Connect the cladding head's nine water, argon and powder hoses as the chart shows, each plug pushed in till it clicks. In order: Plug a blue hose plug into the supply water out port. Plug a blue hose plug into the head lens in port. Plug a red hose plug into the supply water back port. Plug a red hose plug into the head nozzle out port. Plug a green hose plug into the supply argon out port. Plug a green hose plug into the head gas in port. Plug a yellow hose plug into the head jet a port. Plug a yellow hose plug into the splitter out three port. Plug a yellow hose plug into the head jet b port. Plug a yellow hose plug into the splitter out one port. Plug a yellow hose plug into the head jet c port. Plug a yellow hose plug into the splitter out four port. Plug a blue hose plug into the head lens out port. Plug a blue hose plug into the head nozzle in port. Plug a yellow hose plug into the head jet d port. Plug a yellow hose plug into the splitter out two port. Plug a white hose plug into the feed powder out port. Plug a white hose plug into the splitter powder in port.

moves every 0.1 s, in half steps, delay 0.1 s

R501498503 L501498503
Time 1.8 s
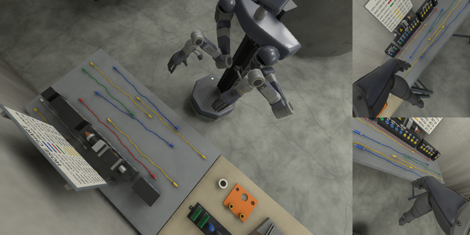C573 R516754419500600500412500453096t515488623i521606624m504606625r487607622l472604602e595753435 L578732349500600500588500547096t515512623i521394624m504394625r487393622l472396602e662723338

hold
Li501500500r500511501l500502501
R501500503 Li502500500m501500500r500542494l502524507
Li502500500m502500500r502563467l506554496
Lr503549448l507560468
Ll505537455
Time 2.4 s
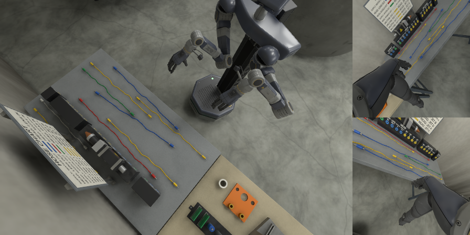C573 R516754419500600500412500453096t515488623i521606624m504606625r487607622l472604602e595753435 L578732349500600500588500547096t515512623i523395624m505394625r488439612l474425609e662723338

Lr501503481l501510466
Ll500500486
Lr500500498l500498495
Lr500499496l500499497
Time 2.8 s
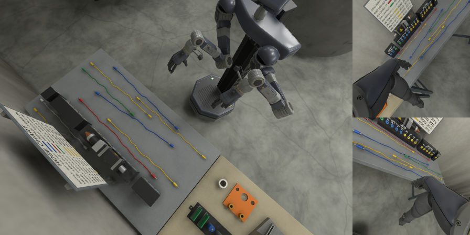C573 R516754419500600500412500453096t515488623i521606624m504606625r487607622l472604602e595753435 L578732349500600500588500547096t515512623i523394624m506394625r490460571l478462563e662723338

Ri501500500r500489501l500498501
Ri502500500m501500500r500458494l502476507 Lr500500498
Ri502500500m502500500r502437467l506446496 Lr500500499
Rm502500500r503451448l507440468
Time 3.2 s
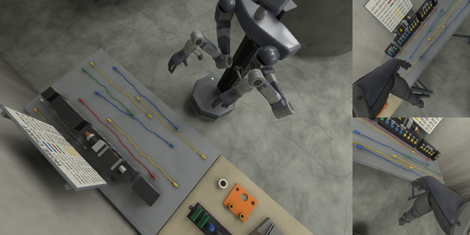C573 R516754419500600500412500453096t515488623i522605624m504606625r487589622l472597606e595753435 L578732349500600500588500547096t515512623i523394624m506394625r490460567l478461560e662723338

Rl505463455
Rl501490466
Rl500500486
Rr500500498l500502495
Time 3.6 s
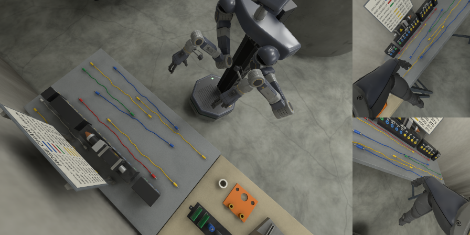C573 R516754419500600500412500453096t515488623i523606624m506606625r490540571l479538566e595753435 L578732349500600500588500547096t515512623i523394624m506394625r490460566l478461560e662723338

R501494503r500501496l500501497 L501494503
R501482503e500482500 L501480503e500484500
R500464504r500500498e500466500 L500464504e500466500
R500452504r500500499e498454499 L502452505e498454499
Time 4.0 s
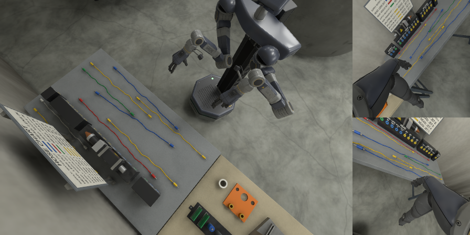C573 R516753419500600500412500453096t515488623i523606624m506606625r490540567l478539560e594752435 L578730349500600500588500547096t515512623i523394624m506394625r490460566l478461560e662722337

R501446503e495450496 L502446505e496452498
R501450503e497454497 L501450503e498454499
R501460503e500460500 L499458502e500460500
R501462503e501462503 L501462503e500464500
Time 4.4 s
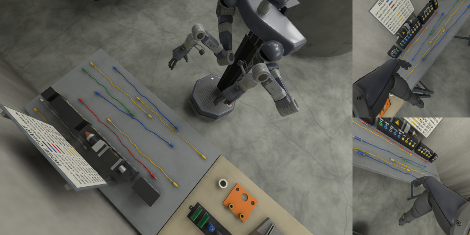C573 R516742419500600500412500453096t515488623i523606624m506606625r490540566l478539560e594742434 L578719349500600500588500547096t515512623i523394624m506394625r490460566l478461560e662711337

R501464503e503464503 L501464503e502466501
R501476503e503474503 L501476503e504476502
hold
hold
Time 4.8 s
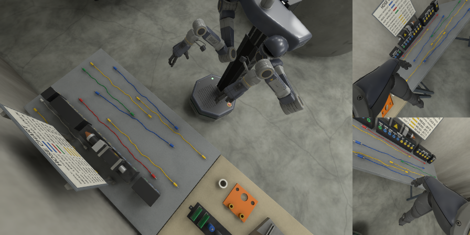C573 R516735419500600500412500453096t515488623i523606624m506606625r490540566l478539560e594734435 L578712349500600500588500547096t515512623i523394624m506394625r490460566l478461560e662704337

L501498503
hold
hold
hold
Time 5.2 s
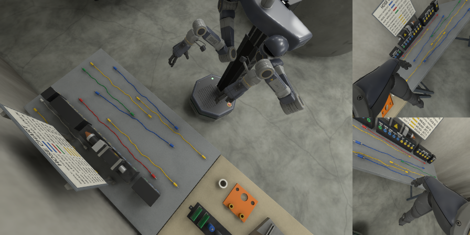C573 R516735419500600500412500453096t515488623i523606624m506606625r490540566l478539560e594734435 L578713349500600500588500547096t515512623i523394624m506394625r490460566l478461560e662704337

R498496504497500501500
R493490501497500503500
R489484499494500504500e484502501
R483478499493498506500e475506502
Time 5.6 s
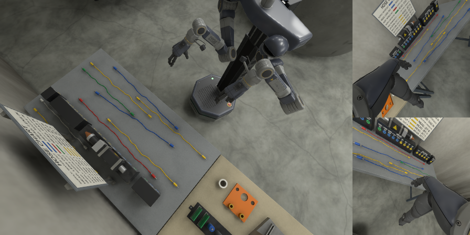C573 R515734419499600499412498453096t515488623i523606624m506606625r490540566l478539560e594734435 L578712349500600500588500547096t515512623i523394624m506394625r490460566l478461560e662704337

R478472499490498508500e471504502
R475464497487498509500e464504501
R471456496485496513500e459504503
R469452497486494516500e454504505
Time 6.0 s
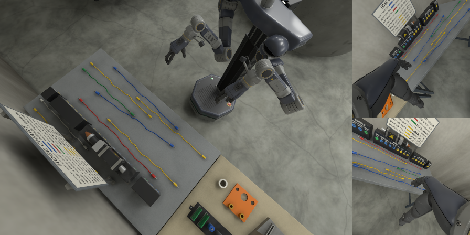C573 R509727417493599491413489452096t515488623i523606624m506606625r490540566l478539560e588735435 L578713349500600500588500547096t515512623i523394624m506394625r490460566l478461560e662704338

R468448498486494516500e447506509
R467444500485492517500e441506513
R468440503485492519500e437506517
R472440505486490520500e433508522
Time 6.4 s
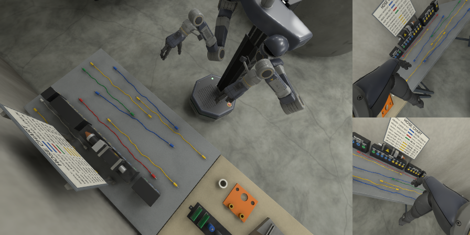C573 R502715416481596480418473449096t515488623i523606624m506606625r490540566l478539560e576735437 L578712349500600500588500547096t515512623i523394624m506394625r490460566l478461560e662704338

R474440504488488521500e430508527
R478442505490486522500e428508533
R482448505494484522500e426508541
R488454508497482521500e426508550
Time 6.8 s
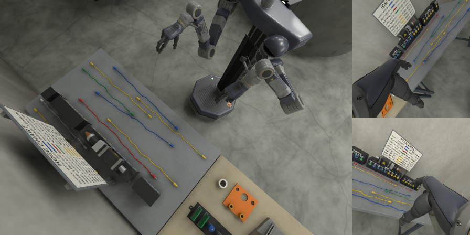C573 R496704415470591471427459445096t515488623i523606624m506606625r490540566l478539560e561737442 L578712349500600500588500547096t515512623i523394624m506394625r490460566l478461560e662704338

R491462511500482520500e428508557
R493472515501482518500e430506562
R493480521504484515500e433504568
R491486529506488511500e434500576
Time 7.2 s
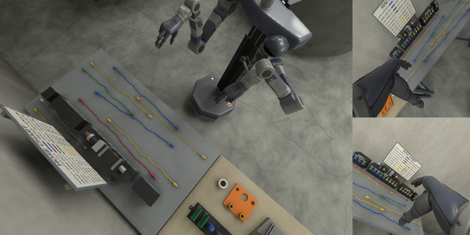C573 R493695417460586467444449435096t515488623i523606624m506606625r490540566l478539560e545738454 L578713349500600500588500547096t515512623i523394624m506394625r490460566l478461560e662704338

R487492538506492507500e440500583
R485496548505498504500e444498589
R481496560503502503500e450496594
R480498568502506501500e458494597
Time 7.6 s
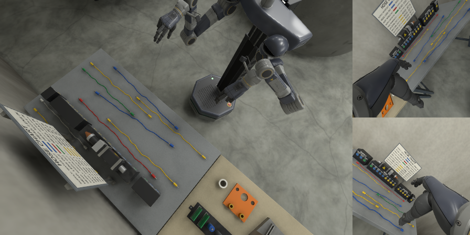C573 R490694425457585470449449431096t515488623i523606624m506606625r490540566l478539560e531738472 L578713349500600500588500547096t515512623i523394624m506394625r490460566l478461560e662704338

R481502570503510499500e467490600
R482508573503514497500e475490603
R484514574504514495500e485490605
R487520576505514494500e494490605
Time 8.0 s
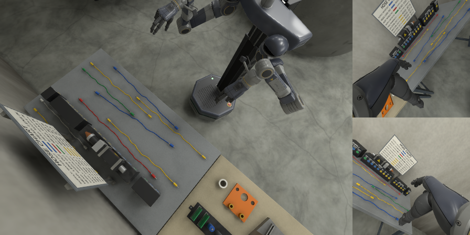C573 R485695441455586475443451434096t515488623i523606624m506606625r490540566l478539560e524736494 L578713349500600500588500547096t515512623i523394624m506394625r490460566l478461560e662704338

R491526577505514489500e503488605
R496534575506516487500e510488603
R499538574507516485500e518488599
R503542574506516483500e526488596
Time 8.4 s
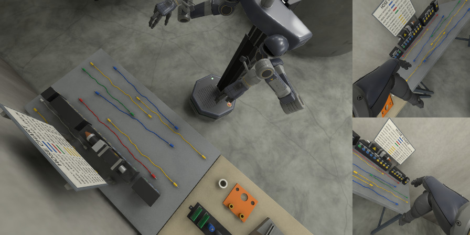C573 R483702457460590484432459439096t515488623i523606624m506606625r490540566l478539560e524734517 L578712349500600500588500547096t515512623i523394624m506394625r490460566l478461560e662704338

R508542574504516482500e533488590
R510546573505516480500e539488584
R514546570505516480500e543488579
R519546568503518479500e546488572
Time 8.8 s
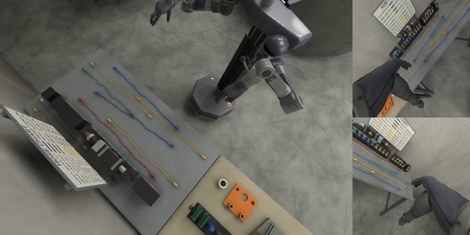C573 R485712473471595492420471447096t515488623i523606624m506606625r490540566l478539560e531732537 L578712349500600500588500547096t515512623i523394624m506394625r490460566l478461560e662704338

R523546565501518478500e550490565
R524544562501516478500e550490558
R525542556500516480500e549488551
R527538552498516479500e549490547
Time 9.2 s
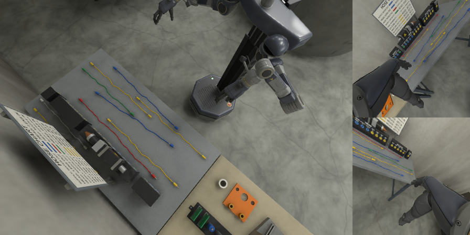C573 R490723487485599496411485458096t515488623i523606624m506606625r490540566l478539560e542730551 L578712349500600500588500547096t515512623i523394624m506394625r490460566l478461560e662704338

R528536548498516481500e547492537
R527532541499514482500e542492533
R525528536499512484500e538490528
R525524531498512486500e536492523
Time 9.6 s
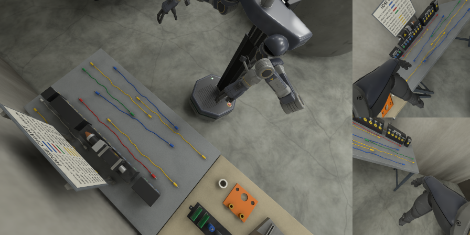C573 R496730497499600495405497469096t515488623i523606624m506606625r490540566l478539560e552728560 L578712349500600500588500547096t515512623i523394624m506394625r490460566l478461560e662704338

R523520526499510488500e531494519
R519516522498508490500e525494514
R517512516497506492500e521494512
R512508512498506495500
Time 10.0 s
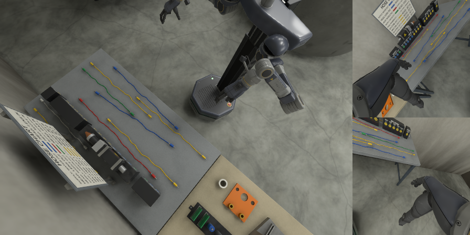C573 R501735502507600493403505476096t515488623i523606624m506606625r490540566l478539560e560727565 L578712349500600500588500547096t515512623i523394624m506394625r490460566l478461560e662704338

R508504506
R504502502501500498500
hold
hold
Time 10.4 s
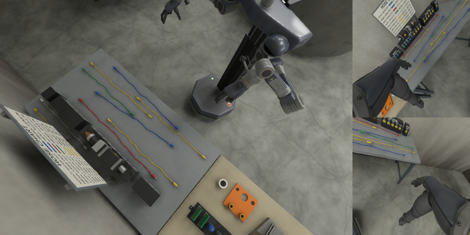C573 R502736503509599493403507477096t515488623i523606624m506606625r490540566l478539560e562727566 L578712349500600500588500547096t515512623i523394624m506394625r490460566l478461560e662704338

hold
hold
R504498502
R505498503
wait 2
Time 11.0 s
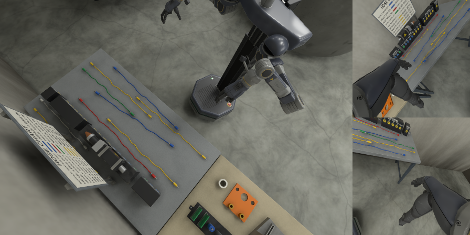C573 R502736503509599493403507477096t515488623i523606624m506606625r490540566l478539560e562727566 L578712349500600500588500547096t515512623i523394624m506394625r490460566l478461560e662704338

hold
R491510500t500506501i500490501m500493500 L510512493502496501500t500494501i500510501m500507500
R480526500499498502500t500512501i500485501m500488500 L518528484504490500500t500488501i500515501m500512500
R465546499t500512501i500487500m500488500 L531548470507484499500t500488501i501513500m500512500
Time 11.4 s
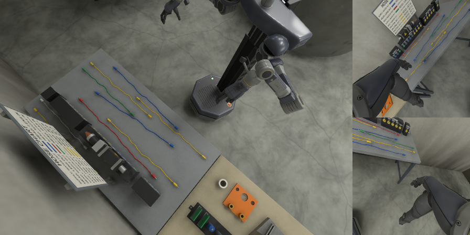C573 R501738503509599493403507477094t515492624i523599625m506602625r490540566l478539560e562727565 L579714348500600501587500549094t515508624i523401625m506398625r490460566l478461560e663705338

R449562501498496504500t500513500i501489500m500488500 L543566458509478500500t500487500i501511500m500512500
R439574498500494504500t500512500i501488500m500488500e499534482 L548574454509476500500t500488500i500512500m500512500e558566542
R436580499500494504500t500513500i500488500m500488500e498530481 L547572456509476500500t500487500i500512500m500512500e552558546
R437578502500496504500t500512500i500488500m500488500e495530478 L537554467507480499500t500488500i500512500m500512500
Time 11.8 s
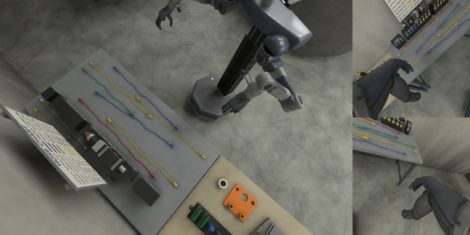C573 R489752503507599493404505473061t515508624i524582625m506586625r490540566l478539560e562734562 L587729340500600508578496562060t515492624i524418625m506414625r490460566l478461560e673717345

R442572502500496504500t500511500i500488500m500488500e492528479 L524536480504488500500t500489500i500512500m500512500
R458554500t500510500i500495500m500488500e494520484 L510516492t500490500i500507500m500512500
R473534501498498504500t500508500i500495500m500495500e496512489 L503504497500498500500t500491500i500505500m500505500
R488514503t500503500m500496500 Lt500497500i500503500m500505500
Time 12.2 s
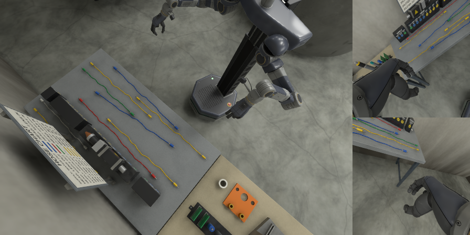C573 R478766503506600493404504471034t515522624i524570625m506571625r490540566l478539560e560739558 L591735336499599511573494568033t515478624i524431625m506430625r490460566l478461560e678725351

R497504501i500499500m500499500 Lt500497500
Rt501508498i499495499m500494498r500500499l501500499 L504498502t500496499i500503499m500503499l501500499
Rt500502500i500499500m500499500r500499500 Lt501484496i499508498m500508497r500500497l501500497
Rt500508498i499496499m500496499r500500499 Lt500496499i500502499m500502499r500500499l500500499
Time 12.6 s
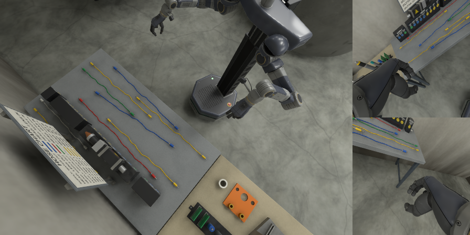C573 R477767503505600492405503470024t516527624i523566625m506566624r490540566l479539560e560740557 L592736336499599511573493568024t515473624i524435625m506433625r490460566l479461559e678724351

Rt499498501i500502501m500502501r500500501 Lt501491498i499504499m500505499r500500498l500500499
Lt499508502i500495501m500496502r500500502l500500502
Rt500496501i501503500 L504498502
Ll500500501
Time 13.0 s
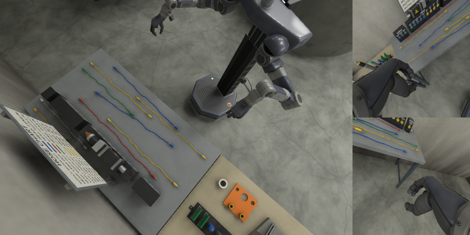C573 R477767503505600492405503470025t515527624i523567626m506568625r490540567l479539559e560740557 L592736336499599511573493568017t515468623i523436624m506436625r490460565l479461559e678724351

hold
Rr500500499
hold
B501502502
B505507509
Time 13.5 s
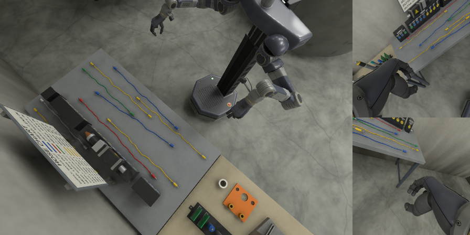C573 R477767503505600492405503470027t515526624i524568625m506568625r490540566l479539559e560740557 L592735336499599511573493568025t515473624i523433625m506433625r490460566l479461560e678724351

R503498499 B511514518
B518522528
B523530537
B527537546
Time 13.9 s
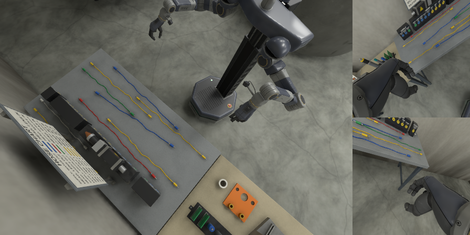C573 R474767489505600492406502466027t515526624i524568625m506568625r490540566l479539559e554740546 L597735328498599510569494572025t515473624i523433625m506433625r490460566l479461560e683724346

B531543553
B534547558
B536551563
B537554566
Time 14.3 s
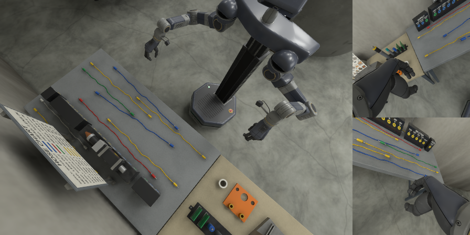C573 R469767441507600493413503451027t515526624i524568625m506568625r490540566l479539559e540740511 L616735301497599510557493582025t515473624i523433625m506433625r490460566l479461560e698724334

B539556568
B539556569
B539555568
B537553565
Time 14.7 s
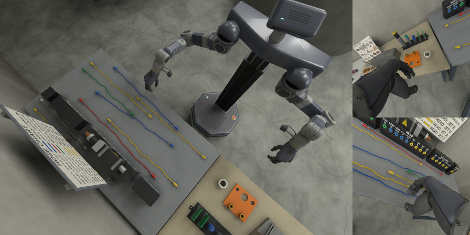C573 R474767387508600495423503437027t515526624i524568625m506568625r490540566l479539559e530740463 L643735276495599510542493591025t515473624i523433625m506433625r490460566l479461560e721724321

B535549561
B532545556
B529540550
B525534542
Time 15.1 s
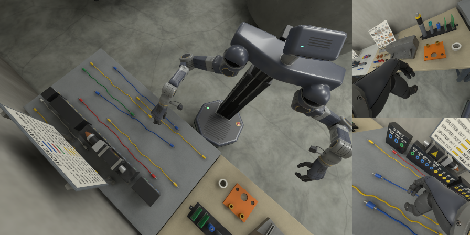C573 R492767325508600497438503422027t515526624i524568625m506568625r490540566l479539559e530740417 L681736252493599508522493597025t515473624i523433625m506433625r490460566l479461560e744724314

B520527534
B515519525
B509511515
hold
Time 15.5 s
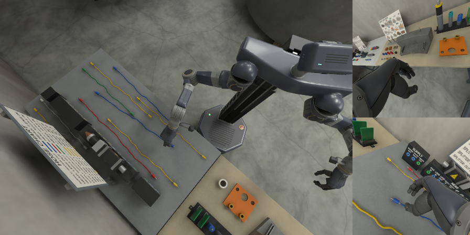C573 R506767295508600498447503415027t515526624i524568625m506568625r490540566l479539559e533740392 L702736243492599508511493599025t515473624i523433625m506433625r490460566l479461560e757724312

hold
hold
hold
hold
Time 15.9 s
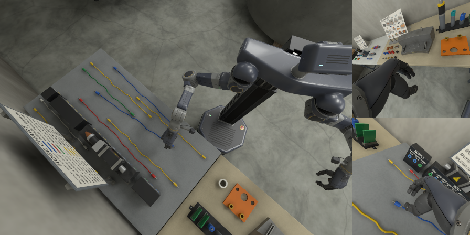C573 R506767294509600497447502415027t515526624i524568625m506568625r490540566l479539559e534740390 L703735244492599507510494599025t515473624i523433625m506433625r490460566l479461560e758724312

hold
hold
hold
R500502504
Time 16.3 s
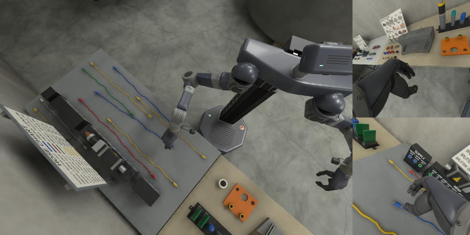C573 R507767293509600498447503415027t515526624i524568625m506568625r490540566l479539559e534740389 L703736243492599508510493599025t515473624i523433625m506433625r490460566l479461560e758724312

R498516504
R496534505500502500500
R493560510500504500500
R492578514498504499500
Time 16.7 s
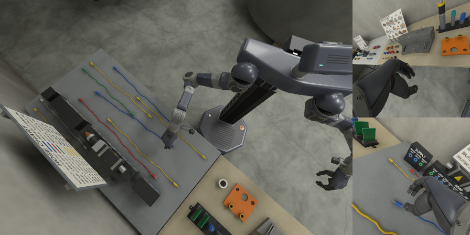C573 R506771294509600498447503415027t515526624i524568625m506568625r490540566l479539559e535742390 L703735243492599507510493599025t515473624i523433625m506433625r490460566l479461560e758724312

R495582511e533532509
R497576507498502499500
R500562504500502500500
R504548502
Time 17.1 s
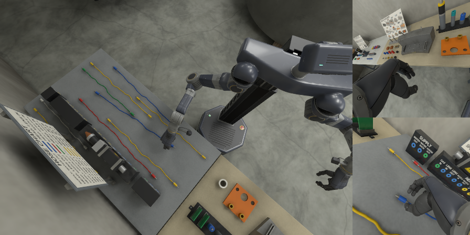C573 R505788296510599497445502416027t515526624i524568625m506568625r490540566l479539559e542749391 L703735243492599507510493599025t515473624i523433625m506433625r490460566l479461560e758724312

R504530500
R502514501
hold
R503506503
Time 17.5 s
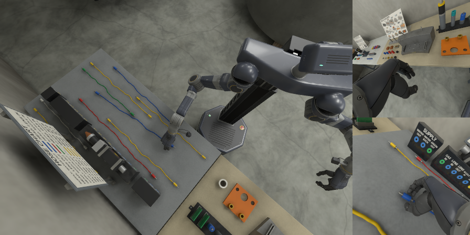C573 R505795296509600496445502417027t515526624i524568625m506567625r490540566l479539559e545752391 L703735243492599507510493599025t515473624i523433625m506433625r490460566l479461560e758724312

hold
hold
Rt500505500i500496500m500497501
hold
Rt500505500i500496500m500496501
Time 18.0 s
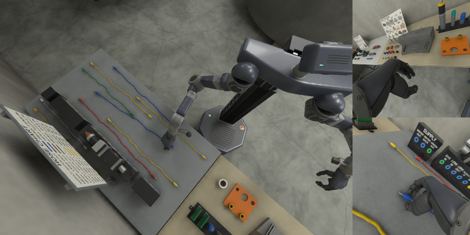C573 R505795296509600496445502417023t515528624i524566625m506566625r490540566l479539559e546752391 L703735243492599507510493599025t515473624i523433625m506433625r490460566l479461560e758724312

Rt500504500i500496500m500496500
Rt500504500i500496500m500496500
Rt500504500i500496500m500496501
Rt500499500i499501500
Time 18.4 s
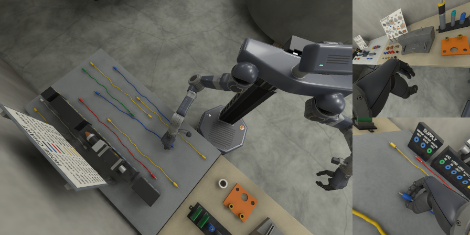C573 R505795296509600496445502417014t515533625i524562625m506561624r490540566l479539559e546752391 L703735243492599507510493599025t515473624i523433625m506433625r490460566l479461560e758724312

Rm500497501
Rm500496501
hold
Rt500506499i500498500m500501500
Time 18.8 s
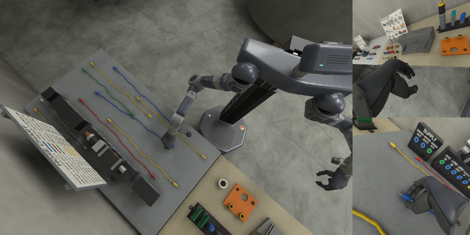C573 R505795296509600496445502417015t515531625i523563625m506557625r490540566l479539559e546752391 L703735243492599507510493599025t515473624i523433625m506433625r490460566l479461560e758724312

Rt501514496i500495498m500499498r500500498l500500499
Rt501519493i499492497m500495497r500500497l500500497
Rt501518494i499492498m500493498r500500497
Ri499492498r500500497l501500497
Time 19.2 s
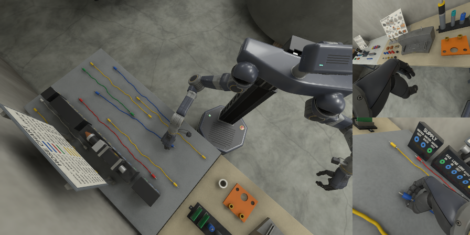C573 R505795296509600496445502417010t515535624i523562625m506558624r490540564l479539557e546752391 L703735243492599507510493599025t515473624i523433625m506433625r490460566l479461560e758724312

Rr500500497
Rr500500497l501501498
Rt502517494i499492497m499493497r500500497l500500498
hold
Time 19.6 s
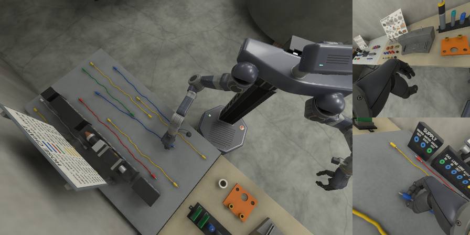C573 R505795296509600496445502417010t515535624i524561625m506558624r491540561l479540555e546752391 L703735243492599507510493599025t515473624i523433625m506433625r490460566l479461560e758724312

R501498503r500501498l500500498
R501484503
R502466501500502500500
R500452500499508497500r499501498l500501499e482484501
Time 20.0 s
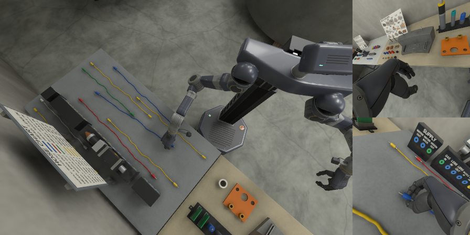C573 R505793296509600497445503417010t515535624i524561625m506558624r491541558l479540552e545752391 L703735243492599507510493599025t515473624i523433625m506433625r490460566l479461560e758724312

R499452497499516497500e480484495
R501462494500524496500
R502474492500532496500r500502499l500501499
R501480489500536496500
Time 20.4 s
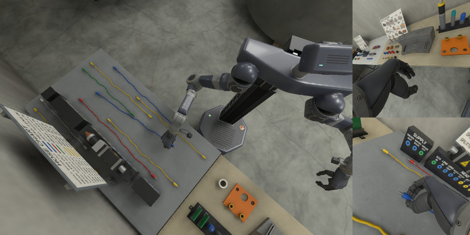C573 R505784295511599495433504426010t515535624i524561625m506558624r490541556l479541551e542750390 L703735243492599507510493599025t515473624i523433625m506433625r490460566l479461560e758724312

R501484489501536494500
R501484489501536494500
R501484489501538494500
R502484490503538495500
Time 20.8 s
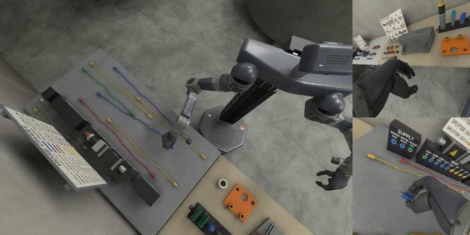C573 R505780292514599492416507447010t515535624i524561625m506558624r490543556l478542550e541751384 L703735243492599507510493599025t515473624i523433625m506433625r490460566l479461560e758724312

R502484490502536496500e484492468
R501484489500536496500e484490468
R500484491501538494500e485492465
R500484491501538494500e485492460
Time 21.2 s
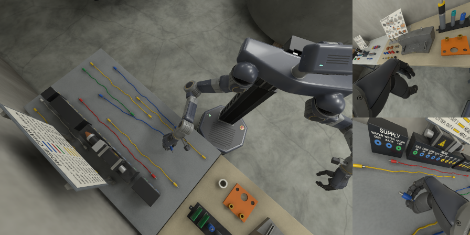C573 R506777289515598488405511472010t515535624i524561625m506558624r490543556l478542550e538750377 L703735243492599507510493599025t515473624i523433625m506433625r490460566l479461560e758724312

R501484489500536496500e485492460
R501484489500536496500e488490459
R502484490501536494500e489488457
R502484490501538494500
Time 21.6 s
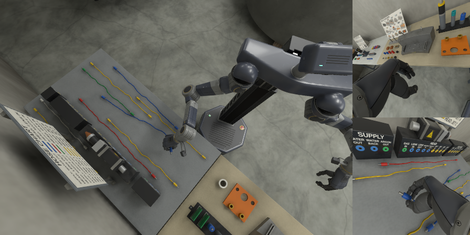C573 R506774286515598484401516500010t515535624i524561625m506558624r490543556l478542550e535748369 L703735243492599507510493599025t515473624i523433625m506433625r490460566l479461560e758724312

R502484490503538495500
R501484489503536495500
R501484489500536496500
R502484492500536496500
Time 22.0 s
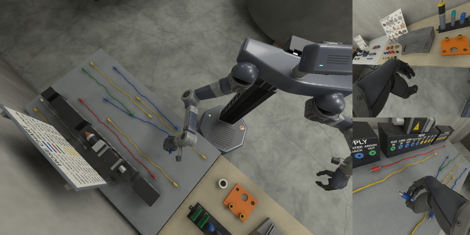C573 R506771284515597481406520528010t515535624i524561625m506558624r490543556l478542550e534746359 L703735243492599507510493599025t515473624i523433625m506433625r490460566l479461560e758724312

R501486494501536494500
R503488495501538494500e495484463
R502492501501538494500e495484472
R500498509500536496500e480470491
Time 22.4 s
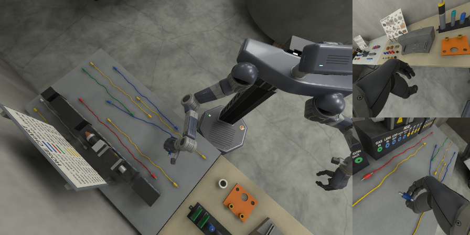C573 R506768282513597477418523553010t515535624i524561625m506558624r490543556l478542550e533743351 L703735243492599507510493599025t515473624i523433625m506433625r490460566l479461560e758724312

R500502513500534496500e468456507
R498504519501534494500e466452511
R499504517501530494500e476462509
R500504513502520496500e487476505
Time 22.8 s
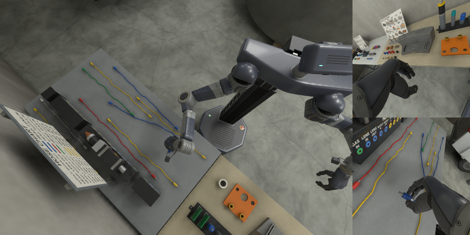C573 R506769284510596475436526572010t515535624i524561625m506558624r490543556l478542550e528735351 L703735243492599507510493599025t515473624i523433625m506433625r490460566l479461560e758724312

R501502507501512498500e495488502
hold
hold
hold
hold
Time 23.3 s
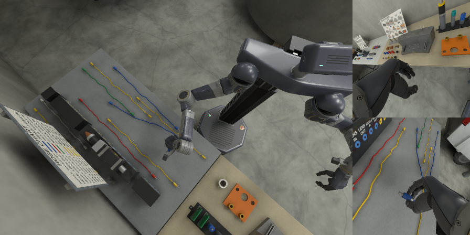C573 R506769285509596474442526577010t515535624i524561625m506558624r490543556l478542550e526732352 L703735243492599507510493599025t515473624i523433625m506433625r490460566l479461560e758724312

B504498505
B514493520
B527486537
B535482549
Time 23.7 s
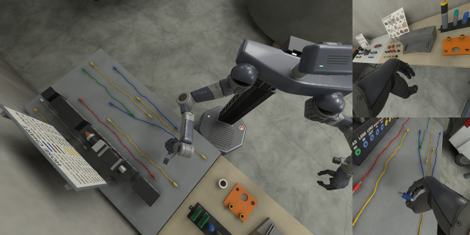C573 R507768278510596474438526574010t515535624i524561625m506558624r490543556l478542550e524732347 L706735244491599507506494600025t515473624i523433625m506433625r490460566l479461560e758724312

B536481549
B529485539
L504498506 B516492521
hold
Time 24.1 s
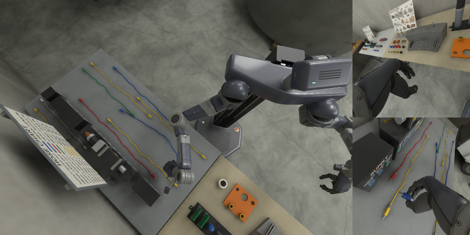C573 R506770247514596477430526566010t515535624i524561625m506558624r490543556l478542550e516732319 L707736239491599507493493600025t515473624i523433625m506433625r490460566l479461560e752724317

hold
hold
hold
hold
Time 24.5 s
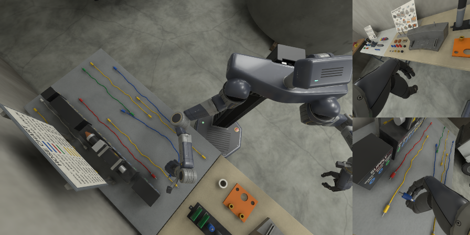C573 R508768249513596476429526566010t515535624i524561625m506558624r490543556l478542550e516732318 L710735242491599505493494600025t515473624i523433625m506433625r490460566l479461560e752724318

hold
R500498504
hold
hold
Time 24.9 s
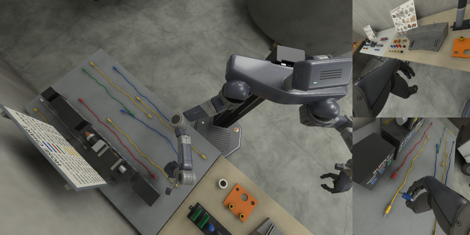C573 R507769248513596476429526566010t515535624i524561625m506558624r490543556l478542550e516732317 L709735240491599506493493600025t515473624i523433625m506433625r490460566l479461560e752724317

hold
R490514489
R478530477501500498500
R465544466503502497500
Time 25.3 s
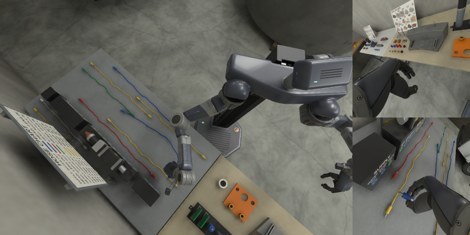C573 R506771247514596476429526566010t515535624i524561625m506558624r490543556l478542550e516732317 L709735240491599506493493600025t515473624i523433625m506433625r490460566l479461560e752724317

R459550459503502497500
R466538464
R477518474
R486504487
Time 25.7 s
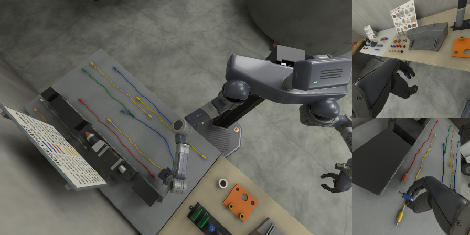C573 R499781239515596479431526567010t515535624i524561625m506558624r490543556l478542550e519731309 L709735240491599506493493600025t515473624i523433625m506433625r490460566l479461560e752724317

R496500498
hold
hold
R494500495
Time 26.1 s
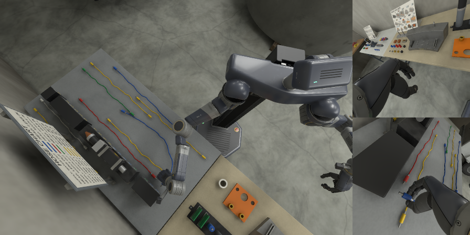C573 R497781237515596478430526567010t515535624i524561625m506558624r490543556l478542550e520730308 L709735240491599506493493600025t515473624i523433625m506433625r490460566l479461560e752724317

R488500488
R484498482
R482498481
R483498484
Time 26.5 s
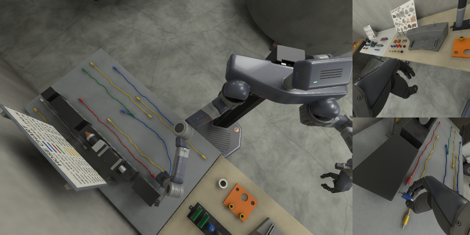C573 R495781234515596478430526567010t515535624i524561625m506558624r490543556l478542550e520728305 L709735240491599506493493600025t515473624i523433625m506433625r490460566l479461560e752724317

R486498487
R488498488
R493498492
R495498496
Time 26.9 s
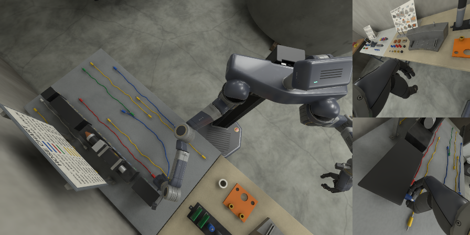C573 R492781231515596478430526567010t515535624i524561625m506558624r490543556l478542550e522726300 L709735240491599506493493600025t515473624i523433625m506433625r490460566l479461560e752724317

hold
hold
R493498490
R490496484
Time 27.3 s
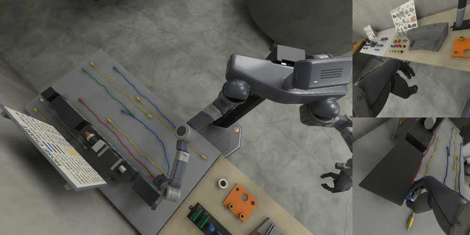C573 R492781231515596479431526567010t514535624i524561625m506558624r490543556l478542550e523725299 L709735240491599506493493600025t515473624i523433625m506433625r490460566l479461560e752724317

R490496482499500502500
R492496483
R490496482
R489496480
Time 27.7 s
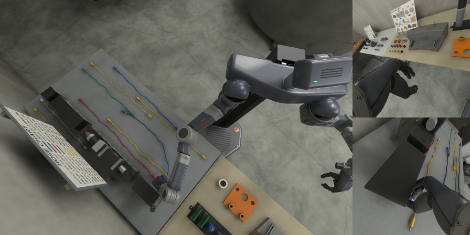C573 R491781229515597479431525568010t513536624i524562625m505559625r490543556l478542550e524723296 L709735241491599506493494600025t515473624i523433625m506433625r490460566l479461560e752724317

R489494480
hold
hold
hold
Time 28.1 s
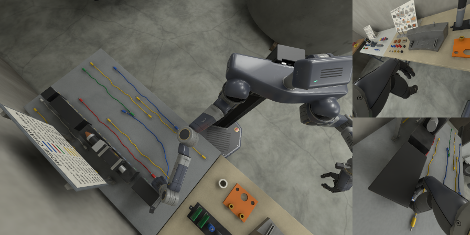C573 R490781228515597480431525568010t513536623i524562625m505559625r490543556l478542550e526722294 L709735241491599506493493600025t515473624i523433625m506433625r490460566l479461560e752724317

R498498495
R502498501
R503500508e485504519
R506500511
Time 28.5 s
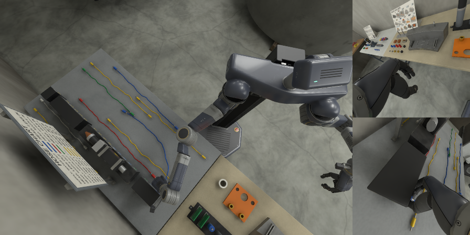C573 R490781228515597479431525568010t514536624i524562625m505559625r490543556l478542550e525723296 L709735240491599506493493600025t515473624i523433625m506433625r490460566l479461560e752724317

R506498511
Rt502514495i498492498m500492497
R505500509t502516494i498491498m500491497
hold
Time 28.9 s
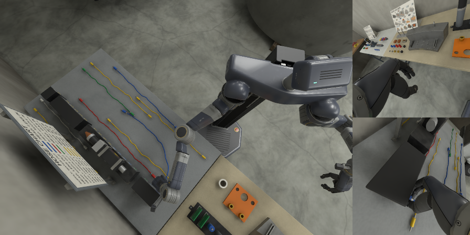C573 R491781229514596478430526567010t515536624i524562625m506559625r490543556l478542550e522724298 L709735240491599506493493600025t515473624i523433625m506433625r490460566l479461560e752724317

Ri498491497
R502500505t501511496i499494498m499496497r500499502l500499501
Rt500500499i499500499m500503499r500498506l501498505
R502500505t499493500i500504500m500508500r500499506l501497506
Rt499492501i500504500m500508501r500499507l501499507
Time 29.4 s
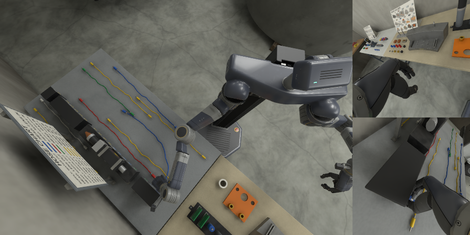C573 R491781229514596478430526567011t516535624i524562625m506559624r490542558l478540552e523724298 L709735240491599506493493600025t515473624i523433625m506433625r490460566l479461560e752724317

Rt499492501m500505501r500499505l500500504
Rt500497500l500500503
Rl500500501
Rt500501500
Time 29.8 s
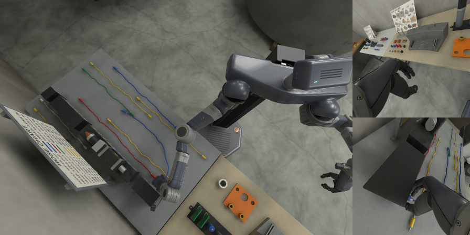C573 R491781230514597478430526567025t515526624i524566625m506567625r490540565l479539559e523724298 L709735240491599506493493600025t515473624i523433625m506433625r490460566l479461560e752724317

R499492502 L493500501t500501500i500499500m500499500
R497482505 L479500502
R500470513500496500500 L455500501500498500500
R505458522500492500500 L428500498498496499500
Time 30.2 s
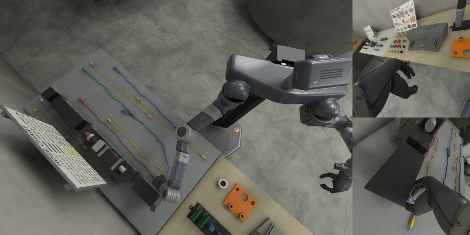C573 R490779230514597478430526567024t515527624i524566625m506567625r490540566l479539559e522723299 L707736240491599506493493600026t514474624i523433625m506433625r490460566l479461560e752724316

R515454529499484502500 L409502498498496499500e492476422
R526458539499474502500 L398502497498494499500e486470406
R533460544499468502500 L396502496498494499500e474470393
R533458544498466504500 L396502496500496500500e458470386
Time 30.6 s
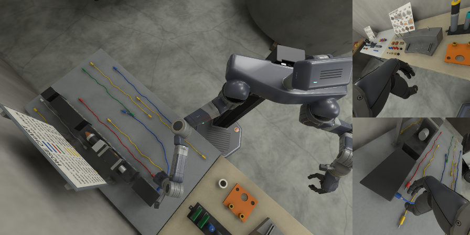C573 R494770236516597480422525558024t515527624i524566625m506567625r490540566l479539559e517724307 L688736239491599505490494599027t514474624i523432625m506432625r490460566l479461560e750720300

R534456542498466504500 L394504495500496500500e451454387
R532454541499466502500 L394504495497494501500e439432393
R526452539501466503500 L396502496497494501500e431422402
R523452537500468504500e477470540 L395502498499494502500e415440408
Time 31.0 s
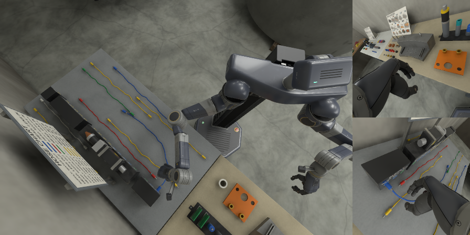C573 R501761245518597483410523536024t515527624i524566625m506567625r490540566l479539559e512725319 L665737237491600504486495599027t514474624i523432625m506432625r490460566l479461560e740709276

R519462531499474502500e476462537 L395502498499494502500e404448416
R514474522500482500500e484470526 L396502496498496499500e397450428
R510484511500490500500e492480514 L397502494498496499500e392464439
R505494504500496500500 L396504496497494501500e386482450
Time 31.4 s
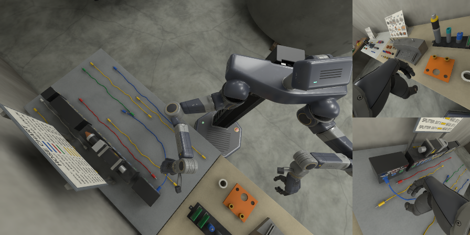C573 R505753251519597486404521518024t515527624i524566625m506567625r490540566l479539559e508719328 L642738236492600502482496598027t514474624i523432625m506432625r490460566l479461560e720696257

L398504497e391478463
L404502498499496502500e401468476
L422500497499496502500e418476487
R503498503 L447500500
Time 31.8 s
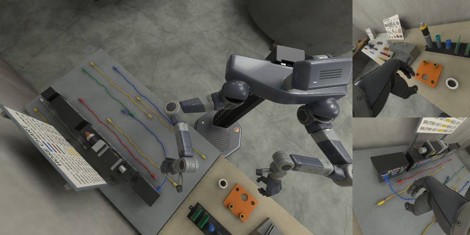C573 R505752251519597486404521516024t515527624i524566625m506567625r490540566l479539559e507718328 L620739235491600501478497598027t514474624i523432625m506432625r490460566l479461560e696690249

L473500501
hold
hold
hold
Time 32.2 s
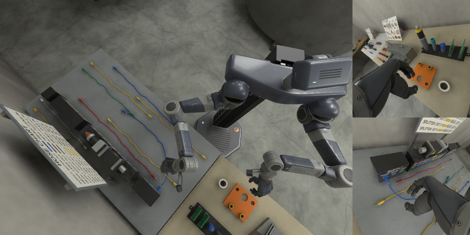C573 R505752252519597486404521516024t515527624i524566625m506567625r490540566l479539559e507718328 L611739234491600501478497597027t514474624i523432625m506432625r490460566l479461560e688689248

hold
hold
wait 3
B500499499
L504498502 B500494496
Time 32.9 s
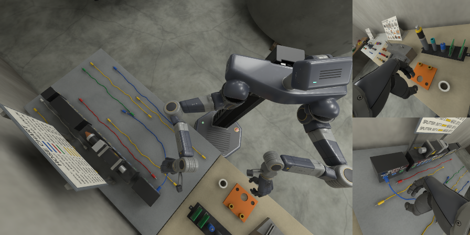C573 R505752252519597486404521516024t515527624i524566625m506567625r490540566l479539559e507718328 L612739234491600501478497597027t514474624i523432625m506432625r490460566l479461560e688689248

B500488492
B499482488
B499476484
B499469480
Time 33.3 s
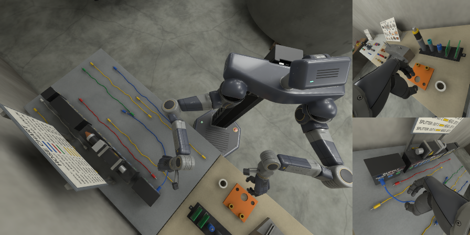C573 R499752255518597486404521518024t515527624i524566625m506567625r490540566l479539559e502718332 L605739235490600501480497598027t514474624i523432625m506432625r490460566l479461560e681689247

B499464476
B498459472
B497454469
B497450466
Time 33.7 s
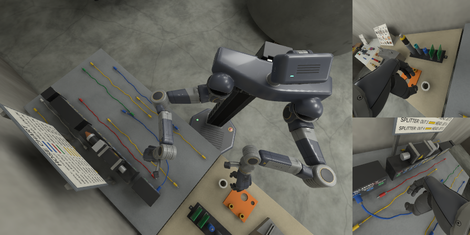C573 R477752269517597485405521525024t515527624i524566625m506567625r490540566l479539559e486718345 L582739242491600502487497599027t514474624i523432625m506432625r490460566l479461560e659689248

B497447464
B497443461
B496440459
B496438458
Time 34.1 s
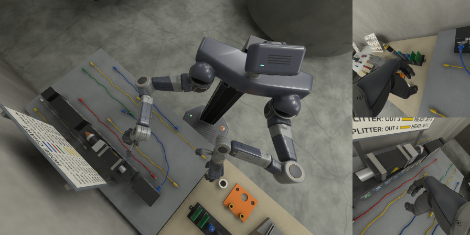C573 R447752293516597483409521535024t515527624i524566625m506567625r490540566l479539559e464718368 L548739254491600503498497600027t514474624i523432625m506432625r490460566l479461560e625689252

B496436457
B496435456
B496435456
B496435456
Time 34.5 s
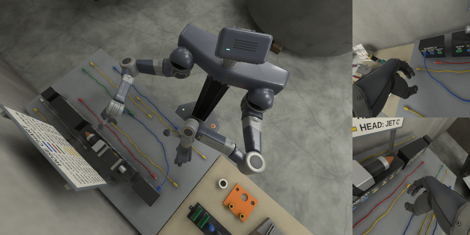C573 R418752321514597481413521545024t515527624i524566625m506567625r490540566l479539559e441718398 L514739271492600504509497600027t514474624i523432625m506432625r490460566l479461560e585689262

B496436457
B496437458
B496439459
B496442460
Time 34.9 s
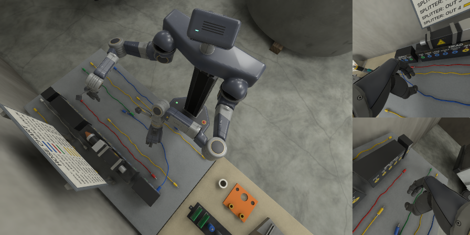C573 R385752362511597479421521558024t515527624i524566625m506567625r490540566l479539559e422718430 L473739299492600505524497597027t514474624i523432625m506432625r490460566l479461560e547689277

B496446463
B497449466
B498453468
B498458471
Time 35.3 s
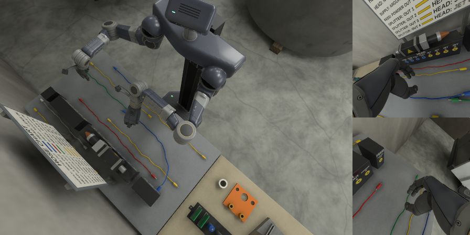C573 R365752398509597478428521566024t515527624i524566625m506567625r490540566l479539559e409718460 L445739325493600506535497594027t514474624i523432625m506432625r490460566l479461560e516689294

B498463475
B499468479
B499474482
B499480486
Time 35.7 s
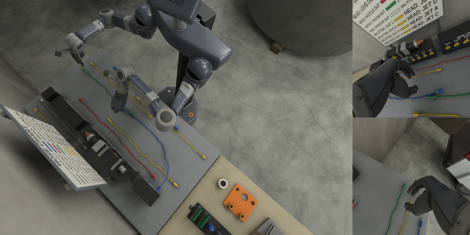C573 R353752423507597477434521572024t515527624i524566625m506567625r490540566l479539559e402718482 L427739344494600506542497591027t514474624i523432625m506432625r490460566l479461560e496689307

B499486491
B500492495
hold
L503500497
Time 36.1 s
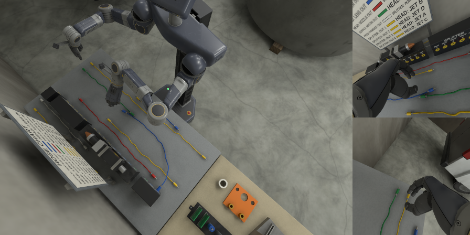C573 R349752433506597477436521574024t515527624i524566625m506567625r490540566l479539559e400718491 L420739352494600507545497589027t514474624i523432625m506432625r490460566l479461560e488689313

hold
hold
hold
hold
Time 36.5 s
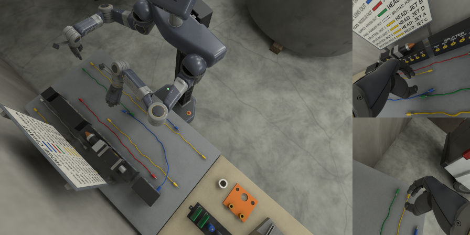C573 R349752432506597478436521574024t515527624i524566625m506567625r490540566l479539559e400718491 L421739351494600507545497589027t514474624i523432625m506432625r490460566l479461560e488690313

hold
hold
L505514498
L510532498
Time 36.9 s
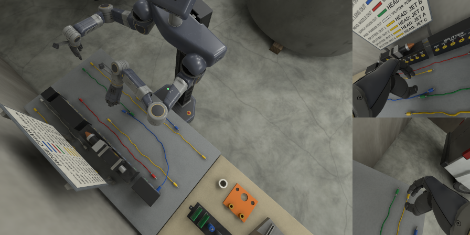C573 R349752433506597477436521574024t515527624i524566625m506567625r490540566l479539559e400718491 L420739351494600507545497589027t514474624i523432625m506432625r490460566l479461560e488689313

L515558496
L519578493e508540493
L519588491e508540493
Re497500497 L519586491499500502500e510540493
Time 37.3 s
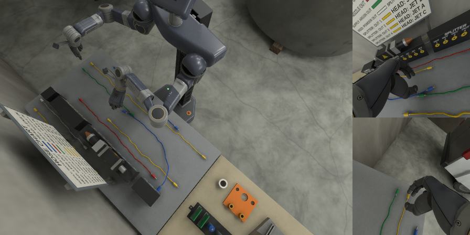C573 R349752433506597477436521574024t515527624i524566625m506567625r490540566l479539559e400718491 L423751350494600507545497589027t514474624i523432625m506432625r490460566l479461560e489696312

L516566494e509536495
L512540499e502520501
L507520499
hold
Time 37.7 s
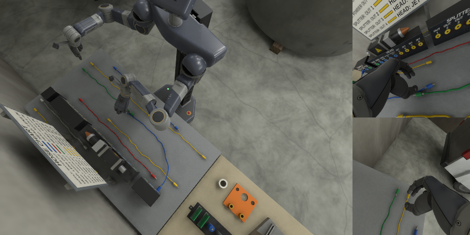C573 R349752433506597477436521574024t515527624i524566625m506567625r490540566l479539559e400718491 L425766349493600506545497589027t514474624i523432625m506432625r490460566l479461560e491703311

L503498499
hold
L502502501i500499500
L501526503t501495499i500501500m500503499r500500499
L500552504500504500500t501499500m500501500
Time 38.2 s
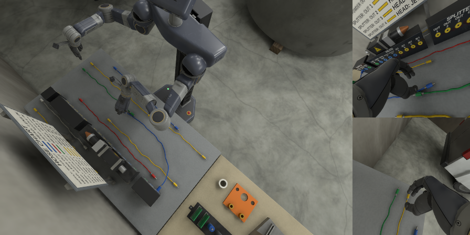C573 R349752433506597477436521574024t515527624i524566625m506567625r490540566l479539559e400718491 L425767349493600506545498589027t514474624i523432625m506432625r490460566l479461560e491703311

L499574506500506500500t501493499i500502500m500503499l500500499e493536510
L497582507500506500500t501487497i500506499m500506498r500500497l501500497e489538515
L497576507500504500500t500502500i500500501m500499500r500500501l501500500e492540514
L498564504t499507501l500500501e492534514
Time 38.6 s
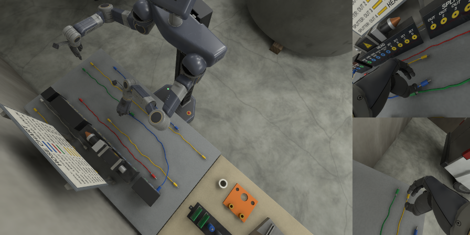C573 R349752433506597477436521574024t515527624i524566625m506567625r490540566l479539559e400718491 L425782351494600506548497588015t516466623i523435625m506436624r490460565l479461558e489710313

L500544500500498500500t499509502
L500524496500496500500i500499500
L496508489499492502500
L496502489501488503500
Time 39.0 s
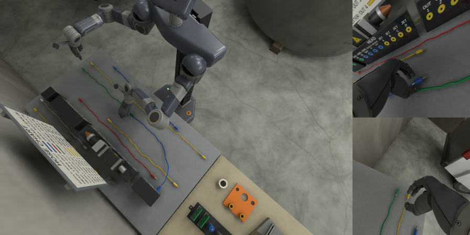C573 R349752433506597477436521574024t515527624i524566625m506567625r490540566l479539559e400718491 L424792351494600506547497588024t515473624i523434626m506433625r490460566l478461559e488716315

L500504496
L505508504
L505512504
L504512502
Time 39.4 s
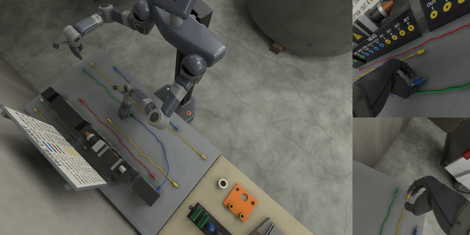C573 R349752433506597477436521574024t515527624i524566625m506567625r490540566l479539559e400718491 L423793350493600506542497590025t515474624i523433626m506433625r490460566l478461559e488718315

L503508499
Lm501499501
hold
Li501499500m501498502
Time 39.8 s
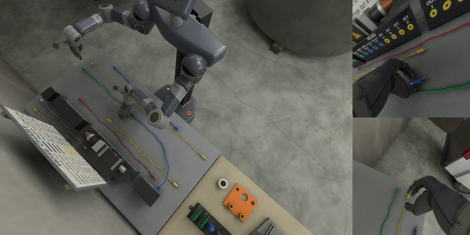C573 R349752433506597477436521574024t515527624i524566625m506567625r490540566l479539559e400718491 L423794350493600506542498591024t515474624i523434625m506434624r490460566l478461559e488719316

L504504502501500498500t500495500i500504500m500501502
Li500505500m500503501
Lt500495500i500505500m500504501
Lt500495500i500505500m500504501
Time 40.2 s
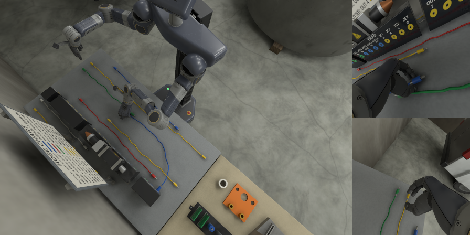C573 R349752433506597477436521574024t515527624i524566625m506567625r490540566l479539559e400718491 L423794350493600506542498591017t515470624i524438625m507437625r490460566l478461559e488718316

Lt500496500i500505500m500503501
Lt500501500i500501500m500504501
Lm500504500
Lm500504500
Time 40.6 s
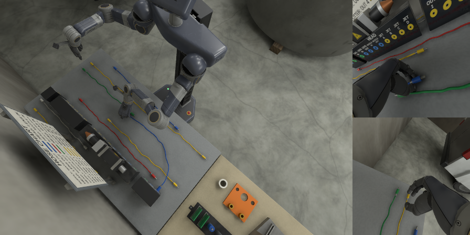C573 R349752433506597477436521574024t515527624i524566625m506567625r490540566l479539559e400718491 L423794350493600506542498591013t514469625i524440626m507442625r490460566l478461559e488718316

Lt501494499i499504499m499500500
Lt501486496i499507498m500501499r500500498l501500499
Lt502480494i499510497m500504498r500500497l501500497
Lt502480493i498510496m500507497
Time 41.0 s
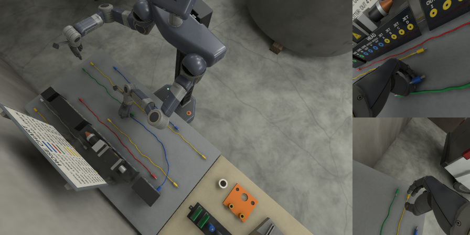C573 R349752433506597477436521574024t515527624i524566625m506567625r490540566l479539559e400718491 L423794350493600506542498591011t514467624i524441626m506443624r490460565l479461559e488718316

Lr500500497l501500497
Li498510496r500500497
L504504502l500500498
Lr500500497l500500498
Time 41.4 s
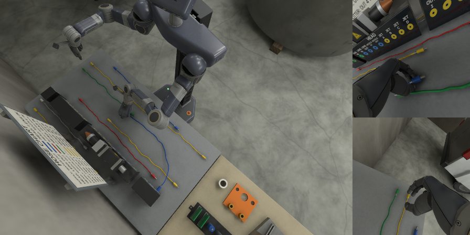C573 R349752433506597477436521574024t515527624i524566625m506567625r490540566l479539559e400718491 L423795350493600506542498591009t514467624i524441625m507443624r491460562l480461555e488719316

hold
L504502502i498510497r500500497l500499498
R506496501500496500500 L505492498
R510494502501488503500e504486515 L508476493e506482492
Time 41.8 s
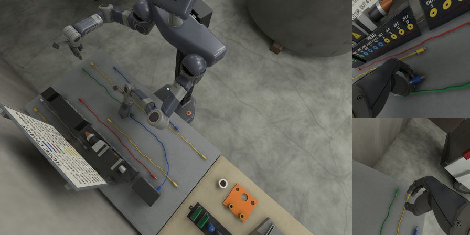C573 R349752433506597477436521574024t515527624i524566625m506567625r490540566l479539559e400718491 L423794350493600506542497591009t514467624i524441625m507443624r491460558l479460553e488719316

R518488504501480503500e509474528 L510450483502494501500r499499499l500499499e512470483
R526484505501472503500e514478531 L517434477502488501500e519468478
R530482507500468504500e518490533 L524432467504478502500e525470479
R530482507502464505500 L527434460506470501500r500499499l500499499
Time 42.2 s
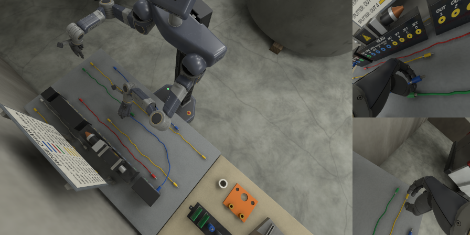C573 R353750434508598479424519562024t515527624i524566625m506567625r490540566l479539559e402714496 L426783346492599507537497593009t514467624i524441626m507443624r490459557l478459552e491713313

R530484507503464503500 L528438458506464501500
R530482507501464503500 L528442458506462501500
R530482507500464504500 L532454453507462499500r500498499e531482481
R530482507500464504500 L537466449507462499500
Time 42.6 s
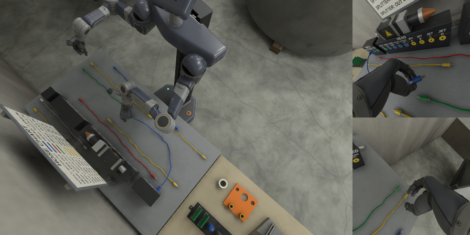C573 R359746436510598483409516539024t515527624i524566625m506567625r490540566l479539559e407714503 L431771337489599510510492599009t514466624i524441626m507443624r490458556l478458551e497709308

R530482507501464503500e525492527 L540482441506462501500
R531482505501464503500 L544494437506462501500
R532482506502464505500 L545500435506462501500
R532482508502466505500e528518520 L545502435506462501500e551506486
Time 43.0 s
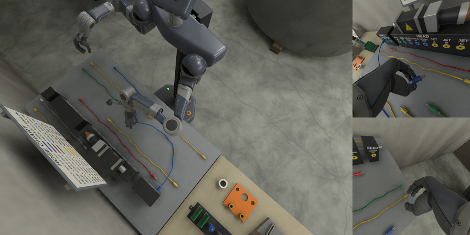C573 R365743437511598487402513513024t515527624i524566625m506567625r490540566l479539559e413713510 L440767324486598511482486597009t514466624i524441626m507443624r490457556l478458551e507708304

R529482509500466504500 L545502435506460501500e550504488
R530484507501464503500 L543502434506460501500e546504490
R530484507501464503500 L545502435506462501500e547508493
R530482507500464504500 L545502435506462501500e546508495
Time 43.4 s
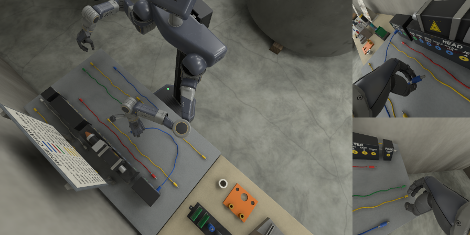C573 R371739439511599491401510486024t515527624i524566625m506567625r490540566l479539559e420716515 L449768310482598512454481587009t514466624i524441626m507443624r490457556l478458551e518710301

R528482506500466504500 L545502435506462501500e541506497
R526484505501470503500 L545502435506462501500e538506498
R520490505501478503500 L542502438506464501500e531504499
R514494504502486501500 L539502443506466501500e529504500
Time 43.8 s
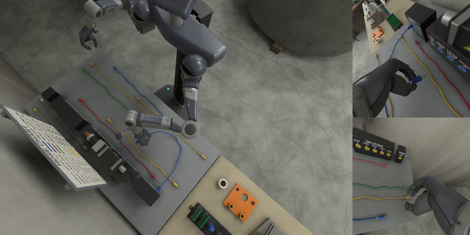C573 R377736440510599494407507463024t515527624i524566625m506567625r490540566l479539559e425717518 L459769295478597511432477569009t514466624i524441626m507443624r490457556l478458551e527711301

R507496503500492500500 L531500457504474502500
L520500472502484501500
L510500487
L503498497500498500500
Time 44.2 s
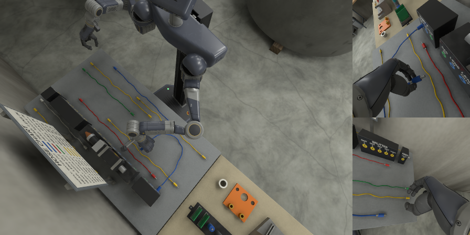C573 R378735441510599495409507459024t515527624i524566625m506567625r490540566l479539559e427718519 L464769287475596510421474556009t514466624i524441626m507443624r490457556l478458551e532712301

L501498503
hold
hold
hold
L492514490
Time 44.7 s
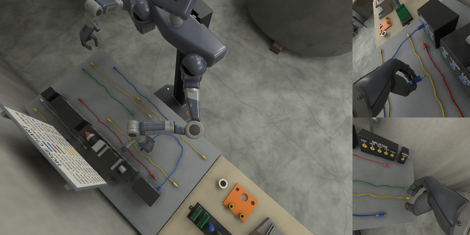C573 R378735441510599495409507459024t515527624i524566625m506567625r490540566l479539559e427718519 L464769287475596510421474556009t514466624i524441626m507443624r490457556l478458551e532712301

L480530477501500498500
L468544465
L463550456e454512505
L468538463502500501500e458506505
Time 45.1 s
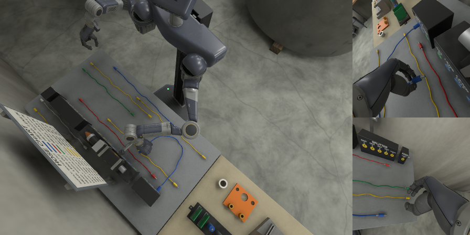C573 R378735441510599495409507459024t515527624i524566625m506567625r490540566l479539559e427718519 L460775282476597510421475555009t514466624i524441626m507443624r490457556l478458551e527715301

L477520474
L489506486
hold
hold
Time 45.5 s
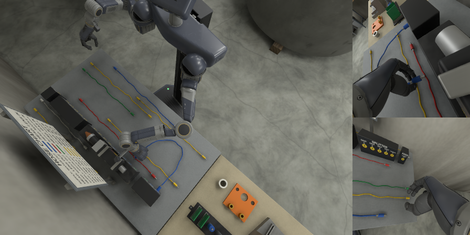C573 R377736441510599495409507459024t515527624i524566625m506567625r490540566l479539559e427717519 L454781276476596512421474555009t514466624i524441626m507443624r490457556l478458551e521716302

hold
L496500494498500499500
L491500487
L486498483
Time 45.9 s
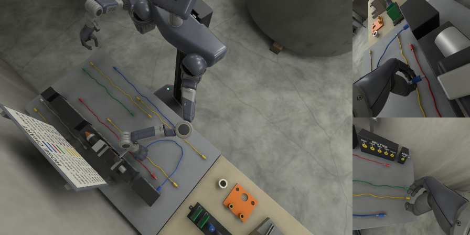C573 R378735441510599495409507459024t515527624i524566625m506567625r490540566l479539559e427717519 L454781275476597511421474555009t514466624i524441626m507443624r490457556l478458551e520716302

L482498481
L484498482
L487498485497500501500
L492498490
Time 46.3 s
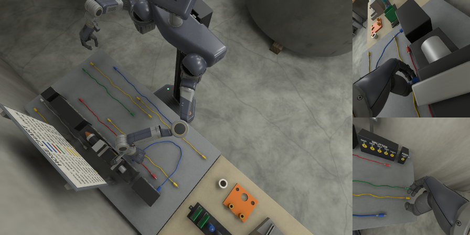C573 R377736441510599495409507459024t515527624i524566625m506567625r490540566l479539559e427717519 L450781271477597511421475555009t514466624i524441626m507443624r490457556l478458551e515715303

L494500493
L498498495
hold
hold
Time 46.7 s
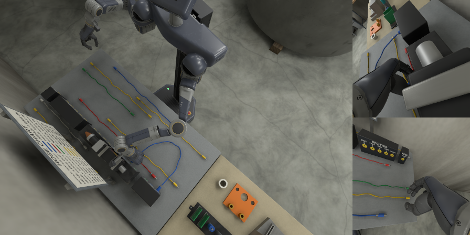C573 R378735441510599495409507459024t515527624i524566625m506567625r490540566l479539559e427717519 L449781269477597510421475556009t513466624i524441626m507443624r490457556l478458551e513715303

hold
L492500494
L485498489
L483498490
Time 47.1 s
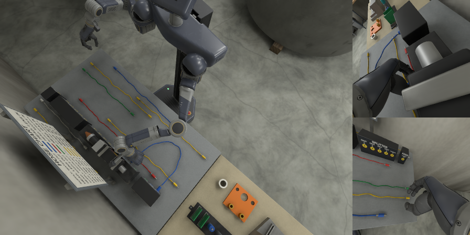C573 R378735441510599495409507459024t515527624i524566625m506567625r490540566l479539559e427717519 L449781269477597510421475555009t513466624i524441626m507443625r490457556l478458551e512715304

L484498491
L483496490499500502500
L483496490
L483496490
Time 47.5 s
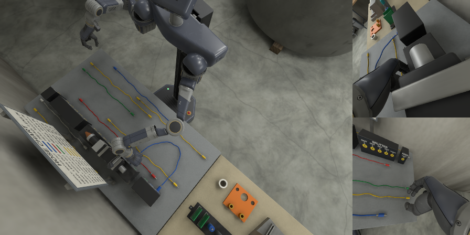C573 R378735441510599494409507459024t515527624i524566625m506567625r490540566l479539559e427717519 L447781268477597510420475555009t511465624i524440626m506442625r490457556l478458551e509715305

hold
hold
hold
L496498500
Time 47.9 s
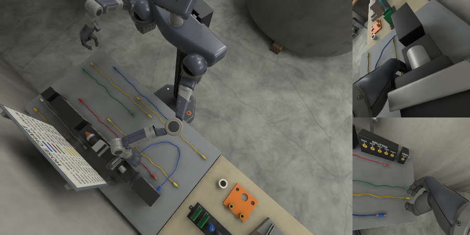C573 R378735441510599495409507459024t515527624i524566625m506567625r490540566l479539559e427717519 L446781267478597510420476554009t511465623i524440626m506442625r490457556l478458551e507715305

L501498503
L506500505e516494494
L509500509
hold
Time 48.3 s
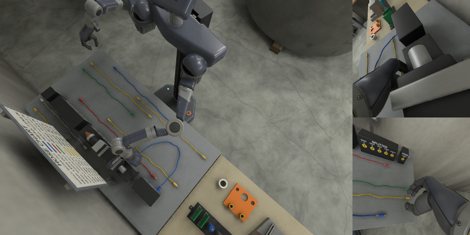C573 R377736441510599495409507459024t515527624i524566625m506567625r490540566l479539559e427717519 L446781267477597510420475555009t512465623i524440626m507442625r490457556l478458551e510714304

Lt504484495
Lt504482494
hold
hold
Lt503488496i498507497m499504498r500501502l500501501
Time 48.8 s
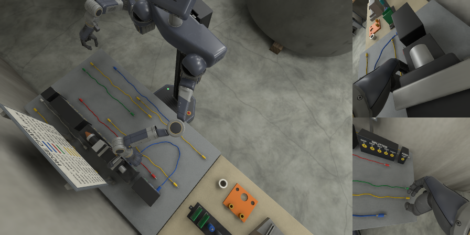C573 R377736441510599495409507459024t515527624i524566625m506567625r490540566l479539559e427718519 L447781268476597509421475556009t513465624i524440626m507442625r490457556l478458551e511714304

L505500503t502499499i499500499m499497500r500501503l501501503
Lt502506500i500495499m500492500r500502508l501502507
Lt502507501i500494500m500492501r500501505l500501504
Lt501507501i500495500
Lt500503500m500498500r500500502l500500502
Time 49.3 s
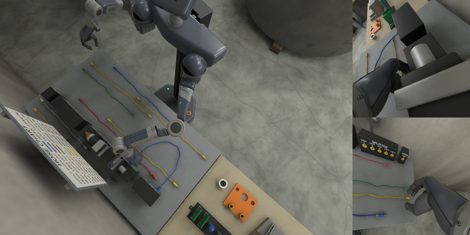C573 R378735441510599495409507459024t515527624i524566625m506567625r490540566l479539559e427718519 L447781268476597510421475555017t515469624i524437625m507437625r490459562l479460556e511714304

hold
Lr500500502
L501498503i500501500r500500502l500500501
hold
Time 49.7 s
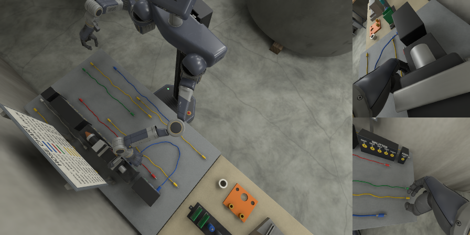C573 R377736441510599495409507459024t515527624i524566625m506567625r490540566l479539559e427717519 L447781268476597510421475555025t515473624i524433625m507433625r490459564l478460558e511714304

Lr500501501
Ll501501501
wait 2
R499502502500506500500t500491500i500509500m500509500 L504486500
R496506505501514503500t500483500i500517500m500517500 L509472500500502500500
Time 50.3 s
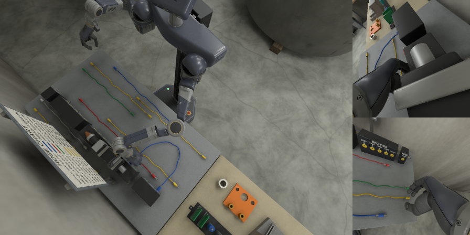C573 R378736441510599495409507459024t515527624i524566625m506567625r490540566l479539559e427717519 L447781268476597510421475555024t515473624i524434625m507433625r490460566l479461560e511714304

R489510510501522503500t500479500i500521500m500521500 L517460506500510500500
R483514512501530503500m500514500 L526456514497518501500
R481518513502536505500 L530458525497526501500
R478520514502540505500 L533464533496534500500e556478488
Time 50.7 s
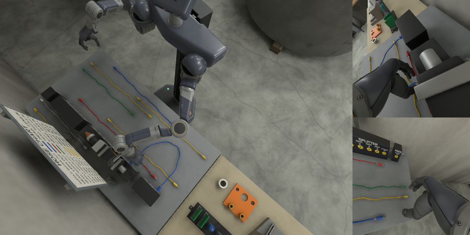C573 R375737442508599494405506471062t515509625i524586625m506586625r490540566l479539559e426718518 L449774269477597511423475559024t515473624i524434625m507433625r490460566l479461560e517711302

R478520514502540505500 L537468535496538500500
R478518514502538505500 L539470531496538500500i500499500
R478518514502538505500e479494488 L541470525496538500500
R478520514504540506500 L543468522496538500500
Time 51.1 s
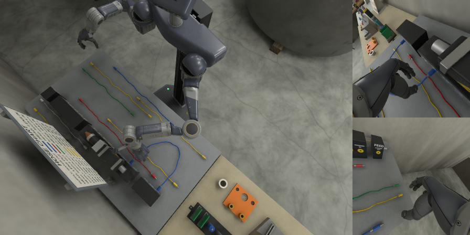C573 R369742445502600493400502503070t515504624i524589625m506589625r490540566l479539559e424719516 L457766276480597513444478580024t515473624i524434625m507433625r490460566l479461560e530707300

R478520514504540506500 L545466521496538500500
R478520514502538505500 L544466518496538500500
R478520514502538505500 L544466518496538500500e567478513
R478520514502538505500 L544466518496538500500e571476517
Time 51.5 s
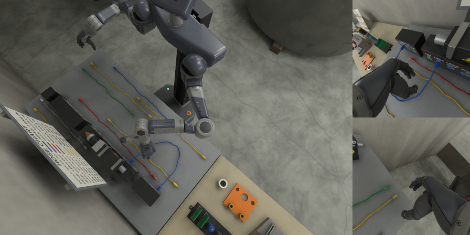C573 R364747448497600495405498532070t515504624i524589625m506589625r490540566l479539559e419719513 L467759281484598514469482593025t515473624i524433625m507433625r490460566l479461560e546704301

R478518514502538505500 L546466519496538500500e567480522
R478520514503540503500 L544466518496540500500e567484526
R478520514502540505500 L544466518497540501500e569488532
R476520513502538505500 L546466519497538501500e568490538
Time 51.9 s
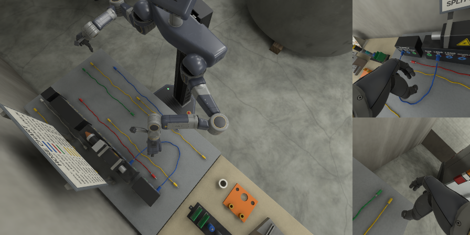C573 R358752452492600499419495559070t515504624i524589625m506589625r490540566l479539559e413721507 L476752285489598514498486599025t515473624i524433625m507433625r490460566l479461560e561699306

R478520514502538505500 L545466521496538500500e568494540
R478520514502538505500 L544466520496538500500
R476520513502538505500 L544466518496538500500
R476520513503540503500e474508466 L544468518496538500500
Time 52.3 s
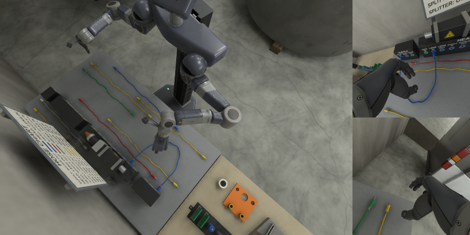C573 R353756454489599503440491579070t515504624i524589625m506589625r490540566l479539559e409723501 L486744289493599513526489596025t515473624i524433625m507433625r490460566l479461560e576697315

R478518514502540505500e473492472 L544468520496538500500e553500548
R476518513502538505500e472478474 L540468518496534500500e544500547
R476518513502538505500e472468474 L531476514497526501500e530504536
R476520513500538504500e473472472 L520486509497518501500
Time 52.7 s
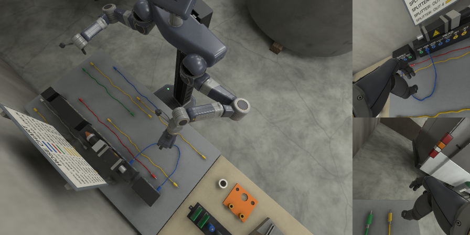C573 R347761457487599508466488593070t515504624i524589625m506589625r490540566l479539559e403721494 L495737293496599511551492585025t515473624i524433625m507433625r490460566l479461560e588698326

R477518511502536505500e477480469
R480516511503534503500e479486468 L504498502
R484512510501526503500e484492473 L502498501
R492508507499516502500e490498482
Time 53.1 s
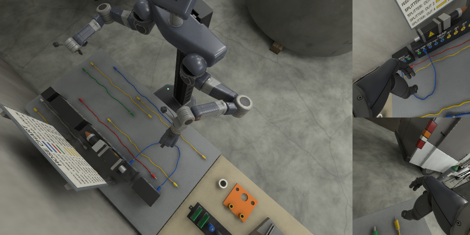C573 R342765460487598513493486599070t515504624i524589625m506589625r490540566l479539559e398717488 L498736294497599510558494581025t515473624i524433625m507433625r490460566l479461560e590699330

R497502505499508502500
R501500503
hold
L502500501
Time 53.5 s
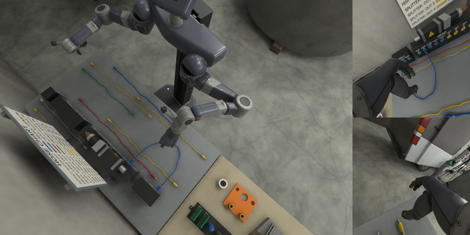C573 R341766461487598514502486599070t515504624i524589625m506589625r490540566l479539559e397716486 L498735294497599510558493581025t515473624i524433625m507433625r490460566l479461560e590699330

hold
B500504504
B501511511
B501520519
B501528527
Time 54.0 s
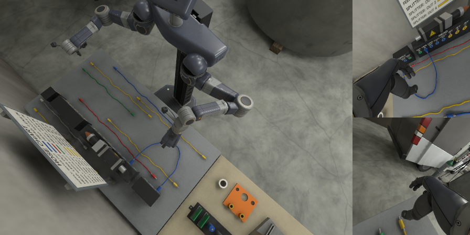C573 R341767458487598513500487599070t515504624i524589625m506589625r490540566l479539559e397717482 L500735293497599510557494582025t515473624i524433625m507433625r490460566l479461560e593699329

L508502493502500501500 B501536535
B502542542
L504500500 B501548547
B501553552
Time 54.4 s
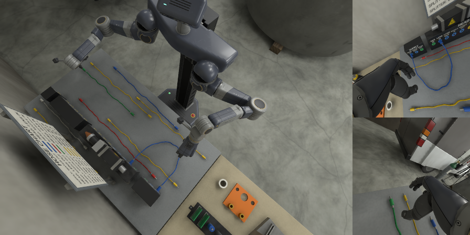C573 R348766428485598512490486599070t515504624i524589625m506589625r490540566l479539559e401717459 L524735280496599510548493587025t515473624i524433625m507433625r490460566l479461560e611699326

B501558557
B501562562
B500566565
B500568567
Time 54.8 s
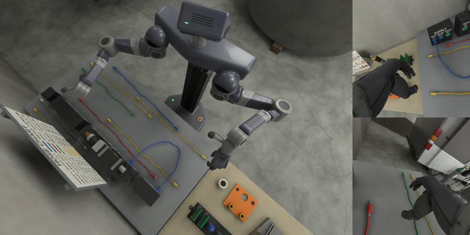C573 R367766381483598509473486595070t515504624i524589625m506589625r490540566l479539559e414717421 L565735265494599509533493594025t515473624i524433625m507433625r490460566l479461560e644699326

B500569567
B501568567
B501567567
B500566565
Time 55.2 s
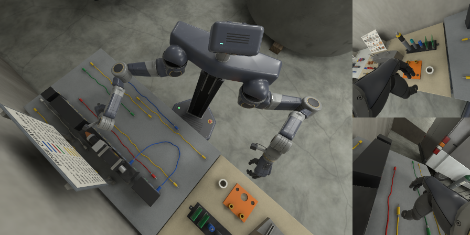C573 R400766330482598506454486588070t515504624i524589625m506589625r490540566l479539559e437717379 L617736257492599508513493599025t515473624i524433625m507433625r490460566l479461560e681699332

B500563562
B501559558
B501554554
B501548548
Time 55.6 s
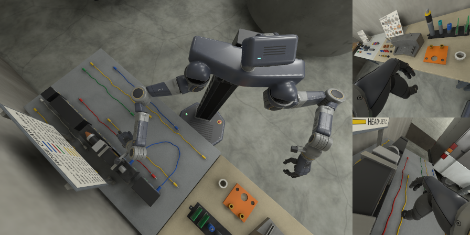C573 R439766290481598502439486578070t515504624i524589625m506589625r490540566l479539559e466717345 L666736259491599506494493600025t515473624i524433625m507433625r490460566l479461560e715699345

B501542542
B501536535
B501528528
B501520520
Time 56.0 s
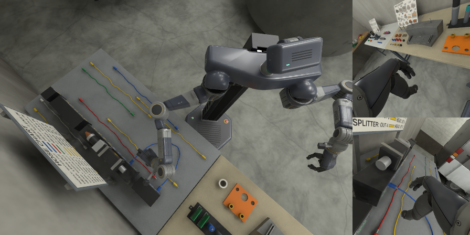C573 R469766267480598500429486569070t515504624i524589625m506589625r490540566l479539559e489717325 L699736266490599505481493598025t515473624i524433625m507433625r490460566l479461560e736699358

B501512512
hold
hold
hold
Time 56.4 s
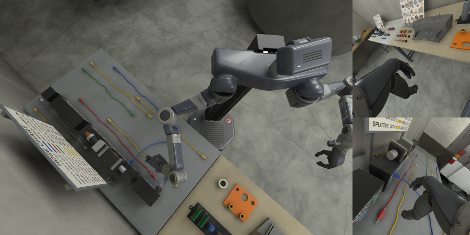C573 R480766260480598499426486566070t515504624i524589625m506589625r490540566l479539559e497717319 L709736269490599505477493597025t515473624i524433625m507433625r490460566l479461560e742699362

hold
hold
R502500501
R489518491
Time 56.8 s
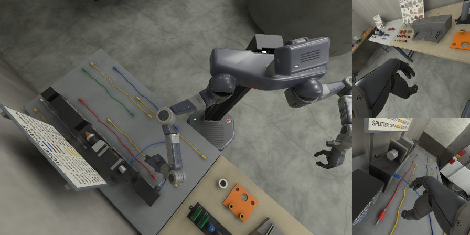C573 R479766260481598499426486566070t515504624i524589625m506589625r490540566l479539559e497717319 L708735269490599505477493597025t515473624i524433625m507433625r490460566l479461560e742699362

R477540478
R467560467
R461570460499498502500
R466572464
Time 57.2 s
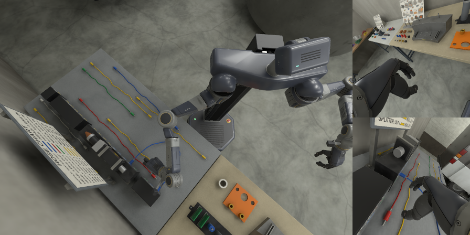C573 R475774256481598499426486566070t515504624i524589625m506589625r490540566l479539559e500719315 L708735269490599505477493597025t515473624i524433625m507433625r490460566l479461560e742699362

R473566472e532518464
R483556484e527514470
R492542494
R499526502
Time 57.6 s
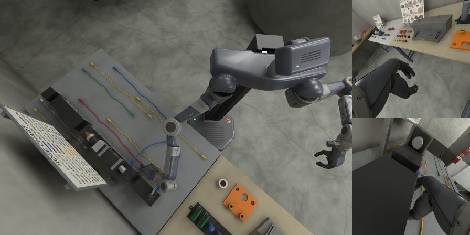C573 R468789249480598499426486566070t515504624i524589625m506589625r490540566l479539559e507724307 L708736269490599505477493597025t515473624i524433625m507433625r490460566l479461560e742699362

R505514504
R513506515
R522500528
R523492531
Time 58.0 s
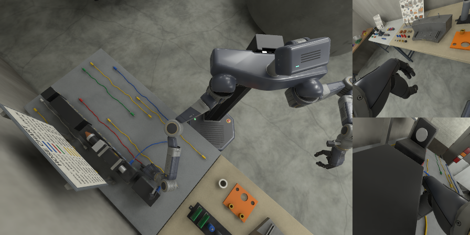C573 R469793250480598499426486566070t515504624i524589625m506589625r490540566l479539559e507726308 L708735269490599505477493597025t515473624i524433625m507433625r490460566l479461560e742699362

R520482524
R511466514501498498500
R503456503501494498500t500504500i500495500m500496500
R503460499501482498500t500512500i500487500m500488500e482478516
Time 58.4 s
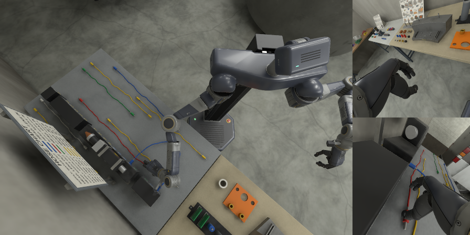C573 R474789255480598498425486565070t515504624i524589625m506589625r490540566l479539559e503726314 L708735269490599505477493597025t515473624i524433625m507433625r490460566l479461560e742699362

R504472500502472496500t500512500m500488500e478478525
R505480503503466495500t500511500i500488500m500488500
R506482501503462495500t500510500i500489500m500489500
R506482501502462496500t500509500i500495500m500495500
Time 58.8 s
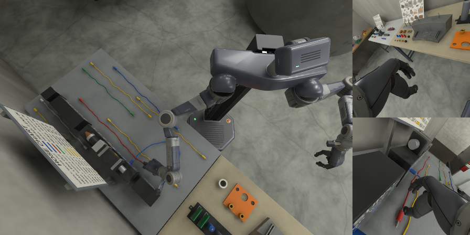C573 R474783254483599496414487550044t515517624i524576625m506576625r490540566l479539559e499722319 L708736269490599505477493597025t515473624i524433625m507433625r490460566l479461560e742699362

R507482499500462496500t500503500i500496500m500495500
R507482499500462496500t500503500e482484538
R506484501502462496500t500503499i499497499m500496499e483480536
R506484501503462495500t500502500i500499500m500499500e485482537
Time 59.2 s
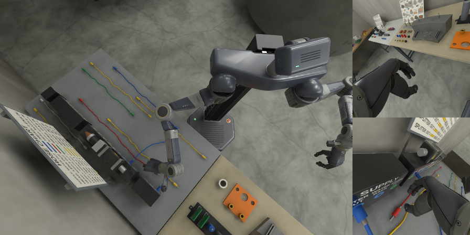C573 R476779254488599493403490523030t515524625i524568625m506568626r490540566l479539559e494719327 L708735269490599505477493597025t515473624i524433625m507433625r490460566l479461560e742699362

R506482501501464494500e487486538
R506482501500464496500m500501500e489484534
R507484499502462496500e490484537
R507482499502462496500e490482535
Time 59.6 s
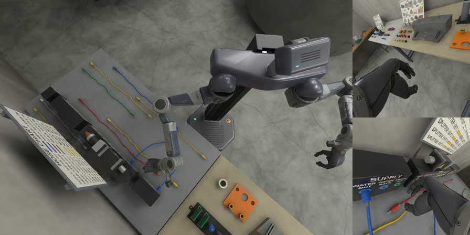C573 R478775253494599492400493495027t515526624i524568625m506567625r490540566l479539559e491715335 L708736269490599505477493597025t515473624i524433625m507433625r490460566l479461560e742699362

R507482499501462494500e492484536
R507484499501462494500e494484532
R506482501500462496500
R506484501502462496500
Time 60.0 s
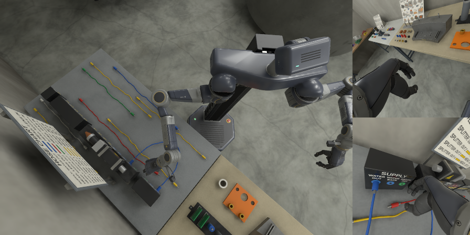C573 R480772253500600492406497466027t515526625i524567625m506568625r490540566l479539559e490711343 L708735269490599505477493597025t515473624i524433625m507433625r490460566l479461560e742699362

R505482498502464496500
R505482498501464494500
R507482499501464494500
R504484500500468496500e498482519
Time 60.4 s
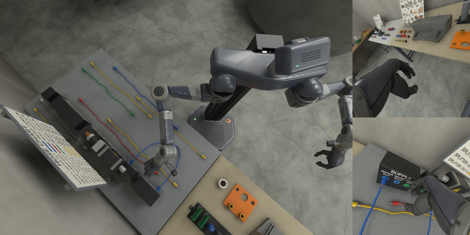C573 R481769252505600494419501441027t515526625i524567625m506568625r490540566l479539559e489709349 L708735269490599505477493597025t515473624i524433625m507433625r490460566l479461560e742699362

R504488500501474498500e499486513
R504494502501486498500e499494506
hold
hold
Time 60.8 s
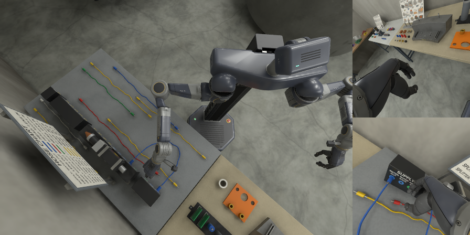C573 R482766252508600496431503427027t515526625i524567625m506568625r490540566l479539559e489706352 L708735269490599505477493597025t515473624i524433625m507433625r490460566l479461560e742699362

R499498502
R499500502
R499516502500496500500
R497536503500490500500
R491560500499482502500
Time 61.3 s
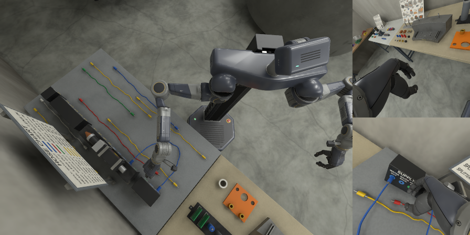C573 R482768252508600496432503426027t515526625i524567625m506568625r490540566l479539559e489707352 L708735269490599505477493597025t515473624i524433625m507433625r490460566l479461560e742699362

R489580499497478501500e507540503
R493584501498480499500e508540497
R497576503500486500500e509538495
R502562501e509534491
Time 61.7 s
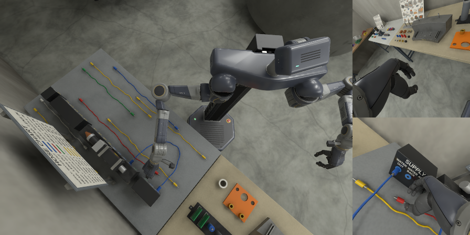C573 R480783251509600497443503418027t515526625i524567625m506568625r490540566l479539559e490715352 L708735269490599505477493597025t515473624i524433625m507433625r490460566l479461560e742699362

R504546500e508526493
R504530502e505518494
R502516501
hold
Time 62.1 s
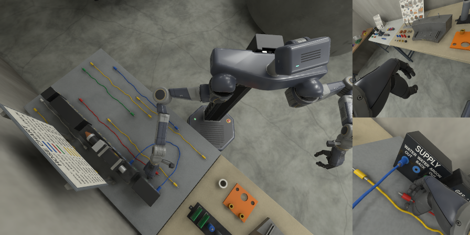C573 R481794251509600498446503416027t515526625i524567625m506568625r490540566l479539559e492721351 L708735269490599505477493597025t515473624i524433625m507433625r490460566l479461560e742699362

Rm500501501
hold
Rm500502502
Rt500505500i500496500m500498502
Rt500506500i500495500m500497501
Rt500506500i500495500m500496501
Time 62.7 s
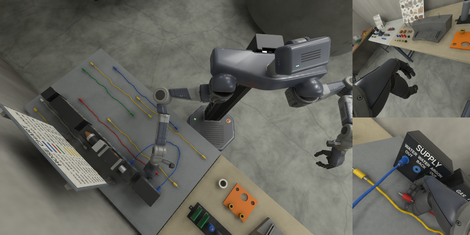C573 R481795251508600497446502416025t515527625i524567625m506566625r490540566l479539559e492721351 L708735269490599505477493597025t515473624i524433625m507433625r490460566l479461560e742699362

Rt500505500i500495500m500495500
Rt500505500i500495500m500496500
R502504505t500500499i499499500m500496501
Rt500500499m500496500
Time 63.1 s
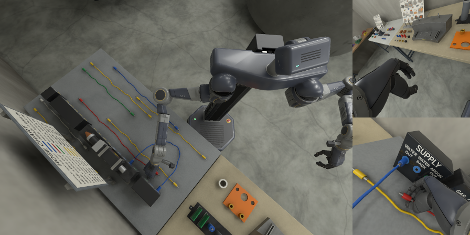C573 R481795251508600497446502416014t515532625i525561626m506561625r490540566l479539559e492721351 L708736269490599505477493597025t515473624i524433625m507433625r490460566l479461560e742699362

Rm500496500
Rt501507499i500496499m500500499
Rt501514497i499492498m500498499r500500498l500501498
Rt502520494i499490497m500495498r500500497l501500497
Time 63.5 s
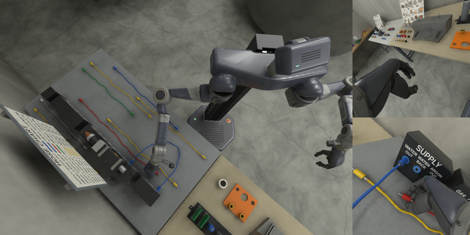C573 R481795251508600497446502416013t515531624i524561626m506558625r490540566l479539559e492722351 L708735269490599505477493597025t515473624i524433625m507433625r490460566l479461560e742699362

Rt502519493i498489496m500493497l501500497
Rt502519493r500500497l501501498
Rr500500497l501500498
Rr500500497l500500498
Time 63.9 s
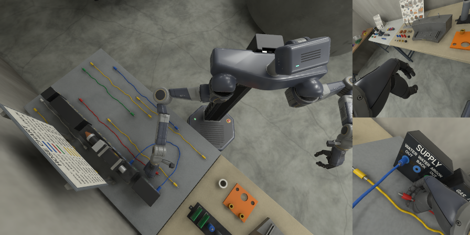C573 R481795251508600497446502416010t515535624i524560626m507558624r490540562l479540556e492722351 L708735269490599505477493597025t515473624i524433625m507433625r490460566l479461560e742699362

Rr500500497l500500498
hold
Rr500501497l500501498
R509492504
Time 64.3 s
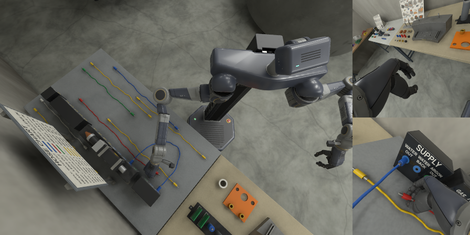C573 R481795251508600497446502416010t515535624i524560626m507558624r491540559l479540553e492722351 L708735269490599505477493597025t515473624i524433625m507433625r490460566l479461560e742699362

R518478504
R525458503498504499500r499501499l500501499
R531450503501508498500
R530456503502518496500e495484496
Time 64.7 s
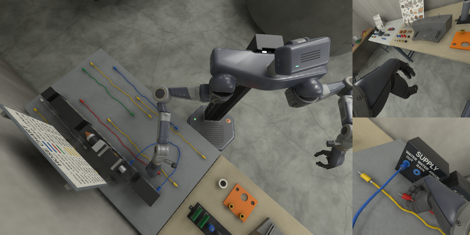C573 R484790251509600497445502417010t515535624i524560626m507558624r490541557l479541552e491720352 L708735269490599505477493597025t515473624i524433625m507433625r490460566l479461560e742699362

R521466498502528496500r500502499e497492488
R512476497500534496500e499500482
R510482498501536494500e500502476
R507484499501538494500e501502474
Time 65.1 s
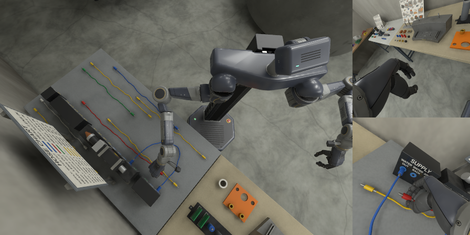C573 R489782251511599495428505431010t514535624i524560626m507558624r490543556l478542551e491719350 L708735269490599505477493597025t515473624i524433625m507433625r490460566l479461560e742699362

R508484497503538495500
R508482497503538495500
R510484498501538494500
R509484500501538494500
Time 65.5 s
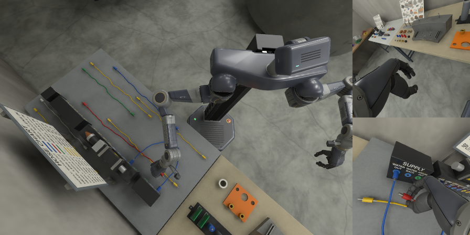C573 R491779250514599492411509455010t514535624i524560626m507558624r490543556l478542551e491719345 L708735269490599505477493597025t515473624i524433625m507433625r490460566l479461560e742699362

R507484499503538495500e503498464
R507482499503538495500e502492461
R508482497501538494500e504494462
R508484497501538494500
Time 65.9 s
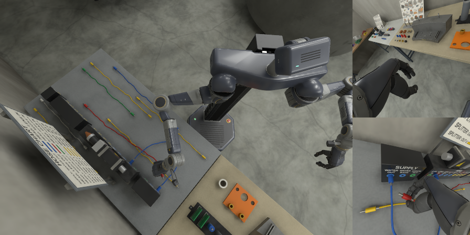C573 R492775249516598489403514482010t514535624i524560626m507559625r490543556l478542551e492719338 L708736269490599505477493597025t515473624i524433625m507433625r490460566l479461560e742699362

R509484500503540495500
R508486502503540495500
R509486504501538494500
R508490510501538494500e506498477
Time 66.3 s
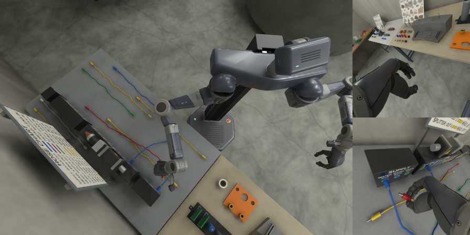C573 R494772249516598485402518512010t514535624i524560626m507559625r490543556l478542551e494720330 L708735269490599505477493597025t515473624i524433625m507433625r490460566l479461560e742699362

R509492515503538495500
R508492517503538495500
R508494517501538494500
R508494517501538494500
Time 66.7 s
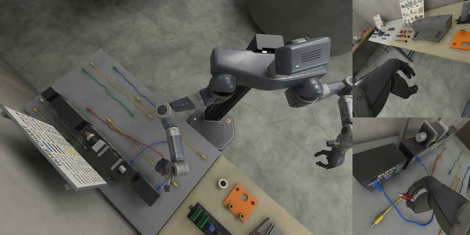C573 R496771251516597481411522539010t514535624i524560626m507559625r490543556l478542551e495720326 L708735269490599505477493597025t515473624i524433625m507433625r490460566l479461560e742699362

R508492517503538495500e501492487
R508492517503536495500e497478488
R508492517503534495500e495474491
R506494511500526496500e497480492
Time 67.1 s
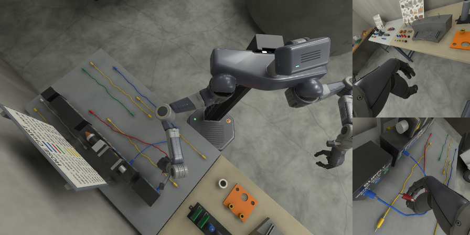C573 R498769255514597478426525563010t514535624i524560625m507559625r490543556l478542551e496719324 L708735269490599505477493597025t515473624i524433625m507433625r490460566l479461560e742699362

R503496508499516497500e498486495
R501498507501508498500
hold
hold
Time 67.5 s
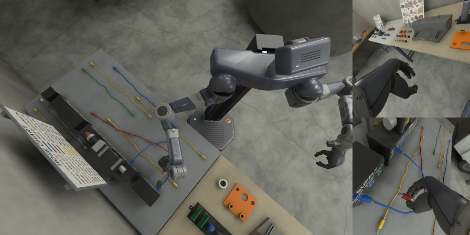C573 R498769256513596477434526571010t514535624i524560625m507559625r490543556l478542551e495716324 L708735269490599505477493597025t515473624i524433625m507433625r490460566l479461560e742699362

hold
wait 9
R490514489500502500500
R478530477501504498500
R468544463502504496500
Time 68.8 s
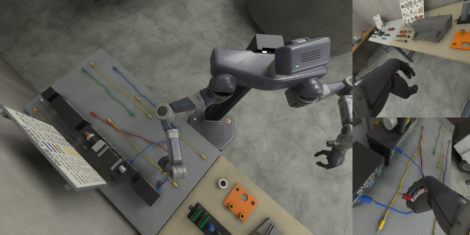C573 R497770255513596477434526571010t514535624i524560625m507559625r490543556l478542551e495717323 L708735269490599505477493597025t515473624i524433625m507433625r490460566l479461560e742699362

R463552456503504497500
R467540463
R476520476500502500500
R487506490
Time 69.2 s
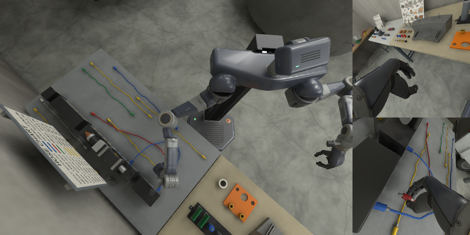C573 R490780246515597479437525573010t514535624i524560626m507559625r490543556l478542551e500719315 L708736269490599505477493597025t515473624i524433625m507433625r490460566l479461560e742699362

R496500498
hold
hold
R494500495
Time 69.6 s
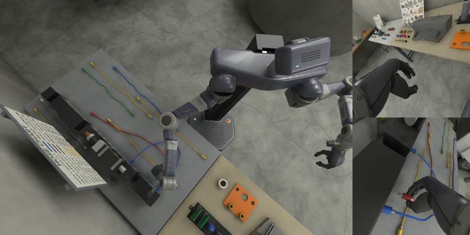C573 R489781245515597479437526574010t514535624i524560626m507559625r490543556l478542551e501719313 L708735269490599505477493597025t515473624i524433625m507433625r490460566l479461560e742699362

R488498488499500502500
R484498482
R482498481
R484498482
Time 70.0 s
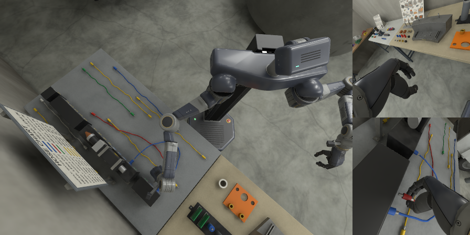C573 R486781242514597478437525573010t514535624i524560626m507559625r490543556l478542551e502718310 L708735269490599505477493597025t515473624i524433625m507433625r490460566l479461560e742699362

R486498487
R489498491
R492498494497500501500
R495498496
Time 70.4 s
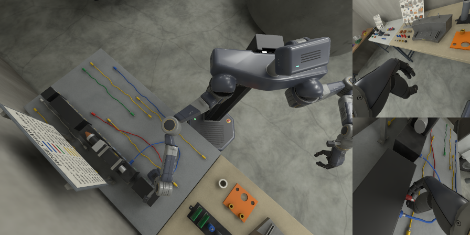C573 R483781239514597479437525573010t514535624i524560625m507559625r490543556l478542551e505717306 L708735269490599505477493597025t515473624i524433625m507433625r490460566l479461560e742699362

hold
hold
hold
R493498490
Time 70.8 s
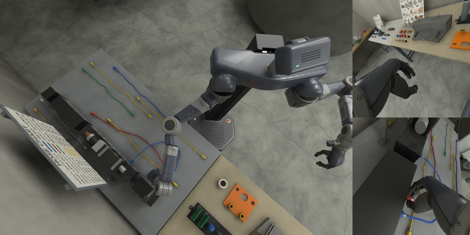C573 R483781238514597478437526573010t513535624i524560626m507559625r490543556l478542551e505717306 L708735269490599505477493597025t515473624i524433625m507433625r490460566l479461560e742699362

R490498484
R490496484
R490496482
R489496480
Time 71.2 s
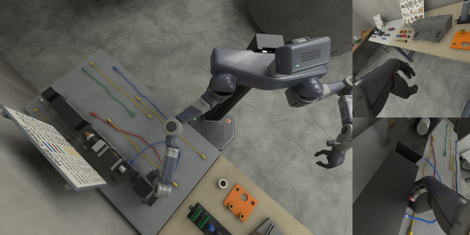C573 R482781237514597479438525574009t512536623i524561626m506560625r490543556l478542551e506716304 L709735269490599505477493597025t515473624i524433625m507433625r490460566l479461560e742699362

R489496477
hold
hold
R496500494
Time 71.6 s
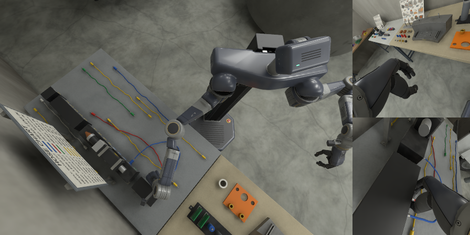C573 R481781236514597479438525574009t512537623i524562626m506561625r490543556l478542551e508716301 L709735269490599505477493597025t515473624i524433625m507433625r490460566l479461560e742699362

R500500500e488494512
R504500506
R506500511
R506500511500500500500
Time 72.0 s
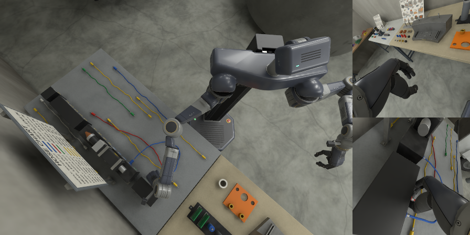C573 R482781236513597478437526573009t514536623i524562626m507560625r490543556l478542551e506715304 L708736269490599505477493597025t515473624i524433625m507433625r490460566l479461560e742698362

hold
hold
R504500506t502514495i498490497m499492497r500500501
R503500503t501505498i499496498m499498499r500499502l500500502
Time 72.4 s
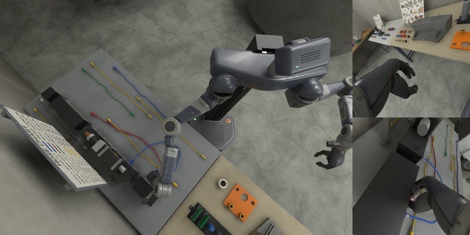C573 R482781237513597477437526573010t514536624i524561626m507560625r490543556l478542551e505715305 L708735269490599505477493597025t515473624i524433625m507433625r490460566l479461560e742699362

Rt501495500i500503499m499504500r500499505l501497505
Rt501492501i500505500m499507501r500498505l500498504
Rt500492501i500505500m500507500l500499503
Rm500504500r500500502l500500502
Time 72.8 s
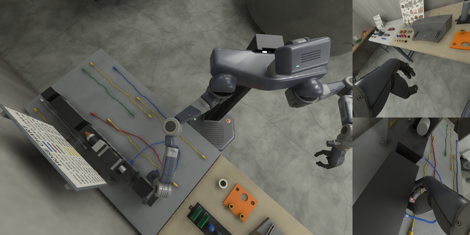C573 R482781237513597478437526574020t515530624i524565625m506565625r490541561l478539556e505716305 L708735269490599505477493597025t515473624i524433625m507433625r490460566l479461560e742699362

R499498502t500499500i500501500m500501500r500500502 L498500499t500501500i500499500m500499500
R497490505r500500502l501500502 L485500493
R498478508500498500500m500499500r500500502 L470500484
R503464517500494500500r500500502l500500502 L447500467498498499500
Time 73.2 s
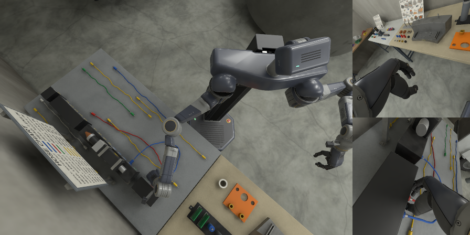C573 R482779237513597478437525573025t515527624i524567625m506567625r490541564l479539558e505715305 L706736268490599505477493597026t515474624i524432625m507433625r490460566l479461560e742698361

R511454525499488502500 L425502452498496499500
R520454533499478502500r500499501l500500501 L411504446e499468383
R528460539499470502500r500499501 L406502441498496499500
R533462544498468504500 L406502441498496499500
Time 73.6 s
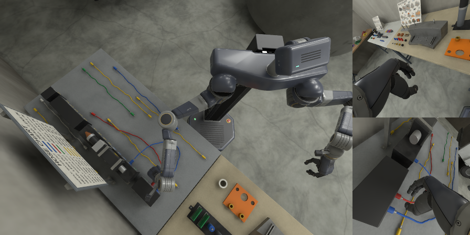C573 R485770243515597479428525565024t515527624i524567625m506566625r490541565l478539560e500713312 L690736256490599504475494597026t515474624i524432625m507433625r490460566l479461560e743694341

R534458540498466504500t500499500m500501500e474484552 L406502441498496499500
R534454536499466502500e479476541 L408502442498496499500
R534450531499466502500e482476538 L408502442
R531452529499466502500e486480535 L408502442497496501500
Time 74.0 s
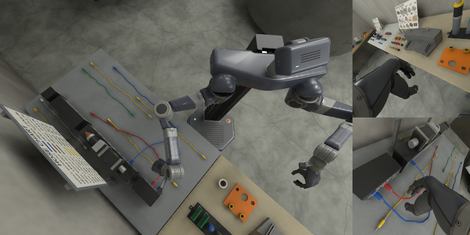C573 R492761251517597482413523544025t515527624i524567625m506567625r490540566l478539560e494710324 L669737243491600503472494596026t515474624i524432625m507432625r490460566l479461560e735689313

R528456526499470502500e489478528 L406502441
R519466520499478502500e492478523 L406502441496496498500
R514478513500486500500e495478511 L408504442
R507490508e497486505 L408502442497498501500
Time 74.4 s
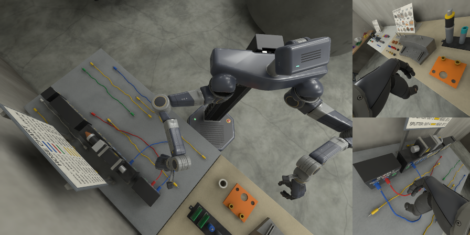C573 R497753255518597484406522527026t515526624i524567625m506567625r490540566l478539560e491705331 L651738231491600502470495595027t515474624i524432625m507432625r490460566l479461560e719687292

R503496503500498500500 L408502442497496501500
L411502444
L420504450498496499500
L440502464e428500476
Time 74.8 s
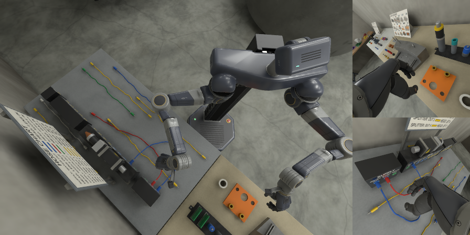C573 R498752256519597485406522524026t515526624i524567625m506567625r490540566l478539560e490703332 L628739216491600501467496594027t515474624i524432625m507432625r490460566l479461560e698688278

L463500476
L485498489497500501500
hold
R504498502
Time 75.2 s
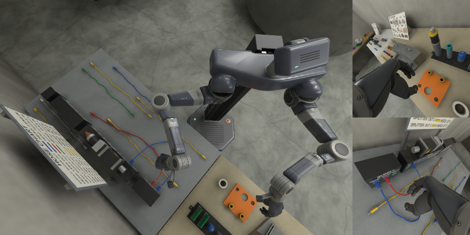C573 R498752256519597485406522524026t515526624i524567625m506567625r490540566l478539560e490704332 L621739211491600500466497594027t515474624i524432625m507432625r490460566l479461560e687688274

hold
hold
hold
B500498499
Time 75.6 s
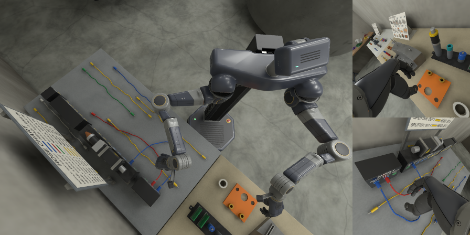C573 R498752256519597485406522524026t515526624i524567625m506567625r490540566l478539560e490704332 L621739211491600500466497594027t515474624i524432625m507432625r490460566l479461560e687688274

B499495496
B498489491
B498483486
B497477482
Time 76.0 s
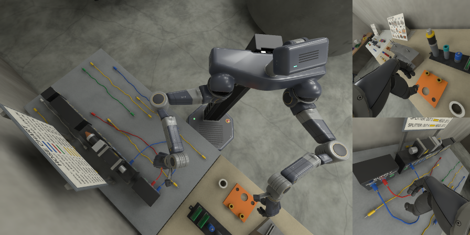C573 R493752259518597485406522526026t515526624i524567625m506567625r490540566l478539560e488704334 L616739212491600500468497595027t515474624i524432625m507432625r490460566l479461560e683688274

B496471478
B495466473
B494462469
B493457465
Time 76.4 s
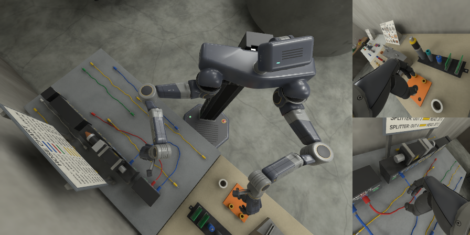C573 R472752271517597483408522533026t515526624i524567625m506567625r490540566l478539560e474704345 L591739215491600501475497597027t515474624i524432625m507432625r490460566l479461560e665688272

B493452462
B492449459
B491446456
B490442454
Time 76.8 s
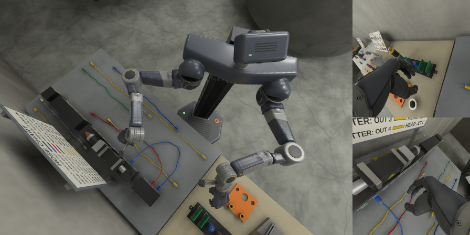C573 R440752293515597481413522544026t515526624i524567625m506567625r490540566l478539560e452704365 L552739223491600502487497599027t515474624i524432625m507432625r490460566l479461560e634688271

B490439452
B489438450
B489436449
B489435448
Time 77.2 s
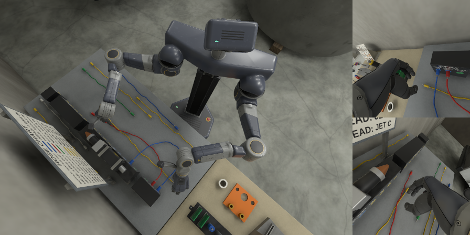C573 R405752326513597479420522556026t515526624i524567625m506567625r490540566l478539560e428704395 L504739241492600503501497600027t515474624i524432625m507432625r490460566l479461560e594688275

B489435448
B488435448
B488435448
B489437449
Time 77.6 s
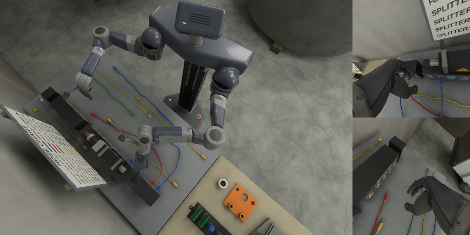C573 R376752361510597478429522567026t515526624i524567625m506567625r490540566l478539560e406704431 L463739263492600504515497599027t515474624i524432625m507432625r490460566l479461560e551688287

B490439450
B490441452
B490443455
B491446457
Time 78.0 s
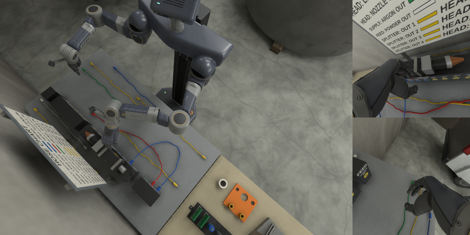C573 R349752409506597476441522578026t515526624i524567625m506567625r490540566l478539560e391704469 L418739298493600505532497595027t515474624i524432625m507432625r490460566l479461560e513688304

B492450460
B493454463
B494458467
B494463470
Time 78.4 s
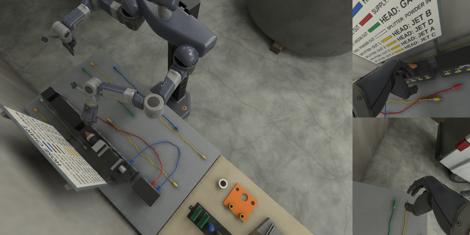C573 R334752445503597476451522584026t515526624i524567625m506567625r490540566l478539560e384704500 L390739327494600506543497590027t515474624i524432625m507432625r490460566l479461560e484688322

B495468474
B496473479
B497479484
B498485488
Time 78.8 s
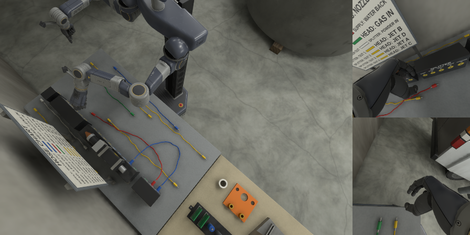C573 R328752469501597476457522587026t515526624i524567625m506567625r490540566l478539560e381703521 L374739346494600506549497587027t515474624i524432625m507432625r490460566l479461560e467688335

B499491492
hold
hold
hold
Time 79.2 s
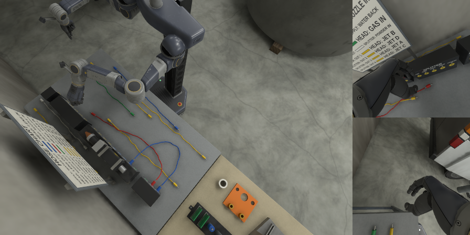C573 R326752474501597476459522588026t515526624i524567625m506567625r490540566l478539560e380703528 L370739351494600506551497586027t515474624i524432625m507432625r490460566l479461560e461688340

hold
hold
L504512500
R503498499 L510532493500498500500
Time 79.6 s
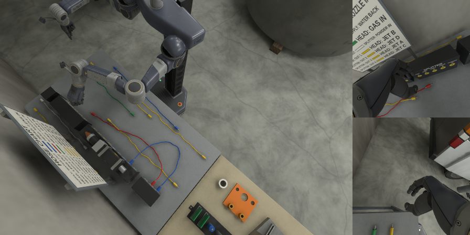C573 R327752474501597476459522588026t515526624i524567625m506567625r490540566l478539560e380704528 L371739351494600507551497586027t515474624i524432625m507432625r490460566l479461560e461688340

L516558485
L520578481500498500500e512538488
L523590480500496500500e511540490
Re497500497 L521586483e513542491
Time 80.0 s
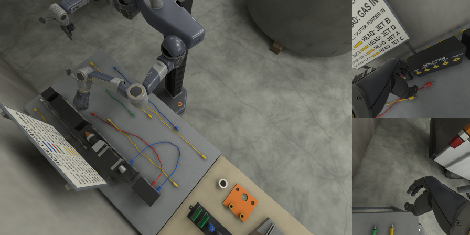C573 R327752474501597476459522588026t515526624i524567625m506567625r490540566l478539560e380704528 L374753347494600507549497587027t515474624i524432625m507432625r490460566l479461560e463694338

Re497500497 L517566488499498502500e509536495
L511540490e506524496
L507518494e500508500
L504506500e497504503
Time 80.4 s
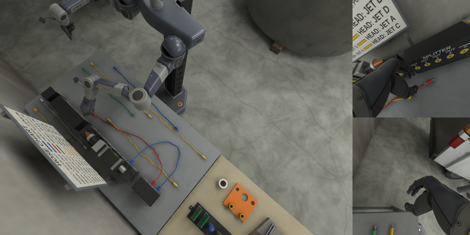C573 R327752474501597476459522588026t515526624i524567625m506567625r490540566l478539560e380704528 L376766345494600506548498588027t515474624i524432625m507432625r490460566l479461560e466701336

hold
hold
hold
hold
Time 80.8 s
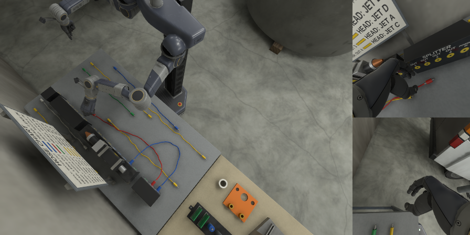C573 R327752474501597476459522588026t515526624i524567625m506567625r490540566l478539560e380703528 L376767345494600506548498588027t515474624i524432625m507432625r490460566l479461560e466702336

L503496497
hold
hold
hold
L500516500
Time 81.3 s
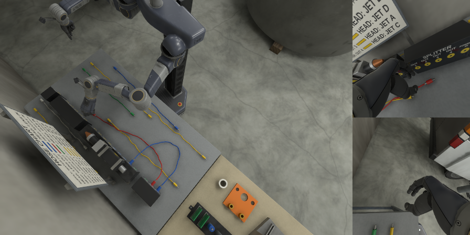C573 R327752474501597476459522588026t515526624i524567625m506567625r490540566l478539560e380703528 L376766345494600506548498588027t515474624i524432625m507432625r490460566l479461560e466702336

L496536500502502501500
L487560499502504501500
L484578497500504500500e480542519
L487584500e478542523
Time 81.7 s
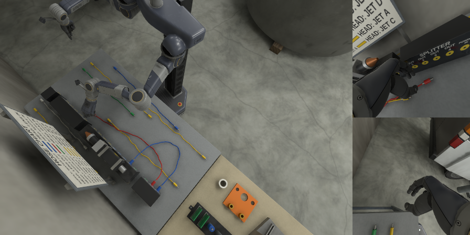C573 R327752474501597476459522588026t515526624i524567625m506567625r490540566l478539560e380703528 L375772345494600507549497587027t515474624i524432625m507432625r490460566l479461560e465706338

L490576502499502502500e484540521
L494562504e487534518
L498548504e491526516
L501530503
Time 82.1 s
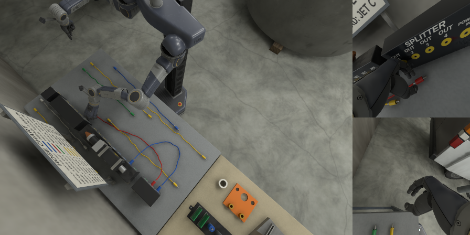C573 R327752474501597476459522588026t515526624i524567625m506567625r490540566l478539560e380703528 L371791345494600507551497586027t515474624i524432625m507432625r490460566l479461560e461715342

L502516501
hold
Lm500498501
hold
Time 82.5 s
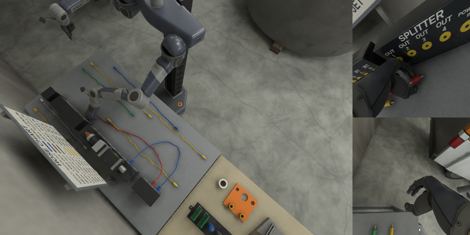C573 R327752474500597476459522588026t515526624i524567625m506567625r490540566l478539560e380703528 L371794345493600506551498586026t515474624i524432625m506434624r490460566l479461560e460717343

Lm500497502
Lt500497500i500504500m500501502
Lt500496500m500502501
Li500505500m500503501
Lt500497500i500505500m500504500
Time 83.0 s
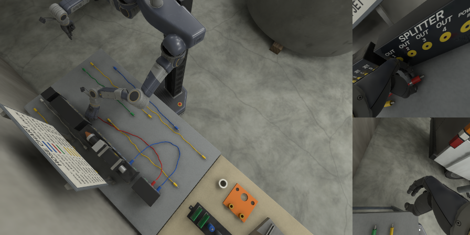C573 R327752474501597476459522588026t515526624i524567625m506567625r490540566l478539560e380703528 L371794345493600506551498586022t515472624i524435625m506435625r490460566l479461560e460717343

Lt500497500i500505500m500503501
Li500505500m500503501
Lt500502500i499500500m500503501
Lm500504501
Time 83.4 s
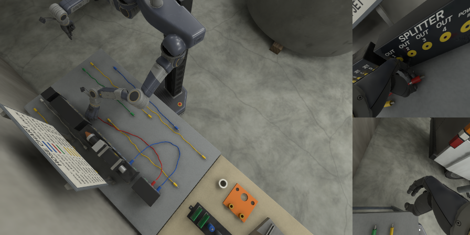C573 R327752474501597476459522588026t515526624i524567625m506567625r490540566l478539560e380703528 L371794345493600506551498586015t515469624i524440626m506439624r490460566l479461560e460717343

Li500499500m500504501
Lm500503501
Lm500504501
Lm500504501
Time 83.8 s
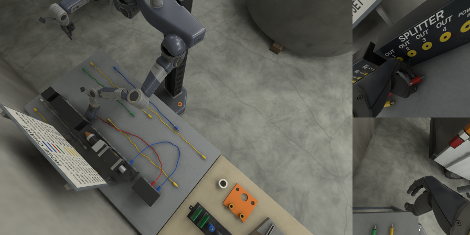C573 R327752474501597476459522588026t515526624i524567625m506567625r490540566l478539560e380703528 L371794345493600506551498586014t515472624i524439626m506445625r490460566l479461560e460717343

Lt500498500i500502499m500499500
Lt500490498i499505498m500500499r500500499l500500499
Lt501483496i498508498m499503498r500500497l500500497
Lt501481494i498508497m499507497l501500497
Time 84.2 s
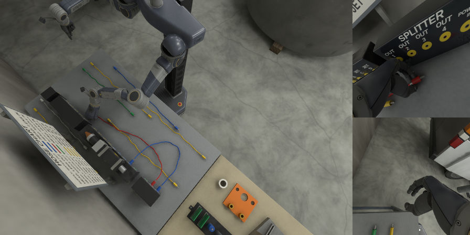C573 R327752474501597476459522588026t515526624i524567625m506567625r490540566l478539560e380703528 L371795345493600506551498586011t515470624i524442625m506446624r490460566l479461559e460717343

Li499508497r500500497
Li499509497m500508497r500500497l501499497
hold
Lr500500497l500500498
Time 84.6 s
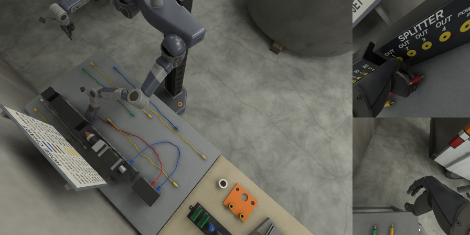C573 R327752474501597476459522588026t515526624i524567625m506567625r490540566l478539560e380703528 L371795345493600506551498586009t515468624i524442625m506446624r491460562l480460555e460717343

Lt502482494r500500497l500500498
L505502503
R506496501500494500500 L510492502
R512492499501488503500 L516478503i498509497m499508497r499499498l500499499
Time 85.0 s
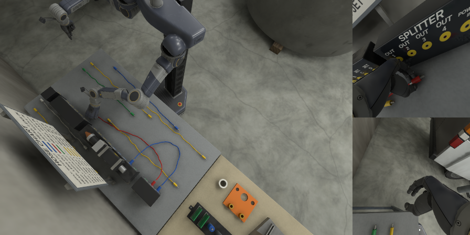C573 R327752474501597476458522588026t515526624i524567625m506567625r490540566l478539560e380703528 L371794345493600507551498586009t515469624i524442625m506446624r491460559l479460553e460717343

R519488498501478503500 L527452499502496501500
R523484497501468503500 L536434494504490502500
R526482496503464503500 L542430486504480500500i499510497r500499499l500499499
R526482496502462505500 L546434481506470501500e522468477
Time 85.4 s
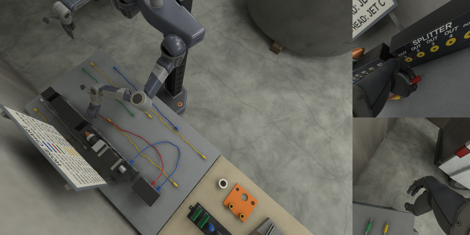C573 R330750474503597477442521579026t515526624i524567625m506567625r490540566l478539560e383702531 L377784345492599508546497589009t515469624i523442625m506446625r490459557l479459552e465713339

R526484496500462504500e523492526 L546438477506464501500
R526484496501462503500e522492523 L547440473507462499500t502481494m500509496r500498499
R528482497503462503500e523494522 L551448471509462500500
R528482495502462505500e525496522 L557464467509462500500
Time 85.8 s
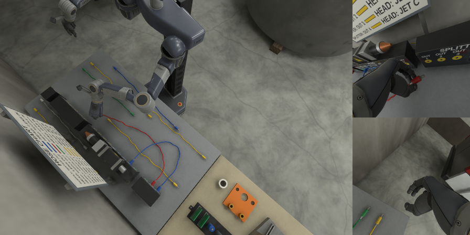C573 R335747473507598480421518559026t515526624i524567625m506567625r490540566l478539560e388701537 L386771340489599510521492597009t515469624i524442625m507446625r490458556l478458551e471707334

R528482495500462504500 L563480463506462501500
R528484497501462503500 L569494461506462501500
R526482496503462503500 L569500459509462500500
R527482495503462503500 L571502460509460500500e546506486
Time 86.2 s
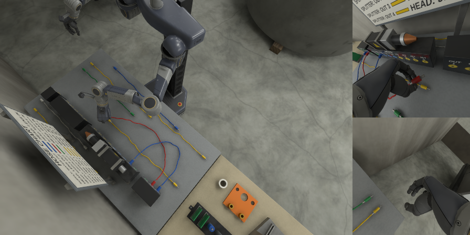C573 R341743472509598484407514534026t515526624i524567625m506567625r490540566l478539560e394701542 L400767332485598512493487599009t516469624i524442625m507446625r490457556l478458551e479706330

R526484496501462503500 L571502460506460501500e545502488
R526484496500462504500 L571502460506462501500e544506490
R528482497500462504500 L569502459506462501500e548510491
R528482497501462503500 L569502459506462501500e547506493
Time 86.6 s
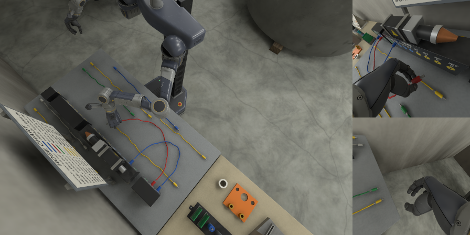C573 R346740472510599488401511506026t515526624i524567625m506567625r490540566l478539560e400701547 L415768323480597512464481592009t516469624i524442625m507446625r490457556l478458551e490707327

R526484496503462503500 L571502460509462500500
R526484496502462505500 L571502460509462500500
R526484496500462504500e524504511 L566502462506464501500
R525484498501466503500 L562502465506468501500
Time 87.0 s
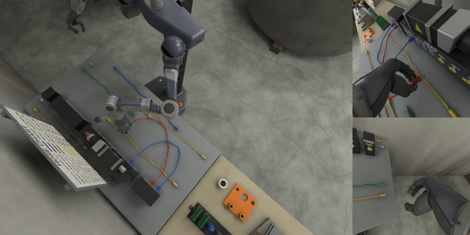C573 R352736471510599492403508478026t515526624i524567625m506567625r490540566l478539560e406703550 L429769314476596512440476576009t516469624i524442625m507446625r490457556l478458551e502709326

R519488498501474503500 L549502474504474500500
R512492499500484500500 L532500484503484499500
R506496501500492500500 L514500493501492498500
hold
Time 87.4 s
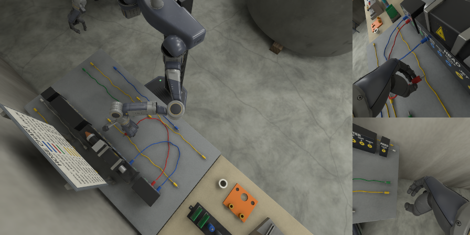C573 R355734471510599495408507461026t515526624i524567625m506567625r490540566l478539560e409704551 L438769309474596511428474565009t516469624i524442626m507446625r490457556l478458551e509711326

L502498501500500500500
L502498501
L501500498
L492512490e487498499
L481528478503500499500e474502499
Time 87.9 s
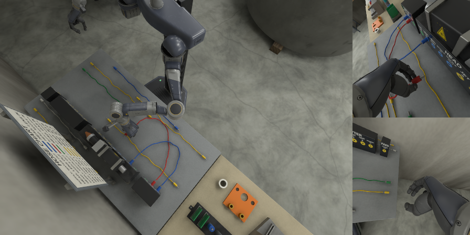C573 R355734471510599495408507461026t515526624i524567625m506567625r490540566l478539560e409704551 L438769309474596510428474564009t516469624i524442625m507446625r490457556l478458551e509711326

L468542465503502497500
L460550457503502497500
L467538463502500496500
L479520475
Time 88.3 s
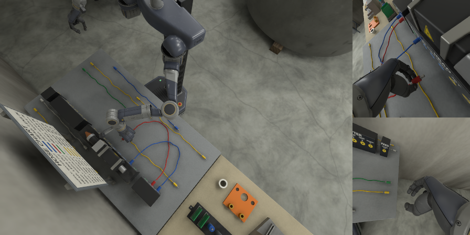C573 R355734471510599495408507461026t515526624i524567625m506567625r490540566l478539560e409704551 L432778302476596513428473564009t516469624i524442625m507446625r490457556l478458551e501713327

L491506487
hold
L502498501
hold
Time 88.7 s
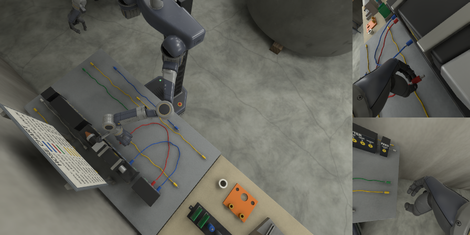C573 R355734471510599495408507461026t515526624i524567625m506567625r490540566l478539560e409704551 L429780298477596513428474564009t516469624i524442625m507446625r490457556l478458551e496714327

hold
hold
hold
L501500503
hold
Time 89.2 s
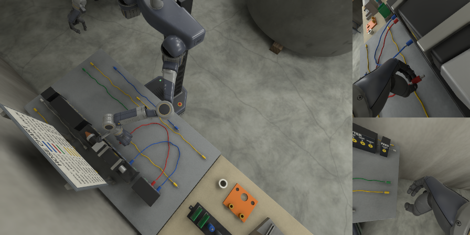C573 R355734471510599495408507461026t515526624i524567625m506567625r490540566l478539560e409704551 L429780298477596513428474564009t516469624i524442625m507446625r490457556l478458551e496714327

hold
hold
L496498494
L491498485
L487498481
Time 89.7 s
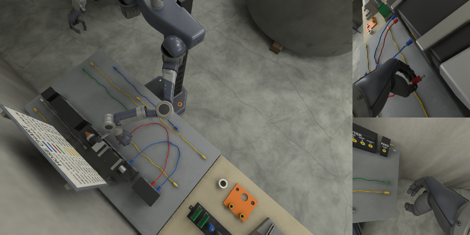C573 R355734471510599495408507461026t515526624i524567625m506567625r490540566l478539560e409704551 L428781298477596513428474564009t516469624i524442625m507446625r490457556l478458551e495714327

L483498479
L485498480
L487498485e479492503
L492498490e481492502
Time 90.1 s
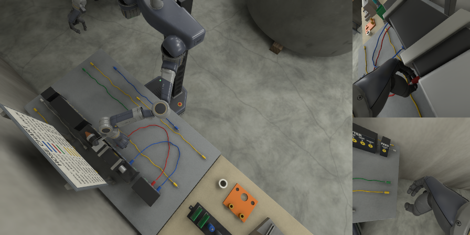C573 R355734471510599495408507461026t515526624i524567625m506567625r490540566l478539560e409704551 L425781293477596513428474564009t516469624i524442625m507446625r490457556l478458551e491714328

L495498491
hold
hold
hold
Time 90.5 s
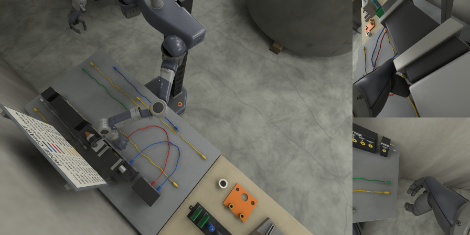C573 R355734471510599495408507461026t515526624i524567625m506567625r490540566l478539560e409704551 L423780292477596513427474564009t515469624i524443625m507446625r490457556l478458551e488713328

L492498494
L485498489
L481498489
L482498492
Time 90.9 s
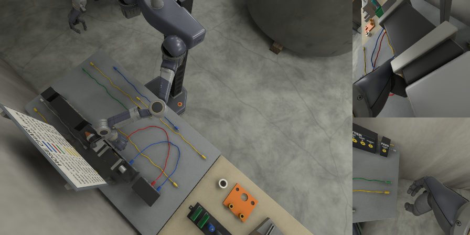C573 R355734471510599495408507461026t515526624i524567625m506567625r490540566l478539560e409704551 L422781291478597513427474564009t515469624i524443625m507446625r490457556l478458551e486713329

L481496489
L479496488
L481496489
hold
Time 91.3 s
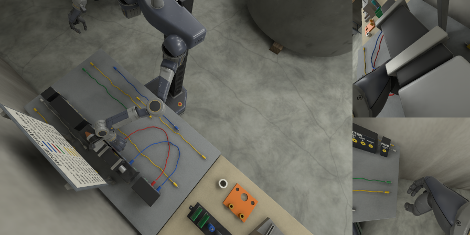C573 R355734471510599495408507461026t515526624i524567625m506567625r490540566l478539560e409704551 L421780290478597514427475563009t514468624i524442626m507446625r490457556l478458551e483713330

hold
L492498498
L498498504
L504500506
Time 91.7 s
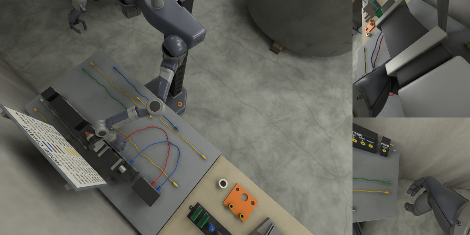C573 R355734471510599495408507461026t515526624i524567625m506567625r490540566l478539560e409704551 L421780290478597513427475563009t515468624i524442626m507446625r490457556l478458551e484713330

L507500508
L507500510
hold
hold
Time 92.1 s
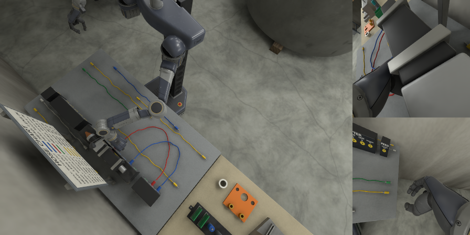C573 R355734471510599495408507461026t515526624i524567625m506567625r490540566l478539560e409704551 L421781290477596513428474564009t516468624i524442626m507446625r490457556l478458551e487713329

L504500506i498511496
L503500503t500486496i498506497m499504497r500501502l500501501
Lt499496499i499498499m500495499r500501503l500501503
L503500503502500501500t499503500i499493500m500489500r500502508l501502507
Lt499505500i500493500m500489500r500501505
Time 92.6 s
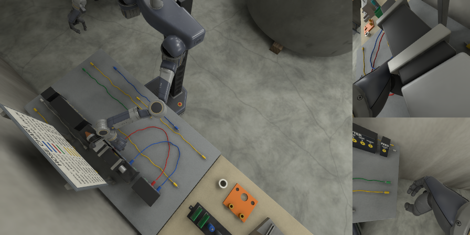C573 R355734471510599495408507461026t515526624i524567625m506567625r490540566l478539560e409704551 L421781290477596513428474564012t516468624i524439625m507443625r490458558l478460553e487713329

Lt498506501i500494500m499492501
Lt499503500i500498500m499497500r500500502l500500502
hold
R500506496i500501500 L504492500t500499500r500500502
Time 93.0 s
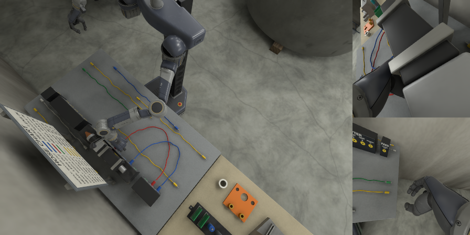C573 R355734471510599495408507461026t515526624i524567625m506567625r490540566l478539560e409704551 L422781290477596513428474564025t515473624i524433625m506433625r490459564l479461559e487714329

R495518487500498500500 L507480499r500500502
R488536473499496502500 L513468501500504500500e514480493
R478558457498496504500 L520458509498512499500e529474489
R472574445498496504500 L527456517496520500500
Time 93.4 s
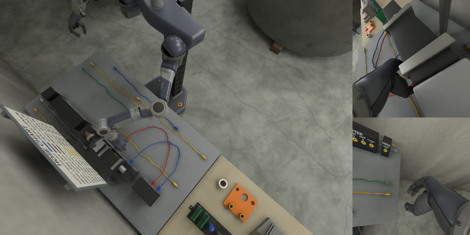C573 R353740466509599495409506459026t515527624i524568625m506567625r490540566l478539560e406706550 L423776291477596514429474565024t515473624i524434625m506433625r490459566l479461559e489711328

R470580440498494504500 L531462528496528500500
R471580438498494504500e451538458 L535466534496534500500
R472578441498494504500e457538458 L539468535496536500500
R476566452e465532462 L541468534496538500500t500501500
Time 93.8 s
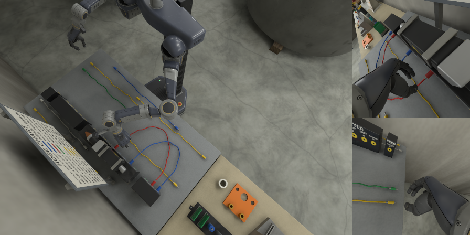C573 R346758453508599494411505455026t515527624i524568625m506567625r490540566l478539560e397714542 L430768297480597514445477580024t515472624i524434625m506433625r490459566l479461559e501707326

R485546467498498504500e478526472 L542468528496538500500
R491524481 L544466525496536500500
R497508492 L544466525496536500500e567480509
L544466525496536500500e569476512
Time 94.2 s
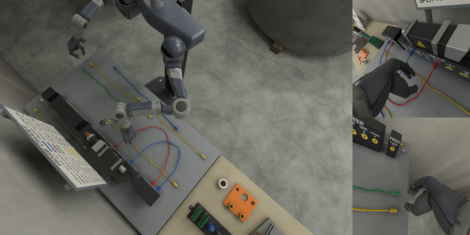C573 R342766446507600494411503454026t515527624i524568625m506567625r490540566l478539560e391720536 L439761303484598515470480593025t515473624i524434625m506433625r490459566l479461559e516704326

L544466525497536501500e569480517
L544466525496536500500e568484520
L544464525496538500500e569486523
L544466525496538500500e570484530
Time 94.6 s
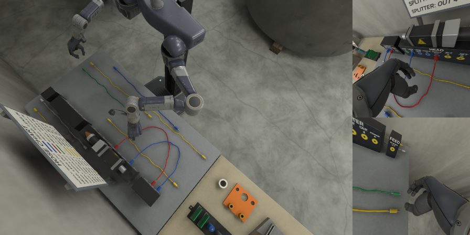C573 R342766446506600493411503454026t515527624i524568625m506567625r490540566l478539560e391720536 L449753308489598515497484599025t515473624i524434625m506433625r490459566l479461559e531699330

L544466525496536500500
L544466525496536500500
L544466525495536502500
L544466525495536502500
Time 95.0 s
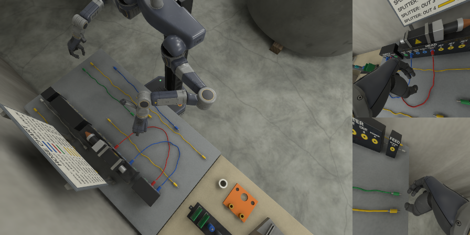C573 R342767446507600493411503454026t515527624i524568625m506567625r490540566l478539560e391720536 L458746313493599514524488596025t515473624i524434625m506433625r490459566l479461559e546696337

L544466525496536500500
L544466525496536500500
Re498500499 L542468524496534500500e549502551
L533474520497530501500e538502542
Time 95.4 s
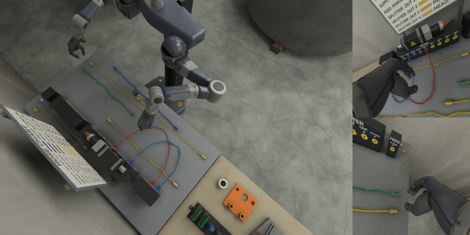C573 R342766446506600493411503454026t515527624i524568625m506567625r490540566l478539560e391720536 L468739318496599511549492587025t515473624i524434625m506433625r490459566l479461559e559697348

L524482515497520501500
L514490508499512502500
L505496503500504500500
L502498501
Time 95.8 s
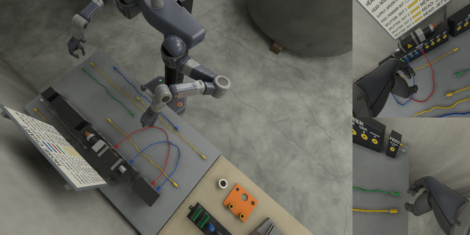C573 R342766446506600493411503454026t515527624i524568625m506567625r490540566l478539560e391720536 L472736321497599510560494579025t515473624i524434625m506433625r490459566l479461559e565698355

hold
hold
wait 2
B499505503
B497514508
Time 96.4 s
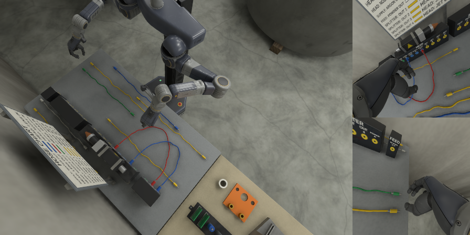C573 R342766446506600493411503454026t515527624i524568625m506567625r490540566l478539560e391720536 L472735321497599510560494580025t515473624i524434625m506433625r490459566l479461559e565698355

R504498500 B494524514
B492534520
B490542525
B488550529
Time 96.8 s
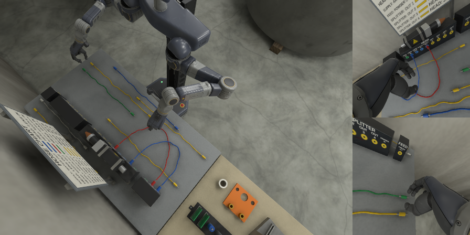C573 R350767435507600493413503451026t515527624i524568625m506567625r490540566l478539560e396720526 L484735315497599510557494582025t515473624i524434625m506433625r490459566l479461559e577698352

B486555532
B485560535
B484563537
B484564538
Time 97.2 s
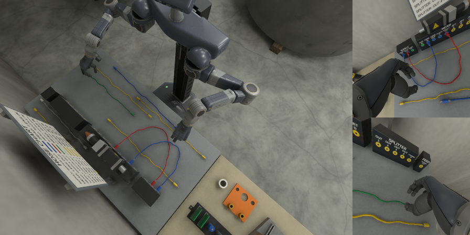C573 R372767407507600494418503442026t515527624i524568625m506567625r490540566l478539560e409720502 L517735300496599510549494587025t515473624i524434625m506433625r490459566l479461559e605698347

B484564538
B484563537
B485560535
B486555532
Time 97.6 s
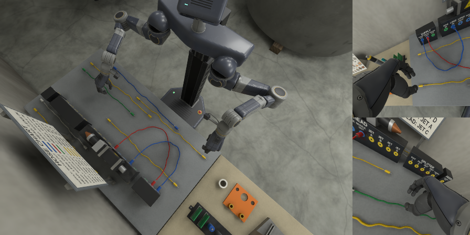C573 R402767376508600495425503433026t515527624i524568625m506567625r490540566l478539560e427720476 L558736287495599509538494592025t515473624i524434625m506433625r490459566l479461559e640698343

B488549529
B490541525
B492533520
B494524514
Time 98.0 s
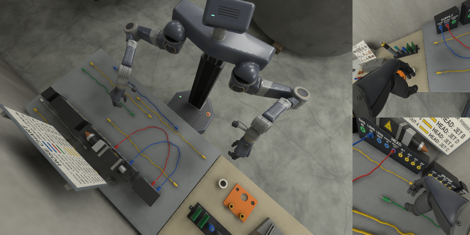C573 R428766355508600496432503427026t515527624i524568625m506567625r490540566l478539560e443720456 L592736280494599509530494595025t515473624i524434625m506433625r490459566l479461559e667698344

B497514508
hold
hold
hold
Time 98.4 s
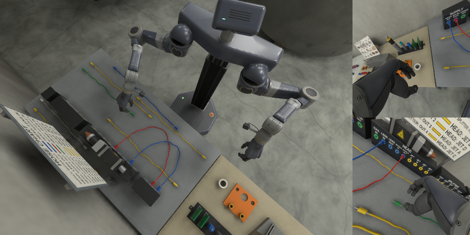C573 R436766349508600496434503425026t515527624i524568625m506567625r490540566l478539560e449720451 L602736279493599508527494596025t515473624i524434625m506433625r490459566l479461559e676698344

hold
hold
hold
hold
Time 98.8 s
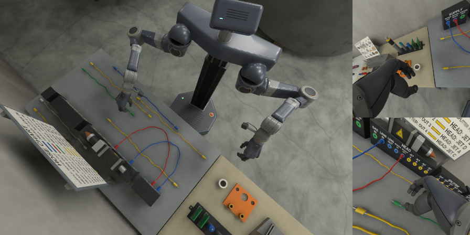C573 R435767350508600496434503425026t515527624i524568625m506567625r490540566l478539560e448720451 L601735279494599508527494596025t515473624i524434625m506433625r490459566l479461559e675698345

hold
R498516504
R497536505
R495562506
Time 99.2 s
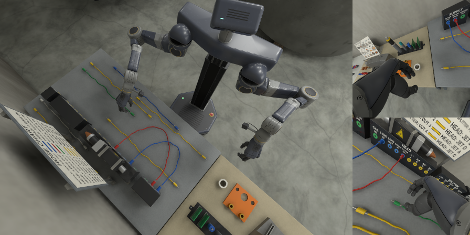C573 R435768350508600496434503425026t515527624i524568625m506567625r490540566l478539560e449721451 L601735279494599508527494596025t515473624i524434625m506433625r490459566l479461559e675698344

R495580506e518538504
R496582505e517538501
R498576504e518536499
R501564503
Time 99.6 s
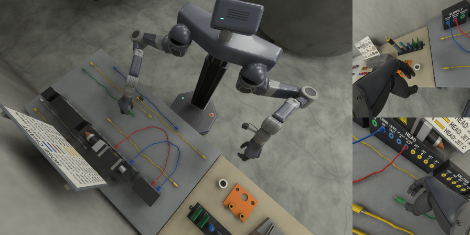C573 R434781351509600496434503425026t515527624i524568625m506567625r490540566l478539560e452728451 L601735279494599508527494596025t515473624i524434625m506433625r490459566l479461559e675698344

R504548502
R504530502
R502514501
hold
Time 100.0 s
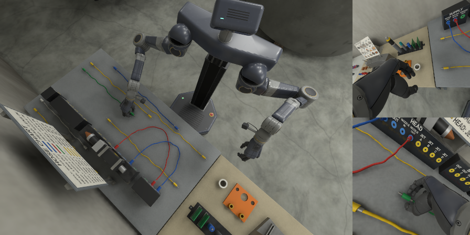C573 R434794351509600496434503425026t515527624i524568625m506567625r490540566l478539560e455734451 L601736279494599508527494596025t515473624i524434625m506433625r490459566l479461559e675698344

hold
hold
Rt500505500i500495500m500497501
hold
R503506503t500505500i500495500m500497501
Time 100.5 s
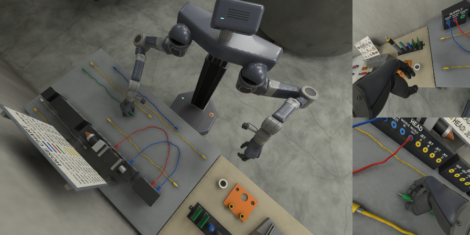C573 R434795350508600496434502425021t515529624i524565625m506565624r490540566l478539560e455734451 L601736279494599508527494596025t515473624i524434625m506433625r490459566l479461559e675698344

Rt500504500i500495500m500497501
Rt500504500i500495500m500497501
Rt500502500i500494500m500497501
Rt500499500i499500500m500496501
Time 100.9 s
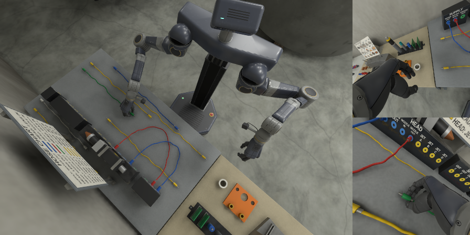C573 R434795350507600496434502425013t515533625i524560626m506561625r490540566l478539560e455735451 L601736279494599508527494596025t515473624i524434625m506433625r490459566l479461559e675698344

Rm500496501
Rm500496500
Rm500496501
Rt501509498i500495499m500499500l500500499
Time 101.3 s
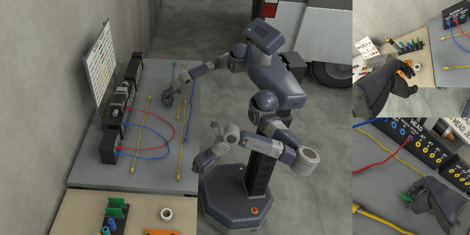C544 R487831625501600491400502509013t515531625i523561626m506557625r490540566l478539560e581771667 L529772448503599510594494535025t515473624i524434625m506433625r490459566l479461559e625734427

Rt501516495i499492497m500498498r500500497l501500497
Rt502521493i499490497m500495497
Rt502520493m499493497r500500497l501501497
Ri498490497r500500497l501500498
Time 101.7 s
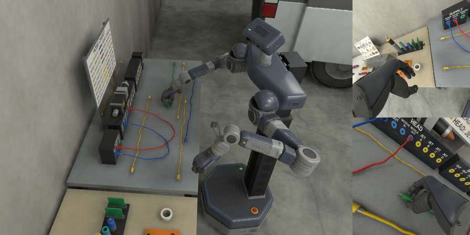C544 R487831625501600491400502509009t515534624i524559625m506556624r490540563l479539557e581771667 L529772448503599510594494535025t515473624i524434625m506433625r490459566l479461559e625734427

Rr500500497l500500498
Rm500493497r500500497l500500498
hold
Rr500501497l500501498
hold
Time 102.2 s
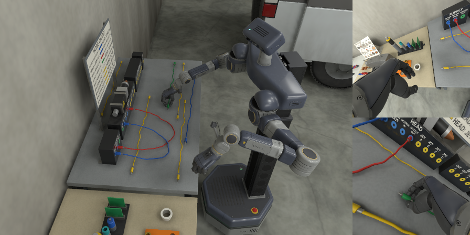C544 R487831625501600491400502509009t515534624i524559626m506556624r490540560l479540554e581771667 L529772448503599510594494535025t515473624i524434625m506433625r490459566l479461559e625734427

hold
Rr499501498l500501498
hold
hold
Rr500502499
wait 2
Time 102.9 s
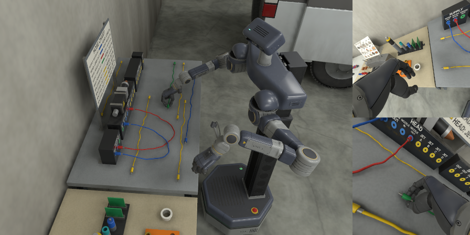C544 R487831625501600491400502509009t515534624i524559626m506556624r490543556l478541551e581771667 L529772448503599510594494535025t515473624i524434625m506433625r490459566l479461559e625734427

hold
R505492502
R504478500
R500458500499504498500
R501448497497512499500e489482509
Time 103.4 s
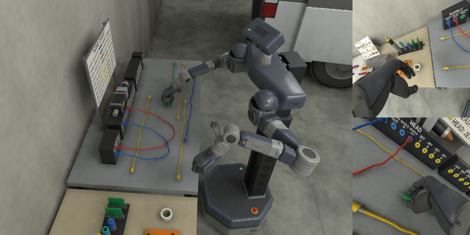C544 R488828625502600491400503509009t515534624i524559626m506556624r490543556l478541551e581770667 L528772448503599510594494535025t515473624i524434625m506433625r490459566l479461559e625734427

R501454493497522499500
R497468490496530497500
R496478489496534497500
R496482489496536497500
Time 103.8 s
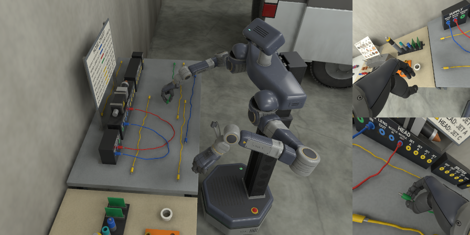C544 R487820623501599488404505527009t515534624i524559626m506556625r490543556l478541551e578769668 L529772448503599510594494535025t515473624i524434625m506433625r490459566l479461559e625734427

R497484490495538496500
R499484489495538496500e464508485
R498482488496536497500e462506485
R498482488496536497500e461506483
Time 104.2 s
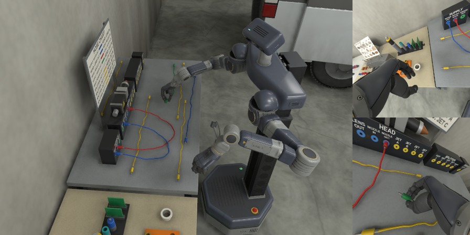C544 R486816620500599485416508553009t515534624i524559626m506556625r490543556l478541551e571772664 L529772448503599510594494535025t515473624i524434625m506433625r490459566l479461559e625734427

R498484488496538497500e460508481
R497484490496538497500e459506479
R497484490494538497500e459504479
R496484489494538497500
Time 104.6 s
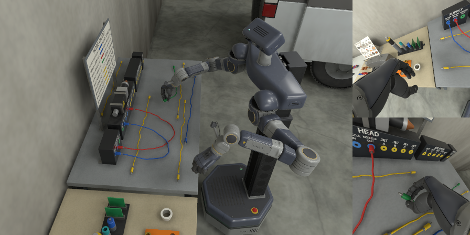C544 R485812618497598482434512574009t515534624i524559626m506556625r490543556l478541551e563774660 L529772448503599510594494535025t515473624i524434625m506433625r490459566l479461559e626734427

R498484488496536497500
R499484489496536497500
R499484489495538496500
R498484488495538496500
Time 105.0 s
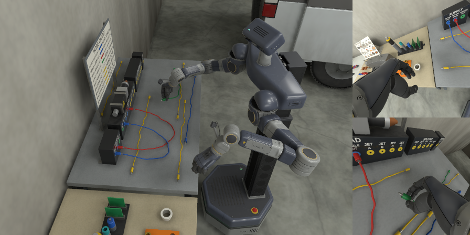C544 R484809615493598479458516589009t515534624i524559626m506556625r490543556l478541551e555775655 L529772448503599510594494535025t515473624i524434625m506433625r490459566l479461559e626734427

R498484488496536497500e461494476
R499484489496536497500e464482485
R497484490495538496500e460468490
R495484491494538497500e461462492
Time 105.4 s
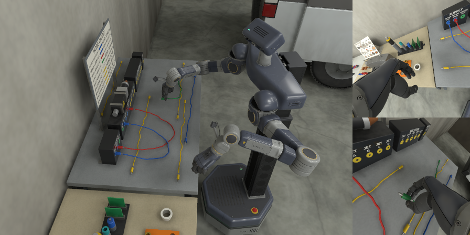C544 R483806612490597478485520597009t515534624i524559626m506556625r490543556l478541551e547774650 L529772448503599510594494535025t515473624i524434625m506433625r490459566l479461559e626734427

R494488497495538498500e469462497
R492496502496538497500e471460498
R489502509495536496500e477462499
R488504511494536497500e479464500
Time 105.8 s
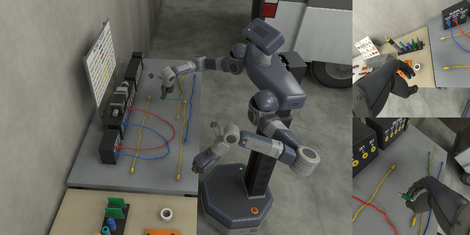C544 R481804612485597479513523596009t514534624i524559626m506556625r490543556l478541551e539765649 L529772448503599510594494535025t515473624i524434625m506433625r490459566l479461559e626734427

R488504511495536498500e483470498
R488502511496534497500e484474495
R491502509496524497500e486478496
R497502506497516499500e492486498
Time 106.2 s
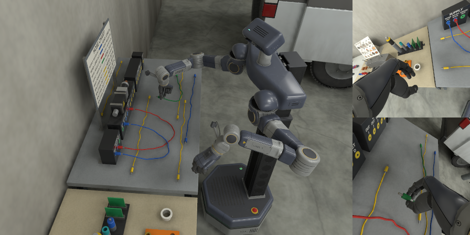C544 R478805614482596480536526590009t514534624i524559626m506556625r490543556l478541551e535759648 L529772448503599510594494535025t515473624i524434625m506433625r490459566l479461559e626734427

R499498503
R501498502
hold
hold
B502503504
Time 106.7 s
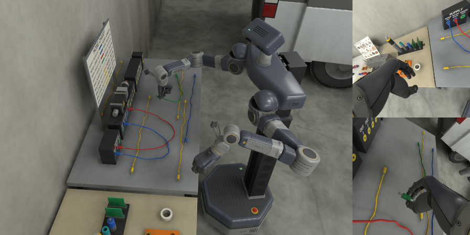C544 R477805614481596480542527587009t514534624i524559626m506556625r490543556l478541551e535757648 L529772448503599510594494535025t515473624i524434625m506433625r490459566l479461559e626734427

B507511517
B515522534
B521533549
B525541559
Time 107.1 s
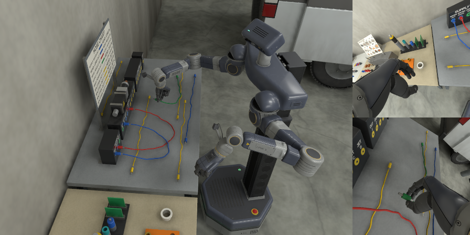C544 R472805604482596478537527589009t514534624i524559626m506557625r490543556l478541551e527757639 L532771440502600509592494540025t515473624i524434625m506433625r490459566l479461559e629734422

B527545564
B527544564
B524540558
B519532546
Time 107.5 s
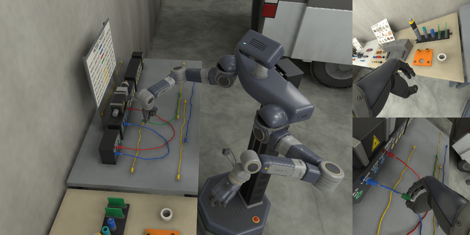C544 R455805554487596476520526594009t514534624i524559626m506556625r490543556l478541551e504757601 L544772404501599511583493556025t515473624i524434625m506433625r490459566l479461559e644734408

B513521531
B506509514
hold
hold
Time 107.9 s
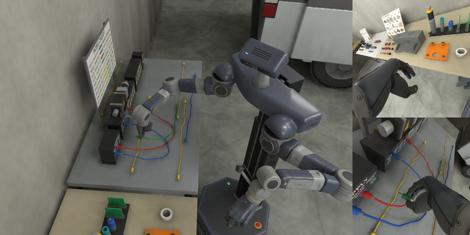C544 R451805527489596475511526596009t514534624i524559626m506556625r490543556l478541551e494757580 L555772387499599511577493564025t515473624i524434625m506433625r490459566l479461559e654734401

hold
hold
hold
hold
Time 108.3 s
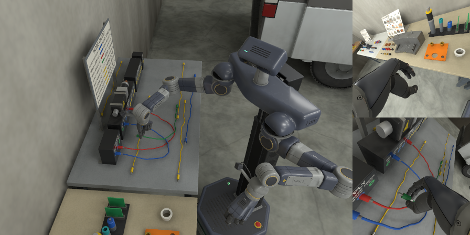C544 R451805530489596475511527596009t514534624i524559626m506556625r490543556l478541551e494757580 L555772389500599510577494564025t515473624i524434625m506433625r490459566l479461559e653734401

hold
hold
hold
hold
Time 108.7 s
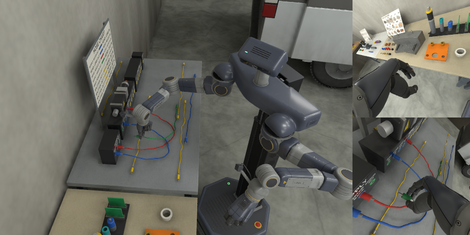C544 R451805529489596475511527596009t514534624i524559626m506556625r490543556l478541551e494757580 L555772389500599511577494564025t515473624i524434625m506433625r490459566l479461559e653734401

hold
R487514501
R468530504
R450544505501502497500
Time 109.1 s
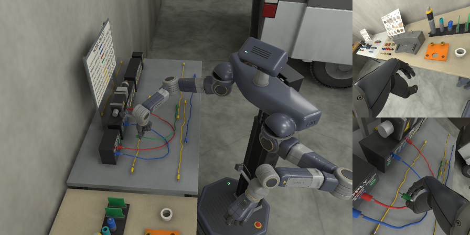C544 R450806529489596475511526596009t514534624i524559626m506556625r490543556l478541551e494757579 L555772389500599511577494564025t515473624i524434625m506433625r490459566l479461559e653734401

R440550508
R448538506501502497500
R463520504
R483506503
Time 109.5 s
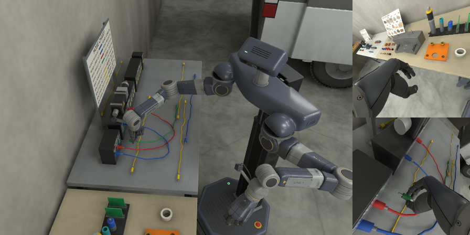C544 R438816530491597476513525596009t514534624i524559626m506556625r490543556l478541551e492758572 L555772389500599510577494564025t515473624i524434625m506433625r490459566l479461559e653734401

R497500502
hold
hold
R492500502499500503500
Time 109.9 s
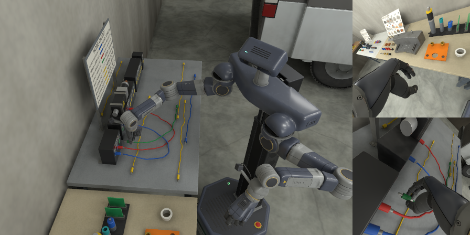C544 R436817530491597476513525596009t514534624i524559626m506556625r490543556l478541551e492758571 L555772389500599510577494564025t515473624i524434625m506433625r490459566l479461559e653734401

R483498503
R477498504
R474498503
R476498502499500503500
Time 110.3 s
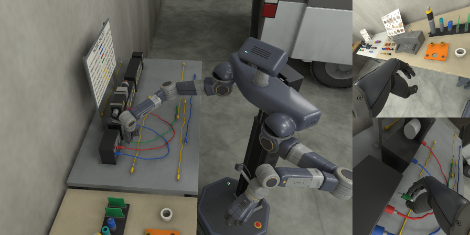C544 R432817530490596475513526596009t514534624i524559626m506556625r490543556l478541551e491757569 L555772389500599511577494564025t515473624i524434625m506433625r490459566l479461559e653734401

R481498503
R486500503e496490489
R490500503e493488488
R493498504
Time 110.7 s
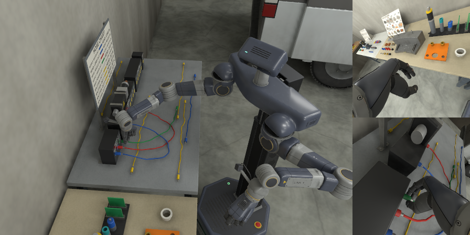C544 R428817530489596475513526596009t514534624i523559626m506557625r490543556l478541551e490756566 L555772389500599511577494564025t515473624i524434625m506433625r490459566l479461559e653734401

hold
hold
R488498502
R480496502
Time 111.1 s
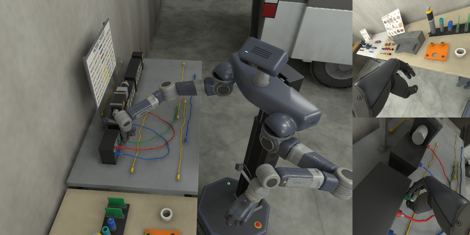C544 R427817531489596475513526596009t514534624i523559626m506557625r490543556l478541551e490755565 L555772389499599511577494564025t515473624i524434625m506433625r490459566l479461559e653734401

R481496499
R480496497
R478496498
R477496499
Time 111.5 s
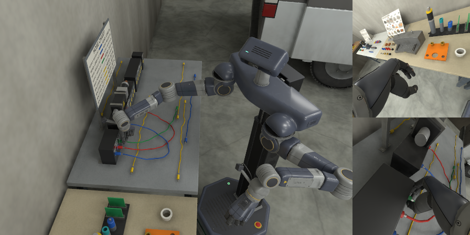C544 R425817531490596475513526596009t512535624i523560626m506557625r490543556l478541551e489754562 L555772389499599511577494564025t515473624i524434625m506433625r490459566l479461559e653734401

R479498500
hold
hold
hold
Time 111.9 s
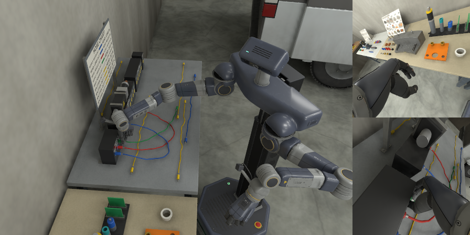C544 R424817531490596476513526596009t512535623i523560626m506558625r490543556l478541551e489753560 L555772389499599511577494564025t515473624i524434625m506433625r490459566l479461559e653734401

hold
R493498499
R500498500
R506500503
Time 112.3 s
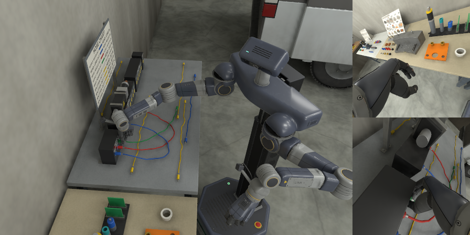C544 R424817530490596476513526596009t513536624i523560626m506558625r490543556l478541551e489754561 L555772389499599511577494564025t515473624i524434625m506433625r490459566l479461559e653734401

R511500503
R511500503
Rt503515495i499490496m500493497
Rt503517494i498489496m499492496
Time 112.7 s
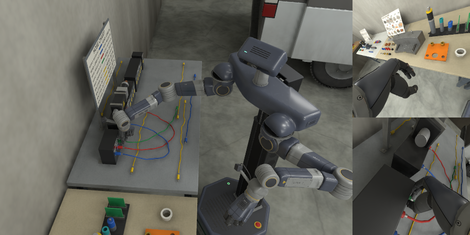C544 R425817531489596475512526596009t514535624i524560626m506557625r490543556l478541551e489754564 L554772389500599511577493564025t515473624i524434625m506433625r490459566l479461559e653734401

Rt502518494m499491496
Rm499492496
R505500502t502512496i499493497m500496497r500499502l500499501
Rt501501499i500500499m500503500r500498506l501499503
R504500503t501494500i500505499m500508500r500499506l501498507
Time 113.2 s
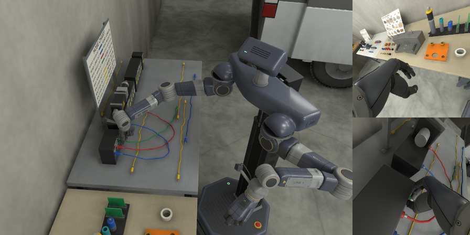C544 R425817531489596475512526596009t515535624i524560626m506557625r490543556l478541551e489755564 L555772389500599511577494564025t515473624i524434625m506433625r490459566l479461559e654734401

R504500503t500493501i499505500m500508501r500498508l500499505
Rt500494501i499505501r500499505
Rt500497500i500502500r500499503l500500502
R501498502r500500501 L500500504i500499500m500499500
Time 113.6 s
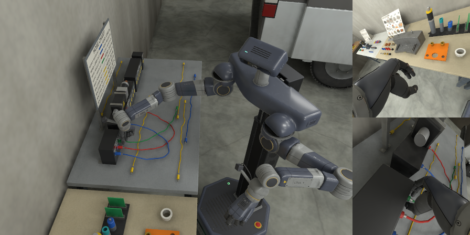C544 R426817531489596475513526596022t515528625i523565626m506566625r490540565l478539557e490755564 L555772389500599511577494564025t515473624i524434625m506433625r490459566l479461559e653734401

R502488503 L494500517
R507476508500498500500t500501500l501500501 L486500533500502500500
R517464509500494500500 L474500560500504500500
R527456508500488500500l500500501 L462502585498504501500e451480465
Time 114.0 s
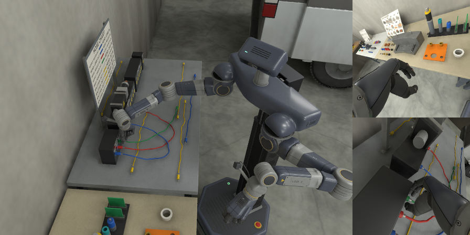C544 R426815531489596475512526596024t515527624i524566625m506566625r490540566l478539558e490754566 L554772391500599511577494564025t515473624i524433625m506433625r490459566l479461559e652734400

R540454505501478502500e507486546 L454502599498506501500e431468458
R550458504504470503500e511486553 L452502602500506500500e411466451
R554460507504468503500 L452502602501506502500e391468455
R551458510503466501500t500499500i500501500m500501500 L453504601499506503500e378466462
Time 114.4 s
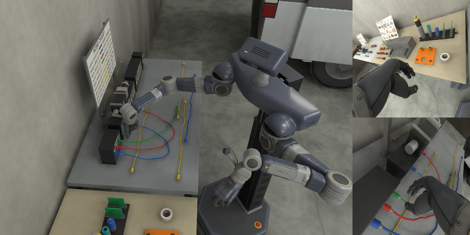C544 R434805532491596475497525597023t515528624i524566625m506566625r490540566l478539559e491751576 L543773412500600510580494560026t515473624i524433625m506432625r490459566l479461559e637728391

R546454518501466502500e519476556 L453504601498506501500e358470471
R542452527502466503500e521458559 L452502602500506500500e339496482
R537454530504468503500e522456556 L450502603501506502500e333504499
R533458527503470501500e522456547 L452504602499506503500e338490521
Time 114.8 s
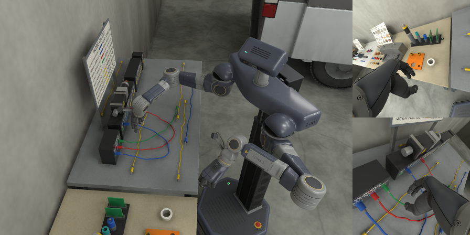C544 R443797535495597475475523594024t515527624i524567625m506567625r490540566l478539559e496746589 L534774431499600509582496557026t515473624i524433625m506432625r490459566l479461559e607723384

R527468519500478500500e519460535 L454504603498506501500e343478543
R518478513500486500500e512470521 L454502603500506500500e357482556
R508490507e505484509 L454502599501506502500e375488567
R504496503 L456502590499506503500e394496565
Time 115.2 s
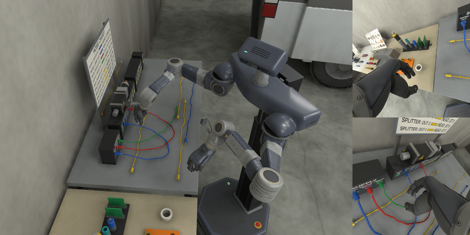C544 R450789540499597476456521587025t515527624i524567625m506567625r490540566l478539559e500737597 L521775456499600509585496553026t515473624i524433625m506432625r490459566l479461559e573719392

L469502568e425498555
L483502544e456500536
L495500519501502502500e482502517
L501498506e497500502
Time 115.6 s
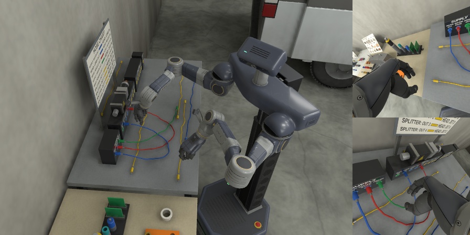C544 R450789541499597476456521587025t515527624i524567625m506567625r490540566l478539559e500737598 L513775471498600508586497551026t515473624i524433625m506432625r490459566l479461559e556718404

hold
hold
hold
hold
L503500498
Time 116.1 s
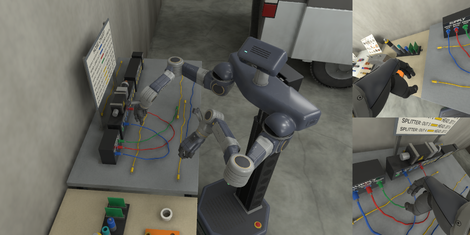C544 R450788541499597476456521587025t515527624i524567625m506567625r490540566l478539559e500737598 L513775472498600509587497550026t515473624i524433625m506432625r490459566l479461559e555718405

hold
hold
L503498498
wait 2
B500498497
B500492489
B499483477
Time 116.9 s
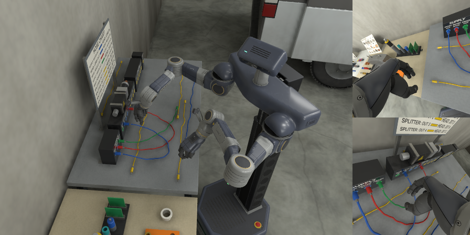C544 R450788541499597476456521587025t515527624i524567625m506567625r490540566l478539559e500737598 L513775472498600509587497550026t515473624i524433625m506432625r490459566l479461559e555718405

B498473465
B498465454
B497458444
B496452436
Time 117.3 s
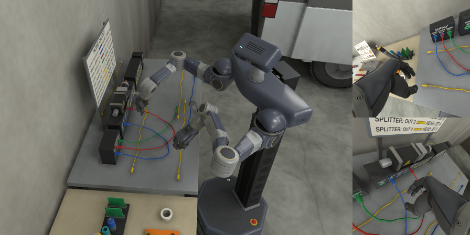C544 R450788565497597477465521591025t515527624i524567625m506567625r490540566l478539559e505737618 L506775490499600509591497541026t515473624i524433625m506432625r490459566l479461559e541718420

B495447430
B495445426
B495443423
B494443423
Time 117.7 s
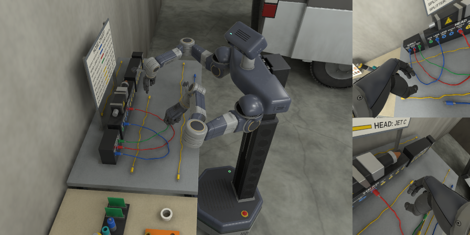C544 R456789618492597478484521597025t515527624i524567625m506567625r490540566l478539559e522737657 L496775533501600509598497521026t515473624i524433625m506432625r490459566l479461559e516718456

B494444425
B495447429
B496451434
B497457442
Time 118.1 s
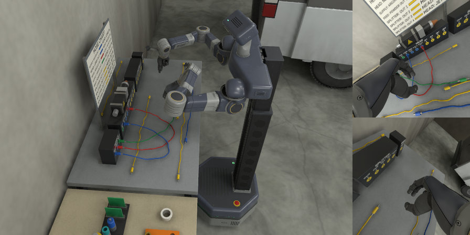C544 R477789672487597480506521597025t515527624i524567625m506567625r490540566l478539559e549737695 L496775580503600508600497498026t515473624i524433625m506432625r490459566l479461559e498718500

B498464452
B498472462
B499481474
B499490486
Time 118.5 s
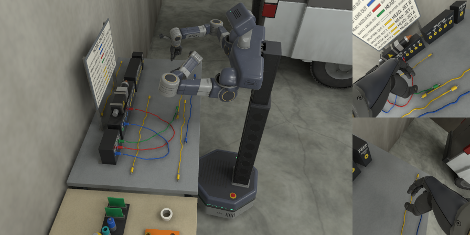C544 R497789705484597482521522595025t515527624i524567625m506567625r490540566l478539559e572737716 L502775611504600508599497483026t515473624i524433625m506432625r490459566l479461559e492718531

hold
hold
hold
hold
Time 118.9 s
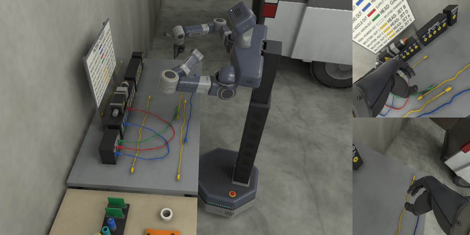C544 R500788708483597483523521595025t515527624i524567625m506567625r490540566l478539559e576737719 L503775615504600508598498481026t515473624i524433625m506432625r490459566l479461559e491718536

hold
hold
hold
hold
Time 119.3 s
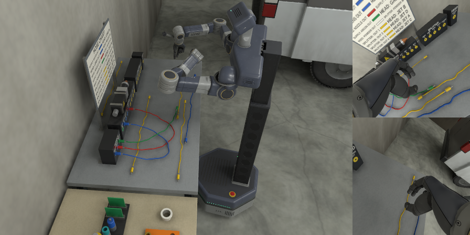C544 R501789709484597482524521595025t515527624i524567625m506567625r490540566l478539559e576737719 L503775615504600508598497481026t515473624i524433625m506432625r490459566l479461559e491718536

L500514496
L499532494
L496558493500498500500
L493580492500496500500e493536499
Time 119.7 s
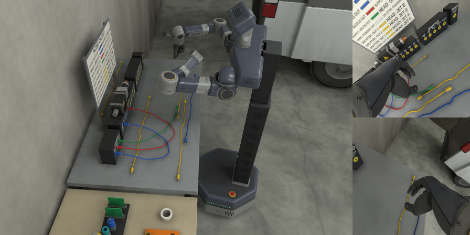C544 R500788709484597483524521595025t515527624i524567625m506567625r490540566l478539559e576737719 L503779615504600508598497481026t515473624i524433625m506432625r490459566l479461559e491720536

L495590491e494542501
L495586491500498500500e495546503
L496566493e496536500
L497542495503498501500
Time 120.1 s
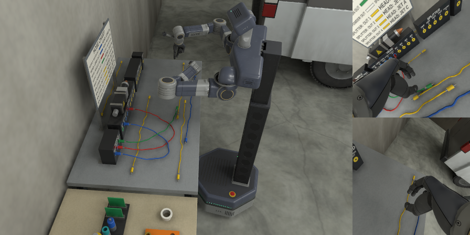C544 R500788709484597482524521595025t515527624i524567625m506567625r490540566l478539559e576737719 L501797613504600508598497483026t515473624i524433625m506432625r490459566l479461559e489729537

L500520496
hold
hold
hold
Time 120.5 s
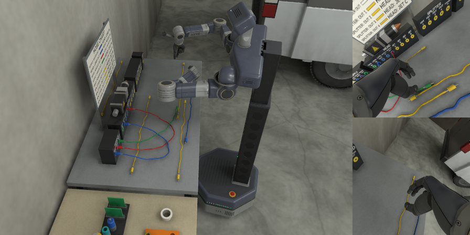C544 R500788709484597482524521595025t515527624i524567625m506567625r490540566l478539559e576737719 L501803613504600509599497484026t515473624i524433625m506432625r490459566l479461559e489733537

L502526499498500501500t500499500i500501500m500501500
Re497498499 L503556501498502501500e499528514
L504576503e501542518
L502582503500502500500e503548517
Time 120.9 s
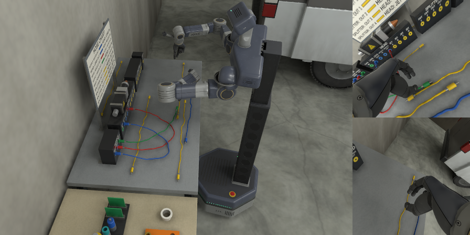C544 R500788709484597483524521595025t515527624i524567625m506567625r490540566l478539559e576736719 L501811613504600508598497483024t515473624i524434625m506433625r490459566l479461559e489736539

L504576503e503542519
L504562503
L501542502500496500500
L494524501500492500500
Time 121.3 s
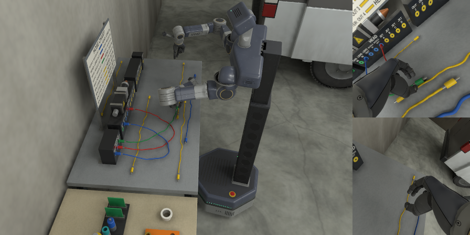C544 R500789709484597483524521595025t515527624i524567625m506567625r490540566l478539559e576736719 L501827614504600507598497483024t515472624i524434625m506433625r490459566l479461559e490745542

L485508502500486500500
L480500502500482500500
L480498502501480502500
L485500502501482502500
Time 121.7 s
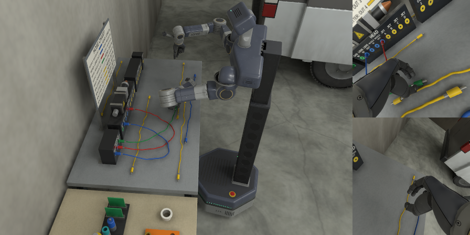C544 R500788709484597483524521595025t515527624i524567625m506567625r490540566l478539559e576736719 L498828615504600508600497492024t515473625i524434625m506433625r490459566l479461559e490749544

L497504499500490500500
L505508497
L507512496
L503514498e500502504
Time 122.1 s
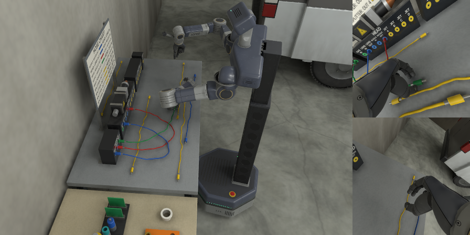C544 R500788709484597482524521595025t515527624i524567625m506567625r490540566l478539559e576736719 L497830615503600508600497500024t515473625i524434625m506433625r490459566l479461559e491751545

L502508499
hold
Lm500499501
Lm500499502
Lt500496500i500504500m500502501
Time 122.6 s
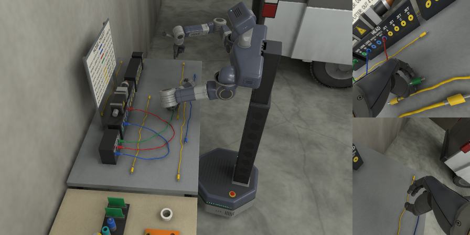C544 R500788709484597483524521595025t515527624i524567625m506567625r490540566l478539559e576736719 L497831615502600508600498500023t515473625i524434625m506434624r490459566l479461559e491751546

L503504498t500495500i500505500m500503501
Lt500495500i500505500m500504501
Lt500495500i500505500m500503501
Lt500495500i500505500m500503501
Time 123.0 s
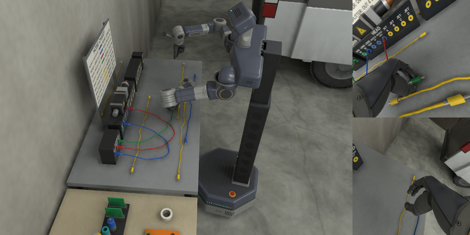C544 R500789709484597482524521595025t515527624i524567625m506567625r490540566l478539559e576736719 L496831615502600508600498500014t515468625i524439625m506438625r490459566l479461559e491751546

Lt500500499i500501500m500504501
Lt500500499
Lt501494499i499503499m500499500
Lt501486497i499507498m500501499r500500498l500500499
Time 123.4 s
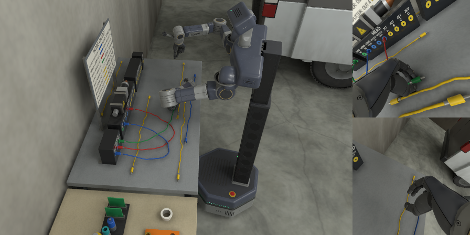C544 R500788709484597482524521595025t515527624i524567625m506567625r490540566l478539559e576736719 L496831615502600508600498500012t515468624i524440626m506442625r490459566l479461559e491751546

Lt502480494i498510497m500504498r500500497l500500497
Lt502479492i498511496m500507497l501500497
Lt502480493r500500497
Lr500500497l501499498
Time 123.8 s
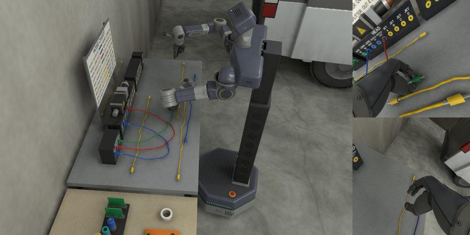C544 R500788709483597482524521595025t515527624i524567625m506567625r490540566l478539559e576736719 L497831615502600508600498500009t515465624i524440626m507441624r490459563l479461556e491751546

Ll500500498
Lr500500497l500500498
L503502496l500500498
R506496499500496500500 L500492496r499500497l500499498
R511494499503488501500 L497476490
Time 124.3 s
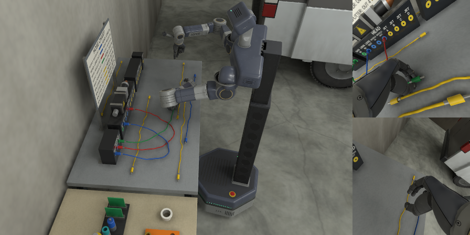C544 R500788709484597482524521595025t515527624i524567625m506567625r490540566l478539559e576736719 L497831615502600508600498500009t515465624i524441626m507441624r491460559l479460554e491751546

R519488497503480501500 L491454484502494499500
R528484496503474501500 L486440478502488499500r500499499l500499499e494466473
R532482496504468500500 L482436471503480496500e496462472
R532482496505464502500 L479440466503472496500
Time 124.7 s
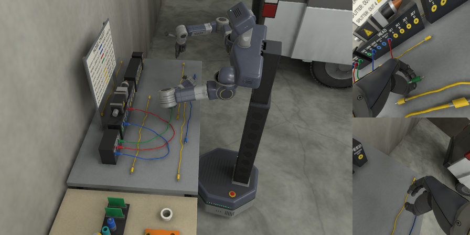C544 R504787709486597482510520598025t515527624i524567625m506567625r490540566l478539559e582735720 L495822613503600509600497504009t515465624i524441626m507441624r490459557l478459552e490747541

R530482497505464502500 L475446463503466496500r500499499l500499499
R531482499504464500500 L477448462504464495500
R533482498504464500500 L477452462504462495500
R532482496503466501500e557492496 L475460459504462495500e504486470
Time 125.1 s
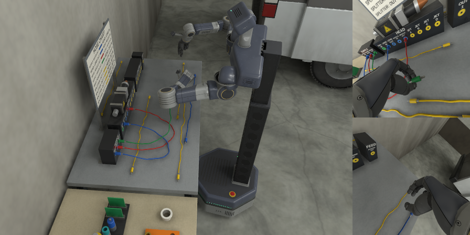C544 R511783709490598482483516597025t515527624i524567625m506567625r490540566l478539559e593734721 L489810605503599512596493528009t515465624i524441626m507441624r490458556l478458551e490742534

R532482496504466503500e556494494 L470472455503462496500
R532482496505464502500 L467484449502462495500
R532482496504464500500 L465494446503462494500
R532482496503464501500 L464500442504462495500
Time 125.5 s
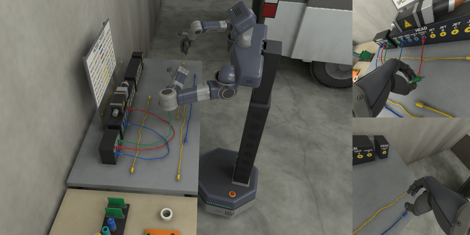C544 R518779709494598484458512590025t515527624i524567625m506567625r490540566l478539559e607733720 L483803596503599516584489554009t515465624i524441626m507441624r490458556l478458551e491739527

R532480496504464503500 L464502442504464495500
R532482496504464500500 L464502442503464496500
R532482496504466500500e549502482 L464500442503462496500e513504465
R533482498503466501500e550504479 L464500444504462495500e513504470
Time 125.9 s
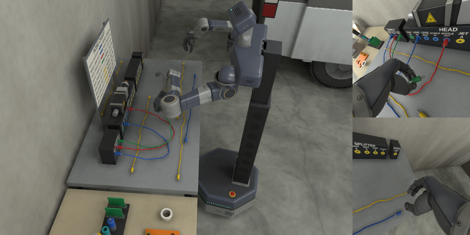C544 R525775708498599486435510576025t515527624i524567625m506567625r490540566l478539559e619735716 L475804584502598520565484574009t515465624i524441626m507441624r490458556l478458551e495742517

R533484498503466501500 L464500444504462495500e513502470
R528484496503468501500 L464500444503462496500
R520488496503476501500 L464502444503464496500
R513492499503486501500 L464502444504464495500
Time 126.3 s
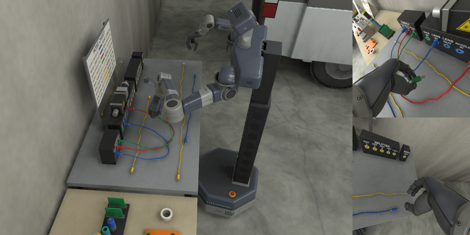C544 R531772708501599488418508557025t515527624i524567625m506567625r490540566l478539559e629737712 L467804572499597523540480589009t515465624i524441626m507441624r490458556l478458551e498743510

L463502445504462495500
R503498498500498500500 L463500445503462496500e508500486
L465500446503464496500e508498486
L470500450503468496500e506498490
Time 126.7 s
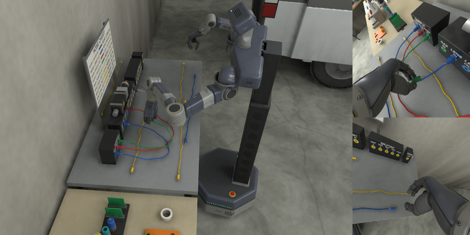C544 R533771708501599489415507552025t515527624i524567625m506567625r490540566l478539559e631738711 L458805560496597525513476596009t515465624i524441626m507441624r490458556l478458551e500745506

L479500462503476496500
L486498476502484499500
L493500488500492500500
hold
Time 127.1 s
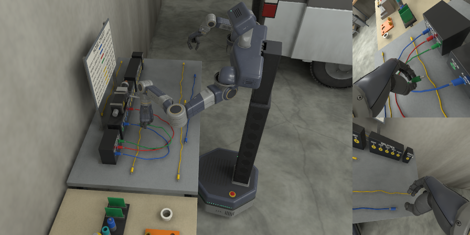C544 R533771708501599489415507552025t515527624i524567625m506567625r490540566l478539559e631738711 L453805552494596526494474596009t515465624i524441626m507441624r490458556l478458551e502745504

R502500499
hold
hold
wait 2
L503498501
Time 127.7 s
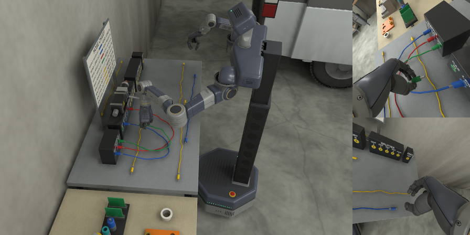C544 R533771708501599489415507552025t515527624i524567625m506567625r490540566l478539559e631738711 L452805551493597525493474596009t515465624i524441626m507441624r490458556l478458551e501745504

hold
hold
hold
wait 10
L487514501
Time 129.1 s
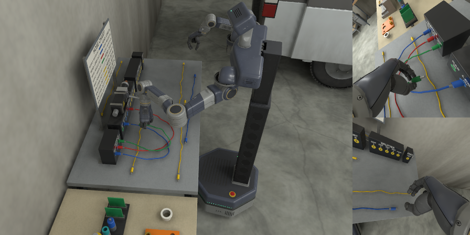C544 R533771708501599489415507552025t515527624i524567625m506567625r490540566l478539559e631738711 L453805552493597525493474596009t515465624i524441626m507441624r490458556l478458551e501745504

L470530503
L452544504501500497500
L443550504
L450538505
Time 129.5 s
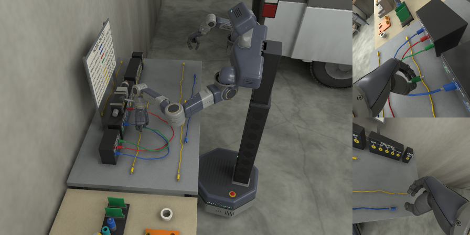C544 R533771708501599489415507552025t515527624i524567625m506567625r490540566l478539559e631738711 L444812553495596526492474596009t515465624i524441626m507441624r490458556l478458551e499747509

L465520503
L484506500
hold
hold
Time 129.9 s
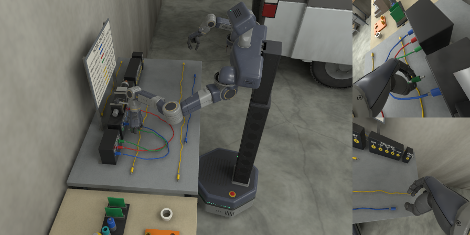C544 R533771708501599489415507552025t515527624i524567625m506567625r490540566l478539559e631738711 L438816553495597526492474596009t515465624i524441626m507441624r490458556l478458551e496750515

hold
L493500499
L482500501e490492519
L476498502498500501500
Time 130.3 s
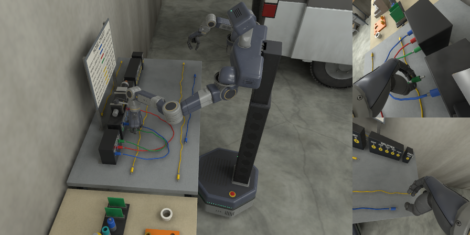C544 R533771708501599489415507552025t515527624i524567625m506567625r490540566l478539559e631738711 L437817553494597526492474596009t515465624i524441626m507441624r490458556l478458551e496750516

L474498503
L476500502
L480498502
L486498499
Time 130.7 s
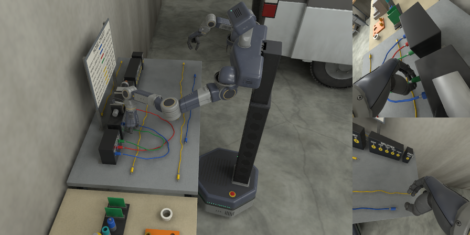C544 R533771708501599489415507552025t515527624i524567625m506567625r490540566l478539559e631738711 L431817554494597525492475596009t515465624i524441626m507441624r490458556l478458551e494748521

L490498499
hold
hold
L497500499
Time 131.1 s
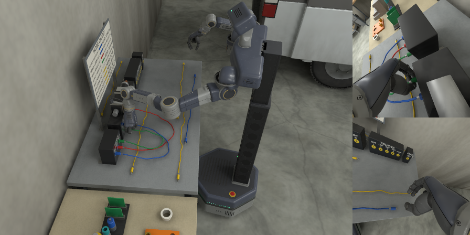C544 R533771708501599489415507552025t515527624i524567625m506567625r490540566l478539559e631738711 L429816554494597525492475596009t514464624i524440626m507441624r490458556l478458551e493748523

hold
hold
L497498499
L490498503
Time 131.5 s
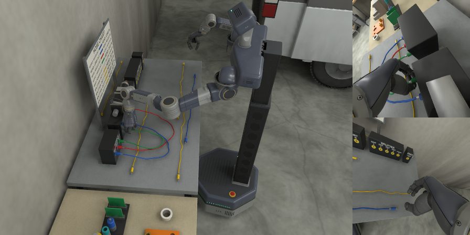C544 R533771708501599489415507552025t515527624i524567625m506567625r490540566l478539559e631738711 L429817554494597525492475596009t514464624i524440626m507441625r490458556l478458551e493748523

L482498505
L482498505
L485498506
L483496507
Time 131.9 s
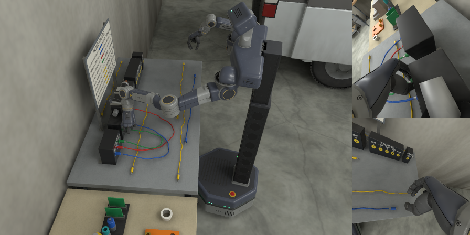C544 R533771708501599489415507552025t515527624i524567625m506567625r490540566l478539559e631738711 L427817554495597524492475597008t512464624i524440626m506440625r490458556l478458551e493748526

L481496506
L481496506
hold
hold
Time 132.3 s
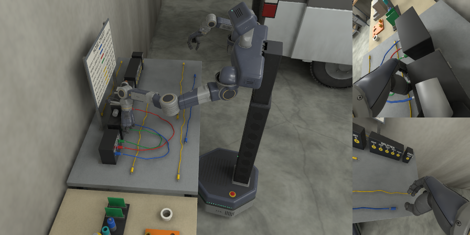C544 R533771708501599489415507552025t515527624i524567625m506567625r490540566l478539559e631738711 L426817555495597524491475597008t511463624i524439626m506439625r490458556l478458551e492748529

hold
L497498502
L504498500
L510500497502502503500
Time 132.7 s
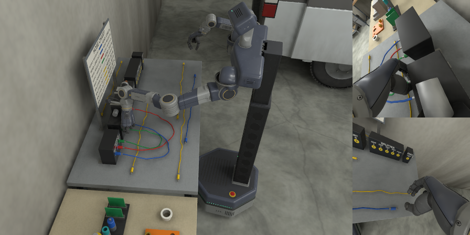C544 R533771708501599489415507552025t515527624i524567625m506567625r490540566l478539559e631738711 L426816554495597524492475597008t512463624i524439626m506439625r490458556l478458551e492748528

L514500497
hold
hold
hold
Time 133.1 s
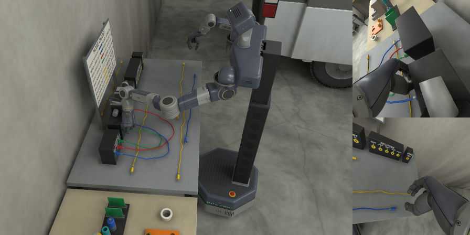C544 R532771708501599489415507552025t515527624i524567625m506567625r490540566l478539559e631738711 L427817554493597525493474596008t514463624i524439626m507440625r490458556l478458551e493749524

L508500498t503484494i498511496m499507497r500499500l501501501
L505500497499500498500t502494497i499505498m499502499r500501502
Lt501505500i499498499m499496500r500501505l501503505
Lt501508500i500495499m500494500r500502509l501502508
Lt501508501i499495500m500494501r500501507
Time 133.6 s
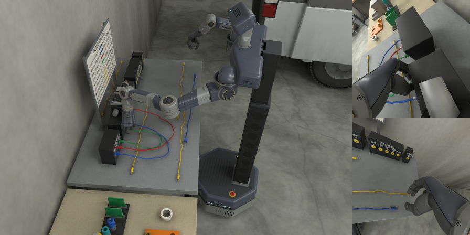C544 R533771708501599489415507552025t515527624i524567625m506567625r490540566l478539559e631738710 L427817554494597525493475596011t514465624i524439625m506439625r490459559l479460553e493749525

Lt500505500
L502498499m500499500l500500501
L503488496r500500501
L505474493500502500500e498482492
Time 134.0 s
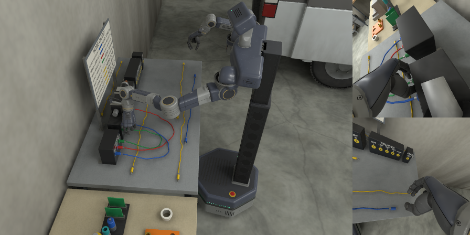C544 R533771708501599489415507552025t515527624i524567625m506567625r490540566l478539559e631738711 L428817554494597525493475597024t515473624i523434625m506434625r490460565l479461559e493749525

L515462490499508503500e503474473
L525454488499516503500
L539458488497524502500
L547466490496532505500
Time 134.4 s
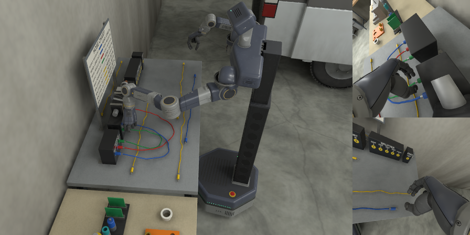C544 R533771708501599489415507552025t515527624i524567625m506567625r490540566l478539559e631738711 L429811553494597525497475597024t515473624i523434625m506434625r490460566l479461559e494744518

L547476485496536505500
L540480478496536505500
L533488465496538505500e534486442
L527494453495538503500e539486442
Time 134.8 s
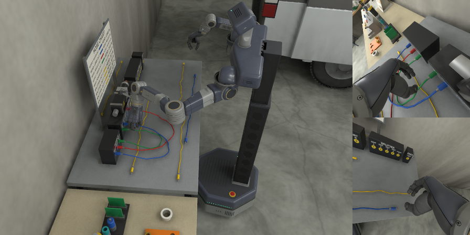C544 R533771708501599489415507552025t515527624i524567625m506567625r490540566l478539559e631738711 L439804550496597522521479595024t515473624i523434625m506434625r490460566l479461559e500741506

L521498447497536502500e545488441
L520498445496536505500e547486444
L520498445496538505500
L520500445496538505500
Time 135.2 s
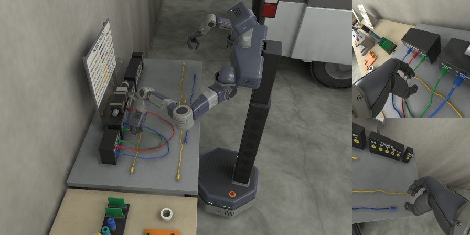C544 R533771708501599489415507552025t515527624i524567625m506567625r490540566l478539559e631738711 L445803539500598519551484585024t515473624i523434625m506434625r490460566l479461559e510738493

L519498444497536506500
L519498444497536506500
L522498444496536505500e565490460
L522500444496536505500e566488463
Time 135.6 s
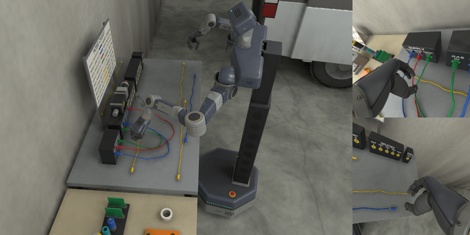C544 R533771708501599489415507552025t515527624i524567625m506567625r490540566l478539559e631738711 L449803526501599516573489567024t515473624i523434625m506434625r490460566l479461559e524737481

L520500445496538505500e568490467
L520500445496538505500e570494470
L518496446497534506500e566494475
L518498451497532506500e558496481
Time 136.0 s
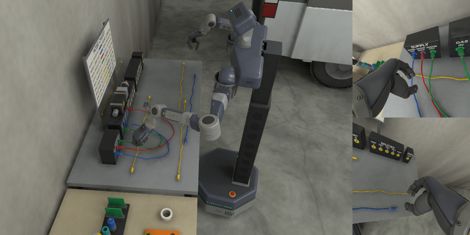C544 R533771708501599489415507552025t515527624i524567625m506567625r490540566l478539559e631738711 L453803514501599512589494544024t515473624i523434625m506434625r490460566l479461559e539735474

L515500464497524504500e541494491
L510500476498516501500
L505498488498508501500
hold
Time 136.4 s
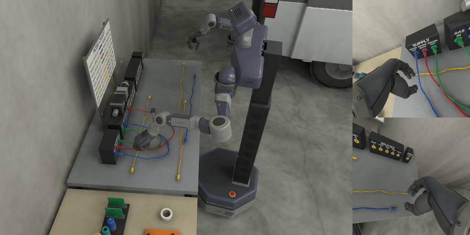C544 R533771708501599489415507552025t515527624i524567625m506567625r490540566l478539559e631738711 L456803506501600509596497527024t515473624i523434625m506434625r490460566l479461559e549734471

hold
hold
B501498499
B502491495
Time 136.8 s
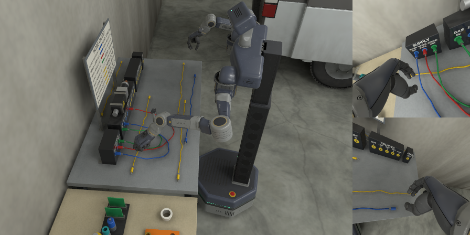C544 R533771708501599489415507552025t515527624i524567625m506567625r490540566l478539559e631738711 L456803506500600509596497526024t515473624i523434625m506434625r490460566l479461559e549733471

B505480489
B507469483
B510460479
B512452474
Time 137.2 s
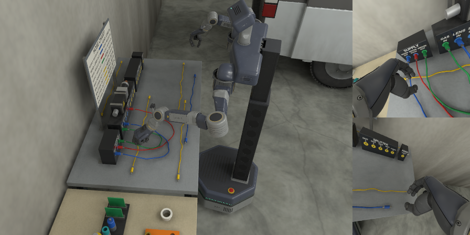C544 R537771716501599490416506554025t515527624i524567625m506567625r490540566l478539559e635738718 L454803517501600509597497523024t515473624i523434625m506434625r490460566l479461559e546733481

B513446470
B513441468
B514437466
B515435465
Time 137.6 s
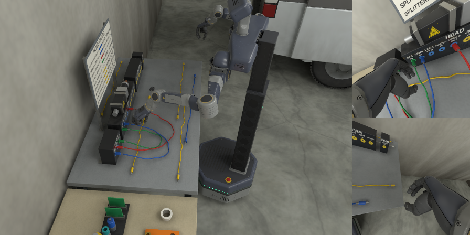C544 R552771750500599489422507562025t515527624i524567625m506567625r490540566l478539559e648738737 L449803560502600509599497513024t515473624i523434625m506434625r490460566l479461559e538733509

B515435465
B514437466
B514440467
B513445470
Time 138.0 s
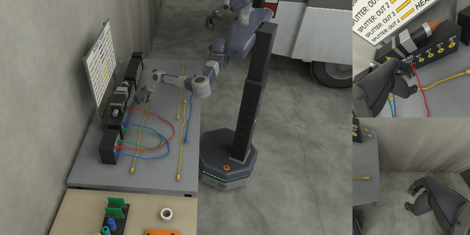C544 R571772783499599489429507570025t515527624i524567625m506567625r490540566l478539559e665738760 L449803605503600508600497503024t515473624i523434625m506434625r490460566l479461559e533733545

B511452474
B509460478
B508469483
B505479488
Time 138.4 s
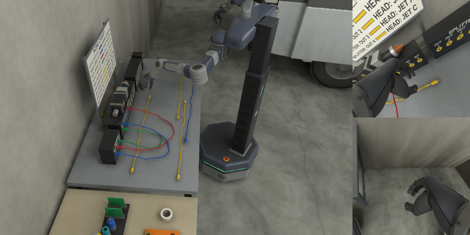C544 R588772805498599489435507575025t515527624i524567625m506567625r490540566l478539559e681738776 L453802637503600508600497495024t515473624i523434625m506434625r490460566l479461559e531733572

B503489494
hold
hold
hold
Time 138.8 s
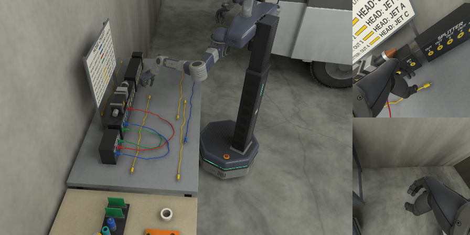C544 R591771809497599489436507576025t515527624i524567625m506567625r490540566l478539559e685737780 L453803643503600508600497494024t515473624i523434625m506434625r490460566l479461559e531733580

hold
hold
L504514503
L502536499500502500500
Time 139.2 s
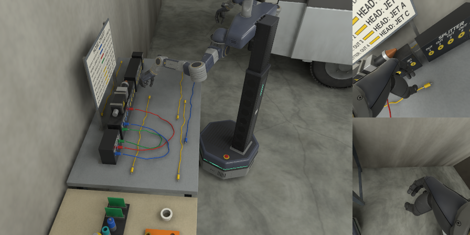C544 R591771809498599489436507576025t515527624i524567625m506567625r490540566l478539559e685738780 L453803643503600508600497494024t515473624i523434625m506434625r490460566l479461559e530733580

L501562497
L502580499503504501500e495548507
L503584501
L504576503500502500500
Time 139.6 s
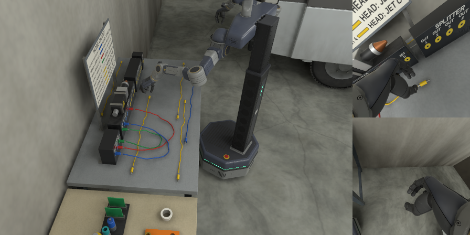C544 R591771809498599489436507576025t515527624i524567625m506567625r490540566l478539559e685738780 L453818643504600509600497492024t515473624i523434625m506434625r490460566l479461559e530741580

L505560504500502500500
L503546505
L503530501
L502514499
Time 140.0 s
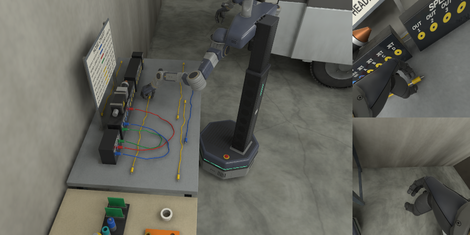C544 R591771809498599489436507576025t515527624i524567625m506567625r490540566l478539559e685738780 L454830644504600509599497490024t515473624i523434625m506434625r490460566l479461559e530751582

L502506499
L503504498m500499501
Lm500498502
hold
hold
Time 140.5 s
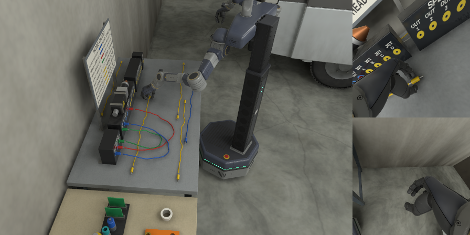C544 R591771809498599489436507576025t515527624i524567625m506567625r490540566l478539559e685738780 L453831644503600509600498490023t515473624i523434625m506435624r490460566l479461559e530753583

L503504496
L503504494499498498500m500497502e496492500
L502504492e496492500
hold
hold
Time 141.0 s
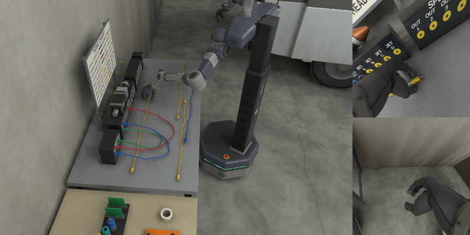C544 R591771809498599489436507576025t515527624i524567625m506567625r490540566l478539559e685738780 L453831644503600509600498491023t515473624i523434625m506435625r490460566l479461559e529752583

Lt500496500i500505500m500503501
Lm500504501
Lt500496500i500505500
Lt500497500i500505500m500504500
Lt500497500i500505500m500504500
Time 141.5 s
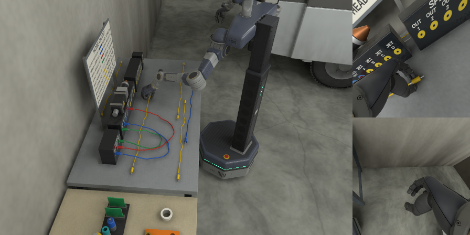C544 R591771809498599489436507576025t515527624i524567625m506567625r490540566l478539559e685738780 L453831643503600508600498491015t515469624i523439625m506439625r490460566l479461559e529751583

Lt500497501i500505500m500504501
Lt500501500i500501500m500503501
Lm500504501
Lm500502500
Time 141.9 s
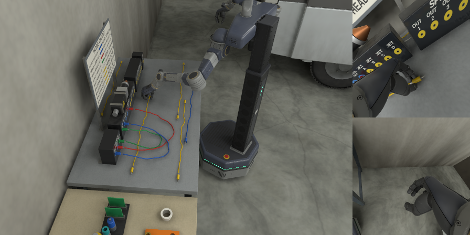C544 R591771809498599489436507576025t515527624i524567625m506567625r490540566l478539559e685738780 L453831643503600509600498491010t515468625i524442626m506443625r490460566l479461559e529751583

Lt501490498i499506499r500500499
Lt501482495i499509497m499503498r500500497l500500497
Lt502478493i498511496m499505497
Lm499507496r500500497l501500497
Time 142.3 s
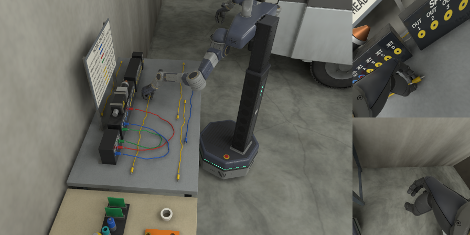C544 R591771809498599489436507576025t515527624i524567625m506567625r490540566l478539559e685738780 L453831643503600508600498491008t515467624i524443626m506445625r490460565l479461559e529751583

L503504498r500500497l501499498
Lr500500497l501499498
Lm500507497r500500497l500500498
Lr500500497l500500498
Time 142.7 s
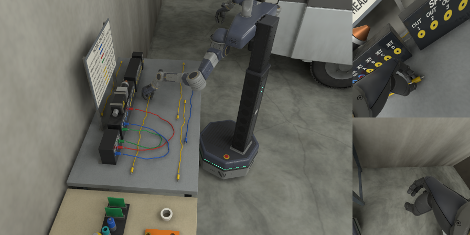C544 R591771809498599489436507576025t515527624i524567625m506567625r490540566l478539559e685738780 L453831643503600509600498491007t515466624i524443626m506445624r490460561l479460555e529751583

Le509518500
Lr500499498l500499498e523546501
Le533570507
Le536576512
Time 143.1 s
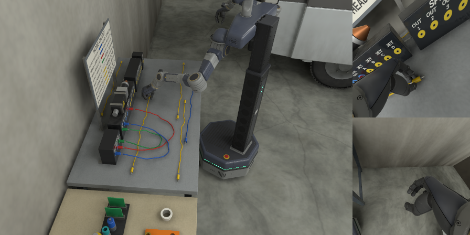C544 R591771809498599489436507576025t515527624i524567625m506567625r490540566l478539559e685738780 L453831643503600509600498491007t515466624i524443626m506445624r490460558l479460553e531756583

Lr499499499l500499499e536576519
L502504499e534574524
Le531572531
Lr500499499e529570536
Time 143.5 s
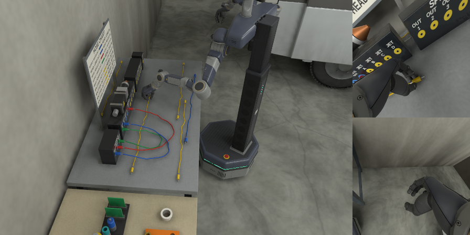C544 R591771809498599489436507576025t515527624i524567625m506567625r490540566l478539559e685737780 L453831643503600509600497491007t515466624i524443626m506445624r490459557l478458551e539772586

Le528566542
L503496505e515542531
L505484513e501514513
L507458526502502499500
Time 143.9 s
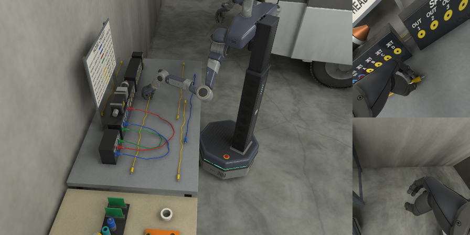C544 R591771809498599489436507576025t515527624i524567625m506567625r490540566l478539559e685738780 L454831643504600508600497492007t515466624i524443626m506445625r490458556l478458551e544784594

L511434533504502500500
L517416531511502499500
L523404524516504496500e484472484
L527398519519506494500e487468480
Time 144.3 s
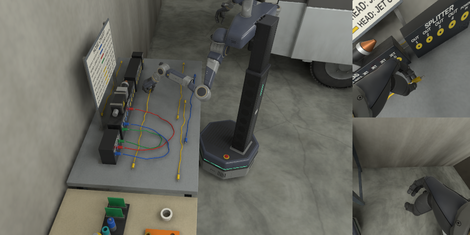C544 R591771809498599489436507576025t515527624i524567625m506567625r490540566l478539559e685738780 L456818650504599512599497490007t515466624i524443626m506445625r490458556l478458551e541782593

L528398521524506494500e486470483
L528400530526506493500e481480495
L526400538526506493500e473486506
L525400541526506493500e469482506
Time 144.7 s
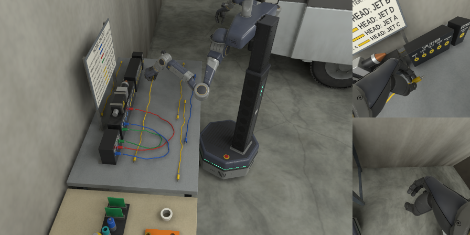C544 R591771809498599489436507576025t515527624i524567625m506567625r490540566l478539559e685738780 L461796656509596528599495486007t515466624i524443626m506445625r490458556l478458551e538776590

L525402541524506494500e467474502
L528402542524506494500e465470503
L528402542526506493500e464472506
L525404541526504493500e463470507
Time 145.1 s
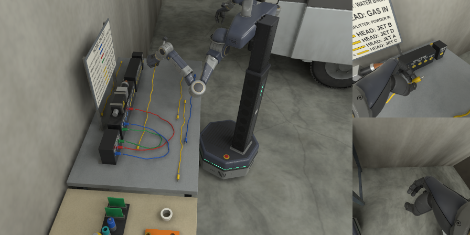C544 R591771809498599489436507576025t515527624i524567625m506567625r490540566l478539559e685737780 L467774666515588544598493480007t515466624i524443626m506445625r490458556l478458551e531771591

L525404541526504493500e464468509
L526404543526506493500e463466511
L526404543526506493500e464466513
L526404543524506494500
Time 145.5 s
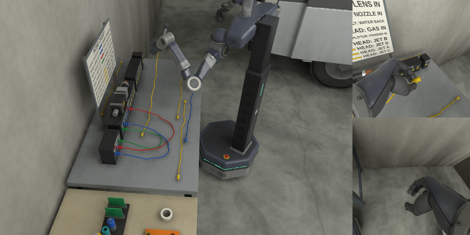C544 R591771809498599489436507576025t515527624i524567625m506567625r490540566l478539559e685738780 L472753676521578559597492475007t515466624i524443626m506445625r490458556l478458551e523764593

L526402543525506495500
L526404543527506494500
L526404543526506493500e466464521
L526404543526506493500e468458520
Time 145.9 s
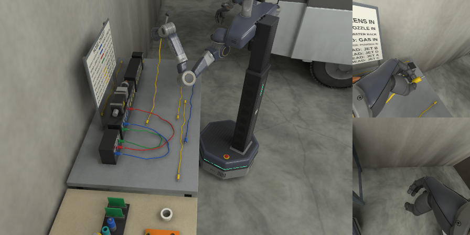C544 R591771809498599489436507576025t515527624i524567625m506567625r490540566l478539559e685738780 L478731686527564572595493470007t515466624i524443626m506445625r490458556l478458551e515757597

L526404543524504494500
L526404543524504494500
L526404543527506494500
L526404543527506494500e473462533
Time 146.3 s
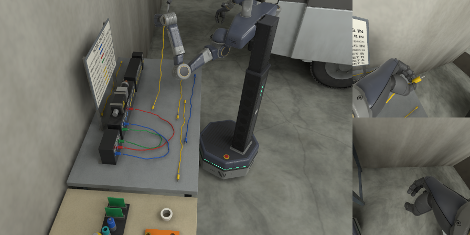C544 R591771809498599489436507576025t515527624i524567625m506567625r490540566l478539559e685738780 L483710697533549581594494465007t515466624i524443626m506445625r490458556l478458551e507747602

L526404543526504493500e474458535
L527404545526504493500e476456536
L527406545525506495500
L524414539522506495500
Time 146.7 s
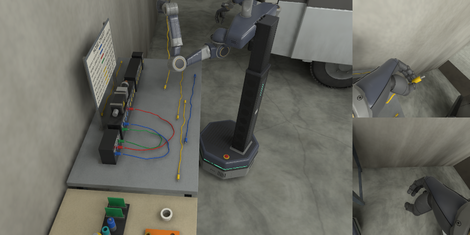C544 R591771809498599489436507576025t515527624i524567625m506567625r490540566l478539559e685737780 L489688707538531587592497460007t515466624i524443626m506444625r490458556l478458551e502738610

L521426534519504494500
L514444522514502497500
L509468509508500498500
L502496492503496496500
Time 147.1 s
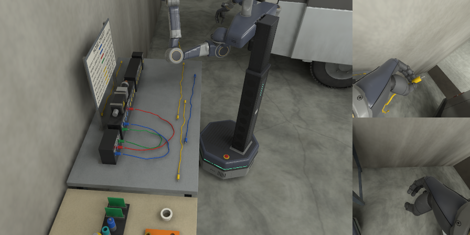C544 R591771809498599489436507576025t515527624i524567625m506567625r490540566l478539559e685737780 L493672715542518589590500457007t514466624i524443626m506444625r490458556l478458551e498731618

L496520477497492495500e511508474
L491546459489486492500e519516453
L486568446483480486500e527522442
L484580438480476484500
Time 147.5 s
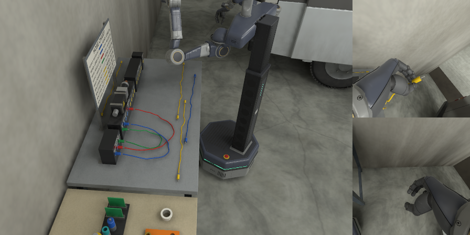C544 R591771809498599489436507576025t515527624i524567625m506567625r490540566l478539559e685738780 L492676711538519591593495463007t514466624i524443626m506444625r490458556l478458551e500732613

L483588436479474482500
L485590440479474482500
L486592442479474482500e542526447
L484590442477474483500e542518452
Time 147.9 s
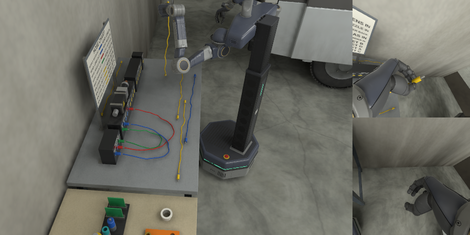C544 R591771809498599489436507576025t515527624i524567625m506567625r490540566l478539559e685738780 L488695698523528593596478483007t514466624i524443626m506444625r490458556l478458551e508739600

L485590444477474483500e543520453
L487592443479474482500
L487592443479474482500
L485590444477476483500
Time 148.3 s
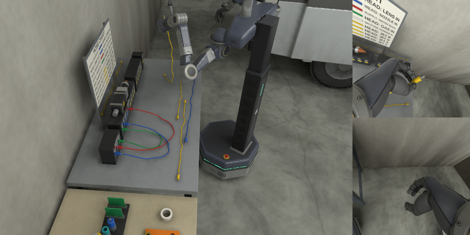C544 R591771809498599489436507576025t515527624i524567625m506567625r490540566l478539559e685738780 L484715686509540591593464507007t514466624i524443626m506444625r490458556l478458551e518744590

L482588443477474483500e537514472
L483588441479474482500e540510473
L484586438479474482500
L482584435479474482500
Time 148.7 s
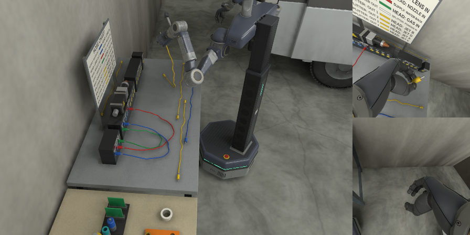C544 R591771809498599489436507576025t515527624i524567625m506567625r490540566l478539559e685737780 L479736673498554584584455530007t514466624i524443626m506444625r490458556l478458551e526748584

L479582434477474483500
L480582435477474483500e526504485
L480582435479474482500e522502490
L479582434479474482500e518504492
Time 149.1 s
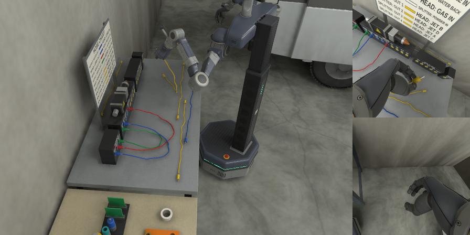C544 R591771809498599489436507576025t515527624i524567625m506567625r490540566l478539559e685738780 L475753660492566575572452550007t514466624i524443626m506444625r490458556l478458551e533751581

L479582434477474483500e514500492
L479582434477472483500e509500495
L477578433479472482500e503490496
L476574428479474482500e502486495
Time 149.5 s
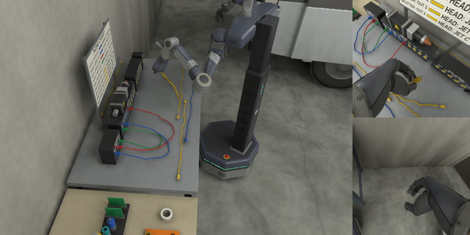C544 R591771809498599489436507576025t515527624i524567625m506567625r490540566l478539559e685737780 L470772645488578561553453570007t514466624i524443626m506444625r490458556l478458551e537752579

L475570422477474483500e496488497
L474566421477474483500e489494504
L471562420480474484500e483494507
L472560422480474484500
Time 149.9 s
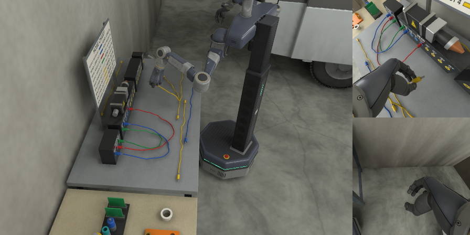C544 R591771809498599489436507576025t515527624i524567625m506567625r490540566l478539559e685737780 L464790627489589543529461588007t514466624i524443626m506444625r490458556l478458551e536750579

L474558425480476484500
L480546443484480488500
L488530461489486492500
L496514480
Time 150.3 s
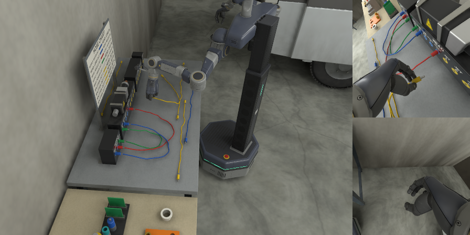C544 R591771809498599489436507576025t515527624i524567625m506567625r490540566l478539559e685738780 L458803611494595530509471595007t514466624i524443626m506444625r490458556l478458551e531751581

L499502494497498499500
L502498499
hold
hold
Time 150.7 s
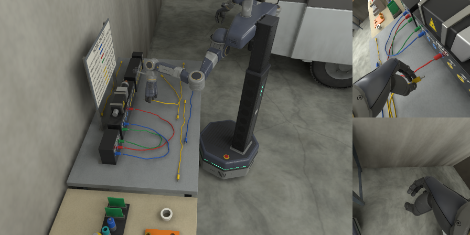C544 R591771809498599489436507576025t515527624i524567625m506567625r490540566l478539559e685738780 L457805608494596527505474596007t514466624i524443626m506444625r490458556l478458551e530751582

L490510503
L477524504500498500500
L459540504e464508527
L445550508497496499500e455512539
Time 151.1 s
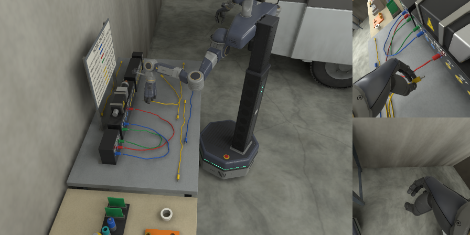C544 R591771809498599489436507576025t515527624i524567625m506567625r490540566l478539559e685738780 L455807608494596527504474596007t514466624i524443626m506444625r490458556l478458551e528752584

L449542508e457508538
L463524504
L481506499
L496500500
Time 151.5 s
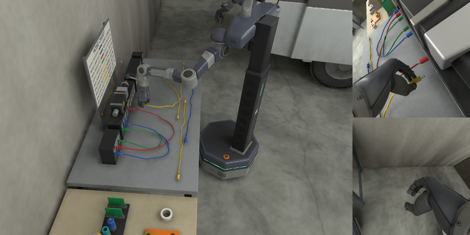C544 R591771809498599489436507576025t515527624i524567625m506567625r490540566l478539559e685738780 L444816609495597525502475597007t514466624i524443626m506444625r490458556l478458551e519753591

hold
hold
L492498502
L483498503
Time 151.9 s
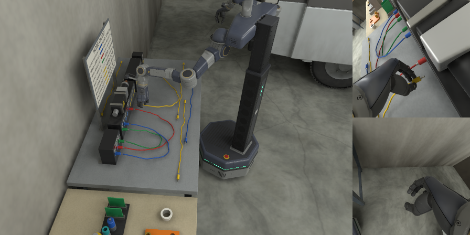C544 R591771809498599489436507576025t515527624i524567625m506567625r490540566l478539559e685738780 L443816609494597525503475597007t514466624i524443626m506444625r490458556l478458551e519754592

L476496502502500499500
L473496501
L476498502
L480498502
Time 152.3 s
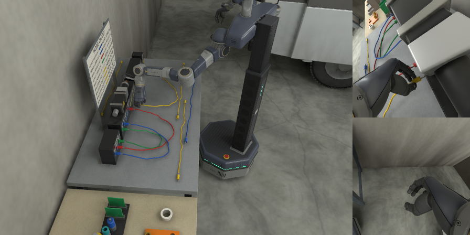C544 R591771809498599489436507576025t515527624i524567625m506567625r490540566l478539559e685738780 L438816610495596526502474596007t514466624i524443626m506444625r490458556l478458551e515753595

L485498502
L489498501
hold
hold
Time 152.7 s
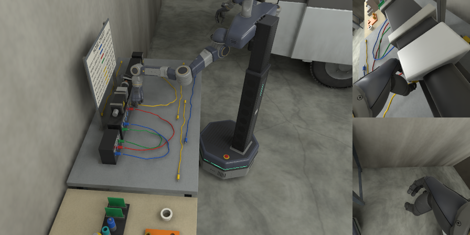C544 R591771809498599489436507576025t515527624i524567625m506567625r490540566l478539559e685738780 L435816610495596526502474597007t514466624i523443626m506444625r490458556l478458551e512753598

hold
hold
L490498503
L482498505
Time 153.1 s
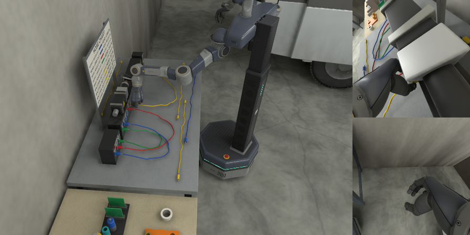C544 R591771809498599489436507576025t515527624i524567625m506567625r490540566l478539559e685738780 L434816610495596526502474597007t514466624i523443626m506444625r490458556l478458551e512753598

L479498507
L483498507
L482496508
L480496509
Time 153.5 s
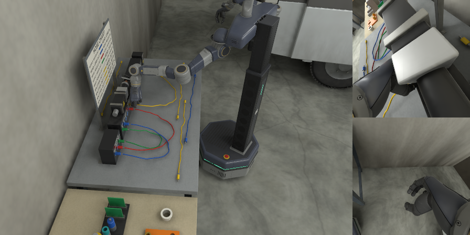C544 R591771809497599489436507576025t515527624i524567625m506567625r490540566l478539559e685738781 L432816610496597526501474597006t512465624i523443626m506444625r490458556l478458551e510752601

L480496509
hold
hold
hold
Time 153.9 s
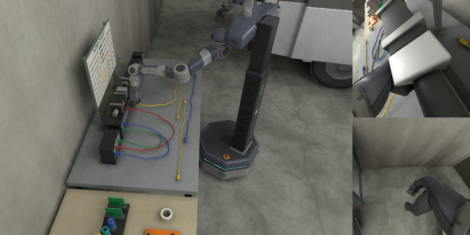C544 R591771809497599489436507576025t515527624i524567625m506567625r490540566l478539559e685738780 L431816611496597526501474597006t511465624i523443626m506444625r490458556l478458551e509752603

L496498505
L502498503
L507500501
L511500499
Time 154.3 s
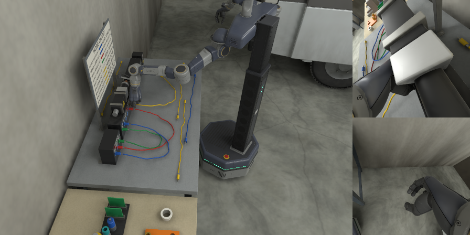C544 R591771809498599489436507576025t515527624i524567625m506567625r490540566l478539559e685738780 L431816611495596526502474597006t512465624i524443626m506444625r490458556l478458551e509752601

L511500499
hold
hold
L507498501t503483494i498510496m499507496r500499500
L504498500t502492497i499503498m500501498r500501502l501501503
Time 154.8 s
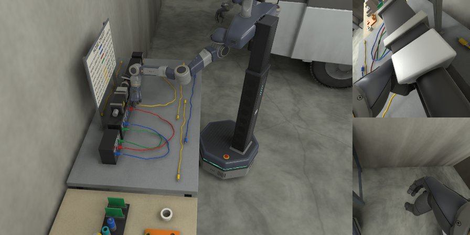C544 R591771809498599489436507576025t515527624i524567625m506567625r490540566l478539559e685738780 L432816611494596526503474597006t514465624i524443626m506444625r490458556l478458551e511753600

Lt502503500i500495499m500494500r500501505
Lt501506501i500493500m500492501r500502508l501502507
Lt501507501i500493500m500492501r500501507
L502500499t500504500i500496500m500496500l500501504
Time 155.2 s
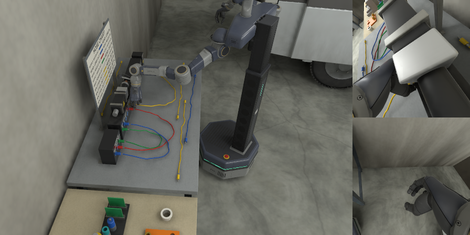C544 R591771809498599489436507576025t515527624i524567625m506567625r490540566l478539559e685738780 L432816611495596526502474597017t515469624i524437625m506437625r490460563l479460557e511753600

L502498499i500499500m500499500r500500502
L503488496l500500501e500488496
L508474493500502500500
L525456488498506501500
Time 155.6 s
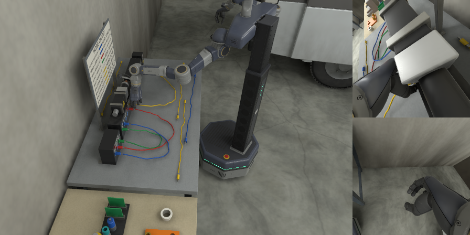C544 R591771809498599489436507576025t515527624i524567625m506567625r490540566l478539559e685738780 L432815610495596526503474597021t515471624i524435625m506435625r490460566l479461559e511752599

L545446491497510502500
L561450507497514504500
L567464529497520504500t500501500i500499500m500498500e539490460
L557480562495522503500e521490479
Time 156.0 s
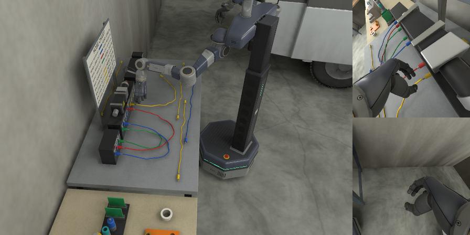C544 R591771809498599489436507576025t515527624i524567625m506567625r490540566l478539559e685738780 L443805611495597524512476596021t515471624i524435625m506435625r490460566l479461560e518749591

L544492588494522501500m500499500
L535498604494522501500
L534500607495524503500e473506526
L536500606495524503500e469502531
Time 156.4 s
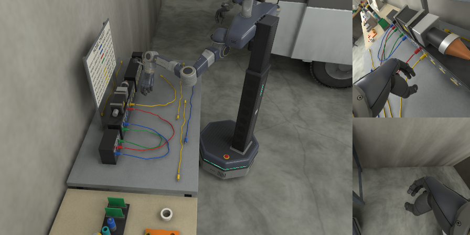C544 R591771809498599489436507576025t515527624i524567625m506567625r490540566l478539559e685738780 L452803630497598520528482594023t515472624i524434625m506434625r490460566l479461560e519748590

L535498604495522503500e462502542
L534498607497522502500e458500548
L534500607497522502500
L533500605495522503500
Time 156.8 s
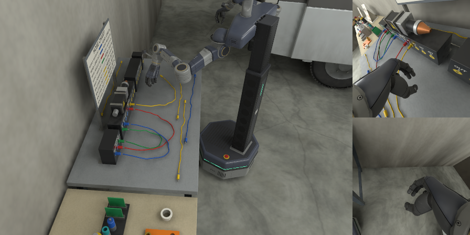C544 R591771809498599489436507576025t515527624i524567625m506567625r490540566l478539559e685738780 L459803653498599517544486588023t515472624i524434625m506434625r490460566l479461560e511749599

L533498605495522503500e458502569
L533498605496524505500e457480574
L535498604496524505500e458470581
L535498604495522503500e464482591
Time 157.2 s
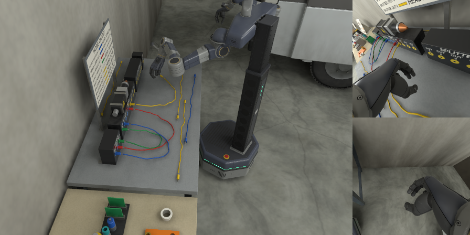C544 R591771809498599489436507576025t515527624i524567625m506567625r490540566l478539559e685737780 L465803673497599513558491581023t515472624i524434625m506434625r490460566l479461560e501748613

L534498602495522503500e472492593
L533500601497522502500e481500593
L531500593497520502500e488502589
L522500568497514502500e493496566
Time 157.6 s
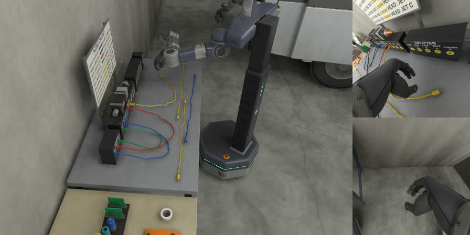C544 R591771809498599489436507576025t515527624i524567625m506567625r490540566l478539559e685738780 L473803699497600509572496569023t515472624i524434625m506434625r490460566l479461560e495745633

L514498542499510503500e497496540
L508498518
hold
L501500497500500500500
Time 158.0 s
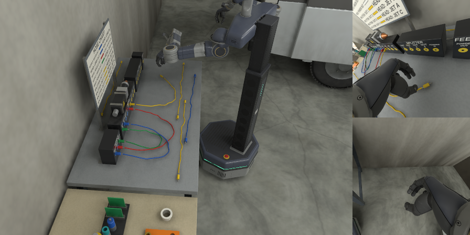C544 R591771809498599489436507576025t515527624i524567625m506567625r490540566l478539559e685738780 L475803708496600508576497565023t515472624i524434625m506434625r490460566l479461560e494745644

hold
L501502497
L500516496
L502534495500502500500
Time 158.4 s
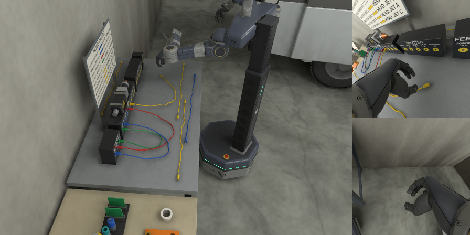C544 R591771809498599489436507576025t515527624i524567625m506567625r490540566l478539559e685738780 L475803707496600508576498565023t515472624i524434625m506434625r490460566l479461560e494745644

L503560494
L503580494503502501500e508538498
L502584495503504501500e509536500
L501574497e509534504
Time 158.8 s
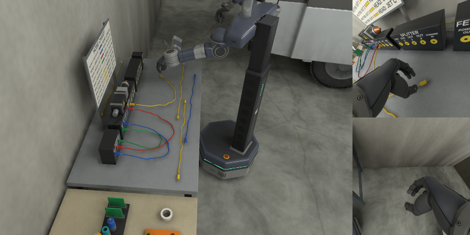C544 R591771809498599489436507576025t515527624i524567625m506567625r490540566l478539559e685738780 L476818707496600509577497563023t515472624i524434625m506434625r490460566l479461560e495751643

L500560500e508528510
L501546502
L500530500
L500516500
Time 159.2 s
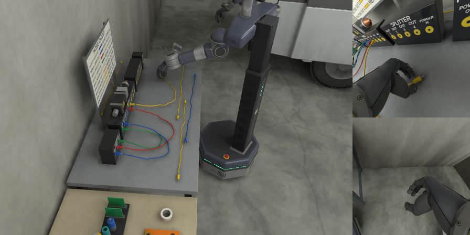C544 R591771809498599489436507576025t515527624i524567625m506567625r490540566l478539559e685738780 L476830707497600509578497563023t515472624i524434625m506434625r490460566l479461560e497757644

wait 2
Lm500498501
Lm501498502
Lt500496500i500504500m501501502
Li500505500m500503501
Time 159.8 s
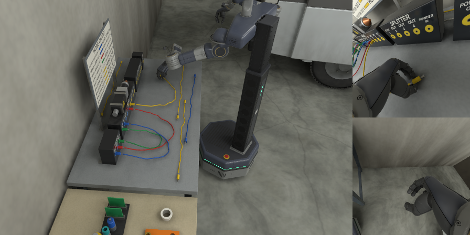C544 R591771809498599489436507576025t515527624i524567625m506567625r490540566l478539559e685738780 L475831707496600508578498563023t515472624i524434625m506435624r490460566l479461560e497758645

Lt500496500i500505500m500503501
L503506501t500496500i500505500m500504501
Li500505500m500503501
Lt500496500i500506500m500503501
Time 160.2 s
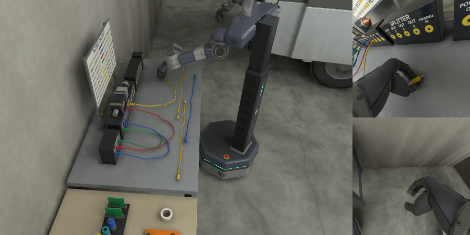C544 R591771809498599489436507576025t515527624i524567625m506567625r490540566l478539559e685738780 L475831707496600508578498563013t515468624i524440626m506439624r490460566l479461560e497758645

Lt500501500i500501500m500504501
Lm500504501
Lm500504501
Lt501493499i499505499m500499500
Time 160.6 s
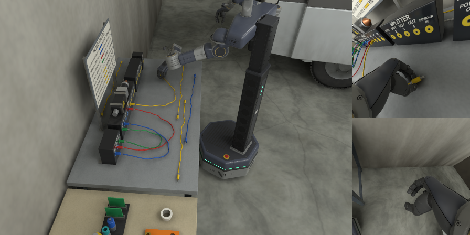C544 R591771809498599489436507576025t515527624i524567625m506567625r490540566l478539559e685738780 L475831707496600509578498563010t515468625i524442626m506444625r490460566l479461560e497758645

Lt501485496i498508498m500501499r500500497l500500498
Lt502479493i498510496m500504497
Li498511496m499506497r500500497l501500497
Li498512496m499507497r500500497
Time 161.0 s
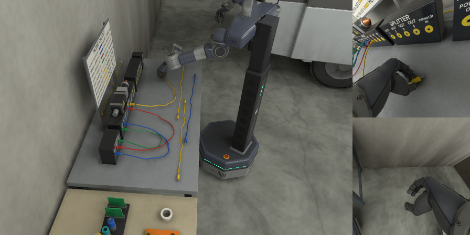C544 R591771809498599489436507576025t515527624i524567625m506567625r490540566l478539559e685738780 L475831707496600509578498563007t515466624i524442626m506444624r490460564l479461558e497758645

Lr500500497l501499497
Lr500500497
Lt502481494r500500497l500500498
Lm500507497l500500498
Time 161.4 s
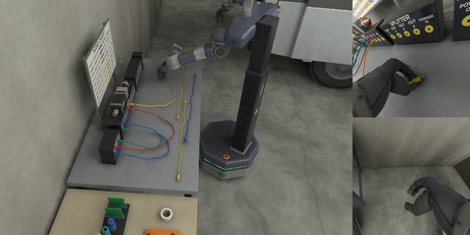C544 R591771809498599489436507576025t515527624i524567625m506567625r490540566l478539559e685738780 L475831707496600509578498563007t515465624i524443626m506444624r490460560l479460555e497758645

Lr500499497l500500498
hold
Lt502480493i497512496m499508497l500499498
hold
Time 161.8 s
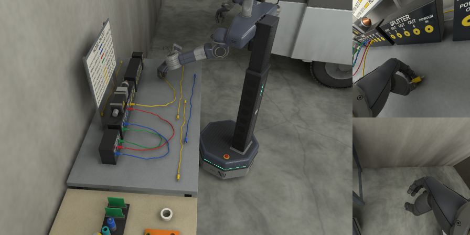C544 R591771809498599489436507576025t515527624i524567625m506567625r490540566l478539559e685738780 L475831707496600509578498563007t515465624i524443626m506444624r490459558l479460553e497758645

L503502498r499499499
L502490495
L499472489500498500500
L493450483502494499500
L491442480503486498500e492472482
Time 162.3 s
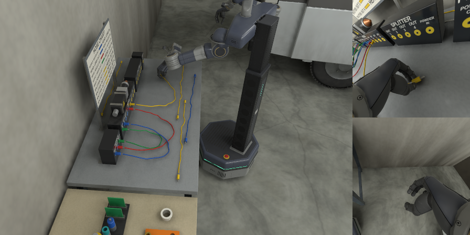C544 R591771809498599489436507576025t515527624i524567625m506567625r490540566l478539559e685738780 L475828706496600509578497563007t514465624i524443626m506444625r490458556l478459551e497757644

L492446482505478497500
L490454483507472496500
L490460483508468493500
L490462483508464493500
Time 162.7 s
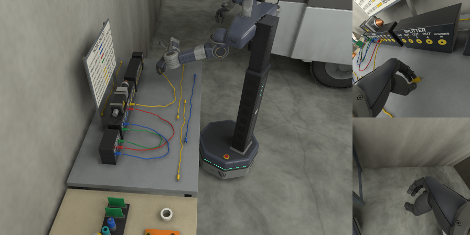C544 R591771809498599489436507576025t515527624i524567625m506567625r490540566l478539559e685738780 L473817703496599512567493574007t514465624i524443626m506444625r490458556l478459551e495753640

L492464482509464495500e499492494
L492464482509464495500e499492494
L492464482509464495500e496480493
L489470481508464493500e495474491
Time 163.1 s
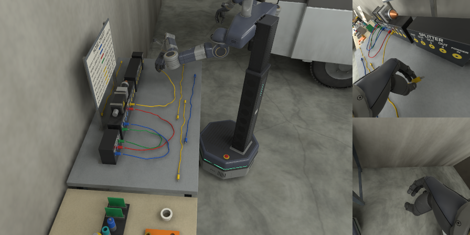C544 R591771809498599489436507576025t515527624i524567625m506567625r490540566l478539559e685737780 L471809699496598518544485588007t514465624i524443626m506444625r490458556l478459551e495752638

L486480476508464493500e498482488
L484490470509466495500e498480480
L483498469509468495500e500486479
L484502472506472494500e502496483
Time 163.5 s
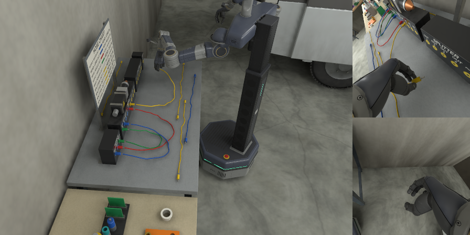C544 R591771809498599489436507576025t515527624i524567625m506567625r490540566l478539559e685738780 L468804695495597523519478596007t514465624i524443626m506444625r490458556l478459551e495747635

L488502479504480495500
L493500488503488498500
L499500494
hold
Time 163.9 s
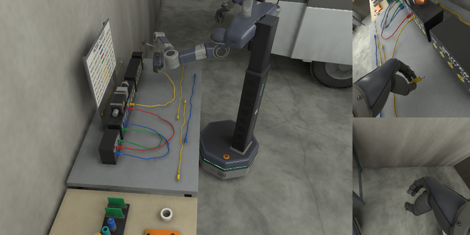C544 R591771809498599489436507576025t515527624i524567625m506567625r490540566l478539559e685738780 L465805691494596526503474597007t514465624i524443626m506444625r490458556l478459551e495747632

hold
hold
L486514499
L470528500500498500500
L454542503499496498500
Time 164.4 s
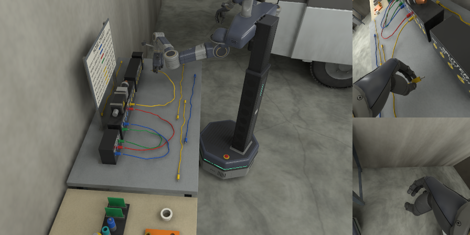C544 R591771809498599489436507576025t515527624i524567625m506567625r490540566l478539559e685738780 L464806690494596526502474596007t514465624i524443626m506444625r490458556l478459551e495748632

L443550504499496498500
L449538503
L464520502
L484506500
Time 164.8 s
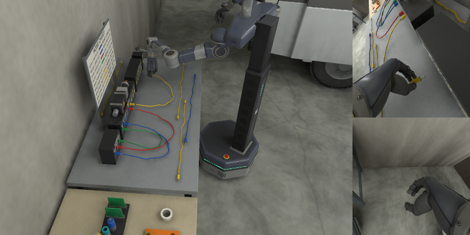C544 R591771809498599489436507576025t515527624i524567625m506567625r490540566l478539559e685738780 L453815691495597525499475597006t514465624i524443626m506444625r490458556l478459551e495751639

L497500499
hold
hold
L491498500
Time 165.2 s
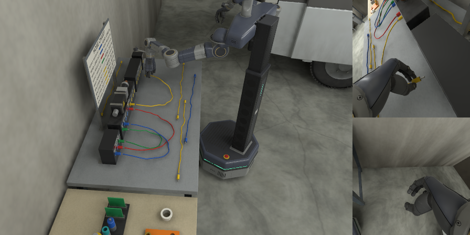C544 R591771809498599489436507576025t515527624i524567625m506567625r490540566l478539559e685738780 L450816692495597525500474597006t514465624i524443626m506444625r490458556l478459551e495751641

L482498501
L476498502500498500500e498490522
L473498501e499490523
L476498502501500502500e498494522
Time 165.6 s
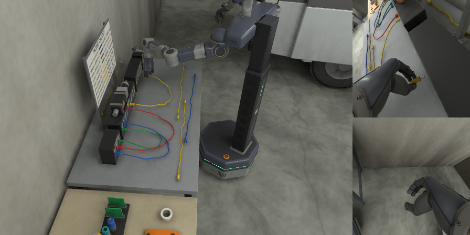C544 R591771809498599489436507576025t515527624i524567625m506567625r490540566l478539559e685738780 L447816692494597525499475597006t514465624i524443626m506444625r490458556l478459551e495750644

L479498500
L484498500
L488498500
hold
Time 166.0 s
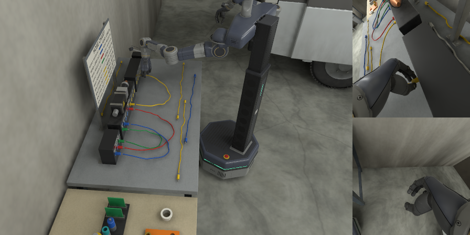C544 R591771809498599489436507576025t515527624i524567625m506567625r490540566l478539559e685738780 L442816692494597526499474597006t513465624i524443626m506444625r490458556l478459551e494749647

hold
hold
L488500500
L480498502
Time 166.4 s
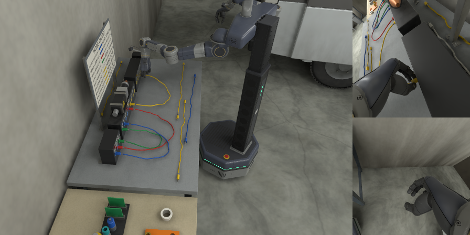C544 R591771809498599489436507576025t515527624i524567625m506567625r490540566l478539559e685738780 L442816693494597526499474597006t513465624i523443626m506444625r490458556l478459551e494749648

L480498504
L482498505
L480498504
L478498505
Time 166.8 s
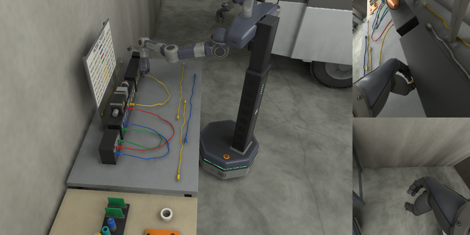C544 R591771809497599489436507576025t515527624i524567625m506567625r490540566l478539559e685738780 L440816693495597525499475597006t512464624i523443627m505444625r490458556l478459551e495749651

L481498506502500503500
hold
L489498504
hold
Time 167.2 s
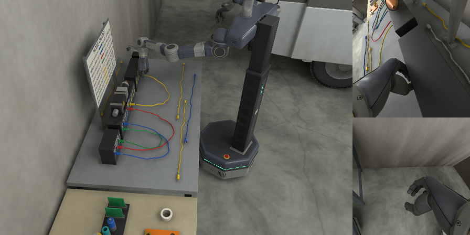C544 R591771809497599489436507576025t515527624i524567625m506567625r490540566l478539559e685738781 L438816693495597525498475597006t511464624i523442627m505443626r490458556l478459551e495749653

hold
L494498501
L499500498
L505500497
L510500494
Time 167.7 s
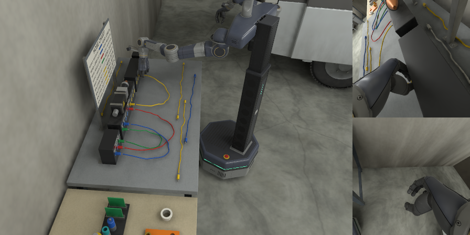C544 R591771809498599489436507576025t515527624i524567625m506567625r490540566l478539559e685738780 L439816693495597525498475597006t512464624i524442627m505443626r490458556l478459551e495749652

hold
L508500498t504484494r500499499l500499500
Lt504482493i498513495
Lt504481493i498514495m500510495
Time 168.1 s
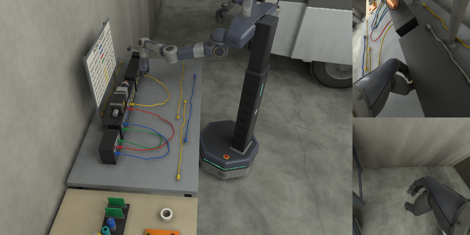C544 R591771809498599489436507576025t515527624i524567625m506567625r490540566l478539559e685738780 L439816693494596526499474597006t513464624i524442627m506443626r490458556l478459551e494749649

Li497513495r500499500
Lt503486496i497508497m500505497r500501502l500501501
L503500498t502498498i499499498m499497499r500501504l501501503
Lt502505500i500493499m500492500r500502508l501503506
L503498498t502506500i500492499m500492500r500501505l501502507
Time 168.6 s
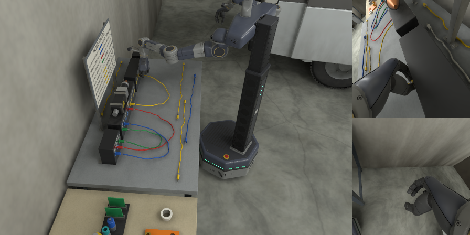C544 R591771809498599489436507576025t515527624i524567625m506567625r490540566l478539559e685738780 L439816693494596526499474597008t513465624i524442626m507443625r490458558l478459552e494749649

Lt501506501
Lt500503500r500500502l500500502
Li499500500l500500501
Li500501500r500500502
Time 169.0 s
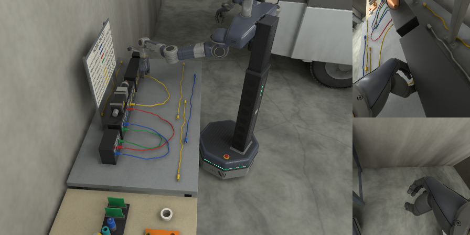C544 R591771809498599489436507576025t515527624i524567625m506567625r490540566l478539559e685738780 L440816693494596526499474597022t515472624i524435625m507435625r490459563l479461559e495749649

R498502492m500499500 L501494497r500500502
R491506480 L503484494
R479514462500498500500 L510470490500504500500
R464526440501498502500 L518460488500510500500e496478468
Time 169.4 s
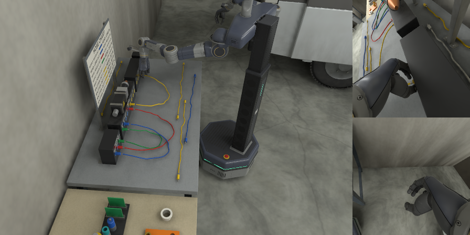C544 R590772808498599489436507576024t515527624i524567625m506566625r490540566l478539559e685738781 L440815692494596526499474597021t515471624i524435625m507435625r490460566l479461559e494749649

R454534425503498501500 L532456487501516502500e495476457
R447536417503496501500 L545458486499524503500
R446536415e435498556 L553462484497532504500
R448536414501498502500e421502560 L551462481497534504500
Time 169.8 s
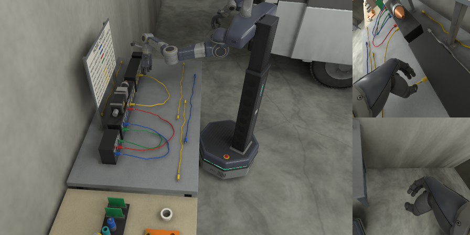C544 R580779793497599490434506575024t515527624i524567625m506566625r490540566l478539559e677739788 L446806690496596526511474596021t515472624i524435625m507435625r490459566l479461559e494744638

R448536414501498502500e404508562 L545458475498534501500t500502500i500498500m500498500
R448538414501496502500e383518558 L539454467498534501500
R446538415e364518552 L531452462499534503500
R446538415500498500500 L528456464499532503500
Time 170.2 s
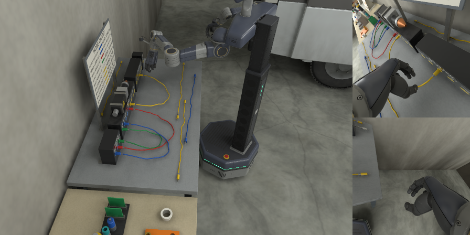C544 R569787774497600491432504573024t515527624i524567625m506566625r490540566l478539559e657740800 L456797685500597525536477590024t515473624i524434625m507433625r490459566l479461559e496739625

R446536415501498502500 L523462471498526501500
R448538414501498502500 L516474480498518501500
R449538416501496502500e354532485 L510486490498510501500
R451534420e368528473 L504494495500504500500
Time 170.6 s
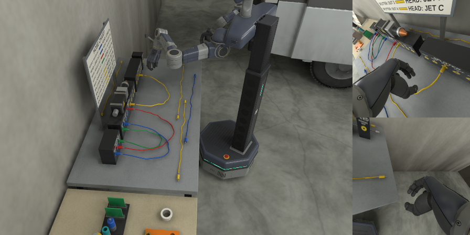C544 R557796756496600492431503572024t515527624i524567625m506566625r490540566l478539560e624747805 L461789679503597524553479582025t515473624i524434625m507433625r490459566l479461559e499735615

R460528435e400528468
R473520455500498500500e438520475
R488510475 L504498500
R499504489
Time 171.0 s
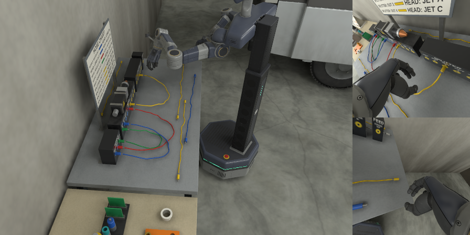C544 R548802742496600492430503571024t515527624i524567625m506566625r490540566l478539560e601753798 L461789678503597524555478581025t515473624i524434625m507433625r490459566l479461559e499735614

hold
hold
hold
B500502502
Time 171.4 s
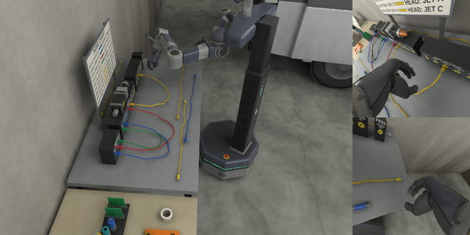C544 R547803741496600492430503571024t515527624i524567625m506566625r490540566l478539559e599753797 L461789678503597524555478581025t515473624i524434625m507433625r490459566l479461559e500735614

B499509510
B499518520
B498528531
B497536540
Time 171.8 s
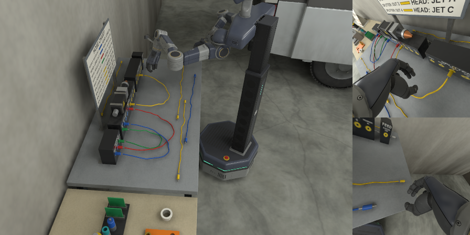C544 R543803735496600491427503568024t515527624i524567625m506566625r490540566l478539560e594753794 L459788668502597523551479583025t515473624i524434625m507433625r490459566l479461559e499735607

B496544549
B495551556
B493556562
B493559566
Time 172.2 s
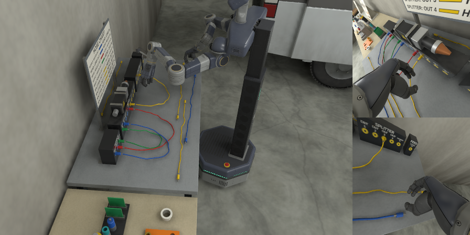C544 R525803704498600491417503556024t515527624i524567625m506566625r490540566l478539560e569753773 L452789626499597524538479590025t515473624i524434625m507433625r490459566l479461559e502735575

B493561570
B492563571
B492563570
B493561568
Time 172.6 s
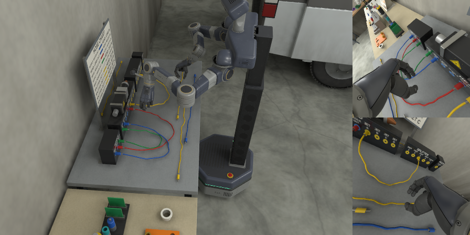C544 R509803660500600491407503537024t515527624i524567625m506566625r490540566l478539560e538753738 L455789568494597523518478596025t515473624i524434625m507433625r490459566l479461559e514735530

B493557564
B494552559
B495546552
B496539544
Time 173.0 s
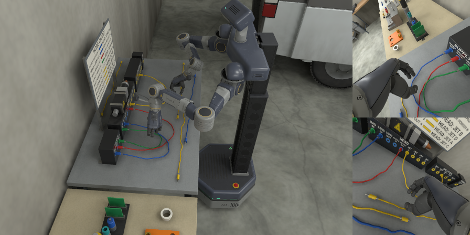C544 R503803618501600491402503519024t515527624i524567625m506566625r490540566l478539560e516753699 L468789517489597522500478598025t515473624i524434625m507433625r490459566l479461559e533735490

B497531534
B499522525
B500512514
hold
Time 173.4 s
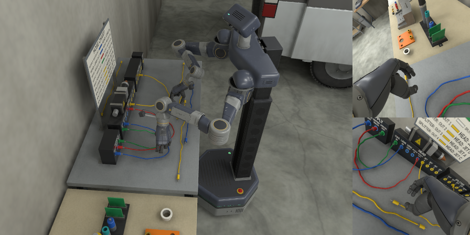C544 R504803597502600492400503509024t515527624i524567625m506566625r490540566l478539559e508753676 L478789493487597521490478597025t515473624i524434625m507433625r490459566l479461559e547735470

hold
hold
hold
hold
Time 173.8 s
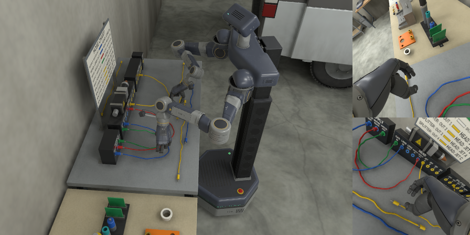C544 R503803598502600491400503509024t515527624i524567625m506566625r490540566l478539559e507753674 L477788494487597520490479597025t515473624i524434625m507433625r490459566l479461559e548735469

hold
hold
hold
R503516505
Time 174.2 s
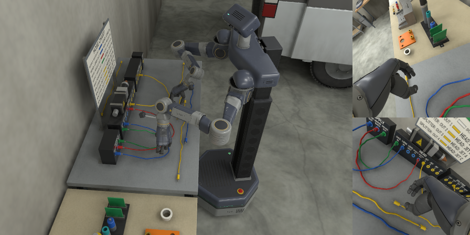C544 R503803597502600491400503509024t515527624i524567625m506566625r490540566l478539560e507753674 L478789493487597520490478597025t515473624i524434625m507433625r490459566l479461559e548735469

R503536505
R501562506
R500580509e517526509
R502582508e513524507
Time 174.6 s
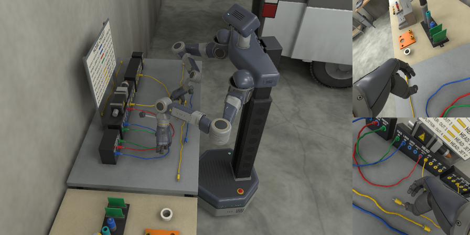C544 R503813598502600491400503509024t515527624i524567625m506566625r490540566l478539560e509757675 L478789493487597520490478597025t515473624i524434625m507433625r490459566l479461559e548735469

R503576505e512526500
R503562501e509524495
R503546498e505518493
R503530498e503512494
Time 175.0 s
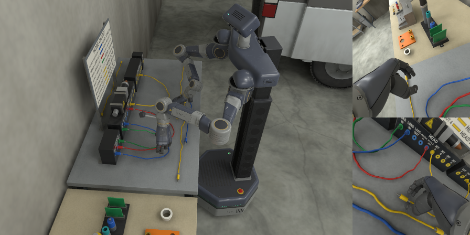C544 R503829598502600491400503509024t515527624i524567625m506566625r490540566l478539560e511762675 L477788494487597520490478597025t515473624i524434625m507433625r490459566l479461559e548735469

R503516501e501506497
hold
R504506500500500500500m500502501
hold
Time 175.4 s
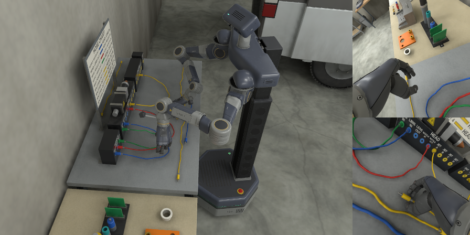C544 R503831598501600491400502509024t515527624i524567625m506565624r490540566l478539560e511764675 L478789494487597520490478597025t515473624i524434625m507433625r490459566l479461559e548735469

Rm500503502
Rt500504499i500499500m500501501
Rt501511497i499496499m500497499r500500498l501500498
Rt501517495i499493498m500494498r500500497
R505504502t501514496i499493499m500494499r500500497l501500497
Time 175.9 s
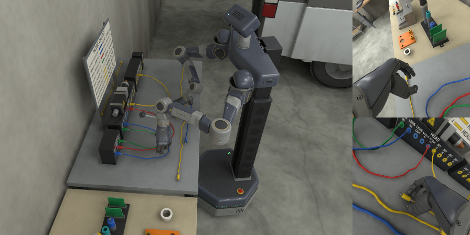C544 R503831598501600492400501509018t516532623i524566625m506564624r490540565l479539559e511764674 L478789494487597520490478597025t515473624i524434625m507433625r490459566l479461559e548735469

Ri499494499m500496499r500500497
Rt501508498i499493499m500496499r500500497l500500498
Ri499492498m500495499r500500497l500500498
R501500502500500500500t501509497r500500497l500501498
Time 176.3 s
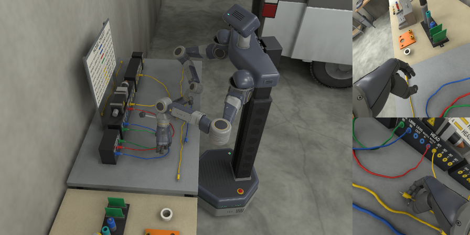C544 R503831598501600491400502509008t516539622i523563625m506561623r490540562l479539556e511764674 L478789494487597520490478597025t515473624i524434625m507433625r490459566l479461559e548735469

Rt501510497i499492498m499494499r500500497l500501498
Rr500501497l500501498
R503500501t501511496l500501498
Rt501512496i500492498m500495498l500501498
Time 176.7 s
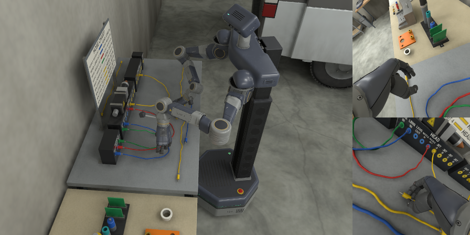C544 R503831598500600491400501509007t516538622i523562625m506559624r490540558l479540553e511764674 L478789494487597520490478597025t515473624i524434625m507433625r490459566l479461559e548735469

Rm500494498r499501499
R504490503
R503474501
R501446502t501514495i498492497r500502499
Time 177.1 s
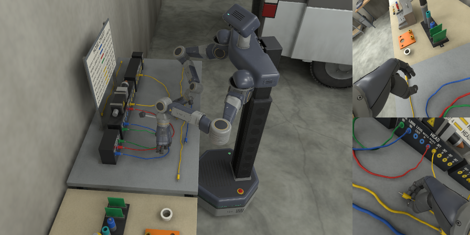C544 R503831598501600491400502509007t515538623i524561625m506559624r490541557l478541551e511764675 L477789494487597520490478597025t515473624i524434625m507433625r490459566l479461559e548735469

R501420502e489468504
R501408502e485460502
R500406500i499492498m500493497e487464501
R498424501499498498500t501510496i499494498m500495498r500500501l500500501e493470504
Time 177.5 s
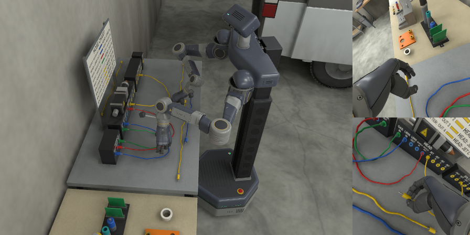C544 R503815598501600491400501509007t515538623i523561625m506559624r490543556l478541551e509758675 L478788494487597520490479597025t515473624i524434625m507433625r490459566l479461559e548735469

R499448503t500501500i500499500m500501500r500497503e496478505
R501472502t500492501i500504500m500506500r500498508l501498505
R501490502t500490502i501505501m500507501r500498508l500498504
Rt500490501i501505500m500506501l500499503
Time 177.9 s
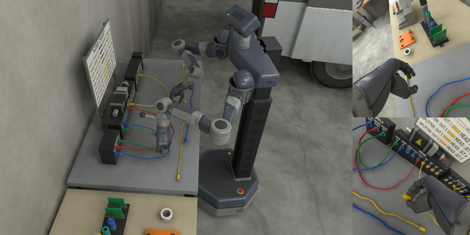C544 R503803598502600491400502509011t515536623i523562625m506561624r490541560l478541553e508753676 L478789494487597520490478597025t515473624i524434625m507433625r490459566l479461559e548735469

Rt500495501i500502500l500500502
Rr500500502
Rl501500502
hold
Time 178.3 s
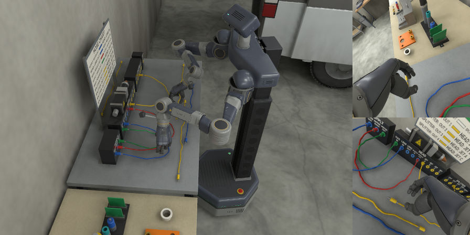C544 R503803598502600491400502509025t515527625i524566625m506567625r490540565l478540557e508753676 L478789494487597520490478597025t515473624i524434625m507433625r490459566l479461559e548735469

Rl500500502
R501500502
hold
hold
R502516499
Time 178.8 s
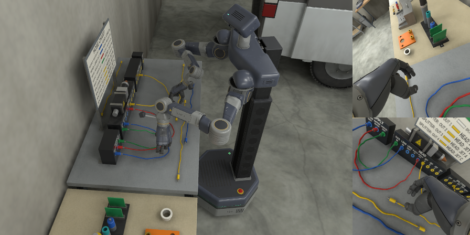C544 R502803598502600491400502509025t515527625i523566625m506567625r490540566l478540559e508753676 L478789494487597520490478597025t515473624i524434625m507433625r490459566l479461559e548735469

R501536493502500499500
R498560488e499522487
R496578484e501528486
R498584485500498500500e506534485
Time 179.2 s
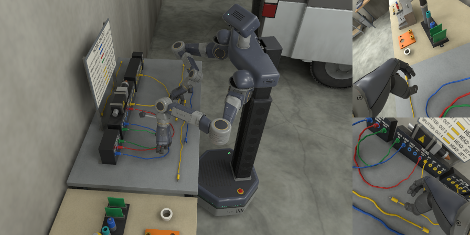C544 R502811596502600492400503509025t515527625i523566625m506567625r490540566l478540559e508756674 L478788494487597520490478597025t515473624i524434625m507433625r490459566l479461559e548735469

R500576488e506532485
R501562493e506526490
R503546496e505520493
R503530498e504512495
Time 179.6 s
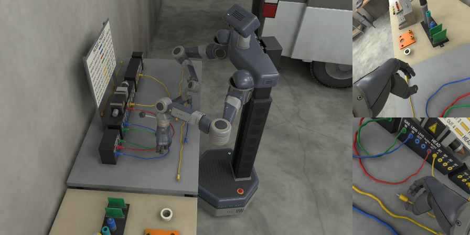C544 R501827594503600492400503508025t515527625i523566625m506567625r490540566l478540559e509763671 L477789493487597520490478597025t515473624i524434625m507433625r490459566l479461559e548735469

R503516501
hold
hold
hold
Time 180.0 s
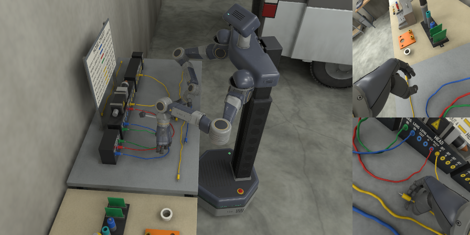C544 R501831593502600492400502508024t515527625i523566625m506566624r490540566l478540559e510765670 L478789494487597520490478597025t515473624i524434625m507433625r490459566l479461559e548735469

Rt500507499i500496500m500497501
hold
Rt500506500i500495500
R505506502t500504500i500495500m500497501
Rt500503500i500495500m500497501
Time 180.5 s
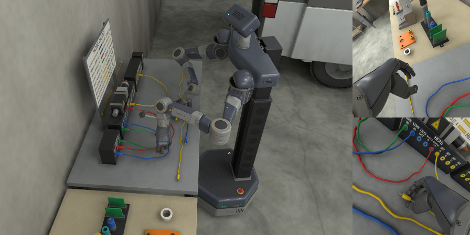C544 R501831593501600492400502508015t515533624i523562625m506563624r490540566l478540559e510765670 L477789494487597520490478597025t515473624i524434625m507433625r490459566l479461559e548735469

Rt500500499i500495500m500497501
Rt500499500i500500499m500497501
Rm500496501
Ri500501500m500496501
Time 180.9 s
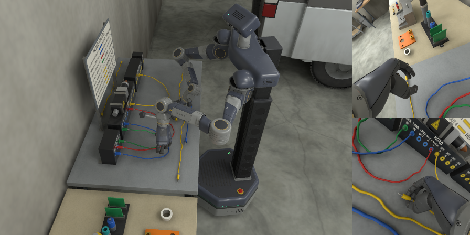C544 R501831593501600492400502508011t515533624i524560626m506559625r490540566l478540559e510765670 L478789494487597520490478597025t515473624i524434625m507433625r490459566l479461559e548735469

Rm500502501
Rt501508498i499497500m500500499r500500499
Rt501515495i499494498m500497498r500500497l501500498
Rt502519493i498491496m500493497
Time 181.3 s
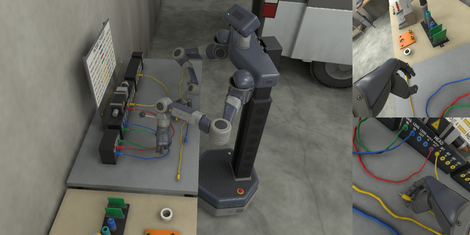C544 R501831593501600492400502508011t515533624i524561626m506557624r490540566l478540559e510765670 L478789494487597520490478597025t515473624i524434625m507433625r490459566l479461559e548735469

Rt501516494r500500497l501501497
Rt502516494i499491497r500500497
Rr500500497l500500498
Rr500500497l500500498
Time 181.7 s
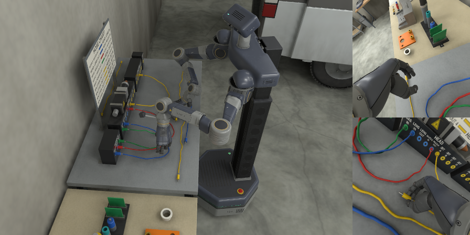C544 R501831593502600492400502508007t515536624i523560625m507557624r490540562l479540556e510765670 L478789493487597520490478597025t515473624i524434625m507433625r490459566l479461559e548735469

Rr500500497l500500498
hold
R505498502r500501497l500501498 L504498500500502500500
R505486502 L509496500498508501500
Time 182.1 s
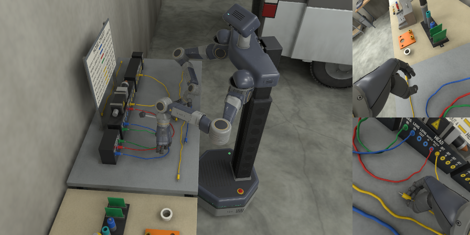C544 R501831593502600492400502508007t515536624i524560625m507557624r490540559l479540554e510765670 L478789494487597520490478597025t515473624i524434625m507433625r490459566l479461559e548735469

R499468503499504498500 L515490498498516501500
R496448505499508498500r500501499l500501498 L524486498497526502500
R493442508497514499500e493482504 L529484495497532502500
R486448512496524497500 L534482495497534502500
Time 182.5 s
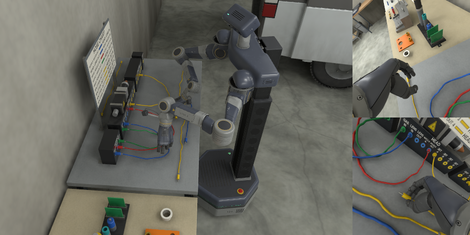C544 R501825594503600491401504511007t515537623i524560625m507558624r490541557l478542552e510764671 L480787493489597520502480598025t515473624i524434625m507433625r490459566l479461559e552734467

R479456516496532497500r499502499 L534480495497536502500
R476460518496534497500 L534482495497538502500e558488484
R476462518495536496500e500496500 L532482496497538502500e557486487
R477464520495536496500e497502495 L534482495497536502500
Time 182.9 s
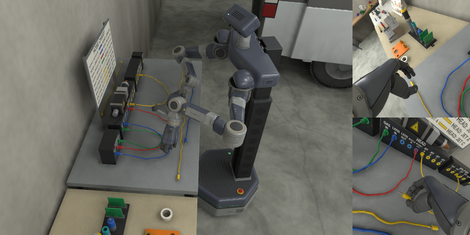C544 R497815596502599488405506531007t515537623i524560625m507558625r490543556l478542551e509762671 L487783491493598520529483594025t515473624i524434625m507433625r490459566l479461559e564732463

R477464520497536495500e491494491 L534482495497536502500
R477464520497536495500e483468494 L534482495497536502500
R474468519495536496500e480448497 L534482495497536502500
R470478521496536497500e482444501 L534482495497536502500
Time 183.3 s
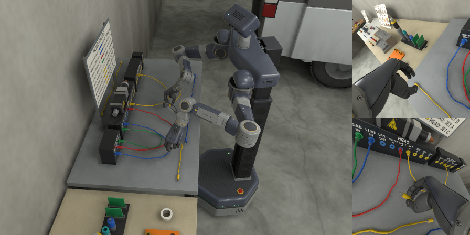C544 R491807600502599484418511556007t515537623i524560625m507558625r490543556l478542551e507759670 L495780490497598518554486583025t515473624i524434625m507433625r490459566l479461559e578731461

R468486525496536497500e487446505 L534482495497538502500
R464496527495536496500e491450509 L532482496497538502500
R462500530495538496500e494456506 L532482496497536502500
R462500530495538496500e497472504 L535480497497536502500
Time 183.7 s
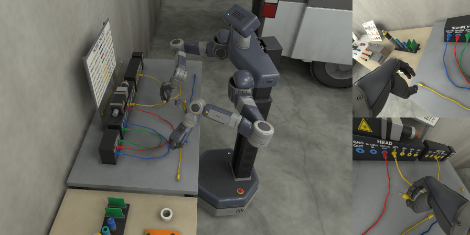C544 R485804604500598481434514573007t515537623i524560625m507558625r490543556l478542551e504748671 L501777488500599516573489568025t515473624i524434625m507433625r490459566l479461559e592732462

R463500528495536496500e501492506 L534482495497536502500
R463500528495536496500e502504503 L532484496497534502500
R464502529495536496500e503506505 L526486497497528502500
R461502529496536497500 L518490499498520501500
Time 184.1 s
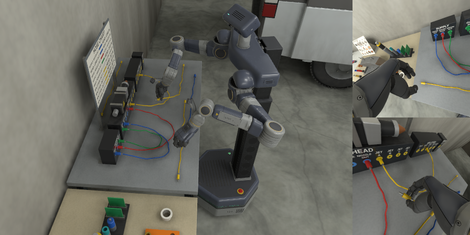C544 R475804610498597477460520590007t515537623i524560625m507558625r490543556l478542551e504745672 L509772487503599512590492544025t515473624i524434625m507433625r490459566l479461559e604735465

R461502529496536497500 L512494500498512501500
R463502528495536496500
R465502528495536496500
R466500526496534497500
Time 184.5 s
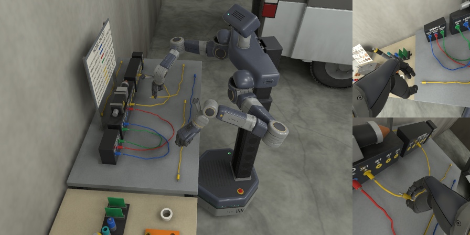C544 R466805616494597475487524596007t515537623i524560625m507558625r490543556l478542551e505746672 L511771486503599510594493534025t515473624i524434625m507433625r490459566l479461559e607737466

R473500522496528497500
R481500515497520499500
R490500510498510501500
hold
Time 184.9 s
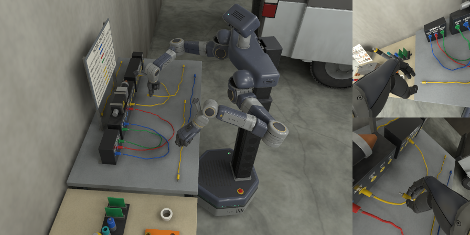C544 R459805620491596474508526596007t515537623i524560625m507558625r490543556l478542551e504748671 L511771486503599510594493534025t515473624i524434625m507433625r490459566l479461559e607737466

hold
R501498502500500500500
hold
hold
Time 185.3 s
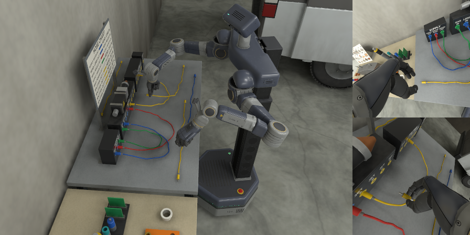C544 R459805621490596474509527596007t515537623i524560625m507558625r490543556l478542551e504748671 L511771486503599510594493535025t515473624i524434625m507433625r490459566l479461559e607737466

R503500501
hold
L504498503
hold
L502498503
L502498503
hold
R499500503e496490497
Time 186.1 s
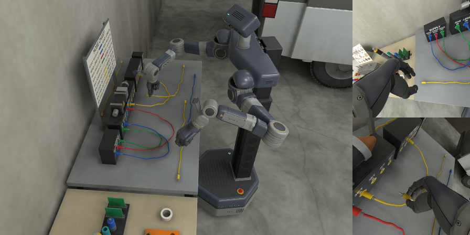C544 R459805621490596474509527596007t515537623i524560625m507558625r490543556l478542551e504748671 L511771487503599510594493535025t515473624i524434625m507433625r490459566l479461559e607737466

R486512503499502498500e494496490
R471526505500502496500
R453544506501502493500
R442550507502502495500
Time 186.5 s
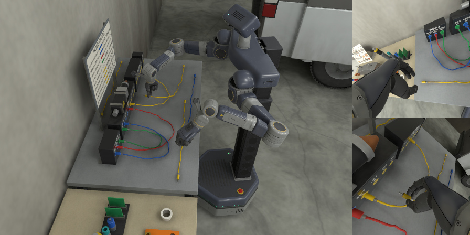C544 R455808621492596474511527596007t515537623i524560625m507558625r490543556l478542551e503748669 L511771487503599510594493535025t515473624i524434625m507433625r490459566l479461559e607737466

R449538508501502497500
R464520506
R484506504
hold
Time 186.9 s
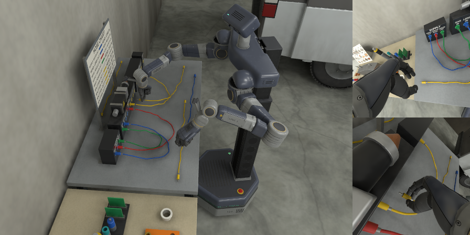C544 R444816622495597475513525596007t515537623i524560625m507558625r490543556l478542551e501751660 L511771487503599510594493535025t515473624i524434625m507433625r490459566l479461559e607737466

hold
hold
hold
hold
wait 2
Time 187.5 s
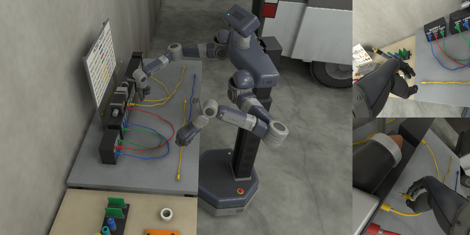C544 R444817622494597475513526596007t515537623i524560625m507558625r490543556l478542551e501751660 L511771487503599510594493535025t515473624i524434625m507433625r490459566l479461559e607737466

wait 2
R494500501
R483500503
R477498504499498503500
R474498503
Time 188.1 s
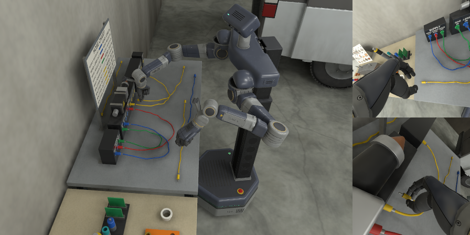C544 R442817622494597475513525596007t515537623i524560625m507558625r490543556l478542551e501750658 L511771487503599510594493535025t515473624i524434625m507433625r490459566l479461559e607737466

R477498504
R480498504
R486498503
R490500503
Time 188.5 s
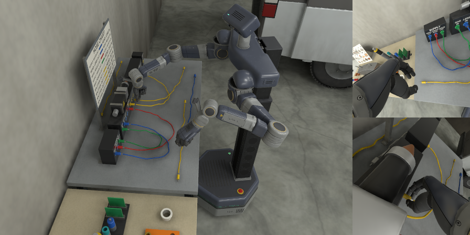C544 R437817623494597475511526596007t515537623i524560625m507558625r490543556l478542551e500750654 L511771487503599510594493535025t515473624i524434625m507433625r490459566l479461559e607737466

hold
R497498502
hold
hold
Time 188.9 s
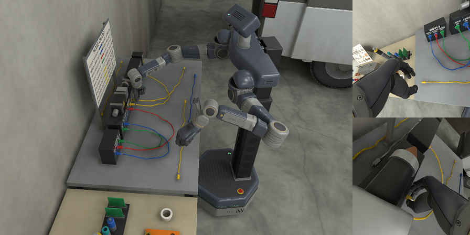C544 R436817623494597475512526596007t514537623i524560625m507558625r490543556l478542551e499750653 L511771487503599510594493534025t515473624i524434625m507433625r490459566l479461559e607737466

R489498501
R482496501
R479496500
R481496499
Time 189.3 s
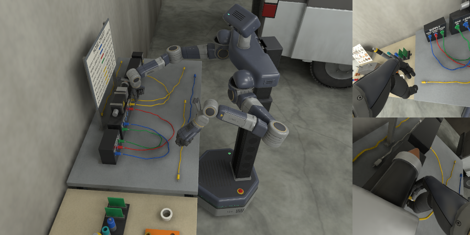C544 R434817623495597475512526596007t514537623i524560625m506558625r490543556l478542551e499750651 L511771487503599510594493535025t515473624i524434625m507433625r490459566l479461559e607737466

R479496500
R477496499
hold
hold
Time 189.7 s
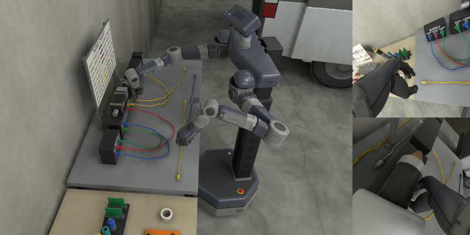C544 R432817623495597475512525596007t513537623i524560625m506558625r490543556l478542551e499749647 L511771487503599510594493534025t515473624i524434625m507433625r490459566l479461559e607737466

hold
R493498499e497490504
R502498499
R508498502
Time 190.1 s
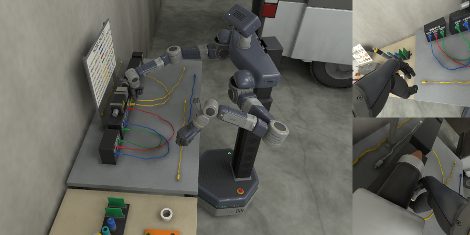C544 R433817623494597475512525596007t513537623i524560625m506558625r490543556l478542551e498749647 L511771487503599510594493535025t515473624i524434625m507433625r490459566l479461559e607737466

R514500504
R513498502
R512498500t502513496i498492498m499493497
Rt502515495i498492497m499492497
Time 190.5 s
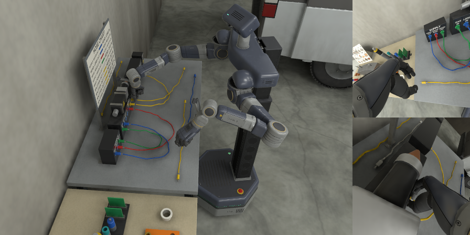C544 R433817623493597475511526596007t515537623i524560625m507558625r490543556l478542551e499748652 L511771487504599510594493535025t515473624i524434625m507433625r490459566l479461559e607737466

Rt501516494i498491497
Rt501516494
R505500502t500511496i499494498m499496497r500499502l501499502
Rt499500499i499500499m500502499r500498506l501497504
R505500502t499493500i500504500m500507500r500499506l500498505
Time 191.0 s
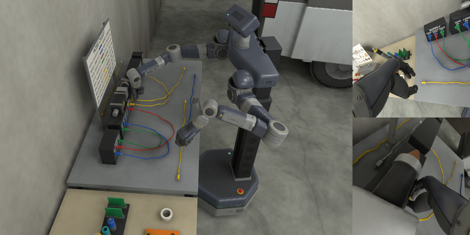C544 R433816623493597475511526596007t516537624i524560625m506558625r490543556l478542551e499748652 L511771487503599510594493535025t515473624i524434625m507433625r490459566l479461559e608737466

Rt499492501i500505500m500507501r500499507l501498507
Rt499493501r500499505l500499505
Rt500497501l501499502
R501498502l500500501 L500500504
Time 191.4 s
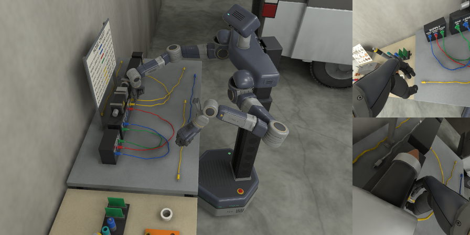C544 R434816623493597475511526596021t515529624i524565625m506565625r490541565l479539559e499748652 L511771487503599510594493535025t515473624i524434625m507433625r490459566l479461559e607737466

R503488505t500501500 L501502518t500495499i499502499m500502499r500500499
R507476508500498500500 L500508537500502500500t500500501i500499500m499500500r500501500e485492494
R517464509500494500500 L496516564500504500500t500494499i499502500m500502500r500500499l500500499e471494489
R530454509501488502500 L494522588500506500500t501488497i499505499m500505499r500500497l501500497e450494484
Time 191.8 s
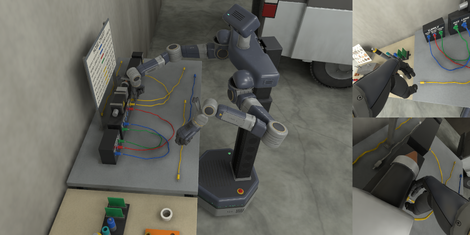C544 R434814623494597475511526596022t515529625i524565625m506565625r490540566l478539559e499747653 L511772490503599510594493534022t515471624i524434625m506434624r490460566l479461559e606736466

R545452507502478503500 L493526602501506502500t500502500i500500501m500500501r500500501l501500500e433492482
R557456507502472503500t500498500i500502500m500502500 L490528606499506503500m500498501
R562458516502468503500 L491530608499506503500i501497501r500500502l500500502
R557458525502466503500i500501500m500501500 L491530608500506500500t500503501
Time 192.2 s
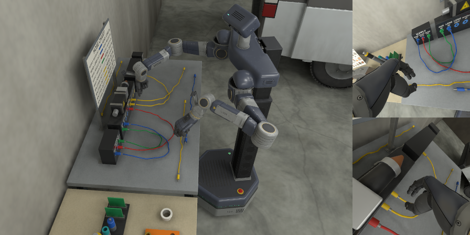C544 R443805625495597475496524597022t515528625i524566625m506566625r490540566l478539560e502744666 L508778511503599510595494530020t515470624i523435626m506435625r490460566l479461559e592735462

R553456537504464503500e531470568 L491528608500506500500e357496506
R548456545504466503500 L491528608501508502500e352498522
R544456546503468501500 L491528608499508503500e349506541
R539460542503470501500 L491530608499506503500
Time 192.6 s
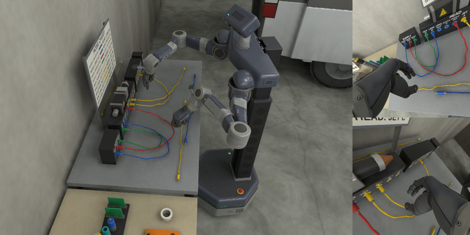C544 R454795632498597477470521593025t515527625i524567625m506567625r490540566l478539560e509738682 L506785534503599510597495525024t515473625i524434626m506434625r490460566l479461560e563734463

R529472532501478502500 L491530608500506500500
R518482520501486502500 L491530608500506500500e371516590
R509490509 L490530606501506502500
R505496502 L490528606501506502500
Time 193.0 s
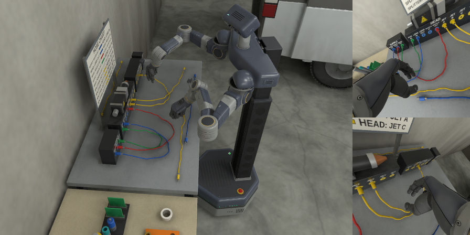C544 R461789639501598478455520587025t515527625i524567625m506567625r490540566l478539560e516735692 L503791557503600509598495520024t515473625i524434626m506434625r490460566l479461560e532738479

L493528607501506502500e422524607
L493530607499508503500e436516607
R503498501 L493528602499508503500e452518602
L494526592501506502500e466518592
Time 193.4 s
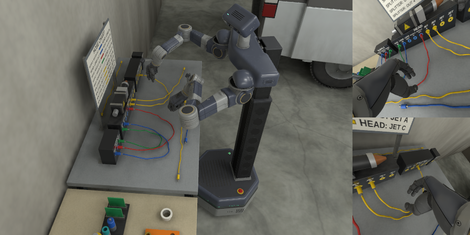C544 R461789640501598479454519587025t515527625i524567625m506567625r490540566l478539560e517734692 L500798581502600509599496516024t515473625i524434626m506434625r490460566l479461560e514743503

L495518569
L496510543501502502500
L501504518
L502502503
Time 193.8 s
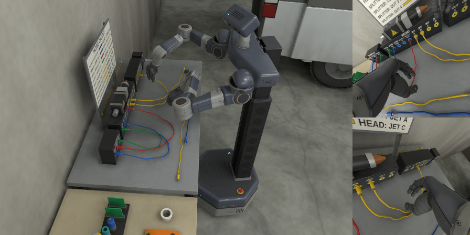C544 R461789640501598478454520587025t515527625i524567625m506567625r490540566l478539560e517734692 L499803597502600509599497513024t515473625i524434626m506434625r490460566l479461560e509746519

hold
hold
L503498498
hold
R503498496
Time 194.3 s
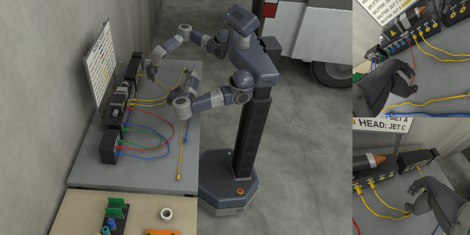C544 R461789640501598478454520587025t515527625i524567625m506567625r490540566l478539560e517734692 L499803597501600509599497512024t515473625i524434626m506434625r490460566l479461560e509746520

hold
hold
hold
B500498499
B500492496
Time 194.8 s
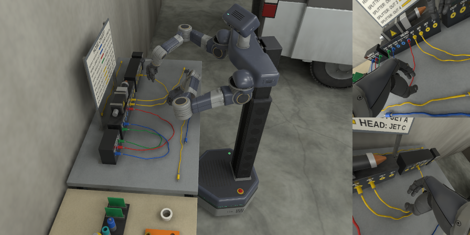C544 R461788640501598478454520587025t515527625i524567625m506567625r490540566l478539560e517734692 L499803597501600509599497512024t515473625i524434626m506434625r490460566l479461560e509746519

B500484492
B500475488
B499467484
B499459480
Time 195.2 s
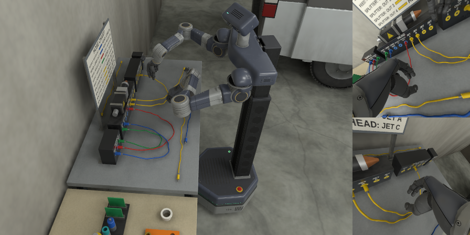C544 R462788648501598479456519588025t515527625i524567625m506567625r490540566l478539560e518734700 L499803605502600510599497510024t515473625i524434626m506434625r490460566l479461560e506746528

B499453477
B499448474
B498444472
B498440470
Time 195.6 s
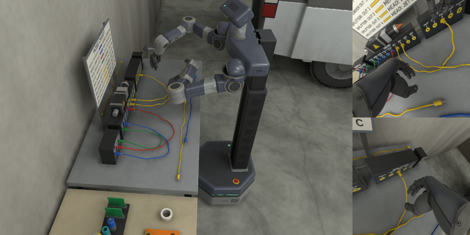C544 R465788677499598479462519591025t515527625i524567625m506567625r490540566l478539560e525734725 L499803632502600509600497503024t515473625i524434626m506434625r490460566l479461560e501746554

R503498501 B498437469
B498436469
B497436469
B498438469
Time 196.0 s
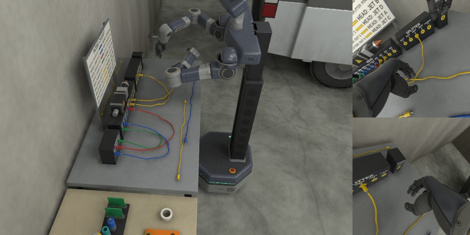C544 R473788717497598479471520594025t515527625i524567625m506567625r490540566l478539560e537734758 L502803668503600509600497494024t515473625i524434626m506434625r490460566l479461560e498746590

B498441470
B498444472
B498449475
B499455478
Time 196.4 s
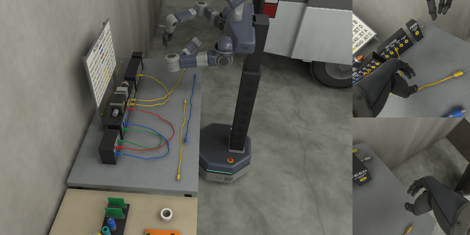C544 R484789754495598479479520596025t515527625i524567625m506567625r490540566l478539560e552734789 L509803703504600508599497485024t515473625i524434626m506434625r490460566l479461560e497746625

B499462481
B500469484
B500476488
B500485493
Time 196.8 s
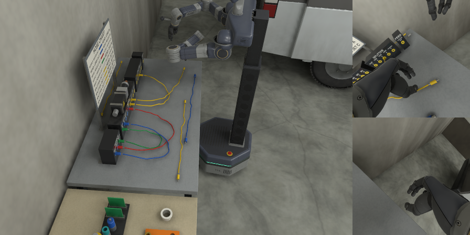C544 R493788777494598479485520597025t515527625i524567625m506567625r490540566l478539560e562734808 L515803725504600508598497479024t515473625i524434626m506434625r490460566l479461560e498746648

B500494497
hold
hold
hold
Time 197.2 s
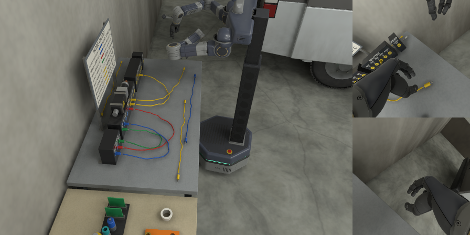C544 R495788783494598479487520597025t515527625i524567625m506567625r490540566l478539560e565734813 L516803730504600508597497478024t515473625i524434626m506434625r490460566l479461560e499746653

hold
hold
hold
hold
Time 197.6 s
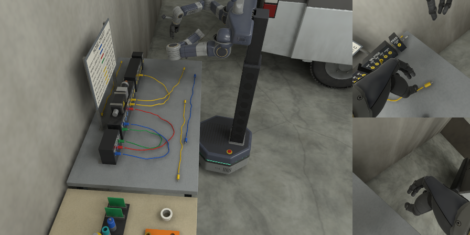C544 R495788783494598479487520597025t515527625i524567625m506567625r490540566l478539560e565734813 L516803730505600508597497478024t515473625i524434626m506434625r490460566l479461560e499746653

hold
L501516497
L502536499
L500560500500502500500
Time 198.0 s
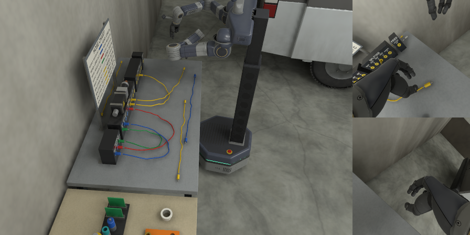C544 R495788782494598479487520597025t515527625i524567625m506567625r490540566l478539560e565734813 L516804730505600508597497478024t515473625i524434626m506434625r490460566l479461560e499747653

L501578502e507534501
L503584501e508534502
L503576501e509532504
L503560501
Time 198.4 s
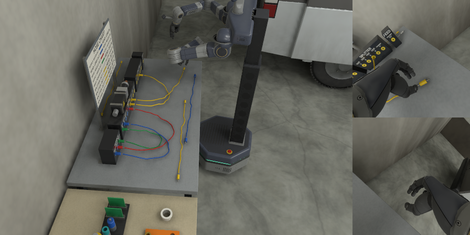C544 R495788782494598479487520597025t515527625i524567625m506567625r490540566l478539560e565734813 L516820730505600508597497477024t515473625i524434626m506434625r490460566l479461560e501754654

L504546503
L504530500
L502516499
hold
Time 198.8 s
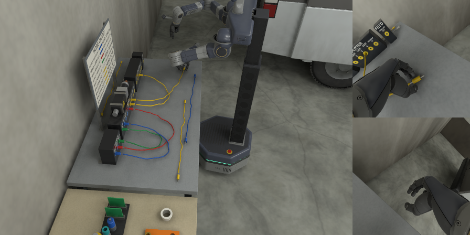C544 R495788782494598479487520597025t515527625i524567625m506567625r490540566l478539560e565734813 L516831731505600508597497477023t515473625i524434626m506434625r490460566l479461560e503760655

hold
Lt500495500i500504500m500502501
Lt500494500i500505500m500503501
Lt500494500i500506500m500503501
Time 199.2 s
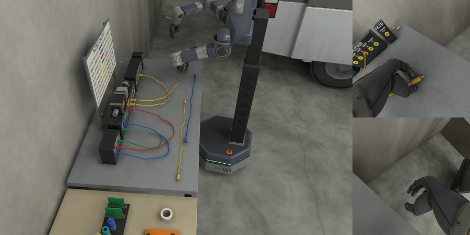C544 R495788782494598479487520597025t515527625i524567625m506567625r490540566l478539560e565734813 L516831731504600508597498477019t515470625i524436626m506436624r490460566l479461560e503760655

Lt500495500i500506500m500503501
Lt500495500i500506500m500503501
Lt500499500i500501500m500504501
Lt500500499m500504500
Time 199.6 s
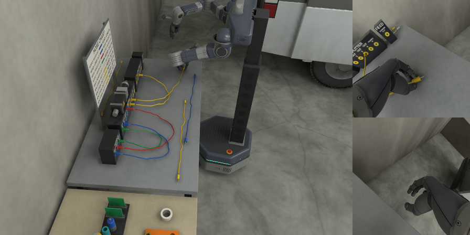C544 R495788782494598479487520597025t515527625i524567625m506567625r490540566l478539560e565734813 L516831731504600508597498477010t515466625i524441626m506440625r490460566l479461560e503760655

L507506496499502498500i499500499m500504500
Lt501492498i499506499m500500499
Lt501484496i498509498m500502499r500500497l500499498
Lt502478493i498512496m500505498l501500497
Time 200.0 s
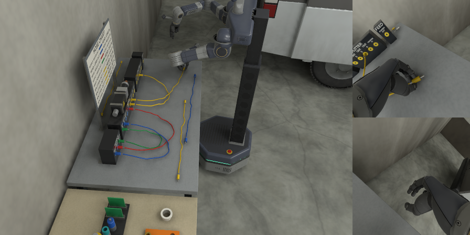C544 R495788782494598479487520597025t515527625i524567625m506567625r490540566l478539560e565734813 L516831731504600508597498476009t515466624i524441626m506443624r490460566l479461560e503760655

Lm499507497r500500497l501500497
Lr500500497l501500498
Lr500500497l500500498
Lr500500497l500500498
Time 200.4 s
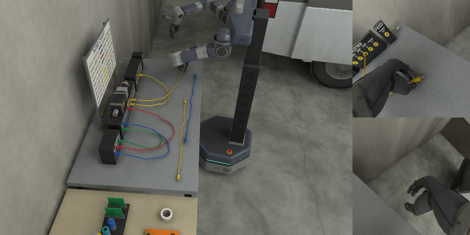C544 R495788782494598479487520597025t515527625i524567625m506567625r490540566l478539560e565734813 L516831731504600508597498476007t514464624i524442626m506442624r490460562l479461556e503760655

Lm500507497r500500497l500500498
hold
R502498499 L503502496r500499498l500499498
R511496503500494500500 L501492493
R521490509503488501500 L497478490
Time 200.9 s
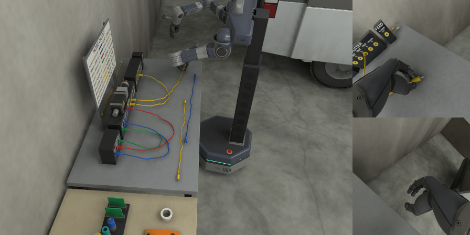C544 R495788782494598479487520597025t515527625i524567625m506567625r490540566l478539560e565734813 L516831731504600508597498476007t514464624i524442626m506442624r490460559l479460553e503760655

R537484518504480503500 L491454484502494499500r499499498l500499499e489472483
R552478524504470503500 L486436478502488499500
R559476529504466503500 L481436474501480497500
R563474531504464503500 L478442469502470495500r500498499l500499499
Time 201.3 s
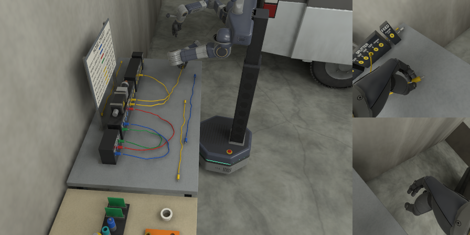C544 R502786787496598481472517594025t515527625i524567625m506567625r490540566l478539560e576733817 L514822728505599509598497481007t514464624i524442626m506442625r490459557l478459552e501755651

R564474533504462503500e605490517 L474448466502464495500e495486478
R563474531505462504500e610490508 L474450466503462496500e495486482
R563474531505464504500 L473452464503462496500e497490481
R563474531504464503500 L472458463502462495500e498494480
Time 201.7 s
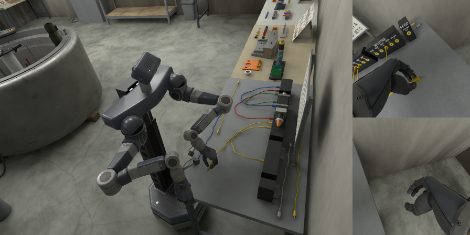C542 R472765393507599515524513404025t515527625i524567625m506567625r490540566l478539560e384715394 L502795459491599490404494527007t514464624i524442626m506442625r490457556l478458551e535736527

R430476491494462500500 L545472527500462506500e510496525
R432476492494462500500 L550484531499462504500e510500531
R434476492496464499500 L553492534499462504500e514484535
R439478493496466499500 L554498536497462506500e513478536
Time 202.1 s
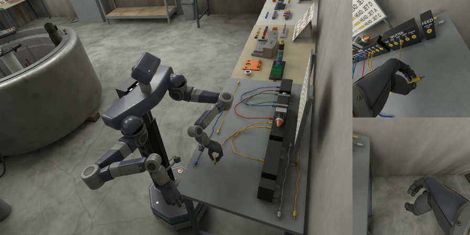C542 R457759390504599513550510414025t515527625i524567625m506567625r490540566l478539560e363717406 L512788465490599487401490498007t514464624i524442626m506442625r490457556l478458551e537736533

R453482495496474499500 L557500535500462506500e513482539
R470488497497484500500 L557502535500462506500e512478535
R486494501 L557500535499462504500e510480536
R496498502500498500500 L556500537499462504500e506496538
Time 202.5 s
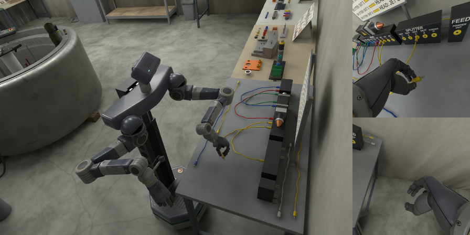C542 R446756388503599511565507425025t515527625i524567625m506567625r490540566l478539560e352721416 L524788472490598483406485470007t514464624i524442626m506442625r490457556l478458551e540731541

L554500536500462506500e503506535
L554502536500462506500e502508531
L554500536499462504500e502504531
L554500536497462506500
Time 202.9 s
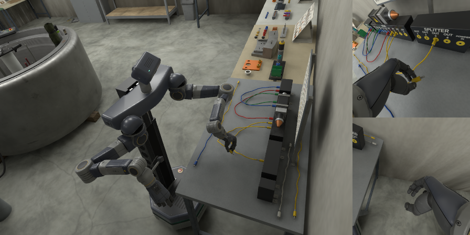C542 R446756388502599511566507425025t515527625i524567625m506567625r490540566l478539560e351721416 L536788480491597480419481445007t514464624i524442626m506442625r490457556l478458551e540731549

L554500536497462506500
L554502536500462506500
L554500536500462506500
L554500536499464504500e500500518
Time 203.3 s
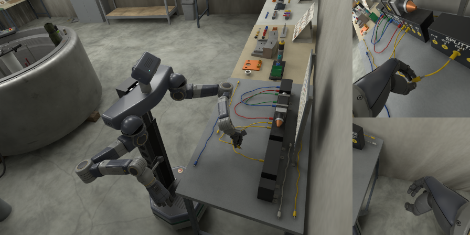C542 R446755388502599511566507425025t515527625i524567625m506567625r490540566l478539560e351721416 L548789487493597476439477424007t514464624i524442626m506442625r490457556l478458551e540733555

L553500534499464504500e500498518
L547500532499466504500e499500513
L534500525499474504500
L523500516499484501500
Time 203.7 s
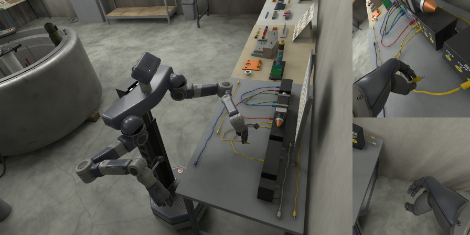C542 R446755388502599511566507425025t515527625i524567625m506567625r490540566l478539560e351721416 L560789494496596474463474411007t514464624i524442626m506442625r490457556l478458551e540733559

L512498508500492500500
hold
hold
hold
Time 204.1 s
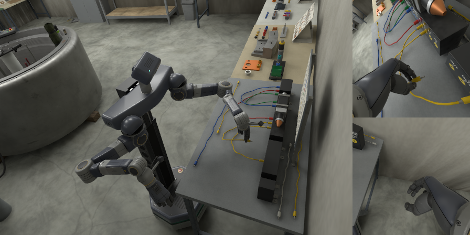C542 R446756388502599511566507425025t515527625i524567625m506567625r490540566l478539560e351721416 L563789496497596473470474408007t514464624i524442626m506442625r490457556l478458551e540734559

hold
hold
L500500503
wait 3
L511514497
L526528489
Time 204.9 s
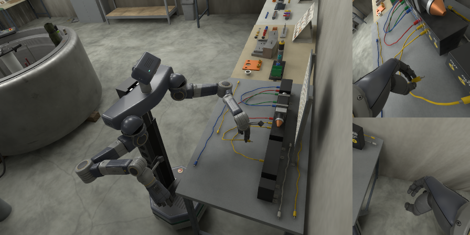C542 R446755388502599511566507425025t515527625i524567625m506567625r490540566l478539560e351721416 L564789496497596473470474408007t514464624i524442626m506442625r490457556l478458551e540734559

L543542479501498501500
L551550476
L544540478
L532520486e499498472
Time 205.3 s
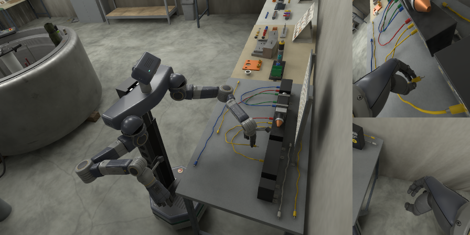C542 R446756388502599511566507425025t515527625i524567625m506567625r490540566l478539560e351721416 L573799491496597474471474408007t514464624i524442626m506442625r490457556l478458551e539736552

R497498503 L515506495
hold
hold
hold
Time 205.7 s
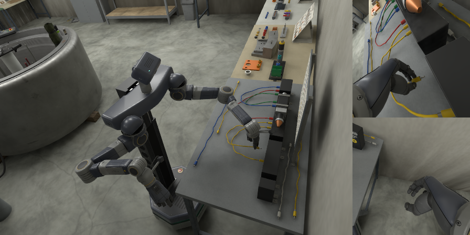C542 R446756388502599511566507425025t515527625i524567625m506567625r490540566l478539560e351721416 L576801490497597474471474408007t514464624i524442626m506442625r490457556l478458551e539736549

L507498498
L517498494500498500500
L522498490
L524498489
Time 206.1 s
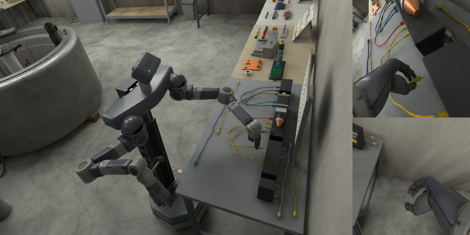C542 R446756388502599511566507425025t515527625i524567625m506567625r490540566l478539560e351721416 L579801489497597474472474408007t514464624i524442626m506442625r490457556l478458551e539736547

L524498492
L519498493
L514498496499498499500
L508498497
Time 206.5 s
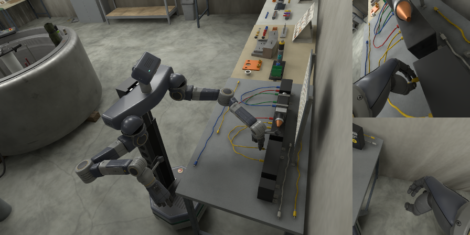C542 R446756388502599511566507425025t515527625i524567625m506567625r490540566l478539560e351721416 L583800486497597474472475408007t514464624i524442626m506442625r490457556l478458551e539735542

L506498500
hold
hold
hold
L510498495
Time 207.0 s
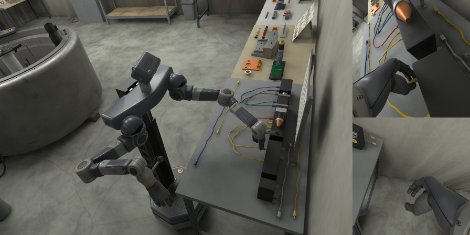C542 R446755388502599511566507425025t515527625i524567625m506567625r490540566l478539560e351721416 L584800486497597474472474407007t513464624i524442626m506442625r490457556l478458551e539735541

L515498489
L516498488
L514498488
L516496488
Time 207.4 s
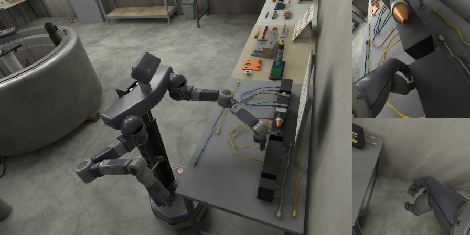C542 R446755388502599511566507425025t515527625i524567625m506567625r490540566l478539560e351721416 L586801485497597475473475407006t512464624i524442626m506442625r490457556l478458551e538735538

L516498488
L516498488497502497500
hold
hold
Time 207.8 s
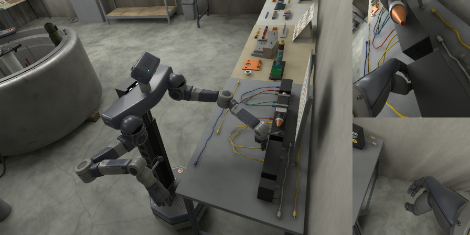C542 R446755389502599511566507425025t515527625i524567625m506567625r490540566l478539560e352721416 L587800484496597475473475407006t511463624i524441626m506441625r490457556l478458551e538735535

hold
L503498497
L497498500
L493500505
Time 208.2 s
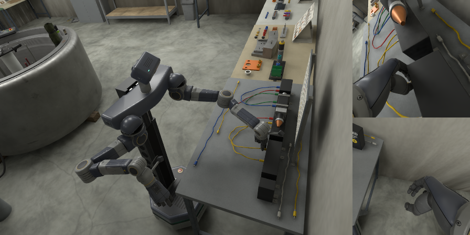C542 R446755388502599511566507425025t515527625i524567625m506567625r490540566l478539560e352721416 L587800485497597474473474407006t512463624i524441626m506441625r490457556l478458551e538735536

L489500506e505496515
L489500506
Lt504483494
Lt504481493
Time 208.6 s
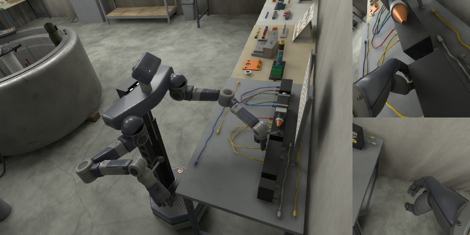C542 R446756388502599511566507425025t515527625i524567625m506567625r490540566l478539560e351721416 L586800485498596473472474408006t513463624i525441626m506442625r490457556l478458551e539734539

Li497512496
Lt503482493
L494500503t503488495i498508497m500504498r500501502l500501501
L496500504t502499499i499500499m500498500r500502506l501502505
Lt502507500i500495499m500494500r500501506l501503506
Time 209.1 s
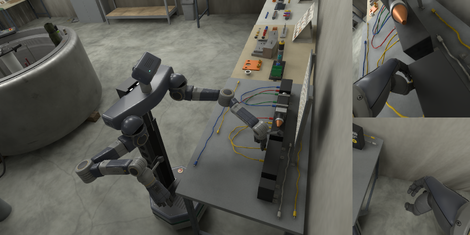C542 R446756388502599511566507425025t515527625i524567625m506567625r490540566l478539560e351721416 L586800485498596473472474408007t514464624i524441626m507442625r490458557l478459551e539734539

Lt501508501i500494500m500493501r500501504l501502506
Lt500507501i500494500r500500502
Lt500503500i500498500m500498500r500500502
L500498503r500500502l500500502
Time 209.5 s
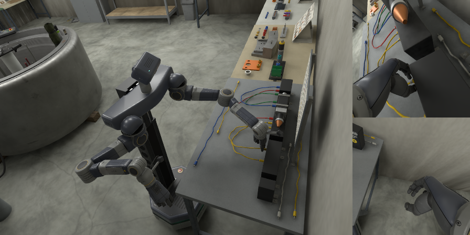C542 R446756388502599511566507425025t515527625i524567625m506567625r490540566l478539560e351721416 L586801485497596474472474408022t515472625i524435626m507435625r490459563l479461558e539734539

L499488504r500500502
L498474509500502500500
L494464513500508500500r500501501
L490460518500516497500r500501501
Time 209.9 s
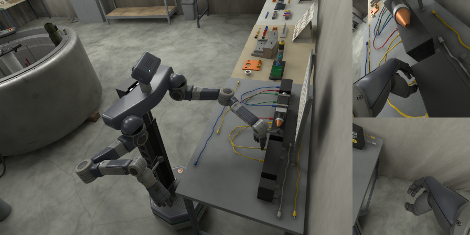C542 R446756388502599511566507425025t515527625i524567625m506567625r490540566l478539560e351721416 L586797486497596474471474408022t515472624i524435625m507435625r490459565l478461560e539733540

L482468516501526496500
L478478515501534496500
L474484514501536496500e504486547
L474484514500538494500
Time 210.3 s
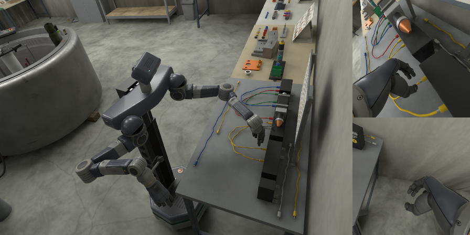C542 R446756388502599511566507425025t515527625i524567625m506567625r490540566l478539560e351721416 L582791489495597475451476416022t515472624i524435625m507435625r490460566l478461560e541731549

L472484513500538494500
L474486514501538496500
L475488515501538496500
L474492517501538496500t500501500i500499500m500499500
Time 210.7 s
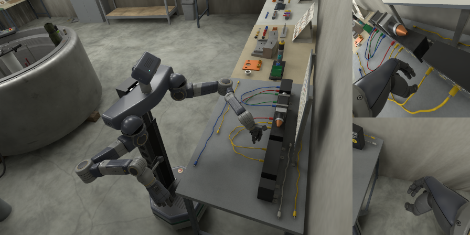C542 R446756388502599511566507425025t515527625i524567625m506567625r490540566l478539560e351721416 L576788492492597478429479433022t515472624i524435625m507435625r490460566l478461560e541729560

L475496518500536494500e494492546
L476498521500536494500e492490547
L476498524503538494500e490492550
L476498524503538494500e488496546
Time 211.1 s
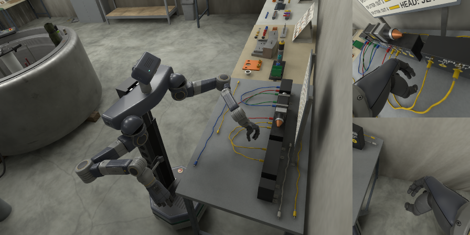C542 R446756388502599511566507425025t515527625i524567625m506567625r490540566l478539560e351721416 L571787496491598481412483456023t515473624i524434625m507434625r490460566l478461560e539727570

L477498522500538494500e485494549
L476500521500538494500e484494548
L474498523501536496500e482494546
L474498523501536496500e481492545
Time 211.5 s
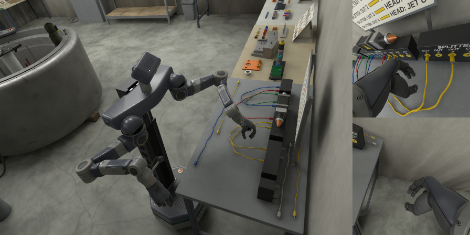C542 R446755388502599511566507425025t515527625i524567625m506567625r490540566l478539560e351721416 L565787500490598485402488483024t515473624i524434625m507434625r490460566l478461560e536726580

L477500522500538494500
L477500522500538494500
L474500523501538496500
L474498523501538496500
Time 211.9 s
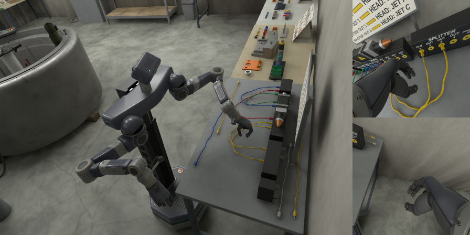C542 R446756388502599511566507425025t515527625i524567625m506567625r490540566l478539560e351721416 L561787504490599489401491507024t515473624i524434625m507434625r490460566l478461560e531724591

L476498521500538494500e471484544
L477498522500536494500
L477498522500534494500
L477500520501532496500
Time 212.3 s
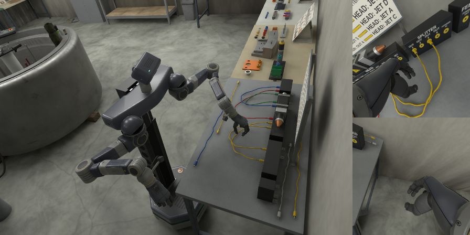C542 R446755388502599511566507425025t515527625i524567625m506567625r490540566l478539560e351721416 L555787510492599492408496538024t515473624i524434625m507434625r490460566l478461560e525722600

L481500515500526497500
L489498509500516497500
L495500506500508500500
L497500503
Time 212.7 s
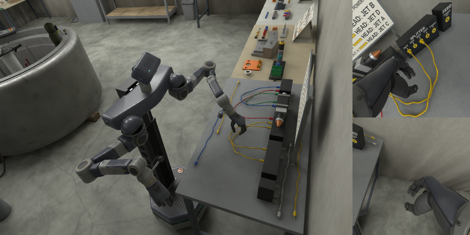C542 R446755388502599511566507425025t515527625i524567625m506567625r490540566l478539560e351721416 L552787512494600494415498553024t515473624i524434625m507434625r490460566l478461560e520720606

hold
hold
B499500501
B491499507
B476498519
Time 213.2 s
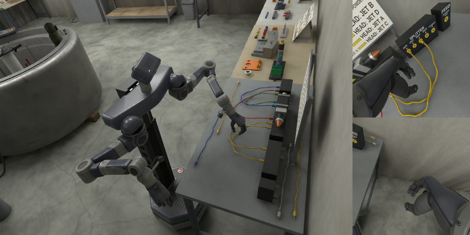C542 R446756388502599511566507425025t515527625i524567625m506567625r490540566l478539560e351721416 L552787513493600494415497553024t515473624i524434625m507434625r490460566l478461560e519720606

B461496532
B451494540
B449494541
B455495537
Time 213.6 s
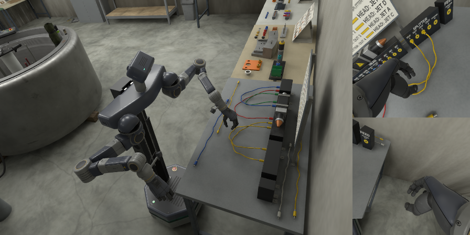C542 R444755398501599511572507431025t515527625i524567625m506567625r490540566l478539560e347721418 L539787531493600494411497546024t515473624i524434625m507434625r490460566l478461560e498719622

B467496528
B484498515
hold
hold
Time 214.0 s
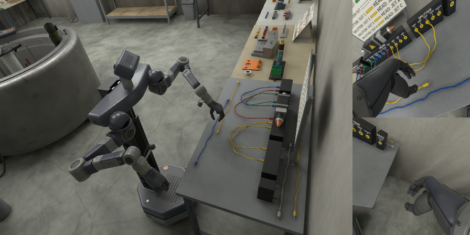C542 R439755408501599511578506438025t515527625i524567625m506567625r490540566l478539560e343721418 L523786548495600493408498538024t515473624i524434625m507434625r490460566l478461560e476720634

L504502501500500500500
hold
hold
hold
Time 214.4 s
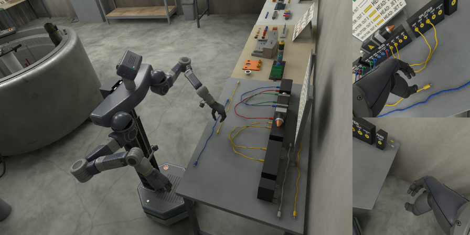C542 R442756407500599511578507438025t515527625i524567625m506567625r490540566l478539560e344721418 L526787547494600493408497538024t515473624i524434625m507434625r490460566l478461560e477720634

hold
hold
hold
L497516503
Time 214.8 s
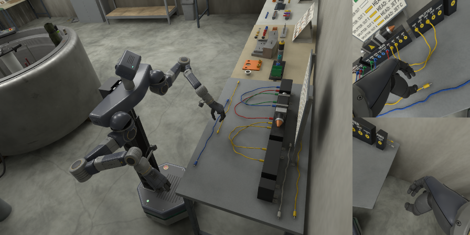C542 R441756407500599511578507438025t515527625i524567625m506567625r490540566l478539560e343721418 L525787547494600493408497538024t515473624i524434625m507434625r490460566l478461560e476720634

L496536504500502500500
L499560504
L502578504501502499500e500554494
L500584503e498554493
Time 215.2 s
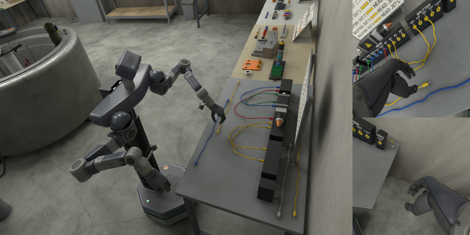C542 R441755407501599511578507438025t515527625i524567625m506567625r490540566l478539560e343721418 L525795548494600493408497539024t515473624i524434625m507434625r490460566l478461560e476725634

L497576503500502500500
L496562502
L496546499
L496528499
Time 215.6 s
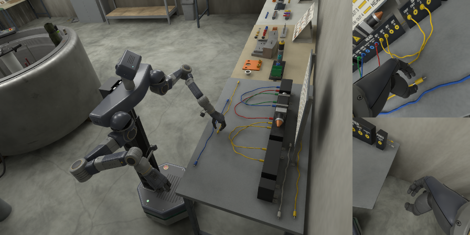C542 R441756407500599511578507438025t515527625i524567625m506567625r490540566l478539560e343721418 L525811548494600494409497540024t515473624i524434625m507434625r490460566l478461560e475736632

L497516500
hold
L497504503500500500500m500499501
hold
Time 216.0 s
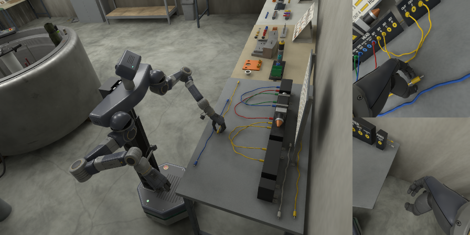C542 R441755407501599511578507438025t515527625i524567625m506567625r490540566l478539560e343721418 L525815547494600493409498541023t515473624i524434625m507435624r490460566l478461560e475740632

Li499499500m500498502
Lt500496500i500504500m500501502
Lt500495500m500503501
Li500505500m500504501
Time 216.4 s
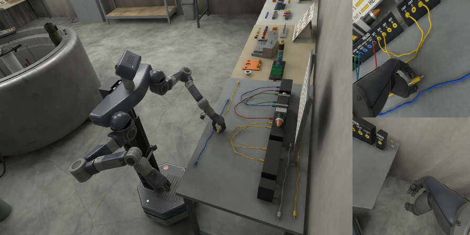C542 R441756407501599511578507438025t515527625i524567625m506567625r490540566l478539560e343721418 L525815547495600493409498541020t515471624i524436625m507435625r490460566l478461560e474740632

L497506503t500496500i500505500m500504500
Lt500496500i500505500m500504501
Lt500496500i500505500m500503501
Lt500501500i499500500m500503501
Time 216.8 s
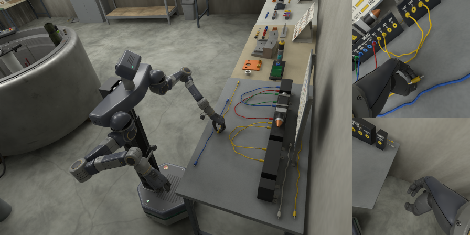C542 R441756407500599511578507438025t515527625i524567625m506567625r490540566l478539560e343721418 L525815547495600493409498541011t515467625i524441626m506441625r490460566l478461560e474740632

Lm500504501
Lm500504500
Lt500494499i500504499m500499500
Lt501486496i500507498m500501499r500500498l501499498
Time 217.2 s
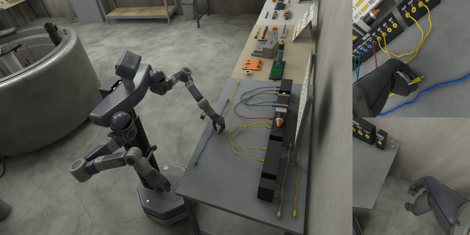C542 R441756407500599511578507438025t515527625i524567625m506567625r490540566l478539560e343721418 L525815547495600493409498541011t515469625i523441626m507445625r490460566l478461560e475740632

Lt502480493i499509497m499504498r500500497l501500497
Lt502480493i498509497m499506497r500500497l501500497
Lr500500497l501500497
Li498510496r500500497
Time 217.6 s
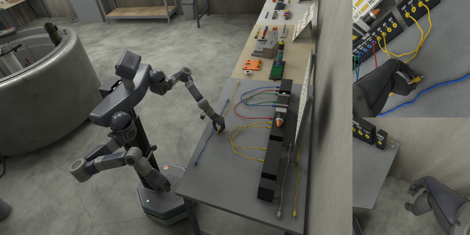C542 R441756407501599511578507438025t515527625i524567625m506567625r490540566l478539560e343721418 L525815547495600493409498541007t515465624i524442625m506444624r490460563l479461557e474740632

Lr500500497l500500498
Lr500500497l500500498
hold
Li498510497r500499498l500499498
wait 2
Lm500507497r499499499l500499499
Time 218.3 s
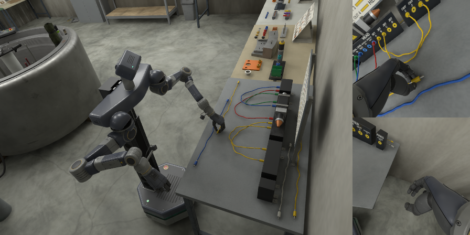C542 R441756407501599511578507438025t515527625i524567625m506567625r490540566l478539560e343721418 L525815547495600493409498541007t515465624i523442625m506444624r490459558l479460553e474740632

Le492516500
Le476542500
Lr500499499l500499499e464560498
Le460564494
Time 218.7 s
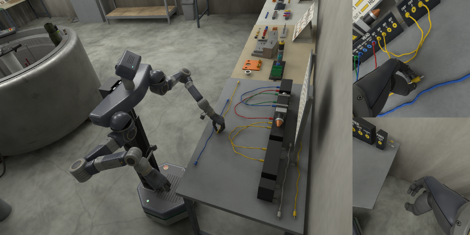C542 R441756407501599511578507438025t515527625i524567625m506567625r490540566l478539560e343721418 L525815547495600493409498541007t515465624i523442626m506444624r490459557l478459552e472744632

Le460564488
Le459562482
L496500499e471548484
L493490493e491524489
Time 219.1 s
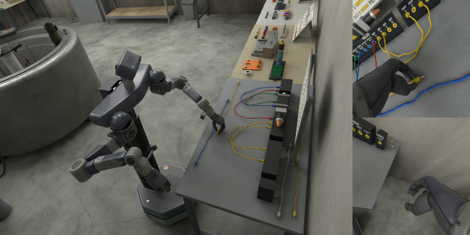C542 R441755407500599511578507438025t515527625i524567625m506567625r490540566l478539560e343721418 L525815547495600493409498541007t515465624i523442626m506444624r490458556l478458551e463757630

L488470481e510504492
L483444471497500500500
L479426470492500503500
L479412473486500506500
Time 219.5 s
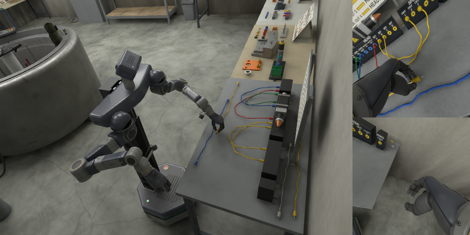C542 R441755407500599511578507438025t515527625i524567625m506567625r490540566l478539560e343721418 L523809543494600492409498540007t515465624i523442626m506444624r490458556l478458551e464760628

L481402480482500508500e519472509
L482398484478500510500e515470511
L482396487476500511500e512472511
L482396487475500513500e512474508
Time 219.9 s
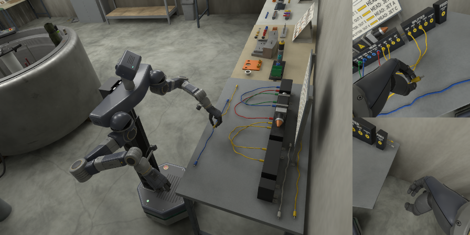C542 R441756407500599511578507438025t515527625i524567625m506567625r490540566l478539560e343721418 L518788538489597480408498540007t515465624i523442626m506444624r490458556l478458551e467755629

L482396487475500513500e513476506
L481396485475500510500e514476502
L481396485475500510500e516474503
L482396487476502511500
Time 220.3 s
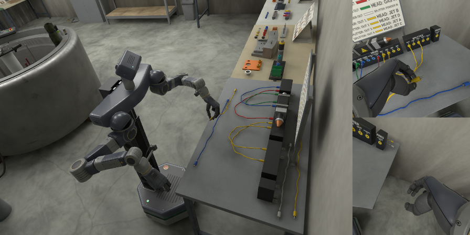C542 R441755407500599511578507438025t515527625i524567625m506567625r490540566l478539560e343721418 L514765534481591462409498540007t515465624i523442626m506444624r490458556l478458551e470749631

L482396487475502513500
L482398487474500511500
L482398487475500510500e521470498
L481396485476500511500
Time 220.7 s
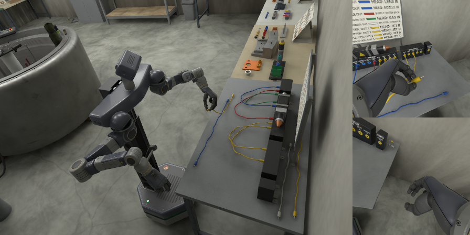C542 R441756407500599511578507438025t515527625i524567625m506567625r490540566l478539560e343721418 L511742530474580446409498541007t515465624i523442626m506444624r490458556l478458551e474744630

L481396485475500513500
L481398485474500511500
L484400485474500511500e522468490
L481398485475500510500
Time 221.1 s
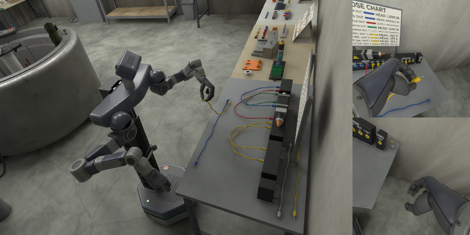C542 R441755407500599511578507438025t515527625i524567625m506567625r490540566l478539560e343721418 L506719526469567433409499541007t515465624i523442626m506444624r490458556l478458551e480737629

L481398485475500510500
L481398485474500511500
L481398485475500513500e522458485
L481398485476500511500e519456488
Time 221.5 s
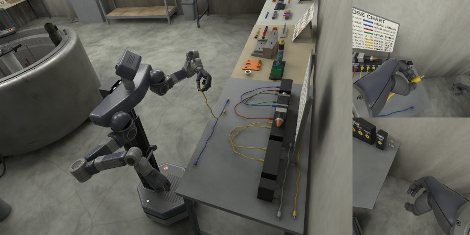C542 R441755407500599511578507438025t515527625i524567625m506567625r490540566l478539560e343721418 L503696522464550421409499541007t514465624i523442626m506444624r490458556l478458551e485729626

L481398485475500510500e518458486
L481400485474500511500e519460482
L479402484475500510500e515454481
L482406484478500510500e515456481
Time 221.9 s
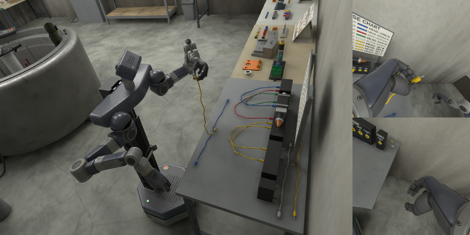C542 R441755407500599511578507438025t515527625i524567625m506567625r490540566l478539560e343721418 L499674518461532414409499541007t514465624i523442626m506444624r490458556l478458551e489719623

L484422488481500509500e518470474
L488444492486500506500e516484479
L494468497490498502500
hold
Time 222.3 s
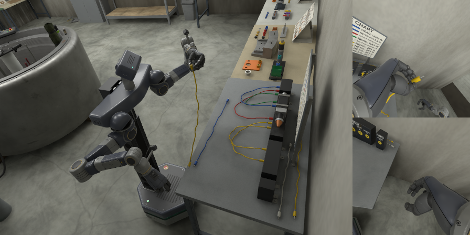C542 R441756407500599511578507438025t515527625i524567625m506567625r490540566l478539560e343721418 L496656515459518411409499542007t514465624i523442626m506444624r490458556l478458551e493711618

hold
L497500503
hold
hold
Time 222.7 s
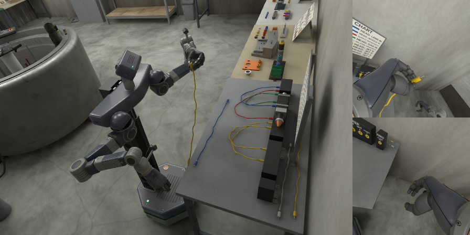C542 R441755407500599511578507438025t515527625i524567625m506567625r490540566l478539560e343721418 L496655515460516410409500541007t514465624i523442626m506444624r490458556l478458551e493711618

hold
hold
hold
hold
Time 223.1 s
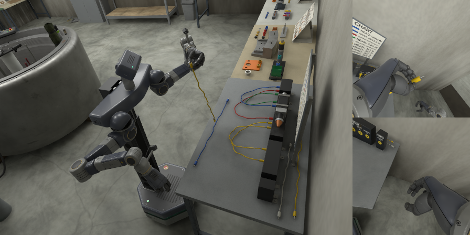C542 R441756407500599511578507438025t515527625i524567625m506567625r490540566l478539560e343721418 L496655515460516410409500541007t514465624i523442626m506444624r490458556l478458551e493711618

L496500502
Le513510482
L497498503e529524462
Le536528449
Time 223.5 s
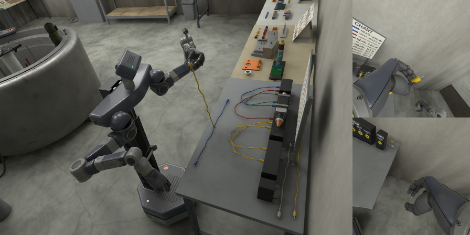C542 R441756407500599511578507438025t515527625i524567625m506567625r490540566l478539560e343721418 L495655515460516410409500541007t514465624i523442626m506444624r490458556l478458551e494712617

Le534526444
hold
hold
Le504502493
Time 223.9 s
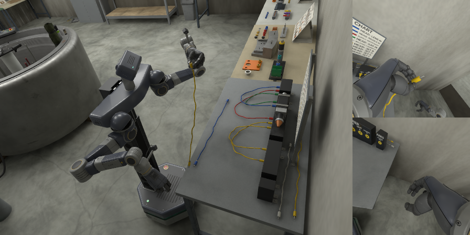C542 R441756407500599511578507438025t515527625i524567625m506567625r490540566l478539560e343721418 L496655515460516410409500541007t514465624i523442626m506444624r490458556l478458551e500717607

hold
hold
hold
B502499494
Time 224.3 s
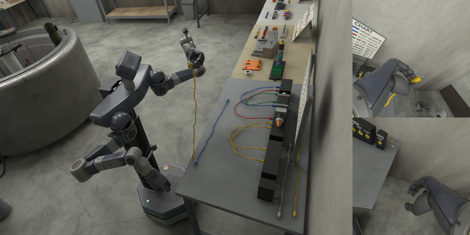C542 R441755407500599511578507438025t515527625i524567625m506567625r490540566l478539560e343721418 L495655515460516410409500541007t514465624i523442626m506444624r490458556l478458551e500717606

B508496480
B516492463
B522489449
B526487439
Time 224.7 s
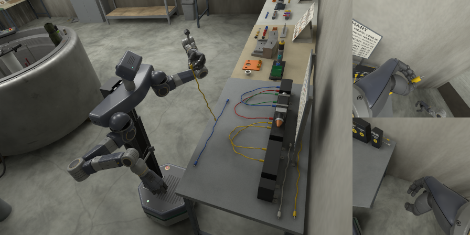C542 R436755403501599511574506433025t515527625i524567625m506567625r490540566l478539560e339721418 L496654508455515412411500546007t514465624i523442626m506444624r490458556l478458551e507717597

B528485435
B527486437
B524488445
B518491456
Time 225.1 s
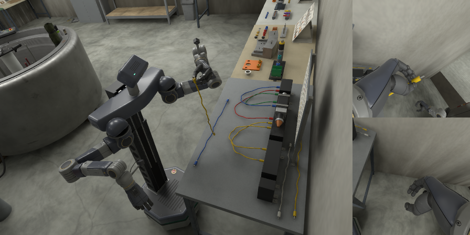C542 R419756385503599511560507420025t515527625i524567625m506567625r490540566l478539560e326721420 L498655476439516422421500562007t514465624i523442626m506444624r490458556l478458551e525717564

B512494472
B505497488
hold
hold
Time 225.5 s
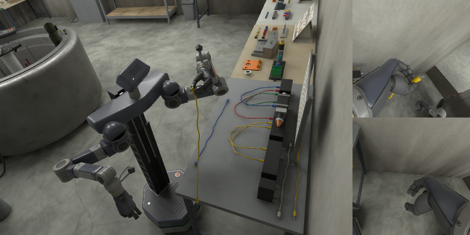C542 R409756378504599511553507415025t515527625i524567625m506567625r490540566l478539560e320721422 L495655461432516429428500569007t514465624i523442626m506443624r490458556l478458551e531717547

hold
hold
hold
hold
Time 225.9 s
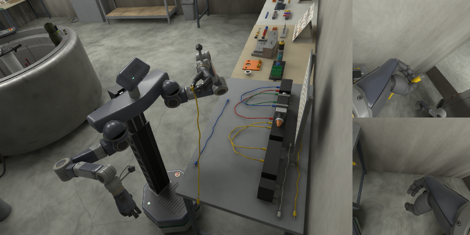C542 R409755379504599510553507415025t515527625i524567625m506567625r490540566l478539560e320721422 L496655463432516428427500569007t514465624i523442626m506443624r490458556l478458551e531717547

hold
hold
hold
hold
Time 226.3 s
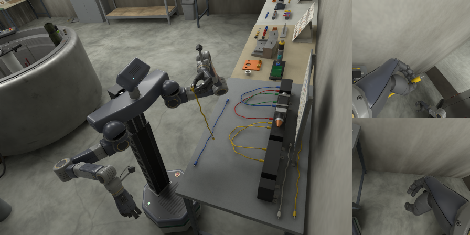C542 R409755379504599510553507415025t515527625i524567625m506567625r490540566l478539560e320721422 L496655462432516428427500569007t514465624i523442626m506444624r490458556l478458551e531717547

hold
L506512508504496501500
L515526516507492504500
L527548530513486506500
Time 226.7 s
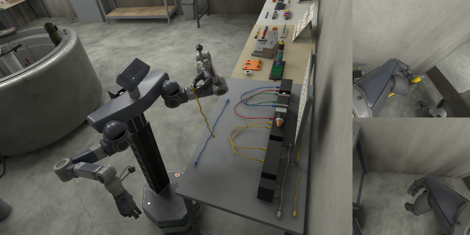C542 R409756378504599510553507415025t515527625i524567625m506567625r490540566l478539560e320721422 L496656463433517428427499568007t514465624i523442626m506444624r490458556l478458551e531717548

L537566539520478507500
L543578545525476509500
L545584543526474510500e480528560
L542588540526474510500e478532561
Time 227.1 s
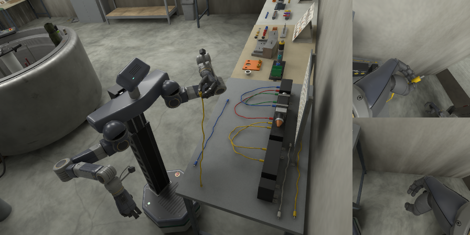C542 R409755379504599510553507415025t515527625i524567625m506567625r490540566l478539560e320721422 L505670470443523421418486556007t514465624i523442626m506443624r490458556l478458551e529724558

L539590538526474510500e476530554
L539590538527474509500e476528548
L539590538527474509500e474526544
L539590538526474510500e472524540
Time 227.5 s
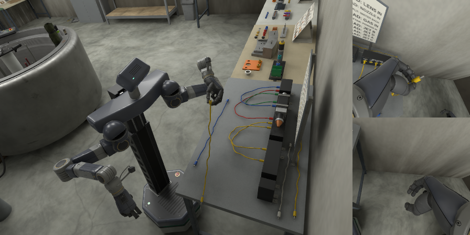C542 R409755379504599510553507415025t515527625i524567625m506567625r490540566l478539560e320721422 L514690478457534417411470534007t514465624i523442626m506443624r490458556l478458551e523731570

L540590536526474510500e473526535
L540590536527474509500e475520531
L540588536527474509500e475518531
L542586538526474510500
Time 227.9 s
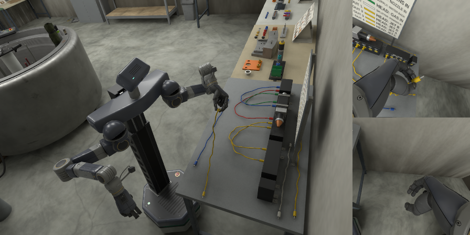C542 R409756379504599510553507415025t515527625i524567625m506567625r490540566l478539560e320721422 L524710486470548417409459509007t514465624i523442626m506443624r490458556l478458551e517737578

L544584540526474510500e476512527
L546582542527472509500e471490541
L547582543527472509500e472486540
L547582543526474510500e481496521
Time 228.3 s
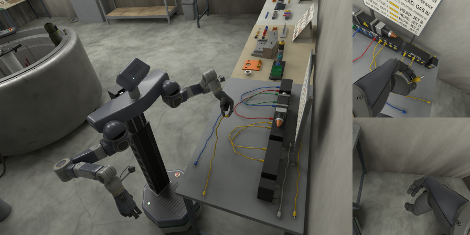C542 R409755379504599510553507415025t515527625i524567625m506567625r490540566l478539560e320721422 L534730494482561423413453483007t514465624i523442626m506443624r490458556l478458551e511739585

L549582541526474510500e490504508
L550582540526472510500e496502504
L549582541527472509500
L549580541527474509500
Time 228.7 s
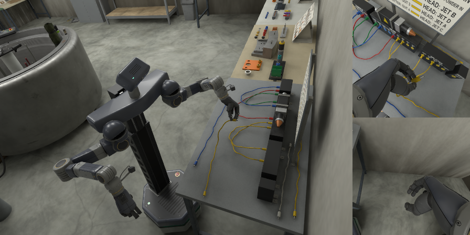C542 R409756379504599510553507415025t515527625i524567625m506567625r490540566l478539560e320721421 L546749503490574433423452457007t514465624i523442626m506443624r490458556l478458551e508739589

L552578541526474510500
L556574545526472510500e514494488
L559570548527472509500e518488486
L562566551527474509500e520492481
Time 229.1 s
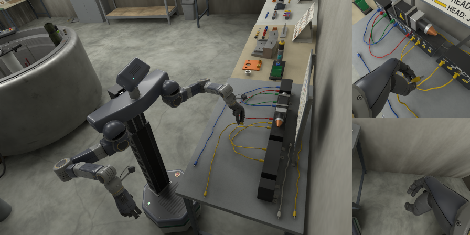C542 R409755379504599510553507415025t515527625i524567625m506567625r490540566l478539560e320721422 L558767513496585448438457434007t514465624i523442626m506443624r490458556l478458551e509740587

L563564552526474510500e524494473
L562562548525474509500e527492470
L557556544523476507500e527494468
L543540533517482505500e521498471
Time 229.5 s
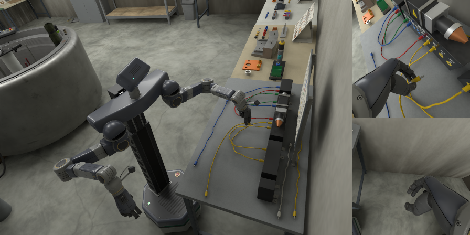C542 R409755379504599510553507415025t515527625i524567625m506567625r490540566l478539560e320721422 L570780523497593463453466418007t514465624i523442626m506443624r490458556l478458551e514738582

L527524521511488502500e514500478
L511512512e509500487
hold
L499498501500500500500
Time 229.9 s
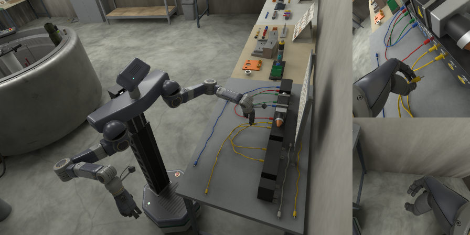C542 R409756379504599510553507415025t515527625i524567625m506567625r490540566l478539560e320721422 L578789530498596473465474410007t514465624i523442626m506443624r490458556l478458551e517738577

hold
hold
hold
hold
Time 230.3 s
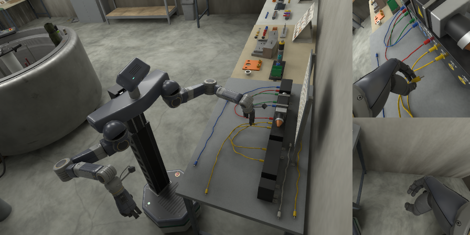C542 R409755379504599510553507415025t515527625i524567625m506567625r490540566l478539560e320721422 L579788530498596473465474410007t514465624i523442626m506443624r490458556l478458551e517738577

L497498500
L497496500
hold
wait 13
L512514492
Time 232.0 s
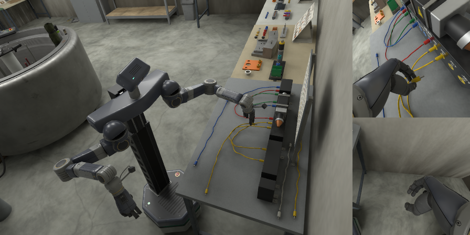C542 R409755379504599510553507415025t515527625i524567625m506567625r490540566l478539560e320721422 L578788530498596473465474410007t514465624i523442626m506443624r490458556l478458551e517738577

L526532483501500501500
L541548475
L550554472500500503500
L544540475
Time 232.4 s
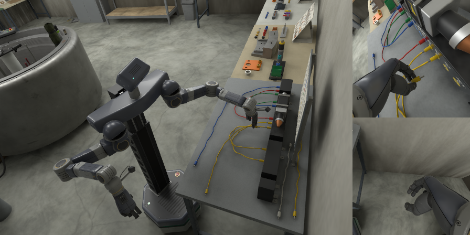C542 R409755379504599510553507415025t515527625i524567625m506567625r490540566l478539560e320721422 L584794527497596474465474410007t514465624i523442626m506443624r490458556l478458551e521740571

L532522483
L515508492501500499500
Le504494493
hold
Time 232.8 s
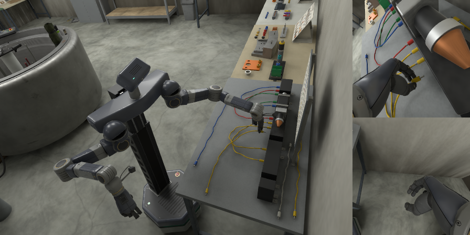C542 R409755379504599510553507415025t515527625i524567625m506567625r490540566l478539560e320721422 L591801523495597474466474410007t514465624i523442626m506443624r490458556l478458551e524741562

hold
hold
L511498497
L522498490499500499500
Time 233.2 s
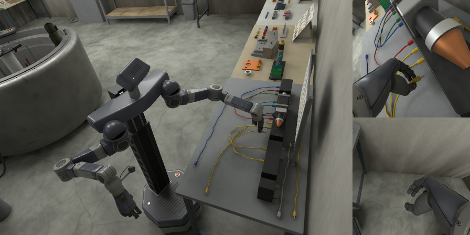C542 R409755379504599510553507415025t515527625i524567625m506567625r490540566l478539560e320721422 L591801523496597474466475410007t514465624i523442626m506443624r490458556l478458551e524740562

L528496487
L528496487
L522498490
L515498495
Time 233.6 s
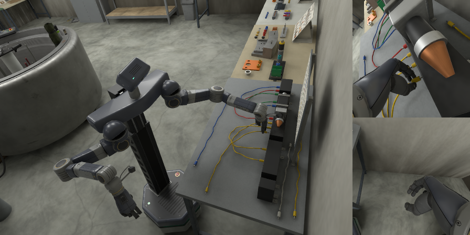C542 R409755379504599510553507415025t515527625i524567625m506567625r490540566l478539560e320721422 L597801520496596474465474410007t514465624i523442626m506443624r490458556l478458551e527739556

L507498498
hold
hold
hold
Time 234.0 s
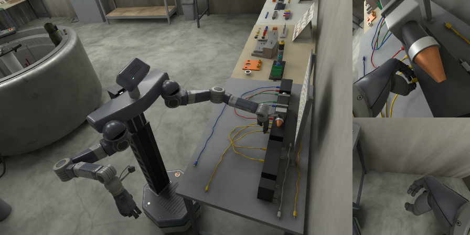C542 R409755379504599510553507415025t515527625i524567625m506567625r490540566l478539560e320721422 L599801520496596474466474410007t514465624i523442626m506443624r490458556l478458551e527739554

L508500494
L514498488
L516498485
R500500500 L513498485
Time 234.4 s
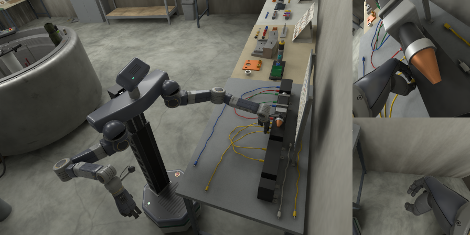C542 R409755379504599510553507415025t515527625i524567625m506567625r490540566l478539560e320721422 L600801519495597474466474409007t513465624i523442626m506443625r490458556l478458551e528738551

L515496484
L516496482
hold
hold
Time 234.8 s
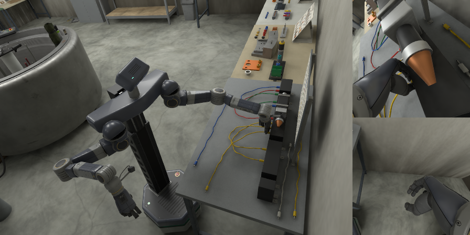C542 R409755379504599510553506415025t515527625i524567625m506567625r490540566l478539560e320721421 L602801518495597475466475409007t513464624i523442626m506443625r490458556l478458551e528738548

hold
hold
L504498493
L497500497
L493500502
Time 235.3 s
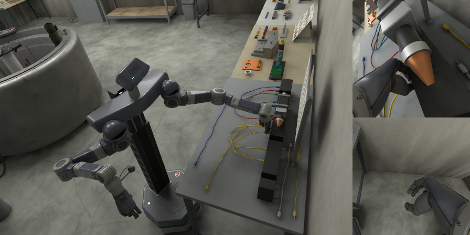C542 R409755379504599510553507415025t515527625i524567625m506567625r490540566l478539560e320721421 L602801518496597475466475409007t513464624i523442626m506443625r490458556l478458551e529738548

L489500503
L489500503
hold
hold
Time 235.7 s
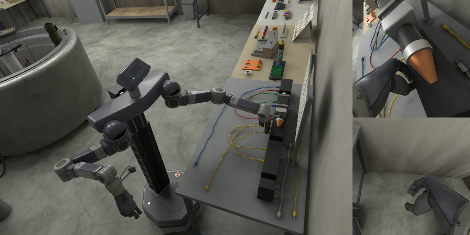C542 R409756378504599510553507415025t515527625i524567625m506567625r490540566l478539560e320721422 L601801518497596474465474410007t514464624i524441626m507443625r490458556l478458551e528738551

L494500500r500499500
L497500500t502488496i499507497m499504498r500500501l500501501
Lt501499499i500500499m500497500r500501506l501501502
Lt501506500i500494499m500493500l501502507
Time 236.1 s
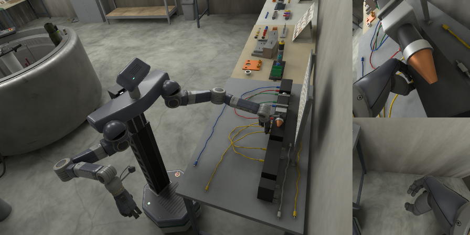C542 R409755379504599510553507415025t515527625i524567625m506567625r490540566l478539560e320721422 L601801518496596474465474410007t515464624i524441626m506443625r490458557l478459552e528738551

Lt500507501i500494500m500492501r500501508l501501505
Lt500507501i500495500r500501505
L497498503t500503500i500498500m500498500l500500502
L497486506m500499500e502486507
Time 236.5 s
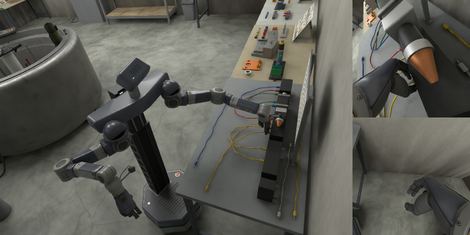C542 R409756379504599510553507415025t515527625i524567625m506567625r490540566l478539560e320721422 L601801518496596474465474410021t515472625i524435625m506435625r490460565l479460557e528739551

L493472510500502500500t500499500
L478456518499508499500l500500501
L459446525500516497500
L439450517501526496500l500501501
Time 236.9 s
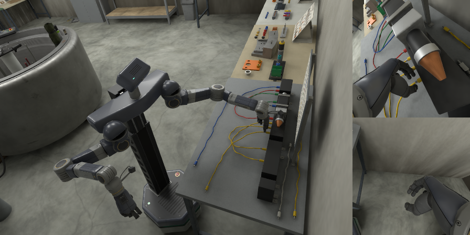C542 R409756378504599510553507415025t515527625i524567625m506567625r490540566l478539560e320721422 L598794521496596474461474411021t515471625i524435625m506435625r490460566l478460559e527736557

L422462497501532496500t500502500i500499500m500499500
L415480466501536496500e478504545
L415492442501536496500e487504523
L416498426501536496500e496506504
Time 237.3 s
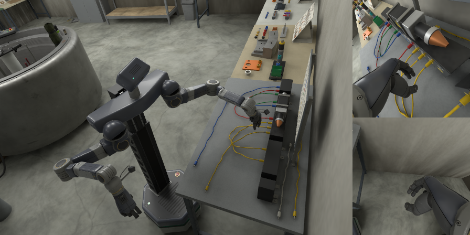C542 R409755379504599510553507415025t515527625i524567625m506567625r490540566l478539560e320721422 L581787518494597477440478423024t515473625i524434625m506434625r490460566l478461560e521736571

L415500424501538496500e501510493
L415500424501538496500e506506484
L417500425501536496500e510502480
L417498425501536496500e514502470
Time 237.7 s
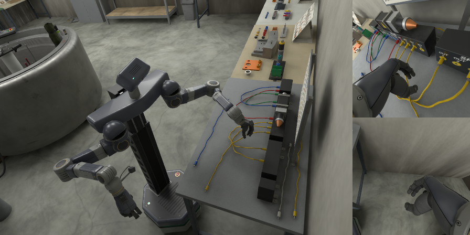C542 R409756378504599510553507415025t515527625i524567625m506567625r490540566l478539560e320721422 L563787501492598480420482442024t515473625i524434625m506434625r490460566l478461560e521737571

L417498425501536496500e515504465
L417500425501536496500e516506458
L417500425501536496500e519502447
L417500425501538496500e518500441
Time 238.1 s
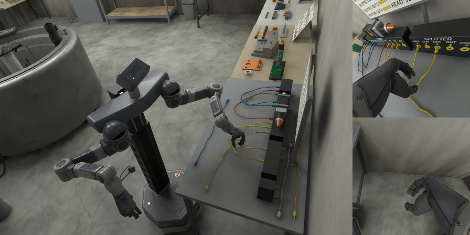C542 R409756378504599510553507415025t515527625i524567625m506567625r490540566l478539560e320721422 L545787484491598484407486466024t515473625i524434625m506434625r490460566l478461560e525738563

L417498425500538494500e517500434
L416498426500536494500e515498427
L416500426501536496500e512496419
L417498425501536496500e507498415
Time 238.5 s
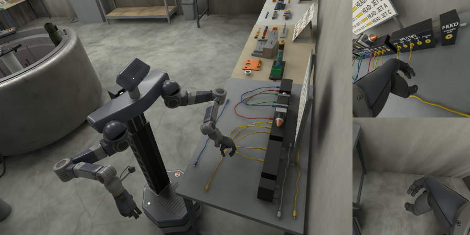C542 R409756378504599510553507415025t515527625i524567625m506567625r490540566l478539560e320721422 L527787467491599487401490493024t515473625i524434625m506434625r490460566l478461560e529738549

L417498425500536494500e501500412
L418500426500536494500e496498412
L418500426501536496500e490494410
L421498429501536496500e484494413
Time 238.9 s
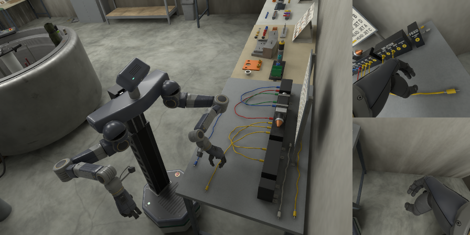C542 R409756378504599510553507415025t515527625i524567625m506567625r490540566l478539560e320721422 L509787450492599491402494520024t515473625i524434625m506434625r490460566l478461560e529737529

L426498436500532494500e480494420
L444498452498524496500
L465500471499516499500
L484500488500508500500
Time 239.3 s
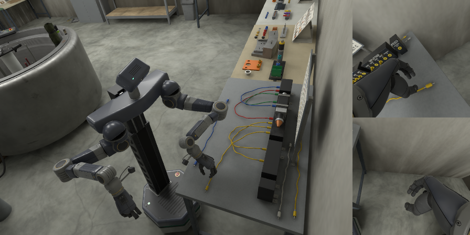C542 R409756378504599510553507415025t515527625i524567625m506567625r490540566l478539560e320721422 L495787437494600493408497540024t515473625i524434625m506434625r490460566l478461560e525736512

L496498499
hold
hold
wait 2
L502500504
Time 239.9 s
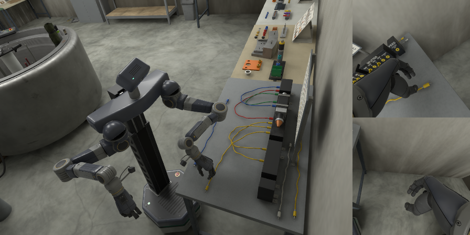C542 R409756378504599510553507415025t515527625i524567625m506567625r490540566l478539560e320721422 L494787436494600493409497542024t515473625i524434625m506434625r490460566l478461560e525736510

hold
L500500506
hold
hold
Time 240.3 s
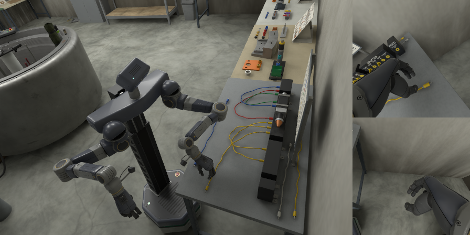C542 R409756378504599510553507415025t515527625i524567625m506567625r490540566l478539560e320721422 L494787437494600493409497542024t515473625i524434625m506434625r490460566l478461560e525736511

hold
L500516503
L503536503
L503560503e498524509
L502580504497502500500e495528509
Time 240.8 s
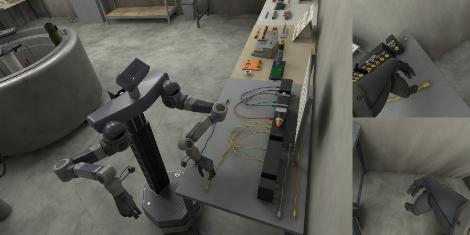C542 R409756378504599510553507415025t515527625i524567625m506567625r490540566l478539560e320721422 L495791437494600493409497542024t515473625i524434625m506434625r490460566l478461560e524738511

L500584503
L499576501
L497560500
L497546500
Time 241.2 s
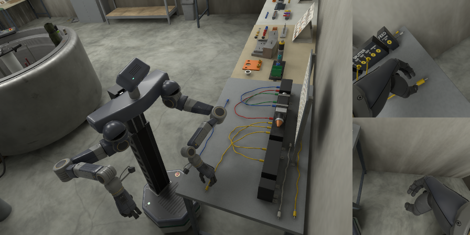C542 R409756378504599510553507415025t515527625i524567625m506567625r490540566l478539560e320721422 L495808437494600493410497543024t515473625i524434625m506434625r490460566l478461560e523745513

L497528500
L499514501e498500496
hold
L497506503
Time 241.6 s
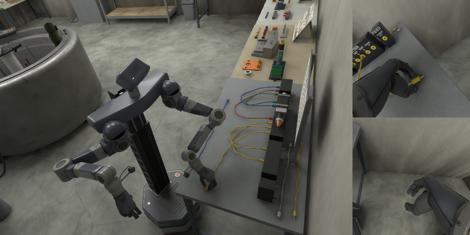C542 R409756378504599510553507415025t515527625i524567625m506567625r490540566l478539560e320721422 L494815436494600492410498543024t515473625i524434625m506435624r490460566l478461560e521748512

Lm500498502
hold
Lt500495500i500503500m500501502
Lt500494500i500504500m500502501
Li500504500m500503501
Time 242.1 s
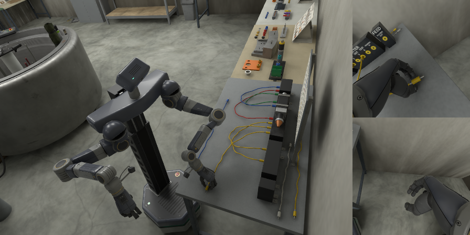C542 R409756378504599510553507415025t515527625i524567625m506567625r490540566l478539560e320721422 L495815436495600492410499543020t515471625i524435625m506436624r490460566l478461560e521748512

Lt500495500i500504500m500503501
Lt500495500i500504500m500503501
L499506504t500495500i500505500m500503501
Lt500498499i500501500m500503501
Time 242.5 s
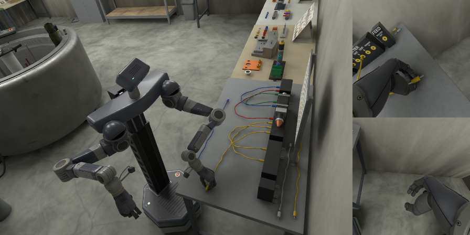C542 R409756378504599510553507415025t515527625i524567625m506567625r490540566l478539560e320721422 L494815436494600492410498543011t515467625i524440625m506440624r490460566l478461560e521748512

Li500499500m500503501
Lm500503501
Lt501494498i499503499m500499500
Lt501487496i499507498m500501499r500500498l501499498
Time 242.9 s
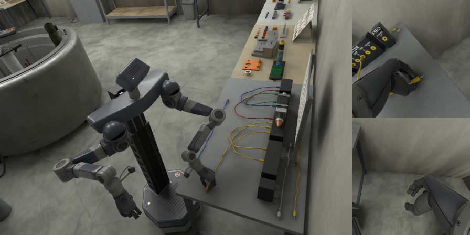C542 R409756378504599510553507415025t515527625i524567625m506567625r490540566l478539560e320721422 L495815436494600492410498543010t515467624i524440626m506444624r490460566l478461560e521748512

Lt502481494i498509497m500504498r500500497
Lt502481494i498510497m500506498r500500497l501499497
Lr500500497
Lr500500497l500500498
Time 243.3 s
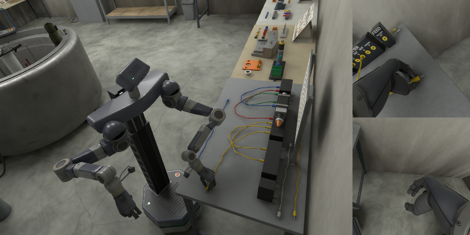C542 R409756378504599510553507415025t515527625i524567625m506567625r490540566l478539560e320721422 L494815436494600492410498543007t515464624i524441625m506443624r490460563l479460557e521748512

Lt502482493r500500497l500500498
Lr500500497l500500498
L499504504
L502494507r500499497l500499498
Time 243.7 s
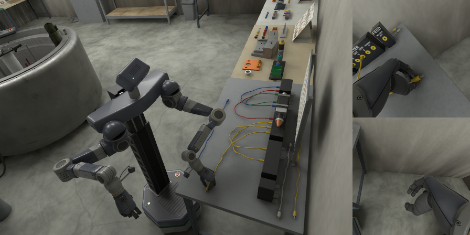C542 R409756378504599510553507415025t515527625i524567625m506567625r490540566l478539560e320721422 L494815436494599492410498543007t515464624i524441626m506443624r490460559l479460554e521748512

L505480510
L513456512500496503500
L519440515500490503500r500499499l500499498
L525440517499480501500e513474509
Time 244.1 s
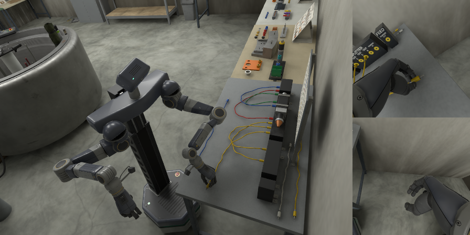C542 R409756378504599510553507415025t515527625i524567625m506567625r490540566l478539560e320721422 L496809438493599492409497541007t515463624i524440626m507442625r490459557l478459552e523747514

L528450517499472504500
L531454517499466507500r499499499
L532458518499464507500
L532458518499464504500
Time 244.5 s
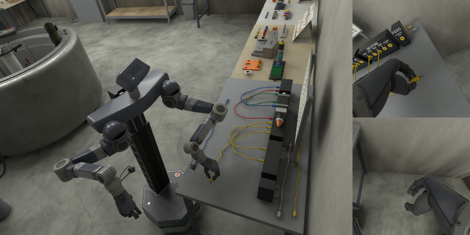C542 R409756378504599510553507415025t515527625i524567625m506567625r490540566l478539560e320721422 L502798441491599489402493520007t515463624i523440626m507442625r490458556l478458551e525743516

L532458518499462504500
L532464518497462506500e504490504
L535472521497464506500
L541482523497464506500e505492510
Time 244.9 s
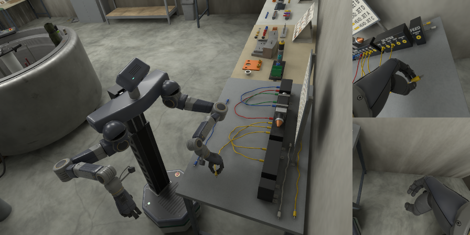C542 R409756378504599510553507415025t515527625i524567625m506567625r490540566l478539560e320721422 L510790444491598485401489492007t515463624i523440626m507442625r490458556l478458551e525742517

L544490526499462507500e511476512
L547496526500462506500e515460513
L548500527499464504500e511470515
L547500526497464506500e507492519
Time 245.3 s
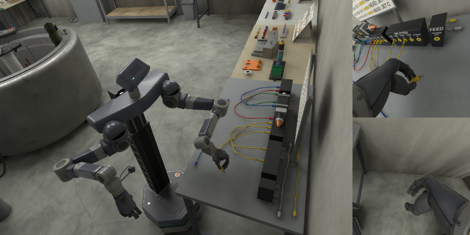C542 R409756378504599510553507415025t515527625i524567625m506567625r490540566l478539560e320721422 L519788449491598482408485465007t515463624i523440626m507442625r490458556l478458551e528737520

L548502527497464506500e507488519
L548502527499462507500e508478518
L548500527499462507500
L547500526499464504500
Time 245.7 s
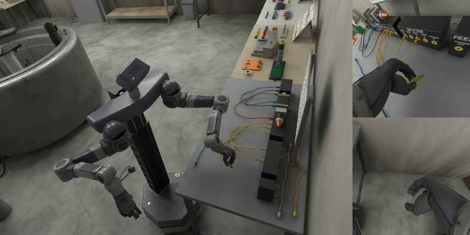C542 R409756378504599510553507415025t515527625i524567625m506567625r490540566l478539560e320721422 L530789454492597477422480441007t515463624i523440626m507442625r490458556l478458551e529734525

L545502527499464504500
L547500526497464506500
L547500526497464506500e501504511
L545500525497464506500e502496510
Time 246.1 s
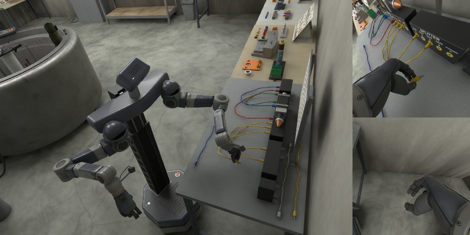C542 R409756378504599510553507415025t515527625i524567625m506567625r490540566l478539560e320721422 L540789460495596474442476422007t515463624i523440626m507442625r490458556l478458551e529735528

L541500523499468504500
L531500520500476503500
L518500513499484501500
L507498507499492501500
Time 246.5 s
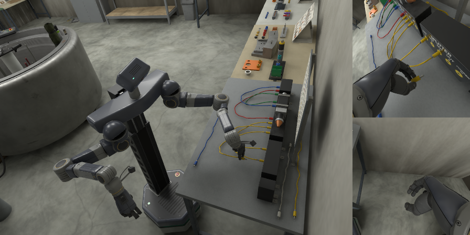C542 R409756378504599510553507415025t515527625i524567625m506567625r490540566l478539560e320721422 L548789464497596473460474412007t515463624i523440626m507442625r490458556l478458551e530735530

L503498503
hold
hold
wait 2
L511514497
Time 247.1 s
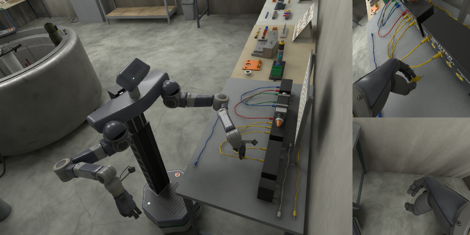C542 R409756378504599510553507415025t515527625i524567625m506567625r490540566l478539560e320721422 L549789464497596472462473411007t515463624i523440626m507442625r490458556l478458551e530735530

L526530489501498501500
L543544479503496503500
L553550475501496501500
L546538479
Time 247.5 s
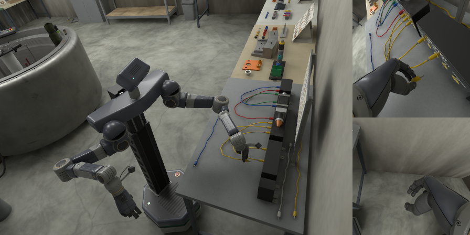C542 R409756379504599510553507415025t515527625i524567625m506567625r490540566l478539560e320721422 L555795461496596473464474410007t515463624i523440626m507442625r490458556l478458551e529737525

L533518487500498500500
L515506495
L503500500
hold
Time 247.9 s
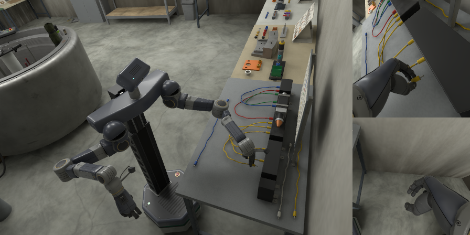C542 R409756378504599510553507415025t515527625i524567625m506567625r490540566l478539560e320721422 L562801458496596474466474410007t515463624i523440626m507442625r490458556l478458551e527738519

hold
hold
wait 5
L508498500
L517498494
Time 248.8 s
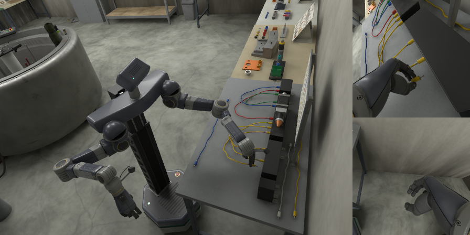C542 R409756378504599510553507415025t515527625i524567625m506567625r490540566l478539560e320721422 L562801458496596474465474410007t515463624i523440626m507442625r490458556l478458551e527738519

L522498490
L525498490
L524498492
L518498492
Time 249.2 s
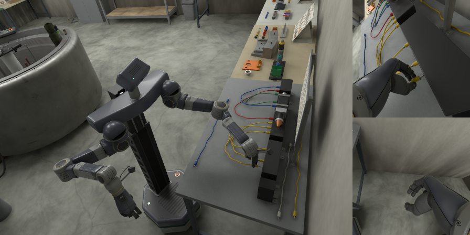C542 R409756378504599510553507415025t515527625i524567625m506567625r490540566l478539560e320721422 L567801456496596474466474410007t515463624i523440626m507442625r490458556l478458551e526737515

L514498496
L510500498
L507500498t502485495i499509497m499506497r500499500
L504498498t503483494i499510496m499507496
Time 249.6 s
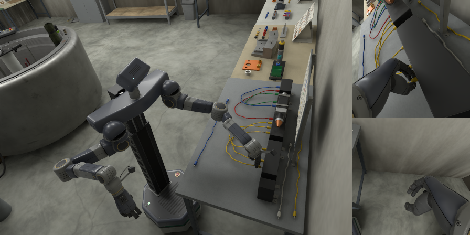C542 R409756378504599510553507415025t515527625i524567625m506567625r490540566l478539560e320721422 L570801454496596474466474410007t514463624i523440626m507442625r490458556l478458551e525736511

Lm499508496
Lt503482494
hold
hold
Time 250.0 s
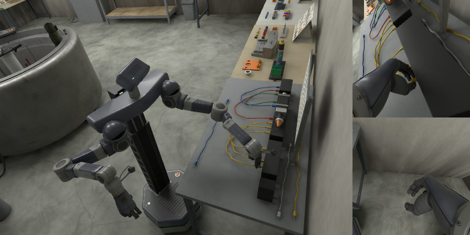C542 R409756378504599510553507415025t515527625i524567625m506567625r490540566l478539560e320721422 L570801454496596474466474410007t514463624i524441625m506442625r490457556l478458551e525736510

L507498498
L512498492
L516498488
L515498489
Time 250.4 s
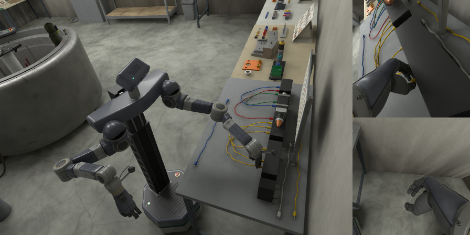C542 R409756379504599510553507415025t515527625i524567625m506567625r490540566l478539560e320721422 L571801454496596474466474410007t513463624i524440625m505442625r490457556l478458551e524736509

L516496488
L518496486
L518496486
hold
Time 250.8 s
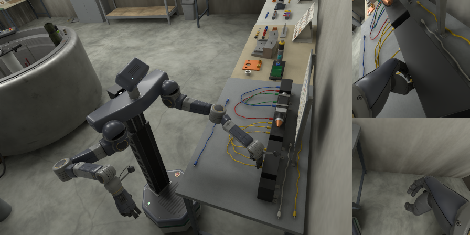C542 R408755379504599510553506415025t515527625i524567625m506567625r490540566l478539560e320721421 L573801453495597475466475409007t512462624i524439626m505441625r490457556l478458551e522735504

hold
L510498492
L504498496
L499498501e512496516
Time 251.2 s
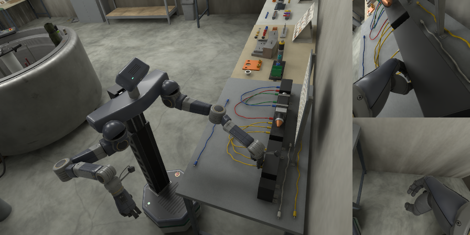C542 R409755379504599510553506415025t515527625i524567625m506567625r490540566l478539560e320721421 L573800453495597475466475409007t512461624i524439626m505440625r490457556l478458551e522735503

L492500506
L486500509
L488500508
hold
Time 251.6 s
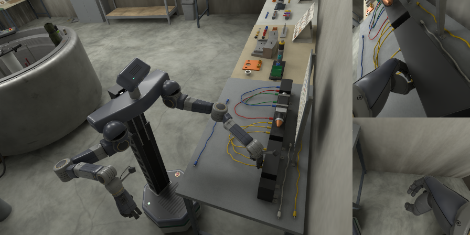C542 R409756378504599510553507415025t515527625i524567625m506567625r490540566l478539560e320721422 L572801453497596474465474410007t514462624i525439626m506441625r490457556l478458551e524735509

hold
hold
L493500505
L496500504t501489496i498508498m500505498r500501502l500501501
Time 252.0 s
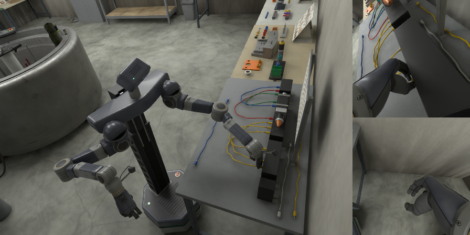C542 R409756378504599510553507415025t515527625i524567625m506567625r490540566l478539560e320721422 L572801453497596473465474410007t515462624i525439626m506441625r490457556l478458551e525735509

Lt500500499i499501499m500499500r500501504l501501503
Lt500508500i499496500m501494501r500503507l501503506
Lt500508500r500502507l501502507
Lt500508500i499496500m500495500r500501505
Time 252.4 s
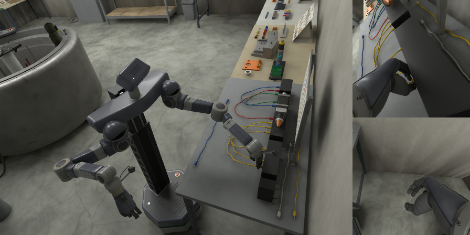C542 R409756379504599510553507415025t515527625i524567625m506567625r490540566l478539560e320721422 L572801453496596474465474410014t515467624i524437625m506438625r490459562l479461556e524735509

R502500504t500499500i500501500m500501500 L500498503t500503500i500498500m500498500
R509506514500502500500 L499488504r500500502l500500501
R520512529500504500500 L496474510500502500500r500500501
R538524550499506499500 L490460518501508499500
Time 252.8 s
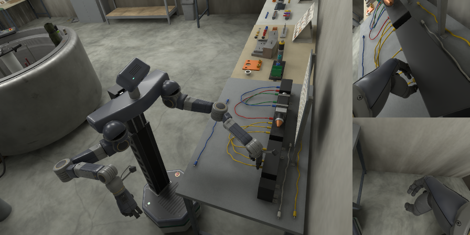C542 R410757380504599510552507415026t514526624i524568625m506568625r490540566l478539560e320721421 L571799454496596474465474410022t515472624i524435625m506435625r490460566l479461559e525735510

R552534568497510500500e528492460 L480454522501516499500m500501500
R561540579497512500500e544488440 L466458526500526497500e521484557
R564542582499512499500e565490422 L456466528500534497500
R565542583499512499500 L456470533501538496500
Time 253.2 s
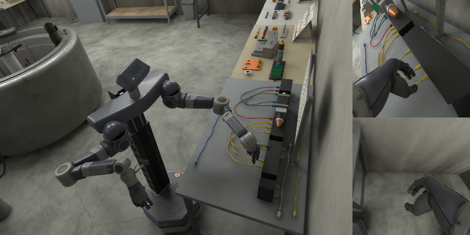C542 R422764395505600509546505411027t514526625i524568625m506568625r490540566l478539560e326720414 L566790458495597475451476416021t515472624i524435625m506435626r490460566l478461559e528732520

R564542582499512499500 L461472537501538496500t500502500i500498500m500498500
R565542583499512499500 L471470544501538496500
R565544583500512500500 L477470549503538497500t500501500i500499500
R565542583500512500500e694532444 L480470555501538499500e498480574
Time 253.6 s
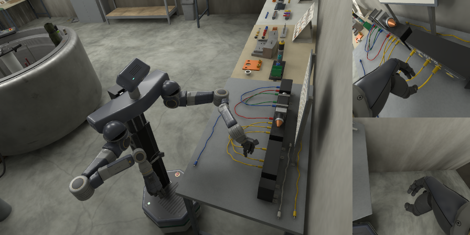C542 R436774412506600507538504407027t514526625i524568625m506568625r490540566l478539560e351722394 L558784467492597478429479433025t515473624i524433625m506434626r490460566l478461559e531730535

R565542583499512499500e700518470 L480470555500538497500e494478575
R562542583499512499500e694492497 L480470555501538496500e492484574
R558538576499510499500e677478519 L479472553501538496500e485486576
R543528557500508500500e629472528 L479470553501538496500e481484575
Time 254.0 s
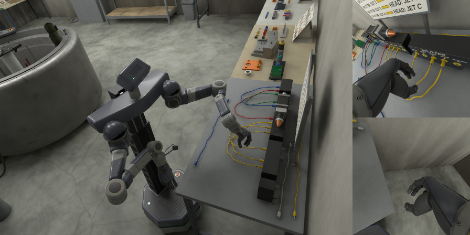C542 R450784430507600505529503404027t514526625i524568625m506568625r490540566l478539560e393725387 L554778478489598482412482456025t515473624i524433625m506433626r490460566l478461559e530726552

R526518537500506500500e579476523 L479470553501538496500e477484573
R511508518e538486515 L477468552501538496500e471488576
L477468552501538496500e465488574
L478470551501536496500e461488573
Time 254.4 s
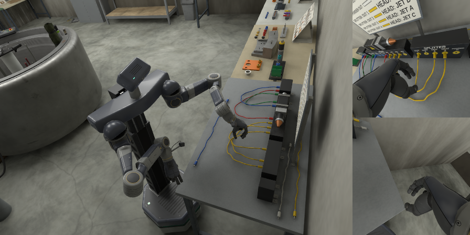C542 R455787436508600504526502403027t514526625i524568625m506568625r490540566l478539560e413721392 L550771490488598486402486483025t515473624i524433625m506433626r490460566l478461559e524723569

L478470551500536497500e454492575
L477470552500538497500e447496573
L479470553500538494500
L479470553500538494500
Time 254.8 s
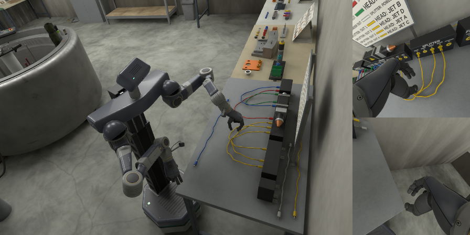C542 R455787436508600505526502403027t514526625i524568625m506568625r490540566l478539560e413721392 L545765502488599490401489511025t515473624i524433625m506433626r490460566l478461559e514721586

L478470551501538496500
L478470548501538496500
L481472545501534496500
L485480535500526497500
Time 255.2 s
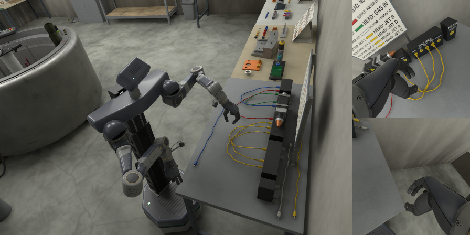C542 R455787436508600505526503403027t514526625i524568625m506568625r490540566l478539560e413721392 L541759513490599494408493538025t515473624i524433625m506433626r490460566l478461559e500722599

L488488522501516499500e474502517
L493494510500508500500e486496509
L497496503500502500500e496498504
hold
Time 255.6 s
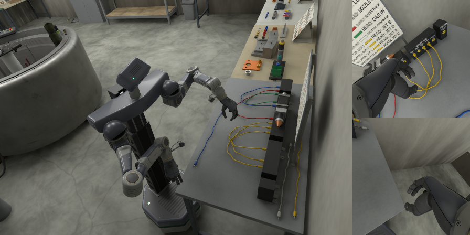C542 R455787436508600505526502403027t514526625i524568625m506568625r490540566l478539560e413721392 L540757517490599495412494548025t515473624i524433625m506433626r490460566l478461559e493724603

hold
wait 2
R496500499 L494500500
L493500499
L494498497
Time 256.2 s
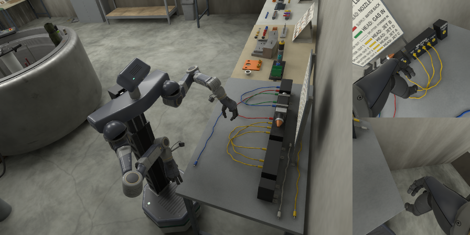C542 R455787436508600505526502403027t514526625i524568625m506568625r490540566l478539560e413721392 L540757517490599495412493547025t515473624i524433625m506433626r490460566l478461559e493724603

hold
L497498500
hold
B500501501
B500505505
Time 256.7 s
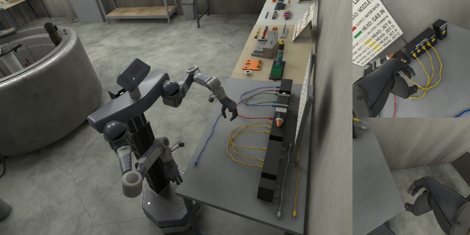C542 R455787436508600505526502403027t514526625i524568625m506568625r490540566l478539560e412721392 L539757517490599495412493547025t515473624i524433625m506433626r490460566l478461559e493723603

B501512510
B502519516
B502525522
B502532528
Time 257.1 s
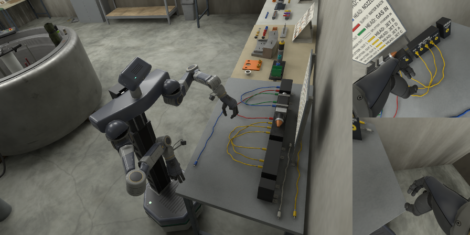C542 R460787440508600505529503404027t514526625i524568625m506568625r490540566l478539560e419721395 L542756523491599496411494545025t515473624i524433625m506433626r490460566l478461559e494723608

B502538533
B503543538
B503547542
B503551546
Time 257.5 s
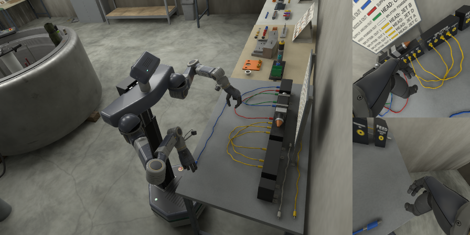C542 R479787457507600506538503407027t514526625i524568625m506568625r490540566l478539560e442721408 L552756548491599494407493536025t515473624i524433625m506433626r490460566l478461559e495723628

B502555549
B503559552
B503562554
B503564556
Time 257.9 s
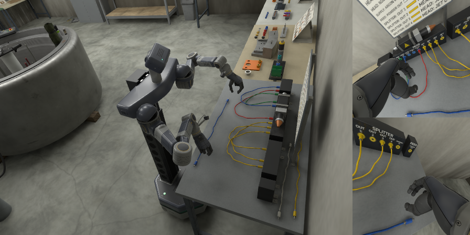C542 R503787485506600507551503414027t514526625i524568625m506568625r490540566l478539560e474721431 L562756586492599493403493522025t515473624i524433625m506433626r490460566l478461559e494724657

B502566558
B502566559
B503566558
B503565557
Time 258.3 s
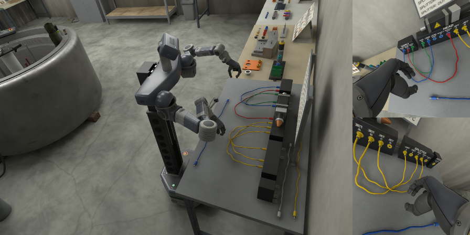C542 R526787524505600507565503424027t514526625i524568625m506568625r490540566l478539560e507721465 L567757633493599492400493504025t515473624i524433625m506433626r490460566l478461559e488724690

B503564556
B502562555
B502559553
B503556549
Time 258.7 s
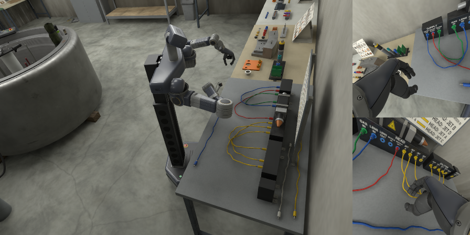C542 R542787564503600508577503437027t514526625i524568625m506568625r490540566l478539560e533721503 L564757679494599490401493487025t515473624i524433625m506433626r490460566l478461559e476724722

B503552545
B503547542
B502542538
B502537533
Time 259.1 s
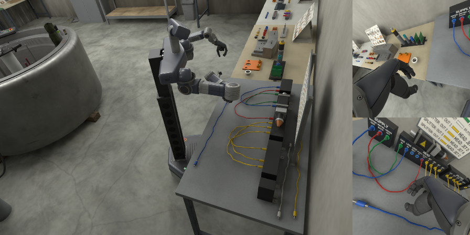C542 R550787599502600508585502448027t514526625i524568625m506568625r490540566l478539560e550721537 L555757716496599490404493474025t515473624i524433625m506433626r490460566l478461559e462723746

B502531527
B502525522
B502519517
B501512511
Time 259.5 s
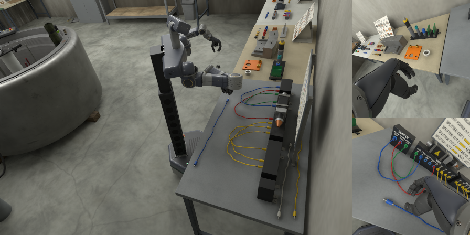C542 R551787621502600509590502456027t514526625i524568625m506568625r490540566l478539560e557721559 L547757738497599489406493465025t515473624i524433625m506433626r490460566l478461559e451723760

B501505505
hold
hold
hold
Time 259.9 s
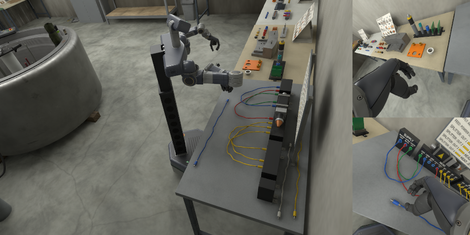C542 R552787626501600509591502458027t514526625i524568625m506568625r490540566l478539560e559721565 L545757743497599489407493463025t515473624i524433625m506433626r490460566l478461559e449723763

hold
R499516501
R499536499500502500500
R497562497 L498498496
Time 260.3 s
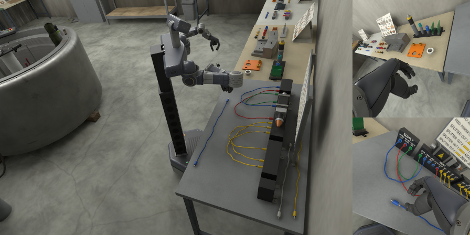C542 R552788626501600509591502458027t514526625i524568625m506568625r490540566l478539560e559722565 L545757743497599489407493463025t515473624i524433625m506433626r490460566l478461559e449724763

R497580497501504499500e502540515
R497584500e501542520
R499576501e498540520
R499562501e498532514
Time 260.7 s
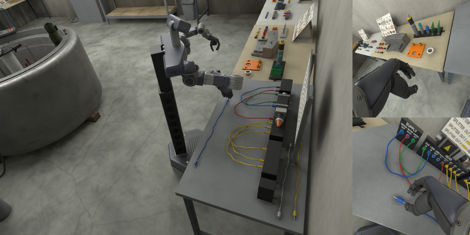C542 R552804626502600509590502456027t514526625i524568625m506568625r490540566l478539560e559730568 L545756742497599490407493463025t515473624i524433625m506433626r490460566l478461559e449723763

R499546501
R499528501
R500514500
R499506499
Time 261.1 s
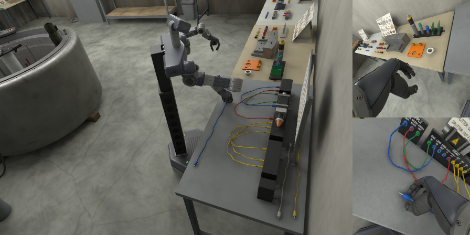C542 R552815627502600509590502456026t514526625i524568625m506567625r490540566l478539560e559736570 L545757743497599490407493463025t515473624i524433625m506433626r490460566l478461559e449723763

hold
Rm500502502
hold
Rt501505500i500496500m500499502
Rm500497501
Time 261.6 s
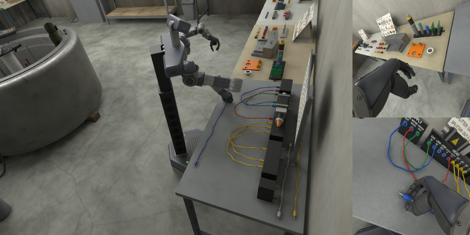C542 R552815627503600509590501455026t515526625i524568625m506566624r490540566l478539560e558736571 L545757742497599489407493463025t515473624i524433625m506433626r490460566l478461559e449723763

Rt500506500i500496500
Rt500505500i500496500m500497501
Rt500505500i500496500m500497501
Rt500505500i500495500m500497501
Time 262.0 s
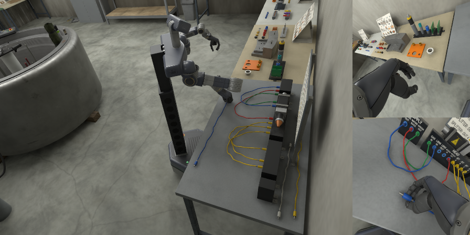C542 R553815627503600509590501456015t515532625i524562625m506563624r490540566l478539560e559736571 L545757742497599489407493463025t515473624i524433625m506433626r490460566l478461559e449723763

Rt500500499i499500500m500497501
Rm500496501
hold
Rt501509498i500495499m501500500
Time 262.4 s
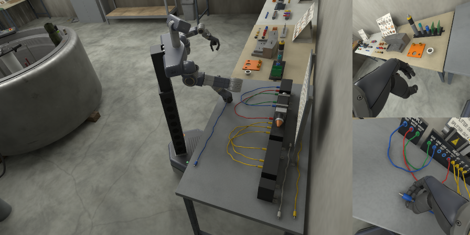C542 R553815627503600509590501455014t515532624i523562626m506559625r490540566l478539560e559736570 L545757742497599489407493463025t515473624i524433625m506433626r490460566l478461559e449723763

Rt501517496i499492498m500498499r500500497l501501498
Rt502522493i499490497m500495497
Rt502519493m499494497r500500497l501500497
Rr500500497l501500498
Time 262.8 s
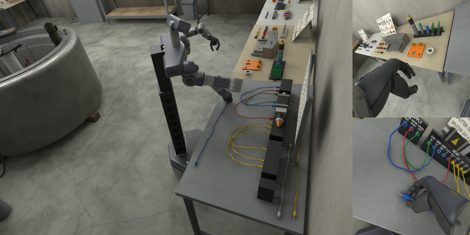C542 R552815627503600509590501455010t515536624i524561626m506560624r490540563l479540558e559736570 L545757742497599489407493463025t515473624i524433625m506433626r490460566l478461559e449723763

Rl500500498
Rr500500497l500500498
hold
R496502502r500501497l500501498
R496492502
R496476499500502503500r500501498l500501498
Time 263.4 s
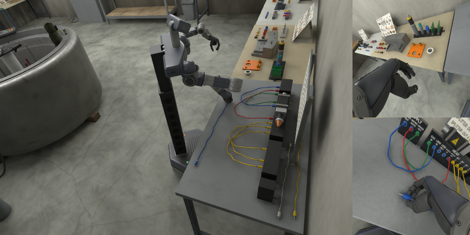C542 R552815627503600509589502455010t515536624i524561626m506559624r490540559l479540554e558736571 L545757742497599490407493463025t515473624i524433625m506433626r490460566l478461559e449723763

R503454494501506501500e501476490
R508440488501512501500e500468482
R513440482503520500500r500501499l500501499e499470475
R519444476504528501500
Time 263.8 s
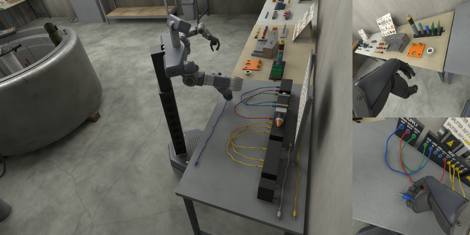C542 R553807626502600509587503451010t515536624i524561626m506559624r490541557l478541552e559732568 L545756743497599489407493463025t515473624i524433625m506433626r490460566l478461559e449723763

R524450473506534503500
R525452472506536503500r499501499
R527454470506538503500
R528458469506538503500e492470474
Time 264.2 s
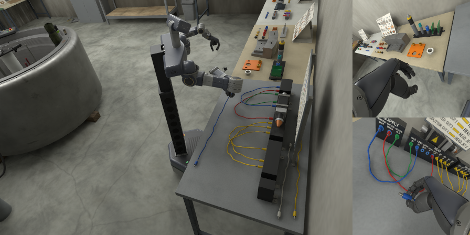C542 R558795621503599513573507432010t515536624i524561626m506560624r490542556l478542551e557729561 L545757742497599489407493463025t515473624i524433625m506433626r490460566l478461559e449723763

R531468466506538503500e492458476
R535478464506536503500e487472469
R536490460506536503500e484490467
R539498457506538503500
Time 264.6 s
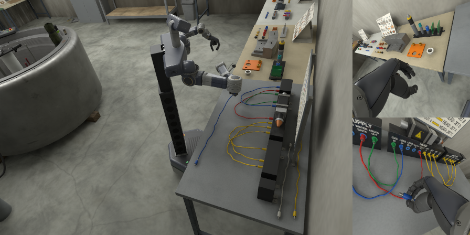C542 R566788614505599516551511415010t515536624i524561626m506560624r489543556l478542551e554723554 L545756743497599489407493463025t515473624i524433625m506433626r490460566l478461559e449723763

R542500457506538503500
R543500455504536501500
R540502456504536501500
R540502458507538501500
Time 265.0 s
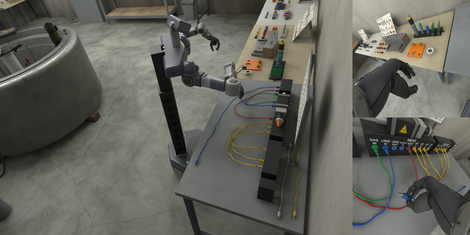C542 R575788605508598518525516404010t515536624i524561626m506560624r489543556l478542551e551724548 L545756742497599490407493463025t515473624i524433625m506433626r490460566l478461559e449724763

R542502457507538501500e488504484
R540502456504536501500e492498490
R542500457504536501500
R542500457506538503500
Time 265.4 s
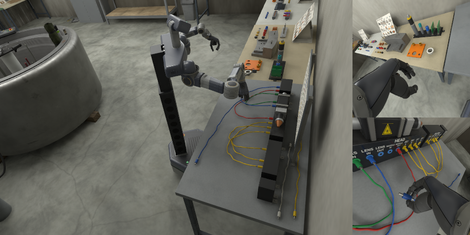C542 R585789596512597520497520402010t515536624i524561626m506560624r489543556l478542551e548725544 L545756742497599490407493463025t515473624i524433625m506433626r490460566l478461559e449723763

R542500457506538503500
R540502458507536501500
R538502458507536501500
R535502461504532501500
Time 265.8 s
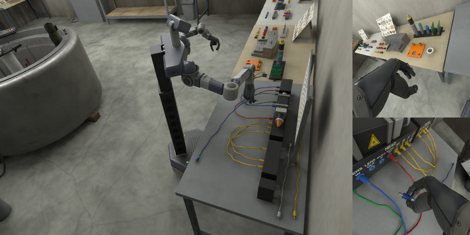C542 R594789587516597520469524408010t514536624i524561626m506560624r489543556l478542551e547727543 L545757742497599490407493463025t515473624i524433625m506433626r490460566l478461559e449723763

R525500472503524500500e506494505
R516500482503516500500e504492504
Re503502506
R500498497500502500500
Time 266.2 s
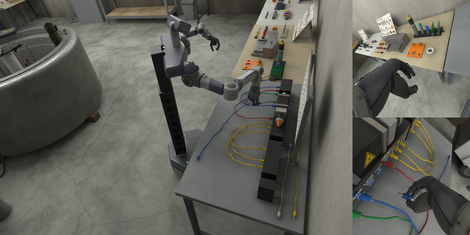C542 R601790581519596520452527416010t514536624i524561626m506560624r489543556l478542551e547727543 L545757742497599490407493463025t515473624i524433625m506433626r490460566l478461559e449724763

hold
hold
hold
R512512495
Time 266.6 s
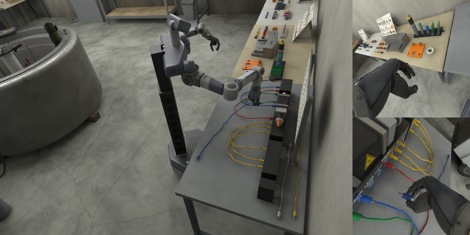C542 R601790581519596520451527417010t514536624i524561626m506560624r489543556l478542551e547728544 L545757742497599490407493463025t515473624i524433625m506433626r490460566l478461559e449723763

R528528487500502500500
R543546479
R553552475497502500500
R546538479
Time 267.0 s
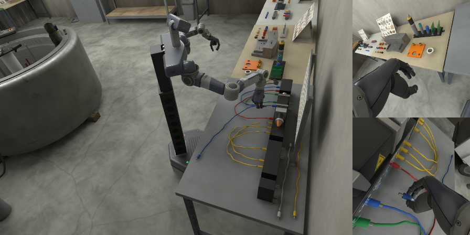C542 R608797578518596519450526417010t514536624i524561626m506560624r489543556l478542551e549730547 L545756742497599490407493463025t515473624i524433625m506433626r490460566l478461559e449723763

R532520486499502499500
R514506491
hold
hold
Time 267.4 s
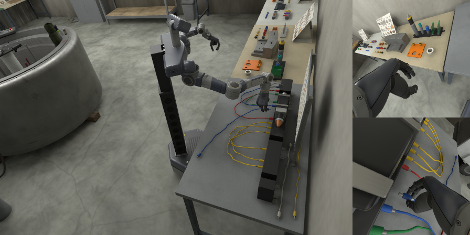C542 R614801575519597518449525418010t514536624i524561626m506560624r489543556l478542551e552733552 L545757742497599490407493463025t515473624i524433625m506433626r490460566l478461559e449723763

R499500499
R501500499
R507500495
R514498491
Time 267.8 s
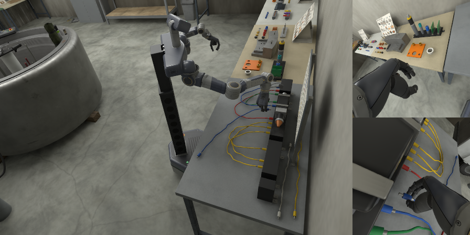C542 R615802575519597518449525418010t514536624i524561626m506560624r489543556l478542551e552733552 L545756742497599490407493463025t515473624i524433625m506433626r490460566l478461559e449723763

R521498489501500499500
R525498487
R522500488
R518498489
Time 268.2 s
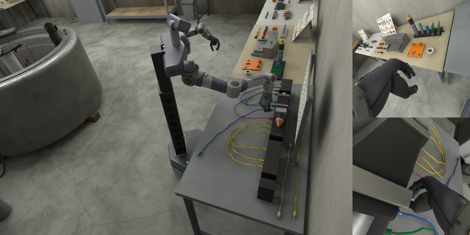C542 R620801573519596519449526418010t514536624i524561626m506560624r489543556l478542551e553733555 L545756742497599490407493463025t515473624i524433625m506433626r490460566l478461559e449723763

R512498492
R508498494
hold
R504500496
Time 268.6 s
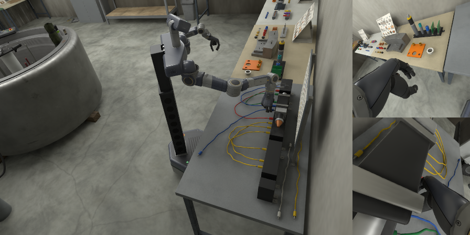C542 R622801571519596519449526418010t513536624i524561626m506560624r489543556l478542551e555732558 L545756742497599490407493463025t515473624i524433625m506433626r490460566l478461559e449723763

hold
hold
R510498495
R517496494
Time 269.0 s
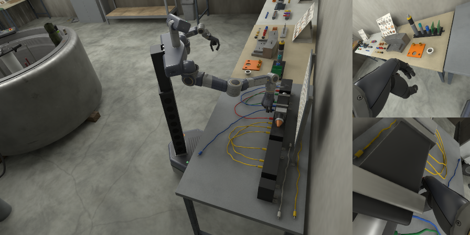C542 R622802571519596519449526418009t513536623i524561626m506561624r489543556l478542551e555733558 L545756742497599490407493463025t515473624i524433625m506433626r490460566l478461559e449723763

R519496493
R519496493
R521496495
R524496495
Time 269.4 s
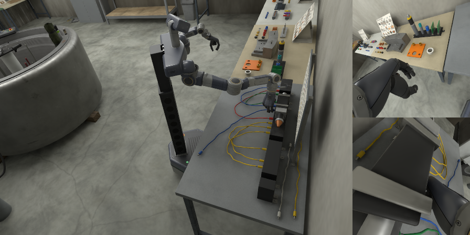C542 R624801571518597519449525418009t512538623i524562626m505562625r489543556l478542551e556732562 L544756743497599489407494463025t515473624i524433625m506433626r490460566l478461559e449723763

hold
hold
hold
R507498495
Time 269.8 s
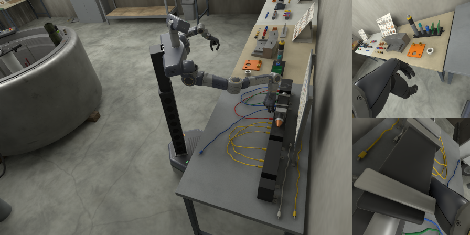C542 R625801571518597519449525418009t512538623i524563626m505562625r489543556l478542551e557732564 L544756743497599489407494463025t515473624i524433625m506433626r490460566l478461559e449723763

R497498497e496492480
R491500498
R487500499500500497500
R489500501
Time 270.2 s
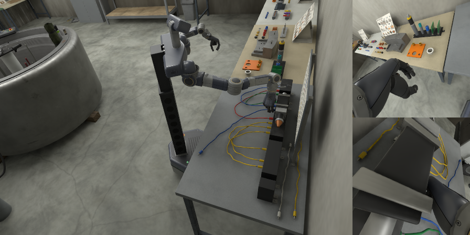C542 R625801571519596518449526418009t514538623i524563626m505561625r489543556l478542551e556731561 L545757742497599489407493463025t515473624i524433625m506433626r490460566l478461559e449724763

Rt503513496i498490497m500493498
Rt503515495i498489496m500492497
R492500500t503516494
hold
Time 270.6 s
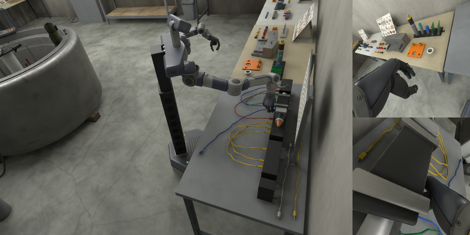C542 R624801571520596518449526418010t514536624i525562626m506560625r489543556l478542551e556731559 L545756742497599490407493463025t515473624i524433625m506433626r490460566l478461559e449724763

hold
R494500500t502511496i498493497m500496498r500499502l501499501
R496500499t501500500i499500499m500502500r500499503l501498505
Rt501492501i499504500m500506501r501498508l500499505
Rt501491501i499504500m500506501r500499505l500499503
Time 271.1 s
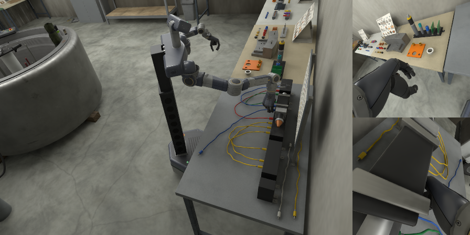C542 R624801571520596518449526418010t514536624i524562625m506561625r490542557l478541552e556731559 L545756742497599490407493463025t515473624i524433625m506433626r490460566l478461559e449724763

Rt500491500i500504500l500500502
Rt500497500i500502500m500501500r500500502
R499498499l500500502 L498500496t500501500i500499500m500499500
R496488499i500499500r500500502 L501502484
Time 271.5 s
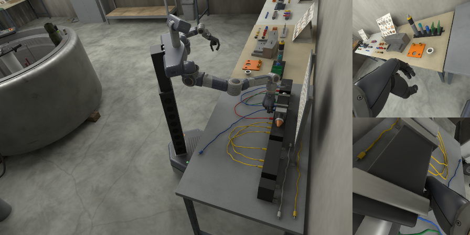C542 R624801571520596518449526418025t515526624i524567625m506567626r490540563l478540557e555732559 L545756742497599490407493463025t515473624i524433625m506433626r490460566l478461559e449724763

R490476496500498500500r500500502 L503508467
R481464497500494500500l501500501 L507516442501502499500
R473454500499488499500 L513522417e555492517
R461454508499478499500 L515524403e576486520
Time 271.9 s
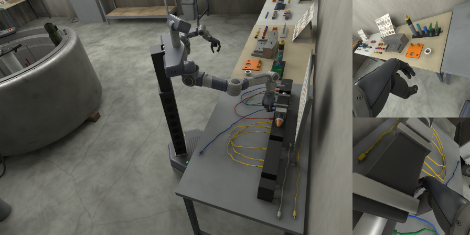C542 R622797571519596519451526417024t515527624i524566625m506566625r490540566l478540559e554730556 L546759735497599490407494464026t515474624i524432625m506433626r490460566l478461559e453724764

R450458514499472499500l500499501e474472452 L516526399500502500500e599484519
R447460511497468500500 L516528396
R448460504496466499500i500501500 L516530396501502499500
R450456493496464499500 L516530396500502497500
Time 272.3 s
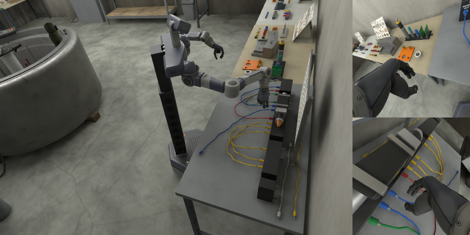C542 R613787573517596520469525408024t515527624i524566625m506566625r490540566l478539560e549724545 L550765714497599490406494465026t515474624i524432625m506433626r490460566l478461559e473721768

R454452482497466500500 L516528396500502497500e646496473
R456454480499468499500 L516526396
R459458482499470499500e461466465 L518526397500502500500
R470468486497478500500e472472477 L516528396500504500500
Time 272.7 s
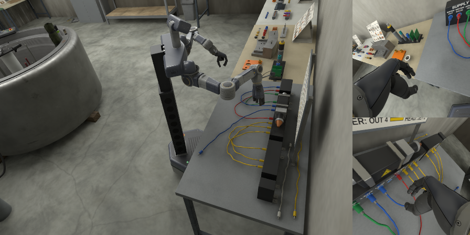C542 R604779571513597521490522403025t515527624i524567625m506566625r490540566l478539560e540718534 L554770694499600491406496466026t515474624i524432625m506433626r490460566l478461559e504720762

R480480493497486500500 L515528397
R490490496500494500500 L516528399500502497500
L516530399500502497500e588518396
L516528399e574514397
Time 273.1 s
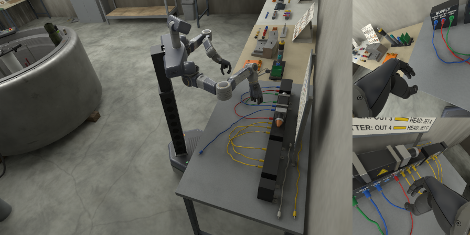C542 R598773568511597521505521402025t515527624i524567625m506566625r490540566l478539560e535714530 L559777669499600491405496468026t515474624i524432625m506432626r490460566l478461559e531725743

L516528399501502499500e561518396
L513528402501504499500e547520400
L513524412e534518412
L509518433499502499500e521510438
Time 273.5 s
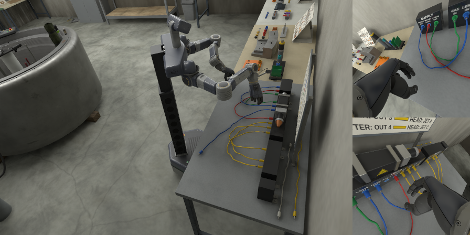C542 R598773568511597522505521402025t515527624i524567625m506566625r490540566l478539560e535714530 L563784647499600492405497470026t515474624i524432625m506433626r490460566l478461559e545728720

L505510459e511506461
L502502483e503504484
hold
hold
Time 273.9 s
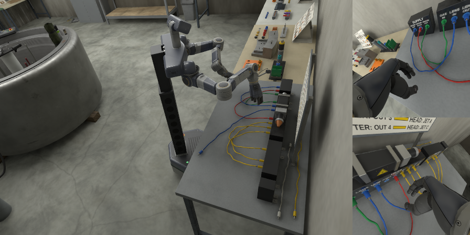C542 R598773568511597522505521402025t515527624i524567625m506566625r490540566l478539560e535714530 L565787636500600492404497470026t515474624i524432625m506433626r490460566l478461559e548730710

hold
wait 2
R497498503
R497496506 L499498504
hold
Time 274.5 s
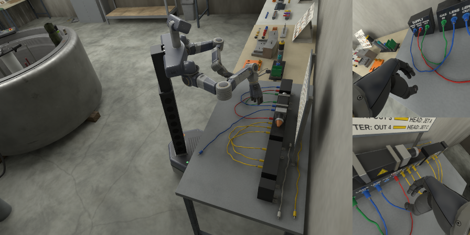C542 R598773568511597522505521402025t515527624i524567625m506566625r490540566l478539560e535714530 L565787636500600491404497471026t515474624i524432625m506433626r490460566l478461559e548730710

hold
hold
hold
B500498495
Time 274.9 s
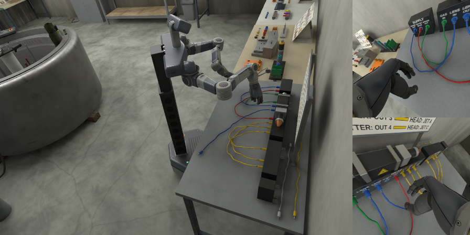C542 R598773568511597522505521402025t515527624i524567625m506566625r490540566l478539560e535714530 L565787637500600491404497471026t515474624i524432625m506433626r490460566l478461559e548730711

B500495487
L497500500 B500492477
B499489468
B499486459
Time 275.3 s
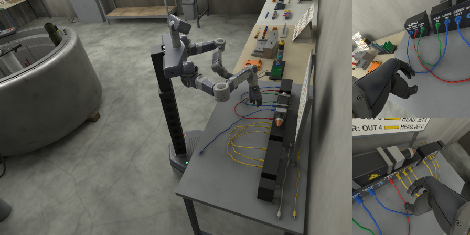C542 R595773559512597521500521402025t515527624i524567625m506566625r490540566l478539560e531714526 L565787629499600491403497475026t515474624i524432625m506433626r490460566l478461559e551730706

B499483452
B498481444
B497478437
B498476432
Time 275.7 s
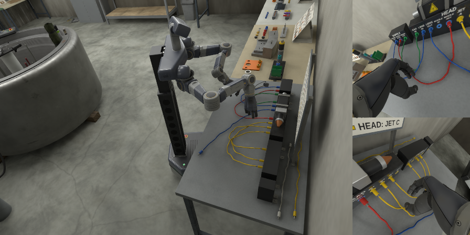C542 R581773532515597519485521403025t515527624i524567625m506566625r490540566l478539560e514714510 L562787606498600491400497491026t515474624i524432625m506433626r490460566l478461559e559730685

B498475427
B497474423
B497473421
B497472419
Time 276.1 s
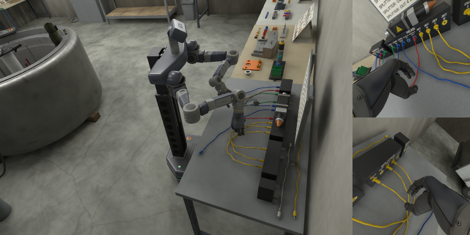C542 R554773496519597515464521409025t515527624i524567625m506566625r490540566l478539560e485714491 L552787572496600492401497513026t515474624i524432625m506433626r490460566l478461559e567730652

B497472419
B497472420
B497473421
B497474424
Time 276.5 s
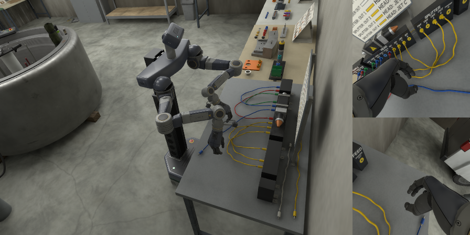C542 R516773466522597510443521421025t515527624i524567625m506566625r490540566l478539560e447714477 L533787540494600494407497537026t515474624i524432625m506433626r490460566l478461559e566730613

B497475429
B497477434
B498479440
B499482447
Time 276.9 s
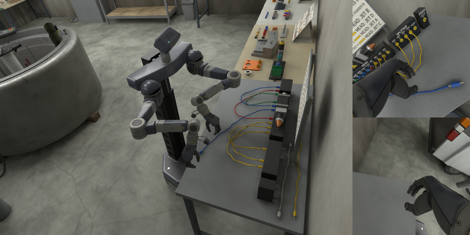C542 R478773448524597506427521435025t515527624i524567625m506566625r490540566l478539560e412714473 L510787517493600495417497556026t515474624i524432625m506433626r490460566l478461559e558730580

B499485454
B499487462
B499490472
B500493481
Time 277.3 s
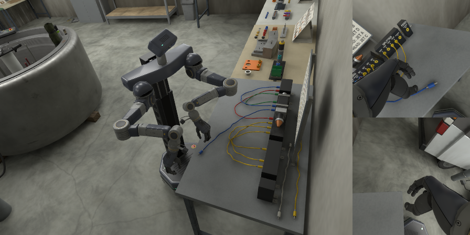C542 R455773441524597503420521444025t515527624i524567625m506566625r490540566l478539560e389714475 L495787506493600496424497565026t515474624i524432625m506433626r490460566l478461559e549730560

B500497490
hold
R503498503
hold
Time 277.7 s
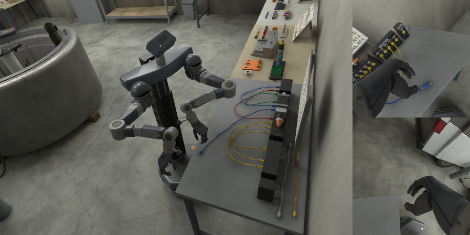C542 R448773440524597502418521447025t515527624i524567625m506566625r490540566l478539560e384714476 L491787503492600496427497568026t515474624i524432625m506433626r490460566l478461559e546730555

hold
hold
hold
hold
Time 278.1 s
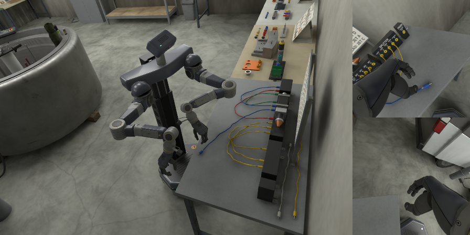C542 R448773440524597502418521447025t515527624i524567625m506566625r490540566l478539560e384714476 L490787503492600496427497568026t515474624i524432625m506433626r490460566l478461559e546730555

hold
L502516504
L502536504
L502562507
L505580507e498538509
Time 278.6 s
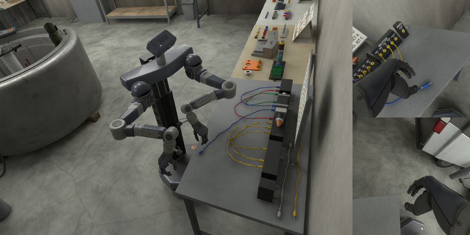C542 R448773440524597502418521447025t515527624i524567625m506566625r490540566l478539560e384714476 L491791503492600496427497568026t515474624i524432625m506433626r490460566l478461559e546733555

L502584507e496536507
L500576506e493532505
L497562503e492530503
L499546501e493522502
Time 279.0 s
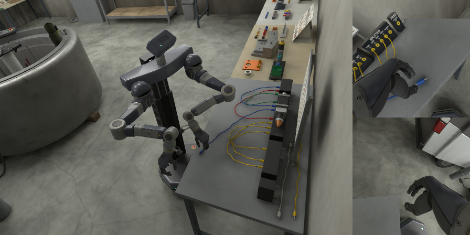C542 R448773440524597502418521447025t515527624i524567625m506566625r490540566l478539560e384714476 L491808504492600496427497568026t515474624i524432625m506432626r490460566l478461559e545740557

L499530501
L499516501
hold
Lm500498501
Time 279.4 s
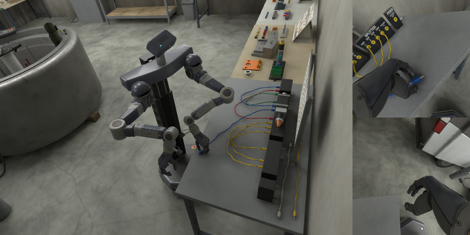C542 R448773440524597502418521447025t515527624i524567625m506566625r490540566l478539560e384714476 L491815504493600496427498568026t515474624i524432625m506434625r490460566l478461559e543744557

hold
hold
Lt500496500i500505500m500503501
hold
Lt500496500i500505500
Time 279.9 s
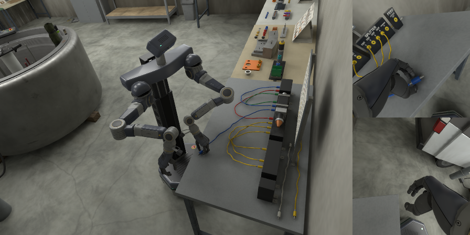C542 R448773440524597502418521447025t515527624i524567625m506566625r490540566l478539560e384714476 L491815504493600495427498568022t515472624i524434626m506435624r490460566l478461559e543744557

Lt500496500i500505500m500503501
Li500505500m500503501
Lt500497500i500506500m500503501
Lt500501500i500501500m500504501
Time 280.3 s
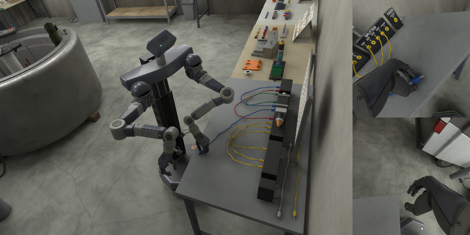C542 R448773440524597502418521447025t515527624i524567625m506566625r490540566l478539560e384714476 L491815503493600495427498568014t515469624i524439626m506439625r490460566l478461559e543744557

Lm500504500
Lm500504500
Lm500504501
Lt500499500i499502500m500499501
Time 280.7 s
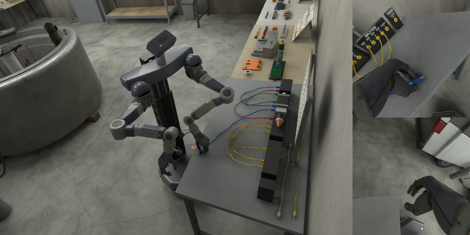C542 R448773440524597502418521447025t515527624i524567625m506566625r490540566l478539560e384714476 L491815503493600495427498568014t515470624i524439626m506443625r490460566l478461559e543744557

Lt501492498i499505498m500500499r500500499
Lt501484495i499508497m500503498r500500497l501500498
Lt502480494i498510497m500506497
Lt502482494i498509497r500500497l501499497
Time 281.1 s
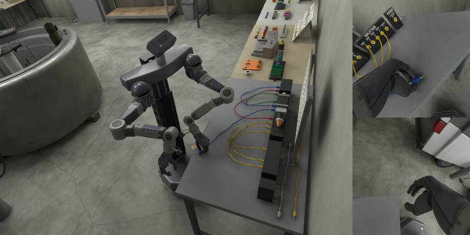C542 R448773440524597502418521447025t515527624i524567625m506566625r490540566l478539560e384714476 L491815503493600495427498568010t515468624i524441625m506444624r490460564l479461558e543744557

Lm499507497r500500497
Li498510496l501500498
Lr500500497l500500498
hold
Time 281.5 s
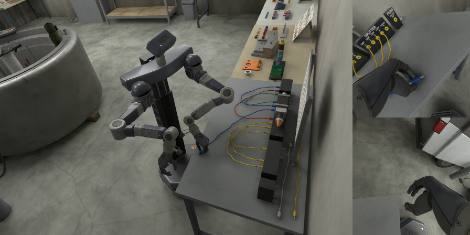C542 R448773440524597502418521447025t515527624i524567625m506566625r490540566l478539560e384714476 L491815503493600495427498568009t515467624i523441625m506444624r490460561l479461555e543744557

R499498504500498500500 L502498507i499510497r500499497l500500498
R493494507499492501500 L505486510
R488490511497482500500 L513464509500498500500r500499498l500499498
R482486516497472500500 L522440514499494501500e525468512
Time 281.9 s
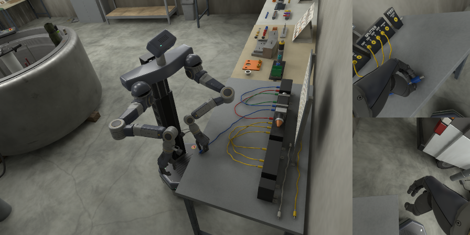C542 R447772441523597502420521443025t515527624i524567625m506566625r490540566l478539560e383713476 L491813504492600496427497568009t515467624i524441625m506444624r490459558l479460553e544744557

R477484522496466502500 L531428520499484504500e532464518
R474484523496464502500 L540426528499474504500t502482494m500508497r500499499l500499499
R476484521497464503500 L547430532500466503500
R476482521497462503500e453488531 L550436534502464504500
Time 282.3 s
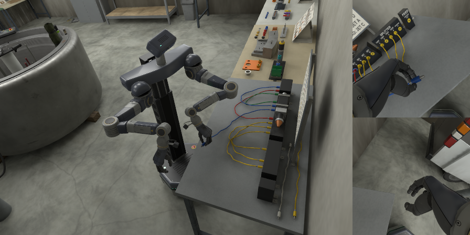C542 R442770445522597506437518425025t515527624i524567625m506566625r490540566l478539560e373711481 L499798509491599493418496557009t515467624i524441625m506444625r490458557l478459552e550738561

R474482523496462502500e452486535 L554448536500462506500r499499499e530484532
R474484523496462502500 L561464539499462504500e532474537
R474482523494462503500 L567480545500462506500e535466545
R474482523496462502500 L573492550500462506500e540456555
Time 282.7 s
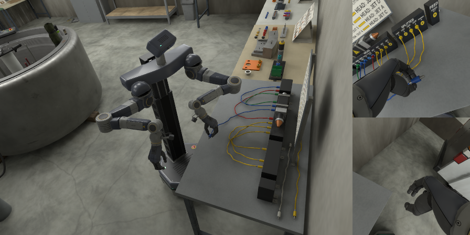C542 R436766449518598508461515409025t515527624i524567625m506566625r490540566l478539560e363709489 L511788516489599490405493531009t515467624i524441625m506444625r490457556l478459551e556734568

R474484523496462502500 L575500551500462506500e537470563
R474484523496462502500 L576502550499462504500e533488571
R474482523496462502500 L576500550499462504500e526498572
R474484523497462503500 L576500550500462506500e522504577
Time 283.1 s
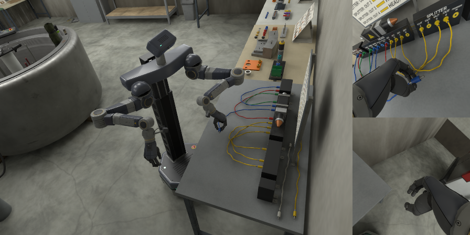C542 R430763453514599510489511401025t515527624i524567625m506566625r490540566l478539560e352709499 L527788527488598486401489503009t515467624i524441625m506444625r490457556l478459551e564728582

R474484523497462503500 L575500549500462506500e520508580
R476484521496462502500 L575502549499462504500e514504577
R476484521496462502500 L573502550499462504500e509502576
R476484521496464502500 L573500550500462506500e504502571
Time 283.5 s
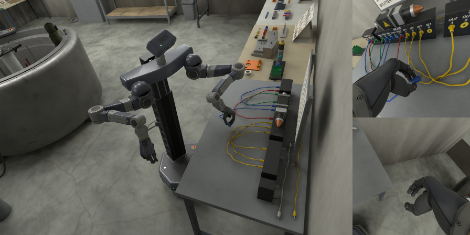C542 R425759457509599510517508402025t515527624i524567625m506566625r490540566l478539560e344711510 L544788537489598482405484475009t515467624i524441625m506444625r490457556l478459551e568729600

R480486519497470500500 L573500550500462506500e501502571
R485490513499480501500 L575502549499462504500e496504564
R490496508499488501500 L576502550499462504500e493502558
R497498503 L576500550500462506500e493498556
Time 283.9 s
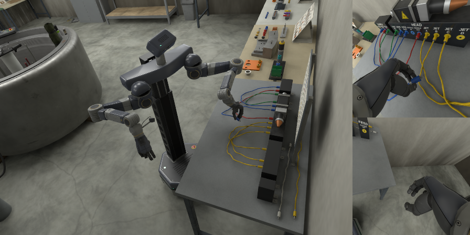C542 R420757460506599509535507407025t515527624i524567625m506566625r490540566l478539560e340714519 L560789548490597478417480449009t515467624i524441625m506444625r490457556l478459551e568729616

L575500549500462506500e491502549
L572500549499462504500e491500543
L572502549499462504500
L575500549500462503500
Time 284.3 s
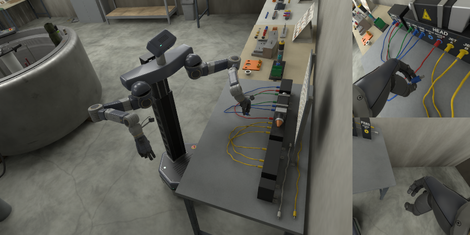C542 R420757460506599509537507407025t515527624i524567625m506566625r490540566l478539560e340715520 L577789558493597475436476427009t515467624i524441625m506444625r490457556l478459551e566729627

L572500549500462506500
L568500548499464504500e494498519
L557500538500470503500e496496513
L540500528500480503500e499498504
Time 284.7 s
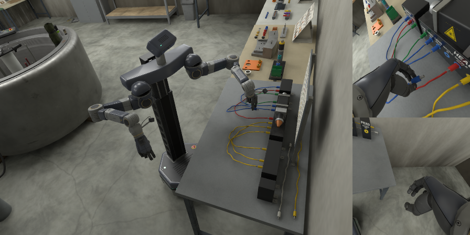C542 R420757460506599509537507407025t515527624i524567625m506566625r490540566l478539560e340715519 L591789567496596473457474414009t515467624i524441625m506444625r490457556l478459551e565730633

L521500516500488500500e500500500
L507498507
hold
hold
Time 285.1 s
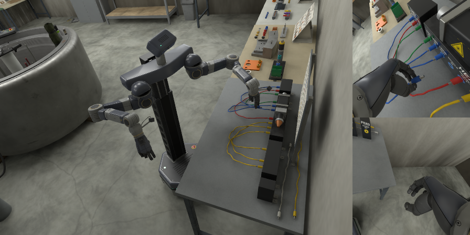C542 R420757460506599509537507407025t515527624i524567625m506566625r490540566l478539560e340715519 L597789571498596473466474410009t515467624i524441625m506444625r490457556l478459551e564730634

hold
hold
R497500503
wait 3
L511514494500500503500
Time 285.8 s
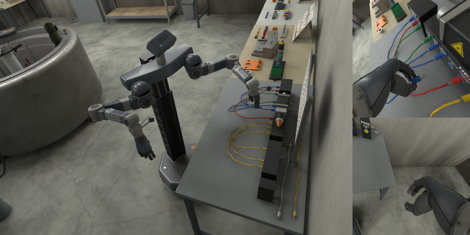C542 R420757461506599509537507407025t515527624i524567625m506566625r490540566l478539560e340715520 L597789571498596473466474410009t515467624i524441625m506444625r490457556l478459551e564730634

L526530486502500504500
L543544479502500504500
L553550475502500504500
L546538479
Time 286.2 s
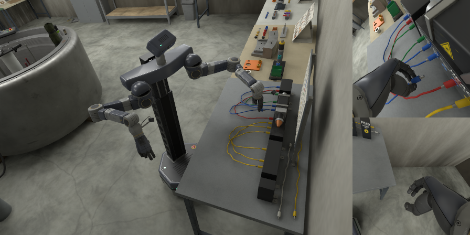C542 R420757461506599509537507407025t515527624i524567625m506566625r490540566l478539560e340715520 L603797568495596474467474409009t515467624i524441625m506444625r490457556l478459551e566732628

L532520486
L517506494
Le502496491
hold
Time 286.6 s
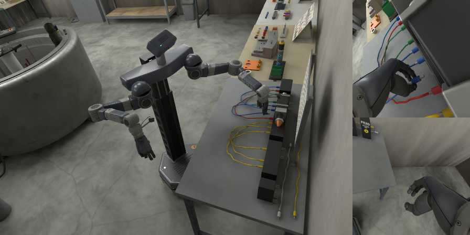C542 R420757461506599509537507407025t515527624i524567625m506566625r490540566l478539560e339715520 L610801565494596474467474409009t515467624i524441625m506444625r490457556l478459551e567735621

hold
L507498498500498500500
L515498495
L521498492
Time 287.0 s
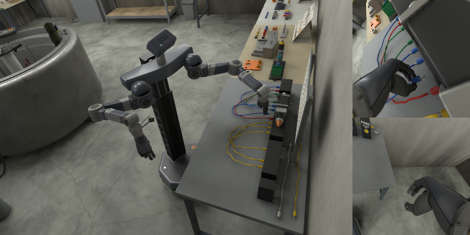C542 R420757461506599509537507407025t515527624i524567625m506566625r490540566l478539560e339715520 L611801564494596474468474409009t515467624i524441625m506444625r490457556l478459551e567734620

L525498490
L522498490
L518498492
L512498495
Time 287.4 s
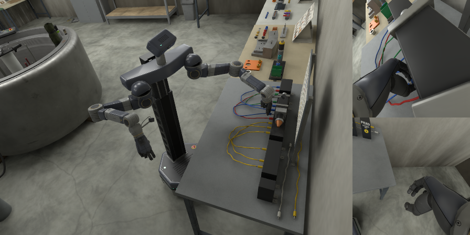C542 R420757461506599509537507407025t515527624i524567625m506566625r490540566l478539560e339715520 L616801562494597475468474409009t515467624i524441625m506444625r490457556l478459551e568734616

L510498498
L506498497500500497500
hold
L503500500
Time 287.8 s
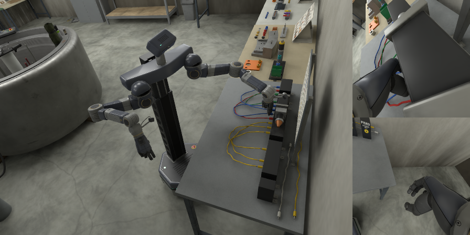C542 R420757461506599509537507407025t515527624i524567625m506566625r490540566l478539560e339715520 L617801561495597475468474409009t514467624i524441626m506444625r490457556l478459551e568734613

R500500500
hold
L503498500
L507498495
L514498491
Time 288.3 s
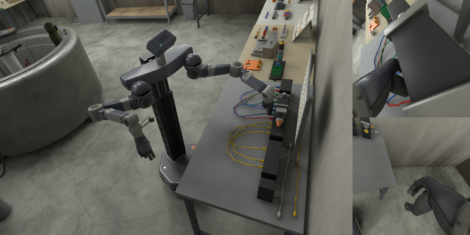C542 R420757461506599509537507407025t515527624i524567625m506566625r490540566l478539560e340715520 L618801561495597475468474409009t514467624i524441626m506444625r490457556l478459551e568734613

L516498488
L515498489
L516496488
L518496486
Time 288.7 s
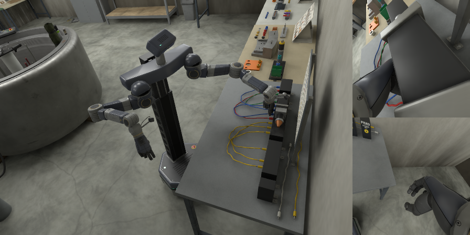C542 R420757461506599509537506407025t515527624i524567625m506566625r490540566l478539560e340715520 L619801560494597475469475408009t513467624i524441626m506443625r490457556l478459551e568734610

hold
L511498491
hold
hold
L504498496
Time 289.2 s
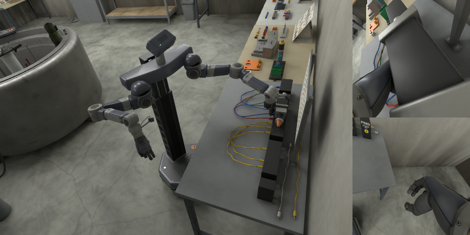C542 R420757461506599509537506407025t515527624i524567625m506566625r490540566l478539560e340715519 L620801560494597475469475408009t513466623i524440626m506443625r490457556l478459551e568734608

L499498499e502492510
L493500505
L489500506
L489500506
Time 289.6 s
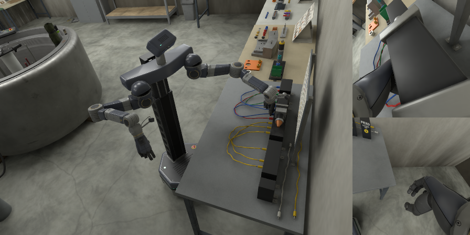C542 R420757460506599509537507407025t515527624i524567625m506566625r490540566l478539560e340715520 L620801560495597475468475409009t514466624i525440626m506443625r490457556l478459551e568733611

hold
hold
L494500503500500503500i497511496
Lt501488496i498507497m499504497r500501502l500500501
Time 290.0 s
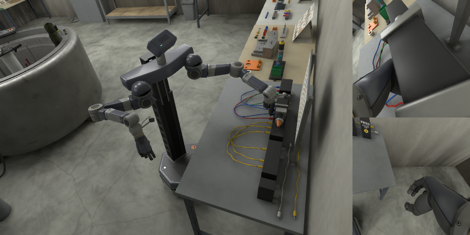C542 R420757460506599509536507407025t515527624i524567625m506566625r490540566l478539560e339715520 L620801560496597474468474409009t515466624i525440626m506443625r490457556l478459551e568733612

L494498503t501498499i499499499m500496499r500501503l501503503
Lt500505500i500494499m500491500r500502508l501502507
Lt500507501i500494500m500491501r500501505
L497500503t499507501i499495500m500494501
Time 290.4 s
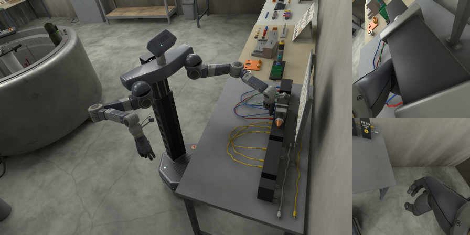C542 R420757461506599509537507407025t515527624i524567625m506566625r490540566l478539560e339715520 L619801560494597474468474409014t516468624i524438625m506439624r490459560l479461555e568733612

Lt500503500r500500502l500500502
L500498503
L500488506t500499500r500500502
L499476510500502500500i501500500m500498500r500500502
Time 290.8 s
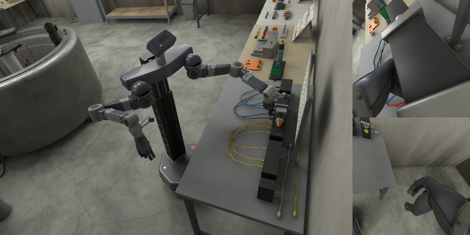C542 R420757460506599509537507407025t515527624i524567625m506566625r490540566l478539560e339715520 L619801561494597475468474409024t515473624i523433625m506435625r490460564l478461559e568733612

L485460516500508497500
L471448523501516496500m500501500
L456450522503524494500m500501500e497470554
L444456514503532494500
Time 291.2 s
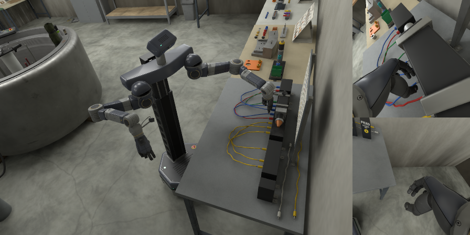C542 R420757460506599509537507407025t515527624i524567625m506566625r490540566l478539560e339715520 L617795563495597475464475410025t515473624i524433625m506433625r490460566l478461559e568730618

L440464492504536493500
L445468469504538493500
L449470452505538494500
L452470440505536494500e507478471
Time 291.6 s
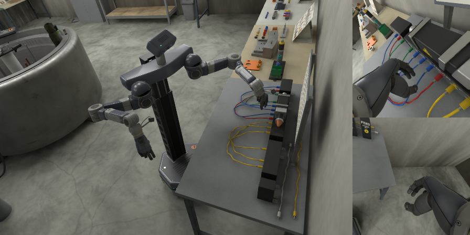C542 R420757461506599509537507407025t515527624i524567625m506566625r490540566l478539560e340715520 L604785562495598480439481423024t515473624i524433625m506434625r490460566l478461559e567725626

L452470437504536493500e508472464
L452470437503538494500
L450472439503538494500
L450472439502536491500
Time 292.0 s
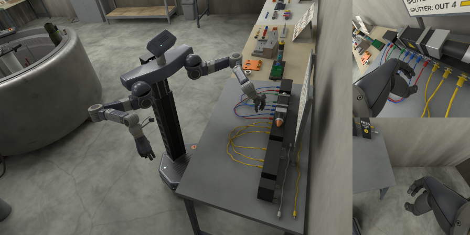C542 R420757460506599509537507407025t515527624i524567625m506566625r490540566l478539560e340715520 L594779549494599485419487443024t515473624i524433625m506434625r490460566l478461559e569720619

L452472437502536491500e502476453
L452472437504536493500
L453472441504536493500
L456474447503532494500
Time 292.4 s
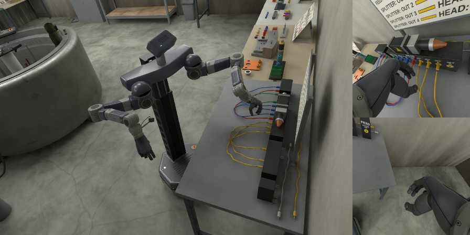C542 R420757460506599509537507407025t515527624i524567625m506566625r490540566l478539560e340715520 L584773535497599489406493467024t515473624i524433625m506434625r490460566l478461559e569715609

L468480461501524496500
L479488476500516497500
L490494491
L497498500500502500500
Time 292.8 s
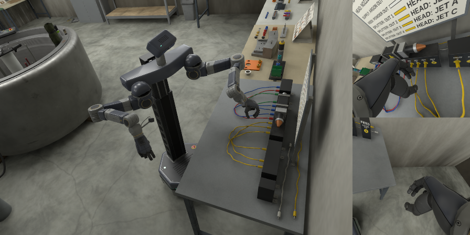C542 R420757460506599509537507407025t515527624i524567625m506566625r490540566l478539560e340715520 L577769525499600491401497485024t515473624i524433625m506434625r490460566l478461559e569714602

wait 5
L500498503
hold
hold
B502500497
L501500501 B509501489
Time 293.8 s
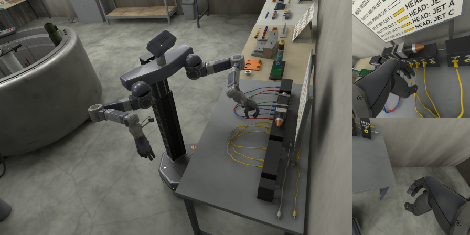C542 R420757460506599509537507407025t515527624i524567625m506566625r490540566l478539560e339715520 L576768525498600491401497486024t515473624i524433625m506434625r490460566l478461559e569713602

Le500494500 B519502477
B529503466
B538504456
B545505447
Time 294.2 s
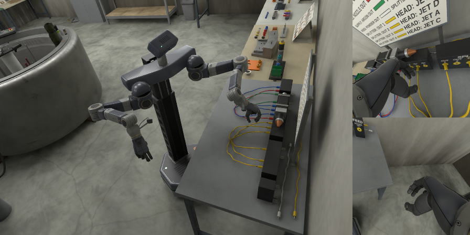C542 R416757457506599509531506405025t515527624i524567625m506566625r490540566l478539560e340715520 L577768512498600491400497492024t515473624i524433625m506434625r490460566l478461559e574713588

B550505440
B553504435
B555504433
B555504434
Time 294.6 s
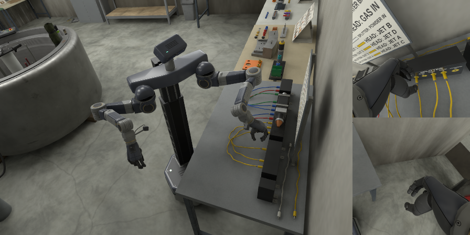C542 R407757446508599508513507401025t515527624i524567625m506566625r490540566l478539560e343715523 L574769472496600492401497510024t515473624i524433625m506434625r490460566l478461559e585713549

B553504437
B549504442
B543504448
B536504457
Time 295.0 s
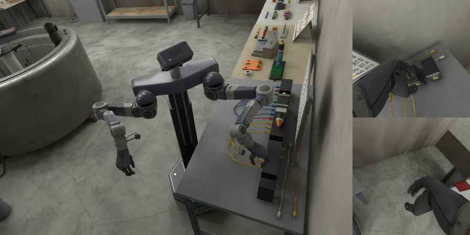C542 R394757437509599506494507400025t515527624i524567625m506566625r490540566l478539560e345715525 L563769430495600493404497529024t515473624i524433625m506434625r490460566l478461559e588713504

B527503467
L499496507 B517502479
R500498506500500500500 B507501491
hold
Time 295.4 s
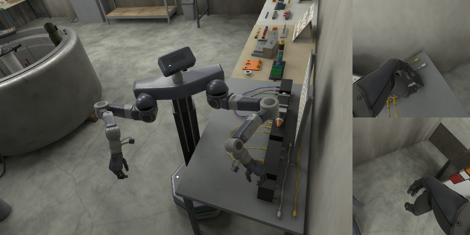C542 R386757433510599505484507402025t515527624i524567625m506566625r490540566l478539560e347715527 L553769409494600494408497539024t515473624i524433625m506434625r490460566l478461559e586712480

hold
hold
hold
hold
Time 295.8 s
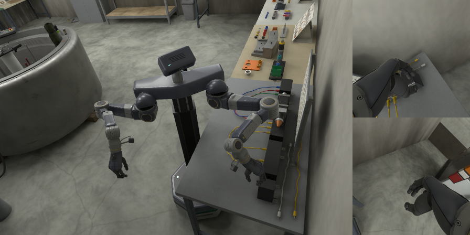C542 R386757434510599505484507402025t515527624i524567625m506566625r490540566l478539560e347715526 L553768410494600493408497539024t515473624i524433625m506434625r490460566l478461559e586713479

hold
hold
hold
L515500498
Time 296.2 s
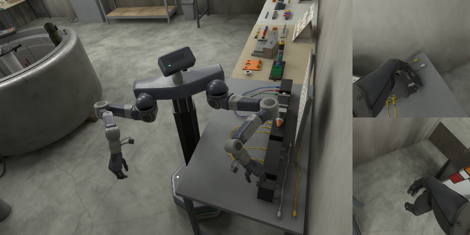C542 R386757433510599505484507402025t515527624i524567625m506566625r490540566l478539560e347715526 L553769409494600493408497539024t515473624i524433625m506434625r490460566l478461559e586713479

L535502488
L563504478
L586506473e518502527
L600506469e517504526
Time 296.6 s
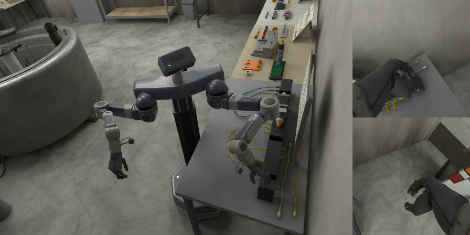C542 R386757434510599505484507402025t515527624i524567625m506566625r490540566l478539560e347715526 L560769406494600493408497539024t515473624i524433625m506434625r490460566l478461559e588714481

L605504468499498499500e512506519
L603504467e508508512
L603504467e505512507
L600506467e500514497
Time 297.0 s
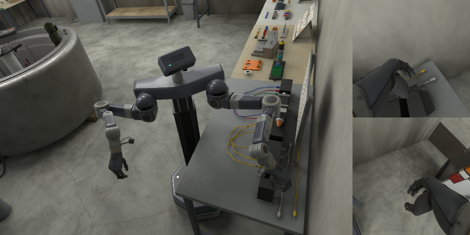C542 R386757434510599505484507402025t515527624i524567625m506566625r490540566l478539560e347715526 L580770400494600494408497538024t515473624i524433625m506434625r490460566l478461559e591715486

L593506468497498500500e497512494
L570504477e495508493
L543502485
L519498493
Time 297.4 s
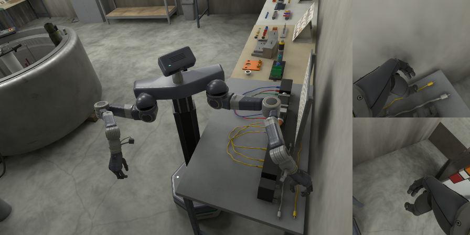C542 R386757434510599505484507402025t515527624i524567625m506566625r490540566l478539560e347715526 L601772393494600493407497537024t515473624i524433625m506434625r490460566l478461559e590717485

hold
hold
hold
hold
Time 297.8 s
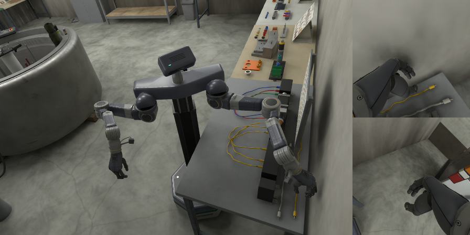C542 R386757434510599505484507402025t515527624i524567625m506566625r490540566l478539560e347715526 L605772391494600493407498537024t515473624i524433625m506434625r490460566l478461559e590717485

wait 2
L497498503
hold
L499498501
hold
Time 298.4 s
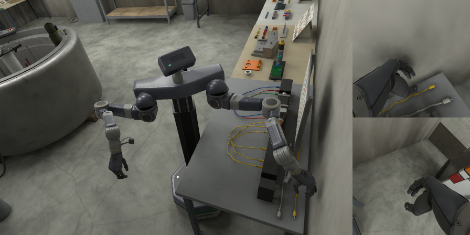C542 R386757434510599505484507402025t515527624i524567625m506566625r490540566l478539560e347715526 L604772391495600492407498537024t515473624i524433625m506434625r490460566l478461559e590717485

hold
L499526501
L497556497500502500500
L496582496e492540485
L497596494500502500500e489544488
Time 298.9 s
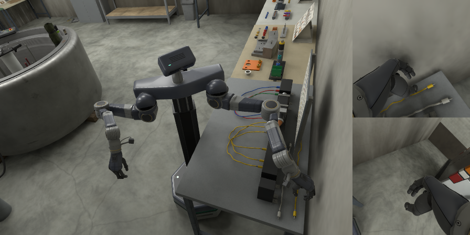C542 R386757434510599505484507402025t515527624i524567625m506566625r490540566l478539560e347715526 L604780390494600493408498538024t515473624i524433625m506434625r490460566l478461559e590721484

L494600495e487550488
L496596496500502500500e482550481
L497588497500502500500e481546483
L497576500
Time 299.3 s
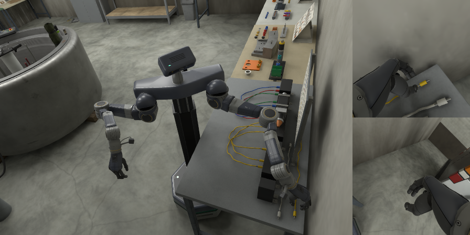C542 R386757434510599505484507402025t515527624i524567625m506566625r490540566l478539560e347715526 L603802389494600494408497539024t515473624i524433625m506434625r490460566l478461559e587731481

L499560501
L499544501
L501528501
L500518503
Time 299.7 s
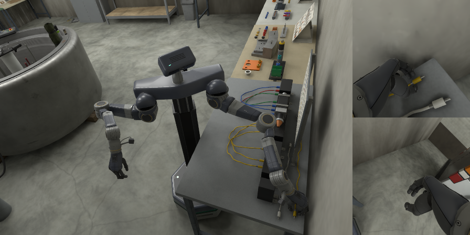C542 R386757434510599505484507402025t515527624i524567625m506566625r490540566l478539560e347715526 L603814389494600494408497540024t515473624i524433625m506434625r490460566l478461559e584738479

L500508503
L497506503m500499501
hold
hold
L497506503501500501500t500495500i500504500m500503501
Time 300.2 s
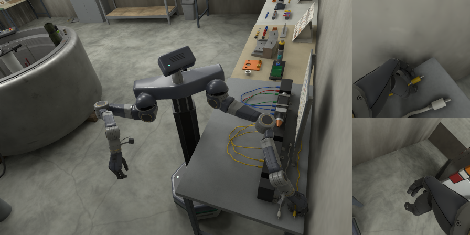C542 R386757434510599505484507402025t515527624i524567625m506566625r490540566l478539560e347715526 L603815389495600493408498540024t515473624i524433625m506435624r490460566l478461559e583740479

hold
Lt500495500i500504500m500503501
Lt500495500i500504500m500503501
Lt500495500i500504500m500503501
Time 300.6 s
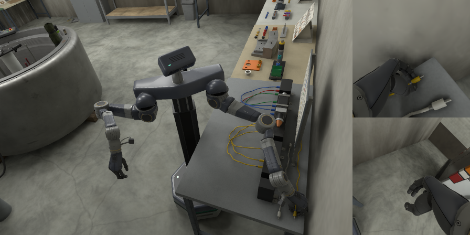C542 R386757434510599505484507402025t515527624i524567625m506566625r490540566l478539560e347715526 L603815389495600494408498540015t515468624i524438625m506438624r490460566l478461559e583740479

Lt500495500i500504500m500503501
Lt500501500i499500500m500503501
L497506503m500504501
Lt500497499i499501500m500499501
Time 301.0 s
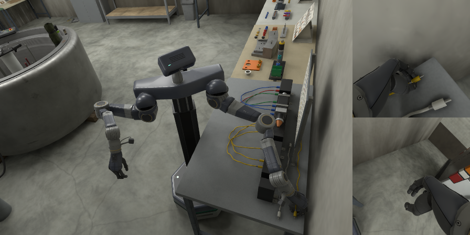C542 R386757434510599505484507402025t515527624i524567625m506566625r490540566l478539560e347715526 L603815389495600494408498540010t515466625i524439626m506442625r490460566l478461559e583740479

Lt501488497i499505499m500500499r500500499l501500499
Lt502481494i499508498m500503498r500500497l501500497
Lt502479492i499510496m500506497
Lt502481493r500500497l501500497
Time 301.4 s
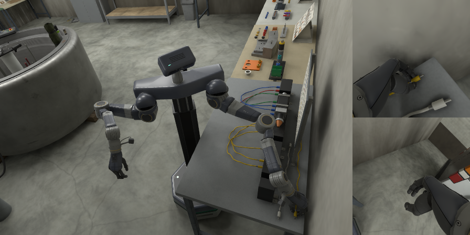C542 R386757434510599505484507402025t515527624i524567625m506566625r490540566l478539560e347715526 L603815389495600493408498540007t515463624i524440626m506442624r490460564l479461557e583740479

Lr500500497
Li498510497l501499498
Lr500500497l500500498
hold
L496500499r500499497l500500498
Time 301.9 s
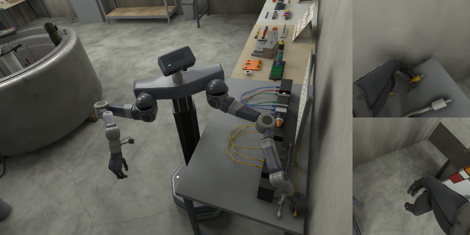C542 R386757434510599505484507402025t515527624i524567625m506566625r490540566l478539560e347715526 L603815389495600493408498540007t515463624i524440625m507442624r490460561l479460554e583740479

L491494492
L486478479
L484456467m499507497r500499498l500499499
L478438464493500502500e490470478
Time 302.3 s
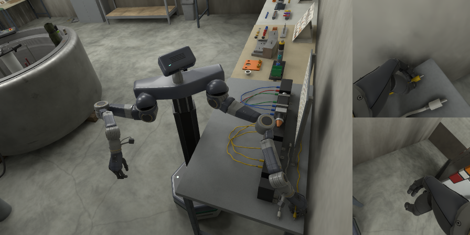C542 R386757434510599505484507402025t515527624i524567625m506566625r490540566l478539560e347715526 L602814386494600494408497540007t515463624i524440626m507442624r490459558l479460552e582739477

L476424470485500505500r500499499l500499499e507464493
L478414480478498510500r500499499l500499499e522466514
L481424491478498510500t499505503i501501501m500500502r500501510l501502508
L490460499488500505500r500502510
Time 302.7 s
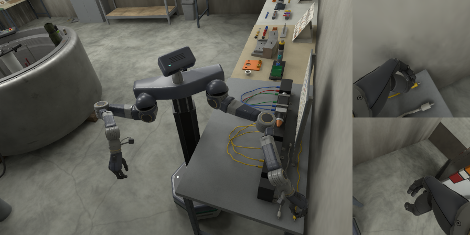C542 R386757434510599505484507402025t515527624i524567625m506566625r490540566l478539560e347715526 L597798379491598484408498540000t515453621i523445624m506446623r490458556l478459551e583732476

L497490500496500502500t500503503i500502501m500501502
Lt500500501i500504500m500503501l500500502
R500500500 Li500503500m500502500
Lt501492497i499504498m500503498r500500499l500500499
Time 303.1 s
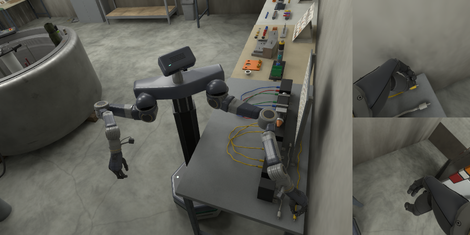C542 R386757434510599505484507402025t515527624i524567625m506566625r490540566l478539560e347715526 L595793378489597478408498539000t515458625i524447626m506446625r490460566l479461559e585731478

Lt501486495i498506498m500505497r500500498l500500498
L505504507501500499500t501491496i499503498m500502498
L509510511504502498500t501504500i500495500m500495500l500499500
L513520515508504497500t500515501i501487501m500488501r500500501l500500501
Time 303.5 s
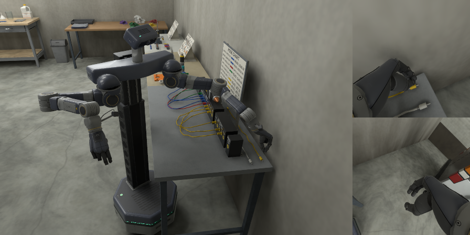C532 R423685461506599510538507408025t515527624i524567625m506566625r490540566l478539560e342643519 L631721523502597476401498485000t515455624i524448625m506447625r490460565l479461558e569659603

L503526524511504501500t500517501i501487501m500487501r500500502l500500502
L503528526513504502500i500491500
L504526528513504502500
L503528524511504501500
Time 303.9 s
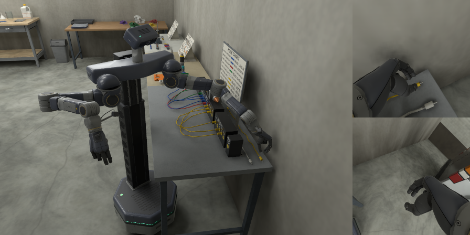C532 R423685461506599510538507408025t515527624i524567625m506566625r490540566l478539560e342643519 L632727528500599484401498488021t515471624i524435626m506434625r490460566l478461560e569660603

L502532522508502500500
L502536514506502500500
L500540506
L499540502e496516485
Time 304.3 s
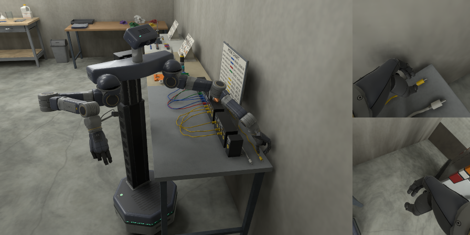C532 R423685461506599510538507408025t515527624i524567625m506566625r490540566l478539560e342643519 L632734533499600491401498490024t515472624i524434625m506433625r490460566l478461560e568663603

L498538501e494514487
L499530502
L499520502
L501510502
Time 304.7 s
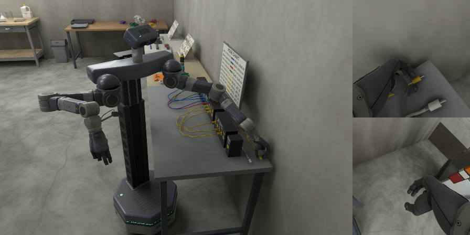C532 R423685460506599510538507408025t515527624i524567625m506566625r490540566l478539560e342643519 L632742533498600491401497490024t515472624i524434625m506433625r490460566l478461560e567667600

L498506501
hold
hold
Lt500494500i500505500m500503501
hold
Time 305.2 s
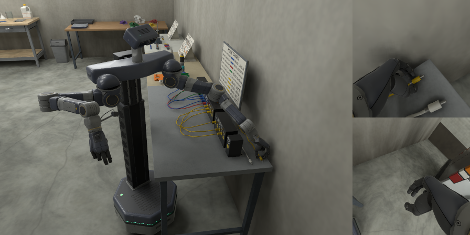C532 R423685461506599510538507408025t515527624i524567625m506566625r490540566l478539560e342643519 L633743533499600491400498490023t515472624i524434625m506435624r490460566l478461560e567668600

Lt500495500i500505500m500503501
Lt500495500i500505500m500503501
Lt500496500i500505500m500503501
Lt500501500i500501500m500503501
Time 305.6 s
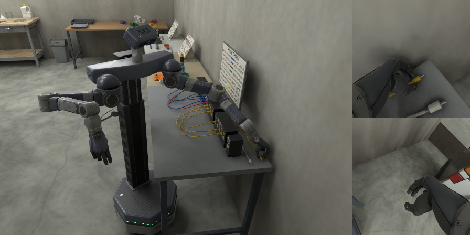C532 R423685461506599510538507408025t515527624i524567625m506566625r490540566l478539560e342643519 L633743533499600491400498490012t515466625i524439626m506438625r490460566l478461560e567668600

Lt500501500m500504501
Lm500504500
Lm500504501
Lt500496499i499502499m500499500
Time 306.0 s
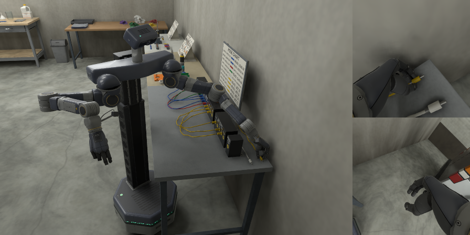C532 R423685461506599510538507408025t515527624i524567625m506566625r490540566l478539560e342643519 L633743533499600491400498490011t515467625i524440626m506443625r490460566l478461560e567668600

Lt501488496i499505498m500501499r500500498l500500499
Lt502481494i499508498m500504498r500500497l501500497
Lt502480493i499509497m500507497r500500497
Lr500500497l501499497
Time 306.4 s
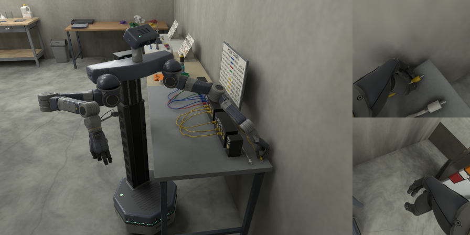C532 R423685461506599510538507408025t515527624i524567625m506566625r490540566l478539560e342643519 L633743533499600491400498490008t515465624i524441625m506443624r490460565l479461559e567668600

Li498510497r500500497
Lr500500497l500500498
Lr500500497l500500498
hold
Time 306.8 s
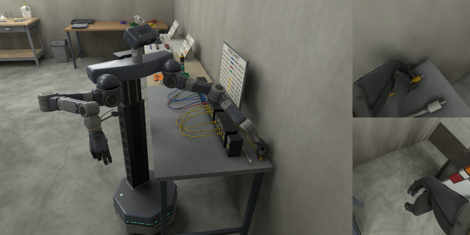C532 R423685461506599510538507408025t515527624i524567625m506566625r490540566l478539560e342643519 L633743533499600491401498490007t515464624i524441626m506443624r490460561l479460555e567668600

Lt502481493r500499497l500499498
hold
hold
Lm499508497r499499499l500499498
hold
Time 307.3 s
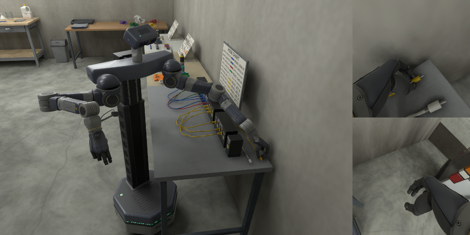C532 R423685461506599510538507408025t515527624i524567625m506566625r490540566l478539560e342643519 L633743533499600491401498490007t515464624i524441626m506444624r490459557l478459552e567668600

L496504501
L496498495r500499499
L498488486
L502470472498500501500
L503452462
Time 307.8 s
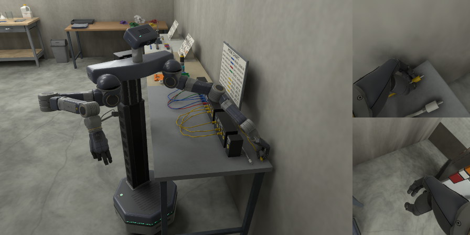C532 R423685461505599510538507408025t515527624i524567625m506566625r490540566l478539560e342643519 L633742531498600491401498490007t515464624i524441626m506444625r490458556l478459551e567667598

L498434459491498498500
L493420462482498497500e509462504
L490408472474496495500
L483402478467496495500
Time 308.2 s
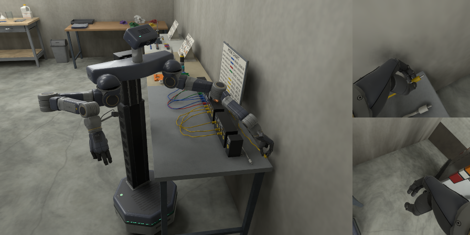C532 R423685460506599510538507408025t515527624i524567625m506566625r490540566l478539560e342643519 L632726521500598482401498489007t515464624i524441626m506444625r490458556l478459551e568662596

L480398481463496494500
L480398481461496495500e508476548
L479400479461496495500e504476543
L479400479463498494500e501482539
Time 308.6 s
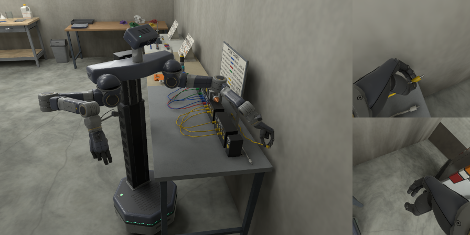C532 R423685461506599510538507408025t515527624i524567625m506566625r490540566l478539560e342643519 L629704516506589456401500486007t515464624i524441626m506444625r490458556l478459551e570655607

L479400479463498494500e501486531
L479400479463496496500
L480398481465496496500
L480398483467496495500e499486517
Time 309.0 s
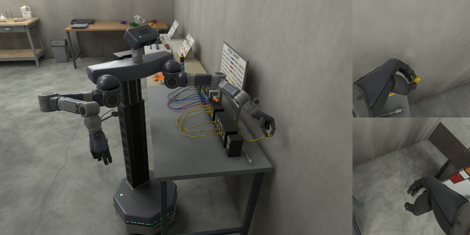C532 R423685461506599510538507408025t515527624i524567625m506566625r490540566l478539560e342643519 L624682510511574433401500483007t515464624i524441626m506444625r490458556l478459551e570652614

L483398490469498494500e500480513
L484396496474498495500e500480513
L486394502478498496500e498476509
L487394504480498495500e499474504
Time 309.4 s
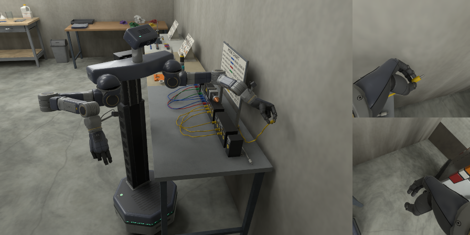C532 R423685461505599510538507408025t515527624i524567625m506566625r490540566l478539560e342643519 L621662507515559421402500482007t515464624i524441626m506444625r490458556l478459551e570648618

L486392502480498495500e499474502
L484392503480500495500e498468501
L484396503480500497500e498472499
L486392502480498495500e498472492
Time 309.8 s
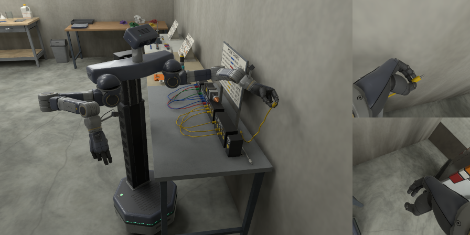C532 R423685461506599510538507408025t515527624i524567625m506566625r490540566l478539560e342643519 L618635507517544412402500481007t515464624i524441626m506444625r490458556l478459551e569642619

L486392502480498495500e500484479
L486392502480498495500e501492475
L486394502480498495500e502496464
L486392502478498496500e502500458
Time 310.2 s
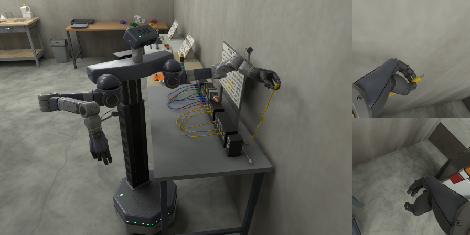C532 R423685461506599510538507408025t515527624i524567625m506566625r490540566l478539560e342643519 L616611507520530407402500479007t515464624i524441626m506444625r490458556l478459551e569638616

L484396503480498495500e501506448
L481400506482498495500e499502446
L465420510484500496500e498494463
L444442516487502498500e498500480
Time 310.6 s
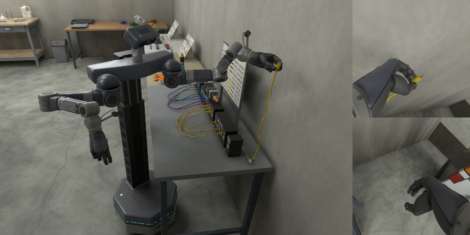C532 R423685460505599510538507408025t515527624i524567625m506566625r490540566l478539560e342643519 L612589507522516404402500478007t515464624i524441626m506444625r490458556l478459551e569637606

L422466527491504498500e500508494
L406486534498506499500e502508506
L398496536500506500500e501500512
L396500535500506500500e500506494
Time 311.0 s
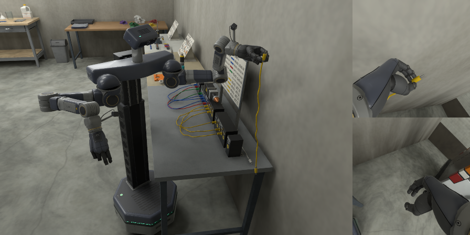C532 R423685461505599510538507408025t515527624i524567625m506566625r490540566l478539560e342643519 L594582513519512402402500481007t515464624i524441626m506444625r490458556l478459551e569638604

L395502533500508500500e499508484
L398506528502512501500e498498486
L403510518502518501500e500500492
L407518508502526499500e500508492
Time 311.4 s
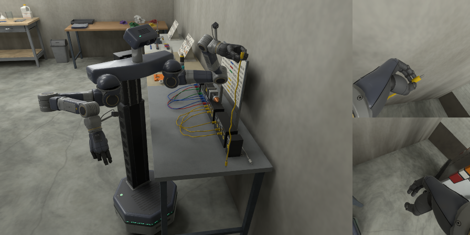C532 R423685460506599510538507408025t515527624i524567625m506566625r490540566l478539560e342643519 L572583519512512401401499488007t515464624i524441626m506444625r490458556l478459551e569639603

L411524501504534499500e502522491
L413528494504538499500e500526487
L417528493504538499500
L421524494502536499500
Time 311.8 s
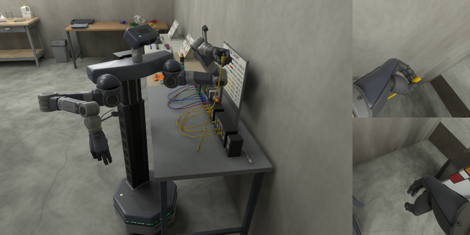C532 R423685461506599510538507408025t515527624i524567625m506566625r490540566l478539560e342643519 L552589518488514402401500513007t515464624i524441626m506444625r490458556l478459551e570642601

L438518495502528501500
L460512497502518501500
L479506500502510499500
L492502502
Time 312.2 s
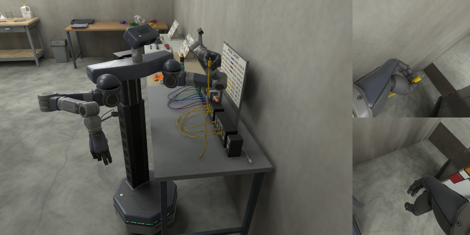C532 R423685460506599510538507408025t515527624i524567625m506566625r490540566l478539560e342643519 L540592517471515405404499529007t515464624i524441626m506444625r490458556l478459551e569647597

hold
hold
hold
hold
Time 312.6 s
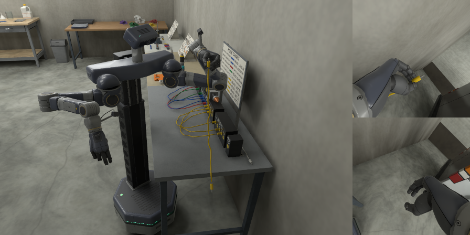C532 R423685461506599510538507408025t515527624i524567625m506566625r490540566l478539560e342643519 L539593516469516406405500531007t515464624i524441626m506443625r490458556l478459551e569647596

L501498504
hold
hold
L501500504
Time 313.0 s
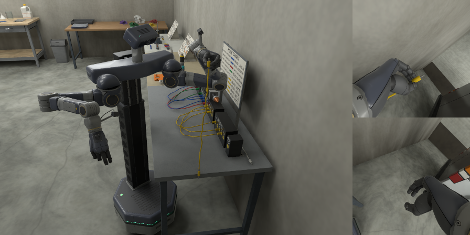C532 R423685460506599510538507408025t515527624i524567625m506566625r490540566l478539560e342643519 L539592516469516406405500531007t515464624i524441626m506443625r490458556l478459551e569647596

hold
hold
hold
B500499501
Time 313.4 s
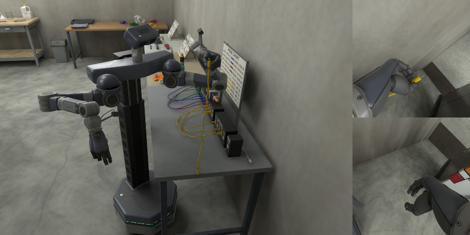C532 R423685460506599510538507408025t515527624i524567625m506566625r490540566l478539560e342643519 L539593517470516406405500531007t515464624i524441626m506443625r490458556l478459551e569647597

B498492506
B494481516
B490469526
B488459534
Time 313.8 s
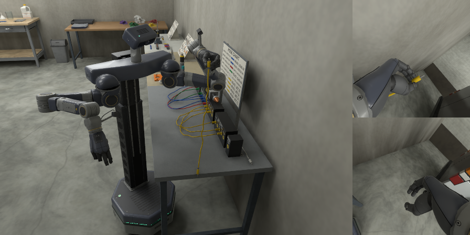C532 R424685459505599510540507409025t515527624i524567625m506566625r490540566l478539560e340643515 L539593518471515405404499529007t515464624i524441626m506443625r490458556l478459551e565647598

B486451540
B484444545
B483441548
B484440550
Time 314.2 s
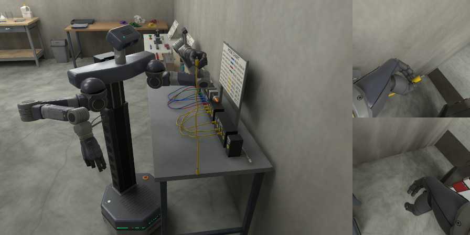C532 R418685448504599510552507415025t515527624i524567625m506566625r490540566l478539560e330643496 L524593522485516402401500515007t515464624i524441626m506443625r490458556l478459551e544647604

B484441549
B485445545
B486452540
B489461533
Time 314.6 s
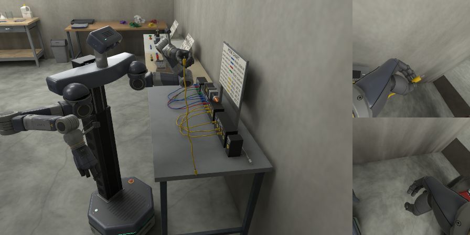C532 R415685437503599511562507422025t515527624i524567625m506566625r490540566l478539560e321643470 L511593524497516401400500503007t515464624i524441626m506443625r490458556l478459551e517647609

B491470525
B494482515
B498493506
hold
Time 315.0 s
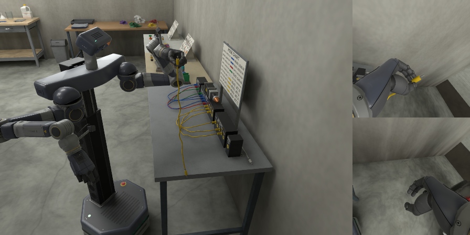C532 R414685430502599511568507427025t515527624i524567625m506566625r490540566l478539560e318643455 L503593524505516401400500495007t515464624i524441626m506443625r490458556l478459551e503648610

hold
hold
hold
hold
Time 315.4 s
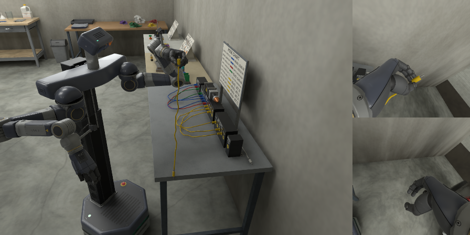C532 R415685431502599511568507427025t515527624i524567625m506566625r490540566l478539560e318643455 L504593525505515401400499495007t515464624i524441626m506443625r490458556l478459551e503647610

hold
hold
hold
hold
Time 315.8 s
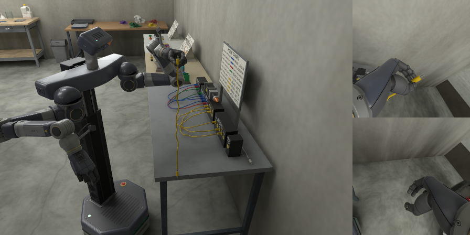C532 R415685430502599511568507427025t515527624i524567625m506566625r490540566l478539560e318643455 L503593524505516401400500495007t515464624i524441626m506443625r490458556l478459551e503647610

hold
hold
hold
L501506516501496504500
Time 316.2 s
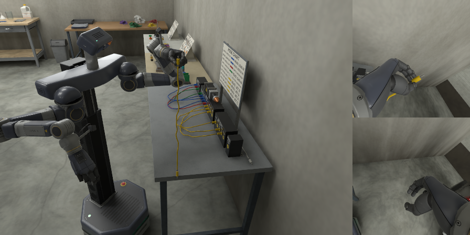C532 R415685430502599511568507427025t515527624i524567625m506566625r490540566l478539560e318643455 L503593524505516401400500495007t515464624i524441626m506443625r490458556l478459551e503647610

L504516534504492507500
L509528560508488512500
L513538582511484518500
L515546594512480521500e477506578
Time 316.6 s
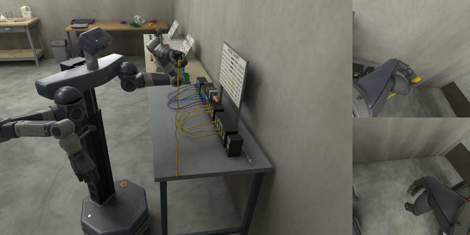C532 R415685430502599511568507427025t515527624i524567625m506566625r490540566l478539560e318643455 L505598533511520403401493487007t515464624i524441626m506443625r490458556l478459551e502648614

L516548597513478523500e459492608
L516548599515478523500e442486621
L516548597515478523500e426486617
L515550596513478523500e412488613
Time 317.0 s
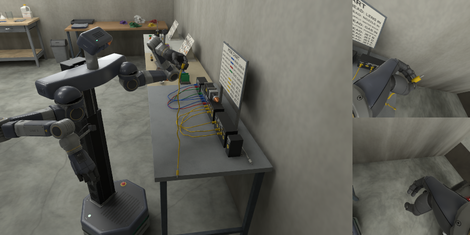C532 R415685430502599511568507427025t515527624i524567625m506566625r490540566l478539560e318643455 L510609555522532408407479470007t515464624i524441626m506443625r490458556l478459551e493648634

L517548595513478523500e402484601
L518548597515478523500e410490578
L518548597515478523500e435508550
L519548594513478523500e452518535
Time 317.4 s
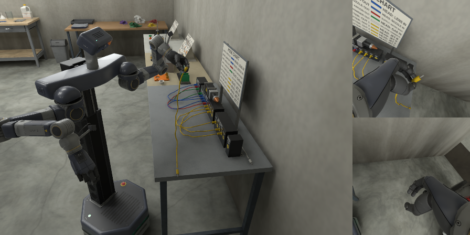C532 R415685430502599511568507427025t515527624i524567625m506566625r490540566l478539560e318643455 L514620576530546416418467452006t515464624i524441626m506443625r490458556l478459551e473646656

L521550592513478523500e456516527
L521558586515478523500
L517568574515478523500
L517580560513478523500
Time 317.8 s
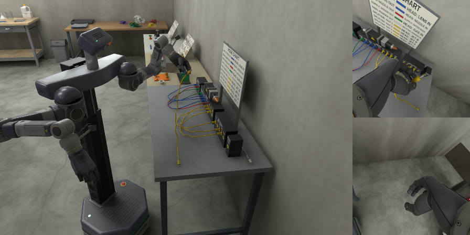C532 R415685430502599511568507427025t515527624i524567625m506566625r490540566l478539560e318643455 L518631593534557425432460439006t515464624i524441626m506443625r490458556l478459551e463650662

L520590548514476521500
L523594543514476521500e485524504
L521596542515478523500e485518504
L521596542513478523500e490514501
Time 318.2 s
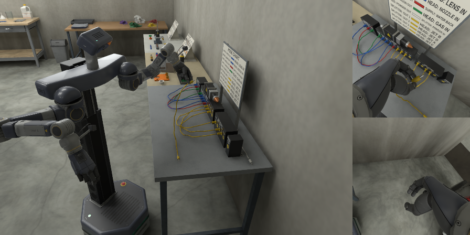C532 R415685430502599511568507427025t515527624i524567625m506566625r490540566l478539560e318643455 L524654606534571439453457423006t515464624i524441626m506443625r490458556l478459551e459656664

L521596542513476523500e496516499
L522598541515476523500e501518498
L522598539515478523500e508516493
L522596539515478523500e512512492
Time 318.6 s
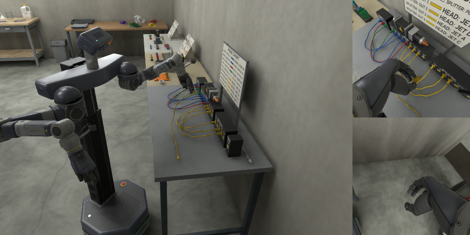C532 R415685430502599511568507427025t515527624i524567625m506566625r490540566l478539560e318643455 L528676616530583452475459413006t515464624i524441626m506443625r490458556l478459551e458660664

L522596541514478521500e510490497
L522596541512478521500e517490493
L521596542512476521500e525506486
L521594538512478521500e532516480
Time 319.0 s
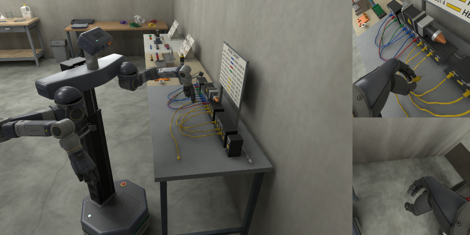C532 R415685430502599511568507427025t515527624i524567625m506566625r490540566l478539560e318643455 L533695624523590464494464407006t515464624i524441626m506443625r490458556l478459551e460661662

L521586536512480519500e533518478
L514564527511484516500
L508540519507490510500
L503518510
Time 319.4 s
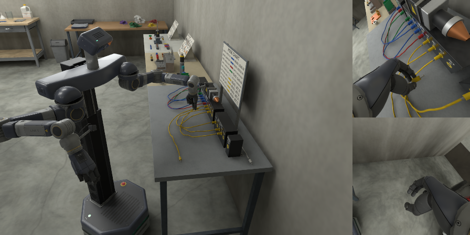C532 R415685430502599511568507427025t515527624i524567625m506566625r490540566l478539560e318643455 L537715632513596475513473405006t515464624i524441626m506443625r490458556l478459551e466664658

hold
hold
hold
hold
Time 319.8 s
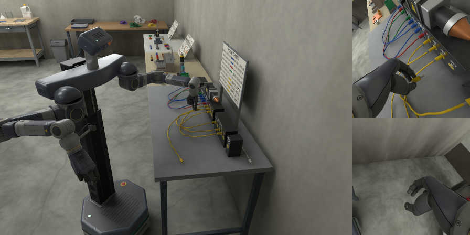C532 R415685431502599511568507427025t515527624i524567625m506566625r490540566l478539560e318643455 L538716633512596475515474405006t515464624i524441626m506443625r490458556l478459551e468665657

hold
L498498499
hold
L498498499
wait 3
L515514500501500502500
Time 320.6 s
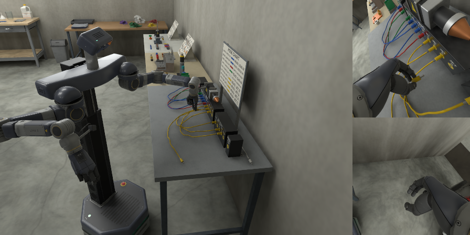C532 R415685430502599511568507427025t515527624i524567625m506566625r490540566l478539560e318643455 L538716633512596475515474405006t515464624i524441626m506443625r490458556l478459551e468665657

L531530499500500506500
L549546498498500509500
L560552499500500508500
L552540501500500506500e545500460
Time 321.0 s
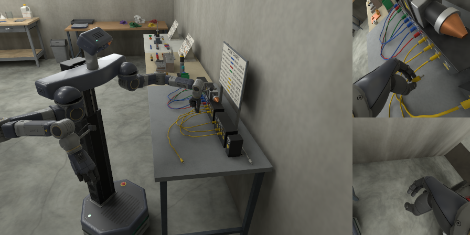C532 R415685430502599511568507427025t515527624i524567625m506566625r490540566l478539560e318643455 L544722632508596475516474405006t515464624i524441626m506443625r490458556l478459551e474667653

L536522502
L518506503
hold
hold
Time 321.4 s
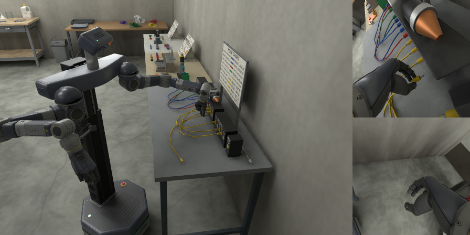C532 R415685430502599511568507427025t515527624i524567625m506566625r490540566l478539560e318643455 L553729633505597475517474405006t515464624i524441626m506443625r490458556l478459551e481667646

hold
L508500500
L517498501500502500500
L524498503
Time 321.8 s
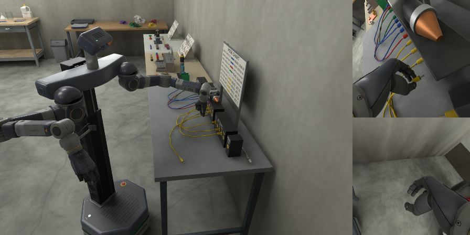C532 R415685431502599511568507427025t515527624i524567625m506566625r490540566l478539560e318643455 L553729633505597475516474405006t515464624i524441626m506443625r490458556l478459551e481667646

L526498505
L524498503
L520496503
L514498504
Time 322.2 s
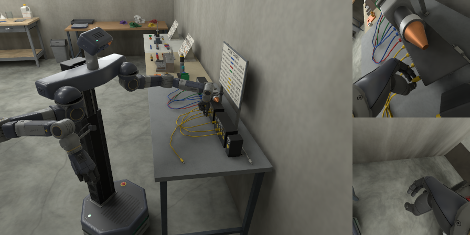C532 R415685430502599511568507427025t515527624i524567625m506566625r490540566l478539560e318643455 L559729633505597475516474405006t515464624i524441626m506443625r490458556l478459551e485666642

L511498503
hold
hold
hold
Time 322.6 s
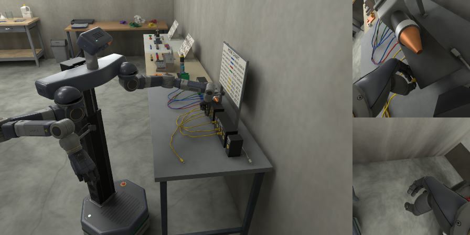C532 R415685430502599511568507427025t515527624i524567625m506566625r490540566l478539560e318643455 L561728634505597475516474405006t514464624i524441626m506443625r490458556l478459551e487665639

hold
L510498499
L518498499
L522496498
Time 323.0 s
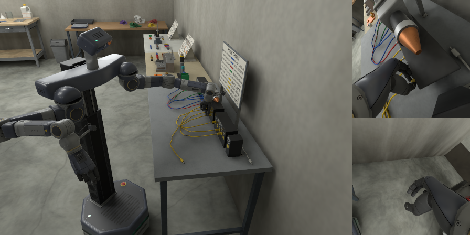C532 R415685430502599511568507427025t515527624i524567625m506566625r490540566l478539560e318643455 L562728634505597475516474405006t514464624i524441626m506443625r490458556l478459551e488665639

L520496496
L520496496
L522496496
L522498496
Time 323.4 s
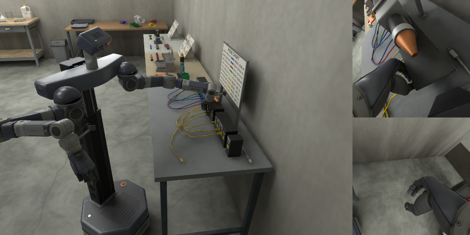C532 R414685430502599511568507427025t515527624i524567625m506566625r490540566l478539560e318643455 L563728634503597475517475405006t512463624i524441626m505443625r490458556l478459551e490665636

hold
hold
hold
L507498496
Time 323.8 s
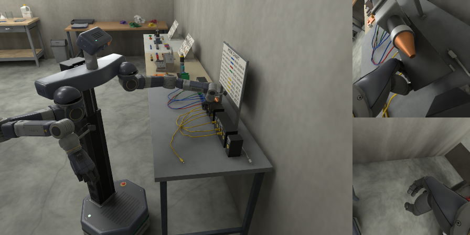C532 R414685431502599511568507427025t515527624i524567625m506566625r490540566l478539560e318643455 L564728634504597475517475405006t512463624i524441626m505443625r490458556l478459551e491664635

L499500498
L494500500499502496500
L489500499
L489500499
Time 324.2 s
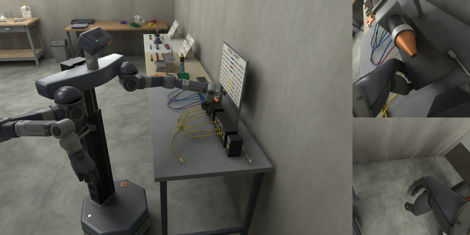C532 R415685430502599511568507427025t515527624i524567625m506566625r490540566l478539560e318643455 L564728634505597475516475405006t513463624i524440626m506443625r490458556l478459551e489665637

hold
hold
L496500499r500499500
Lt502488496i498507497m500505497r500500501l500501501
L496500499t501499499i499500498m500497499r500502506l501501505
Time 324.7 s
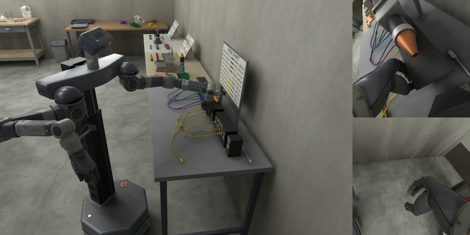C532 R415685431502599511568507427025t515527624i524567625m506566625r490540566l478539560e318643455 L564728634506597475515474405006t514463624i524441626m506443625r490458556l478459551e488665638

Lt501507500i499495499m500493500r500502505l501503506
Lt501508501i500495500m500492501r500501507l501501506
Lt500508501i500496501
Lt500503500m500498500l500500503
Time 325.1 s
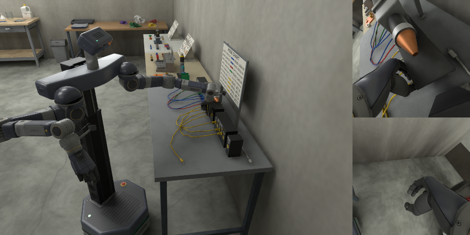C532 R415685431502599511568507427025t515527624i524567625m506566625r490540566l478539560e318643455 L563728634505597475515474405017t515468624i523436625m506437625r490460562l479461557e488665638

Lr500500502
L499492502i500501500
L497480505
L485464506500504500500e488478522
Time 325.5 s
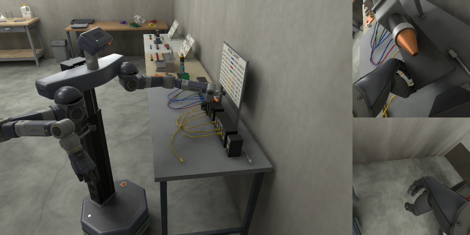C532 R415685430502599511568507427025t515527624i524567625m506566625r490540566l478539560e318643455 L563728634505597475515474405021t515471624i524435626m506435625r490460566l479461560e488665638

L464450506502510499500
L446446495503516497500
L433456471503522497500
L434472446503528497500t500502500i500498499m500499500
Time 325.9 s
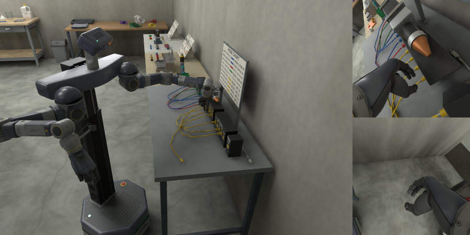C532 R415685431502599511568507427025t515527624i524567625m506566625r490540566l478539560e318643455 L557719634505597476508476403021t515471624i524435626m506435625r490460566l479461560e482661646

L444486423505530496500e484500515
L454494405505530496500
L458498398503528497500
L460500397503528497500e521504479
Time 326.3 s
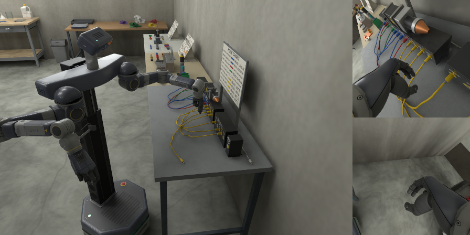C532 R415685430502599511568507427025t515527624i524567625m506566625r490540566l478539560e318643455 L545715619503598479487480403024t515473624i524434625m506434625r490460566l479461560e478662651

L460500399503530497500e528498473
L460498399503530497500e532502466
L460498397503528497500e538490460
L460500397505528494500e543472456
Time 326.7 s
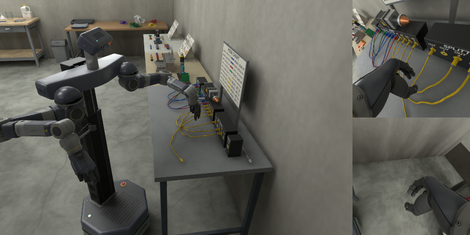C532 R415685430502599511568507427025t515527624i524567625m506566625r490540566l478539560e318643455 L536715596502598482465483408024t515473624i524434625m506434625r490460566l479461560e483662645

L460500397505530494500e545474447
L460498399503530497500e546470437
L460498399503528497500e544474431
L460498399503528497500e541486419
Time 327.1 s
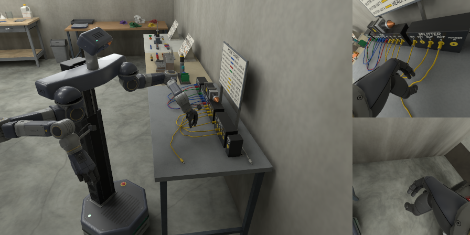C532 R415685430502599511568507427025t515527624i524567625m506566625r490540566l478539560e318643455 L528715574501599485445488417024t515473624i524434625m506434625r490460566l479461560e493656634

L458498400505530496500e536494417
L460500399505530496500e533474407
L460500399503528495500e526476405
L461498401503528495500e518488403
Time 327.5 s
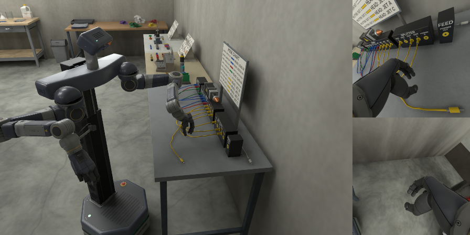C532 R415685430502599511568507427025t515527624i524567625m506566625r490540566l478539560e318643455 L520715551501599489428493431024t515473624i524434625m506434625r490460566l479461560e501652615

L460498405503528497500e510496405
L467498422503522497500
L479498448501516498500
L488500472499510498500
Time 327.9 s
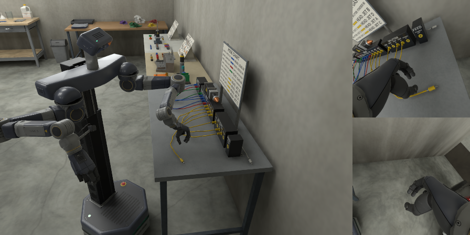C532 R415685430502599511568507427025t515527624i524567625m506566625r490540566l478539560e318643455 L512715533502600491417497444024t515473624i524434625m506434625r490460566l479461560e504651595

L495500491
hold
hold
hold
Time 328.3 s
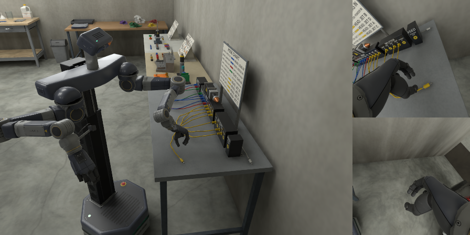C532 R415685430502599511568507427025t515527624i524567625m506566625r490540566l478539560e318643455 L510715527503600492414498449024t515473624i524434625m506434625r490460566l479461560e504651592

hold
hold
L499500504
hold
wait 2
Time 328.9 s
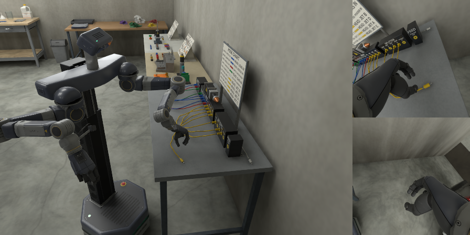C532 R415685430502599511568507427025t515527624i524567625m506566625r490540566l478539560e318643455 L510715527503600491414498449024t515473624i524434625m506434625r490460566l479461560e504651592

L499516504
L497536505
L497562505498500501500e497530497
L497580505e496538499
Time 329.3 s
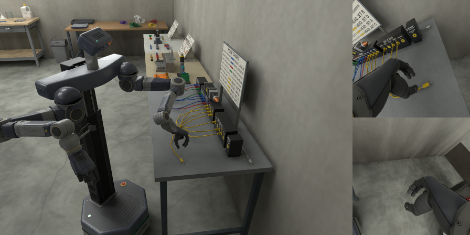C532 R415685430502599511568507427025t515527624i524567625m506566625r490540566l478539560e318643455 L510720527503600491414498449024t515473624i524434625m506434625r490460566l479461560e504654592

L497584505e494540495
L499576502498502499500e494536493
L500560500
L499546498
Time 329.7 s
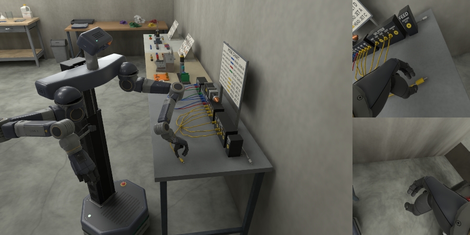C532 R415685430502599511568507427025t515527624i524567625m506566625r490540566l478539560e318643455 L510738527503599490413497450024t515473624i524434625m506434625r490460566l479461560e503662591

L500530500
L500516500
Lm500499501
Li500500501m500498502
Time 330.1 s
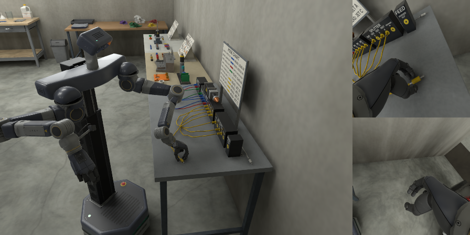C532 R415685430502599511568507427025t515527624i524567625m506566625r490540566l478539560e318643455 L510743527503599490413498450023t515473624i524434625m506435624r490460566l479461560e502666590

Lm500497502
hold
Lt500497500i500504500m500501502
Lt500496501i500506500m500502502
Lm500503501
Lt500496500i500506500m500503501
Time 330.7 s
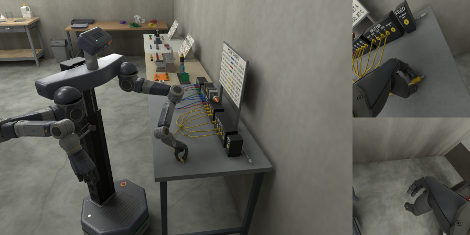C532 R415685430502599511568507427025t515527624i524567625m506566625r490540566l478539560e318643455 L511743527504599490413498450019t515471624i524437626m506437624r490460566l479461560e502666590

Lt500494500i500506500m500503501
Lt500494500i500506500m500503501
Lt500500499i500501500m500503501
Li500501499m500504501
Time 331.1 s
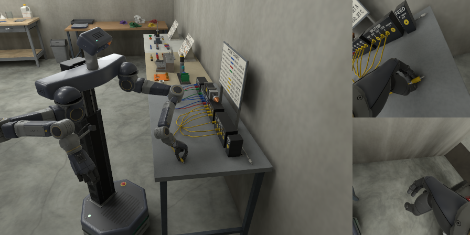C532 R415685430502599511568507427025t515527624i524567625m506566625r490540566l478539560e318643455 L511743527504599490413498450011t515467625i524442626m506441625r490460566l479461560e502666590

Lt500500499m500504500
Lm500504501
Lt500495499i499503499m500499500
Lt501487496i499507498m500501499r500500498l500499498
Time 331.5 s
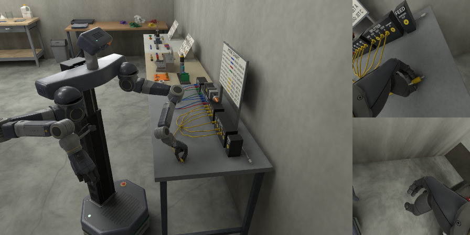C532 R415685430502599511568507427025t515527624i524567625m506566625r490540566l478539560e318643455 L511743527504599490413498450010t515469624i524443626m506446624r490460566l479461560e502666590

Lt502481494i498509497m500504498r500500497l501500497
Lt502481494i498510497m500506498r500500497l501500497
Lm500506497r500500497l501500497
Li498511496m500507497r500500497
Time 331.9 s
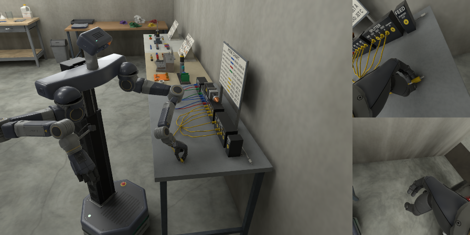C532 R415685430502599511568507427025t515527624i524567625m506566625r490540566l478539560e318643455 L511743527504599490413498450007t515466624i524443626m506445624r490460563l479461557e502666590

Lt502482494r500500497l500500498
Lm499507497r500500497l500500498
hold
L497502503r500499497l500499498
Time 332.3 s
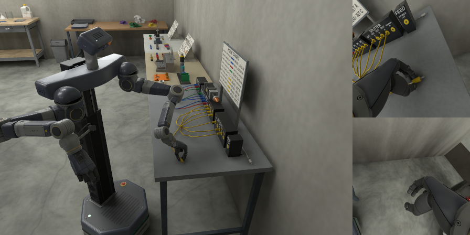C532 R415685430502599511568507427025t515527624i524567625m506566625r490540566l478539560e318643455 L510743527504599490413498450007t515466624i525444626m506445624r490460559l479461554e502666590

L497492505
L501476510501498502500
L508450521498494501500r499499499l500499499e508468521
L513432530498488501500
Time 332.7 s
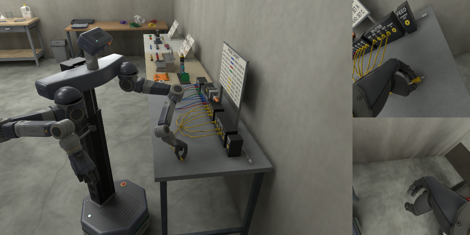C532 R415685430502599511568507427025t515527624i524567625m506566625r490540566l478539560e318643455 L511740528503599490414497449007t515466624i525444626m506445624r490459557l479460552e502665591

L518428541497478503500
L522430548495470504500t502481494r500499499l500499499
L524434553493466504500e501472546
L524440555493462504500
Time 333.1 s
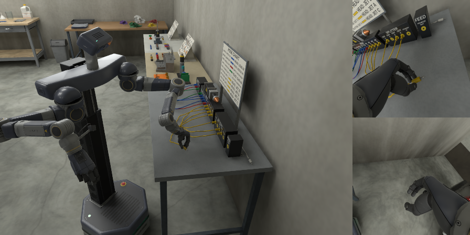C532 R415685430502599511568507427025t515527624i524567625m506566625r490540566l478539560e318643455 L515724537503599487424494435007t515466624i525444626m506445624r490458556l478458551e503658600

L529456562493462504500
L531472570495462504500
L534488575495462504500e488496558
L536498579493462504500
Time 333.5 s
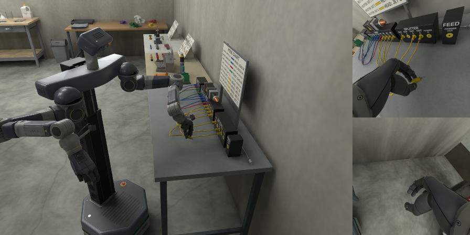C532 R415685430502599511568507427025t515527624i524567625m506566625r490540566l478539560e318643455 L521716550505598483446488416007t515466624i525444626m506445625r490458556l478458551e502655611

L536502581493462504500
L536504581493462504500
L536502581495462504500e478504552
L536502579495462504500e479500544
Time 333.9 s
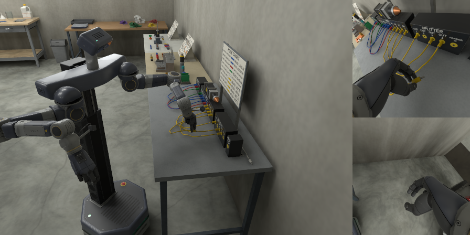C532 R415685430502599511568507427025t515527624i524567625m506566625r490540566l478539560e318643455 L530716568507597479473482406007t515466624i525444626m506445625r490458556l478458551e497657625

L536502579493462504500e478504540
L536502579493462504500e478506538
L535502577495464504500e482502530
L531500572495466504500e486502523
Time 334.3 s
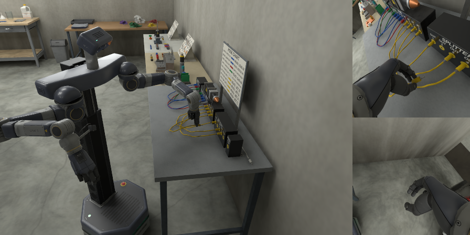C532 R415685430502599511568507427025t515527624i524567625m506566625r490540566l478539560e318643455 L538717585510597477502476403007t515466624i525444626m506445625r490458556l478458551e492657634

L524498553496474501500
L514500533498484501500
L507500517
L502498506500498500500
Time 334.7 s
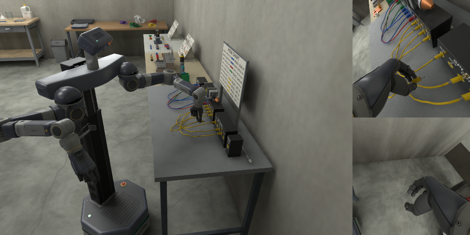C532 R415685430502599511568507427025t515527624i524567625m506566625r490540566l478539560e318643455 L543717595513596476518474405007t515466624i525444626m506445625r490458556l478458551e490658638

L498498501
hold
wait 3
L498498499
hold
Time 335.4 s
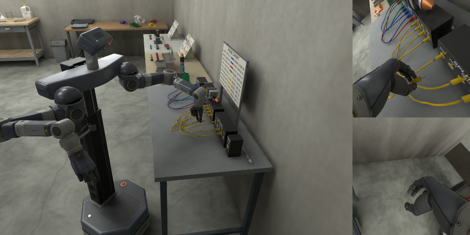C532 R415685430502599511568507427025t515527624i524567625m506566625r490540566l478539560e318643455 L543717595513596476518474405007t515466624i525444626m506445625r490458556l478458551e490658638

hold
hold
L513514502
L531530506498498501500
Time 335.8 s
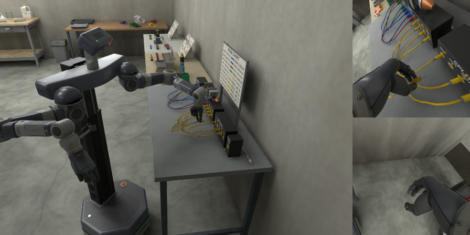C532 R415685430502599511568507427025t515527624i524567625m506566625r490540566l478539560e318643455 L543717595513596476518474405007t515466624i525444626m506445625r490458556l478458551e490658638

L548544507499498502500
L557550509499498502500
L550538508e520506463
L535520506
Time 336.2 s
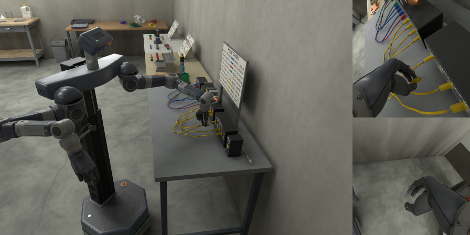C532 R415685430502599511568507427025t515527624i524567625m506566625r490540566l478539560e318643455 L552726596511596475520473406007t515466624i525444626m506445625r490458556l478458551e493662632

L516504504
L502500501
hold
hold
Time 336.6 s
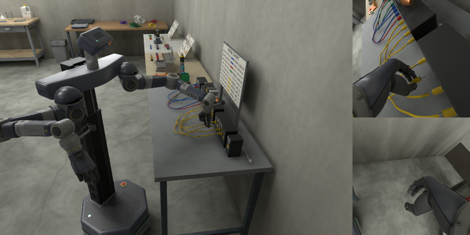C532 R415685430502599511568507427025t515527624i524567625m506566625r490540566l478539560e318643455 L557729597512596475520473406007t515466624i525444626m506445625r490458556l478458551e495661629

L507498502
L516498504
L524498503502500499500
L526498505
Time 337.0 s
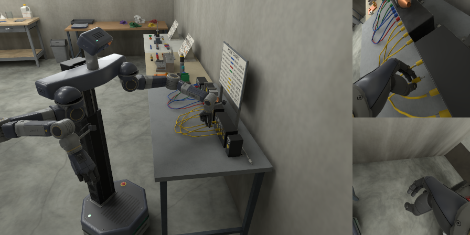C532 R415685430502599511568507427025t515527624i524567625m506566625r490540566l478539560e318643455 L560729597512596476520474406007t515466624i525444626m506445625r490458556l478458551e495661628

L524498503
L520498503
L514498504
L509498504
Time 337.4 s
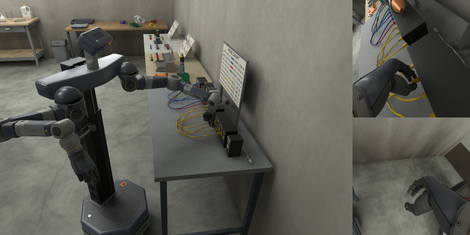C532 R415685430502599511568507427025t515527624i524567625m506566625r490540566l478539560e318643455 L565729598511596476520474405007t515466624i525444626m506445625r490458556l478458551e497661623

L506498500500500500500
hold
hold
hold
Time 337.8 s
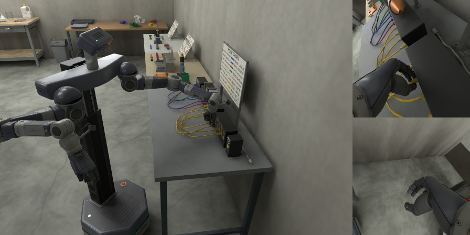C532 R415685430502599511568507427025t515527624i524567625m506566625r490540566l478539560e318643455 L566729598511597476521475406007t514466624i524444626m506445625r490458556l478458551e498661621

L511498501
L517498501
L521496500
L518498499
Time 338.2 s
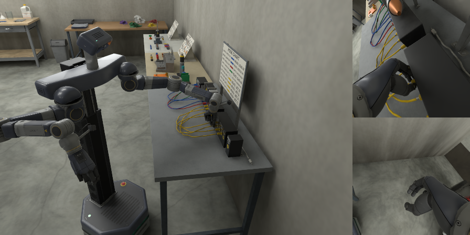C532 R415685430502599511568507427025t515527624i524567625m506566625r490540566l478539560e318643455 L567729598510597476521475406006t513466624i524444626m506445625r490458556l478458551e499661620

L520496498
L522498498
hold
L516498497
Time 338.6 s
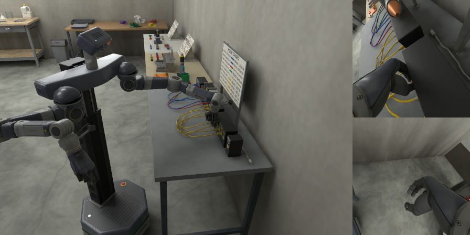C532 R414685430502599511568507427025t515527624i524567625m506566625r490540566l478539560e318643455 L569728598510597477521475406006t512465624i524443626m506444625r490458556l478458551e500661616

hold
hold
L506498498
L498498499
L492500500
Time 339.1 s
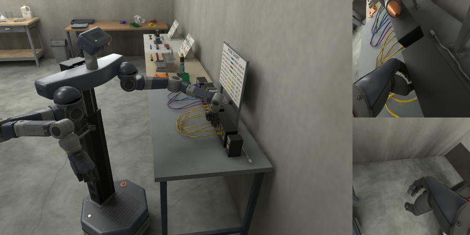C532 R415685430502599511568507427025t515527624i524567625m506566625r490540566l478539560e318643455 L569728598510597477521475406006t512465624i525443626m506444625r490458556l478458551e500661616

L488500501
L487500500
hold
hold
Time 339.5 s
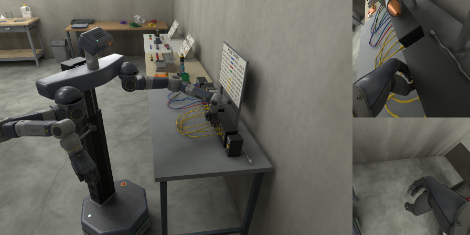C532 R415685430502599511568507427025t515527624i524567625m506566625r490540566l478539560e318643455 L568729598512596476520474405007t514465624i525443626m506444625r490458556l478458551e499661620

L494500500i497512496m499509496r500499500
Lt502487496i497507498m500505498r500500502l500501501
L494498500t501498499i499499499m500497500r500502506l501501503
Lt501505500i500493499m500491500r500502505l501502507
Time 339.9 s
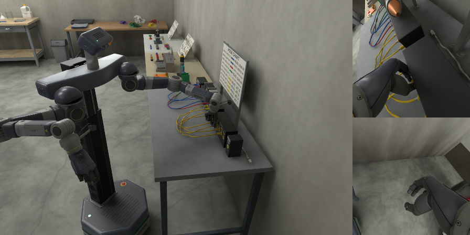C532 R415685430502599511568507427025t515527624i524567625m506566625r490540566l478539560e318643456 L568729598512596476520474405007t514466624i524443626m506444625r490458557l478459551e499661620

Lt500506500i500492499m500491500r500502507l500501504
Li499493500
L499498502t500502500i499497500r500500504l500500502
L497488505
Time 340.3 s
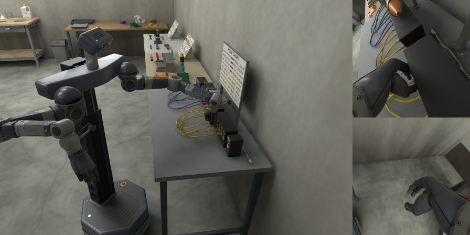C532 R415685430502599511568507427025t515527624i524567625m506566625r490540566l478539560e318643455 L568728598511596476520474405021t515471624i524435625m506436625r490460565l478460556e499661620

L496474507500502500500i500501500m500499501
L488454508500508500500l501500501e495472524
L481440508500516500500e490462536
L476438505500526500500
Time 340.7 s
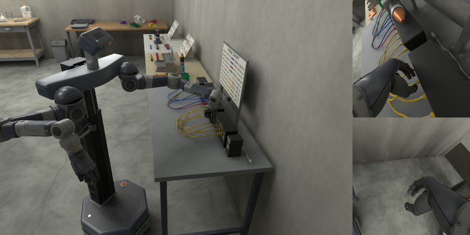C532 R415685430502599511568507427025t515527624i524567625m506566625r490540566l478539560e318643455 L566721600510597476516475405021t515472624i524435625m506435626r490460566l479460559e498658623

L473442502498534501500l500501501
L473444500498538501500
L474444497498540499500
L474444497499540498500
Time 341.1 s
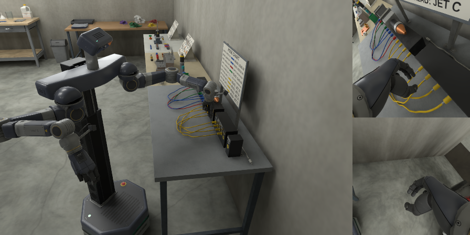C532 R415685430502599511568507427025t515527624i524567625m506566625r490540566l478539560e318643455 L561709599504596473491474404021t515472624i524435625m506435626r490460566l479461559e494651633

L474446495500538500500e481466528
L484454488498538501500
L498468480498538501500t500498500i500502500m500503499
L516484468498538501500t500495499r500500499
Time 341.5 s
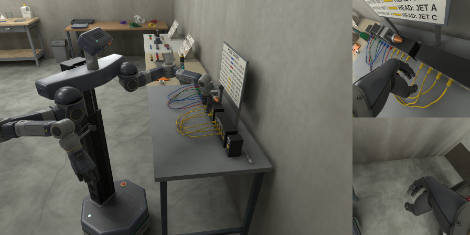C532 R415685430502599511568507427025t515527624i524567625m506566625r490540566l478539560e318643455 L556698597497596473464473411021t515471624i524435625m506435626r490460566l479461560e490645639

L529498458500538500500t500498500m500502500
L536504452499538498500t501494498i500502499m500503499l500500499
L536506452498538499500t500502500i500499500m500499500l501500500e523502464
L536506452498538499500t500502501i500500501m500499501e522502462
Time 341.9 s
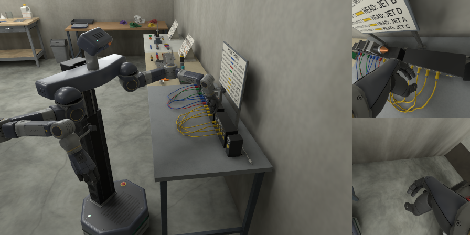C532 R415685430502599511568507427025t515527624i524567625m506566625r490540566l478539560e318643455 L563698588489596475440473425013t515466623i524438625m506438625r490460566l479461559e493645635

L537506454499538498500m500499501r500500501l500500501e518506463
L535506454499538498500e518506461
L533506457499534498500
L524504468499524498500
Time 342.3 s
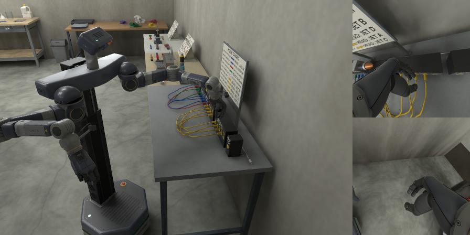C532 R415685430502599511568507427025t515527624i524567625m506566625r490540566l478539560e318643455 L571700578482596478421473445017t515470625i524437626m506437626r490460566l479461560e497646627

L515500479499516498500
L506498492
hold
hold
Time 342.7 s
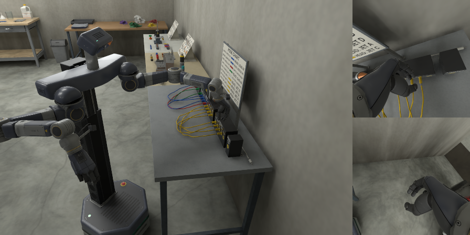C532 R415685430502599511568507427025t515527624i524567625m506566625r490540566l478539560e318643455 L574700574480596480415473454017t515470625i524438626m506437626r490460566l478461560e499647622

hold
B500501499
B503507493
B509518481
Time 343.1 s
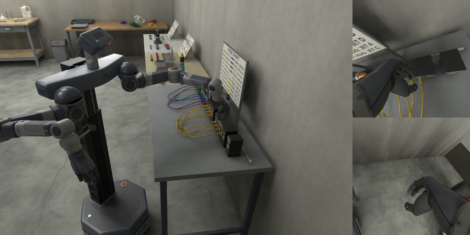C532 R415685430502599511568507427025t515527624i524567625m506566625r490540566l478539560e318643456 L574700574481596480415473454017t515470625i524438626m506437626r490460566l478461560e499647622

B516530467
B522540456
B527548449
B530552444
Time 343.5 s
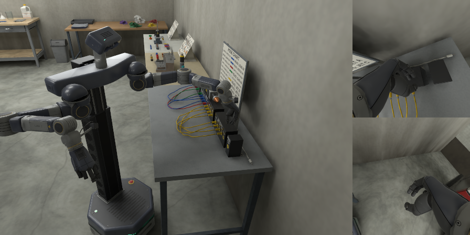C532 R414685434503599511561507421025t515527624i524567625m506566625r490540566l478539560e321643468 L585700563479596482412474462017t515470625i524438626m506437626r490460566l478461560e516647617

L500500500500502500500 B530553442
B528550444
B525544451
B520536460
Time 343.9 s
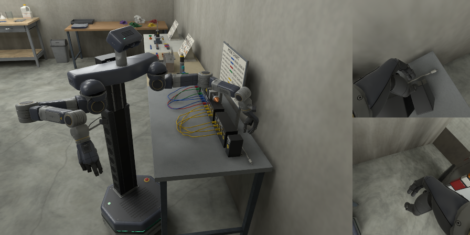C532 R417685444504599510545507411025t515527624i524567625m506566625r490540566l478539560e329643492 L609701538475596486406473480017t515470625i524438626m506437626r490460566l478461560e547647606

B513526472
L492494500 B507513485
hold
hold
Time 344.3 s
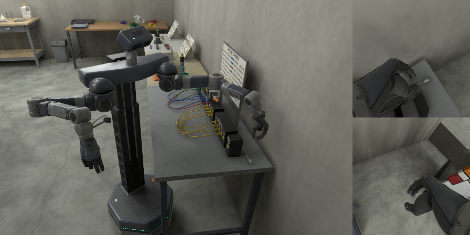C532 R418685447505599509539507408025t515527624i524567625m506566625r490540566l478539560e334643505 L617701527474596488405473487017t515470625i524438626m506437626r490460566l478461560e562647598

hold
hold
hold
hold
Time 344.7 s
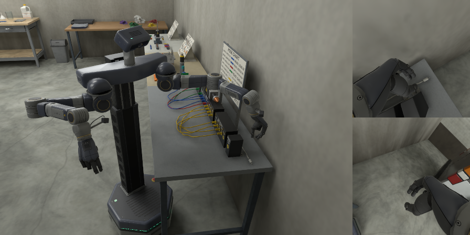C532 R416685447506599510539507408025t515527624i524567625m506566625r490540566l478539560e334643504 L615700527475596488404474487017t515470625i524438626m506437626r490460566l478461560e561647598

hold
hold
hold
L498502501
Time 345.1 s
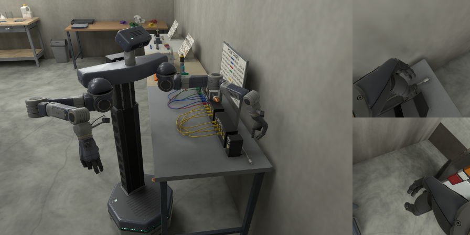C532 R417685447505599510539507408025t515527624i524567625m506566625r490540566l478539560e334643504 L615700527475596488405473486017t515470625i524438626m506437626r490460566l478461560e562647598

L499526502
L499554502499500498500
L499580502499502496500
L499594502e498544499
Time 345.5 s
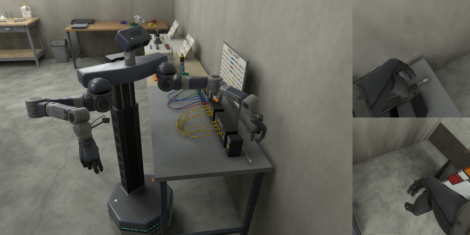C532 R417685447505599510539507408025t515527624i524567625m506566625r490540566l478539560e334643504 L615708527476596488404474487017t515470625i524438626m506437626r490460566l478461560e562650598

L496598501501502496500e496546493
L498594501e493544492
L498586501
L499574502
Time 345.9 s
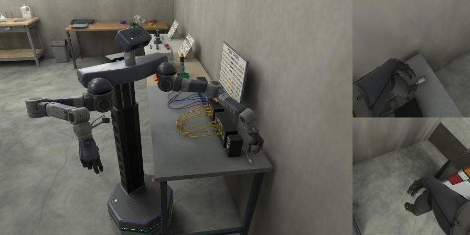C532 R417685447505599510539507408025t515527624i524567625m506566625r490540566l478539560e334643504 L615730527477597489404476488017t515470625i524438626m506437626r490460566l478461560e561660597

L499556502
L501540504499498498500
L507524504500492492500
L514512506502486487500
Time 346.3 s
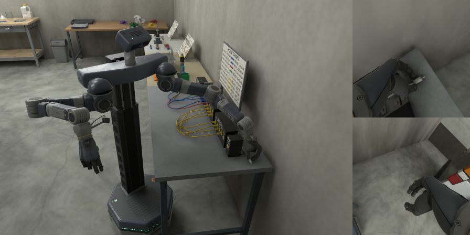C532 R417685447505599510539507408025t515527624i524567625m506566625r490540566l478539560e334643504 L616741527479597488404477487017t515470625i524438626m506437626r490460566l478461560e559667595

L521504508505480482500
L526504509505476480500
L526506509505478480500t500498500e498498473
L522508510506480484500t500499499i500498499m500498499e498498471
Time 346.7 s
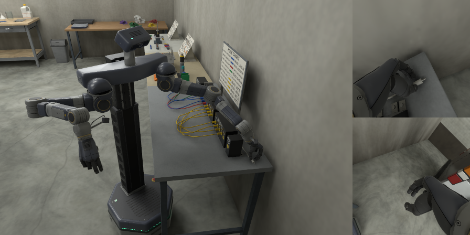C532 R416685447505599510539507408025t515527624i524567625m506566625r490540566l478539560e334643504 L621742528493599489404491472019t515471625i524438626m506437626r490460566l478461560e559668592

L512506505503488489500m500498500
L501506504t500501500i500498500m500496501
hold
L497504503500498500500i500498500m500495502
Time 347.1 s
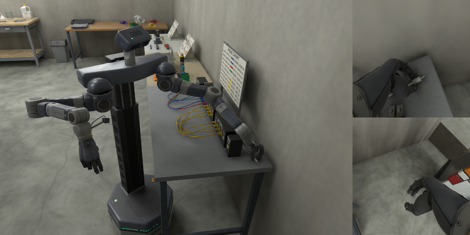C532 R416685447505599510539507408025t515527624i524567625m506566625r490540566l478539560e334643504 L624743529501600491406498465019t515471624i523436625m506438624r490460566l478461560e559668589

Li500498500m500495502
Lm500495502
Lt500495500i500503500m500500502
Lt500494499i500504500m500502501
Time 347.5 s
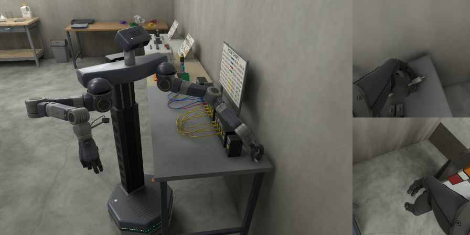C532 R416685447505599510539507408025t515527624i524567625m506566625r490540566l478539560e334643504 L624743529502600491407498464020t515471625i523435625m506437624r490460566l478461560e558668589

Lt500494500i500504500m500503501
Lt500495500i500504500m500503501
Li500504500m500503501
Lt500501500i501500500m500503501
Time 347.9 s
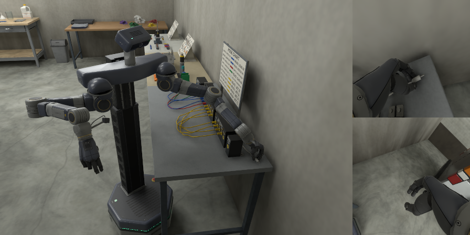C532 R417685447505599510539507408025t515527624i524567625m506566625r490540566l478539560e334643504 L624743529502600491407498464010t515465625i524439626m506441625r490460566l478461560e559668589

Lt500499499i500501499m500499500
Lt500490497i499504499m500501499r500500499l500500499
Lt501483494i498507498m500504498r500500497l501500497
Lt502479493i498510497m500507498
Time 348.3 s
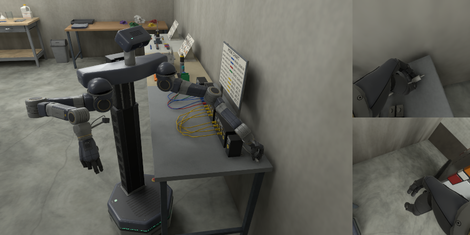C532 R417685447505599510539507408025t515527624i524567625m506566625r490540566l478539560e334643504 L624743529502600491407498464009t515464624i524440625m506441624r490460566l478461559e558668589

Lt502481493r500500497l501499497
Lm499507497r500500497l501499497
Lr500500497
Lr500500497l500500498
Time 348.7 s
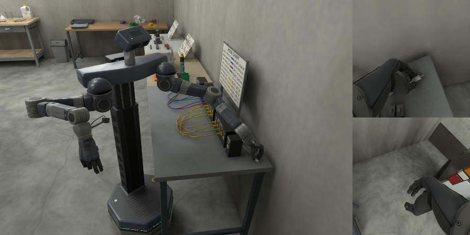C532 R416685447505599510539507408025t515527624i524567625m506566625r490540566l478539560e334643504 L624743529502600491407498464007t515463624i523440625m506442624r490460562l479460555e558668589

hold
Lr500499497l500500498
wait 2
Lr499499498l500499499
hold
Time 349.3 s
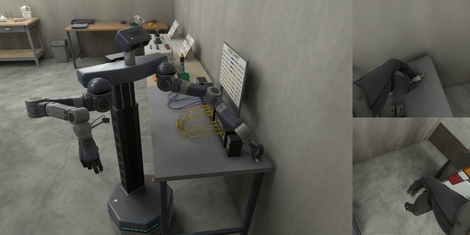C532 R416685447505599510539507408025t515527624i524567625m506566625r490540566l478539560e334643504 L624743529502600491407498464007t515463624i523440625m506442624r490459557l479460552e558668589

hold
Lr500499499l500499499
L498502499
L500496492
L501484481
L503462466498502501500
L502444458496502499500
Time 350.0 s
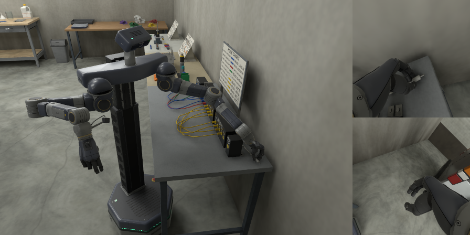C532 R417685447505599510539507408025t515527624i524567625m506566625r490540566l478539560e334643504 L624742527501600491407498464007t515463624i523440625m506442624r490458556l478458551e558667587

L501426460489502497500
L498416465479504494500e511462518
L497406474471506492500e513460546
L494400481466508491500e511468559
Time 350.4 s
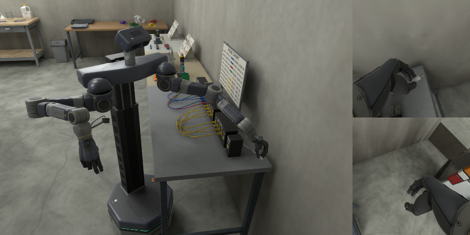C532 R417685447505599510539507408025t515527624i524567625m506566625r490540566l478539560e334643504 L625727518503598483406497466007t515463624i523440625m506442624r490458556l478458551e560661586

L493398483464510490500e506474565
L492398481464510490500
L494398481464508490500
L494398479462508490500e499488540
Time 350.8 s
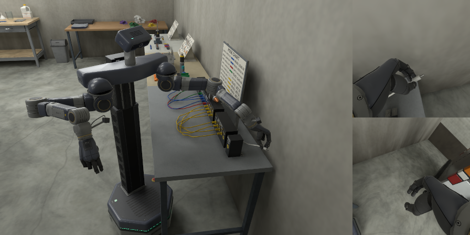C532 R417685447505599510539507408025t515527624i524567625m506566625r490540566l478539560e334643504 L624705512509590457404497473007t515463624i523440625m506442624r490458556l478458551e561655600

L494400479462508490500e497490538
L492400481464508490500e496494535
L491400484464508490500e496500528
L488400487462506490500e497500524
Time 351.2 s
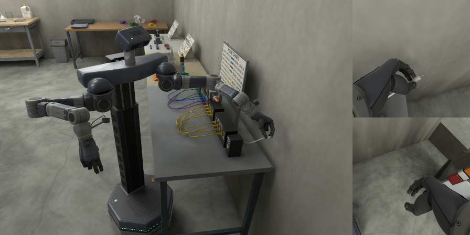C532 R417685447505599510539507408025t515527624i524567625m506566625r490540566l478539560e334643504 L623682507512574434402498480007t515463624i523440625m506442624r490458556l478458551e561653608

L484402494462502490500e495502526
L479402500462498490500e495506524
L474400503462496492500e495512518
L474400503462496492500e496512514
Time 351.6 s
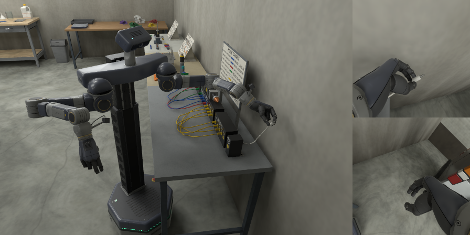C532 R417685447505599510539507408025t515527624i524567625m506566625r490540566l478539560e334643504 L620660504516552416402500482007t515463624i523440625m506442624r490458556l478458551e559653614

L474402503460498493500e497516505
L472406504462498492500e498518501
L461418509469498494500e497522503
L446434516476500495500e495522510
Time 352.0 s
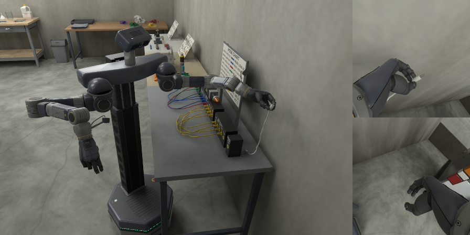C532 R417685447505599510539507408025t515527624i524567625m506566625r490540566l478539560e334643504 L614638504520525405402500479007t515463624i523440625m506442624r490458556l478458551e559656616

L426460526484502496500e491518526
L408482535491504498500e487518533
L399494538498506501500e486514537
L397500538500508500500e484508538
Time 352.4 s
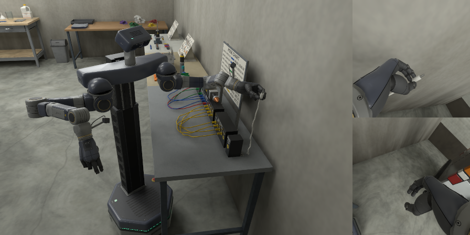C532 R417685447505599510539507408025t515527624i524567625m506566625r490540566l478539560e334643504 L599628509520512403402500480007t515463624i523440625m506442624r490458556l478458551e557660621

L396502537500508500500e484502538
L401500531500510500500
L415500514502516499500
L434502494504524501500
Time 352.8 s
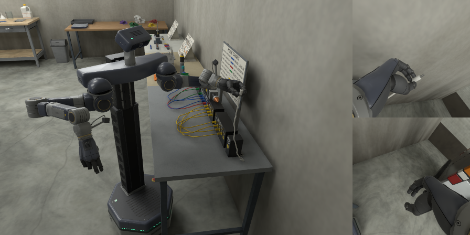C532 R417685447505599510539507408025t515527624i524567625m506566625r490540566l478539560e334643504 L577627516514511402401500486007t515463624i523440625m506442624r490458556l478458551e553661629

L453500476506530500500e499486511
L470500467504532501500
L481500472504526499500
L489498482502518499500
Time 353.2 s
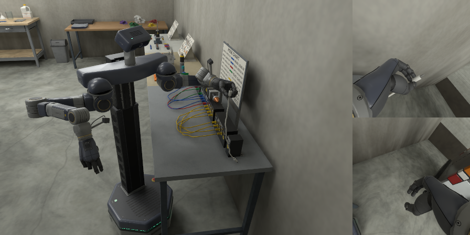C532 R417685447505599510539507408025t515527624i524567625m506566625r490540566l478539560e334643504 L565628512494515401400500506007t515463624i523440625m506442624r490458556l478458551e553660630

L494498493
L496498501
hold
hold
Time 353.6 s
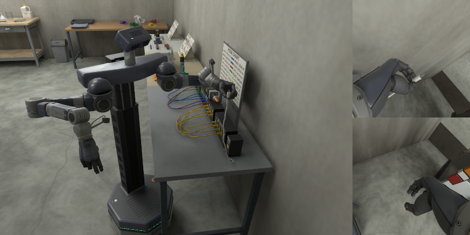C532 R417685447505599510539507408025t515527624i524567625m506566625r490540566l478539560e334643504 L563628509487516402401500514007t515463624i523440625m506442624r490458556l478458551e553659630

hold
hold
hold
L501498504
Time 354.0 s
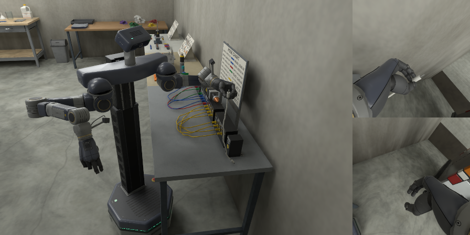C532 R417685447505599510539507408025t515527624i524567625m506566625r490540566l478539560e334643504 L563628509487516402401500513007t515463624i523440625m506442624r490458556l478458551e553659630

hold
hold
hold
B498497501
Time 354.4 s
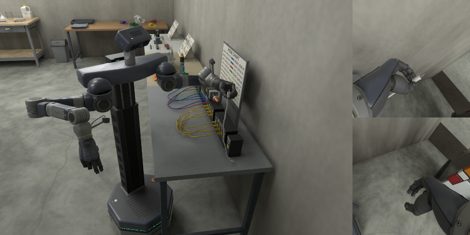C532 R417685447505599510539507408025t515527624i524567625m506566625r490540566l478539560e334643504 L563628510487516402401500513007t515463624i523440625m506442624r490458556l478458551e553659630

B493490505
L494498502 B486480509
B480470513
B474462517
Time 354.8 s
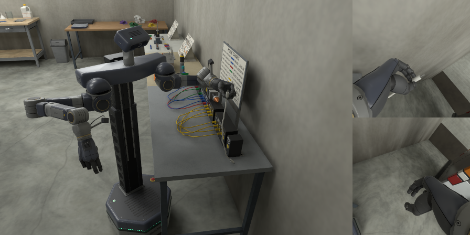C532 R415685447505599510540507409025t515527624i524567625m506566625r490540566l478539560e330643502 L561628511488516402401500512007t515463624i523440625m506442624r490458556l478458551e547659632

B469455520
B466450522
B465447523
B464446524
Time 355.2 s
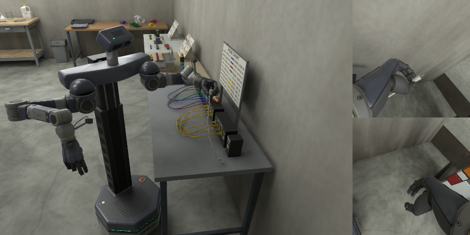C532 R398685444505599510546507411025t515527624i524567625m506566625r490540566l478539560e312643495 L540627517494516401400500506007t515463624i523440625m506442624r490458556l478458551e521659636

B465447523
B467451522
B470456520
B474462517
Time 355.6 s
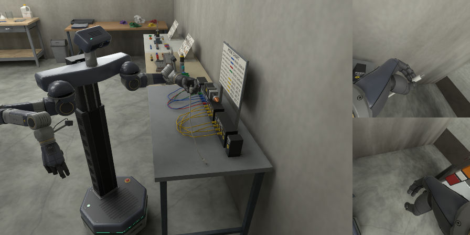C532 R380685439504599510552507415025t515527624i524567625m506566625r490540566l478539560e291643484 L516627522501516401400500499007t515463624i523440625m506442624r490458556l478458551e490659640

B480470513
B486480509
B493490505
hold
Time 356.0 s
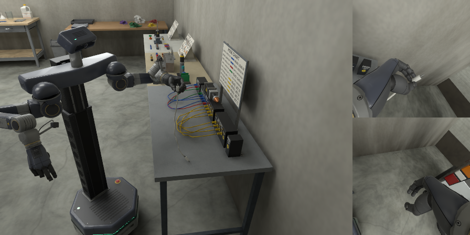C532 R369685436504599511555507417025t515527624i524567625m506566625r490540566l478539560e279643477 L502627524505516401400501495007t515463624i523440625m506442624r490458556l478458551e471659641

hold
hold
hold
hold
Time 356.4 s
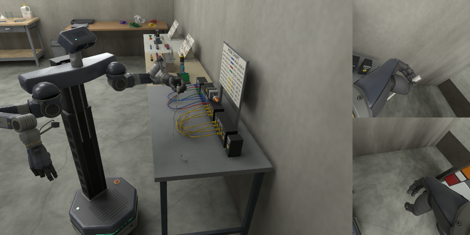C532 R371685436503599510556507417025t515527624i524567625m506566625r490540566l478539560e279643476 L504628525505516401400500495007t515463624i523440625m506442624r490458556l478458551e470659641

hold
hold
hold
hold
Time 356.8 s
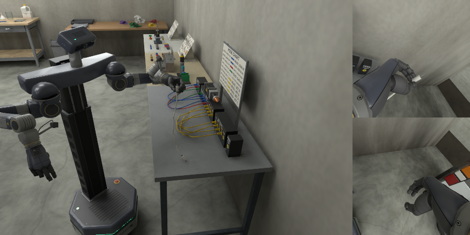C532 R370685436504599511555507417025t515527624i524567625m506566625r490540566l478539560e278643476 L502627525505516401400500495007t515463624i523440625m506442624r490458556l478458551e470659641

hold
hold
hold
hold
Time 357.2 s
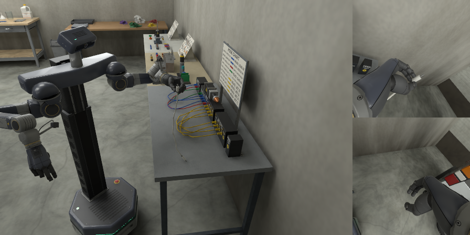C532 R370685436503599511555507417025t515527624i524567625m506566625r490540566l478539560e279643476 L503628525505516401400500495007t515463624i523440625m506442624r490458556l478458551e470659641

L495490510500494500500
L491478519500490500500
L486462531500482500500
L482454537500478500500e502452506
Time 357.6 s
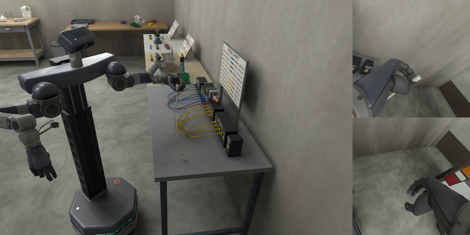C532 R370685436503599511555507417025t515527624i524567625m506566625r490540566l478539560e279643476 L502626526509516402400500491007t515463624i523440625m506442624r490458556l478458551e470658641

L484460532500480500500e501452504
L488472522500486500500e501466502
L495484512
L499494504500498500500
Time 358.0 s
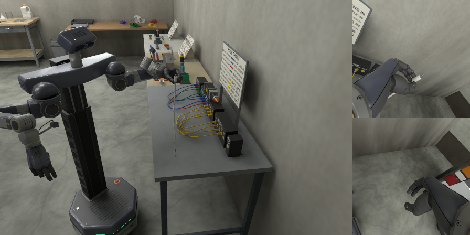C532 R370685436503599511555507417025t515527624i524567625m506566625r490540566l478539560e279643476 L499618533523516404403500477007t515463624i523440625m506442624r490458556l478458551e470649642

hold
hold
hold
hold
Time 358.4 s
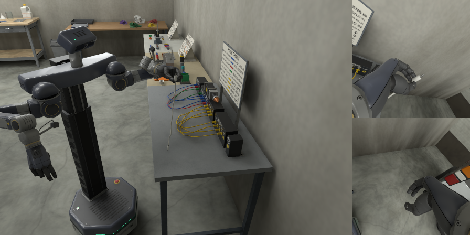C532 R370685436503599511555507417025t515527624i524567625m506566625r490540566l478539560e279643476 L500617533524516404403500476007t515463624i523440625m506442624r490458556l478458551e470648642

B496504500
B487512500
B476521499
B467530499
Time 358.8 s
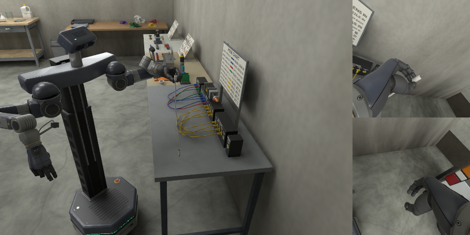C532 R370686437503599511555507417025t515527624i524567625m506566625r490540566l478539560e278643480 L500617534524516404403500476007t515463624i523440625m506442624r490458556l478458551e470648645

B460536499
B456540499
B456540499
B458538499
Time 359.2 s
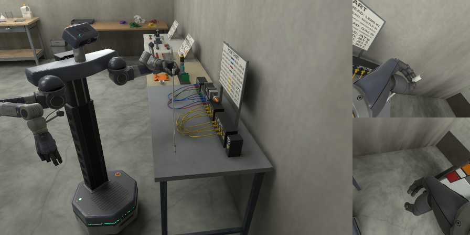C532 R366685462504599510555507417025t515527624i524567625m506566625r490540566l478539560e275643502 L496617559523516404403500476007t515463624i523440625m506442624r490458556l478458551e467648668

B463533499
L496500495 B470527499
B479519500
B490510500
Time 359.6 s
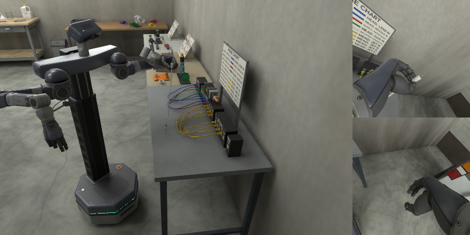C532 R364685484504599510555507417025t515527624i524567625m506566625r490540566l478539560e273643524 L494617580523516404403500477007t515463624i523440625m506442624r490458556l478458551e465648688

hold
hold
hold
hold
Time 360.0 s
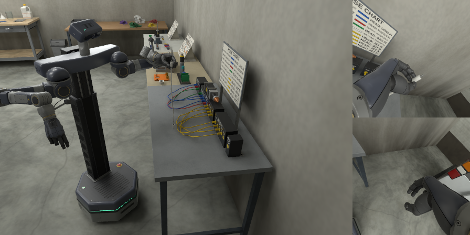C532 R364685486504599510555507417025t515527624i524567625m506566625r490540566l478539560e272643527 L494617583523516404403500477007t515463624i523440625m506442624r490458556l478458551e465648692

hold
hold
hold
hold
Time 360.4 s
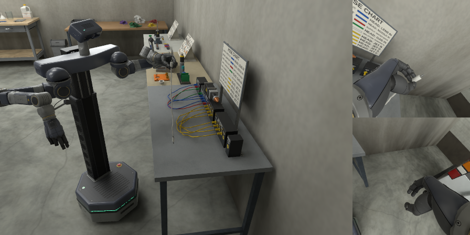C532 R363685486504599510555507417025t515527624i524567625m506566625r490540566l478539560e272643527 L494617583523516404403500477007t515463624i523440625m506442624r490458556l478458551e465648692

hold
hold
hold
L497498505
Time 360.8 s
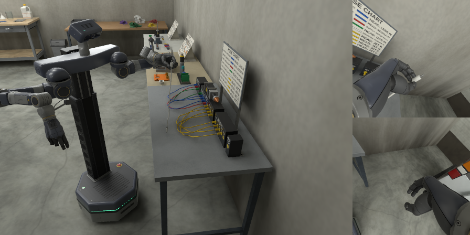C532 R364685486504599511555507417025t515527624i524567625m506566625r490540566l478539560e272643527 L494617583523516404403500477007t515463624i523440625m506442624r490458556l478458551e465648692

hold
L501508498501498502500
L508520491504494507500
L518540484508490514500
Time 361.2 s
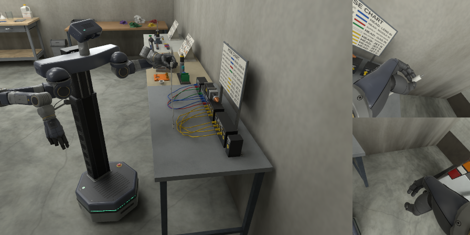C532 R364685486504599510555507417025t515527624i524567625m506566625r490540566l478539560e272643527 L494618583524516404403499476007t515463624i523440625m506442624r490458556l478458551e465648692

L528560481512486521500e519482472
L530576487516482525500e519486472
L525584501516480527500e514492477
L522588519517480528500e505498490
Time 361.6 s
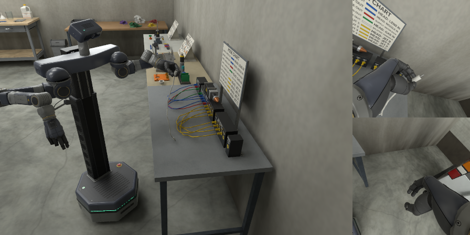C532 R364685486504599510555507417025t515527624i524567625m506566625r490540566l478539560e272643527 L500631579530528409407488466007t515463624i523440625m506442624r490458556l478458551e469646686

L518588532517480528500e499500498
L517588537517478528500e502510499
L517588537517478528500e502510499
L517588537517480530500e501510498
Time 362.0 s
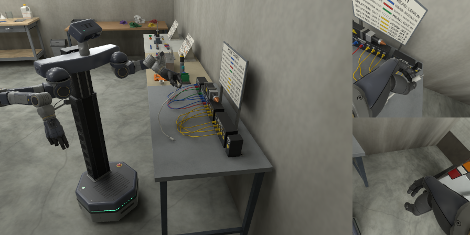C532 R363685486504599510555507417025t515527624i524567625m506566625r490540566l478539560e272643527 L504651585535545418417474450007t515463624i523440625m506442624r490458556l478458551e470647685

L517588537517480530500e503516495
L517588537517480528500e504518491
L517588537517480528500e504518493
L519588536517480528500e505516488
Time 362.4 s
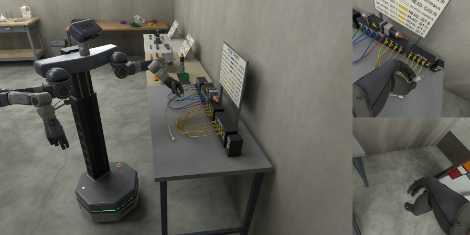C532 R364685486504599511555507417025t515527624i524567625m506566625r490540566l478539560e272643527 L509671593535562430433464435007t515463624i523440625m506442624r490458556l478458551e470650685

L518588534517480528500e506518486
L518586534516480527500e506518486
L516582533516482527500e506520486
L512564528512486521500e506518484
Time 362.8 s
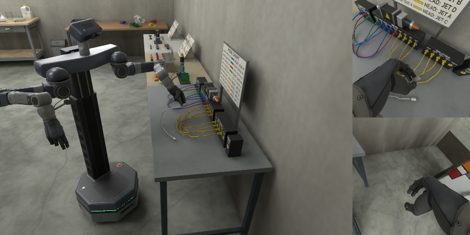C532 R364685486504599511555507417025t515527624i524567625m506566625r490540566l478539560e272643527 L513691601530577443452460422007t515463624i523440625m506442624r490458556l478458551e471654683

L509544518508490514500e505510488
L503522512506494507500e503506495
L499506504
hold
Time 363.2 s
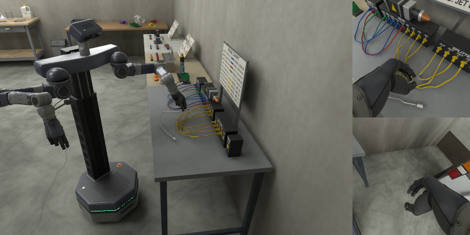C532 R364685486504599511555507417025t515527624i524567625m506566625r490540566l478539560e272643527 L515702605524584451463461415007t515463624i523440625m506442624r490458556l478458551e472657681

hold
hold
hold
B501499500
B505497502
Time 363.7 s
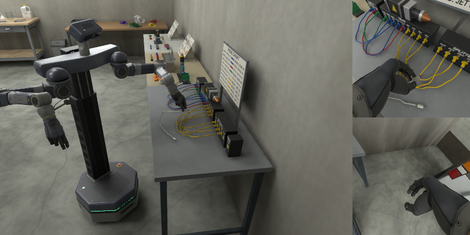C532 R364685486504599511555507417025t515527624i524567625m506566625r490540566l478539560e272643527 L515702605524584452463462415007t515463624i523440625m506442624r490458556l478458551e472657680

B513492504
B522487506
B530481508
B537477510
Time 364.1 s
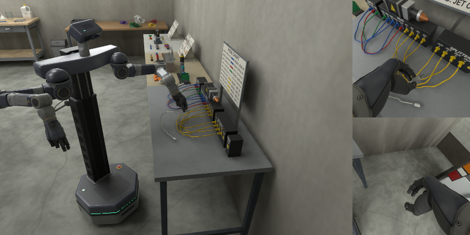C532 R368684480504599510556506417025t515527624i524567625m506566625r490540566l478539560e275643521 L517702601525584452465461415007t515463624i523440625m506442624r490458556l478458551e473657676

B543473512
B548471514
B553468515
B556466516
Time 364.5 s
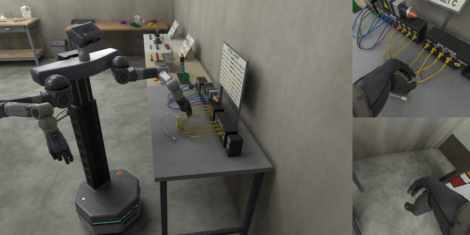C532 R380685458503599511559507420025t515527624i524567625m506566625r490540566l478539560e285643497 L525702584527584453468462413007t515463624i523440625m506442624r490458556l478458551e477657659

B558465516
B559465516
B558465516
B556466516
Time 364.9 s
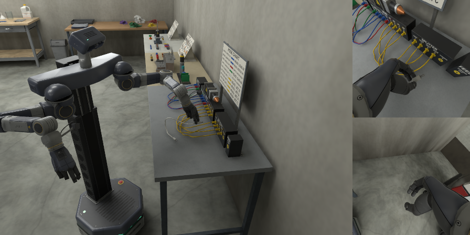C532 R397685430502599511563507423025t515527624i524567625m506566625r490540566l478539560e300643466 L536702564529584454472462412007t515463624i523440625m506442624r490458556l478458551e484657637

B553468515
B549470514
B543473513
B537477511
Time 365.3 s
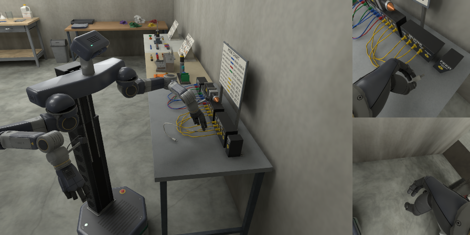C532 R413685407502599511566507426025t515527624i524567625m506566625r490540566l478539560e315643438 L546702547531584456476462411007t515463624i523440625m506442624r490458556l478458551e491657617

B530482508
B523487506
B514491504
B506496502
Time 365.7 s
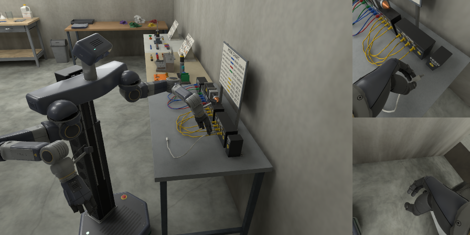C532 R423685395502599511568507427025t515527624i524567625m506566625r490540566l478539560e325643422 L552702538532584457478462410007t515463624i523440625m506442624r490458556l478458551e496657606

hold
hold
hold
hold
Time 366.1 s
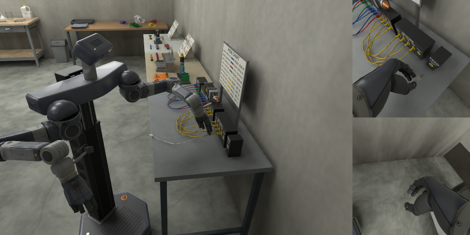C532 R423685395502599511568507427025t515527624i524567625m506566625r490540566l478539560e326643420 L551702538532584456478462410007t515463624i523440625m506442624r490458556l478458551e496657605

hold
hold
hold
hold
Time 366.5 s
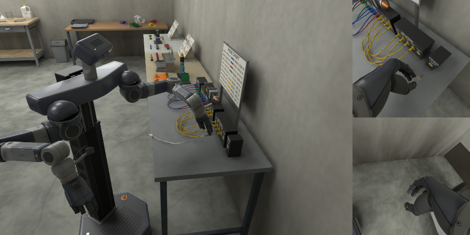C532 R423685395502599511568507427025t515527624i524567625m506566625r490540566l478539560e326643420 L552702538532584457478462410007t515463624i523440625m506442624r490458556l478458551e497657604

hold
hold
L498504501501498504500
L499510502504494507500
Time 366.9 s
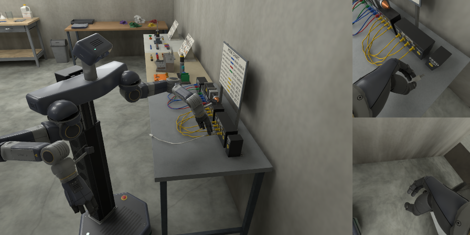C532 R423685395502599511568507427025t515527624i524567625m506566625r490540566l478539560e326643420 L552702538532584457479462410007t515463624i523440625m506442624r490458556l478458551e496657604

L497518505506488513500
L498526507508482521500
L498532507511478524500
L497534505511478524500
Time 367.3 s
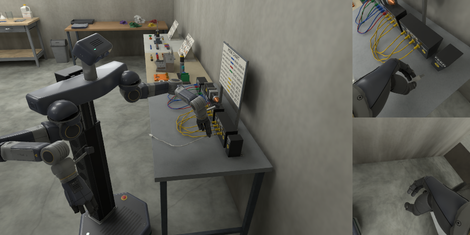C532 R423685395502599511568507427025t515527624i524567625m506566625r490540566l478539560e326643420 L551707539526590464493465407007t515463624i523440625m506442624r490458556l478458551e499658600

L497532505511480524500
L498528507511482522500
L497520505506486515500e513500473
L497514505505490509500
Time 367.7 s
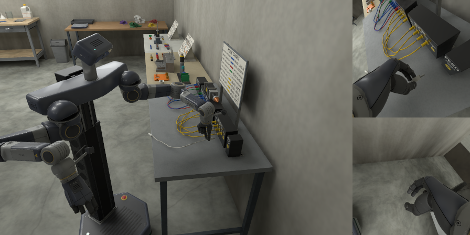C532 R423685395502599511568507427025t515527624i524567625m506566625r490540566l478539560e326643420 L551714540515595473510472405007t515463624i523440625m506442624r490458556l478458551e504660592

hold
L498500501501500502500
hold
hold
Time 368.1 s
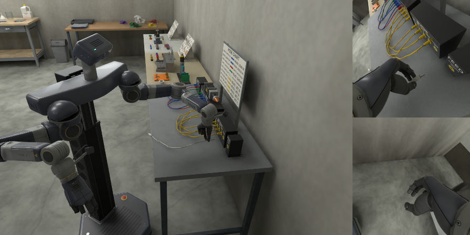C532 R423685395502599511568507427025t515527624i524567625m506566625r490540566l478539560e326643420 L551716541512596476516474405007t515463624i523440625m506442624r490458556l478458551e505660589

L514514498
L530532495498500501500
L546548493499500502500
L554554493499502502500
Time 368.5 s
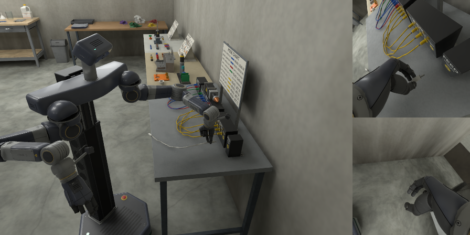C532 R423685395502599511568507427025t515527624i524567625m506566625r490540566l478539560e326643420 L555721540511596475516474405007t515463624i523440625m506442624r490458556l478458551e506661587

L549542496
L535520500
L517506501
hold
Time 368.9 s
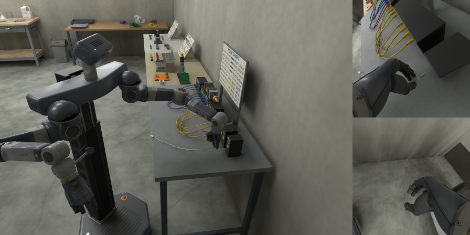C532 R423685395502599511568507427025t515527624i524567625m506566625r490540566l478539560e326643420 L565728539510596475515474405007t515463624i523440625m506442624r490458556l478458551e508664579

hold
hold
L511500503
L524500505
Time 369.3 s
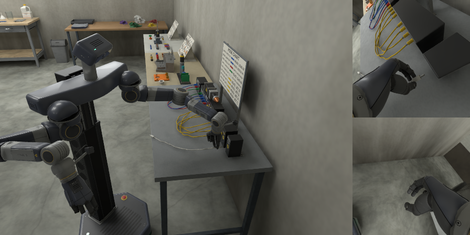C532 R423685395502599511568507427025t515527624i524567625m506566625r490540566l478539560e326643420 L565729539510596475515474405007t515463624i523440625m506442624r490458556l478458551e508664578

L531498506e511486472
L529498506
L524496505
L518498503
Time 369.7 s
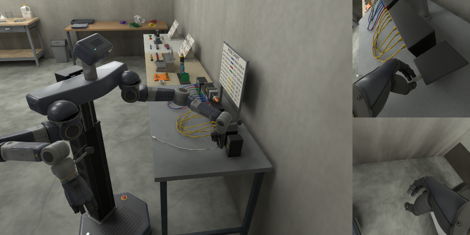C532 R423685395502599511568507427025t515527624i524567625m506566625r490540566l478539560e326643420 L572729540510596475515474405007t515463624i523440625m506442624r490458556l478458551e509662574

L509498502
hold
hold
hold
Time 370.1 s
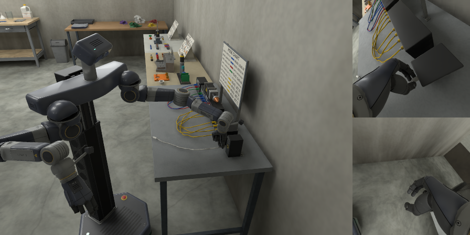C532 R423685395502599511568507427025t515527624i524567625m506566625r490540566l478539560e326643420 L573728540510596475515474405007t514463624i523440625m506442624r490458556l478458551e510662572

L511498501
L519498501
L521498500
L518498499501500498500
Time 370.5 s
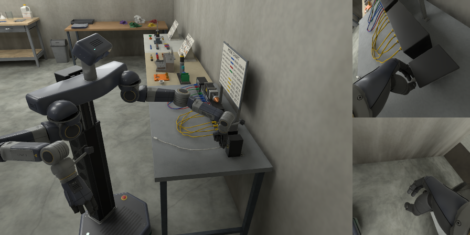C532 R423685395502599511568507427025t515527624i524567625m506566625r490540566l478539560e326643420 L575728540510596475516474405007t514463624i523440625m506442624r490458556l478458551e510662570

L518496499
L520496498
L520498498
hold
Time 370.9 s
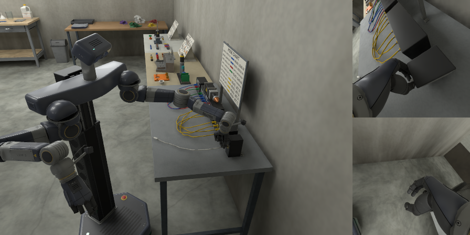C532 R422685395502599511568507427025t515527624i524567625m506566625r490540566l478539560e326643419 L576728540509597476516475405006t512461623i523438626m505441624r490458556l478458551e510662566

hold
L508498500
L501498498
L501500498
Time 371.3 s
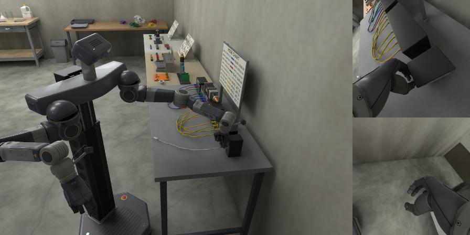C532 R423685395502599511568507427025t515527624i524567625m506566625r490540566l478539560e326643419 L576728540510597476516475405006t513461623i523438626m505441625r490458556l478458551e510662566

L501498498
hold
hold
L501498498r500499500
L499500496t503490496i499508497m500505498r500500502l500501501
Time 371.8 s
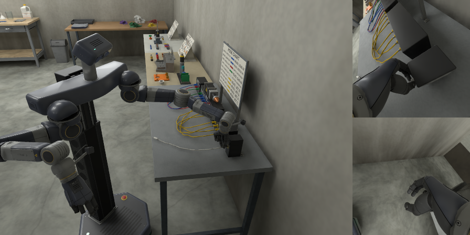C532 R423685395502599511568507427025t515527624i524567625m506566625r490540566l478539560e326643420 L576728540510597476516475405006t513461623i523438626m506441625r490458556l478458551e510662568

Lt502501500i500502499m501499500r500502506l500501503
L499498496t502509501i500498500m501496501r500502505l501503506
Lt502510501m501496501r500501507l501502507
Li500499499m500496500
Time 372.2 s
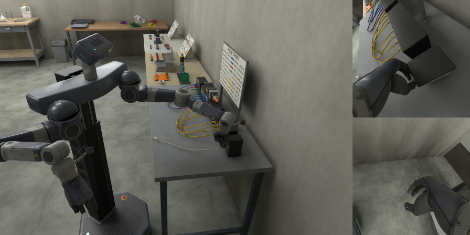C532 R423685395502599511568507427025t515527624i524567625m506566625r490540566l478539560e326643420 L575728540510597476516475405011t515463624i524436626m506438625r490459561l478460554e510662569

L498500501t500503500i500501499r500501503
L495504506499502498500
L491506511499504496500r500500501
Li500502499m500501500
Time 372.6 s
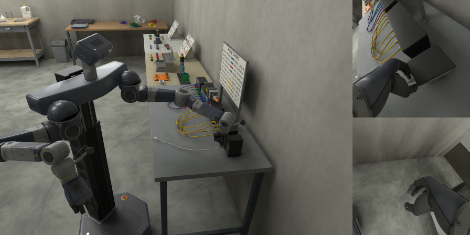C532 R423685395502599511568507427025t515527624i524567625m506566625r490540566l478539560e326643420 L575728539511596476515474405021t515471624i524434625m506435625r490460565l479461559e510662570

L495500504i500501500
hold
hold
Lt500496500i500503500m500503500
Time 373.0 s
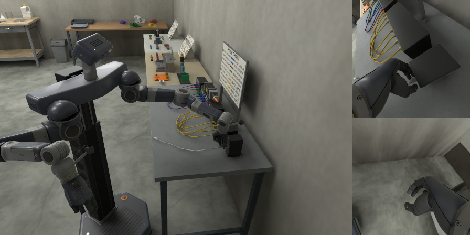C532 R423685395502599511568507427025t515527624i524567625m506566625r490540566l478539560e326643420 L574729540512596475513474404020t515471624i524436625m506435625r490460566l479461559e510663572

Li500505500m500504500
Lt500496500m500504500
Lt500496500i499500500m500504500
Lt500496500i500499500m500504500
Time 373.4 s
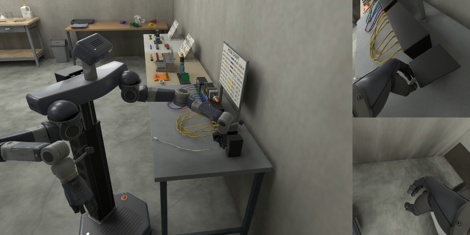C532 R423685395502599511568507427025t515527624i524567625m506566625r490540566l478539560e326643420 L574729540512596475513474404012t515467624i524439626m506440625r490460566l479461559e510663572

Lt499500500m500504500
Lt500499500i500501500m500501500
Lt500492497i499505498m500503498r500500499
Lt501484495i499508498m500506497r500500497l501500498
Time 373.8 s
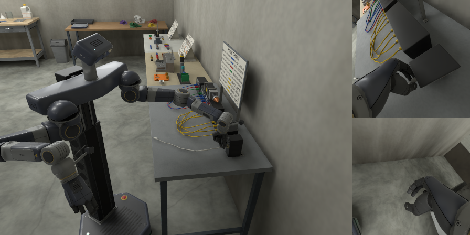C532 R423685395502599511568507427025t515527624i524567625m506566625r490540566l478539560e326643420 L574729540512596475513474404011t515466625i524439626m506442626r490460566l479461559e510663572

Lt502481493i499509497m499508496
Lr500500497l501500497
Li498509497r500500497
Lr500500497l501500497
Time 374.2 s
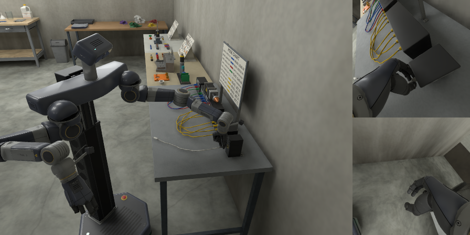C532 R423685395502599511568507427025t515527624i524567625m506566625r490540566l478539560e326643420 L574729540512596475513474404007t515463624i524440625m506442625r490460563l479461557e510663572

Lr500500497
Lr500500497l500500498
L499498502
L503498503r500499498l500499498
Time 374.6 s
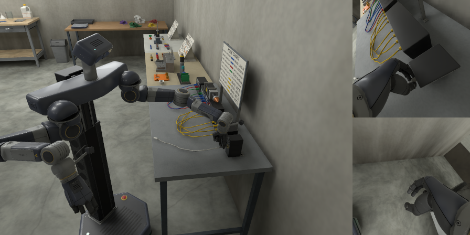C532 R423685395502599511568507427025t515527624i524567625m506566625r490540566l478539560e326643420 L574729540512596475513474404007t515463624i523440625m506442625r490460559l479461554e510663572

L507498502
L511498501
L515496502r499499499l500499499
L519496501
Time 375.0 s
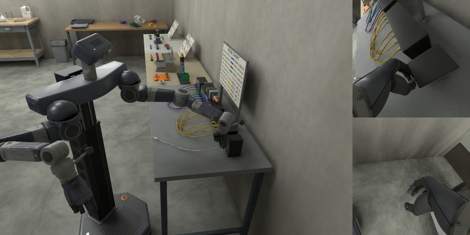C532 R423685395502599511568507427025t515527624i524567625m506566625r490540566l478539560e326643420 L575729540511596475514474404007t513463624i523440625m505442625r490459558l479460552e510663571

L521496500
Lr500499499l500499499
hold
hold
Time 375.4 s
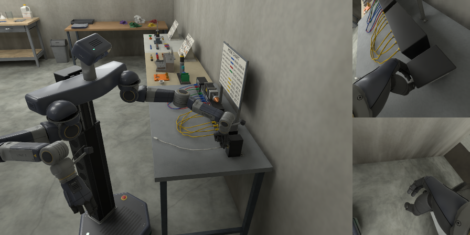C532 R423685395502599511568507427025t515527624i524567625m506566625r490540566l478539560e326643420 L576729540510596475514474404007t512463623i523439625m505442625r490458556l478459551e510662568

L518496503
L520494503
L519496501
L512498499
L513500500
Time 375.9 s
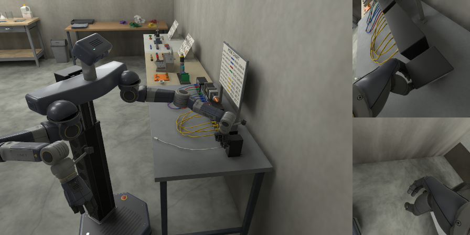C532 R423685395502599511568507427025t515527624i524567625m506566625r490540566l478539560e326643419 L577729540510596476514474404007t512462623i523439626m505441625r490458556l478459551e510662567

L513502502
L512500505
L512498505
hold
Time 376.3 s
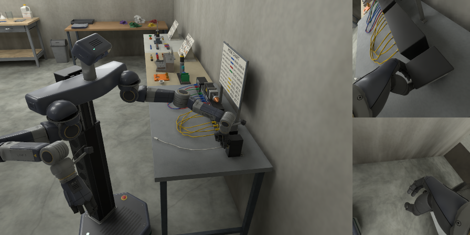C532 R423685395502599511568507427025t515527624i524567625m506566625r490540566l478539560e326643420 L577729540510596475514474404007t512462623i523439626m505441625r490458556l478459551e510662567

L513498500
hold
hold
L507498502
L499498504
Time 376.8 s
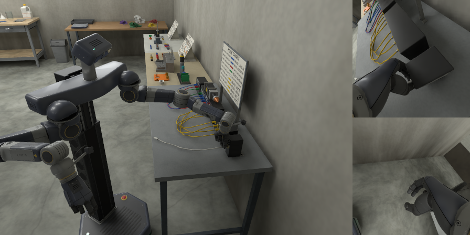C532 R423685395502599511568507427025t515527624i524567625m506566625r490540566l478539560e326643419 L577729540510596475514474404007t512462623i523439626m505441625r490458556l478459551e510662567

L493500504
L489500505
L489500505
hold
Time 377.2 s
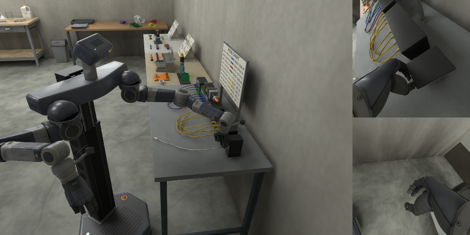C532 R423685395502599511568507427025t515527624i524567625m506566625r490540566l478539560e326643420 L576729540512596475513474404007t514463624i524439626m506442625r490458556l478459551e510663571

hold
hold
L495500504500500500500r500499500
L497500503t502489496i499506497m500505497r500500501l500501501
Lt501500499i500500499m500499499r500501504l501501503
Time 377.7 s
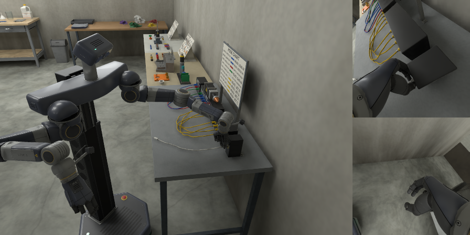C532 R423685395502599511568507427025t515527624i524567625m506566625r490540566l478539560e326643420 L576729541512596475513473404007t514463624i524439625m506442625r490457556l478459551e510663572

L497500503t501507500i500496500m500494500r500501506l501502507
Lt501508501i500496501m500493501r500501505l500501505
Lt500507501r500500502
R501500502 L499496502t500503500m500498500r500500502l500500502
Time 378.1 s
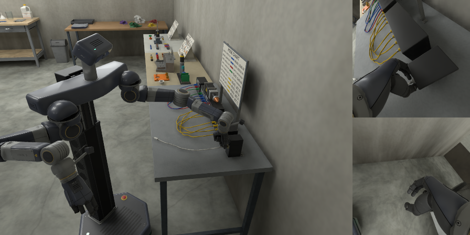C532 R423685395502599511568507427025t515527624i524567625m506566625r490540566l478539560e326643420 L576729541512596475513474404019t515470624i524436626m506436625r490459562l478461557e510663572

R504502513500494500500 L497488505r500500502
R510508528500488500500 L495476506500502500500e501482510
R518514549499478498500 L485464506502506499500r500500502l500500501
R528520567499470498500 L473456506502512499500t500500501
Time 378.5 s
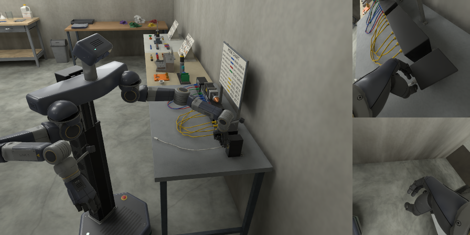C532 R425686399501599511573507432025t515527624i524567625m506566625r490540566l478539560e326643419 L575726542512596475512474404021t515472624i524435626m506435625r490459564l478461558e510661573

R533522578499464498500e517516480 L460456505501522498500r500501501
R534524582500462500500e524510474 L451460502501530498500r500501501l501500501
R535526584502462499500e531512470 L446460501501532498500
R535526584501462498500e537516468 L447460503501534498500t500501500i500498500m500498501
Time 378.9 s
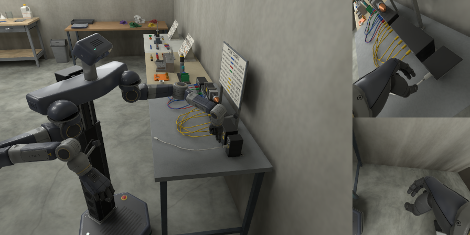C532 R432692415499599511588506454025t515527624i524567625m506566625r490540566l478539560e330647416 L566717542509596475494475403022t515472625i524435626m506435625r490460566l479461560e507657584

R534524582499462498500 L452456508502536499500
R534524582499462498500 L456452513504534499500m500499500
R535526584501462498500 L459454516501532498500e477472544
R535526584499462498500 L465458514501530498500e478472540
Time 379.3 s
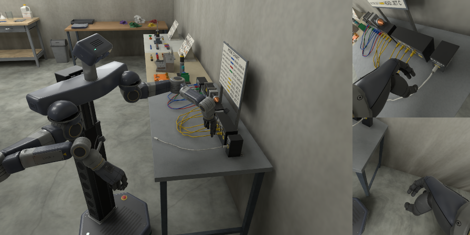C532 R440697433497599510598505481025t515527624i524567625m506566625r490540566l478539560e340650408 L556707544505597475469478407024t515473625i524433626m506433625r490460566l479461560e503653595

R535524584499462498500 L474468510502522499500
R535526584502462499500 L481480508500514500500
R536524581501464498500e595514470 L491488505500506500500
R536524581499464498500e603512474
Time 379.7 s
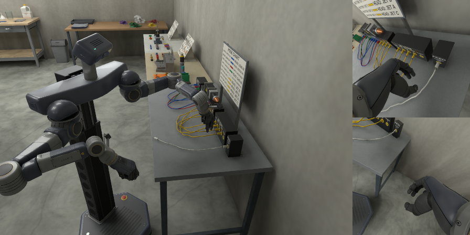C532 R448703452494599509599505510025t515527624i524567625m506566625r490540566l478539560e357654400 L551701546502597475455479413024t515473625i524433626m506433625r490460566l479461560e499649602

R534524582499462498500e608520485
R535526584501462498500e609524495
R535526584501462498500e606518500
R532524582499462498500
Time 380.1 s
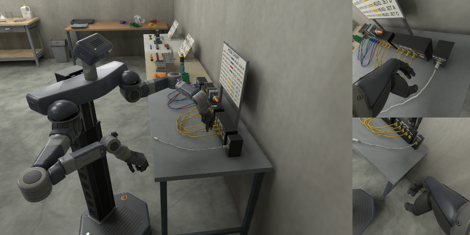C532 R456709470493599507593504538025t515527624i524567625m506566625r490540566l478539560e381658396 L551701546502597476456479413024t515473625i524433626m506433625r490460566l479461560e499648602

R531522578499464498500
R529522573501468498500
R522516554501476498500
R512510534501484498500
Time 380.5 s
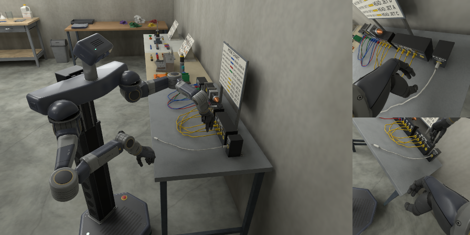C532 R463714486492600505580503560025t515527624i524567625m506566625r490540566l478539560e403662400 L551701546502597476456479413024t515473625i524433626m506433625r490460566l479461560e499648602

R504504515
R497500505500498500500
hold
hold
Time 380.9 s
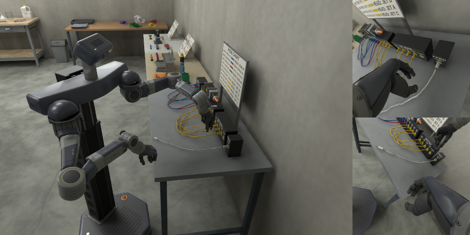C532 R464715489492600505576503564025t515527624i524567625m506566625r490540566l478539560e408663402 L551701546502597476456479413024t515473625i524433626m506433625r490460566l479461560e499648603

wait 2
R498500499 L497498497
R497500497
hold
R498498499
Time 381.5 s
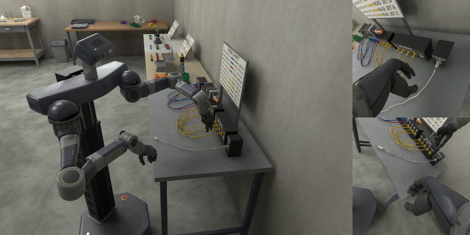C532 R464715489492600505577503564025t515527624i524567625m506566625r490540566l478539560e408663402 L551701546502597476456479413024t515473625i524433626m506433625r490460566l479461560e499648602

R498498501
hold
B499503502
B495511509
B490522518
B485534528
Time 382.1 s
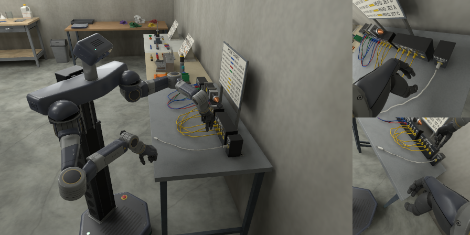C532 R465715491492600505576503565025t515527624i524567625m506566625r490540566l478539560e410663404 L551701548502597476457479412024t515473625i524433626m506433625r490460566l479461560e498648605

B481544536
B478551542
L499500504 B475555545
B474556547
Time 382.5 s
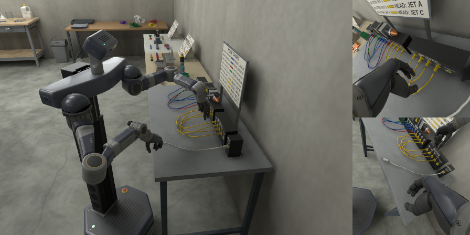C532 R470715519492600504569503573025t515527624i524567625m506566625r490540566l478539560e425663426 L550701585505597476466479408024t515473625i524433626m506433625r490460566l479461560e492648636

B474556547
B476553544
B478548539
B482540534
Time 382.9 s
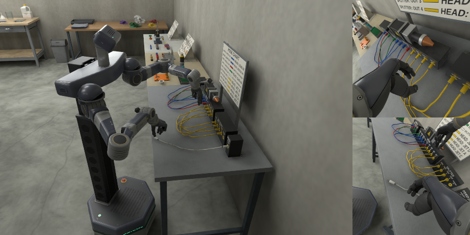C532 R473715556491600502558503581025t515527624i524567625m506566625r490540566l478539560e441663458 L543701633508597477479479405024t515473625i524433626m506433625r490460566l479461560e478648675

B486531526
B492519516
B497508506
hold
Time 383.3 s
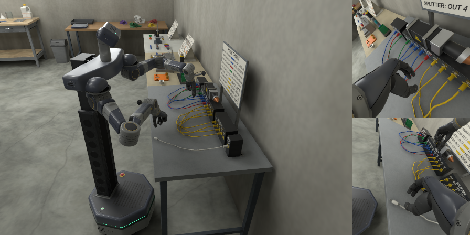C532 R472715579491600501551503586025t515527624i524567625m506566625r490540566l478539560e447663477 L535701661510597477487478403024t515473625i524433626m506433625r490460566l479461560e468648696

hold
hold
hold
hold
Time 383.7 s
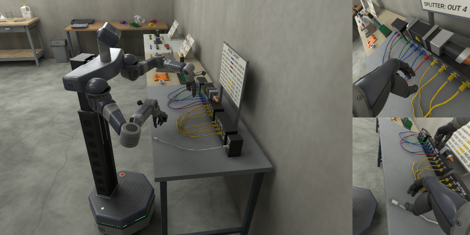C532 R473715577491600502551503586025t515527624i524567625m506566625r490540566l478539560e448663477 L536701659510597478487479403024t515473625i524433626m506433625r490460566l479461560e468648696

hold
hold
hold
R495516497499500498500
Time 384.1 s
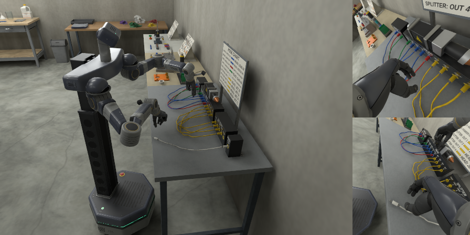C532 R472715578491600502551503586025t515527624i524567625m506566625r490540566l478539560e448663477 L535701660510597478487479403024t515473625i524433626m506433625r490460566l479461560e468648697

R494536500499502496500
R493560498499502496500
R493576496498502494500
R491580496498502494500e483546507
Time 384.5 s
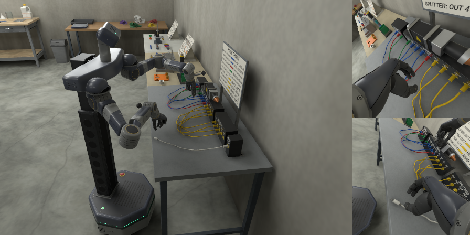C532 R472723578493600501552503585025t515527624i524567625m506566625r490540566l478539560e447668478 L536701660510597478487479403024t515473625i524433626m506433625r490460566l479461560e468648697

R491574498499502496500e486540508 L498498499
R495562497e488532508
R496546499
R496528499499500498500
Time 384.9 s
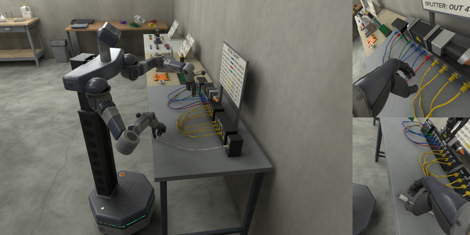C532 R471739577495600500553502585025t515527624i524567625m506566625r490540566l478539560e443677479 L536701660510597478487479403024t515473625i524433626m506433625r490460566l479461560e468648697

R498514499
R498506499
hold
hold
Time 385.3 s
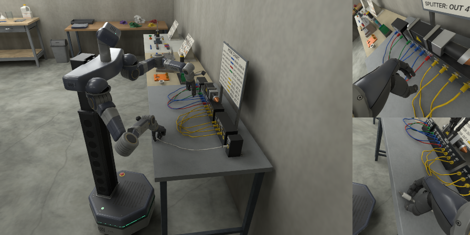C532 R471743578496600500553502585024t515527624i524567625m506566625r490540566l478539560e442679479 L535701660510597478487479403024t515473625i524433626m506433625r490460566l479461560e468648697

Rt500504500i500496500m500496500
Rt500505500m500495500
Rt500505500i500495500m500495500
Rt500504500i500495500m500495500
Rt500504500i500495500m500496500
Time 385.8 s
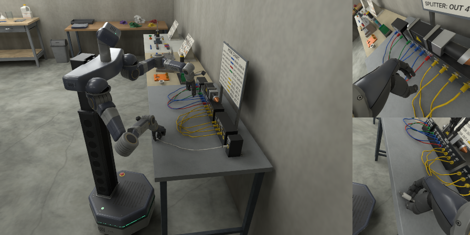C532 R470743577496600500553502585016t515532624i524563625m506562625r490540566l478539560e442679479 L536701660510597478487479403024t515473625i524433626m506433625r490460566l479461560e468648697

Rt500504500i500495500m500496500
Rt499500500i500499500m500495500
Rt500504498i499498499m500499499
Rt501512496i499495498m500497498r500500498l501501498
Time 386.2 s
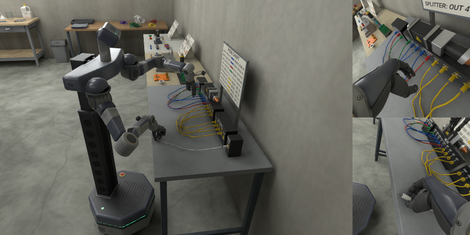C532 R470743578496600500553502585010t515533625i524559626m506557625r490540566l478539560e442679479 L536701660510597478487479403024t515473625i524433626m506433625r490460566l479461560e468648697

Rt502519494i499492497m500495497r500500497
Rt502519494i499491497m499493497r500500497l501500497
Ri498491497m499492496r500500497l501500497
Rr500500497
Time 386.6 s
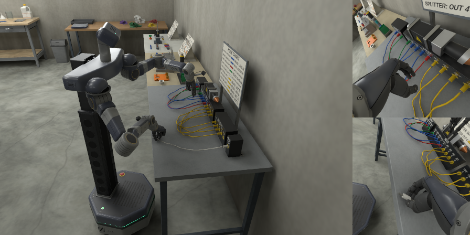C532 R470743577496600500553502585007t515536624i524559625m506557625r490540564l479539558e442679479 L536701660510597478487479403024t515473625i524433626m506433625r490460566l479461560e468648697

Ri498490497r500500497l500500498
Rr500500497l500500498
hold
R500498500t502518493r500501497l500501498
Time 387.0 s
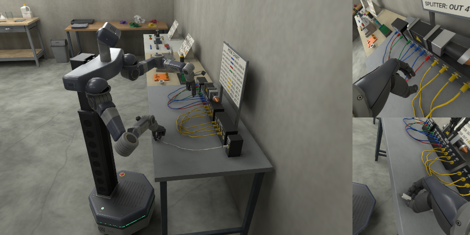C532 R470743577496600500553502585007t515536624i524558626m506557625r490540560l479539554e442679479 L536701660510597478487479403024t515473625i524433626m506433625r490460566l479461560e468648697

R501488498 L494496500500506500500
R505474496500502500500 L487492500502512499500
R511458495500506500500r500501499l500501498 L479488500503522497500
R515448496501510502500 L475486499503532497500
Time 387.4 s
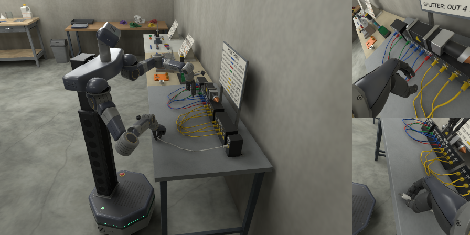C532 R471741577496600500554502584007t515536624i524558626m506557625r490541557l479540552e443678479 L535700660509597478483479404024t515473625i524433626m506433625r490460566l479461560e467648697

R517452493501520502500 L471484500503536497500
R517464493501530504500r499501499l500501500e503500503 L471482500503538497500e461488522
R517474495501536504500 L471482500504538499500e459484522
R515478496499536504500 L471484500504538499500
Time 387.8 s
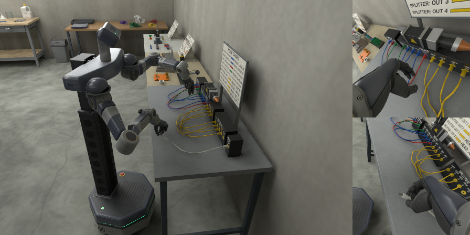C532 R475731576494600501565503576007t515536624i524558626m506557625r490542557l478542551e443676479 L529697660506597478458483411024t515473625i524433626m506433625r490460566l479461560e458646702

R515478496499538504500 L468484499503538497500
R515478496501538504500 L468482499503540497500
R515478496501538504500 L468482499501540498500
R515480494499538504500 L470484498501538498500e452496514
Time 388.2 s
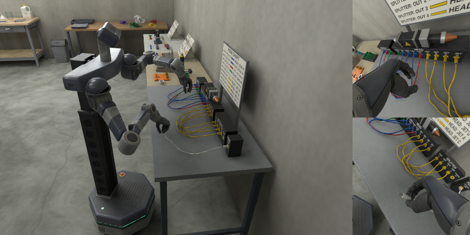C532 R479726575491599504584506554007t515536624i524558626m506557625r490542556l478542551e445679482 L523694661501598481433486427024t515473625i524433626m506433625r490460566l479461560e448645707

R515480494499538504500 L471484500503538497500
R515478496499538504500e523500522 L471482500504538499500
R515478496499536504500e526496524 L468482499503538497500
R515478494499536504500e524498524 L468484499503538497500
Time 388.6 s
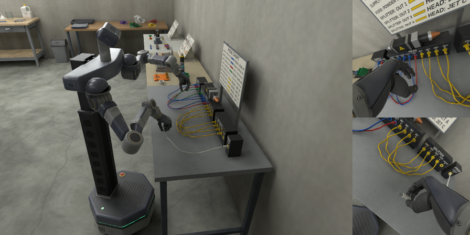C532 R483722575488599507596509528007t515536624i524558626m506557625r490542556l478542551e449681486 L516690661497599483415489449024t515473625i524433626m506433625r490460566l479461560e437645710

R515480494501538504500e522500527 L468484499503540497500
R515480494501538504500 L470482498503538497500
R514482492499538504500 L470482498503536497500
R516484489499538504500 L473484500504534499500
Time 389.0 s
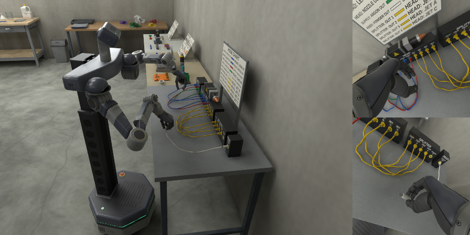C532 R486717574488599511599512500007t515536624i524558626m506557625r490542556l478542551e453681492 L510687661495599487404492475024t515473625i524433626m506433625r490460566l479461560e427647711

R517490487499538504500 L479488498502528499500
R518498484499538504500e513500517 L485492498500518500500
R518500482501538504500e510500514 L491496498500508500500
R517500480501538504500e508502514
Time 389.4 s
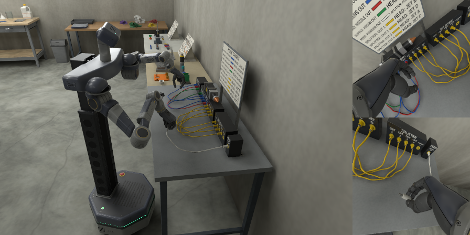C532 R490715571488598514595516472007t515536624i524558626m506557625r490542556l478542551e457681497 L506685661494599490400493495024t515473625i524433626m506433625r490460566l479461560e421649711

R517500478499536504500e506504515
R517502480499536504500e512490511
R517502480501538504500e518472503
R519500480501538504500e522456498
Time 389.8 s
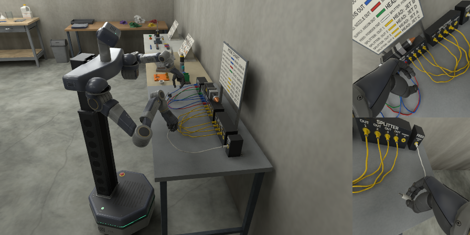C532 R495716567489598518582519447007t515536624i524558626m506557625r490542556l478542551e458681500 L506685661493599491400493496024t515473625i524433626m506433625r490460566l479461560e420650711

R519500480500538506500e523452500
R517500480500538506500e521452502
R517500480499538504500e519452501
R517500480501538504500e517452501
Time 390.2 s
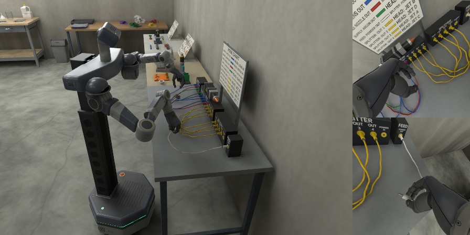C532 R499716563490597521563522425007t515536624i524558626m506557625r490542556l478542551e463671500 L506685661493599491400493496024t515473625i524433626m506433625r490460566l479461560e420650711

R517500480501538504500e516452506
R517500480499536504500e514454506
R517500480500536506500e513456509
R517500480502538506500e510458507
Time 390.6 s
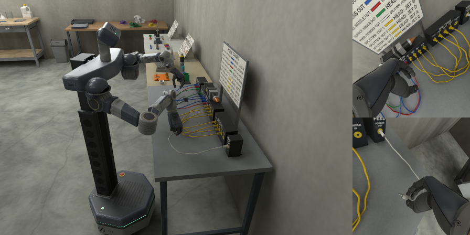C532 R503716560494597523541524412007t515536624i524558626m506557625r490542556l478542551e467661500 L506685661493599490400493496024t515473625i524433626m506433625r490460566l479461560e420650711

R515500481501536504500e506478507
R514500483501534504500e505496509
R511500486501526502500
R507498490499516502500
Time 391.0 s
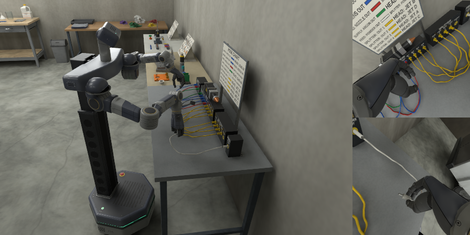C532 R508717556497597526512526404007t515536624i524558626m506557625r490542556l478542551e468656502 L506685661493599491400493496024t515473625i524433626m506433625r490460566l479461560e420650711

hold
R498498499500502500500
hold
hold
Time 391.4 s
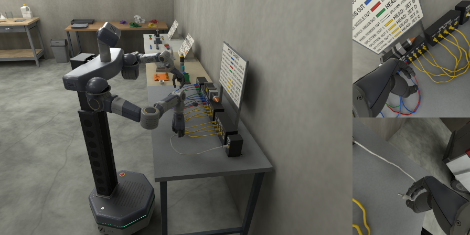C532 R509717555498597525504525403007t515536624i524558626m506557625r490542556l478542551e469656503 L506685661493599490400493496024t515473625i524433626m506433625r490460566l479461560e420650711

B501500500
B507502500
B518506501
B530511501
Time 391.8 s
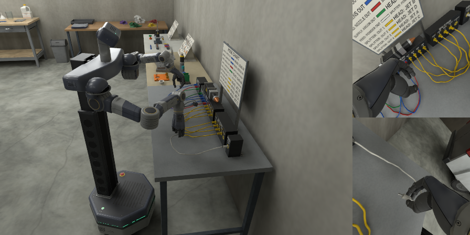C532 R510716555498597525504526403007t515536624i524558626m506557625r490542556l478542551e470656503 L506684661494599491400493496024t515473625i524433626m506433625r490460566l479461560e422650711

B540515501
B547517500
B549517501
B546516501
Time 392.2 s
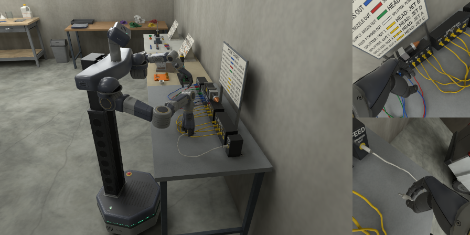C532 R527717558498597525505525403007t515536624i524558626m506557625r490542556l478542551e487656505 L523685664494599490400493496024t515473625i524433626m506433625r490460566l479461560e439650713

B540513501
B531510500
B519507500
hold
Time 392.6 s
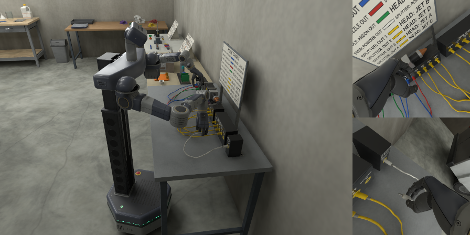C532 R545717560498597525505525403007t515536624i524558626m506557625r490542556l478542551e506656507 L541685666493599490400493495024t515473625i524433626m506433625r490460566l479461560e456650715

hold
hold
hold
hold
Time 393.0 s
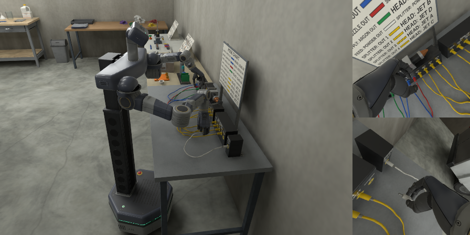C532 R547716560498597525505525403007t515536624i524558626m506557625r490542556l478542551e507656508 L543684666494599490400493495024t515473625i524433626m506433625r490460566l479461560e458650716

hold
hold
hold
hold
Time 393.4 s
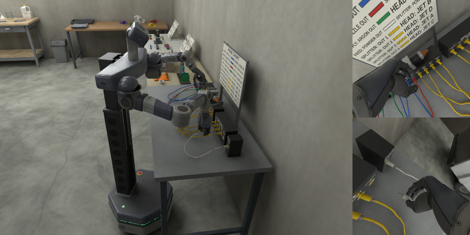C532 R548717560498597525505525403007t515536624i524558626m506557625r490542556l478542551e507656508 L544685666493599490400493495024t515473625i524433626m506433625r490460566l479461560e458650716

hold
hold
hold
hold
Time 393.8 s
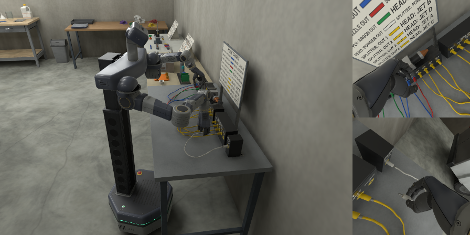C532 R548717560498597525505525403007t515536624i524558626m506557625r490542556l478542551e507656508 L544685666493599490400493495024t515473625i524433626m506433625r490460566l479461560e458650716

hold
hold
hold
hold
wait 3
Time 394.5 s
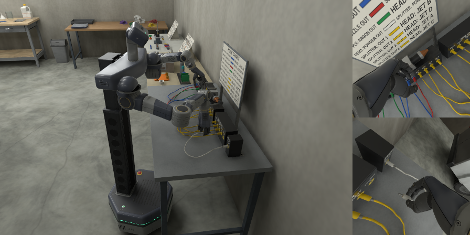C532 R548717560498597525505525403007t515536624i524558626m506557625r490542556l478542551e507656508 L544685666493599490400493495024t515473625i524433626m506433625r490460566l479461560e458650716

hold
hold
hold
hold
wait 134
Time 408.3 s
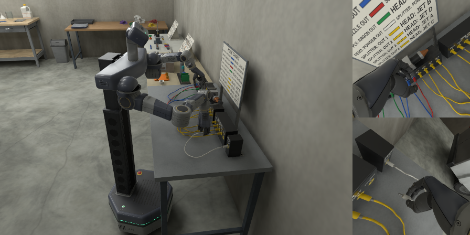C532 R548717560498597525505525403007t515536624i524558626m506557625r490542556l478542551e507656508 L544685666493599490400493495024t515473625i524433626m506433625r490460566l479461560e458650716

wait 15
R513514500
R530530502
R547546503
R555552503
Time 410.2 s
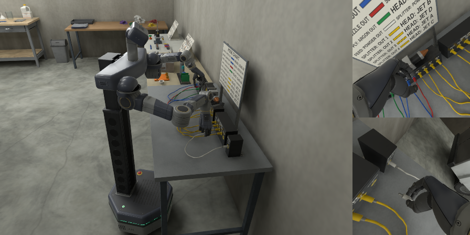C532 R551720561498597526505526403007t515536624i524558626m506557625r490542556l478542551e508658510 L544685666493599490400493495024t515473625i524433626m506433625r490460566l479461560e458650716

R549540503
R534520501499502498500
R516506499
hold
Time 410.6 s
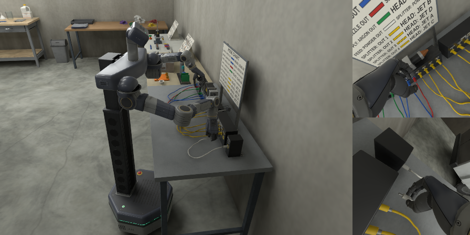C532 R562729561498597525504525403007t515536624i524558626m506557625r490542556l478542551e510661517 L544685666493599490400493495024t515473625i524433626m506433625r490460566l479461560e458650716

hold
hold
R506500500
R515500502
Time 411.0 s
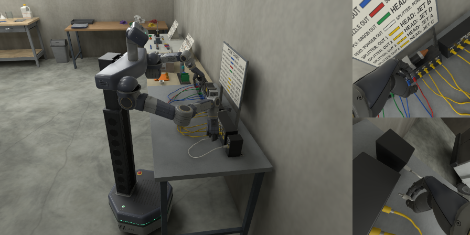C532 R562729561498597525504525403007t515536624i524558626m506557625r490542556l478542551e510661518 L544685666493599490400493495024t515473625i524433626m506433625r490460566l479461560e458650716

R522498504501498498500e508492521
R526498503
R523498502
R520498503
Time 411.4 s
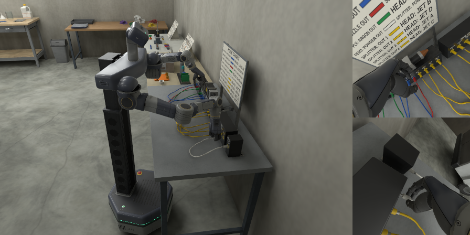C532 R567729562499597526505526403007t515536624i524558626m506557625r490542556l478542551e511660522 L544685666493599490400493495024t515473625i524433626m506433625r490460566l479461560e458650716

R515498500
R510498499
hold
hold
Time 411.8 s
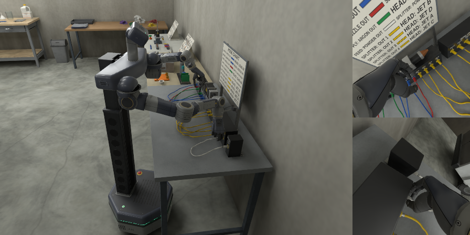C532 R571729563499597526505526403007t514536624i524558626m506557625r490542556l478542551e512660525 L544685666493599490400493495024t515473625i524433626m506433625r490460566l479461560e458650716

hold
R511498501
R518496503
R518496505
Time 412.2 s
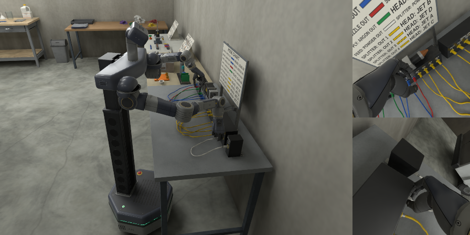C532 R571729563498597526505526403007t513536624i524558626m506557625r490542556l478542551e512660526 L544684666493599490400493495024t515473625i524433626m506433625r490460566l479461560e458650716

R518496505
R521496506
R521496508
hold
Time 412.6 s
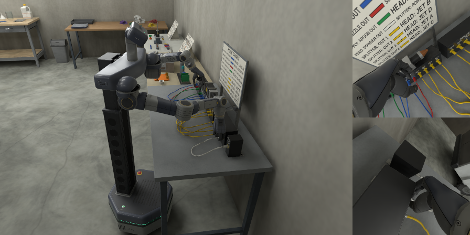C532 R573729563498597525504525403007t512537623i524558626m505558625r490542556l478542551e513660530 L543684666494599491400493495024t515473625i524433626m506433625r490460566l479461560e459650716

R519496507
hold
hold
hold
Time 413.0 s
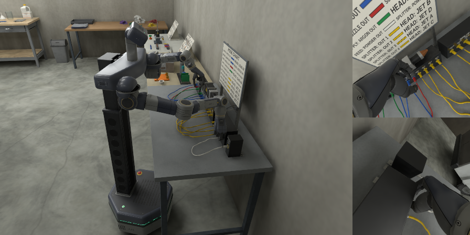C532 R574729564497597525504525403007t512537623i524559626m505558625r490542556l478542551e513660531 L543684666494599491400493495024t515473625i524433626m506433625r490460566l479461560e459650716

R505498503
R498498501
R491500496
R486500496
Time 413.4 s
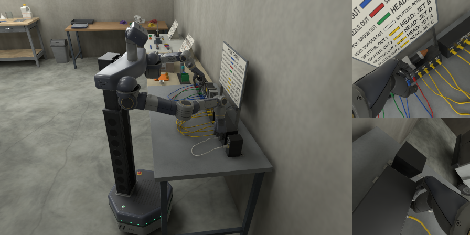C532 R574729564498597525504525403007t513537623i524559626m506558625r490542556l478542551e513660529 L544684666493599490400493495024t515473625i524433626m506433625r490460566l479461560e459650716

hold
R491500496t502516495m500492497r500501499
Rt502517494m500491497
hold
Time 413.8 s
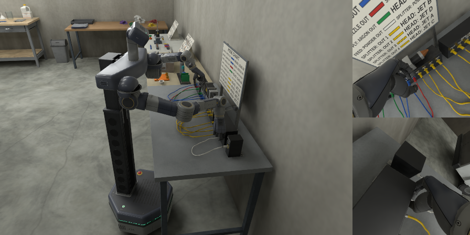C532 R573729563499597526505526403007t515536624i524559626m506557625r490543556l478542551e512660527 L544685667493599490400493495024t515473625i524433626m506433625r490460566l479461560e458650716

R493500498501500502500
Rt501512496i498494498m499496498r500499502l500499501
R495500497t500501499i499501499m499503499r500499504l501498505
Rt500494500i500506499m500508500r500498508
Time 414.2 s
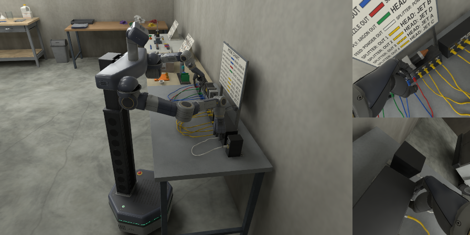C532 R573729563499597526505526404007t515536624i524558626m507557625r490543556l478542551e512660527 L544685666493599490400493495024t515473625i524433626m506433625r490460566l479461560e458650716

R495500497t500493500i500507499m500508500r500499505
Rt500493500i500505500l500500502
Rt500497501r500500502l500500502
hold
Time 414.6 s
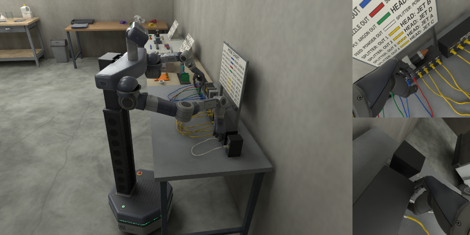C532 R573729563499597526505526404019t515530624i524564625m506564625r490541563l479540556e512660527 L544685666493599490400493495024t515473625i524433626m506433625r490460566l479461560e458650716

R497488497t500501500r500500502l500500502
R494474493
R480458487r500499501e498476471
R460448485r500499501l501499501e496472457
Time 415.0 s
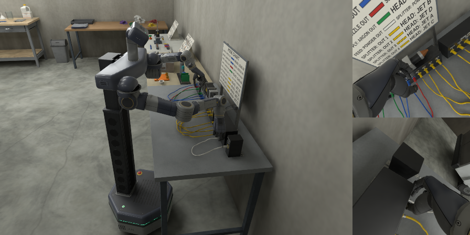C532 R572726562499597526505526403022t515529624i524565625m506565625r490541565l478540559e512659525 L544685666493599490400493495024t515473625i524433626m506433625r490460566l479461560e458650716

R439444482e487476441
R421446486t500496500i500504500m500504500e482482437
R413444488e480464439
R411442488
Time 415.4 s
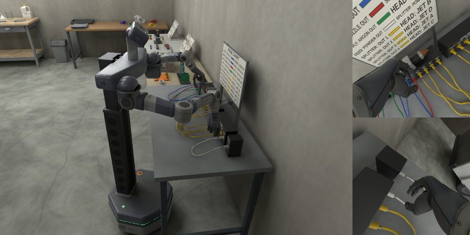C532 R561715559499597526505526404023t515528624i524566625m506566625r490540566l479539560e510654513 L544685666493599490400493495024t515473625i524433626m506433625r490460566l479461560e458649716

R416444489e480416460
R424450491t500499500e480396473
R441462490e480420483
R461476495e486458489
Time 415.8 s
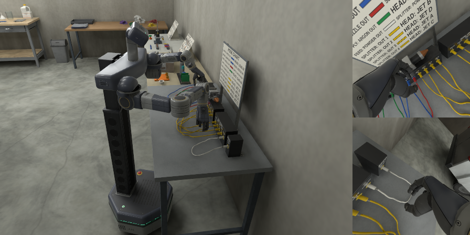C532 R543703557500597526505526403029t515525624i524569625m506569625r490540566l479539560e505638503 L544685666493599490400493495024t515473625i524433626m506433625r490460566l479461560e458650716

R482488497
R493496498
hold
hold
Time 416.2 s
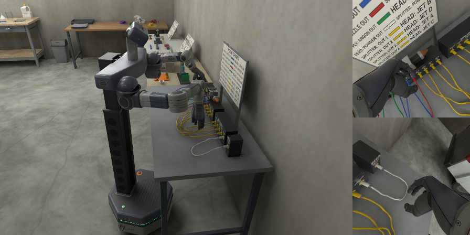C532 R538700556499597526505526404030t515524624i524569625m506569625r490540566l479539560e503632502 L544685666493599490400493495024t515473625i524433626m506433625r490460566l479461560e458650716

hold
hold
hold
hold
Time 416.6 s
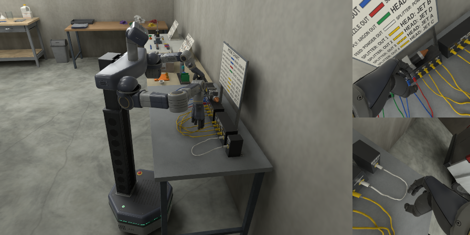C532 R538700556499597526505526404030t515524624i524569625m506569625r490540566l479539560e503632502 L544685666493599490400493495024t515473625i524433626m506433625r490460566l479461560e458650716

hold
hold
hold
hold
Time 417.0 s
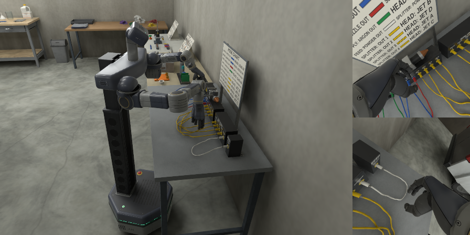C532 R538700556499597526505526404030t515524624i524569625m506569625r490540566l479539560e503632502 L544685666493599490400493495024t515473625i524433626m506433625r490460566l479461560e458650716

done
